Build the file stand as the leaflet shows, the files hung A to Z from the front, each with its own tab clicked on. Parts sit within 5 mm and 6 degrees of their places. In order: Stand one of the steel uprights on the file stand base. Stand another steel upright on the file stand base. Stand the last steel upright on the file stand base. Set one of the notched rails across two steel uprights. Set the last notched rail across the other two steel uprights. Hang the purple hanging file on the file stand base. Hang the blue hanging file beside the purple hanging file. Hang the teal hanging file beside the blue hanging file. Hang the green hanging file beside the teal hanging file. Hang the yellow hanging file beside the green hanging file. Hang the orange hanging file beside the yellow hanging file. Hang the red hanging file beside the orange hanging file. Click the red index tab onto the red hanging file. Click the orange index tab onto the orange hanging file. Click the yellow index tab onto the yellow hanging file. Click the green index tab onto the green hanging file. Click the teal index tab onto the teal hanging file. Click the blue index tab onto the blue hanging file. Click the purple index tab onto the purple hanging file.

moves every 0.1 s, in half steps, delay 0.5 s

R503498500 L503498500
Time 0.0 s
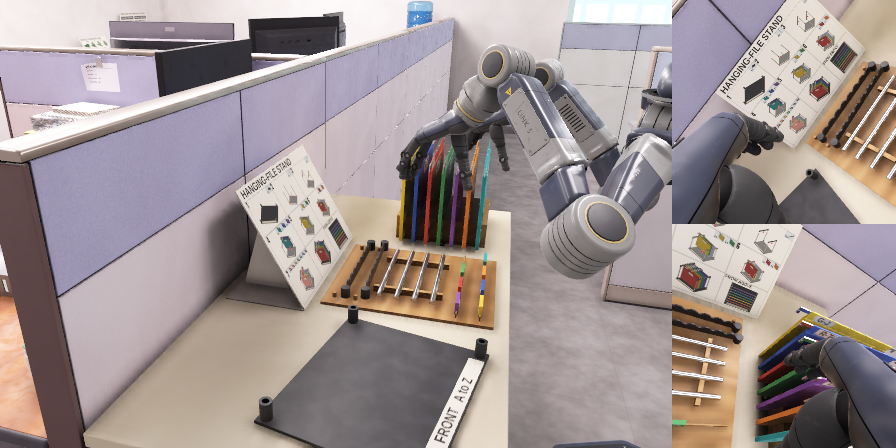C522 R589588568500600500423500564096t515488623i521606624m504606625r487607622l472604602e652591519 L550576496500600500577500436096t515512623i521394624m504394625r487393622l472396602e587572420

hold
Ri501500500r500489501l500498501
Ri502500500m501500500r500458494l502476507
Rm502500500r502436467l506446496
Rm502500500r503447447l507438468
Ri501500500r502476454l504461454
Rr501496475l502487462
Rl500501484
Rr500500498l501500495
Rr500500498
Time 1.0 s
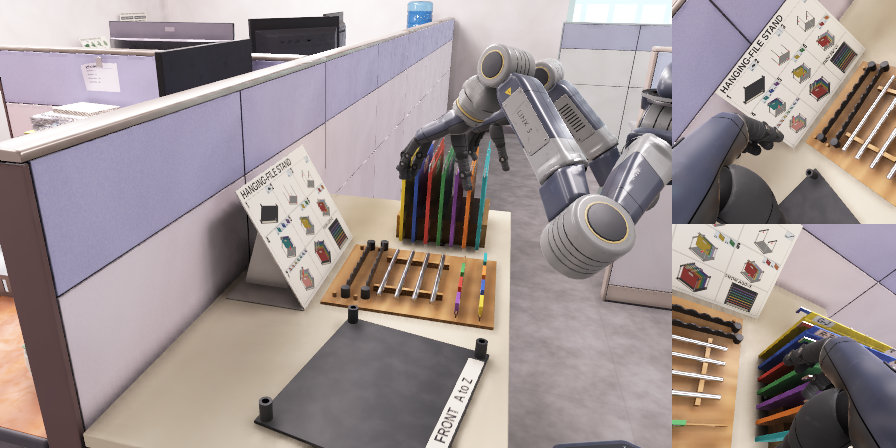C522 R589588568500600500423500564096t515488623i523605624m505606625r488565615l474579609e652591519 L550576496500600500577500436096t515512623i521394624m504394625r487393622l472396602e587572420

Rl500500498 Li501500500r500511501l500502501
Li502500500m501500500r500542494l502524507
Rl500500499 Lm502500500r502564467l506554496
Li502500500r503553448l507562468
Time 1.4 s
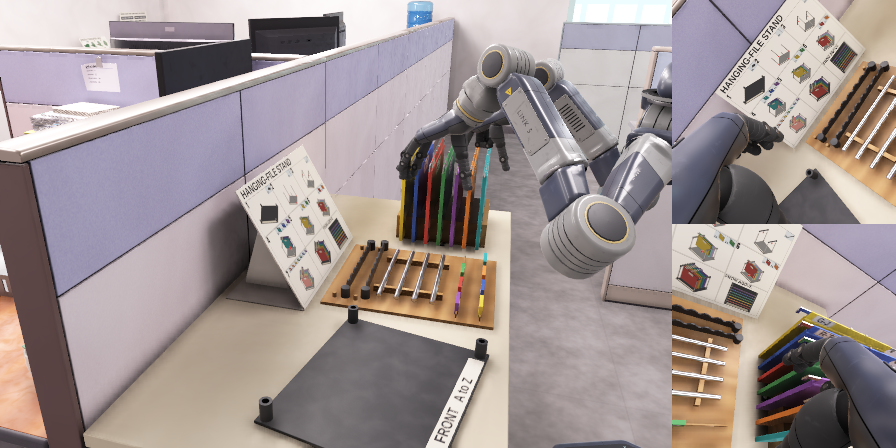C522 R589588568500600500423500564096t515488623i524605624m506606625r490540568l478539562e652591519 L550576496500600500577500436096t515512623i521394624m504394625r487393622l472396602e587572420

Lr502525453l504539454
Lr501504475l502513464
hold
Lr500500497
Ll501500498 B500502501
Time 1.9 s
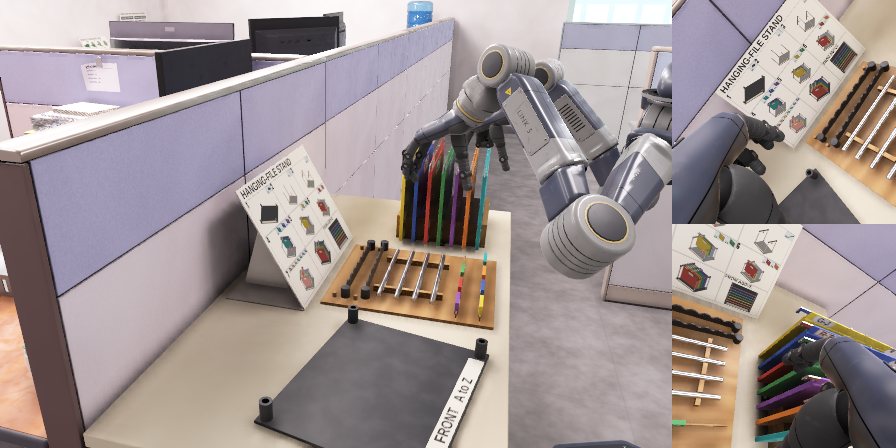C522 R589588568500600500423500564096t515488623i524605624m506606625r490540566l478539560e652591519 L550576496500600500577500436096t515512623i523395624m505394625r488435615l474421609e587572420

B500508504
Ll500500498 B500516508
Ll500500498 B500523513
B500531517
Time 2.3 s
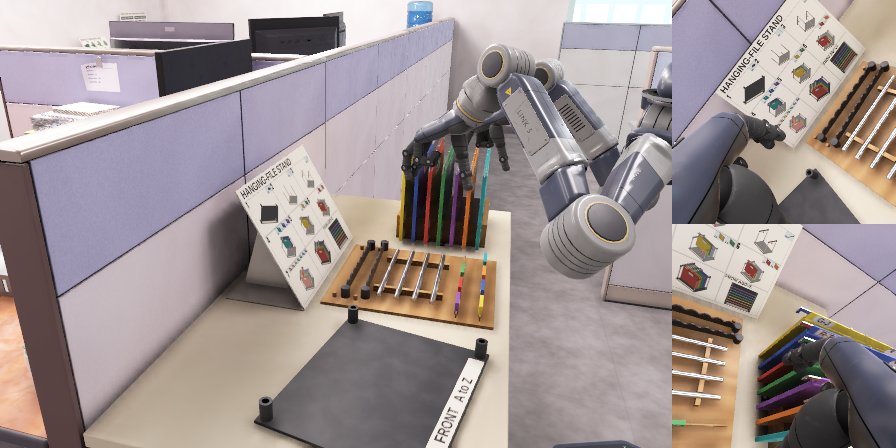C522 R589588568500600500423500564096t515488623i524605624m506606625r490540566l478539560e652591519 L550576496500600500577500436096t515512623i524395624m506394625r490460568l478461564e587572420

B499538520
Ll500500499 B499543523
B499548526
B499553528
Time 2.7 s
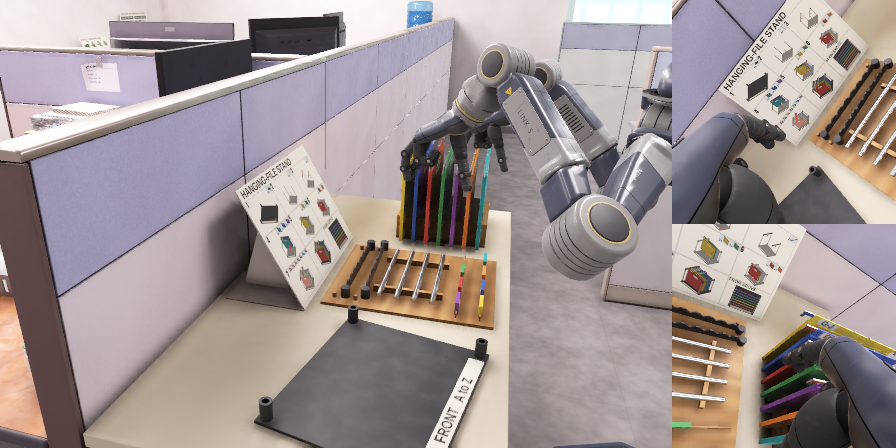C522 R586588565500600500423500563096t515488623i524605624m506606625r490540566l478539560e650591516 L548575492500600500577500437096t515512623i524395624m506394625r490460566l479461562e586573416

B499556530
B499558531
B498559532
B498560532
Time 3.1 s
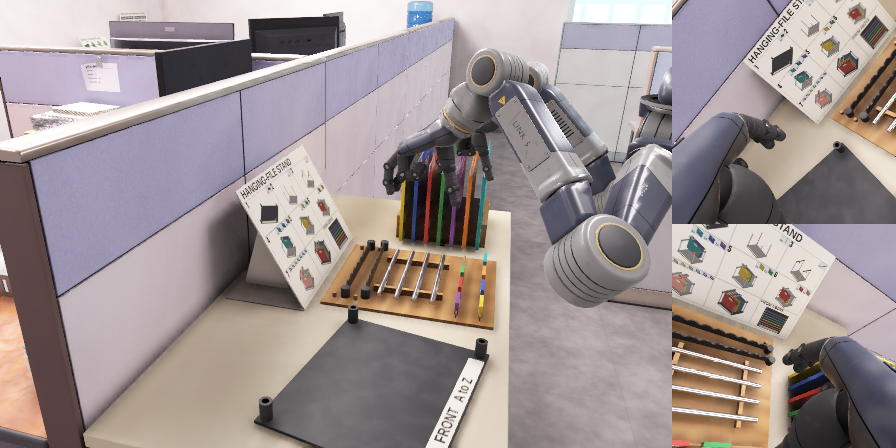C522 R572588546500600500419500559096t515488623i524605624m506606625r490540566l478539560e639591502 L538576471500600500581500441096t515512623i524395624m506394625r490460566l479461560e581573398

B499559532
B499557531
B499554529
B499551527
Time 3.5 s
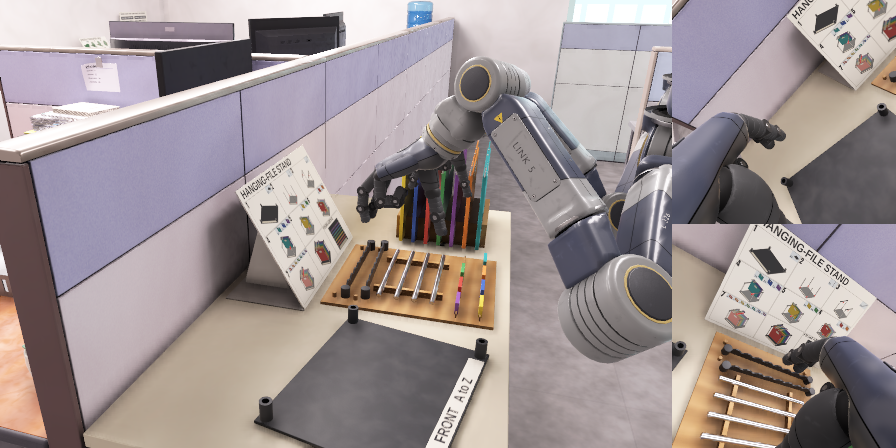C522 R553588516500600500414500551096t515488623i524605624m506606625r490540566l478539560e624591478 L526576438500600500586500449096t515512623i524395624m506394625r490460566l478461560e575573370

B499546525
B499540522
B500534518
B500527514
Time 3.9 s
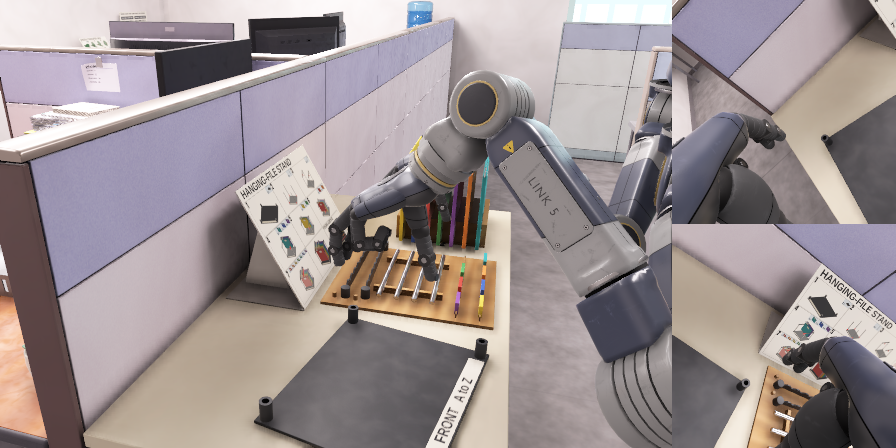C522 R538588486500600500410500544096t515488623i524605624m506606625r490540566l478539560e610591451 L518576406500600500590500456096t515512623i524395624m506394625r490460566l478461560e572572339

B500519511
R504500505 L504498505 B500512507
hold
hold
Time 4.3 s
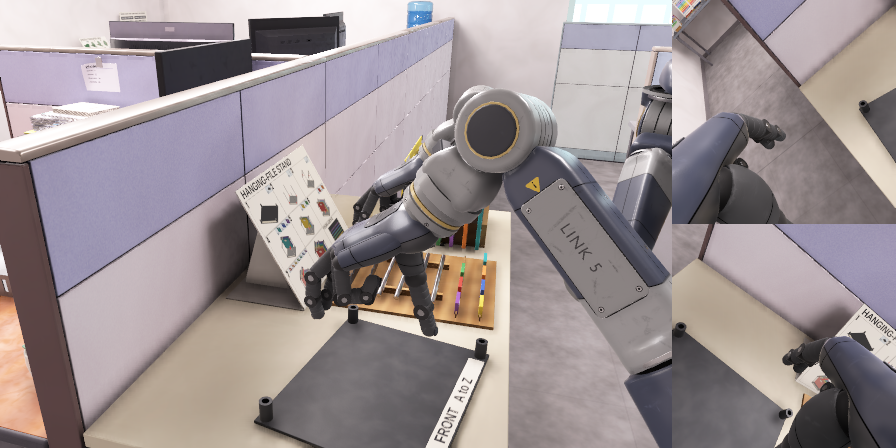C522 R525588454500600500406500535096t515488623i524605624m506606625r490540566l478539560e601591429 L512576373500600500593500465096t515512623i524395624m506394625r490460566l478461560e572572314

B500500500
R502498501
R497496500502500501500
R492494507502500504500
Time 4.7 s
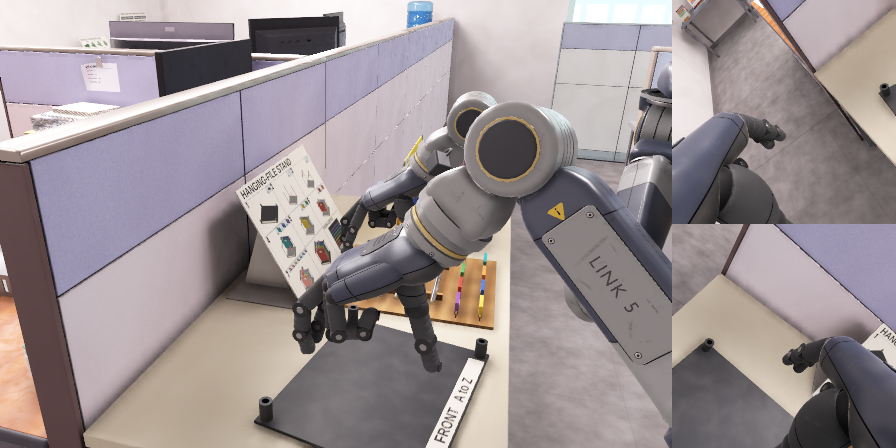C522 R520588442500600500405500532096t515488623i524605624m506606625r490540566l478539560e597591419 L510576360500600500595500468096t515512623i524395624m506394625r490460566l478461560e572572303

R488492519502500507500e488508519
R482490527501498508500e484512528
R477490533501498511500e481512531
R474488538505498514500e480514535
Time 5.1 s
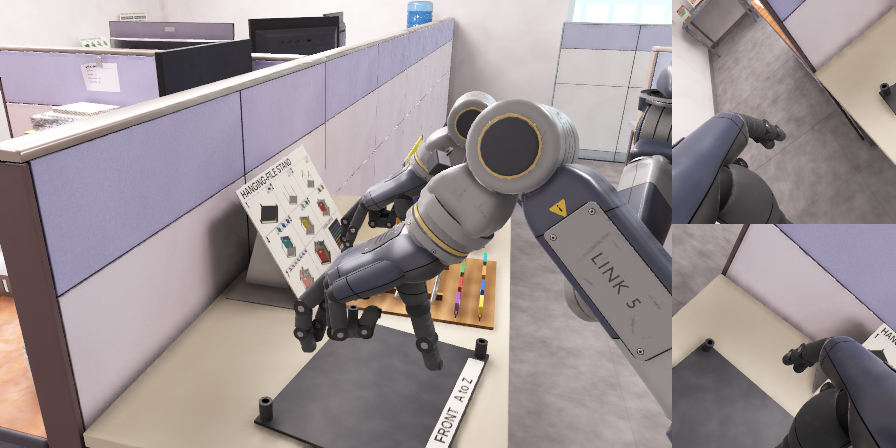C522 R520588442500600500405500532096t515488623i524605624m506606625r490540566l478539560e597591419 L510576361500600500595500468096t515512623i524395624m506394625r490460566l478461560e572572303

R470484542505498516500e477516543
R468484548505496516500e477516550
R467484556505496516500e478518559
R468486558507494518500e480520565
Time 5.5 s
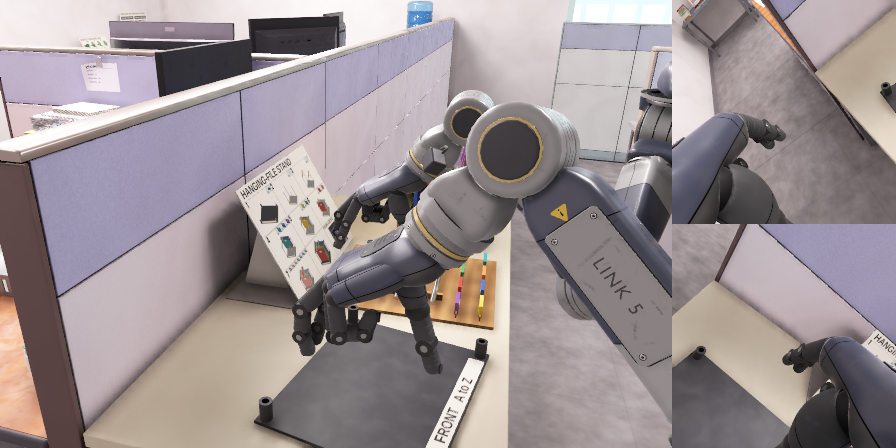C522 R517587445496600502405496532096t515488623i524605624m506606625r490540566l478539560e595592423 L510576360500600500595500468096t515512623i524395624m506394625r490460566l478461560e572572303

R469490560508494516500e485522569
R472492562508494516500e489522573
R476496564508492516500e494524576
R480500565508492516500e502524580
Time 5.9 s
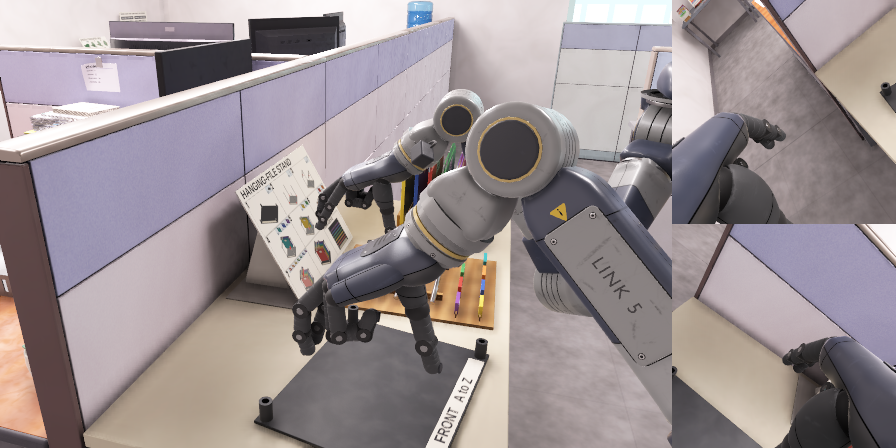C522 R509584454485599505406484529096t515488623i524605624m506606625r490540566l478539560e590596432 L510576360500600500595500468096t515512623i524395624m506394625r490460566l478461560e572573303

R484506566506492515500e509524583
R490514565504492511500e516522581
R497520563503490510500e523522578
R502526560500490510500e533522576
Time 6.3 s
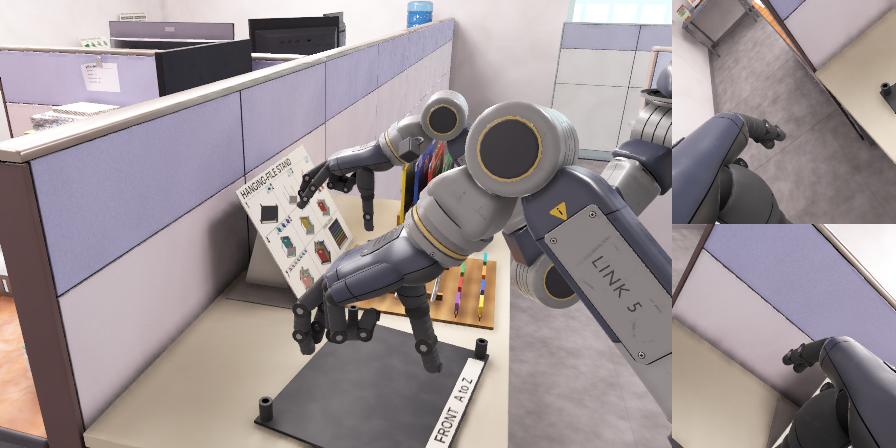C522 R501581467473596510407472524096t515488623i524605624m506606625r490540566l478539560e586600447 L510576360500600500595500468096t515512623i524395624m506394625r490460566l478461560e572572303

R506532558497492508500e538522572
R513536555495492506500e544520567
R518540552491492505500e550520559
R523542548488494506500e554518551
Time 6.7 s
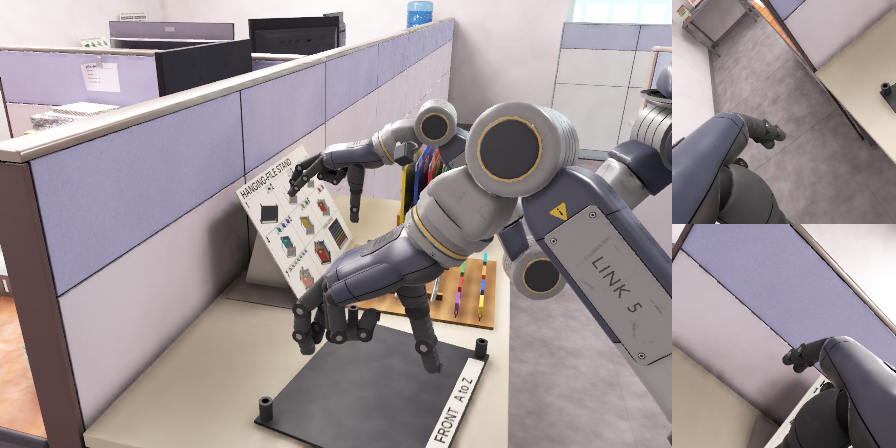C522 R497582480464592513409462517096t515488623i524605624m506606625r490540566l478539560e588605464 L510576360500600500595500468096t515512623i524395624m506394625r490460566l478461560e572573303

R527544544486496505500e556518546
R531542539484496505500e558516537
R533540536482498507500e556514528
R534536531481500505500e554512521
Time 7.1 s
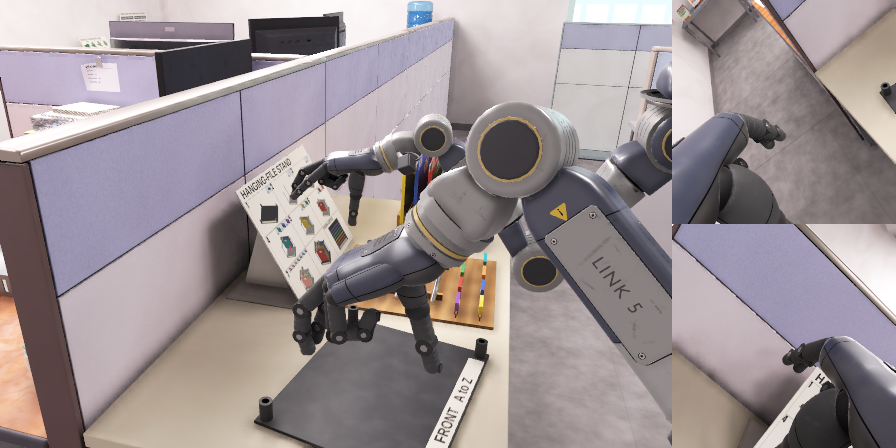C522 R497589492458590510410457511096t515488623i524605624m506606625r490540566l478539560e596610480 L510576360500600500595500468096t515512623i524395624m506394625r490460566l478461560e572573303

R534532528480500507500e551510516
R532530524480502507500e550510511
R531526522480502507500e545510507
R531520519480504507500e540508503
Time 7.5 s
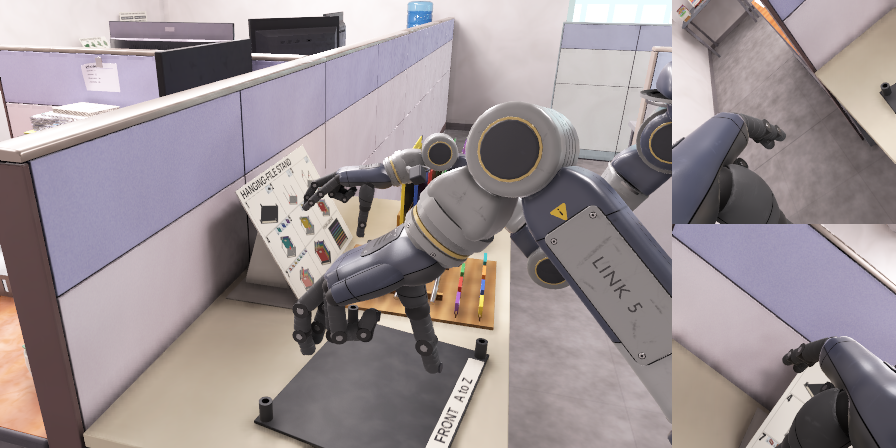C522 R502599503454589498412455512096t515488623i524605624m506606625r490540566l478539560e608614490 L510576360500600500595500468096t515512623i524395624m506394625r490460566l478461560e572573303

R527518518480504507500e536506500
R525514514481504508500e531506496
R521510511484504508500e526504495
R517508511485504506500e521504496
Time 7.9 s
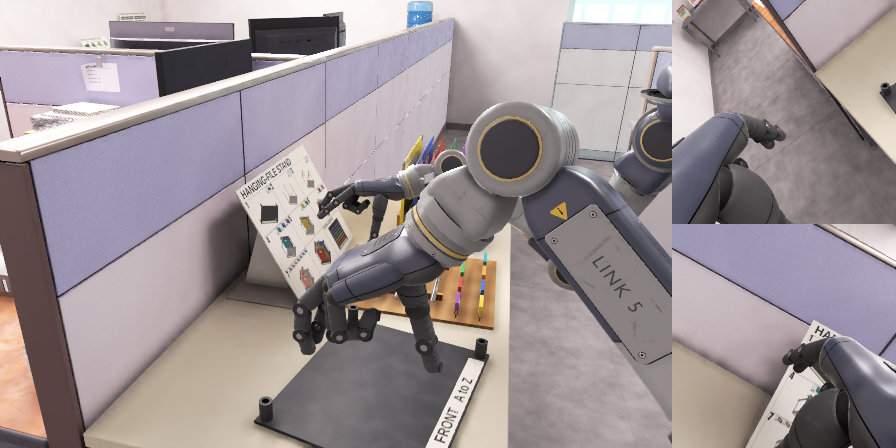C522 R509607509450585486414453519096t515488623i524605624m506606625r490540566l478539560e620617493 L510576360500600500595500468096t515512623i524395624m506394625r490460566l478461560e572573303

R515506509489504504500e517502498
R512504507492504504500e514502498
R509502505493502502500
R508500503496502502500
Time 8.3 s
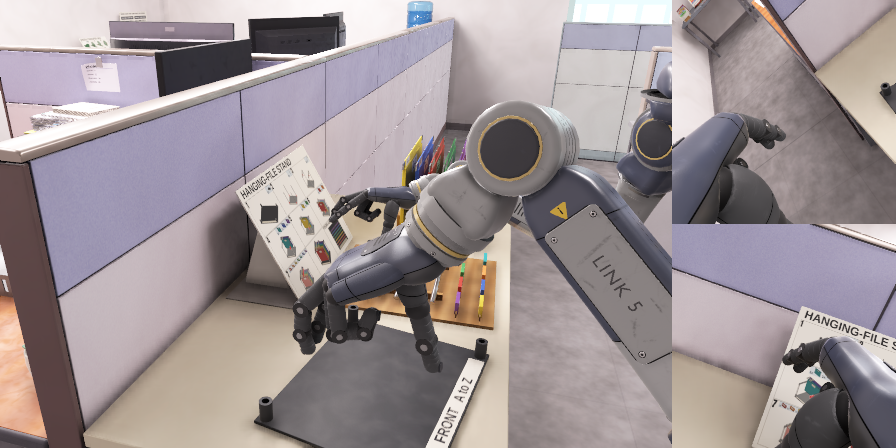C522 R514611512445579475417452529096t515488623i524605624m506606625r490540566l478539560e629618493 L510576360500600500595500468096t515512623i524395624m506394625r490460566l478461560e572573303

hold
R502500501500500500500
hold
hold
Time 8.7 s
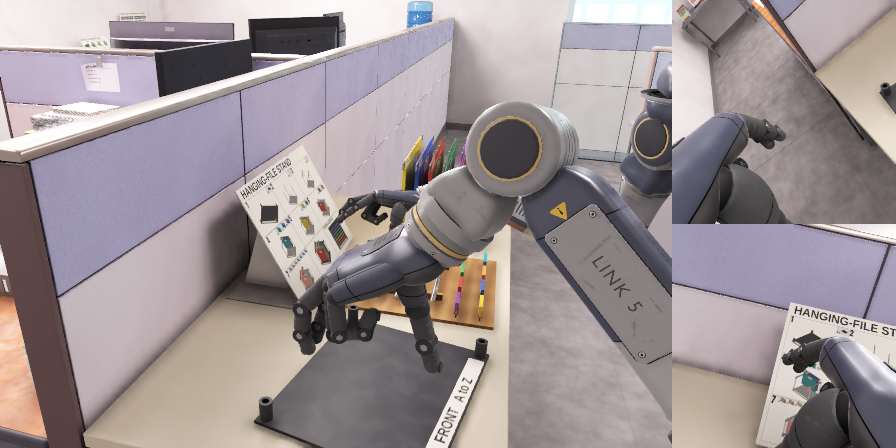C522 R517612514441574470420451536096t515488623i524605624m506606625r490540566l478539560e633619492 L510576360500600500595500468096t515512623i524395624m506394625r490460566l478461560e572573303

hold
hold
R503498500
R504496501
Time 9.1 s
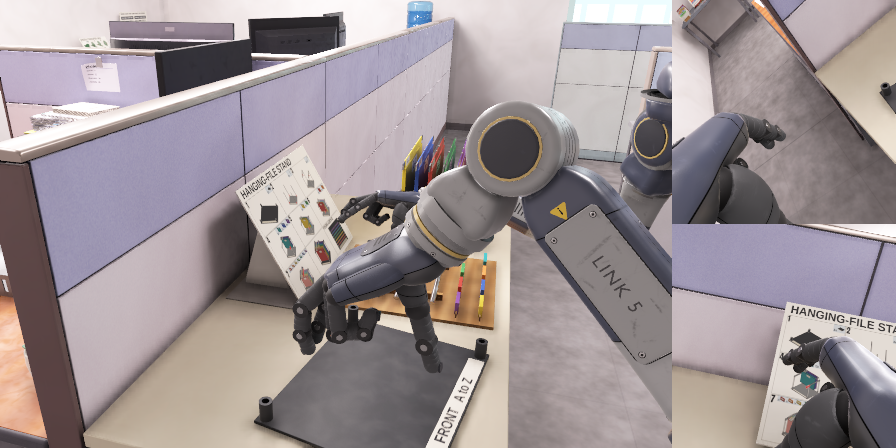C522 R518612514440573469421451537096t515488623i524605624m506606625r490540566l478539560e634619491 L510576360500600500595500468096t515512623i524395624m506394625r490460566l478461560e572573303

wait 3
R503496502502500497500t500507501i500489501m500493500 L503494500502506501500t500493501i500510501m500508500
R505494504506500495500t500512501i500485501m500488500 L503488500502512501500t500488501i500515501m500512500
R505494506506502495500t500512501i500486500m500488500 L504482501503520502500t500488501i500514500m500512500
R507498513508502493500t500513500i500489500m500488500 L506478502504526505500t500487500i500511500m500512500
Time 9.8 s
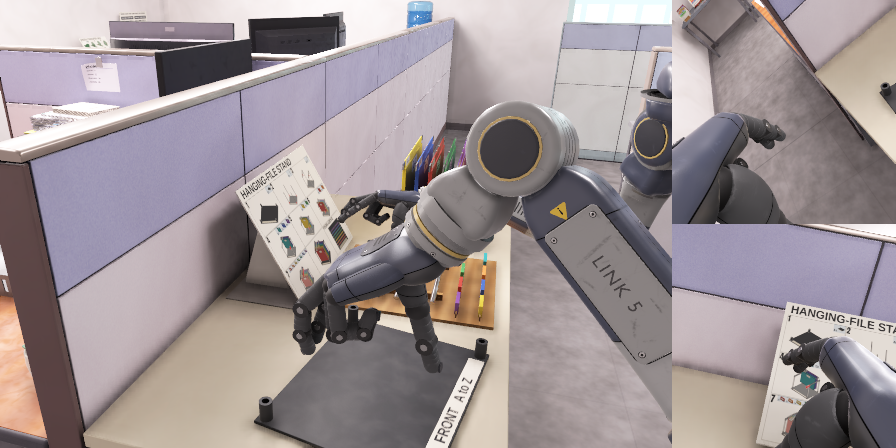C522 R518612514440574469421451537096t515488623i524605624m506606625r490540566l478539560e634619491 L510576360500600500595500468096t515512623i524395624m506394625r490460566l478461560e572573303

R512504524510502490500t500513500i500488500m500488500 L507474500506530505500t500487500i500512500m500512500
R516510532513502487500t500513500i500487500m500488500 L507468500506532505500t500487500i500513500m500512500
R518516539513502487500t500513500i500488500m500488500 L509464502505534504500t500487500i500512500m500512500
R520520543513502487500t500511500i500489500m500488500 L510460503505534504500t500489500i500512500m500512500
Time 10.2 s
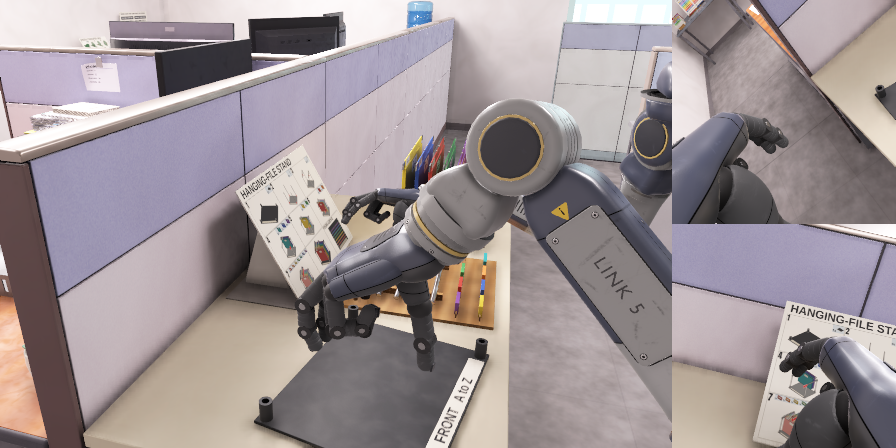C522 R518611515442575470420452536089t515494624i524595626m506600625r490540566l478539560e633619492 L510575360500600501593500464089t515506624i524404626m506401625r490460566l478461560e572573303

R522524547513502490500t500510500i500495500m500488500 L510456503506534505500t500490500i500511500m500512500e487482500
R523528548510500490500t500507500i500496500m500495500 L510454503506534505500t500491500i500505500m500511500
R525528550510502490500t500502500m500496500 L512454504505534504500t500492500i500504500m500505500
R522530550510502490500t500499500i500499500m500499500e508492516 L512454504505534504500t500497500m500504500
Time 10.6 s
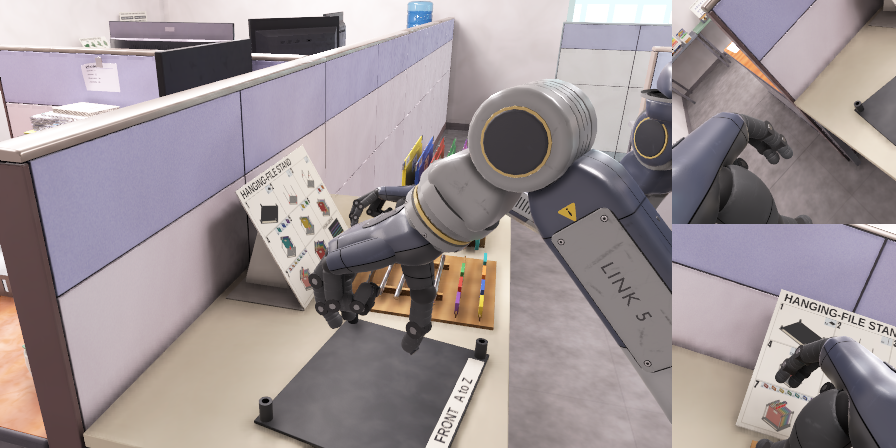C522 R521613520448582478417456534054t515511624i524578625m506583625r490540566l478539560e633618495 L511568360497600505581506442054t515489624i524421625m506417625r490460566l478461560e572573303

R522532550510502490500t500504499i500497499m500496499r500501499l500500499e509492517 L510454503506534505500t500501500i500501500m500501500e486468499
R522532547512502491500t500502500i500499500m500499500r500501500l501500500 L510456503506534505500t500496499i500503499m500504499r500500499e496460492
R522532547512502491500t500505499i500497499m500498499r500500499 L510462500505532504500t500498500i499500500m500501500r500499500e495458494
R521536544511502489500t500499500i500501500m500501500r500500501 L510468500505532504500t500496499i500502499m500502499r500500499e496462495
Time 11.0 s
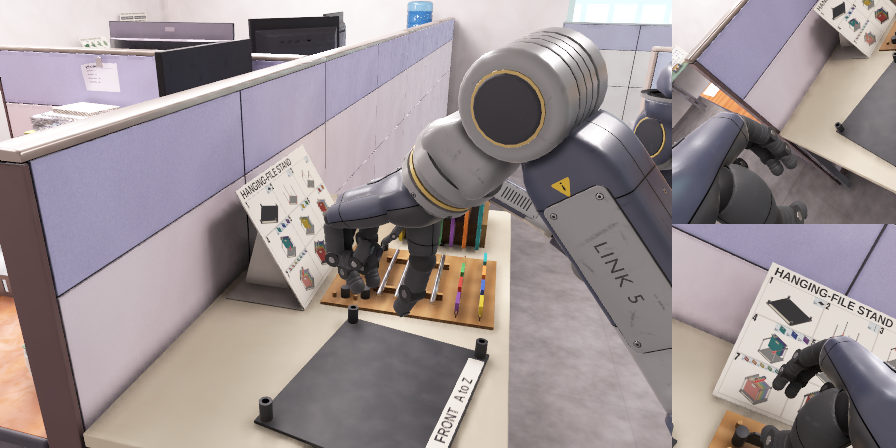C522 R525618530454587485414460531034t515522624i524571625m506572625r490540566l478539560e633617498 L513560361496599510565510425032t515478624i524432625m506430625r490460566l478461560e569570303

R519538540511502489500t500499500i500501500 L507474500505530504500t500500501i500499500m500499500r500499500e492476501
R518540536511502489500 L504480501505528504500t500501500e489480504
R514542531510502490500 L504486501503522502500e493484502
R512540527512502491500 L504490501502514501500e498482499
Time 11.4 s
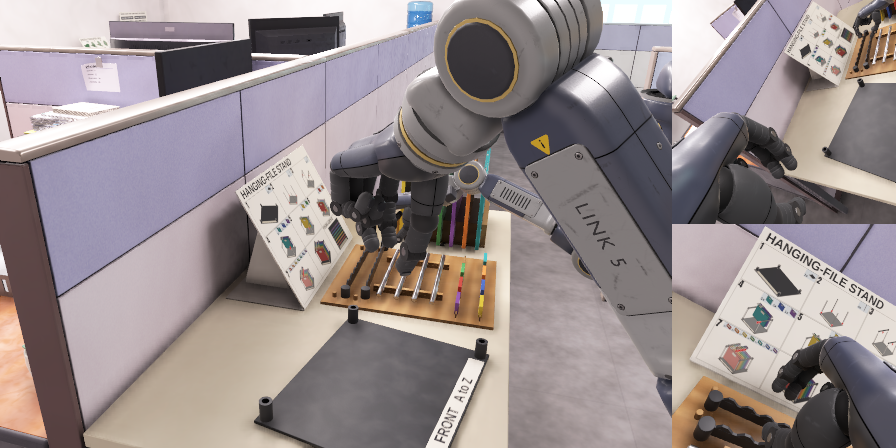C522 R530626542461592494411464529029t515525624i524568625m506569625r490540566l479539559e635615501 L515549362495599516541516410024t515473624i524435625m506434625r490460566l478461560e566563303

R511536519508500493500 L504492501502506501500
R507530510505500496500 Lr500501500
R504526505
R503522502
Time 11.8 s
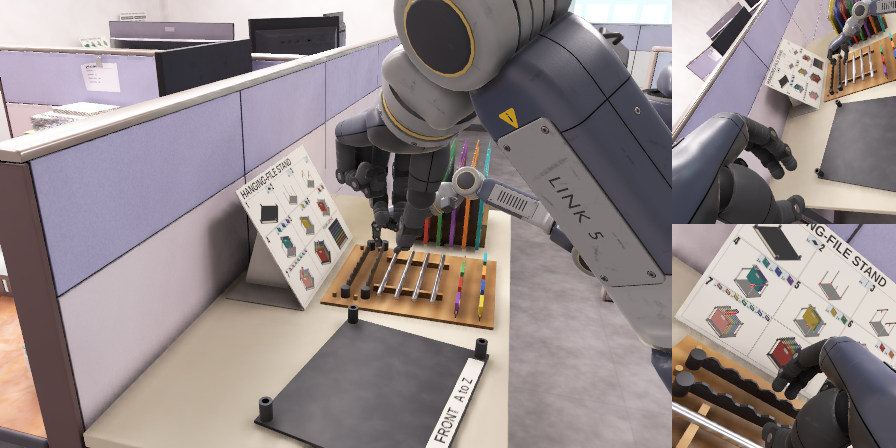C522 R534635551469595502409470528030t515524624i524569625m506570625r490540566l479539560e636614502 L516544362497598520519520404023t515472624i524434625m506434625r490459566l478461560e565556303

R502512501
hold
hold
R503498500
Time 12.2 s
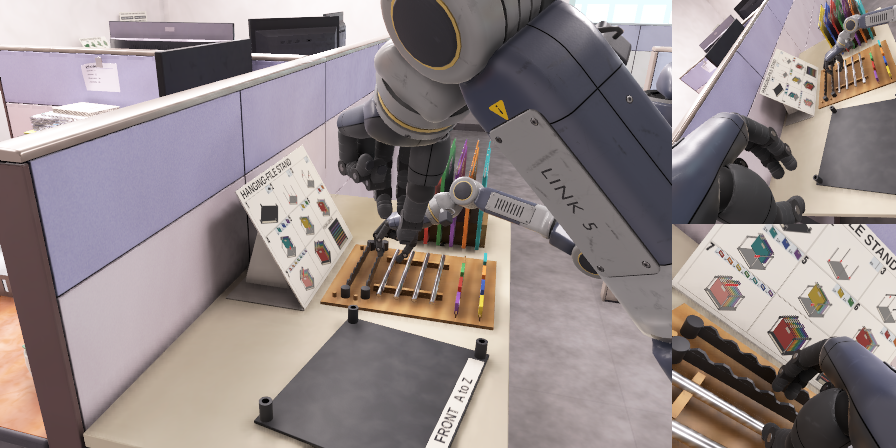C522 R536642555473596507408472526030t515524624i524569625m506570625r490540566l479539560e636615502 L516543362497598521515521403024t515473624i524434625m506434625r490459566l478461560e565554303

hold
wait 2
L506498499
hold
hold
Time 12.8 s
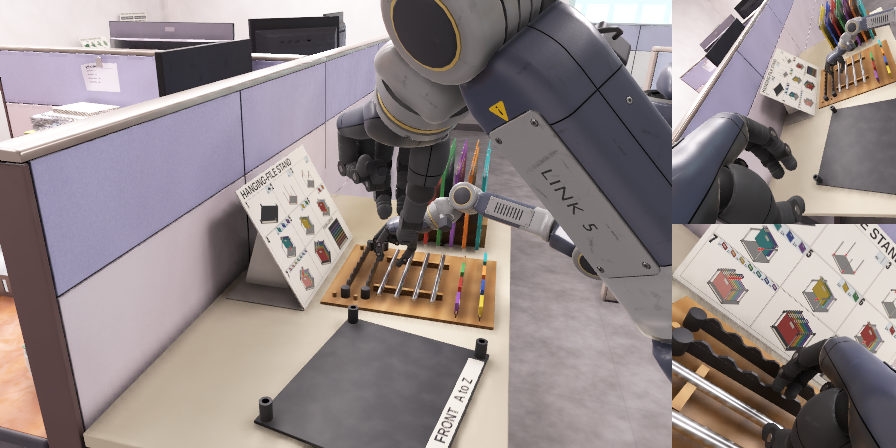C522 R536646555473596507408472526030t515524624i524569625m506570625r490540566l479539560e636615502 L516543362497598521515521403024t515473624i524434625m506434625r490460566l478461560e565554303

hold
R500508500t500503500i500497500m500497500
R500518500t500504500i500496500m500496500
R500524500500500497500
R503526500t500503500i500496500m500496500
R503522500t500503500i500496500m500496500
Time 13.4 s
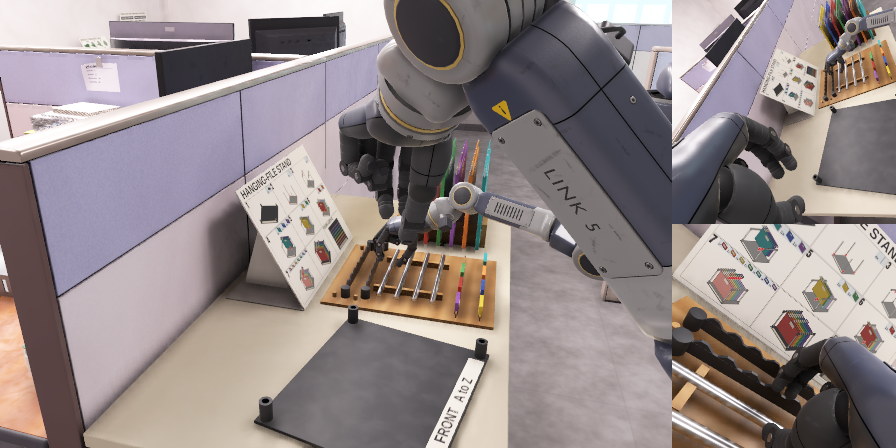C522 R536646555473596507408472526030t515524624i524569625m506570625r490540566l479539560e636615502 L516543362497598521515521403024t515473624i524434625m506434625r490460566l478461560e565554303

R503518500t500503500i500496500m500496500
Rt500503500i500496500m500496500
Rt500503500i500496500m500496500
Rt500503500i500496500m500496500
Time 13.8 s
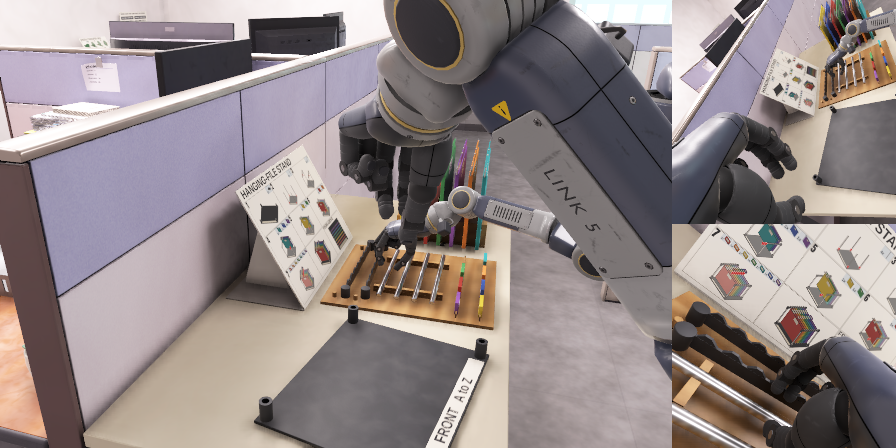C522 R535649555474596507407473526024t515527624i524566625m506566625r490540566l479539560e635615501 L516543362497598521515521403024t515473624i524434625m506434625r490460566l478461560e565554303

Rt500503500i500496500m500496500
Rt500503500i500501500m500496500
Rt500503500i500501500m500501500
Rt500502499i499498499m500499499
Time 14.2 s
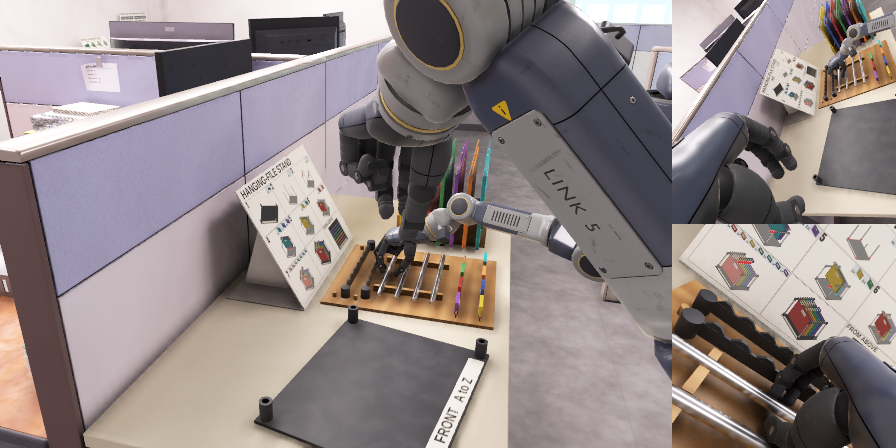C522 R536653555474596507407473526016t515531624i524561625m506562625r490540566l479539560e635616501 L516543362497598521515521403024t515473624i524434625m506434625r490460566l478461560e565554303

Rt500508498i499494499m500495498r500500498l500500498
Rt501513495i499491497m500491496r500500497l500500497
Rt501515495i499491497m500491496
Rt501515495i498491497m499491496r500500497l501500497
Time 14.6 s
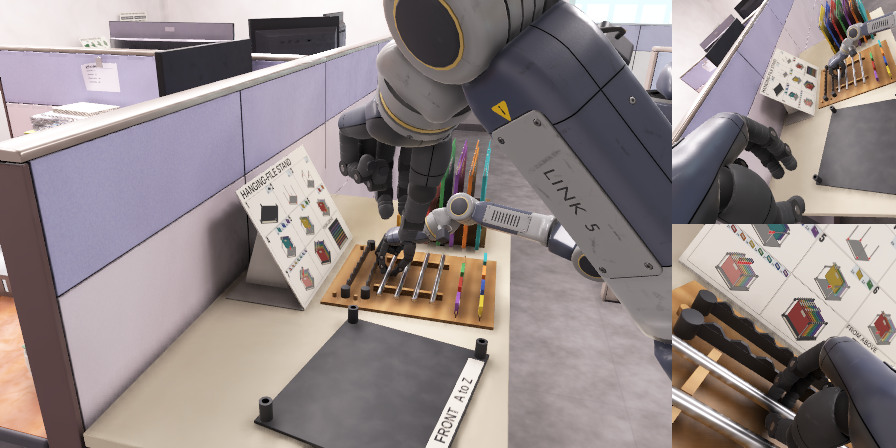C522 R535653555474596507407473526010t515533624i524558626m506558626r490540566l479539560e635616501 L516543362497598521515521403024t515473624i524434625m506434625r490460566l478461560e565554303

R503500500i498491497r500500497
Rl501501498
Rr500500497l500500498
hold
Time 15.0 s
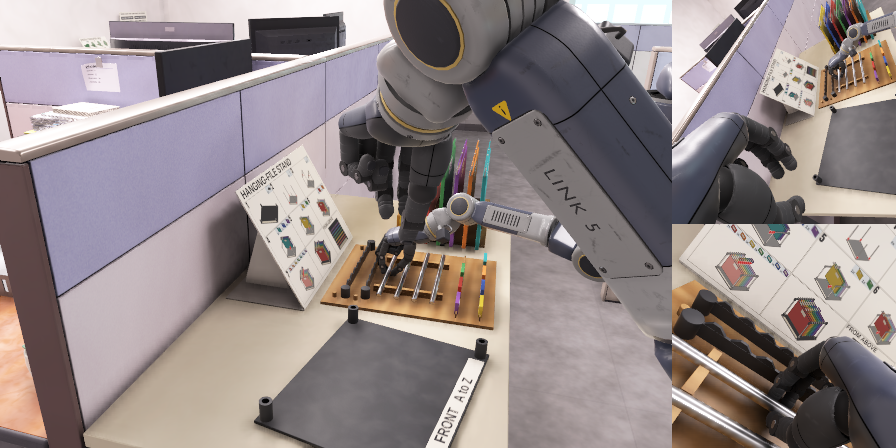C522 R536653555474596507407473526008t515535624i524558625m506558625r490540565l479539558e635616501 L516543362497598521515521403024t515473624i524434625m506434625r490460566l478461560e565554303

R503496500t502515495r500500497l500500498
R500482497
R498464493497500500500
R493446482488498503500r500501498l500501499
R488442473476498504500
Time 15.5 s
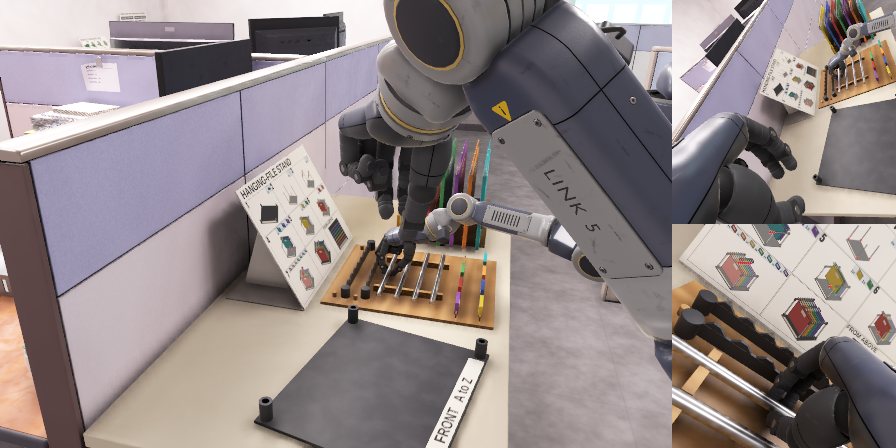C522 R535653555474596507407473526007t515536624i524557625m506557625r490540560l479540554e635616501 L516543362497598521515521403024t515473624i524434625m506434625r490460566l478461560e565554303

R479444459468496506500
R471446445465496506500r499501499l500501499e486484522
R466450433465496506500
R461452422468496506500
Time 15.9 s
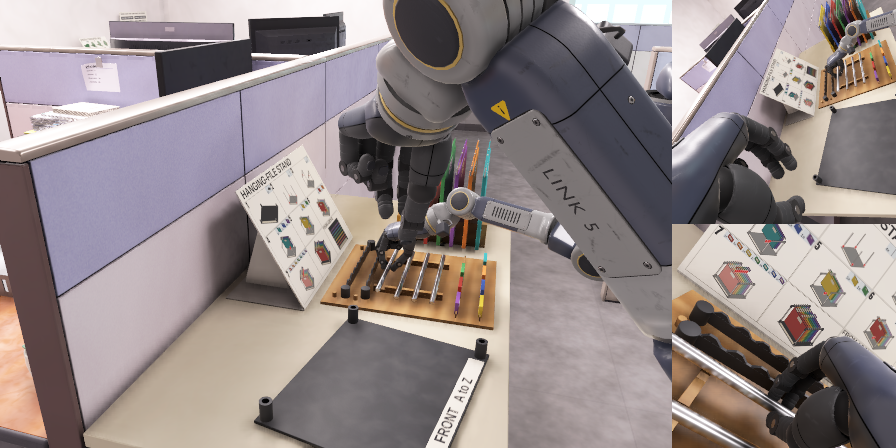C522 R535648554474596505407474527007t515535624i524557625m505557625r490540558l479540553e635615501 L516543362497598521515521403024t515473624i524434625m506434625r490460566l478461560e565554303

R459458415469496504500r500502499
R457462414471496505500
R457466414474496505500
R459470413474496505500e478498496
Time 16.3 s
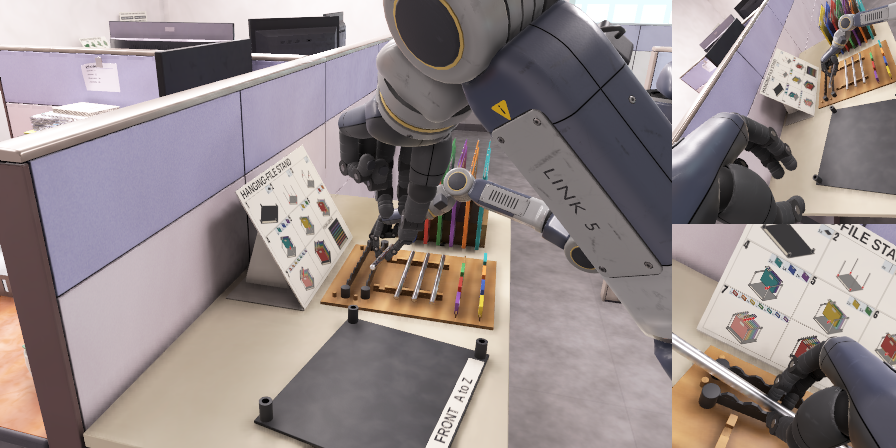C522 R529636543470594482408477530007t515535624i524557625m505557625r490541557l478541551e633613505 L516543362497598521515521403024t515473624i524434625m506434625r490460566l478461560e565554303

R459472413475496503500e478498496
R459472413476498504500e475500493
R457474411476498504500
R456478410476498504500
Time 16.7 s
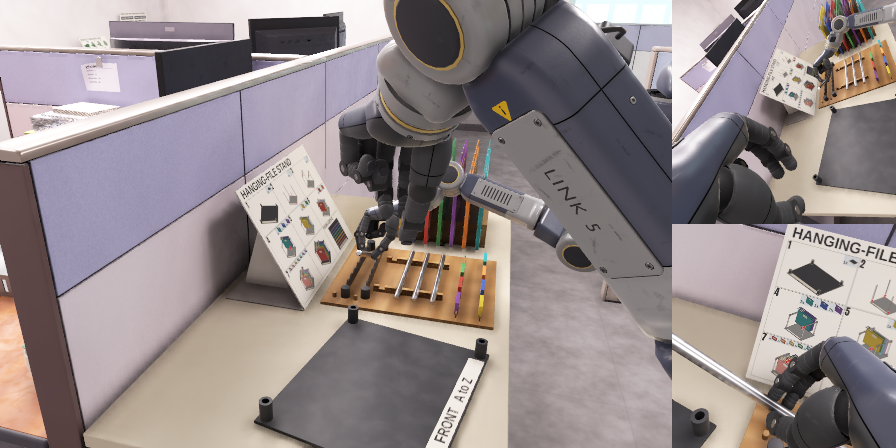C522 R521628526468587463407480532007t515535624i524557625m505557625r490543556l478541551e628612505 L516543362497598521515521403024t515473624i524434625m506434625r490460566l478461560e565554303

R456478410476498504500
R457480411476496504500
R457480411476496504500
R457480411476498504500e467494487
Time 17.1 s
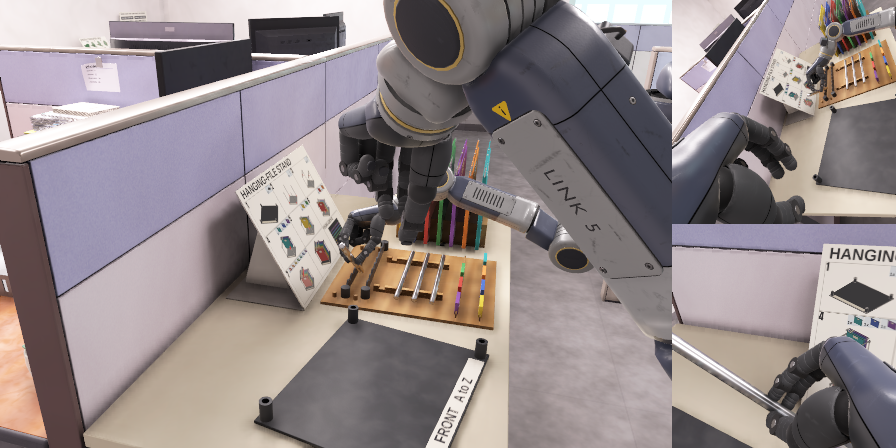C522 R510621504467576444407484534007t515535624i524557625m505557625r490543556l478541551e623612504 L516543362497598521515521403024t515473624i524434625m506434625r490460566l478461560e565554303

R457484409476498504500e465492486
R457486409475498506500e463494482
R457486409474498505500
R457488411471498505500
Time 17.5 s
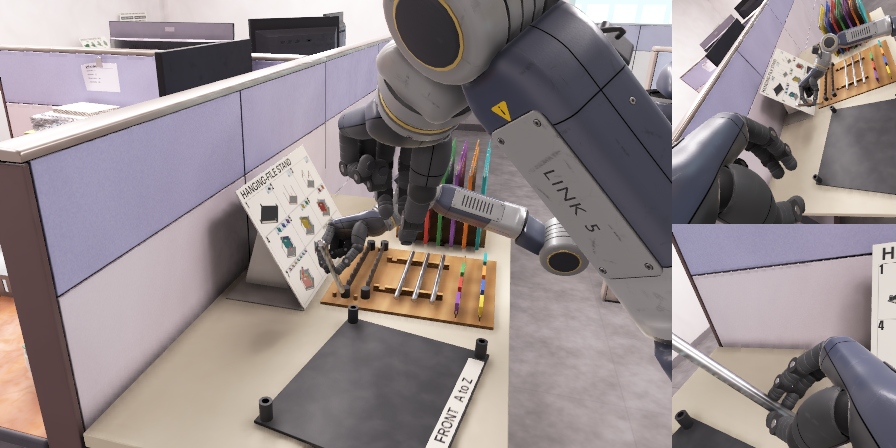C522 R500616483467564431407488533007t515535624i524557625m505557625r490543556l478541551e616612500 L516543362497598521515521403024t515473624i524434625m506434625r490460566l478461560e565554303

R457492411468496506500
R457498414465496506500 L503498502
R462504425465498506500
R470510437465498506500
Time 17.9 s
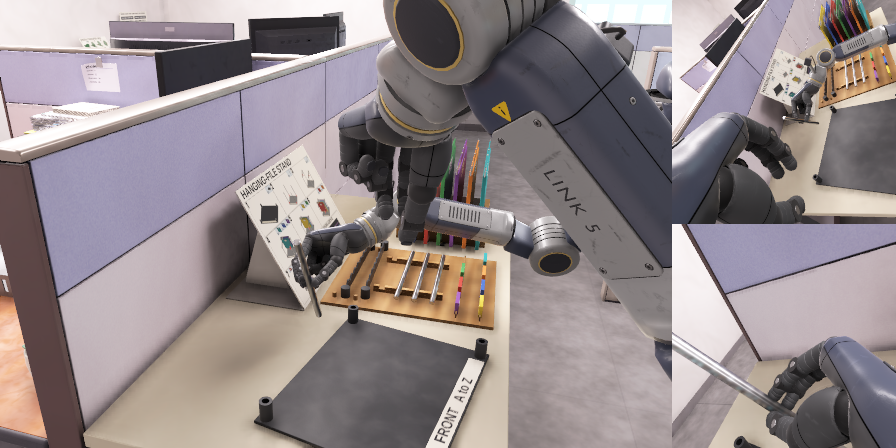C522 R490612462467549420406491534007t515535624i524557625m505557625r490543556l478541551e608611497 L516543362497598521515521403024t515473624i524434625m506434625r490460566l478461560e565554303

R478516453467496507500
R484520468471496505500
R493524480479498504500
R499526489488500503500
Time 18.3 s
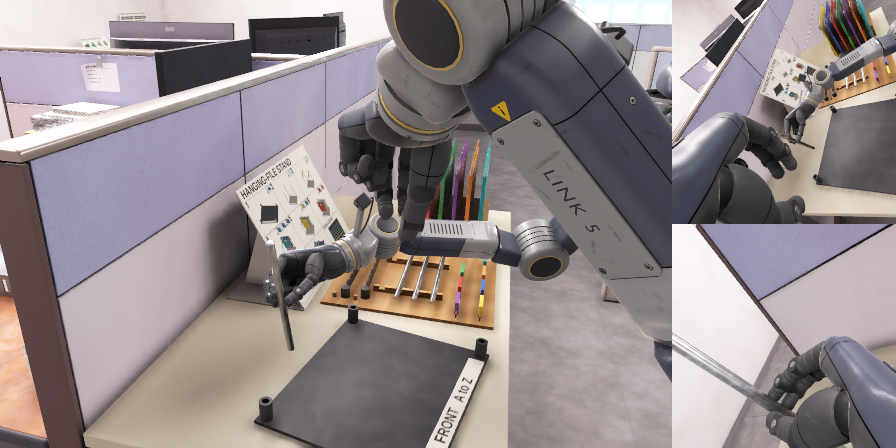C522 R481610445468530410405496532007t515535624i524557625m505557625r490543556l478541551e599609489 L516543362497598521515521403024t515473624i524434625m506434625r490460566l478461560e565554303

R502516497
hold
Rt501515495m500493497
hold
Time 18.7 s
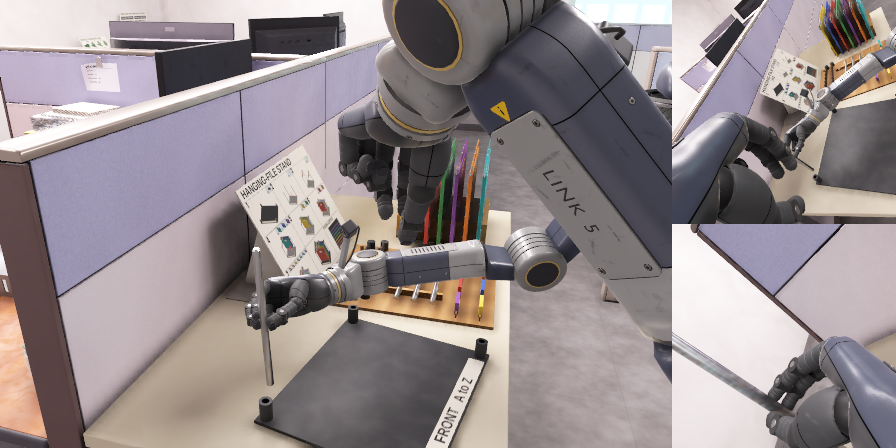C522 R475613433470506405404500530007t515535624i524557625m505557625r490543556l478541551e593608478 L516543362497598521515521403024t515473624i524434625m506434625r490460566l478461560e565554303

hold
hold
hold
R503498502
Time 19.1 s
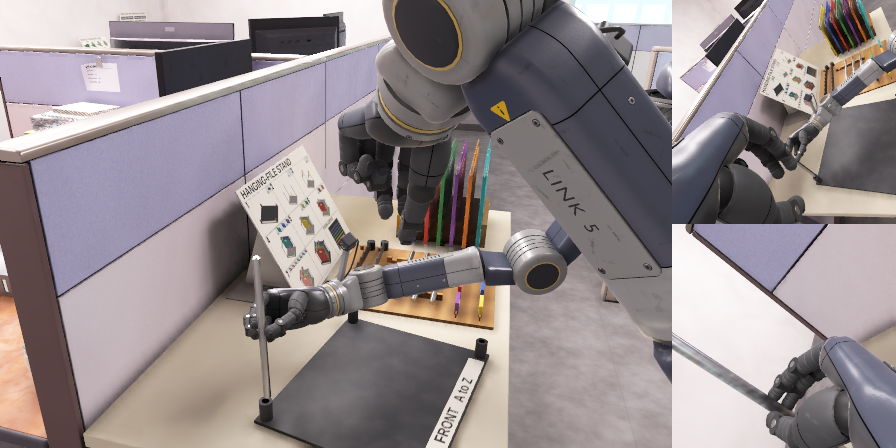C522 R475616431470500404404500530007t515535624i524557625m505557625r490543556l478541551e592608474 L516543362497598521515521403024t515473624i524434625m506434625r490460566l478461560e565554303

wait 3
R502500501
R502504501497500500500
R503506500
R503508500
R503508502
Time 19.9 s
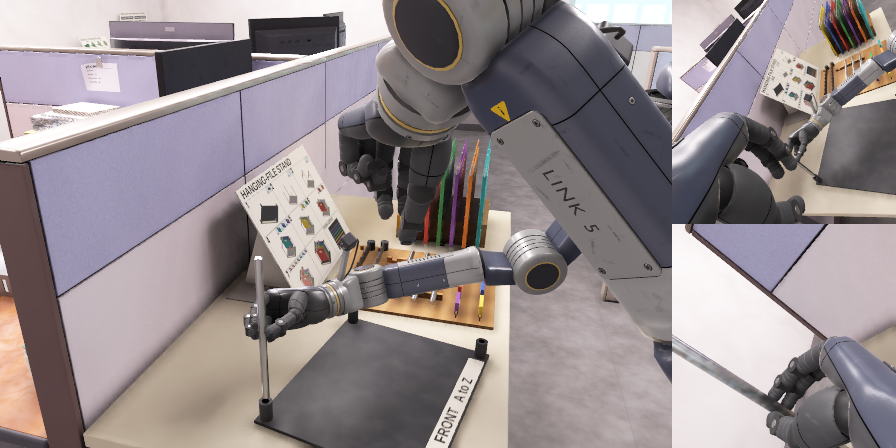C522 R475617432470501404404500530007t515535624i524557625m506557625r490543556l478541551e592608474 L516543362497598521515521403024t515473624i524434625m506434625r490460566l478461560e565554303

R503508502
R502508501
R502508501
R504510501
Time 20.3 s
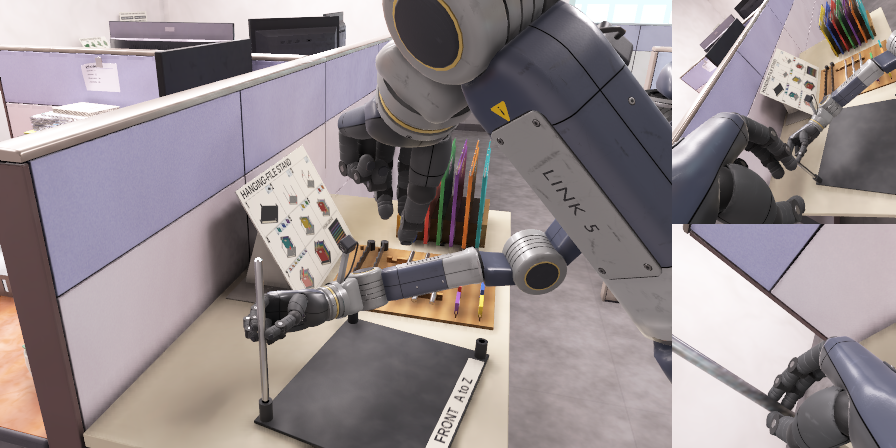C522 R474617432470499404404501530007t515535624i524557625m506557625r490543556l478541551e591608474 L516543362497598521515521403024t515473624i524434625m506434625r490460566l478461560e565554303

R504508501
R504508501
R503508500
R503508500
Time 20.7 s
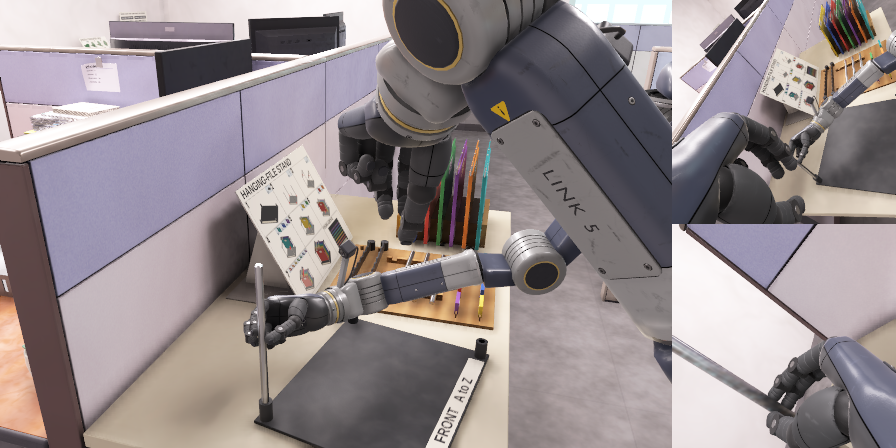C522 R474620432470499404404501530007t515535624i524557625m506557625r490543556l478541551e591607473 L516543362497598521515521403024t515473624i524434625m506434625r490460566l478461560e565554303

R503508502
R503508502
R503508502
R502508501
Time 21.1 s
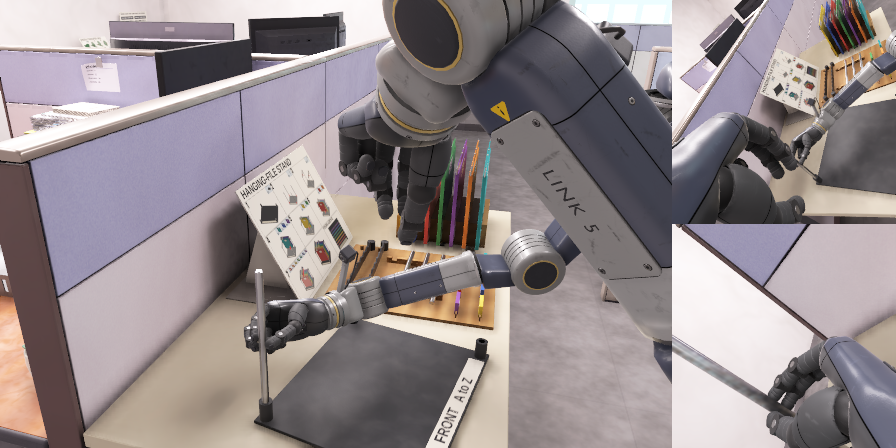C522 R474622432470499405405501530007t515535624i524557625m506557625r490543556l478541551e590607472 L516543362497598521515521403024t515473624i524434625m506434625r490460566l478461560e565554303

R502508501
R504508501
R504510501
hold
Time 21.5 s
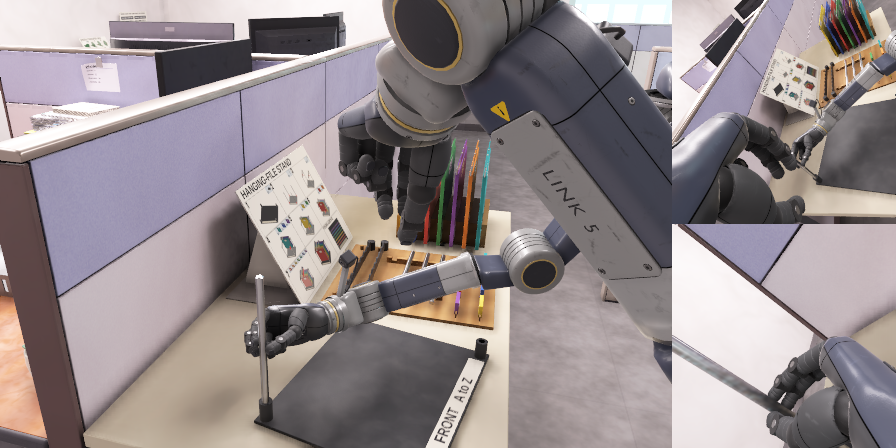C522 R474625432470499404404501530007t515535624i524557625m506557625r490543556l478541551e589606472 L516543362497598521515521403024t515473624i524434625m506434625r490460566l478461560e565554303

R504508501
R503498502500500500500
hold
hold
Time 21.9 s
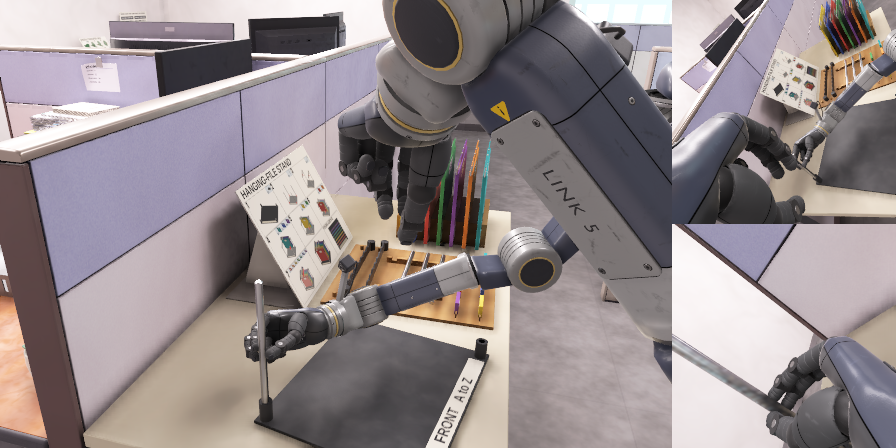C522 R474627432470499404404501530007t515535624i524557625m506557625r490543556l478541551e588605471 L516543362497598521515521403024t515473624i524434625m506434625r490460566l478461560e565554303

hold
R504498501
hold
R503500500t500508498i499496499m500496499
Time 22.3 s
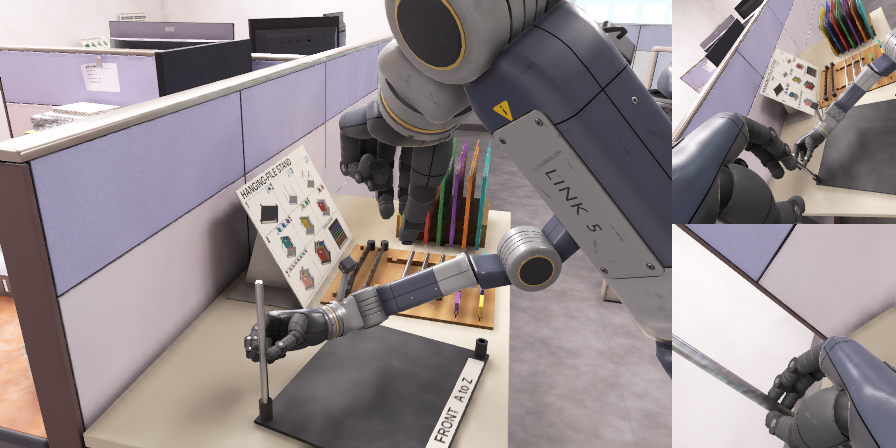C522 R474627432470499404404500530007t516535624i524557625m506557625r490543556l478541551e588605471 L516543362497598521515521403024t515473624i524434625m506434625r490460566l478461560e565554303

R503502500t501500500i500500501m500499500
Rt500498500i500501500m500501500
Rt500497500i500503500m500503500
Rt499497499i500504499m500504499
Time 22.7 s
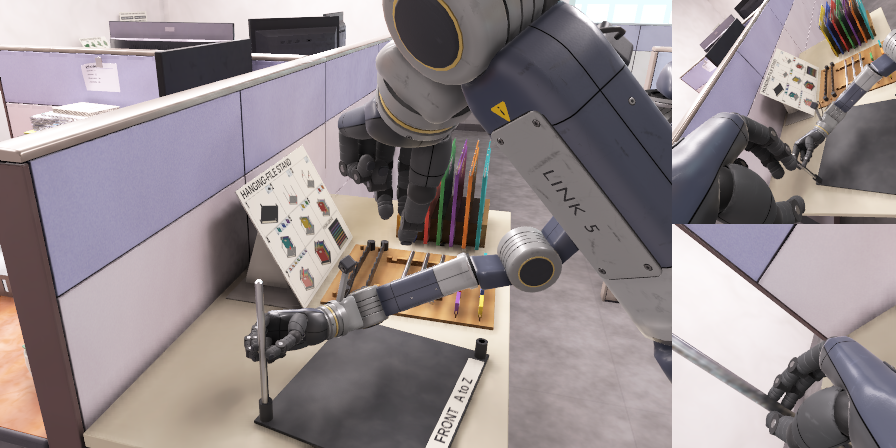C522 R474627432470499404404500530007t516535624i524557625m506557625r490543556l478541551e588605471 L516543362497598521515521403024t515473624i524434625m506434625r490460566l478461560e565554303

Rt499493500i500509500m500509500r500499502l500499501
R507496510500500500500t499493500i500509500m500509500r500497503l501497503
R514496528r500498506l501498505
R522498550506500499500t500497500r500499504l500499503
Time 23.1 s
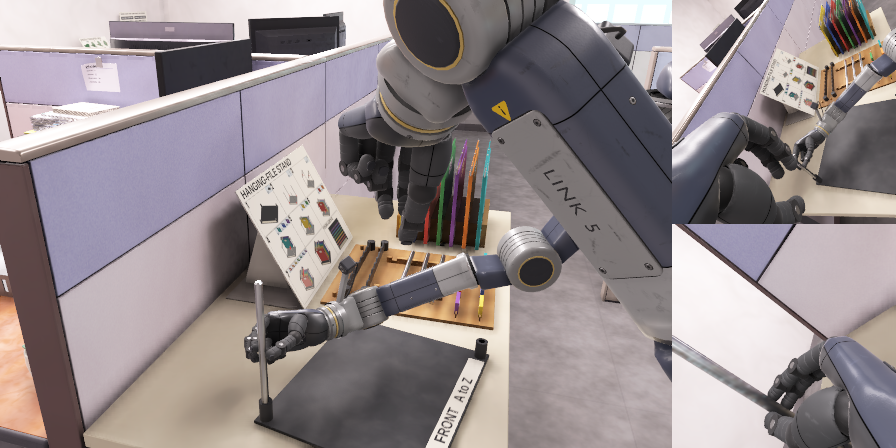C522 R474627432470499404404500530010t517533624i524558626m506558626r490543556l478541551e588605471 L516543362497598521515521403024t515473624i524434625m506434625r490460566l478461560e565554303

R530498566515500497500r500500503l500500502
R537496576523500493500r500500502l500501503
R541494577530500490500r500500502
R545496580536498490500r500500502
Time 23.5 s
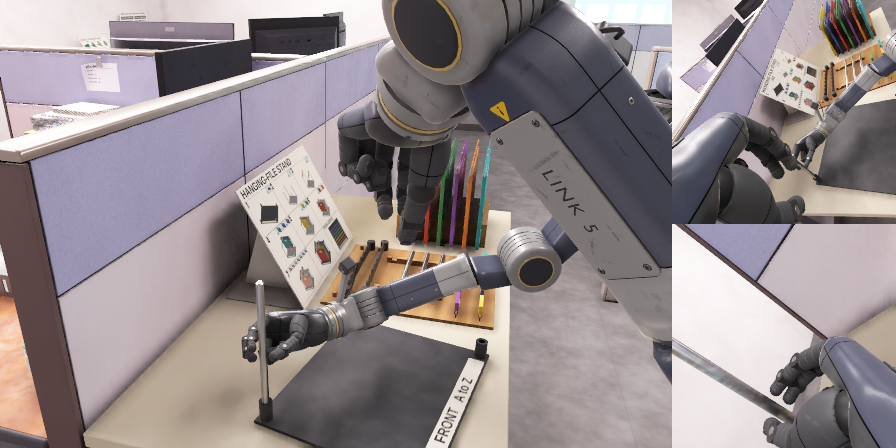C522 R474627432470499404404500530023t515527624i524566626m506566625r490542557l478540552e588605471 L516543362497598521515521403024t515473624i524434625m506434625r490460566l478461560e565554303

R551498585536498490500r500500502l500500502
R554498590534498488500r500500502e542504550
R556498591533498490500r500500502e537500546
R556500591532498492500l501499501
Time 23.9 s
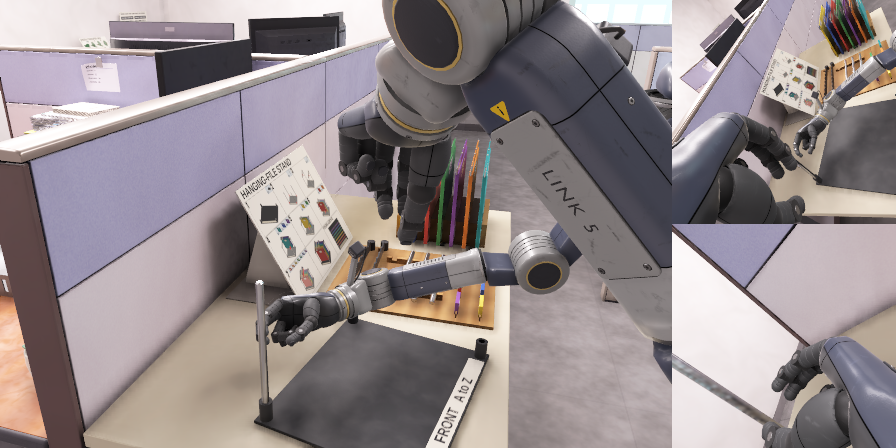C522 R480628445470510405405500530029t515525624i524569626m506569625r490540562l478539556e597610479 L516543362497598521515521403024t515473624i524434625m506434625r490460566l478461560e565554303

R557500590530498490500
R557500590529498492500
R556500591529498492500
R557502590527498491500
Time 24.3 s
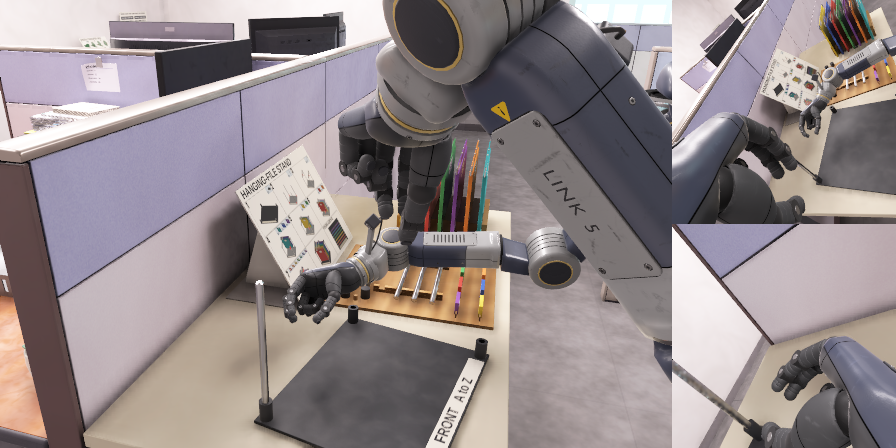C522 R490628464473537411404500530029t515525624i524569626m506569625r490540564l478540559e607613490 L516543362497598521515521403024t515473624i524434625m506434625r490460566l478461560e565554303

R557502590527498491500
R557504590529498492500e522490530
R557504590529498492500e524490531
R558504588527498491500
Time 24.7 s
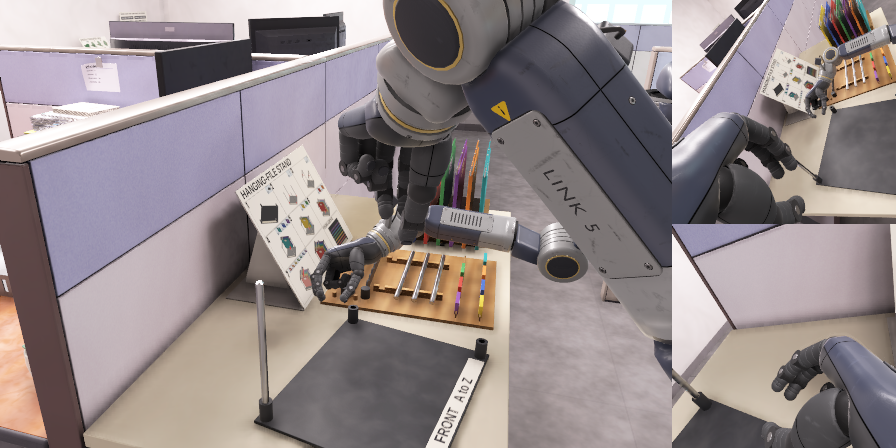C522 R501629482475556421404500529029t515525624i524569626m506569625r490540566l479539560e615613497 L516543362497598521515521403024t515473624i524434625m506434625r490460566l478461560e565554303

R557504587530498490500
R557506587530500490500
R557508587533500490500
R555510583533498490500
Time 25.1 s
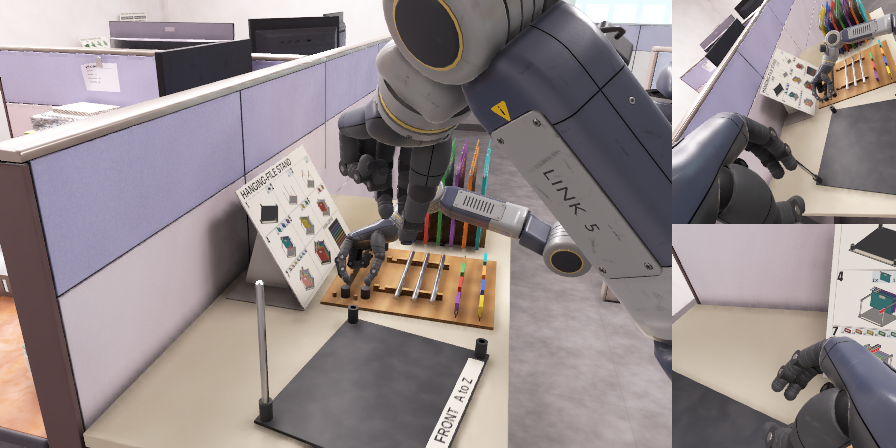C522 R515631504480575436404499529029t515525624i524569626m506569625r490540566l479539560e620613502 L516543362497598521515521403024t515473624i524434625m506434625r490460566l478461560e565554303

R551512575534498488500
R546516565536500490500e523496510
R539518558536500490500
R533520546533500490500
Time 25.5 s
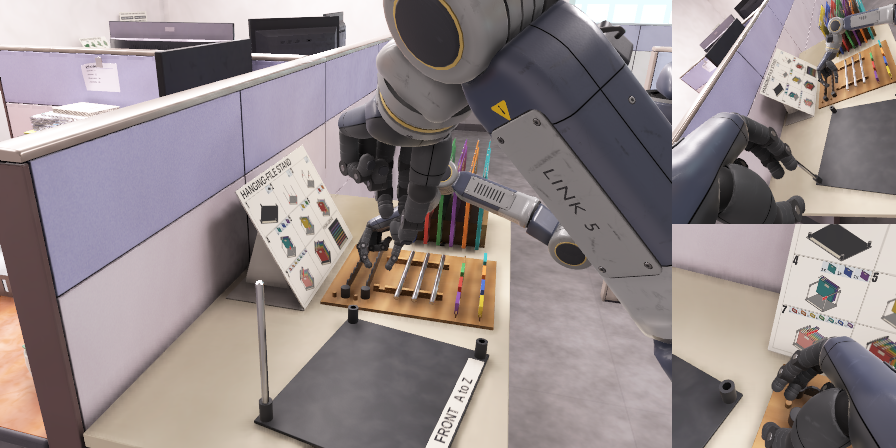C522 R527633524486588454404500529029t515525624i524569626m506569625r490540566l479539560e625611506 L516543362497598521515521403024t515473624i524434625m506434625r490460566l478461560e565554303

R524524534529500492500
R519530525519500495500
R512532517510500497500
R508528509
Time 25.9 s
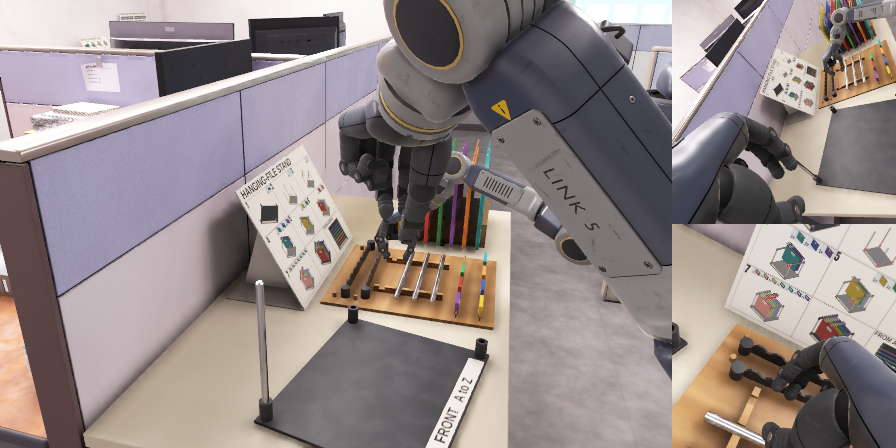C522 R538636542494598479404500528029t515525624i524569626m506569625r490540566l479539560e630610509 L516543362497598521515521403024t515473624i524434625m506434625r490460566l478461560e565554303

R505514504
hold
hold
hold
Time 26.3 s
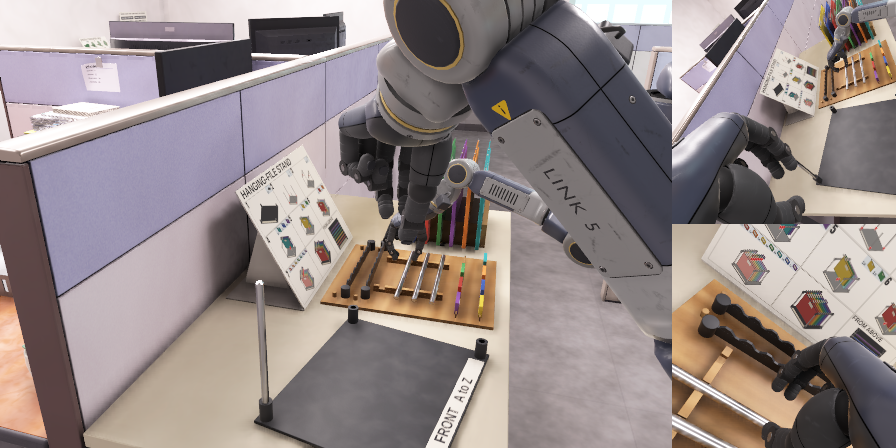C522 R544641551499600498404500528029t515525624i524569626m506569625r490540566l479539560e633612507 L516543362497598521515521403024t515473624i524434625m506434625r490460566l478461560e565554303

hold
R501498498
hold
R501500498
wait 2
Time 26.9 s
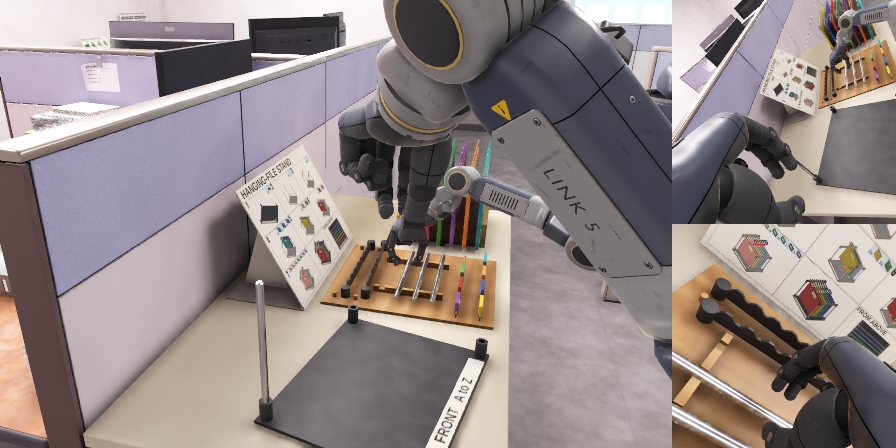C522 R545645552500600501404500528029t515525624i524569626m506569625r490540566l479539560e634612506 L516543362497598521515521403024t515473624i524434625m506434625r490460566l478461560e565554303

hold
R502508501t500504501i500494500m500495500
R502518501
R500526500498498499500t500504500i500494500m500495500
R500526500t500506500i500493500m500494500
R502522501t500506500i500494500m500495500
R500518500i500493500m500494500
Rt500506500i500493500m500494500
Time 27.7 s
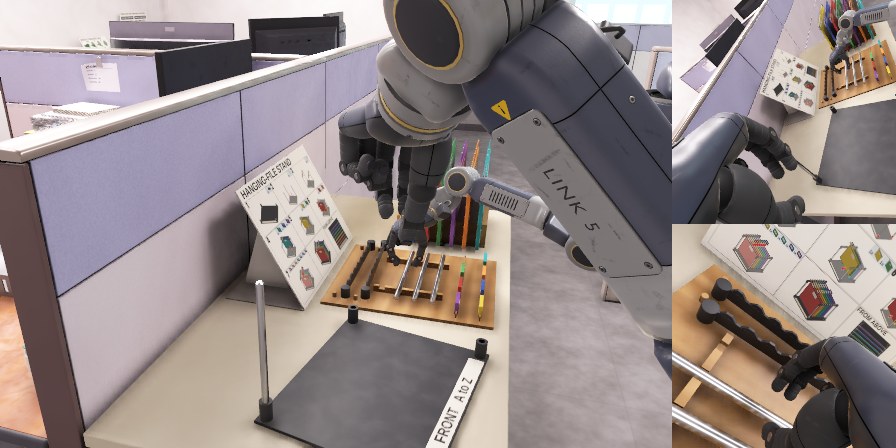C522 R545645552500600501404500528029t515525624i524569626m506569625r490540566l479539560e633612506 L516543362497598521515521403024t515473624i524434625m506434625r490460566l478461560e565554303

R503502500t500502499i500499499m500494499
Rt500503499i499498499m500499499
Rt500509497i498493498m500497498l500500499
Rt501515495i498490497m500494497r500500497l500500497
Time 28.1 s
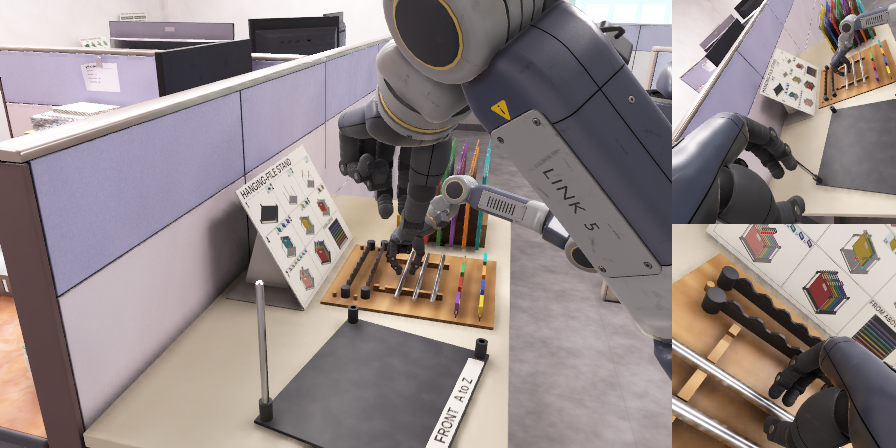C522 R545651552501600500404501527016t515530625i524561626m506562626r490540566l479539560e633613505 L516543362497598521515521403024t515473624i524434625m506434625r490460566l478461560e565554303

Rt501519494i498488496m500491496l501500497
Rr500500497
Rr500500497l501501497
R501496498m499492496
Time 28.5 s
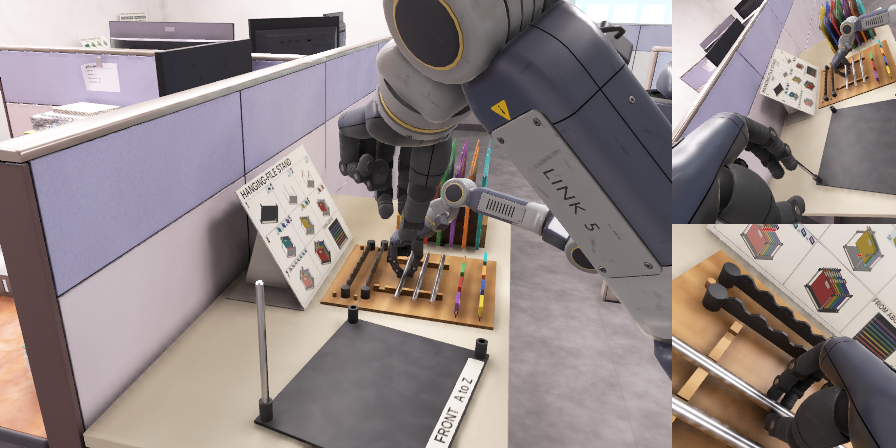C522 R544653553501600500404501527009t515533625i524558626m506557626r490540566l479539560e633613505 L516543362497598521515521403024t515473624i524434625m506434625r490460566l478461560e565554303

R501480496499500502500r500500497
R502462491497500500500t502518494r500500497l500500498
R501452478487496500500
R498448463476492499500r500501497l500500498
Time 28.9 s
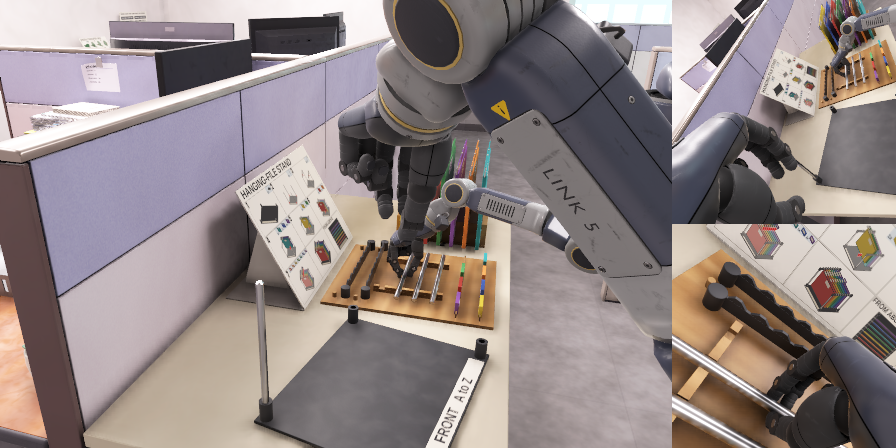C522 R545653553501600500404501527007t515535624i524556626m507557625r490540563l479539557e633613505 L516543362497598521515521403024t515473624i524434625m506434625r490460566l478461560e565554303

R496450449468490498500e489480527
R494454435466488499500e489484521
R495458421466488499500r499501499l500501499e488492509
R495462408467488497500
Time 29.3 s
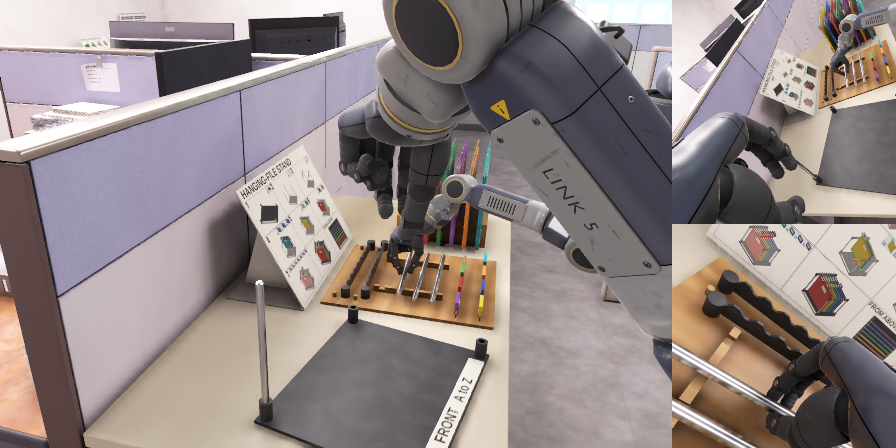C522 R545649552500600499404501527006t515535625i524556626m507557625r490540560l479540554e633613505 L516543363497598521515521403024t515473624i524434625m506434625r490460566l478461560e565554303

R494464402468490498500
R493468401471492498500r500501499l500501499
R493470401474492498500
R493472401474492498500
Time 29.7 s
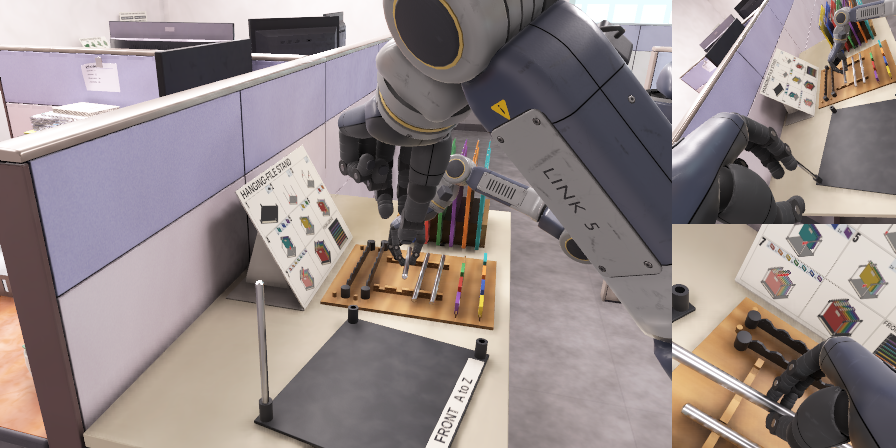C522 R544640542502598481402506521006t515535625i524556626m507557625r491541557l479540552e631610510 L516543362497598521515521403024t515473624i524434625m506434625r490460566l478461560e565554303

R493474401476492499500
R493476401476492499500e493510482
R494476400477492500500e493510482
R494476400477492500500e491512478
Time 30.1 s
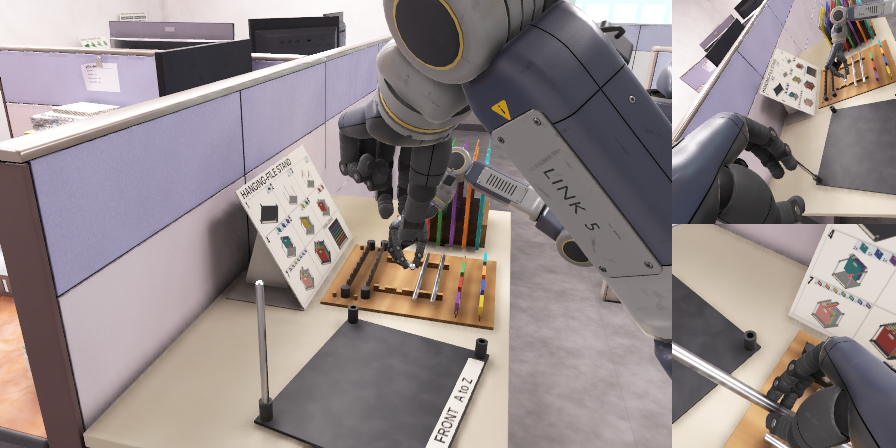C522 R542631521505591459401511511006t515535625i524556626m507557625r490542557l478541552e629611507 L516543362497598521515521403024t515473624i524434625m506434625r490460566l478461560e565554303

R493478398477494500500e491510475
R493478398478494499500
R495480398478492499500
R494480400477492500500t504518493r500501500
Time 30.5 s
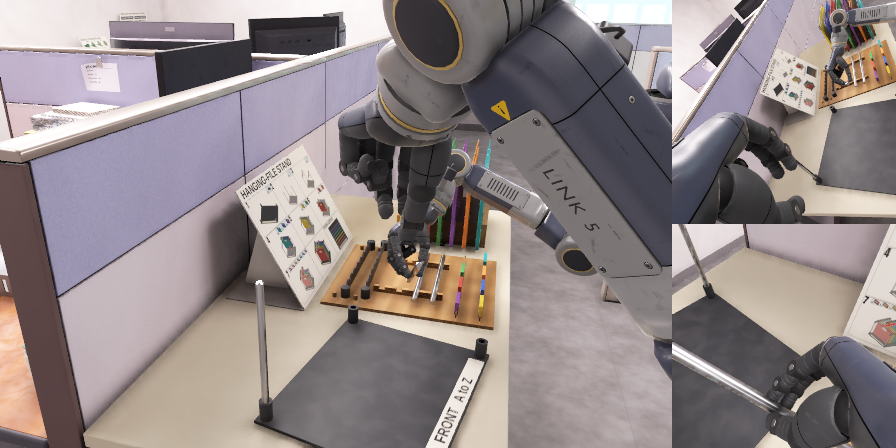C522 R541625499510582443401514503006t515535625i524556626m507557625r490542556l478542551e627613503 L516543362497598521515521403024t515473624i524434625m506434625r490460566l478461560e565554303

R494482400476494499500
R494482400476494499500
R493482398476492499500
R493484398476492499500
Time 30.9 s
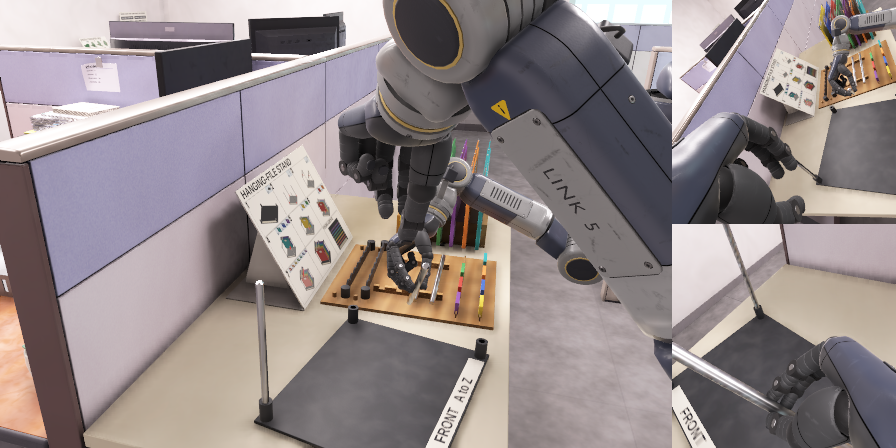C522 R539620476514571431401514495006t515535625i524556626m507557625r490542556l478542551e625616497 L516543362497598521515521403024t515473624i524434625m506434625r490460566l478461560e565554303

R494486397473492499500
R495488398473492499500e487502485
R494490400470492500500
R493496404466490499500
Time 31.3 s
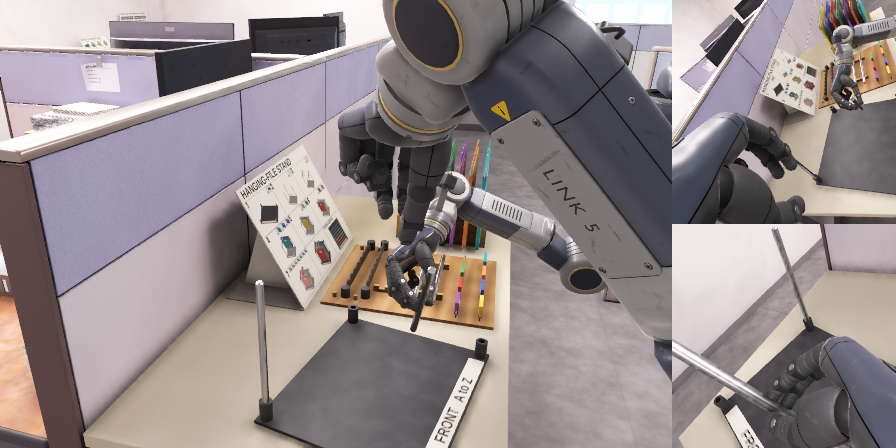C522 R537615450520556420402514486006t516535624i524556626m507557625r490543556l478542551e623618491 L516543362497598521515521403024t515473624i524434625m506434625r490460566l478461560e565554303

R493502414466490499500
R493508427466490499500
R494514445466490499500
R496520462470492500500
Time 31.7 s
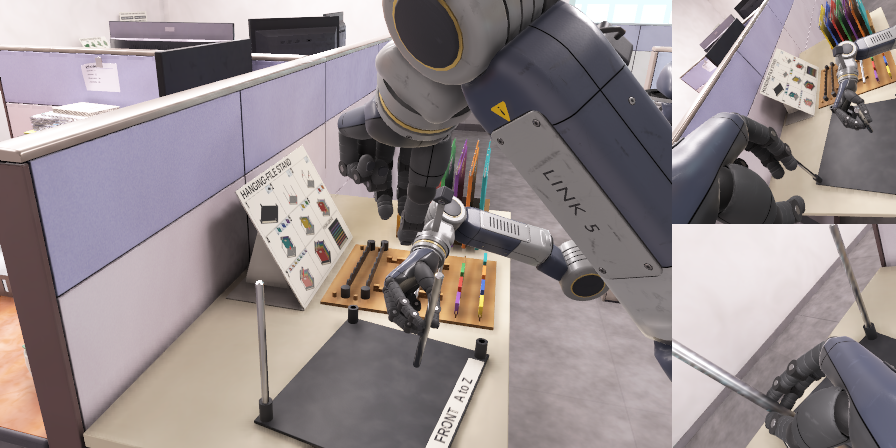C522 R536612429525542413403512478006t516535624i524556626m507557625r490543556l478542551e620619487 L516543362497598521515521403024t515473624i524434625m506434625r490460566l478461560e565554303

R499524479480496500500
R501526488488498499500
R502516497
R502504501
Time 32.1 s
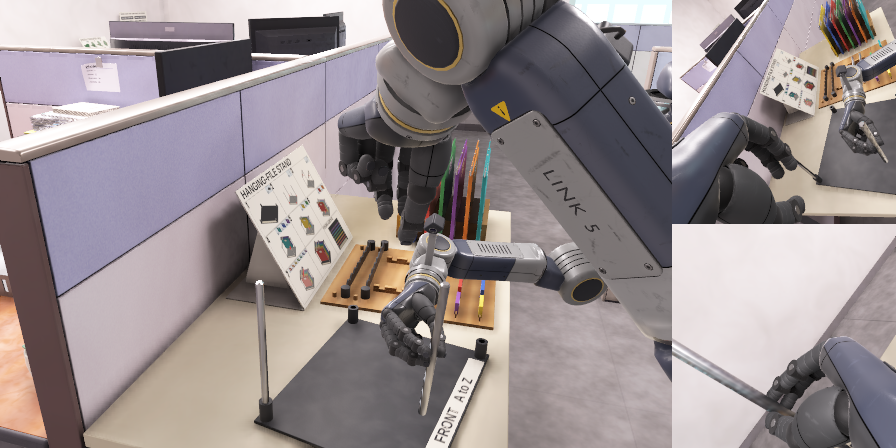C522 R534611407534516407406506466006t516535624i524556626m507557625r490543556l478542551e615619483 L516543362497598521515521403024t515473624i524434625m506434625r490460566l478461560e565554303

hold
hold
hold
hold
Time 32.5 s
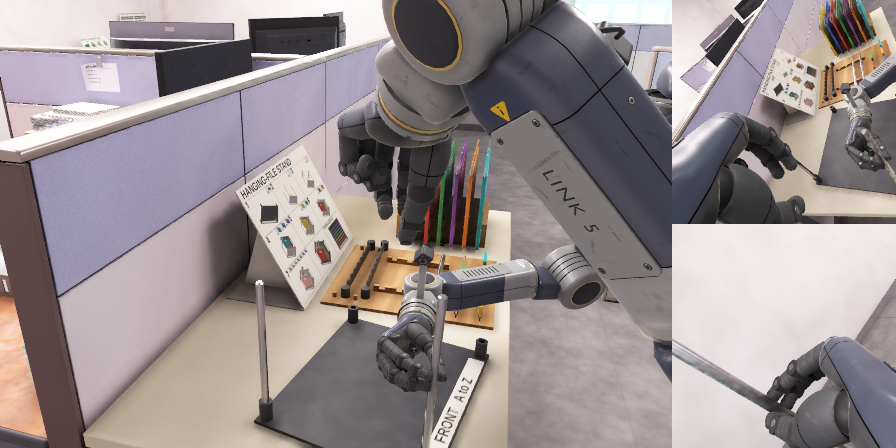C522 R534615400539500408408501461006t516535624i524556626m507557625r490543556l478542551e613618479 L516543362497598521515521403024t515473624i524434625m506434625r490460566l478461560e565554303

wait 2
R504502501
R504506501498500499500
R503508502
R502508501
R503508500
R503508500
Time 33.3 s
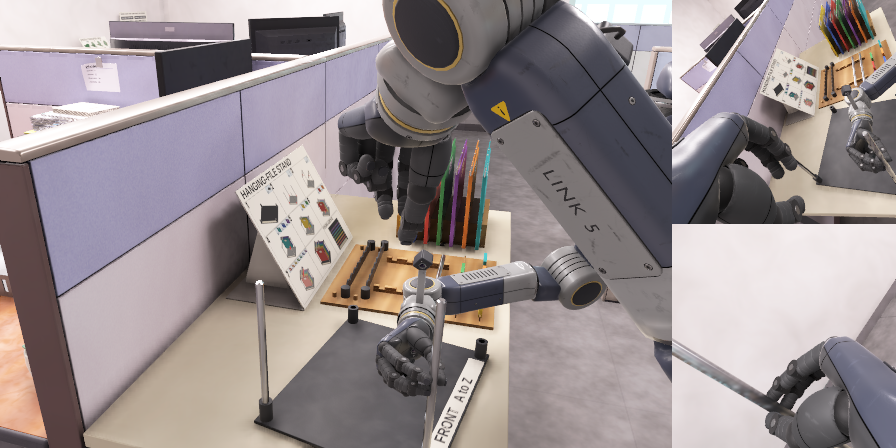C522 R533616400539500408408501461006t516535624i524556626m507557625r490543556l478542551e613618479 L516543362497598521515521403024t515473624i524434625m506434625r490460566l478461560e565554303

R503510502
R503508502
R503508502
R502510501
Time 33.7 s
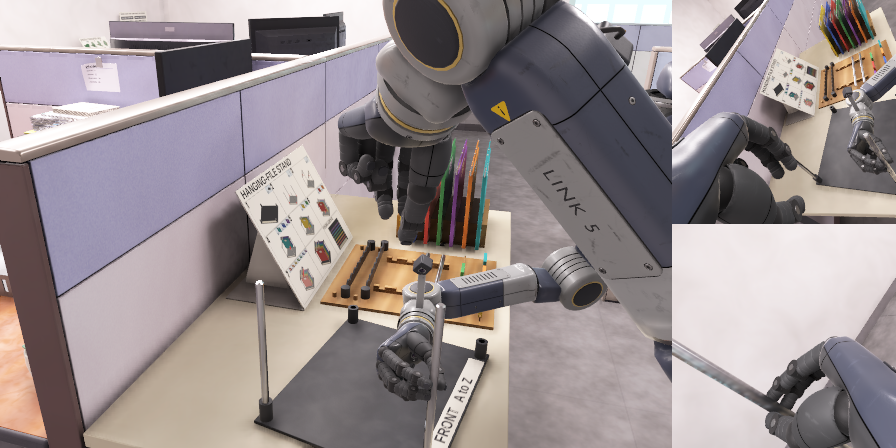C522 R534618400539499408408501461006t516535624i524556626m507557625r490543556l478542551e613619479 L516543362497598521515521403024t515473624i524434625m506434625r490460566l478461560e565554303

R503510500
R503508500
R503508502
R503508502
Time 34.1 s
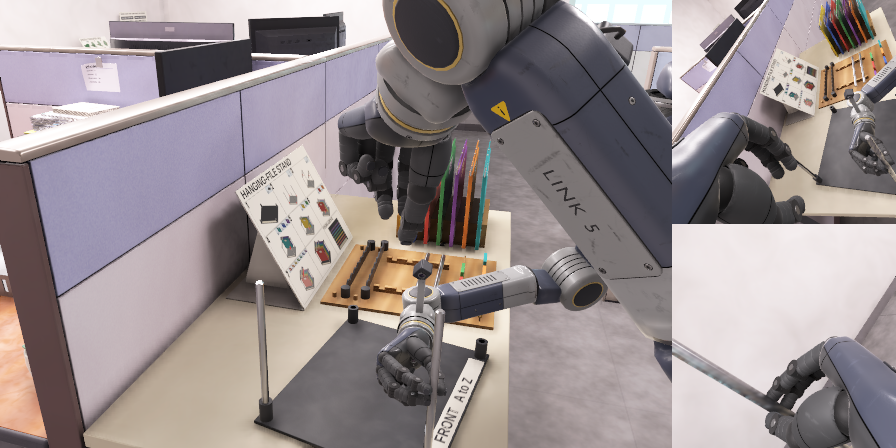C522 R534620400539499408408501461006t516535624i524556626m507557625r490543556l478542551e613619478 L516543362497598521515521403024t515473624i524434625m506434625r490460566l478461560e565554303

R502508501
R503508500
R502508501
R502510501
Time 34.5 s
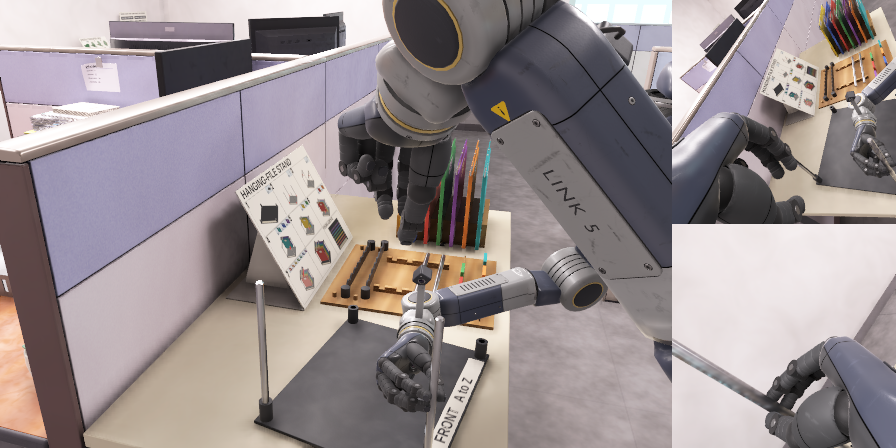C522 R534623400539499408408501461006t516535624i524556626m507557625r490543556l478542551e613619478 L516543362497598521515521403024t515473624i524434625m506434625r490460566l478461560e565554303

R502508501
R503508502
R503508502
R503510500
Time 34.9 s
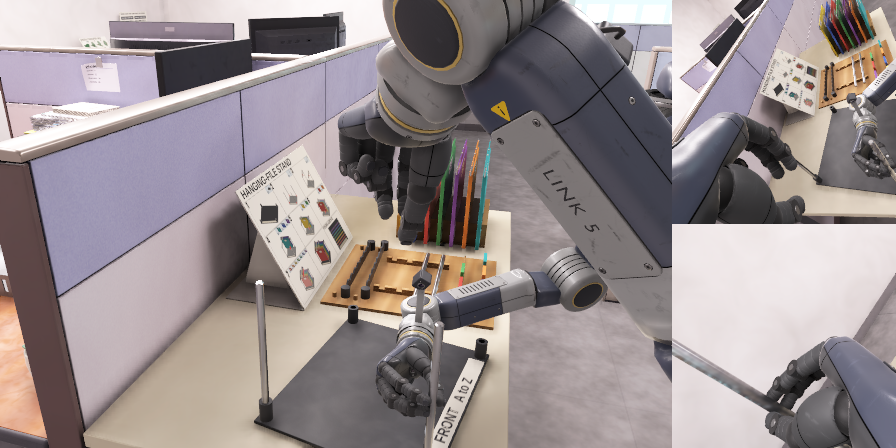C522 R534625400539499408408501461006t516535624i524556626m507557625r490543556l478542551e613619478 L516543362497598521515521403024t515473624i524434625m506434625r490460566l478461560e565554303

R503512500
hold
R502498501500500500500t500518494
hold
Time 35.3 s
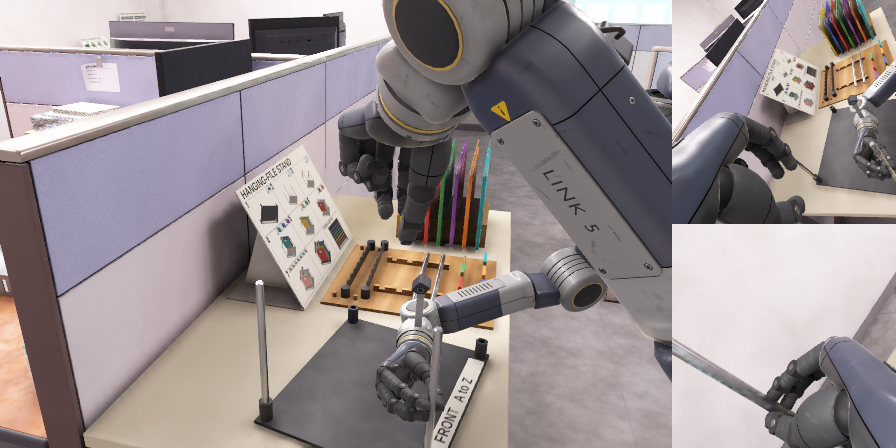C522 R534627400539499408408501461006t516535624i524556626m507557625r490543556l478542551e612619477 L516543362497598521515521403024t515473624i524434625m506434625r490460566l478461560e565554303

hold
hold
hold
hold
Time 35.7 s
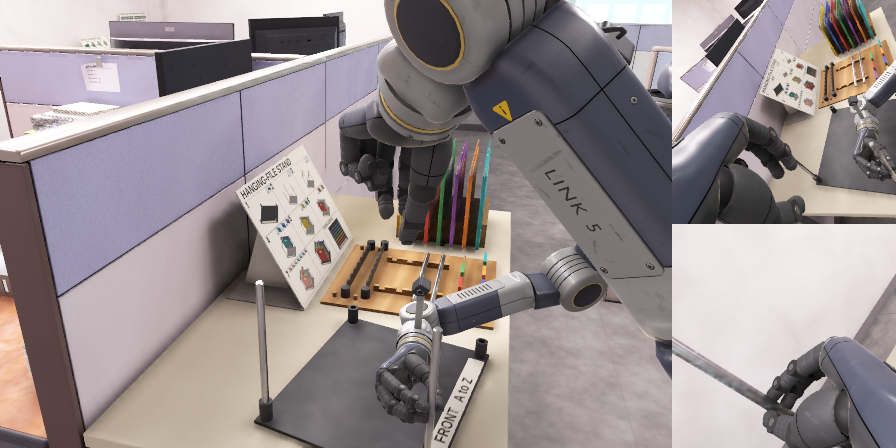C522 R533627400539499408408500461006t519535624i525556626m507557625r490543556l478542551e612618477 L516543362497598521515521403024t515473624i524434625m506434625r490460566l478461560e565554303

R504500501501500498500t499512496i498493497m499495498
R504502501t500503499i500498499m500499499
Rt500499500i500501500m500501500
Rt500498500i500502500m500502500
Rt500497500i500503500m500503500
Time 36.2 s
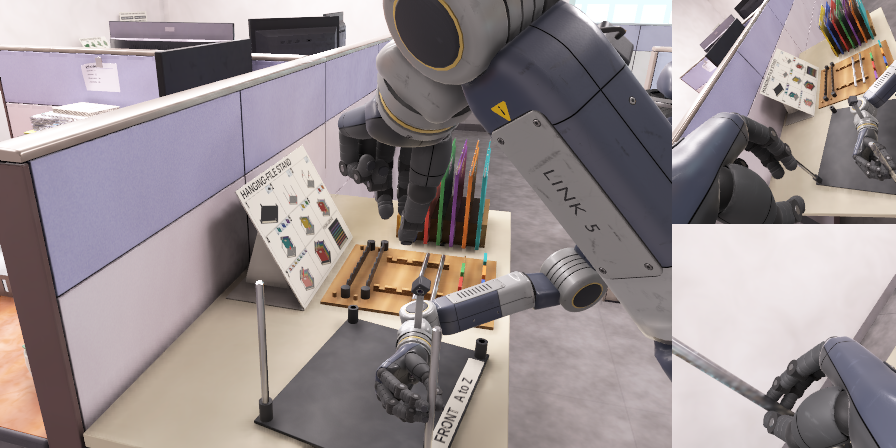C522 R533627400539499408408501461007t518535625i524556626m507556625r490543556l478542551e612619477 L516543362497598521515521403024t515473624i524434625m506434625r490460566l478461560e565554303

R502500504t499495500i500507500m500505500r500499501l500500501
R495498519t498490500i499513500m500510500r500497503l500499504
R491498538502500501500t498493500i499510499m500509500r500497504l500499503
R492498560509502502500r500499506l501498505
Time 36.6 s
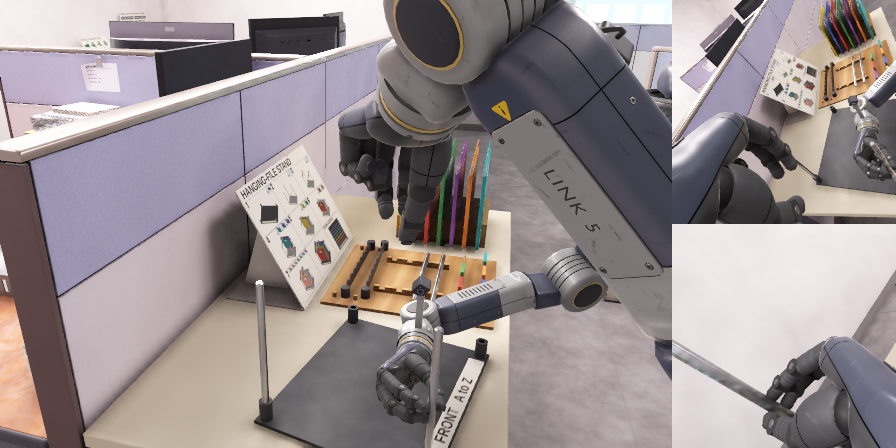C522 R534628400539499408408502461010t518533625i525557626m507558625r490543556l478542551e612619477 L516543362497598521515521403024t515473624i524434625m506434625r490460566l478461560e565554303

R495498575519506502500r500500504l500500503
R501496581529510502500t499500500r500500503l500500503
R505496585534510501500r500500502l500500502
R510496591534510501500r500500502
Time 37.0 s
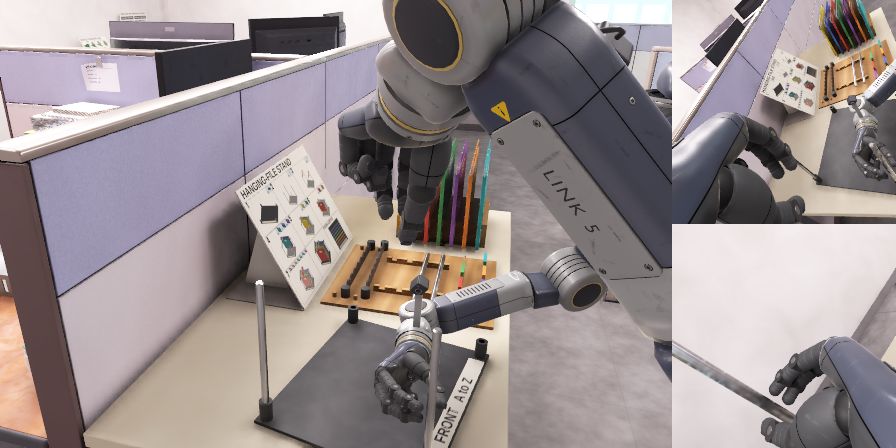C522 R533628403539499408408502461025t517526625i524567626m507565625r490541558l478541553e612618478 L516543362497598521515521403024t515473624i524434625m506434625r490460566l478461560e565554303

R513498598533510503500i500499500r500500502
R516498603533510503500r500500502l501500501e523498523
R519498606533510503500e519496525
R519498606532508502500
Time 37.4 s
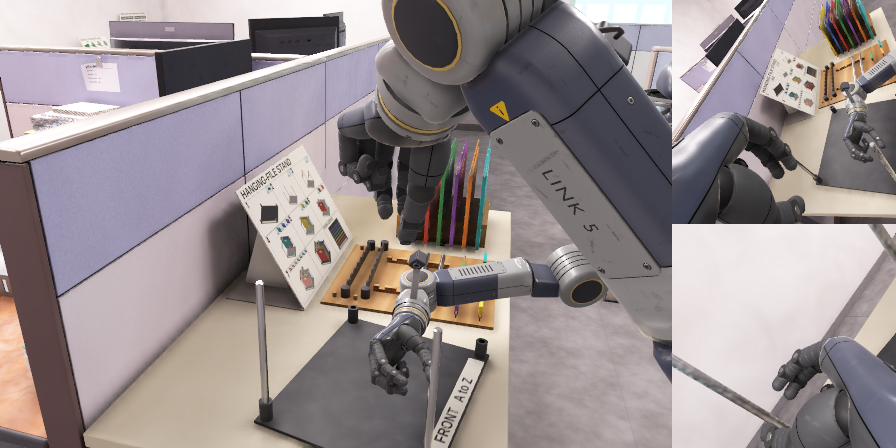C522 R531628417534512407406505466031t516524625i524570625m507569625r490540563l478540557e616619482 L516543362497598521515521403024t515473624i524434625m506434625r490460566l478461560e565554303

R521498604529508502500l500499501
R522500605529508502500
R522500605529506502500
R522500605529506502500
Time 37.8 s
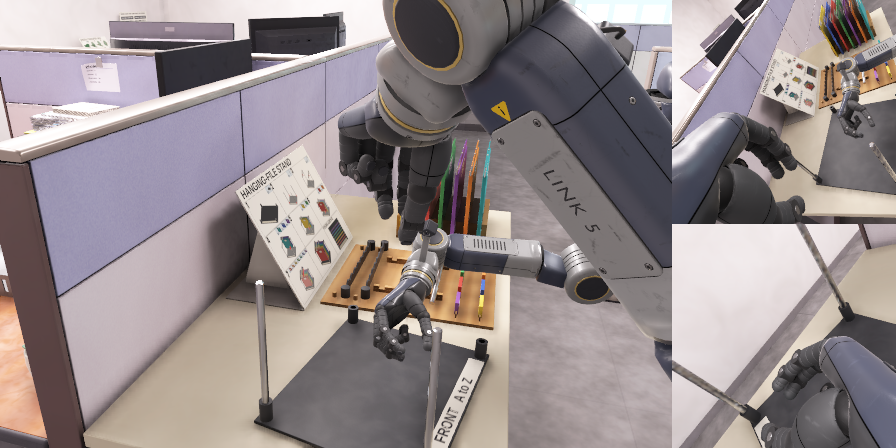C522 R534629441525539411403512478030t515524625i524569625m507569625r490540565l479540559e622619486 L516543362497598521515521403024t515473624i524434625m506434625r490460566l478461560e565554303

R523502604527508501500
R523502604526508502500e510490530
R523502601526508502500
R525502602527508501500
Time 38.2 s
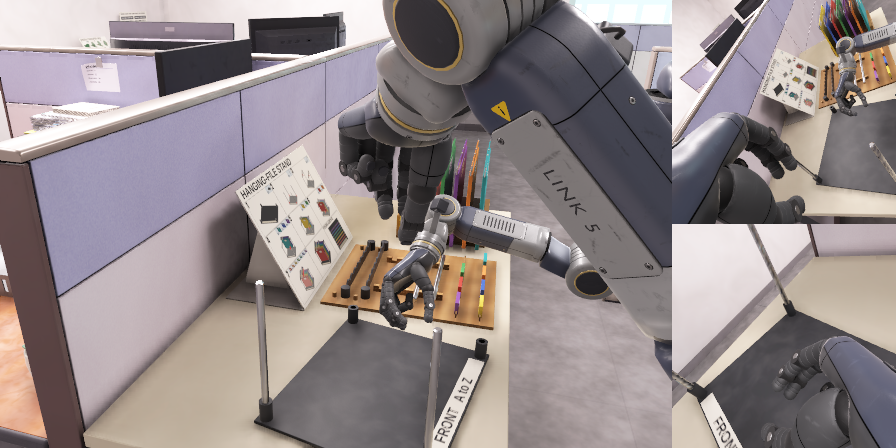C522 R538630464518558421402515488030t515524625i524569625m507569625r490540566l479539560e626619489 L516543362497598521515521403024t515473624i524434625m506434625r490460566l478461560e565554303

R525504602529508502500
R525506602529508502500
R523506601530508500500
R523506601532510502500e513488525
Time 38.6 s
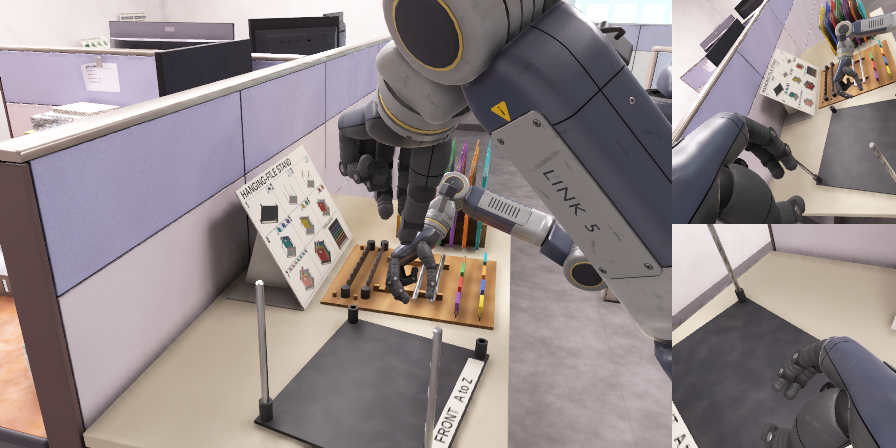C522 R542631488512573433401515498030t515524625i524569625m507569625r490540566l479539560e628617495 L516543362497598521515521403024t515473624i524434625m506434625r490460566l478461560e565554303

R524508600533510503500e517490521
R524512594536512502500e517496511
R521514584536512502500
R518516572536510502500
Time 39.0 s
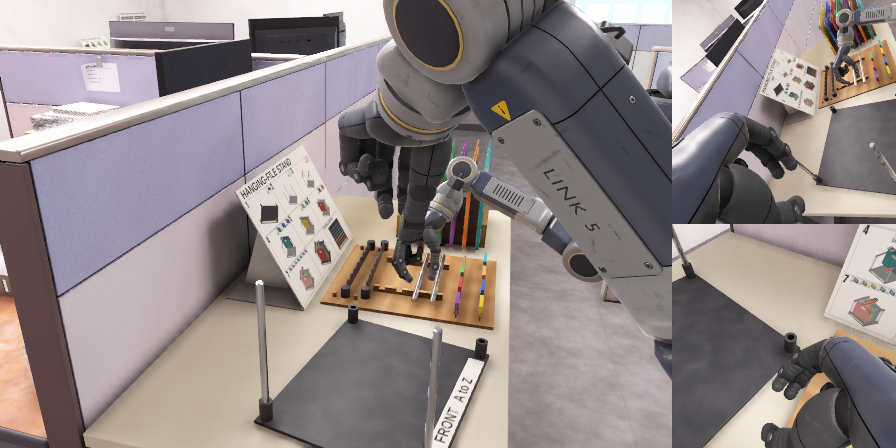C522 R547633511508586449401513507030t515524625i524569625m507569625r490540566l479539560e630615500 L516543362497598521515521403024t515473624i524434625m506434625r490460566l478461560e565554303

R516518561534510501500
R513522548532510502500
R509524537526508502500
R508530526514506501500
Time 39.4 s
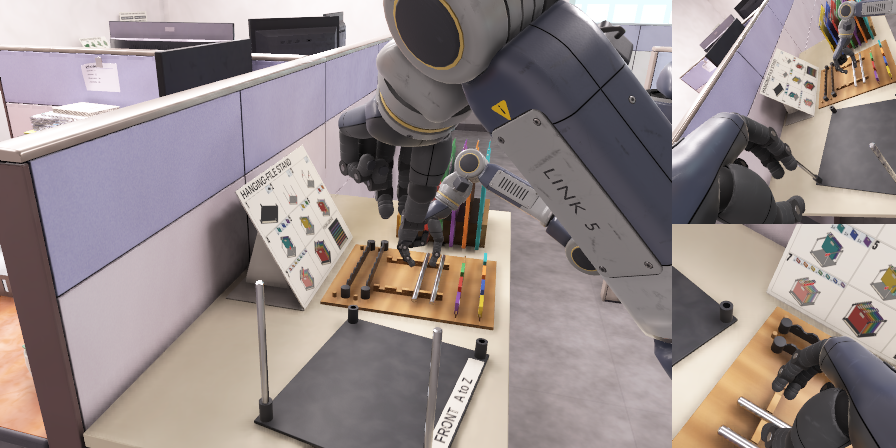C522 R551635531504595469402509517030t515524625i524569625m507569625r490540566l479539560e633614504 L516543362497598521515521403024t515473624i524434625m506434625r490460566l478461560e565554303

R506532515
R502522507502500501500
hold
hold
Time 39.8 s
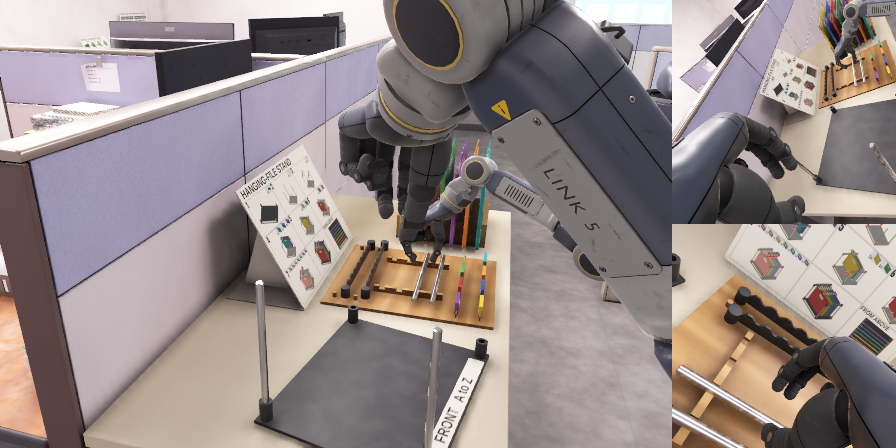C522 R554640546501600496404502527030t515524625i524569625m507569625r490540566l479539560e636615501 L516543362497598521515521403024t515473624i524434625m506434625r490460566l478461560e565554303

R503498500
R503500500t500505500i500497500m500496500
R501508498t500506500i500496500m500495500
R501516498500498500500t500506500i500496500m500495500
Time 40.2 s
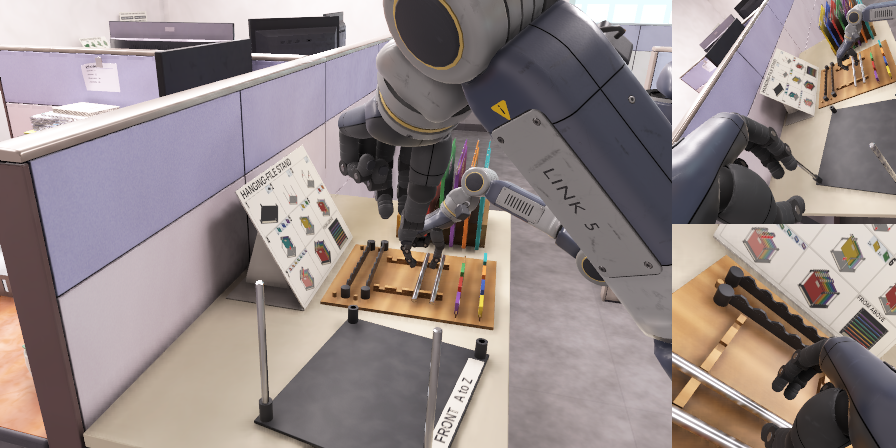C522 R554645550500600500404500528030t515524625i524569625m507569625r490540566l479539560e637617498 L516543362497598521515521403024t515473624i524434625m506434625r490460566l478461560e565554303

R500522500t500505500i500496500m500495500
R500526500t500505500i500496500m500495500
R501524498t500505500i500496500m500495500
R503518500t500505500i500496500m500495500
R503508500t500505500i500496500m500495500
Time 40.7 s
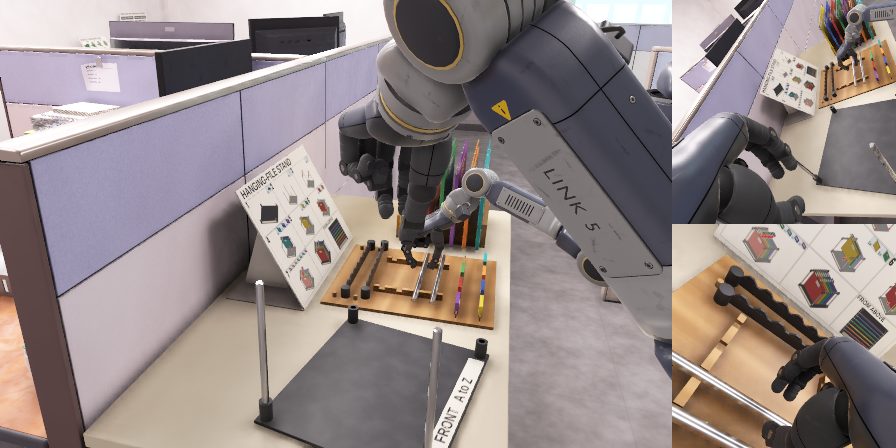C522 R555646550500600500404500528027t515526625i524568625m507568625r490540566l479539560e637617498 L516543362497598521515521403024t515473624i524434625m506434625r490460566l478461560e565554303

Rt500501500i500495500m500499500
Ri500495500
Rt500506498i499499499m499496498
Rt501513496i499497498m499493497r500500498l500501498
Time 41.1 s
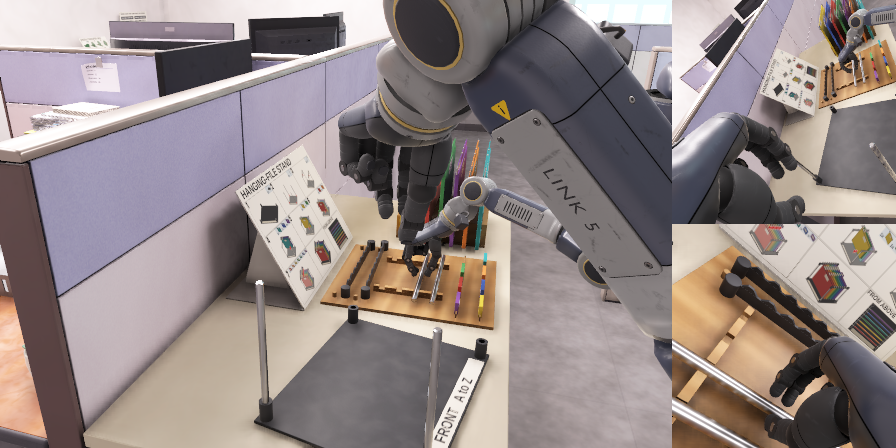C522 R554651550500600500404500528014t515532625i524563625m507561625r490540566l479539560e637618496 L516543362497598521515521403024t515473624i524434625m506434625r490460566l478461560e565554303

Rt501519493i498494497m499491496r500500497l501500497
Rt502520493i499492497m500490496
Rt502518494r500500497l501501497
R502496501r500500497l501500497
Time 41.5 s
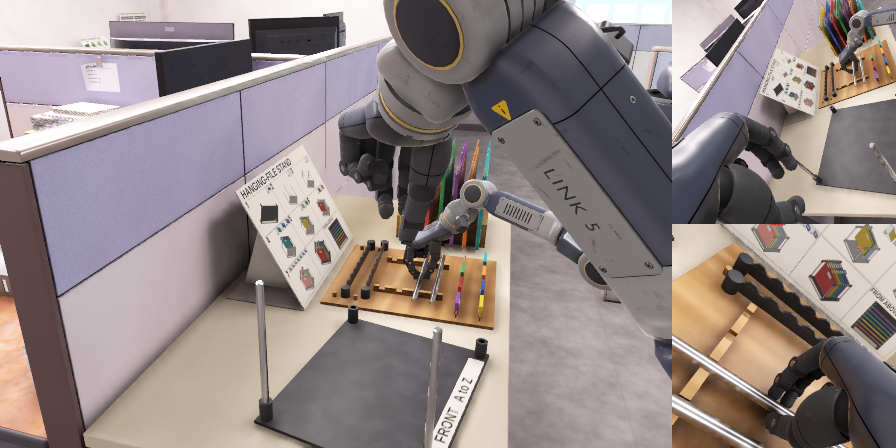C522 R554652550500600500404500528009t515534625i524559626m507559626r490540566l479539560e637618496 L516543362497598521515521403024t515473624i524434625m506434625r490460566l478461560e565554303

R500482500
R498464499496500502500r500500497l500500498
R496452495488502506500
R493450492479504511500r500501497l500500498
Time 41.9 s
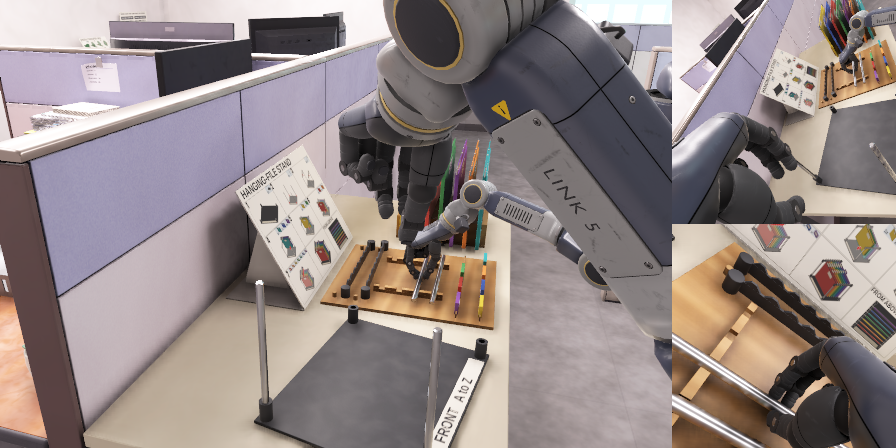C522 R554653549500600500404500528007t515537624i523559625m506558626r490540563l479539557e637618496 L516543362497598521515521403024t515473624i524434625m506434625r490460566l478461560e565554303

R489450489472506514500
R485454483469506514500l500501498e494488524
R479456479468506516500r499501499e495490519
R475460473468506516500
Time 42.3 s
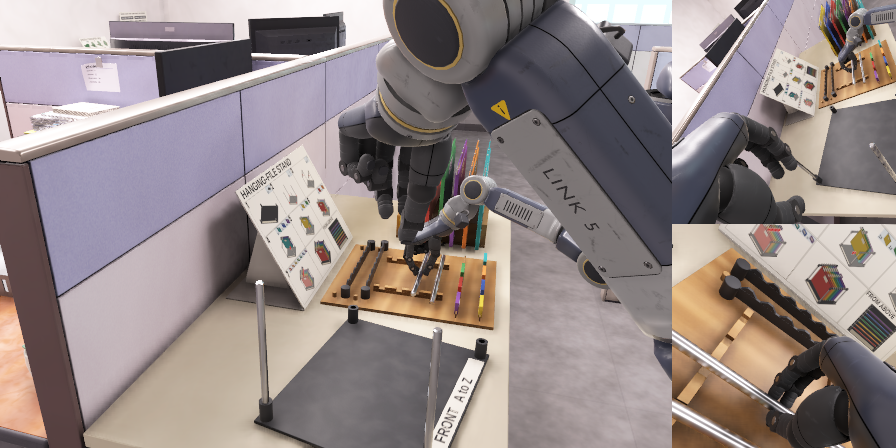C522 R554649549500600499404500528007t516537625i524559625m507558626r491540560l479539554e637617497 L516543362497598521515521403024t515473624i524434625m506434625r490460566l478461560e565554303

R472460468469506517500
R467460464469508517500r500501499l500501499
R464460462468508516500
R462462458468506516500
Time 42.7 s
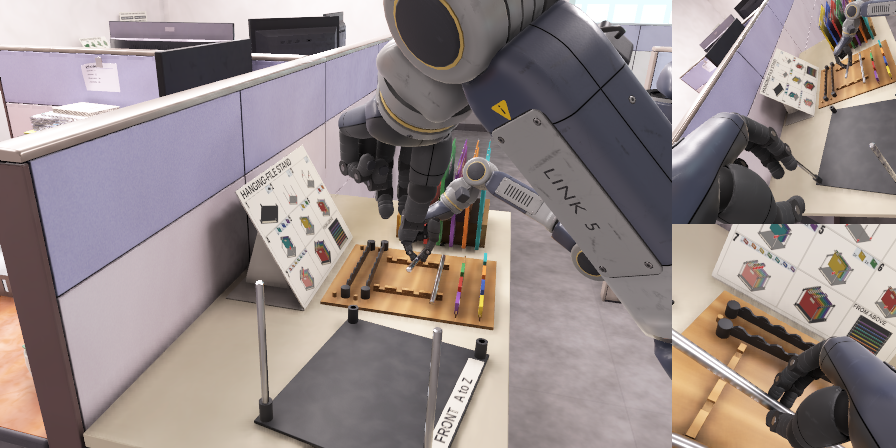C522 R552639547492598483405497531007t516537625i524559625m507558626r491541558l479539552e636615502 L516543362497598521515521403024t515473624i524434625m506434625r490460566l478461560e565554303

R459462455469506517500
R458464453469506517500
R458466453468506516500
R458468453468506516500
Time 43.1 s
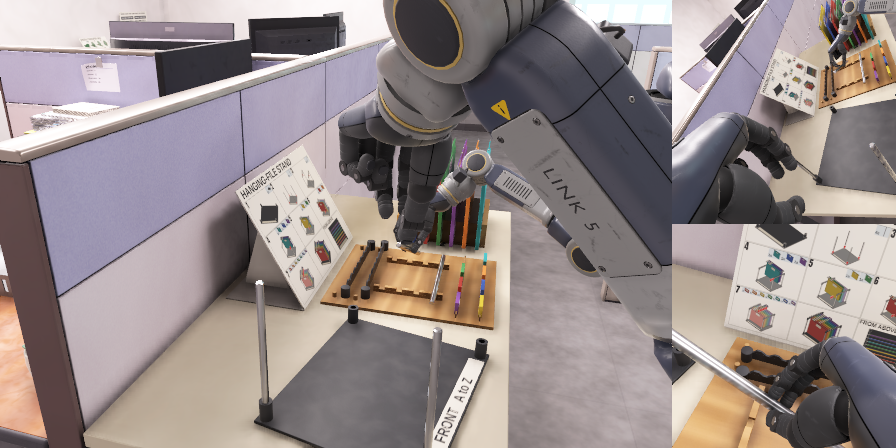C522 R544629538477588459408493538007t516537625i524559625m507558626r490542557l478541551e633614503 L516543362497598521515521403024t515473624i524434625m506434625r490460566l478461560e565554303

R459470455469506517500
R460474457469508517500
R463480459468508516500
R468484460468506516500
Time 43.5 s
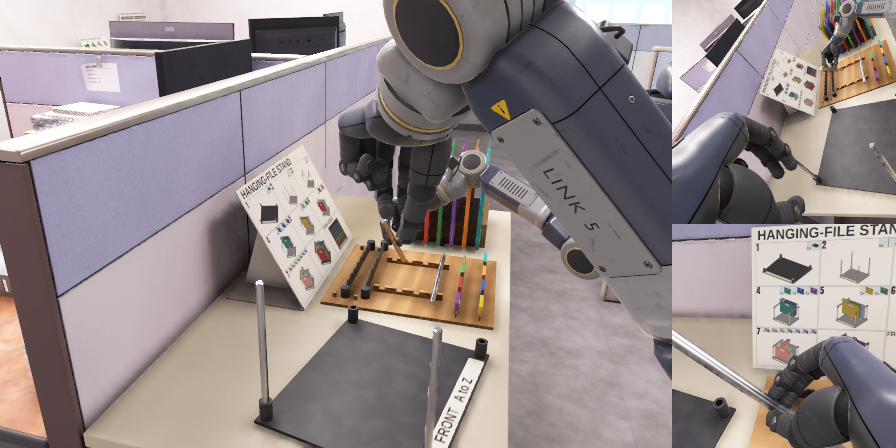C522 R535622529467575443410492543007t516537625i524558625m507558626r490542556l478542551e630615501 L516543362497598521515521403024t515473624i524434625m506434625r490460566l478461560e565554303

R471488465469506517500
R473494469469508517500
R478502473469506517500
R484508478469506517500
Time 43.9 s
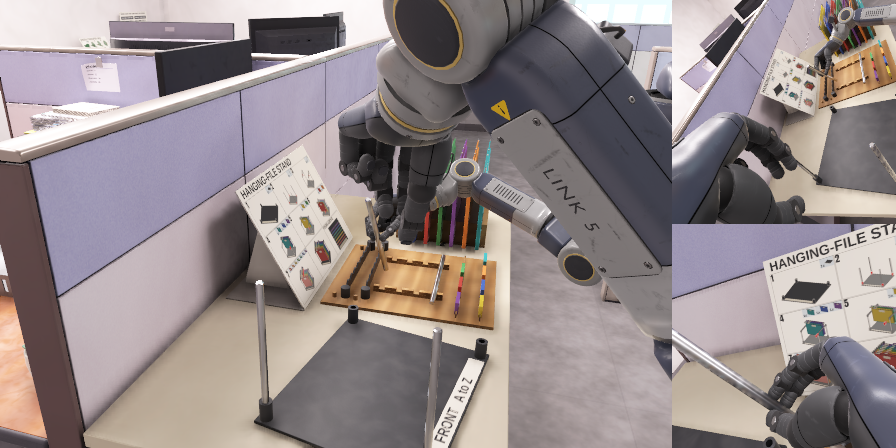C522 R524613518455553428413493550007t516537625i524558625m507558626r490542556l478542551e627617497 L516543362497598521515521403024t515473624i524434625m506434625r490460566l478461560e565554303

R488514486471506515500
R491520488473506512500
R496524495481504508500
R500526497491502505500
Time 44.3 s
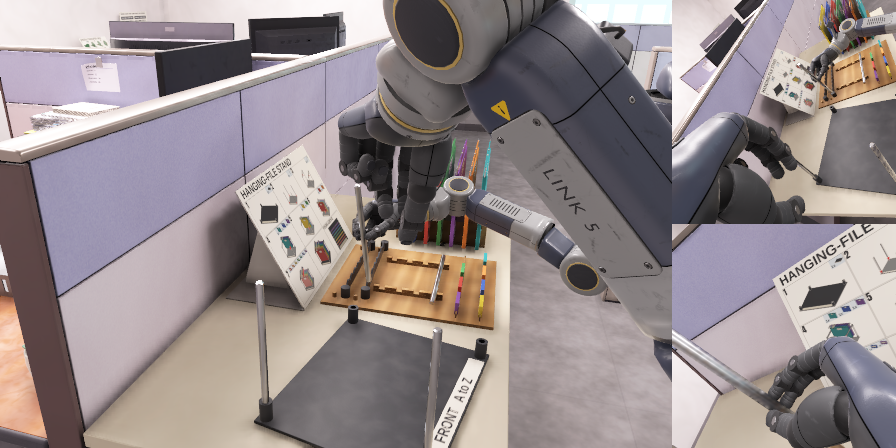C522 R517610510447532421416495554007t516537625i524558625m507558626r490542556l478542551e626619491 L516543362497598521515521403024t515473624i524434625m506434625r490460566l478461560e565554303

R501516498
hold
hold
hold
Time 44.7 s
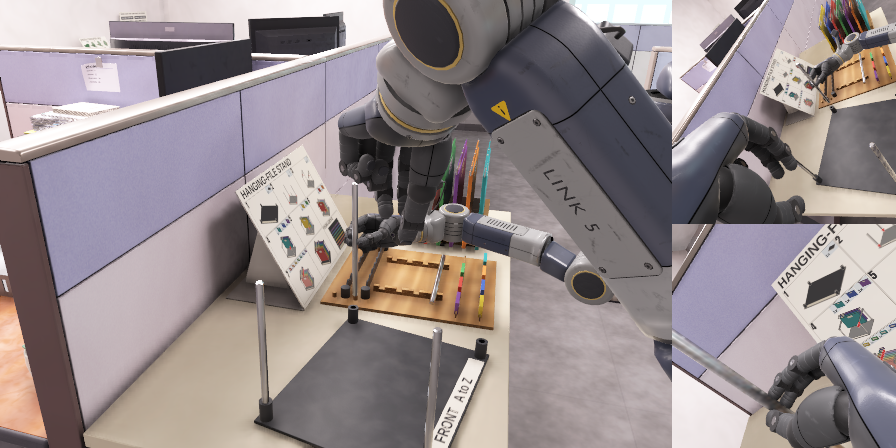C522 R513612505441505419419499559007t516537625i524558625m507558626r490542556l478542551e627621485 L516543362497598521515521403024t515473624i524434625m506434625r490460566l478461560e565554303

R504502501503500500500
R504506501506500499500
R506508499
R504510498503500500500
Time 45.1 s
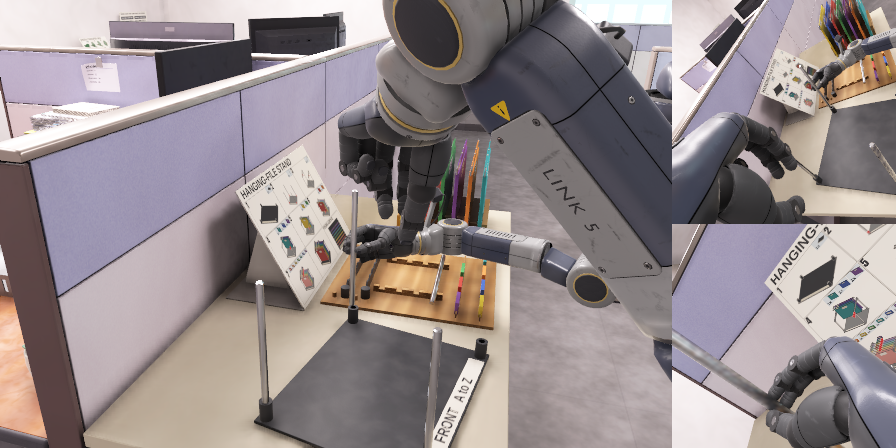C522 R512616505440500420420500560007t516537625i524558625m507558626r490542556l478542551e627621484 L516543362497598521515521403024t515473624i524434625m506434625r490460566l478461560e565554303

R503510500
R502508501
R502508501
R502508501
R503508500
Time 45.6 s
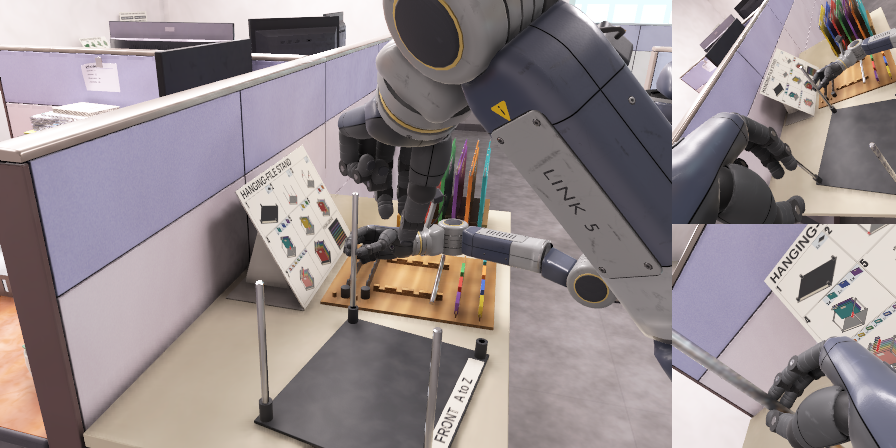C522 R513617505440502420420499560007t516537625i524558625m507558626r490542556l478542551e627621484 L516543362497598521515521403024t515473624i524434625m506434625r490460566l478461560e565554303

R504508501
R503510502e502498507
R502510501
R502508501
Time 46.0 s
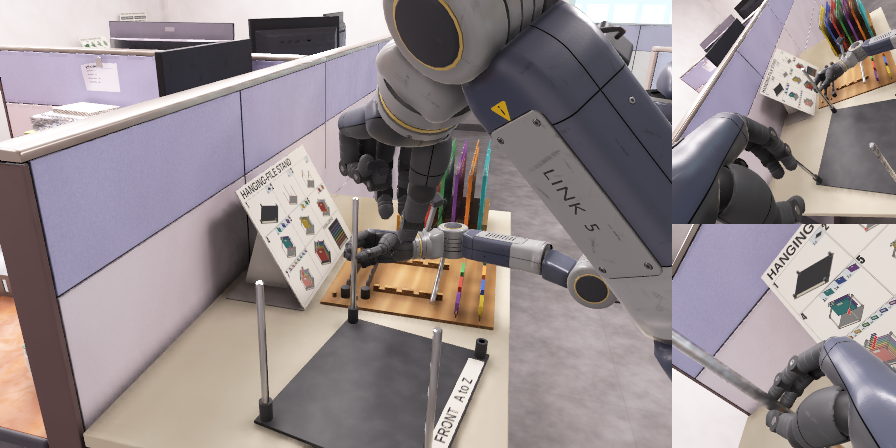C522 R513620505440503420420498560007t516537625i524558625m507558626r490542556l478542551e627621484 L516543362497598521515521403024t515473624i524434625m506434625r490460566l478461560e565554303

R503508500
R503508500
R503510500
R502510501
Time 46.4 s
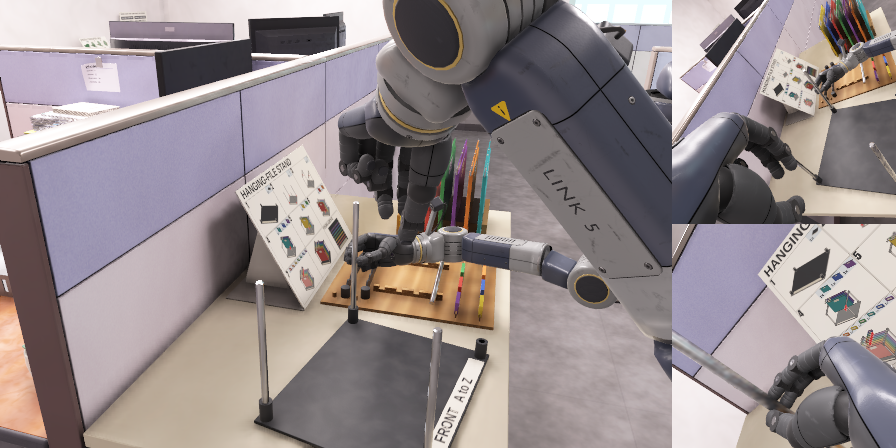C522 R513622505440503420420498560007t516537625i524558625m507558626r490542556l478542551e627621484 L516543362497598521515521403024t515473624i524434625m506434625r490460566l478461560e565554303

R502508501m498490495r500501500
R503508500
R503508500
R502510501
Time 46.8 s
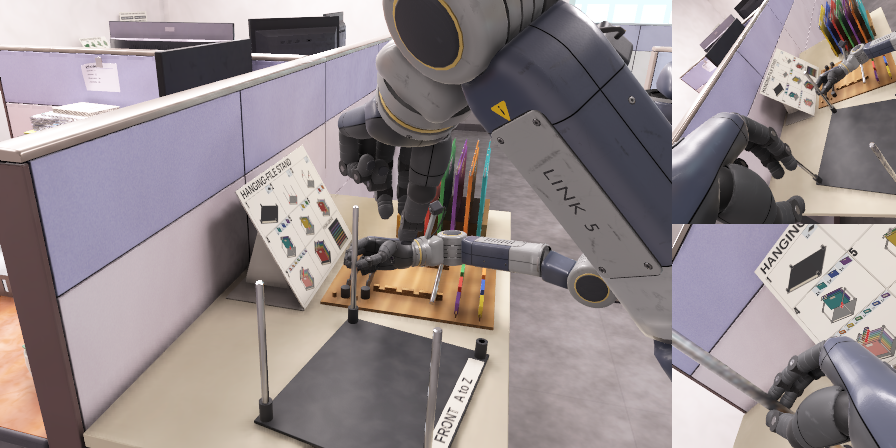C522 R513624505440503420420498560007t516537625i524558625m507558626r490542556l478542551e627621484 L516543362497598521515521403024t515473624i524434625m506434625r490460566l478461560e565554303

R502512501
hold
hold
R502500501
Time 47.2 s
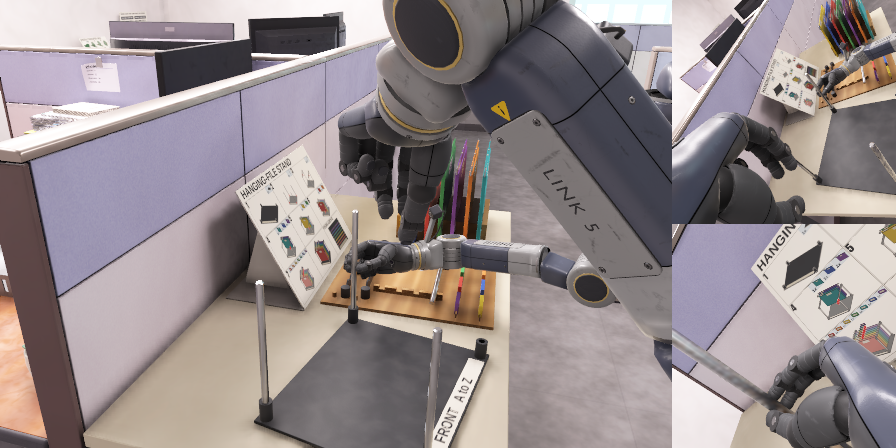C522 R513626505440503420420498560007t516537625i524558625m506558626r490543556l478542551e627621484 L516543362497598521515521403024t515473624i524434625m506434625r490460566l478461560e565554303

Rt498517493
hold
hold
hold
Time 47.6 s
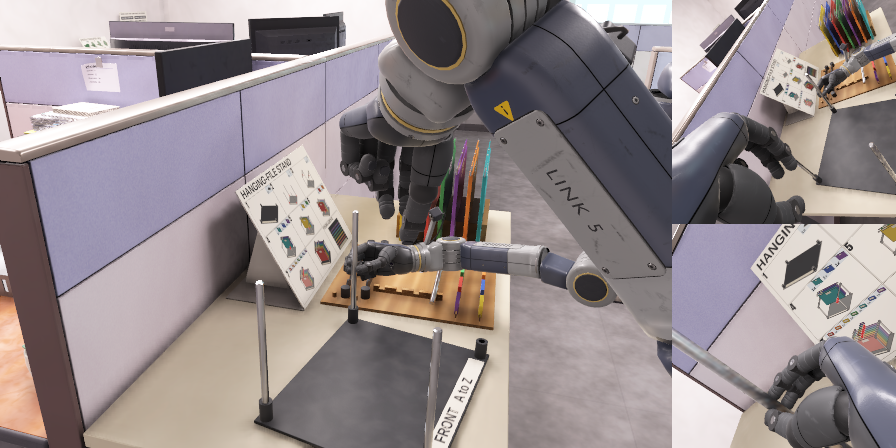C522 R513627505440502420420498560007t517537625i524559625m506558626r490543556l478542551e626621484 L516543362497598521515521403024t515473624i524434625m506434625r490460566l478461560e565554303

hold
Rt499510497i499496499m500494498
R503504500t500501500i500499500m500499500
Rt500499500i500501500m500501500
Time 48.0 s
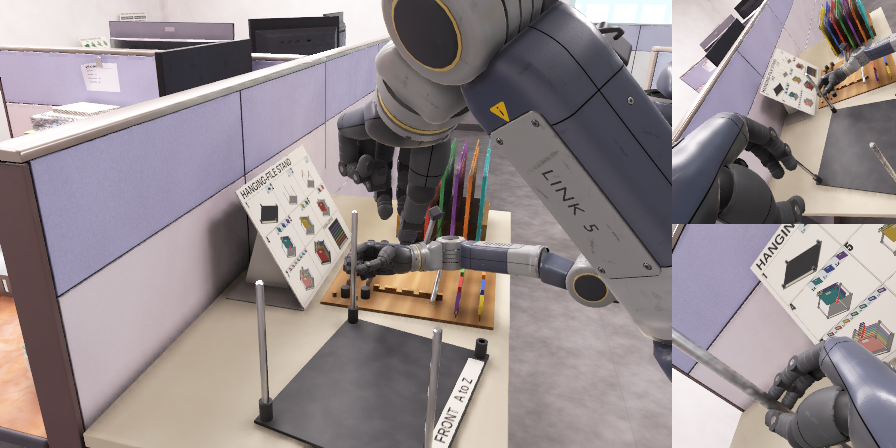C522 R513627505440503420420498560007t517537625i524558625m506558626r490543556l478542551e626621484 L516543362497598521515521403024t515473624i524434625m506434625r490460566l478461560e565554303

Rt500498500i500503500m500503500
Rt499497499i500504499m500504499
R505500504t499492500i500507500m500507500r500499502l500499501
R513498515t499490500i500508501m500509500r500497503l500499503
R525498530501500498500t499492500i500506501m500507500r500498506l501498506
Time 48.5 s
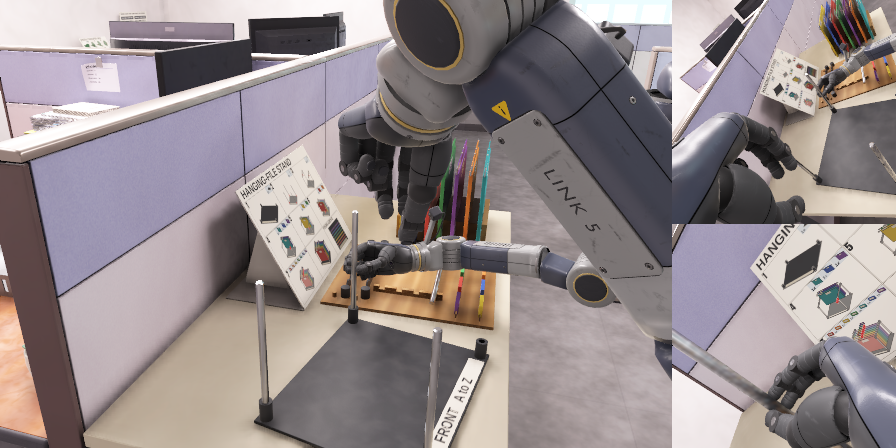C522 R513627505440503420420498560007t516536625i524559625m506558626r490543556l478542551e627621484 L516543362497598521515521403024t515473624i524434625m506434625r490460566l478461560e565554303

R534496538509498495500r500500504
R537496544519496492500r500500503l500499502
R537496541524494488500r500500502l500500502
R538494536529494485500
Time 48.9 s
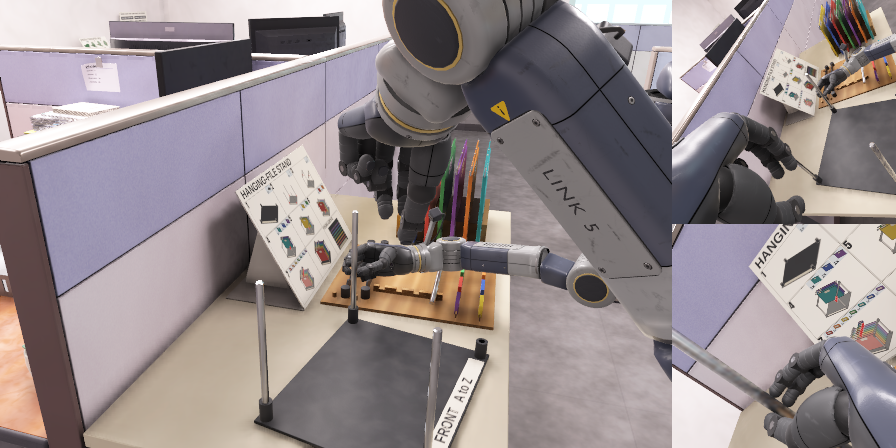C522 R513627505440503420420498560016t516532624i524563625m506563625r490543556l478541551e627621484 L516543362497598521515521403024t515473624i524434625m506434625r490460566l478461560e565554303

R539496535532494484500r500500502
R540498533532494484500r500500502l500500502
R540498533532492484500
R542500535533492483500r500500502
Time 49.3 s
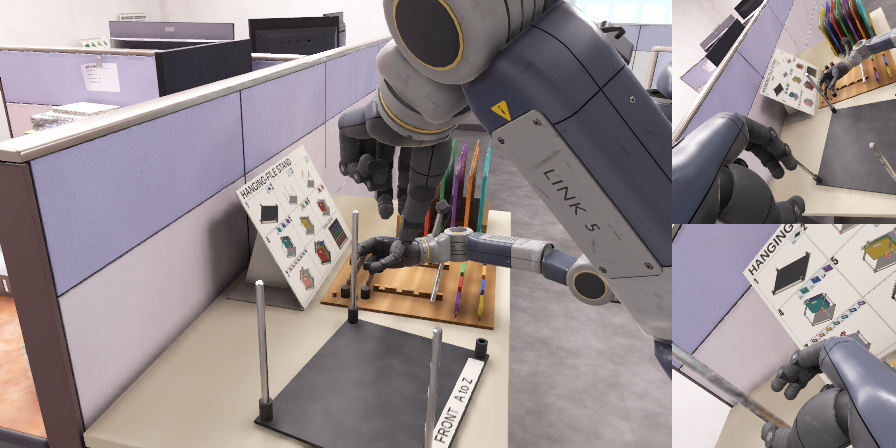C522 R519627512441511420419497559030t515524624i524569626m506570625r490541562l479539556e628620486 L516543362497598521515521403024t515473624i524434625m506434625r490460566l478461560e565554303

R544502534533494483500
R546502533532494484500l501500501
R547502531531492483500
R547502531531492483500
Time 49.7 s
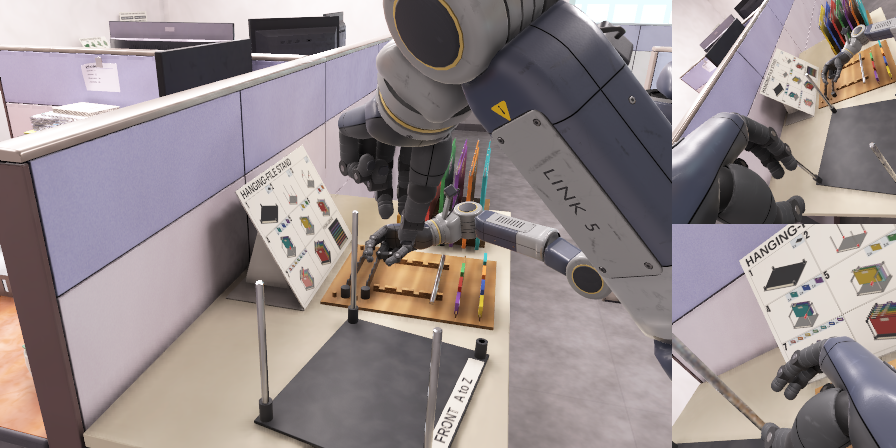C522 R528628520447536423416494554030t515524624i524569626m506570625r490541564l478539558e630620490 L516543362497598521515521403024t515473624i524434625m506434625r490460566l478461560e565554303

R545504530532494484500e515494517
R544506529532494484500
R544506529532494484500
R542508527531492483500
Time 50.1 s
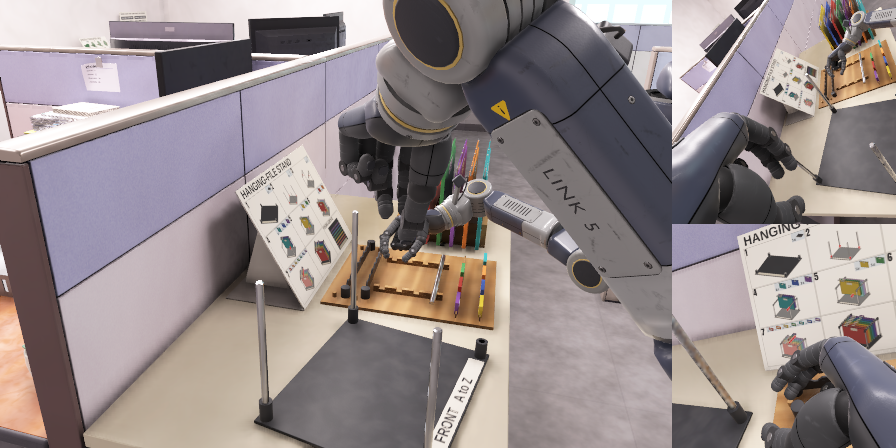C522 R537629528457560433413492548030t515524624i524569626m506570625r490541566l478539559e632618494 L516543362497598521515521403024t515473624i524434625m506434625r490460566l478461560e565554303

R539510525531492483500
R534510521532494484500
R532512517532494484500
R531514516533494483500
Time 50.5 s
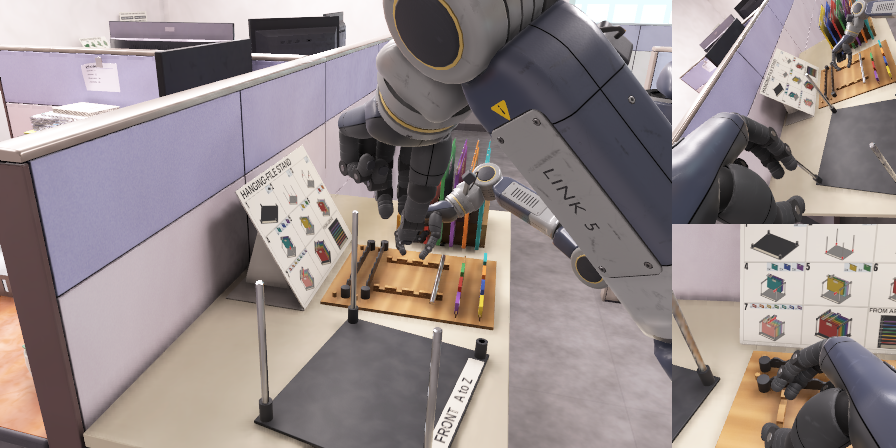C522 R547631535468579448410492542030t515524624i524569626m506570625r490541566l479539560e635617496 L516543362497598521515521403024t515473624i524434625m506434625r490460566l478461560e565554303

R525518514531494483500
R520520510531494483500
R517522508528494486500
R514526505521494489500
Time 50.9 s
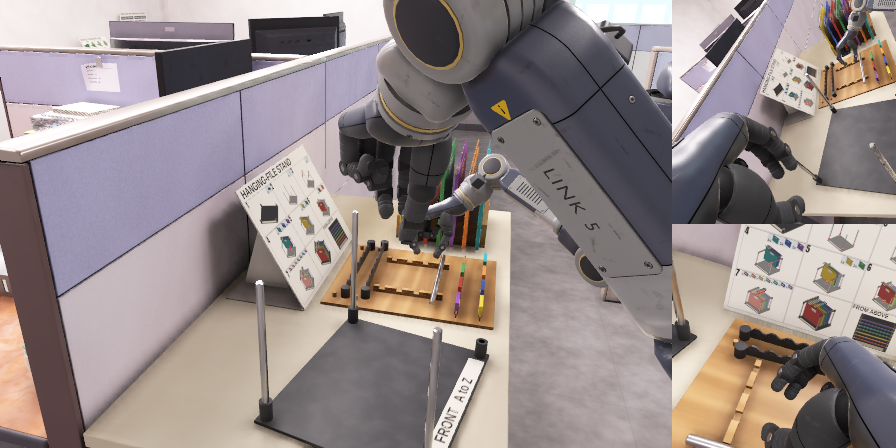C522 R556634542481593467407494536030t515524624i524569626m506570625r490541566l479539560e637617497 L516543362497598521515521403024t515473624i524434625m506434625r490460566l478461560e565554303

R509532505512498494500
R506534502504500498500
R506522502
hold
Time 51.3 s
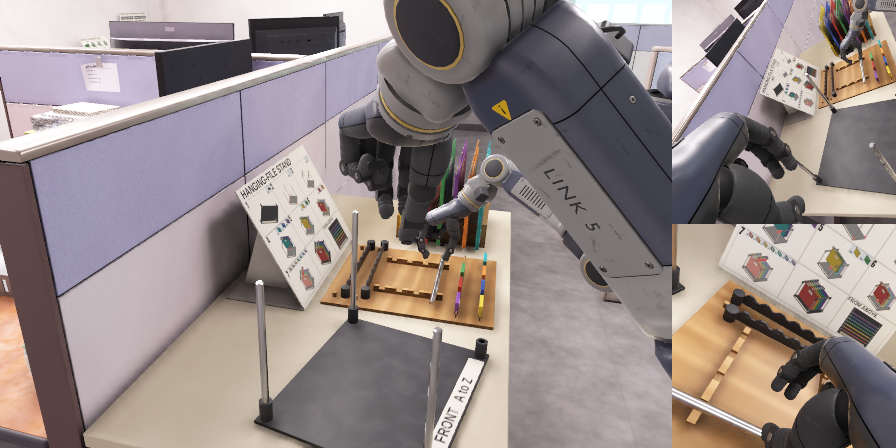C522 R561637545493599487405497531030t515524624i524569626m506570625r490541566l479539560e638619494 L516543362497598521515521403024t515473624i524434625m506434625r490460566l478461560e565554303

hold
hold
R500506500t500505500i499494500m500495500
R500516500
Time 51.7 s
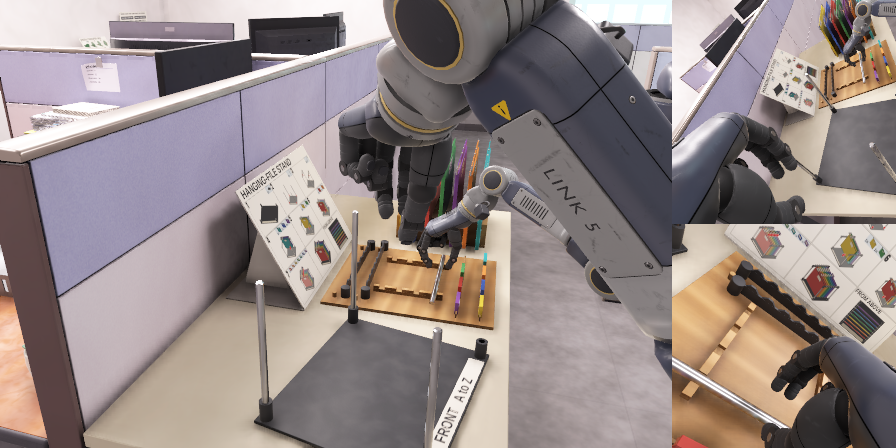C522 R564645547500600500404500528030t515524624i524569626m506570625r490541566l479539560e639620490 L516543362497598521515521403024t515473624i524434625m506434625r490460566l478461560e565554303

R501524498i500494500m500495500
R501526498500498500500t500504500i500494500m500495500
R501522498t500504500i500494500m500495500
R500516500i500494500m500495500
R502508501t499504500i500493500m500495500
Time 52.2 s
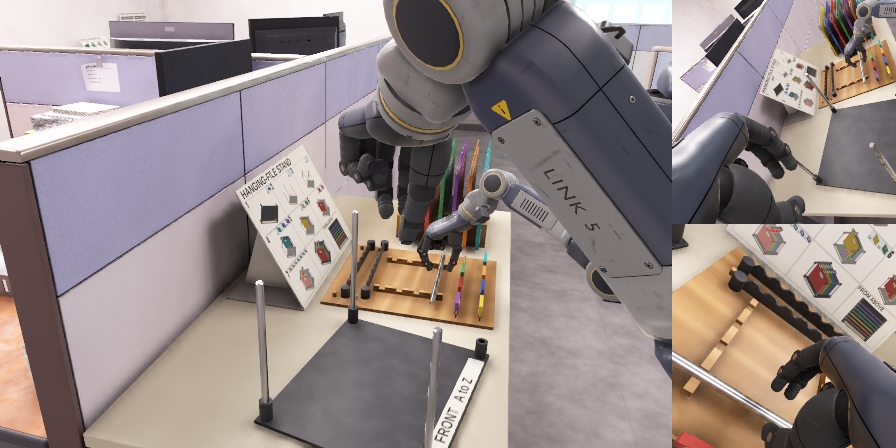C522 R564646547500600500404500528029t515525624i524568626m506569625r490541566l479539560e639620489 L516543362497598521515521403024t515473624i524434625m506434625r490460566l478461560e565554303

Rt499504500m500495500
Rt500504500i500499499m500494500
Rt500501499i499496498m500499499
Rt501507498i498492498m500497498r500500499l500500499
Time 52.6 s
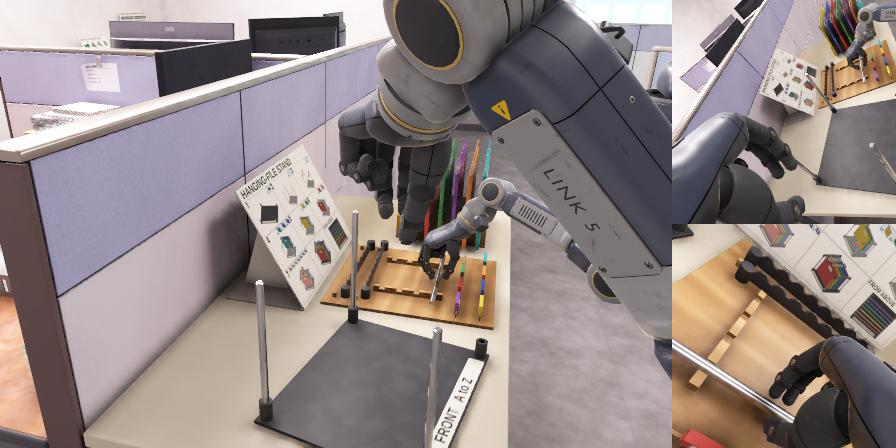C522 R564652547500600500404500527015t516531624i524560626m506562626r490541566l479539560e639621487 L516543362497598521515521403024t515473624i524434625m506434625r490460566l478461560e565554303

Rt501514495i498488497m500494496r500500497l500500497
Rt502518494i497487496m500492496
Rr500500497
R503496500t501516494r500500497l501500498
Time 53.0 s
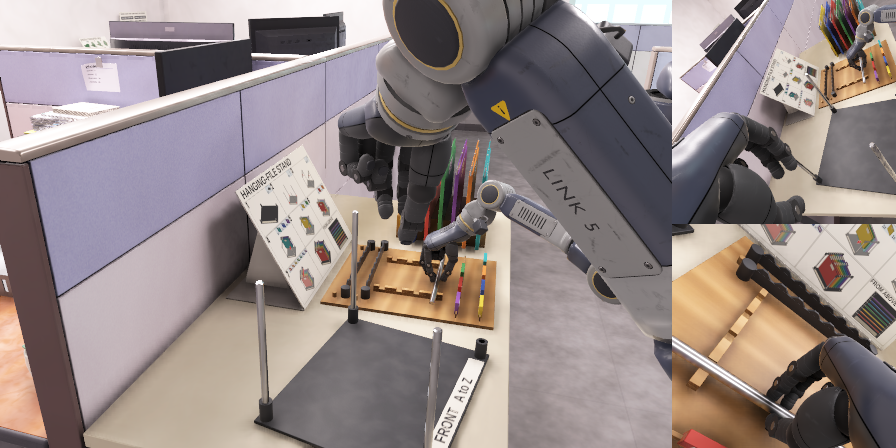C522 R564653547500600500404500527009t515533625i524557627m506557626r490541566l479539560e639621487 L516543362497598521515521403024t515473624i524434625m506434625r490460566l478461560e565554303

R502480497l501501498
R504462495497500500500m499492496r499500497l501501498
R503452492487496500500m499493497r499500497l500500498e502488537
R503450487476492499500
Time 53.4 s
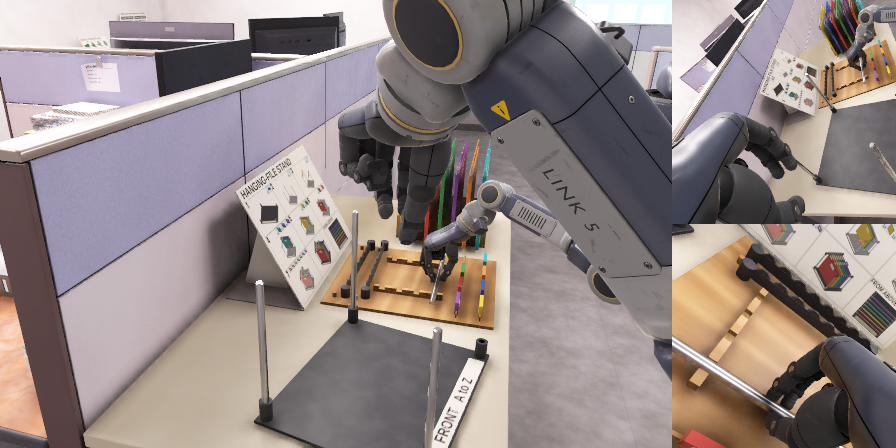C522 R564653547500600500404500527007t515534624i525556627m507557625r490541564l479539558e639621487 L516543362497598521515521403024t515473624i524434625m506434625r490460566l478461560e565554303

R503452480468490498500t503517495r500501497l500500498
R503456470464488498500
R505456464464488498500
R507456455466488499500t503517494r500501498l500501498
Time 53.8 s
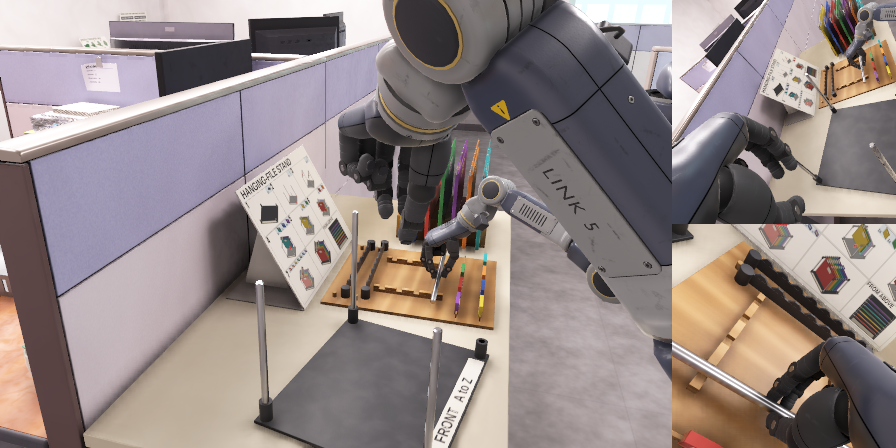C522 R564650546500600500404500527007t515534624i524556627m507556625r491541561l479540555e639621488 L516543362497598521515521403024t515473624i524434625m506434625r490460566l478461560e565554303

R506458446464488498500
R506460439464488498500
R507462435464488498500
R508462430464488498500
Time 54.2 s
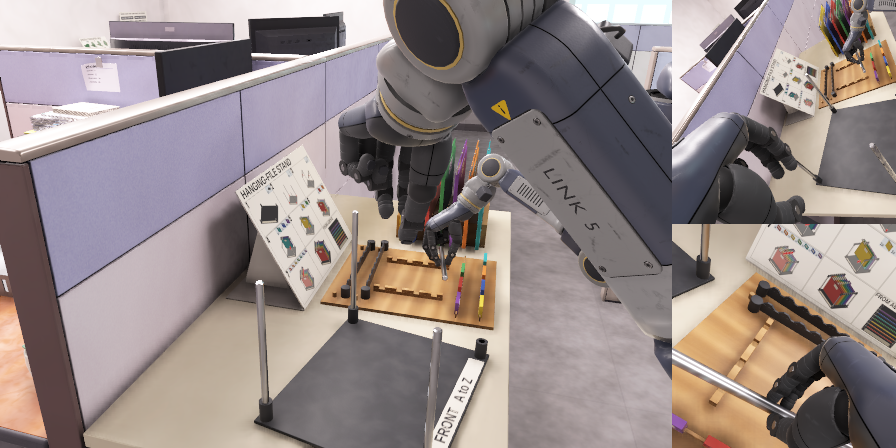C522 R564639541502597478402507520007t514534624i524555626m507557625r490541558l479540553e638617498 L516543363497598521515521403024t515473624i524434625m506434625r490460566l478461560e565554303

R508464428464488498500e496502495
R509464423466488499500e510502497
R509466423466488499500e522500501
R509468423464488498500e526498502
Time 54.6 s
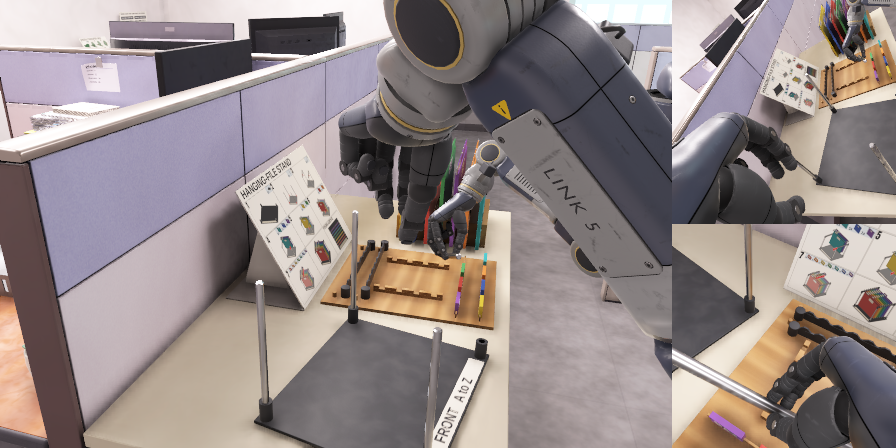C522 R566629529507588453401512508006t514534624i524555626m507557625r490542556l478541551e636614503 L516543362497598521515521403024t515473624i524434625m506434625r490460566l478461560e565554303

R509472426464490498500e524500498
R508476428463490499500e522502494
R507480432463488499500e518502493
R506484436464488498500e516502492
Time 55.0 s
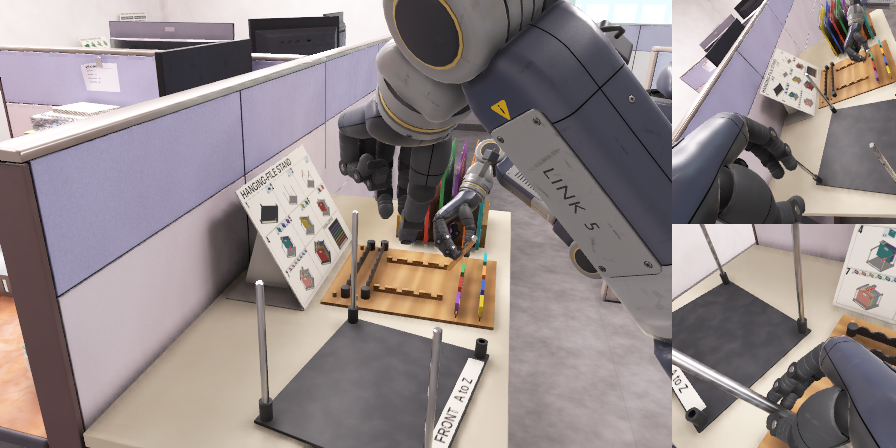C522 R567621512514573433401514496006t514534624i524555626m507557625r490542556l478541551e636615502 L516543362497598521515521403024t515473624i524434625m506434625r490460566l478461560e565554303

R506490444464490498500e515502494
R506494449464490498500e510506487
R503502457464488498500
R502508464466488499500
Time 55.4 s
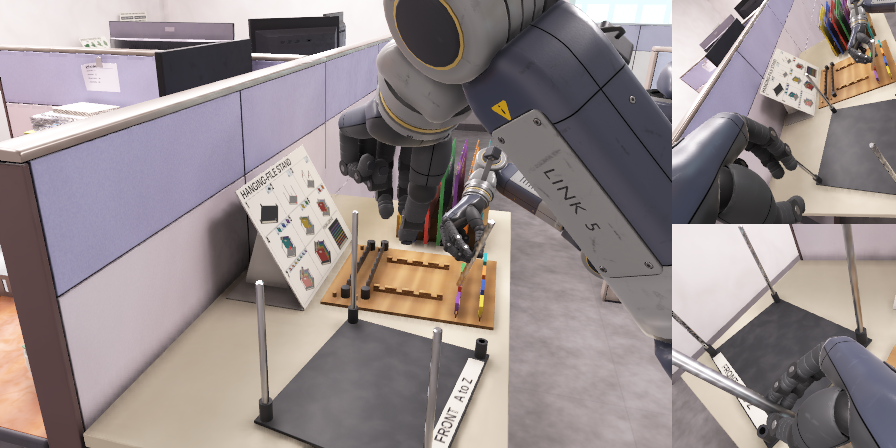C522 R569614495521553418402513483006t514534624i524555626m507557625r490542556l478541551e641615501 L516543362497598521515521403024t515473624i524434625m506434625r490460566l478461560e565554303

R504514472468490498500
R503520480471490498500t504517494m499492496r500501500l500501500
R504526488478494499500
R502526494488496499500
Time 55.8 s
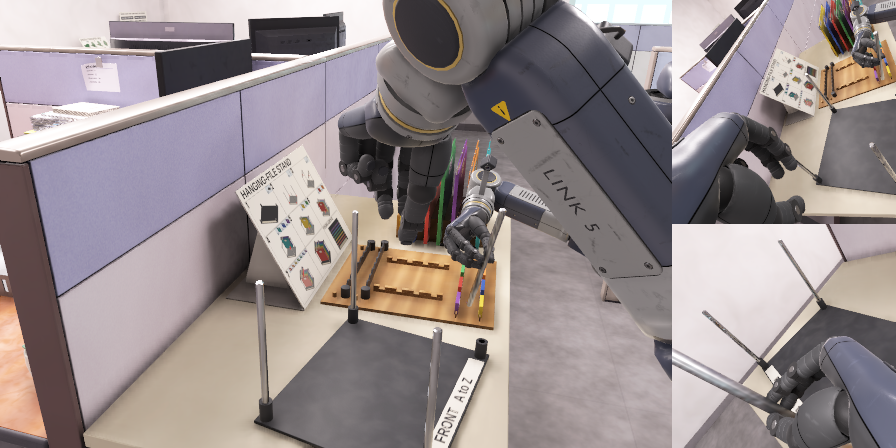C522 R570610481529528409404509472006t514534624i524555626m507557625r490542556l478541551e644616499 L516543362497598521515521403024t515473624i524434625m506434625r490460566l478461560e565554303

R502516497
hold
hold
hold
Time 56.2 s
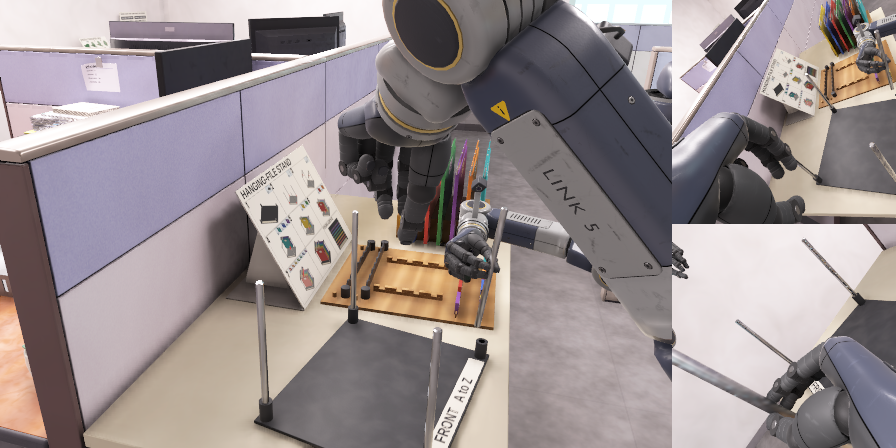C522 R571613475538505407407502462006t514534624i524555626m506557625r490542556l478541551e642618494 L516543362497598521515521403024t515473624i524434625m506434625r490460566l478461560e565554303

R502502501498500499500
R500506503499500494500
R500508503499500492500
R502508501
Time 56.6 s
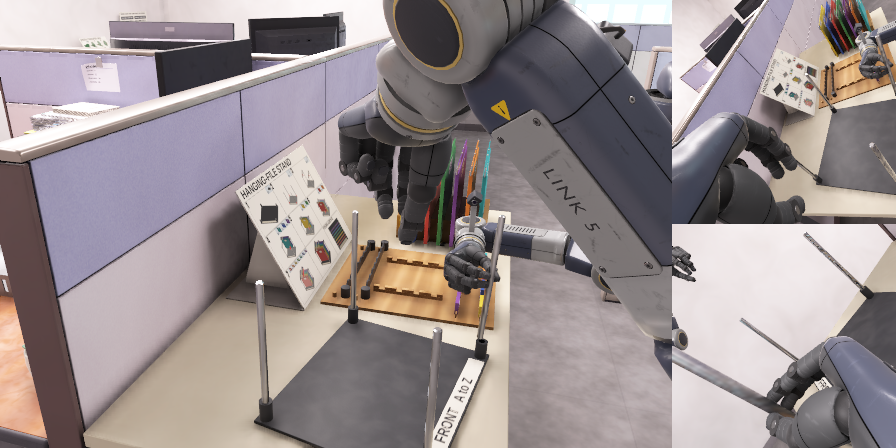C522 R571616474539500408408501461006t515534624i524555626m506556625r490543556l478542551e641619493 L516543362497598521515521403024t515473624i524434625m506434625r490460566l478461560e565554303

R502508501500500497500
R502510501
R502510501
R503510500
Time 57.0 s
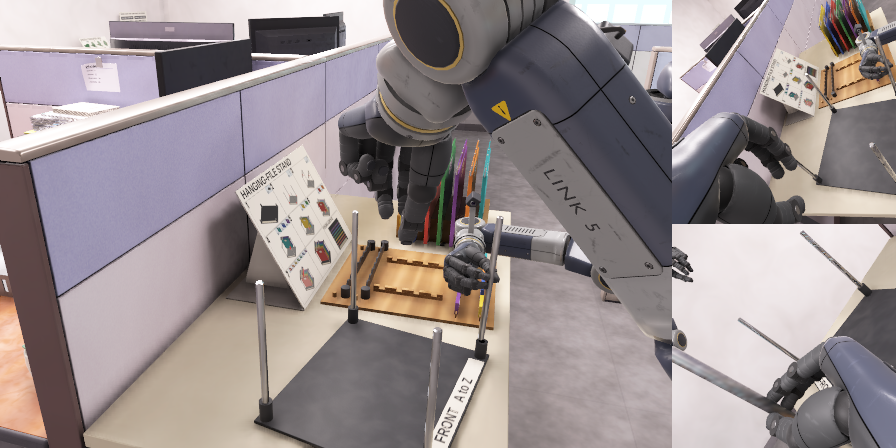C522 R571617474539499408408502461006t515534624i524555626m506556625r490543556l478542551e641619493 L516543362497598521515521403024t515473624i524434625m506434625r490460566l478461560e565554303

R503508500
R503508500
R502510501
R502510501
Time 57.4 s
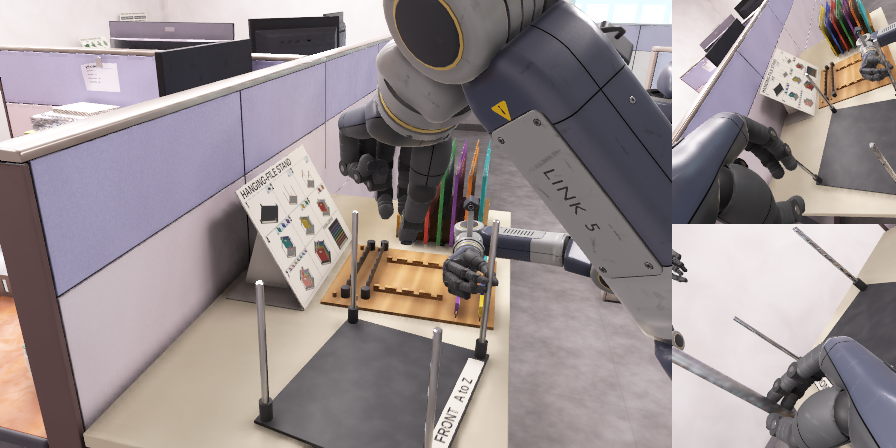C522 R571619474539497408408505461006t515534624i524555626m506556625r490543556l478542551e641619493 L516543362497598521515521403024t515473624i524434625m506434625r490460566l478461560e565554303

R503508500
R503508500
R503510500
R502510501
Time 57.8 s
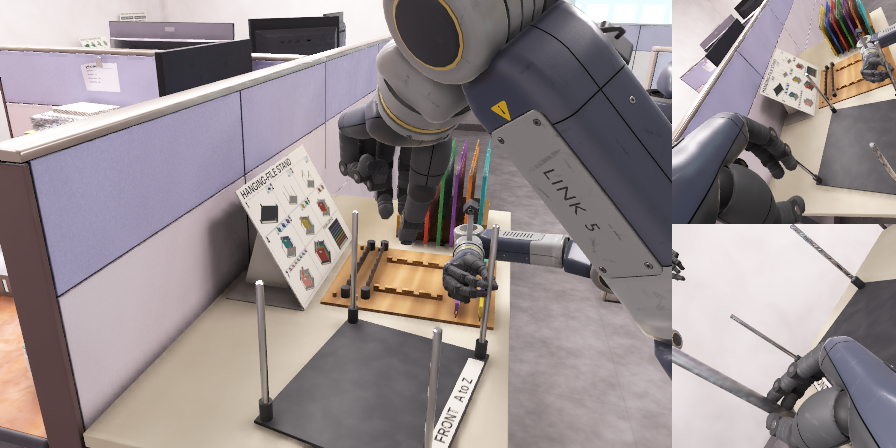C522 R571621474539497408408505461006t515534624i524555626m506556625r490543556l478542551e641619493 L516543362497598521515521403024t515473624i524434625m506434625r490460566l478461560e565554303

R502510501
R502508501
R503508500
R503510500
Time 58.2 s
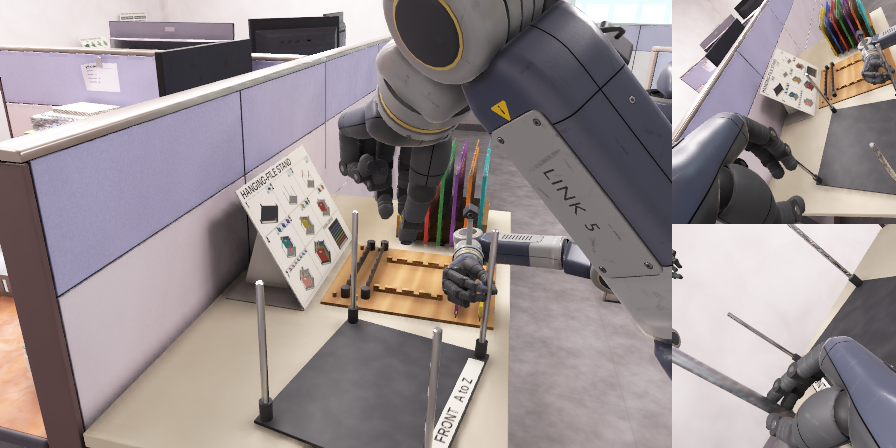C522 R571623474539497408408505461006t515534624i524555626m506556625r490543556l478542551e641619493 L516543362497598521515521403024t515473624i524434625m506434625r490460566l478461560e565554303

R503510500
R502510501
R502510501
R502498501500500500500i498490496m499493497
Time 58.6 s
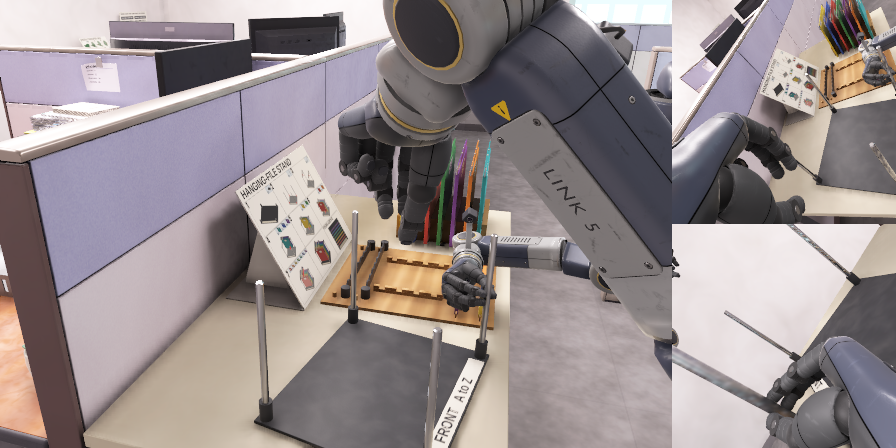C522 R571625474539497408408505461006t515534624i524555626m506556625r490543556l478542551e640619493 L516543362497598521515521403024t515473624i524434625m506434625r490460566l478461560e565554303

hold
hold
hold
hold
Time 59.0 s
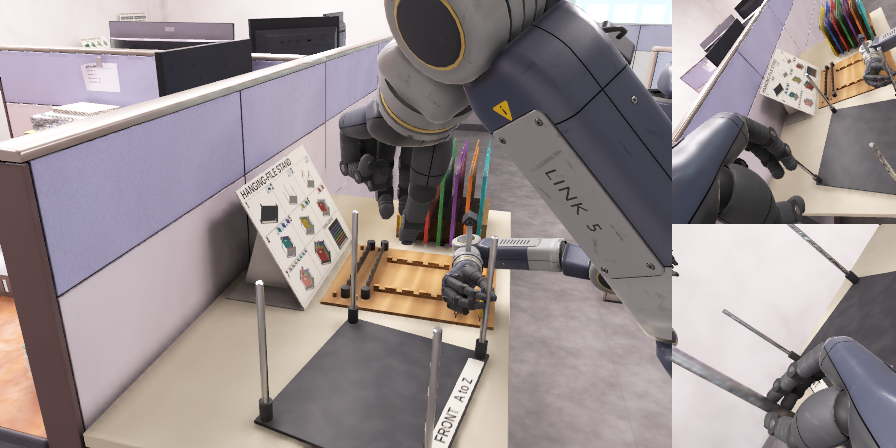C522 R571627474539497408408505461007t517534624i524555627m506556625r490543556l478542551e640619493 L516543362497598521515521403024t515473624i524434625m506434625r490460566l478461560e565554303

Rt500517494
Rt500514496i499492497m500495498
R502500501t500505499i500497499m500498499
R502502501t500499500i500501500m500501500
R503502500t500498500i499502500m500502500
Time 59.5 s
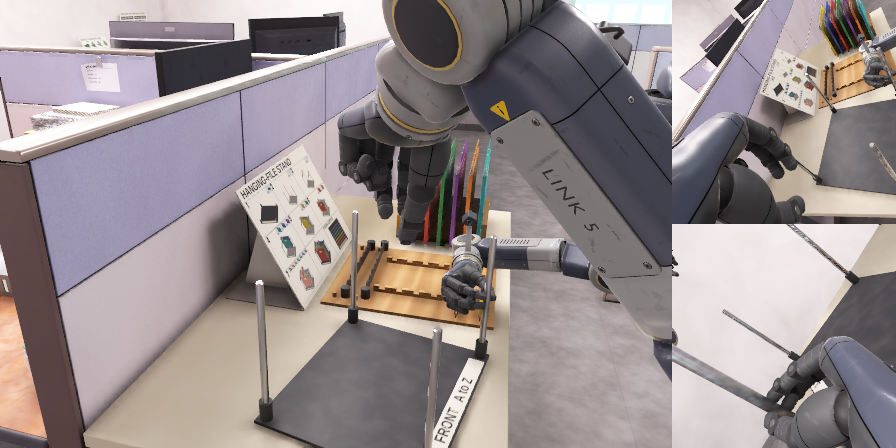C522 R571627474539497408408505461007t517534624i524555626m505557625r490543556l478542551e640619493 L516543362497598521515521403024t515473624i524434625m506434625r490460566l478461560e565554303

Rt500497500i500503500m500503500
Rt500496500i500504500m500504500
R500500503t499493500i499512500m500508500r500498503l500500502
R495500516t499496500i499509499r500498506l501498505
R487500533502500501500t499499500m501504500r500499505l501497505
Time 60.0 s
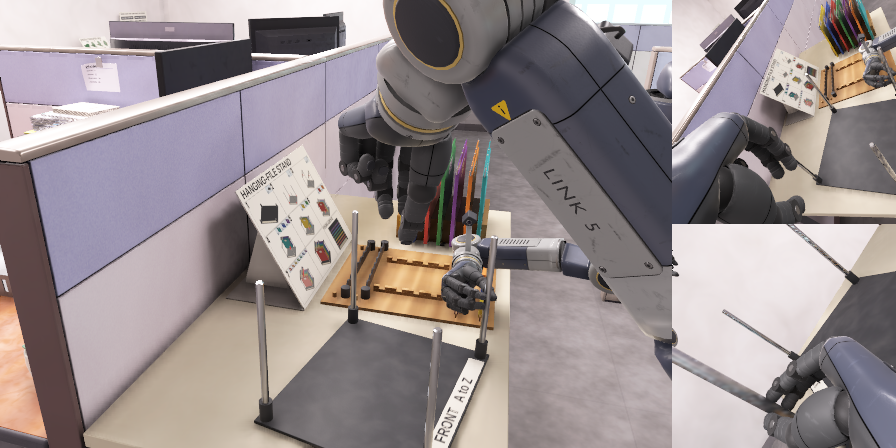C522 R571627474539497408408505461009t517533625i525556626m505557625r490543556l478542551e640619493 L516543362497598521515521403024t515473624i524434625m506434625r490460566l478461560e565554303

R481498548509504502500i500501499r500499503l501498505
R476498557519508502500t499501500r500500502l500500503
R475498559528510504500r500500502l500500502
R474498556533510503500r500500502l500500502
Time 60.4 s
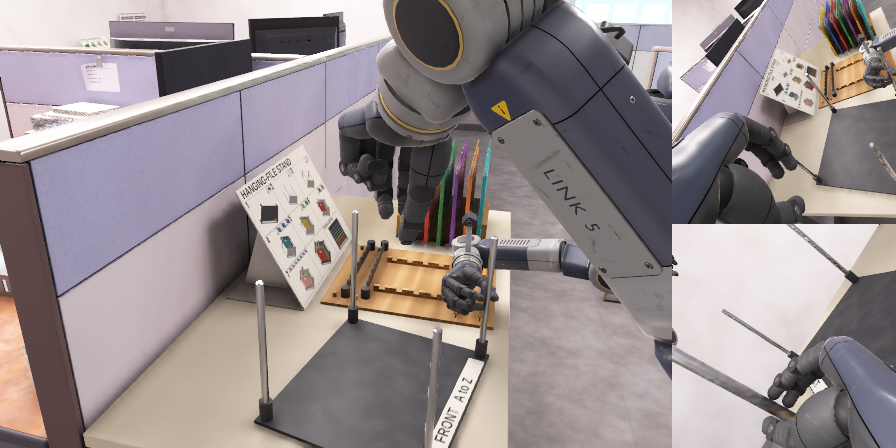C522 R571627474539497408408505461018t517528625i524561626m505562625r490542556l478542551e640619494 L516543362497598521515521403024t515473624i524434625m506434625r490460566l478461560e565554303

R472496556535510504500r500500502
R469496560535512504500r500500502
R467498563535512504500r500500502e491468541
R464498563535512504500e488466541
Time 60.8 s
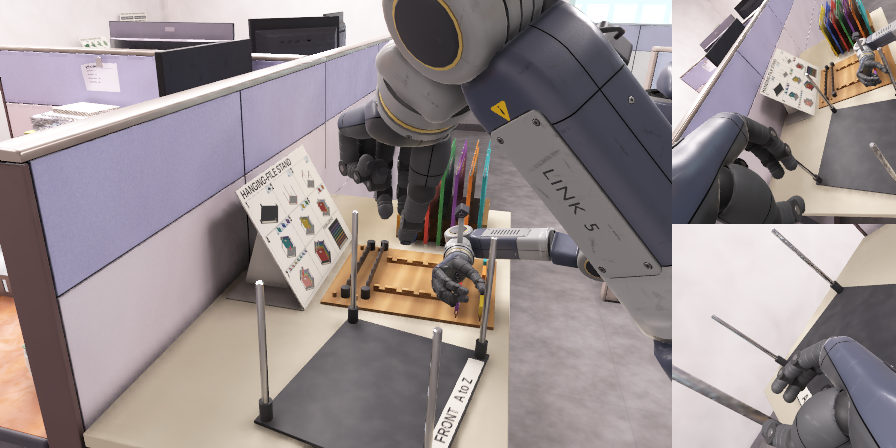C522 R567628482538502407407506463025t516527625i523567625m506566625r490541562l479539557e636615502 L516543362497598521515521403024t515473624i524434625m506434625r490460566l478461560e565554303

R463498565535512504500e484466538
R460500568535512504500e480466535
R459500569535512504500e477464533
R458500571534512506500e475464529
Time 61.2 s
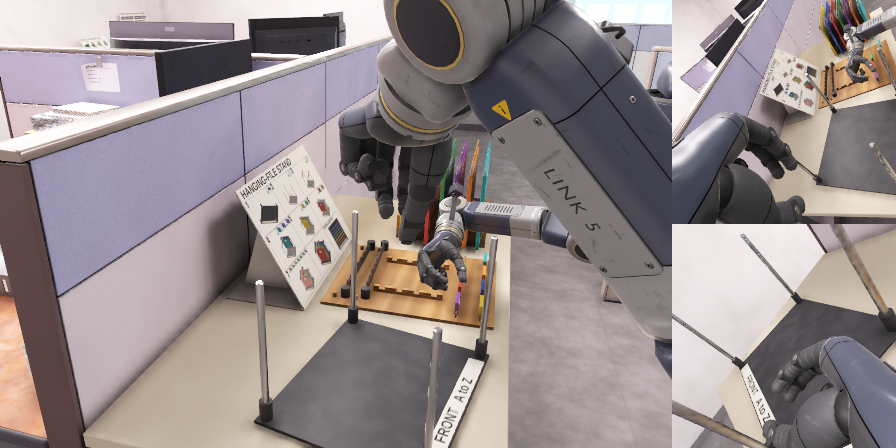C522 R559628497529528409404512474024t515527625i523567625m506566625r490541564l478540559e634609510 L516543362497598521515521403024t515473624i524434625m506434625r490460566l478461560e565554303

R458500571534512506500
R456502570535512504500
R458504568535510504500
R459504567535510504500
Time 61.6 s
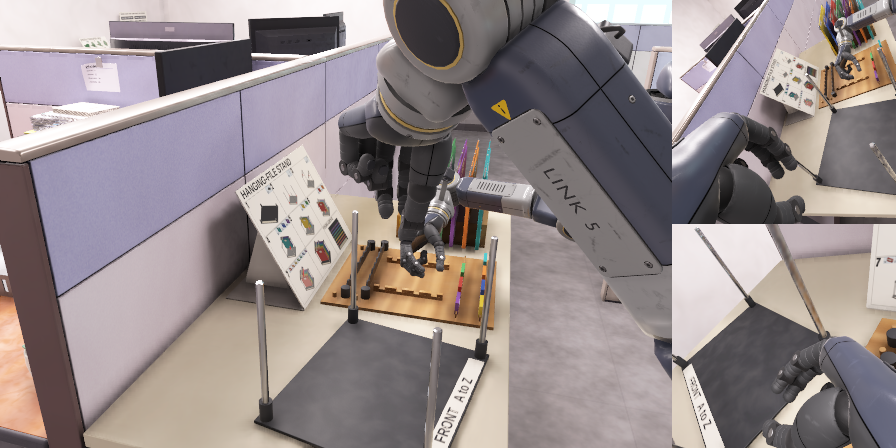C522 R550629512520552417402515486024t515527625i523567625m506566625r490541566l478540559e631602519 L516543362497598521515521403024t515473624i524434625m506434625r490460566l478461560e565554303

R460504565536512505500
R462506562536512505500
R463508558535512504500
R465510552535512504500e487484507
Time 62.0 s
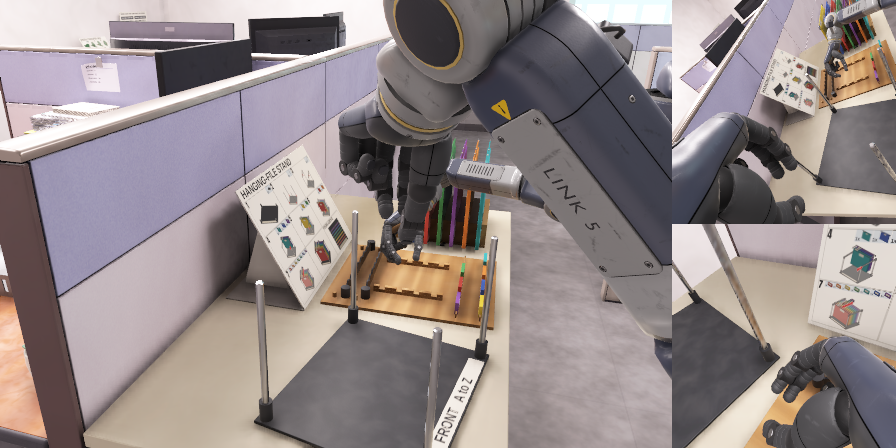C522 R540630528511572432401514498024t515527625i523567625m506566625r490541566l478540559e625594525 L516543363497598521515521403024t515473624i524434625m506434625r490460566l478461560e565554303

R469510547535512504500
R473512542535512504500
R476514534536512505500
R481518528535512504500
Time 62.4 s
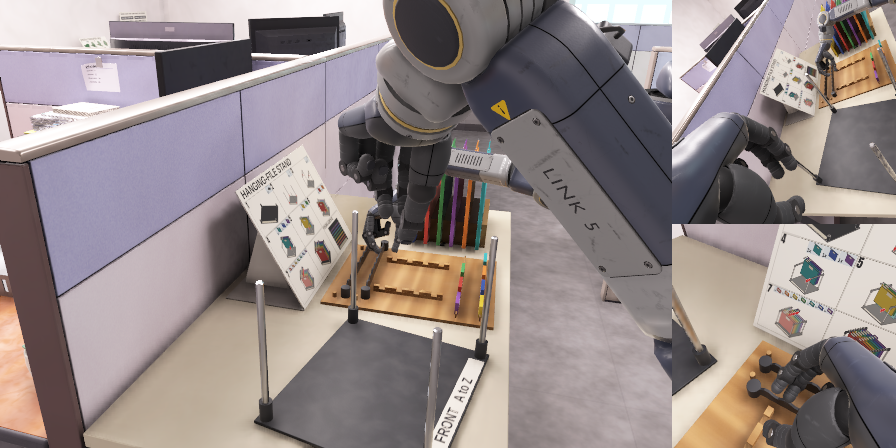C522 R530632543504588452401510509024t515527625i523567625m506566625r490541566l478540559e620589527 L516543363497598521515521403024t515473624i524434625m506434625r490460566l478461560e565554303

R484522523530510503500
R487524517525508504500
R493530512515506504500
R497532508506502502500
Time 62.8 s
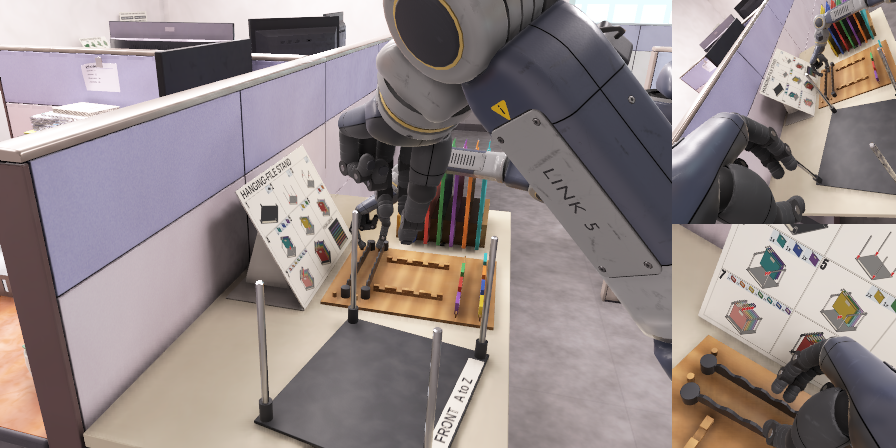C522 R522635555499597476402504519024t515527625i523567625m506566625r490541566l478540559e618586528 L516543363497598521515521403024t515473624i524434625m506434625r490460566l478461560e565554303

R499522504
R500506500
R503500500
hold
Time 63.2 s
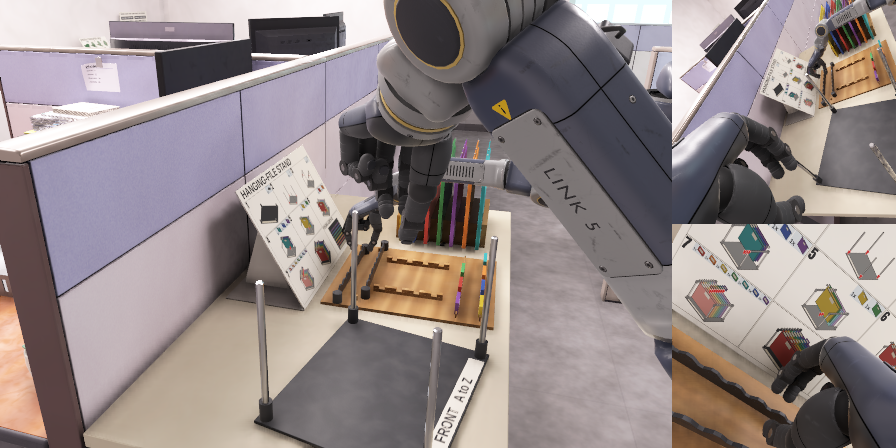C522 R518639561496600497403497526024t515527625i523567625m506566625r490541566l478540559e618588527 L516543362497598521515521403024t515473624i524434625m506434625r490460566l478461560e565554303

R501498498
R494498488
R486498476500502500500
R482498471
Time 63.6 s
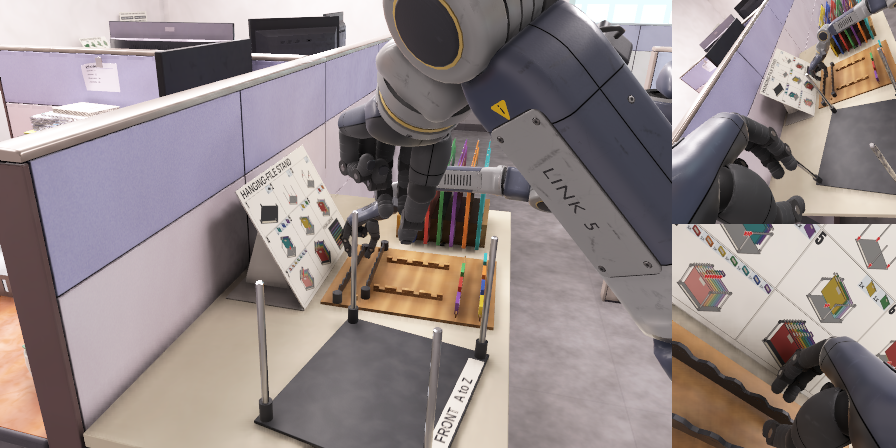C522 R517645563495600502404494527024t515527625i523567625m506566625r490541566l478540559e617590526 L516543363497598521515521403024t515473624i524434625m506434625r490460566l478461560e565554303

R482496471e491496498
R492498481e494496501
R499498494e497498500
Re498498499
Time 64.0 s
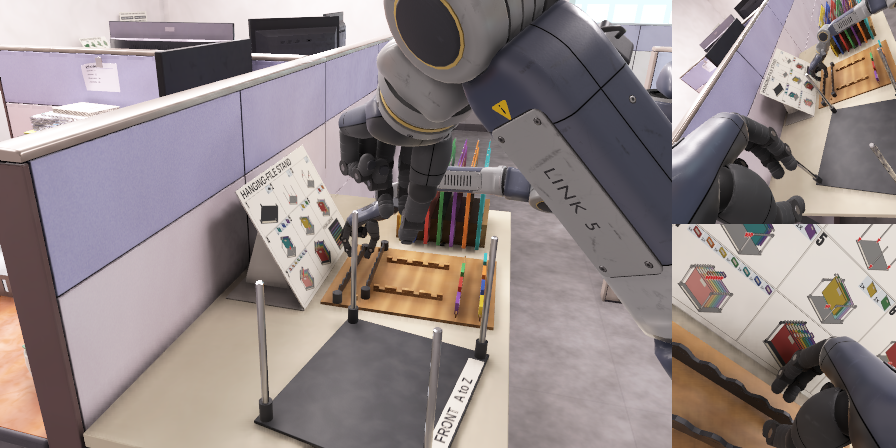C522 R517645562494600502404494527024t515527625i523567625m506566625r490541566l478540559e617590525 L516543363497598521515521403024t515473624i524434625m506434625r490460566l478461560e565554303

hold
Rt500504500i500497500m500497500
R501508498t500506500i500496500m500495500
R501518498i500496500m500495500
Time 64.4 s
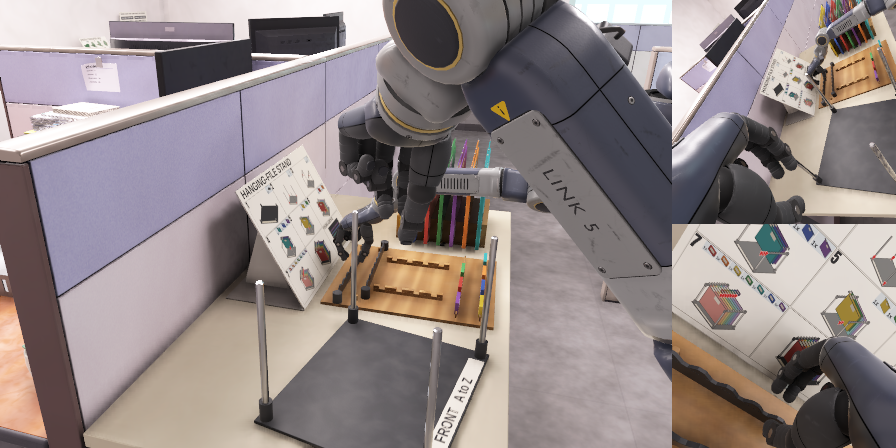C522 R513644556495600502404494528024t515527625i523567625m506566625r490541566l478540559e615590525 L516543362497598521515521403024t515473624i524434625m506434625r490460566l478461560e565554303

R501526498t500506500i500495500m500495500
R501528498t500505500i500495500m500495500
R501526498t500505500i500495500m500495500
R503518500502502501500t500505500i500495500m500495500
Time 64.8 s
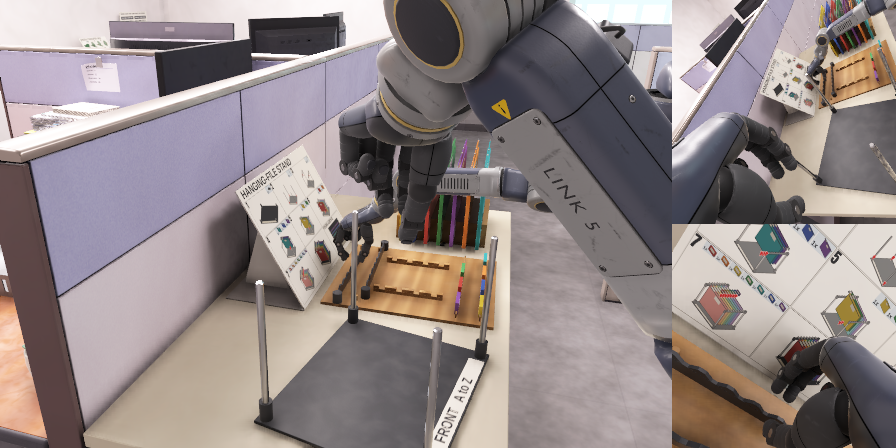C522 R513644556495600502404494528023t515528625i523567625m506566625r490541566l478540559e615590525 L516543362497598521515521403024t515473624i524434625m506434625r490460566l478461560e565554303

R503510500t500505500i500495500m500495500
R503502500t500506500i500495500m500495500
Rt500501500i500495500m500500499
Rt500506498i500498499m500497498
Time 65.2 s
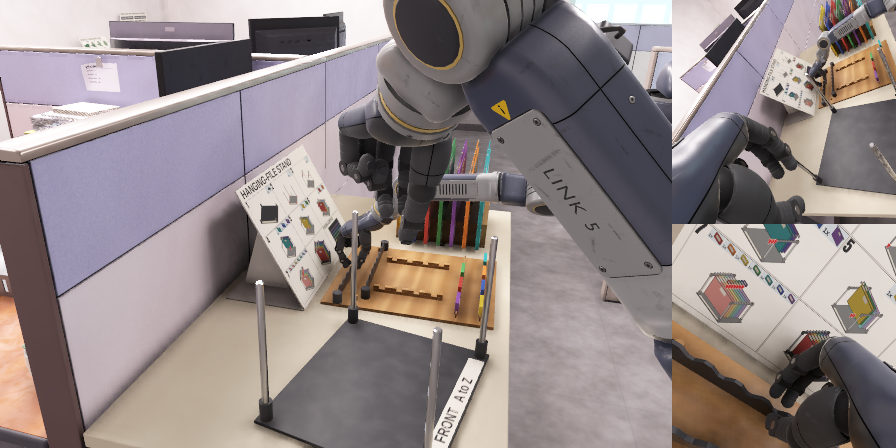C522 R513650556495600501404495528010t515535625i524561625m506559625r490541566l478540559e614591523 L516543362497598521515521403024t515473624i524434625m506434625r490460566l478461560e565554303

Rt501514495i499495498m499493497r500500498l500500499
Rt502521491i498492496m499490495r500500497l501500497
Rt502523491i498491496m499489495
Rr500500497
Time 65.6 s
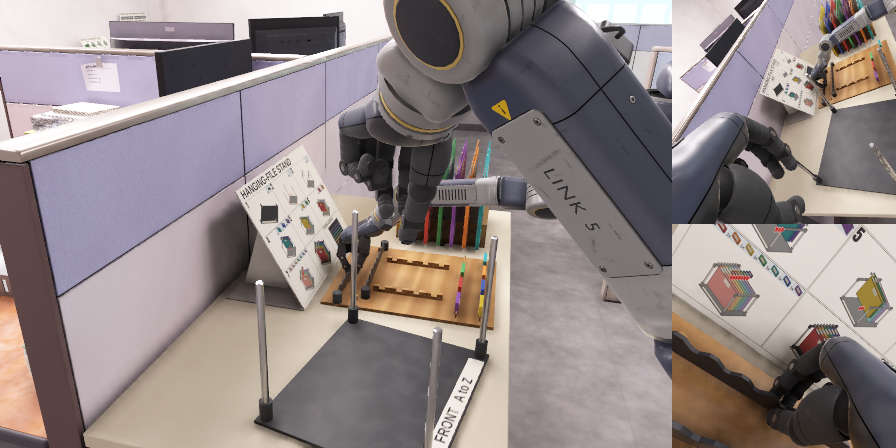C522 R513652556494600502404494529001t515538625i524555626m507555626r490541566l478540559e614592523 L516543362497598521515521403024t515473624i524434625m506434625r490460566l478461560e565554303

Rr500500497l500500498
Ri497491496l500500498
Rr499500497l500500498
R500498497l500501498
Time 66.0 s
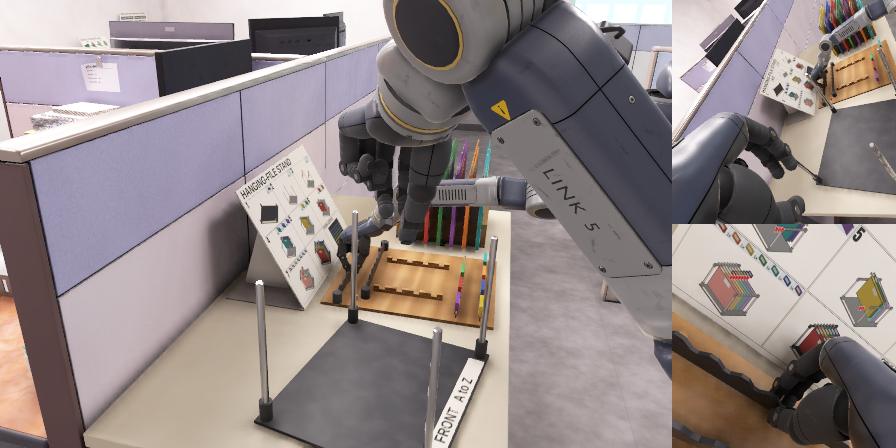C522 R513652556494600502404494529000t515540625i524554625m506554626r490541564l479540558e614592522 L516543362497598521515521403024t515473624i524434625m506434625r490460566l478461560e565554303

Rr500501497l500501498
hold
Rr500501498l500501498
hold
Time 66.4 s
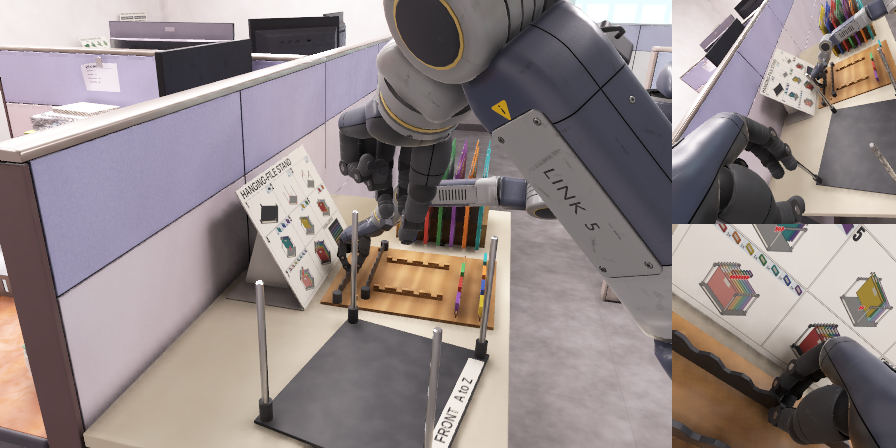C522 R513653556494600502404494529000t515541625i524554625m507554626r491540560l479540555e614592522 L516543362497598521515521403024t515473624i524434625m506434625r490460566l478461560e565554303

R503490500
R503472500r500501499
R503448500
R501422496500498500500e509474522
R502404491499496502500e508468526
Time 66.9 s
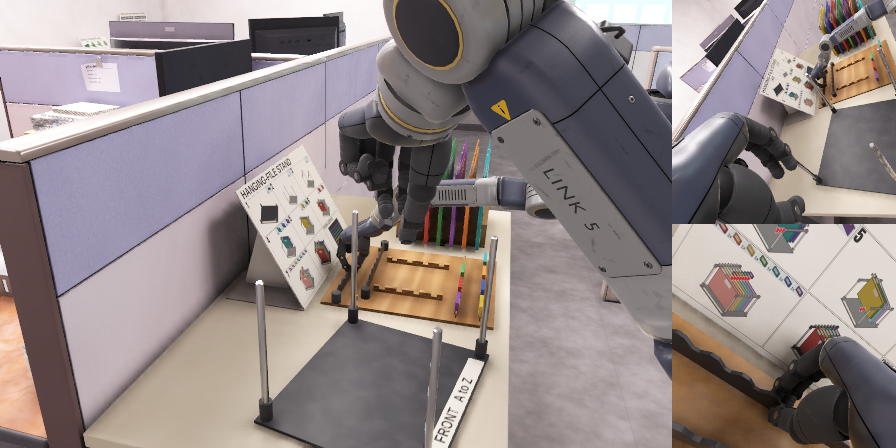C522 R513653556494600502404494529000t515541625i523554625m507554626r490541557l478541552e614592522 L516543362497598521515521403024t515473624i524434625m506434625r490460566l478461560e565554303

R503396487500494500500e504466524
R501392483500490500500e499462522
R500392480498488499500e494458521
R500394477498486499500e493456520
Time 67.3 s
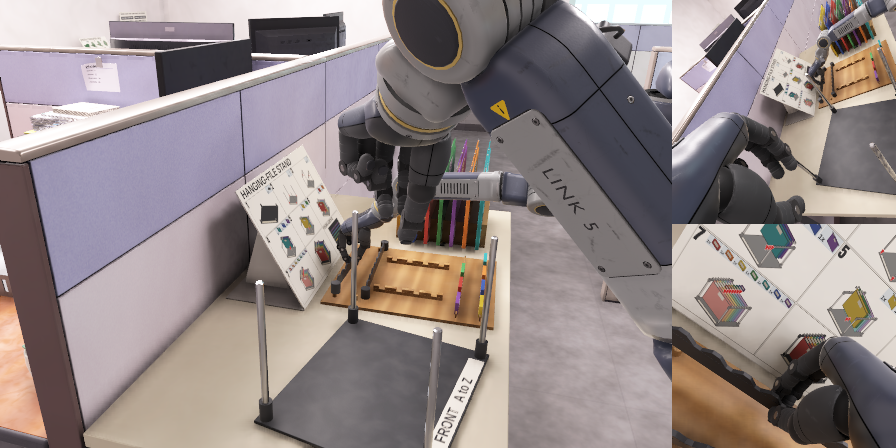C522 R513645556494600502404494529000t515541625i523555625m507554626r490542556l478541551e615591524 L516543363497598521515521403024t515473624i524434625m506434625r490460566l478461560e565554303

R500394474500484500500e488454519
R499394472500486500500e486452515
R500394467500486500500e483450512
R501396463500486500500e480450510
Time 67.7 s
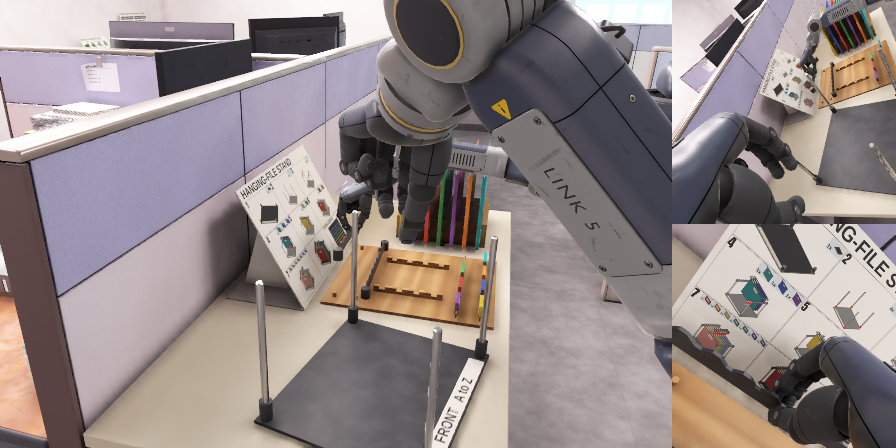C522 R513622553494600502403493523000t515541625i523555625m507554626r490542556l478541551e617584529 L516543362497598521515521403024t515473624i524434625m506434625r490460566l478461560e565554303

R501398460500486500500m498488494r499501500e478448509
R500400457498486499500e476446504
R500402454498486499500e474446500
R498404450500486500500e472448496
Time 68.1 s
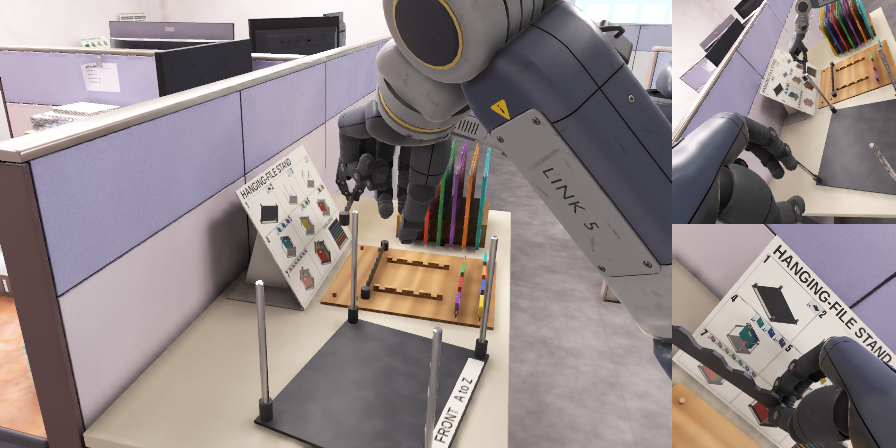C522 R512599547494600501401494513000t515541625i523555625m507554626r490542556l478541551e615574533 L516543363497598521515521403024t515473624i524434625m506434625r490460566l478461560e565554303

R497404448500484500500e472446494
R498406443500484500500
R499410439500486500500
R499412436497486500500
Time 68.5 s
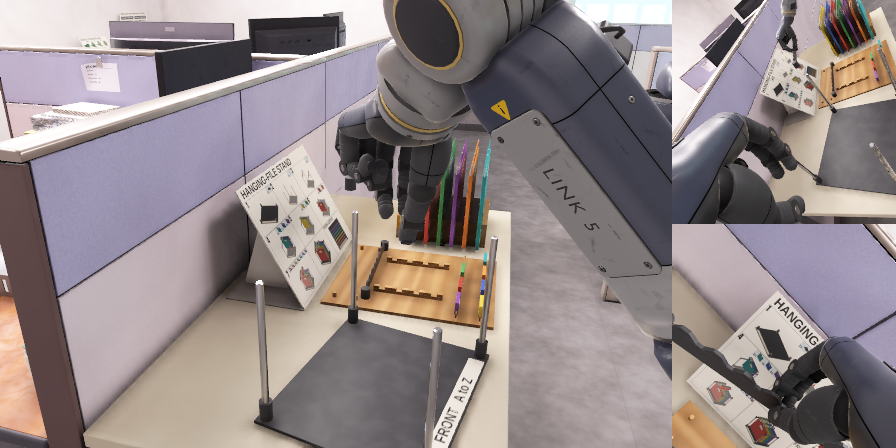C522 R512577538494600501400494502000t515541625i523555625m506554626r490543556l478541551e611563535 L516543362497598521515521403024t515473624i524434625m506434625r490460566l478461560e565554303

R498416433498484499500
R498420428500484500500e468442476
R497424422500484500500
R499430419500484500500
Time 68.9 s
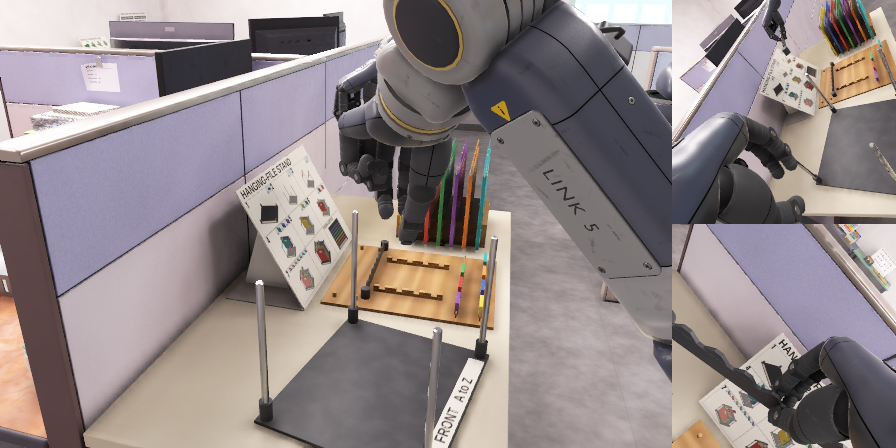C522 R511557526494600500401494490000t515541625i523555625m506554626r489543556l478541551e605551534 L516543362497598521515521403024t515473624i524434625m506434625r490460566l478461560e565554303

R499436413500482500500
R497444409500482500500
R498452405499482502500
R497462402499482502500e467470457
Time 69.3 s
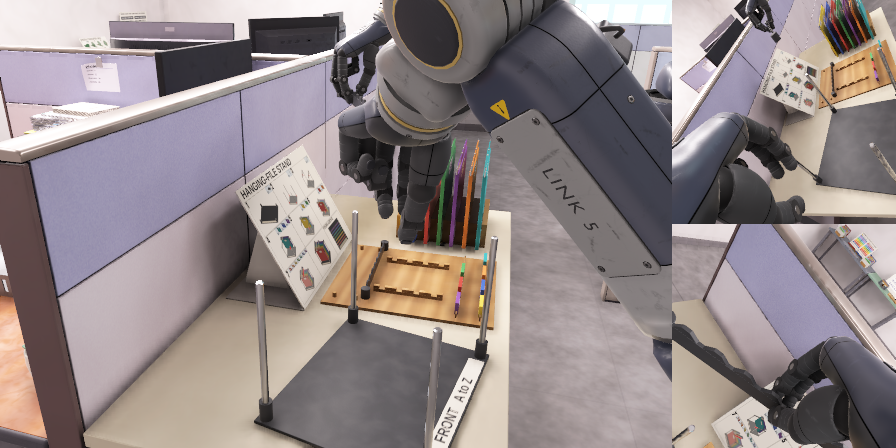C522 R510539511494600499402494479000t515541625i523555625m506554626r489543556l478541551e598539530 L516543362497598521515521403024t515473624i524434625m506434625r490460566l478461560e565554303

R497472399500480500500e467472454
R497482396500480500500e464484452
R498496395500478500500e465496453
R498512398500478500500e466506456
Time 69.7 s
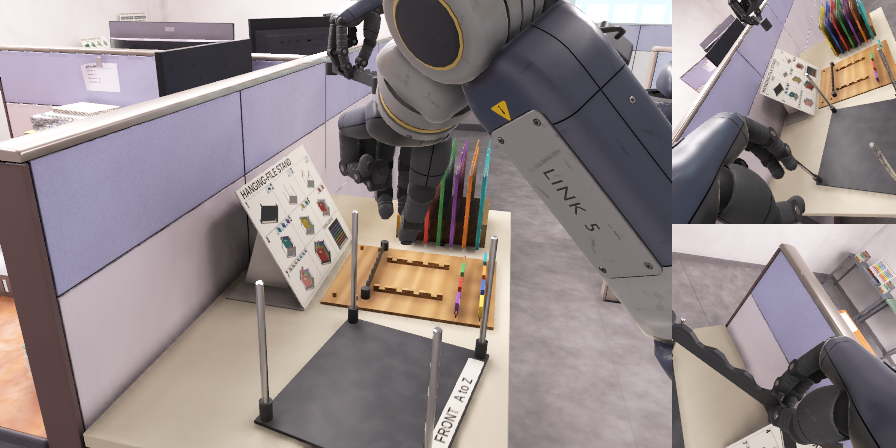C522 R509526491495600498406494466000t515541625i523555625m506554626r489543556l478541551e590530521 L516543362497598521515521403024t515473624i524434625m506434625r490460566l478461560e565554303

R497526399499478502500e466516462
R496538404499480502500e468524466
R498550410500480500500e470532467
R499560416500478500500e472538468
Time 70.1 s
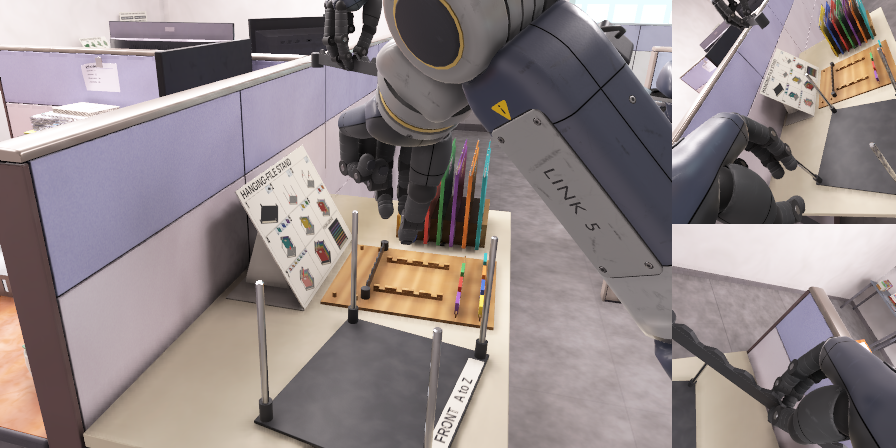C522 R508521471495600498411494454000t515541625i523555625m506554626r489543556l478541551e583524512 L516543362497598521515521403024t515473624i524434625m506434625r490460566l478461560e565554303

R499570423499478502500e476546476
R501576430497480500500e477552477
R500582437498480499500e481556478
R500588444500480500500e485552481
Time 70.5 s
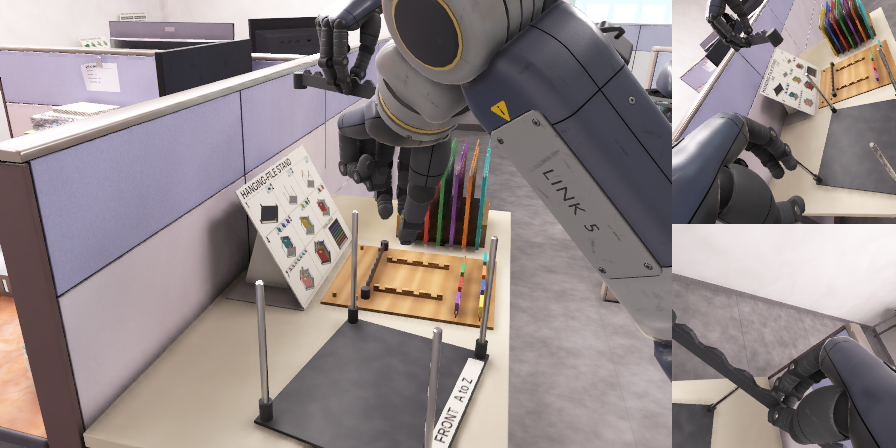C522 R506527448495600497420494440000t515541625i523555625m506554626r489543556l478541551e576527503 L516543362497598521515521403024t515473624i524434625m506434625r490460566l478461560e565554303

R499592452499480502500
R502596458499480502500
R501598466499478502500
R501596473500480500500e500554490
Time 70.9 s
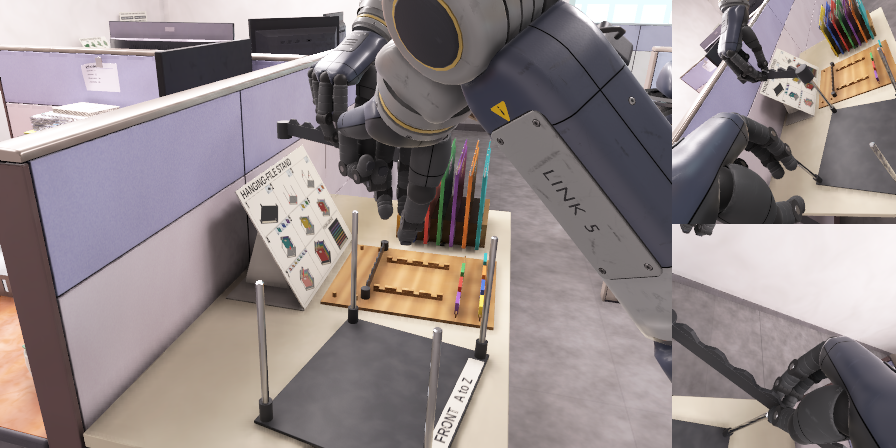C522 R505544429496600496432494427000t515541625i523555625m506554626r489543556l478541551e570536497 L516543362497598521515521403024t515473624i524434625m506434625r490460566l478461560e565554303

R502592481500484500500
R503578487500488500500
R503558492
R504534498499498502500
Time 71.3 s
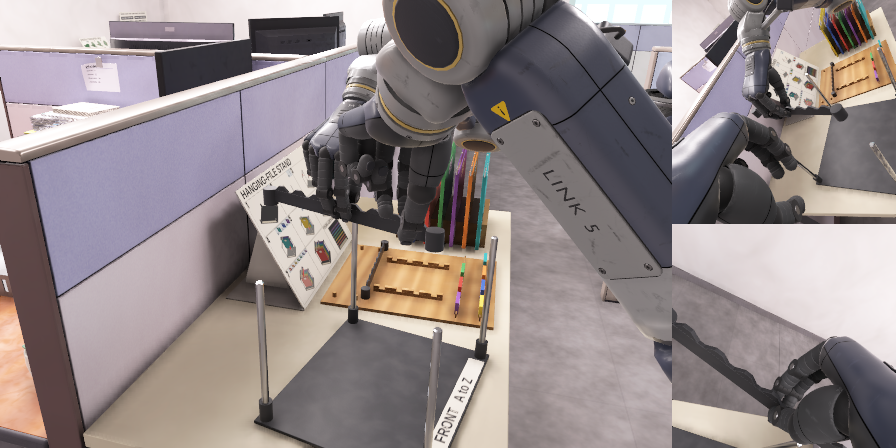C522 R505563419496600495443494418000t515541625i523555625m506554626r489543556l478541551e568549493 L516543362497598521515521403024t515473624i524434625m506434625r490460566l478461560e565554303

R503514502
hold
hold
hold
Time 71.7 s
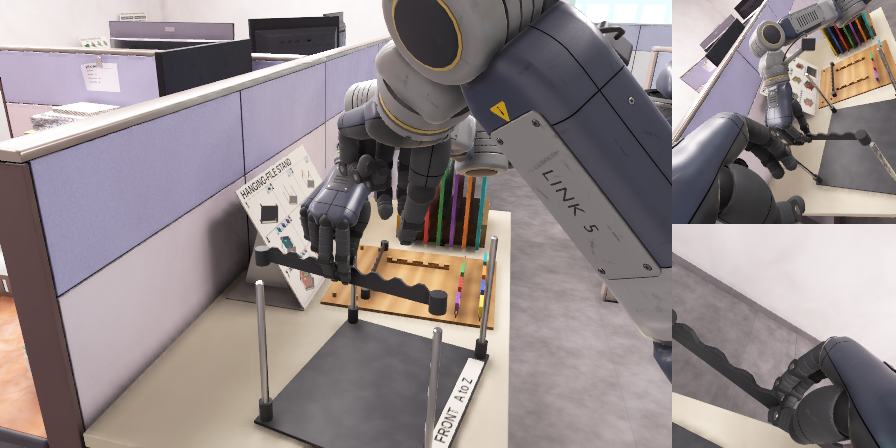C522 R504583414497600495454494412000t515541625i523555625m506554626r489543556l478541551e568560491 L516543362497598521515521403024t515473624i524434625m506434625r490460566l478461560e565554303

hold
R504496501
R505496504
hold
hold
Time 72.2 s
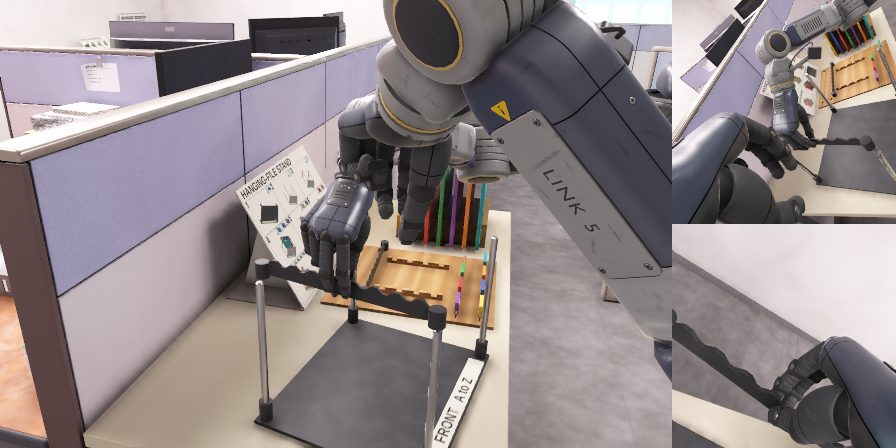C522 R505588414497600495455494411000t515541625i523555625m506554626r489543556l478541551e568564492 L516543362497598521515521403024t515473624i524434625m506434625r490460566l478461560e565554303

hold
R504500501501498498500
R504502501503494500500
R502504501504490501500
R502506501504490501500
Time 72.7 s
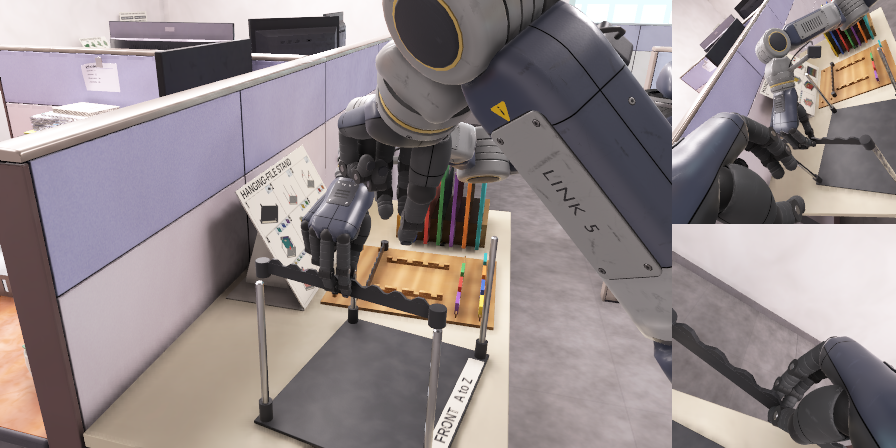C522 R505588414497600495454494411000t515541625i523555625m506554626r489543556l478541551e569564492 L516543362497598521515521403024t515473624i524434625m506434625r490460566l478461560e565554303

R502506501503494500500
R504508501503498500500
R504508501t501521491m499489494
R504508501
R503508502
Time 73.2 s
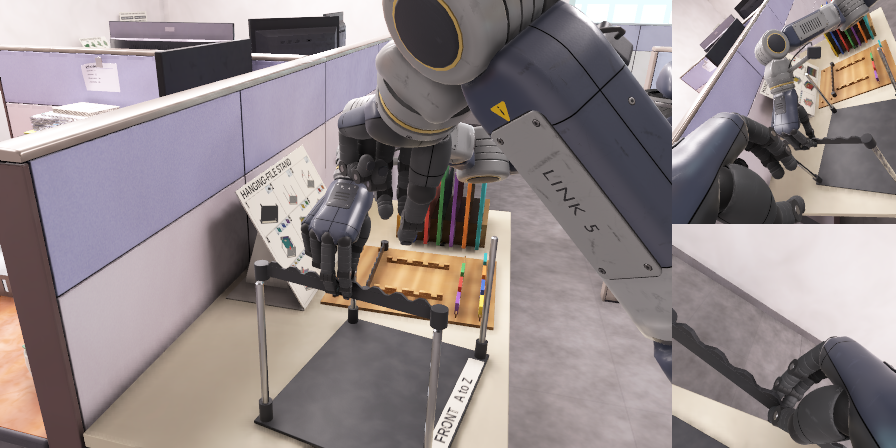C522 R505588414497600496458496409000t515541625i523555625m506554626r489543556l478541551e568563491 L516543362497598521515521403024t515473624i524434625m506434625r490460566l478461560e565554303

R503508502
R502508501
R502510501
R504510501
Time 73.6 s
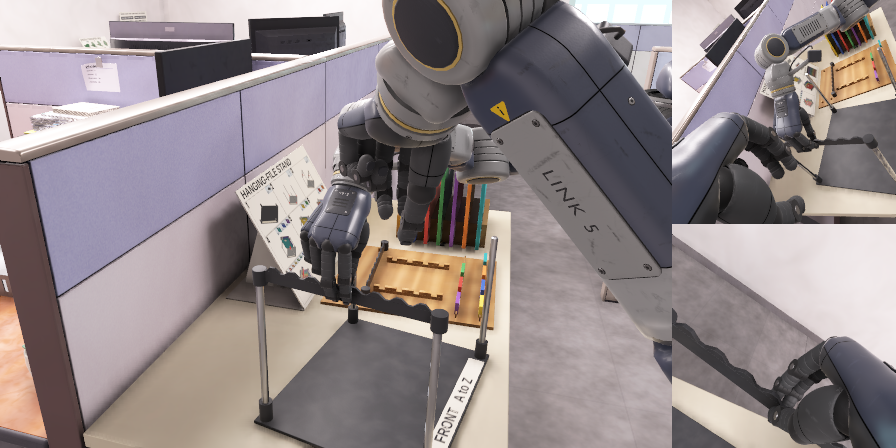C522 R505590414498600499461498408000t515541625i523555625m506554626r489543556l478541551e568564490 L516543362497598521515521403024t515473624i524434625m506434625r490460566l478461560e565554303

R504508501
R503506502
R503508502
R503510502i499491497
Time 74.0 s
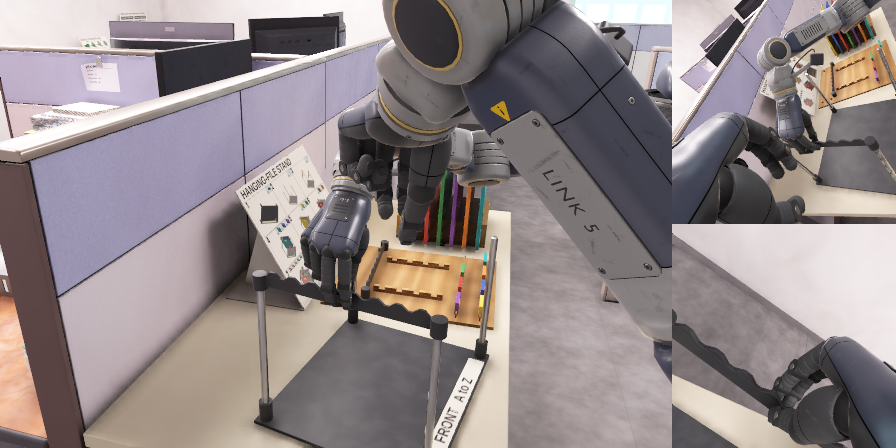C522 R505592414498600499461498408000t515541625i523555625m507554625r489543556l478541551e568565490 L516543362497598521515521403024t515473624i524434625m506434625r490460566l478461560e565554303

R503512502
R502498501500500500500
hold
hold
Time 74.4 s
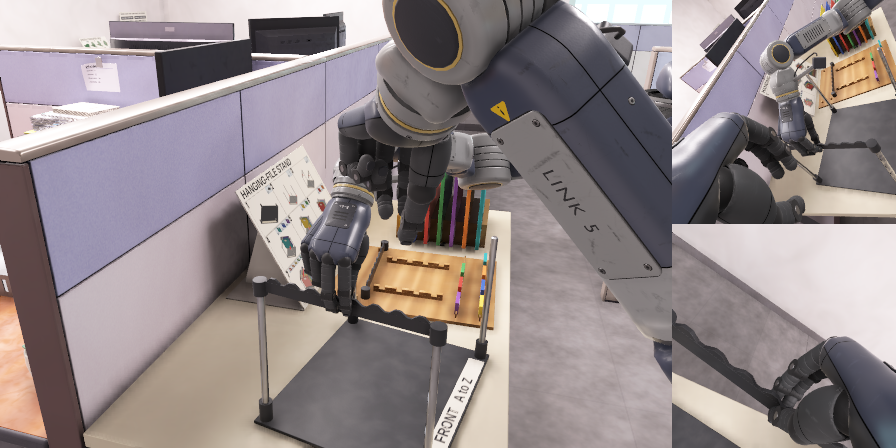C522 R505595414498600498461498408000t515541625i523555625m507553625r489543556l478541551e569567490 L516543362497598521515521403024t515473624i524434625m506434625r490460566l478461560e565554303

hold
R506500502
hold
hold
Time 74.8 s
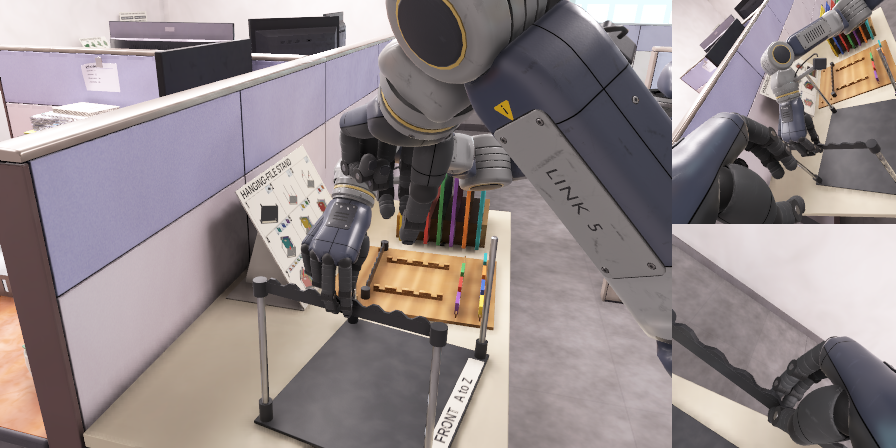C522 R505595414497600498460497408000t515540625i524555625m507553625r489543556l478541551e569567490 L516543362497598521515521403024t515473624i524434625m506434625r490460566l478461560e565554303

Rt501517494i498493498m499491496
R502504501t500507498i499497499m500497499
Rt500499500i500501500m500501500
Rt500498500i500502500m500502500
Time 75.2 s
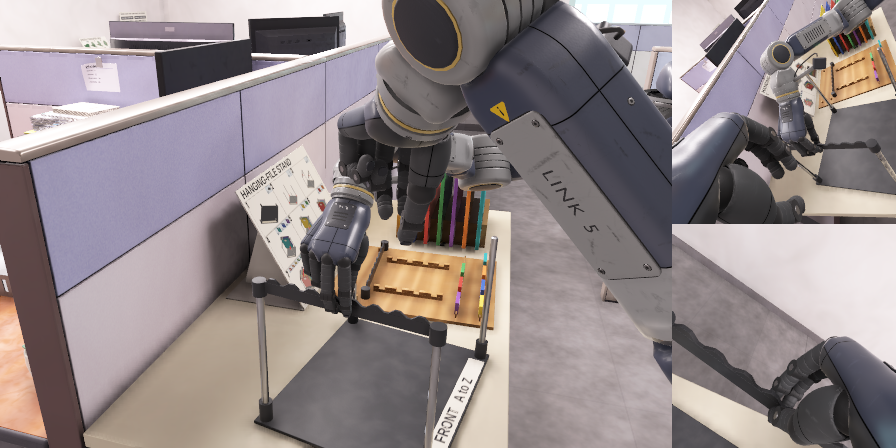C522 R505595414497600498461497408000t515540625i524555625m507553625r489543556l478541551e569567490 L516543362497598521515521403024t515473624i524434625m506434625r490460566l478461560e565554303

Rt500497500i500503500m500503500
R503498502t500497500i500504500m500504500
R505480504t500489500i500511500m500511500r500498504l500499503
R505462509i500509500r500499503
R508448526500510500500r501497504l501497504
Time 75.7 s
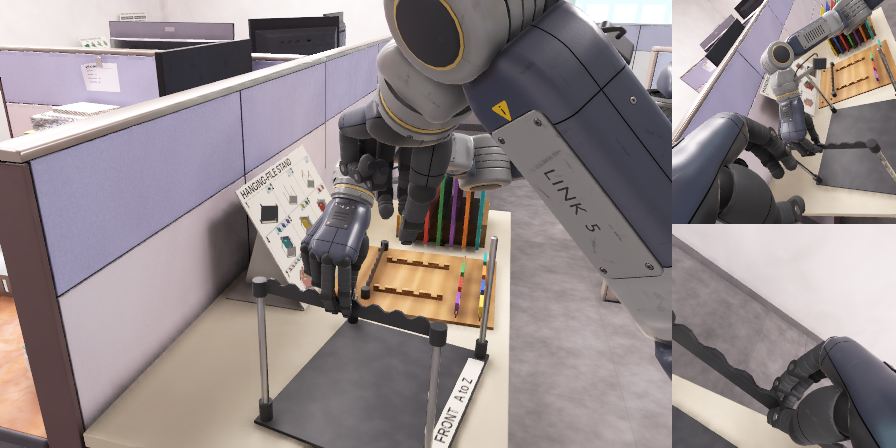C522 R505595414497600498460497408001t515539625i524555626m507554626r489543556l478541551e569567490 L516543362497598521515521403024t515473624i524434625m506434625r490460566l478461560e565554303

R510442546500520500500r500499505l501499504
R512446567500530500500l501499504e518478552
R515452582500534500500r500500504e528480565
R519464593498532499500
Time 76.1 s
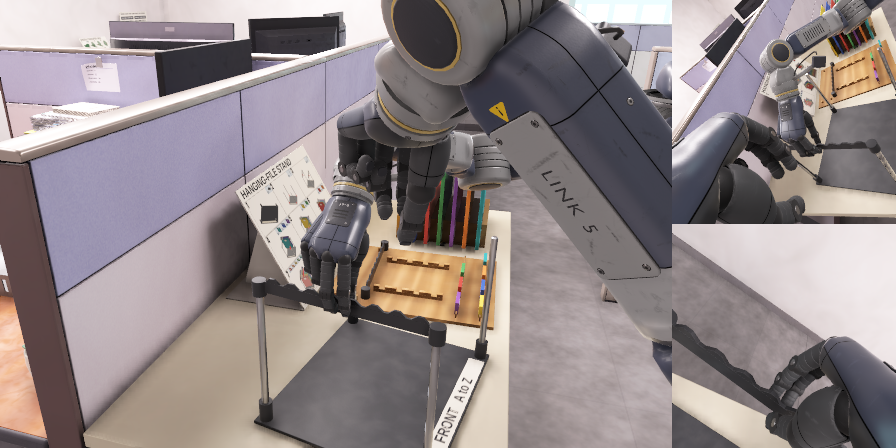C522 R505593415497600498461497408015t515532625i524563626m507562626r490542558l478541553e569567490 L516543362497598521515521403024t515473624i524434625m506434625r490460566l478461560e565554303

R520472599500530500500r500500502l500500502
R517480602500530500500
R517486602500526500500e546506555
R519494603500524500500e550508553
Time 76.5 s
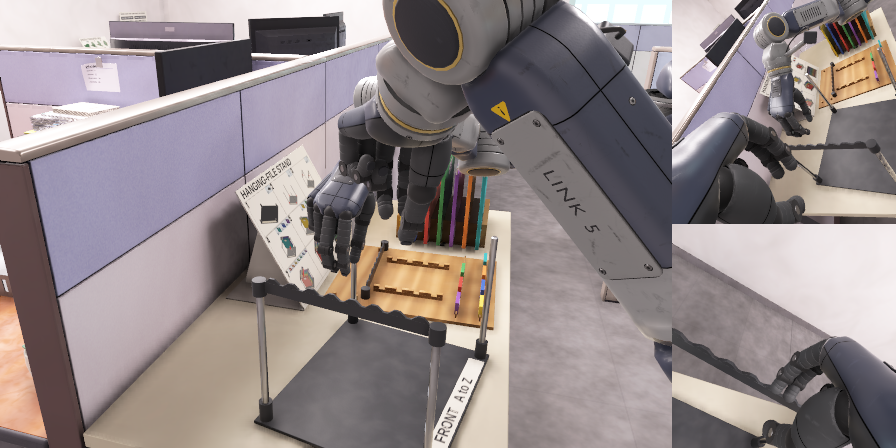C522 R506582426497600499445497416025t515527625i524567626m507567626r490540563l478539558e571562498 L516543362497598521515521403024t515473624i524434625m506434625r490460566l478461560e565554303

R519498606500524500500e552508550
R519504606500522500500e554514544
R519508603500522500500e554516539
R519512603500522500500e556518536
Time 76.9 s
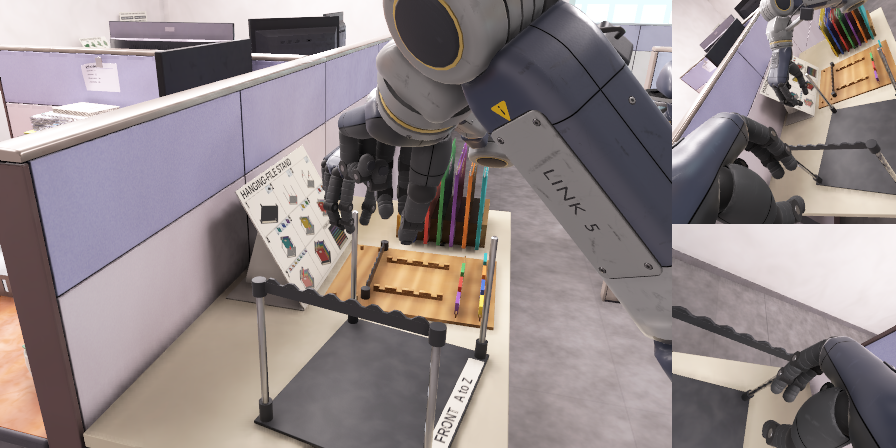C522 R510576448496600499428496431025t515527625i524567626m507567626r490540566l478539560e579562512 L516543362497598521515521403024t515473624i524434625m506434625r490460566l478461560e565554303

R519518603500520500500e552516530
R517522602500520500500
R519526600500520500500
R520530599500520500500
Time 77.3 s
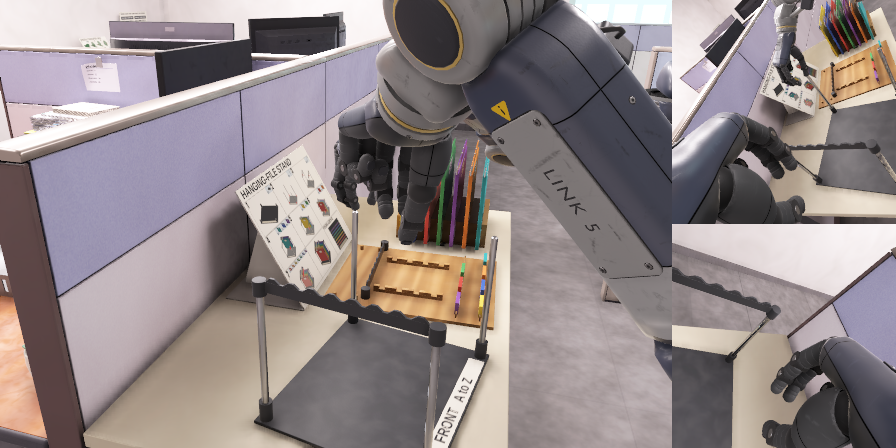C522 R513577470496600499417496445025t515527625i524567626m507567626r490540566l478539560e591564523 L516543362497598521515521403024t515473624i524434625m506434625r490460566l478461560e565554303

R518534597500520500500e547520514
R517540596500520500500e545520510
R516544593500520500500e539522505
R516548591500520500500e537526501
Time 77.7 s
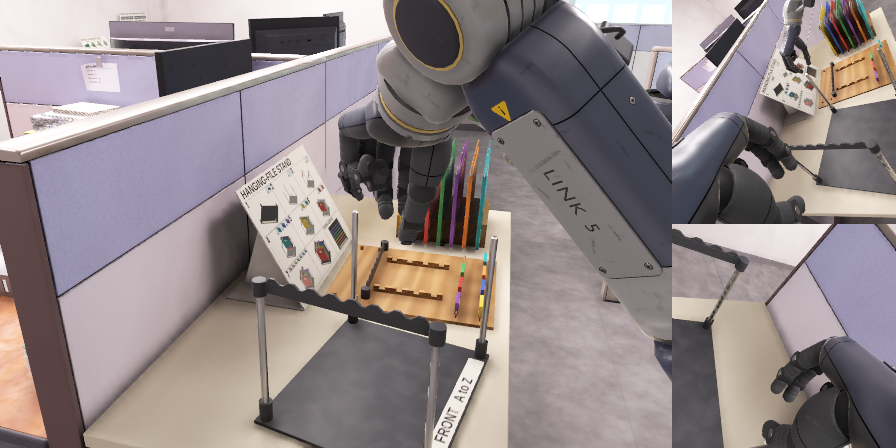C522 R517581493495600499409495459025t515527625i524567626m507567626r490540566l478539560e603568530 L516543362497598521515521403024t515473624i524434625m506434625r490460566l478461560e565554303

R517552589500522500500e534526498
R515558585500522500500e531526496
R515562582502522501500e528526494
R516566578502522501500
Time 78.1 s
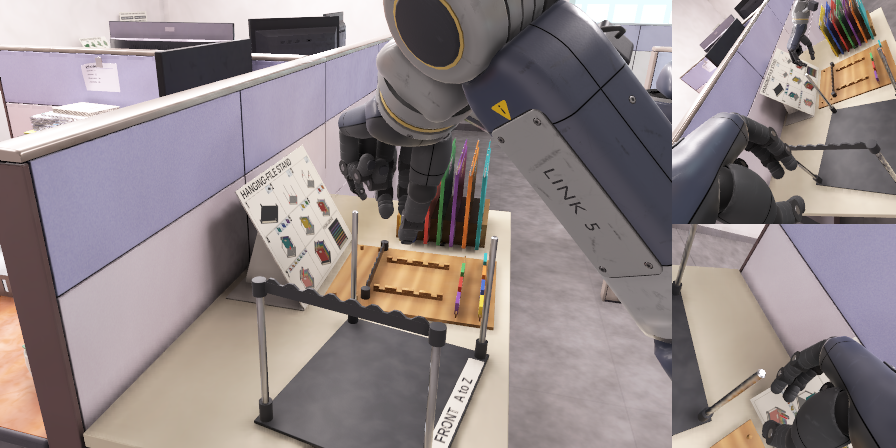C522 R520589514495600499404495473025t515527625i524567626m507567626r490540566l478539560e614574533 L516543362497598521515521403024t515473624i524434625m506434625r490460566l478461560e565554303

R514570574500522500500
R512576570500524500500
R513580565502524501500
R512584557502524501500e509528485
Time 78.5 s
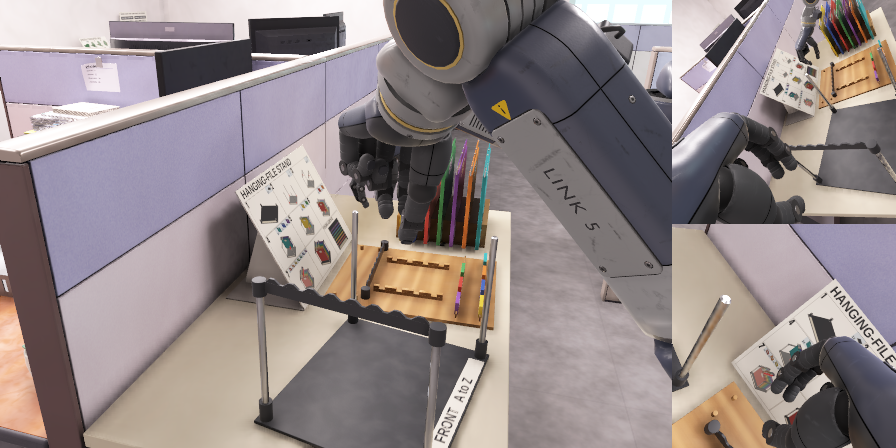C522 R523601533495600499401495489025t515527625i524567626m507567626r490540566l478539560e622579533 L516543362497598521515521403024t515473624i524434625m506434625r490460566l478461560e565554303

R509588550500526500500e504526485
R508586542499520502500e498524483
R507578530500510503500e495522484
R504560518502504501500
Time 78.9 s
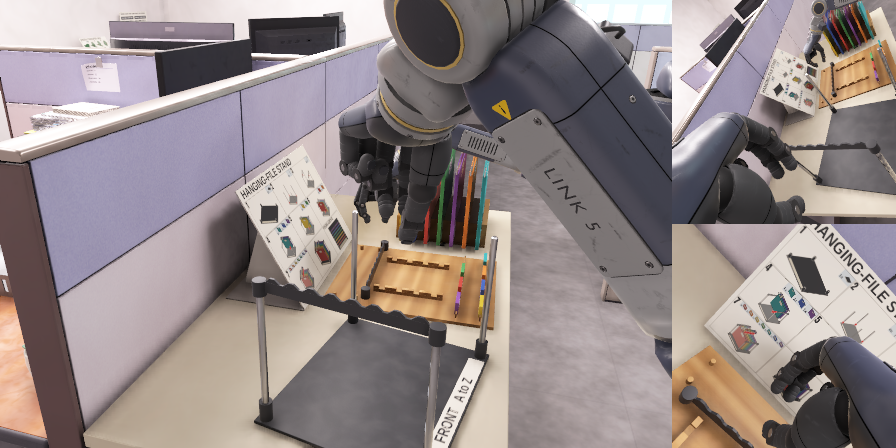C522 R526618550495600500400495507025t515527625i524567626m507567626r490540566l478539560e626586530 L516543362497598521515521403024t515473624i524434625m506434625r490460566l478461560e565554303

R502542507
R503520502
R503506500
hold
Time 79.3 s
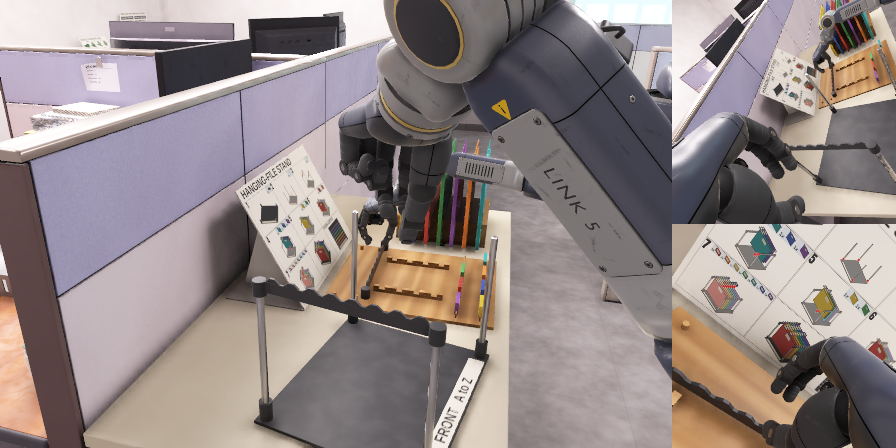C522 R527635559495600500402495521025t515527625i524567626m507567626r490540566l478539560e627592527 L516543362497598521515521403024t515473624i524434625m506434625r490460566l478461560e565554303

hold
hold
hold
R501498498
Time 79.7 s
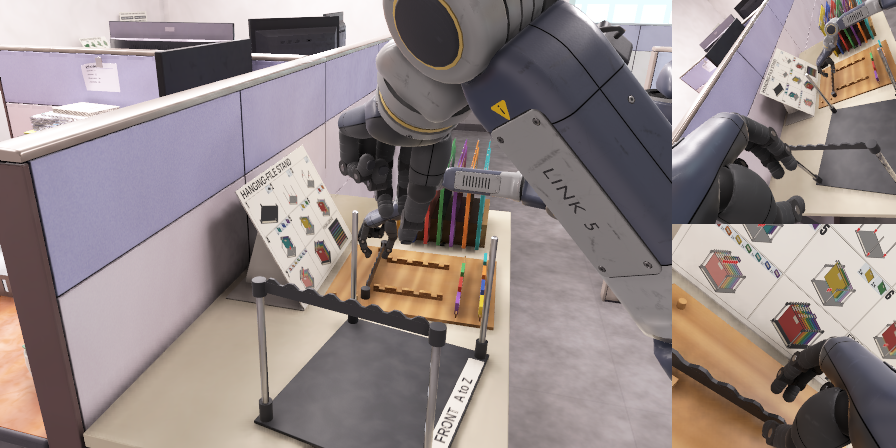C522 R528645562495600501403495523025t515527625i524567626m507567626r490540566l478539560e627595525 L516543363497598521515521403024t515473624i524434625m506434625r490460566l478461560e565554303

R500498497
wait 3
R503508500t500507500i500494500m500494500
R503518500502502501500
R501526498t500507500i500494500m500494500
R501528498t500507499i500493499m500494499
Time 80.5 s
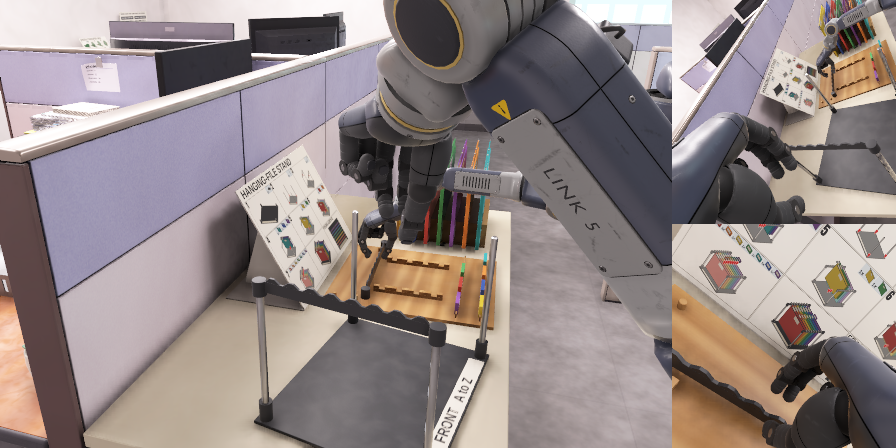C522 R528645562495600501403495523025t515527625i524567626m507567626r490540566l478539560e626595524 L516543362497598521515521403024t515473624i524434625m506434625r490460566l478461560e565554303

R501524498t500507500i500494500m500494500
R503518500i500494500m500494500
Rt500505500i500495500m500495500
Rm500499500
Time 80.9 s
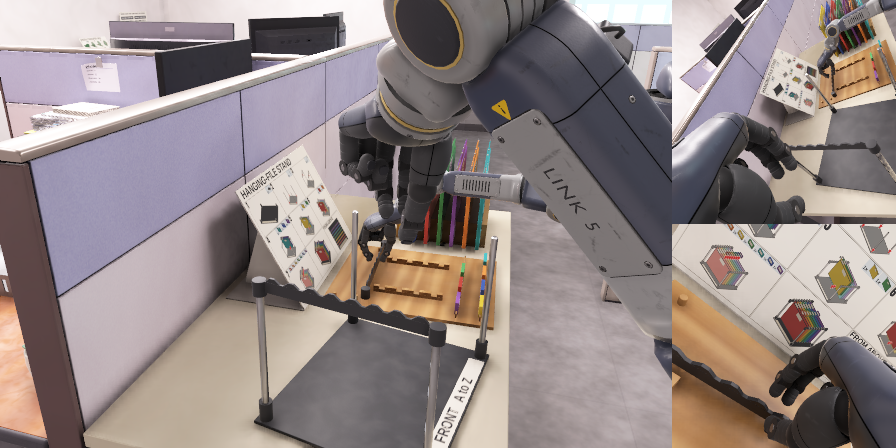C522 R528647562495600501403494524016t515531625i524563626m507562626r490540566l478539560e626595524 L516543362497598521515521403024t515473624i524434625m506434625r490460566l478461560e565554303

R503500500t501511496i499496498m499496498r500500499l501500499
Rt502518493i498493497m499493496r500500497l501500497
Rt502522490i497491495m499490494
Rt502521491i497490496r500500497
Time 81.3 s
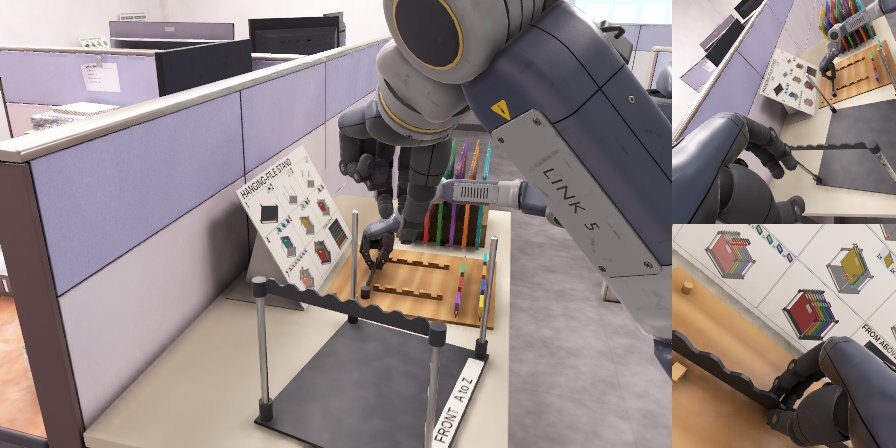C522 R528652562494600502403494524002t515538625i524555626m507555626r490540566l478539560e626597522 L516543362497598521515521403024t515473624i524434625m506434625r490460566l478461560e565554303

Ri497489496m499490495r500500497l501501497
hold
R500494500r500500497
R501480498r500501497l500500498
R502464497500498500500
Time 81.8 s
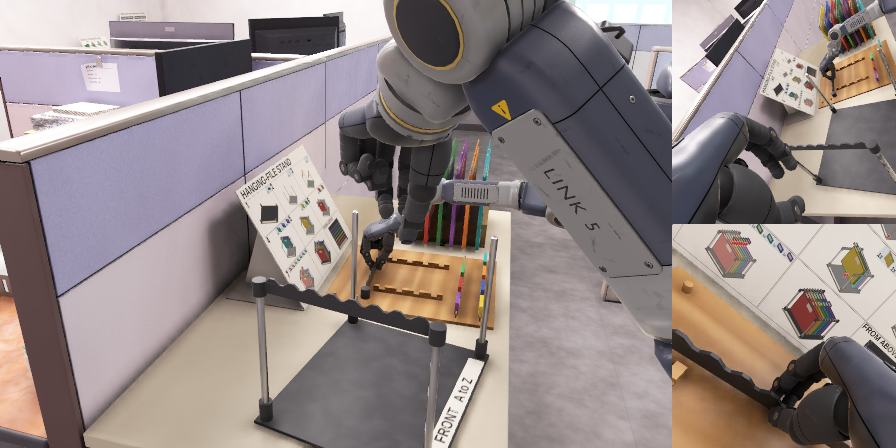C522 R528653562494600502403494524000t515541625i524554625m506555625r490540563l479539558e626597522 L516543362497598521515521403024t515473624i524434625m506434625r490460566l478461560e565554303

R504446488500488500500r500501497l500500498
R507434478500478500500e511480519
R508430466500470500500e513478520
R511430456500466500500r500501499l500501499e511480516
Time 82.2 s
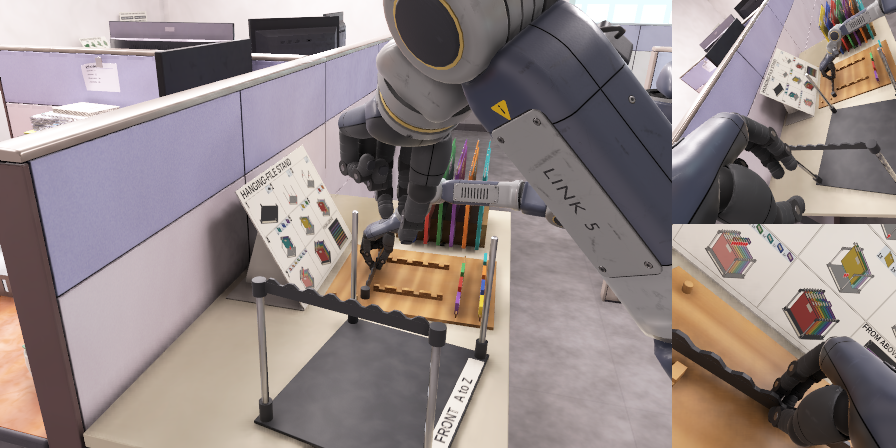C522 R528652562494600502403494524000t515541624i523554626m506554625r490540560l479540555e626597522 L516543362497598521515521403024t515473624i524434625m506434625r490460566l478461560e565554303

R511426443499464502500e509484512
R514424435497464500500e507484513
R515426428498466499500r499501499l500501499e505482514
R516428427500470500500e503482512
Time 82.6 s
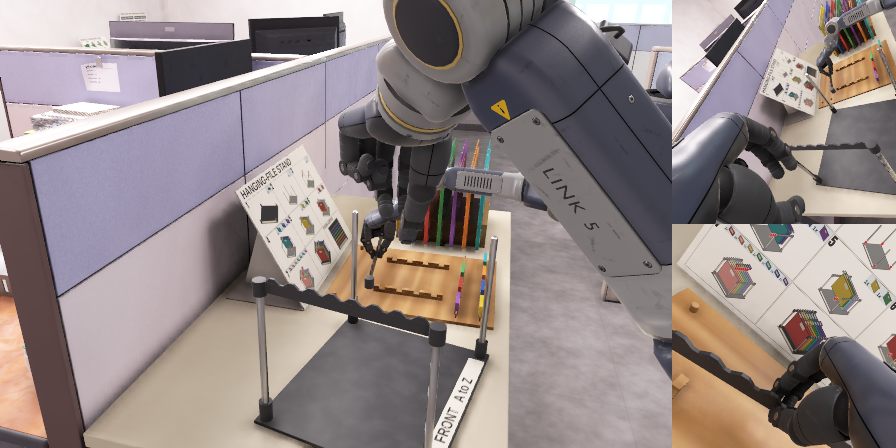C522 R528644560494600501402494518000t515541624i523554626m506554625r490541558l479540553e628595525 L516543363497598521515521403024t515473624i524434625m506434625r490460566l478461560e565554303

R516430424500470500500
R516430424498470499500
R516432424498472499500
R515434421498472499500
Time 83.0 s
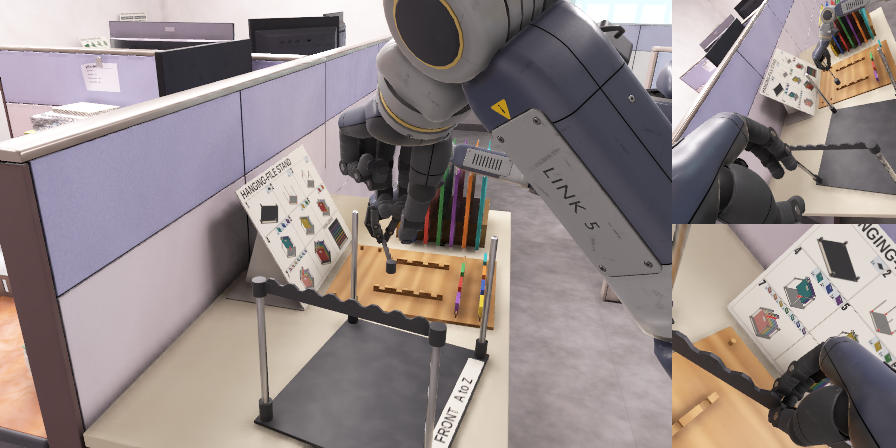C522 R530627547494600500401494490000t515541624i523554626m506554625r490542557l478541552e631591528 L516543363497598521515521403024t515473624i524434625m506434625r490460566l478461560e565554303

R517434419498470499500e483474512
R517436419498470499500e480472513
R517438419499470502500e474472510
R517440419499468502500e468472508
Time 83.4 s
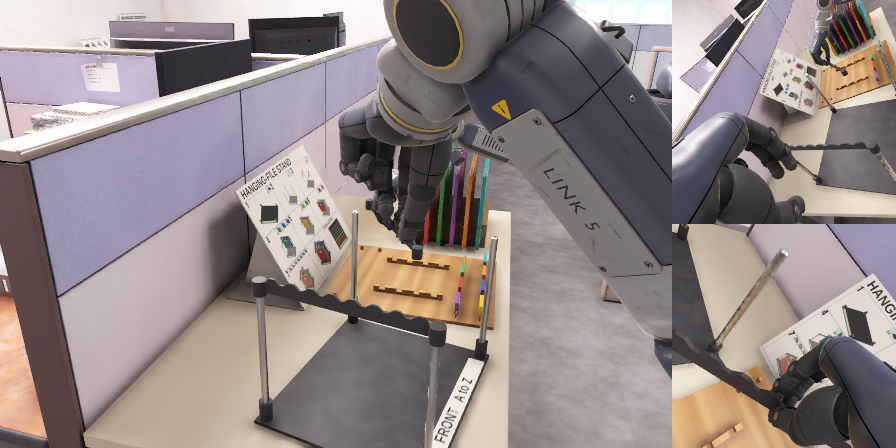C522 R534611531494600499406494467000t515541624i523554626m506554625r490543556l478542551e631588530 L516543362497598521515521403024t515473624i524434625m506434625r490460566l478461560e565554303

R517446425498466499500
R515456431498464499500
R512468441500464500500
R509480452500466500500
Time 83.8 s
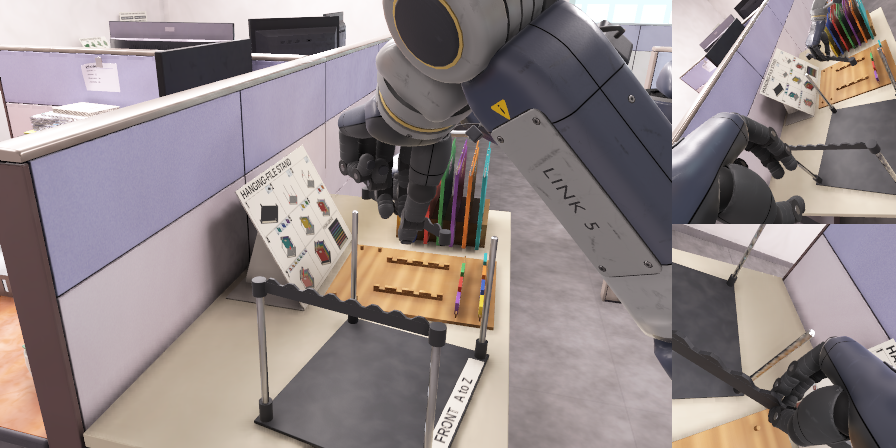C522 R536599516495600498414495450000t515541624i523554626m506554625r490543556l478542551e628583532 L516543362497598521515521403024t515473624i524434625m506434625r490460566l478461560e565554303

R508494466498468499500
R507506478498472499500
R505516486499482502500
R503522492499490502500e500506497
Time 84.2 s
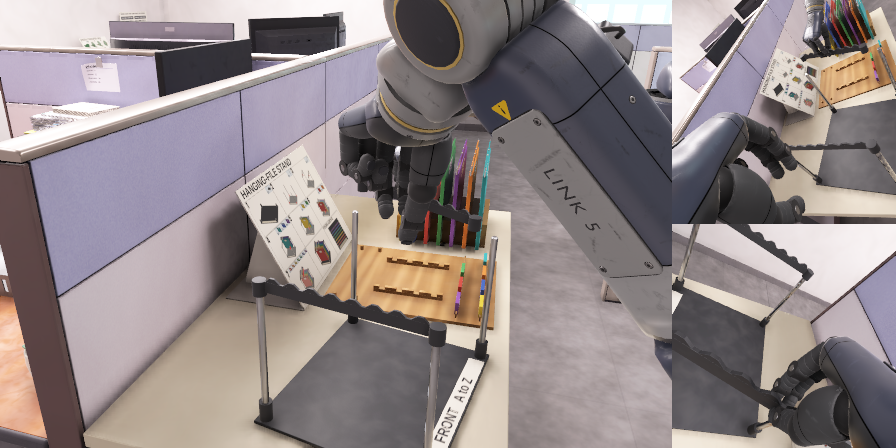C522 R540586497496600496431494428000t515541624i523554626m506554625r490543556l478542551e621577534 L516543362497598521515521403024t515473624i524434625m506434625r490460566l478461560e565554303

R502516497e503504500
hold
R504498501500500500500
hold
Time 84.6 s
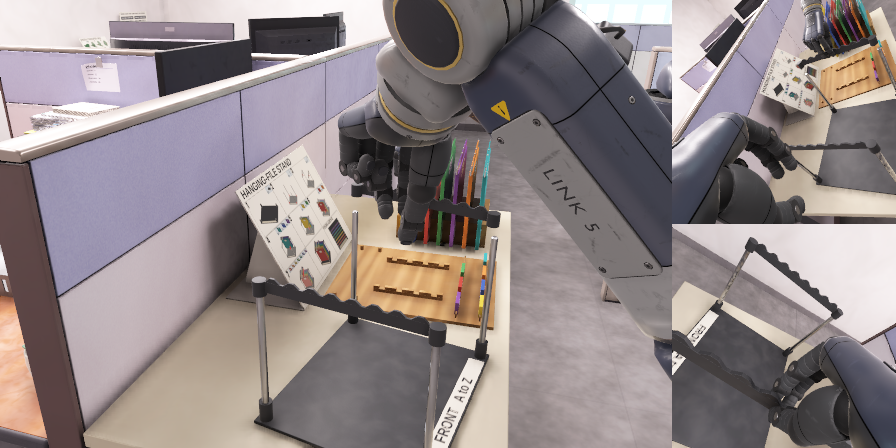C522 R541584490497600495448495414000t515541624i523554626m506554625r490543556l478542551e615576532 L516543362497598521515521403024t515473624i524434625m506434625r490460566l478461560e565554303

Rt501520492r500501500
R502504501498500499500
R503508502
R504508501498498496500
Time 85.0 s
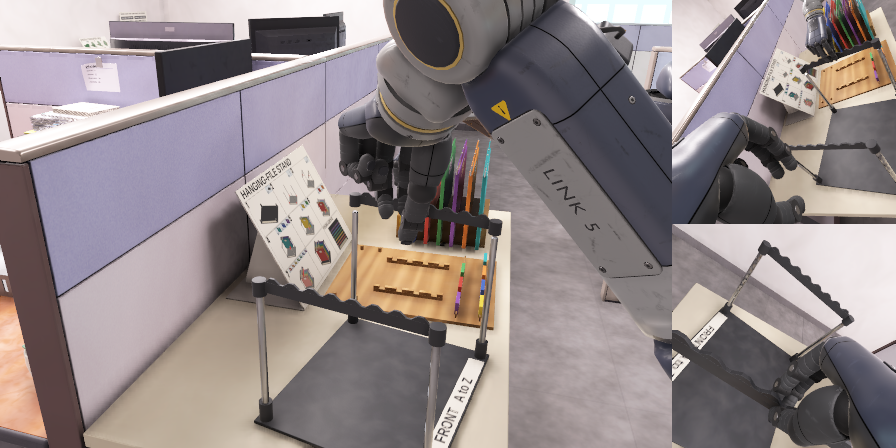C522 R542588488497600495455494411000t515541624i523554626m506554625r490543556l478542551e616577532 L516543362497598521515521403024t515473624i524434625m506434625r490460566l478461560e565554303

R504508501
R502508501
R502508501
R503508500
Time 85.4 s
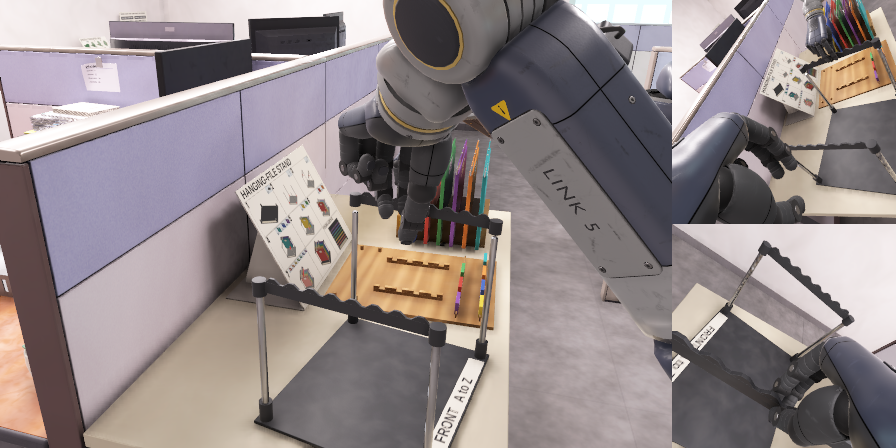C522 R542588488498600494455494411000t514541624i523554626m506554625r490543556l478542551e616578532 L516543362497598521515521403024t515473624i524434625m506434625r490460566l478461560e565554303

R503510500
R503508500
R503508500
R503508500
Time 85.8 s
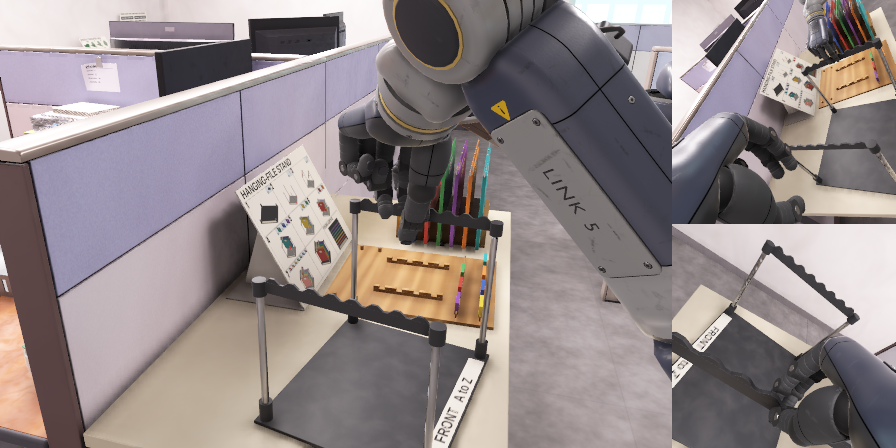C522 R542590488500600493455494411000t514540624i523554626m506554625r490543556l478542551e616579532 L516543362497598521515521403024t515473624i524434625m506434625r490460566l478461560e565554303

R502508501
R502508501
R503508500
R503508500
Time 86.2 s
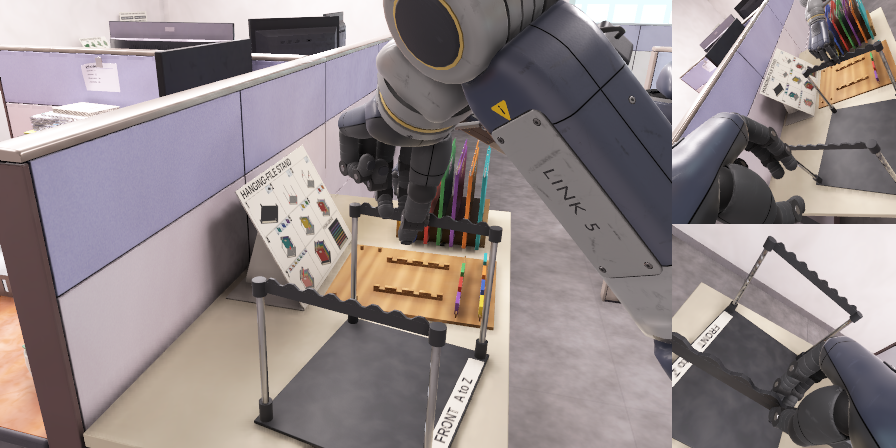C522 R542592488500600493455494411000t514540624i523554626m506554625r490543556l478542551e616580531 L516543362497598521515521403024t515473624i524434625m506434625r490460566l478461560e565554303

R504508501
R503512502
R502498501
hold
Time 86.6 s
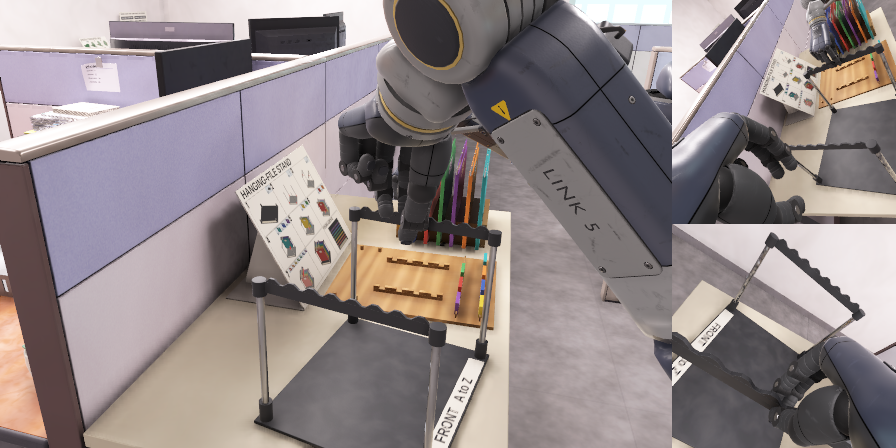C522 R542595488500600493455494411000t514540624i523554626m506554625r490543556l478542551e617581531 L516543362497598521515521403024t515473624i524434625m506434625r490460566l478461560e565554303

hold
hold
hold
hold
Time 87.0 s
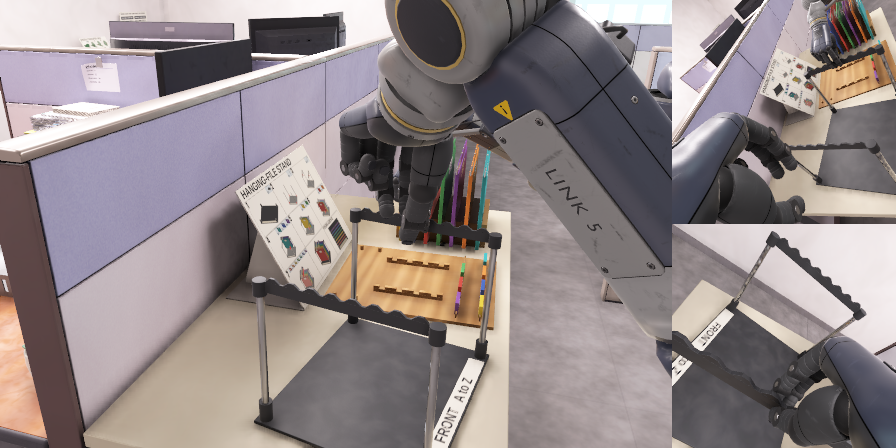C522 R542595488499600493455493411000t514541624i523554626m506554625r490543556l478542551e617582530 L516543362497598521515521403024t515473624i524434625m506434625r490460566l478461560e565554303

R503502500t502514495i499492497m500493497
R502504501t500504499i500498499m500498499
Rt500499500i500501500m500501500
Rt500498500i500503500m499503500
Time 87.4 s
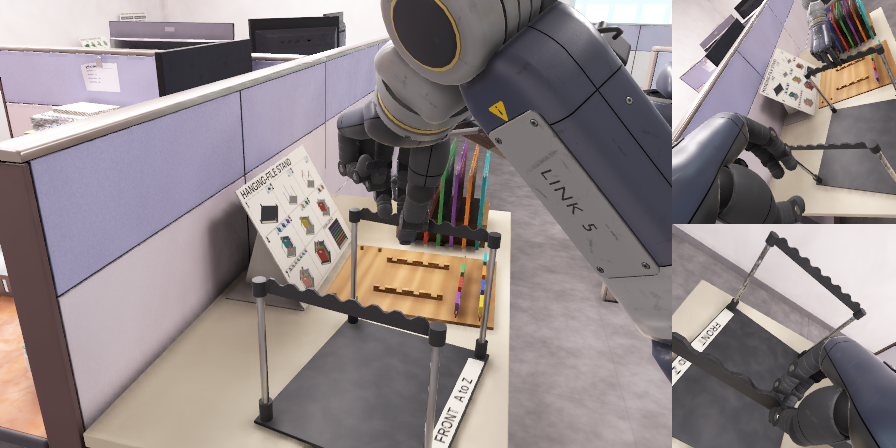C522 R542595488499600493455494411000t514540624i523554626m506554625r490543556l478542551e617582530 L516543362497598521515521403024t515473624i524434625m506434625r490460566l478461560e565554303

Rt500497500i500503500m500504500
R503498500t500496500i500504500m500505500
R503484500t500489500i499510500m500510500r500500503l500499501
R503468500i500509500m500508500r500498506l501498505
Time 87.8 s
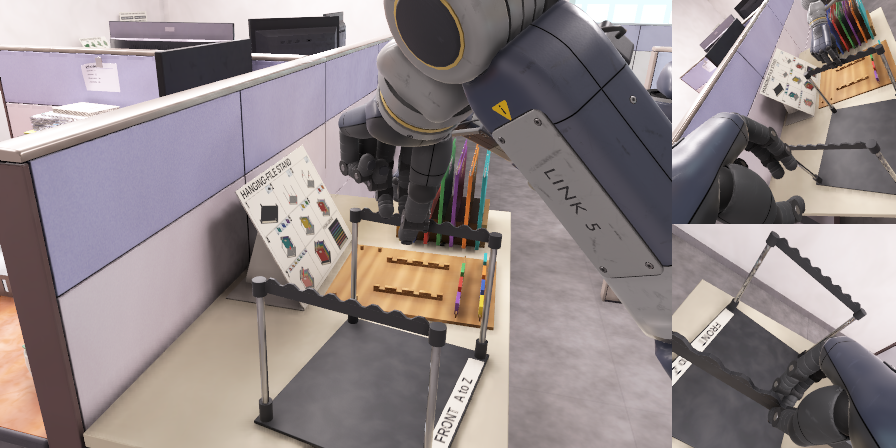C522 R542595488499600493455494411000t515540625i524554626m507554625r490543556l478542551e617582530 L516543362497598521515521403024t515473624i524434625m506434625r490460566l478461560e565554303

R503454500r501496506l500498504
R503446500r500498505l501499506
R502452501r500501503
R502464501r500501503l501500504
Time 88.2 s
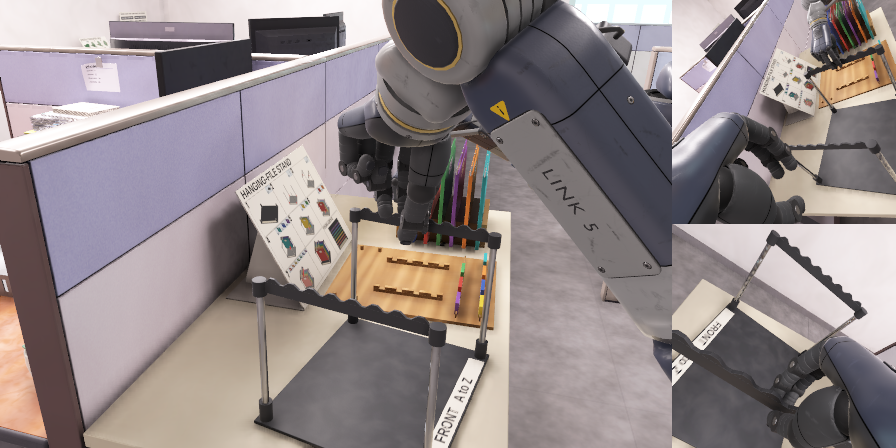C522 R542595488500600493455494411008t514536625i524558626m506559625r490543556l478542551e617582530 L516543362497598521515521403024t515473624i524434625m506434625r490460566l478461560e565554303

R503480500r500500502l500500502
hold
Rr500499501
hold
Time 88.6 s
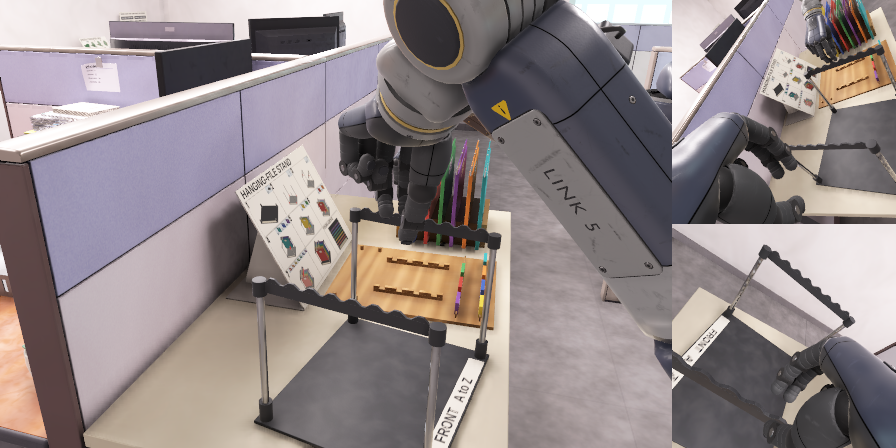C522 R542585488499600493455494411024t514527625i524566626m506566625r490540563l478539556e614577532 L516543362497598521515521403024t515473624i524434625m506434625r490460566l478461560e565554303

hold
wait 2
R503500502
Re505496504
hold
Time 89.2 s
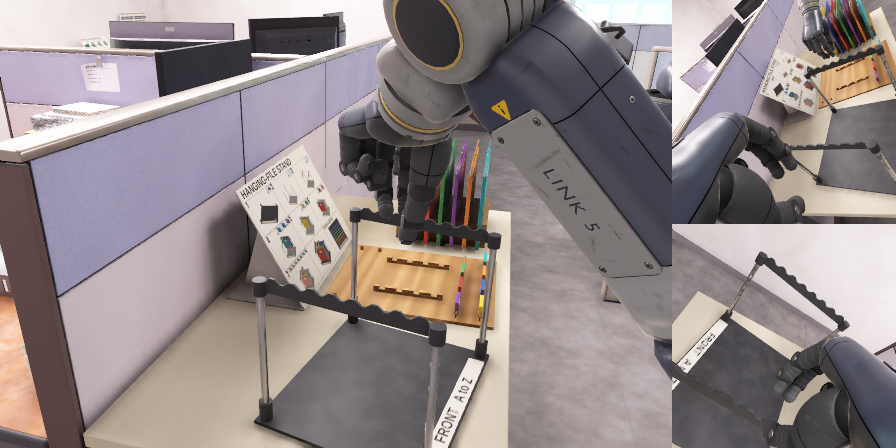C522 R542582488499600493455494411025t514527625i524566626m506566625r490540566l478539559e613575532 L516543362497598521515521403024t515473624i524434625m506434625r490460566l478461560e565554303

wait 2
R503496500 L503494500
R503486500e500486500 L503484500e499484502
R503470500e500470500 L502470501e499470502
R503456500e498458499 L504456501e496458502
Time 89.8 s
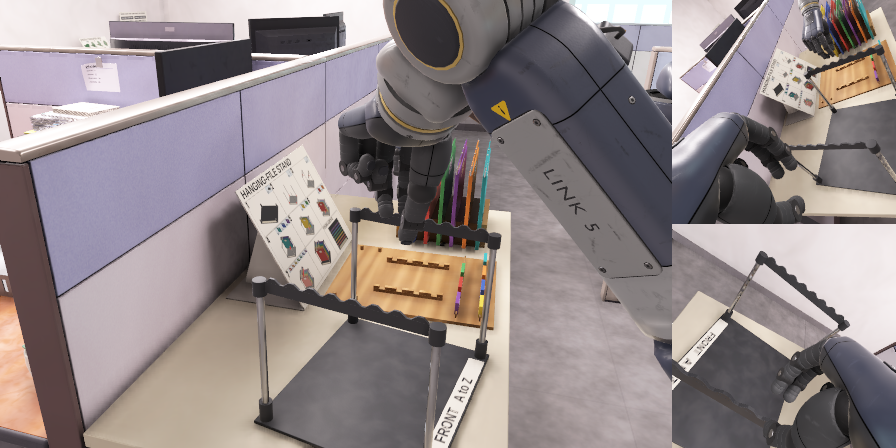C522 R542582488499600493455494411025t514527625i524566626m506566625r490540566l478539559e613574533 L516543362497598521515521403024t515473624i524434625m506434625r490460566l478461560e565554303

R503446500e496452499 L504446501e495450504
R502448501e497452500 L503448500e496450502
R502454501e497456500 L502454501e497454500
R503458500e498460499 L502458501e499460502
R503460500e500460500 L503458500e499460502
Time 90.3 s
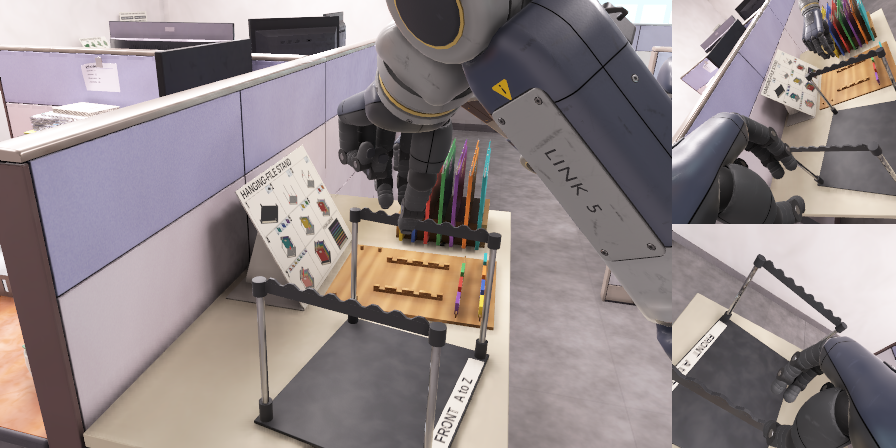C522 R542579488499600493455494411025t514527625i524566626m506566625r490540566l478539559e613571533 L516539362497598521515521403024t515473624i524434625m506434625r490460566l478461560e565551303

R503462500e500462500 L504460501e499462502
R503462500e500464500 L504462501e499464502
R503464500e500464500 L504464501e499464502
R502472501e504468498 L503472500e500470500
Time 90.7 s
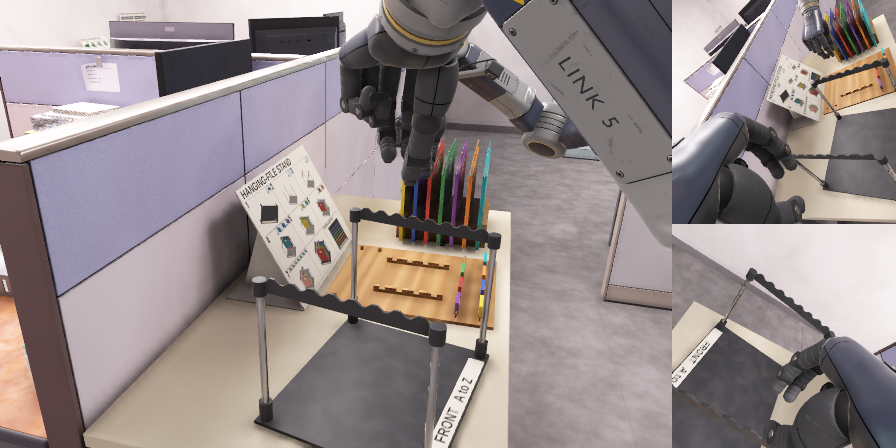C522 R542568488499600493455494411025t514527625i524566626m506566625r490540566l478539559e613561533 L516529362497598521515521403024t515473624i524434625m506434625r490460566l478461560e564540303

R503486502 Le504482498
hold
hold
hold
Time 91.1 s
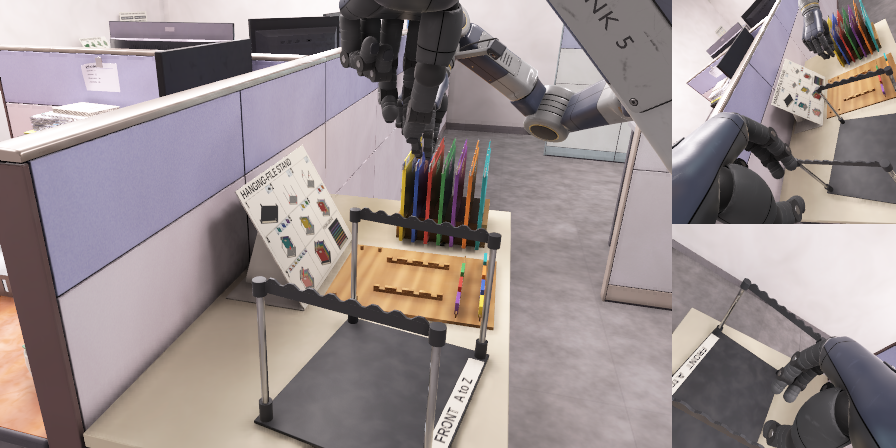C522 R542559488499600493455494411025t514527625i524566626m506566625r490540566l478539559e613552533 L516520362497598521515521403024t515473624i524434625m506434625r490460566l478461560e564532303

hold
R503498500
B500494499
B499484498
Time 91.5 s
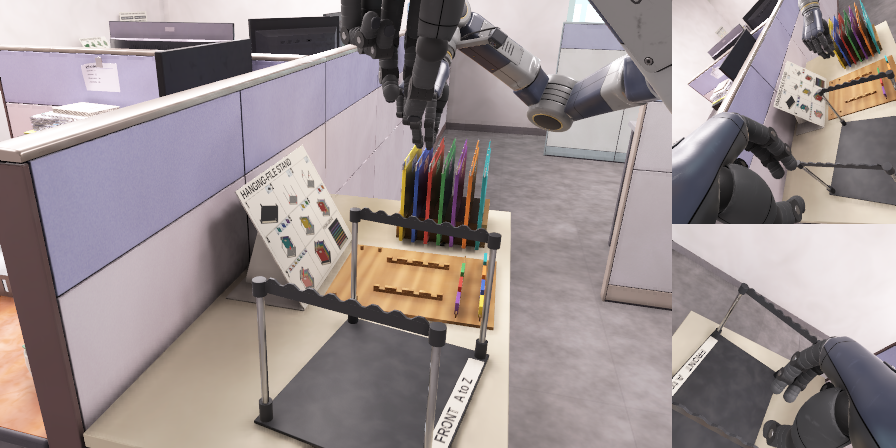C522 R542556488500600493455494411025t514527625i524566626m506566625r490540566l478539559e614548533 L516517362497598521515521403024t515473624i524434625m506434625r490460566l478461560e565528302

L505496506 B499471497
B498460496
B498451494
B497444493
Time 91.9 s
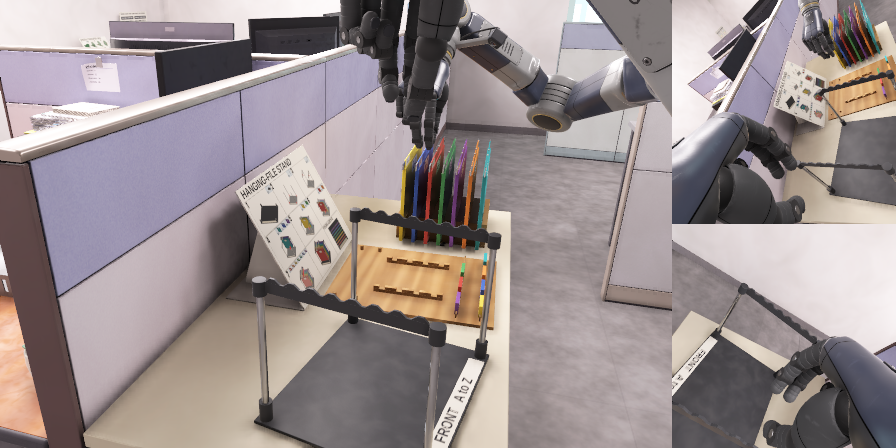C522 R542556488500600493455494411025t514527625i524566626m506566625r490540566l478539559e613548533 L516517362497598521515521403024t515473624i524434625m506434625r490460566l478461560e565527302

B497440493
B497439493
B497440493
B497443493
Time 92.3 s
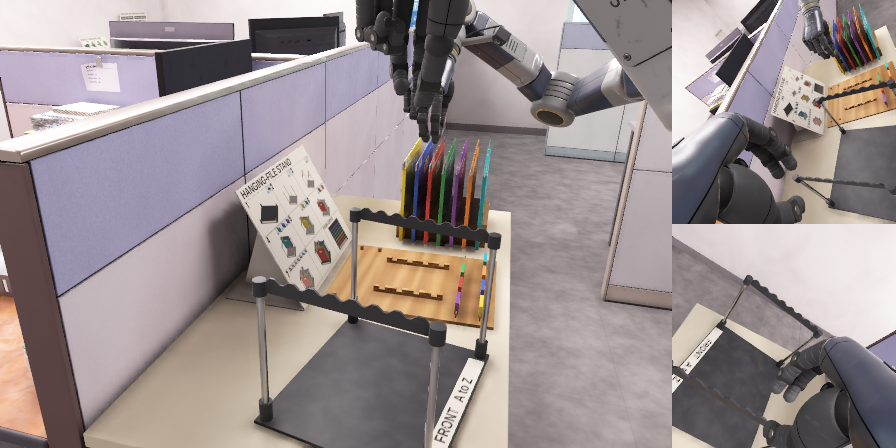C522 R548556502499600494454494411025t514527625i524566626m506566625r490540566l478539559e619548544 L521517376497598521514521403024t515473624i524434625m506434625r490460566l478461560e568527314

B497449494
B498458495
B499468496
B499479497
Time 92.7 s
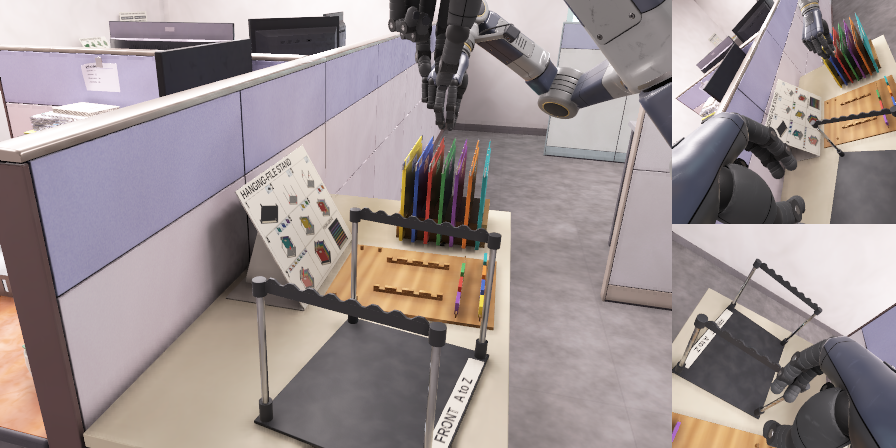C522 R559556526499600493453494412025t514527625i524566626m506566625r490540566l478539559e631548568 L529516401497598521512521403024t515473624i524434625m506434625r490460566l478461560e576527339

hold
hold
hold
hold
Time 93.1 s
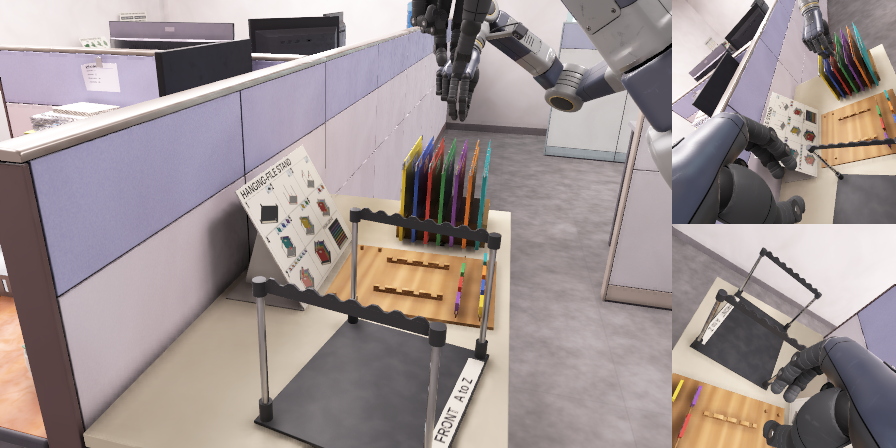C522 R570556551499600493451493413025t514527625i524566626m506566625r490540566l478539559e642548589 L538516427498598521510521403024t515473624i524434625m506434625r490460566l478461560e583527361

hold
hold
hold
hold
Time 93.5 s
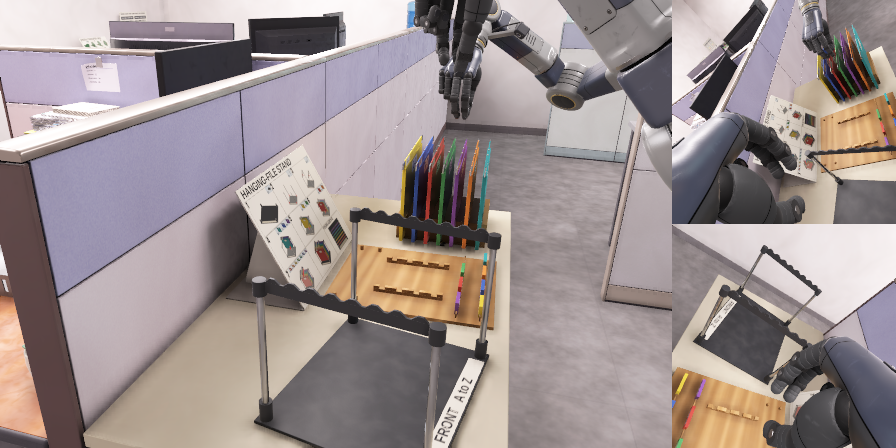C522 R572556553499600493451494413025t514527625i524566626m506566625r490540566l478539559e645548594 L539516429498598521510521403024t515473624i524434625m506434625r490460566l478461560e585527366

hold
hold
R503496502500506500500t501502500i500499500 L503496487500494500500
R505494506497514500500m500499500 L504496472500488500500
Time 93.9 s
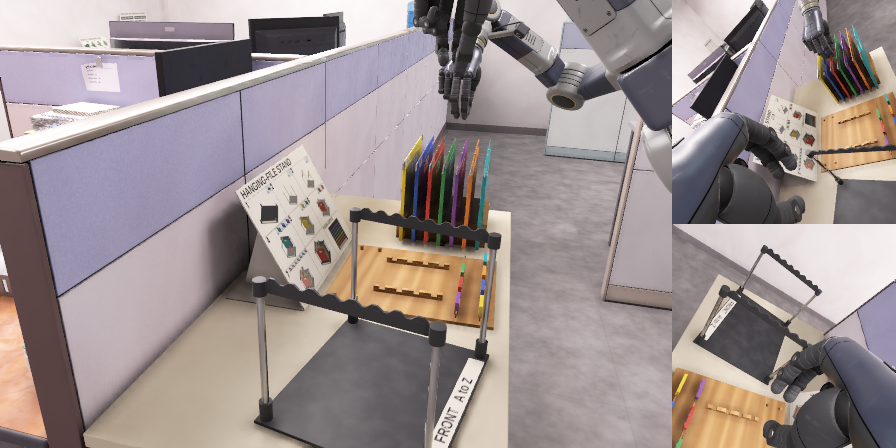C522 R572556553499600493450494413025t514527625i524566626m506566625r490540566l478539559e645548593 L539516429498598521510521403024t515473624i524434625m506434625r490460566l478461560e585527366

R507494513496522499500 L503508450500486500500e538500476
R510498523494528498500 L503522427500486500500e554498469
R514502538494534498500 L501532410500488500500e554510473
R515508549494536498500 L500536404500490500500e543524483
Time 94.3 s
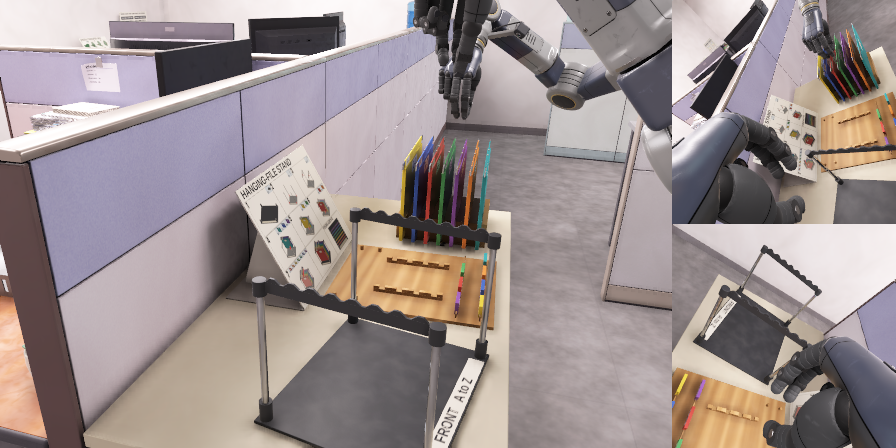C522 R572556553499600493450494414025t514527625i524566626m506566625r490540566l478539559e645548594 L539516428498598521510521403024t515473624i524434625m506434625r490460566l478461560e585527366

R518516565494536498500 L499540406499490502500e537526488
R520522579494536498500 L498540408499490502500e536522490
R524526590494536495500 L501540407500490500500e529518492
R527530596495534496500 L501540407498490499500e525512494
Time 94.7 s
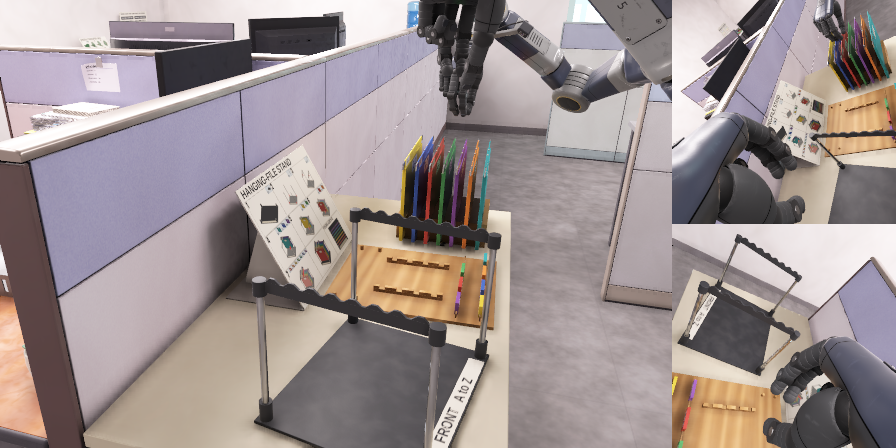C522 R572555556499600491438492422022t515529625i524566626m506566625r490540566l478539559e649549594 L539519418496598521520521404024t515473624i524434625m506434625r490460566l478461560e593528361

R528532598494532498500 L501542407497490500500e522506494
R528532598494532498500 L501540407499490502500
R527534599497532498500 L502538413500488500500
R527536599497532498500e526506495 L500534422498488499500
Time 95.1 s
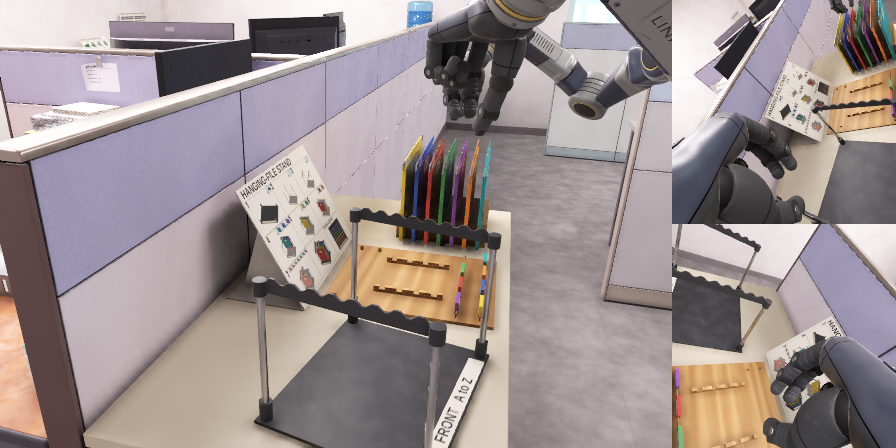C522 R576558570497599486419490443022t515529625i524566626m506565625r490540566l478539559e660553594 L538527397494598521527522406024t515473624i524434625m506434625r490460566l478461560e602533358

R528536598494532498500e525502497 L500526442497490500500
R527536596494534498500e518502496 L501516463497492500500
R526540594495536496500e512504497 L502508481
R526542588495536496500e510504497
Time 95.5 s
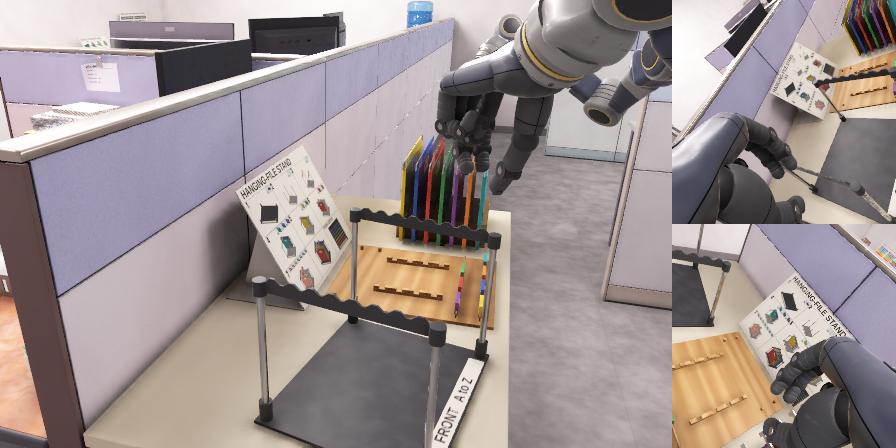C522 R582566593496598482406490469022t515529625i524566626m506565625r490540566l478539559e669557592 L538538374492598520535522409024t515473624i524434625m506434625r490460566l478461560e607535357

R523540575496536499500e509508495
R520540563496534499500
R515542549497532498500
R512540537497526498500
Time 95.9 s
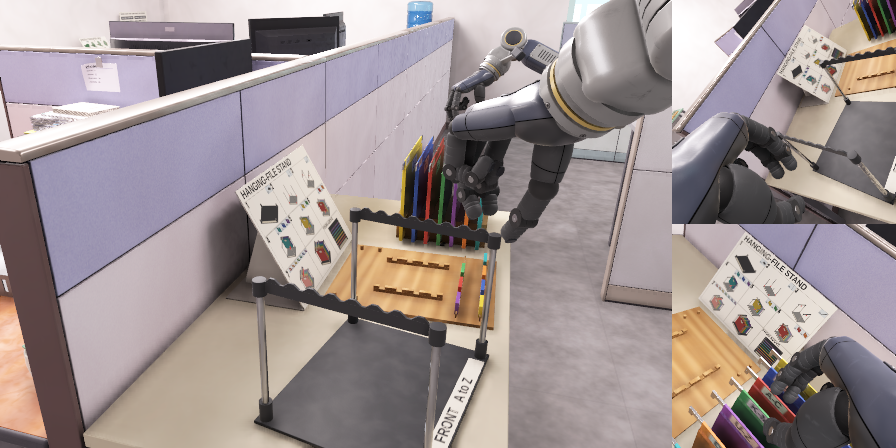C522 R587574615493597479401491494022t515529625i524566626m506565625r490540566l478539559e675558591 L537543363491598519541521411024t515473624i524434625m506434625r490460566l478461560e608535357

R509540522498516499500
R504536511
R504522505
hold
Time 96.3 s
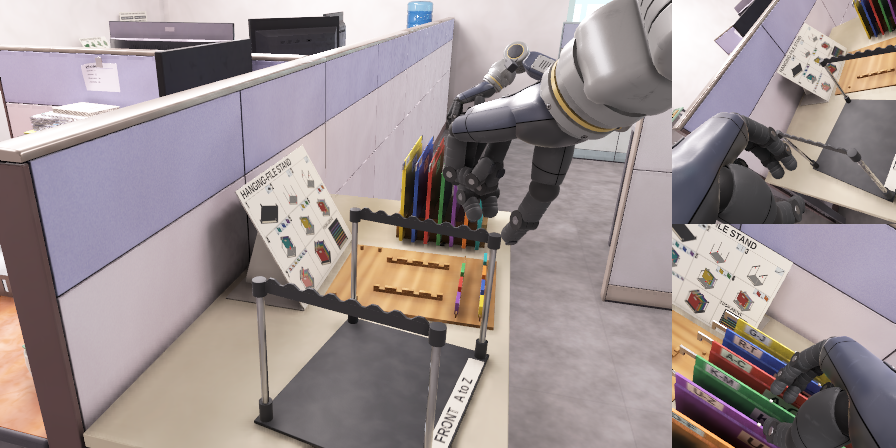C522 R591584630489597477402493520022t515529625i524566626m506565625r490540566l478539559e677560590 L537543362491598519541521411024t515473624i524434625m506434625r490460566l478461560e608535357

hold
hold
hold
R502508501t500505500i500495500m500496500
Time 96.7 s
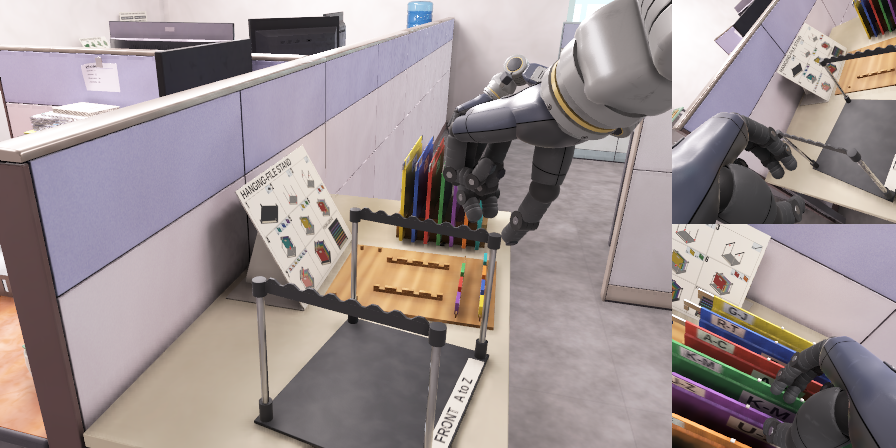C522 R592591635487596477405495530022t515529625i524566626m506565625r490540566l478539559e677563588 L537543362491598519541521411024t515473624i524434625m506434625r490460566l478461560e608535357

R502518501i500494500m500495500
R502524501t500506500i500494500m500495500
R504526501t500505500i500494500m500495500
R503522500t500505500i500494500m500495500
R503518500t500505500i500494500m500495500
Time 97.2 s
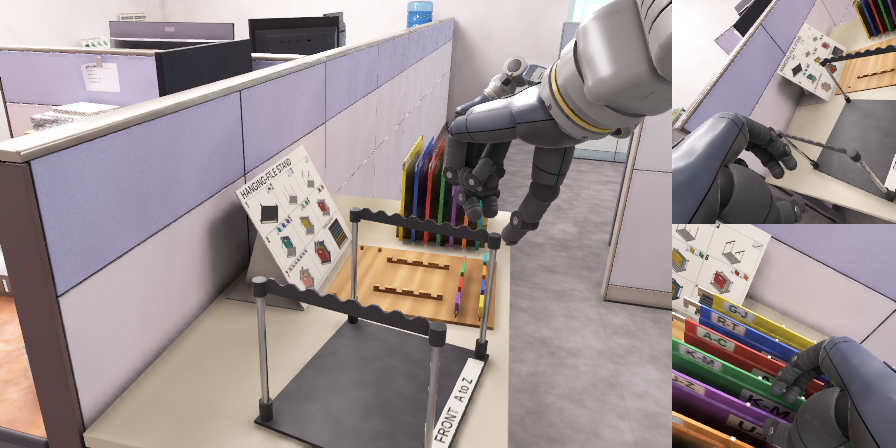C522 R592592635487597477405494530022t515529625i524566626m506565625r490540566l478539559e677563588 L537543362491598519541521411024t515473624i524434625m506434625r490460566l478461560e608535357

Rt499505500i500493500m500495500
Rt499506500m500495500
Rt500502499i499497499m500497500
Rt501509497i498495498m500498499r500500499
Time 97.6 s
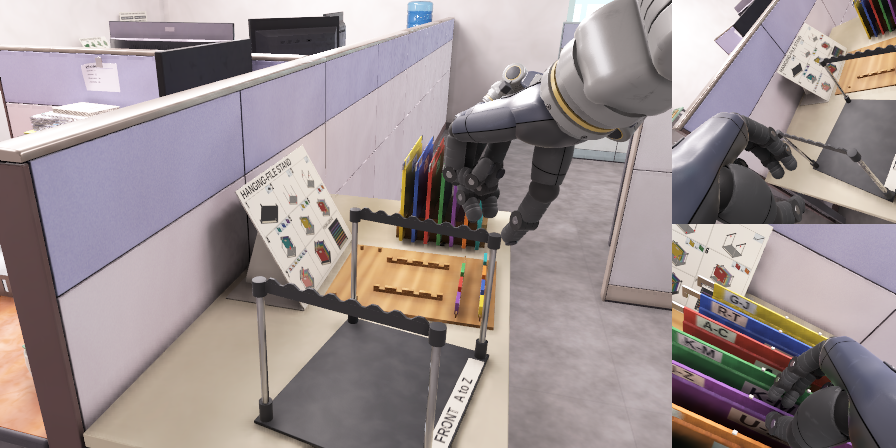C522 R592598635487596477405495530008t516536625i524558626m506559625r490540566l478539559e676565587 L537543362491598519541521411024t515473624i524434625m506434625r490460566l478461560e608535357

Rt501515494i498493497m500496497r500500497l501500498
Rt502519493i498491496m500494496
Rr500500497l501500497
Ri497490496r500500497
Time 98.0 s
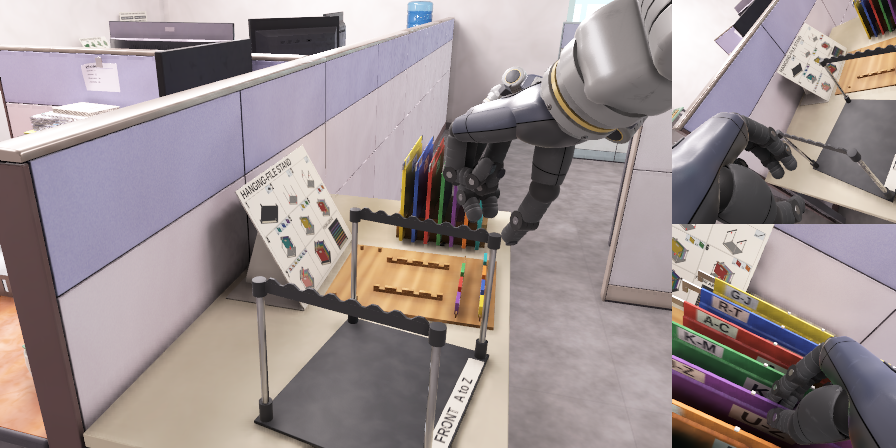C522 R592599635487597477405494530000t515539626i525553627m506554626r490540566l478539559e676566586 L537543362491598519541521411024t515473624i524434625m506434625r490460566l478461560e608535357

Rl501500498
Rr500500497l500500498
hold
Rm499493496r500501497l500500498
hold
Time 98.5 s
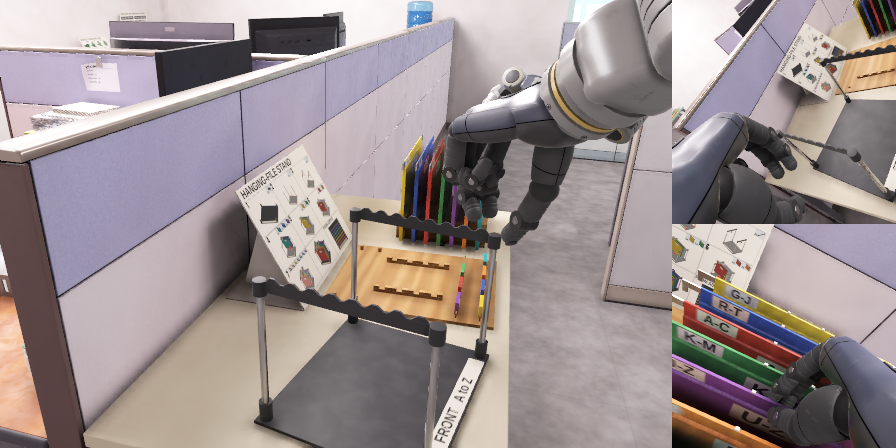C522 R592600635487597477405495530000t515540625i524553626m507554625r490540563l479540557e676566586 L537543362491598519541521411024t515473624i524434625m506434625r490460566l478461560e608535357

Rr500501498l500501498
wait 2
Rm499493497r499501499l500501499
Re491504498
R503496500e484510495
Rr500501499l500501499e482512494
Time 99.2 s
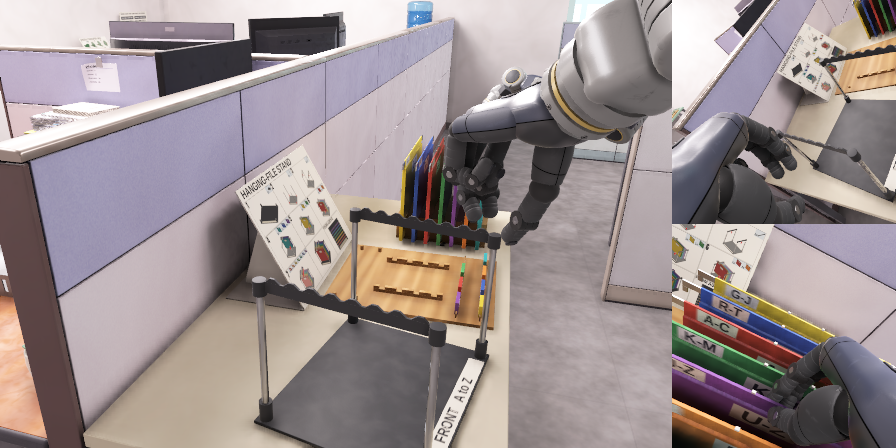C522 R592600635487597477405494530000t515540625i523553626m507553625r490541558l479540553e676566586 L537543362491598519541521411024t515473624i524434625m506434625r490460566l478461560e608535357

R501488498
R501476498
R503458500
R503442500
R503426500499498502500
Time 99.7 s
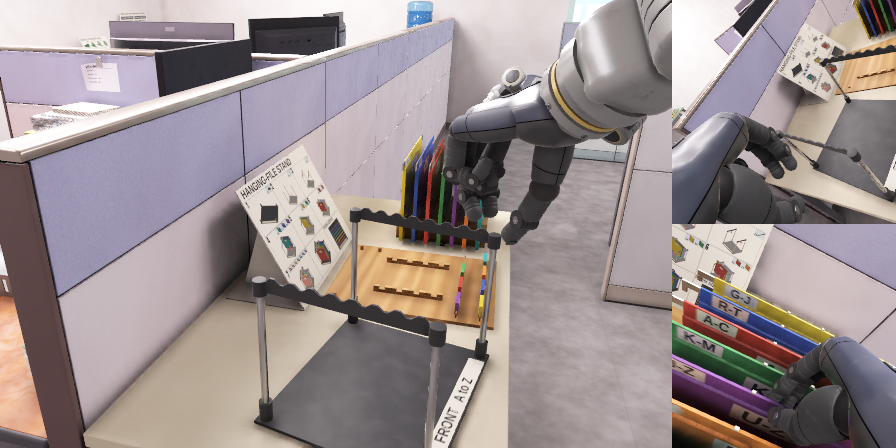C522 R592600635487597477405494530000t515540625i523553626m507554625r490542557l478541552e674567585 L537543362491598519541521411024t515473624i524434625m506434625r490460566l478461560e608535357

R501420496
R499422489
R496432482
R494440472e503480512
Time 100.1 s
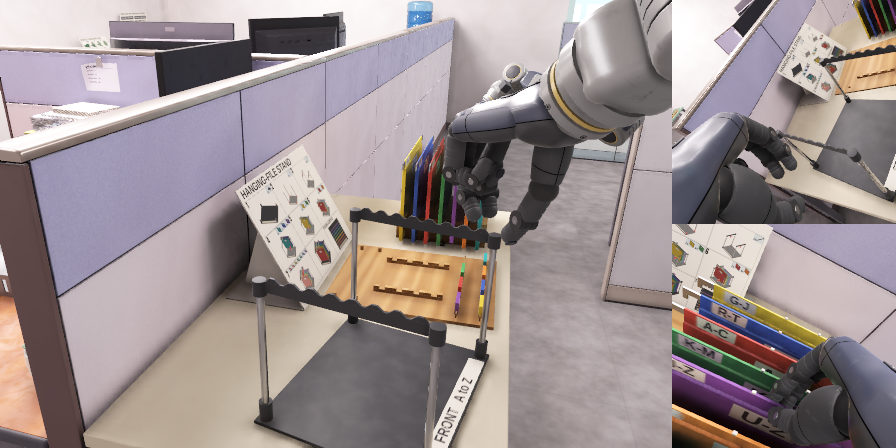C522 R592595635487597477405495530000t515540625i523553626m507554625r490542556l478542551e673567585 L537543363491598519541521411024t515473624i524434625m506434625r490460566l478461560e609535357

R491446463e505486509
R491452453e502492504
R487454445e499496502
R483454434e496496502
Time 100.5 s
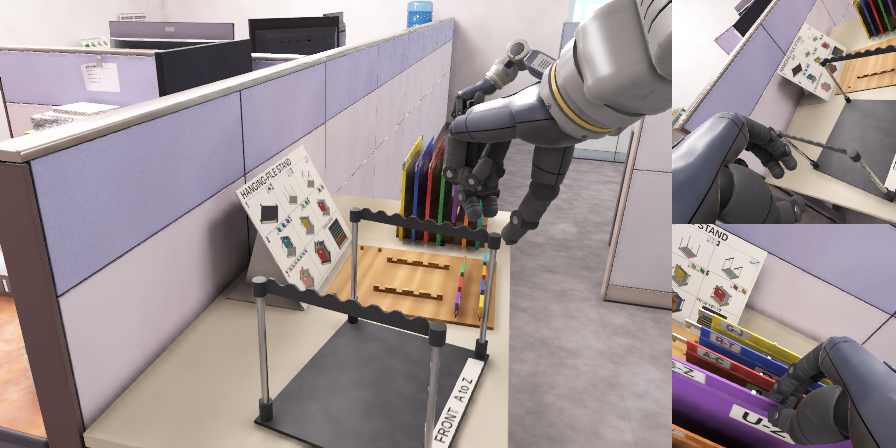C522 R592579634487596477405494529000t515540625i523553626m507554625r490542556l478542551e673562589 L537543363491598519541521411024t515473624i524434625m506434625r490460566l478461560e609535357

R479454423498500499500e492496504
R476454413e489496504
R474454409e490490507
R475454408e489480511
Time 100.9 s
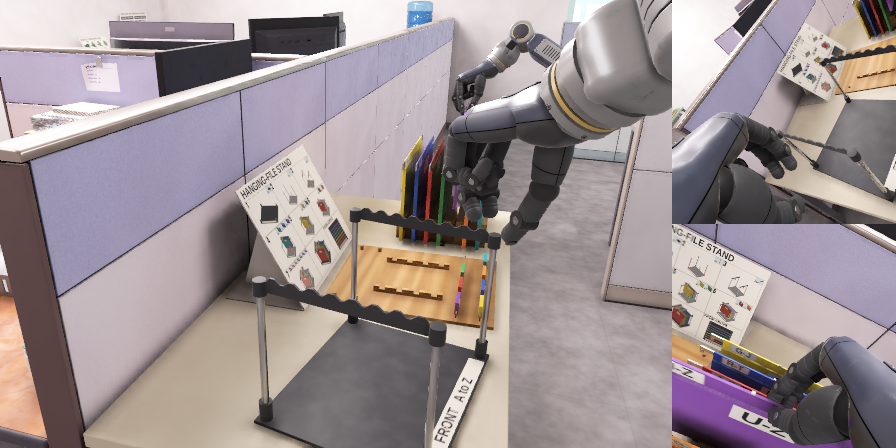C522 R590569628487596477405494529000t515540625i523553626m507554625r490542556l478542551e674559591 L537543362491598519541521411024t515473624i524434625m506434625r490460566l478461560e608535357

R475454405e479476514
R475454405e469476514
R475454405e461472515
R475454405e453466515
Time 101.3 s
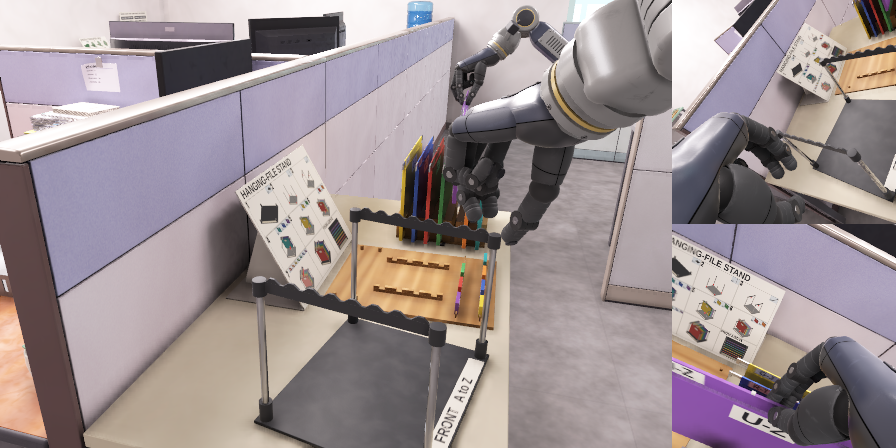C522 R586559613487596477405495529000t515540625i523553626m507554625r490542556l478542551e673558591 L537543362491598519541521411024t515473624i524434625m506434625r490460566l478461560e609535357

R475454405t503517493i499491497r500501500e446460514
R474454406e439454511
R474454406e434450507
R476456406e429446501
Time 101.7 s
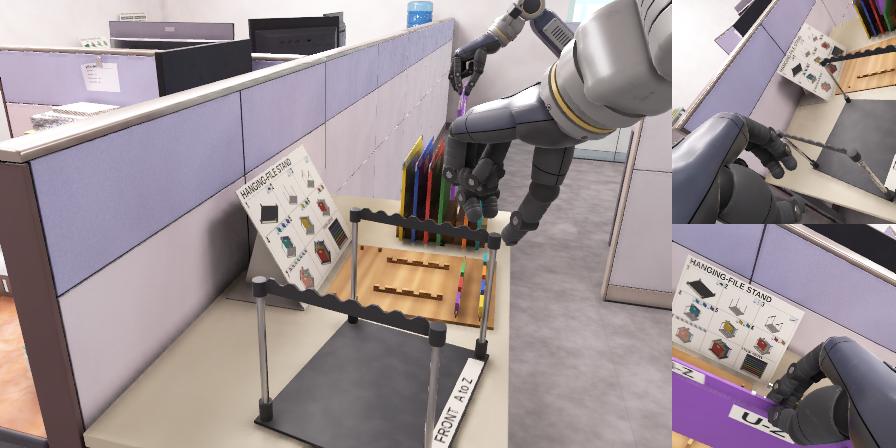C522 R579549589488596477405495529000t515540625i523553626m507554625r490542556l478542551e668553594 L537543362491598519541521411024t515473624i524434625m506434625r490460566l478461560e609535357

R475460405e424448494
R474468406e426448488
R471478407
R468486410500502500500
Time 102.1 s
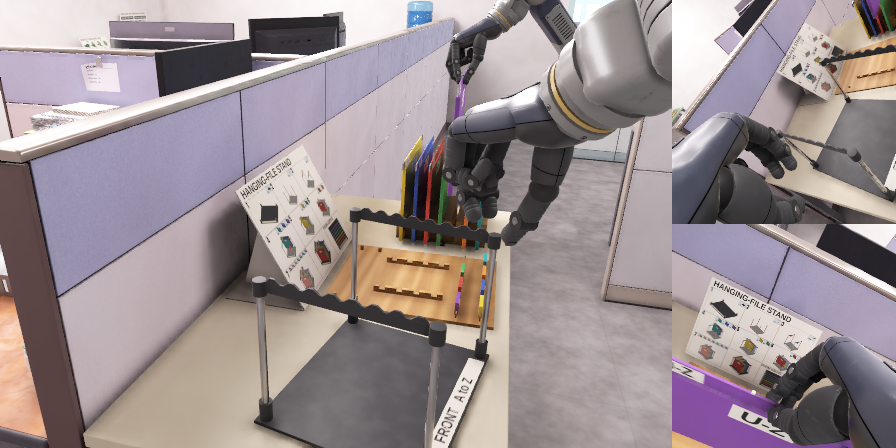C522 R573540571487596477405495529000t515540625i524553626m507554625r490543556l478542551e657545597 L537543362491598519541521411024t515473624i524434625m506434625r490460566l478461560e608535357

R466492410
R460496411499502502500
R454498412499504502500e425466450
R449496415e428464442
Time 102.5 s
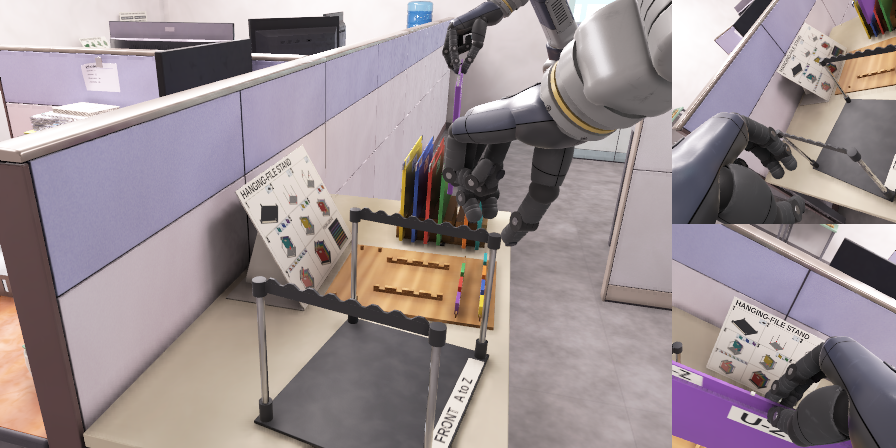C522 R566531547488596476405495529000t516540624i525552626m507554625r490543556l478542551e641533596 L537543362491598519541521411024t515473624i524434625m506434625r490460566l478461560e609535357

R445496417499504502500e432470438
R442498418499506502500e434474429
R437498418500506503500e437476421
R433496420502506501500e442478415
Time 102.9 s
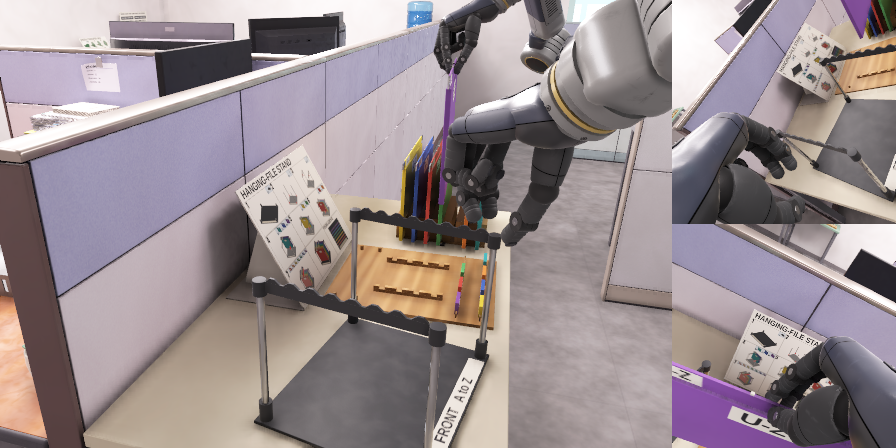C522 R558530527488596477405495530000t516540624i525552626m507554625r490543556l478542551e623525588 L537543362491598519541521411024t515473624i524434625m506434625r490460566l478461560e609535357

R431496422500508500500e448476410
R430496421499508502500t504518494m499492496e455482405
R430496421499506502500e461490399
R433496423500506503500
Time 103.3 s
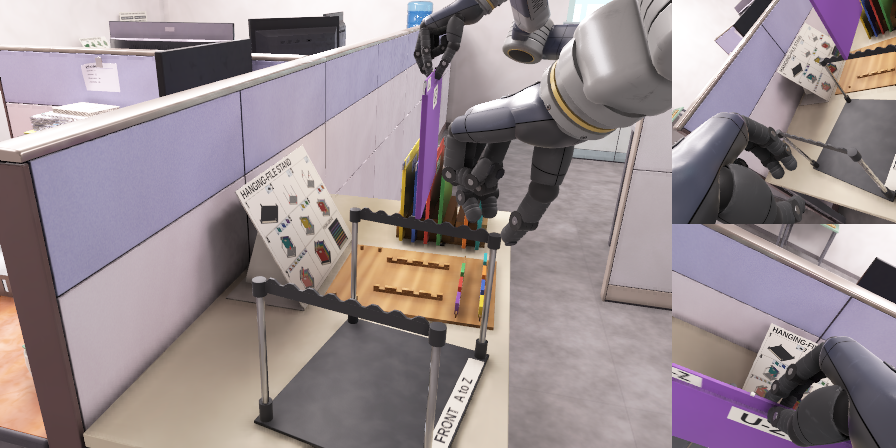C522 R545530508487596477406495534000t516540624i525552626m507554625r490543556l478542551e608518574 L537543362491598519541521411024t515473624i524434625m506434625r490460566l478461560e609535357

R437498428500506503500
R443498436500506503500
R449496445499506502500
R457496454499504502500
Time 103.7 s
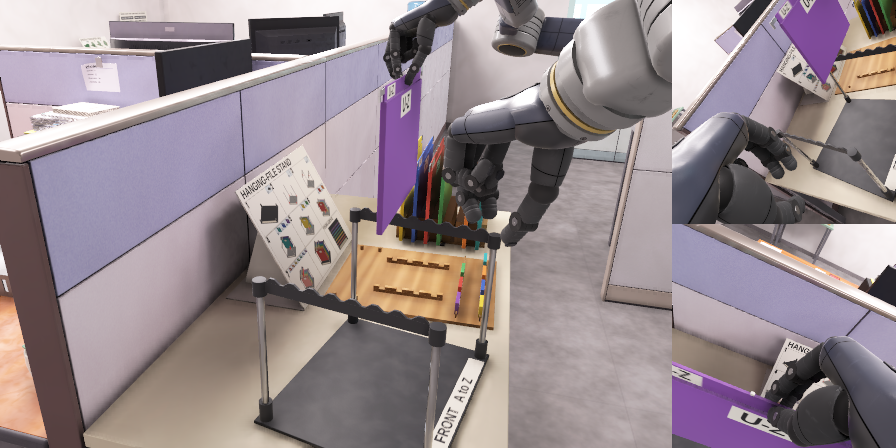C522 R529530490486597478408496539000t516540625i525552626m507554625r490543556l478542551e597513554 L537543362491598519541521411024t515473624i524434625m506434625r490460566l478461560e609535357

R464496462500504503500
R473496469
R481496478500502503500
R489498489
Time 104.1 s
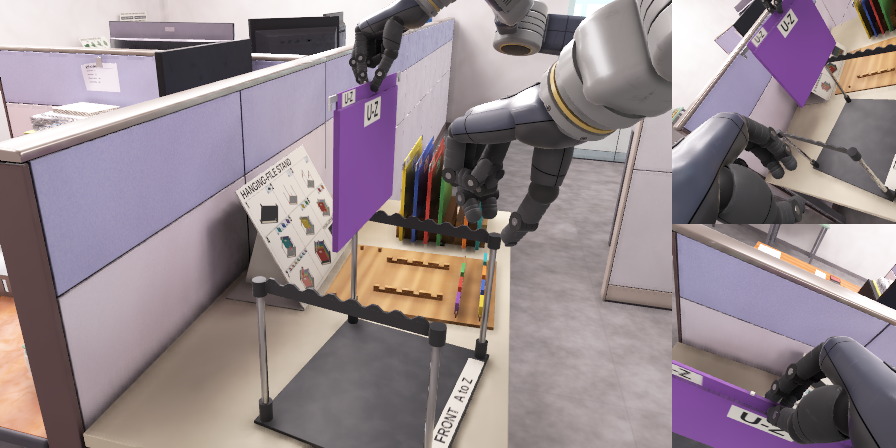C522 R514530474485597479410495543000t516540625i525553626m507554625r490543556l478542551e592511532 L537543362491598519541521411024t515473624i524434625m506434625r490460566l478461560e609535356

R494498495
hold
hold
R506496502
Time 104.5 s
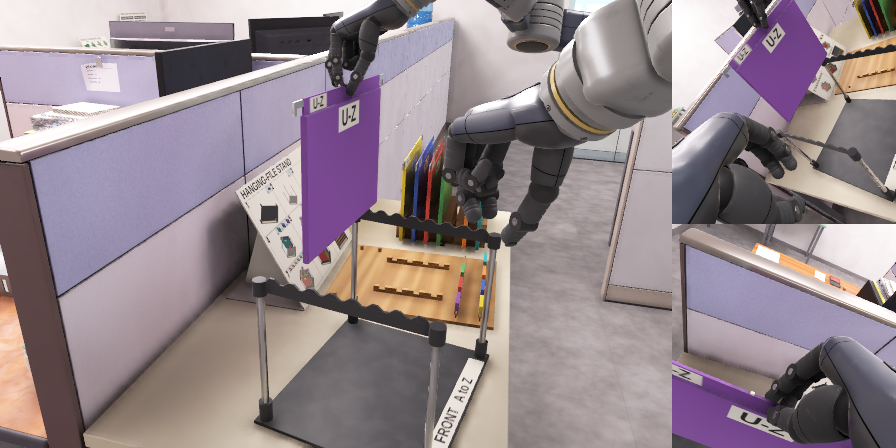C522 R505530464484596479411495545000t516540625i525553626m507554625r490543556l478542551e593508514 L537543362491598519541521411024t515473624i524434625m506434625r490460566l478461560e609535356

hold
R506498502500502500500
R506504505500506500500
R506514505500510497500
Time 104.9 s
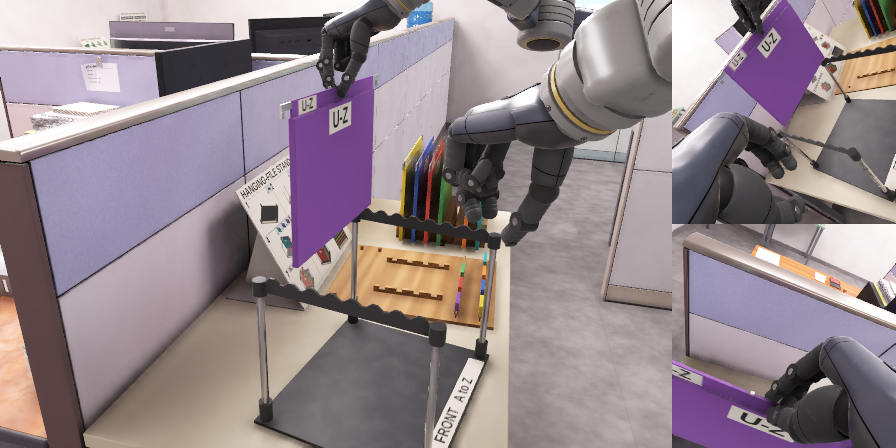C522 R503530462483596479411495546000t516540625i525553626m507554625r490543556l478542551e594507508 L537543362491598519541521411024t515473624i524434625m506434625r490460566l478461560e609535357

R505536506500508497500
R505558504500504500500
R505578504500502500500e489542524
R505588504e490544523
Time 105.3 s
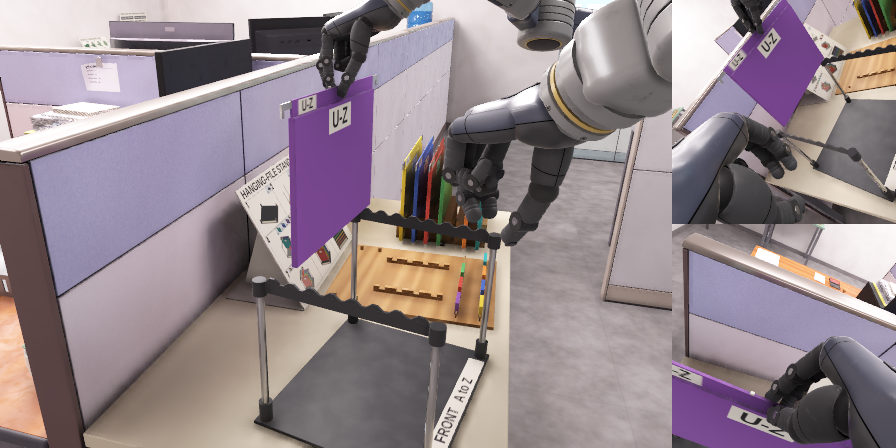C522 R503530461483596479412495546000t516540625i525553626m507554625r490543556l478542551e594507508 L537543362491598519541521411024t515473624i524434625m506434625r490460566l478461560e609535357

R505594504e494552518
R505596504e497552513
R506594502e498546506
R504594501
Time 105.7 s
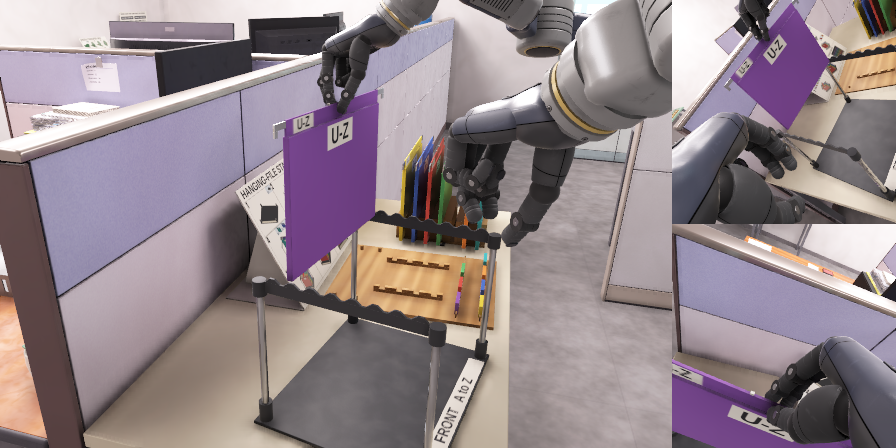C522 R503538462483597480414496551000t516540625i525553626m507554625r490543556l478542551e593511508 L537543362491598519541521411024t515473624i524434625m506434625r490460566l478461560e609535357

R503592502
R502588504
R502574504
R502558504
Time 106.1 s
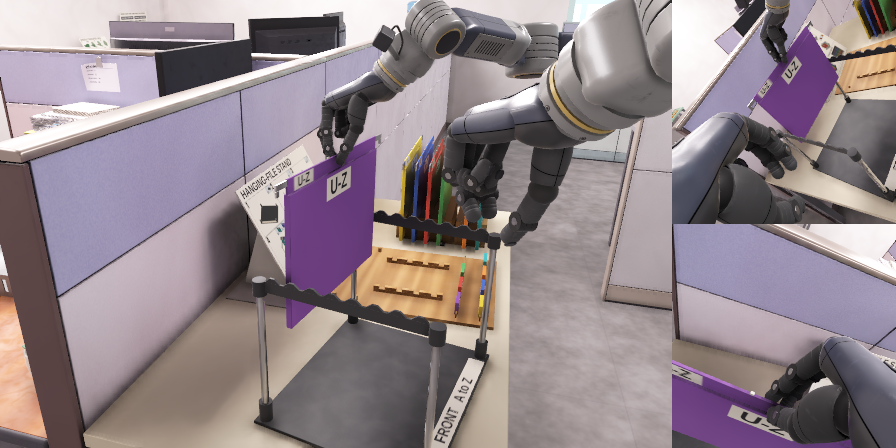C522 R503556462483597480414496551000t516540625i525553626m507554625r490543556l478542551e591522514 L537543362491598519541521411024t515473624i524434625m506434625r490460566l478461560e609535357

R503538502
R504524501
R504516501
R506512502
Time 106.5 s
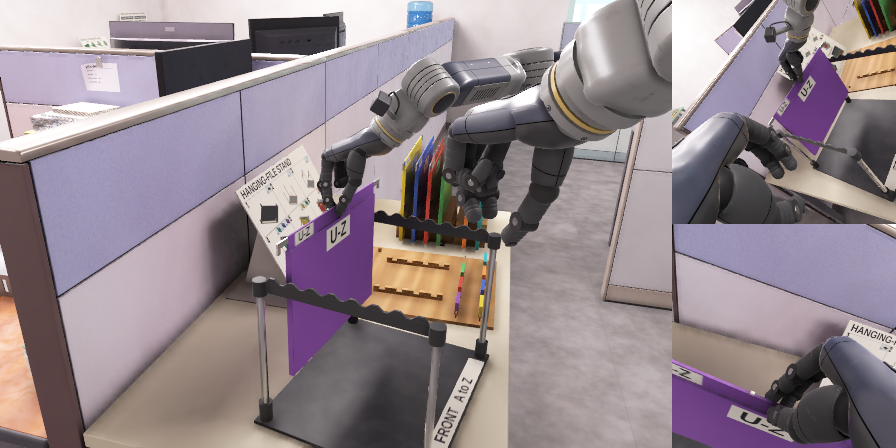C522 R502580462484597480414496551000t516540625i525553626m507554625r490543556l478542551e592532514 L537543362491598519541521411024t515473624i524434625m506434625r490460566l478461560e609535357

R505506504
hold
hold
Rt504517493
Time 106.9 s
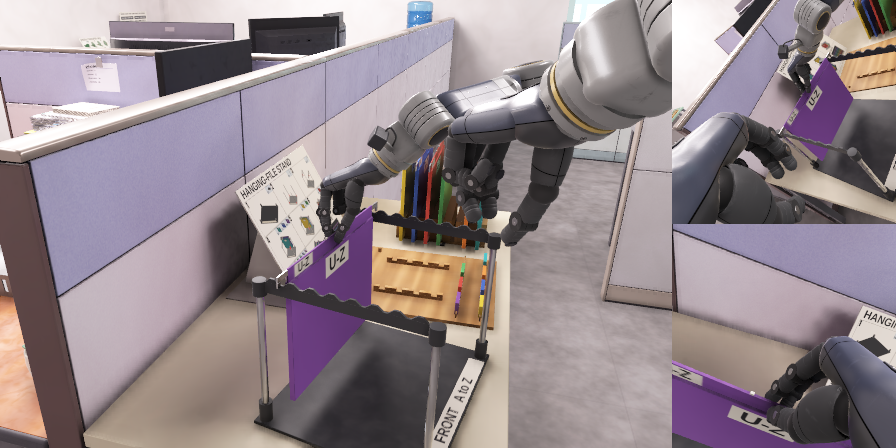C522 R502590463484597480414496551000t516540625i525553626m507554625r490543556l478542551e593537512 L537543362491598519541521411024t515473624i524434625m506434625r490460566l478461560e609535357

R504502501t502508497i498496498m499496498
Rt500499500i500501500m500501500
Rt500498500i500502500m500502500
Rt500497500i500503500m500503500
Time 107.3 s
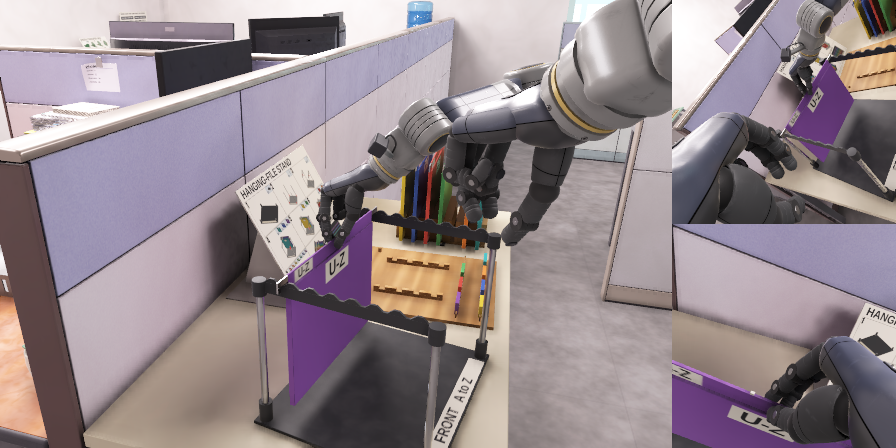C522 R502592463483597480414496551000t516540625i525553626m507554625r490543556l478542551e593538512 L537543362491598519541521411024t515473624i524434625m506434625r490460566l478461560e609535357

R507500500t500497500i500504500m500504500
R510492500t500492500i500510500m500508500r500498502l500499502
R509476505t499491500i499511500m500509500r500497504l500499503
R509462515i499508500r500498506l501498506
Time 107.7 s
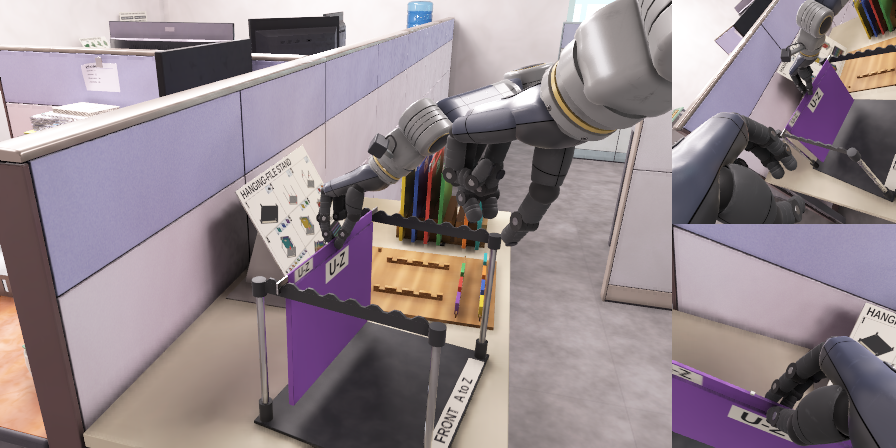C522 R502592462483597480414496551000t516539625i525553626m507554625r490543556l478542551e594538512 L537543362491598519541521411024t515473624i524434625m506434625r490460566l478461560e609535357

R518454536500498500500l501499503e490484555
R527454564500496500500i499500500r500500503l501498504e492486592
R533462586500494500500m499500500r500500502l501499503
R535472595500494500500r500500502
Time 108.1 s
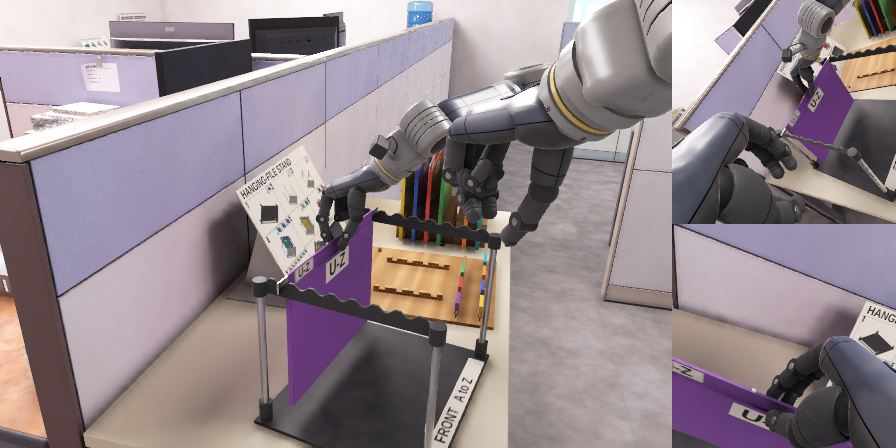C522 R503593462484597480414496551008t516535625i525558626m507559625r490543556l478542551e593538512 L537543362491598519541521411024t515473624i524434625m506434625r490460566l478461560e609535357

R537480599r500500502l500500502e521508607
R540486599500496500500r500500502e529506603
R540492599500494500500r500500502e537508599
R537494599e543510591
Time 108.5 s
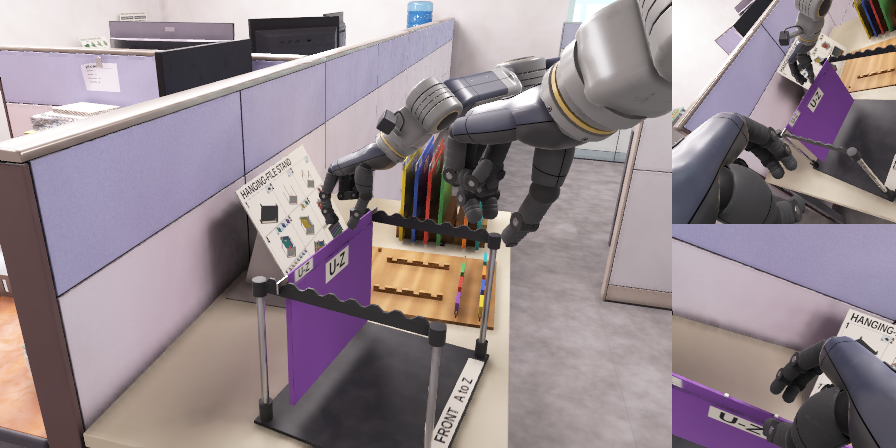C522 R506584469483597480414495550023t515528625i524566626m507566625r490541562l478540556e592536525 L537543362491598519541521411024t515473624i524434625m506434625r490460566l478461560e609535357

R539494601500496497500e548508585
R539496601500496497500e553510579
R537498599500496500500e558510572
R537498599e563508569
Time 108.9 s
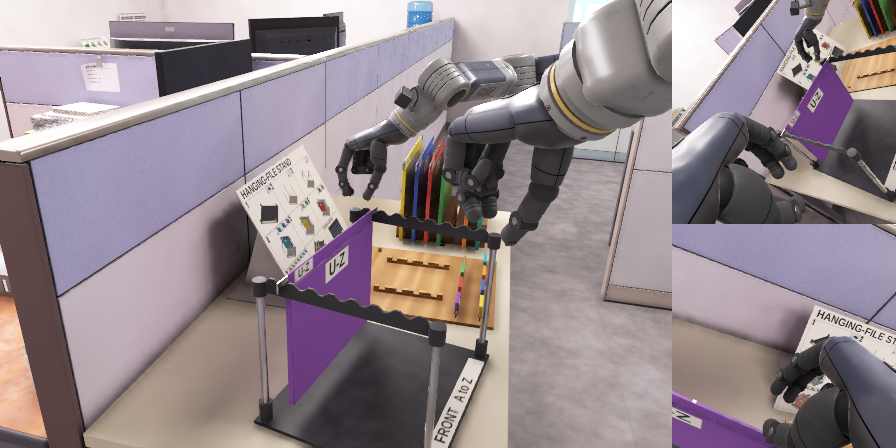C522 R512579488483597480412495548023t515528625i523565626m506566625r490540564l479539559e596537550 L537543362491598519541521411024t515473624i524434625m506434625r490460566l478461560e609535357

R539498601500498500500e567506564
R540498599500496500500
R538498598
R537500599500498500500e571508542
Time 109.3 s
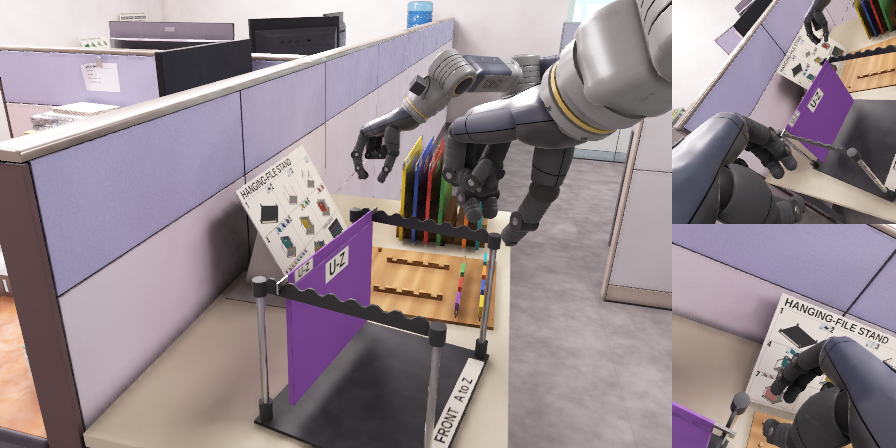C522 R521578512484597479411495545023t515528625i523565626m506566625r490540566l479539559e607539569 L537543362491598519541521411024t515473624i524434625m506434625r490460566l478461560e609535357

R537502599500498500500e569500538
R537502599500496500500e568500532
R537502599e568502527
R539500601500498500500
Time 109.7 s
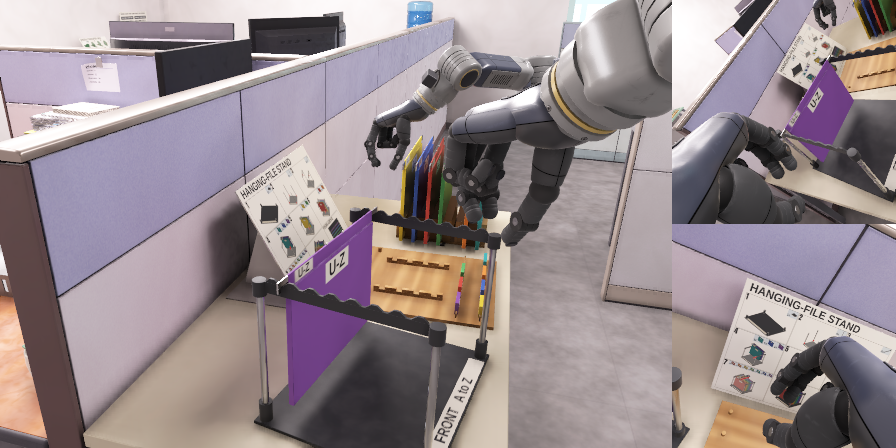C522 R529578534484596479410495542023t515528625i523565626m506566625r490540566l479539560e622541584 L537543362491598519541521411024t515473624i524434625m506434625r490460566l478461560e609535357

R539502601500498500500
R537504599500496500500
R537504599e551500509
R537504599500498500500e545498507
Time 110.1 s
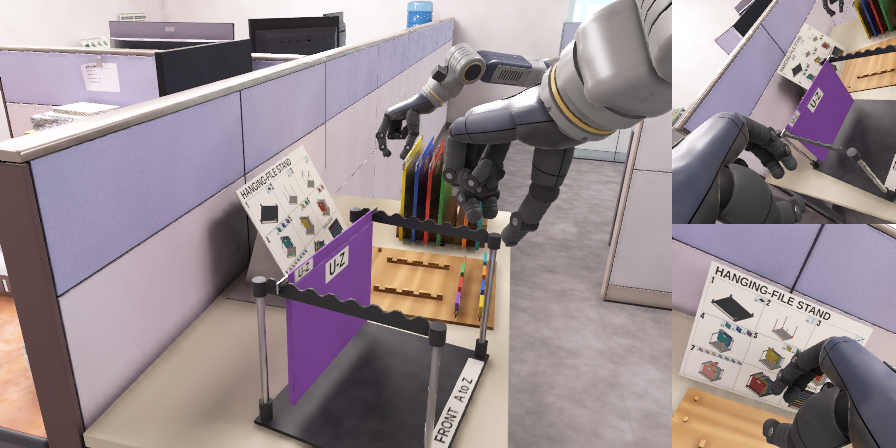C522 R536579555485596478409495540023t515528625i523565626m506566625r490540566l479539560e638543593 L537543362491598519541521411024t515473624i524434625m506434625r490460566l478461560e609535357

R540504599500498500500e540504503
R538506598500496500500e532506502
R537506599500496500500e523504500
R537508599500496500500e516502499
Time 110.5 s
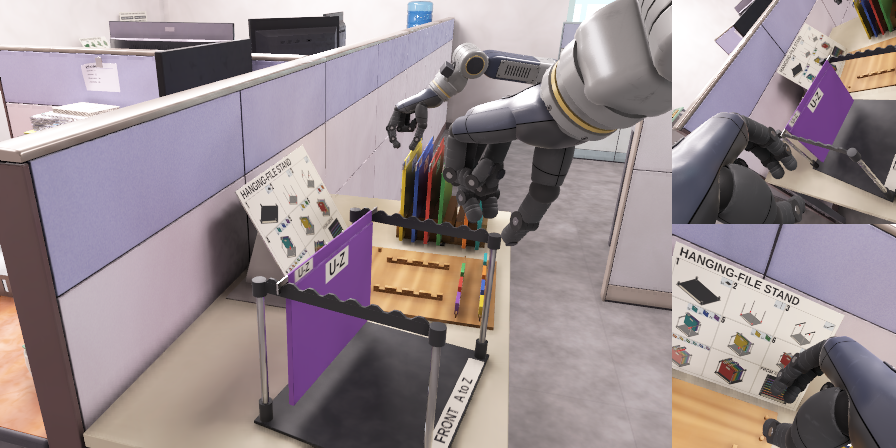C522 R544579577485596478408495538023t515528625i523565626m506566625r490540566l479539560e652544596 L537543362491598519541521411024t515473624i524434625m506434625r490460566l478461560e609535357

R538510598500496500500e508502499
R538512598502496501500e500502500
R537514596502496501500
R535516595500496500500
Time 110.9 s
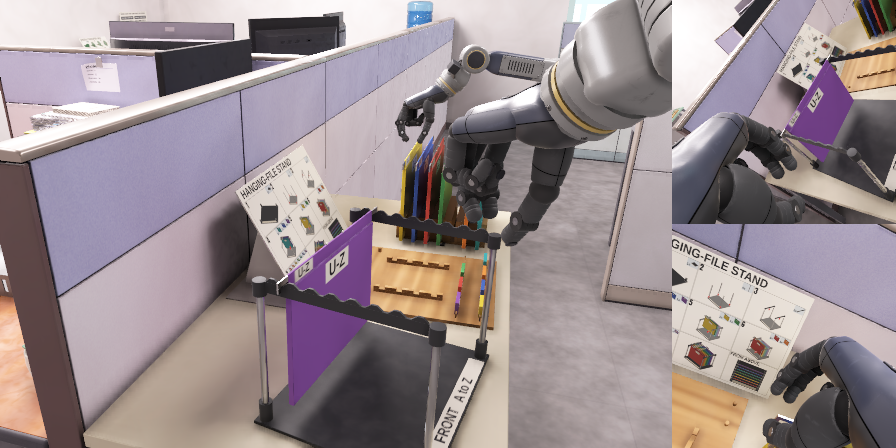C522 R552580599486596478407495536023t515528625i523565626m506566625r490540566l479539560e661545597 L537543362491598519541521411024t515473624i524434625m506434625r490460566l478461560e609535357

R534524587500494500500
R528532575
R521534549503498500500
R512530524
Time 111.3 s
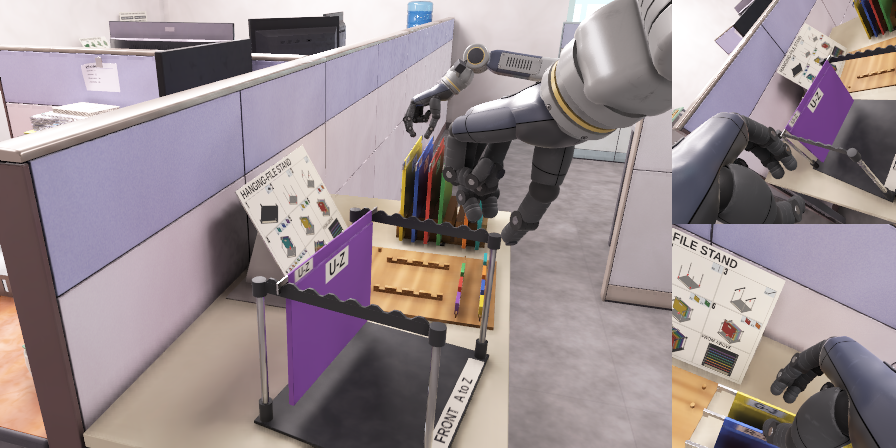C522 R560583620486596477406495534023t515528625i523565626m506566625r490540566l479539560e664545597 L537543362491598519541521411024t515473624i524434625m506434625r490460566l478461560e609535357

R505518509
R503506502
R503500500500500500500
hold
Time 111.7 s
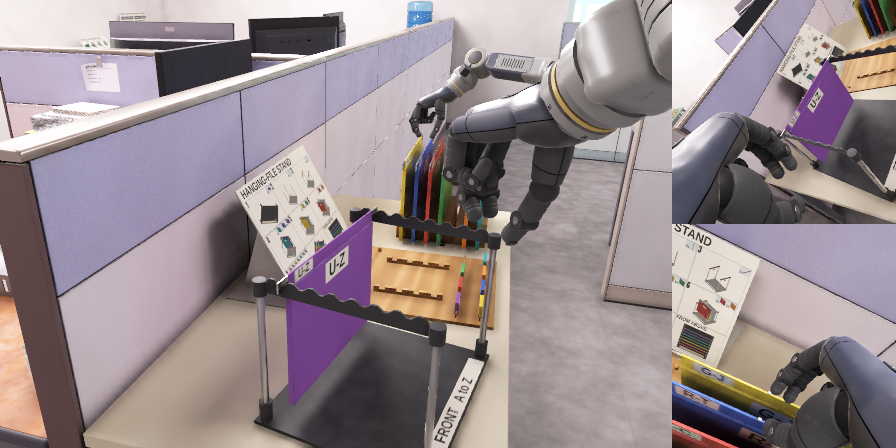C522 R566588640487596476405495530023t515528625i523565626m506566625r490540566l479539560e658545597 L537543362491598519541521411024t515473624i524434625m506434625r490460566l478461560e609535357

hold
R501506498t500506500i500494500m500495500
R501516498t500507500i500493500
R501524498t500507499i500492499m500495499
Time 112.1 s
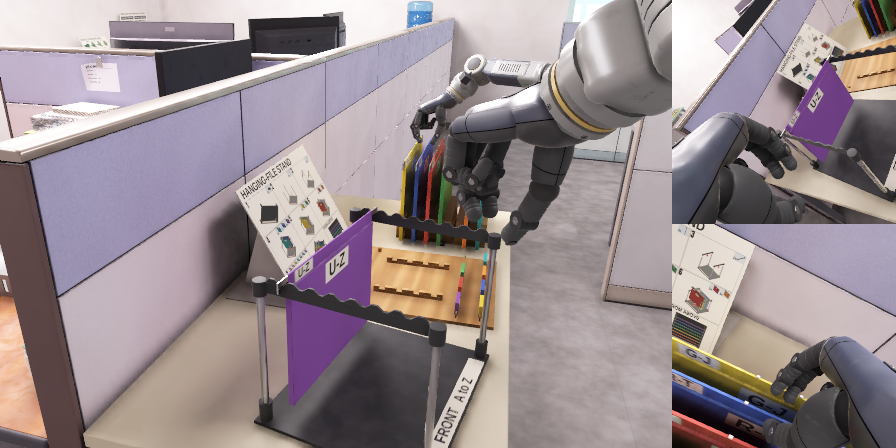C522 R567593643487596477405494530023t515528625i523565626m506566625r490540566l479539560e656546596 L537543362491598519541521411024t515473624i524434625m506434625r490460566l478461560e609535357

R501526498t500507499i500492499m500494499
R501522498t500506500i500493500m500495500
R503516500t500504500i500495500e497500500
Rt500504500i500496499m500496500
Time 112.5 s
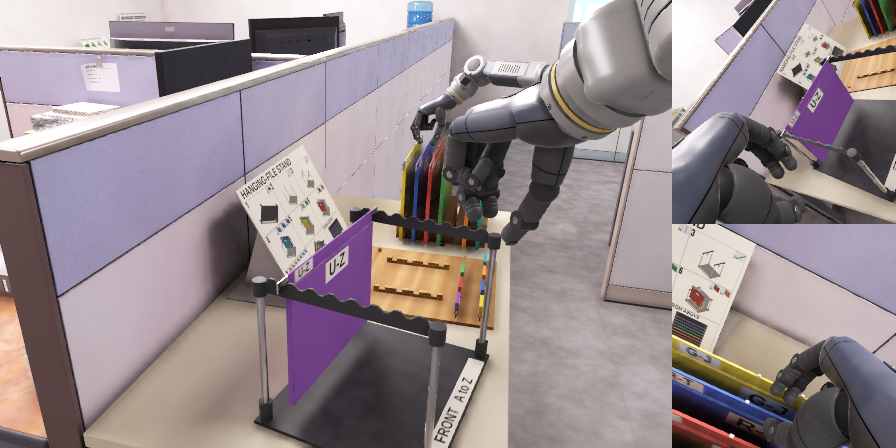C522 R567593643487596477405495530021t515529625i523565626m506565626r490540566l479539560e656547596 L537543362491598519541521411024t515473624i524434625m506434625r490460566l478461560e609535357

R503500500t500500499i500499499m500495500
hold
Rt500505498i499497499m500500499
Rt501512497i499494498m500499498r500500498l500500499
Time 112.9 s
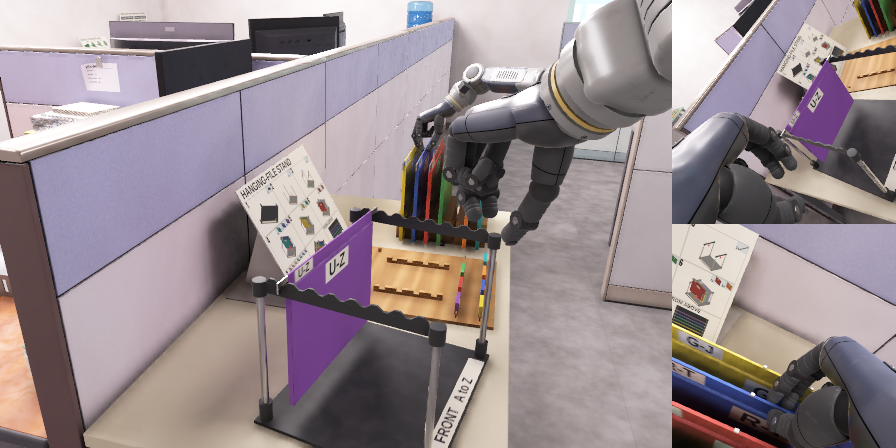C522 R567599643487596477405495530003t515538625i524554626m506557625r490540566l479539560e654549595 L537543362491598519541521411024t515473624i524434625m506434625r490460566l478461560e609535357

Rt501518494i498492497m500496497r500500497l501500497
Rt501517494i498491497m500494497
Rr500500497
Ri497490496r500500497l501500498
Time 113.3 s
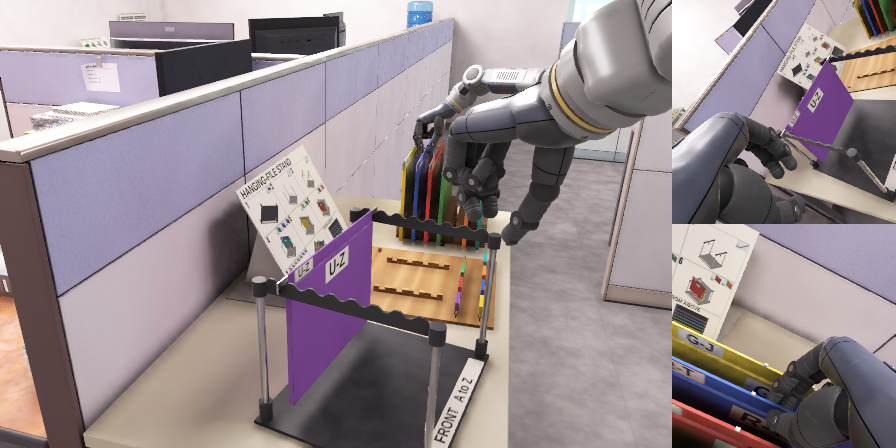C522 R567599643487596477405495530001t515537624i524553625m506553626r490540566l479539560e655548595 L537543362491598519541521411024t515473624i524434625m506434625r490460566l478461560e609535357

Rm499494497l501500498e491510495
Rr500500497l500500498e487520490
Rl500500498e484522488
Re484520488
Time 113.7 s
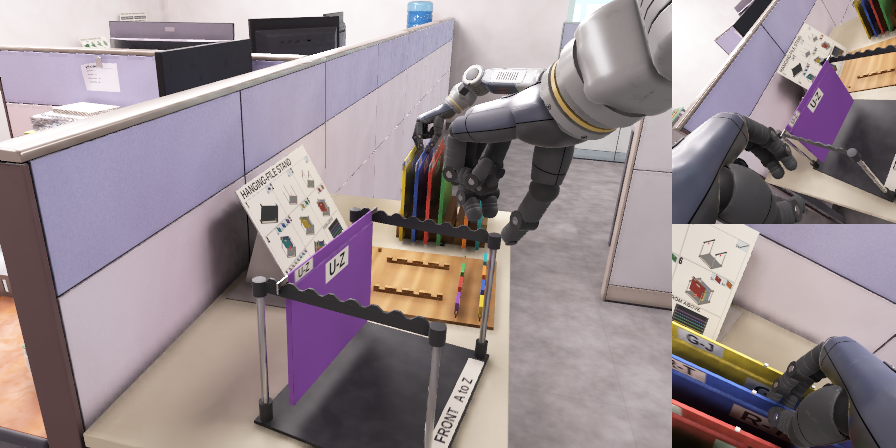C522 R567600643487596477405495530000t515540624i524553626m506554625r490540563l479539557e655548595 L537543362491598519541521411024t515473624i524434625m506434625r490460566l478461560e609535357

Rt502516494r500501497l500501498e481518488
Re480518487
Re480516487
Rr499501499l500501499e480512490
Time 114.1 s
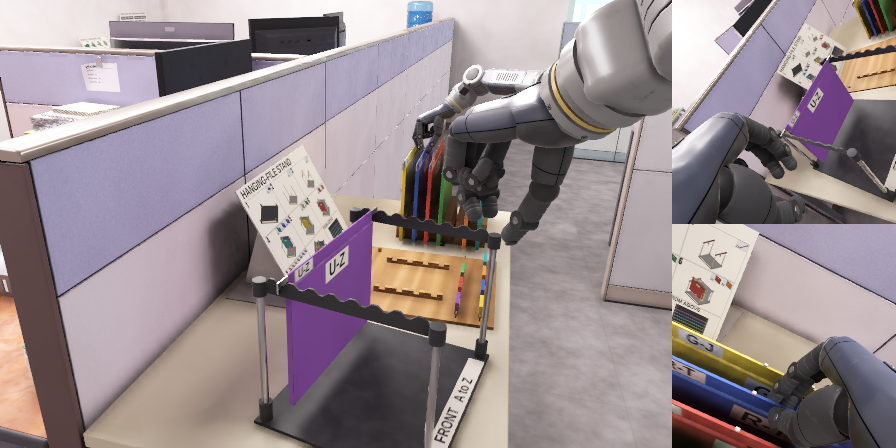C522 R567600643487596477405495530000t515540624i523553626m506554625r490540560l479539555e654551594 L537543362491598519541521411024t515473624i524434625m506434625r490460566l478461560e609535357

R503490500
R503478500
R502458501r500502499l500501499e495492504
R503442500
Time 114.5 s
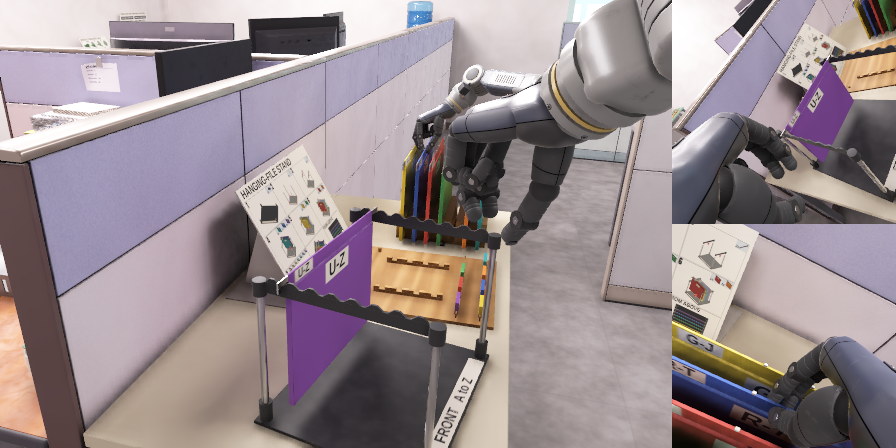C522 R567599643487596477405495530000t515540624i523553626m506554625r490541557l479540553e650555592 L537543362491598519541521411024t515473624i524434625m506434625r490460566l478461560e609535357

R501424498
R501416496
R499420489
R497430480
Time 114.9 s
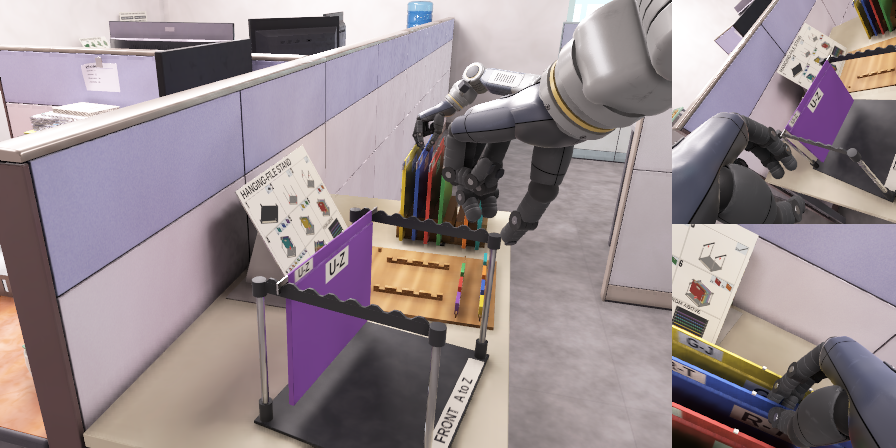C522 R567597643487596477405495530000t515540624i523553626m506554625r490542557l478541552e649557590 L537543363491598519541521411024t515473624i524434625m506434625r490460566l478461560e609535357

R494440472
R492448464
R489452451e506498502
R487454442
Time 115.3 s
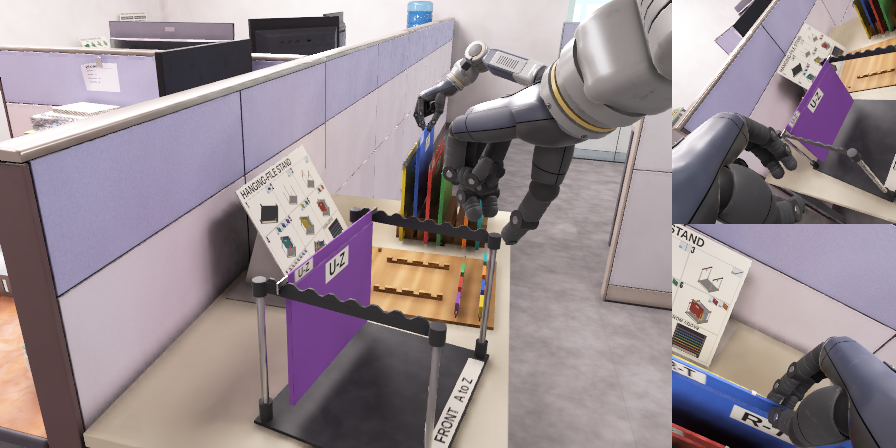C522 R567581642487596477405494530000t515540624i523553626m506554625r490543556l478542551e648553592 L537543362491598519541521411024t515473624i524434625m506434625r490460566l478461560e609535357

R482454431
R479454423
R476454413
R475454408
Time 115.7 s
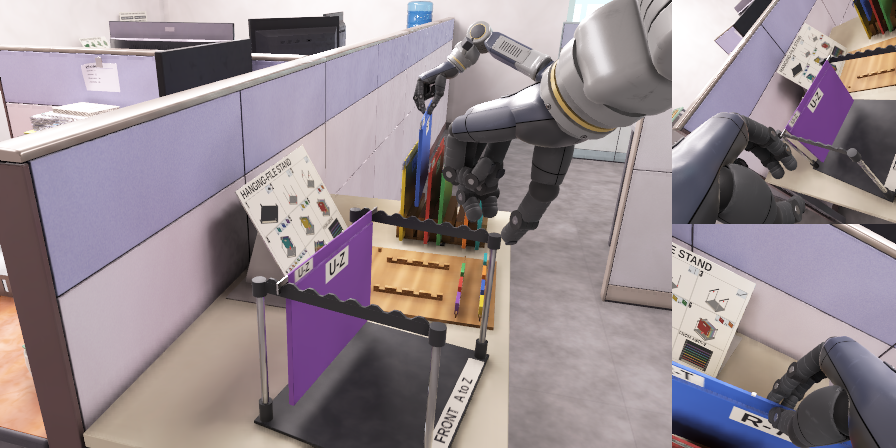C522 R565570637487597477405495530000t515540624i523553626m506554625r490543556l478542551e649551593 L537543362491598519541521411024t515473624i524434625m506434625r490460566l478461560e609535357

R475454405e482496497
R475454405e477490497
R475454405e470486497
R473454404e464484495
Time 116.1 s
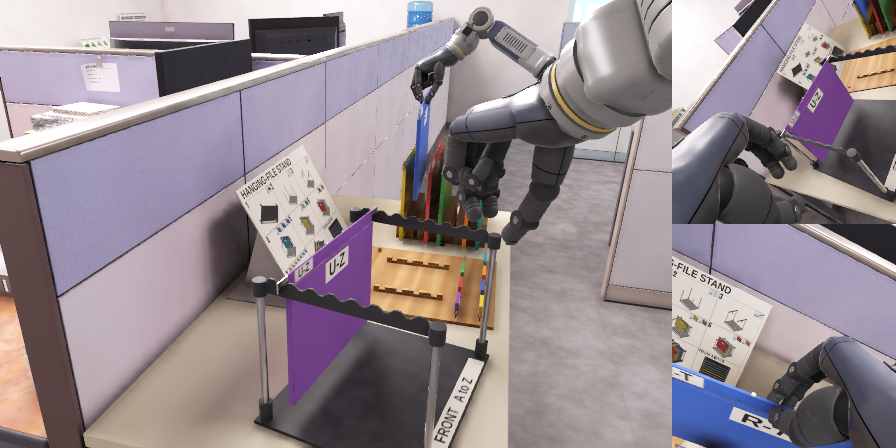C522 R560559620487597477405494530000t515540624i523553626m506554625r490543556l478542551e649553592 L537543362491598519541521411024t515473624i524434625m506434625r490460566l478461560e609535357

R475452405e466472499
R475454405e463466499
R475454405e456466494
R475454405e449464488
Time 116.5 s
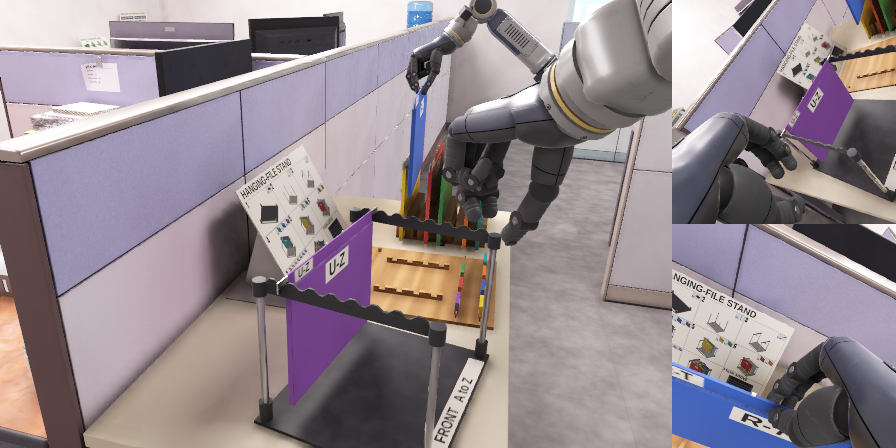C522 R554550599487596477405494530000t515540624i523553626m506554625r490543556l478542551e645553591 L537543362491598519541521411024t515473624i524434625m506434625r490460566l478461560e609535357

R476456406e445462483
R475460405e444466477
R474468406t503515495e445468473
R475476408e446472469 L504498501
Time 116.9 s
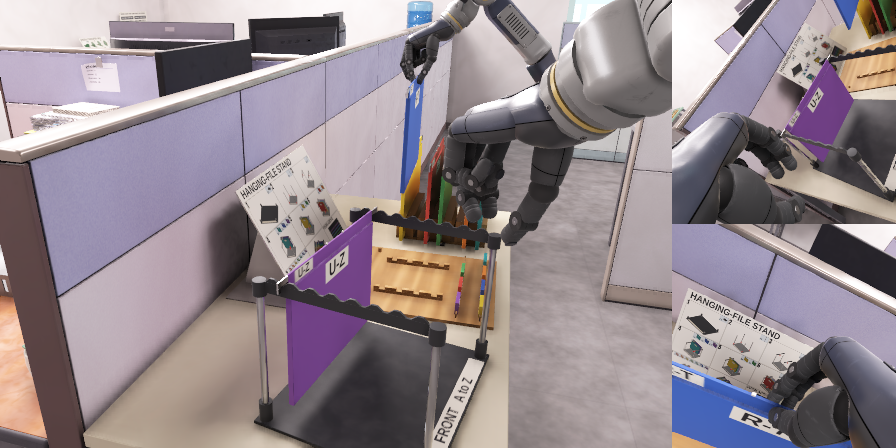C522 R548541578487597477405495530000t515540624i523553626m506554625r490543556l478542551e637547591 L537543362491598519541521411024t515473624i524434625m506434625r490460566l478461560e609535357

R475486408e448476465
R475492408
R474496406499502502500
R474496406499504502500
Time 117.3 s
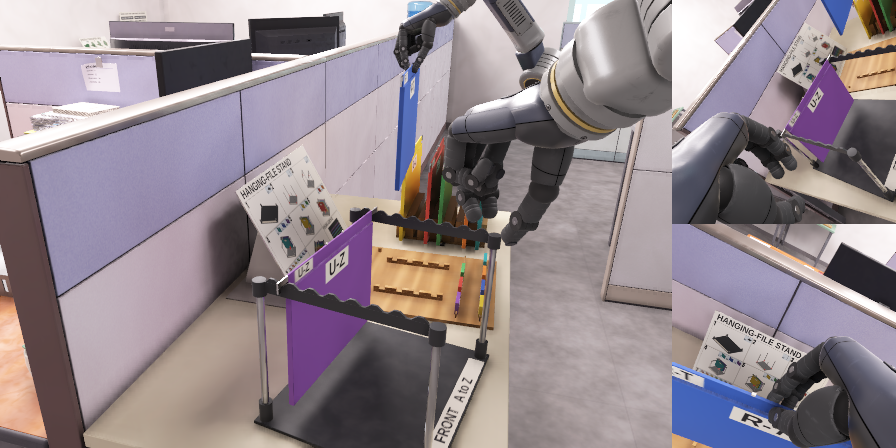C522 R542532557487596477405495530000t515540624i523553626m506554625r490543556l478542551e626539587 L537543362491598519541521411024t515473624i524434625m506434625r490460566l478461560e609535357

R475496405500504500500
R474498406500504500500e452474441
R474498406500506503500e456472439
R475496408500506503500e458476433
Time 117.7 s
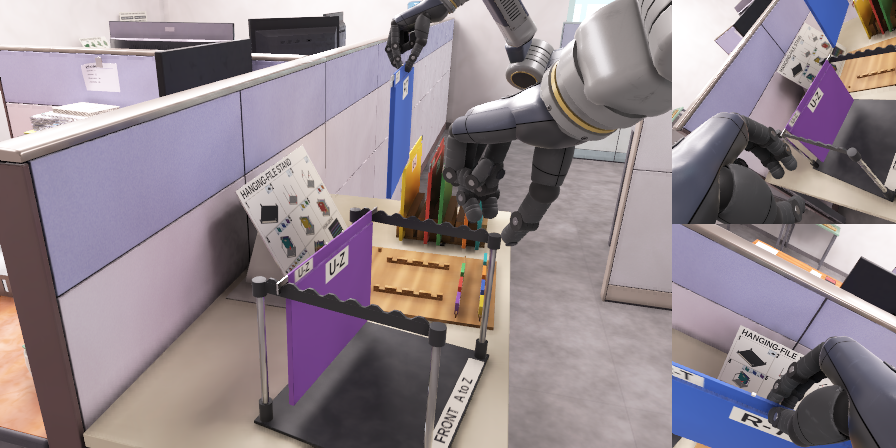C522 R536530538488597477405495530000t515540624i523553626m506554625r490543556l478542551e614534580 L537543362491598519541521411024t515473624i524434625m506434625r490460566l478461560e609535357

R475496408500506500500e462476428
R472496408500506500500e464474419
R472496408499508502500e467474414
R474498406499508502500e476474413
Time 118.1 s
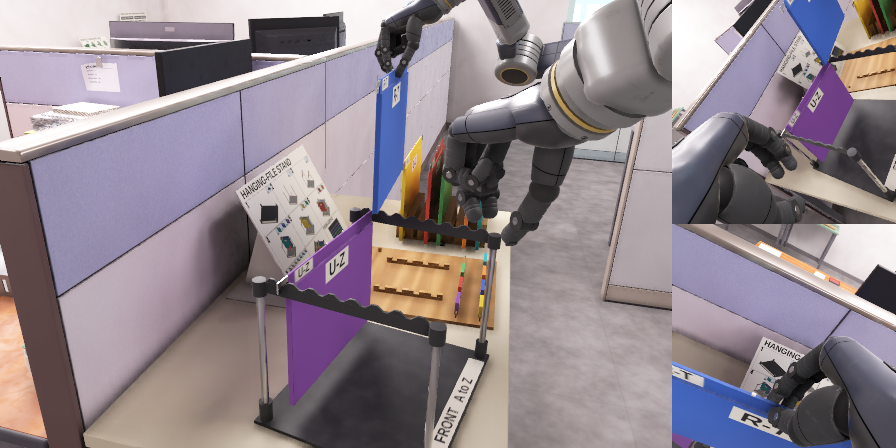C522 R529530515487596477406495533000t515540624i523553626m506554625r490543556l478542551e603530567 L537543362491598519541521411024t515473624i524434625m506434625r490460566l478461560e609535357

R474496409499506502500e479478406
R476496416500506503500e486482406
R480496424500506503500
R481496433500506500500
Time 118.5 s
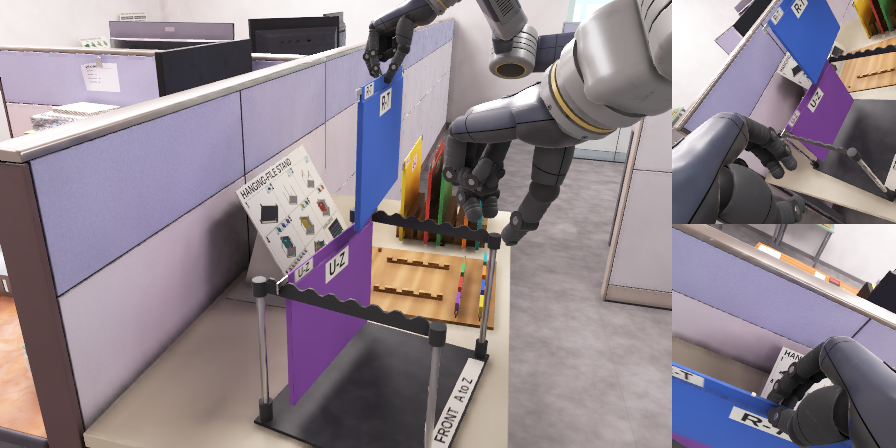C522 R523530497486597478407495537000t515540624i523553626m506554625r490543556l478542551e595524552 L537543362491598519541521411024t515473624i524434625m506434625r490460566l478461560e609535357

R486494443500504500500
R488496453500504503500
R490496464
R494498472499502502500
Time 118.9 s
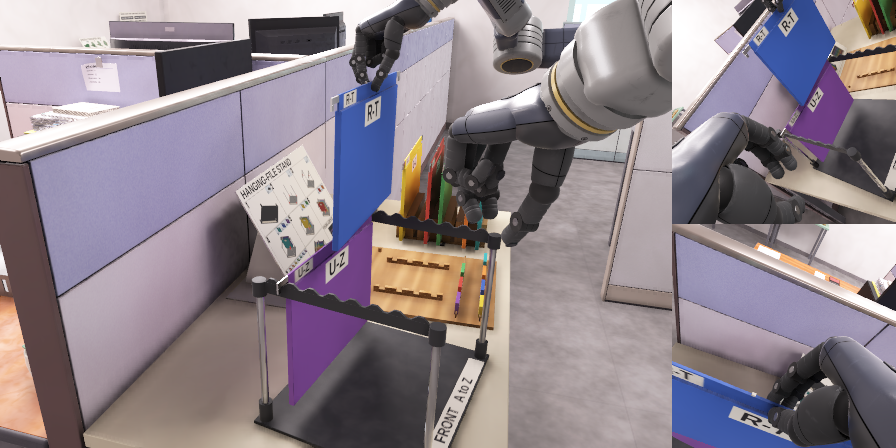C522 R516530476484596479409495542000t515540624i523553626m506554625r490543556l478542551e591519532 L537543362491598519541521411024t515473624i524434625m506434625r490460566l478461560e609535357

R498496483
R502496491
R504496498
hold
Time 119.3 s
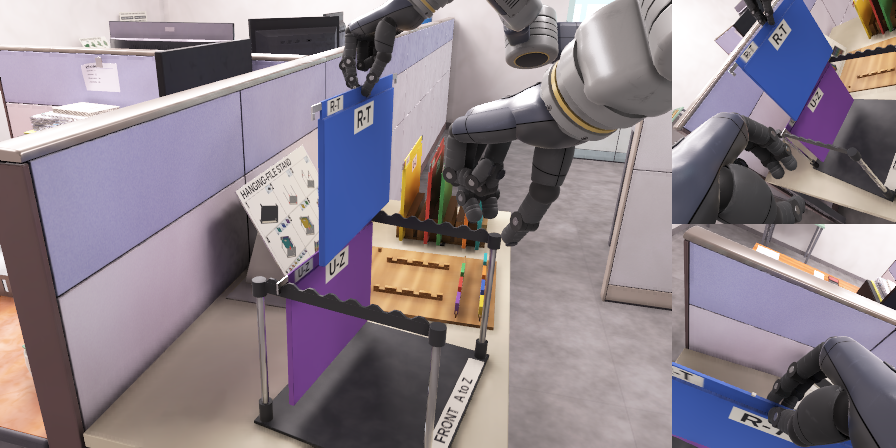C522 R512530463484597480411495545000t515540624i523553626m506554625r490543556l478542551e591515516 L537543362491598519541521411024t515473624i524434625m506434625r490460566l478461560e609535356

hold
hold
hold
R506498502
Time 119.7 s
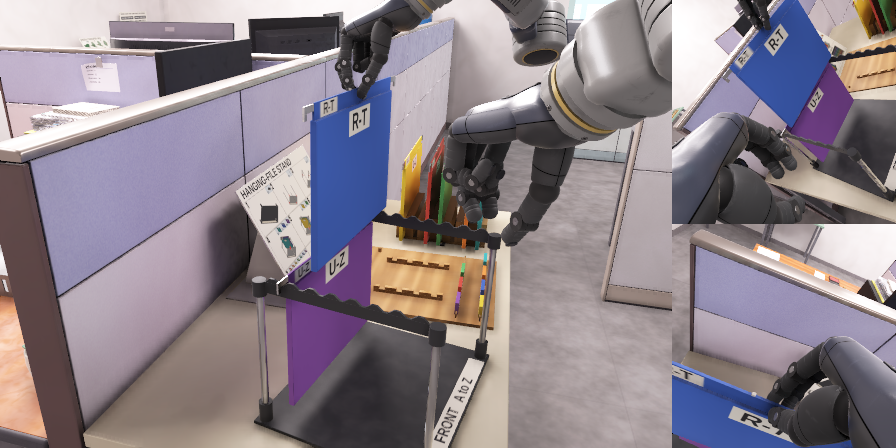C522 R510530458483596479412494546000t515540624i523553626m506554625r490543556l478542551e593513510 L537543362491598519541521411024t515473624i524434625m506434625r490460566l478461560e609535356

R508498503
hold
hold
R503498502500502500500
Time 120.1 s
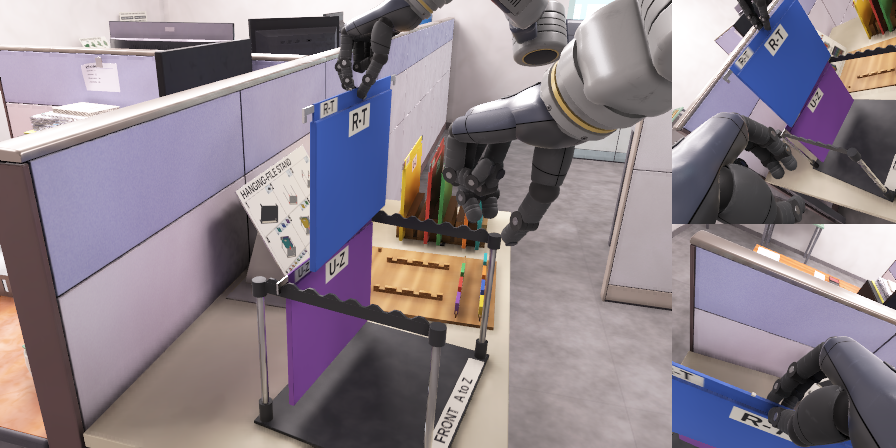C522 R510530458483596479412494546000t515540624i523553626m506554625r490543556l478542551e593513510 L537543362491598519541521411024t515473624i524434625m506434625r490460566l478461560e609535357

R503502502500506500500
R503508502498508499500
R503532502498508499500
R503556502
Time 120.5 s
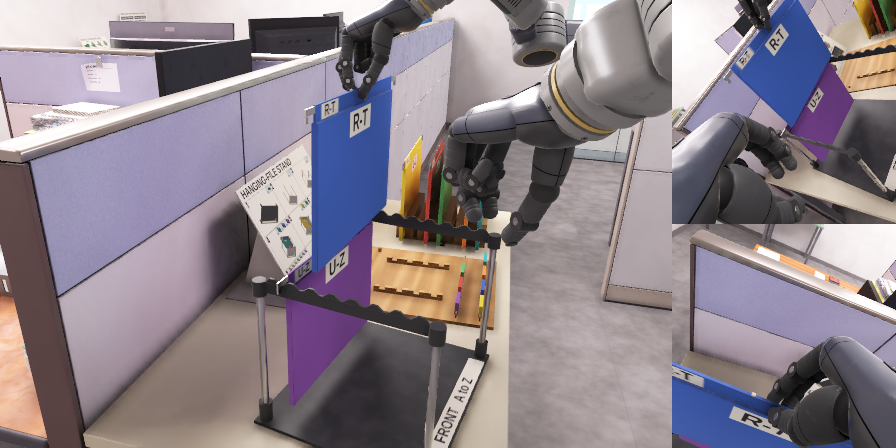C522 R510530458483596479412494546000t515540624i523553626m506554625r490543556l478542551e593513510 L537543362491598519541521411024t515473624i524434625m506434625r490460566l478461560e609535357

R502576504500502500500
R502586504e495546514
R503594502e498546516
R506594502
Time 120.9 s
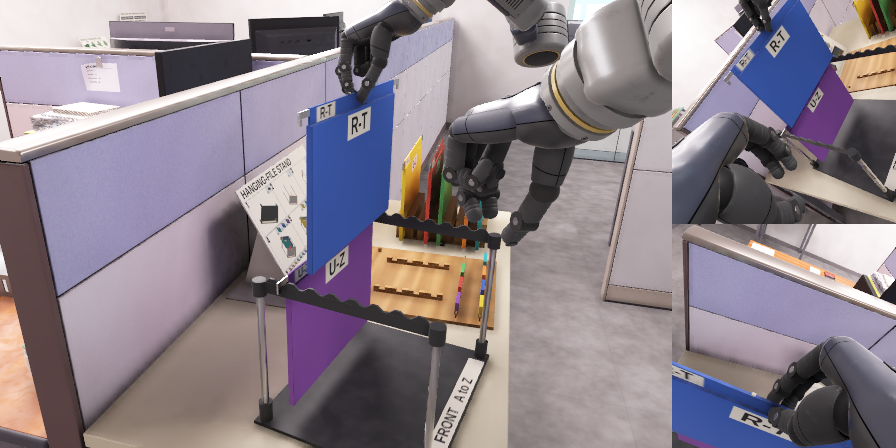C522 R510531458483596480413495549000t515540624i523553626m506554625r490543556l478542551e593513509 L537543362491598519541521411024t515473624i524434625m506434625r490460566l478461560e609535357

R506594502
R503594502
R503594502
R502590504
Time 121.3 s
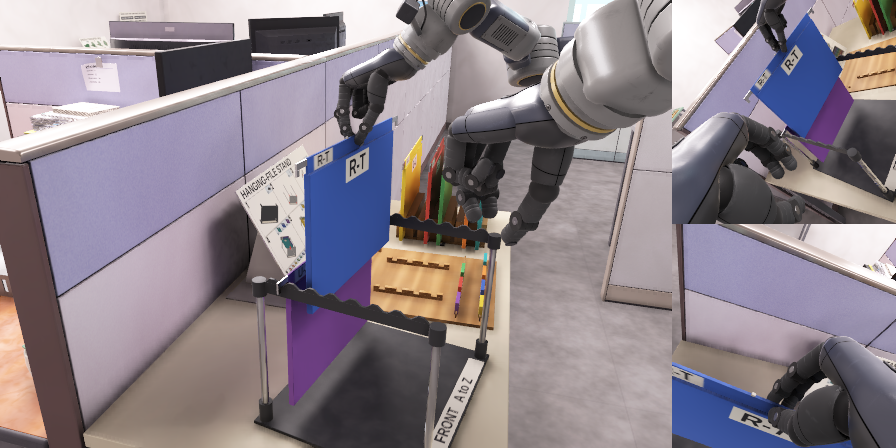C522 R509550458483596480414495552000t515540624i523553626m506554625r490543556l478542551e592523512 L537543362491598519541521411024t515473624i524434625m506434625r490460566l478461560e609535357

R502574504
R503558502
R503540502
R504526501
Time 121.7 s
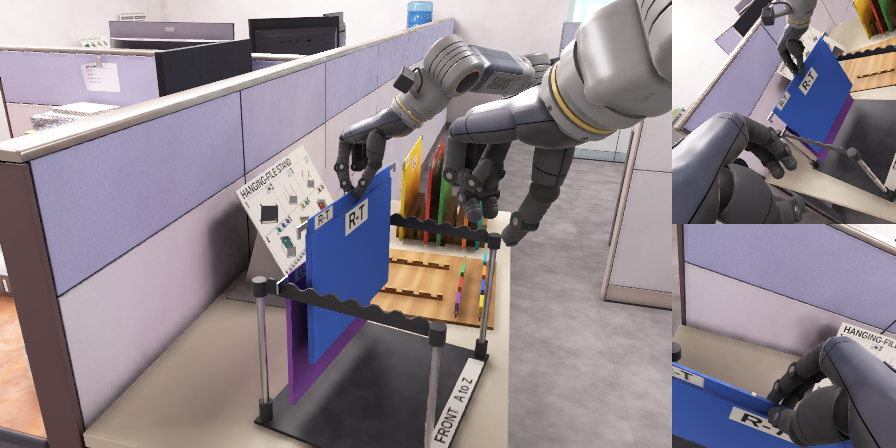C522 R509572458483596480414496551000t515540624i523553626m506554625r490543556l478542551e592535515 L537543362491598519541521411024t515473624i524434625m506434625r490460566l478461560e609535357

R504516501
R503514502
hold
hold
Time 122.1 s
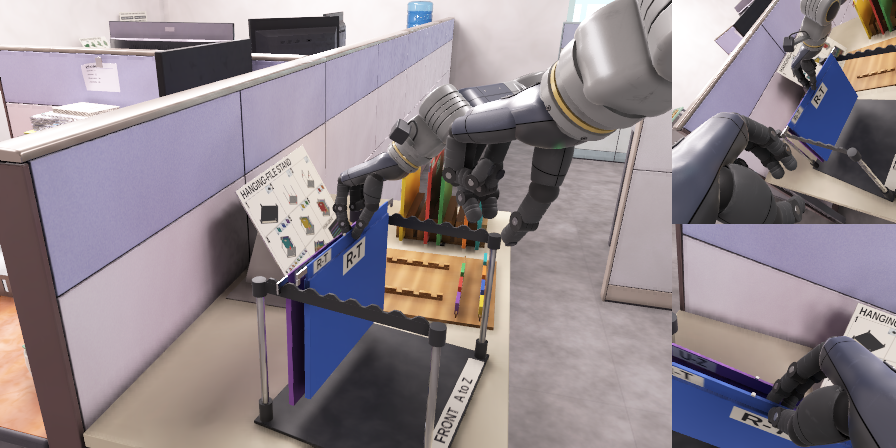C522 R509587459483596480414496551000t515540624i523553626m506554625r490543556l478542551e594543515 L537543362491598519541521411024t515473624i524434625m506434625r490460566l478461560e609535357

hold
R503500502t502513495m500495498e498494496
R503502502t501506498i500496498m500498499e498494496
R503502502t500499500i500501500m500501500e499496494
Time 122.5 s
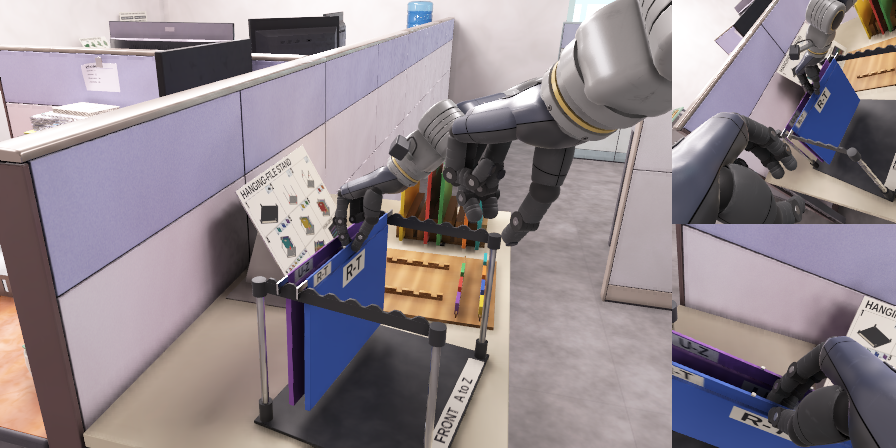C522 R509592459483596480414495551000t515540624i523553626m506554625r490543556l478542551e595545514 L537543362491598519541521411024t515473624i524434625m506434625r490460566l478461560e609535357

Rt500498500i500502500m500502500
R507500500t500497500i500503500m500503500
R510494500t500496500i500504500m500504500
R510478503t500491500i500510500m500511500r500499502l500499501
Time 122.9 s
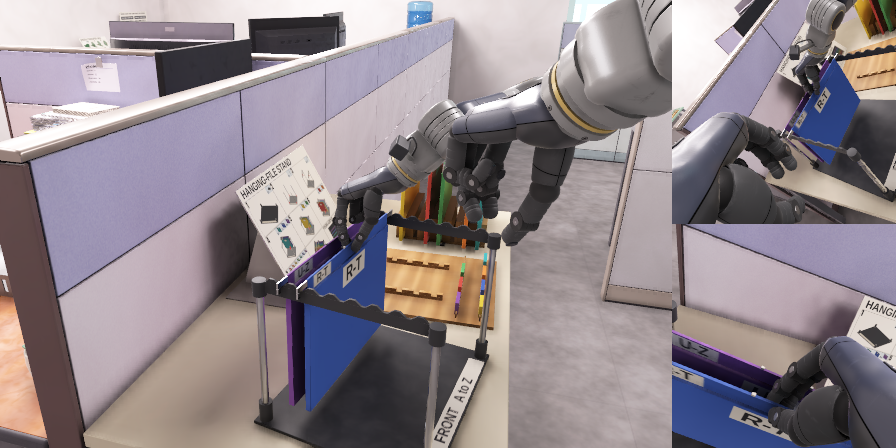C522 R509592459483596480414495551000t515540624i523553626m506554625r490543556l478542551e595545514 L537543362491598519541521411024t515473624i524434625m506434625r490460566l478461560e609535357

R512462514t500491500i500509500m500512500r500498506l501498505
R525454537500498500500m500507500r500499504l500498504
R538452562500496500500t500497500m500501501r500498507l501498504
R549462581500494500500l501498503e506514598
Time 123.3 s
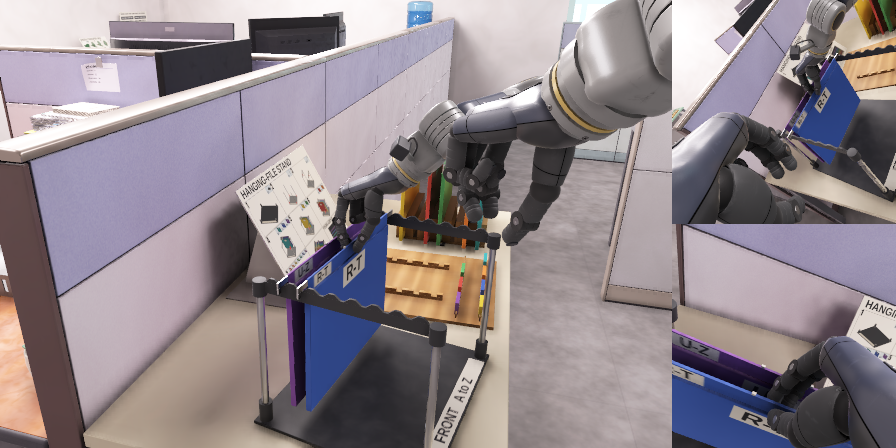C522 R509592459483596480414495551003t515537624i524556626m506556625r490543556l478542551e595545514 L537543362491598519541521411024t515473624i524434625m506434625r490460566l478461560e609535357

R554474590500494500500r500499504l501499503e516518603
R556484594m500499500r500500502e527524599
R558488595500496497500e535526595
R558490595500494497500r500500501l500500501e543524591
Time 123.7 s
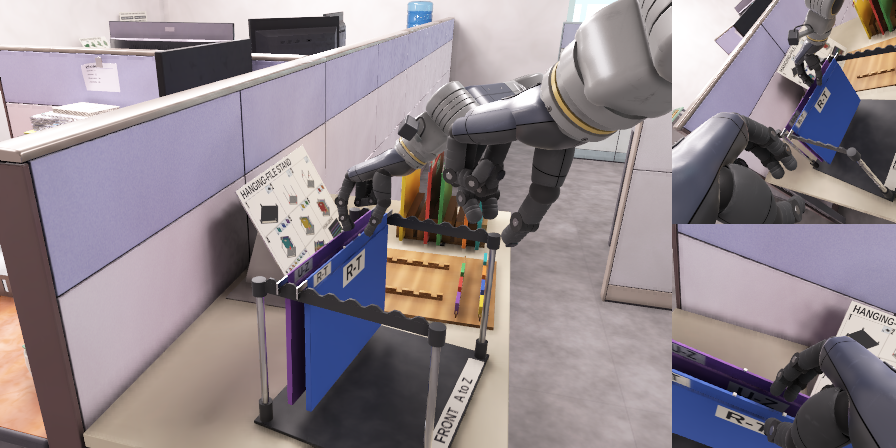C522 R512586462483596480414495551022t515529624i524565626m506567625r490542560l478540555e594545521 L537543362491598519541521411024t515473624i524434625m506434625r490460566l478461560e609535357

R556492594e550524586
R558496595501496498500e557524580
R558498595l500501501e564524577
R558498595500496500500e570522569
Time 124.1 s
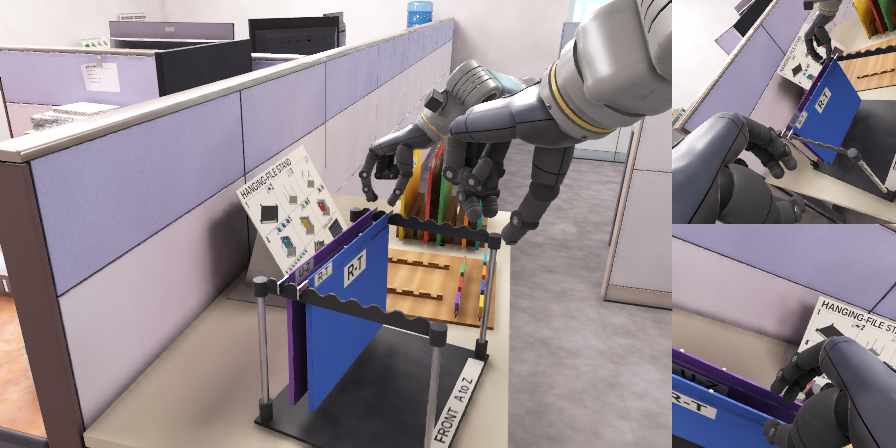C522 R522580481483596479413495548022t515528624i524565626m506566626r490540565l479538558e598549543 L537543362491598519541521411024t515473624i524434625m506434625r490460566l478461560e609535357

R556500594e577520567
R556500594501496498500e584518562
R556500594e588518553
R556500594500498500500e594518545
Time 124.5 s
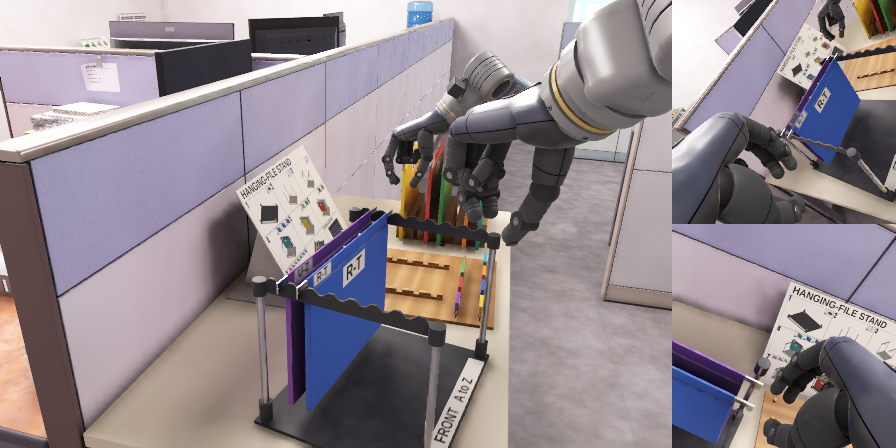C522 R536578504484596479411495545022t515528625i524565626m506565626r490540566l479538559e609555563 L537543362491598519541521411024t515473624i524434625m506434625r490460566l478461560e609535357

R556500594500498500500e598516537
R556500594500496500500e599514528
R556500594e600510521
R558502595501498498500e599508513
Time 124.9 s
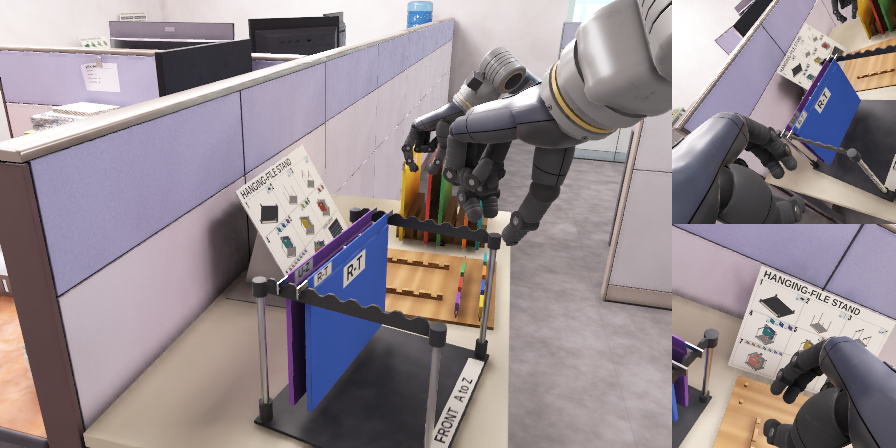C522 R548578524484596478410495543022t515528625i524565626m506565626r490540566l478539560e626560578 L537543362491598519541521411024t515473624i524434625m506434625r490460566l478461560e609535357

R556502594501496498500e595506505
R556504594e591506497
R555504596500498500500e585504492
R555504596500498500500e577500489
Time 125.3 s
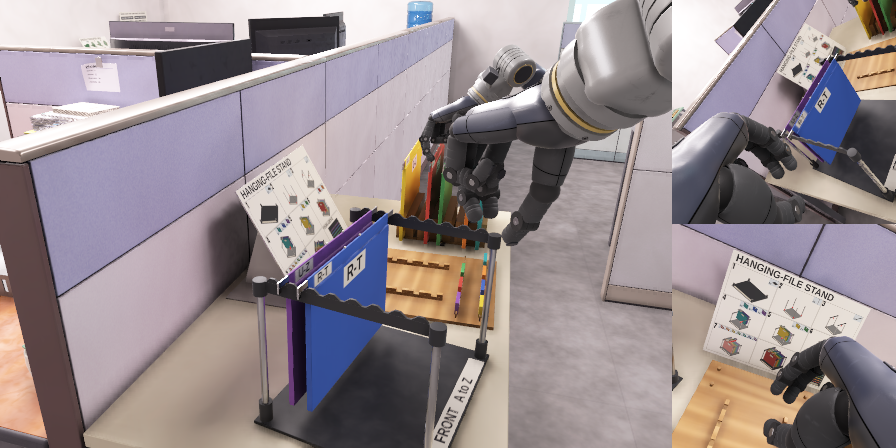C522 R558578542484596478409495541022t515528625i524565626m506565626r490540566l478539560e648564586 L537543362491598519541521411024t515473624i524434625m506434625r490460566l478461560e609535357

R556504594500496500500e568498487
R558506595e559498485
R556506594500496500500e550496488
R556506594e541494489
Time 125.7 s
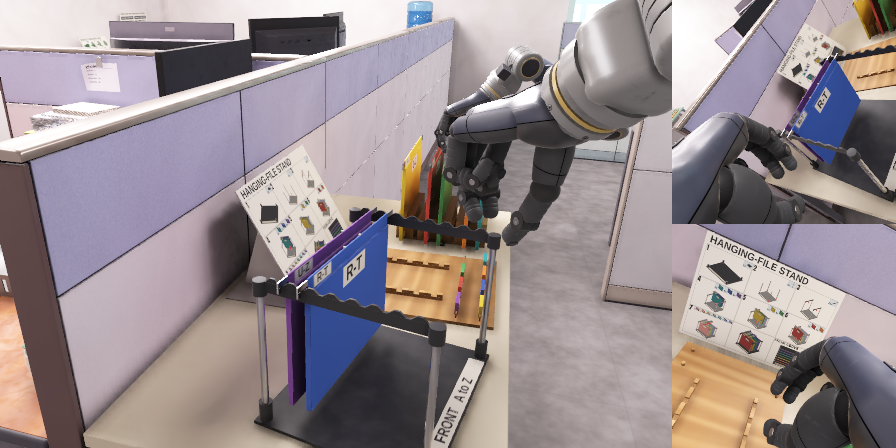C522 R572579565485597478408495539022t515528625i524565626m506565626r490540566l478539560e669565587 L537543362491598519541521411024t515473624i524434625m506434625r490460566l478461560e609535357

R556508594500496500500e532492492
R556510594e525490494
R556512594500496500500e518488499
R556514594500496500500e512488504
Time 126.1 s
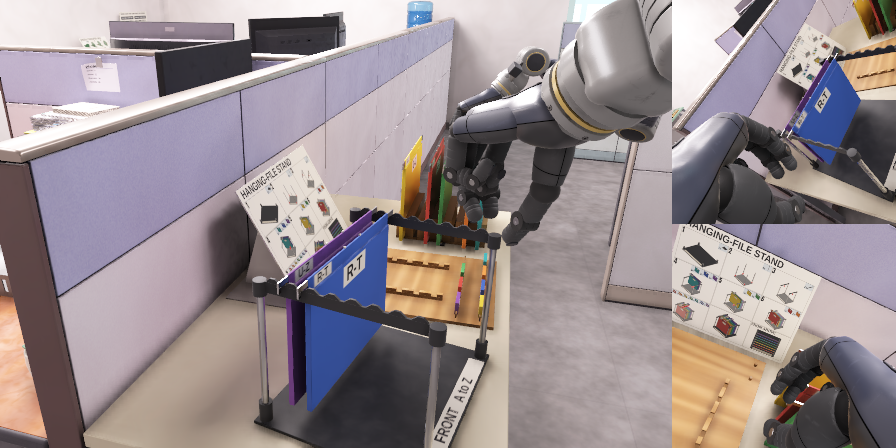C522 R582580583486596478407495537022t515528625i524565626m506565626r490540566l478539560e685565584 L537543362491598519541521411024t515473624i524434625m506434625r490460566l478461560e608535357

R554518590501496498500e505488506
R552524583501494498500e500490507
R543530571502494501500e495494506
R529534548e496500502
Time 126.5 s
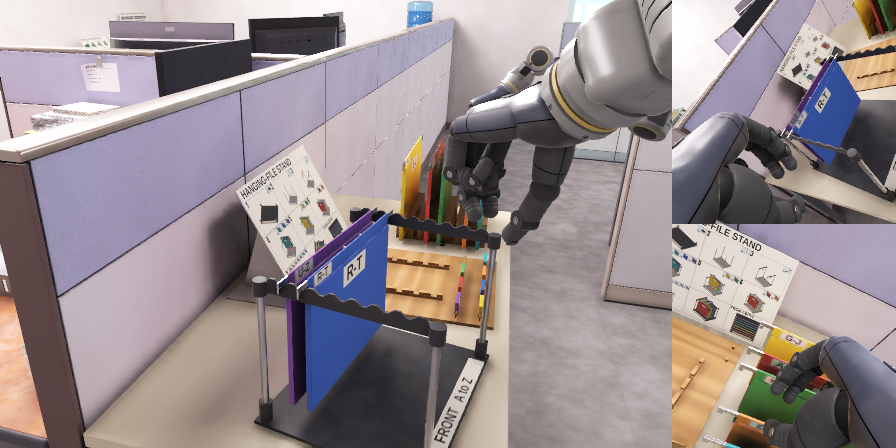C522 R595582606486596477406495534022t515528625i524565626m506565626r490540566l478539560e693564582 L537543362491598519541521411024t515473624i524434625m506434625r490460566l478461560e608535357

R516532525
R507520508
hold
R501500498
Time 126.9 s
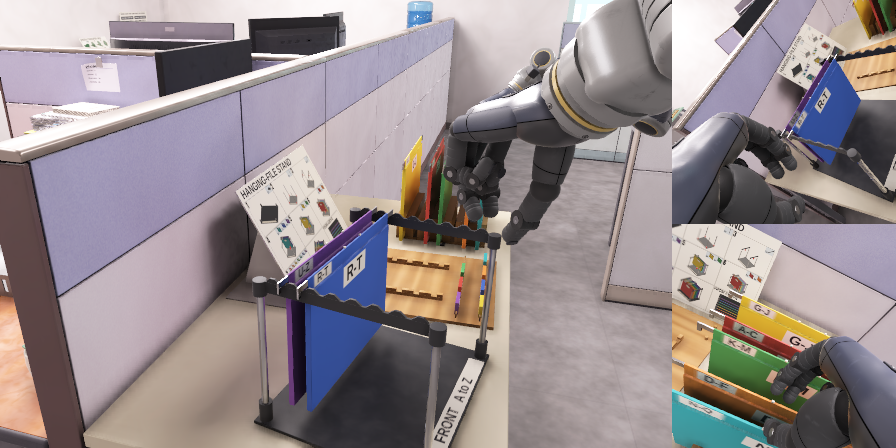C522 R607587625487596476405495531022t515528625i524565626m506565626r490540566l478539560e694561583 L537543362491598519541521411024t515473624i524434625m506434625r490460566l478461560e608535357

hold
hold
hold
R501500498
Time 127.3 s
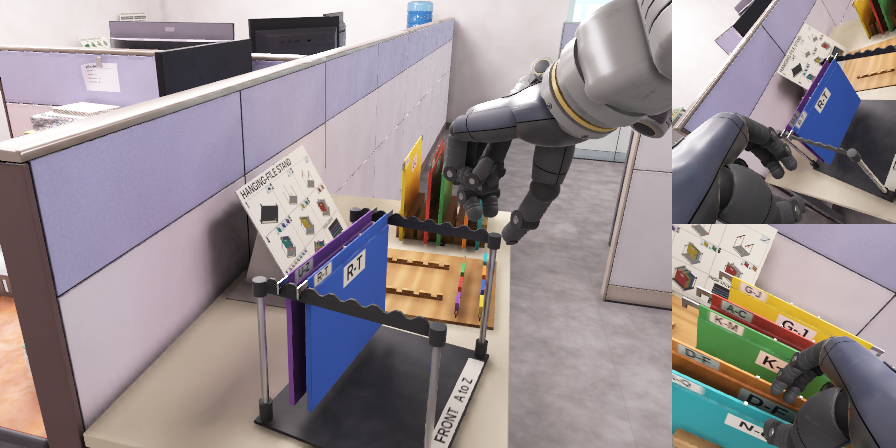C522 R609592631487596477405494530022t515528625i524565626m506565626r490540566l478539560e693562583 L537543362491598519541521411024t515473624i524434625m506434625r490460566l478461560e608535357

hold
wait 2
R501508498t500506500i500494500m500494500
R501518498
R503524500i500494500m500494500
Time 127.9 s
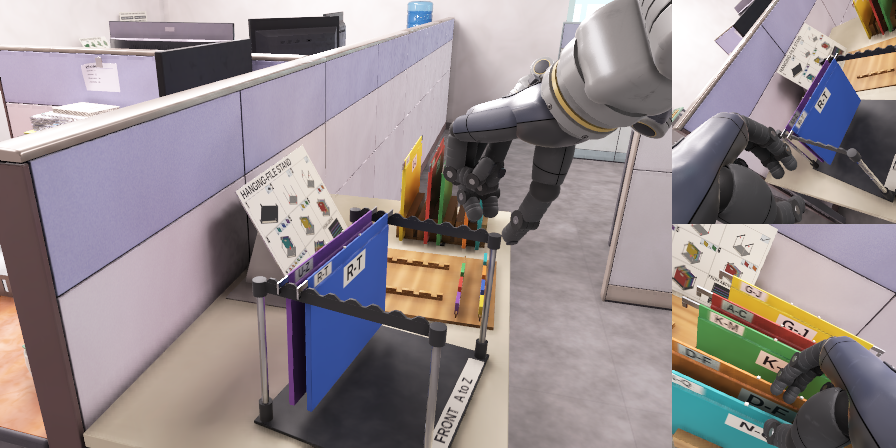C522 R609592630487596477405494530022t515528625i524565626m506565626r490540566l478539560e693562583 L537543362491598519541521411024t515473624i524434625m506434625r490460566l478461560e608535357

R502526501t500505500i500494500m500494500
R502524501t500505500i500494500m500494500
R501516498500498500500t500505500i500494500m500494500
R503508500t500505500i500494500m500494500
hold
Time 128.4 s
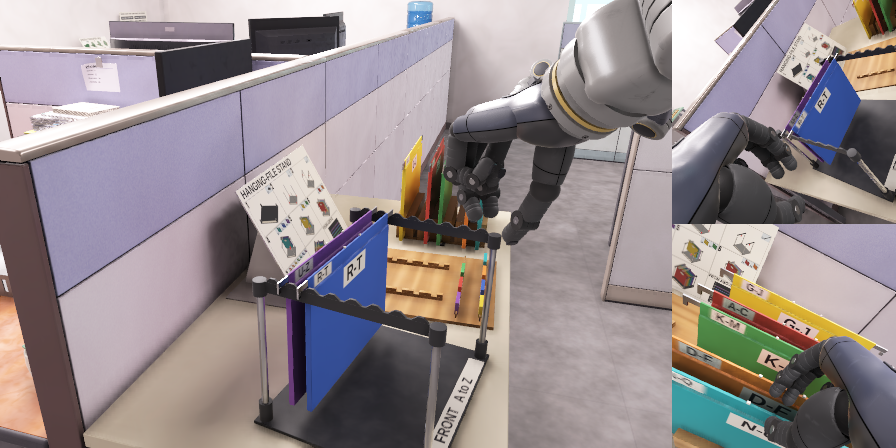C522 R609594630487596477405494530014t515532625i524561626m506561626r490540566l478539560e693563582 L537543362491598519541521411024t515473624i524434625m506434625r490460566l478461560e608535357

Rt501506498i499496498m500497498
Rt501512495i498495497m500495496r500500497l501500497
Rt502517493i498493496m499494495
Rr500500497
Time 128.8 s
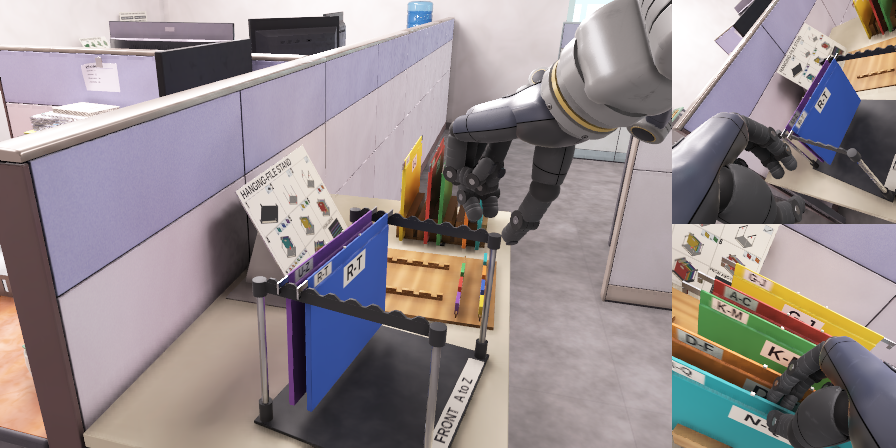C522 R609599630487596477405494529002t515537625i524555626m506554626r490540566l478539560e692565581 L537543362491598519541521411024t515473624i524434625m506434625r490460566l478461560e608535357

Ri498491497m499492496r500500497l501500498
Rr500500497l501500498
Rl500500498
Rr500500497l500500498
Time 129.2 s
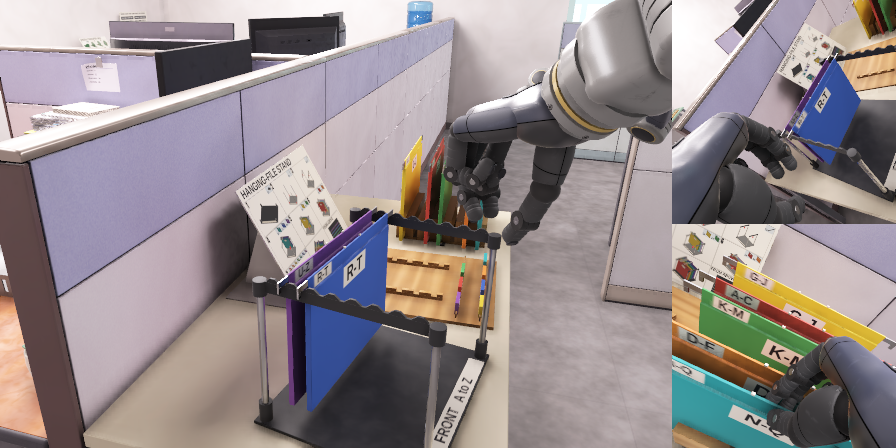C522 R609600630487596477405495529000t515538625i524552626m506552626r490540566l478539560e692565581 L537543362491598519541521411024t515473624i524434625m506434625r490460566l478461560e608535357

R503494500
R503486500r500501497l500501498
R502470501
R501452498
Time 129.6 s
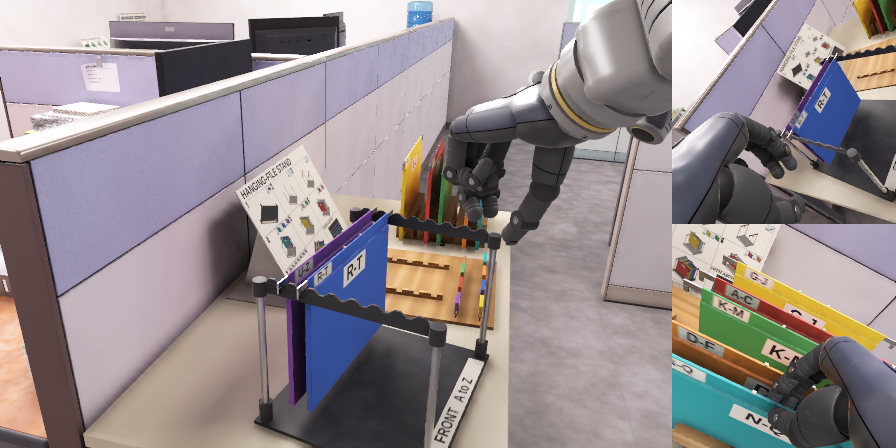C522 R609600630487596477405495529000t515540624i524552626m506553625r490540561l479539556e692565581 L537543362491598519541521411024t515473624i524434625m506434625r490460566l478461560e608535357

R502432497r499501499l500501499e508470519
R501420498e509462522
R500420493e504462521
R498426486r500501499l500501499e503470515
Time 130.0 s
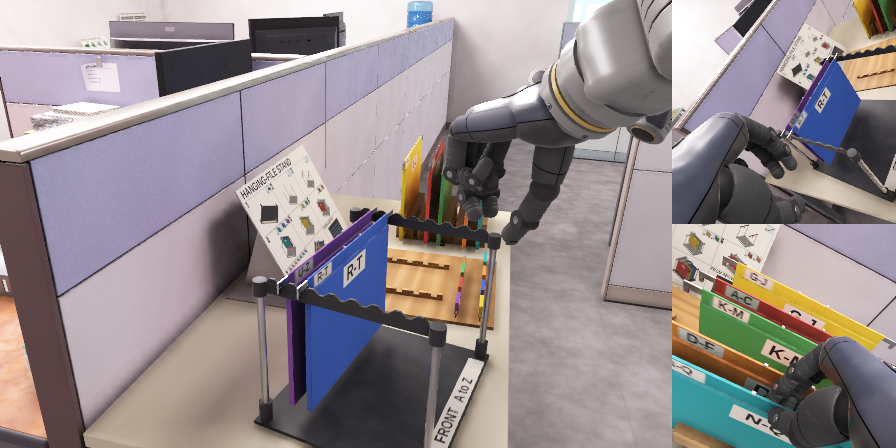C522 R609599630487596477405495529000t515539624i524552626m506552625r490540559l479540553e692565581 L537543363491598519541521411024t515473624i524434625m506434625r490460566l478461560e608535357

R496436476e504478511
R492444468e504482508
R490450457e506484505
R487454447e508488503
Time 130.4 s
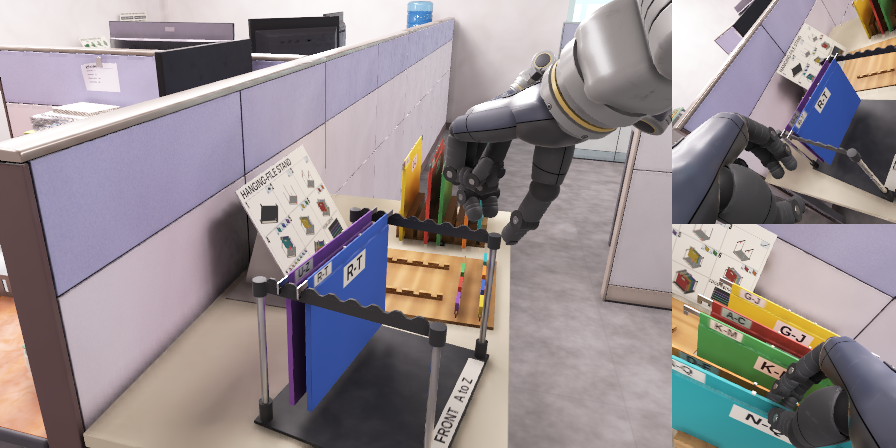C522 R609588630487597477405495529000t515539624i524552626m506552625r490541557l479541552e694560585 L537543363491598519541521411024t515473624i524434625m506434625r490460566l478461560e608535357

R483456437e505490504
R481454427e502488504
R478454420e501486506
R477454412e495484509
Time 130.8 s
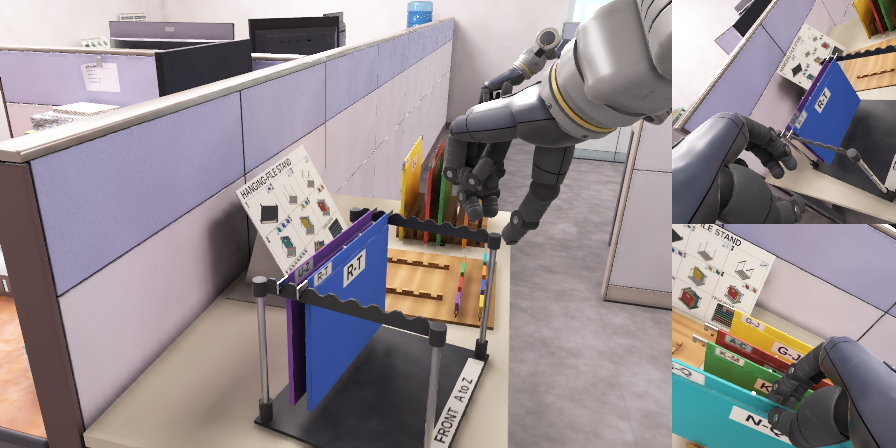C522 R608572626487597477405495529000t515539624i524552626m506552625r490542556l478542551e695554587 L537543363491598519541521411024t515473624i524434625m506434625r490460566l478461560e608535357

R475454405e489482514
R473454404e481478518
R473456404e476470522
R473456404e472460526
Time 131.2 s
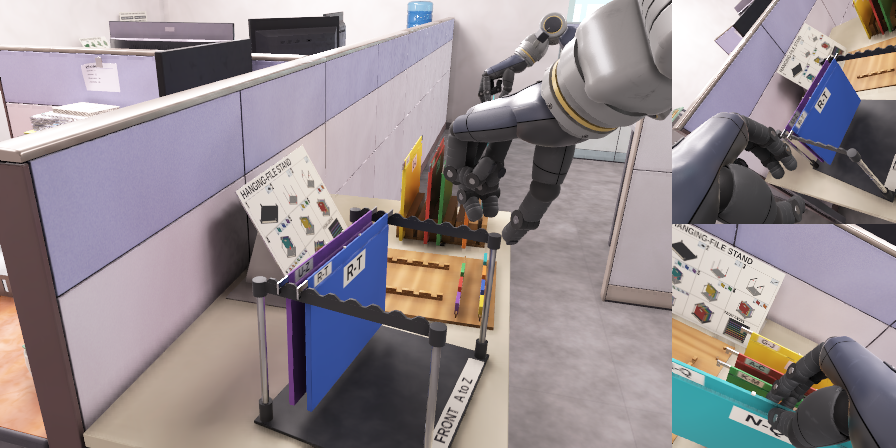C522 R604562612488597477405495529000t515539624i524552626m506552625r490542556l478542551e696552588 L537543362491598519541521411024t515473624i524434625m506434625r490460566l478461560e608535357

R475454405e460454529
R475454405e447448530
R473454404e440440529
R473456404e432434526
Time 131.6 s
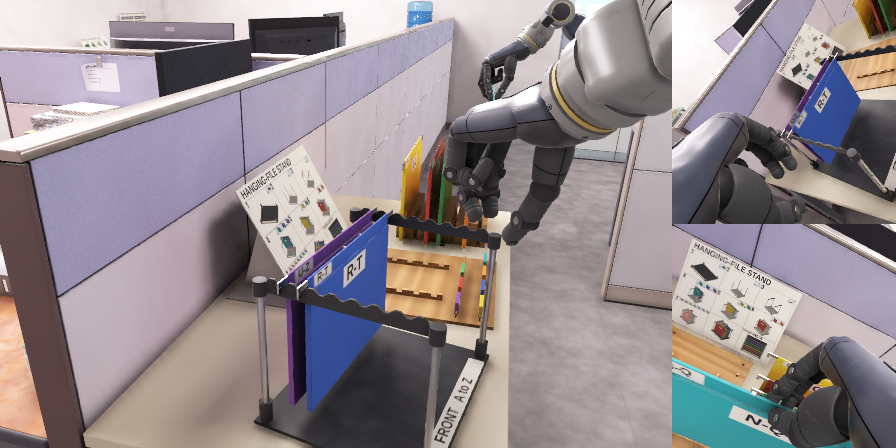C522 R599554594487597477405494529000t515539624i524552626m506552625r490542556l478542551e694548590 L537543362491598519541521411024t515473624i524434625m506434625r490460566l478461560e608535357

R475456405e424428520
R475458405e417424512 Le500500500
R474462406e412422503
R472470405e402430493
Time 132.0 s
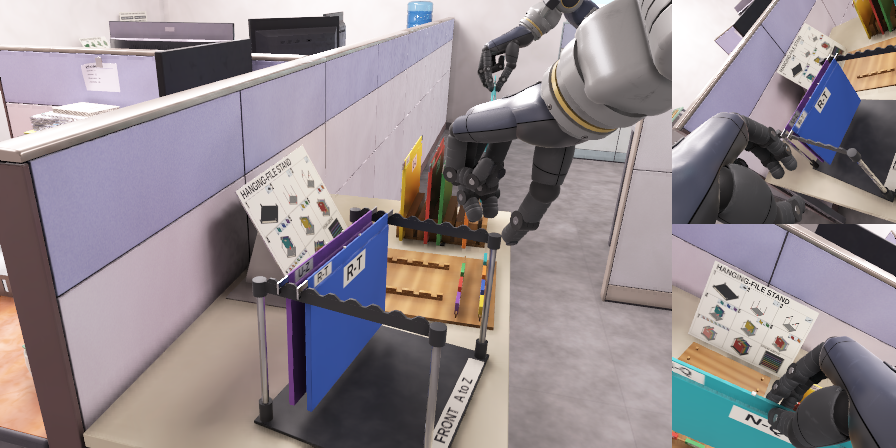C522 R592543571488597477405495529000t515539624i524552626m506552625r490542556l478542551e686538597 L537543362491598519541521411024t515473624i524434625m506434625r490460566l478461560e608535357

R468480407497502500500e384458484
R464488409e375474472
R458492410500502500500e382466462
R456496410500504500500e386464448
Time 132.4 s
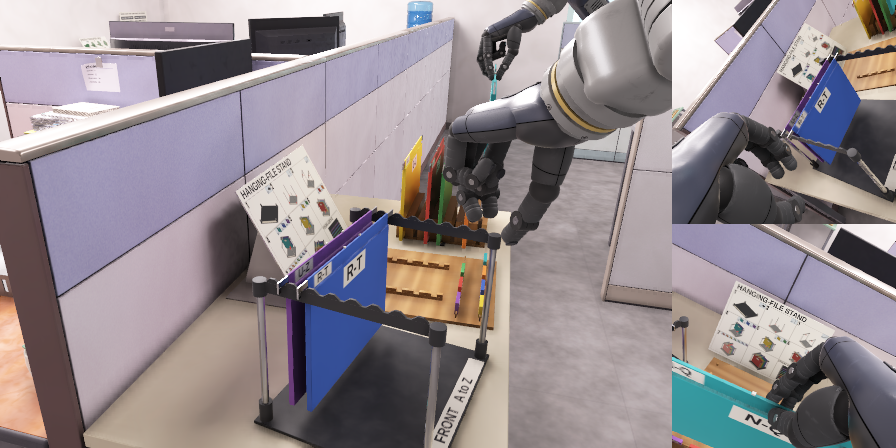C522 R586535552488597477405495529000t515539624i524552626m506552625r490542556l478542551e670522601 L537543362491598519541521411024t515473624i524434625m506434625r490460566l478461560e609535357

R452498412e395470439
R447496414499504502500
R442496418500506503500
R437498418500506503500
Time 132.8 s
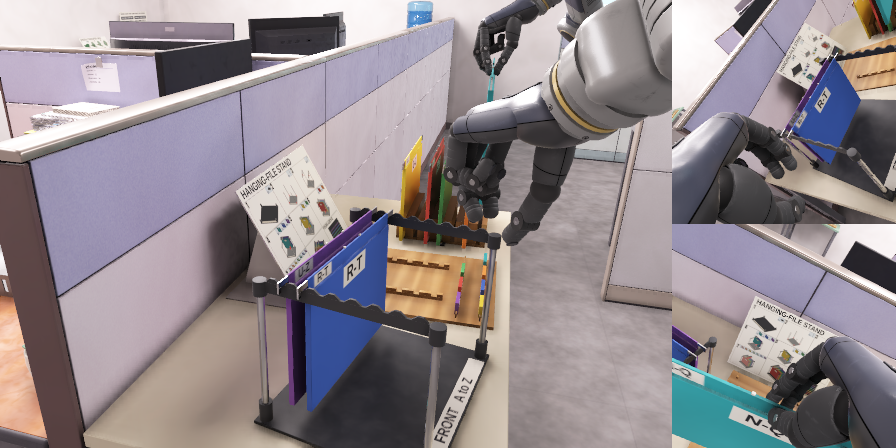C522 R578530529488596477405495530000t515539624i524552626m506552625r490542556l478542551e645511597 L537543362491598519541521411024t515473624i524434625m506434625r490460566l478461560e609535357

R432498418499506502500e429478415
R430498421500506500500e437482411
R427496421500506500500e444488409
R427496421499506502500e449496403
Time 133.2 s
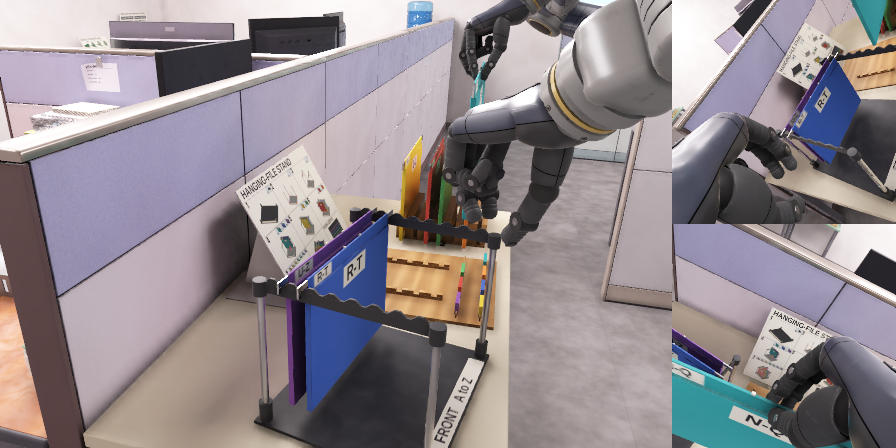C522 R566530509487596477406495533000t515539624i524552626m506553625r490542556l478542551e622503584 L537543362491598519541521411024t515473624i524434625m506434625r490460566l478461560e609535357

R429496422499506502500e457500401
R432498425499508502500e464504399
R437496431500506503500e471504400
R442498438500504503500e481506407
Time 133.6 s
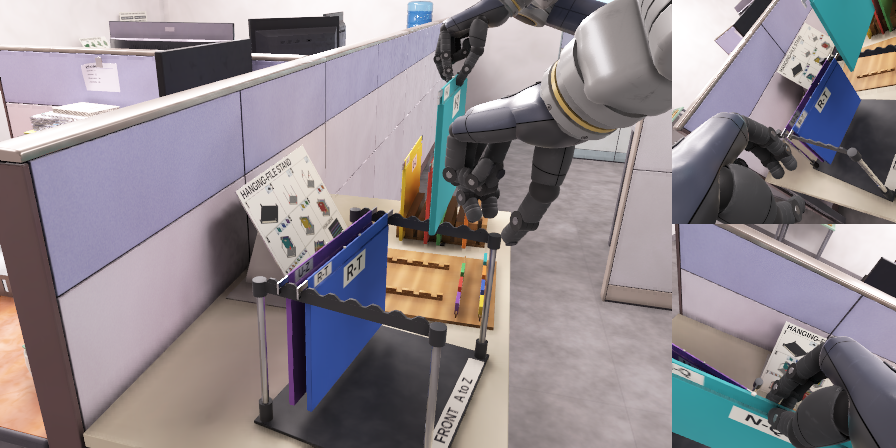C522 R551530491486597478407495537000t515539624i524552626m506553625r490542556l478542551e606499566 L537543362491598519541521411024t515473624i524434625m506434625r490460566l478461560e609535357

R449498448499504502500e487508415
R457496457499504502500e493508424
R466496466499504502500e497506432
R474498472e498510440
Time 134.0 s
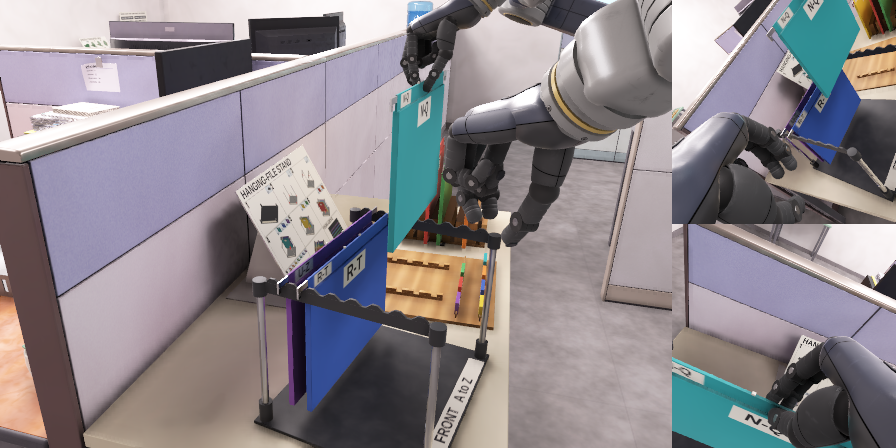C522 R536530475486597478409496541000t515539624i524552626m506553625r490542556l478542551e597498544 L537543362491598519541521411024t515473624i524434625m506434625r490460566l478461560e609535356

R482498481500502503500e498516453
R490498490e499514469
R498498496e499510482
hold
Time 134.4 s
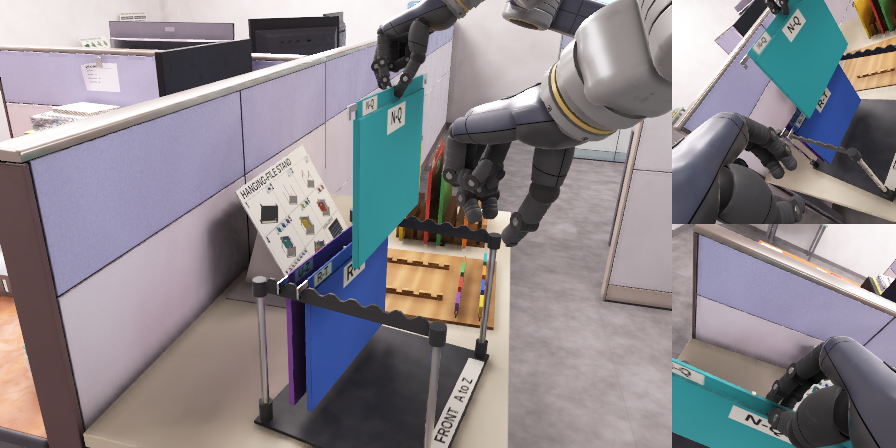C522 R524530461485597479410495544000t515539624i524552626m506553625r490542556l478542551e594499526 L537543362491598519541521411024t515473624i524434625m506434625r490460566l478461560e609535356

hold
hold
hold
hold
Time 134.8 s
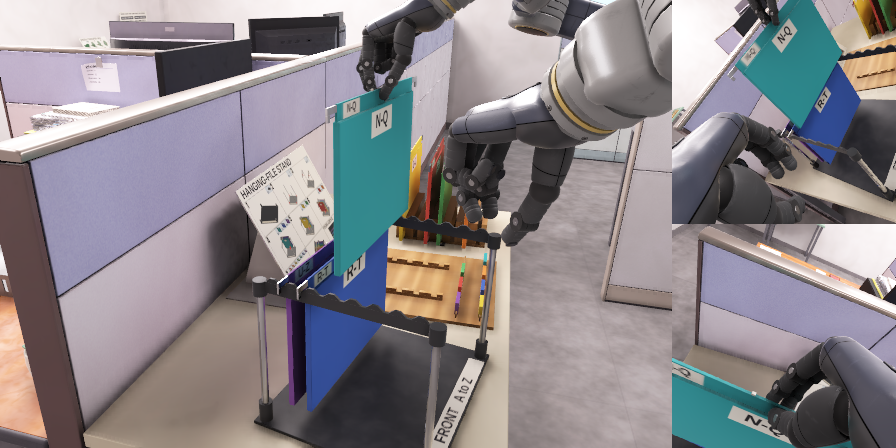C522 R517530454483596479411495546000t515539624i524552626m506553625r490542556l478542551e594502516 L537543362491598519541521411024t515473624i524434625m506434625r490460566l478461560e609535356

hold
R505494504
hold
hold
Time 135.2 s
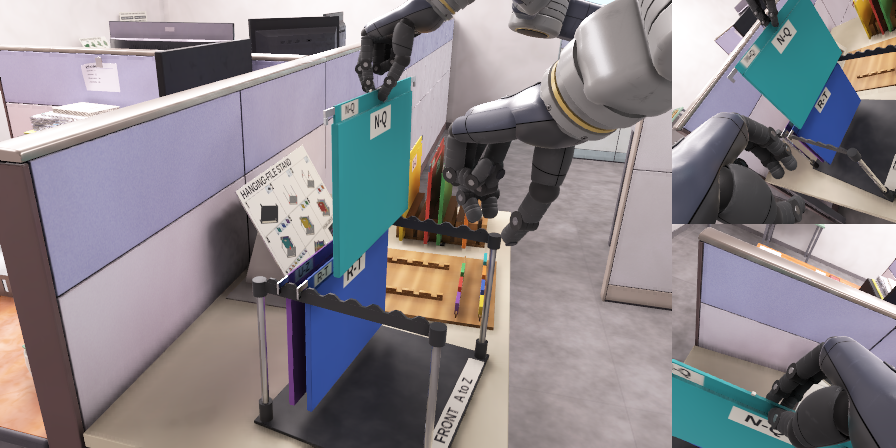C522 R517530454483596479411494546000t515539624i524552626m506553625r490542556l478542551e594502516 L537543362491598519541521411024t515473624i524434625m506434625r490460566l478461560e609535357

hold
R505512504502504501500
R504532505503508502500
R503560502
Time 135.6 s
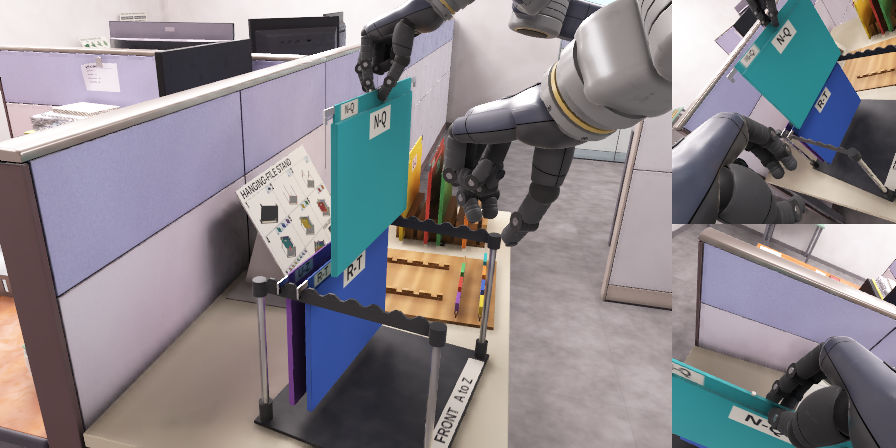C522 R517530454483596479411494546000t515539624i524552626m506553625r490542556l478542551e594502516 L537543362491598519541521411024t515473624i524434625m506434625r490460566l478461560e609535356

R503582502t503516494m499493497r500501499
R502596504e490544510
R503600502e492544507
R503602502e493550502
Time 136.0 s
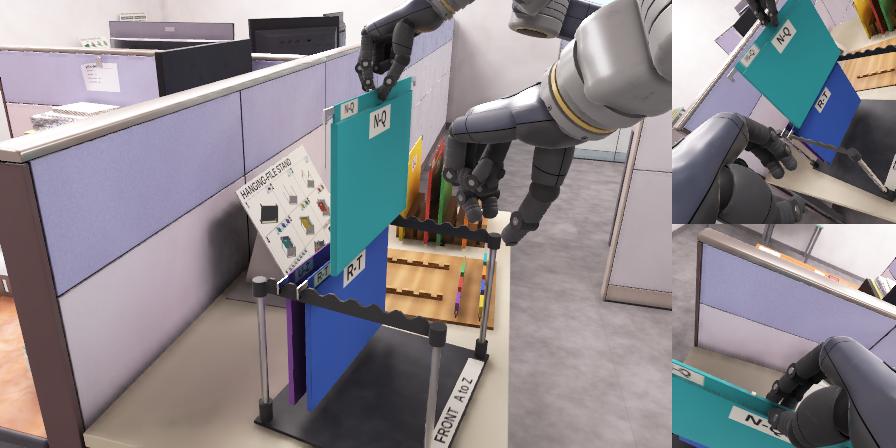C522 R517530455483596479412494547000t515539624i524552626m506553625r490542556l478542551e594503516 L537543362491598519541521411024t515473624i524434625m506434625r490460566l478461560e609535356

R503602502e496554502
R506602502e498552499
R505602504e501550496
R502590504e501546488
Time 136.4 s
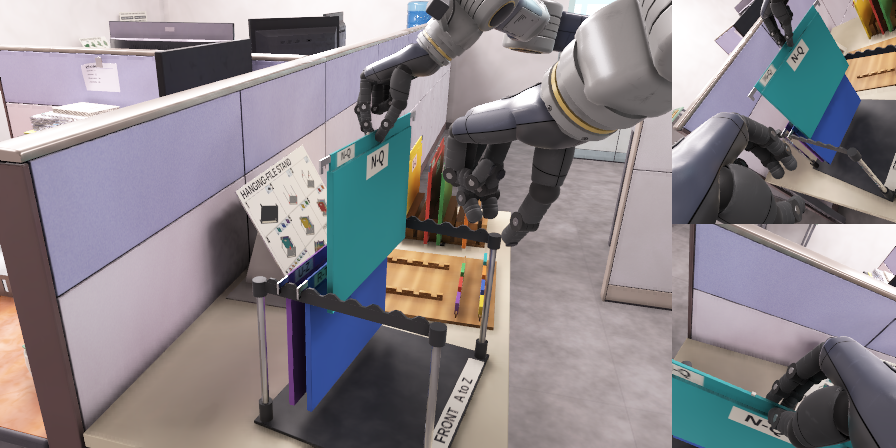C522 R517548455482597482413493549000t515539624i524552626m506553626r490543556l478542551e592511518 L537543362491598519541521411024t515473624i524434625m506434625r490460566l478461560e609535356

R500572503e504538488
R503550502e503528487
R503534502e503520490
R503520502e502512494
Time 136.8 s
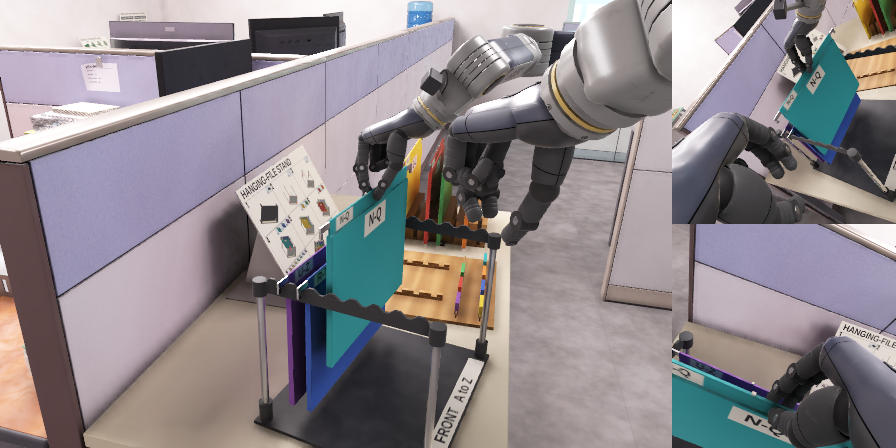C522 R517571455482597481413493549000t515539624i524552626m506553626r490543556l478542551e591522520 L537543362491598519541521411024t515473624i524434625m506434625r490460566l478461560e609535357

R503516502e502506494
R503506502e500504493
hold
hold
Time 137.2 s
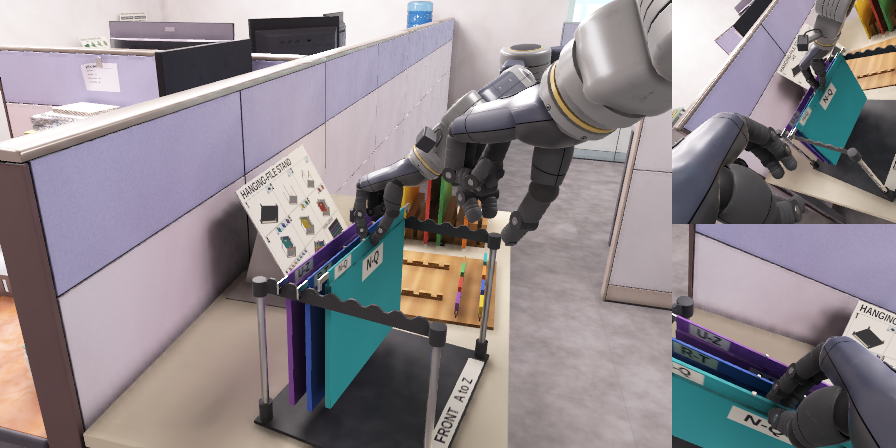C522 R516589455482597481413493549000t515539624i524552626m506553626r490543556l478542551e591531518 L537543362491598519541521411024t515473624i524434625m506434625r490460566l478461560e609535357

hold
hold
R504502501t501511496i498494497m500495497
R504504501t500503499i499498499m500498499
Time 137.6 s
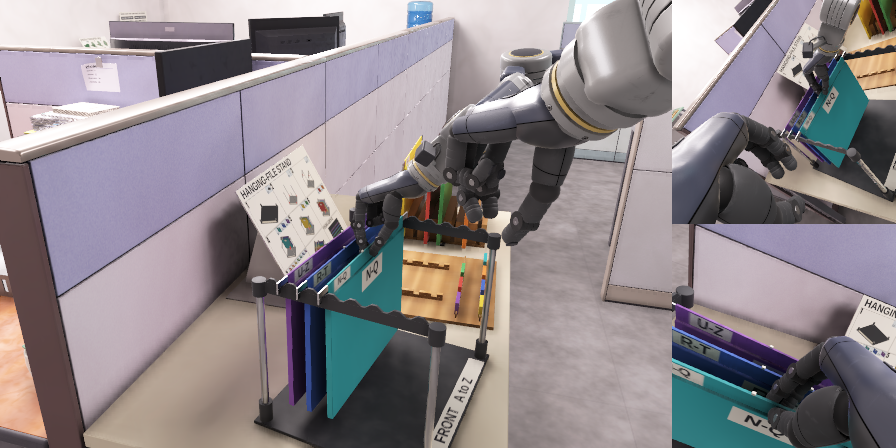C522 R516592455481596481413493549000t515539624i524552626m506553626r490543556l478542551e592532518 L537543362491598519541521411024t515473624i524434625m506434625r490460566l478461560e609535356

Rt500499500i500501500m500501500
Rt500498500i500502500m500502500
R506500499t500497500i500504500m500504500
R508496499t500496500i500506500m500506500r500500501
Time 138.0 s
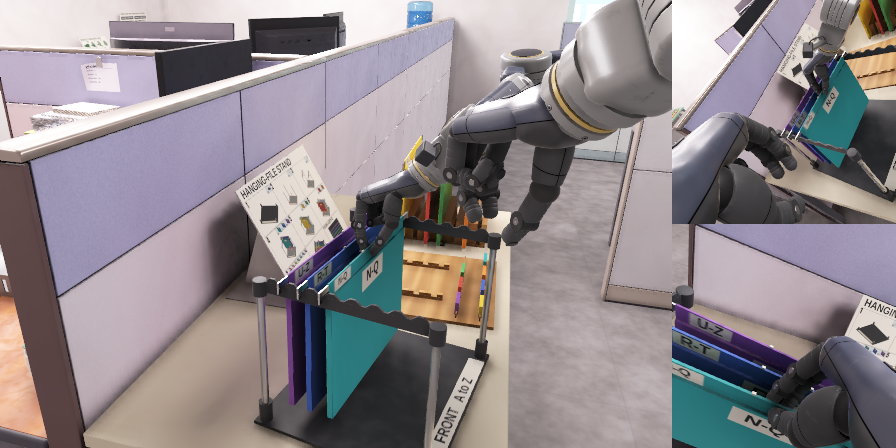C522 R516593455482596481413493549000t515539624i524552626m506553626r490543556l478542551e592532518 L537543362491598519541521411024t515473624i524434625m506434625r490460566l478461560e609535357

R509480505t500491500i500513500m500513500r500499502l500500503
R509462515t500493500i500509500m500513500r500498506l501498505
R518452539m500508500r500499504l501497505
R527454564500496500500m500501500r500499506l501498505e497474579
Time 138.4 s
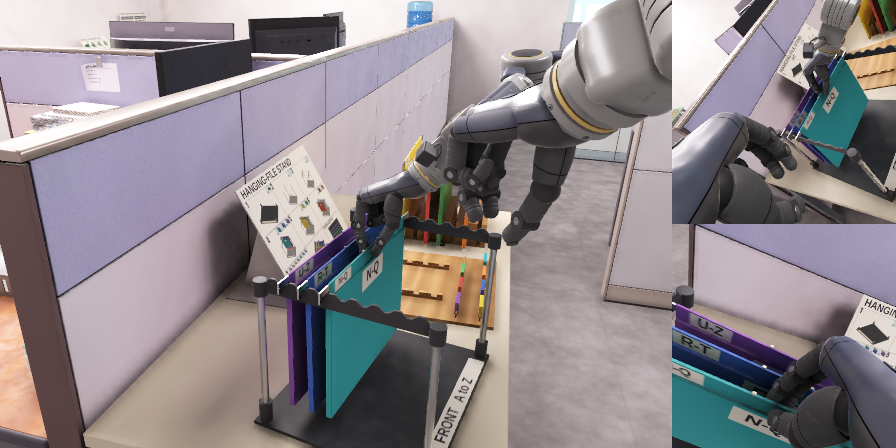C522 R516593455481596481413493549001t515538624i524554626m506554626r490543556l478542551e592533518 L537543362491598519541521411024t515473624i524434625m506434625r490460566l478461560e609535356

R533462586m500498500r500499505l500500503e504474599
R538474598498496499500m500498500l500500502e514482609
R539482601498494499500l500500502e522490605
R539486601m500499500r500500501e532494603
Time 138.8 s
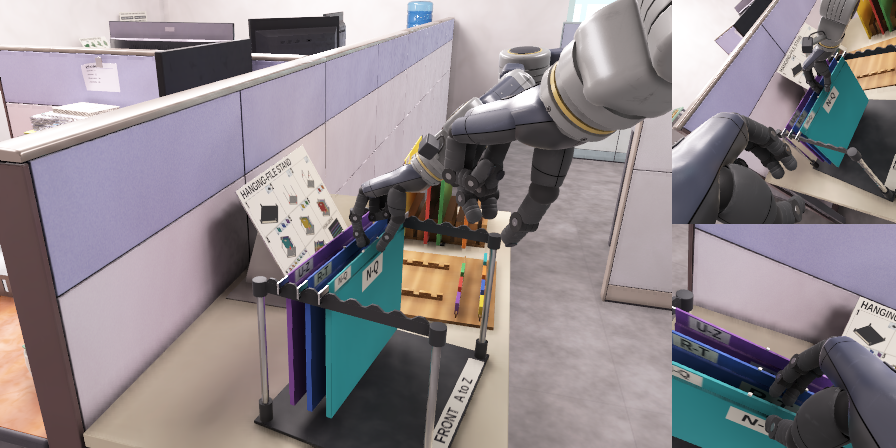C522 R517590456481596481413493549016t515532624i524562626m506563625r490542557l478542552e591531520 L537543362491598519541521411024t515473624i524434625m506434625r490460566l478461560e609535356

R539490601501496498500e538490598
R542494600501496498500e545494593
R540494602500496500500e556496594
R539496601e563496589
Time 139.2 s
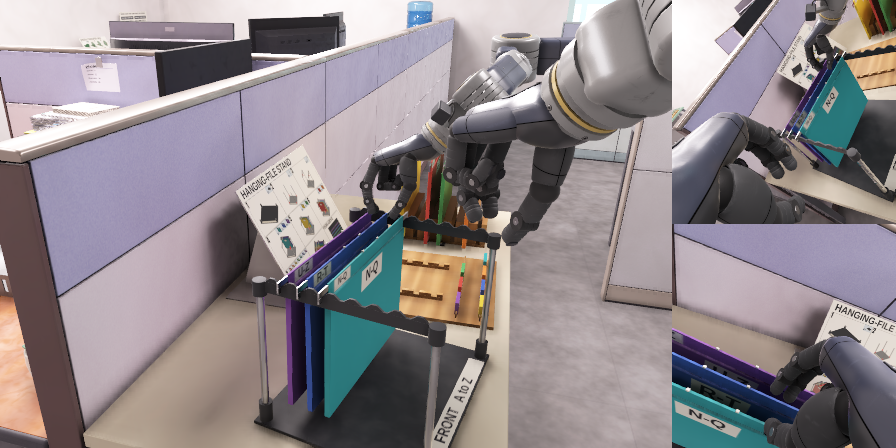C522 R524581473481596480412493547022t515529624i524565626m506566625r490540565l479540558e592526541 L537543362491598519541521411024t515473624i524434625m506434625r490460566l478461560e609535356

R539498601498498499500e567494580
R540500602500496497500e574494575
R539498601e579492568
R540498599500498500500e585496563
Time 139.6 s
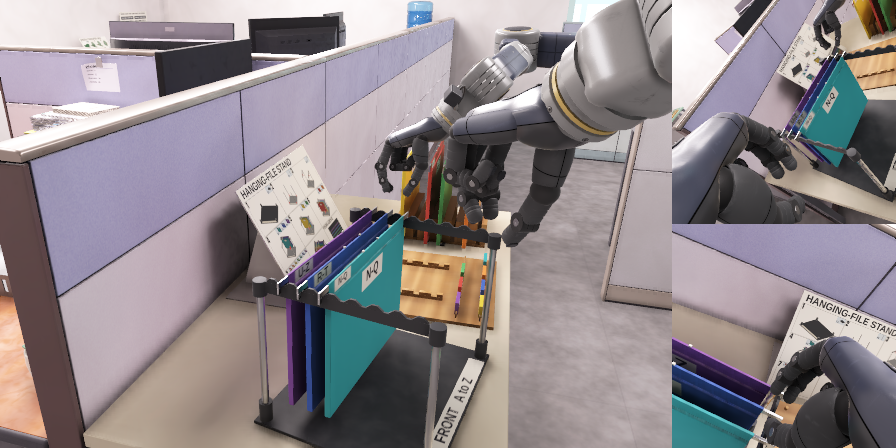C522 R531579492482596480411493545022t515529624i524565626m506565625r490540566l478539560e601524564 L537543362491598519541521411024t515473624i524434625m506434625r490460566l478461560e609535356

R539498601500498500500e590496557
R539500601500498500500e593492546
R539502601500498500500e592488538
R540502599500496500500e592490531 Le500498500
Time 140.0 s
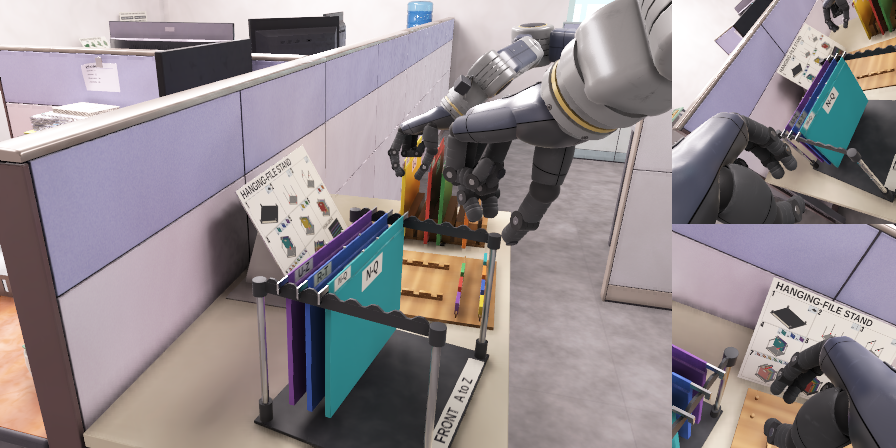C522 R539578514483596479410493543022t515529624i524565626m506565625r490540566l479539560e616523582 L537543362491598519541521411024t515473624i524434625m506434625r490460566l478461560e609535357

R539500601e593488524
R540502602500498500500
R540502602500498500500
R539504601e573488503
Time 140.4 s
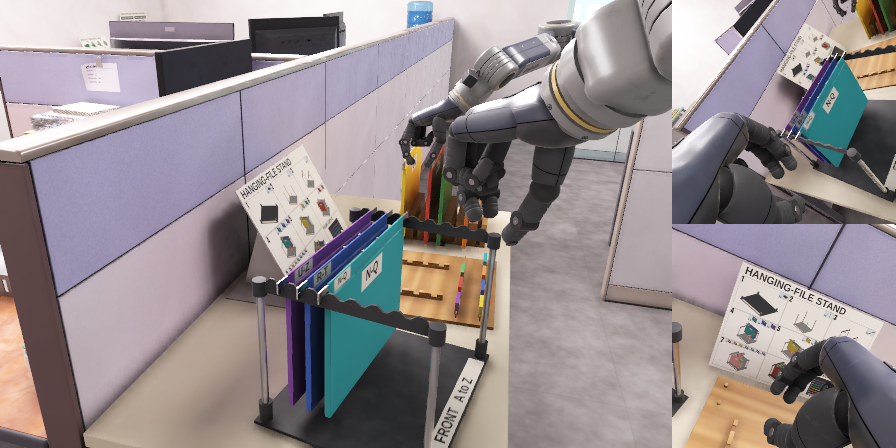C522 R547578536484596479409493541022t515529624i524565626m506565625r490540566l479539560e636522595 L537543362491598519541521411024t515473624i524434625m506434625r490460566l478461560e609535357

R539504601500498500500
R539504601500496500500
R539504601
R540506599501496498500
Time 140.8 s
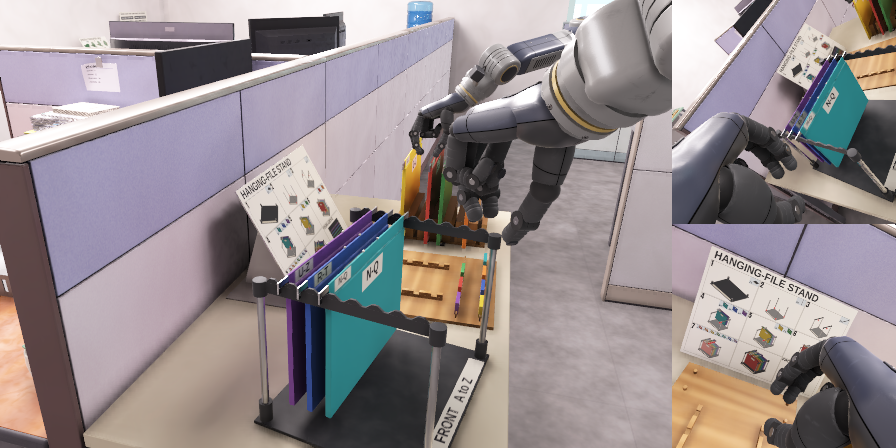C522 R556579560484596478408493539022t515529624i524565626m506565625r490540566l479539560e657519600 L537543362491598519541521411024t515473624i524434625m506434625r490460566l478461560e609535356

R540508599e538530494 Le500500500
R539508601500496500500e530536493
R537508599500496500500e519538495
R538510598500496500500e508538496
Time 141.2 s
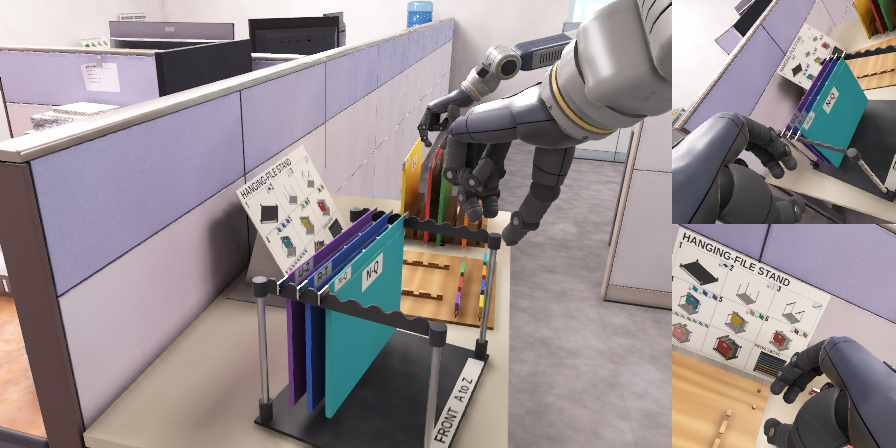C522 R564580582484596478407493537022t515529624i524565626m506565625r490540566l479539560e672518601 L537543362491598519541521411024t515473624i524434625m506434625r490460566l478461560e609535357

R538514598500496500500e504538495
R537518596500494500500e490536497
R536526588501494498500e480532500
R531532574501496498500e477526500
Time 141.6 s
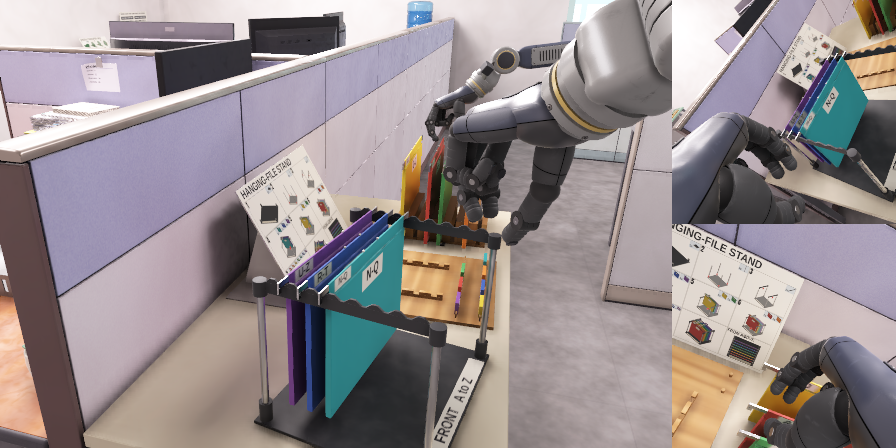C522 R571581602485596478407494535022t515529624i524565626m506565625r490540566l479539560e681525599 L537543362491598519541521411024t515473624i524434625m506434625r490460566l478461560e609534356

R521534549e480522500
R510530526e486518499
R505518509e493510500
hold
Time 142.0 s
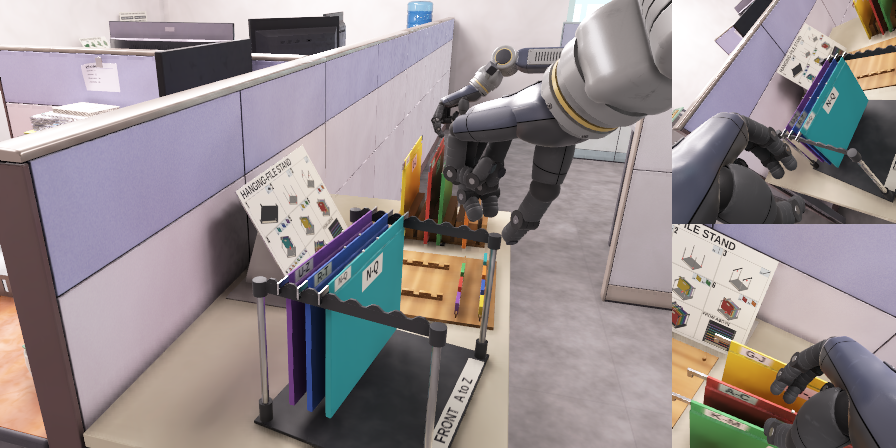C522 R580585626486596476405494532022t515529624i524565626m506565625r490540566l479539560e682533598 L537543362491598519541521411024t515473624i524434625m506434625r490460566l478461560e609535356

hold
hold
hold
hold
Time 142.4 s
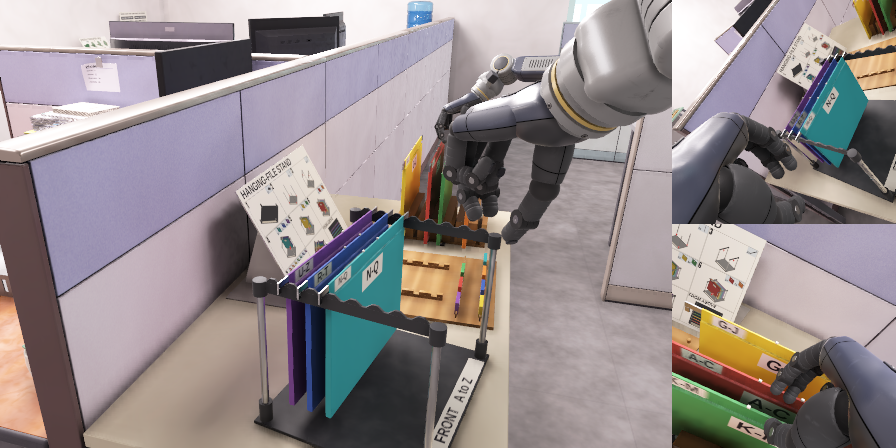C522 R584591637487596476405495530022t515529624i524565626m506565625r490540566l479539560e678538598 L537543363491598519541521411024t515473624i524434625m506434625r490460566l478461560e609535356

R501500498
hold
R501500498
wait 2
R500508500t500504500i500494500m500495500
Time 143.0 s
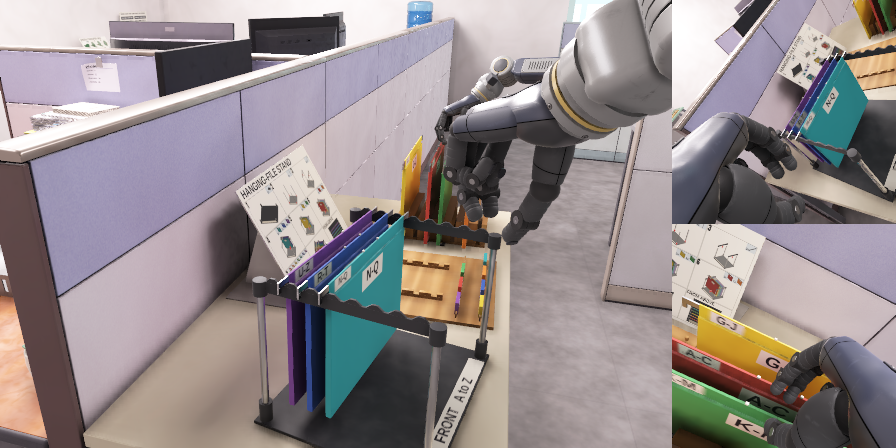C522 R584593638487596477405495530022t515529624i524565626m506565625r490540566l479539560e678539598 L537543362491598519541521411024t515473624i524434625m506434625r490460566l478461560e609535356

R503516500502498501500
R503522500t500504500i500494500m500495500
R503524500t500504500i500494500m500495500
R501522498t500504500i500494500m500495500
R502516501t500504500i500494500m500495500
R502508501t500504500i500494499m500494499
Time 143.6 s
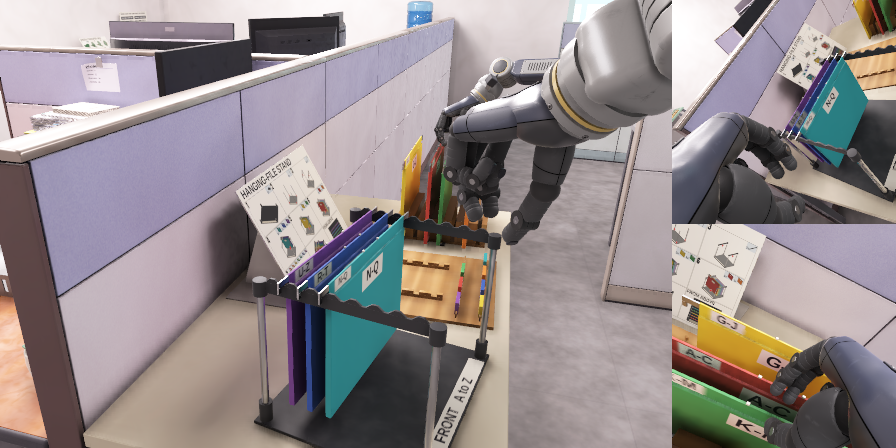C522 R584594638487596477405495530018t515530624i524563626m506563626r490540566l479539560e678539598 L537543362491598519541521411024t515473624i524434625m506434625r490460566l478461560e609535356

Rt500504500m500495499
Rt500504500i500498500m500496500
Rt501505498i499497499m500499499
Rt501511496i498494498m500497498r500500497l500500498
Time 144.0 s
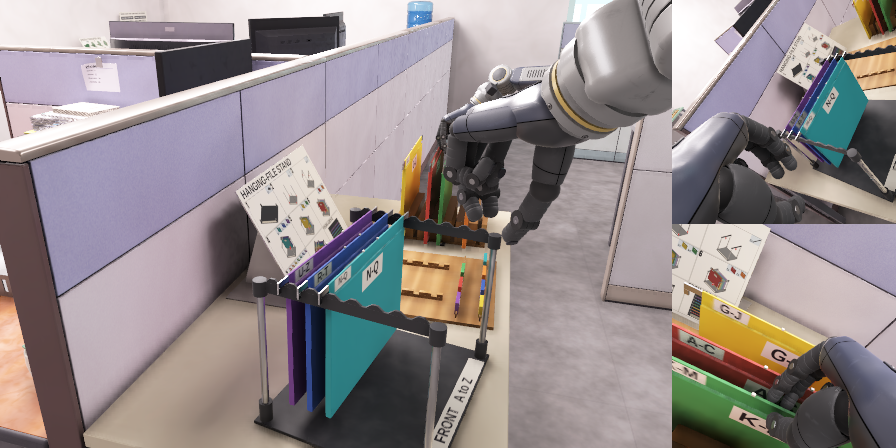C522 R584599637487596477405494529007t515534624i524556626m506558626r490540566l479539560e677542597 L537543362491598519541521411024t515473624i524434625m506434625r490460566l478461560e609535356

Rt502515494i497491496m499494496l501500497
hold
Rt502515495m499493497r500500497l501501497
R503496500
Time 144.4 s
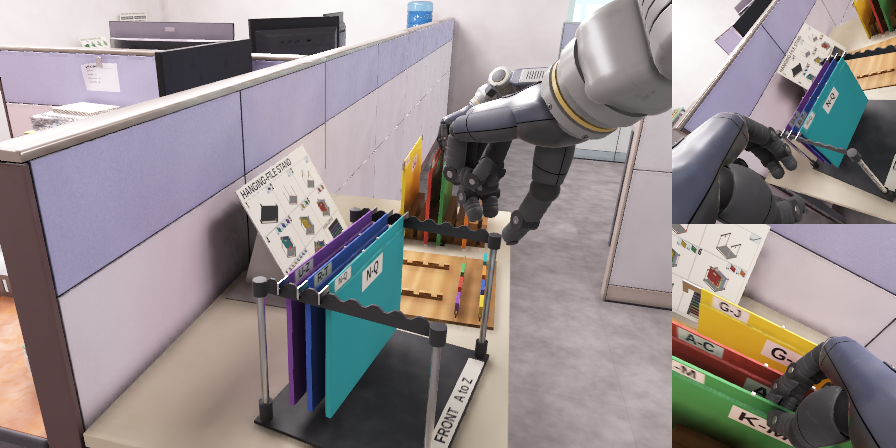C522 R584600638487596477405494529000t515537625i524553626m506553626r490540566l479539560e677543597 L537543362491598519541521411024t515473624i524434625m506434625r490460566l478461560e609535356

R503490500r500500497l500500498
R503480500r500500497l500500498
R502460501
R503444500r500501497l500501498e504466508
R502426497e505456509
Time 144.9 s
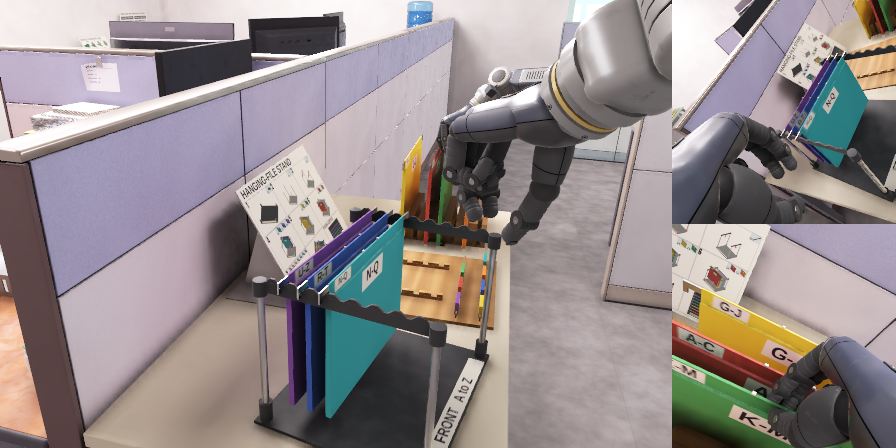C522 R584600638487596477405494529000t515539624i523552625m505552625r490540562l479540556e677543597 L537543362491598519541521411024t515473624i524434625m506434625r490460566l478461560e609535356

R501418496e508456506
R497422490t502515494r499501499l500501498e506460505
R498430483e508462503
R495438474e509468502
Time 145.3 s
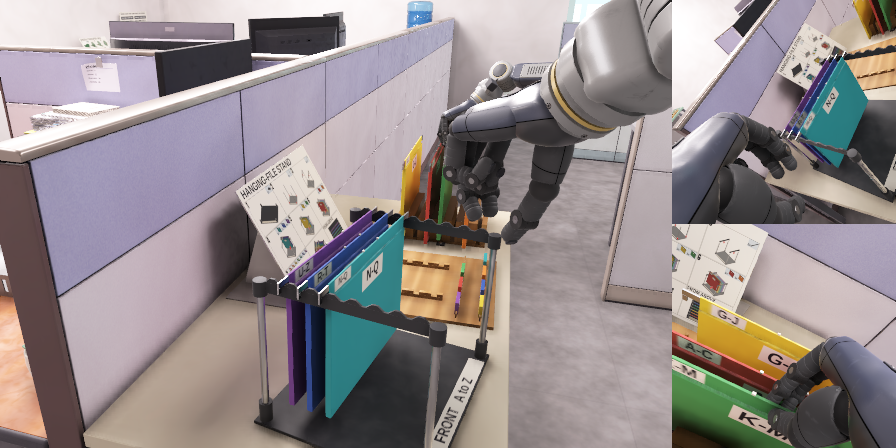C522 R584596638487596477405494530000t515539624i523552625m505552625r490540559l479540554e678541598 L537543363491598519541521411024t515473624i524434625m506434625r490460566l478461560e609535356

R491446463r500502499e510470500
R488452450e510466500
R487454442e511468499
R483454434e510468497
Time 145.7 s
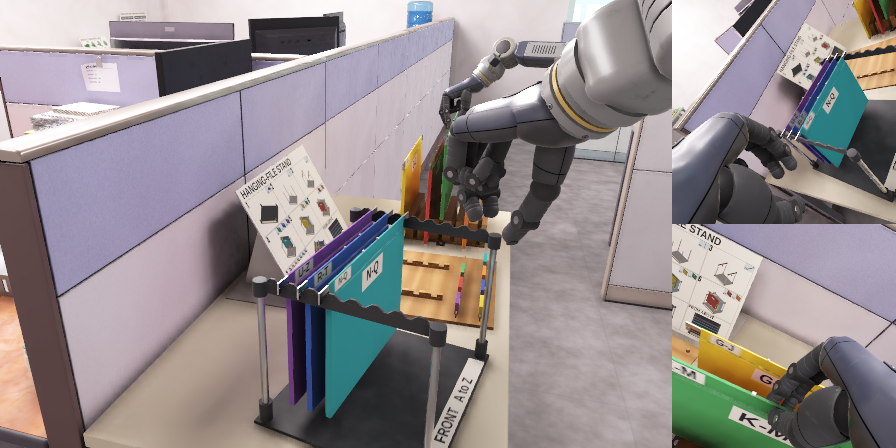C522 R584580637487597477405494529000t515539624i523552625m505552625r490541557l478541552e680532599 L537543362491598519541521411024t515473624i524434625m506434625r490460566l478461560e609535356

R480454424e507462498
R476454413e498458499
R474454406e494454498
R473454404e490452497
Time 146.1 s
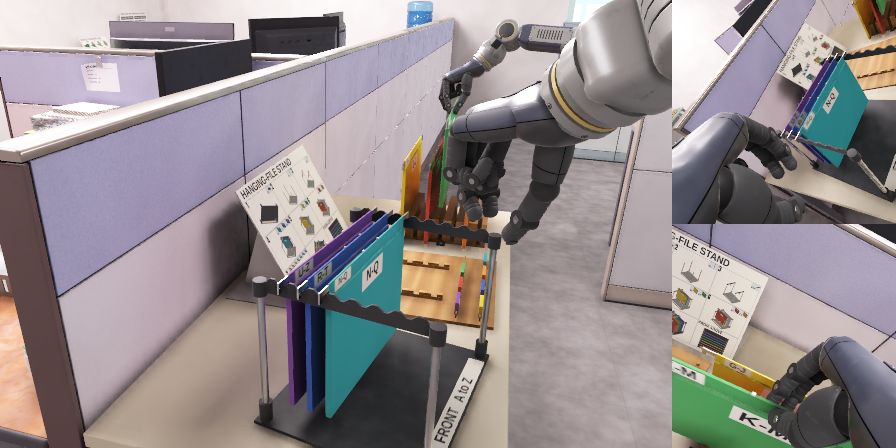C522 R581569629487597477405494529000t515539624i523552625m505552625r490543556l478542551e682525599 L537543363491598519541521411024t515473624i524434625m506434625r490460566l478461560e609535356

R474454402e484446495
R474454402e474460498
R474456402e468494506
R473454404e456516511
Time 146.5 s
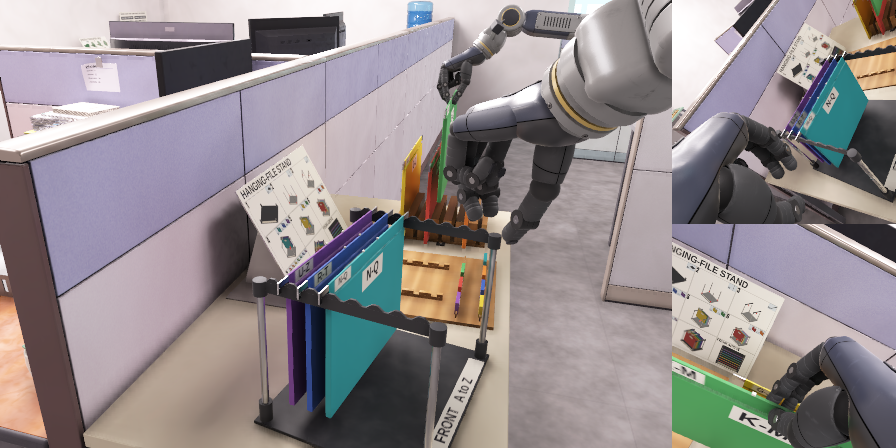C522 R576558610487597477405494530000t515539624i523552625m505552625r490543556l478542551e684517599 L537543362491598519541521411024t515473624i524434625m506434625r490460566l478461560e609535356

R473454404e443518512
R473456404e430518509
R473456404e420520506
R474456402e412514500
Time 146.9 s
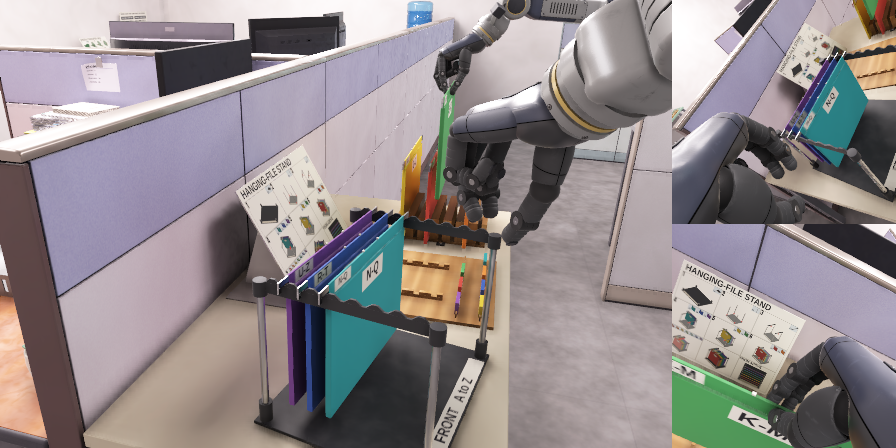C522 R570550591487597478405494529000t515539624i523552625m505552625r490543556l478542551e681506598 L537543362491598519541521411024t515473624i524434625m506434625r490460566l478461560e609535356

R474458402t501514495m500493496e405508492
R473466404e397510483
R473474404
R475484405
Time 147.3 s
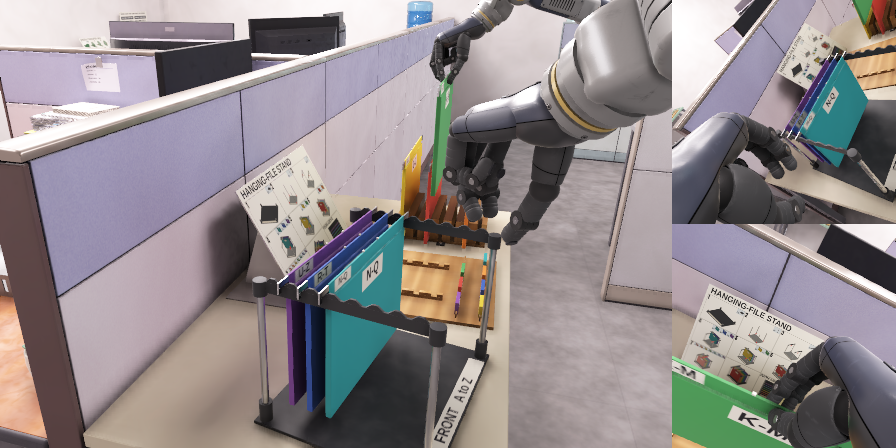C522 R563539567487597477405494529000t515539624i523552625m505552625r490543556l478542551e669509600 L537543362491598519541521411024t515473624i524434625m506434625r490460566l478461560e609535356

R475490405
R475494405499502502500e423466456
R472498405499504502500e423466449
R471498407500504500500e424470441
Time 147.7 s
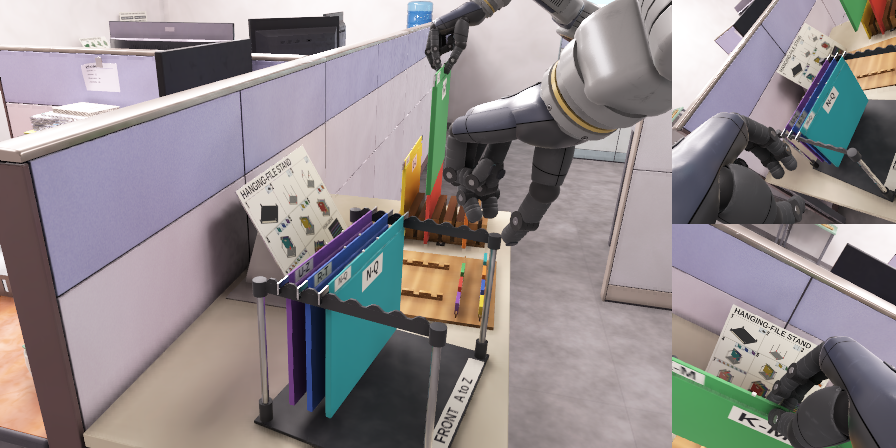C522 R557531546487596477405494529000t514539624i523551625m506552625r490543556l478542551e648512598 L537543362491598519541521411024t515473624i524434625m506434625r490460566l478461560e609535356

R472498405500504500500e426472433
R472496405499506502500e429476428
R471496407499506502500e433480420
R471496407500506500500e437484414
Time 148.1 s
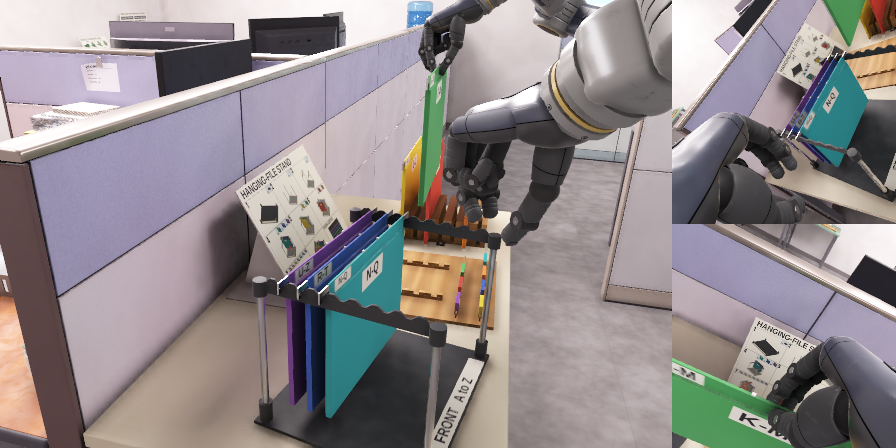C522 R550530524487596477405494531000t514538624i523551625m506552625r490543556l478542551e630506590 L537543362491598519541521411024t515473624i524434625m506434625r490460566l478461560e609535356

R471496407500508500500e442488408
R471496407499508502500e449490405
R471496407500506503500e456494403
R471496410500506503500e463498401
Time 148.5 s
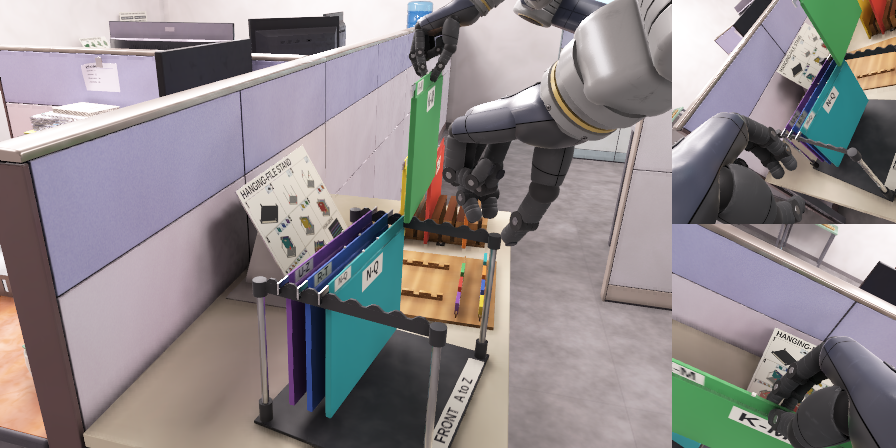C522 R544530506486596477406494534000t514538624i523551625m506552625r490543556l478542551e614500576 L537543362491598519541521411024t515473624i524434625m506434625r490460566l478461560e609535356

R473498414499506502500e471500400
R477498422499506502500
R480496431499506502500
R483496444
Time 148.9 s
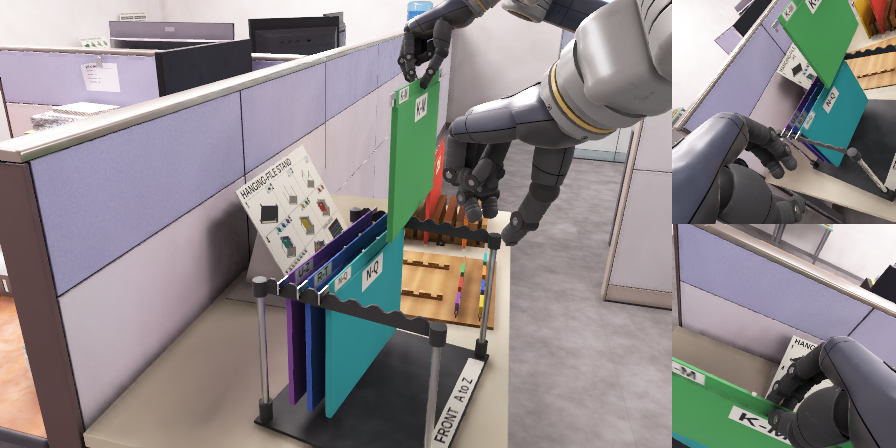C522 R535530482485596478408495539000t514538624i523551625m506552625r490543556l478542551e602497556 L537543362491598519541521411024t515473624i524434625m506434625r490460566l478461560e609535356

R485496453500504500500
R489496461e495520441
R493496470e495526451
R496498482499502502500e495522464
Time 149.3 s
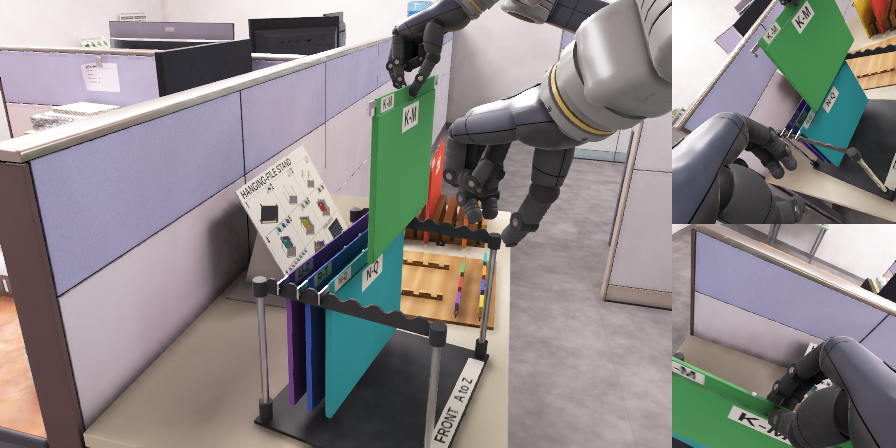C522 R529530463484596479410494543000t514538624i523551625m506552625r490543556l478542551e596497536 L537543362491598519541521411024t515473624i524434625m506434625r490460566l478461560e609535356

R500498490e498514476
Ri499493497
hold
hold
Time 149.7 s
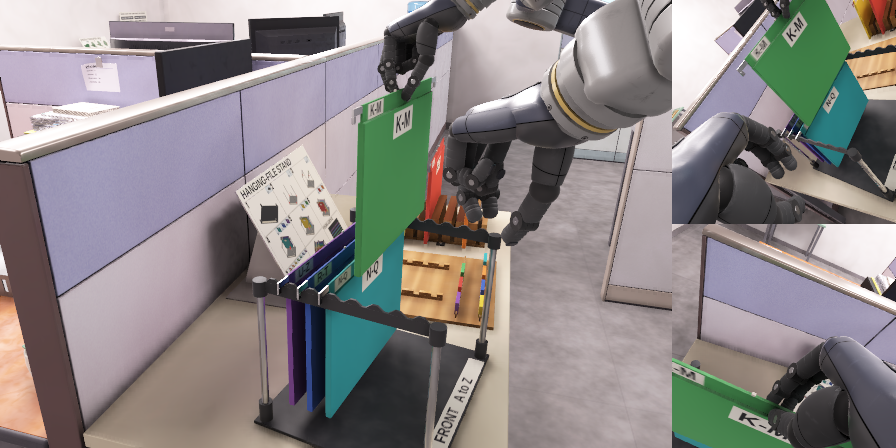C522 R525530454484597480411495546000t514538624i523551625m506552625r490543556l478542551e594499521 L537543362491598519541521411024t515473624i524434625m506434625r490460566l478461560e609535356

hold
hold
R506496502
hold
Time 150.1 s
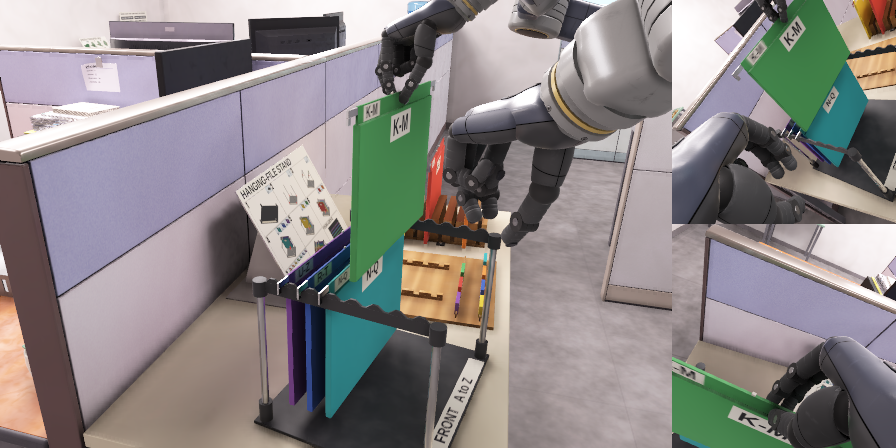C522 R524530451483596479412495546000t514538624i523551625m506552625r490543556l478542551e594503516 L537543362491598519541521411024t515473624i524434625m506434625r490460566l478461560e609535356

R505496504
hold
hold
R503508502503504500500
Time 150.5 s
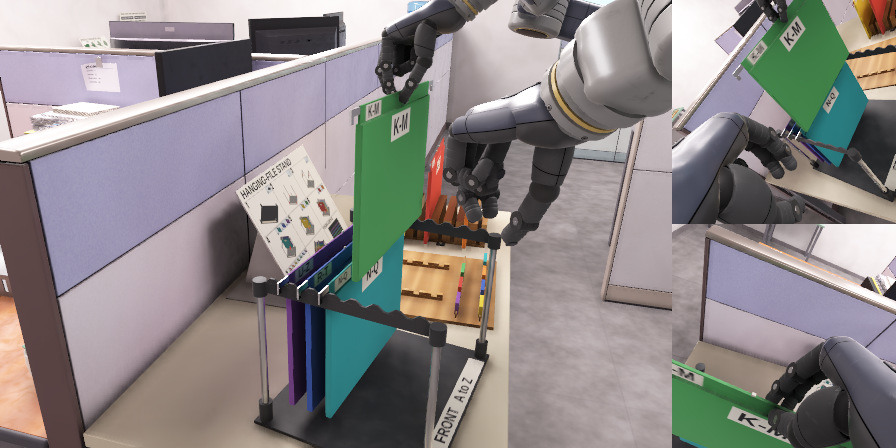C522 R524530451483596479412494546000t514538624i524551625m506552625r490543556l478542551e594503517 L537543362491598519541521411024t515473624i524434625m506434625r490460566l478461560e609535356

R500524503503508500500
R500552503502508501500
R502576501
R503594502500500500500e490546510
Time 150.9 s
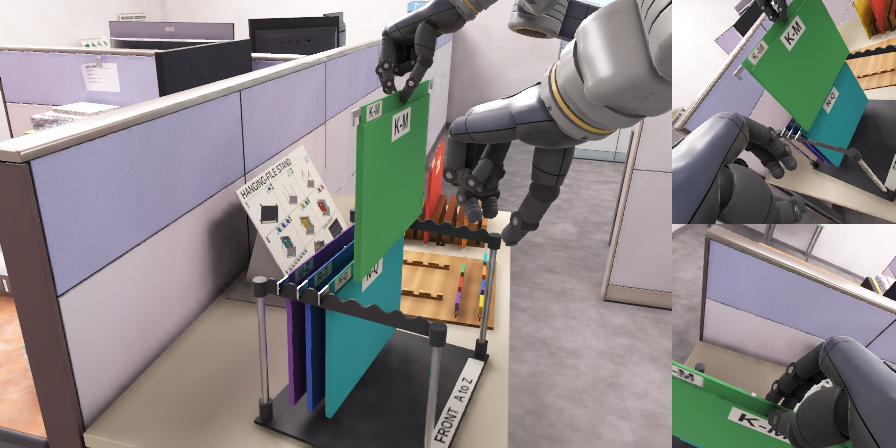C522 R524530451483596479412494546000t514538624i524551625m506552625r490543556l478542551e594503517 L537543362491598519541521411024t515473624i524434625m506434625r490460566l478461560e609535356

R504602505t502515495i498493498e491546511
R505604504e494552508
R503604502e496554502
R503604502e497552498
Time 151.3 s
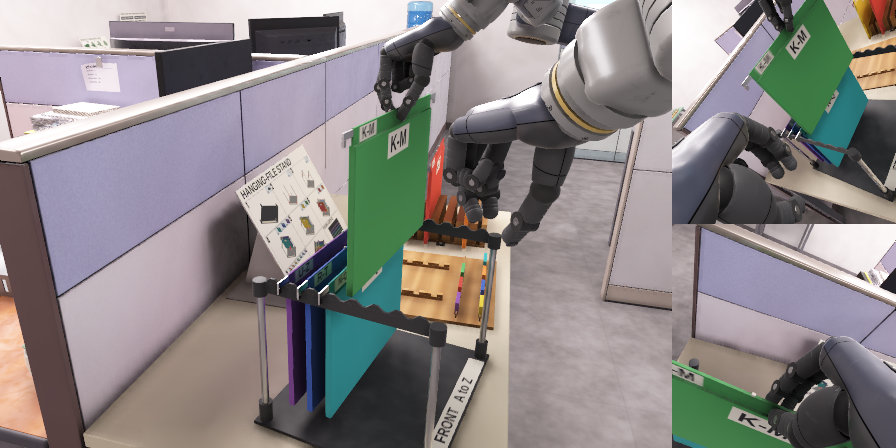C522 R524539451482597482414494550000t514538624i524551625m506552625r490543556l478542551e593506516 L537543362491598519541521411024t515473624i524434625m506434625r490460566l478461560e609535356

R503602502e501552496
R502590501e503550492
R500576503e503536487
R502554504
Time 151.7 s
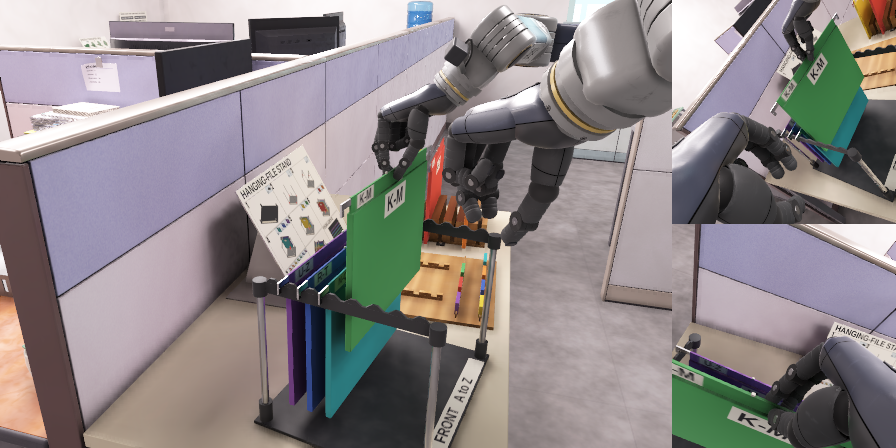C522 R524559451482597482414494550000t515538624i524551626m506552625r490543556l478542551e591516519 L537543362491598519541521411024t515473624i524434625m506434625r490460566l478461560e609535356

R503532502
R504520501
R504516501
R503508502
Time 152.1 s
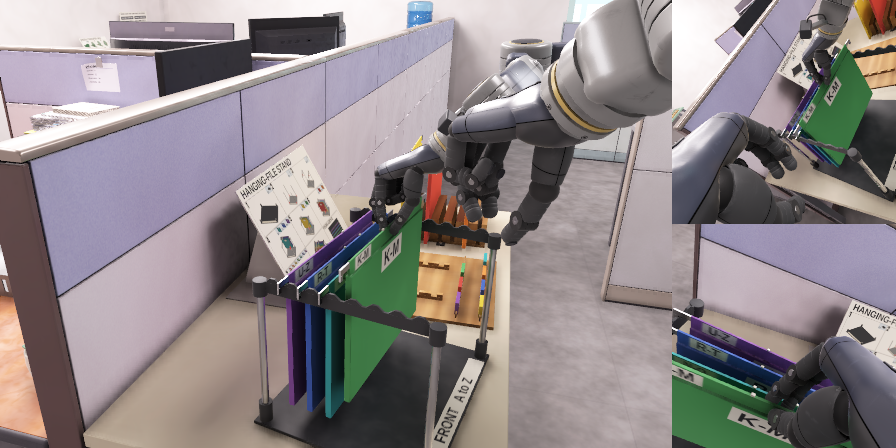C522 R523581451483597482414494550000t515538624i524551626m506552625r490543556l478542551e591528518 L537543362491598519541521411024t515473624i524434625m506434625r490460566l478461560e609535356

R503500502
hold
hold
R504502501t501508497i499496498m500496498
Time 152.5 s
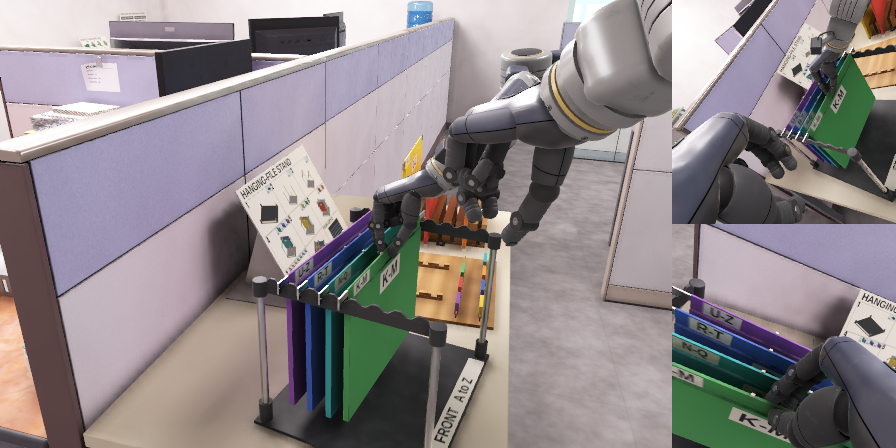C522 R523592452482597482414494550000t515538624i524551626m506552625r490543556l478542551e592532518 L537543362491598519541521411024t515473624i524434625m506434625r490460566l478461560e609535356

Rt499500500i500499500m500499500
R503502502t500498500i500502500m500502500
R503502502t500497500i500503500m500503500
R506500499t500497500i499502499m500504500
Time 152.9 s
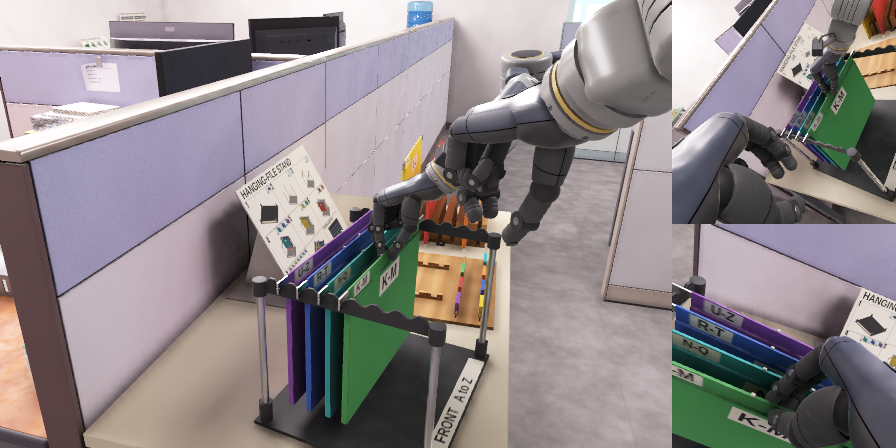C522 R523592452482597481414494550000t515538624i524551626m506552625r490543556l478542551e592533517 L537543362491598519541521411024t515473624i524434625m506434625r490460566l478461560e609535356

R508494499t500493500i500512499m500510500r500499502l500499501
R509478505t500492500i500515499m500514501r500496504l501497503
R508462516t500495500i500516497m500514500r500499505l501498505
R511454541500498500500i500508499m500506500r500499503
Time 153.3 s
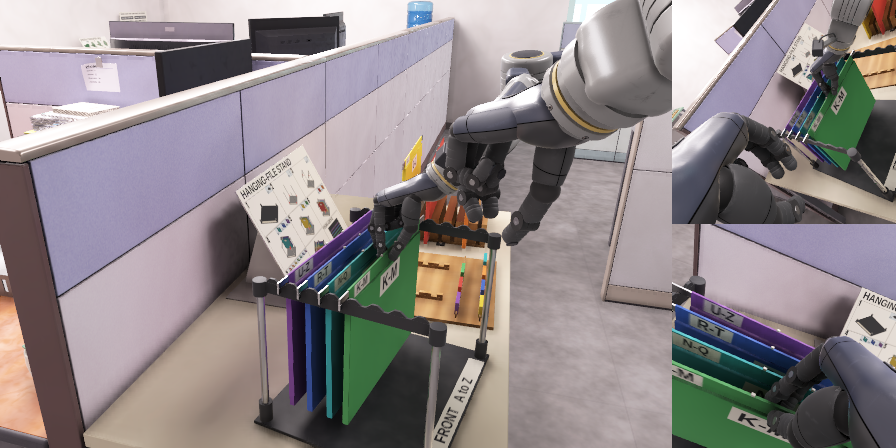C522 R523593452482597481414494550001t514537625i525552626m506553625r490543556l478542551e592533517 L537543362491598519541521411024t515473624i524434625m506434625r490460566l478461560e609535356

R515454569500496500500t501500500i500501500m501500500r500501505l500500502e495472575
R518462592500496500500i500498501m500497500l500500503e502476595
R522474603500494500500e512488605
R522482605m500499500r500500502l500500503e521490604
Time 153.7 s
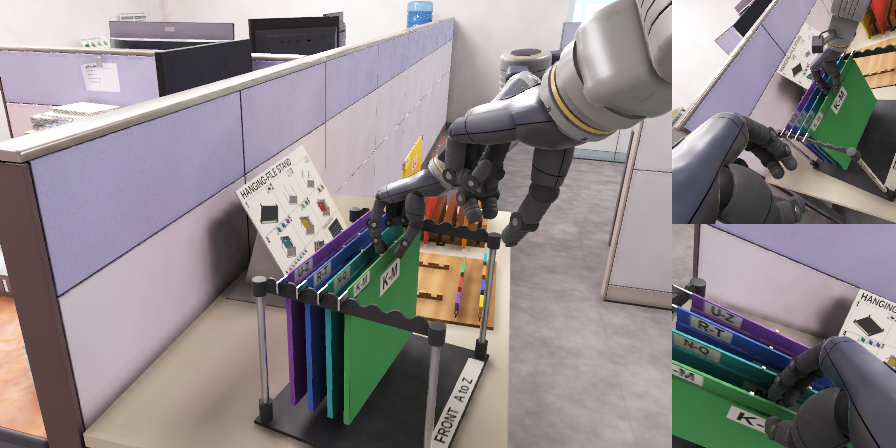C522 R524590452482597482414494550018t514529624i524562625m506564625r490541558l478540553e591532518 L537543362491598519541521411024t515473624i524434625m506434625r490460566l478461560e609535356

R522486605498496499500i500499500e529492600
R521490604498496499500r500499501e537492599
R522494605501496498500r500499501l501500501e544492594
R522494605501496498500e552498590
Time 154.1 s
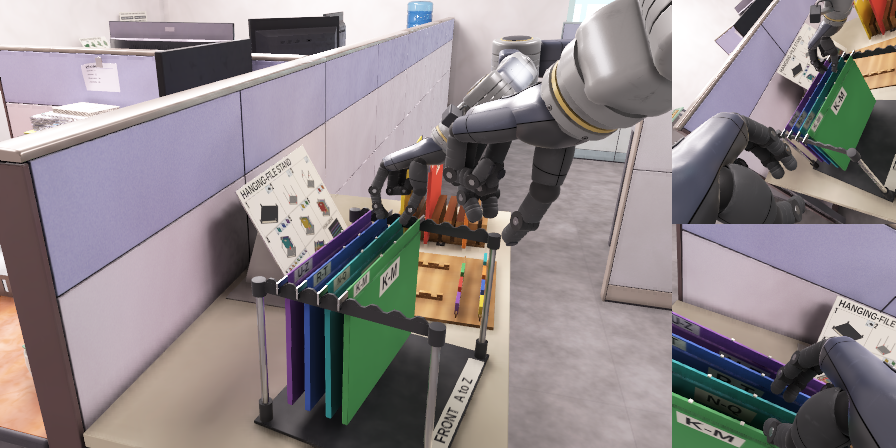C522 R527581468482597481412493548022t515529624i524566625m506566625r490541564l478539557e591527534 L537543362491598519541521411024t515473624i524434625m506434625r490460566l478461560e609535356

R521494607e558500585
R521496607500498500500e563498579
R522498605500496500500e568498572
R522498605e575496570
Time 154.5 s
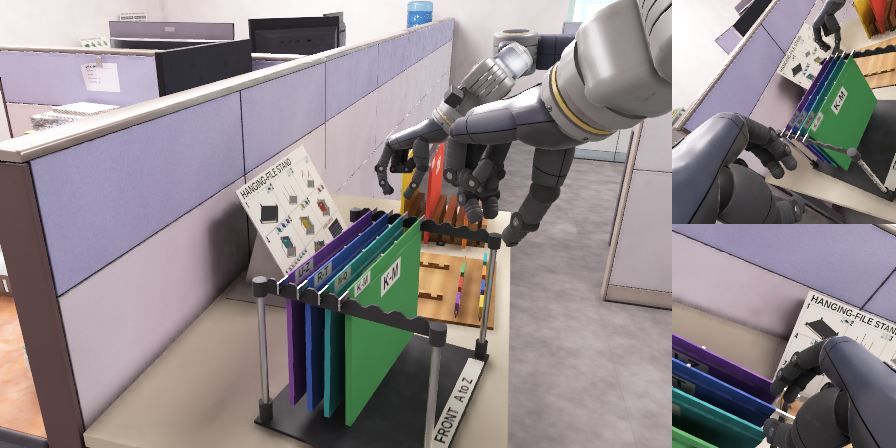C522 R531579491483596480411494545022t515529624i524565625m506565625r490541565l478539559e597525557 L537543362491598519541521411024t515473624i524434625m506434625r490460566l478461560e609535356

R522500605500498500500e576496561
R522500605500498500500e577494554
R521500607500498500500e579496545
R521502607500498500500e576500539
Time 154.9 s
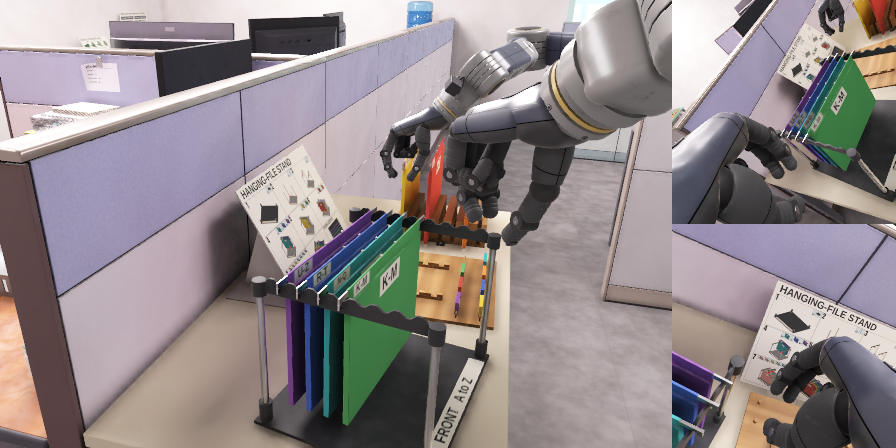C522 R535578514484597480410494543022t515529624i524565625m506565625r490540566l479539560e610525577 L537543362491598519541521411024t515473624i524434625m506434625r490460566l478461560e609535356

R522500605500496500500e574496532
R524504607e569498525
R521500607500498500500e565494520
R522502605e559500515
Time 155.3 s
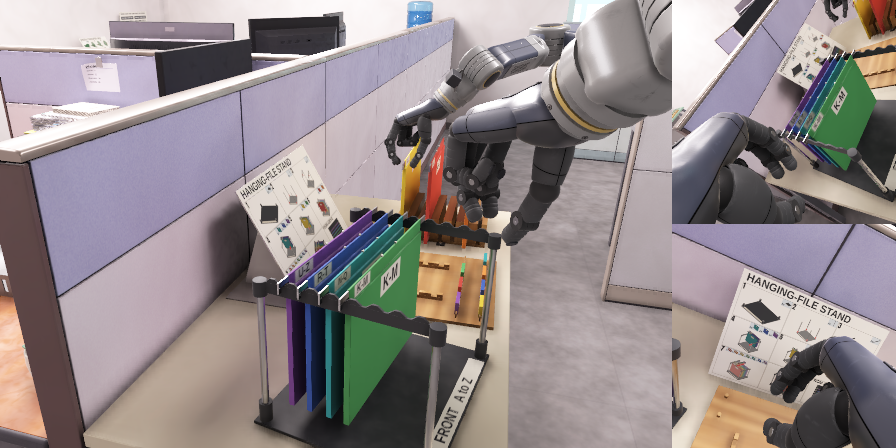C522 R539578534484597480409494541022t515529624i524565625m506565625r490540566l479539560e627524590 L537543362491598519541521411024t515473624i524434625m506434625r490460566l478461560e609535356

R521502607500498500500e553508510
R521504607500496500500e550514508
R522504605e539514505
R522506605500498500500e536520502
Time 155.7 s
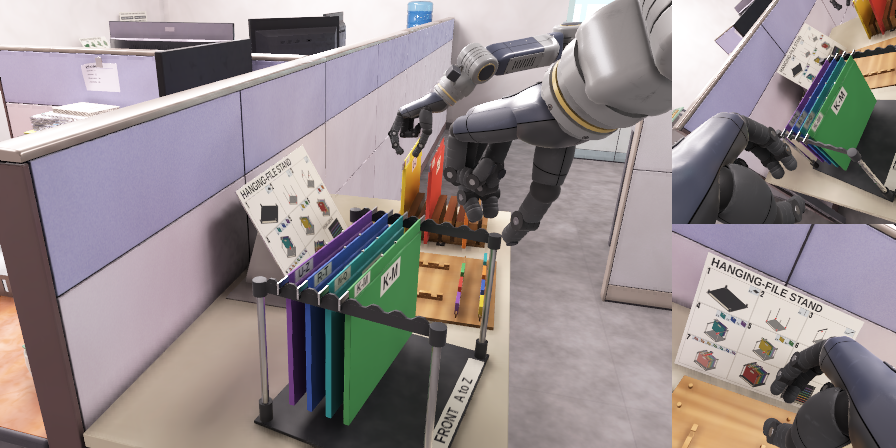C522 R544579560485597479408494539022t515529624i524565625m506565625r490540566l479539560e644523598 L537543362491598519541521411024t515473624i524434625m506434625r490460566l478461560e609535356

R522504605500496500500e523526500
R522506605500496500500e514530498
R522508605500496500500e504526498
R522510605500496500500e495526496
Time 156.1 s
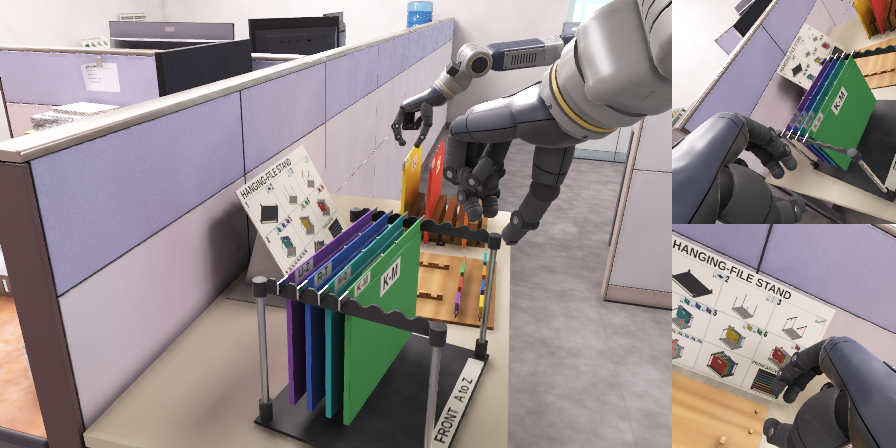C522 R548580584486597479407494537022t515529624i524565625m506565625r490540566l479539560e656524600 L537543362491598519541521411024t515473624i524434625m506434625r490460566l478461560e609534356

R521510604502496501500e486526495
R521514604502496501500e468522496
R522518603500496500500e455516493
R519524593500496500500e445510490
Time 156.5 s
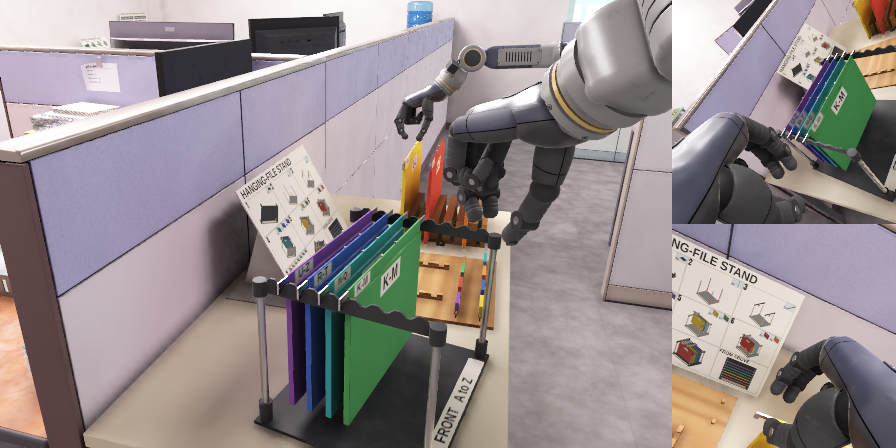C522 R551581604486597478407495535022t515529624i524565625m506565625r490540566l479539560e662530601 L537543362491598519541521411024t515473624i524434625m506434625r490460566l478461560e609535356

R516530581503496500500
R514534554
R509534527
R506520512500500500500
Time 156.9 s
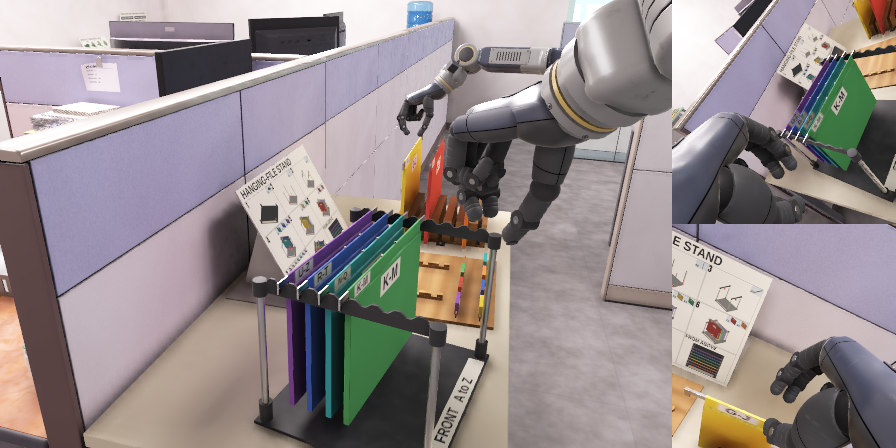C522 R556584630486596477406494532022t515529624i524565625m506565625r490540566l479539560e659535600 L537543362491598519541521411024t515473624i524434625m506434625r490460566l478461560e609535356

R505506504
hold
hold
hold
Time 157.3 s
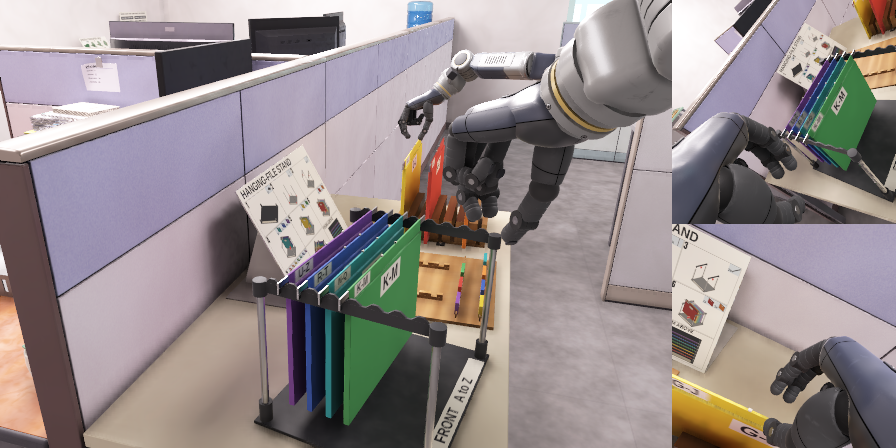C522 R558590644487596477405494530022t515529624i524565625m506565625r490540566l479539560e647537597 L537543362491598519541521411024t515473624i524434625m506434625r490460566l478461560e609535356

hold
R501498498
R500498497
hold
hold
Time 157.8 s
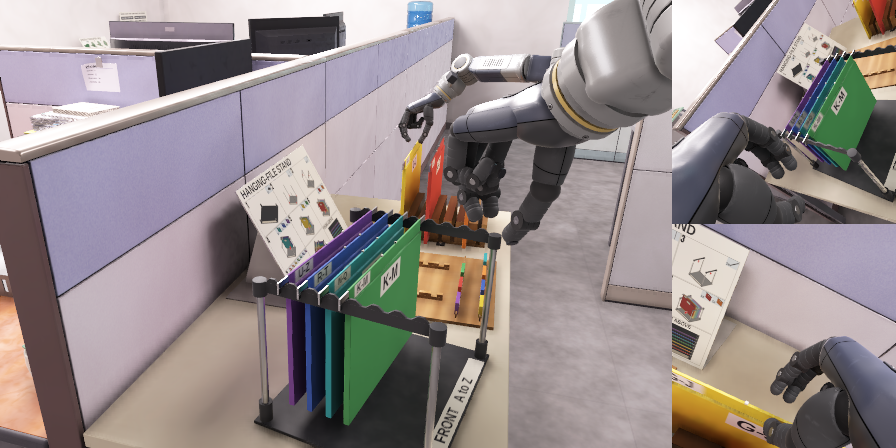C522 R559592645487596476405494530022t515529624i524565625m506565625r490540566l479539560e644538596 L537543362491598519541521411024t515473624i524434625m506434625r490460566l478461560e609535356

hold
R504508498t500505500i500496500m500496500
R504518498
R504524501t500505500i500495500m500496500
R503524500t500505500i500495500m500496500
R503522500t500504500i500495500m500496500
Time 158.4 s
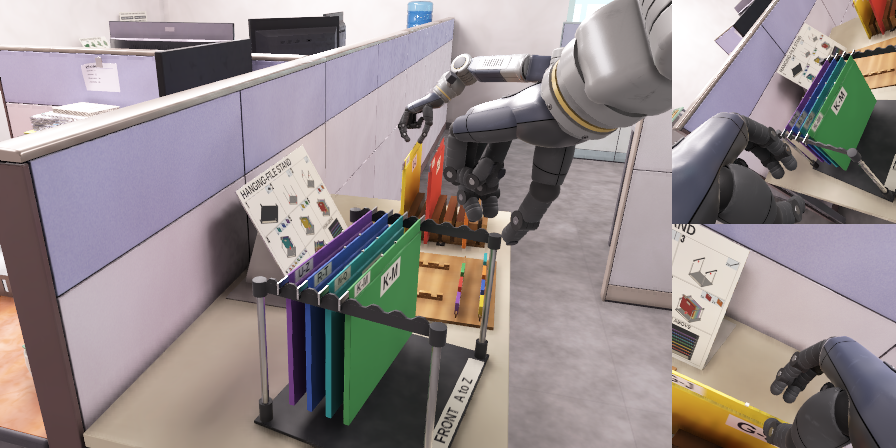C522 R559592645487596477405495530022t515529624i524565625m506565625r490540566l479539560e644538596 L537543362491598519541521411024t515473624i524434625m506434625r490460566l478461560e609535356

R503518500t500504500i500495500m500495500
Rt500505500i500495500m500495500
Ri500495500m500495500
R503498500t500505500i500495500m500495500
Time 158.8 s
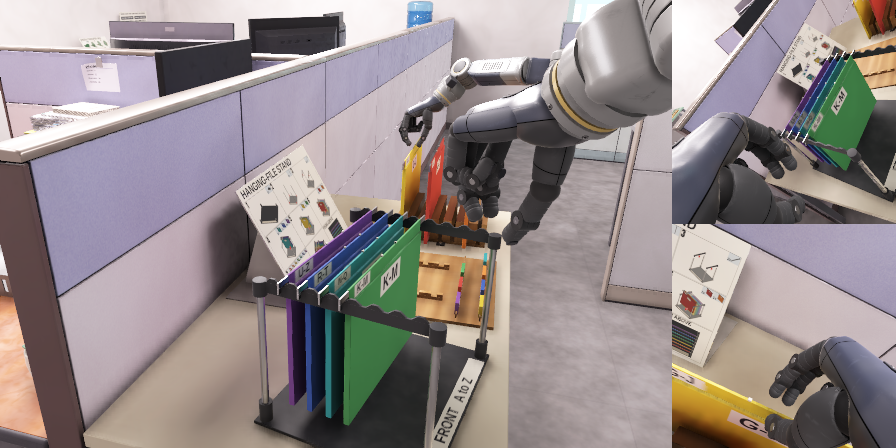C522 R559596645487596477405495530013t515533624i524561625m506562625r490540566l479539560e643539595 L537543362491598519541521411024t515473624i524434625m506434625r490460566l478461560e609535356

Rt500502500i499499500m500499500
Rt500508497i498497498m500498498r500500499l500500499
Rt501515494i498494497m499496497r500500497l500500497
Rt501518493i498492496m499493496
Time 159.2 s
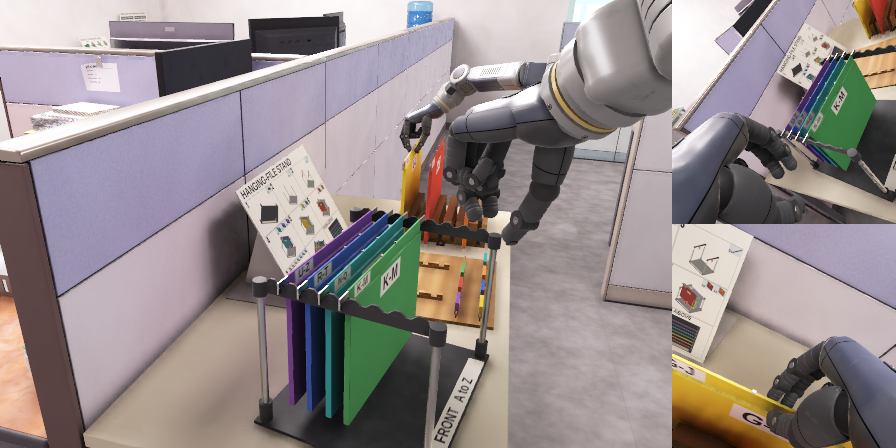C522 R559600645487596476405495530004t515537625i524556625m506557625r490540566l479539560e641541594 L537543362491598519541521411024t515473624i524434625m506434625r490460566l478461560e609535356

Rt502516494r500500497
Ri498491497r500500497l501501498
R504490498l501501498
R504480498r500500497l501501498
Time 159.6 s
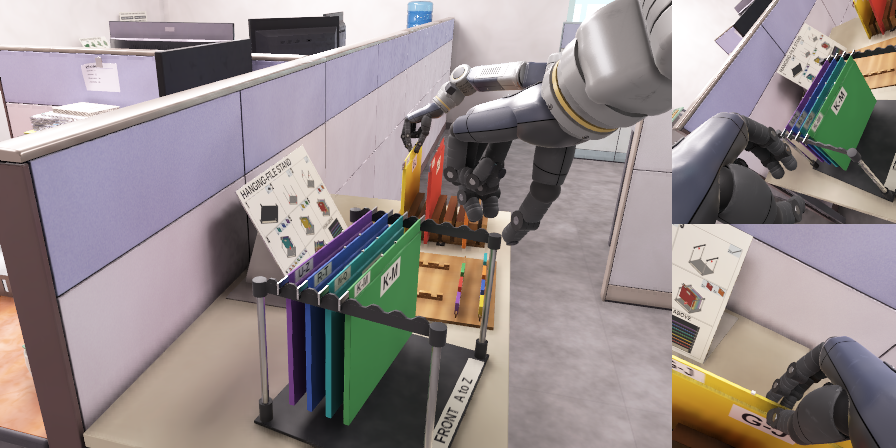C522 R559600645487596477405495530000t515539625i524554626m507554625r490540566l479539559e641541594 L537543362491598519541521411024t515473624i524434625m506434625r490460566l478461560e609535356

R503460500r500500497l500500498
R503442500
R504426498r500501497l500500498
R502416494e516460512
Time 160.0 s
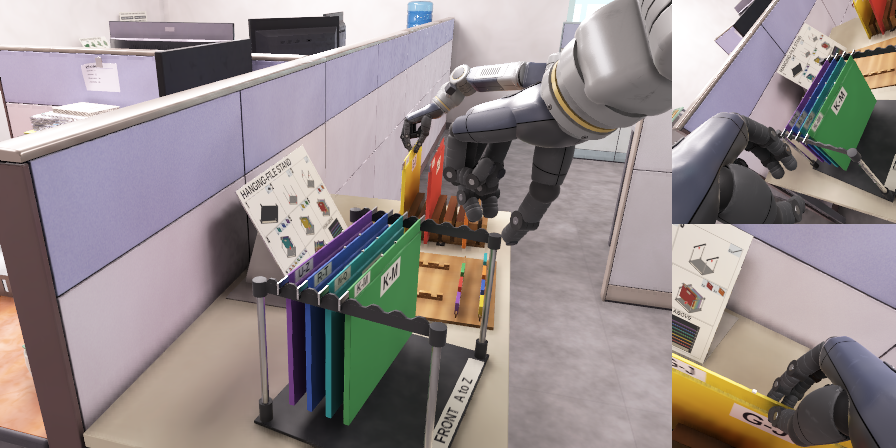C522 R559600645487596477405495530000t515541624i524554626m506554625r490540562l479540556e641541594 L537543362491598519541521411024t515473624i524434625m506434625r490460566l478461560e609535356

R500420490e515462509
R497430480r499501499l500501499e517468508
R495440471e520474507
R491448463e521476506
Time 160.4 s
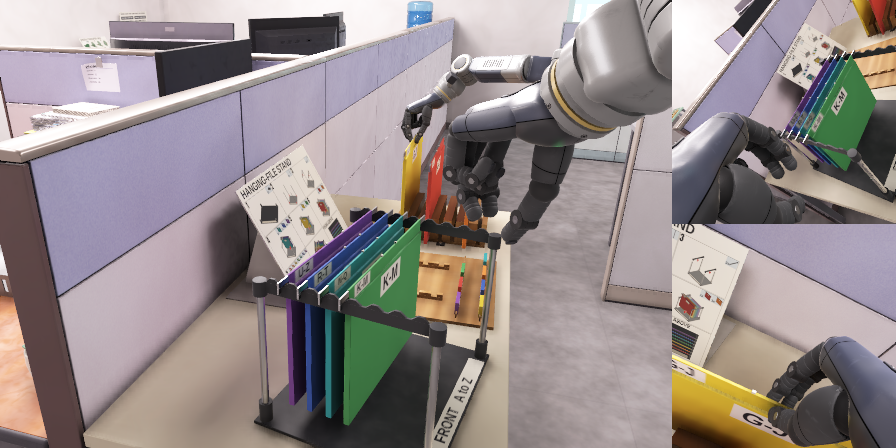C522 R559591645487596477405495530000t515540624i524553626m506554625r490540559l479540553e644538596 L537543363491598519541521411024t515473624i524434625m506434625r490460566l478461560e609535356

R488452450r500501499l500501499
R485452441
R482454431
R480454424e516472502
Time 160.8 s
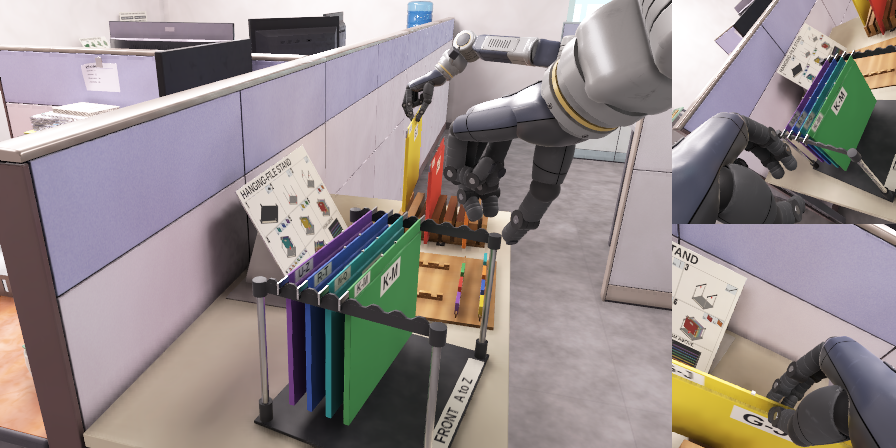C522 R558575642487596477405495530000t515540624i524553626m506554625r490541557l479541552e649531599 L537543362491598519541521411024t515473624i524434625m506434625r490460566l478461560e609535356

R477454412e509466502
R475454405e500466500
R474456402e494464498
R473454401e488462496
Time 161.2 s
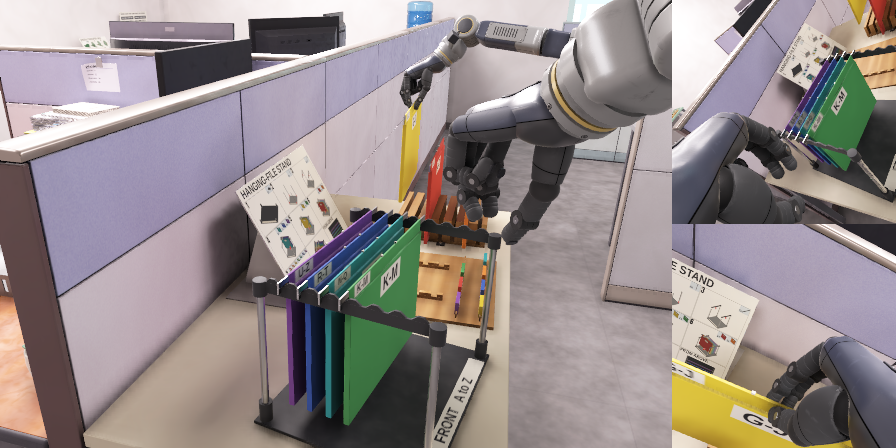C522 R555566633487596477405495530000t515540624i524553626m506554625r490542556l478542551e654526600 L537543363491598519541521411024t515473624i524434625m506434625r490460566l478461560e609535356

R473454404e478456493
R474454402e472460491
R474454402e462480491
R474454402e455496490
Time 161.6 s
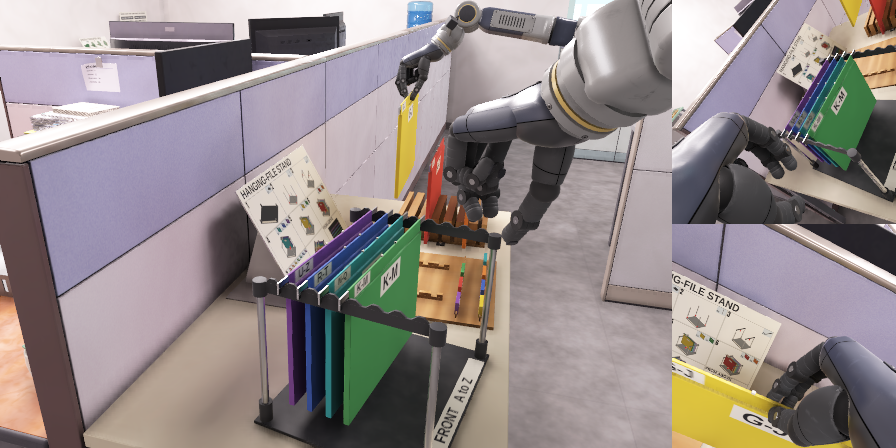C522 R549556612487596477405495530000t515540624i524553626m506554625r490542556l478542551e657520600 L537543362491598519541521411024t515473624i524434625m506434625r490460566l478461560e609535356

R473456404e451496488
R473454404e441490482
R474454402e439490478
R476458403e438480472
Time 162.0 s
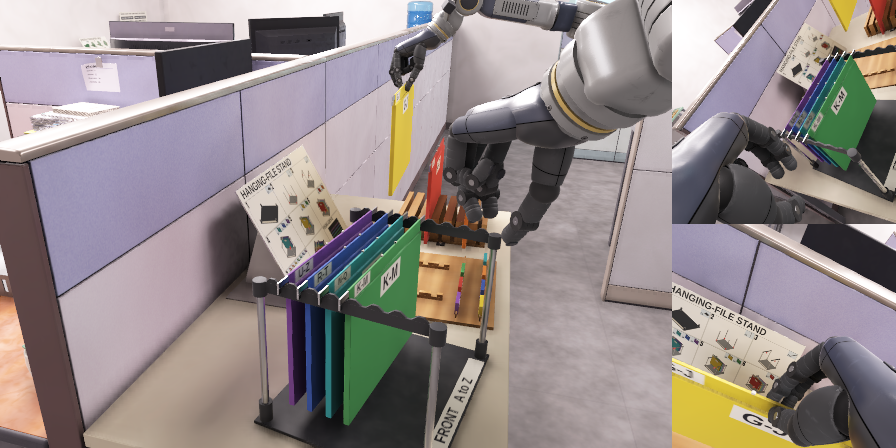C522 R543546590487596477405495530000t515540624i524553626m506554625r490542556l478542551e653511599 L537543362491598519541521411024t515473624i524434625m506434625r490460566l478461560e609535356

R477466402e443470469
R479472403e444468464
R482482403e444474462
R486490401500502500500e446474459
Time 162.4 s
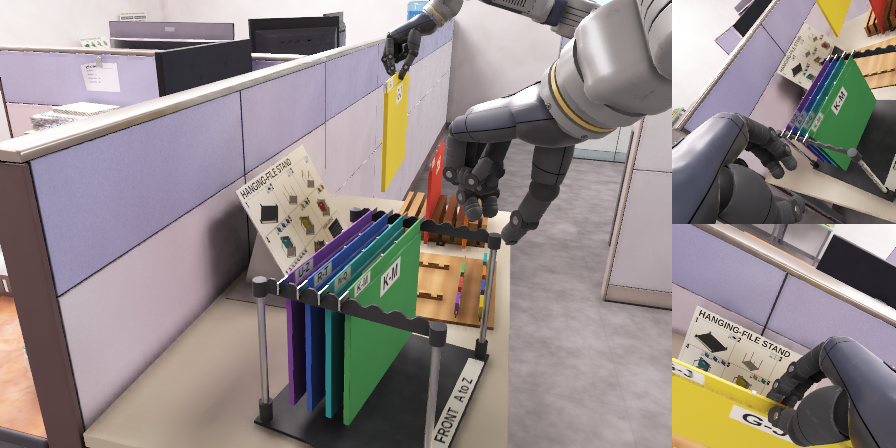C522 R536537569487596477405495530000t515540624i524553626m506554625r490542556l478542551e643509596 L537543362491598519541521411024t515473624i524434625m506434625r490460566l478461560e609535356

R490494399e449474455
R493496398502504501500
R497496399
R501496397499504502500e440502444
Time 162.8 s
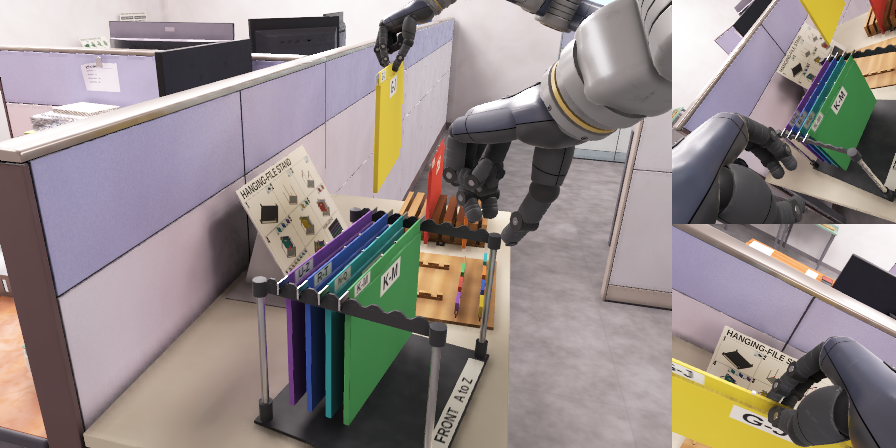C522 R531531547487596477405495530000t515540624i524553626m506554625r490542556l478542551e631503590 L537543362491598519541521411024t515473624i524434625m506434625r490460566l478461560e609535356

R504496397499506502500e441506439
R508498395500506500500e447494431
R509498393500506500500e446498423
R512496393500506500500e447510419
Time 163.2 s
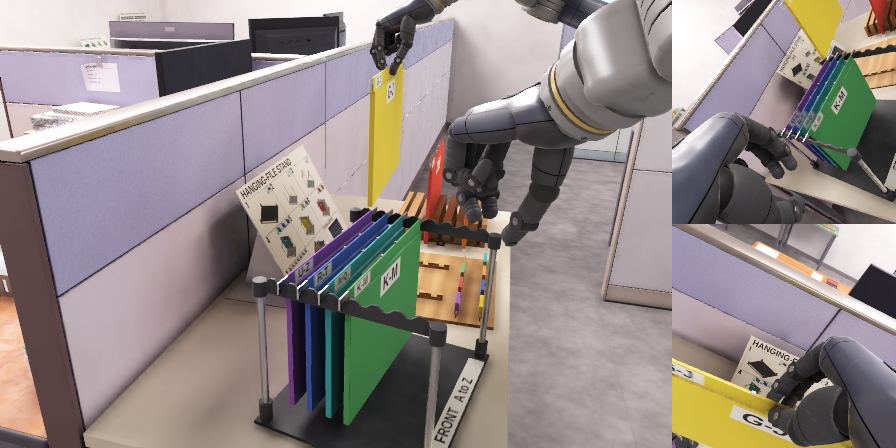C522 R528530524487597478405494532000t515540624i524553626m506554625r490542556l478542551e620498580 L537543362491598519541521411024t515473624i524434625m506434625r490460566l478461560e609535356

R512496393500506500500e453506413
R512496393500508500500e462498408
R511496397499508502500e470492404
R513498401499506502500e478494405
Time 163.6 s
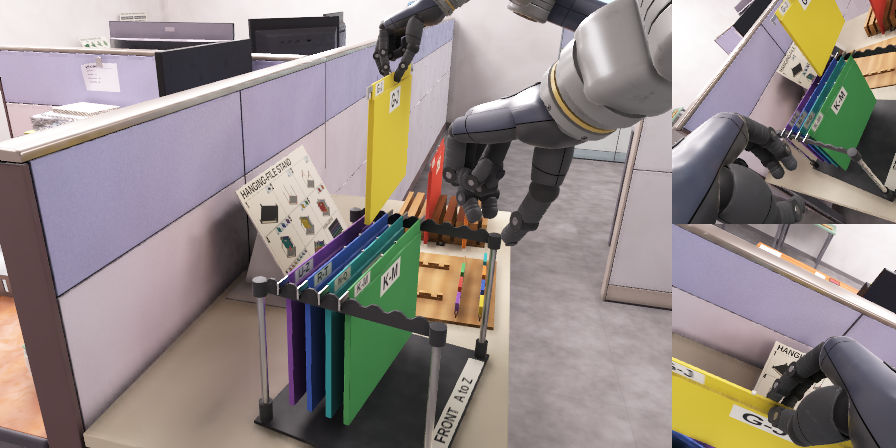C522 R528530501486597478407494536000t515540624i524553626m506554625r490542556l478542551e608497568 L537543362491598519541521411024t515473624i524434625m506434625r490460566l478461560e609535356

R511496410500504500500e486496411
R510496422500504500500
R508496433500504503500
R509498446500504503500e491524433
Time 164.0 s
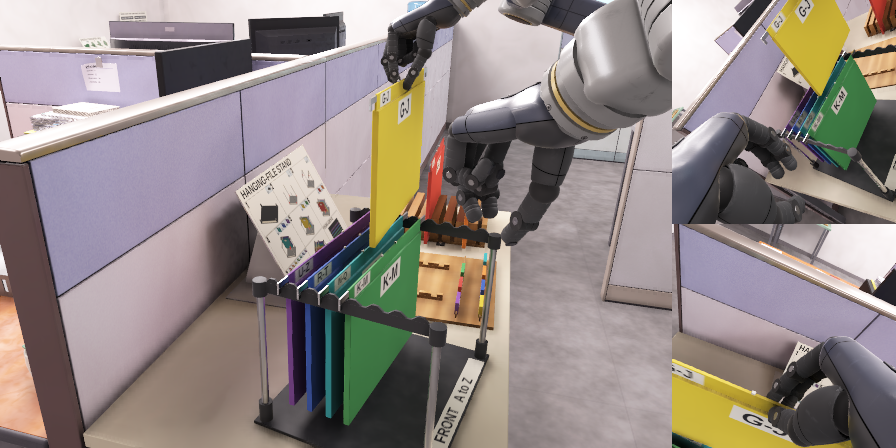C522 R529530477485597479409495541000t515540624i524553626m506554625r490542556l478542551e598498549 L537543362491598519541521411024t515473624i524434625m506434625r490460566l478461560e609535356

R507498458500504500500e492530441
R506498466e497524452
R506496476
R507498488
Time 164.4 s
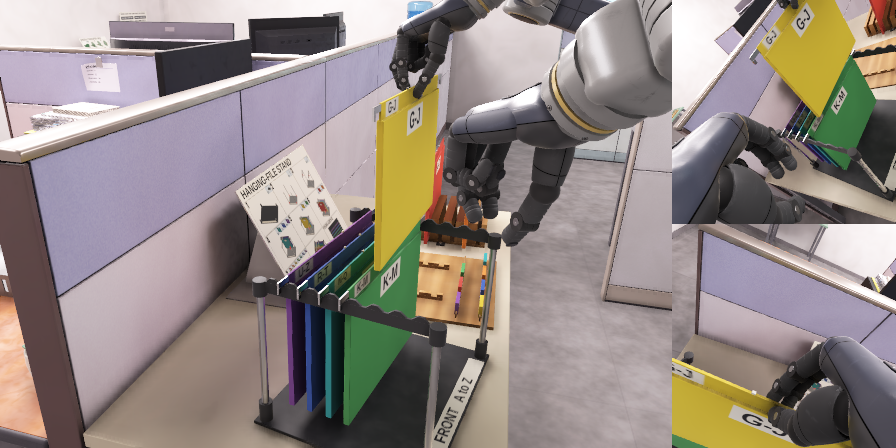C522 R531530458484597479410495544000t515540624i524553626m506554625r490542556l478542551e595497530 L537543362491598519541521411024t515473624i524434625m506434625r490460566l478461560e609535356

R505496496
hold
hold
hold
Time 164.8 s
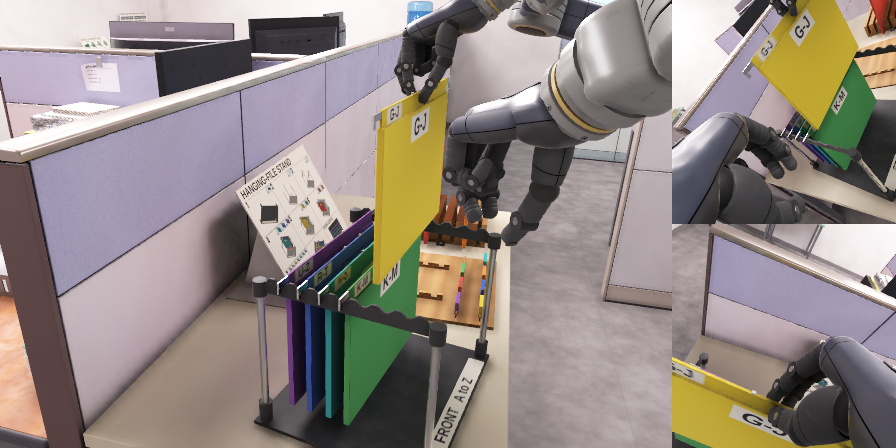C522 R531530448484597480412495546000t515540624i524553626m506554625r490542556l478542551e594502518 L537543362491598519541521411024t515473624i524434625m506434625r490460566l478461560e609535356

hold
hold
R506496502
hold
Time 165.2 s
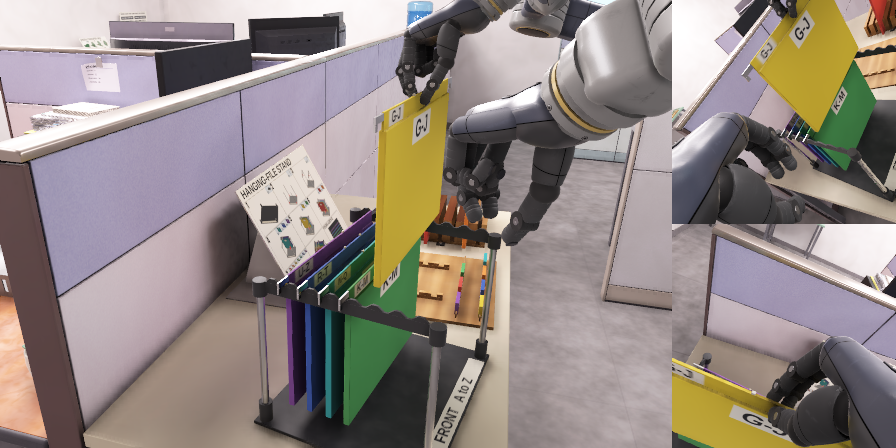C522 R532530447483597480411494546000t515540624i524553626m506554625r490542556l478542551e594502516 L537543362491598519541521411024t515473624i524434625m506434625r490460566l478461560e609535356

R505496504
hold
hold
hold
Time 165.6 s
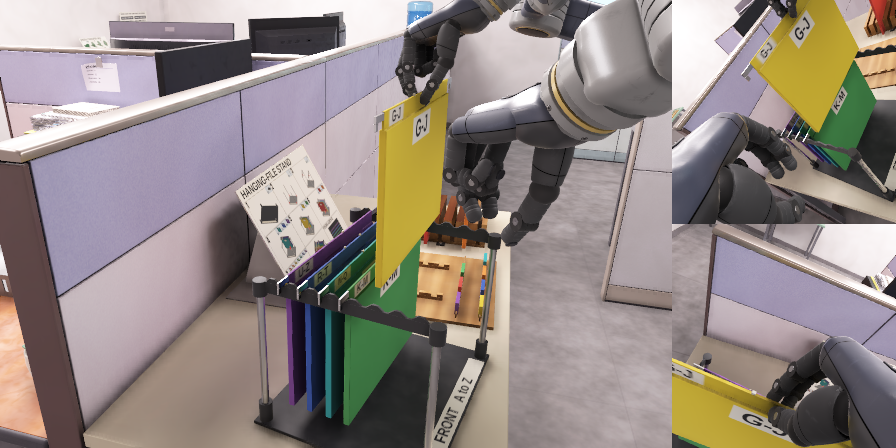C522 R532530447483597480411494546000t515540624i524553626m506554625r490542556l478542551e594502516 L537543362491598519541521411024t515473624i524434625m506434625r490460566l478461560e609535356

R503510502499506502500
R502528504498510503500
R502554504498506503500
R503578502
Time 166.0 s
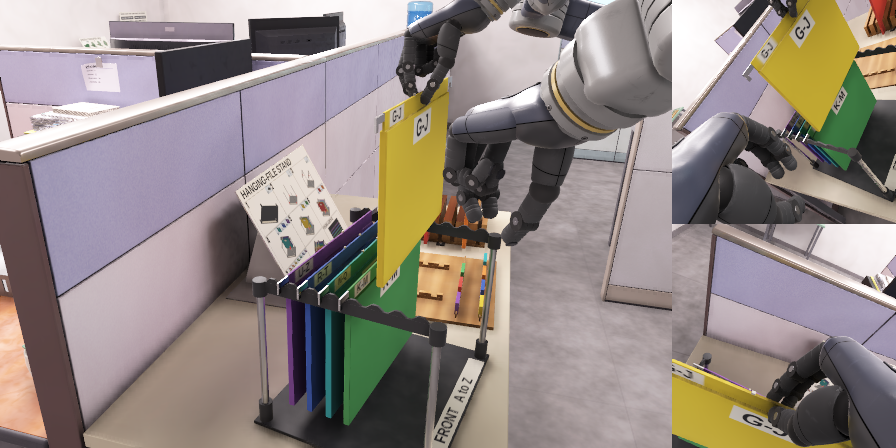C522 R532530447483597480411494546000t515540624i524553626m506554625r490542556l478542551e594502516 L537543362491598519541521411024t515473624i524434625m506434625r490460566l478461560e609535356

R502594504e491544511
R503602502e492550507
R505604504e493552502
R505604504e496552502
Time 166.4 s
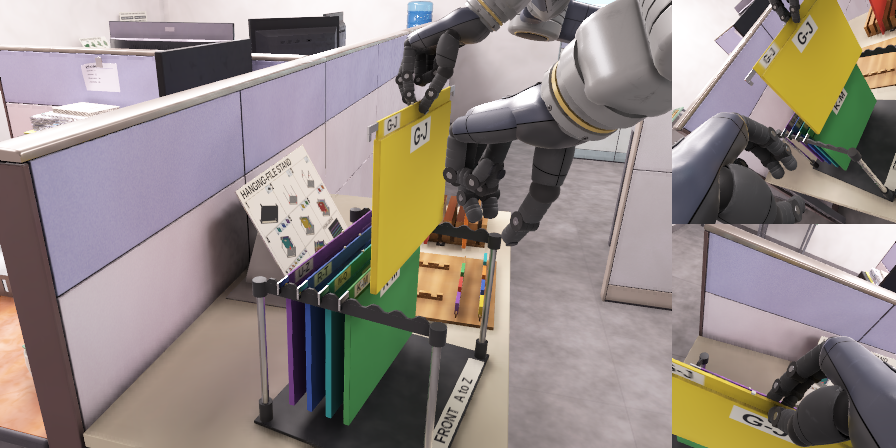C522 R531534447481596480414494550000t515540624i524553626m506554625r490542556l478542551e593504516 L537543362491598519541521411024t515473624i524434625m506434625r490460566l478461560e609535356

R503604502e500552497 Le497498500
R503602502e501550496
R502590501
R500574503
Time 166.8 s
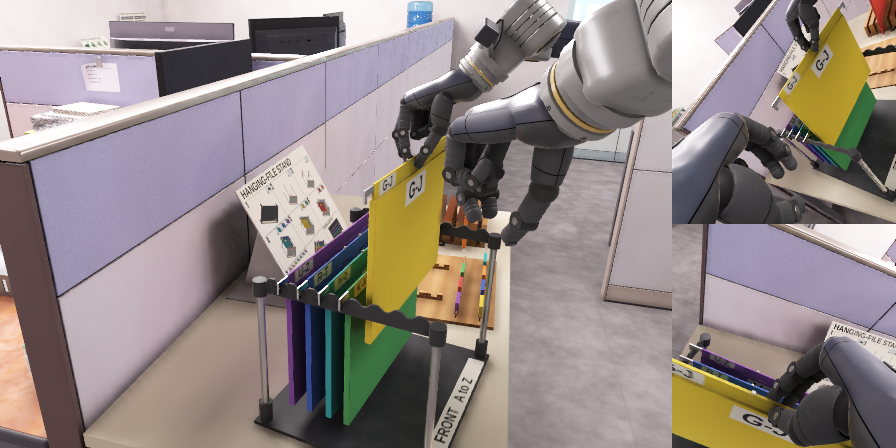C522 R531553447481596479414494550000t515540624i524553626m506554625r490542556l478542551e591514519 L537543362491598519541521411024t515473624i524434625m506434625r490460566l478461560e609535356

R502552504
R503534502
R503522502
R503516502t501515494i498491496m500494497r500501500
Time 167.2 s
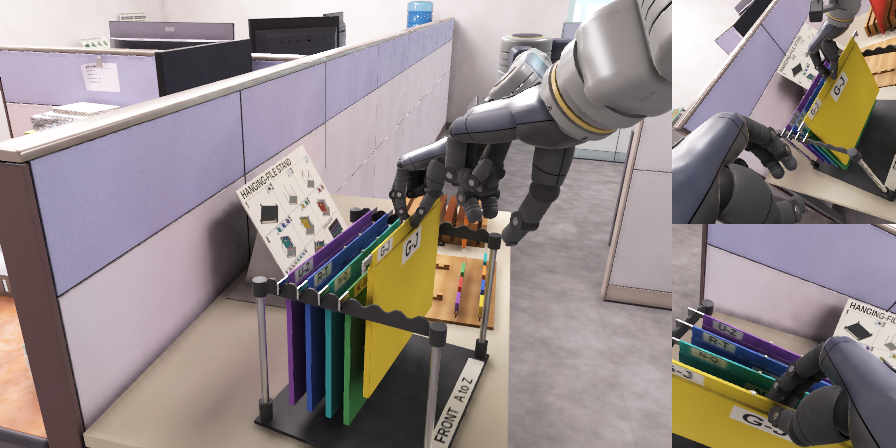C522 R531577448481596479414494550000t515540624i524553626m506554625r490542556l478542551e591525519 L537543362491598519541521411024t515473624i524434625m506434625r490460566l478461560e609535356

hold
R504500501
hold
hold
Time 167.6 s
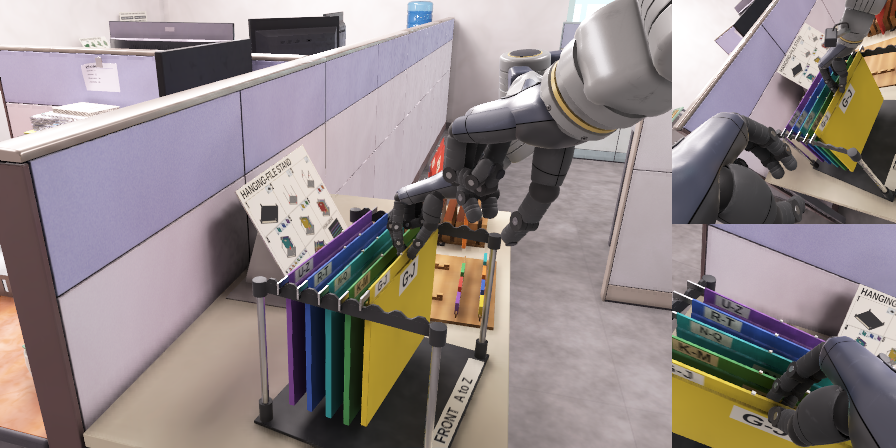C522 R531590448481596479414494550000t515540624i524553626m506554625r490542556l478542551e591533519 L537543362491598519541521411024t515473624i524434625m506434625r490460566l478461560e609535356

R503498502
hold
hold
hold
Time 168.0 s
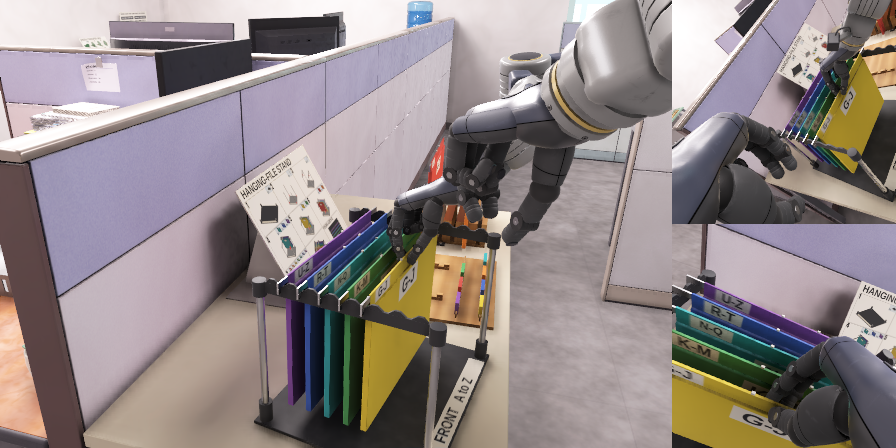C522 R531593448481596479414494550000t515540624i524553625m507554625r490543556l478542551e592534518 L537543362491598519541521411024t515473624i524434625m506434625r490460566l478461560e609535356

Rt501514495i498493497m499495498
R503502500t501506498i499497499m499498499
Rt500499500i500501500m500501500
R504502501t500498500i500502500m500502500
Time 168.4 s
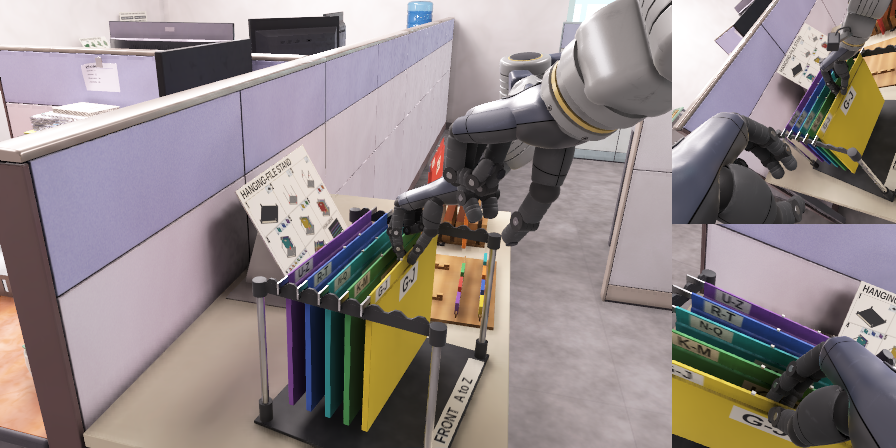C522 R531593448481596479414494550000t515540624i524553625m507554625r490543556l478542551e592534518 L537543362491598519541521411024t515473624i524434625m506434625r490460566l478461560e609535356

R507500500t500497500i500503500m501503500
R509494502t500496500i500504500m500504500e498490496
R509478505t500491500i500510500m500510500r500499502l500499501
R509462515t500491500m500512500r500498506l501498505
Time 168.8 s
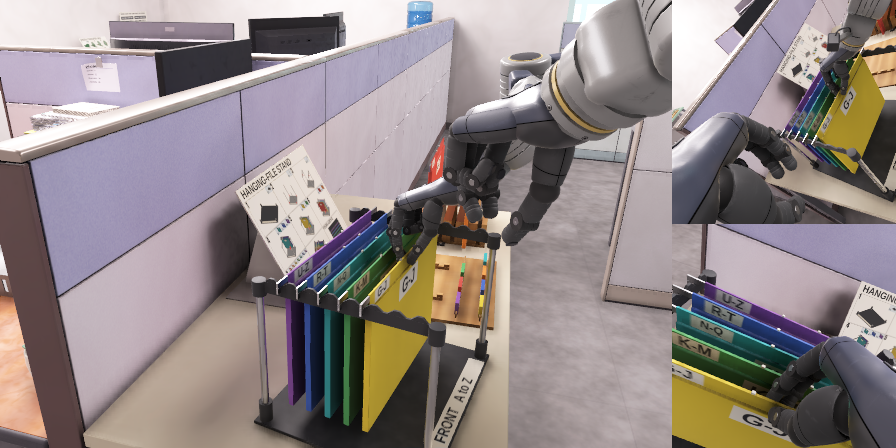C522 R530593448481596479414493550000t515540624i524553625m506554625r490543556l478542551e592534518 L537543362491598519541521411024t515473624i524434625m506434625r490460566l478461560e609535356

R518454539500498500500m500507500r500499505l500498504
R527454566500496500500t500497500m500501501r500499503l501498504
R534462587500496500500i499500500r500498503l500499504e504480596
R538472598501494498500r500498504l501499504e512478605
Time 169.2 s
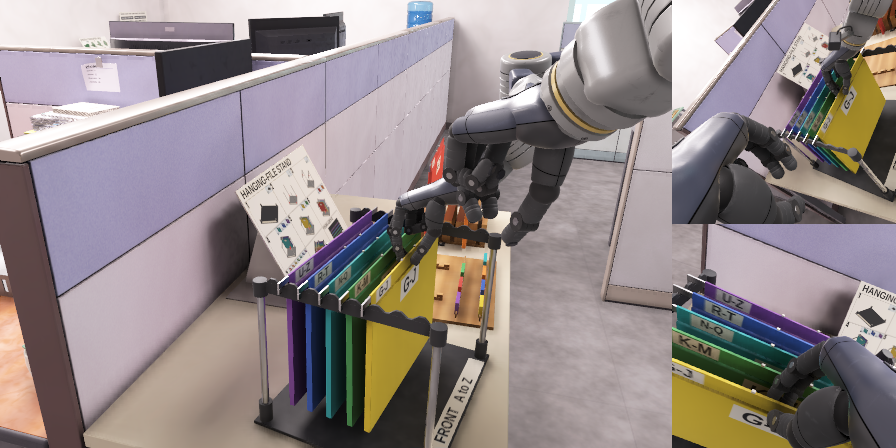C522 R531592448481596479414494550005t515537624i524557626m507557625r490543556l478542551e592533518 L537543362491598519541521411024t515473624i524434625m506434625r490460566l478461560e609535356

R540482602l500500503e521484607
R540488602500496500500e529490600
R542492600500496500500r500501501e539494603
R540492602500496497500r500501501e547492597
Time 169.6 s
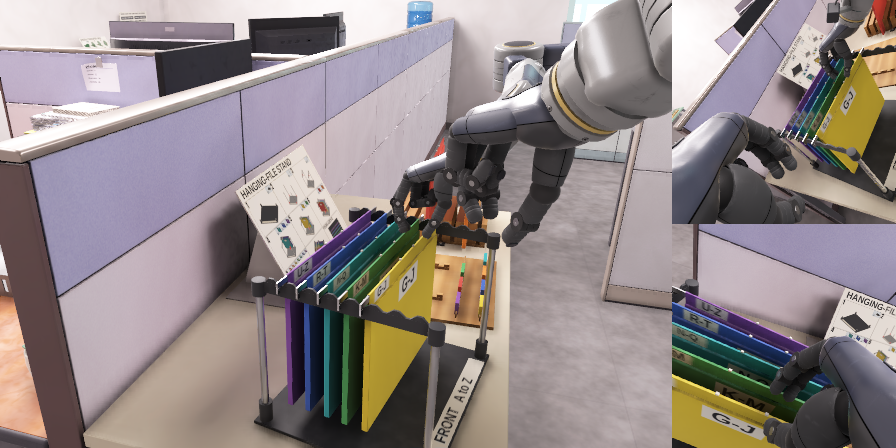C522 R535583458481596479413493549022t515529624i524565626m507566625r490541561l478539556e591529529 L537543362491598519541521411024t515473624i524434625m506434625r490460566l478461560e609535356

R540494602e557492600
R542496603501496498500e566494594
R540498602e574494587
R540498602500498500500e583490582
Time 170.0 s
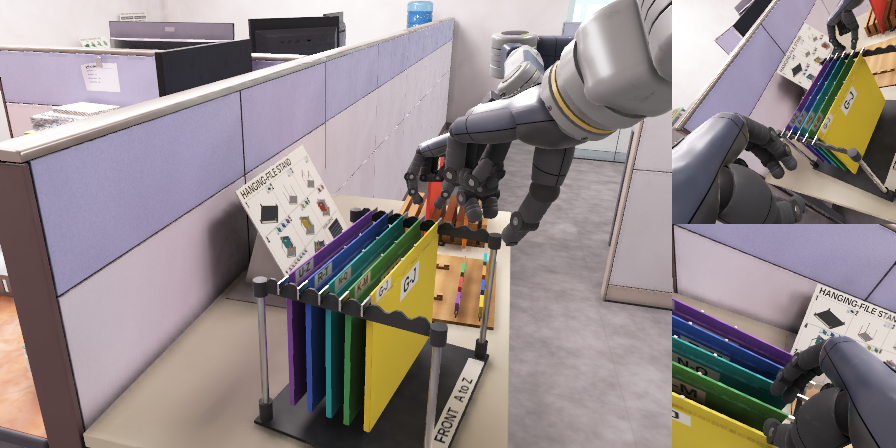C522 R543579480482596478411493546022t515528624i523565625m507565626r490539565l478539559e595526552 L537543362491598519541521411024t515473624i524434625m506434625r490460566l478461560e609535356

R540498602500498500500e594490578
R540500602500496500500e605492571
R540500602e614486562
R540500602501498498500
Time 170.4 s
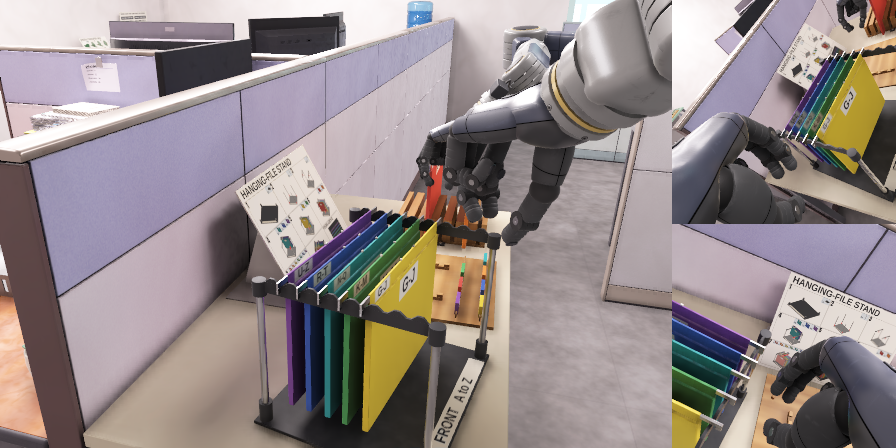C522 R552578502483596478410494543022t515528624i523565625m507565626r490540566l478539559e608524574 L537543362491598519541521411024t515473624i524434625m506434625r490460566l478461560e609535356

R542500600501498498500
R542502600500498500500e622482526
R540502602500498500500e617474515
R540500602500496500500e612472503
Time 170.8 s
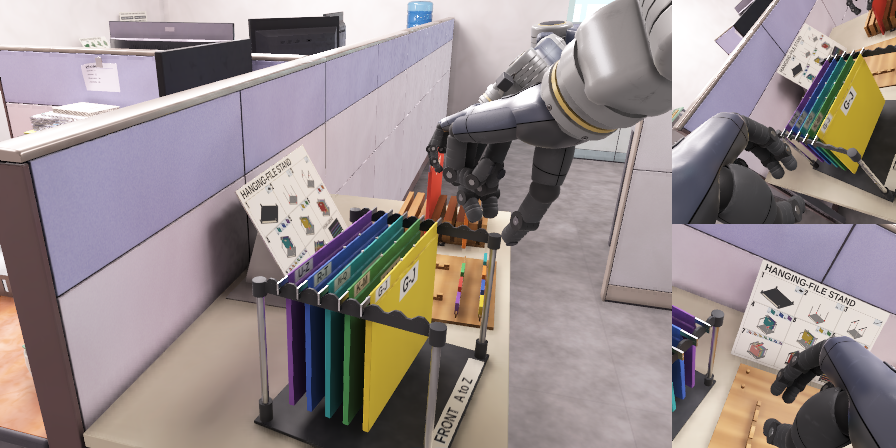C522 R560578524483596478409494541022t515528624i523565625m507565626r490540566l478539559e629522591 L537543362491598519541521411024t515473624i524434625m506434625r490460566l478461560e609535356

R539502603e605468495
R540506602500498500500e587466486
R540502602500498500500
R540504602500496500500
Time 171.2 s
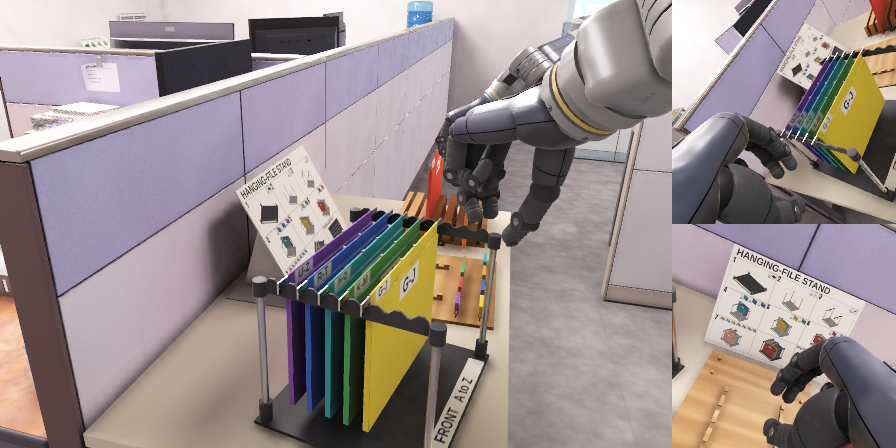C522 R569579546484596478408494540022t515528624i523565625m507565626r490540566l478539559e655519600 L537543362491598519541521411024t515473624i524434625m506434625r490460566l478461560e609535356

R540506602
R540504602500498500500
R540506602501496498500
R540508599e537554491
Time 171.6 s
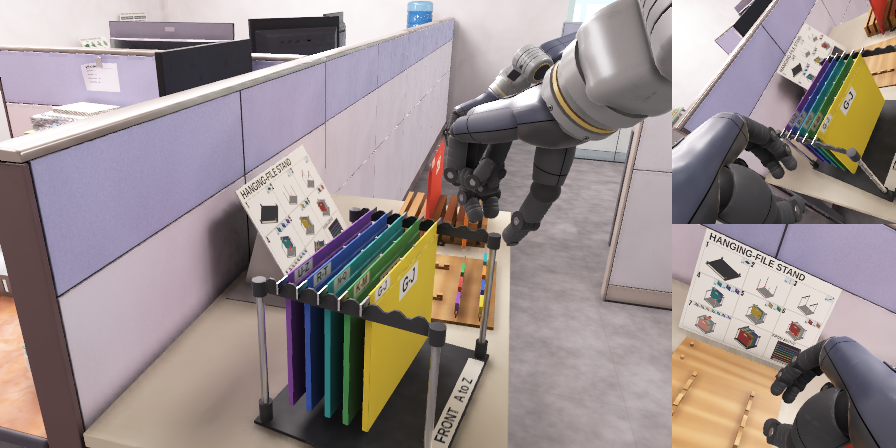C522 R576579566485596478408494538022t515528624i523565625m507565626r490540566l478539559e678512599 L537543362491598519541521411024t515473624i524434625m506434625r490460566l478461560e609535356

R540510599500496500500e526556492
R540512599500494500500e518554493
R540516599e505552496
R538518598503494500500e494544501
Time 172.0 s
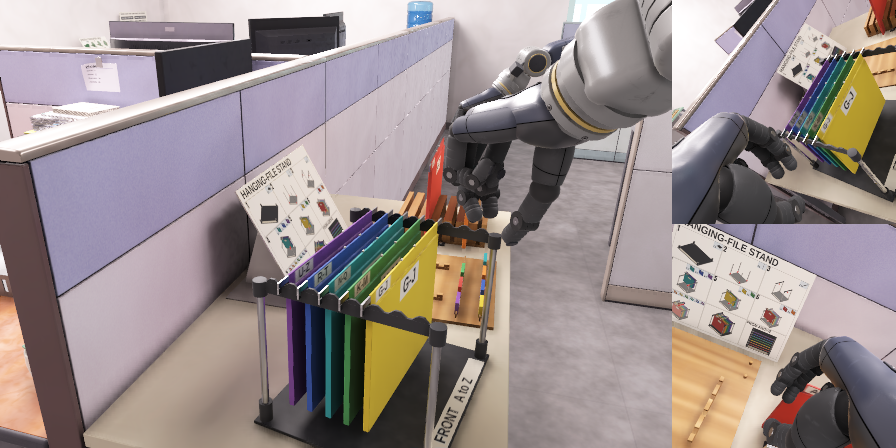C522 R585580591485596477407494536022t515528624i523565625m507565626r490540566l478539559e692511595 L537543362491598519541521411024t515473624i524434625m506434625r490460566l478461560e609535356

R536522591503494500500e488536503
R531530577500496500500
R522534550500498500500
R512532524
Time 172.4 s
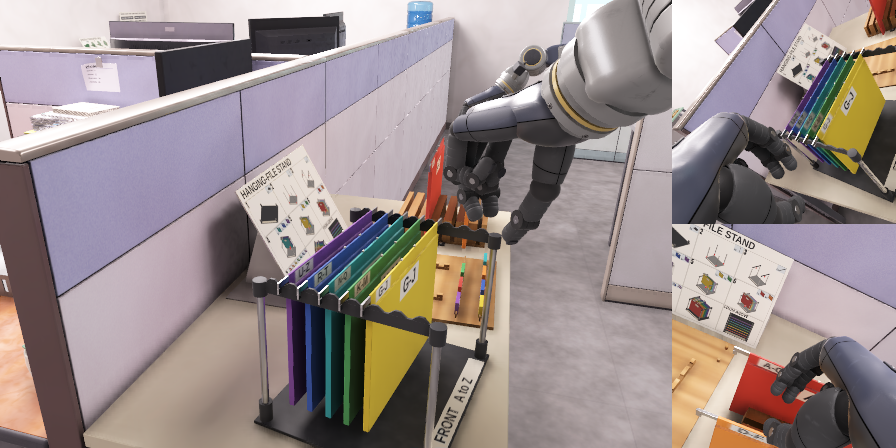C522 R593583613486596477406495533022t515528624i523565625m507565626r490540566l478539559e698523594 L537543362491598519541521411024t515473624i524434625m506434625r490460566l478461560e609534356

R504520508
hold
hold
R503498500
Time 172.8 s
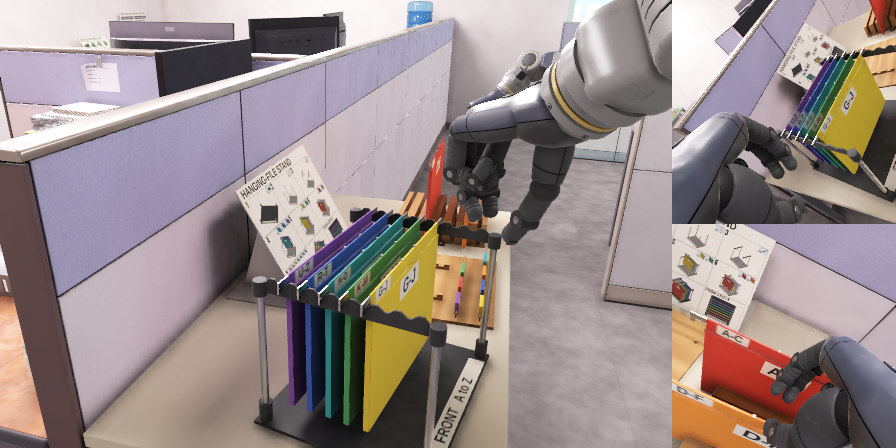C522 R600589631487596476405495530022t515528624i523565625m507565626r490540566l478539559e696532594 L537543362491598519541521411024t515473624i524434625m506434625r490460566l478461560e609535356

R503500500t500504500i500496500m500495500
R503508500t500505500i500495500m500494500
R504518498t500505500i500495500m500494500
R504524498t500505500i500494500m499494500
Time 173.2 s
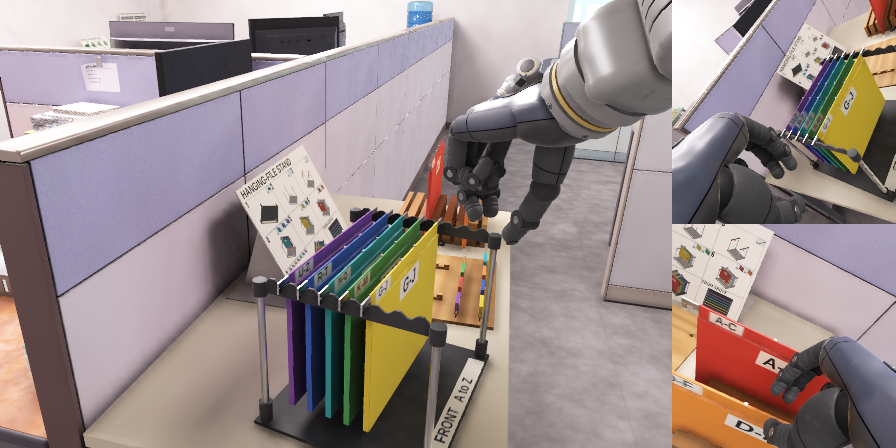C522 R601592633487596477405494530022t515528624i523565625m507565626r490540566l478539559e695536594 L537543362491598519541521411024t515473624i524434625m506434625r490460566l478461560e609535356

R503526500t500504500i500495500m500494500
R501522498t500504500i500494500m500494500
R501518498t500505500i500494500m500494499e497502500
Rt500505500i500495500e495496504
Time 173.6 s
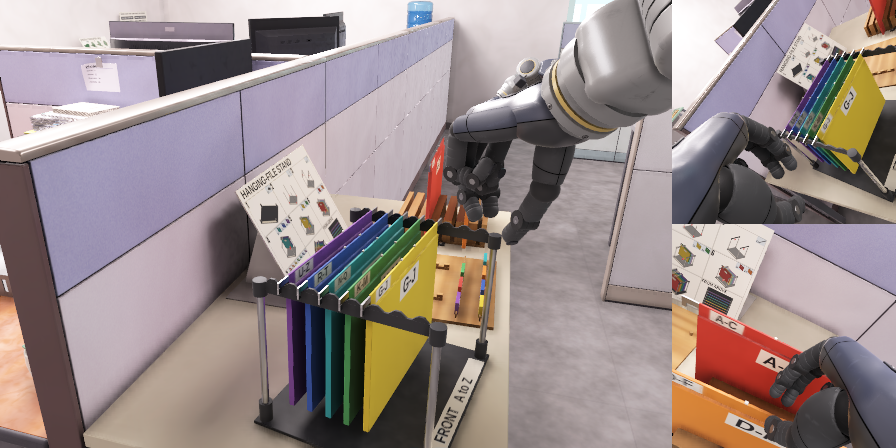C522 R601593633487596477405494530016t515531624i523562626m507561626r490540566l478539559e695536594 L537543362491598519541521411024t515473624i524434625m506434625r490460566l478461560e609535356

R503500500501498498500t500501499i500498499m500498499
R503500500t500507497i499497498m499496498r500500499
R503500500500500500500t501513495i498495497m499493496r500500497l501500497
Rt501516494i498493497m499492496
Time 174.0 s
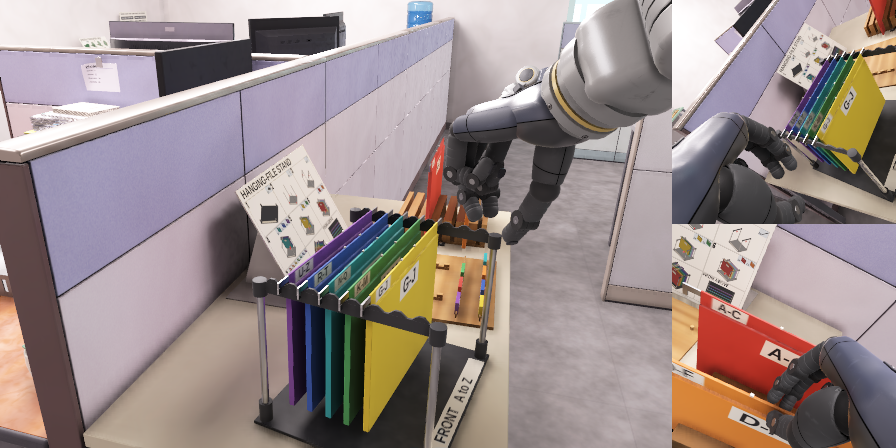C522 R601599633487596477405495530003t515537624i524555626m507554626r490540566l478539559e694540593 L537543362491598519541521411024t515473624i524434625m506434625r490460566l478461560e609535356

Rr500500497
Rr500500497l501501497
hold
Rr500500497
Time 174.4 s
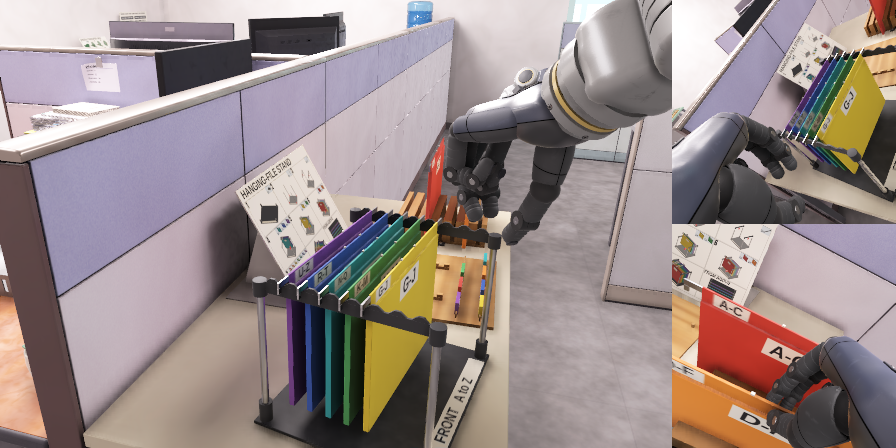C522 R601600633488597477404495529000t515537624i524552625m507552626r490540566l478539559e694539594 L537543362491598519541521411024t515473624i524434625m506434625r490460566l478461560e609535356

Rr500500497l500500498
R500498500
Rr499501498l500500498
hold
hold
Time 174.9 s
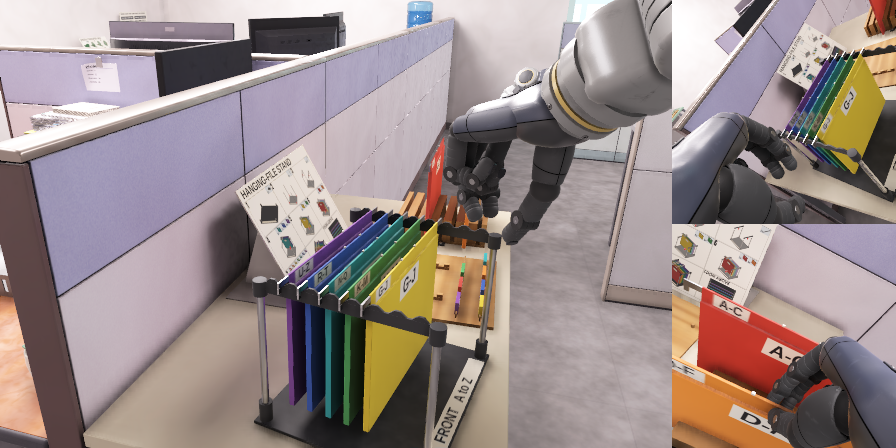C522 R601600633488597477405495529000t515539624i523552625m506552625r490540561l479540555e694539593 L537543362491598519541521411024t515473624i524434625m506434625r490460566l478461560e609535356

R501498498r500501499l500501499e500514497
Re500534490
Re495550486
Rr500501499l500501499e492554484
Re488554483
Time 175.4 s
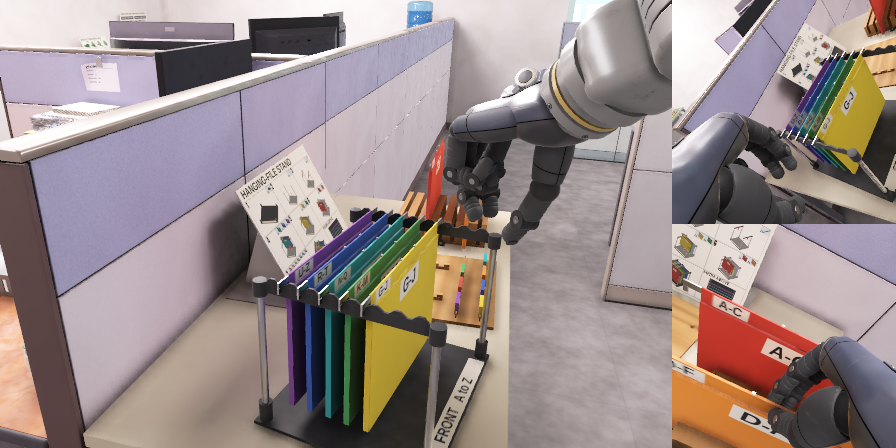C522 R601600633488597477405495530000t515539624i523552625m506552625r490540558l479540552e694539593 L537543362491598519541521411024t515473624i524434625m506434625r490460566l478461560e609535356

Re483552482
Re479550481
Re476548482
Re473546482
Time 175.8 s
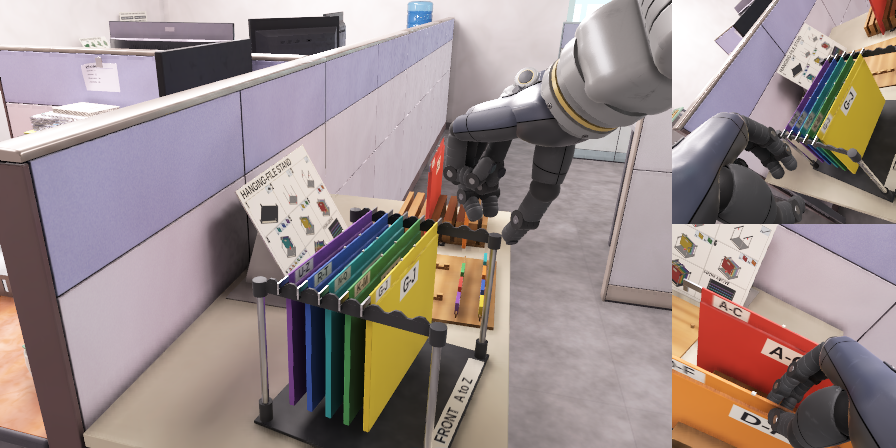C522 R601600633488597477405495529000t515539624i523552625m506552625r490541557l478541551e693545592 L537543362491598519541521411024t515473624i524434625m506434625r490460566l478461560e609535356

Re469544481
R503496500e472536484
R503488500e485516493
R503476500
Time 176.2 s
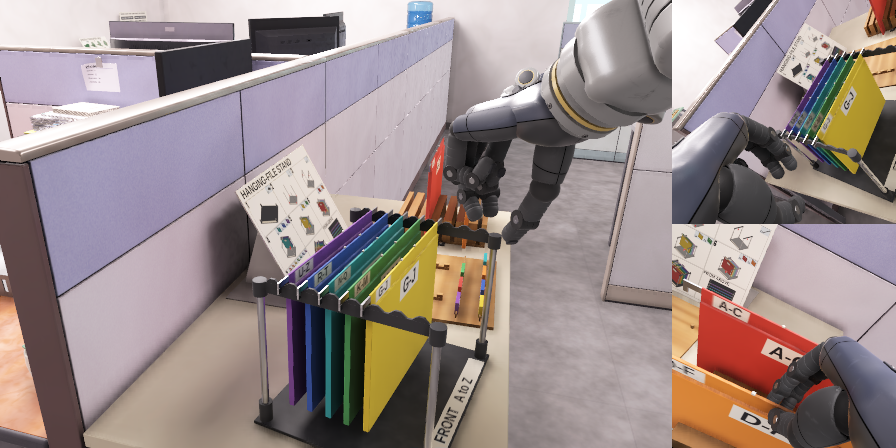C522 R601600633488596477405495530000t515539624i523552625m506552625r490542556l478542551e690557588 L537543362491598519541521411024t515473624i524434625m506434625r490460566l478461560e609535356

R501456498
R501438498
R501424498
R501420496
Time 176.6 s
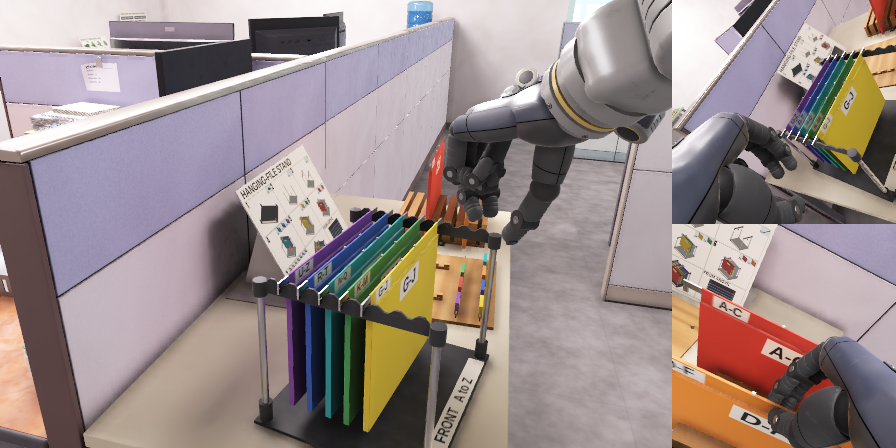C522 R601600633488596477405495530000t515539624i523552625m506552625r490542556l478542551e684567584 L537543362491598519541521411024t515473624i524434625m506434625r490460566l478461560e609535356

R499424489e505466519
R496432479e506470515
R493442470e504482508
R491450460e504488505
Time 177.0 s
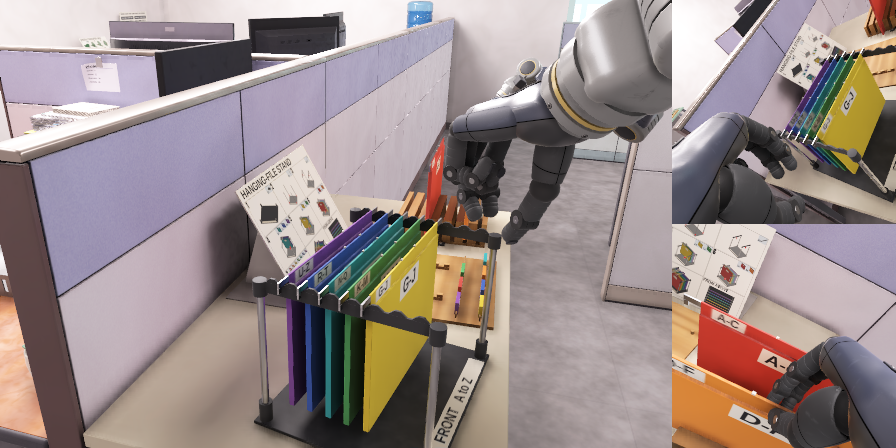C522 R601591633488597477405495530000t515539624i523552625m506552625r490542556l478542551e684564585 L537543363491598519541521411024t515473624i524434625m506434625r490460566l478461560e609535356

R488454450e505492504
R484454439e503494502
R481454430e500494503
R478454420e496494505
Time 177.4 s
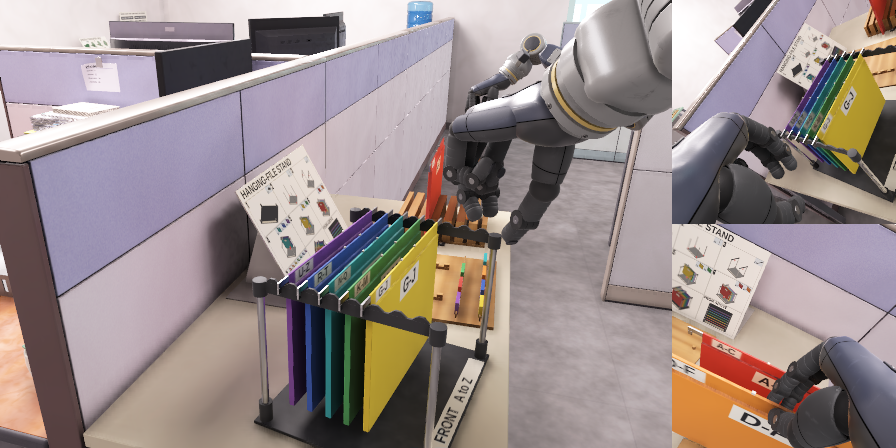C522 R600576630488597477405495530000t515539624i523552625m506552625r490542556l478542551e685558589 L537543363491598519541521411024t515473624i524434625m506434625r490460566l478461560e609535356

R477456409e492492507
R473456404e487488510
R472456402e479482514
R474456402e474476518
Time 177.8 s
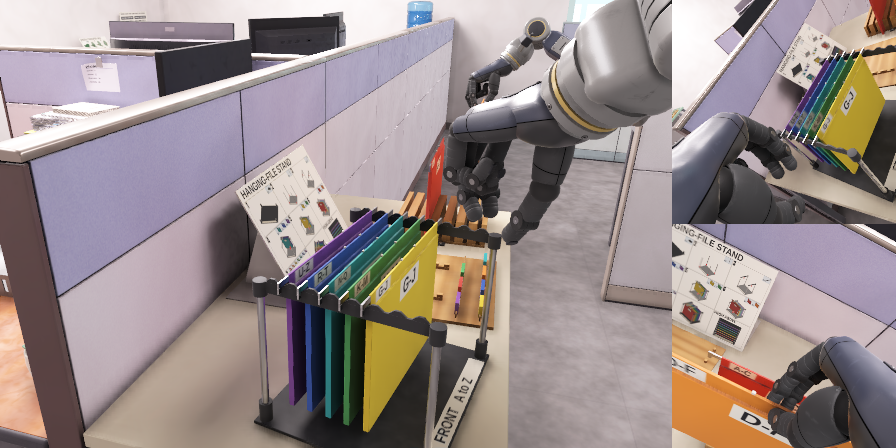C522 R597566620488597477405495530000t515539624i523552625m506552625r490542556l478542551e686556590 L537543362491598519541521411024t515473624i524434625m506434625r490460566l478461560e609535356

R474454402e466470522
R473456404e456464524
R472456402e446456524
R473454401e437450522
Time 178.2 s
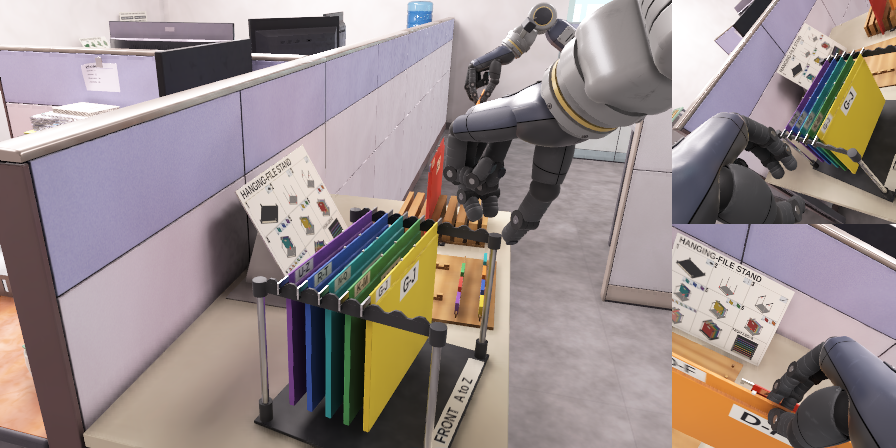C522 R591556600488597477405495530000t515539624i523552625m506552625r490542556l478542551e684554591 L537543362491598519541521411024t515473624i524434625m506434625r490460566l478461560e609535356

R474454402e439434521
R474456402e432426516
R474456402e423428509
R473460404e411434497
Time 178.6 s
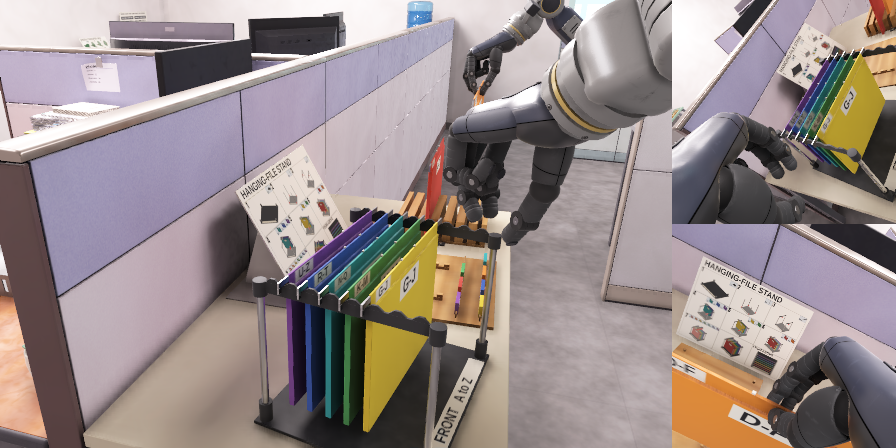C522 R585547579488597477405495530000t515539624i523552625m506552625r490542556l478542551e677548596 L537543362491598519541521411024t515473624i524434625m506434625r490460566l478461560e609535356

R473466404e409434488
R473474404e407440476
R473484404500502500500e408446469
R473492404e409448458
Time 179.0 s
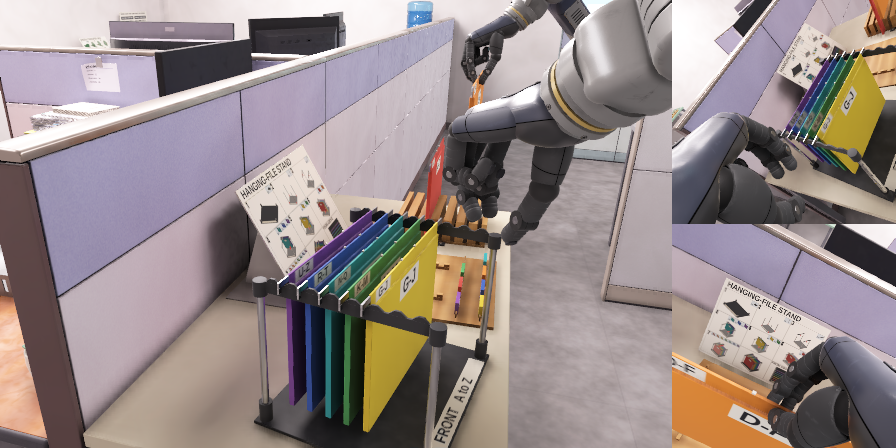C522 R578538557488597477405495530000t515539624i523552625m506552625r490542556l478542551e663534600 L537543362491598519541521411024t515473624i524434625m506434625r490460566l478461560e609535356

R470494404499502502500i499494498m499492496r500501500e414452451
R470496404499504502500e416456443
R469496406499506502500e417458431
R469498406e422466425
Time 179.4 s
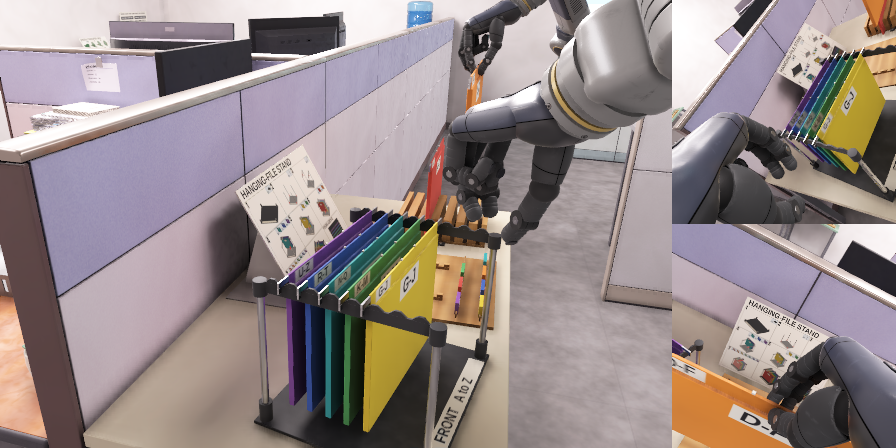C522 R572531535488597477405495530000t515539624i523552625m506552625r490542556l478542551e643519598 L537543362491598519541521411024t515473624i524434625m506434625r490460566l478461560e609535356

R469496406500504500500e422482417
R468496407500506500500
R469498406499508502500
R469498406499508502500
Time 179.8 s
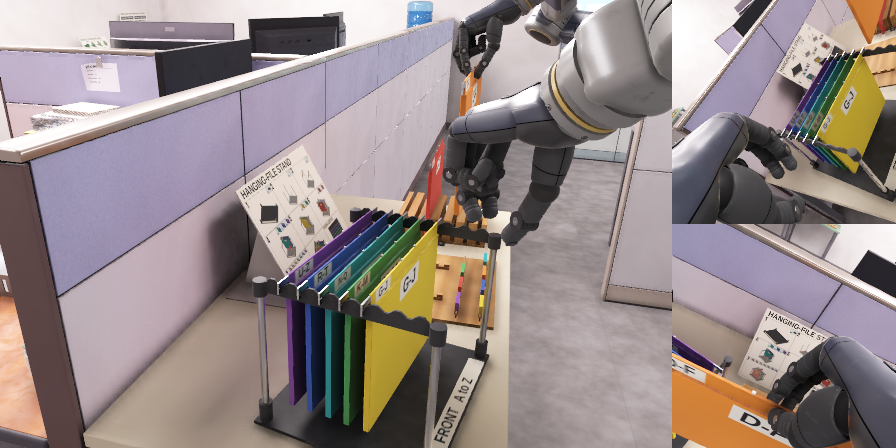C522 R565530514487597478405495532000t515539624i523552625m506552625r490543556l478542551e623508587 L537543362491598519541521411024t515473624i524434625m506434625r490460566l478461560e609535356

R469496406499506502500e457484401
R468496407499506502500e467484402
R470496411499506502500e473492401
R472496415500506503500e480496401
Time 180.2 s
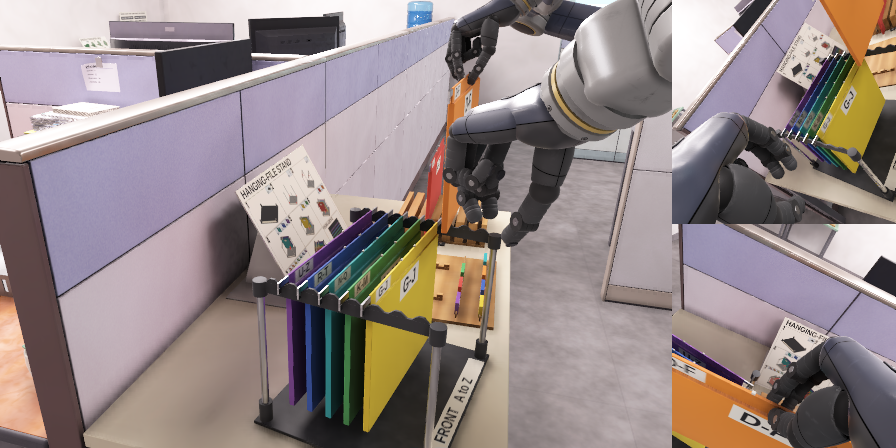C522 R558530495487597478406495535000t515539624i524552625m506552625r490543556l478542551e607503568 L537543362491598519541521411024t515473624i524434625m506434625r490460566l478461560e609535356

R473496424502506501500e488498410
R476496433499504502500e494500420
R483496444499504502500
R485498453e498514438
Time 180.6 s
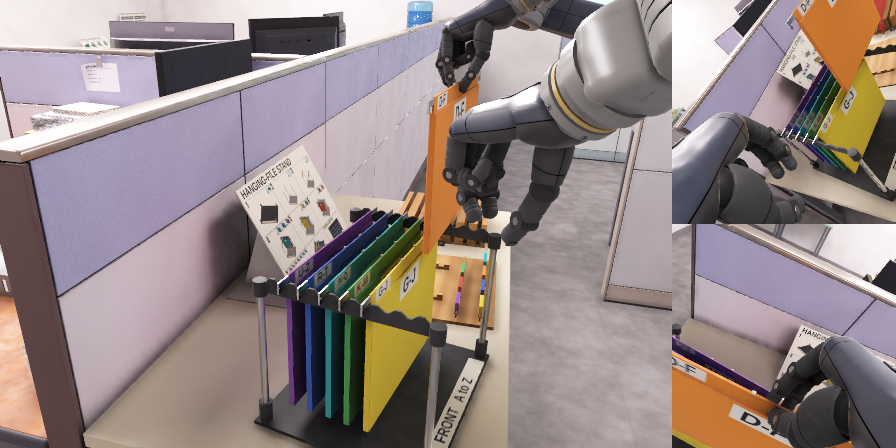C522 R549530471486597479409495540000t515539624i524552625m506552625r490543556l478542551e597500547 L537543362491598519541521411024t515473624i524434625m506434625r490460566l478461560e609535356

R490498464499502502500e496522446
R492498474
R495496484500502500500
R500496490
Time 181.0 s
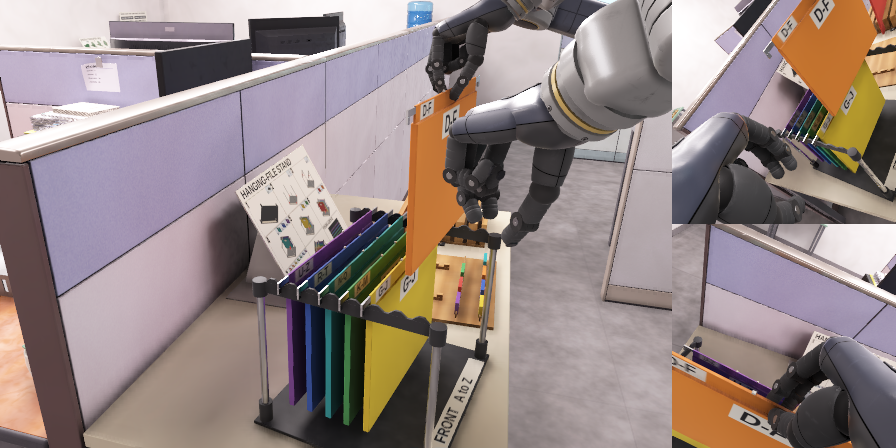C522 R542530454485597480410495544000t515539624i524552625m506552625r490543556l478542551e594499527 L537543362491598519541521411024t515473624i524434625m506434625r490460566l478461560e609535356

hold
R503496502499500502500
hold
hold
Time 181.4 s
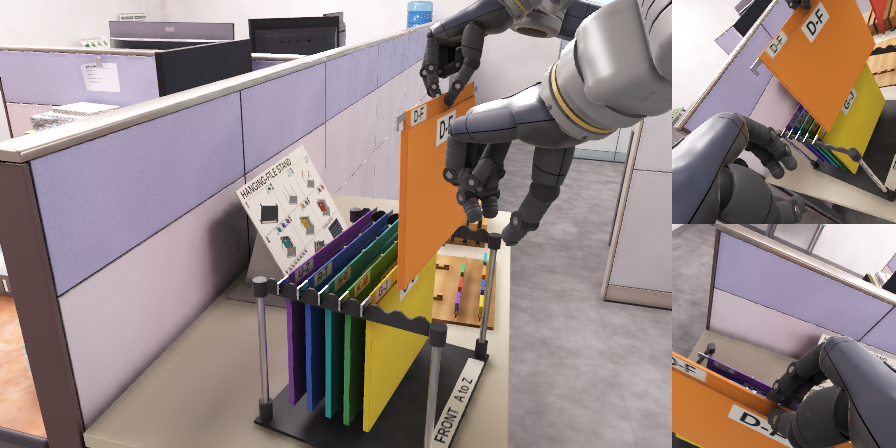C522 R539530445484597480411495546000t515539624i524552625m506552625r490543556l478542551e594502516 L537543362491598519541521411024t515473624i524434625m506434625r490460566l478461560e609535356

hold
hold
R506498502
hold
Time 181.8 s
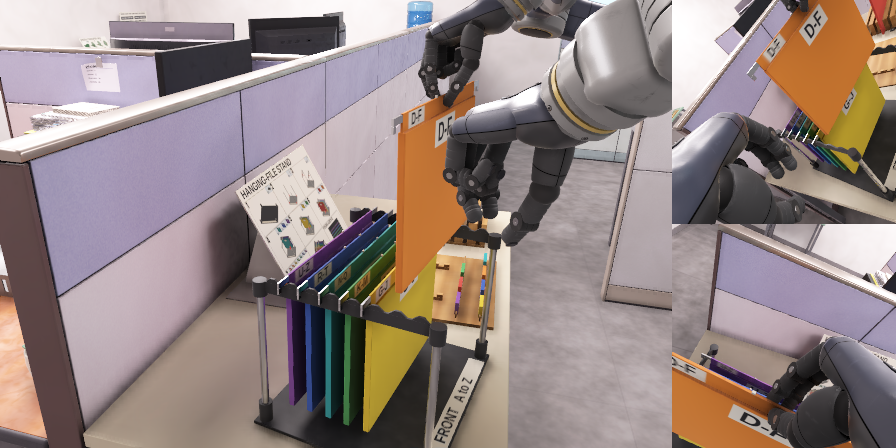C522 R539530443484597480412495546000t515539624i524552625m506552625r490543556l478542551e594502514 L537543362491598519541521411024t515473624i524434625m506434625r490460566l478461560e609535356

hold
R502510504502498504500
R501526506502496507500
R502552504501496506500
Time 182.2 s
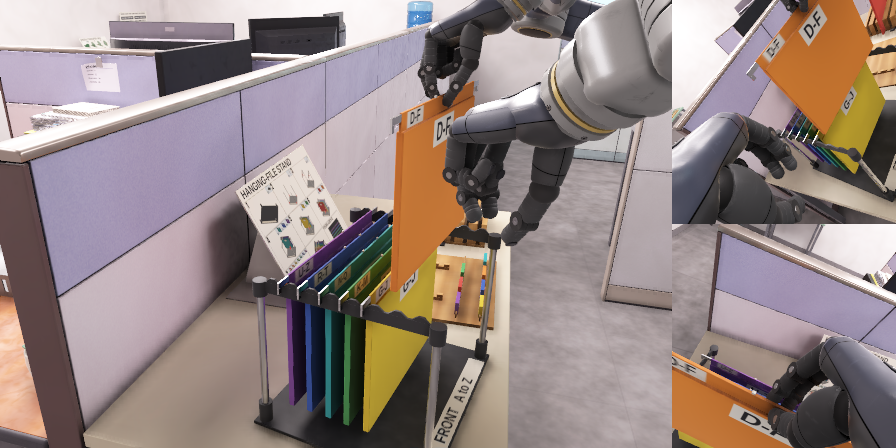C522 R538530443484597480412495546000t515539624i524552625m506552625r490543556l478542551e594502514 L537543362491598519541521411024t515473624i524434625m506434625r490460566l478461560e609535356

R502576504500498503500e490540510
R503594502e491544508
R503602502e492550504
R503604502e495550504
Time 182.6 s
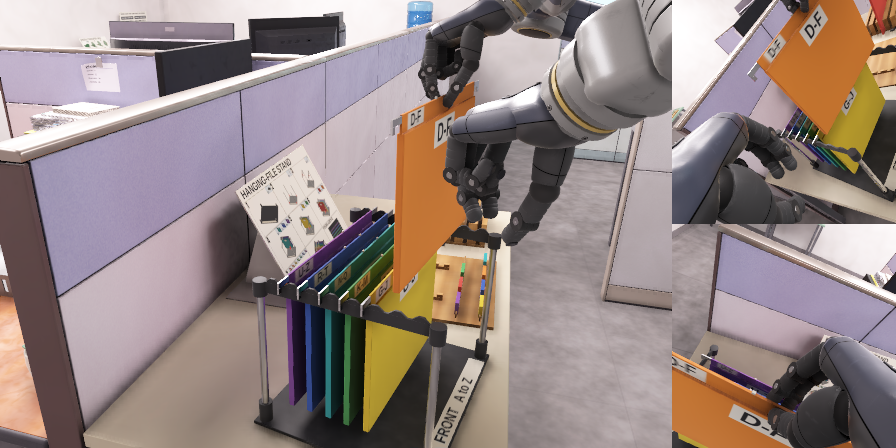C522 R538531444483596480411494546000t515539624i524552625m506552625r490543556l478542551e594503515 L537543362491598519541521411024t515473624i524434625m506434625r490460566l478461560e609535356

R503604502e496554499
R503604502e498552496
R505602504t500514495e501552496
R502592504e502548494
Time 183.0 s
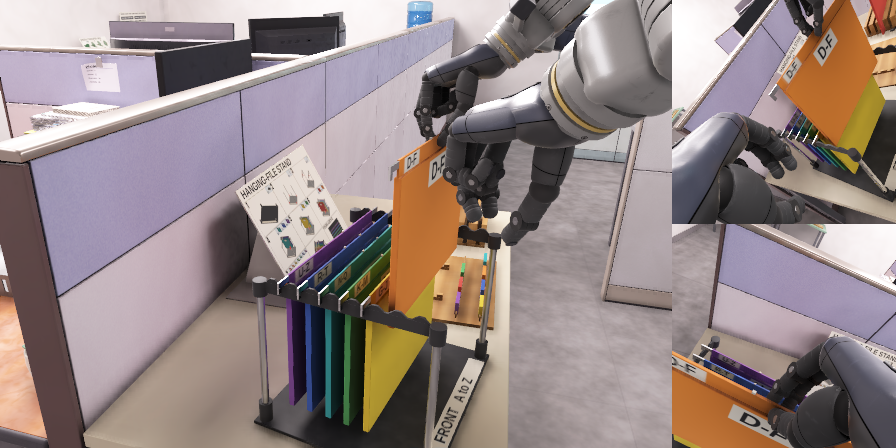C522 R538547444481596480411491544000t515539624i524552625m506552625r490543556l478542551e592511518 L537543362491598519541521411024t515473624i524434625m506434625r490460566l478461560e609535356

R500572503e503538492
R503552502e503528492
R503532502
R503522502
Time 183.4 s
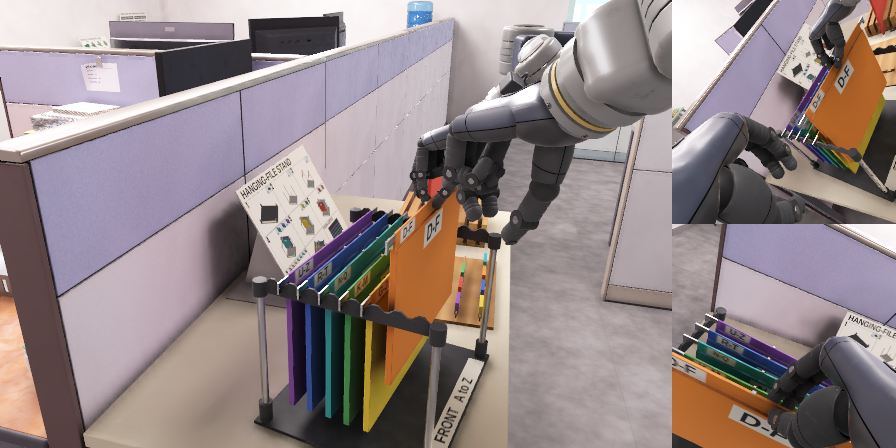C522 R538571444481596480411491544000t515539624i524552625m506552625r490543556l478542551e591522519 L537543362491598519541521411024t515473624i524434625m506434625r490460566l478461560e609534356

R503516502
R503508502
R504500501
hold
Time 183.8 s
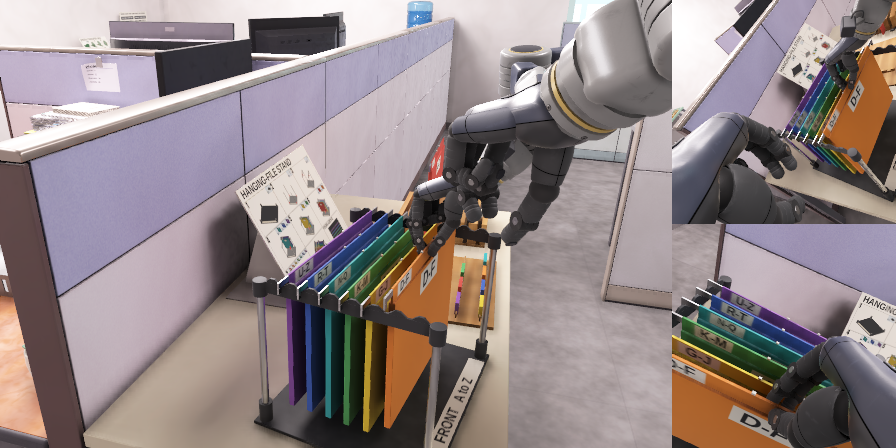C522 R537588444481596480411491544000t515539624i524552625m506552625r490543556l478542551e591531518 L537543362491598519541521411024t515473624i524434625m506434625r490460566l478461560e609535356

hold
hold
hold
hold
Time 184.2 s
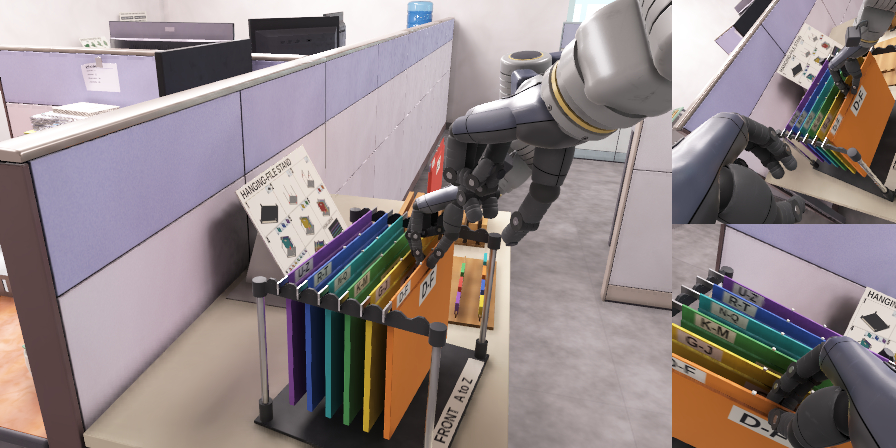C522 R537592445481596480411491544000t515539624i524552625m506551625r490543556l478542551e592533518 L537543362491598519541521411024t515473624i524434625m506434625r490460566l478461560e609535356

R503500502t500512496m500493497
R502504501t500505498i499498499m500497498
Rt500499500i500501500m500501500
R504502501t500498500i500502500m500502500
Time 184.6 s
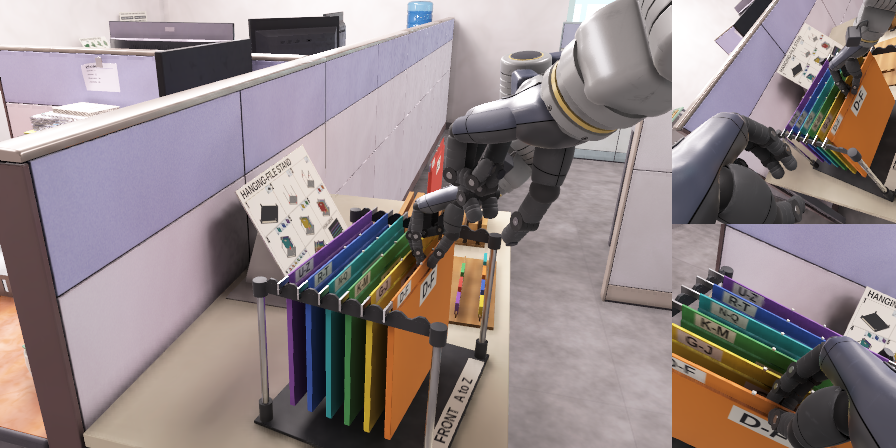C522 R537592444481596480411491544000t515539624i524552625m506551625r490543556l478542551e592533518 L537543362491598519541521411024t515473624i524434625m506434625r490460566l478461560e609535356

R507500500t500497500i500503500m500503500
R510494500t500496500i500504500m500504500
R509480505t500491500i500512500m499513500r500498503l500499503
R506462515t500493500i500510500m500514499r500497504
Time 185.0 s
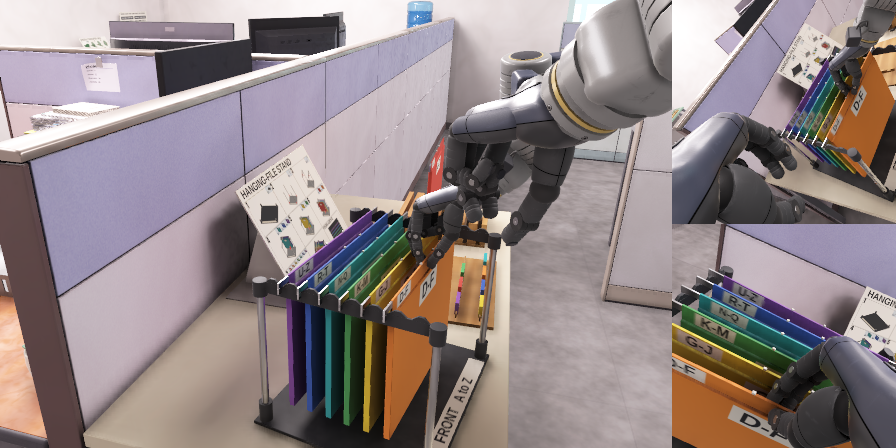C522 R537593444480596480411491544000t515538624i523552625m506551625r490543556l478542551e592534518 L537543362491598519541521411024t515473624i524434625m506434625r490460566l478461560e609535356

R510454543500498500500m500510500r500498506l501498506e494474544
R516452571m501502500l500499504e495468575
R519462593500496500500r500500503l500500503e503476598
R522474603500496497500r500500502l500500502e512488603
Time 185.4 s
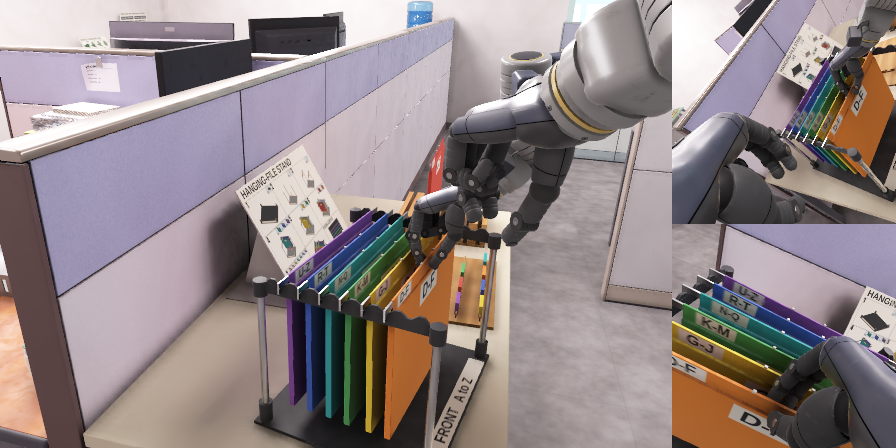C522 R538592444481596481411491544005t515535624i523556625m506555625r490543556l478542551e592534518 L537543362491598519541521411024t515473624i524434625m506434625r490460566l478461560e609535356

R522482605r500500502e521488607
R524488607501498498500r500500502e529490606
R524492607501496498500r500500502l500500501e537492599
R524492607e547492602
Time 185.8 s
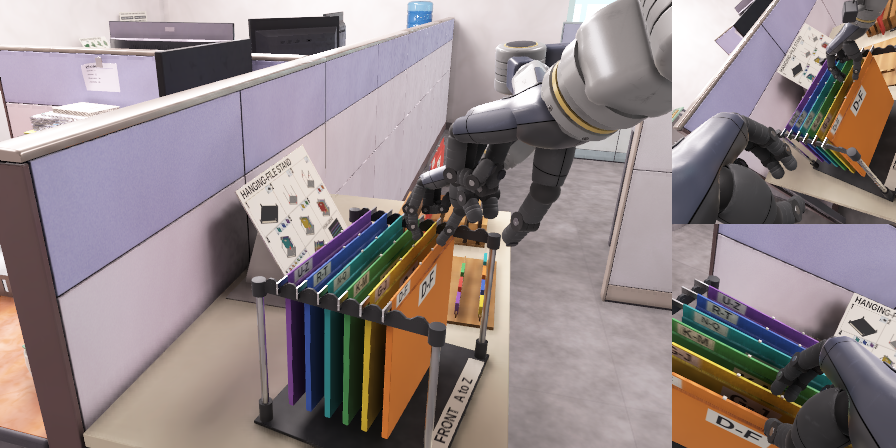C522 R540583453481596480410491544023t515529624i523565625m506567625r490540562l479540556e591528528 L537543362491598519541521411024t515473624i524434625m506434625r490460566l478461560e609535356

R523494608500498500500e557492600
R523496608500498500500l501499501e565490593
R524498607e573492586
R524498607500498500500e580492579
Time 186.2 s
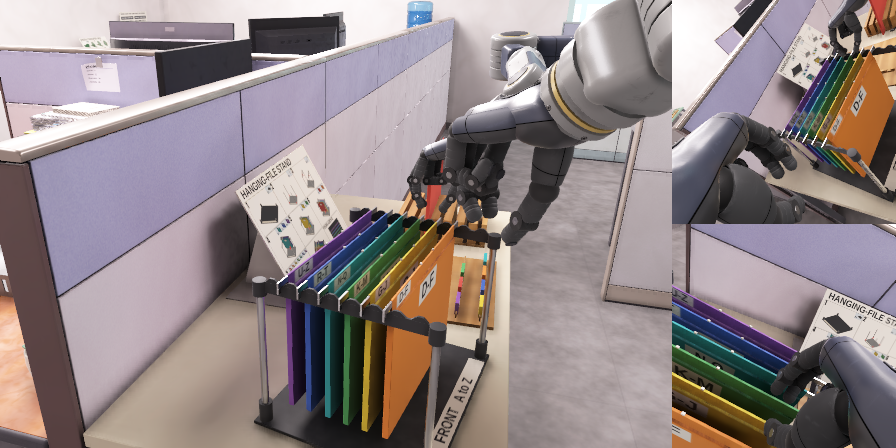C522 R544580473482596479409492542022t515528624i523565625m506566625r490540564l478540558e595526552 L537543362491598519541521411024t515473624i524434625m506434625r490460566l478461560e609535356

R522498605e588490576
R524498607500498497500
R524498607
R523500608500498500500e602490548
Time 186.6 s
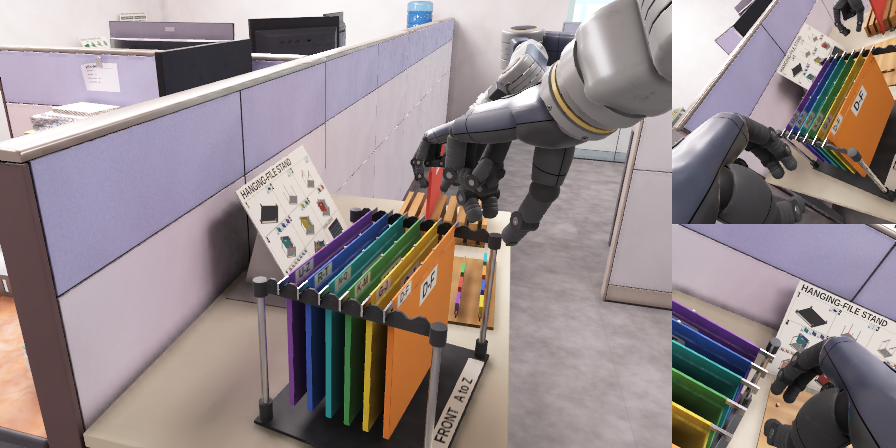C522 R549578499483596479409492540022t515528624i523565625m506566625r490540566l478540559e608524574 L537543362491598519541521411024t515473624i524434625m506434625r490460566l478461560e609535356

R524502607e600484537 Le500498500
R524502607500498500500e599482528
R523502608e591482520
R521500607500498500500e584480512
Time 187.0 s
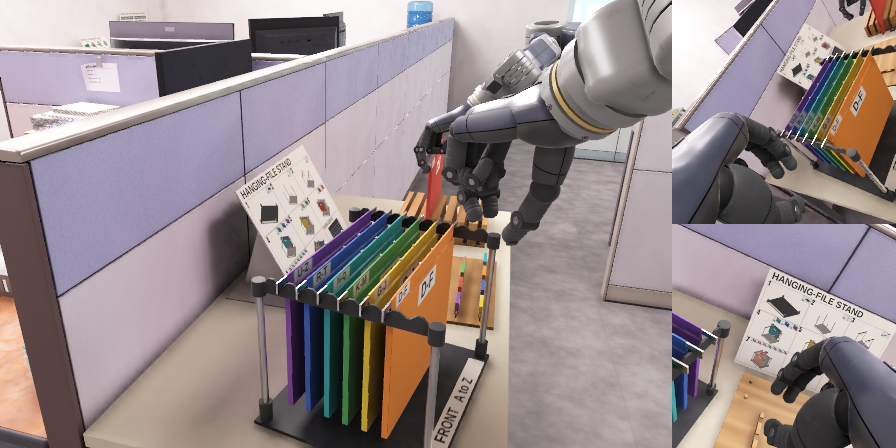C522 R553578519483596479408492539022t515528624i523565625m506565625r490540566l479539559e627522590 L537543362491598519541521411024t515473624i524434625m506434625r490460566l478461560e609535356

R523502608500498500500e576480506
R524506607500498500500e567482501
R524502607500498500500e557486498
R523504608500498500500e550500498
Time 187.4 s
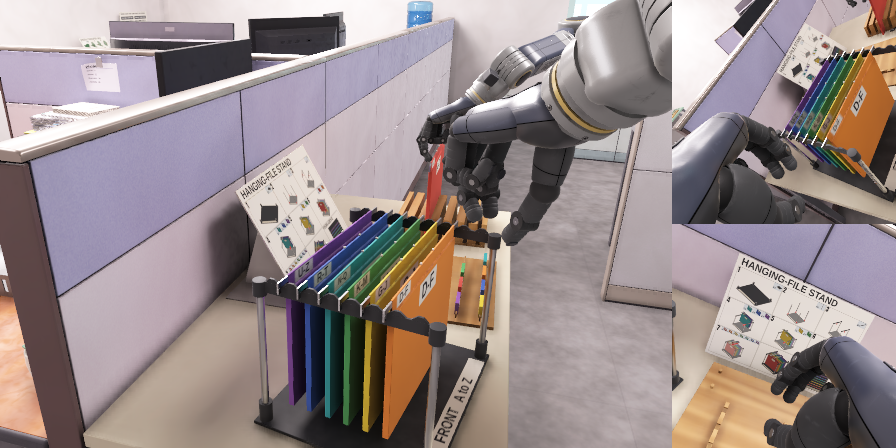C522 R557578543484596479407493537022t515528624i523565625m506565625r490540566l479539559e649519599 L537543362491598519541521411024t515473624i524434625m506434625r490460566l478461560e609535356

R523506608500498500500
R522506605501498498500
R522506605501496498500
R522508605e520544497
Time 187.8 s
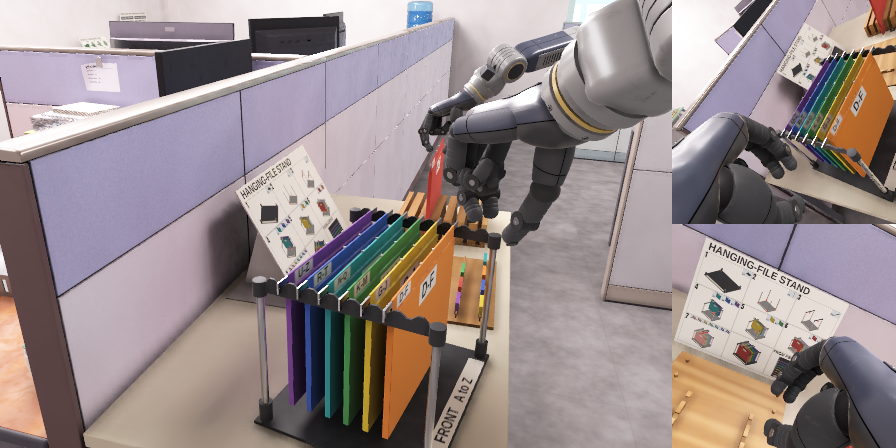C522 R562579569484596478407493536022t515528624i523565625m506565625r490540566l479539559e666515601 L537543362491598519541521411024t515473624i524434625m506434625r490460566l478461560e609534356

R524510607500496500500e510542497
R522510605e493540500
R522514605500496500500e486538499
R522518603501496498500
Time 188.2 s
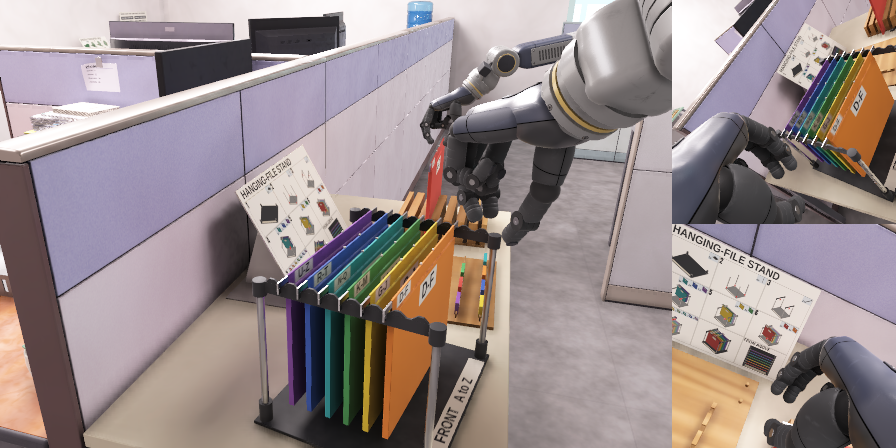C522 R566580592485596478406494535022t515528624i523565625m506565625r490540566l479539559e676518600 L537543362491598519541521411024t515473624i524434625m506434625r490460566l478461560e609534356

R521524594
R518530582501498498500
R513534555
R508532529
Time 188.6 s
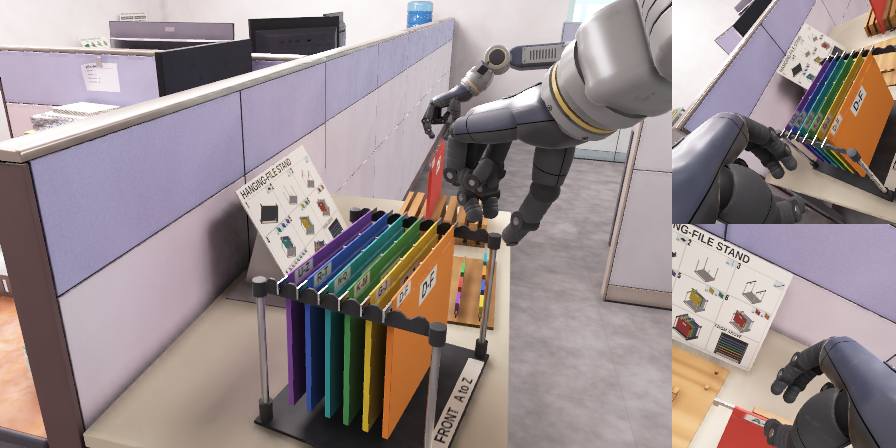C522 R571582616486596477406494532022t515528624i523565625m506565625r490540566l479539559e678528600 L537543362491598519541521411024t515473624i524434625m506434625r490460566l478461560e609535356

R504520511502500501500
hold
R503498500
hold
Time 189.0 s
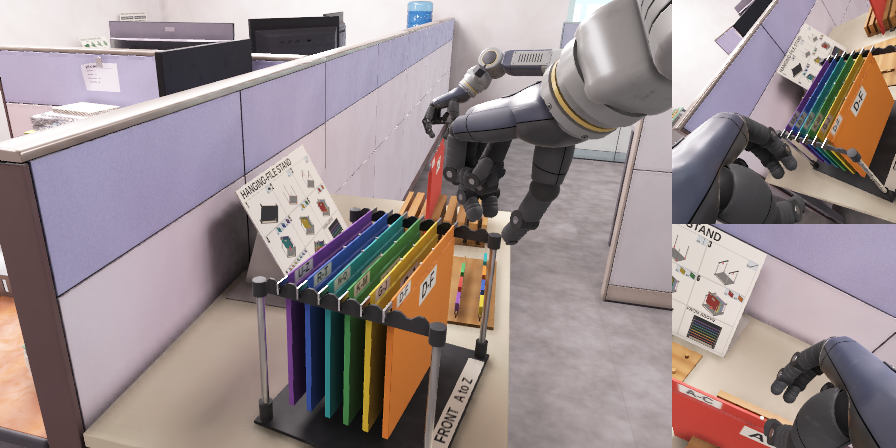C522 R575588637487596476405495530022t515528624i523565625m506565625r490540566l479539559e671535600 L537543362491598519541521411024t515473624i524434625m506434625r490460566l478461560e609534356

R503500500t500503500i500496500m500496500
R503508500t500504500i500495500
R503516500i500495500m500495500e494502501
R503522500t500503500i500495500m500495500
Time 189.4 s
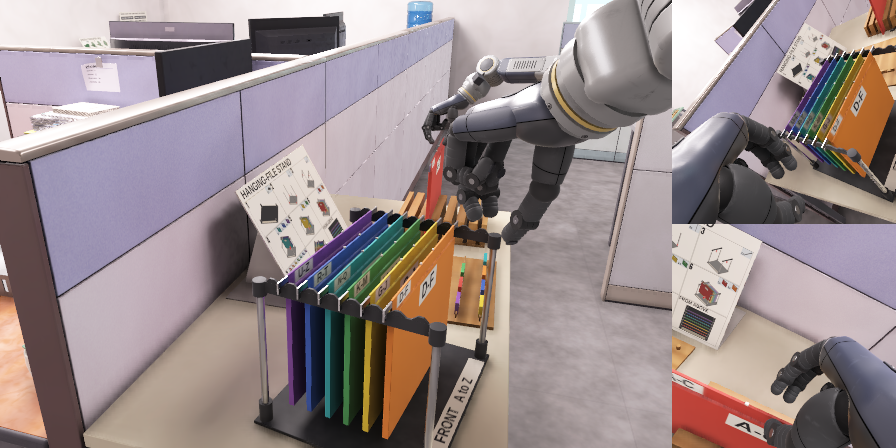C522 R576593640487596477405495530022t515528624i523565625m506565625r490540566l479539559e668539599 L537543362491598519541521411024t515473624i524434625m506434625r490460566l478461560e609534356

R503526500t500503500i500495500m500495500
R503524500t500503500i500495500m500495500
R503516500t500503500i500494500m500495500
Rt500503500i500494500m500495500
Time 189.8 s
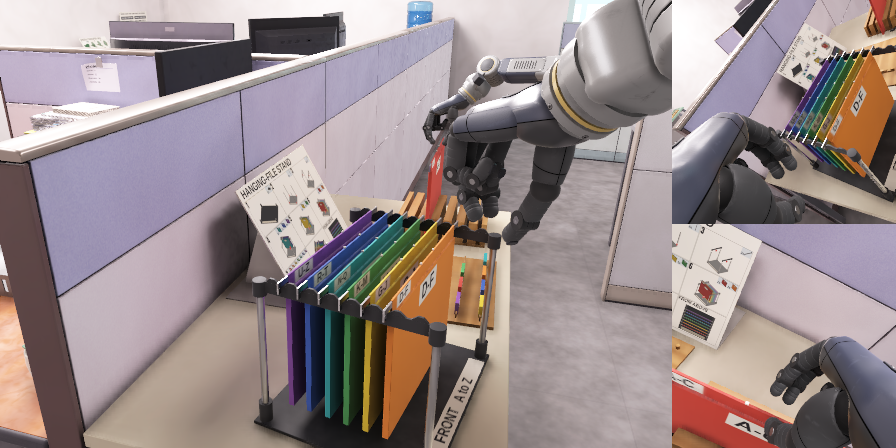C522 R576593640487596477405495530017t515530624i523563625m506563625r490540566l479539559e668539599 L537543362491598519541521411024t515473624i524434625m506434625r490460566l478461560e609534356

Rt500503501i500495500m500495500
Rt500504500
Rt500502499i500497499m500499499
Rt501507497i499495498m499497498r500500499l500500499
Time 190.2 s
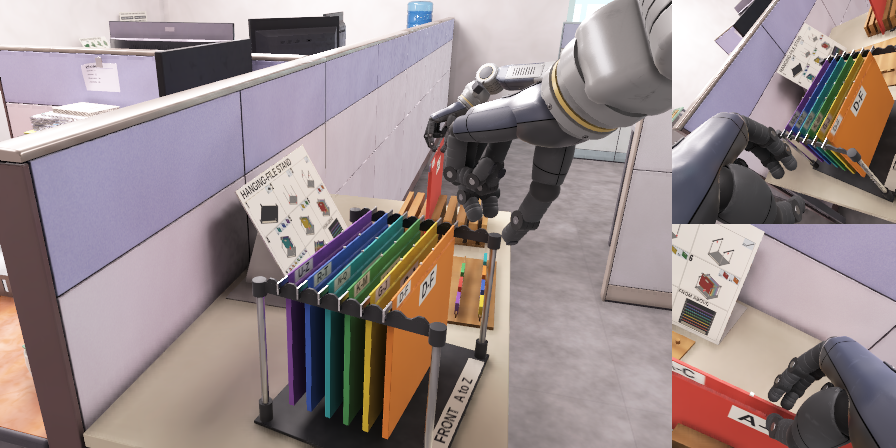C522 R576598640487596477405495530009t515533624i524558626m506558625r490540566l479539559e667541599 L537543362491598519541521411024t515473624i524434625m506434625r490460566l478461560e609534356

Rt502513495i498492497m499494496r500500497l500500497
Rt502515495i498492497l501500497
Rm500493497r500500497
Ri497492497m500494497r500500497l501501497
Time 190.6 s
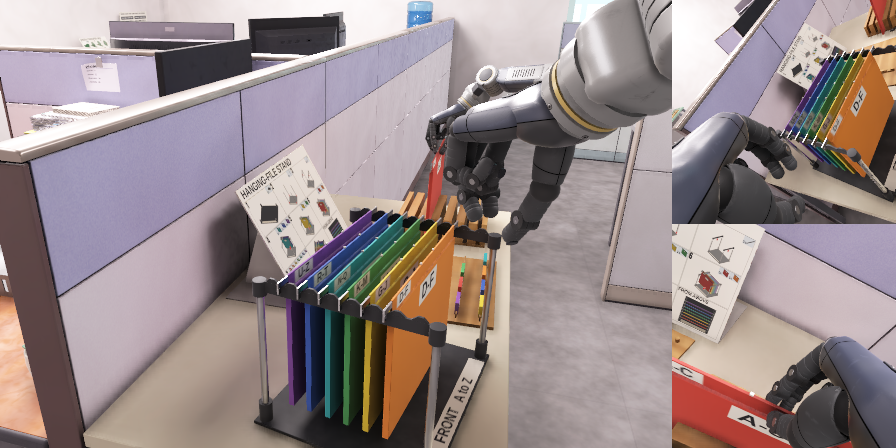C522 R576599640487596477405494530001t515536625i524552626m506552626r490540566l479539559e667542598 L537543362491598519541521411024t515473624i524434625m506434625r490460566l478461560e609534356

hold
R501498498r500500497
Rr500500497l500500498
R501498498
hold
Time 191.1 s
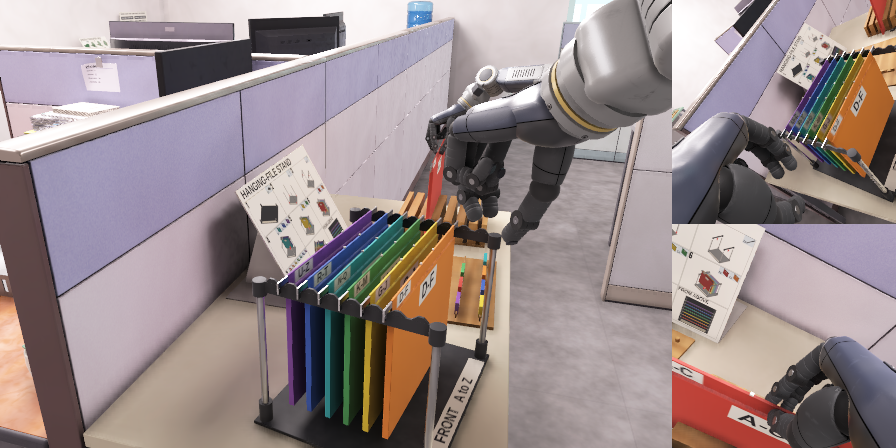C522 R576600640487596477405495530000t515538624i524551626m506551624r490540563l479539557e667542598 L537543362491598519541521411024t515473624i524434625m506434625r490460566l478461560e609534356

R501498498t502515495r499501498l500501498
hold
R501494498
R501486498
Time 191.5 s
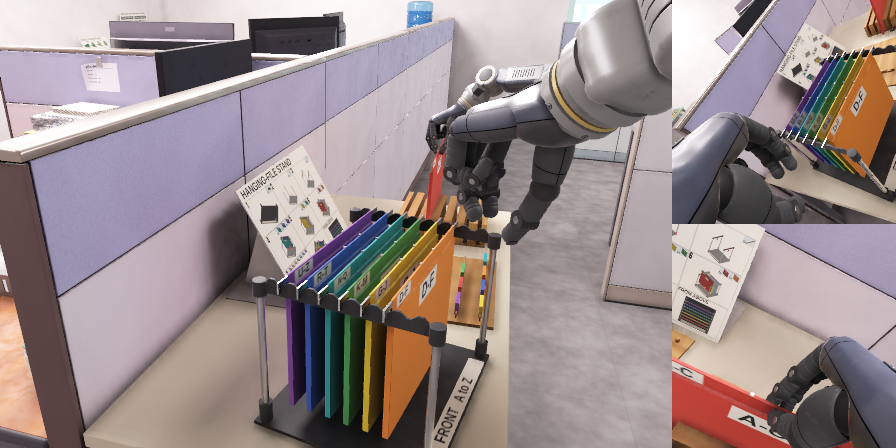C522 R576600640487596477405495530000t515538624i523551626m507551625r491540559l479540553e667542598 L537543362491598519541521411024t515473624i524434625m506434625r490460566l478461560e609534356

R503470500r500502499l500501500
R503452500
R503434500e507462508
R502420497e510454507
R500418493e508454506
R498426486
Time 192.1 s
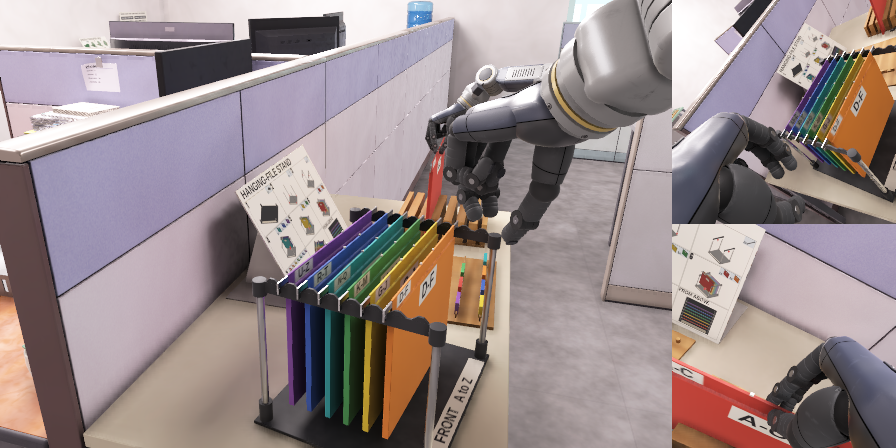C522 R576599640487596477405495530000t515538624i523551626m507551625r490541557l479541551e668541599 L537543363491598519541521411024t515473624i524434625m506434625r490460566l478461560e609534356

R496436476
R493444467
R490450457
R487454447e513466500
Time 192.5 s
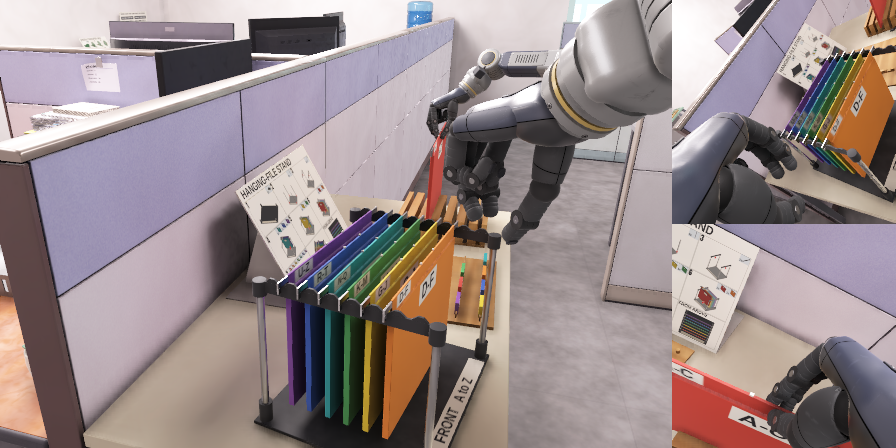C522 R576586640487597477405494530000t515538624i523551626m507551625r490543556l478542551e670534600 L537543363491598519541521411024t515473624i524434625m506434625r490460566l478461560e609534356

R483454437e511460499
R479454426e510462497
R476454416e501462498
R475454408e497458498
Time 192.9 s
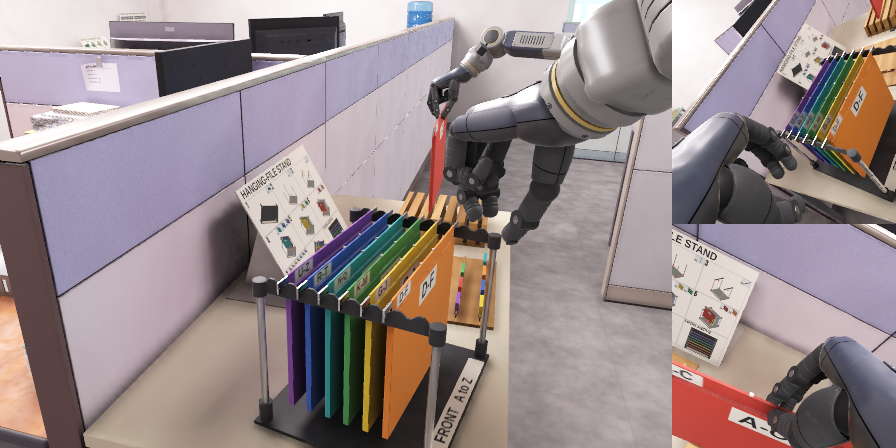C522 R574572635487597477405495530000t515538624i523551626m507551625r490543556l478542551e672527601 L537543363491598519541521411024t515473624i524434625m506434625r490460566l478461560e609534356

R474456402e494452495
R474456399
R474456399e477472497
R473456401e468500503
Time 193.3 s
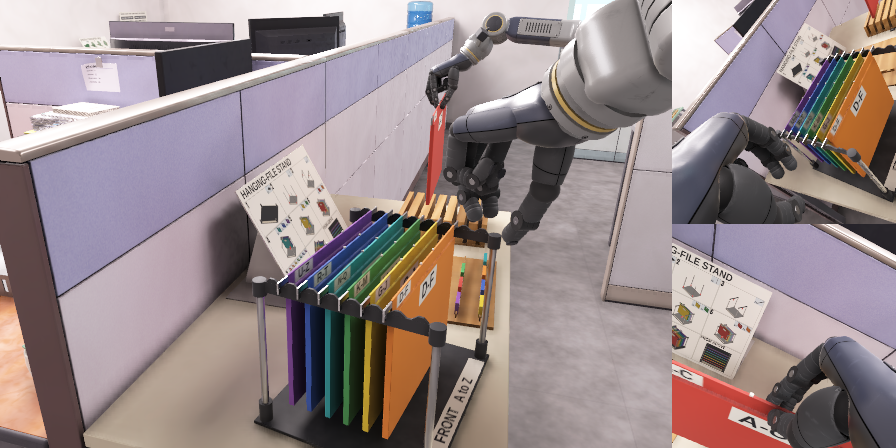C522 R570563622487597477405494530000t515538624i523551626m507551625r490543556l478542551e675519600 L537543362491598519541521411024t515473624i524434625m506434625r490460566l478461560e609535356

R473454401e458512505
R472454402e449508504
R473456401e436512501
R473456401e426518498
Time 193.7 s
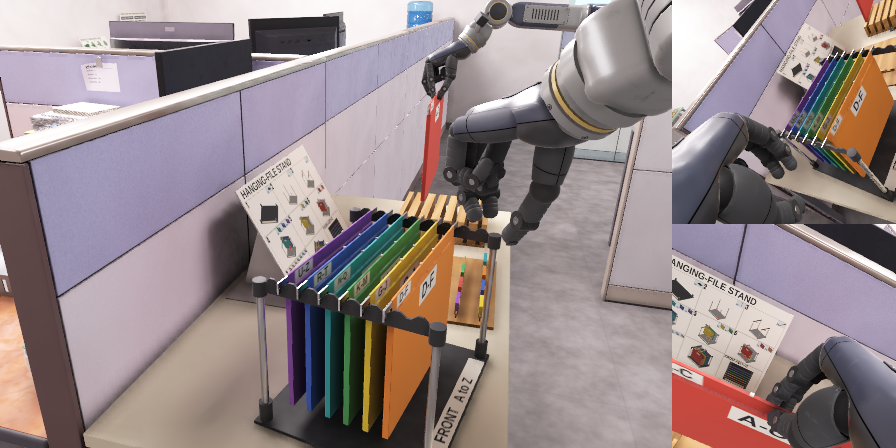C522 R564553601487597477405494530000t515538624i523551626m507551625r490543556l478542551e674509599 L537543362491598519541521411024t515473624i524434625m506434625r490460566l478461560e609534356

R473456401e418512492
R474456402e417504487
R476460400e416490478
R476466400e415488473
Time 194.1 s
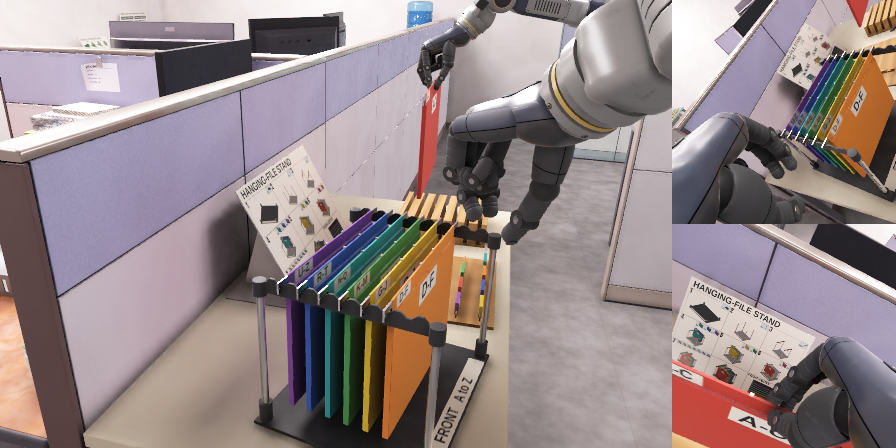C522 R558545582487597477405494530000t515538624i523551626m507551625r490543556l478542551e666509600 L537543362491598519541521411024t515473624i524434625m506434625r490460566l478461560e609534356

R478476400e417488467
R483484398500502500500
R487492399
R490494399500502500500
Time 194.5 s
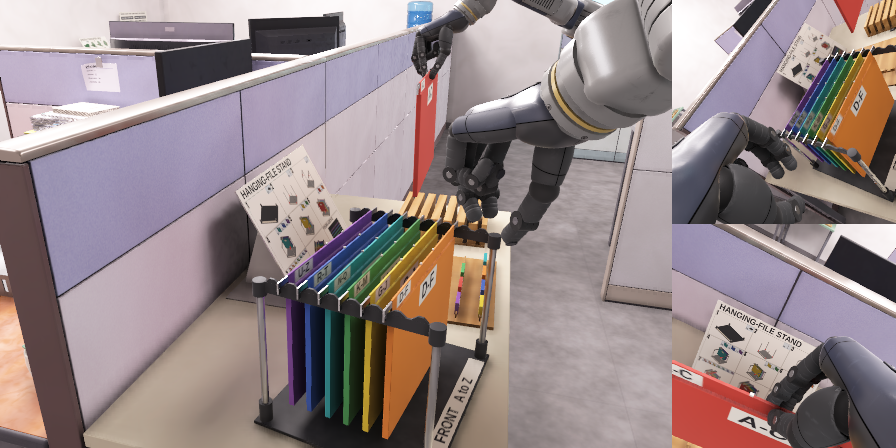C522 R552536560487597477405494530000t515538624i523551626m507551625r490543556l478542551e649511598 L537543362491598519541521411024t515473624i524434625m506434625r490460566l478461560e609534356

R494496397499504502500e436470446
R498498395499504502500e438468440
R502498396500506500500e437472431
R503496394500506500500e439474422
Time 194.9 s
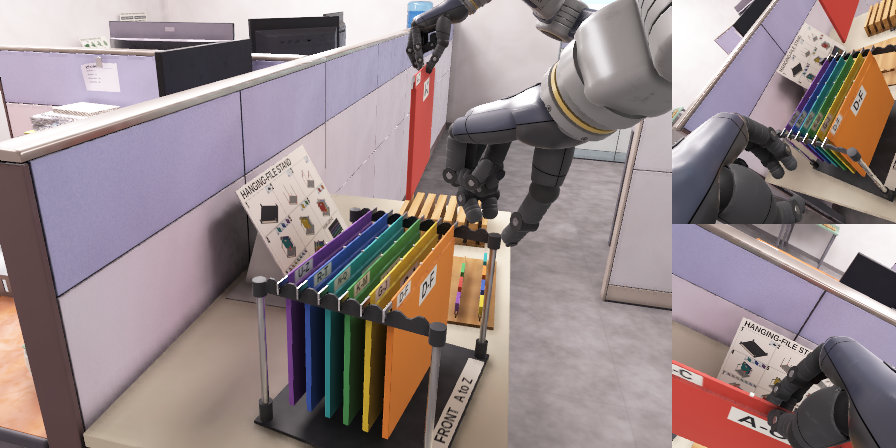C522 R546530535487597477405495530000t515538624i523551626m507551625r490543556l478542551e631508591 L537543362491598519541521411024t515473624i524434625m506434625r490460566l478461560e609535356

R506496394500506500500e436492416
R507496392500506500500e437504408
R510498392499506502500
R509498393500506503500
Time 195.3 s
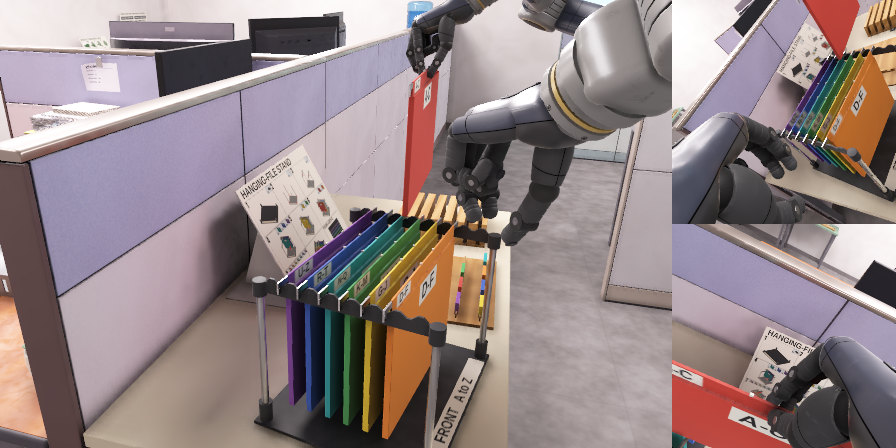C522 R543530512487596477406494533000t515538624i523551626m507551625r490543556l478542551e617502579 L537543362491598519541521411024t515473624i524434625m506434625r490460566l478461560e609534356

R508496395500506500500
R508496398500506500500t501515495i499492497m499495498e476488393
R510496405500506500500e486490401
R510496415499506502500e489502406
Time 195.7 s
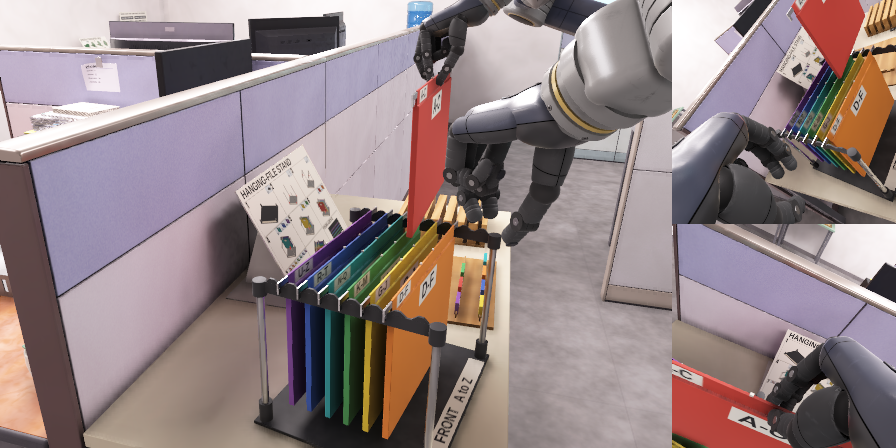C522 R544530491486597478407495537000t515538624i523551626m507551625r490543556l478542551e603499561 L537543362491598519541521411024t515473624i524434625m506434625r490460566l478461560e609534356

R508496428499504502500e491518417
R506498439499504502500e493526424
R505498451i498494497m500493496e496528436
R505498461500502500500e499528446
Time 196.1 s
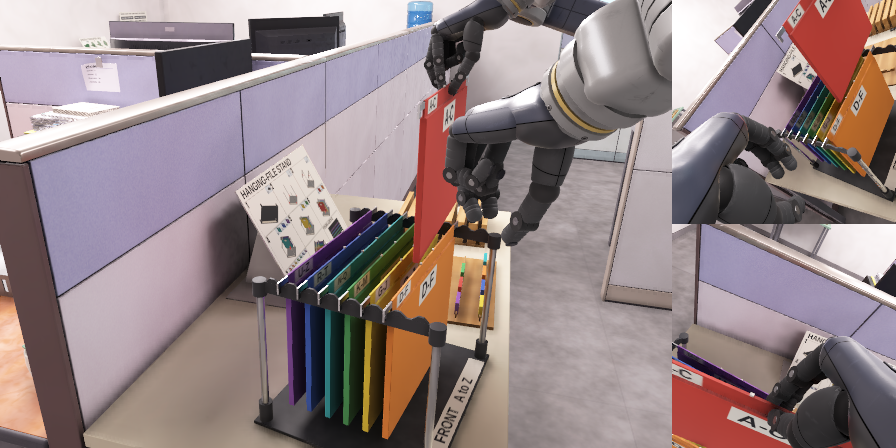C522 R544530464485597479409495542000t515538624i523551626m506551625r490543556l478542551e596497539 L537543362491598519541521411024t515473624i524434625m506434625r490460566l478461560e609535356

R505496474e501520460
R506498482e502508474
R505496491
hold
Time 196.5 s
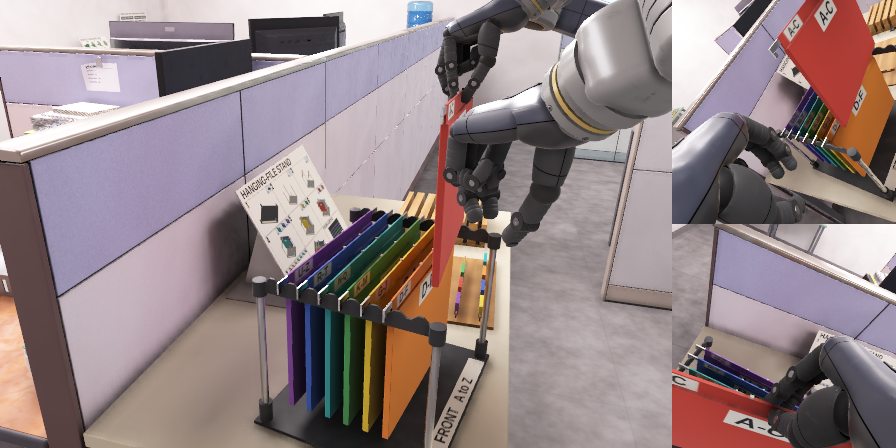C522 R545530447484597480411494545000t514538624i524550626m506552626r490543556l478542551e594500521 L537543362491598519541521411024t515473624i524434625m506434625r490460566l478461560e609535356

hold
hold
hold
hold
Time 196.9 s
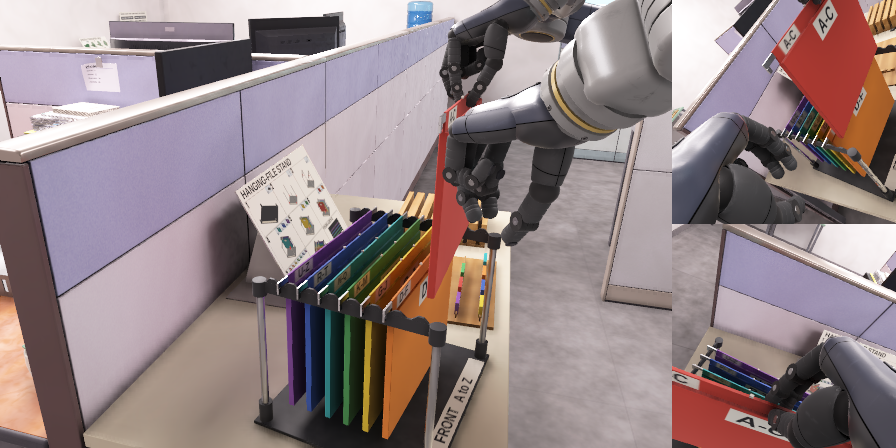C522 R546530440484597480411495546000t514538624i525551625m507552625r490543556l478542551e594504512 L537543362491598519541521411024t515473624i524434625m506434625r490460566l478461560e609534356

R505498504t503514494m499492496
R506498505
R505498504500502500500
hold
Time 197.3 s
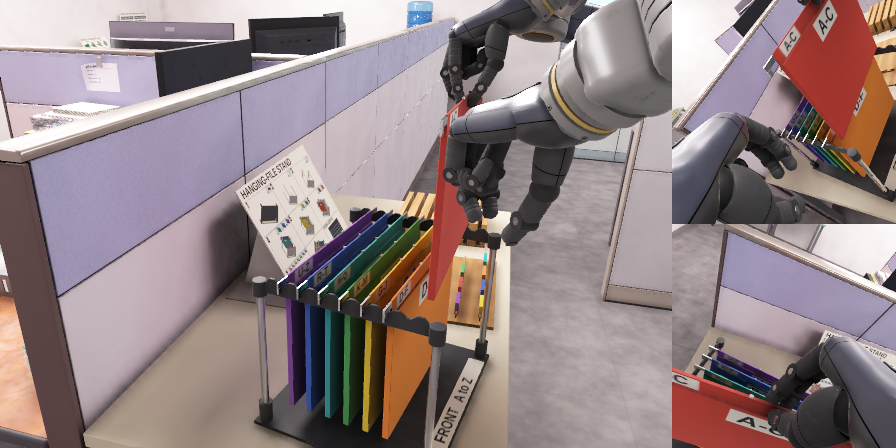C522 R546530440484597480411495546000t514538624i525551625m507552625r490543556l478542551e594504512 L537543362491598519541521411024t515473624i524434625m506434625r490460566l478461560e609535356

hold
R503500502500506500500
R502506504502510501500
R502526504502510501500
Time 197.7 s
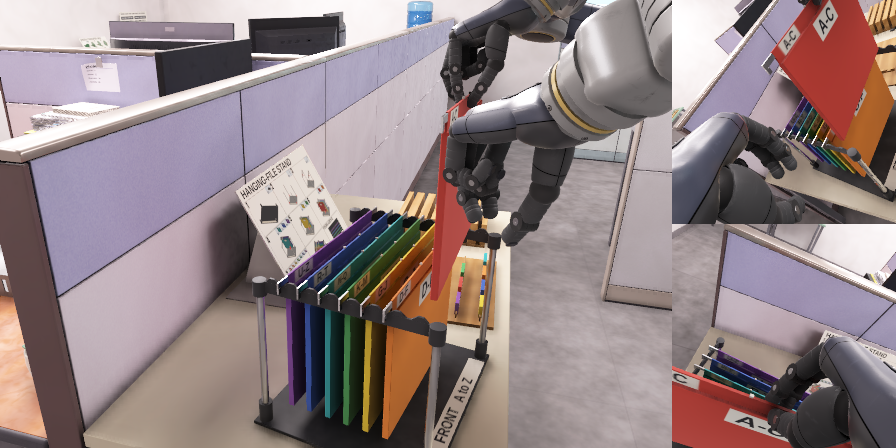C522 R546530440484597480411494546000t515538624i525551625m507552625r490543556l478542551e594504512 L537543362491598519541521411024t515473624i524434625m506434625r490460566l478461560e609535356

R502546504500508500500
R502570504e492536504
R502586504e491542508
R503594502500500500500e492550507
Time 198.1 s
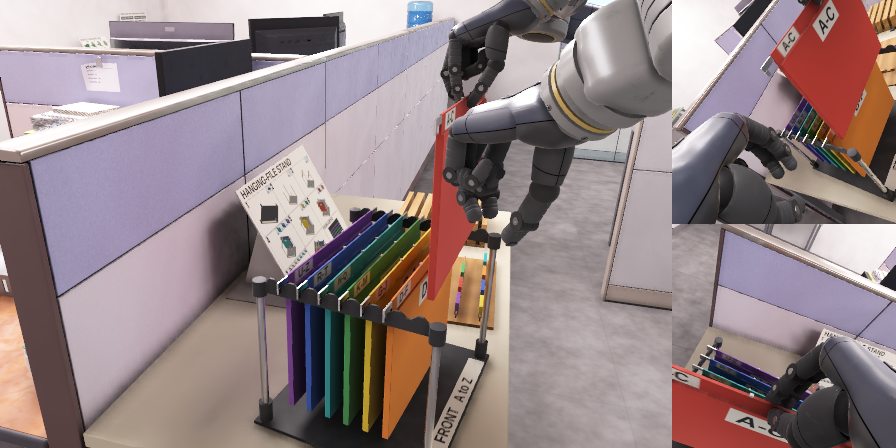C522 R546530440483597481413495548000t515538624i525551625m507552625r490543556l478542551e594504511 L537543362491598519541521411024t515473624i524434625m506434625r490460566l478461560e609535356

R503596502e494550501
R503598502e497550500 Le497500500
R503598502e500550500 Le497500500
R503596502e501552498
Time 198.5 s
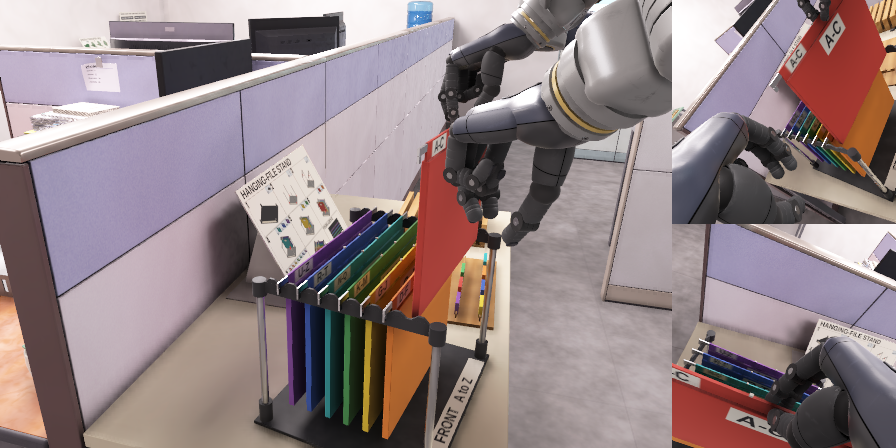C522 R545540440482597482416494553000t515538624i525551625m507552625r490543556l478542551e593509511 L537543362491598519541521411024t515473624i524434625m506434625r490460566l478461560e609534356

R503594502e502546497
R502580504
R500564503
R502542501
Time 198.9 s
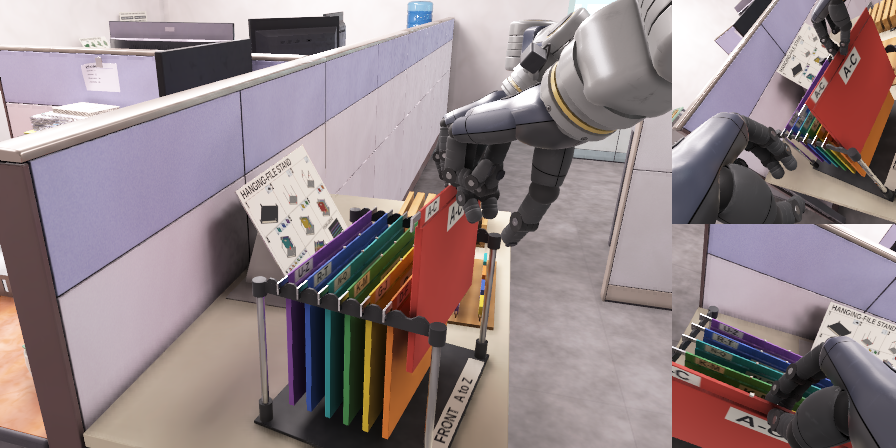C522 R545562441482597482416494553000t515538624i525551625m507552625r490543556l478542551e592520512 L537543362491598519541521411024t515473624i524434625m506434625r490460566l478461560e609535356

R503528502
R503518502
R503516502
hold
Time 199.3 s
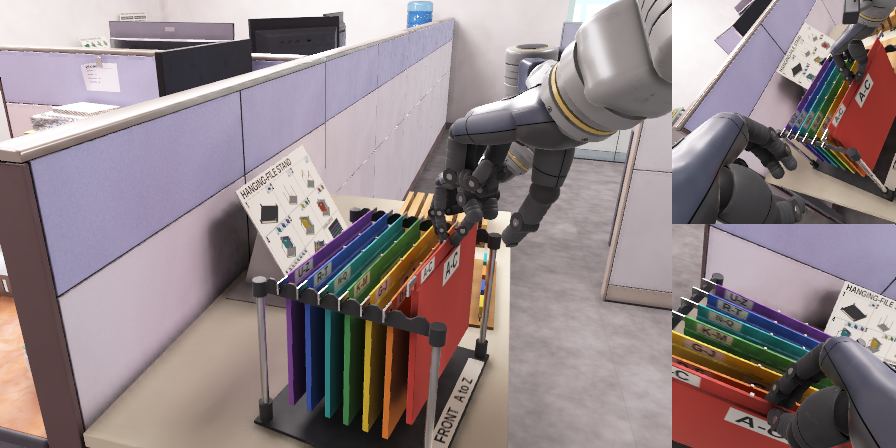C522 R545583441482597482416494553000t515538624i525551625m507552625r490543556l478542551e592530513 L537543362491598519541521411024t515473624i524434625m506434625r490460566l478461560e609535356

hold
R504498501
hold
R504500501t502511496i498495498m499494497
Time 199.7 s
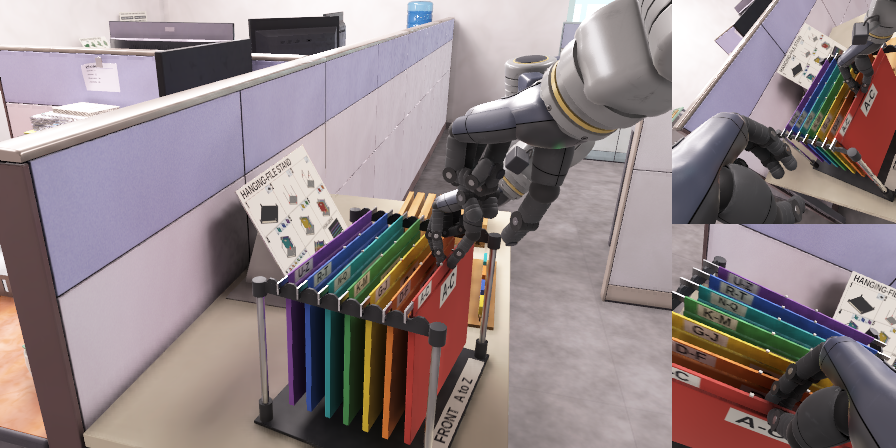C522 R544591441482597482416494553000t515538624i525551625m507552625r490543556l478542551e593535512 L537543362491598519541521411024t515473624i524434625m506434625r490460566l478461560e609535356

R503502502t501504499i499498499m499498499
Rt500499500i500501500m500501500
R503502502t500498500i500502500m500502500
Rt500497500i500503500m501503500
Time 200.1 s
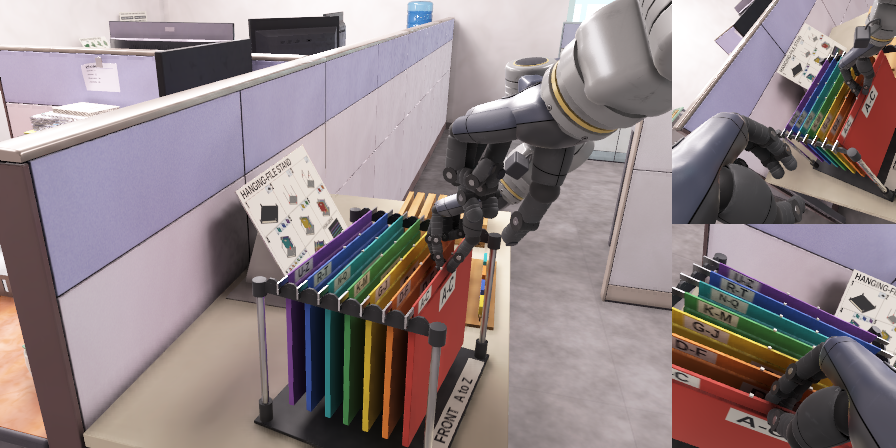C522 R544592441482597482415494553000t515538624i525551625m507552625r490543556l478542551e593536512 L537543362491598519541521411024t515473624i524434625m506434625r490460566l478461560e609535356

R506500499t500496500i500505500m500504500
R508494499t500491501i500514501m500514500r500500503l501498502
R508482499t500494501i500511500m500515500r500499504l501497503
R504466501m499514500r500498507l500498505e497476498
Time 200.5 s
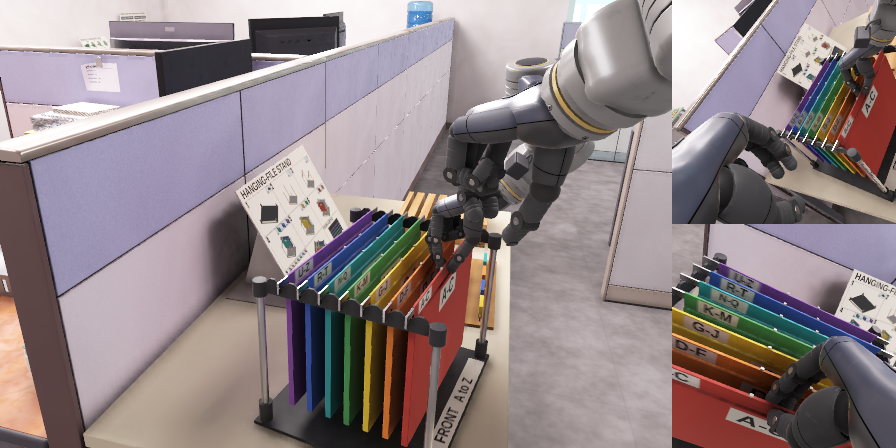C522 R544592441482597482416494553000t515537624i524551625m507552625r490543556l478542551e593536512 L537543362491598519541521411024t515473624i524434625m506434625r490460566l478461560e609535356

R502452501t500499500m498508500r500499504
R502444501i499501500m499499500r500501504l500500503
R503450502i499500500m500495500r500500502
R503464502r500500502l501500502
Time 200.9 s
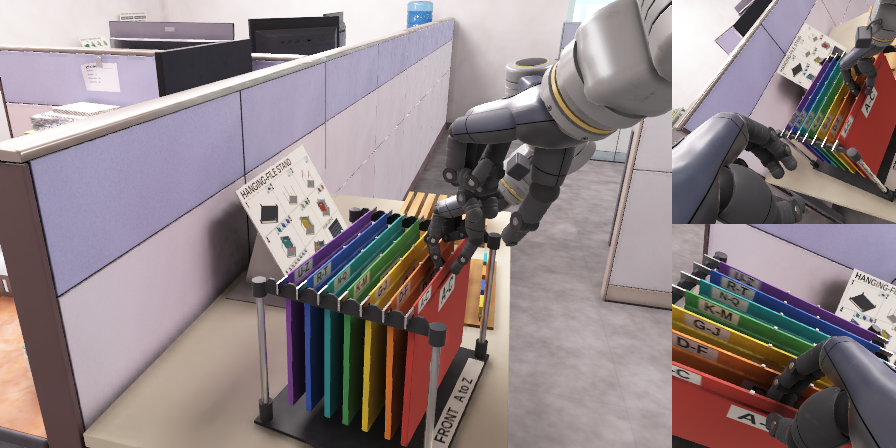C522 R545593441482597482415494553010t515532624i525558626m507558625r490543557l478541552e593536512 L537543362491598519541521411024t515473624i524434625m506434625r490460566l478461560e609535356

R503482500m500497500
R503494500r500499501l500500502
Rr500499501
Rr500499501l500500501
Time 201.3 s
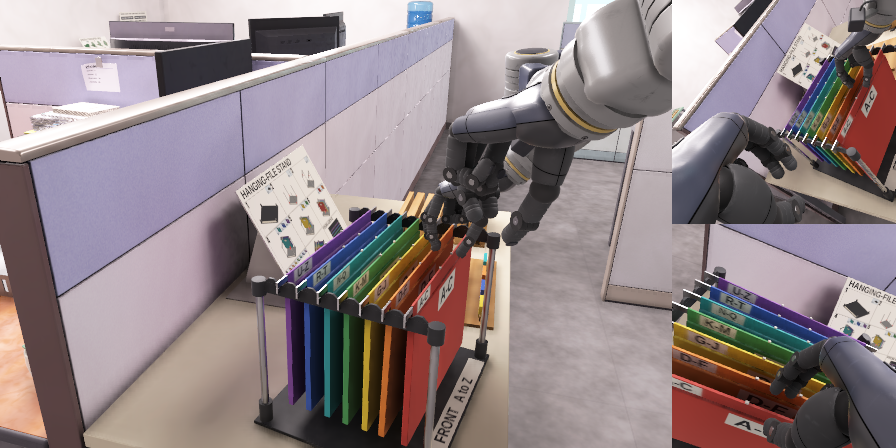C522 R545583441482597482416494553024t515529624i524565625m506571625r490541563l478539556e592531512 L537543362491598519541521411024t515473624i524434625m506434625r490460566l478461560e609535356

hold
B499502500
B495510500
B490522500
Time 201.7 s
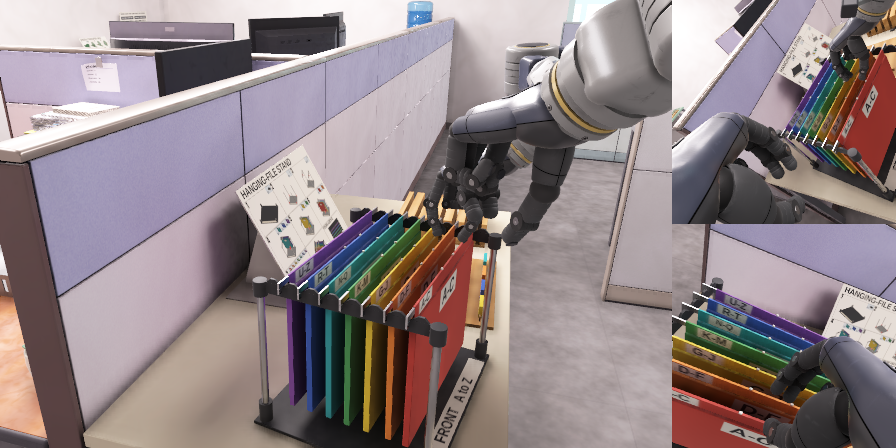C522 R545579440482597482416494553022t515529624i523565625m506566625r490541565l479539558e592529513 L537543362491598519541521411024t515473624i524434625m506434625r490460566l478461560e609535356

B485533500
B482540500
B481542500
B483537500
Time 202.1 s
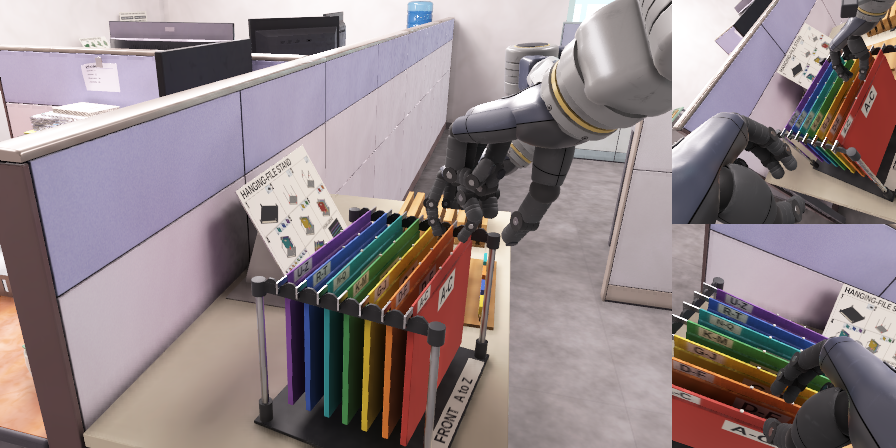C522 R545579440482597482416494553022t515528624i523565625m506566625r490540566l479539559e592529512 L537543362491598519541521411024t515473624i524434625m506434625r490460566l478461560e609535356

B487528500
B493515500
hold
hold
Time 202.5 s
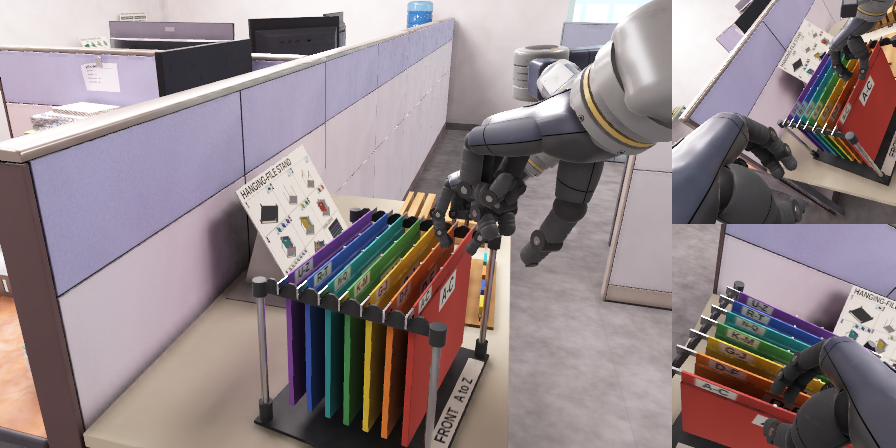C522 R546579430482597482416494553022t515528624i523565625m506566625r490540566l479539559e593529498 L538543351491598518541520411024t515473624i524434625m506434625r490460566l478461560e610534342

hold
hold
hold
hold
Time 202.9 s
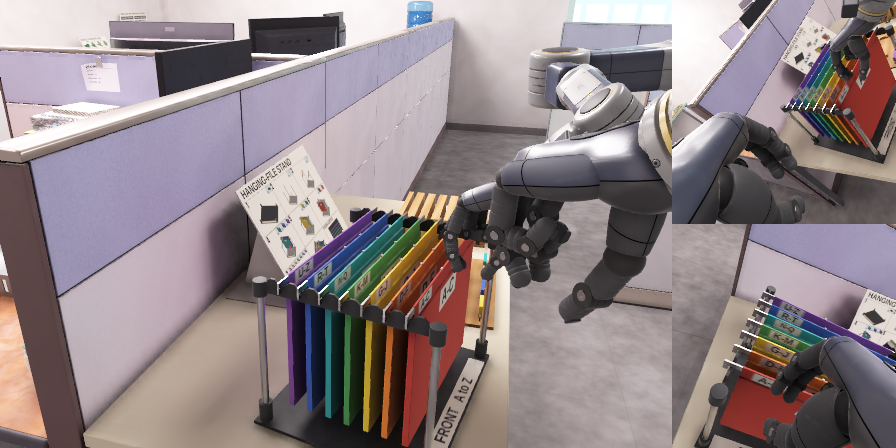C522 R547579411482597483415494553022t515528624i523565625m506566625r490540566l479539559e593529485 L539544333491598519542521412024t515473624i524434625m506434625r490460566l478461560e611535328

hold
hold
hold
hold
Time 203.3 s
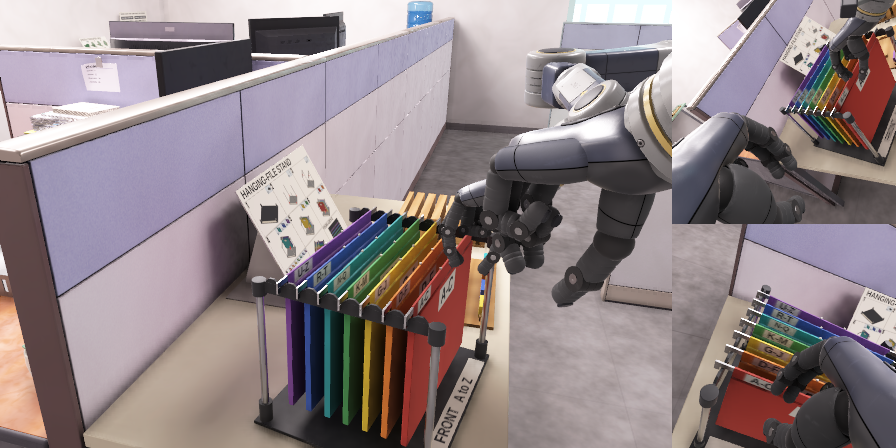C522 R546579414482597482416494553022t515528624i523565625m506566625r490540566l479539559e593529485 L538543336491598518541520411024t515473624i524434625m506434625r490460566l478461560e611535328

R506486512503496500500t500499500i500501500m500501500 L498490506500506500500
R511474529507494498500 L489484517500512500500
R514470557507492498500 L471486541500516500500
R521472581505492496500e494486576 L454494563500516500500
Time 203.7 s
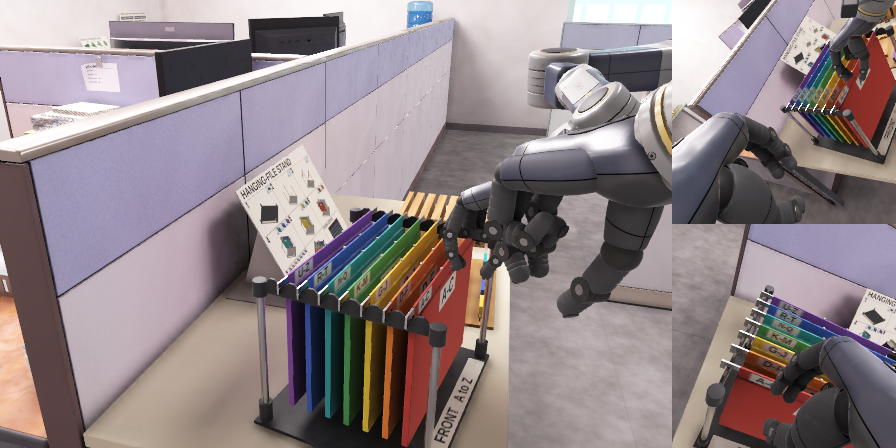C522 R547579412482597482415494553022t515528624i523565625m506566625r490540566l479539559e593529485 L539543334491598519541521411024t515473624i524434625m506434625r490460566l478461560e611535328

R523480601505492496500e499486590 L445500578499516502500
R525488605505492496500e506486598 L442504582499516502500
R528498605507494498500 L444506576500516500500
R528502605507496498500 L452504566500516500500
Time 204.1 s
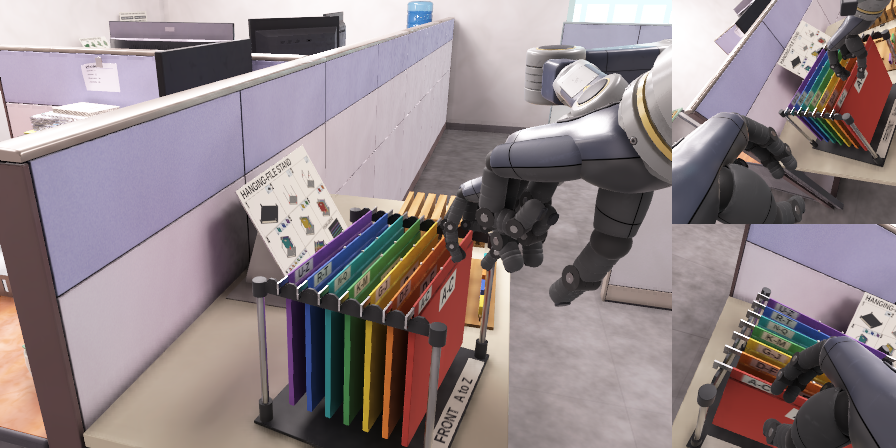C522 R547576415483597484414494551023t515528624i523566625m506566625r490540566l479539559e593527488 L537542336492598519538521410024t515473624i524434625m506434625r490460566l478461560e608533329

R527508602505496496500e530502599 L465502549500514503500e456486524
R527514602505494496500e539500601 L478502531502510501500
R529520603504496498500e547504597 L492500517
R526526604504496498500e555506593
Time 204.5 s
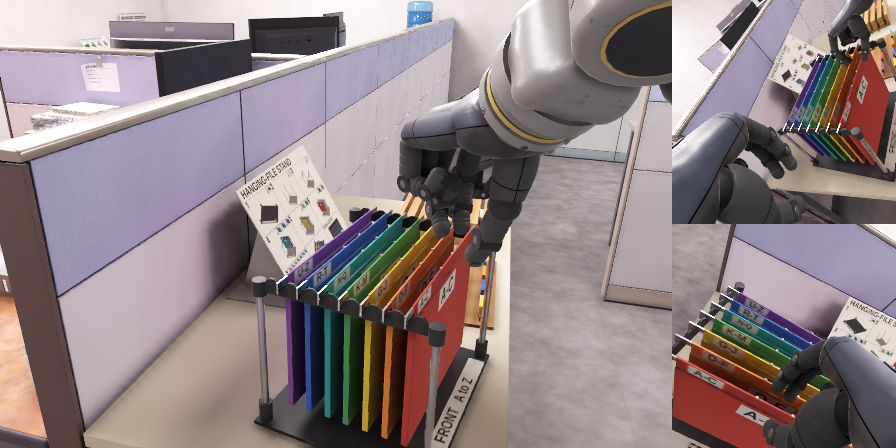C522 R552572436486598487411494545024t515527624i523566625m506566625r490540566l479539559e593525508 L525542351495598520526520406024t515473624i524434625m506434625r490460566l478461560e596532333

R525528602504496498500e564512590 L504498501499500502500
R526532601504496498500e573508586
R526540598504496498500e577506577
R525546595504496498500e582508571
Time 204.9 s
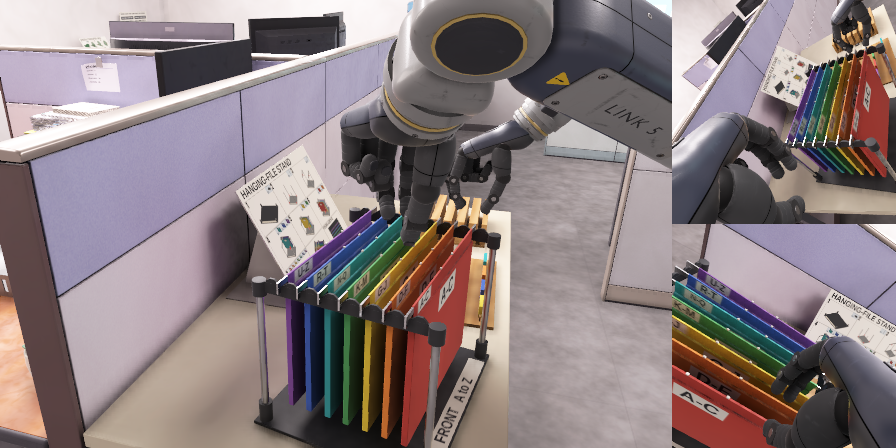C522 R556573455488599490410493542024t515527624i523566625m506566625r490540566l479539559e599525530 L517543361497598520517521404024t515473624i524434625m506434625r490460566l478461560e586530338

R524548594504496498500e585512560
R523552591504496498500e585514550
R523558588504496498500e582512541
R524564584504496498500e579508535
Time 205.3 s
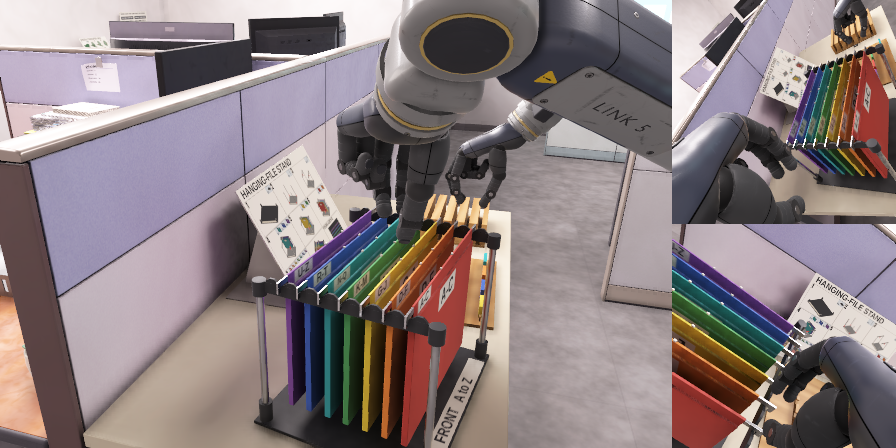C522 R562579478489599493408493539024t515527624i523566625m506566625r490540566l479539559e613527550 L516543363497598520515521403024t515473624i524434625m506434625r490460566l478461560e586530339

R522570580503496500500e572512525
R520574576504496498500
R518580569504496498500
R515586562504494498500
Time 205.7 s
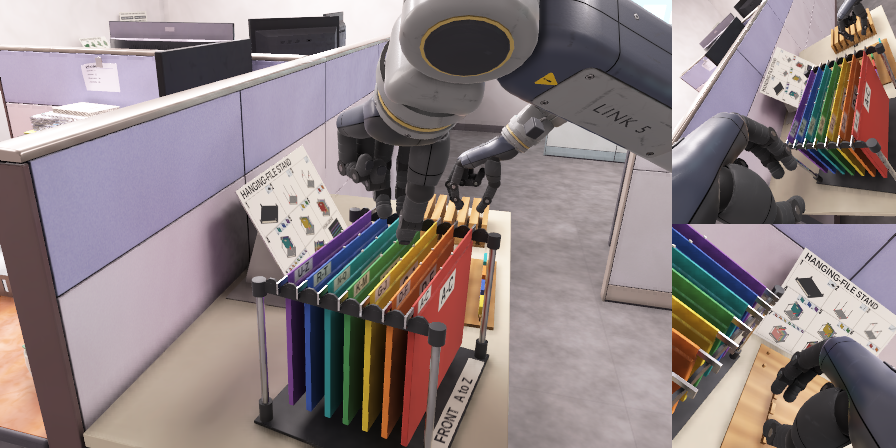C522 R567591501491600496407493536024t515527624i523566625m506566625r490540566l479539559e632529564 L516543363497598520515521403024t515473624i524434625m506434625r490460566l478461560e586530339

R516590555506494499500e530534500
R513594548504496501500e518542493
R509592535503498500500e516554489
R507586523e512558484
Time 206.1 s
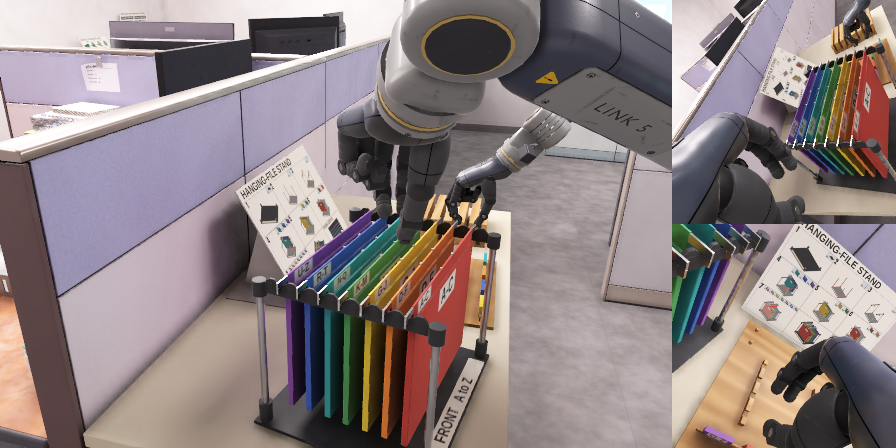C522 R571604517493600498406494533024t515527624i523566625m506566625r490540566l479539559e648532570 L516543363497598520515521403024t515473624i524434625m506434625r490460566l478461560e586530339

R506568512
R504546505
R503522502
hold
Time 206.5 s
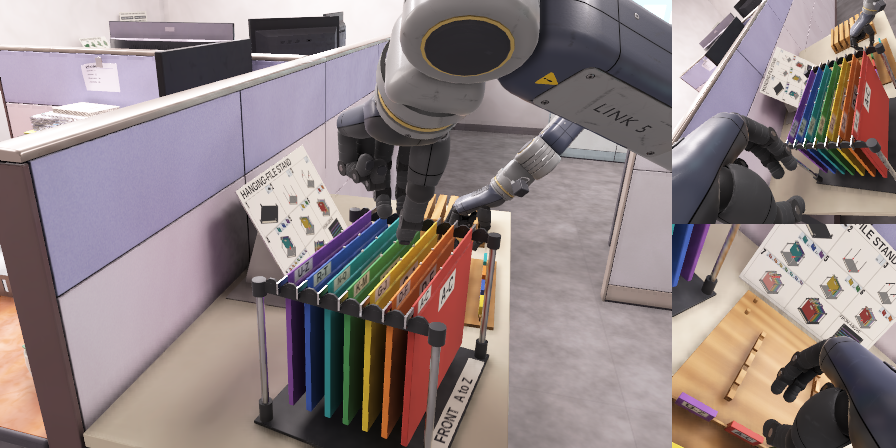C522 R574624530494600501404494528024t515527624i523566625m506566625r490540566l479539559e655540570 L516543363497598520515521403024t515473624i524434625m506434625r490460566l478461560e586530339

hold
hold
hold
hold
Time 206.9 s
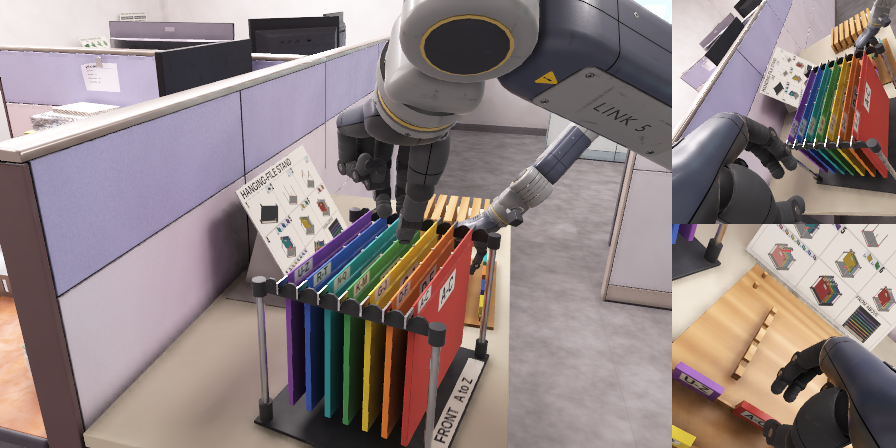C522 R575642534495600502404494528024t515527624i523566625m506566625r490540566l479539559e657551567 L516543363497598520515521403024t515473624i524434625m506434625r490460566l478461560e586530339

R501500498
hold
R500498500
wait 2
R503510500t500505500i500496500m500496500
R503522500i500495500m500495500
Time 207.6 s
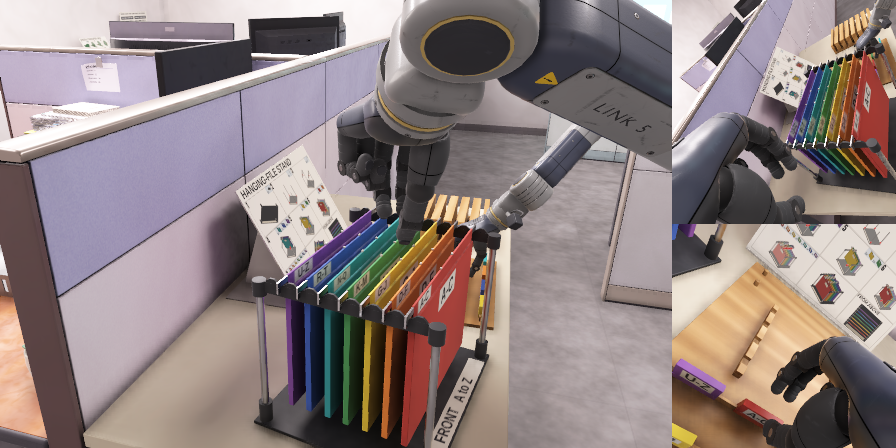C522 R575643534494600502404494528024t515527624i523566625m506566625r490540566l479539559e657552566 L516543363497598520515521403024t515473624i524434625m506434625r490460566l478461560e586530339

R504528501t500505500i500495500
R504528501t500505500i500495500m500495500
R503524500t500505500i500495500m500495500
R503520500i500495500m500495500
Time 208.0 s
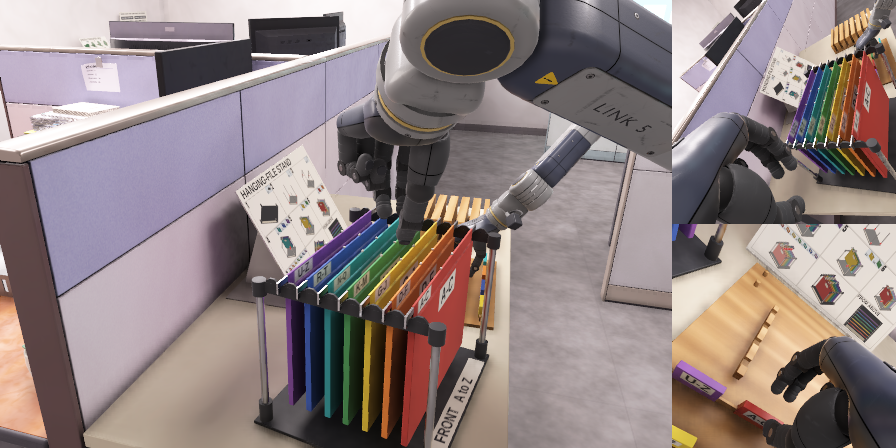C522 R574643534494600502404494528024t515527624i523566625m506566625r490540566l479539559e657552566 L516543363497598520515521403024t515473624i524434625m506434625r490460566l478461560e586530339

R502510501500498500500t500505500i500494500m500495500
Rt500501500i500494500m500495500
Rt500503499i500498499m500499499
Rt501509497i499497498m500498498r500500499l500500499
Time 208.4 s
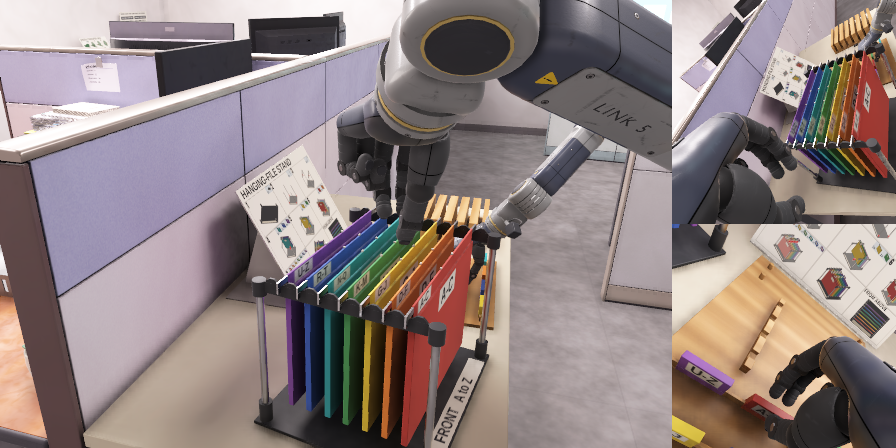C522 R575647534495600502404494528014t515532624i524561625m506562625r490540566l479539559e658556564 L516543363497598520515521403024t515473624i524434625m506434625r490460566l478461560e586530339

Rt501515494i498496497m500497497r500500497l501500497
R503500500t501514495i498495498m499495498
Ri499493498m499494498r500500497
Rr500500497l501500498
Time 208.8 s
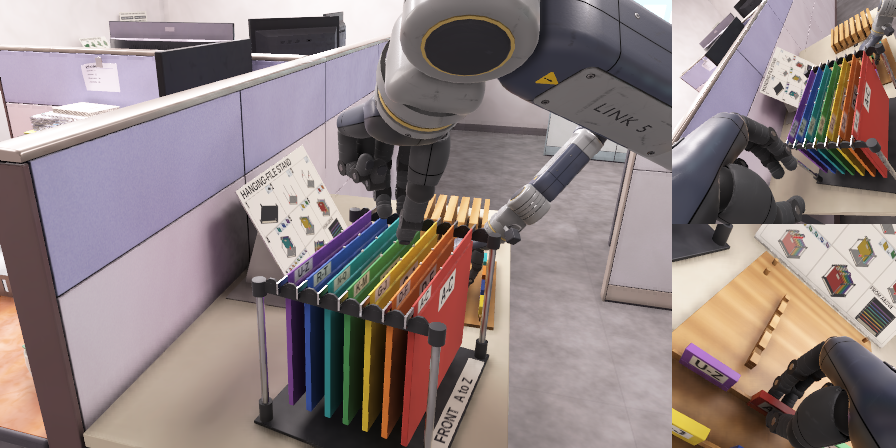C522 R575651534495600502404494527005t515536625i524556626m506556626r490540566l479539559e658558563 L516543362497598520515521403024t515473624i524434625m506434625r490460566l478461560e586530339

R502496501i499492497m500494497l501500498e492492504
R503480500r500500497l500500498
R501458496r500500497l500500498
R499434492500502500500
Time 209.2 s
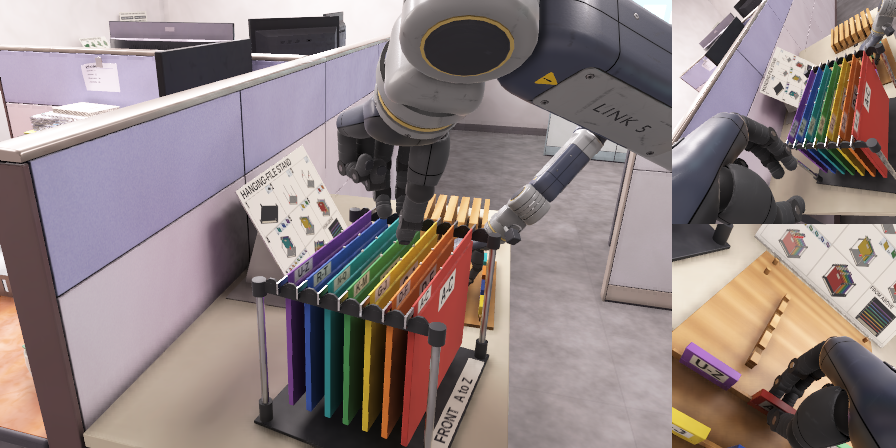C522 R575651534495600502404494527003t515538624i523556625m507557625r490540563l479539557e658558563 L516543363497598520515521403024t515473624i524434625m506434625r490460566l478461560e586530339

R495414484r500501498l500501498e484444521
R492402474500504500500e475438519
R491400465e470444512
R489402459498504499500r499501499l500501499e465446509
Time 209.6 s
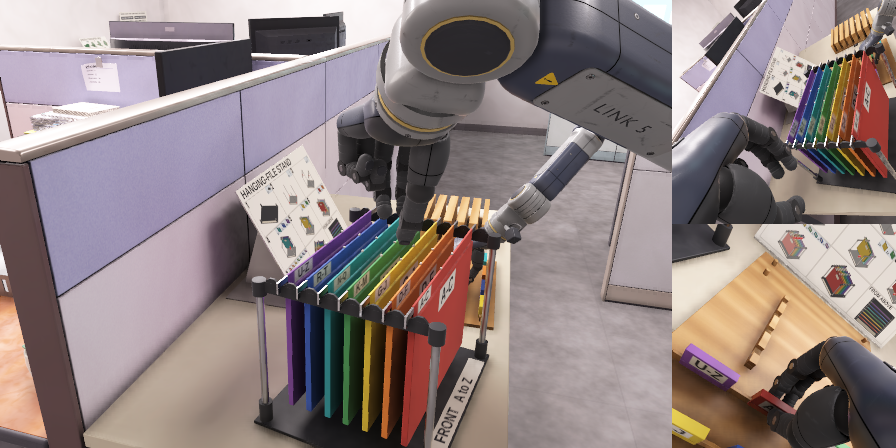C522 R575649534495600502404494527003t515538624i524556625m506556625r491540560l479539555e657556564 L516543363497598520515521403024t515473624i524434625m506434625r490460566l478461560e586530339

R487402455e460452502
R486406449500504500500e454458497
R484410445r500501499l500501499e446462491
R482412438500502500500e438468482
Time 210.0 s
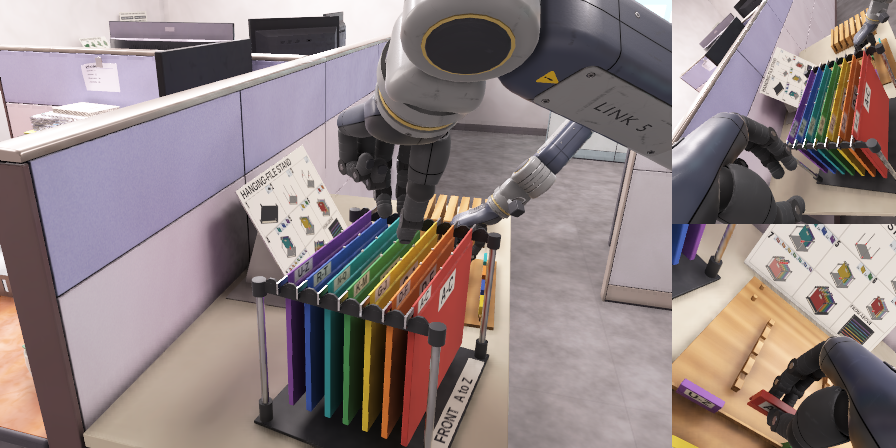C522 R573632530494600502404494529003t515538624i524556625m506556625r491541558l479540552e654545568 L516543363497598520515521403024t515473624i524434625m506434625r490460566l478461560e586530339

R480416434500502500500e433466479
R478422430500504500500e425470470
R479426426500504500500e421476459
R477430422500504500500e418476449
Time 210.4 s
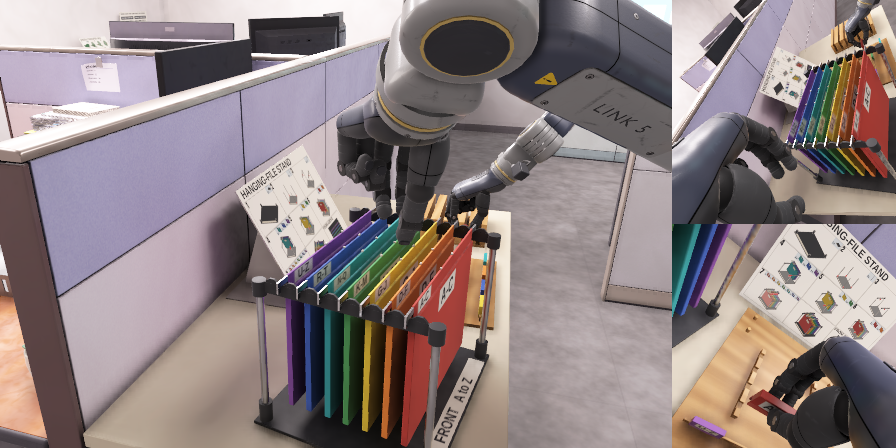C522 R571613522495600501405495531003t515538624i524556625m506556625r490541557l478541552e646535569 L516543363497598520515521403024t515473624i524434625m506434625r490460566l478461560e586530339

R475436418e418474442
R474442412500502500500e418478432
R473448411500504500500e423480423 Le499498502
R472456408500504500500e429482418
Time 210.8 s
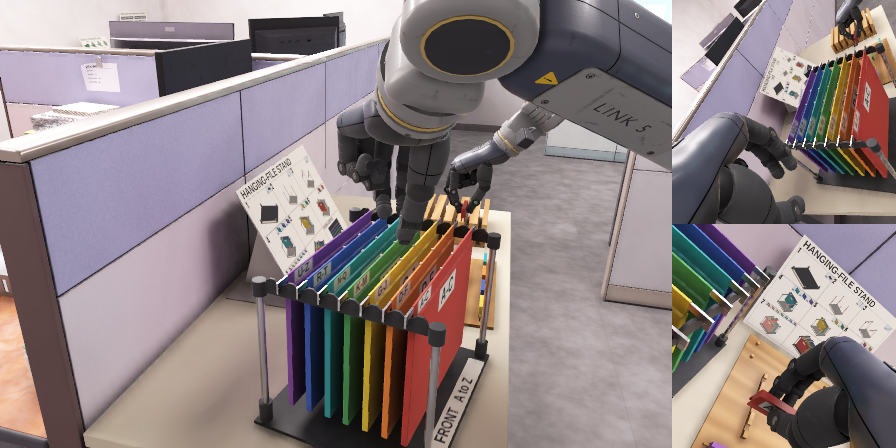C522 R565592506494600502406494534003t515538624i524556625m506556625r490542556l478542551e632528564 L516543363497598520515520403024t515473624i524434625m506434625r490460566l478461560e586530339

R470464404499504502500e435486407
R470476401499504502500e443488403
R471488400500504500500
R471500400500506500500
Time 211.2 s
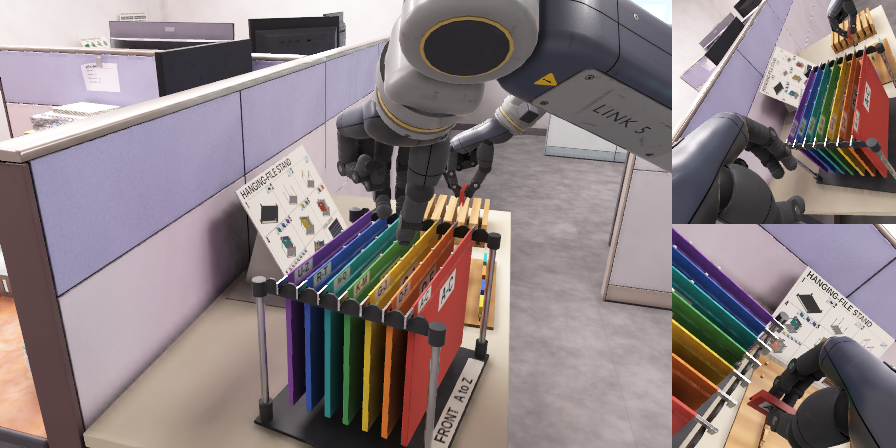C522 R560578488495600502407494536003t515538624i524556625m506556625r490542556l478542551e614523551 L516543362497598520515521403024t515473624i524434625m506434625r490460566l478461560e586530339

R472518405499506502500e468514394
R477540419499506502500e478520407
R482556438499506502500e487526425
R490554464e495532454
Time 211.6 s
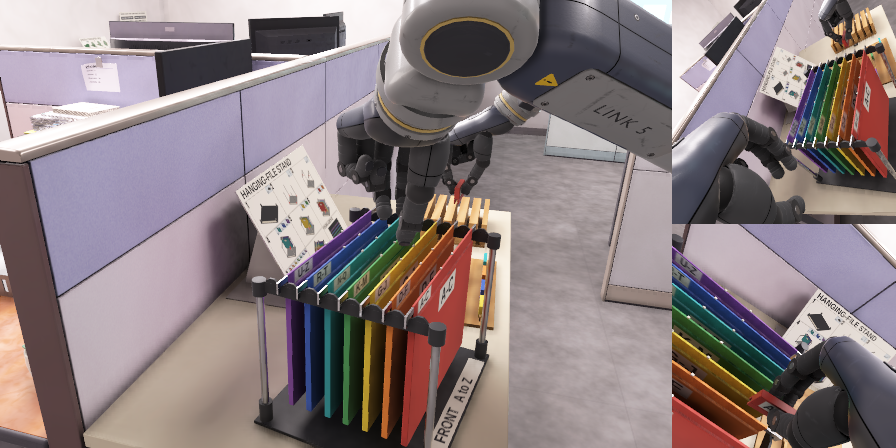C522 R554571469495600502408494539003t515538624i524556625m506556625r490542556l478542551e600519531 L516543362497598520515520403024t515473624i524434625m506434625r490460566l478461560e586530339

R498540486499502502500e498524476
R501522498
hold
hold
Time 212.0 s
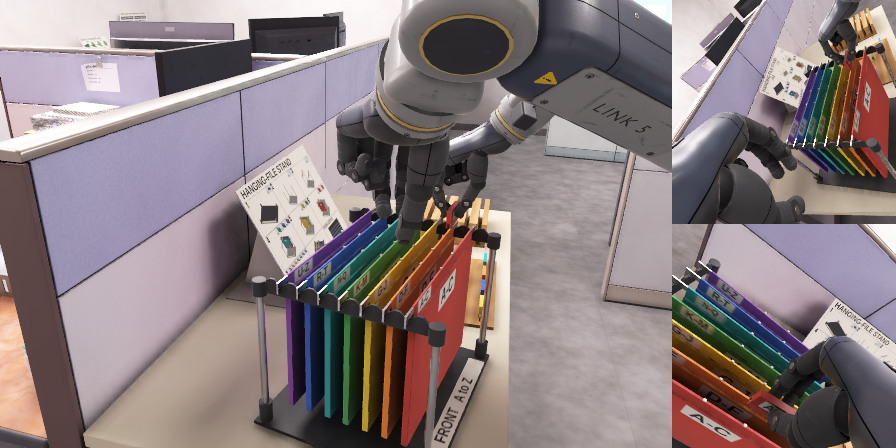C522 R546574445496600502410495543003t515538624i524556625m506556625r490542556l478542551e593522509 L516543362497598520515521403024t515473624i524434625m506434625r490460566l478461560e586530339

hold
hold
hold
hold
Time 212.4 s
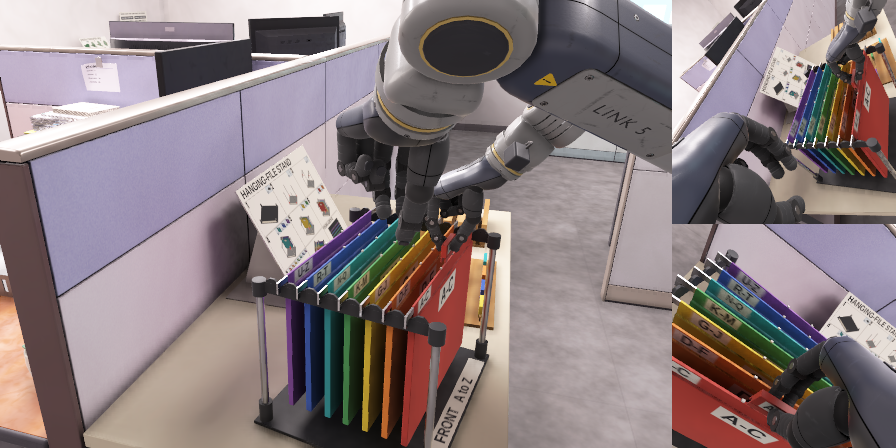C522 R544583440495600502411495545003t515538624i524556625m506556625r490542556l478542551e592526503 L516543362497598520515521403024t515473624i524434625m506434625r490460566l478461560e586530339

R506498502
hold
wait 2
R502502501503502502500
R502506501508506503500
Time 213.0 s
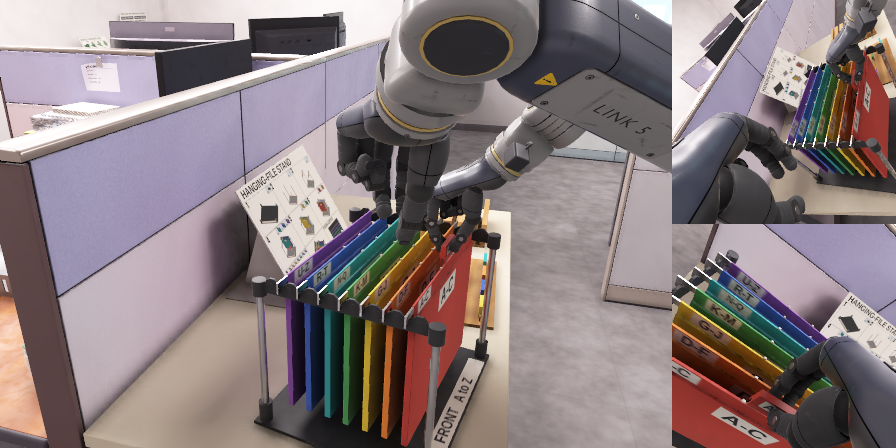C522 R544584440495600502411495545003t515538624i524556625m506556625r490542556l478542551e592526503 L516543362497598520515521403024t515473624i524434625m506434625r490460566l478461560e586530339

R503510502
R504510501
R503512502
R503512502
Rt502512496r500501499
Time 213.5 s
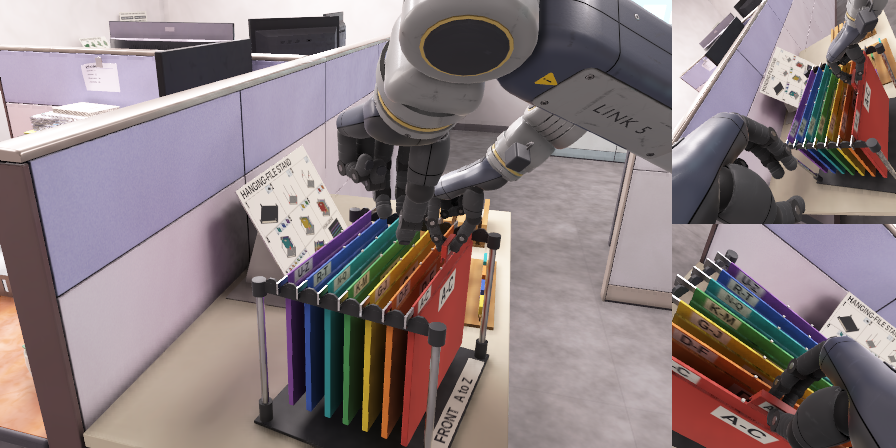C522 R544584440494600503411494546003t515538624i524556625m506556625r490542556l478542551e592526502 L516543362497598520515521403024t515473624i524434625m506434625r490460566l478461560e586530339

hold
hold
R503504500
R502510501t503518493i498490496m499491496
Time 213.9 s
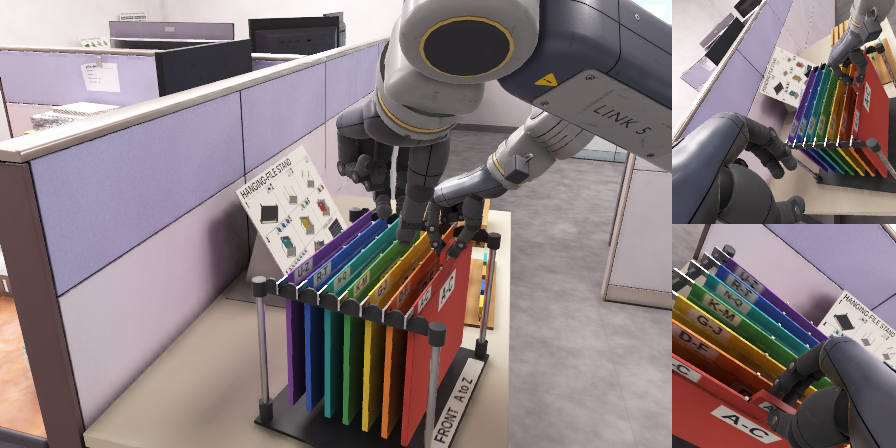C522 R545586440494600505412492547003t515538624i524556625m506556625r490542556l478542551e592528501 L516543362497598520515521403024t515473624i524434625m506434625r490460566l478461560e586530339

R503514502t503521491i497488495m499490495
R503518502
R503522502
R504526501
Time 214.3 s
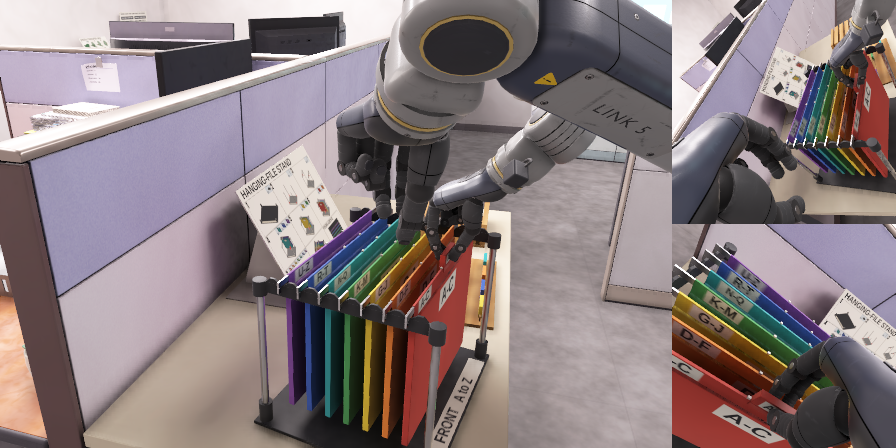C522 R545587440494600505412492547003t515538624i524556625m506556625r490543556l478542551e592528501 L516543362497598520515521403024t515473624i524434625m506434625r490460566l478461560e586530339

R506524502t503521492i498489496
R506522502
R506514502500500497500
R506504502
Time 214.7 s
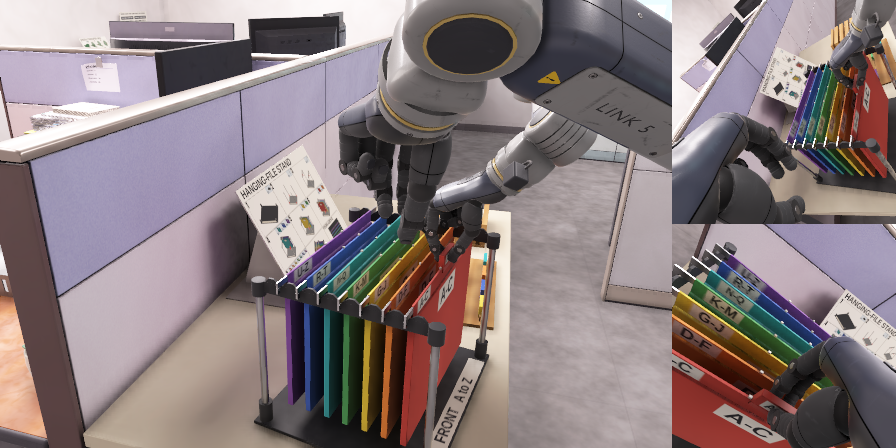C522 R544588440493600505412491547002t515538624i524555625m506556624r490543556l478542551e592529500 L516543362497598520515521403024t515473624i524434625m506434625r490460566l478461560e586530339

R505494504
R503486502
R504486501
hold
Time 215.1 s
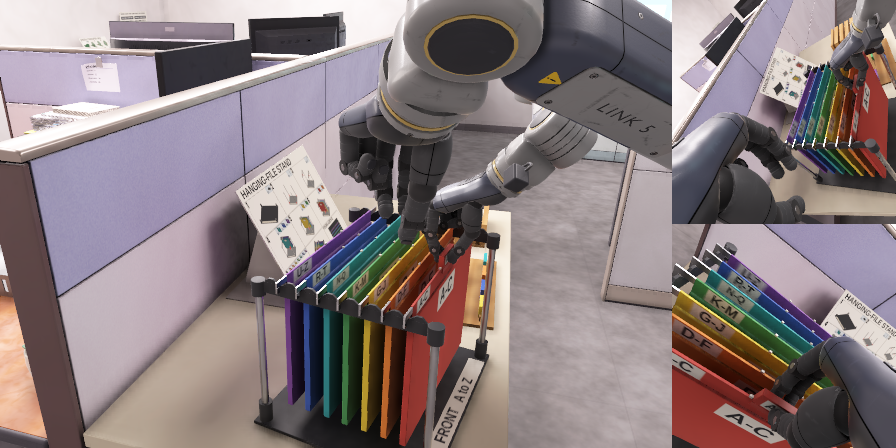C522 R544588440492600505412491547002t515538623i523555625m506556624r490543556l478542551e592529500 L516543362497598520515521403024t515473624i524434625m506434625r490460566l478461560e586530339

hold
hold
hold
hold
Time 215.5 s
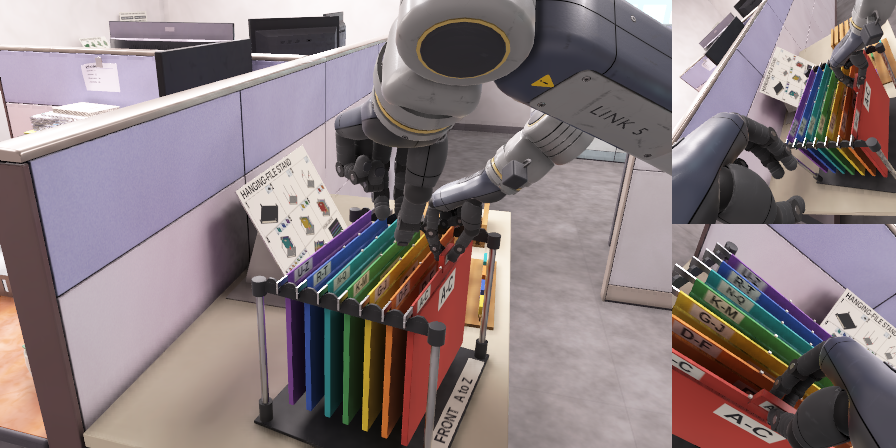C522 R544588440494600505412492547003t515538624i523556625m506556625r490543556l478542551e592529501 L516543363497598520515521403024t515473624i524434625m506434625r490460566l478461560e586530339

hold
hold
hold
hold
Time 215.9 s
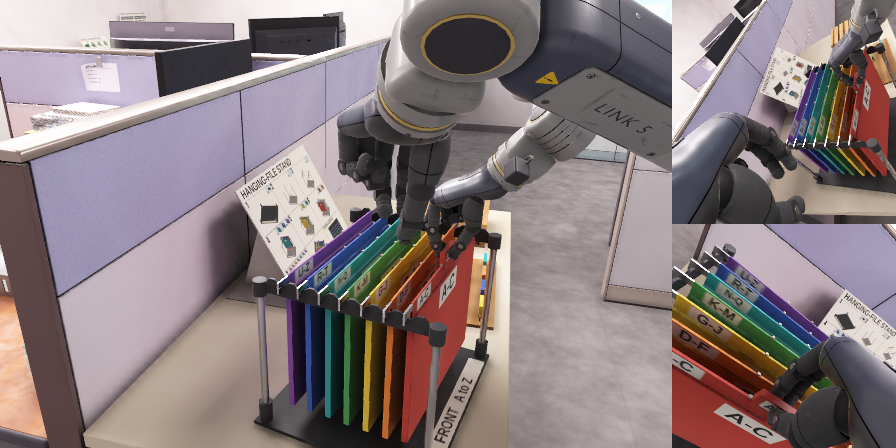C522 R545586440494600505412492547003t515538624i523556626m506556625r490543556l478542551e592529501 L516543362497598520515521403024t515473624i524434625m506434625r490460566l478461560e586530339

hold
R503502502t501513495i499493497m500494497e500494497
R503506502t500502500i500499500m500499500
Rt500499500i500501500m500501500
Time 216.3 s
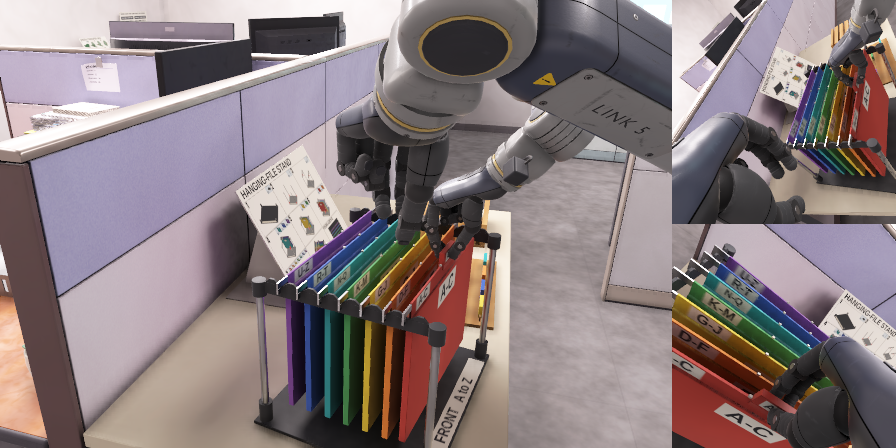C522 R544587440494600505412492547003t515538624i523556626m506556625r490543556l478542551e592529501 L516543362497598520515521403024t515473624i524434625m506434625r490460566l478461560e586530339

Rt500498500i500503500m500503500
R500496503t500497499i500504499m500504499
R499492504t500494500i500507500m500506500r500499501l500499501
R501478506t500492500i500508500m500507500r500499502
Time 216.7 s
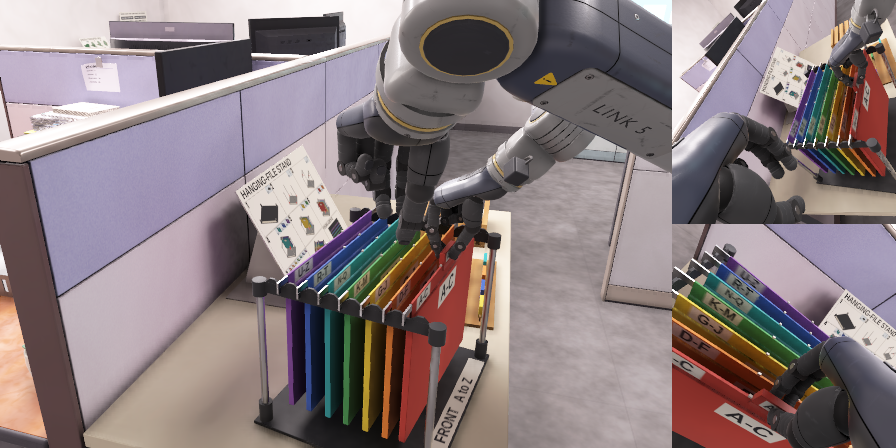C522 R544587440494600505412492547003t515538624i523556626m506556625r490543556l478542551e592528501 L516543362497598520515521403024t515473624i524434625m506434625r490460566l478461560e586530339

R505462509r500499505l501498505
R513448525500498500500r500499504l501499504
R523442545500496500500r500499507l501498504e503468552
R533454571500494500500l501498503e511470574
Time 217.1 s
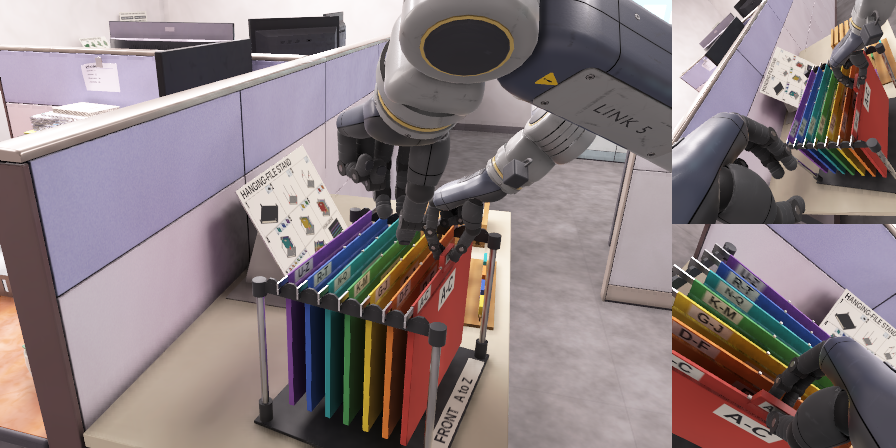C522 R544587440493600505412492547008t515535624i523559625m506559625r490543556l478542551e592528501 L516543362497598520515521403024t515473624i524434625m506434625r490460566l478461560e586530339

R541474587498494499500r500499505e521482594
R544494594498494499500l500500502e528498598
R544510594500494500500e537502596
R543522591500494500500
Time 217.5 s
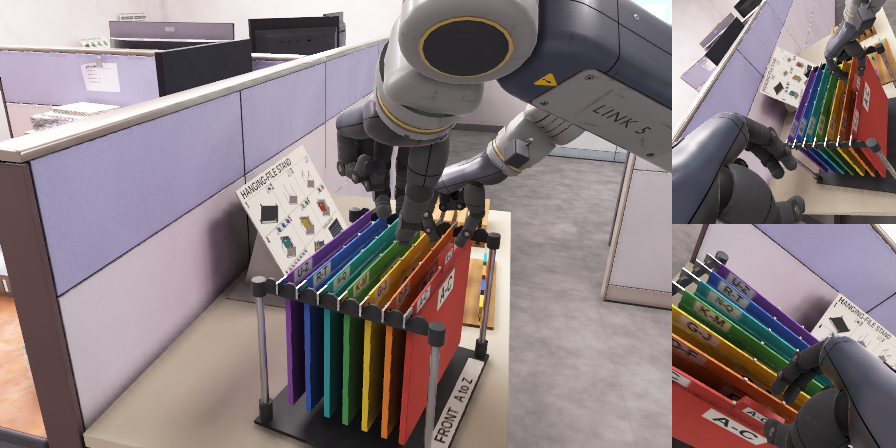C522 R545580443493600505412492547023t515528624i523566625m506566625r490541560l479540555e592525504 L516543362497598520515521403024t515473624i524434625m506434625r490460566l478461560e586530339

R543530591l500501501
R543534589500496497500e558512585
R541538587e565510580
R541542587500496500500l500500501e571512575 Le496498502
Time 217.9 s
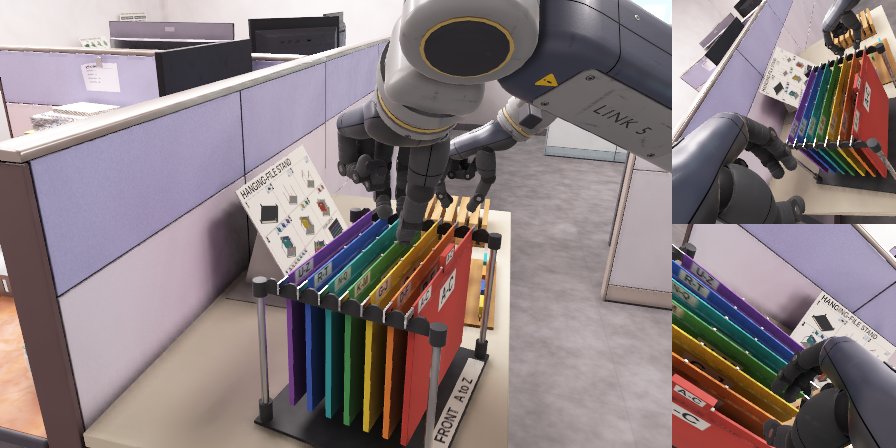C522 R552574460493600504410492543024t515528624i523566625m506566625r490540566l479538558e596521524 L516543363497598520515521403024t515473624i524434625m506434625r490460566l478461560e586530339

R541546585500496500500e578512570
R539548583e582514563
R539550583500498500500e589514558
R539554581500496500500e591510550
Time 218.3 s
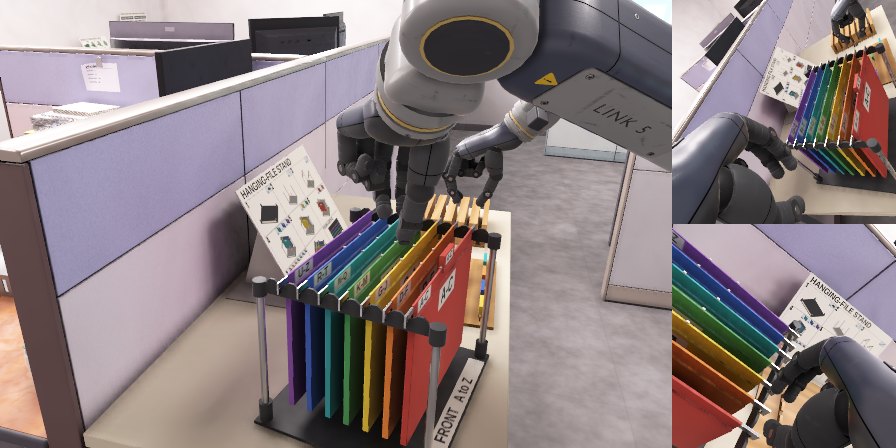C522 R561580480493600503408493539024t515528624i523566625m506566625r490540566l479539559e608523544 L516543362497598520515521403024t515473624i524434625m506434625r490460566l478461560e586530339

R537556579500496500500e589504541
R537556579500496500500e592502535
R536558578498496499500e589506526
R535562575e582512518
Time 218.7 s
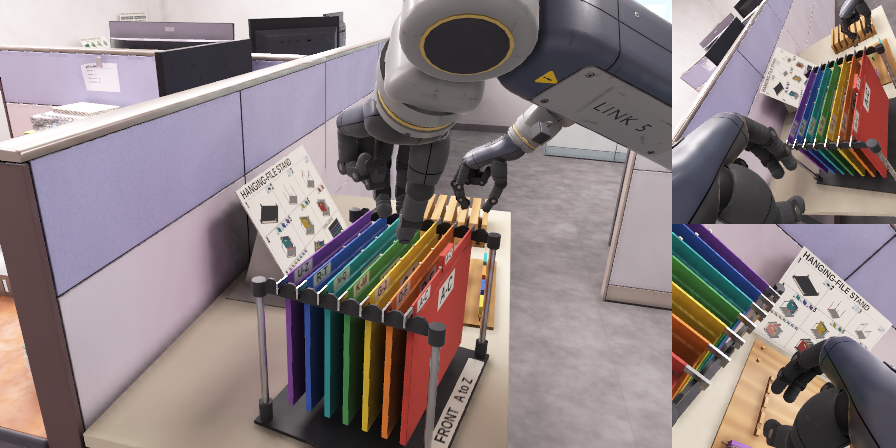C522 R569590499493600503407493537024t515527624i523566625m506566625r490540566l478539560e625526560 L516543363497598520515521403024t515473624i524434625m506434625r490460566l478461560e586529339

R535564575500498500500e574510512
R535566572500496500500e566512506
R533570568500494500500e563518503
R532574567e552528497
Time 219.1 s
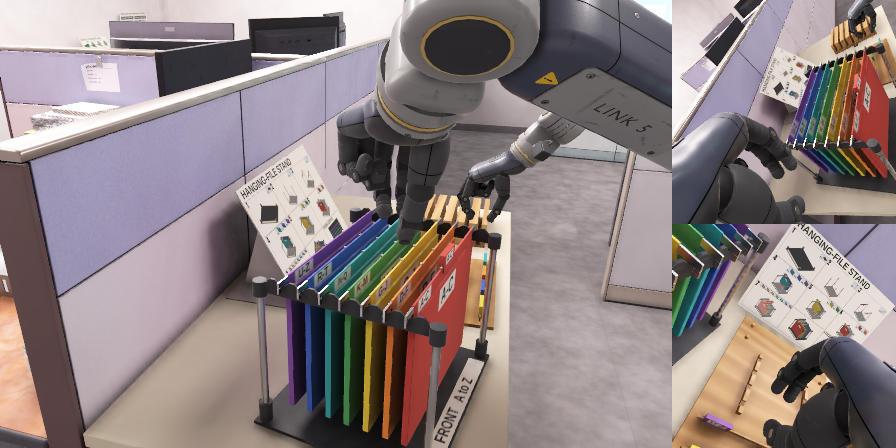C522 R577602516493600503406493534024t515527624i523566625m506566625r490540566l478539560e645527570 L516543363497598520515521403024t515473624i524434625m506434625r490460566l478461560e586530339

R530574563500496500500
R525574552500496500500
R519572540500496500500
R513558525
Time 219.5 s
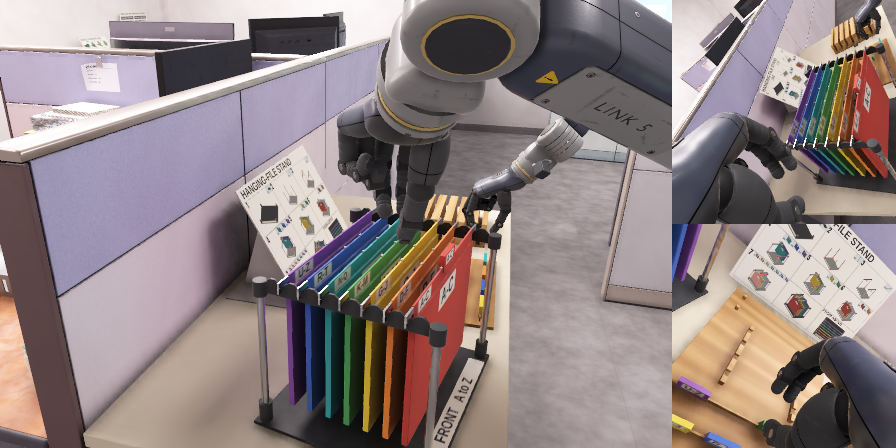C522 R584614531494600502406494532024t515527624i523566625m506566625r490540566l478539560e662530573 L516543363497598520515521403024t515473624i524434625m506434625r490460566l478461560e586529339

R509540512
R503520502
hold
R502498501
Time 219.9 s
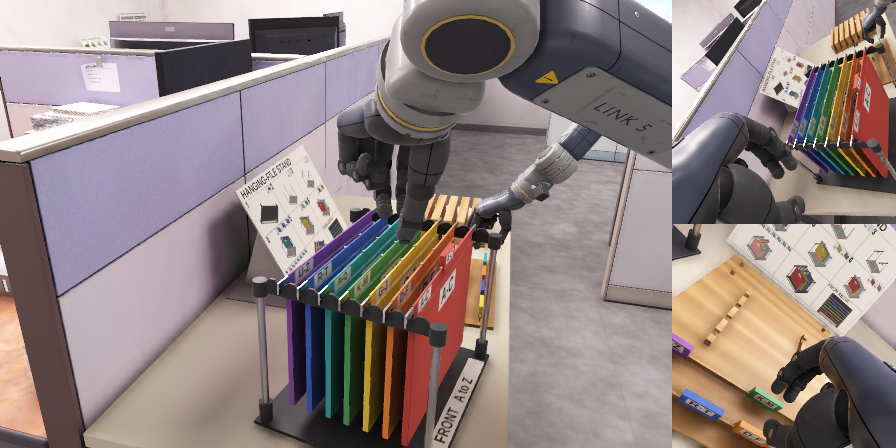C522 R590633546494600502404494528024t515527624i523566625m506566625r490540566l478539560e673537571 L516543363497598520515521403024t515473624i524434625m506434625r490460566l478461560e586530339

R502498501
hold
hold
hold
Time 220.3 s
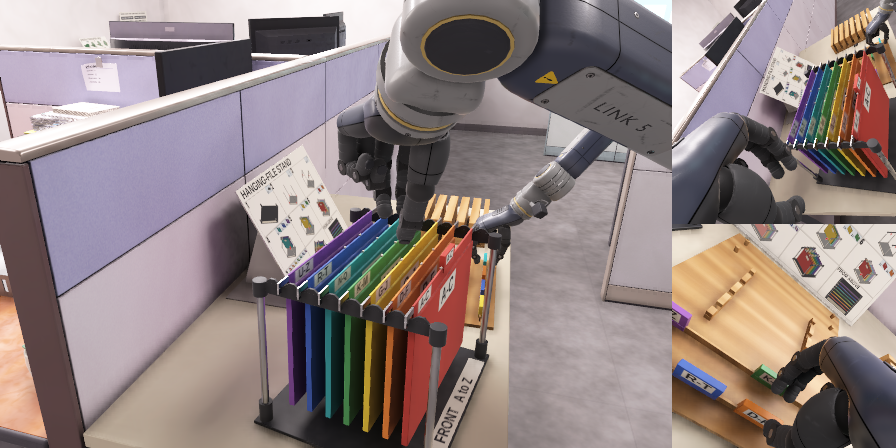C522 R592642549494600502404494527024t515527624i523566625m506566625r490540566l478539560e676544569 L516543363497598520515521403024t515473624i524434625m506434625r490460566l478461560e586530339

R498500499
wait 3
R504508501t500504500i500495500m500496500
R506520499
R506528499t500504500i500495500m500496500e498520493
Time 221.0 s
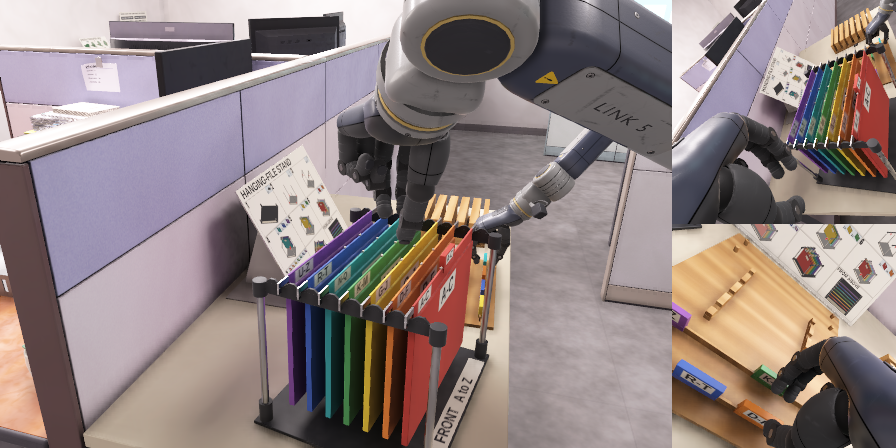C522 R592643549494600502404494527024t515527624i523566625m506566625r490540566l478539560e675545569 L516543363497598520515521403024t515473624i524434625m506434625r490460566l478461560e586530339

R504530501t500504500i500495500m500496500
R502524501i500495500m500496500
R503518500t500503500i500495500m500496500
R503510500t500504500i500494500m500496500
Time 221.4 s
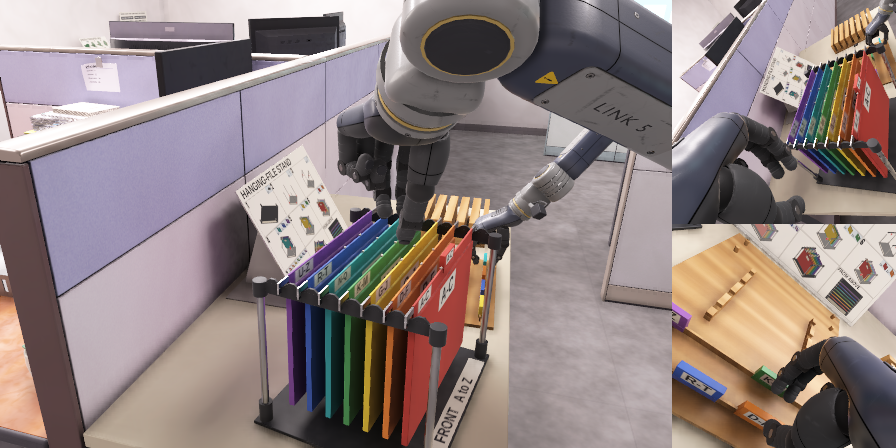C522 R592643549494600502404494527023t515528624i523566625m506565625r490540566l478539560e675545569 L516543363497598520515521403024t515473624i524434625m506434625r490460566l478461560e586530339

Ri500494500m500496500
Rt500504500i500499499m500496500
Rt500499500i500500499m500495500
Rt500503499i499495499m500499500
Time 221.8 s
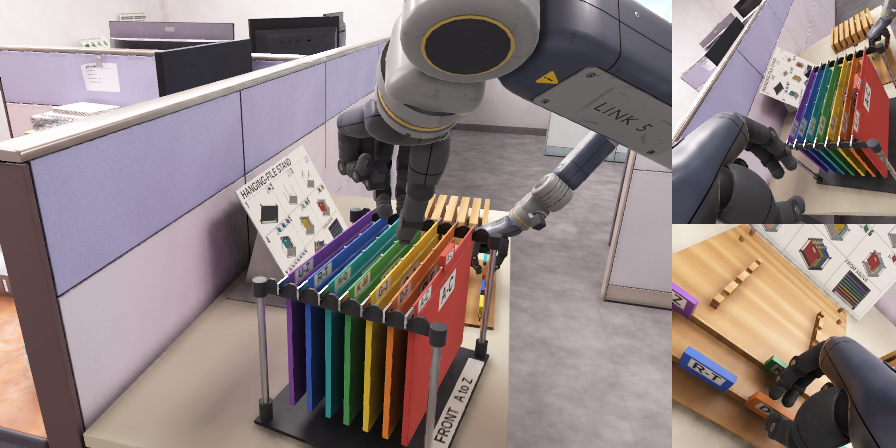C522 R592649549494600502404494527011t515533624i523559626m506560625r490540566l478539560e675550567 L516543363497598520515521403024t515473624i524434625m506434625r490460566l478461560e586529339

Rt501508497i499492498m500498498r500501498l500500498
Rt501514496i498491498m499496497r500500497l501500497
Rt501514496i498491497m499495497
R503496500r500500497l501501497
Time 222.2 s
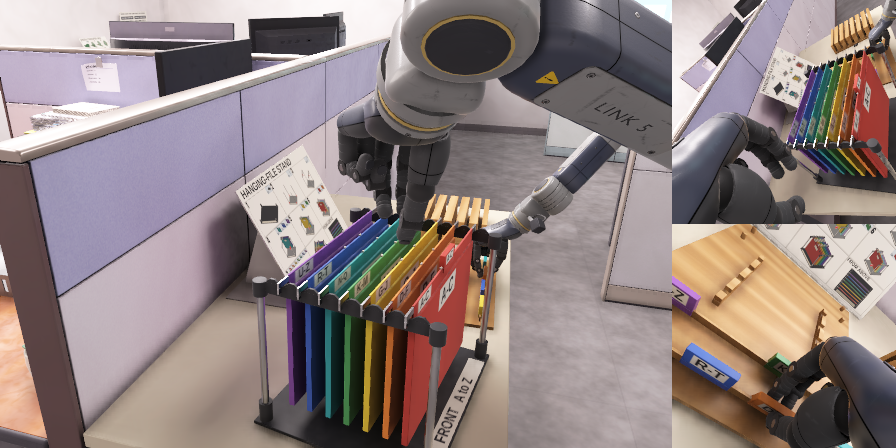C522 R592651549494600502404494527006t515535625i524555626m506556625r490540566l478539560e676551567 L516543363497598520515521403024t515473624i524434625m506434625r490460566l478461560e586529339

R501480498r500500497
R500462497l500500498
R494436488498502499500r500500497l500500498
R488418476
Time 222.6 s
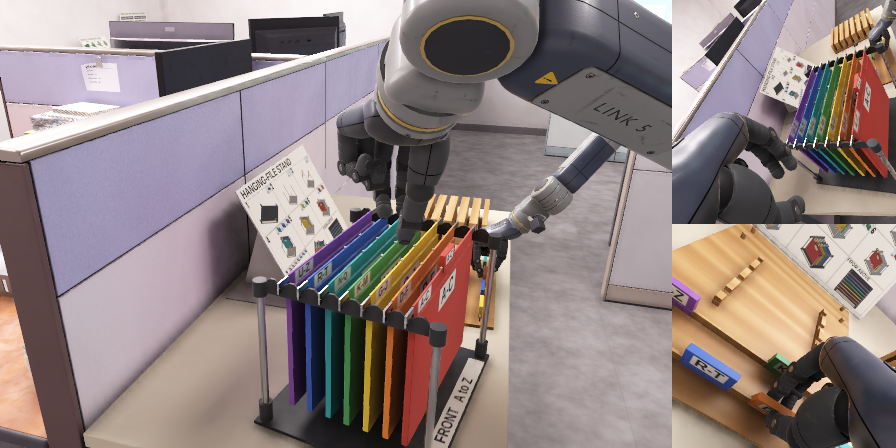C522 R592651549494600502404494527004t515536624i524554626m506555625r490540564l479539558e676551567 L516543363497598520515521403024t515473624i524434625m506434625r490460566l478461560e586530339

R482410461500502500500r500500497l500501498e465438519
R477408452500504500500e456442514
R473410446500504500500e451448511
R471414442500504500500t502513496r499501499l500501498e442458503
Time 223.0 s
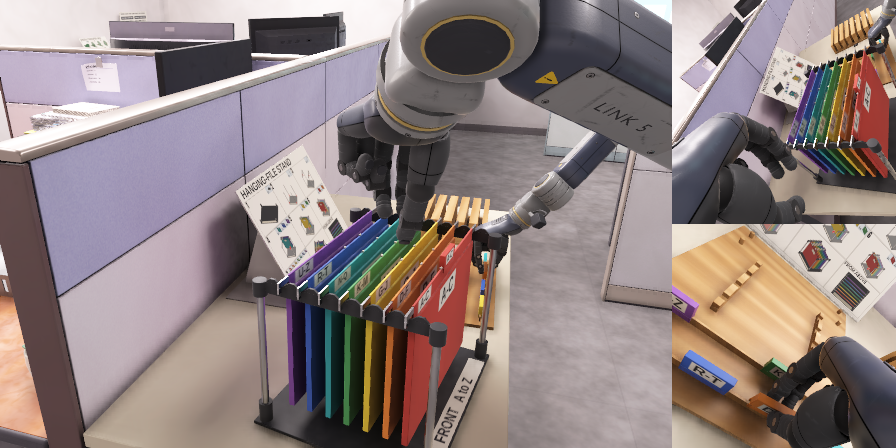C522 R592647548494600502404494527003t515536624i524554626m506555625r491540561l479540555e675548568 L516543363497598520515521403024t515473624i524434625m506434625r490460566l478461560e586530339

R469420438500504500500e438460502
R467422434e432468496
R467426432500502500500r500501499e425472490
R467428429500504500500e418474485
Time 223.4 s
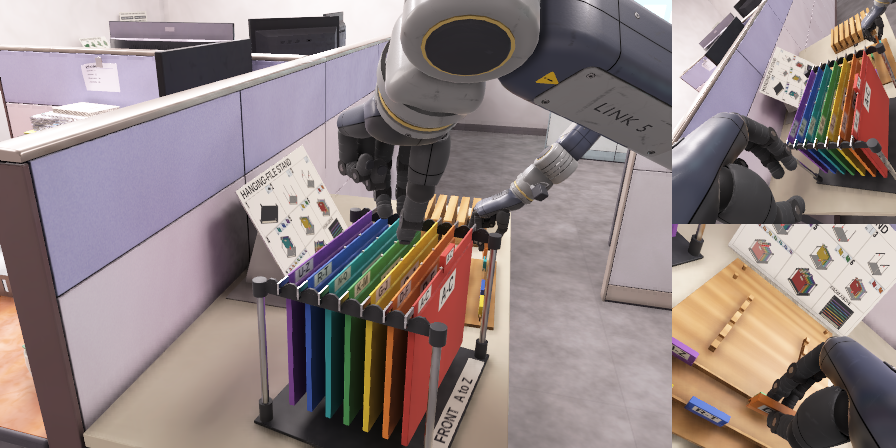C522 R588627541495600501405494530003t514536624i524554626m506555625r491540558l479540553e669535572 L516543363497598520515521403024t515473624i524434625m506434625r490460566l478461560e586530339

R463430426e413480476
R462432425500502500500r500502499e413480468 Le499498502
R461438422e411484459
R460440421499504502500e409482450
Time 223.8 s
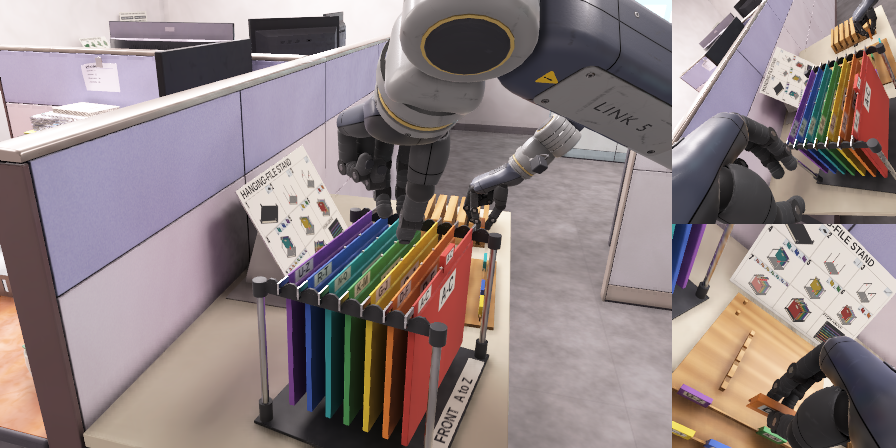C522 R581609527495600502406494532003t514536624i524554626m506555625r490541557l478541551e656526572 L516543363497598520515521403024t515473624i524434625m506434625r490460566l478461560e586529339

R461442419e413482443
R459446418500502500500e416484435
R458450417500502500500e421484429
R457454414500504500500e426486425
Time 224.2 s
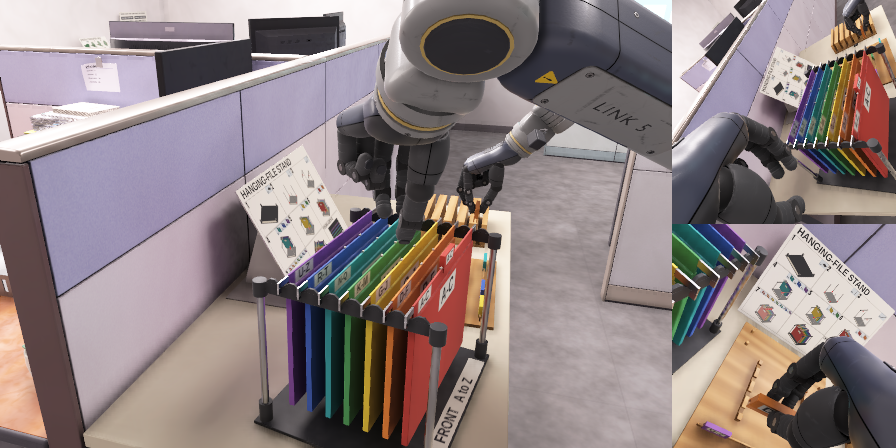C522 R572594511495600502406495534003t514536624i524554626m506555625r490542556l478541551e638521567 L516543363497598520515521403024t515473624i524434625m506434625r490460566l478461560e586530339

R456460413e433490420
R456466410499504502500e437494411
R456474410e445494407
R455482407500504500500e452500405
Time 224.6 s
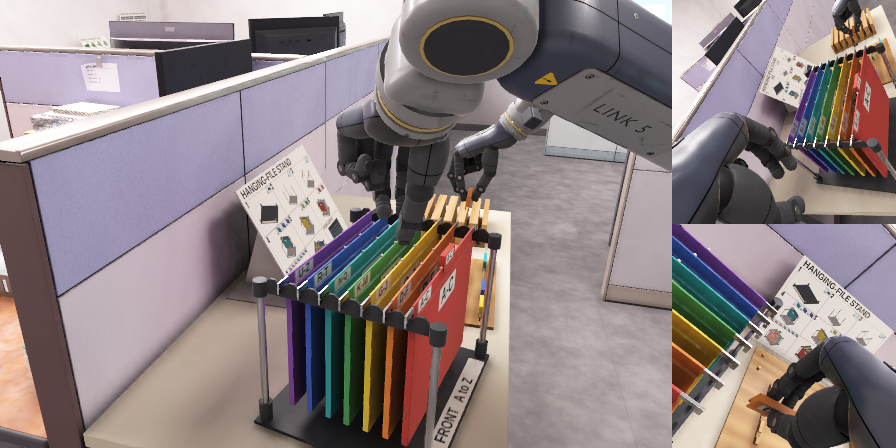C522 R563582493495600502407494536003t514536624i524554626m506555625r490543556l478541551e618517555 L516543362497598520515521403024t515473624i524434625m506434625r490460566l478461560e586530339

R455496407500504500500e458506400
R456514410500506503500
R462536425500506503500
R471552442499506502500
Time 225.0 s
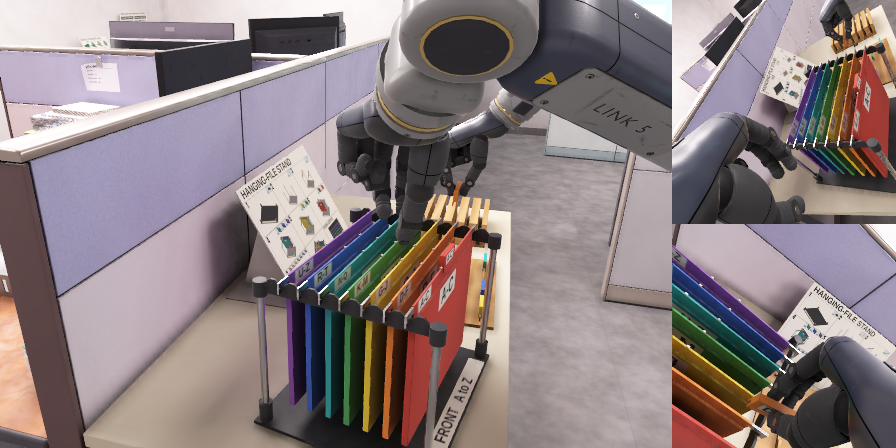C522 R553573473495600502408495539003t514536624i524554626m506555625r490543556l478541551e603515537 L516543362497598520515521403024t515473624i524434625m506434625r490460566l478461560e586530339

R483550467
R494540488e497520475
R500522500
R503508502t503513495
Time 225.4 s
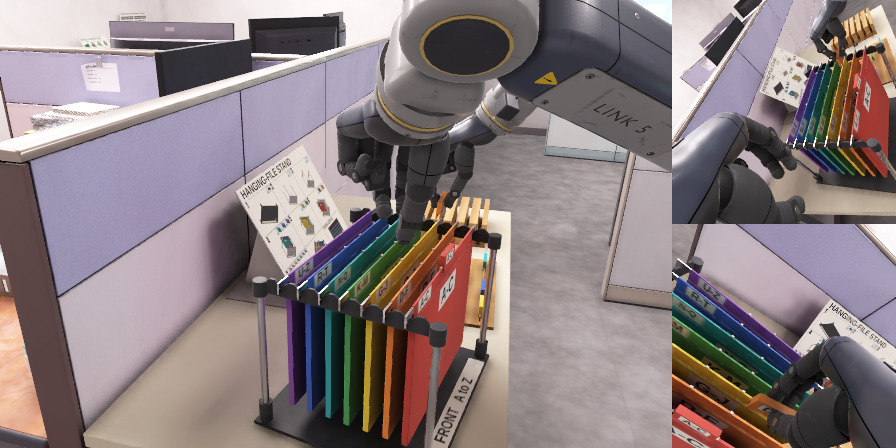C522 R542572453495600502410495542003t514536624i524554626m506555625r490543556l478541551e594516515 L516543362497598520515520403024t515473624i524434625m506434625r490460566l478461560e586530339

hold
hold
hold
hold
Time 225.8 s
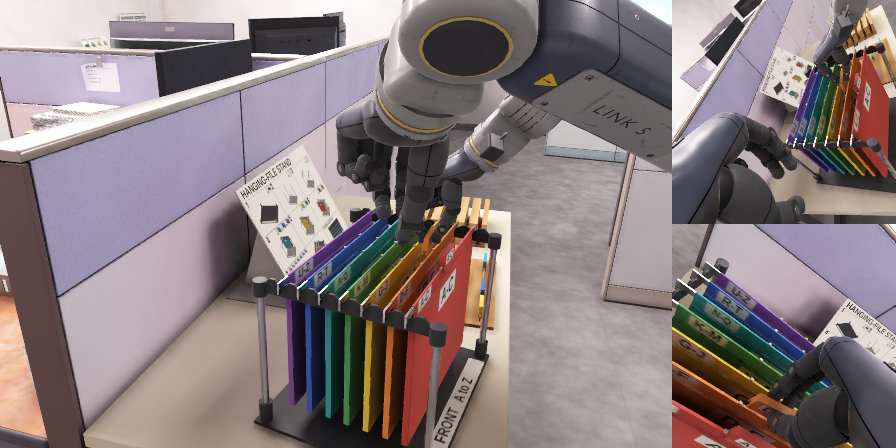C522 R537582444495600502411495545003t514536624i524554626m506555625r490543556l478541551e592522504 L516543362497598520515521403024t515473624i524434625m506434625r490460566l478461560e586530339

hold
R505496504
hold
hold
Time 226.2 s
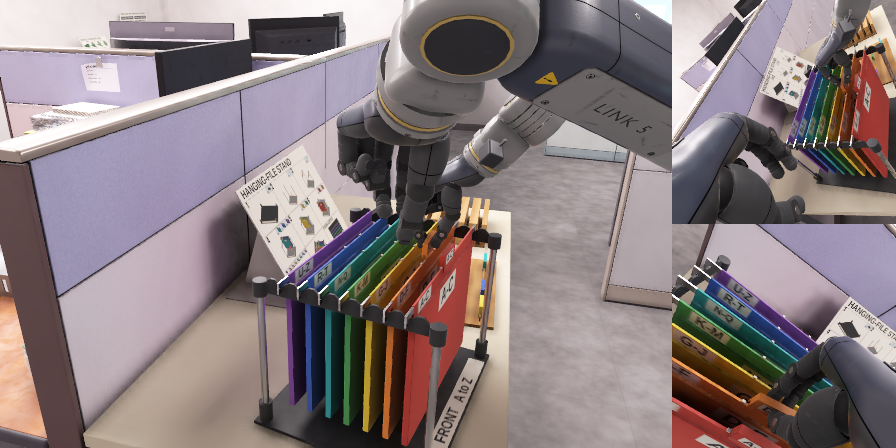C522 R537584444495600502411494545003t515536624i524554626m506555625r490543556l478541551e592523504 L516543362497598520515521403024t515473624i524434625m506434625r490460566l478461560e586530339

hold
R503502502500506500500
R503504502498510499500
R502504501497510498500
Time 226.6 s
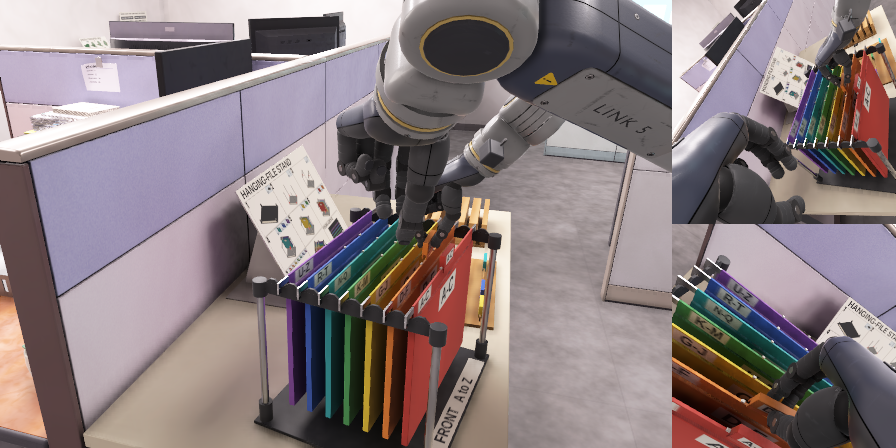C522 R538583444495600502411494545003t515536624i524554626m506555625r490543556l478541551e592523505 L516543362497598520515521403024t515473624i524434625m506434625r490460566l478461560e586530339

R502502501497508500500
R503506502497506500500
R504510501
R503512502500500500500
R503512502t503512496i498491496
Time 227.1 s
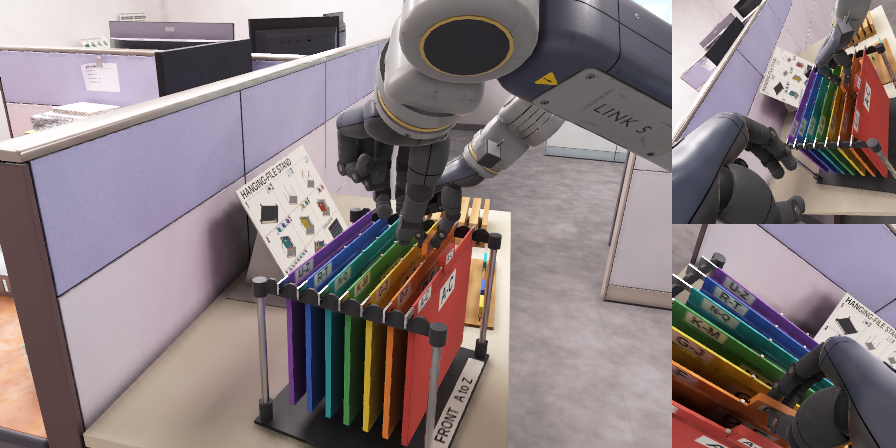C522 R538584444495600502412495548003t515536624i524554626m506555625r490543556l478541551e592523504 L516543362497598520515521403024t515473624i524434625m506434625r490460566l478461560e586530339

hold
hold
hold
R503504500
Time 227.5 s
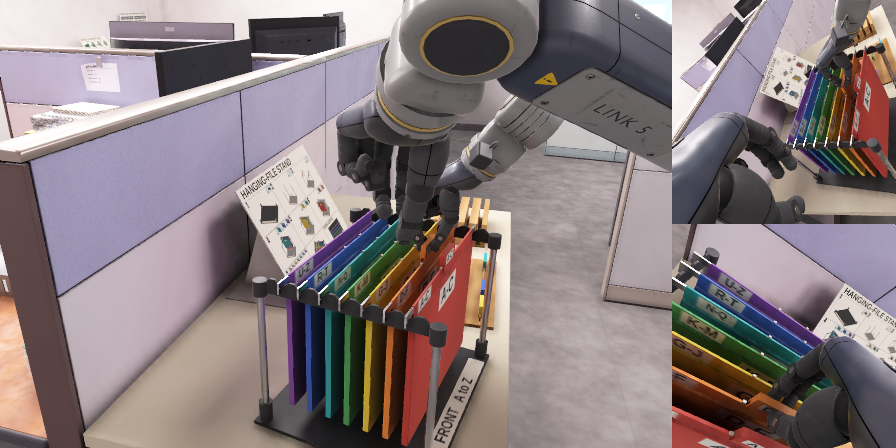C522 R538586444496600500415496552003t515536624i524554626m506555625r490543556l478541551e592525503 L516543362497598520515521403024t515473624i524434625m506434625r490460566l478461560e586530339

R503510500t504519494i497488496m500492496
R504514501t504522492i496487495m500490495
R505518504
R503524502i496486494
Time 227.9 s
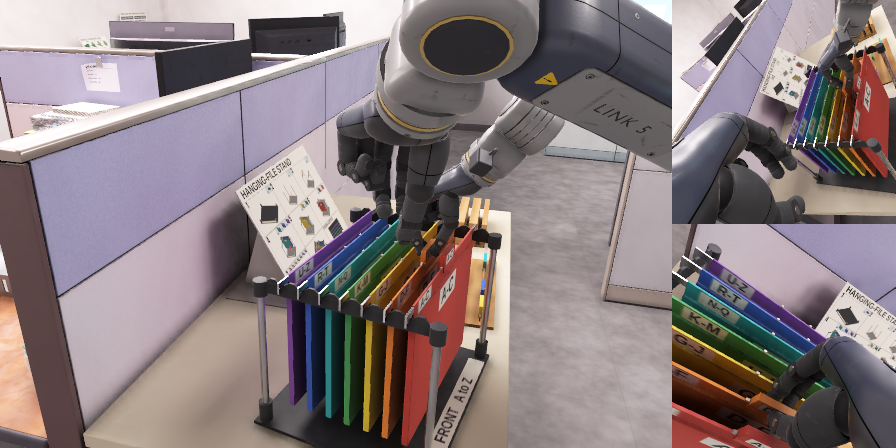C522 R538587444496600500415496552003t515536624i524553626m506555625r490543556l478541551e592525503 L516543362497598520515521403024t515473624i524434625m506434625r490460566l478461560e586530339

R503528502
Rt503522491i498487494
R506524502
R506514502e499502494
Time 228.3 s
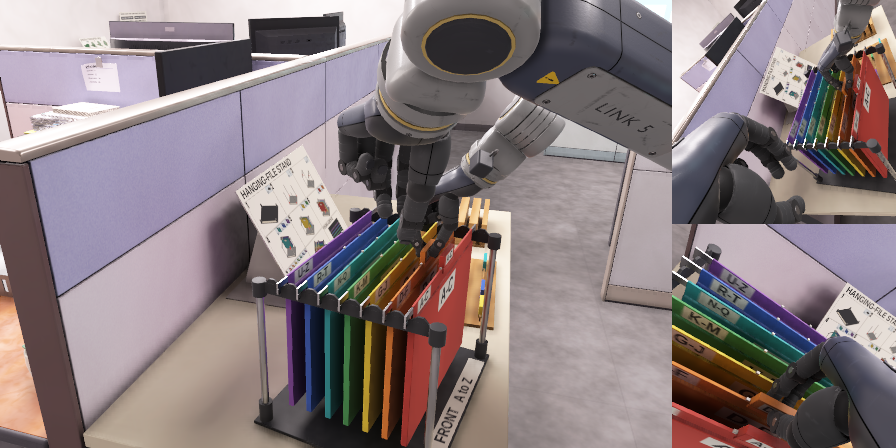C522 R537588444495600500415496552003t515537624i525553626m506555625r490543556l478541551e592526503 L516543362497598520515521403024t515473624i524434625m506434625r490460566l478461560e586530339

R506504502e500492497
R506496502
R506488502
R506486502
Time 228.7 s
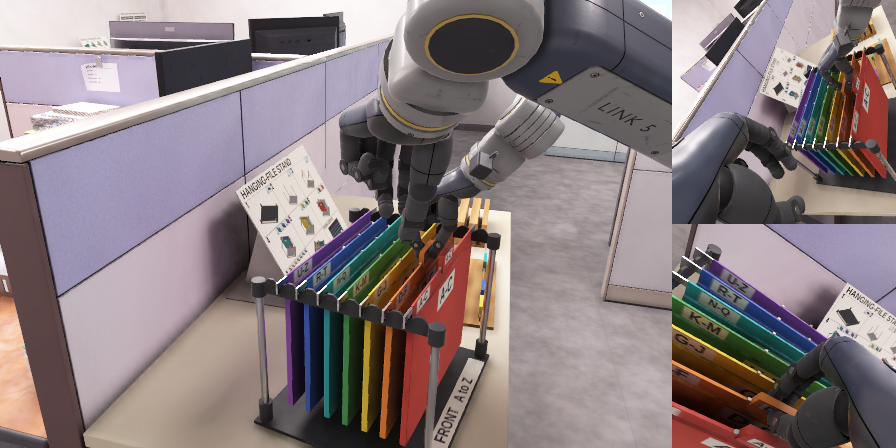C522 R537588444494600500415495552002t515537624i524553626m507555624r490543556l478541551e592527503 L516543362496598520515521403024t515473624i524434625m506434625r490460566l478461560e586530339

R504488501
hold
hold
hold
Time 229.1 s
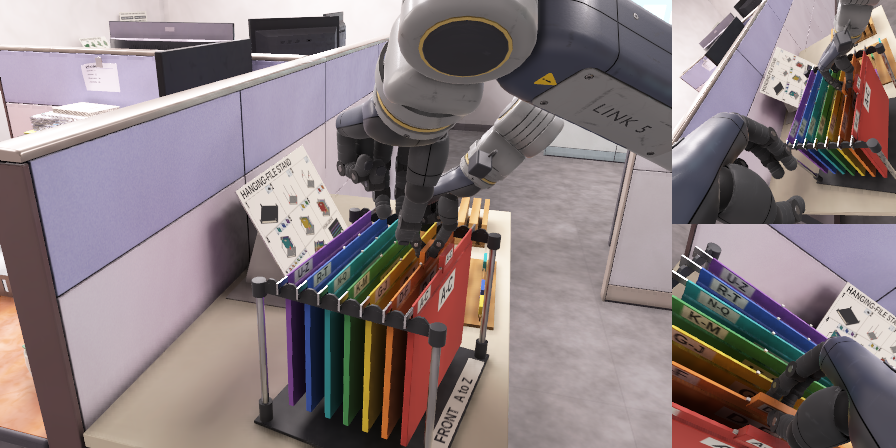C522 R537588444496600500415496552002t515537624i525553626m507555625r490543556l478541551e592525503 L516543363497598520515521403024t515473624i524434625m506434625r490460566l478461560e586529339

hold
hold
hold
hold
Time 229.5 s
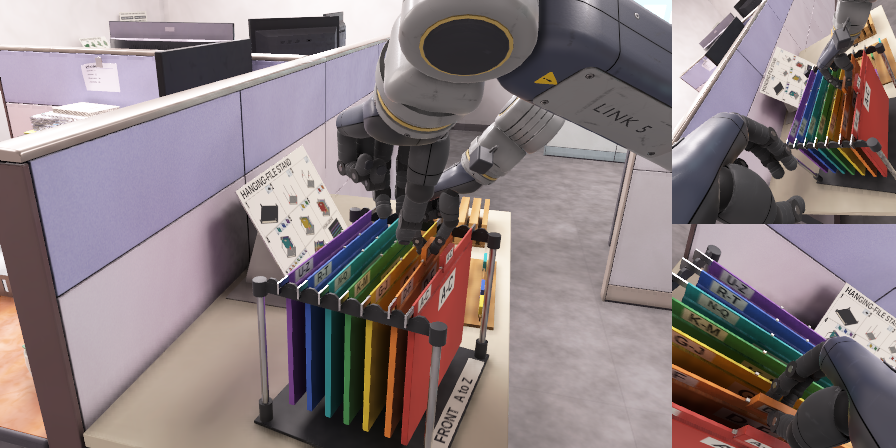C522 R538586444496600500415496552002t515537624i525553626m507555625r490543556l478541551e592524503 L516543362497598520515521403024t515473624i524434625m506434625r490460566l478461560e586530339

R504502501t502516495i497492497m499493497
R504506501t501505499i499498499m500498499
Rt500499500i500501500m500501500
R502498501t500498500i500502500m500502500
R500496503t500497500i500503500m500503500
R499490504t500496500i500505500m500504500
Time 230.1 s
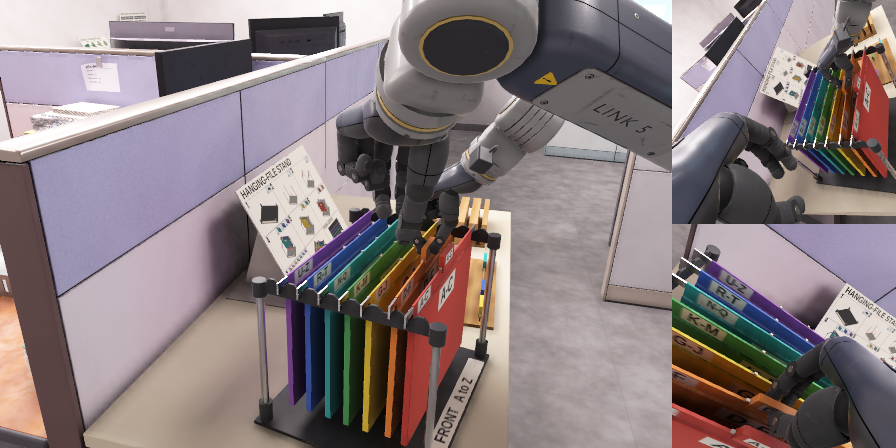C522 R538586444496600500415496552002t515537624i525553626m507555625r490543556l478541551e592524503 L516543362497598520515521403024t515473624i524434625m506434625r490460566l478461560e586529339

R501476506t500492500i500512500m500508500r500499502l501498503
R504460508t500494500i499509500m499507500r500498506l500498505
R515442519500496500500r500498504l500499504
R527430534500494500500r500498506l500499502e507458546
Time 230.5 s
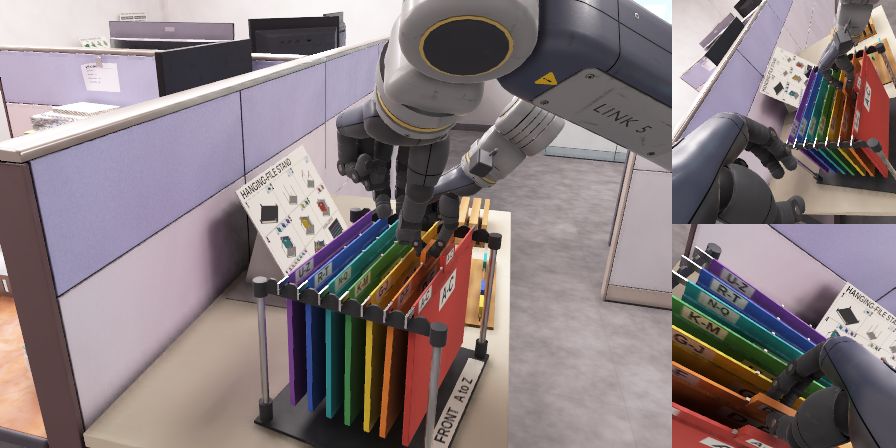C522 R538587444496600500415496552006t515535624i525555626m507557625r490543556l478541551e592525503 L516543362497598520515521403024t515473624i524434625m506434625r490460566l478461560e586529339

R540438556502492501500m500501500r500499505l500500502e515458569
R551454575503490500500e523468585
R558478585501490498500e531484597
R558502588501492498500r500500501l501500502e536496594
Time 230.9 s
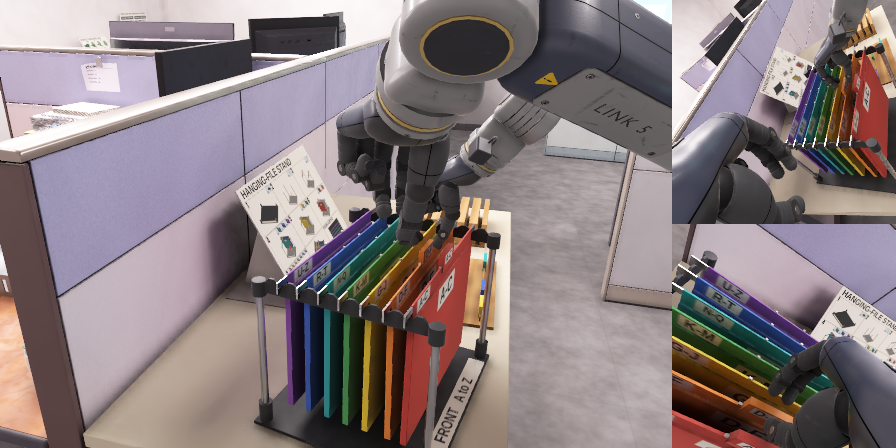C522 R537582445495600500415496552021t515528624i525565626m507564625r490542558l479540553e592523504 L516543362497598520515521403024t515473624i524434625m506434625r490460566l478461560e586530339

R558522585500492500500e543504591
R558536582500492500500
R556548578501494498500l500500502
R551556575501494498500e553522571
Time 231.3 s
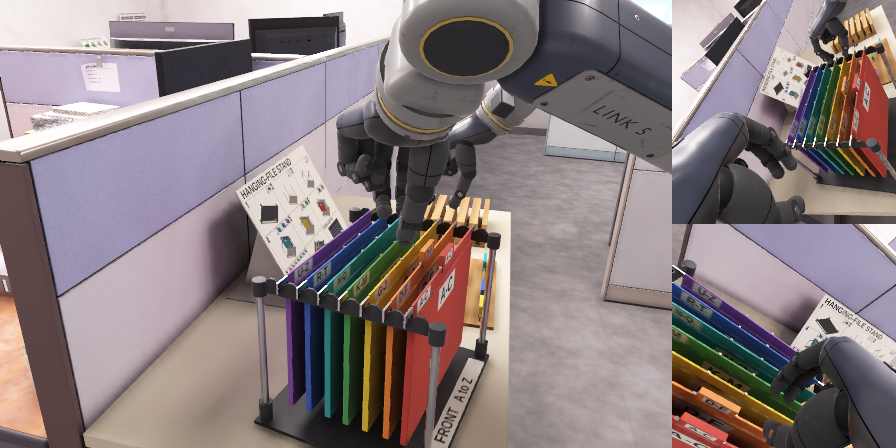C522 R545570456495600501412495546024t515527624i524566626m506566625r490540565l478539557e595515519 L516543362497598520515521403024t515473624i524434625m506434625r490460566l478461560e586530339

R549564571500494500500l500500501e555522560
R547568567500494500500e557528557
R544574561500494500500e553530549
R539580558502496501500e552532540 Le496498502
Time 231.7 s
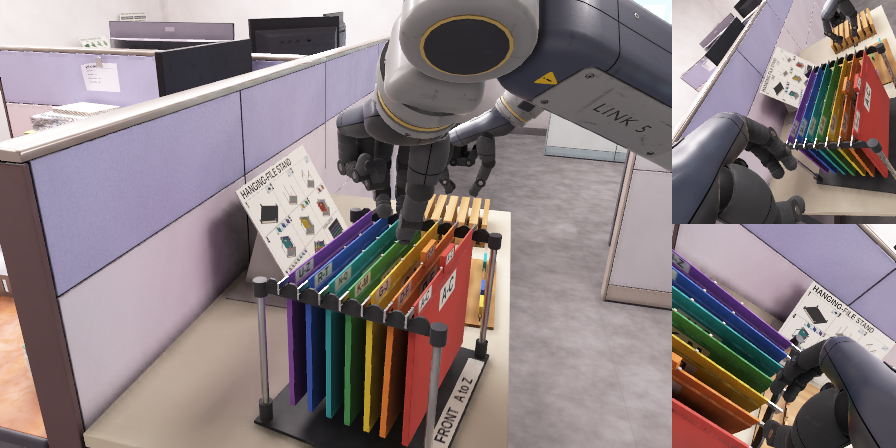C522 R557573475494600501409495541024t515527624i524566626m506566625r490540566l479539558e605515540 L516543363497598520515521403024t515473624i524434625m506434625r490460566l478461560e586530339

R537584554503496500500e547534534
R535586547501494498500e546538528
R530590543500494500500e544544521
R529594540500496500500e539546515
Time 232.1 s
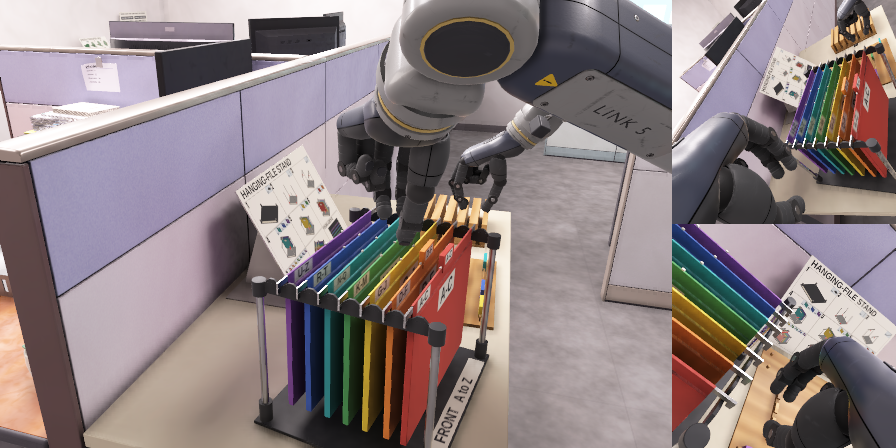C522 R567587490495600501407495536024t515527624i524566626m506566625r490540566l479539560e617521554 L516543362497598520515521403024t515473624i524434625m506434625r490460566l478461560e586530339

R525596537502494501500e531544509
R521596531e528550504
R519592525500496500500e524552498
R514584518e531560496
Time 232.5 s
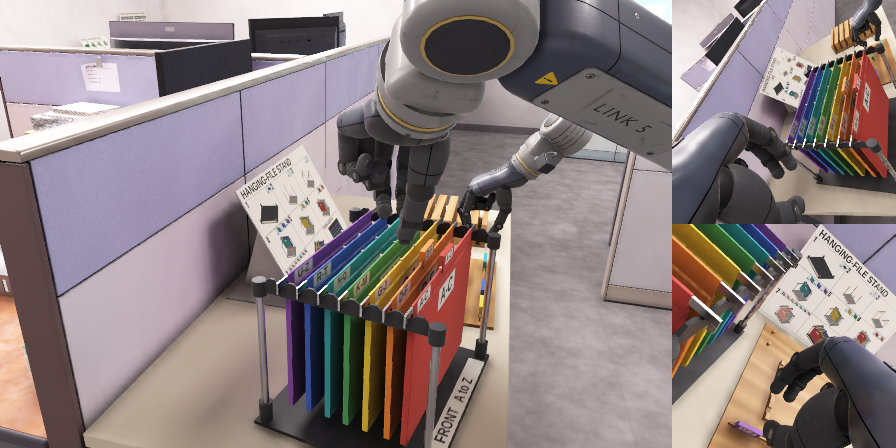C522 R575606502495600502406495533024t515527624i524566626m506566625r490540566l479539560e628528562 L516543362497598520515521403024t515473624i524434625m506434625r490460566l478461560e586530339

R509566512e535560494
R506544505
R505520504
hold
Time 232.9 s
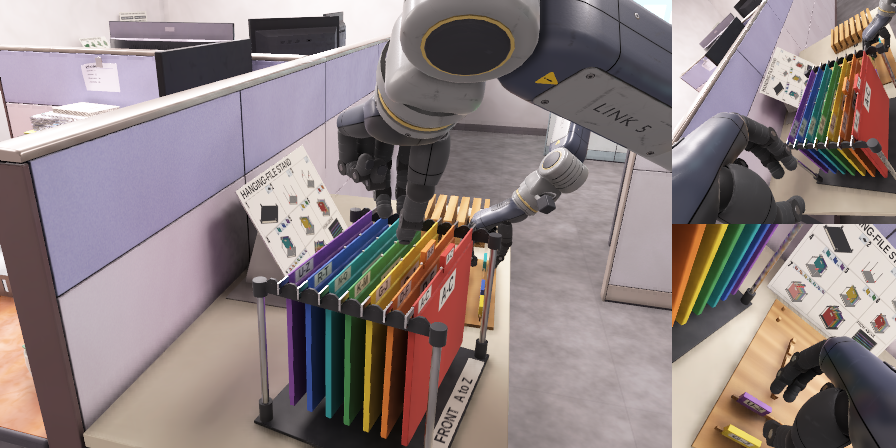C522 R580627510495600502404494529024t515527624i524566626m506566625r490540566l479539560e636539564 L516543363497598520515521403024t515473624i524434625m506434625r490460566l478461560e586530339

R502500501
hold
hold
hold
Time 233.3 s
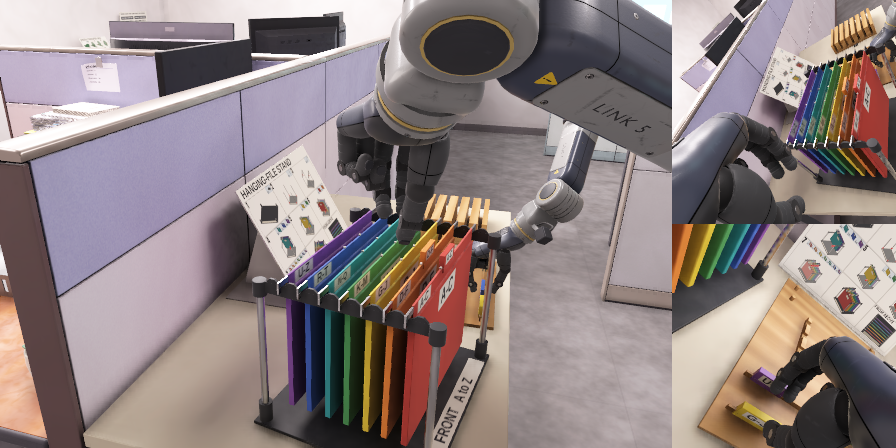C522 R581642512495600502404495528024t515527624i524566626m506566625r490540566l479539560e642550563 L516543363497598520515521403024t515473624i524434625m506434625r490460566l478461560e586530339

R502508501499500502500t500505500i500493499m500495500
R502520501
R503528500t500505500m500495500
R502528501t500505500i500495500m500495500
R503526500500498500500t500504500m500495500
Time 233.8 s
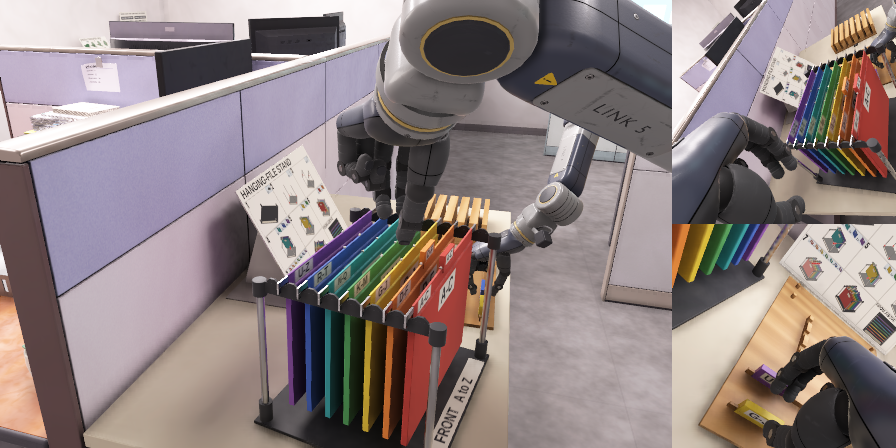C522 R581643512495600502404495528024t515527624i524566626m506566625r490540566l479539560e642551563 L516543362497598520515521403024t515473624i524434625m506434625r490460566l478461560e586530339

R502520501t500504500i500496500m500495500e512518494
Rt500505500i499495500m500495500
R503502502t500505500i499495500m500495500
Rt500502499i499499499m500499499
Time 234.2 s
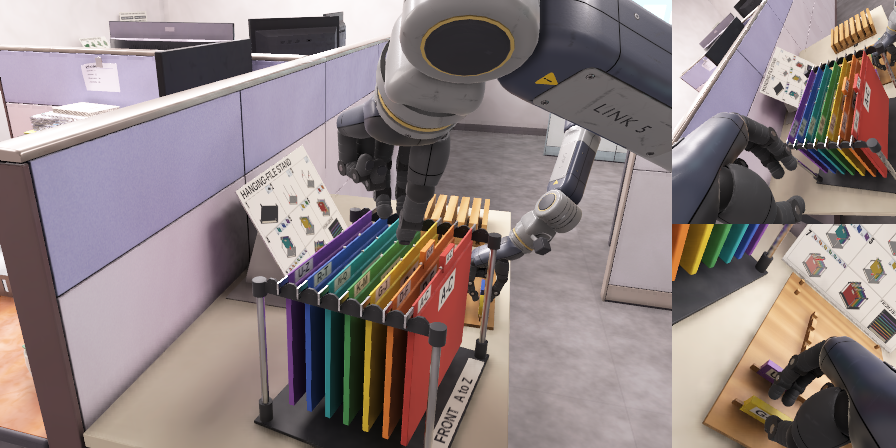C522 R581646512494600501404494528014t515531624i524560625m506562625r490540566l479539560e643554562 L516543362497598520515521403024t515473624i524434625m506434625r490460566l478461560e586530339

Rt501507497i499498498m499497498r500500499l500500499
Rt501512495i499496497m499496497r500500497l500500497
Rt501514495i499494498m499494497l501500497
Rt501512496r500500497
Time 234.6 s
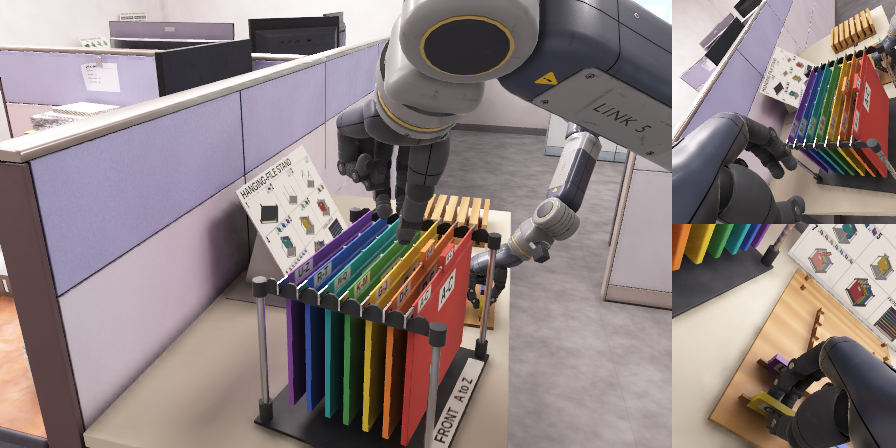C522 R581650512494600501404494527005t515535625i524556626m507556626r490540566l479539560e644557560 L516543362497598520515521403024t515473624i524434625m506434625r490460566l478461560e586530339

R503498500r500500497l501501498
R503496500l501500498
R502480501r500500497l500500498
R500460500r500500497l500500498
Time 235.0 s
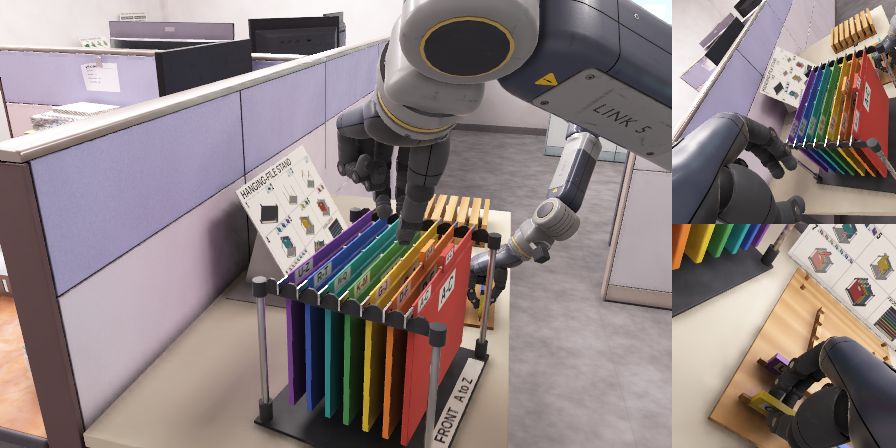C522 R581651512494600501404494527004t515536624i524556625m506556625r490540565l479539559e645557560 L516543362497598520515521403024t515473624i524434625m506434625r490460566l478461560e586530339

R500438497e492464517
R496418495r500501498l500501498e488452519
R495404491500502500500e485446516
R491400485500504500500e480446513
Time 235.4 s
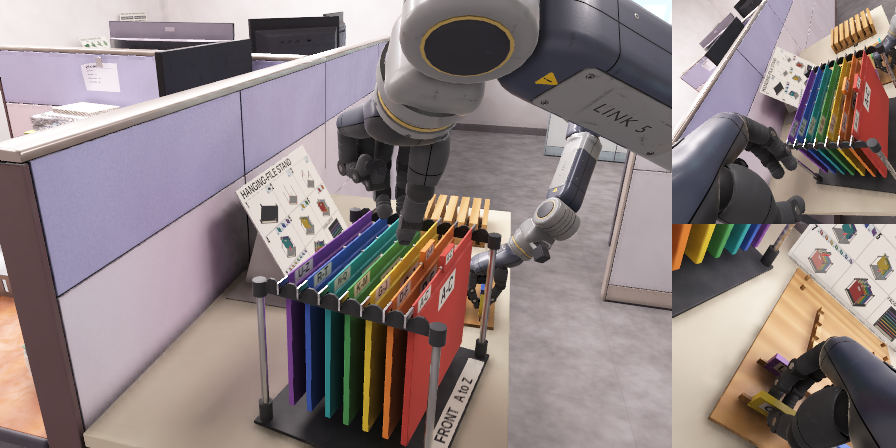C522 R581651512494600501404494527003t515537624i524555625m506555625r490540561l479540555e645557560 L516543362497598520515521403024t515473624i524434625m506434625r490460566l478461560e586530339

R486400482r499501499l500501498e475446509
R484400478500502500500e470452500
R481402473500504500500e464456495
R478404470500504500500r500501499e457454490
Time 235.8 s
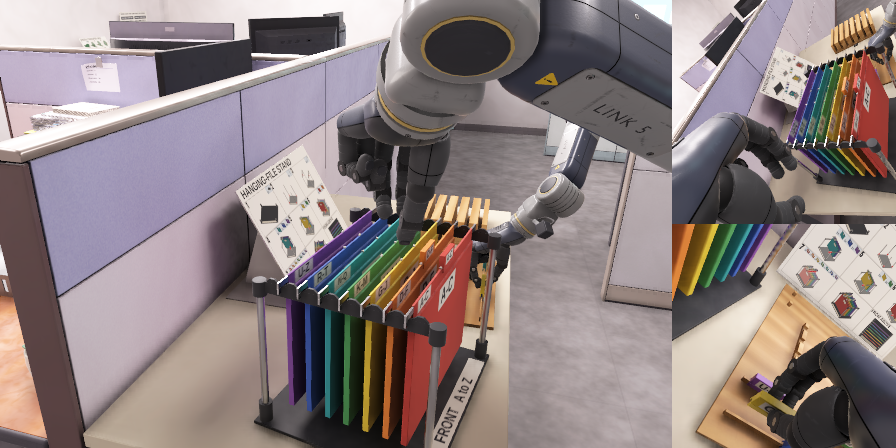C522 R581638512494600501404494527003t515537624i524555625m506555625r491540558l479540553e644550564 L516543362497598520515521403024t515473624i524434625m506434625r490460566l478461560e586530339

R474406465e454456485
R471410460500502500500e450462479
R466414456500504500500e442464468
R462418451500504500500e438468460
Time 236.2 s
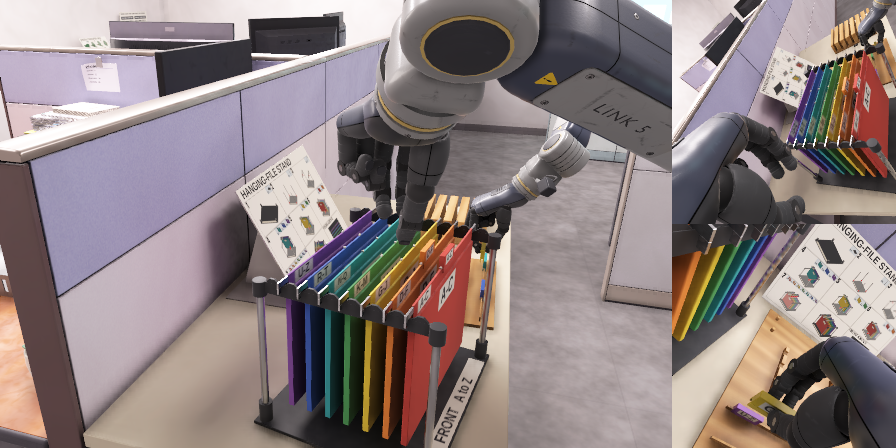C522 R577616508494600502405494529003t515537624i524555625m506555625r490541557l478541551e639539566 L516543363497598520515521403024t515473624i524434625m506434625r490460566l478461560e586530339

R459424445500504500500e435470453
R455432440500504500500e433472446
R452438435499504502500e435474437 Le499500502
R447446431499504502500e438476430
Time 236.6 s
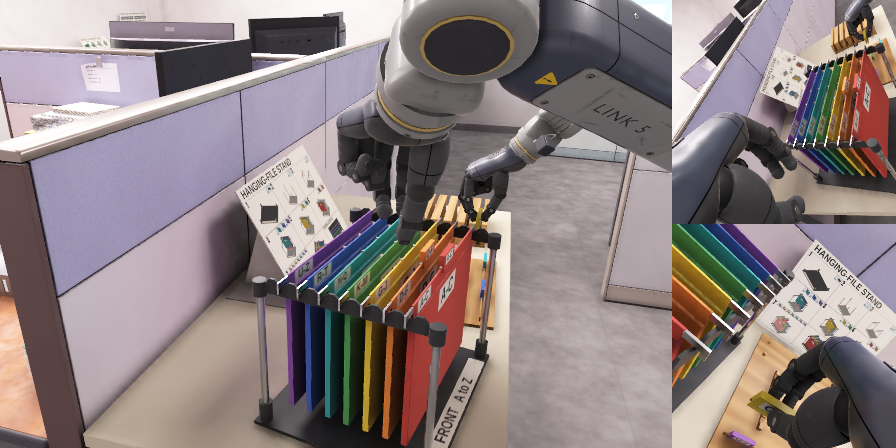C522 R570593498494600502405494532003t515537624i524555625m506555625r490542556l478541551e629529562 L516543363497598520515521403024t515473624i524434625m506434625r490460566l478461560e586530339

R445458427500504500500e440480421
R442468425500504500500e445488417
R440482424500504503500e450498411
R440496421500506503500e457500409
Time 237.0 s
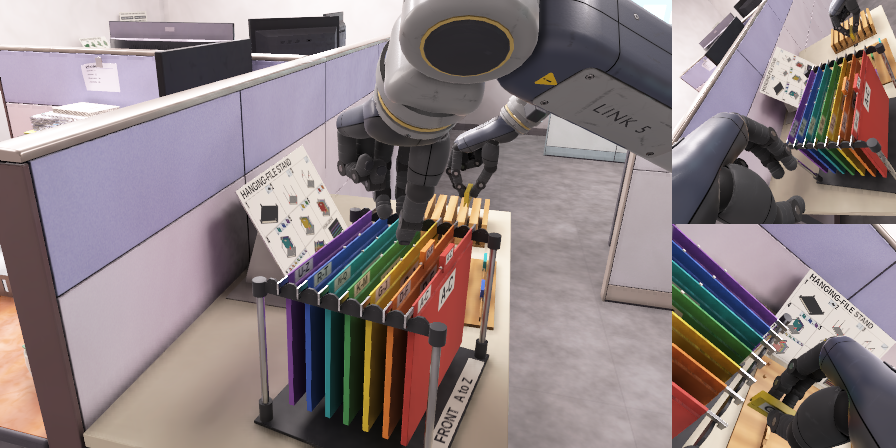C522 R560577486495600502406494535003t515537624i524555625m506555625r490542556l478541551e615522552 L516543363497598520515521403024t515473624i524434625m506434625r490460566l478461560e586530339

R441514422499506502500t500511496r500501499
R443530426499506502500
R454548442500506503500
R466558459500506503500e487528432
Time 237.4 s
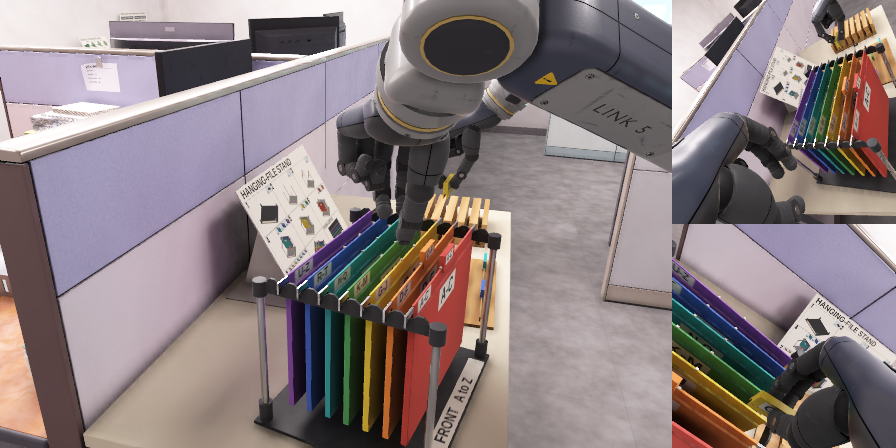C522 R549569471495600502407495537003t515537624i524555625m506555625r490542556l478541551e602518535 L516543362497598520515521403024t515473624i524434625m506434625r490460566l478461560e586530339

R480552477499504502500
R493540492499502502500
R502522501
hold
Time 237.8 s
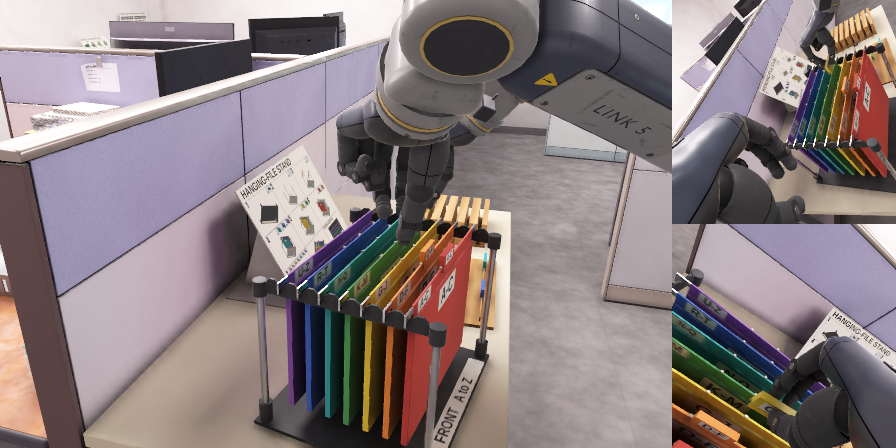C522 R536571454495600502409495542003t515537624i524555625m506555625r490543556l478541551e594520515 L516543362497598520515521403024t515473624i524434625m506434625r490460566l478461560e586530339

hold
hold
R503504500500504503500
R504508501501506506500
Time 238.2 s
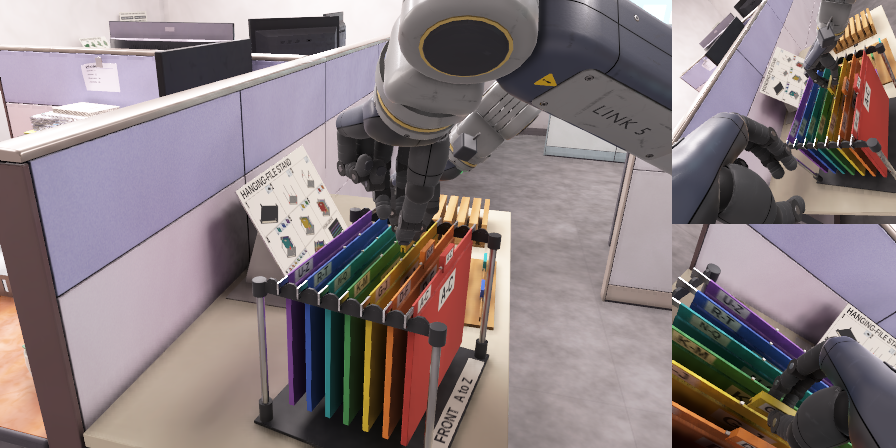C522 R530582447495600502411494545003t514537624i524555625m506555625r490543556l478541551e592525505 L516543362497598520515521403024t515473624i524434625m506434625r490460566l478461560e586530339

R503508502
R503510502
R503512502
R503512502
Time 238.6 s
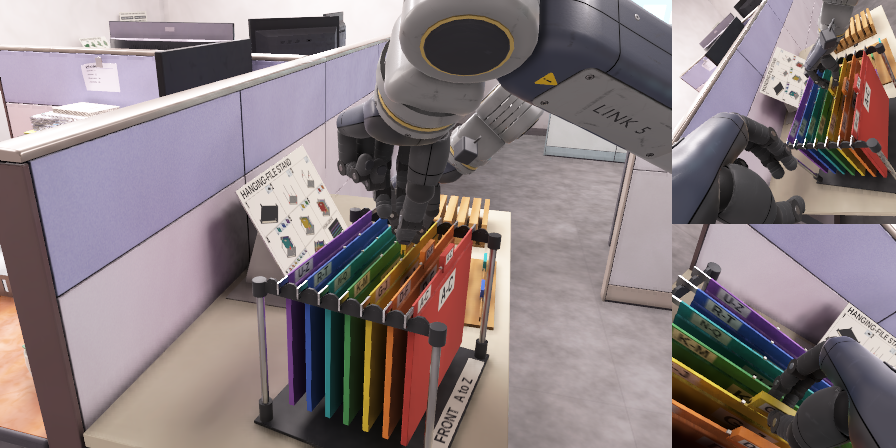C522 R530583447494600502411494545003t514537624i524555625m506555625r490543556l478541551e592526505 L516543362497598520515521403024t515473624i524434625m506434625r490460566l478461560e586530339

hold
hold
R504500501
hold
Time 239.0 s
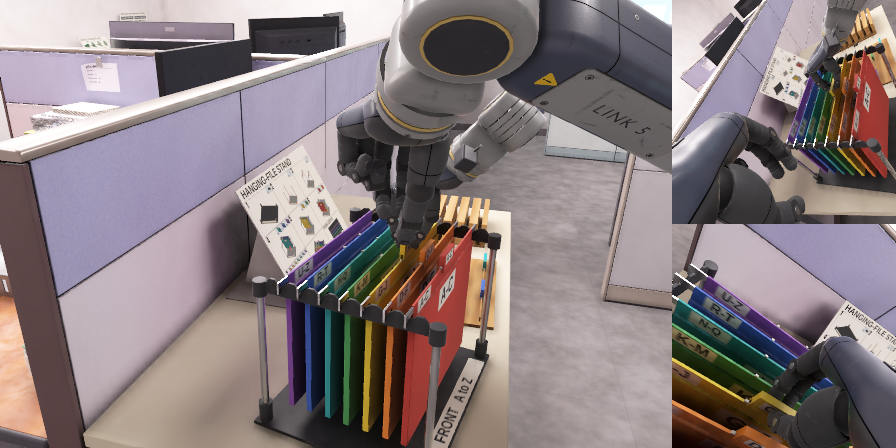C522 R530586447492600503412492547003t514537624i524555625m506555625r490543556l478541551e592527505 L516543362497598520515521403024t515473624i524434625m506434625r490460566l478461560e586530339

Ri498493498
hold
R502500501t501512496i498493497
R502504501t502519493i498490495m500491495
R502510501t502521492i498489495m500490495
R503514502
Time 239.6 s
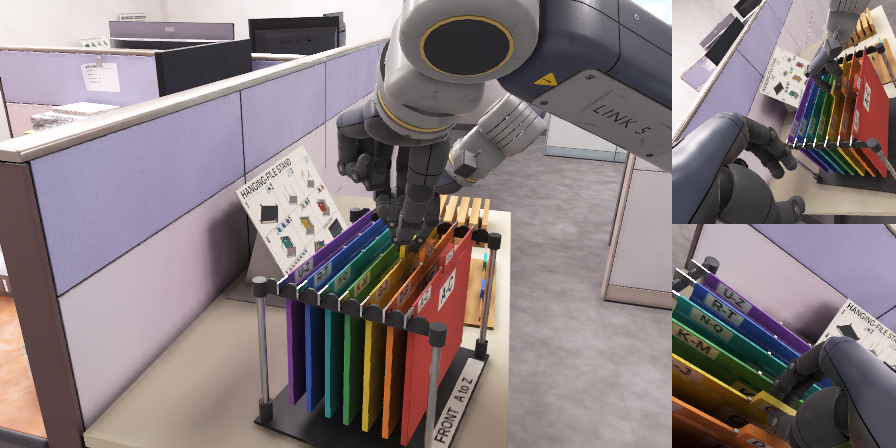C522 R530587447492600503412492547003t514537624i524555625m506555625r490543556l478541551e592528504 L516543362497598520515521403024t515473624i524434625m506434625r490460566l478461560e586530339

R504518501m499491496
R504522501
R504526501
R505526504t503521491i498490496
hold
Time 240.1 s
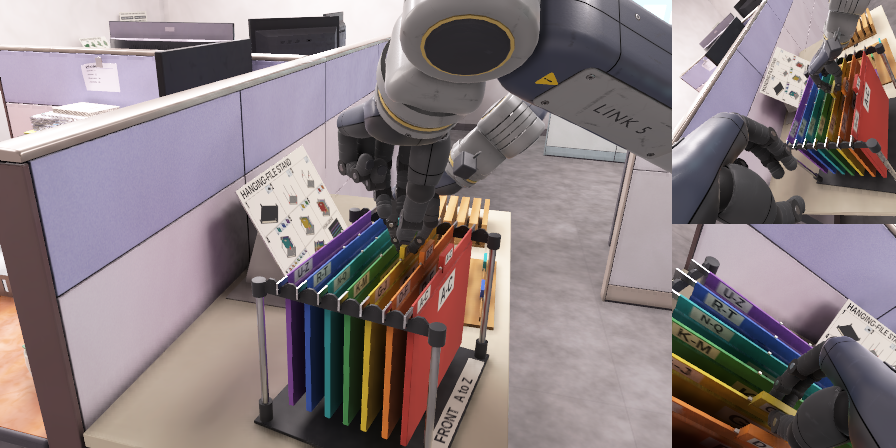C522 R530588447492600503412491547002t514537624i523554625m507555624r490543556l478541551e592529504 L516543362497598520515521403024t515473624i524434625m506434625r490460566l478461560e586530339

R505518504
R506506502e500496497
R506496502
R504488501
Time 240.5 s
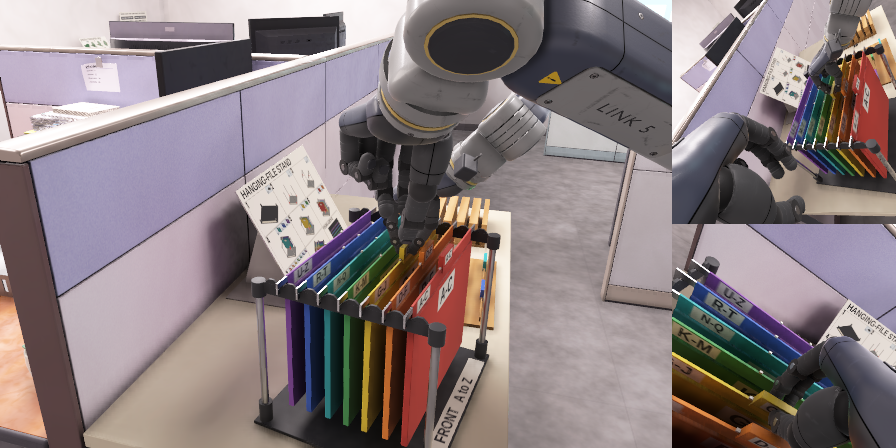C522 R530588447491600503412491547002t514538623i523554625m506555624r490543556l478541551e592529504 L516543362496598520515521403024t515473624i524434625m506434625r490460566l478461560e586530339

R504488501
R504488501
hold
hold
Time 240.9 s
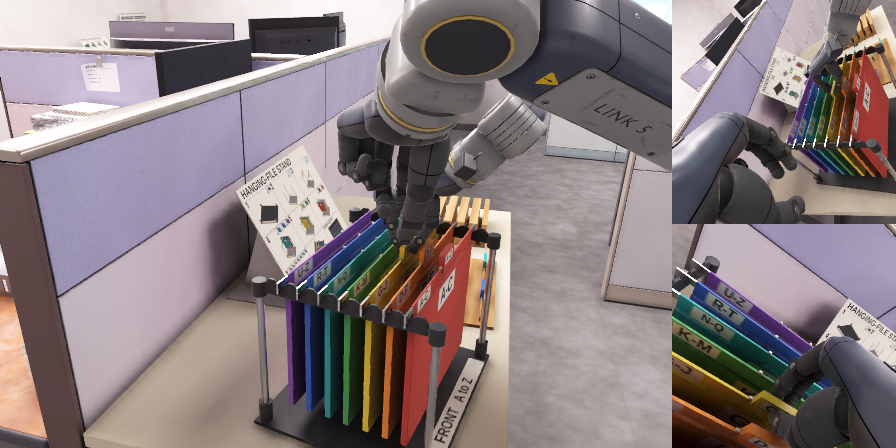C522 R530588447492600503412491547002t514538623i523555625m506555625r490543556l478541551e592529504 L516543363497598520515521403024t515473624i524434625m506434625r490460566l478461560e585530339

hold
hold
hold
R503502502t502511496i499495498m500495497
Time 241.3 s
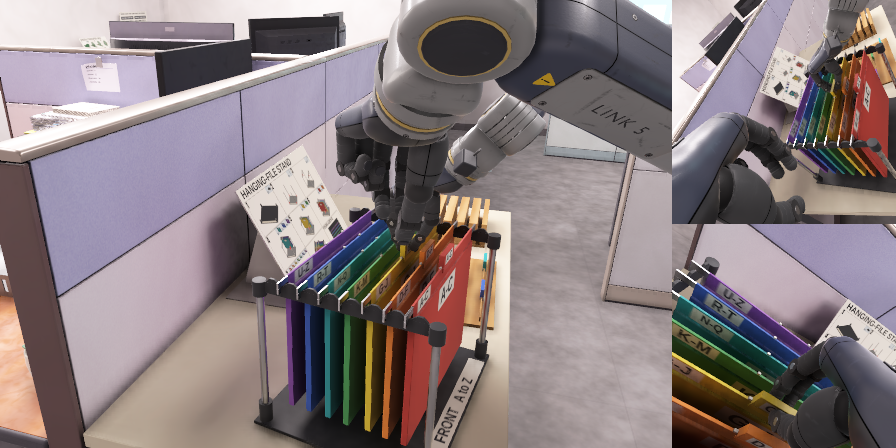C522 R530587447492600503412492547003t514538623i523555625m506556625r490543556l478541551e592528504 L516543362497598520515521403024t515473624i524434625m506434625r490460566l478461560e586530339

R503504502t500501500i500499500m500499500
R503502502t500499500i500502500m500502500
Rt500498500i500503500m500503500
R502496501t500497500i500504500m500504500
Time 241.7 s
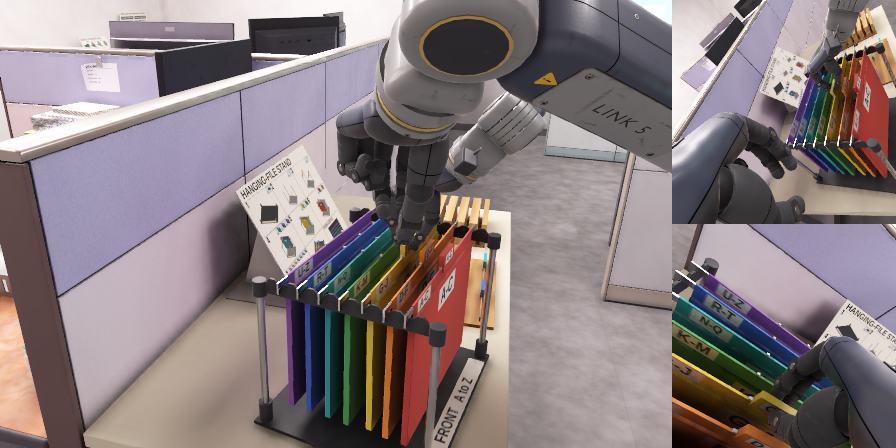C522 R530586447492600503412492547003t514538623i523555625m506556625r490543556l478541551e592528504 L516543362497598520515521403024t515473624i524434625m506434625r490460566l478461560e586530339

R499492504t500492500i500508500m500508500r500499502l500499501
R501478506i500508500r500498506l500498505
R505464509t501495500m500506500r500499504
R513446523500498500500r500497504e502470527
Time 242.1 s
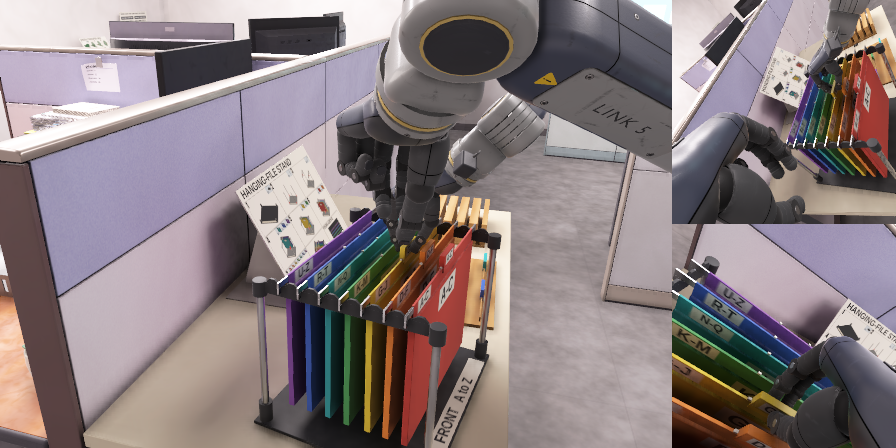C522 R530587447492600503412492547006t514535624i523557625m506557625r490543556l478541551e592528504 L516543362497598520515521403024t515473624i524434625m506434625r490460566l478461560e586530339

R523440543501496498500m500501500r500499505e505464549
R534450567501494498500l501500502e515472575
R544472584498494499500e525482592
R546494591498494499500t500500501r500500502e532496596
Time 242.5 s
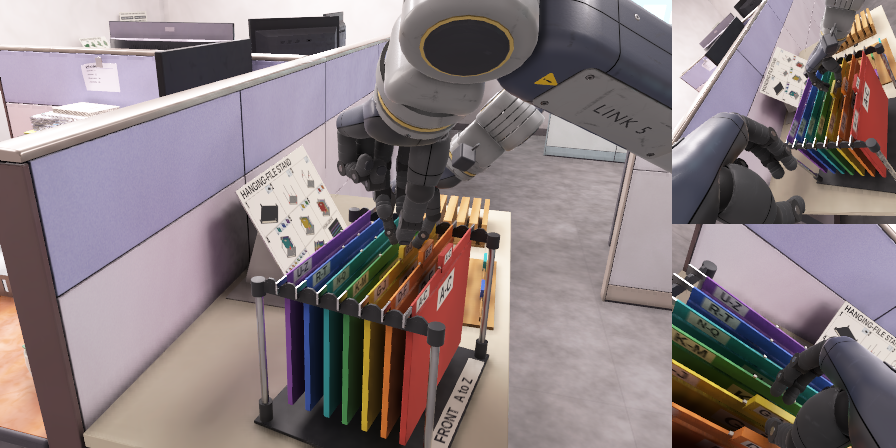C522 R530585448492600503412492547019t514529624i523563625m506564625r490542558l478540552e592527505 L516543362497598520515521403024t515473624i524434625m506434625r490460566l478461560e586530339

R546510591501494498500r500500501l500500502e539504591
R547522589501496498500e546508588
R546530588501496498500l500500502e551510582
R543534586e557514580 Le496496502
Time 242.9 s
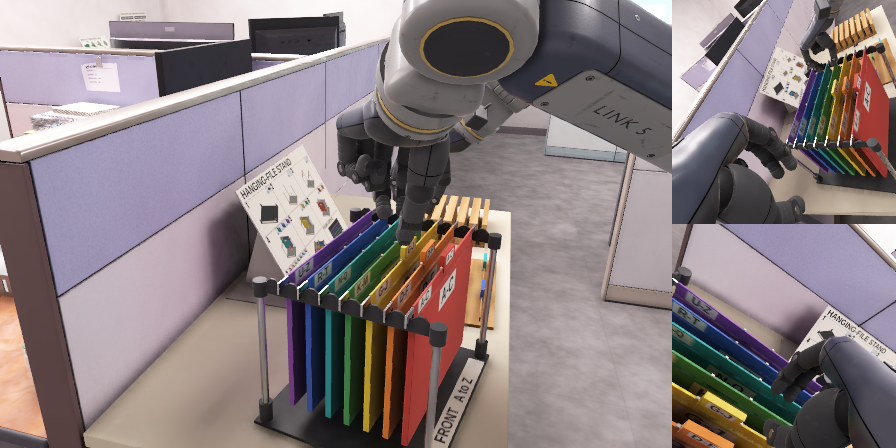C522 R535573459492600503410492544023t515528624i523566625m506566625r490540564l479539556e594521516 L516543362497598520515521403024t515473624i524434625m506434625r490460566l478461560e586530339

R543540586498496499500e564520574
R544544584498496499500e569516571
R542548583500496500500e572520563
R542550580e571520552
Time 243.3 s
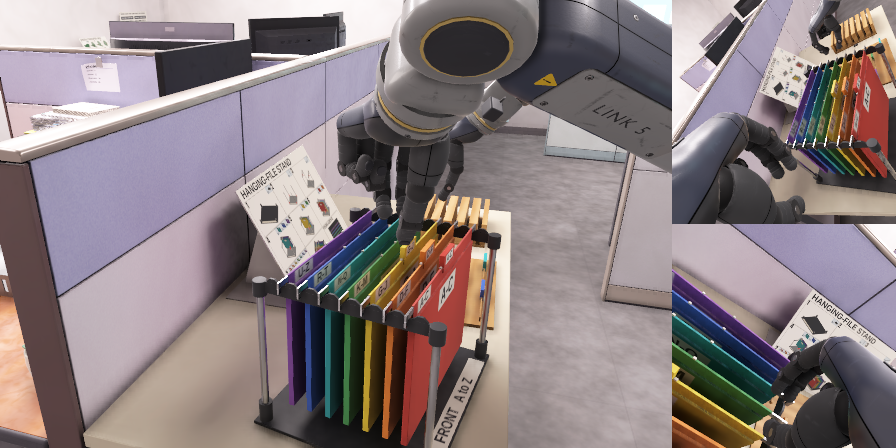C522 R545576479493600503409492540024t515528625i523566625m506566625r490540566l479539558e603521537 L516543363497598520515521403024t515473624i524434625m506434625r490460566l478461560e586530339

R540552579500498500500e573518546
R539554578501496498500e577516544
R539556578501496498500e576516536
R540558576500496500500e578518530
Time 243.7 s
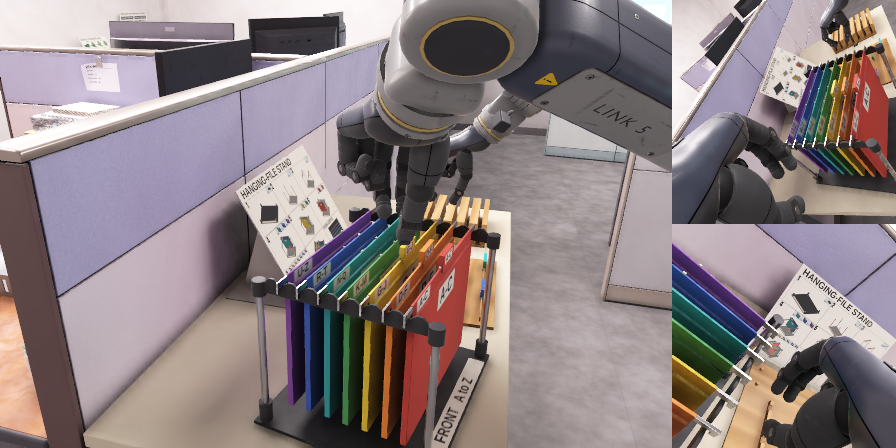C522 R553585497493600502408493538023t515528625i523566625m506566625r490540566l479539559e617524554 L516543363497598520515521403024t515473624i524434625m506434625r490460566l478461560e586530339

R538560575e576516526
R537562574500498500500e569516518
R536564571500496500500e564518512
R538568569500496500500e562522508
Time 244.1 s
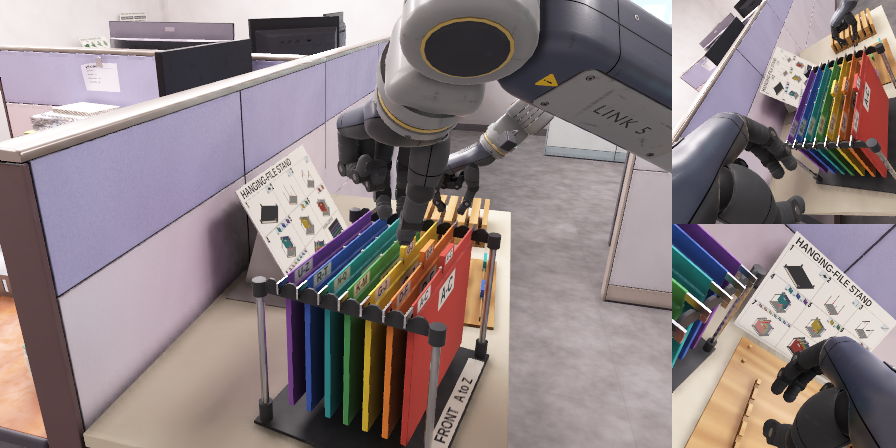C522 R561597514494600503407493535023t515528625i523566625m506566625r490540566l479539559e633528565 L516543362497598520515521403024t515473624i524434625m506434625r490460566l478461560e586530339

R536570568500496500500e553522503
R533572566500496500500
R531574562500496500500
R527574551500496500500
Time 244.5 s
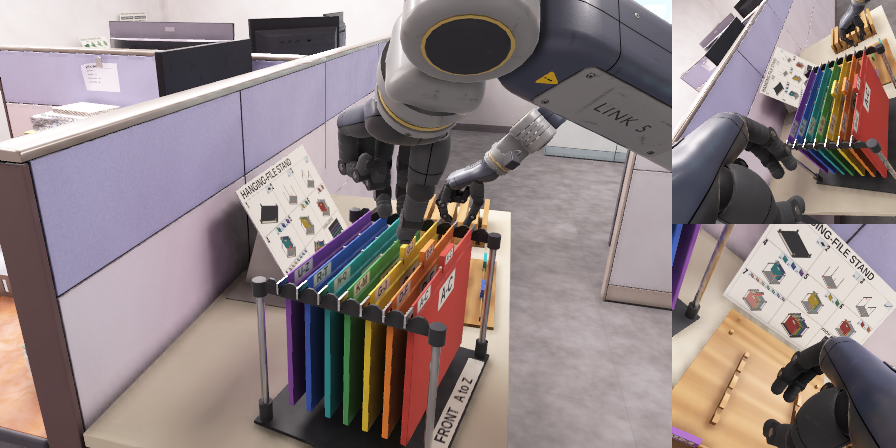C522 R569611531494600502406493533023t515528625i523566625m506566625r490540566l479539559e650532571 L516543363497598520515521403024t515473624i524434625m506434625r490460566l478461560e586530339

R521570539500496500500
R514556524
R507540510
R504520505
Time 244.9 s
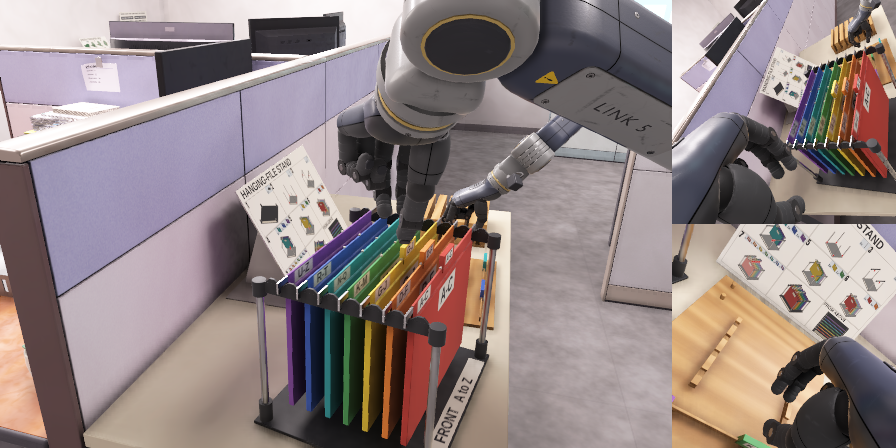C522 R576627545494600502405494530023t515528625i523566625m506566625r490540566l479539559e662537572 L516543363497598520515521403024t515473624i524434625m506434625r490460566l478461560e586530339

hold
hold
R501498498
R501500498t500505500i500497500m500496500
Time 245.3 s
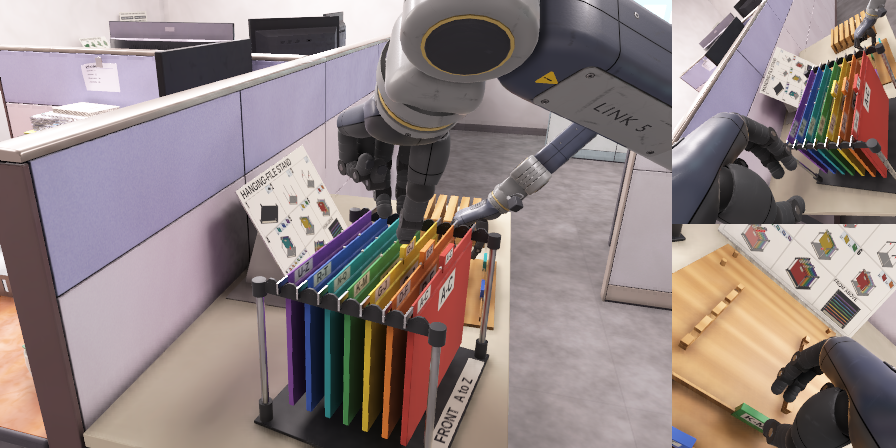C522 R580641552494600502404494527023t515528625i523566625m506566625r490540566l479539559e668545569 L516543363497598520515521403024t515473624i524434625m506434625r490460566l478461560e586530339

R501510498t500506500i500496500m500495500
R500520500t500506500m500495500
R501526498t500506500i500496500m500495500e488514496
R503528500498500499500t500506500i500496500m500495500e489516494
R502524501t500506500i500496500m500495500e493518492
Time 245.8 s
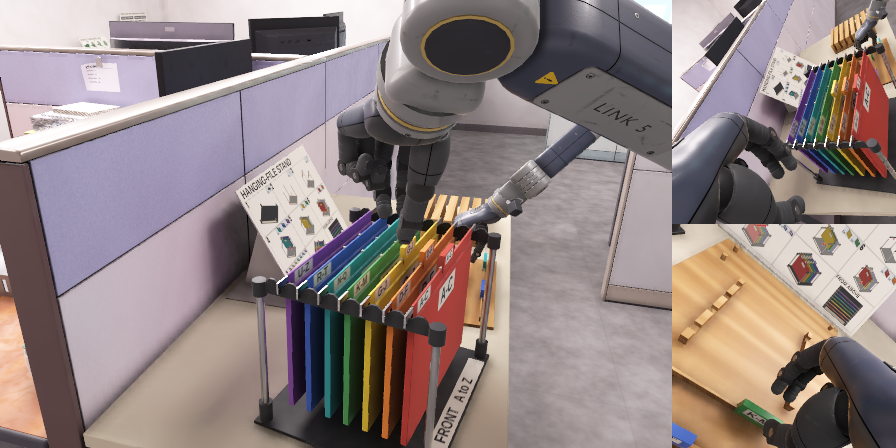C522 R580642553494600502404494527023t515528625i523566625m506566625r490540566l479539559e668548569 L516543363497598520515521403024t515473624i524434625m506434625r490460566l478461560e586530339

R502518501t500506500i500495500m500495500e496518492
R503510500t500501499i500495500m500500499e498510496
R503504500i500497500m500500499e497506498
Rt501509497i500499499m500496498e498502499
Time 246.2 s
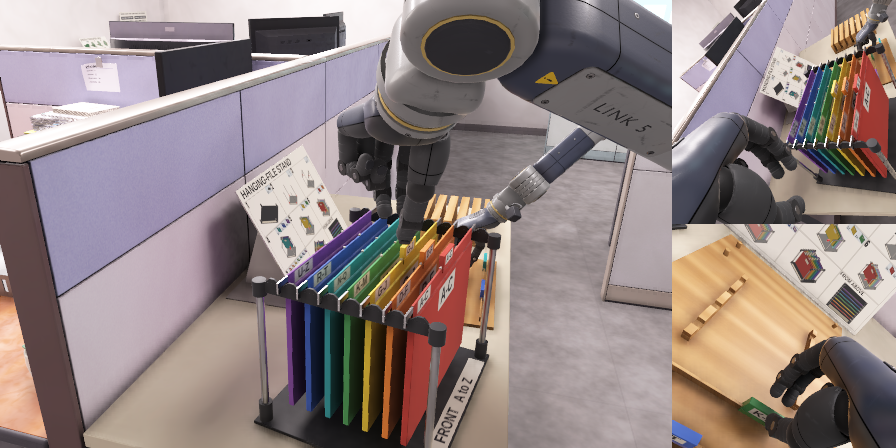C522 R580645552494600502404494527013t515533625i523562625m506561625r490540566l479539559e667551568 L516543363497598520515521403024t515473624i524434625m506434625r490460566l478461560e586530339

Rt501515496i499498498m500494498r500500498l500500498
Rt502518495i499495498m499492498r500500497l501500497
Ri499494498m499492497
Rt502515495r500500497l501501497
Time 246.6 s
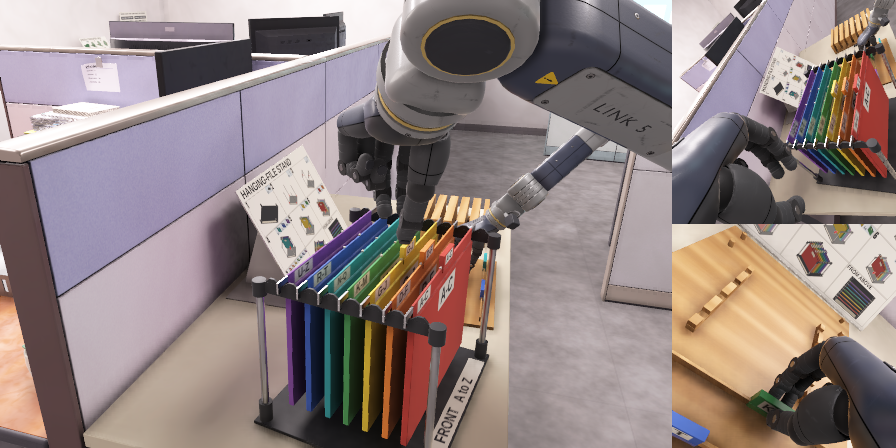C522 R580650552495600501404495527005t515537626i523558626m506557626r490540566l479539559e667553566 L516543363497598520515521403024t515473624i524434625m506434625r490460566l478461560e586530339

Rr500500497
R502498501l500500498
R500482500r500500497l500500498
R500460497
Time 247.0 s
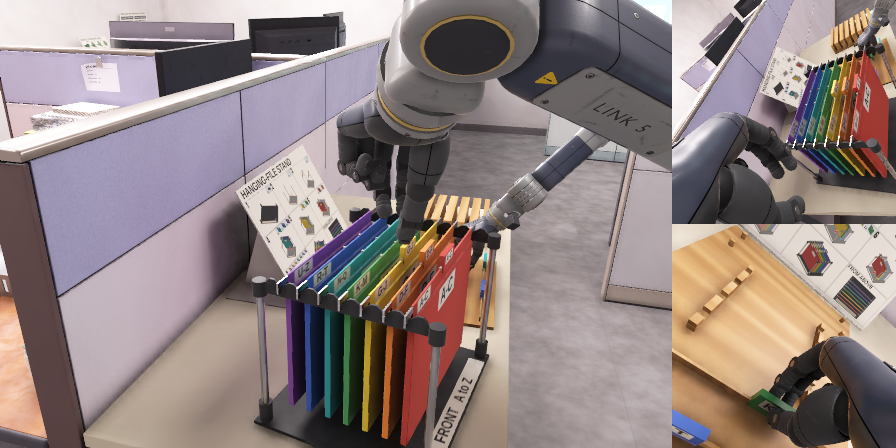C522 R580650552495600501404495527004t515539625i523558625m507557625r490540565l479539558e667554566 L516543363497598520515521403024t515473624i524434625m506434625r490460566l478461560e586530339

R496434492
R494416485500502500500r500501498l500501498e486434522
R488406473500504500500e477430520
R481404463500504500500e469436514
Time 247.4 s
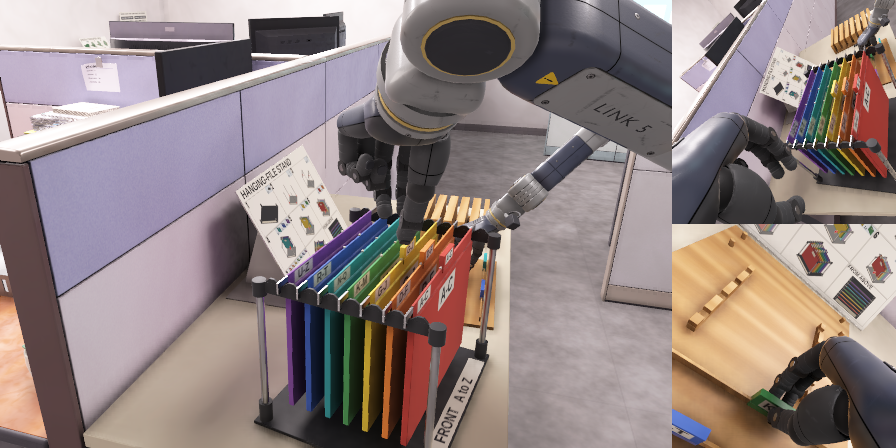C522 R580650552495600501404495527003t515539625i524558625m506557626r490540561l479540555e667553566 L516543363497598520515521403024t515473624i524434625m506434625r490460566l478461560e586530339

R475406453500504500500m499491496r499501499l500501499e461444508
R472412448e452446503
R470418441500502500500e444456497
R466422436500504500500r500501499e439464494
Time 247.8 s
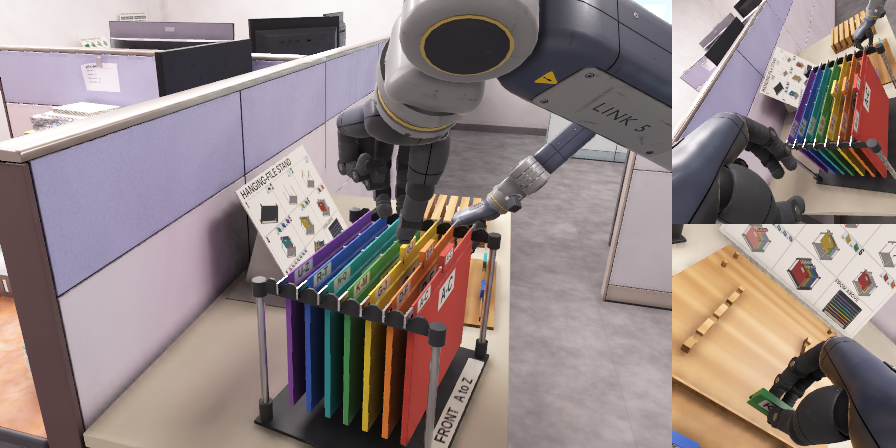C522 R579640551495600501404494528003t515539625i524558625m506557626r491540559l479540553e666544570 L516543363497598520515520403024t515473624i524434625m506434625r490460566l478461560e586530339

R464426432500504500500e431470488
R464430429e425470483
R461434427500502500500e423474476 Le496500502
R459436425500504500500e420478469
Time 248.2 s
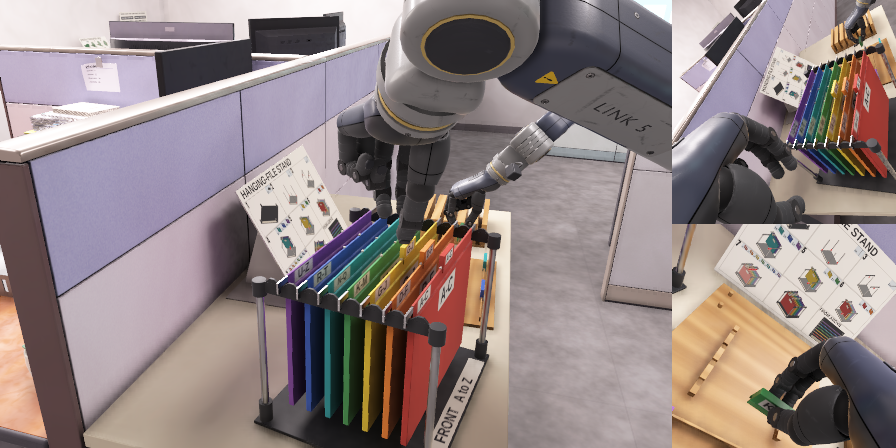C522 R574619542495600502405494531003t515539625i524558625m506557626r490541557l478541551e659531572 L516543363497598520515521403024t515473624i524434625m506434625r490460566l478461560e586530339

R459440423e420480463
R457444421500502500500e419480455
R455446420500504500500e417482447
R457450419e421484439
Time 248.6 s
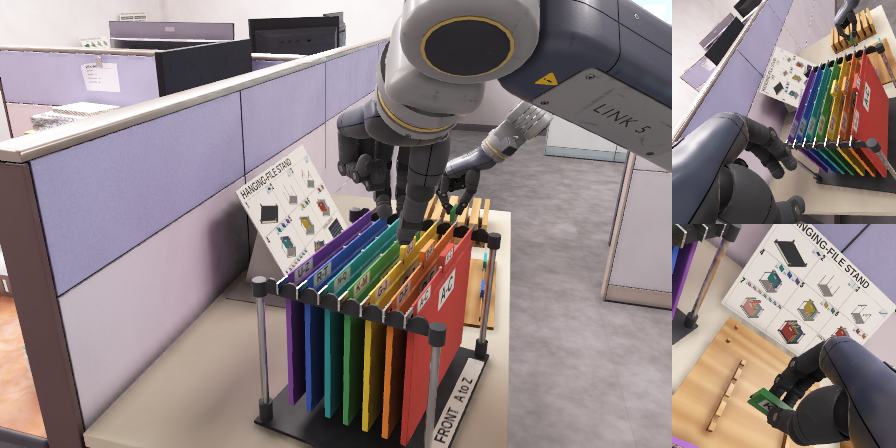C522 R565601526495600502406494533003t515539625i524558625m506557626r490542556l478542551e645523570 L516543363497598520515520403024t515473624i524434625m506434625r490460566l478461560e586530339

R456454416499502502500e428486437
R455458415499504502500e429490428
R453462413e433488420
R452468412500502500500t500514495i499493497m500491495r500501499e437492414
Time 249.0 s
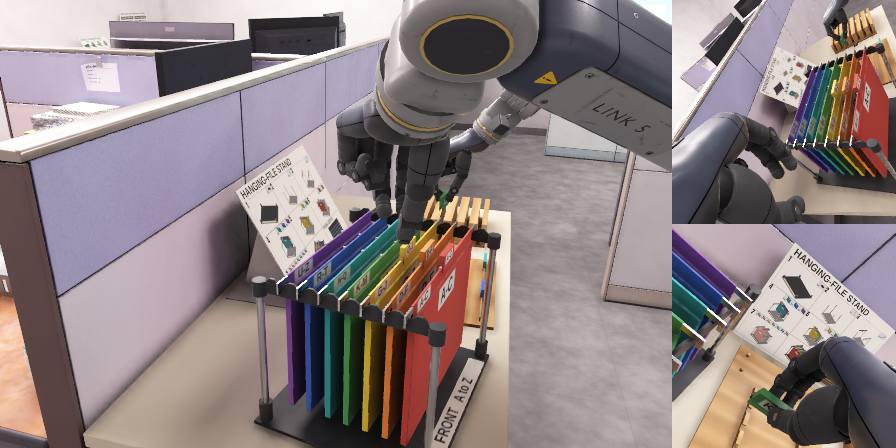C522 R555588509495600502407494535003t515539625i524558625m506557626r490542556l478542551e627518562 L516543363497598520515521403024t515473624i524434625m506434625r490460566l478461560e586530339

R453474411500504500500e442498408
R453482411e449502403
R451494409500504503500e455510397
R452508412500506503500e464520396
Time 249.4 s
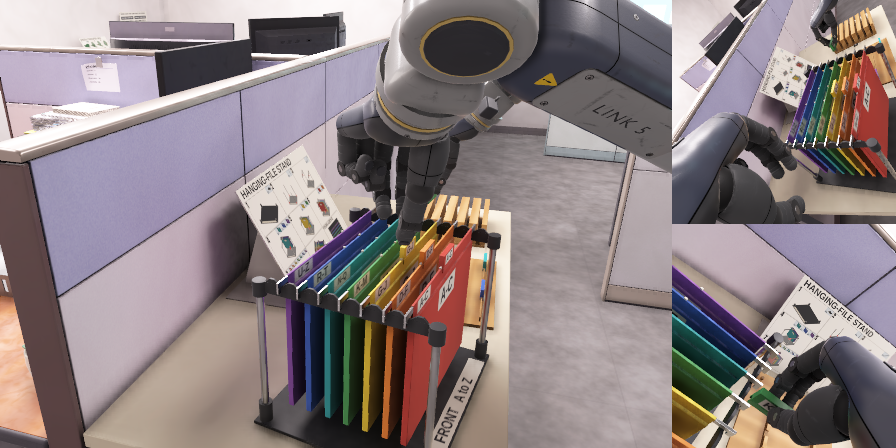C522 R546579492495600502407495537003t515539625i524558625m506557626r490542556l478542551e611515547 L516543362497598520515520403024t515473624i524434625m506434625r490460566l478461560e586530339

R460530424499506502500e473524404
R468546440499506502500
R481546465
R494540488500502503500
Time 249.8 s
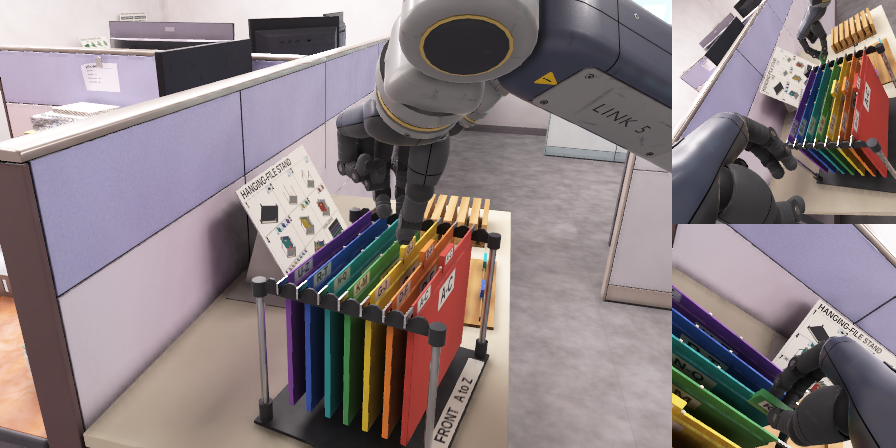C522 R535572473496600502408495540003t515539625i524557625m506556625r490543556l478542551e599514528 L516543362497598520515520403024t515473624i524434625m506434625r490460566l478461560e586530339

R500524500
hold
hold
hold
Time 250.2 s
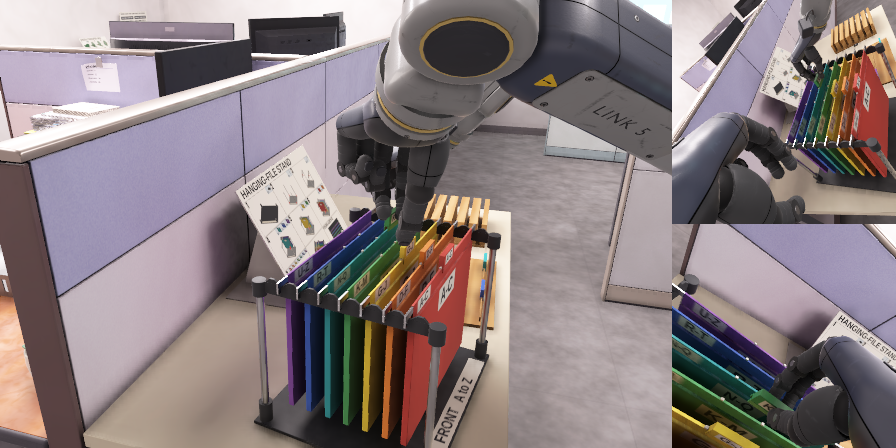C522 R525576454496600503410495544003t515538625i524557625m506556625r490543556l478542551e592519507 L516543362497598520515521403024t515473624i524434625m506434625r490460566l478461560e586530339

R504500501500498497500
R504500501498496493500
R503500502498494493500
R505502504496494495500
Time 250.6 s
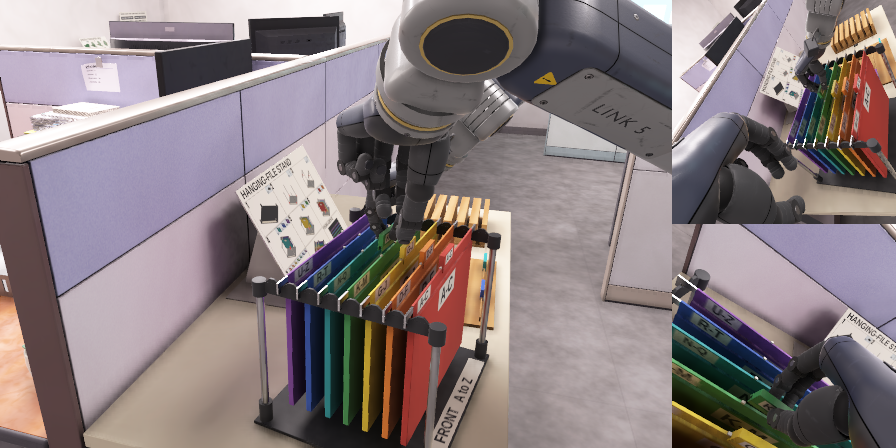C522 R523583451495600503411494545003t515538625i524557625m506556625r490543556l478542551e592522504 L516543363497598520515520403024t515473624i524434625m506434625r490460566l478461560e586530339

R505506504
R503508502
R503510500
R503512500
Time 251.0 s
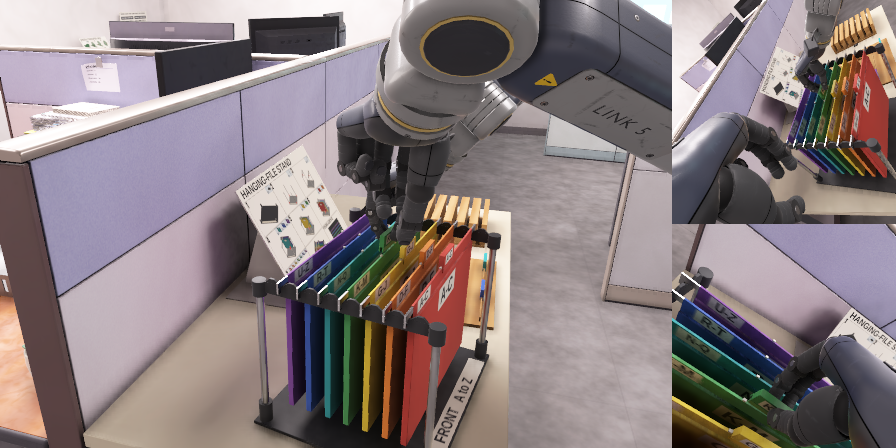C522 R523584451496600503410496544003t515538625i524557625m506556625r490543556l478542551e592523504 L516543362497598520515521403024t515473624i524434625m506434625r490460566l478461560e586530339

hold
hold
hold
R503504502t502522491i498492497m499490495
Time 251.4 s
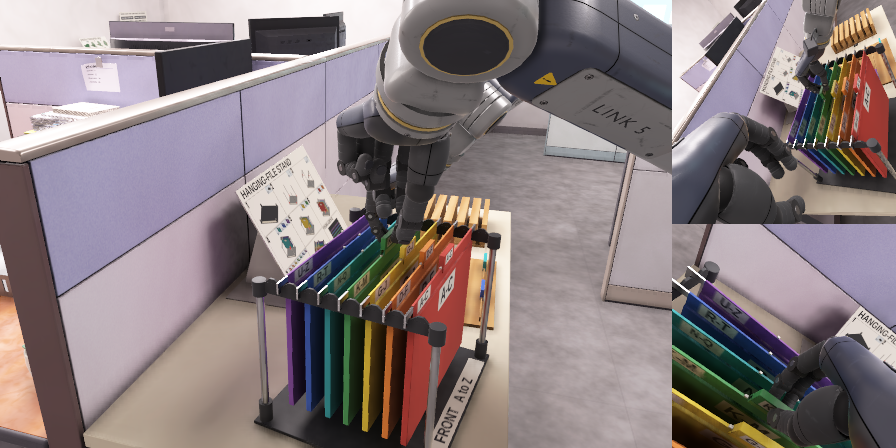C522 R523585451500600501409500541003t515538625i524557625m506556625r490543556l478542551e592524505 L516543363497598520515521403024t515473624i524434625m506434625r490460566l478461560e586530339

R503510502t502525490i498490497m499488494
R504514501
R504518501501500498500
R504524501i498490496
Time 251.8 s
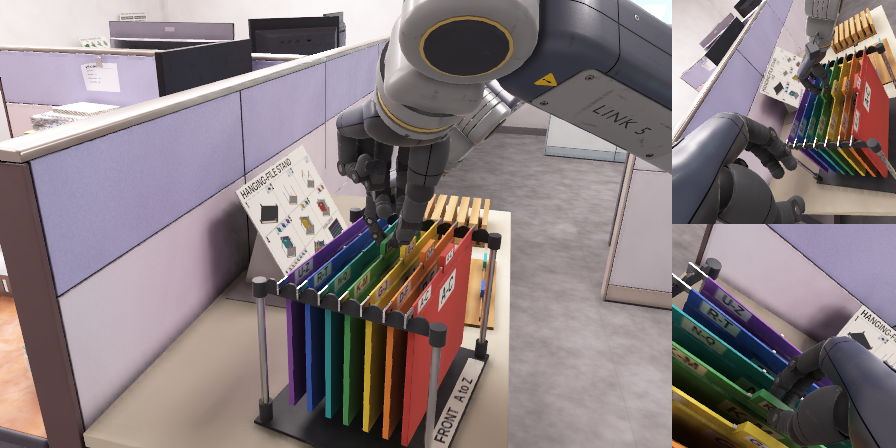C522 R523587451500600501409499541003t515538625i524557625m506556625r490543556l478542551e592525505 L516543362497598520515521403024t515473624i524434625m506434625r490460566l478461560e586530339

R504528501
Rt503526489m500489495
R506524502
R506516502
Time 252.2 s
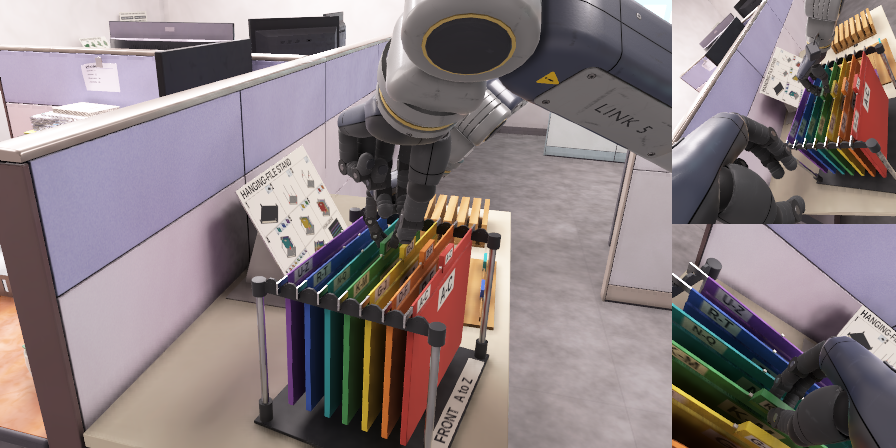C522 R523587451499600501409499541002t515539625i524557625m505556625r490543556l478542551e592525505 L516543362497598520515521403024t515473624i524434625m506434625r490460566l478461560e586530339

R506504502e502494501
R506496502
R505488504
R506486502
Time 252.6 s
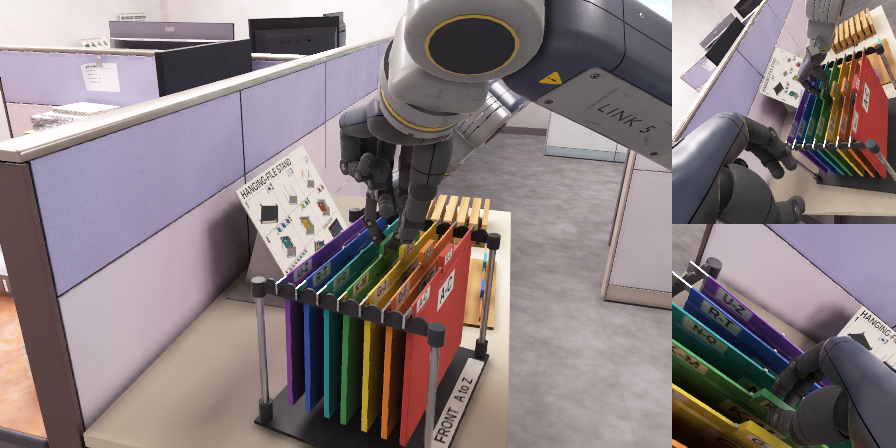C522 R523588451499600501409498541002t515539625i523557625m506556624r490543556l478542551e592526504 L516543362496598520515521403024t515473624i524434625m506434625r490460566l478461560e585530339

hold
hold
hold
hold
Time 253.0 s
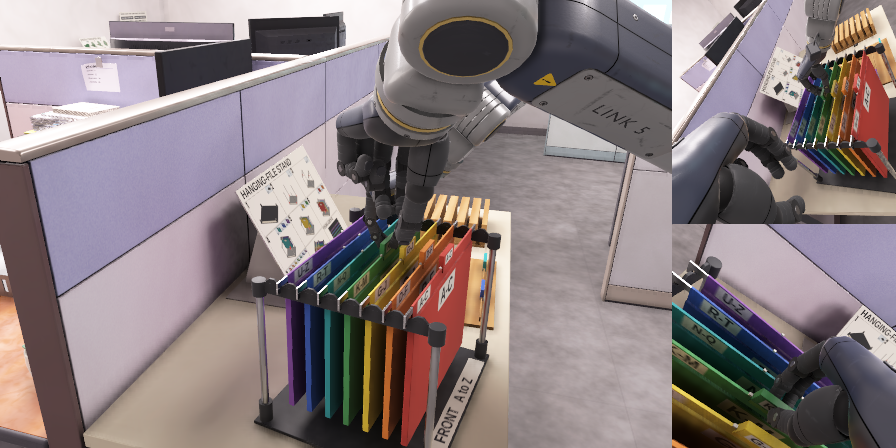C522 R523587451500600501409499541002t515539625i523557625m506556625r490543556l478542551e592524505 L516543363497598520515521403024t515473624i524434625m506434625r490460566l478461560e585530339

hold
hold
hold
hold
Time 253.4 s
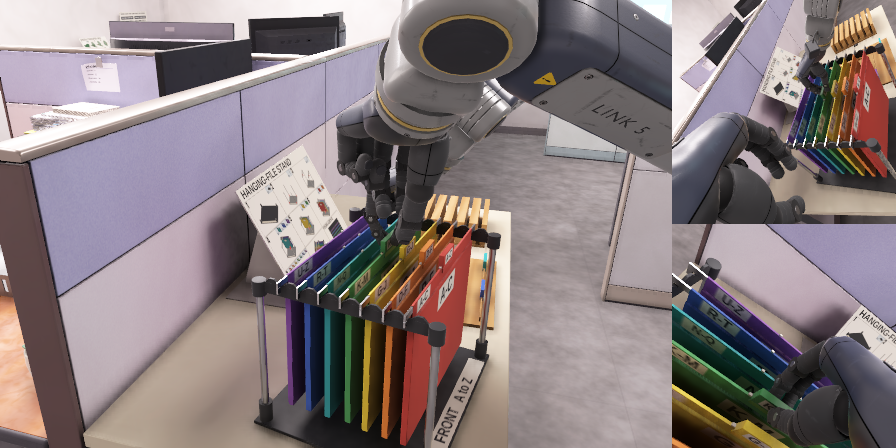C522 R524586451500600501409500541002t515539625i523557625m506556625r490543556l478542551e592524505 L516543362497598520515521403024t515473624i524434625m506434625r490460566l478461560e586530339

hold
hold
hold
hold
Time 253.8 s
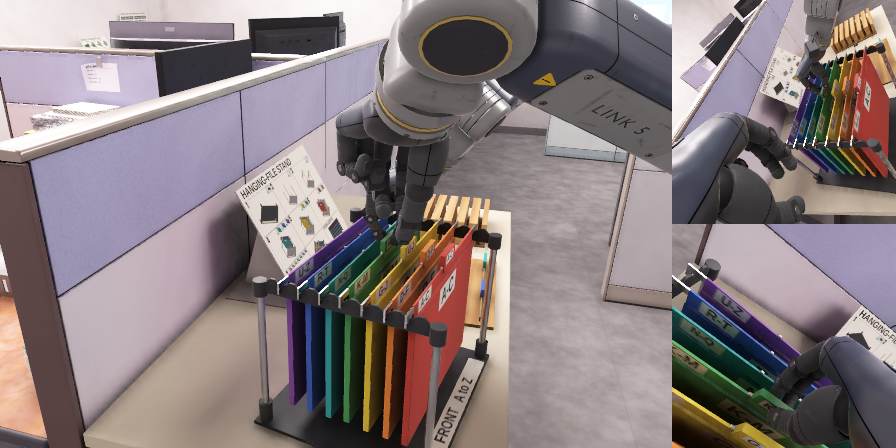C522 R523586451500600501409500541002t515539625i523557625m506556625r490543556l478542551e592524505 L516543362497598520515521403024t515473624i524434625m506434625r490460566l478461560e586530339

hold
hold
hold
hold
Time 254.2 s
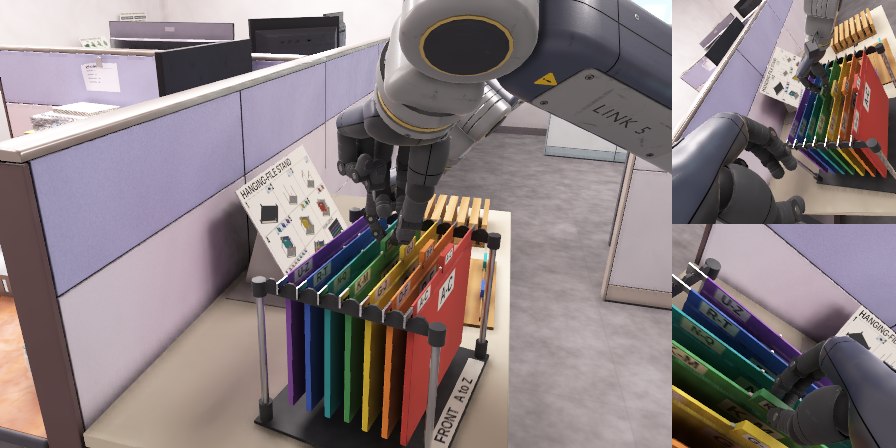C522 R523586451500600501409500541002t515539625i523557625m506556625r490543556l478542551e592524505 L516543362497598520515521403024t515473624i524434625m506434625r490460566l478461560e586530339

R503502500t501514495i499494498m499493497
R502506501t500501500i500499500m500499500
R503504502t500499500i500501500m500501500
Rt500498500i500503500m500503500
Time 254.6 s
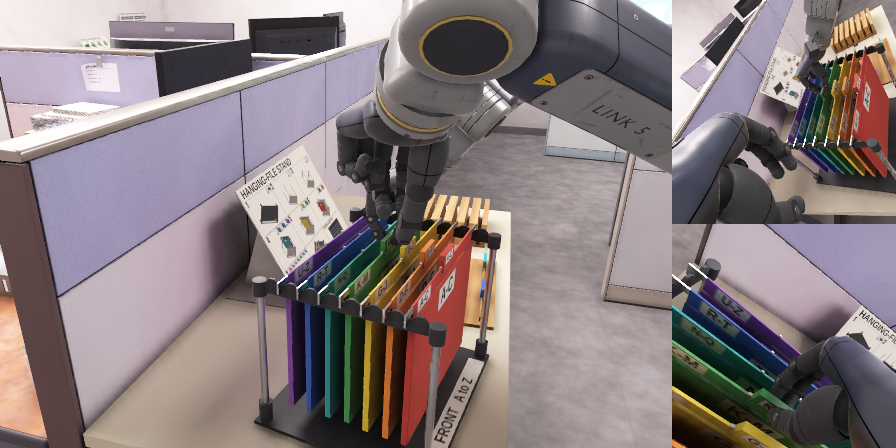C522 R523586451500600501409500541002t515539625i523557625m506556625r490543556l478542551e592524505 L516543362497598520515521403024t515473624i524434625m506434625r490460566l478461560e586530339

R503496502t500497500i500504500m500504500
R499492504t500492499i500507500m500507500r500499502l500499501
R501478506t500490499i500508500m500507500r500499504l501498503
R507462510t500492499i500504500r500498507l501498506
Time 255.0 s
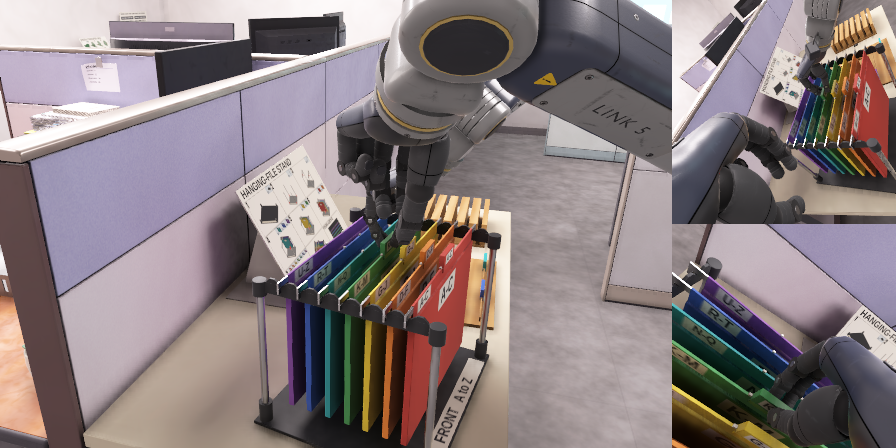C522 R523587451500600501409500541004t515538625i524558625m506557626r490543556l478542551e592524505 L516543362497598520515521403024t515473624i524434625m506434625r490460566l478461560e586530339

R520448526499498502500t500496500l501498504e504466534
R533442546499496502500l500499502
R546456568502496501500r500500502l500500502
R555478583502496501500r500500502l500500502
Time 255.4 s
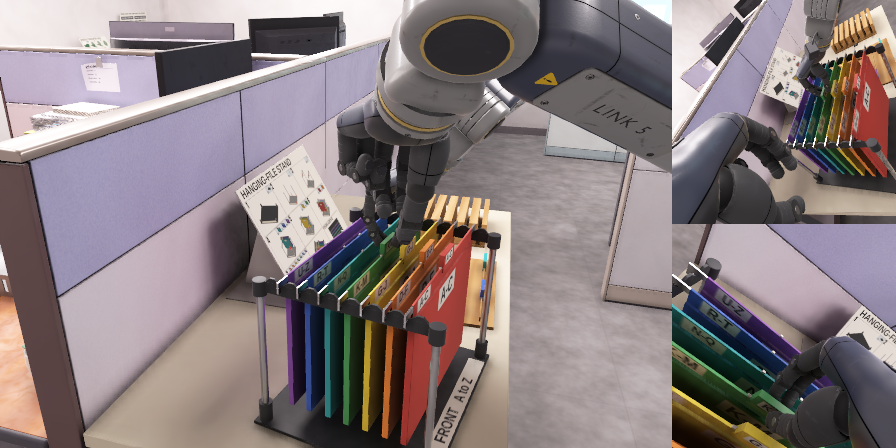C522 R523587451500600501409500541010t515535625i524561625m506560626r490543556l478542551e592524505 L516543362497598520515521403024t515473624i524434625m506434625r490460566l478461560e586530339

R560498589500496500500e538490598
R558512588r500500502l500500502e543494591
R557522587500498500500r500500502e547506584
R558528585500496500500e553512581
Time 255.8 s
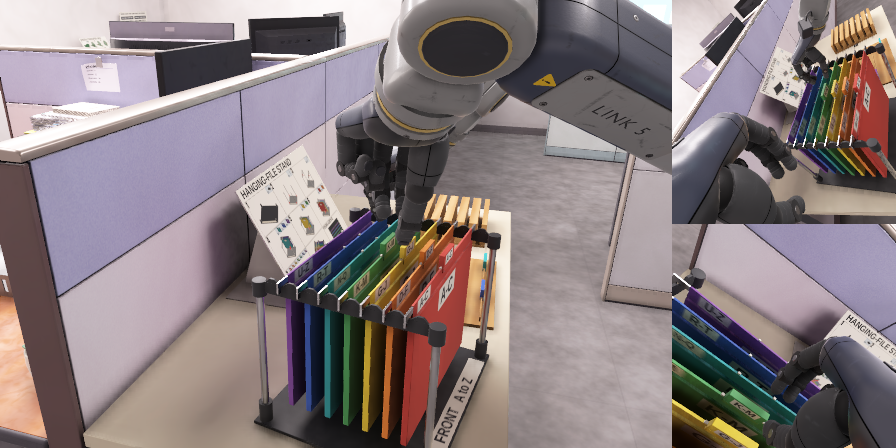C522 R526576457499600501408499540024t515527625i524566625m506566626r490540562l479539556e594518513 L516543362497598520515521403024t515473624i524434625m506434625r490460566l478461560e586530339

R557534584e560512579
R557538584500498500500e565510573
R556540581500498500500e567512564
R556542581500498500500e574516562
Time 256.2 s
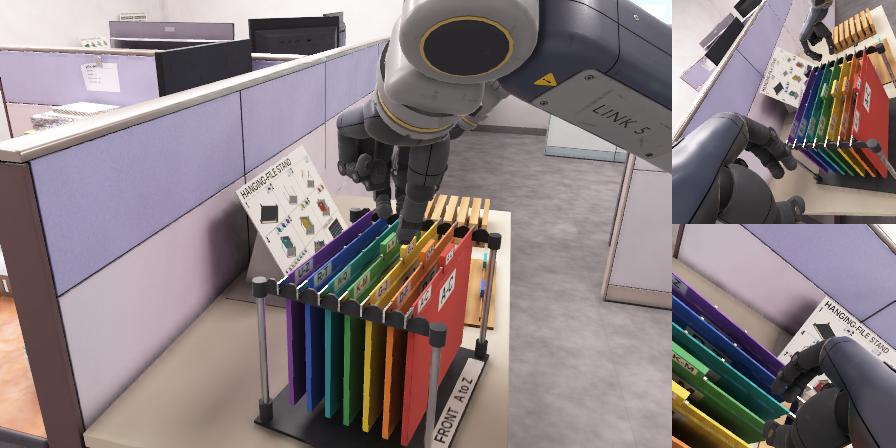C522 R538575475498600501407498538024t515527625i524566625m506566626r490540565l479539558e601515534 L516543363497598520515521403024t515473624i524434625m506434625r490460566l478461560e586530339

R553544581e577514557
R552548580502498501500e579516551
R553550579e581520545
R554550577500498500500e585516537
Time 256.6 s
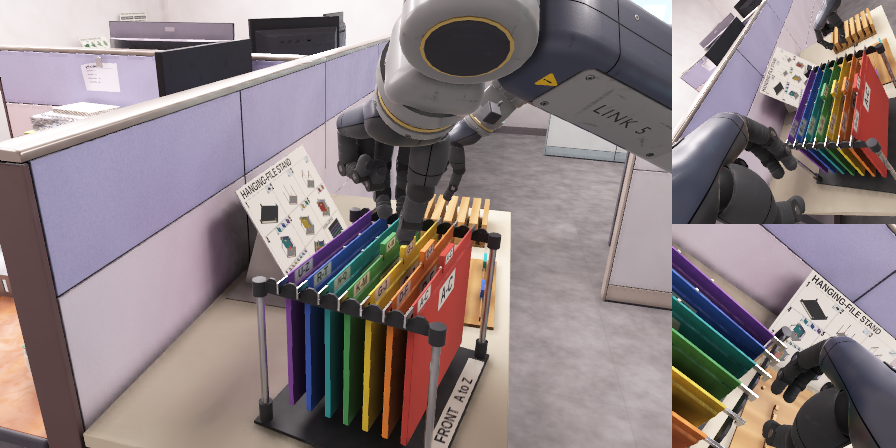C522 R550582493497600501407497535024t515527625i524566625m506566626r490540566l479539559e615517552 L516543362497598520515521403024t515473624i524434625m506434625r490460566l478461560e586530339

R551550577500498500500e587514532 Le496500502
R550550576499498502500e587514524 Le499498502
R551554575499498502500e585514517
R551556577502498501500e580514511
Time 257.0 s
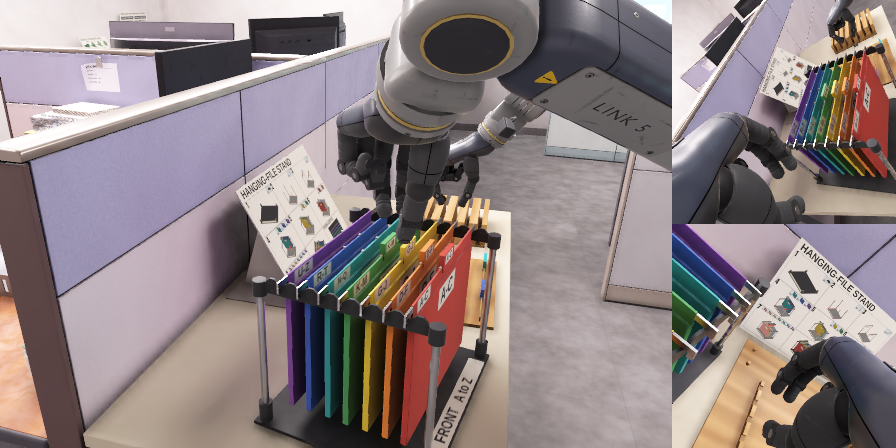C522 R561592511497600501406497534024t515527625i524566625m506566626r490540566l479539559e632521564 L516543363497598520515521403024t515473624i524434625m506434625r490460566l478461560e586530339

R551556575502498501500e578514507
R551556575500498500500e574516502
R549558573499498502500e565516497
R548560572500498503500
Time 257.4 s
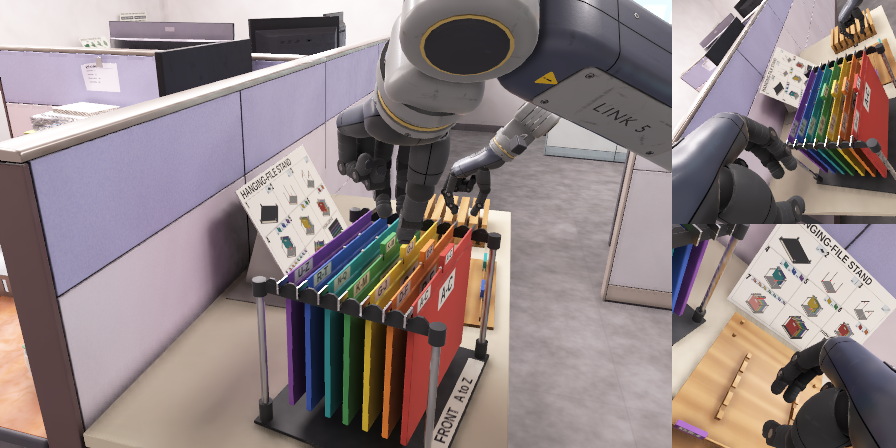C522 R572603528496600501406496533024t515527625i524566625m506566626r490540566l479539559e651524571 L516543363497598520515521403024t515473624i524434625m506434625r490460566l478461560e586530339

R548562569502496501500
R546564568500496500500
R539566561
R532564550500498503500
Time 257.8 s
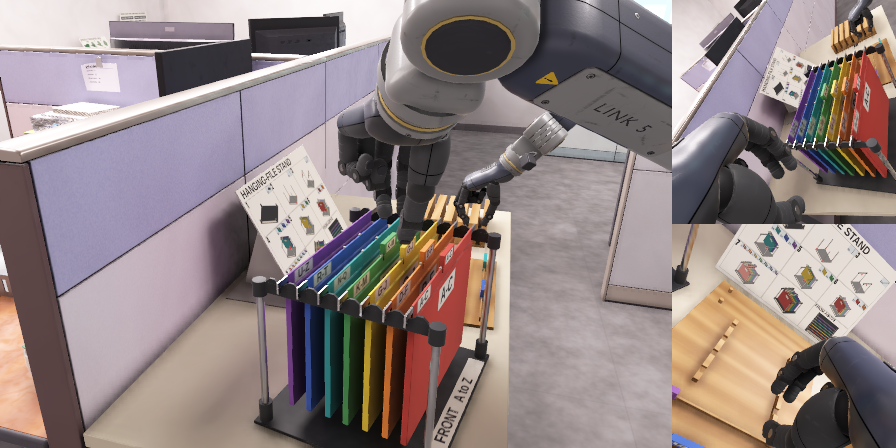C522 R582616544496600501405496531024t515527625i524566625m506566626r490540566l479539559e668528573 L516543363497598520515521403024t515473624i524434625m506434625r490460566l478461560e586530339

R522552530
R512538514
R506520505
hold
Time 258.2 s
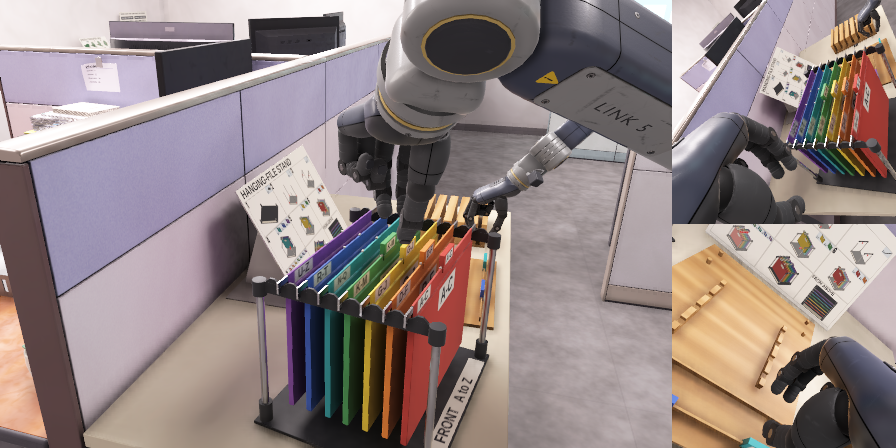C522 R591628558495600501404495528024t515527625i524566625m506566626r490540566l479539559e680533571 L516543363497598520515521403024t515473624i524434625m506434625r490460566l478461560e586530339

hold
hold
R500500500
Rt500506500i500496500m500495500
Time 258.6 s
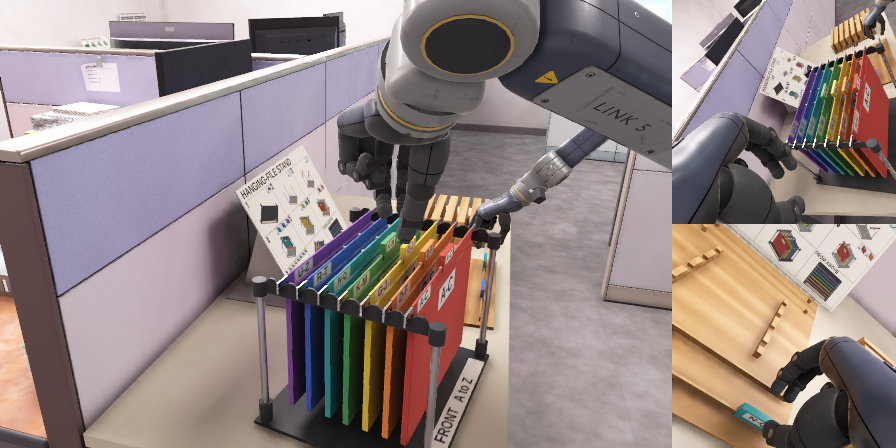C522 R597642567494600501404494527024t515527625i524566625m506566626r490540566l479539559e684541569 L516543363497598520515521403024t515473624i524434625m506434625r490460566l478461560e586530339

R500510500i500495500
R500520500501500498500t500506500i500495500m500494500
R500526500t500506500i500495500m500494500
R502530501t500505500i500495500m500494500
R503526500t500506500i500495500m500494500
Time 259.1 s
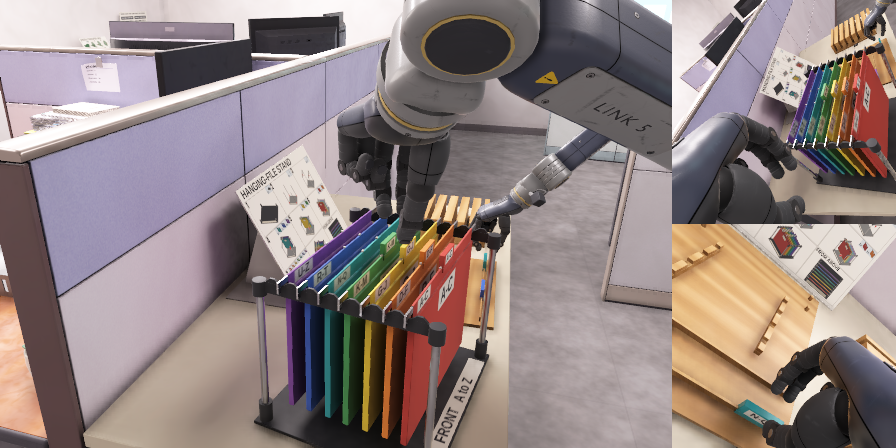C522 R597642567494600501404494527024t515527625i524566625m506566626r490540566l479539559e684542568 L516543363497598520515521403024t515473624i524434625m506434625r490460566l478461560e586530339

R503520500t500506500i500495500m500494500
Rt500501499i500494500m500499499
Rt500506498i500498499m500497498
Rt501511496i499497498m500495497r500500498l500500499
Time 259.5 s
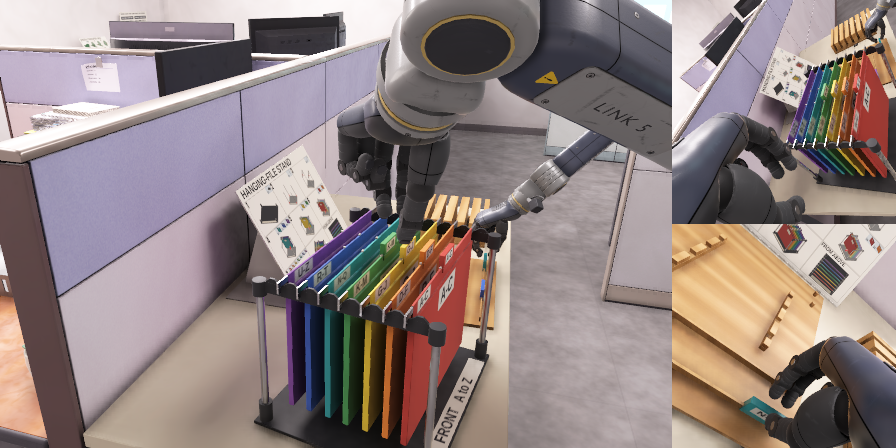C522 R597647567495600502404494527010t515534625i524560625m506559626r490540566l479539559e683545568 L516543363497598520515521403024t515473624i524434625m506434625r490460566l478461560e586530339

Rt502516494i498496497m499493497r500500497l501500497
Rt502516495i498495498
Ri499494498m499493497r500500497
Rt501514496r500500497l501500498
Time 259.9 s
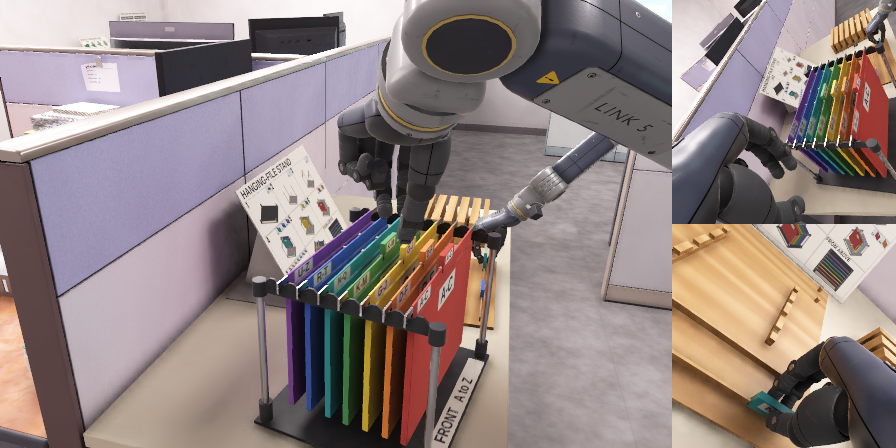C522 R597650567495600502404494527005t515536626i524556626m506555627r490540566l479539559e683549566 L516543363497598520515521403024t515473624i524434625m506434625r490460566l478461560e586530339

Rl500500498
Rr500500497l500500498
Rr500500497l500500498
R500492500
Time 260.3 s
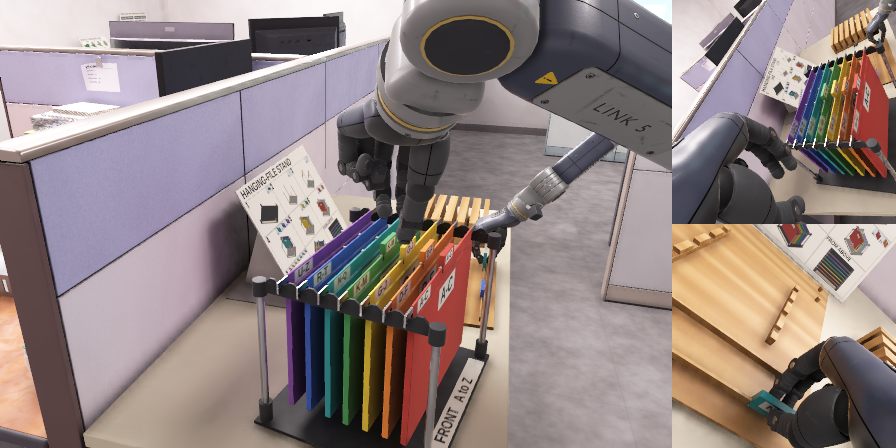C522 R597651567495600502404494527003t515538624i523556625m506556626r490540563l479539557e683549566 L516543363497598520515521403024t515473624i524434625m506434625r490460566l478461560e586530339

R500472497t502514495r500501497l500501498
R493448487
R484428475500502500500e484444521
R474416462500504500500e473438522
R465414450500504500500r499501499l500501499
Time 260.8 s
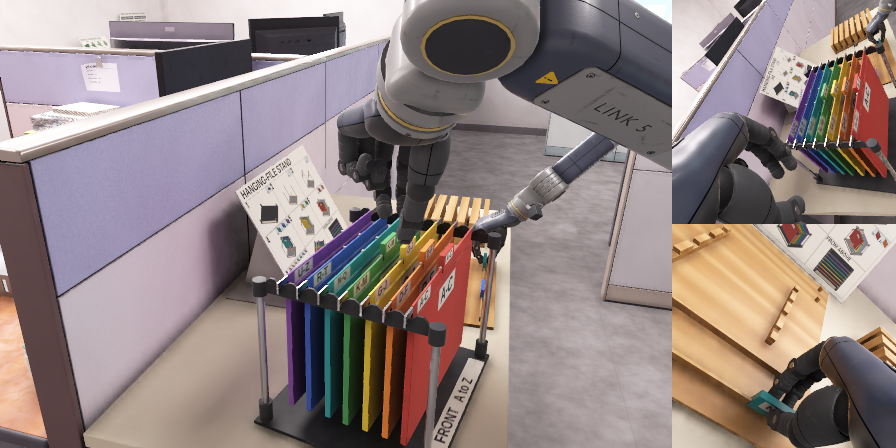C522 R597651567495600502404494527003t515538625i524556625m506556626r491540560l479539554e683549566 L516543363497598520515521403024t515473624i524434625m506434625r490460566l478461560e586530339

R461418442498504499500
R456422439
R454426435500502500500
R454430432500504500500e440472506
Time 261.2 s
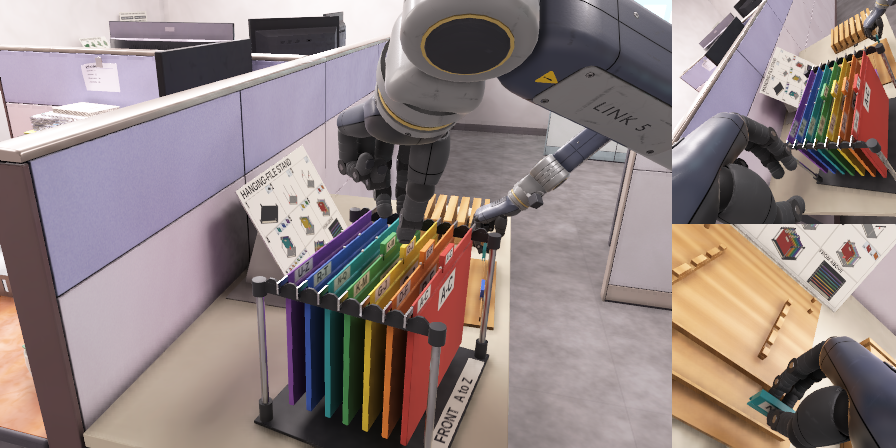C522 R595640564495600502404494528003t515538625i524556625m506556626r491541557l479540552e682541569 L516543363497598520515520403024t515473624i524434625m506434625r490460566l478461560e586530339

R452432431e430476502
R450434431500502500500e423474499
R451436429500502500500e416478491
R449438428500502500500e414480487
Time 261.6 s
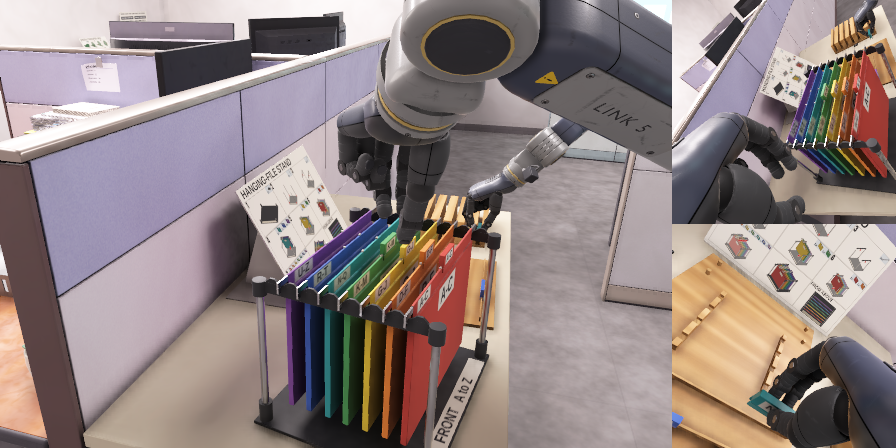C522 R586622553495600502405495531003t515538625i524556625m506556626r490542556l478541551e674530572 L516543363497598520515521403024t515473624i524434625m506434625r490460566l478461560e585530339

R448440427500502500500e410480479 Le499500502
R449442425499504502500e409484470
R447444424e410482463
R446448423500502500500e411484459
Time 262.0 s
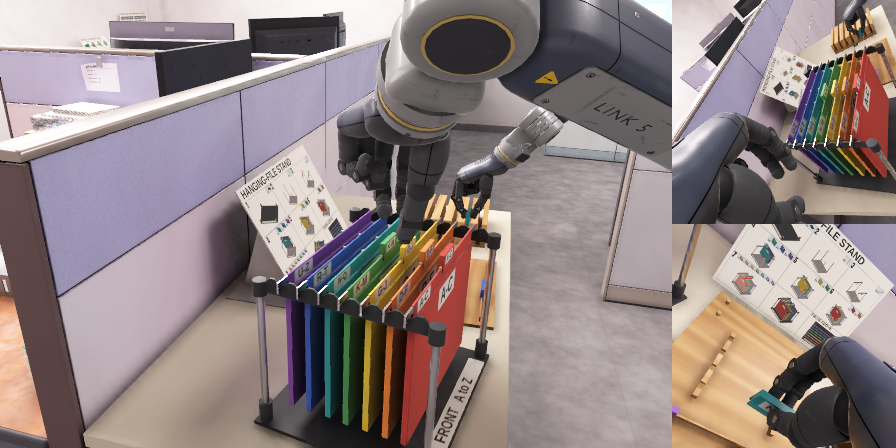C522 R575607537495600502406495533003t515538625i524556625m506556626r490542556l478541551e660525573 L516543363497598520515520403024t515473624i524434625m506434625r490460566l478461560e586530339

R446448423500502500500e414486451
R446452423e419484445
R445456420500502500500e419488435
R443456420e422488427
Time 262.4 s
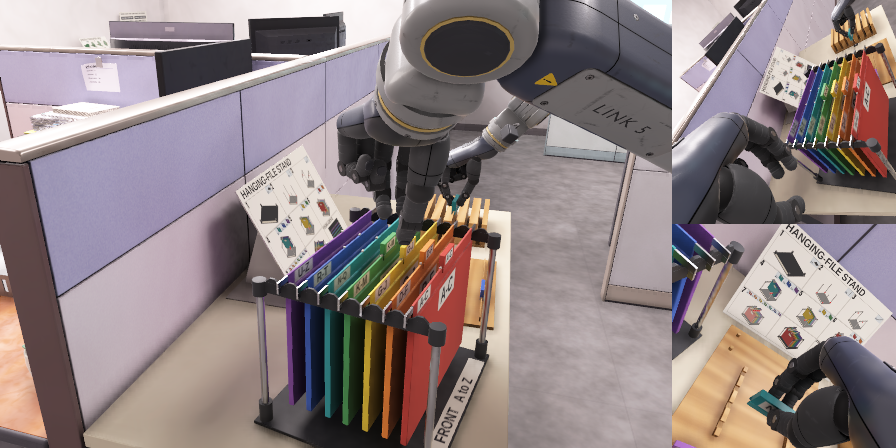C522 R565596523495600502406495534003t515538625i524556625m506556626r490542556l478541551e641520568 L516543363497598520515521403024t515473624i524434625m506434625r490460566l478461560e586530339

R444462419499504502500e431488426
R442466418
R441470416500502503500
R441478416502504501500e445498407
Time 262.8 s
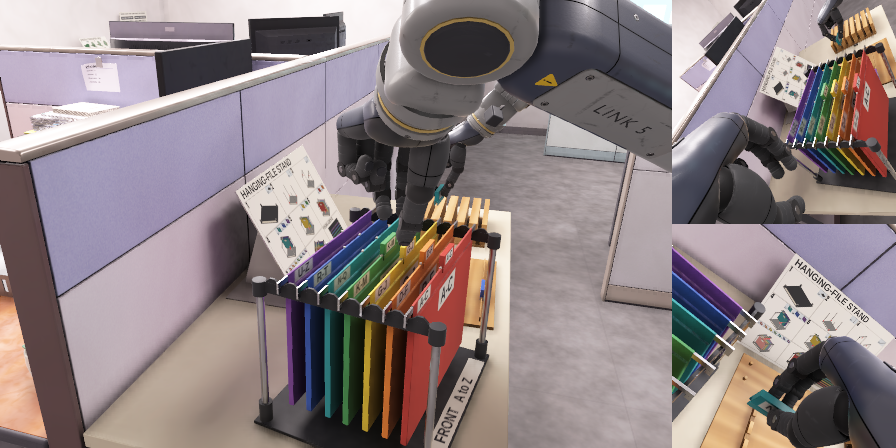C522 R553585506495600502407495536003t515538625i524556625m506556626r490542556l478541551e622517558 L516543362497598520515520403024t515473624i524434625m506434625r490460566l478461560e586530339

R440488414500504500500i498493497r500501499l500501500e450502398
R440500414499504502500e456514393
R447518421499506502500e467522396
R454538435500506503500
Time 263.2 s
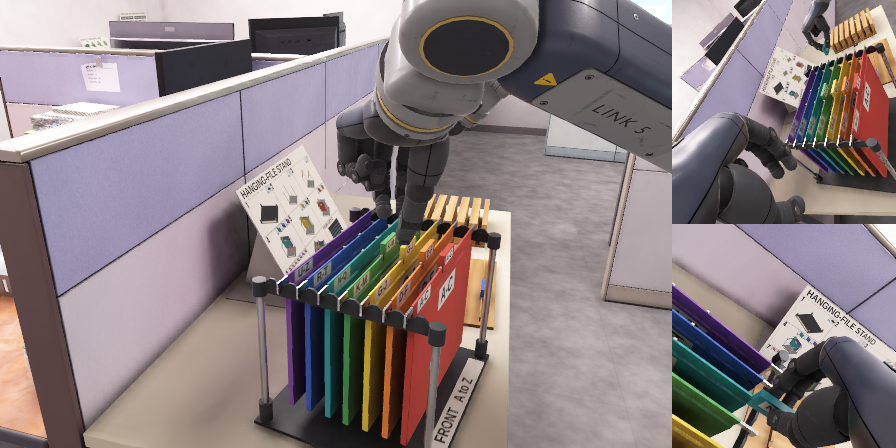C522 R538575485495600502408495539003t515538625i524556625m506556626r490542556l478541551e606514542 L516543362497598520515521403024t515473624i524434625m506434625r490460566l478461560e586530339

R467548454500504503500
R484546478
R495532496
R500514503
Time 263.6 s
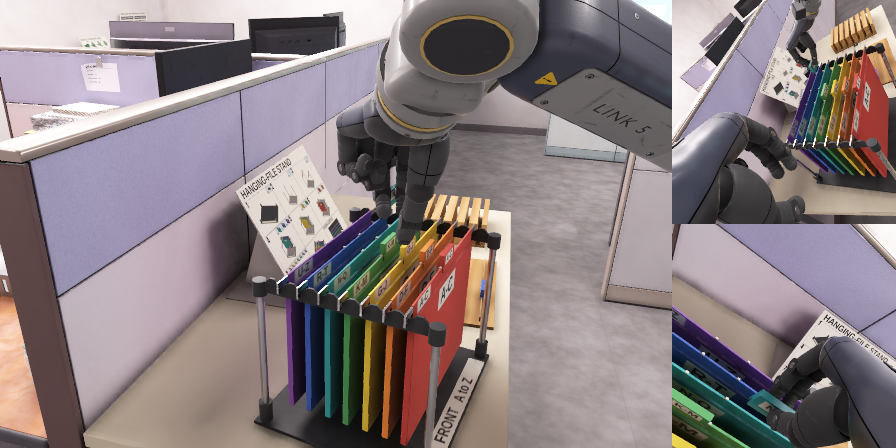C522 R524572466496600502409495541003t515538625i524556625m506556626r490543556l478542551e595515520 L516543362497598520515521403024t515473624i524434625m506434625r490460566l478461560e586530339

hold
hold
hold
R504500498504498501500
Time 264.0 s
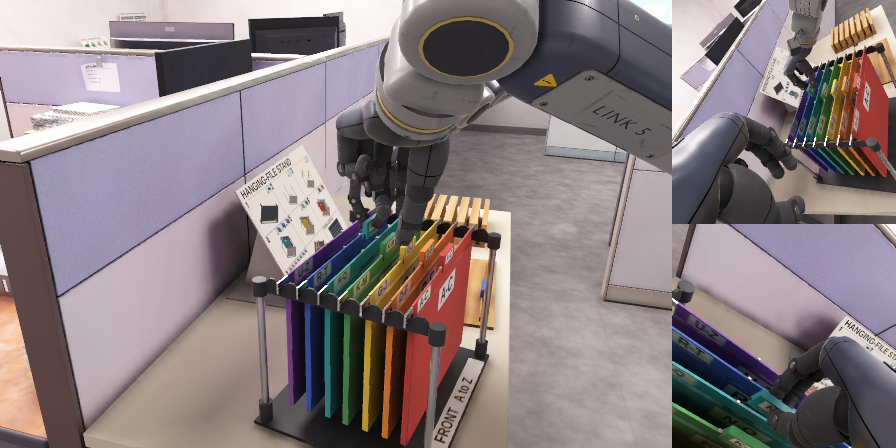C522 R516581455496600503410495544003t515538625i523556625m506556626r490543556l478542551e592522504 L516543362497598520515521403024t515473624i524434625m506434625r490460566l478461560e586530339

R506504499506496502500
R506508499504496501500
R504510501
R503510502
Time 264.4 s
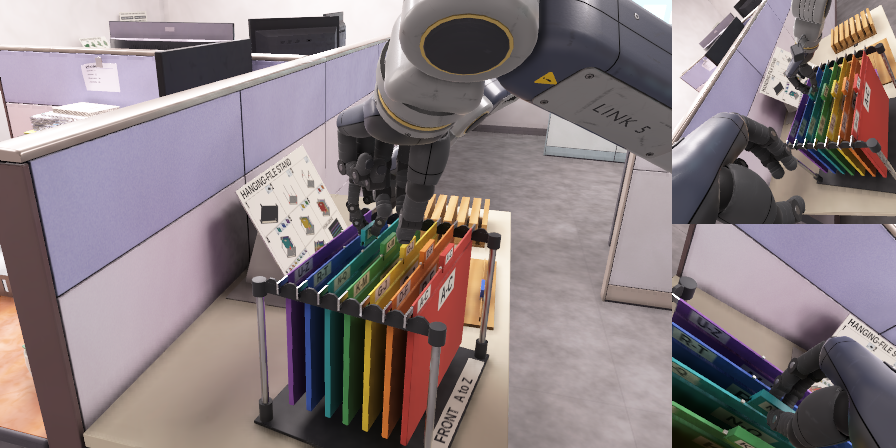C522 R516583455495600502410495544003t515538625i523556625m506556626r490543556l478542551e592523504 L516543363497598520515521403024t515473624i524434625m506434625r490460566l478461560e586530339

R503512502
hold
hold
hold
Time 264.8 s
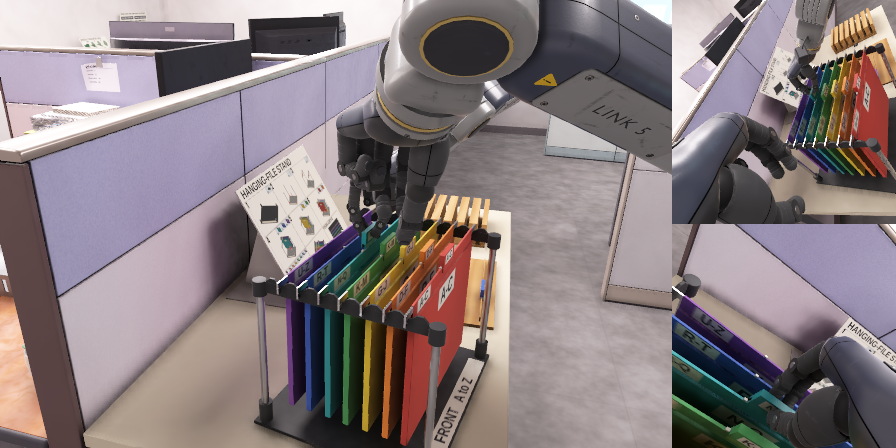C522 R516585455495600505410493542003t515538625i523556625m506556626r490543556l478542551e592524503 L516543362497598520515521403024t515473624i524434625m506434625r490460566l478461560e586530339

hold
R504504501t501516494i499492497m500491496
R504510501t502522491i498489496m499488494
R504514501t502523491
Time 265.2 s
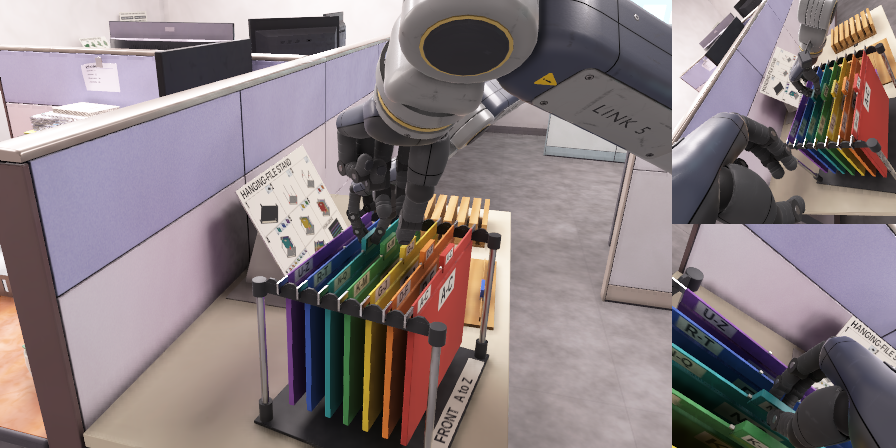C522 R516587455495600505409493542003t515538625i523556625m506556626r490543556l478542551e592525503 L516543362497598520515521403024t515473624i524434625m506434625r490460566l478461560e586530339

R503518502i497488496m499488494
R503522502
R504526501
R506526502
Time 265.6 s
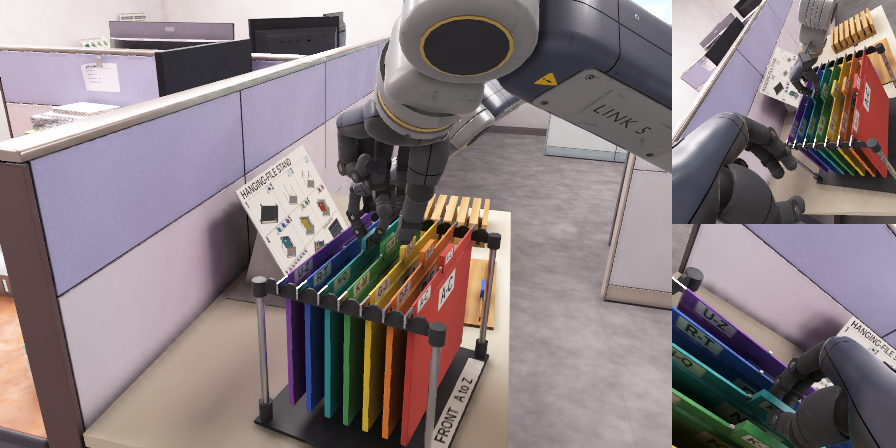C522 R516587455494600505409493542003t515538625i524556625m506555626r490543556l478542551e592525503 L516543362497598520515521403024t515473624i524434625m506434625r490460566l478461560e586530339

R506524502e501506496
R505514504e499498494
R506504502
R505494504
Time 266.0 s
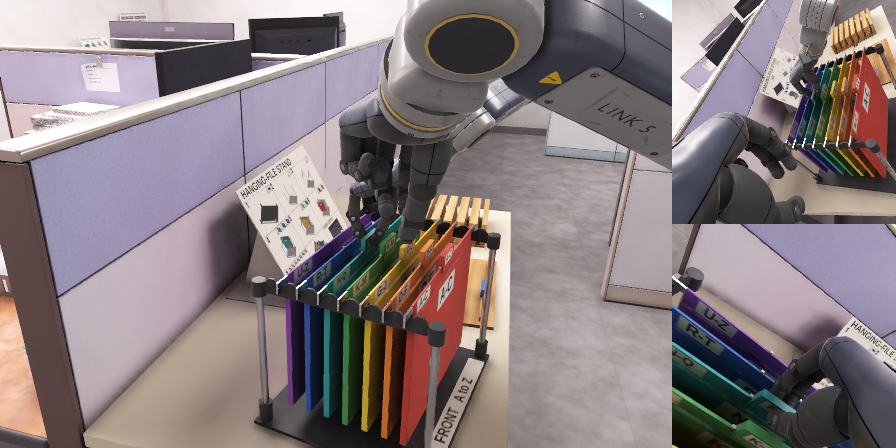C522 R516588455494600505410492542002t515538624i523556625m506555625r490543556l478542551e592526503 L516543362496598520515521403024t515473624i524434625m506434625r490460566l478461560e586530339

R505488504t503523490i499489495
R506486502
hold
hold
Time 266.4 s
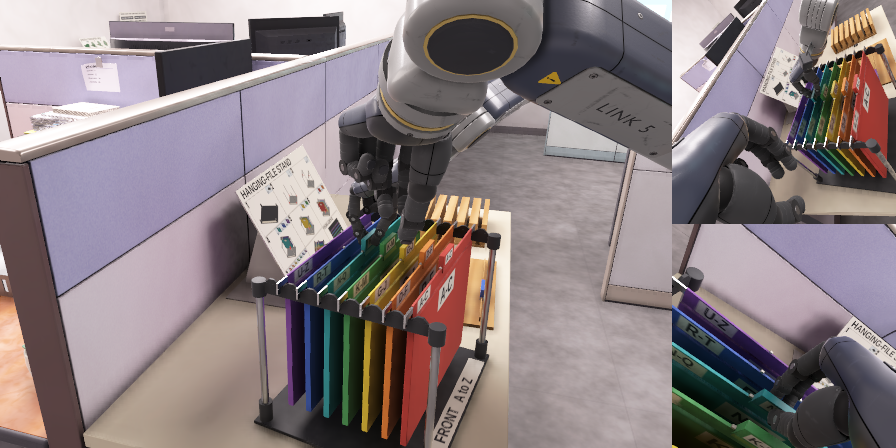C522 R516588455494600505410492542002t515538624i523556625m506555625r490543556l478542551e592525502 L516543362497598520515521403024t515473624i524434625m506434625r490460566l478461560e585530339

hold
hold
hold
hold
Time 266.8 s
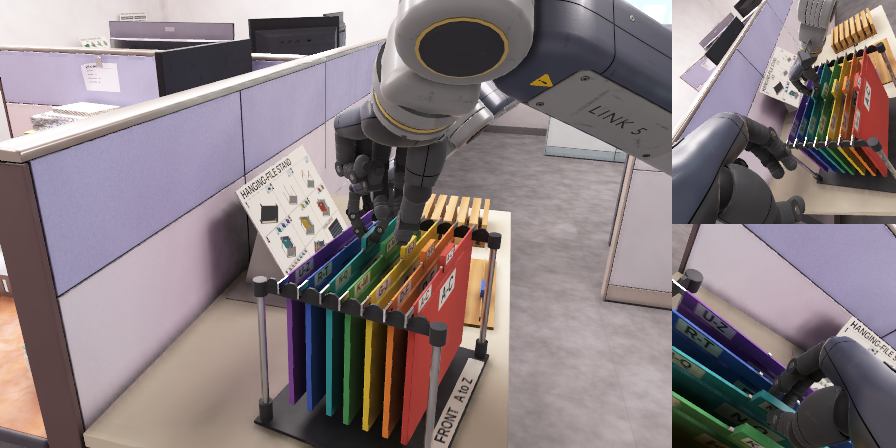C522 R516586455495600505409493542002t515538624i524555625m506555626r490543556l478542551e592524503 L515543363497598520515520403024t515473624i524434625m506434625r490460566l478461560e586530339

hold
hold
hold
hold
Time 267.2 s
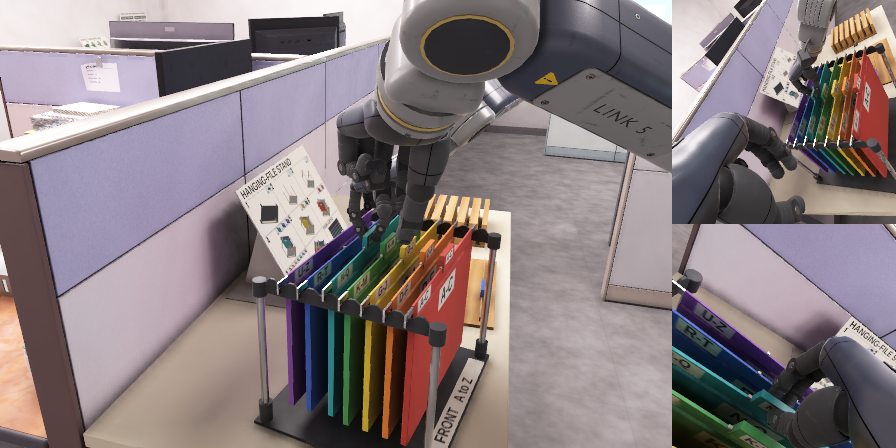C522 R516586455495600505409493542002t515538624i525555625m506555626r490543556l478542551e592524503 L516543362497598520515521403024t515473624i524434625m506434625r490460566l478461560e586530339

hold
hold
hold
hold
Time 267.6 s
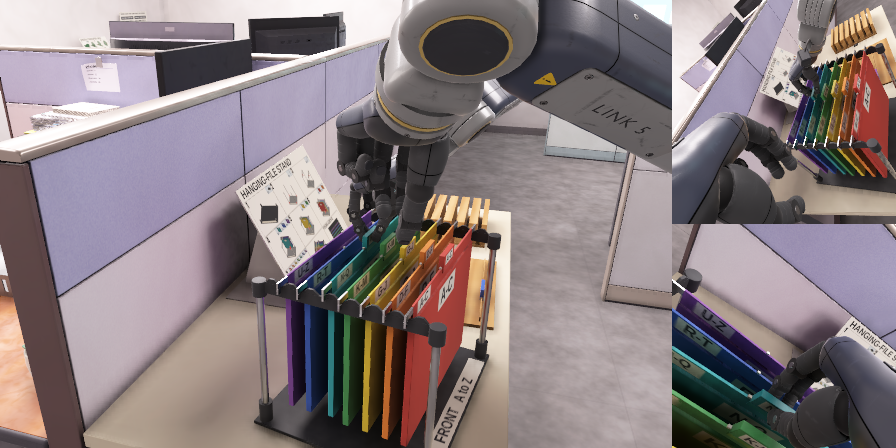C522 R516586455495600505409493542002t515538624i525555625m506555626r490543556l478542551e592524503 L516543362497598520515521403024t515473624i524434625m506434625r490460566l478461560e586530339

hold
hold
hold
hold
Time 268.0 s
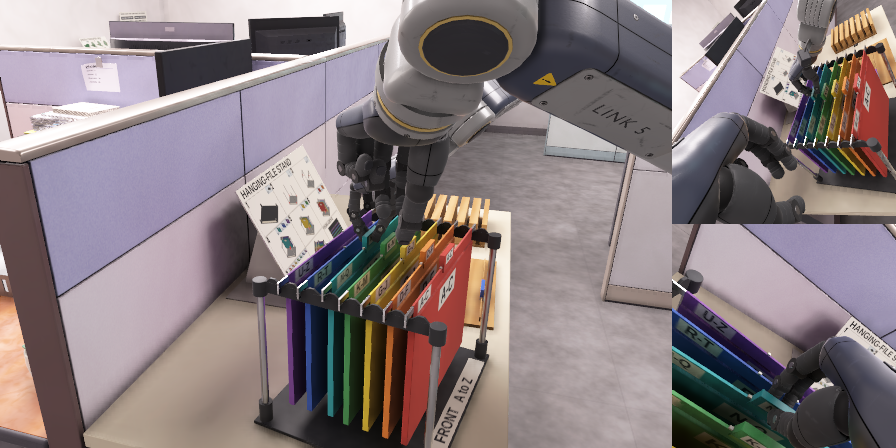C522 R516586455495600505409493542002t515538624i525555625m506555626r490543556l478542551e592524503 L516543362497598520515521403024t515473624i524434625m506434625r490460566l478461560e586530339

R502502501t502518493i497492497m499491495
R502506501t501506498i499497499m500497498
R504504501t500499500i500501500m500501500
Rt500498500i501502500m500502500
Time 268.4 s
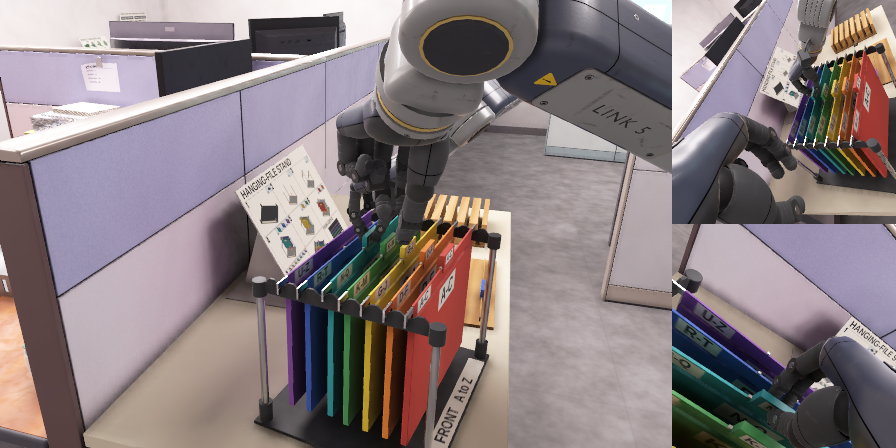C522 R516586455495600505409493542002t515538624i525555625m506555626r490543556l478542551e592524503 L516543362497598520515521403024t515473624i524434625m506434625r490460566l478461560e586530339

R502494504t500497500i501503500m500503500
R499490504t500496500i500504500m500504500
R501476506t500491500i500508500m500509500r500499504l501498503
R507462508t500493500i499507500l500499503
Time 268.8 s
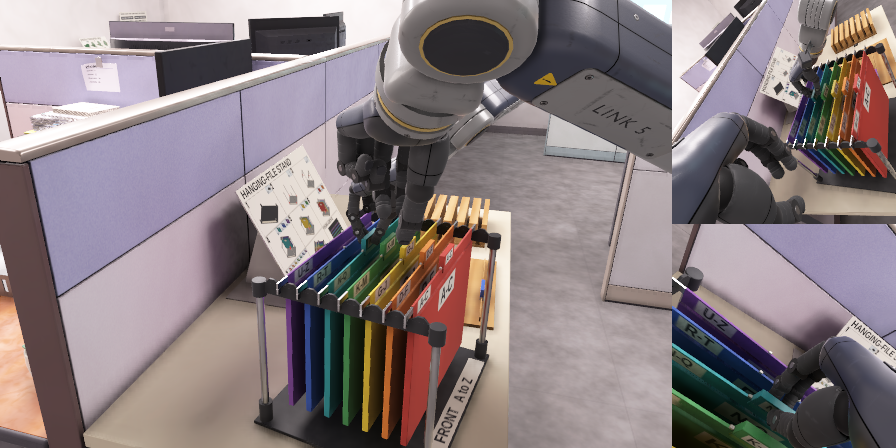C522 R516587455495600505409493542004t515537625i524556625m506556626r490543556l478542551e592524503 L516543362497598520515521403024t515473624i524434625m506434625r490460566l478461560e586530339

R521444519500498500500r500498507l500499504
R536434535500496500500r500499504l500499502e510456556
R553444556498496499500l501498504
R568466570498496499500r500500502
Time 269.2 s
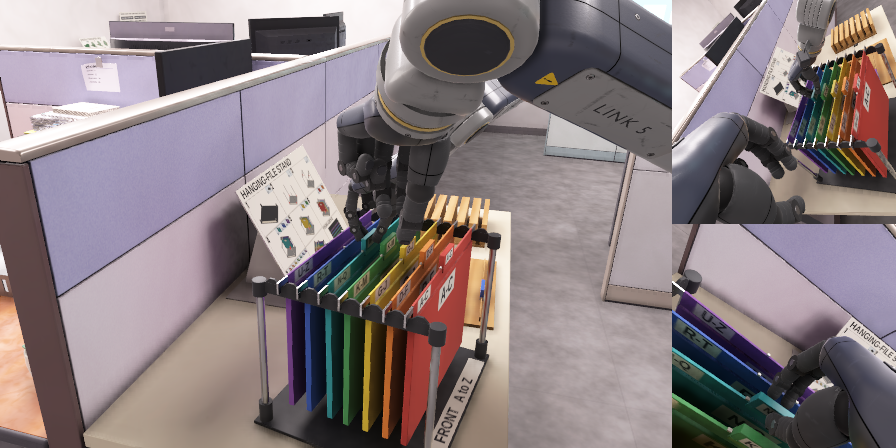C522 R515586455495600505409493542010t515534625i525559625m506559626r490543556l478542551e592524503 L516543362497598520515521403024t515473624i524434625m506434625r490460566l478461560e586530339

R573488576498496499500r500500502l501499503e534484597
R574508577498496499500r500500502e541492595
R573524576500496500500r500500502l500500502e546498588
R572534573500496500500
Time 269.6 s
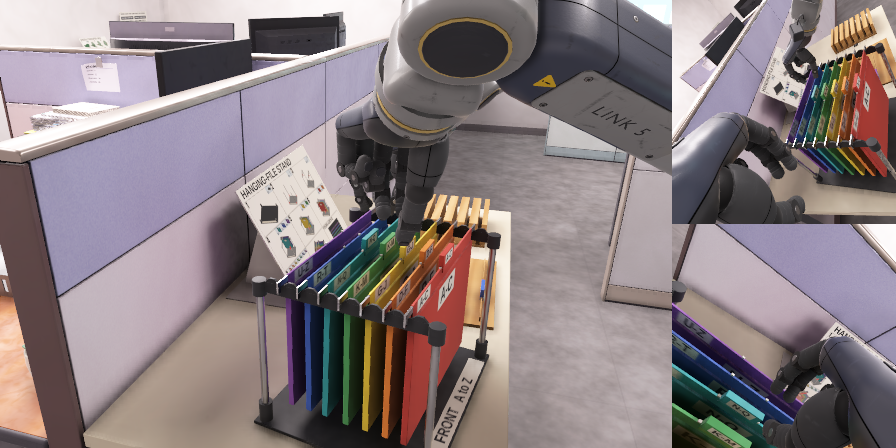C522 R520574461494600505409493540024t515527625i524566625m506566626r490541562l478540555e593518510 L516543362497598520515521403024t515473624i524434625m506434625r490460566l478461560e586530339

R571540572500496497500
R569546571500496497500e555516570
R567552567e557516564
R566554566500498500500e560522559
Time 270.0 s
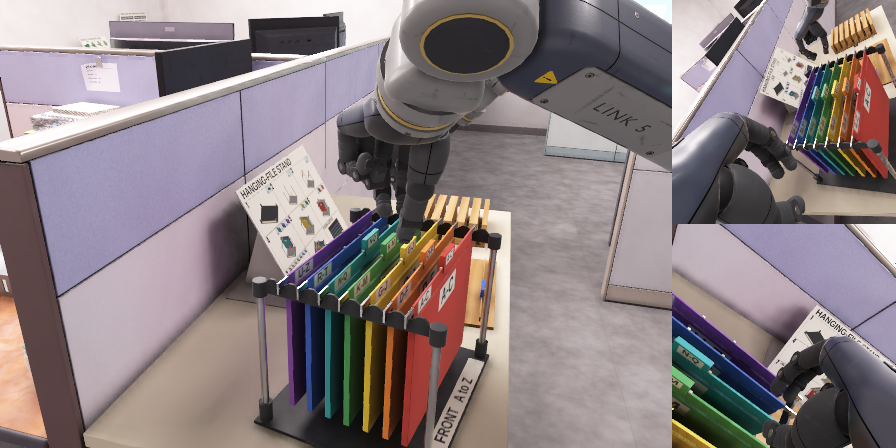C522 R535573477494600504408493537024t515527625i524566625m506566626r490541564l479539559e600513532 L516543363497598520515521403024t515473624i524434625m506434625r490460566l478461560e586530339

R564558564498498499500e563522553
R561560562498498499500e565520550
R559566561500496500500e565528543
R558568560e568532537 Le496502502
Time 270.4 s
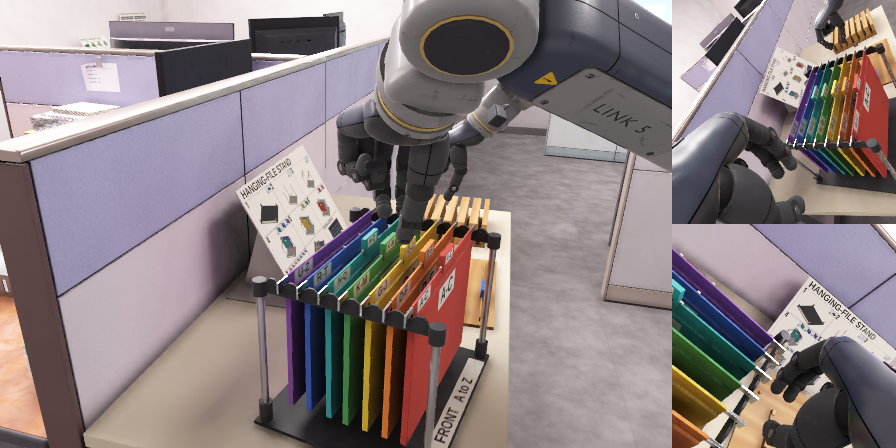C522 R550582492494600504406493535024t515527625i524566625m506566626r490541566l478539560e612516549 L516543363497598520515521403024t515473624i524434625m506434625r490460566l478461560e586530339

R554570557500498500500e567534531
R554574554498498499500e568534527
R553578553498496499500e567534521
R549580551e563538516
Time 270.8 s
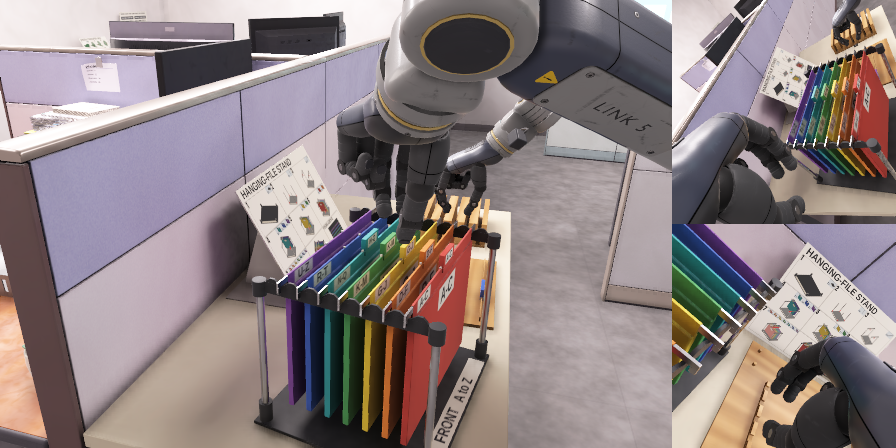C522 R563595506494600503406494533024t515527625i524566625m506566626r490541566l478539560e626520561 L516543363497598520515521403024t515473624i524434625m506434625r490460566l478461560e586530339

R546584545500496500500e558542510
R541586542e553548503
R533584536499498502500e545550497
R526580525499498502500e533550493
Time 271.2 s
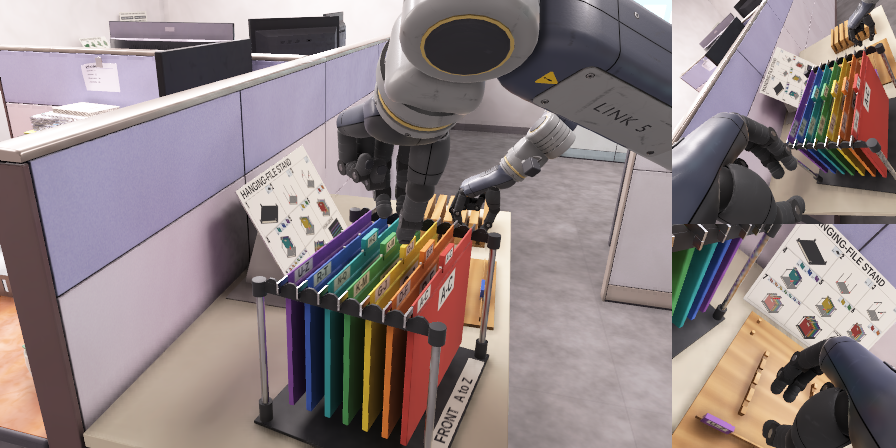C522 R575611518495600502405494531024t515527625i524566625m506566626r490541566l478539560e641528568 L516543363497598520515521403024t515473624i524434625m506434625r490460566l478461560e586530339

R518562516
R510542507
R505522504
hold
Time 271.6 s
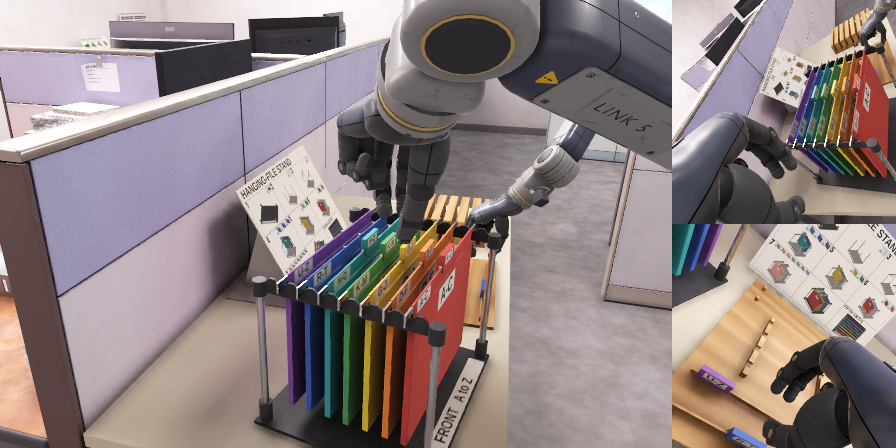C522 R583627527495600502404494528024t515527625i524566625m506566626r490541566l478539560e654537571 L516543363497598520515521403024t515473624i524434625m506434625r490460566l478461560e586530339

hold
hold
R502508501t500506500i500495500m500494500
R502520501e506522492
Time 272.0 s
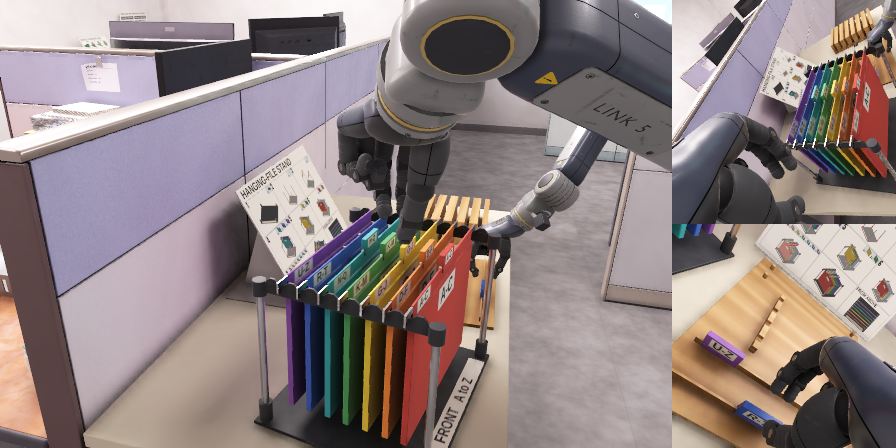C522 R587642531494600502404494527024t515527625i524566625m506566626r490541566l478539560e660546569 L516543363497598520515521403024t515473624i524434625m506434625r490460566l478461560e586530339

R502528501t500506500i500495500m500494500e515536487
R502528501500500500500t500506500i500494500m500494500e513534487
R503524500t500505500i500495500m500494500e504526488
R503520500t500505500i500494500m500494500
Rt500506500i500494500m500494500
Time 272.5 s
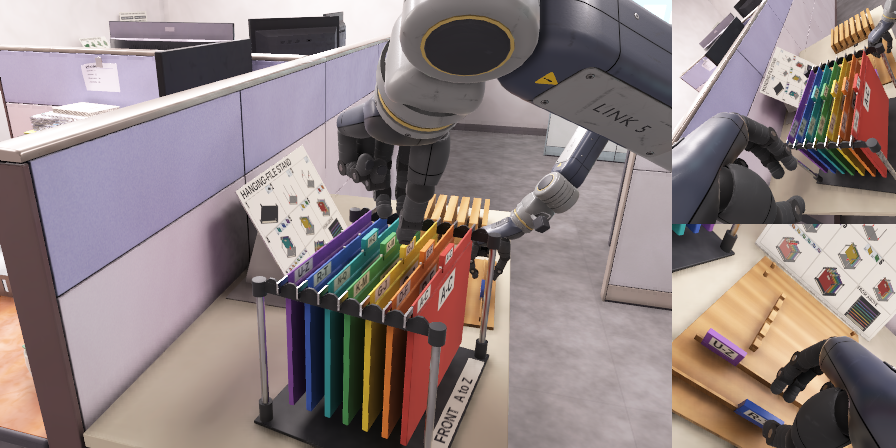C522 R587643531494600502404494527023t515528625i524565625m506566626r490541566l478539560e660548568 L516543363497598520515521403024t515473624i524434625m506434625r490460566l478461560e586530339

Rt500502499i500497500m500498499
Rt500507497i499497498m500496497l501500499
Rt501512495i498496497m499495496r500500497l501500497
Rt501516494i498495497m499493496
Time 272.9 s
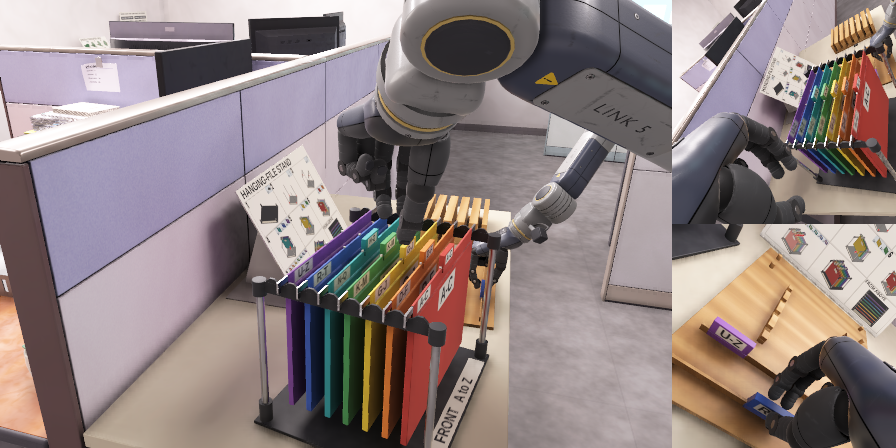C522 R587649531494600502404494527007t515535625i524558626m506557626r490541566l478539560e663554566 L516543363497598520515521403024t515473624i524434625m506434625r490460566l478461560e586530339

R502500501m499493497r500500497
Rt502514496i499494498r500500497l501500497
hold
Rr500500497
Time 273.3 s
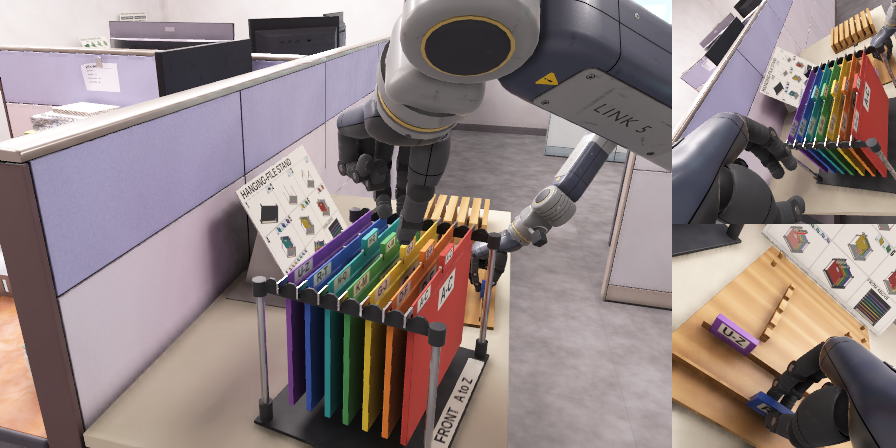C522 R587650531494600502404494527005t515535625i524555626m507555626r490541566l479539560e663555565 L516543362497598520515521403024t515473624i524434625m506434625r490460566l478461560e586530339

Rr500500497l500500498
hold
R500502500
Rr500501498l500501498
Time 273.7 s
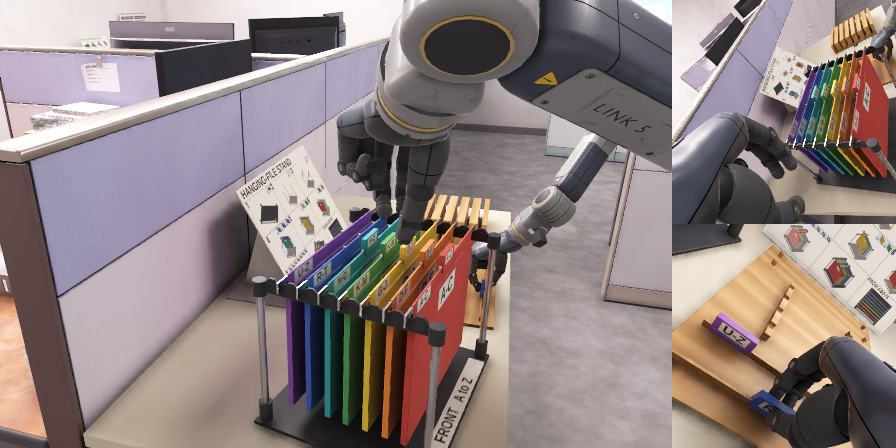C522 R587651531494600502404494527003t515537624i523556625m506555625r490540562l479539557e663555565 L516543363497598520515521403024t515473624i524434625m506434625r490460566l478461560e586530339

hold
hold
R501484498
R500462497r499501499l500501499
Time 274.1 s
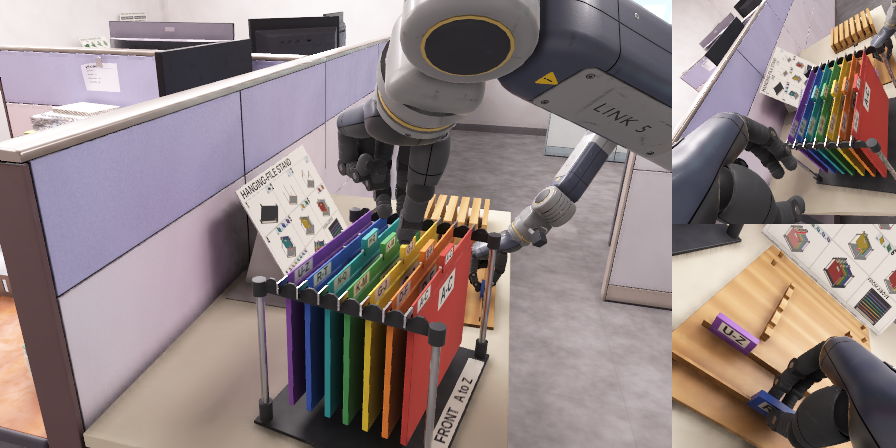C522 R587651531494600502404494527003t515537625i524556625m506555626r490540559l479539553e663555565 L516543363497598520515521403024t515473624i524434625m506434625r490460566l478461560e585530339

R492438494500502500500
R487420487e474448518
R482408481500502500500e465442516
R476404476500504500500e459444511
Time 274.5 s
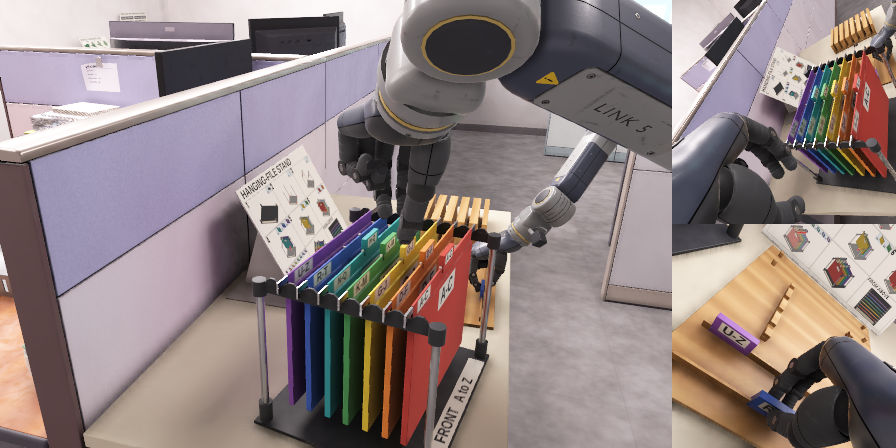C522 R586651531494600502404494527003t515537625i524556625m506555626r490541557l479540552e663555565 L516543363497598520515521403024t515473624i524434625m506434625r490460566l478461560e585530339

R470406470e452446506
R466408466500502500500e447452500
R461412462500504500500e441456495
R458414460500504500500e437458490
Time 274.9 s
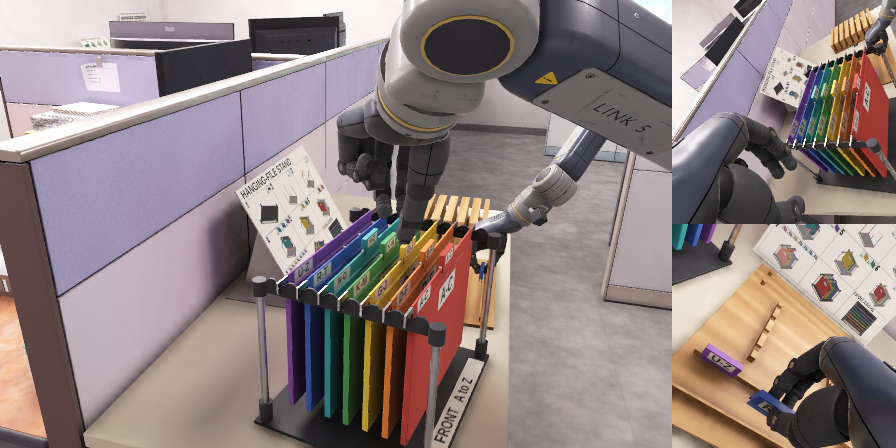C522 R584636529494600502404494529003t515537625i524556625m506555626r490542556l478541551e661547569 L516543363497598520515521403024t515473624i524434625m506434625r490460566l478461560e586530339

R455418457e435462483
R453422453500502500500e431462478
R449426451500504500500e428468469
R448428450e430470466
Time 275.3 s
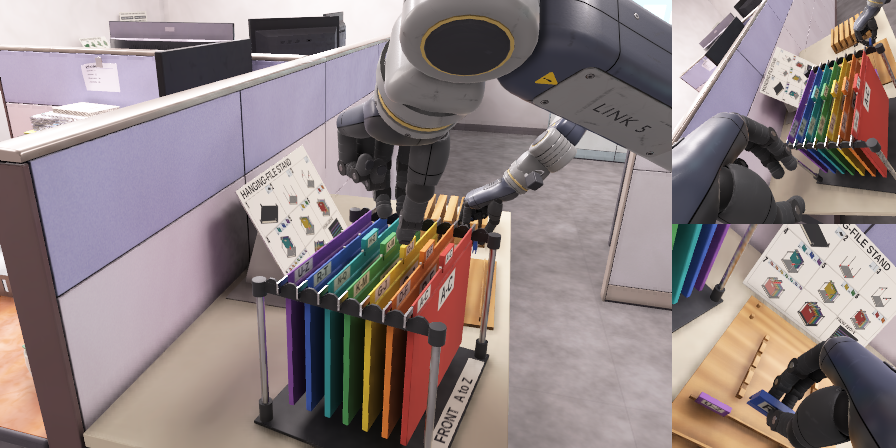C522 R577615522495600502405494531003t515537625i524556625m506555626r490542556l478541551e651536570 L516543363497598520515521403024t515473624i524434625m506434625r490460566l478461560e586530339

R445432447500502500500e431474462
R442436445500504500500e430476453 Le499500502
R438442442e430476446
R437448441499502502500t501513495r500501499l500501500e436480443
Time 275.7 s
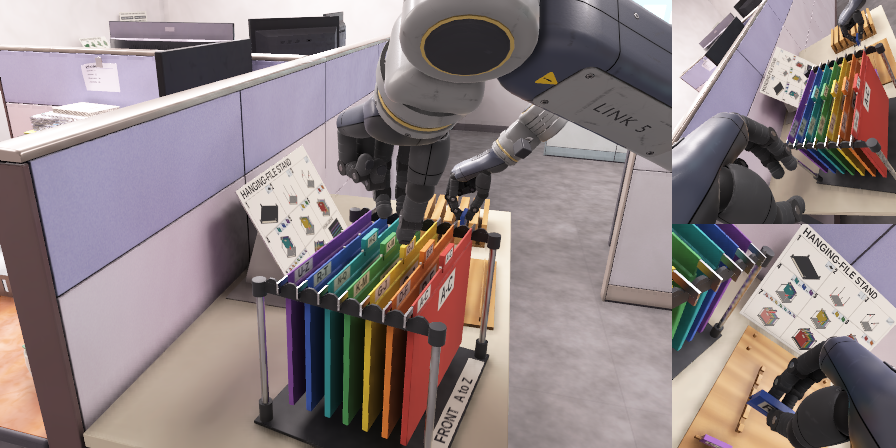C522 R566598512495600502406494533003t515537625i524556625m506555626r490542556l478541551e637527567 L516543363497598520515521403024t515473624i524434625m506434625r490460566l478461560e586530339

R435452440500504503500e436484436
R432458438e438488430
R432464435499504502500e441490422
R430472433500504500500e447496419
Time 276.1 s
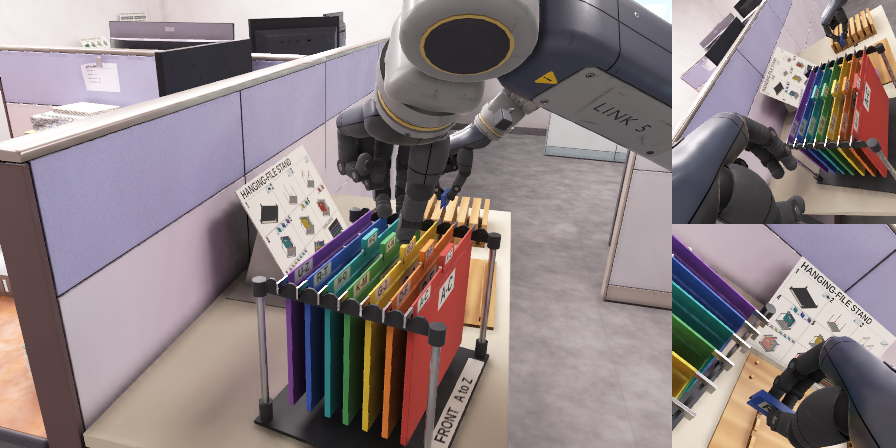C522 R553583500495600502407495536003t515537625i524556625m506555626r490542556l478541551e622521558 L516543363497598520515521403024t515473624i524434625m506434625r490460566l478461560e586530339

R428480432500504500500e450502411
R428490432500504503500e455506405
R428506432500504503500e463512401
R432520435500506503500
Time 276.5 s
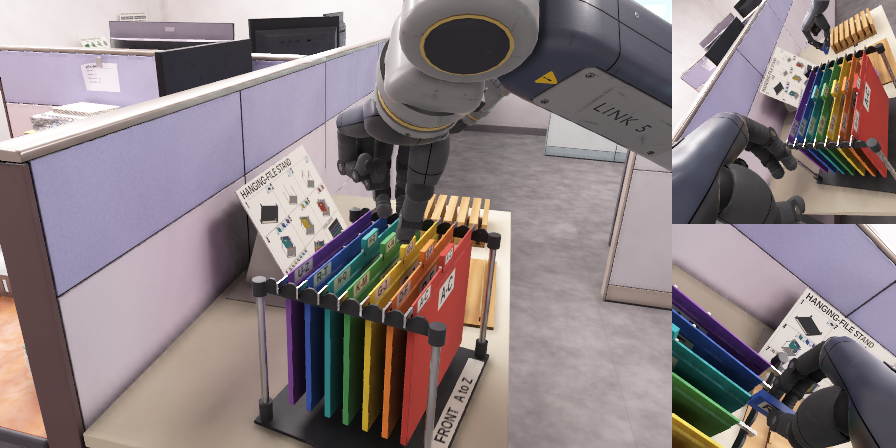C522 R538574486495600503408494538003t515537624i524556625m506555626r490543556l478542551e608517544 L516543362497598520515521403024t515473624i524434625m506434625r490460566l478461560e586530339

R443538446500506503500
R456552459500506503500
R474552478
R491540495500502503500
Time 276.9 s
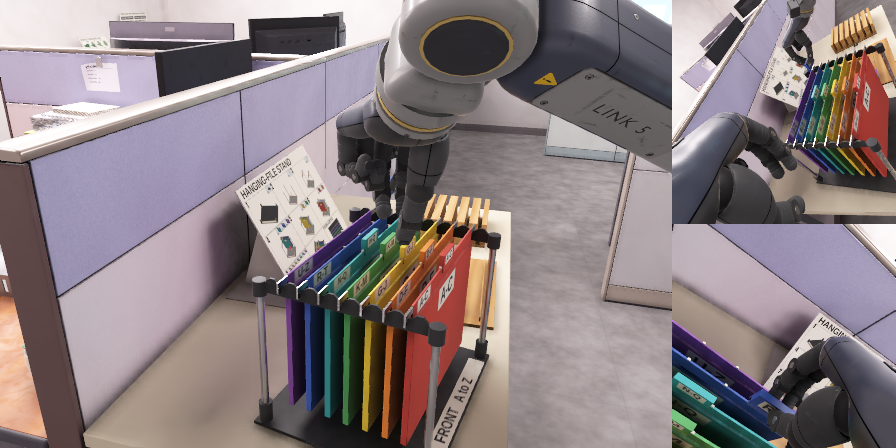C522 R522570470495600503409495541003t515537624i524556625m506555626r490543556l478542551e597516525 L516543362497598520515520403024t515473624i524434625m506434625r490460566l478461560e586530339

R499522504
hold
hold
hold
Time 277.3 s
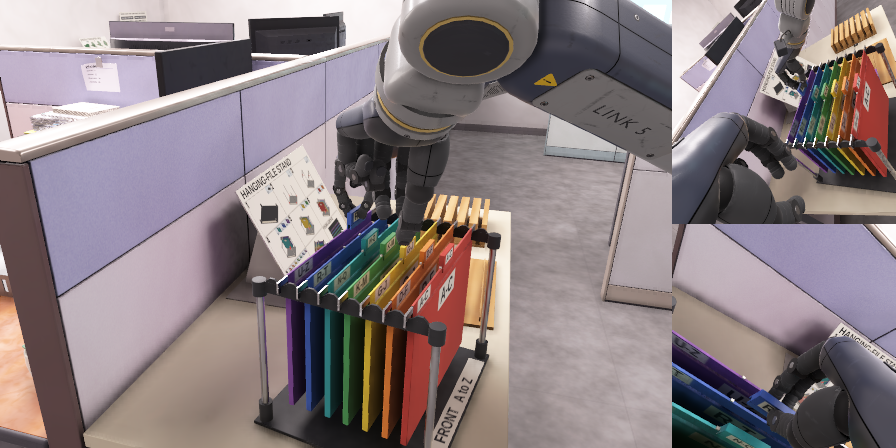C522 R510579459496600503411495545003t515537624i524556625m506555626r490543556l478542551e592522504 L516543362497598520515521403024t515473624i524434625m506434625r490460566l478461560e586530339

hold
R504498501
R506500502500498500500
R505502504500494500500
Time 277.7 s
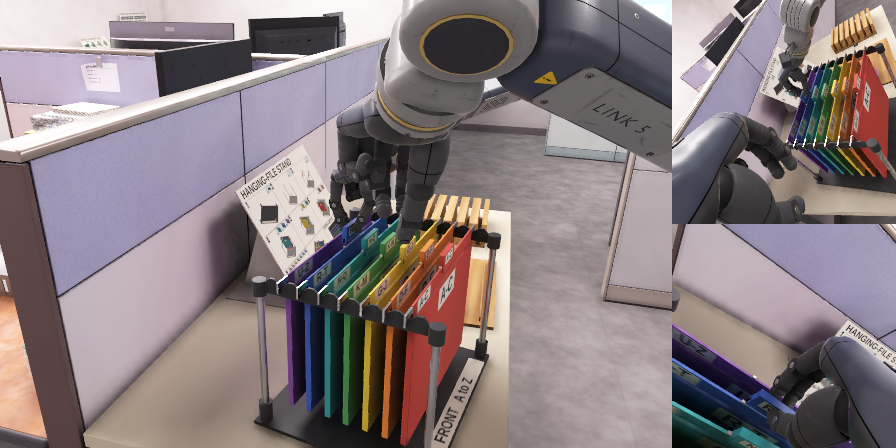C522 R509584459495600503411494545003t515537624i524556625m506555626r490543556l478542551e592526501 L516543363497598520515520403024t515473624i524434625m506434625r490460566l478461560e586530339

R505504504500494500500
R503506502
R504510501
R504514501
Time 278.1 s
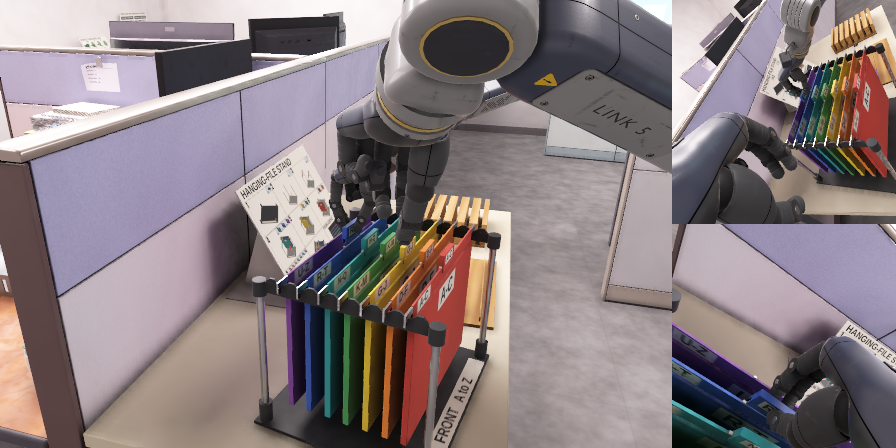C522 R509584458495600503411494545003t515537624i524556625m506555626r490543556l478542551e592526501 L516543362497598520515521403024t515473624i524434625m506434625r490460566l478461560e586530339

R504510501
hold
Rt500513496
R503498502
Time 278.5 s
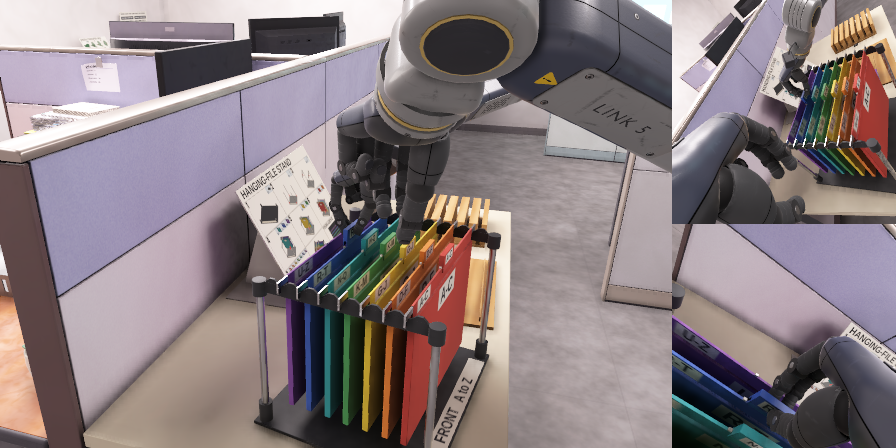C522 R509585459495600503410494542003t515537624i524556625m506555626r490543556l478542551e592526502 L516543363497598520515521403024t515473624i524434625m506434625r490460566l478461560e586530339

hold
hold
hold
R506498502
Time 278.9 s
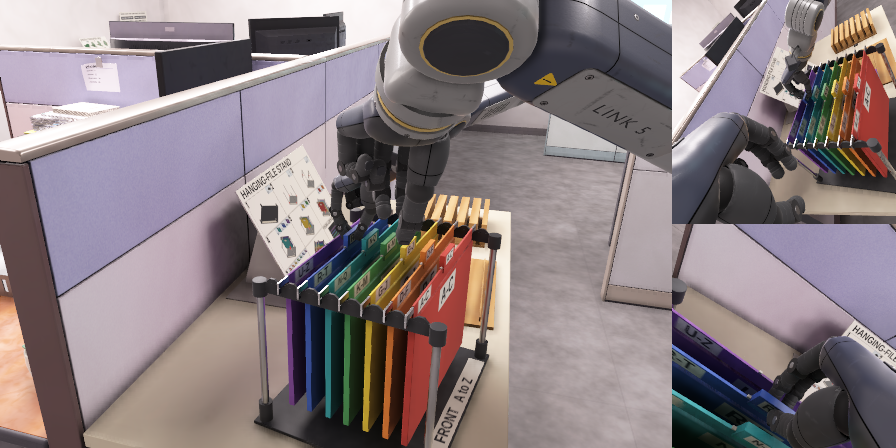C522 R509587458495600503410494542003t515537624i524556625m506555626r490543556l478542551e592528502 L516543362497598520515521403024t515473624i524434625m506434625r490460566l478461560e586530339

hold
hold
hold
hold
R504504501t501516494i498492497m500492496e497496490
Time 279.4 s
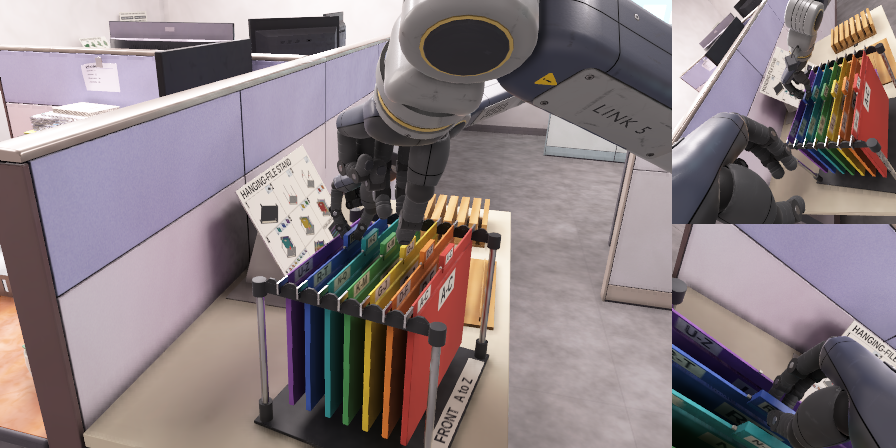C522 R509587459495600503410494542003t515537624i524556625m506555626r490543556l478542551e592528502 L516543362497598520515521403024t515473624i524434625m506434625r490460566l478461560e586530339

R504508501t502522491i498489496m500489495
R504512501t502523491
R503518502
R503522502
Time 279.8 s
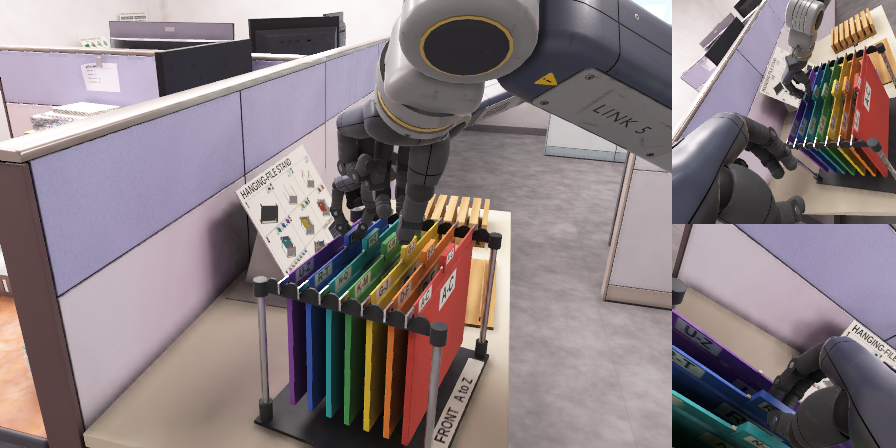C522 R509587459495600503410494542003t515537624i524556625m506555626r490543556l478542551e592527502 L516543362497598520515521403024t515473624i524434625m506434625r490460566l478461560e586530339

R504526501
R506526502
R507522500
R506514502
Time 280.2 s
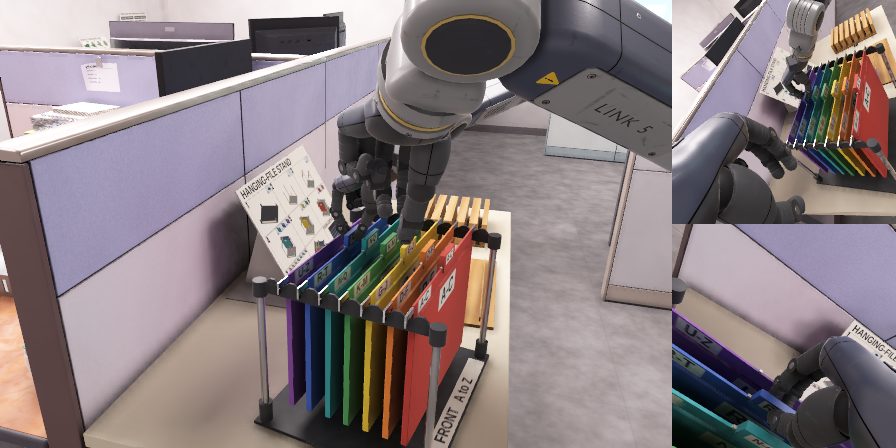C522 R509587459494600503410494542002t515538624i524556625m507555625r490543556l478542551e592527502 L516543362497598520515521403024t515473624i524434625m506434625r490460566l478461560e586530339

R506504502
R504494501
R504486501t502523491m498488494
hold
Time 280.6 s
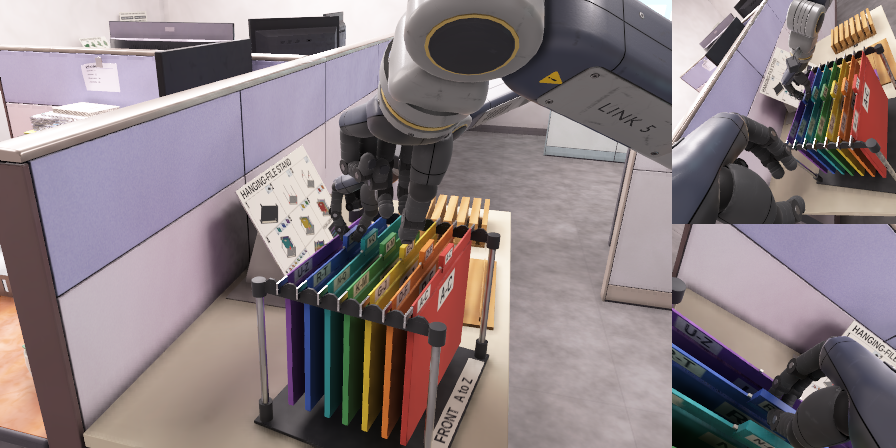C522 R509588459493600503410493543002t515538624i524555625m508555625r490543556l478542551e592527502 L516543362496598520515521403024t515473624i524434625m506434625r490460566l478461560e586530339

R506488502
hold
hold
hold
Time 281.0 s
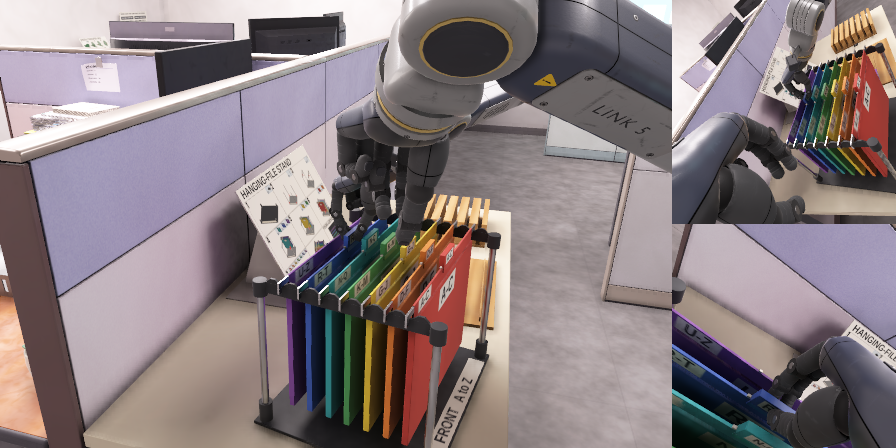C522 R509587459495600503410494543002t515538624i525555625m508555626r490543556l478542551e592527502 L516543363497598520515521403024t515473624i524434625m506434625r490460566l478461560e586530339

hold
hold
hold
hold
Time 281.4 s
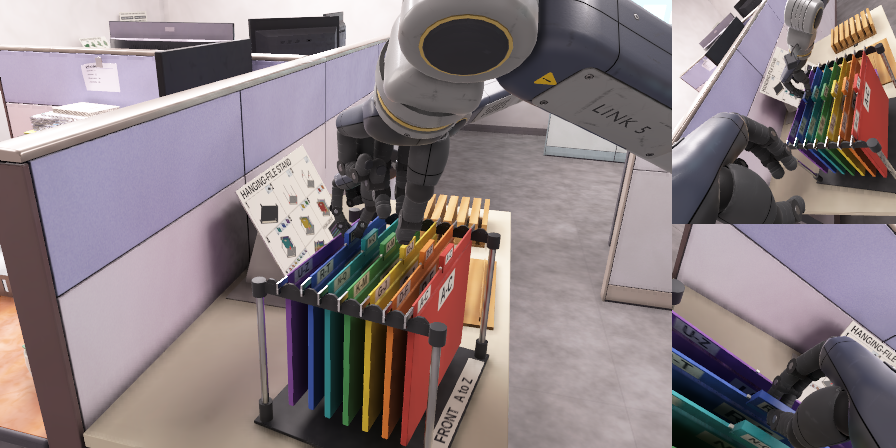C522 R509586459495600503410494542002t515538625i525555625m508555626r490543556l478542551e592526502 L516543362497598520515521403024t515473624i524434625m506434625r490460566l478461560e586530339

hold
hold
hold
hold
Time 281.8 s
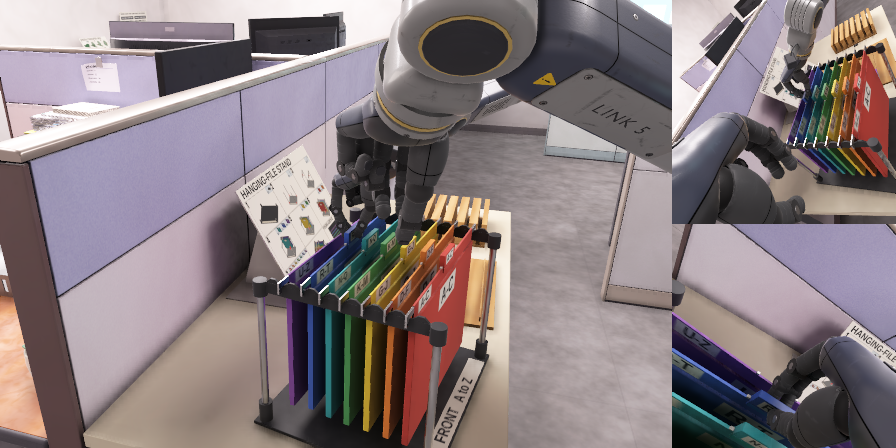C522 R509586459495600503410494542002t515538625i525555625m508555626r490543556l478542551e592526502 L516543362497598520515521403024t515473624i524434625m506434625r490460566l478461560e586530339

hold
hold
hold
R504502501t501513496i498494498m498493497
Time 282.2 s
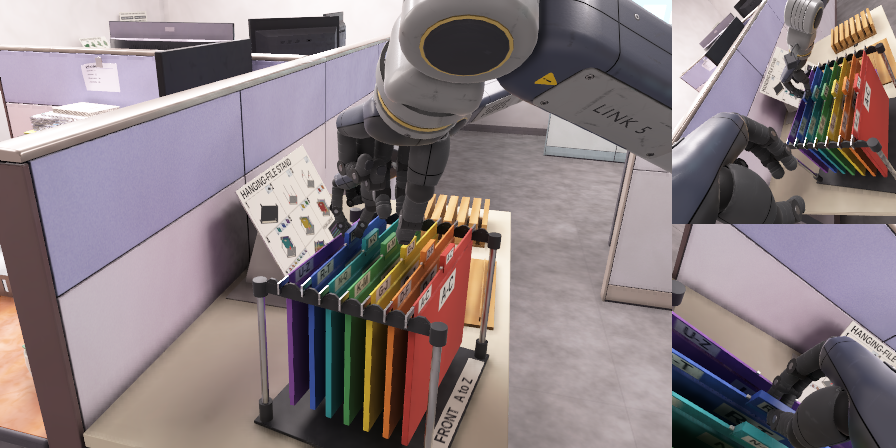C522 R509586459495600503410494542002t515538625i525555625m508555626r490543556l478542551e592526502 L516543362497598520515521403024t515473624i524434625m506434625r490460566l478461560e586530339

R504508501t500501500i500499500m500499500
Rt500499500i500501500m500501500
Rt500498500i500503500m501503500
R500496503t500497499i500504499m500504499
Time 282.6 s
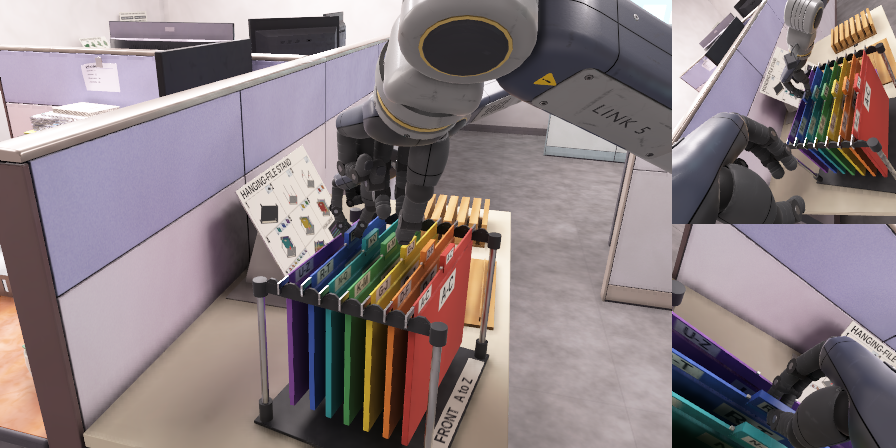C522 R509586459495600503410494542002t515538625i525555625m508555626r490543556l478542551e592526502 L516543362497598520515521403024t515473624i524434625m506434625r490460566l478461560e586530339

R499492504t500494499i500507499m500508499r500499502l500499501
R502478504t500491500i500508500m499509500r500499504l500498504
R508462509t500494500m499507500r500498507l501497504
R524446521500498500500m499503500l501499505e502468537
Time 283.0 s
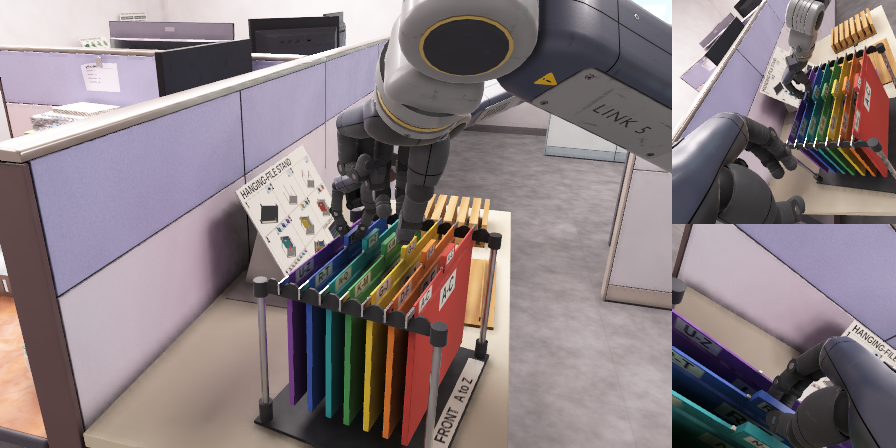C522 R509587459495600503410494542005t515536625i525556626m508556626r490543556l478542551e592527502 L516543362497598520515521403024t515473624i524434625m506434625r490460566l478461560e586530339

R542440537500494500500i499501500e507462563
R560452556500494500500r500500502l501500503e519466590
R574470567500494500500r500500502l501499502e527480599
R579490574501494498500r500500502l500500502e537488602
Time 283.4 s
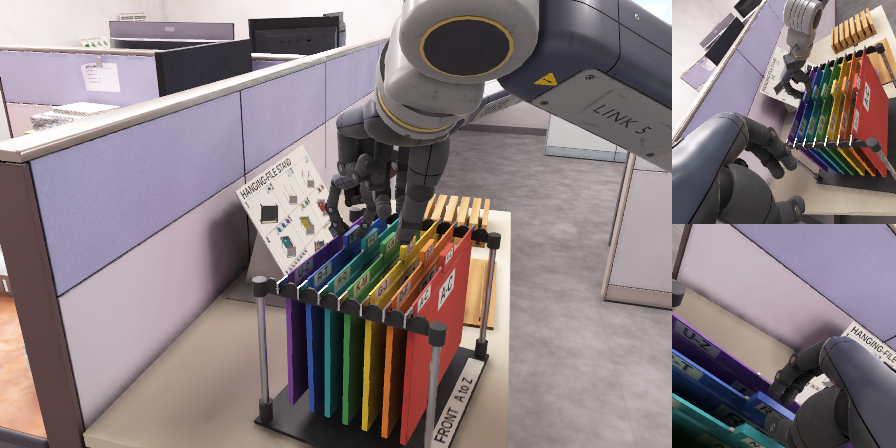C522 R509585459495600503410494543018t515530624i525563625m508564625r490542557l478541552e592526502 L516543362497598520515521403024t515473624i524434625m506434625r490460566l478461560e586530339

R581504572500494497500r500500502l500500502e542492593
R579516571e547500587
R578526570498496499500e554506584
R576538569498496499500
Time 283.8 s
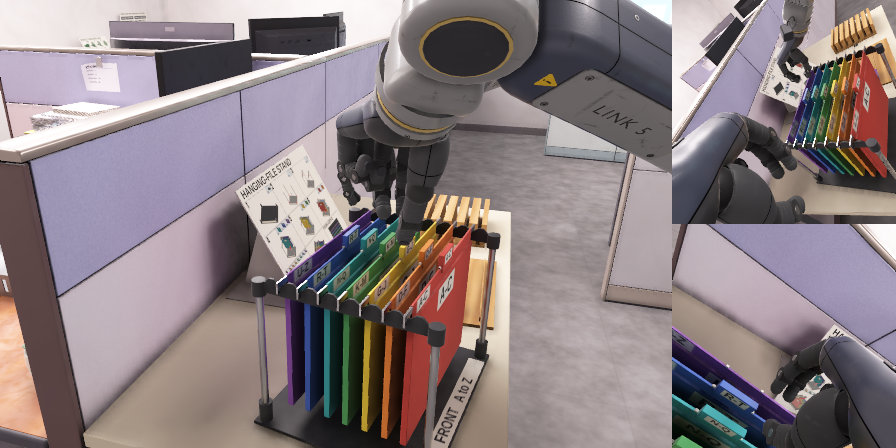C522 R516574466494600503408493540024t515527624i524566625m507567625r490540563l478539557e594519516 L516543362497598520515521403024t515473624i524434625m506434625r490460566l478461560e586530339

R574546565501496498500
R569554561501496498500e556524558
R564562557498496499500e557524554
R560570554498496499500e557530547 Le496496502
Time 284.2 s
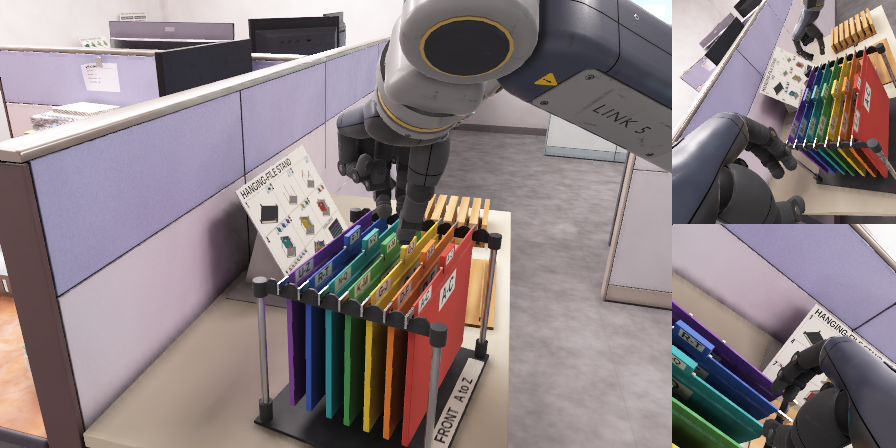C522 R533574482494600503407494536024t515527624i524566625m507567625r490540565l479539559e603517538 L516543363497598520515521403024t515473624i524434625m506434625r490460566l478461560e586530339

R555574550500496500500e555538537
R551582545500496500500e549542528
R545586540e546544523
R539590535500498500500e541548516
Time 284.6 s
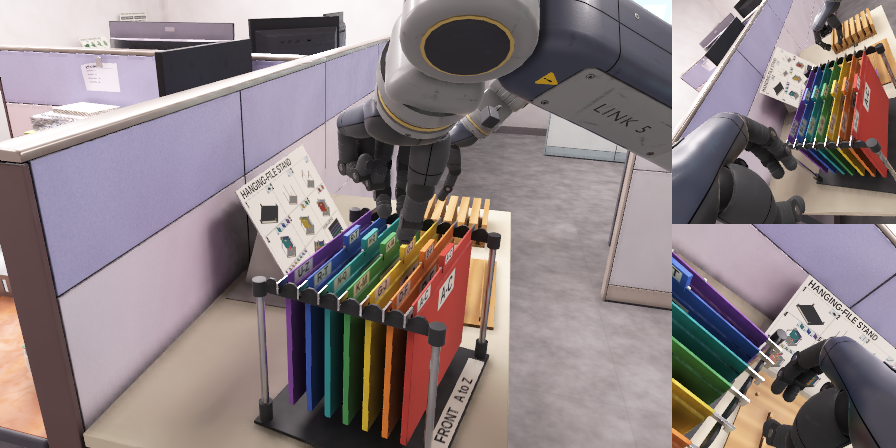C522 R548584496494600503406494533024t515527624i524566625m507567625r490540566l479539560e616521553 L516543363497598520515521403024t515473624i524434625m506434625r490460566l478461560e586530339

R534594531500496500500e537554508
R528598526e530554503
R524598521500498500500e524556496
R519594515500498500500e519558489
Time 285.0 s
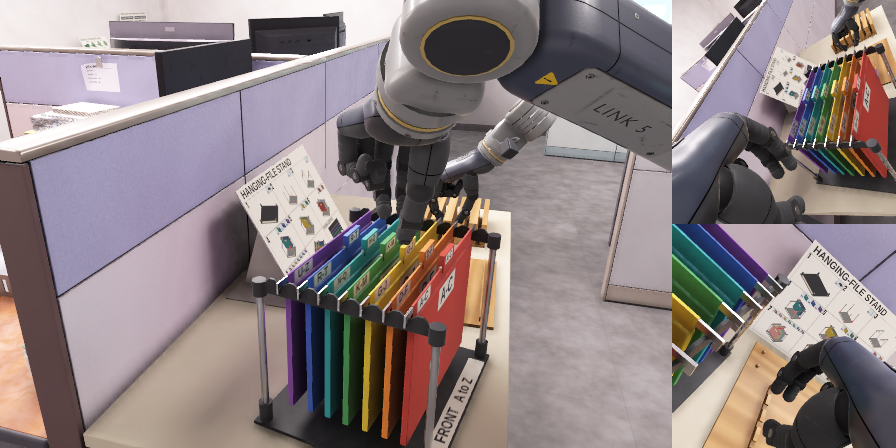C522 R559598506494600502405494531024t515527624i524566625m507567625r490540566l479539560e629528562 L516543363497598520515521403024t515473624i524434625m506434625r490460566l478461560e586530339

R513586510e514554485
R508566506e507542485
R505544504e503528490
R503520502
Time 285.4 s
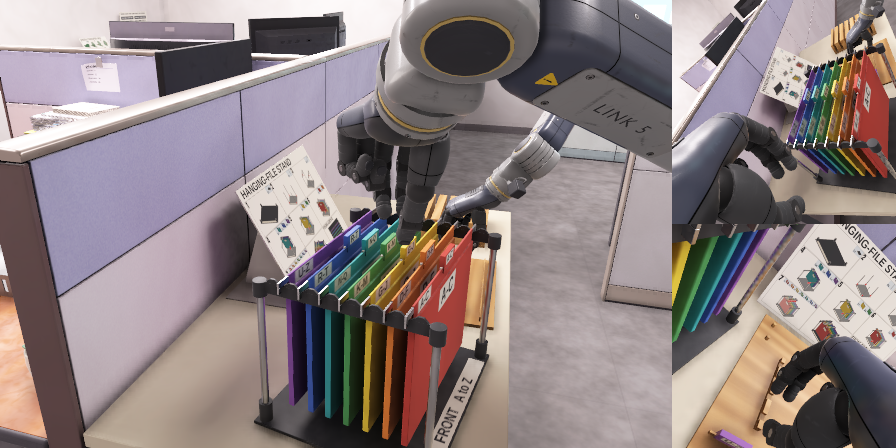C522 R567621513495600502404494528024t515527624i524566625m507567625r490540566l479539560e637540565 L516543362497598520515521403024t515473624i524434625m506434625r490460566l478461560e586530339

hold
hold
hold
R502510501t500505500i500496500m499495500
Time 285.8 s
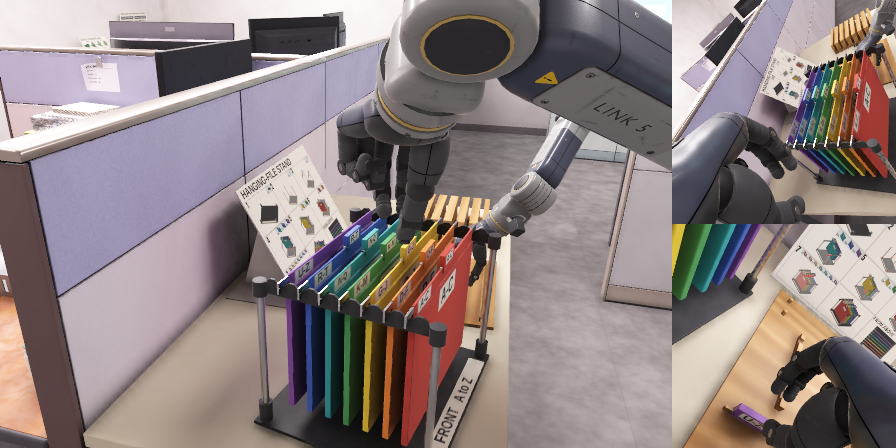C522 R569640516495600502404495527024t515527624i524566625m507567625r490540566l479539560e640551562 L516543363497598520515521403024t515473624i524434625m506434625r490460566l478461560e586530339

R502520501
R502528501499500502500i500496500m500495500
R502528501t500504500i500495500m500495500
R502526501t500504500m500495500
R502518501t500504500i500495500m500495500
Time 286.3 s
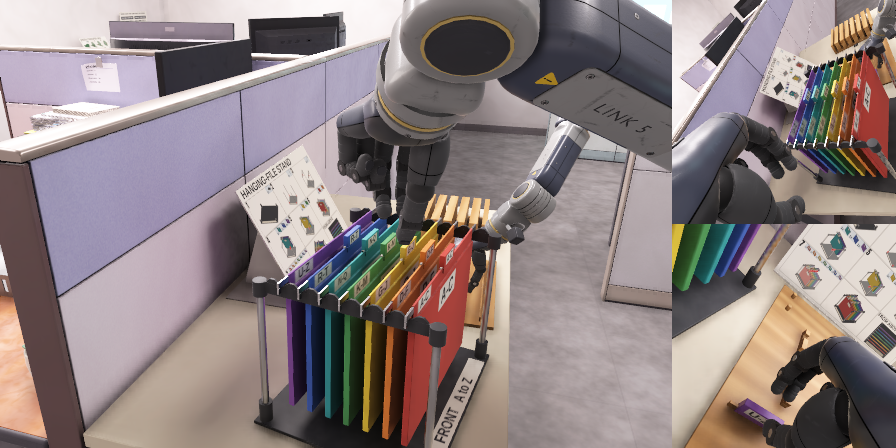C522 R570642516495600502404494527024t515527624i524566625m507567625r490540566l479539560e640553561 L516543362497598520515521403024t515473624i524434625m506434625r490460566l478461560e586530339

R503510500t499504500i500495500m500494500
Rt499504500i500495500m500494500
Rt500499500i500495500m500499500
R503500502t501505498i500498499m500498498
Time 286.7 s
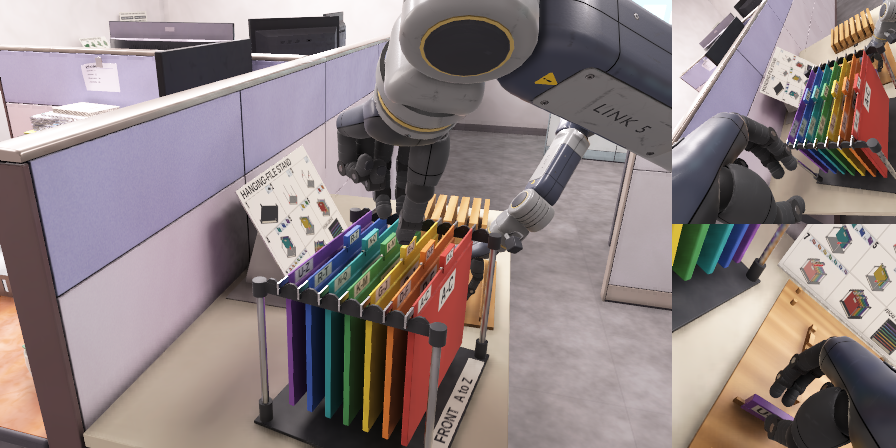C522 R569647516494600501404494527015t515532624i524562625m506561625r490540566l479539560e641557560 L516543362497598520515521403024t515473624i524434625m506434625r490460566l478461560e586530339

Rt501511496i499497498m500496497r500500498l500500498
Rt501516495i499496498m499494497r500500497l501500497
Rt501514496i498495498
Rm499493497r500500497l501501497
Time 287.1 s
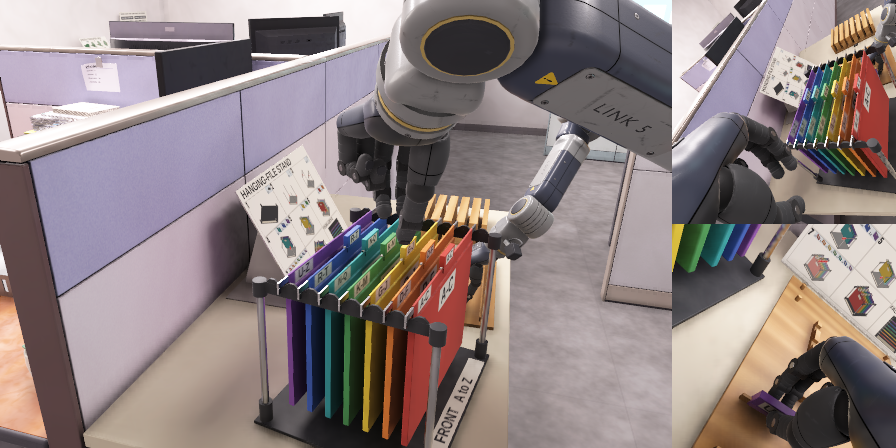C522 R569651516494600501404494527005t515536625i524556626m506555626r490540566l479539560e642559559 L516543362497598520515521403024t515473624i524434625m506434625r490460566l478461560e586530339

Rt501512496i498494497r500500497
Rl500500498
Rr500500497l500500498
R499500502
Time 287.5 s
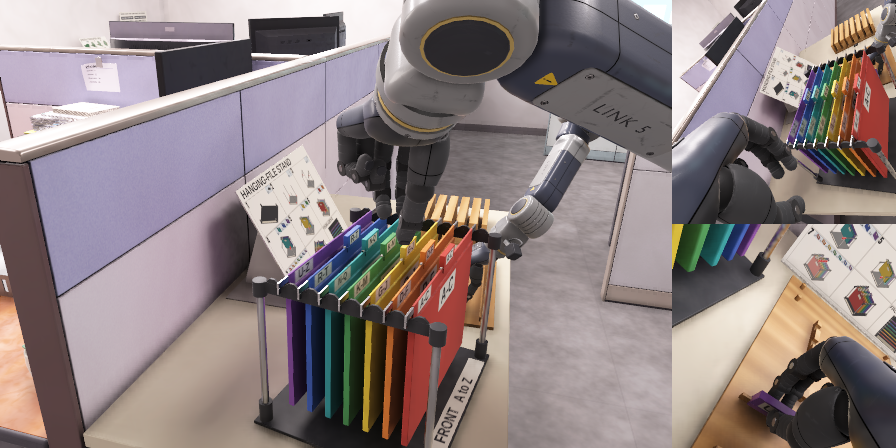C522 R569651516494600501404494527004t515537624i524556625m507555625r490540564l479539558e642559559 L516543363497598520515521403024t515473624i524434625m506434625r490460566l478461560e586530339

Rr500501497l500501498e491496498
hold
hold
R502480501r500501498l500501498
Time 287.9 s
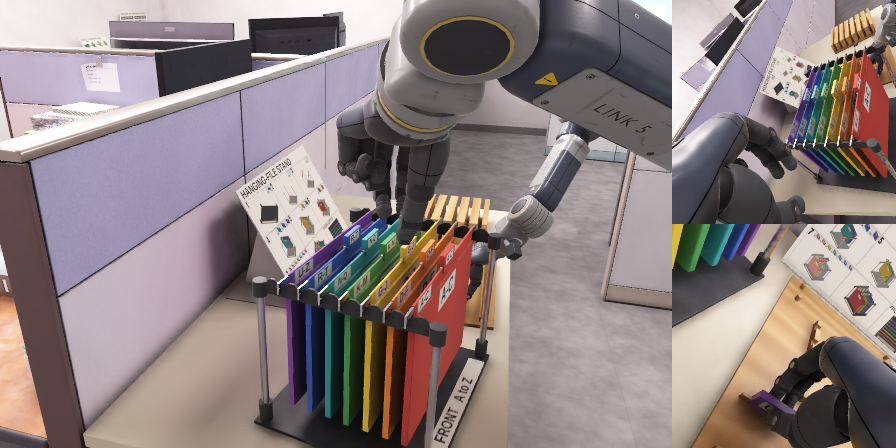C522 R569651516494600501404494527003t515537624i523556625m506556626r490540561l479540555e642559559 L516543362497598520515521403024t515473624i524434625m506434625r490460566l478461560e586530339

R500458500
R497432498e489458517
R496412495500502500500r499502499e484444521
R492400491e481438518
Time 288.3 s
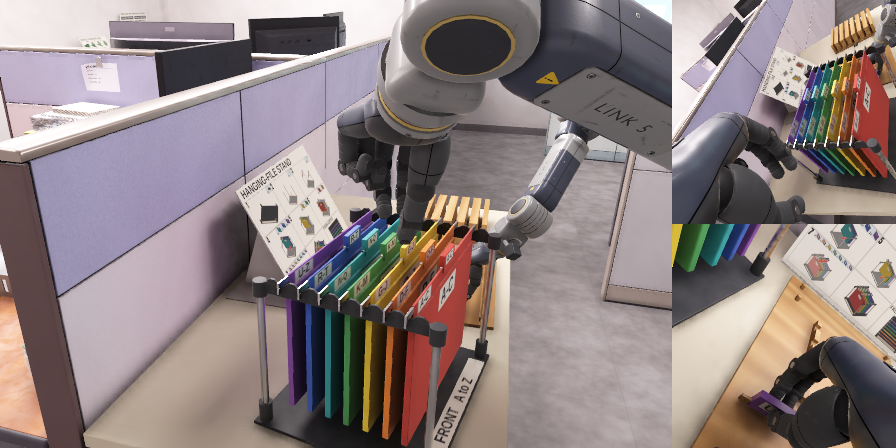C522 R569651516494600501404494527003t515537624i523556625m506555626r490541558l478540553e641558558 L516543362497598520515521403024t515473624i524434625m506434625r490460566l478461560e586530339

R488396486500502500500e477438513
R482396484500502500500e474442505
R479398481500504500500e470438502
R474398478
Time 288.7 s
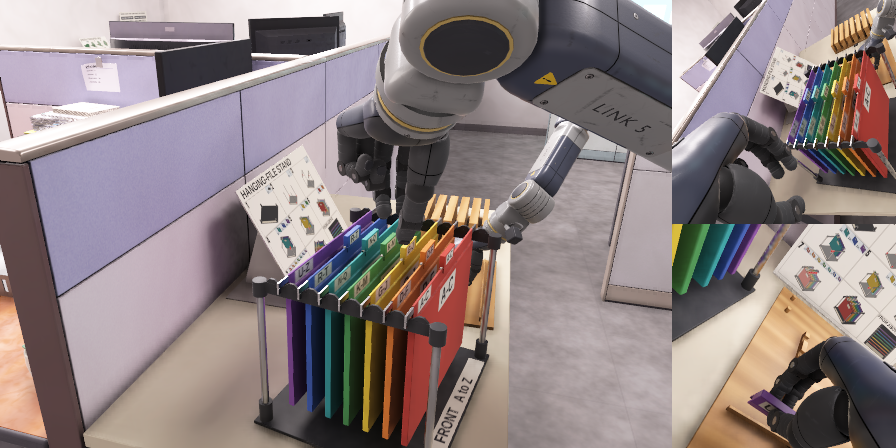C522 R568640516494600502404494528003t515537624i523556625m506555626r490542556l478541551e640553561 L516543363497598520515521403024t515473624i524434625m506434625r490460566l478461560e586530339

R470400474500502500500
R465404470500504500500e458448483
R459406468e454446477
R452410463500502500500e450454469
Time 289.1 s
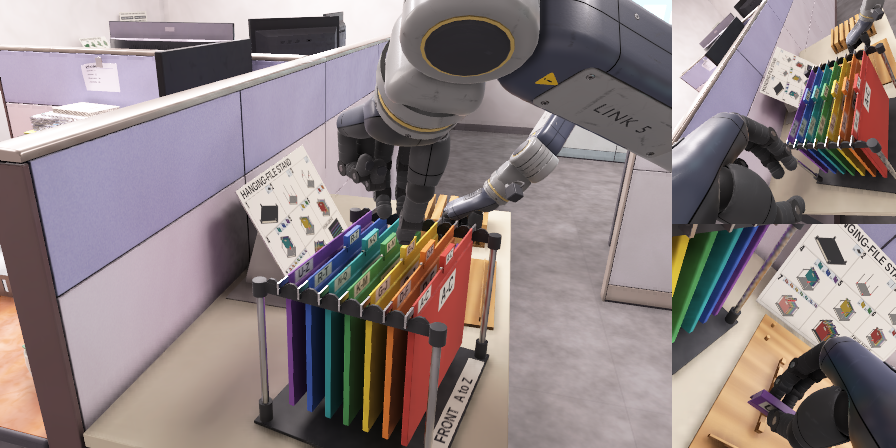C522 R565617512494600502405494530003t515537624i523556625m506555626r489543556l478541551e636540564 L516543362497598520515521403024t515473624i524434625m506434625r490460566l478461560e586530339

R451416459500504500500e448460463 Le499498502
R446422456500504500500e446466456
R439428451500504500500e442472445
R433438446500504500500e440474436
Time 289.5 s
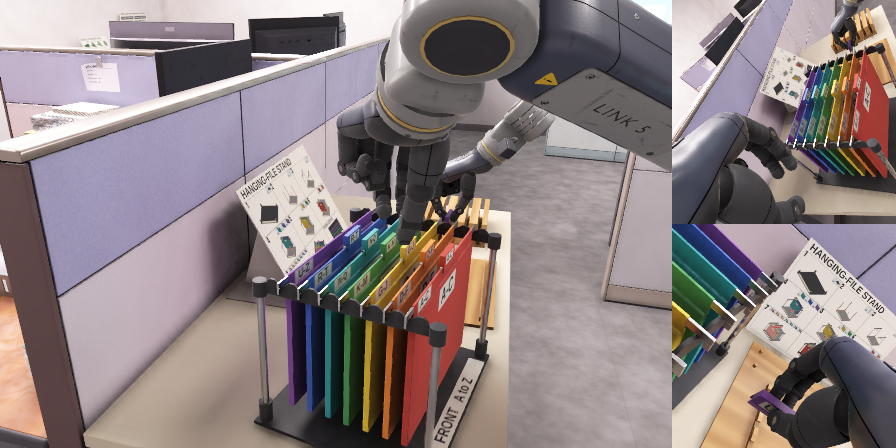C522 R558598507494600502405494532003t515537624i523556625m506555626r489543556l478541551e628528562 L516543363497598520515521403024t515473624i524434625m506434625r490460566l478461560e586530339

R430448443499504502500e442478430
R425458440499504502500
R422470437502504501500
R420486436502506501500
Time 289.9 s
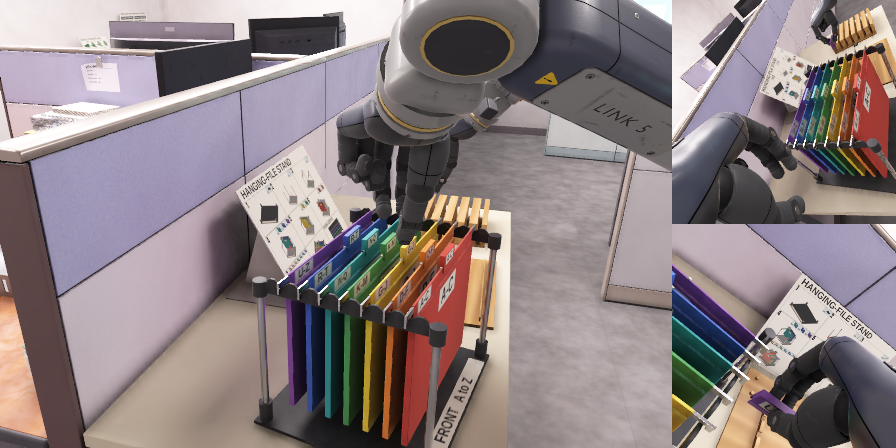C522 R545578497494600502406494535003t515537624i523556625m506555626r489543556l478541551e617518554 L516543362497598520515521403024t515473624i524434625m506434625r490460566l478461560e586530339

R420502436499506502500e452510395
R422520437500506503500i500495499
R426536443500506503500
R440554454500506503500
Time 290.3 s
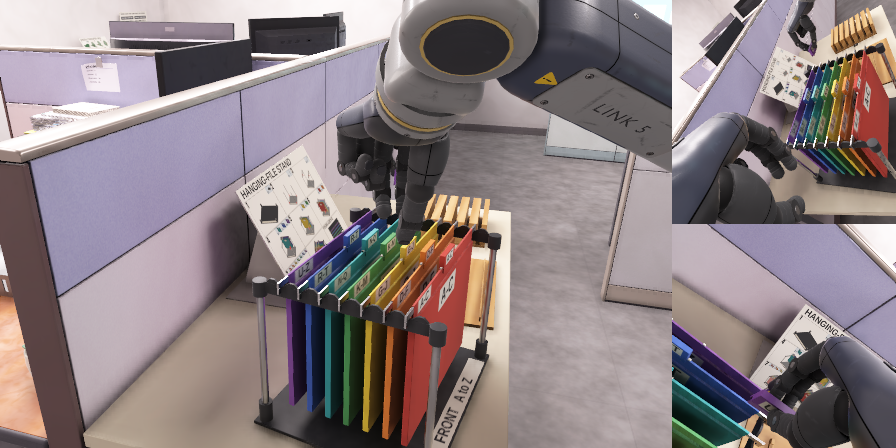C522 R528567483495600502407494537003t515537624i523556625m506555626r489543556l478541551e605514539 L516543362497598520515520403024t515473624i524434625m506434625r490460566l478461560e586530339

R456564466500506503500
R475558480500504503500
R489544494
R499524504500502503500
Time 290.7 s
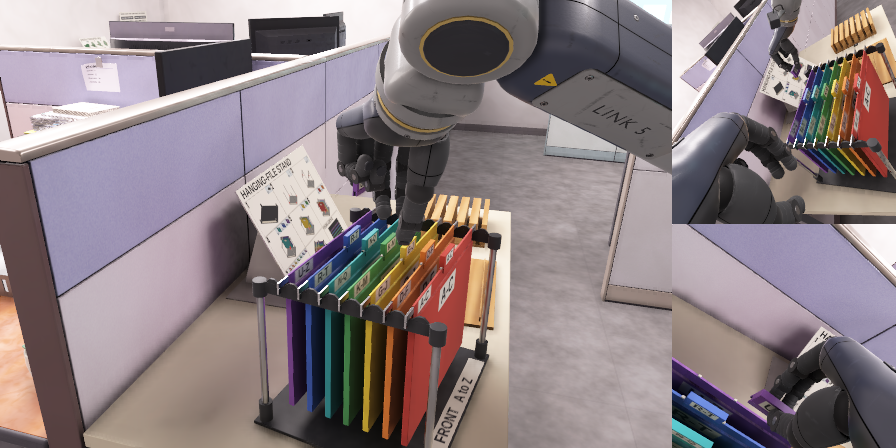C522 R513568471495600502409495541003t515537624i523556625m506555626r489543556l478541551e594516517 L516543362497598520515520403024t515473624i524434625m506434625r490460566l478461560e586530339

hold
hold
R504498501
hold
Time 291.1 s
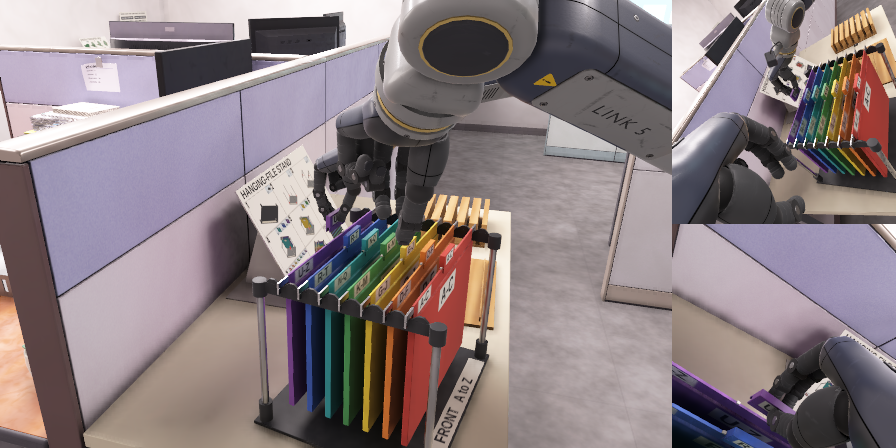C522 R502580462496600502411495545003t515537624i524556626m506555626r489543556l478541551e592525498 L516543362497598520515521403024t515473624i524434625m506434625r490460566l478461560e586530339

hold
R504498501
hold
R506498502
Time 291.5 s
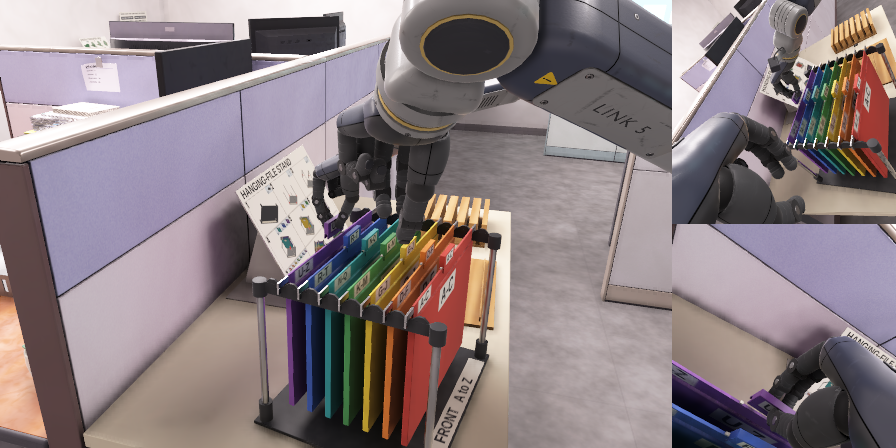C522 R501583462495600503411494546003t515537624i524556626m506555626r489543556l478541551e592526496 L516543363497598520515521403024t515473624i524434625m506434625r490460566l478461560e586530339

Rt500512496i499494498
hold
R504498501
R504500501500498500500
R504504501498492499500
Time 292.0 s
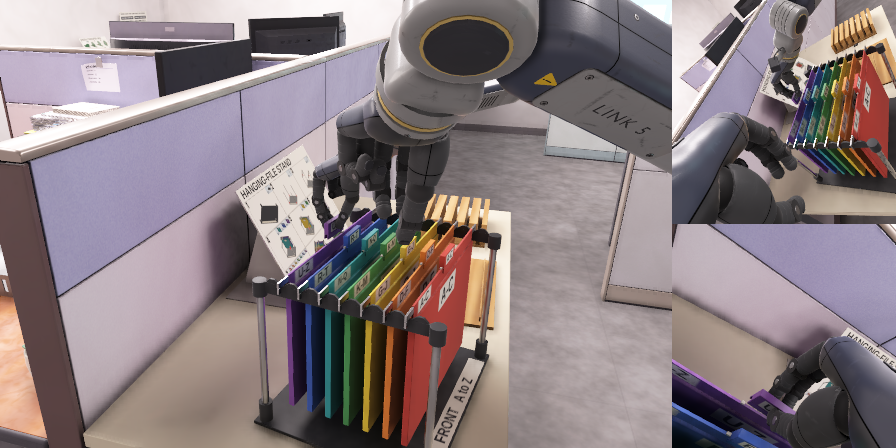C522 R501583462495600503411494546003t515537624i524556626m506555626r489543556l478541551e592526496 L516543362497598520515521403024t515473624i524434625m506434625r490460566l478461560e586530339

R506506502497492500500
R505508504497496500500
R505512504500498500500
R504512501
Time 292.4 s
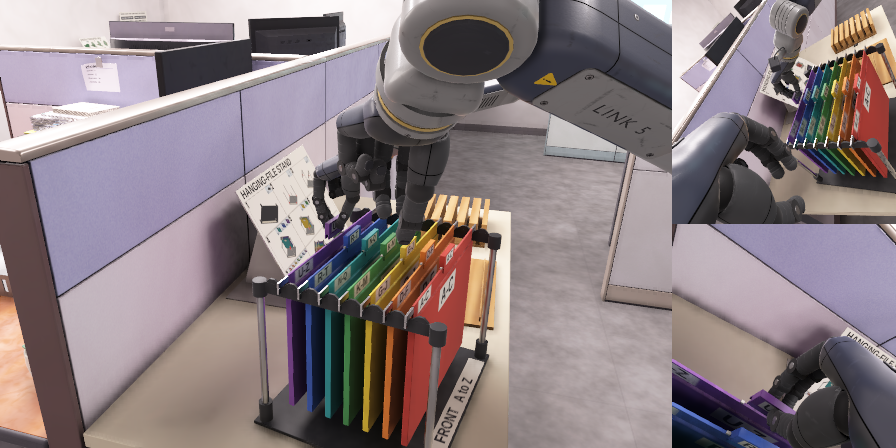C522 R502583462495600503411494545003t515537624i524556625m506555626r489543556l478541551e592526497 L516543362497598520515521403024t515473624i524434625m506434625r490460566l478461560e586530339

R504508498e502500491
hold
R504498501
hold
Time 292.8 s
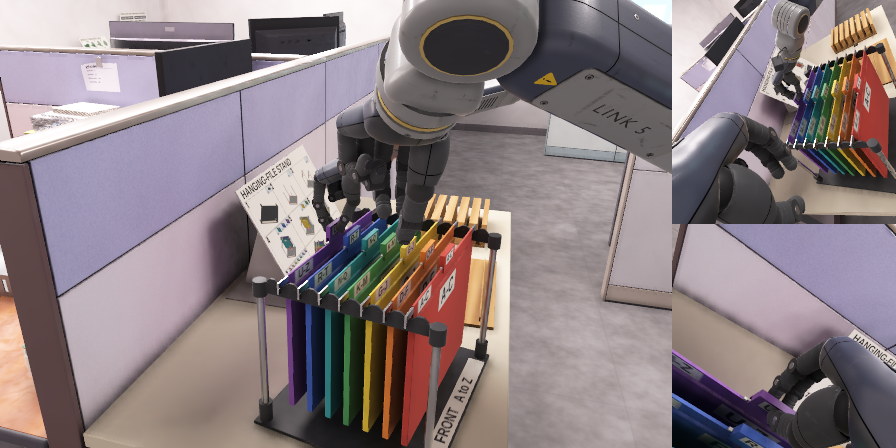C522 R502585462495600501409495542003t515537624i524556625m506555626r489543556l478541551e592527499 L516543363497598520515521403024t515473624i524434625m506434625r490460566l478461560e586530339

hold
hold
R503504502t501514495i498492497m500492496
R503510502t502520492i497489496m499489495
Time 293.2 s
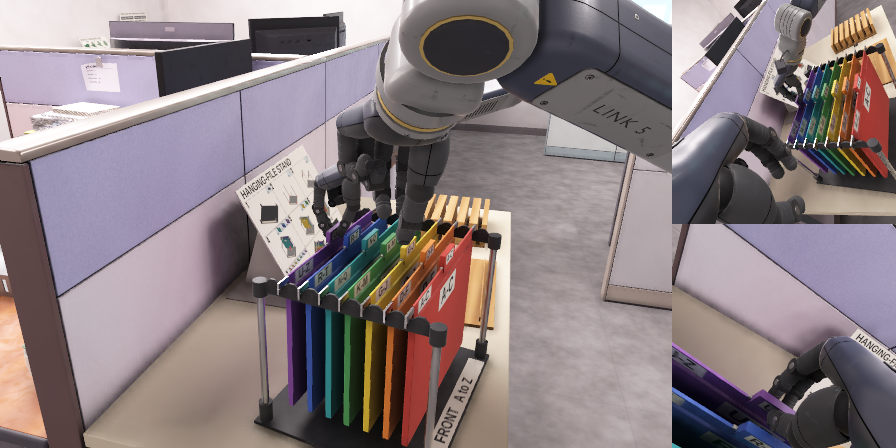C522 R502587462495600502409495541003t515537624i524556625m506555626r489543556l478541551e592528498 L516543362497598520515521403024t515473624i524434625m506434625r490460566l478461560e586530339

R504514501t502521491i497489495m499489494
R506518502t502522491i498489495m499488494
R506522502
R503526502
R503526502
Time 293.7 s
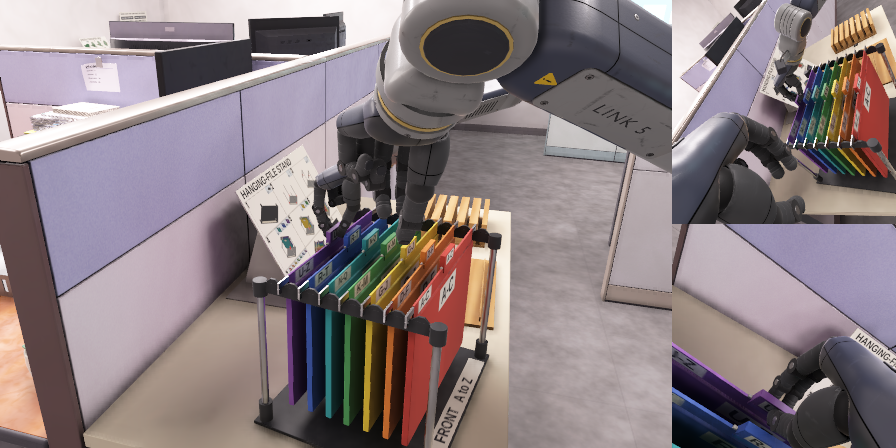C522 R502587462495600502409495541003t515537624i524556625m506555626r489543556l478541551e592528498 L516543362497598520515521403024t515473624i524434625m506434625r490460566l478461560e586530339

R506522502
R506514502
R505504504
R506494502
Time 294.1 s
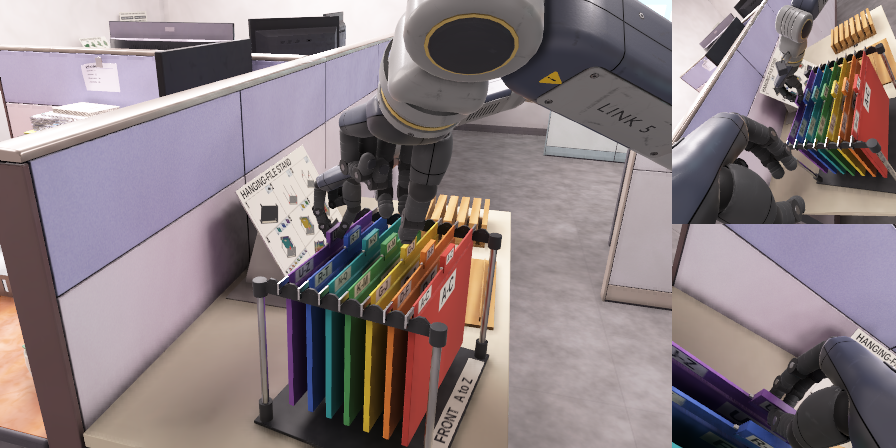C522 R502588462494600502409494541002t515538624i524555625m506555625r489543556l478541551e592528498 L516543362496598520515521403024t515473624i524434625m506434625r490460566l478461560e586530339

R506486502
hold
R504488501
hold
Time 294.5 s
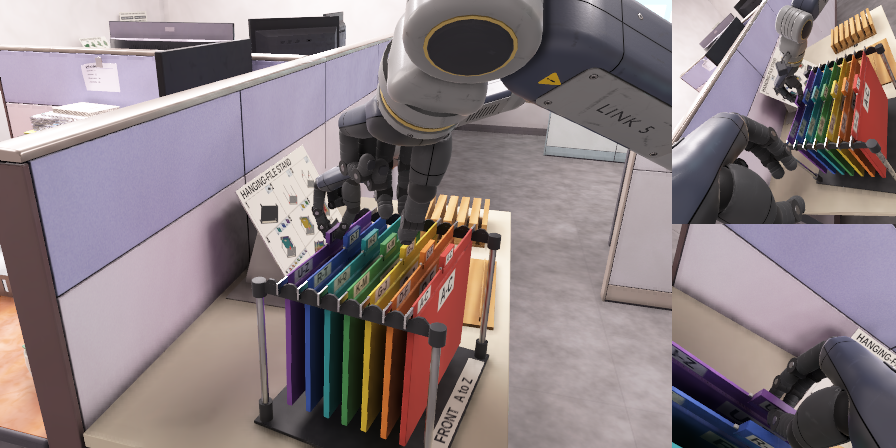C522 R502588462494600502409494541002t515538624i524555625m506555625r489543556l478541551e592529498 L516543362497598520515521403024t515473624i524434625m506434625r490460566l478461560e586530339

hold
hold
R503496502
hold
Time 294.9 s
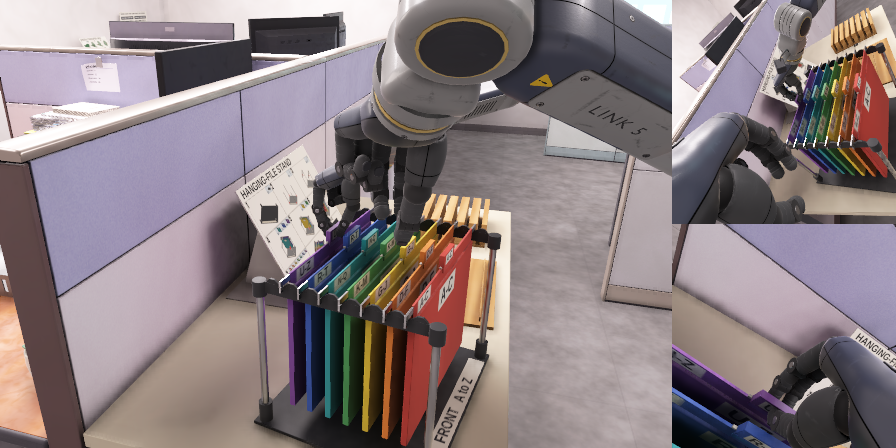C522 R502587462495600502409495541002t515538624i524555625m506555625r489543556l478541551e592528499 L515543363497598520515520403024t515473624i524434625m506434625r490460566l478461560e586530339

hold
hold
hold
hold
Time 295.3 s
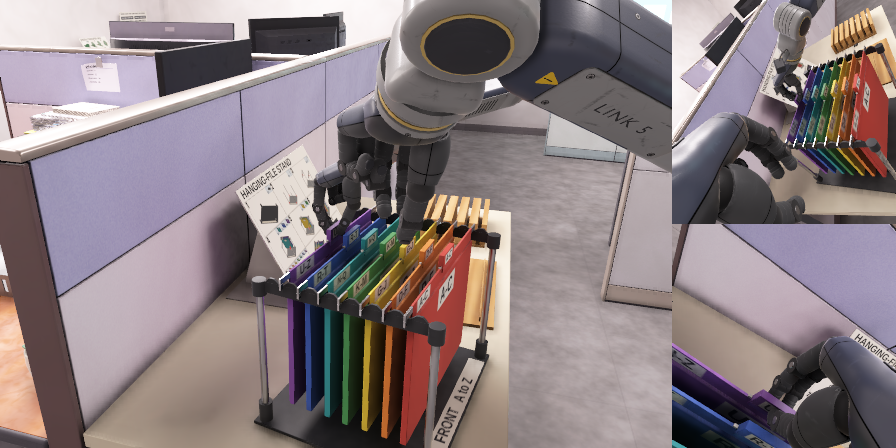C522 R502586462495600502409495541002t515538624i524555625m506555625r489543556l478541551e592528499 L516543362497598520515521403024t515473624i524434625m506434625r490460566l478461560e586530339

hold
hold
hold
hold
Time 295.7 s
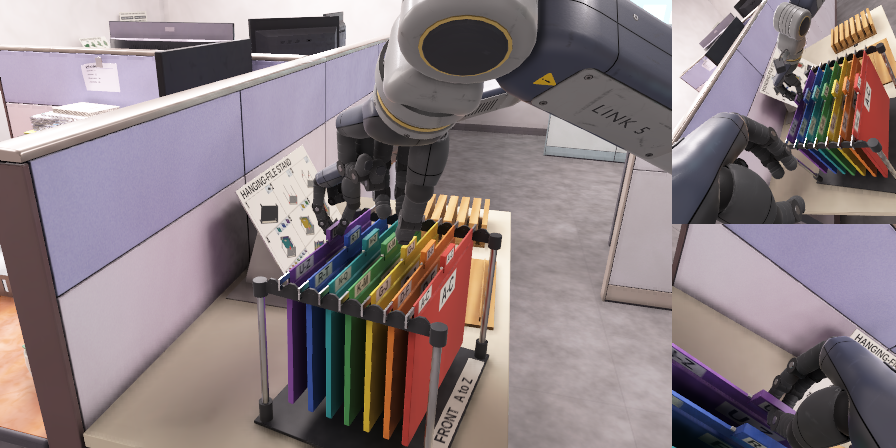C522 R502586462495600502409495541002t515538624i524555625m506555625r489543556l478541551e592528499 L516543362497598520515521403024t515473624i524434625m506434625r490460566l478461560e586530339

hold
hold
hold
hold
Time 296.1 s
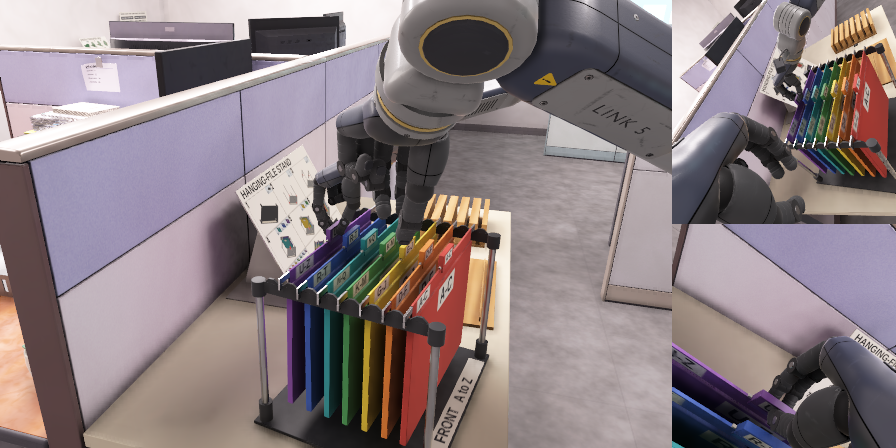C522 R502586462495600502409495541002t515538624i524555625m506555625r489543556l478541551e592528499 L516543362497598520515521403024t515473624i524434625m506434625r490460566l478461560e586530339

hold
R504500501t501515495i498493498m500492496
R504504501t500504499i500498499m500498499
Rt500499500i500501500m500501500
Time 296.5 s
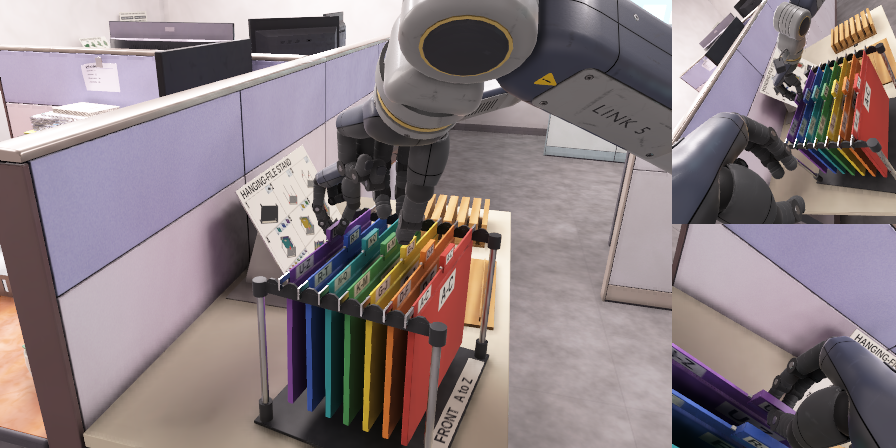C522 R502586462495600502409495541002t515538624i524555625m506555625r489543556l478541551e592528499 L516543362497598520515521403024t515473624i524434625m506434625r490460566l478461560e586530339

R505498504t500498500i500502500m499503500
R502494504t500497500i500503500m500503500
R501490506t500495500i500505500m500506500r500499501l500500501
R502478504t500488500i500512500m500512500r500498504l500499504
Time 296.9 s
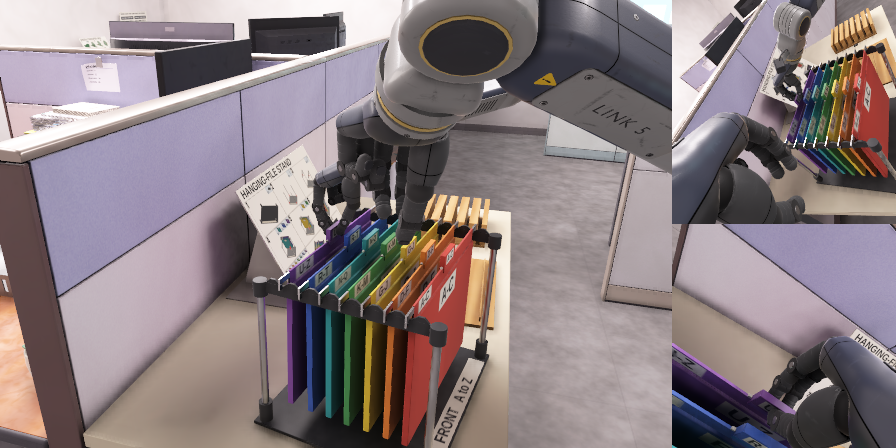C522 R502587462495600502409495541003t515537624i524555625m506555625r489543556l478541551e592528499 L516543362497598520515521403024t515473624i524434625m506434625r490460566l478461560e586530339

R508462506t500490500r500499503l501497504
R523442513r500498506l501498505e500464533
R542430525i499503500r500499504l500500503
R562432540r500500504l501500503
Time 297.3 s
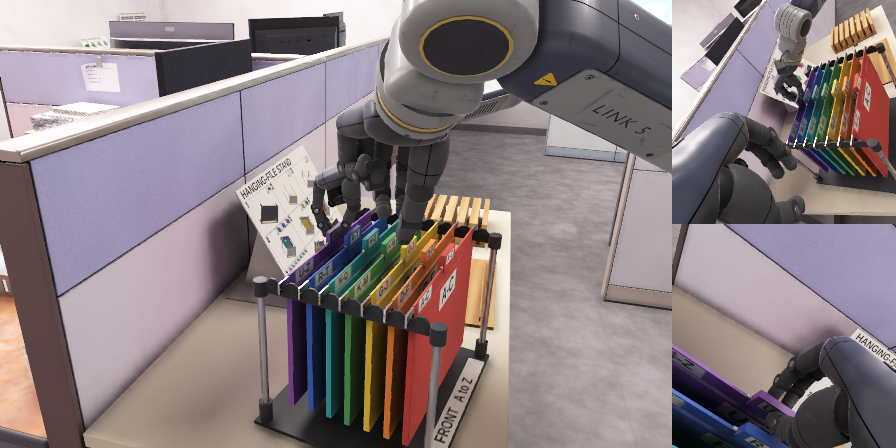C522 R501587462495600502409495541008t515535624i524558625m506558626r489543556l478541551e592528499 L516543362497598520515521403024t515473624i524434625m506434625r490460566l478461560e586530339

R578444550r500500502l500500503
R586456556r500500502l501499502e526470591
R590466557r500500502l500500502e534468587
R590470557r500500502e541474585
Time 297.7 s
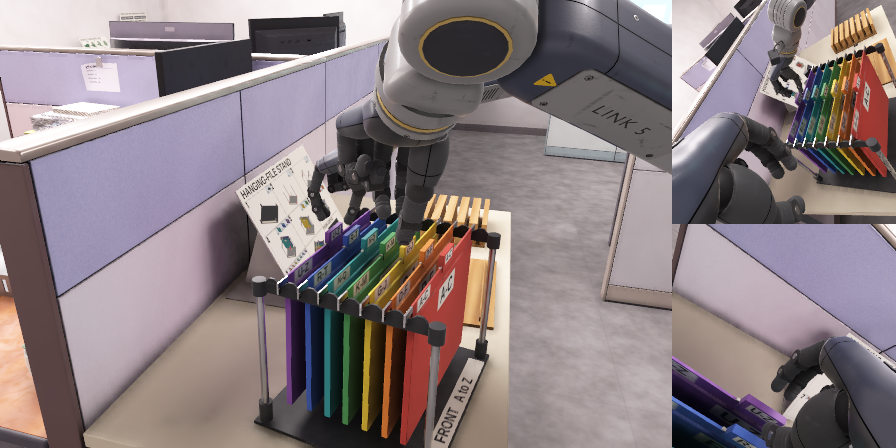C522 R502581463495600502409495541029t515525624i524568625m506568626r490542559l478539554e592523502 L516543362497598520515521403024t515473624i524434625m506434625r490460566l478461560e586530339

R590472557e544478577
R590474557r500499501e549480573
R592478558l501500500e555482570
R587478554e557484564
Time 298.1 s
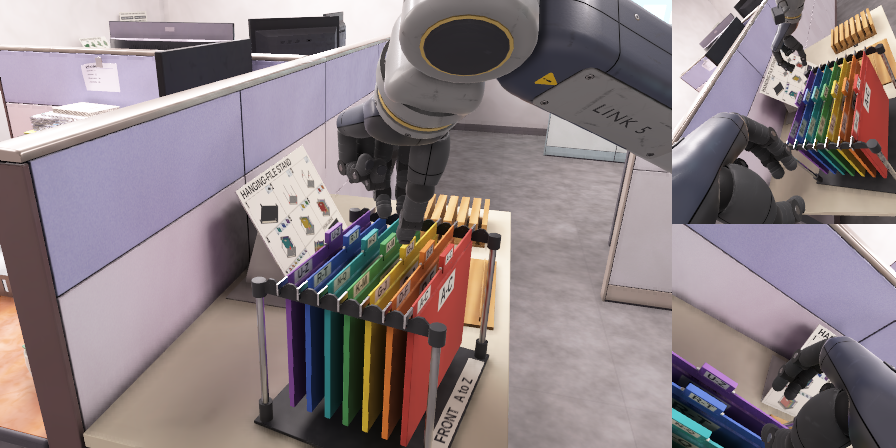C522 R518567473494600502409494541031t515523624i523570625m506570626r490541564l478539559e596515523 L516543363497598520515521403024t515473624i524434625m506434625r490460566l478461560e586530339

R579480548e554488554
R560486536e544492541
R540492526
R523496513
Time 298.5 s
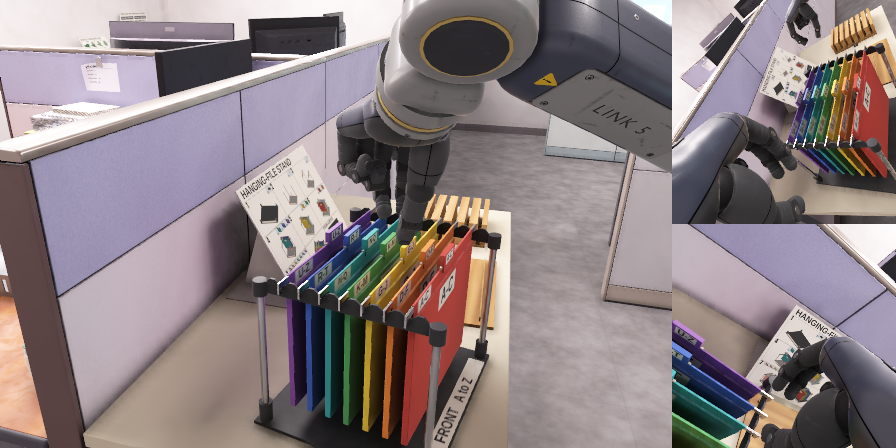C522 R534561484494600502409494541031t515523624i523570625m506570626r490541566l478539560e607510541 L516543362497598520515521403024t515473624i524434625m506434625r490460566l478461560e586530339

hold
hold
hold
hold
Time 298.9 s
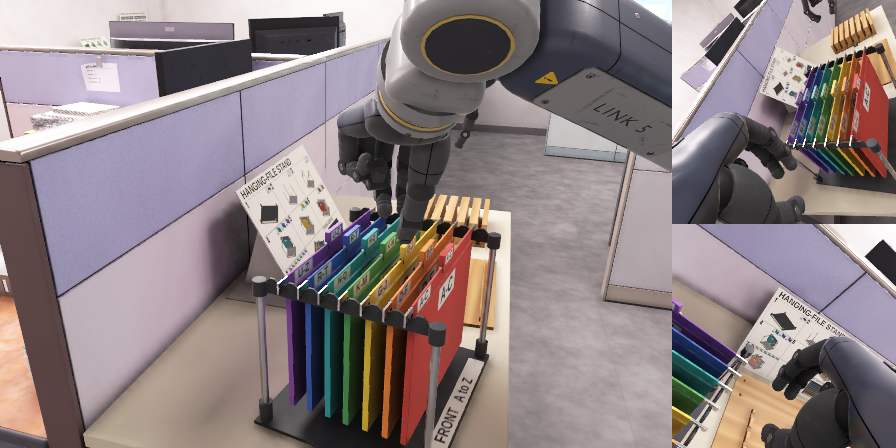C522 R551557494494600502409494541031t515523624i523570625m506570626r490540566l479539560e618507553 L516543363497598520515521403024t515473624i524434625m506434625r490460566l478461560e586530339

hold
R503500502
R502500504
hold
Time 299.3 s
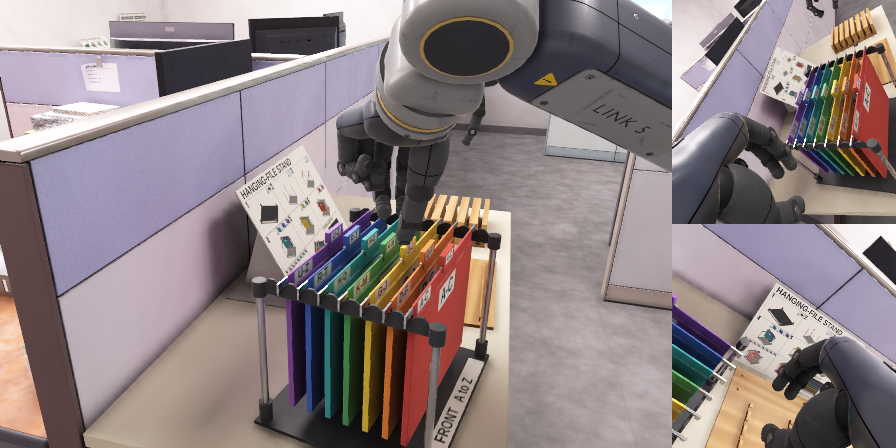C522 R555556497495600502409495541031t515523624i523570625m506570626r490540566l479539560e620507555 L516543362497598520515521403024t515473624i524434625m506434625r490460566l478461560e586530339

hold
hold
hold
hold
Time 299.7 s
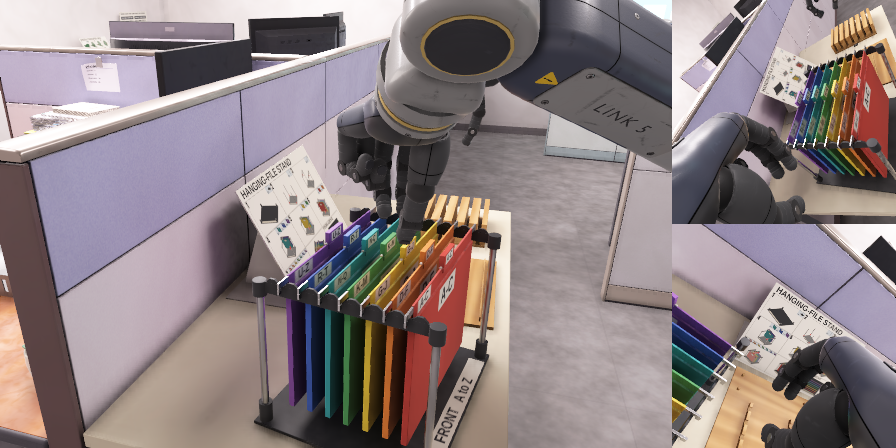C522 R555556497495600502409495541031t515523624i523570625m506570626r490540566l479539560e620507555 L516543363497598520515521403024t515473624i524434625m506434625r490460566l478461560e586530339

hold
hold
hold
hold
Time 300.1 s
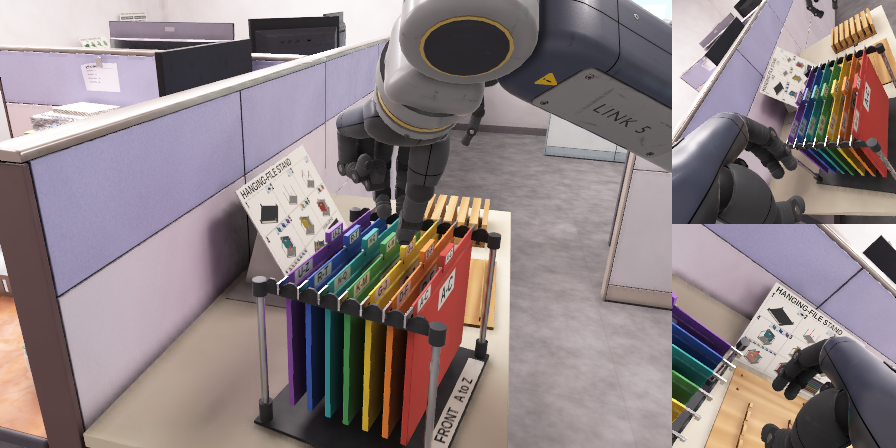C522 R555556497495600502409495541031t515523624i523570625m506570626r490540566l479539560e620507555 L516543362497598520515521403024t515473624i524434625m506434625r490460566l478461560e586530339

hold
hold
hold
hold
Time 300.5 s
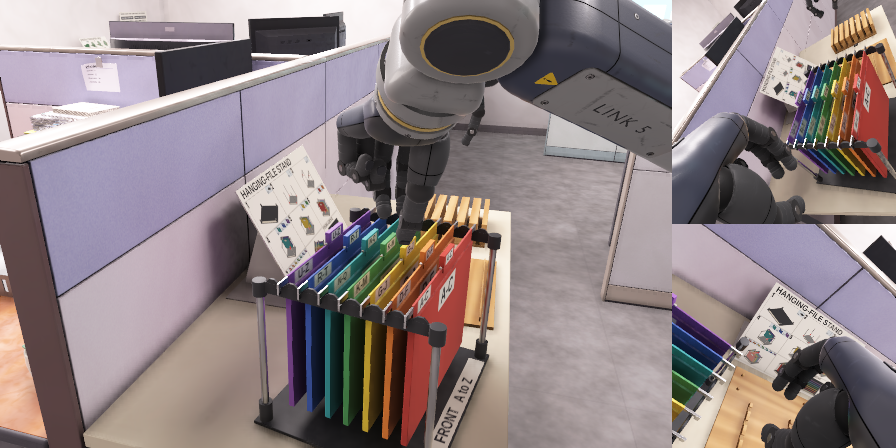C522 R555556497495600502409495541031t515523624i523570625m506570626r490540566l479539560e620507555 L516543362497598520515521403024t515473624i524434625m506434625r490460566l478461560e586530339

done
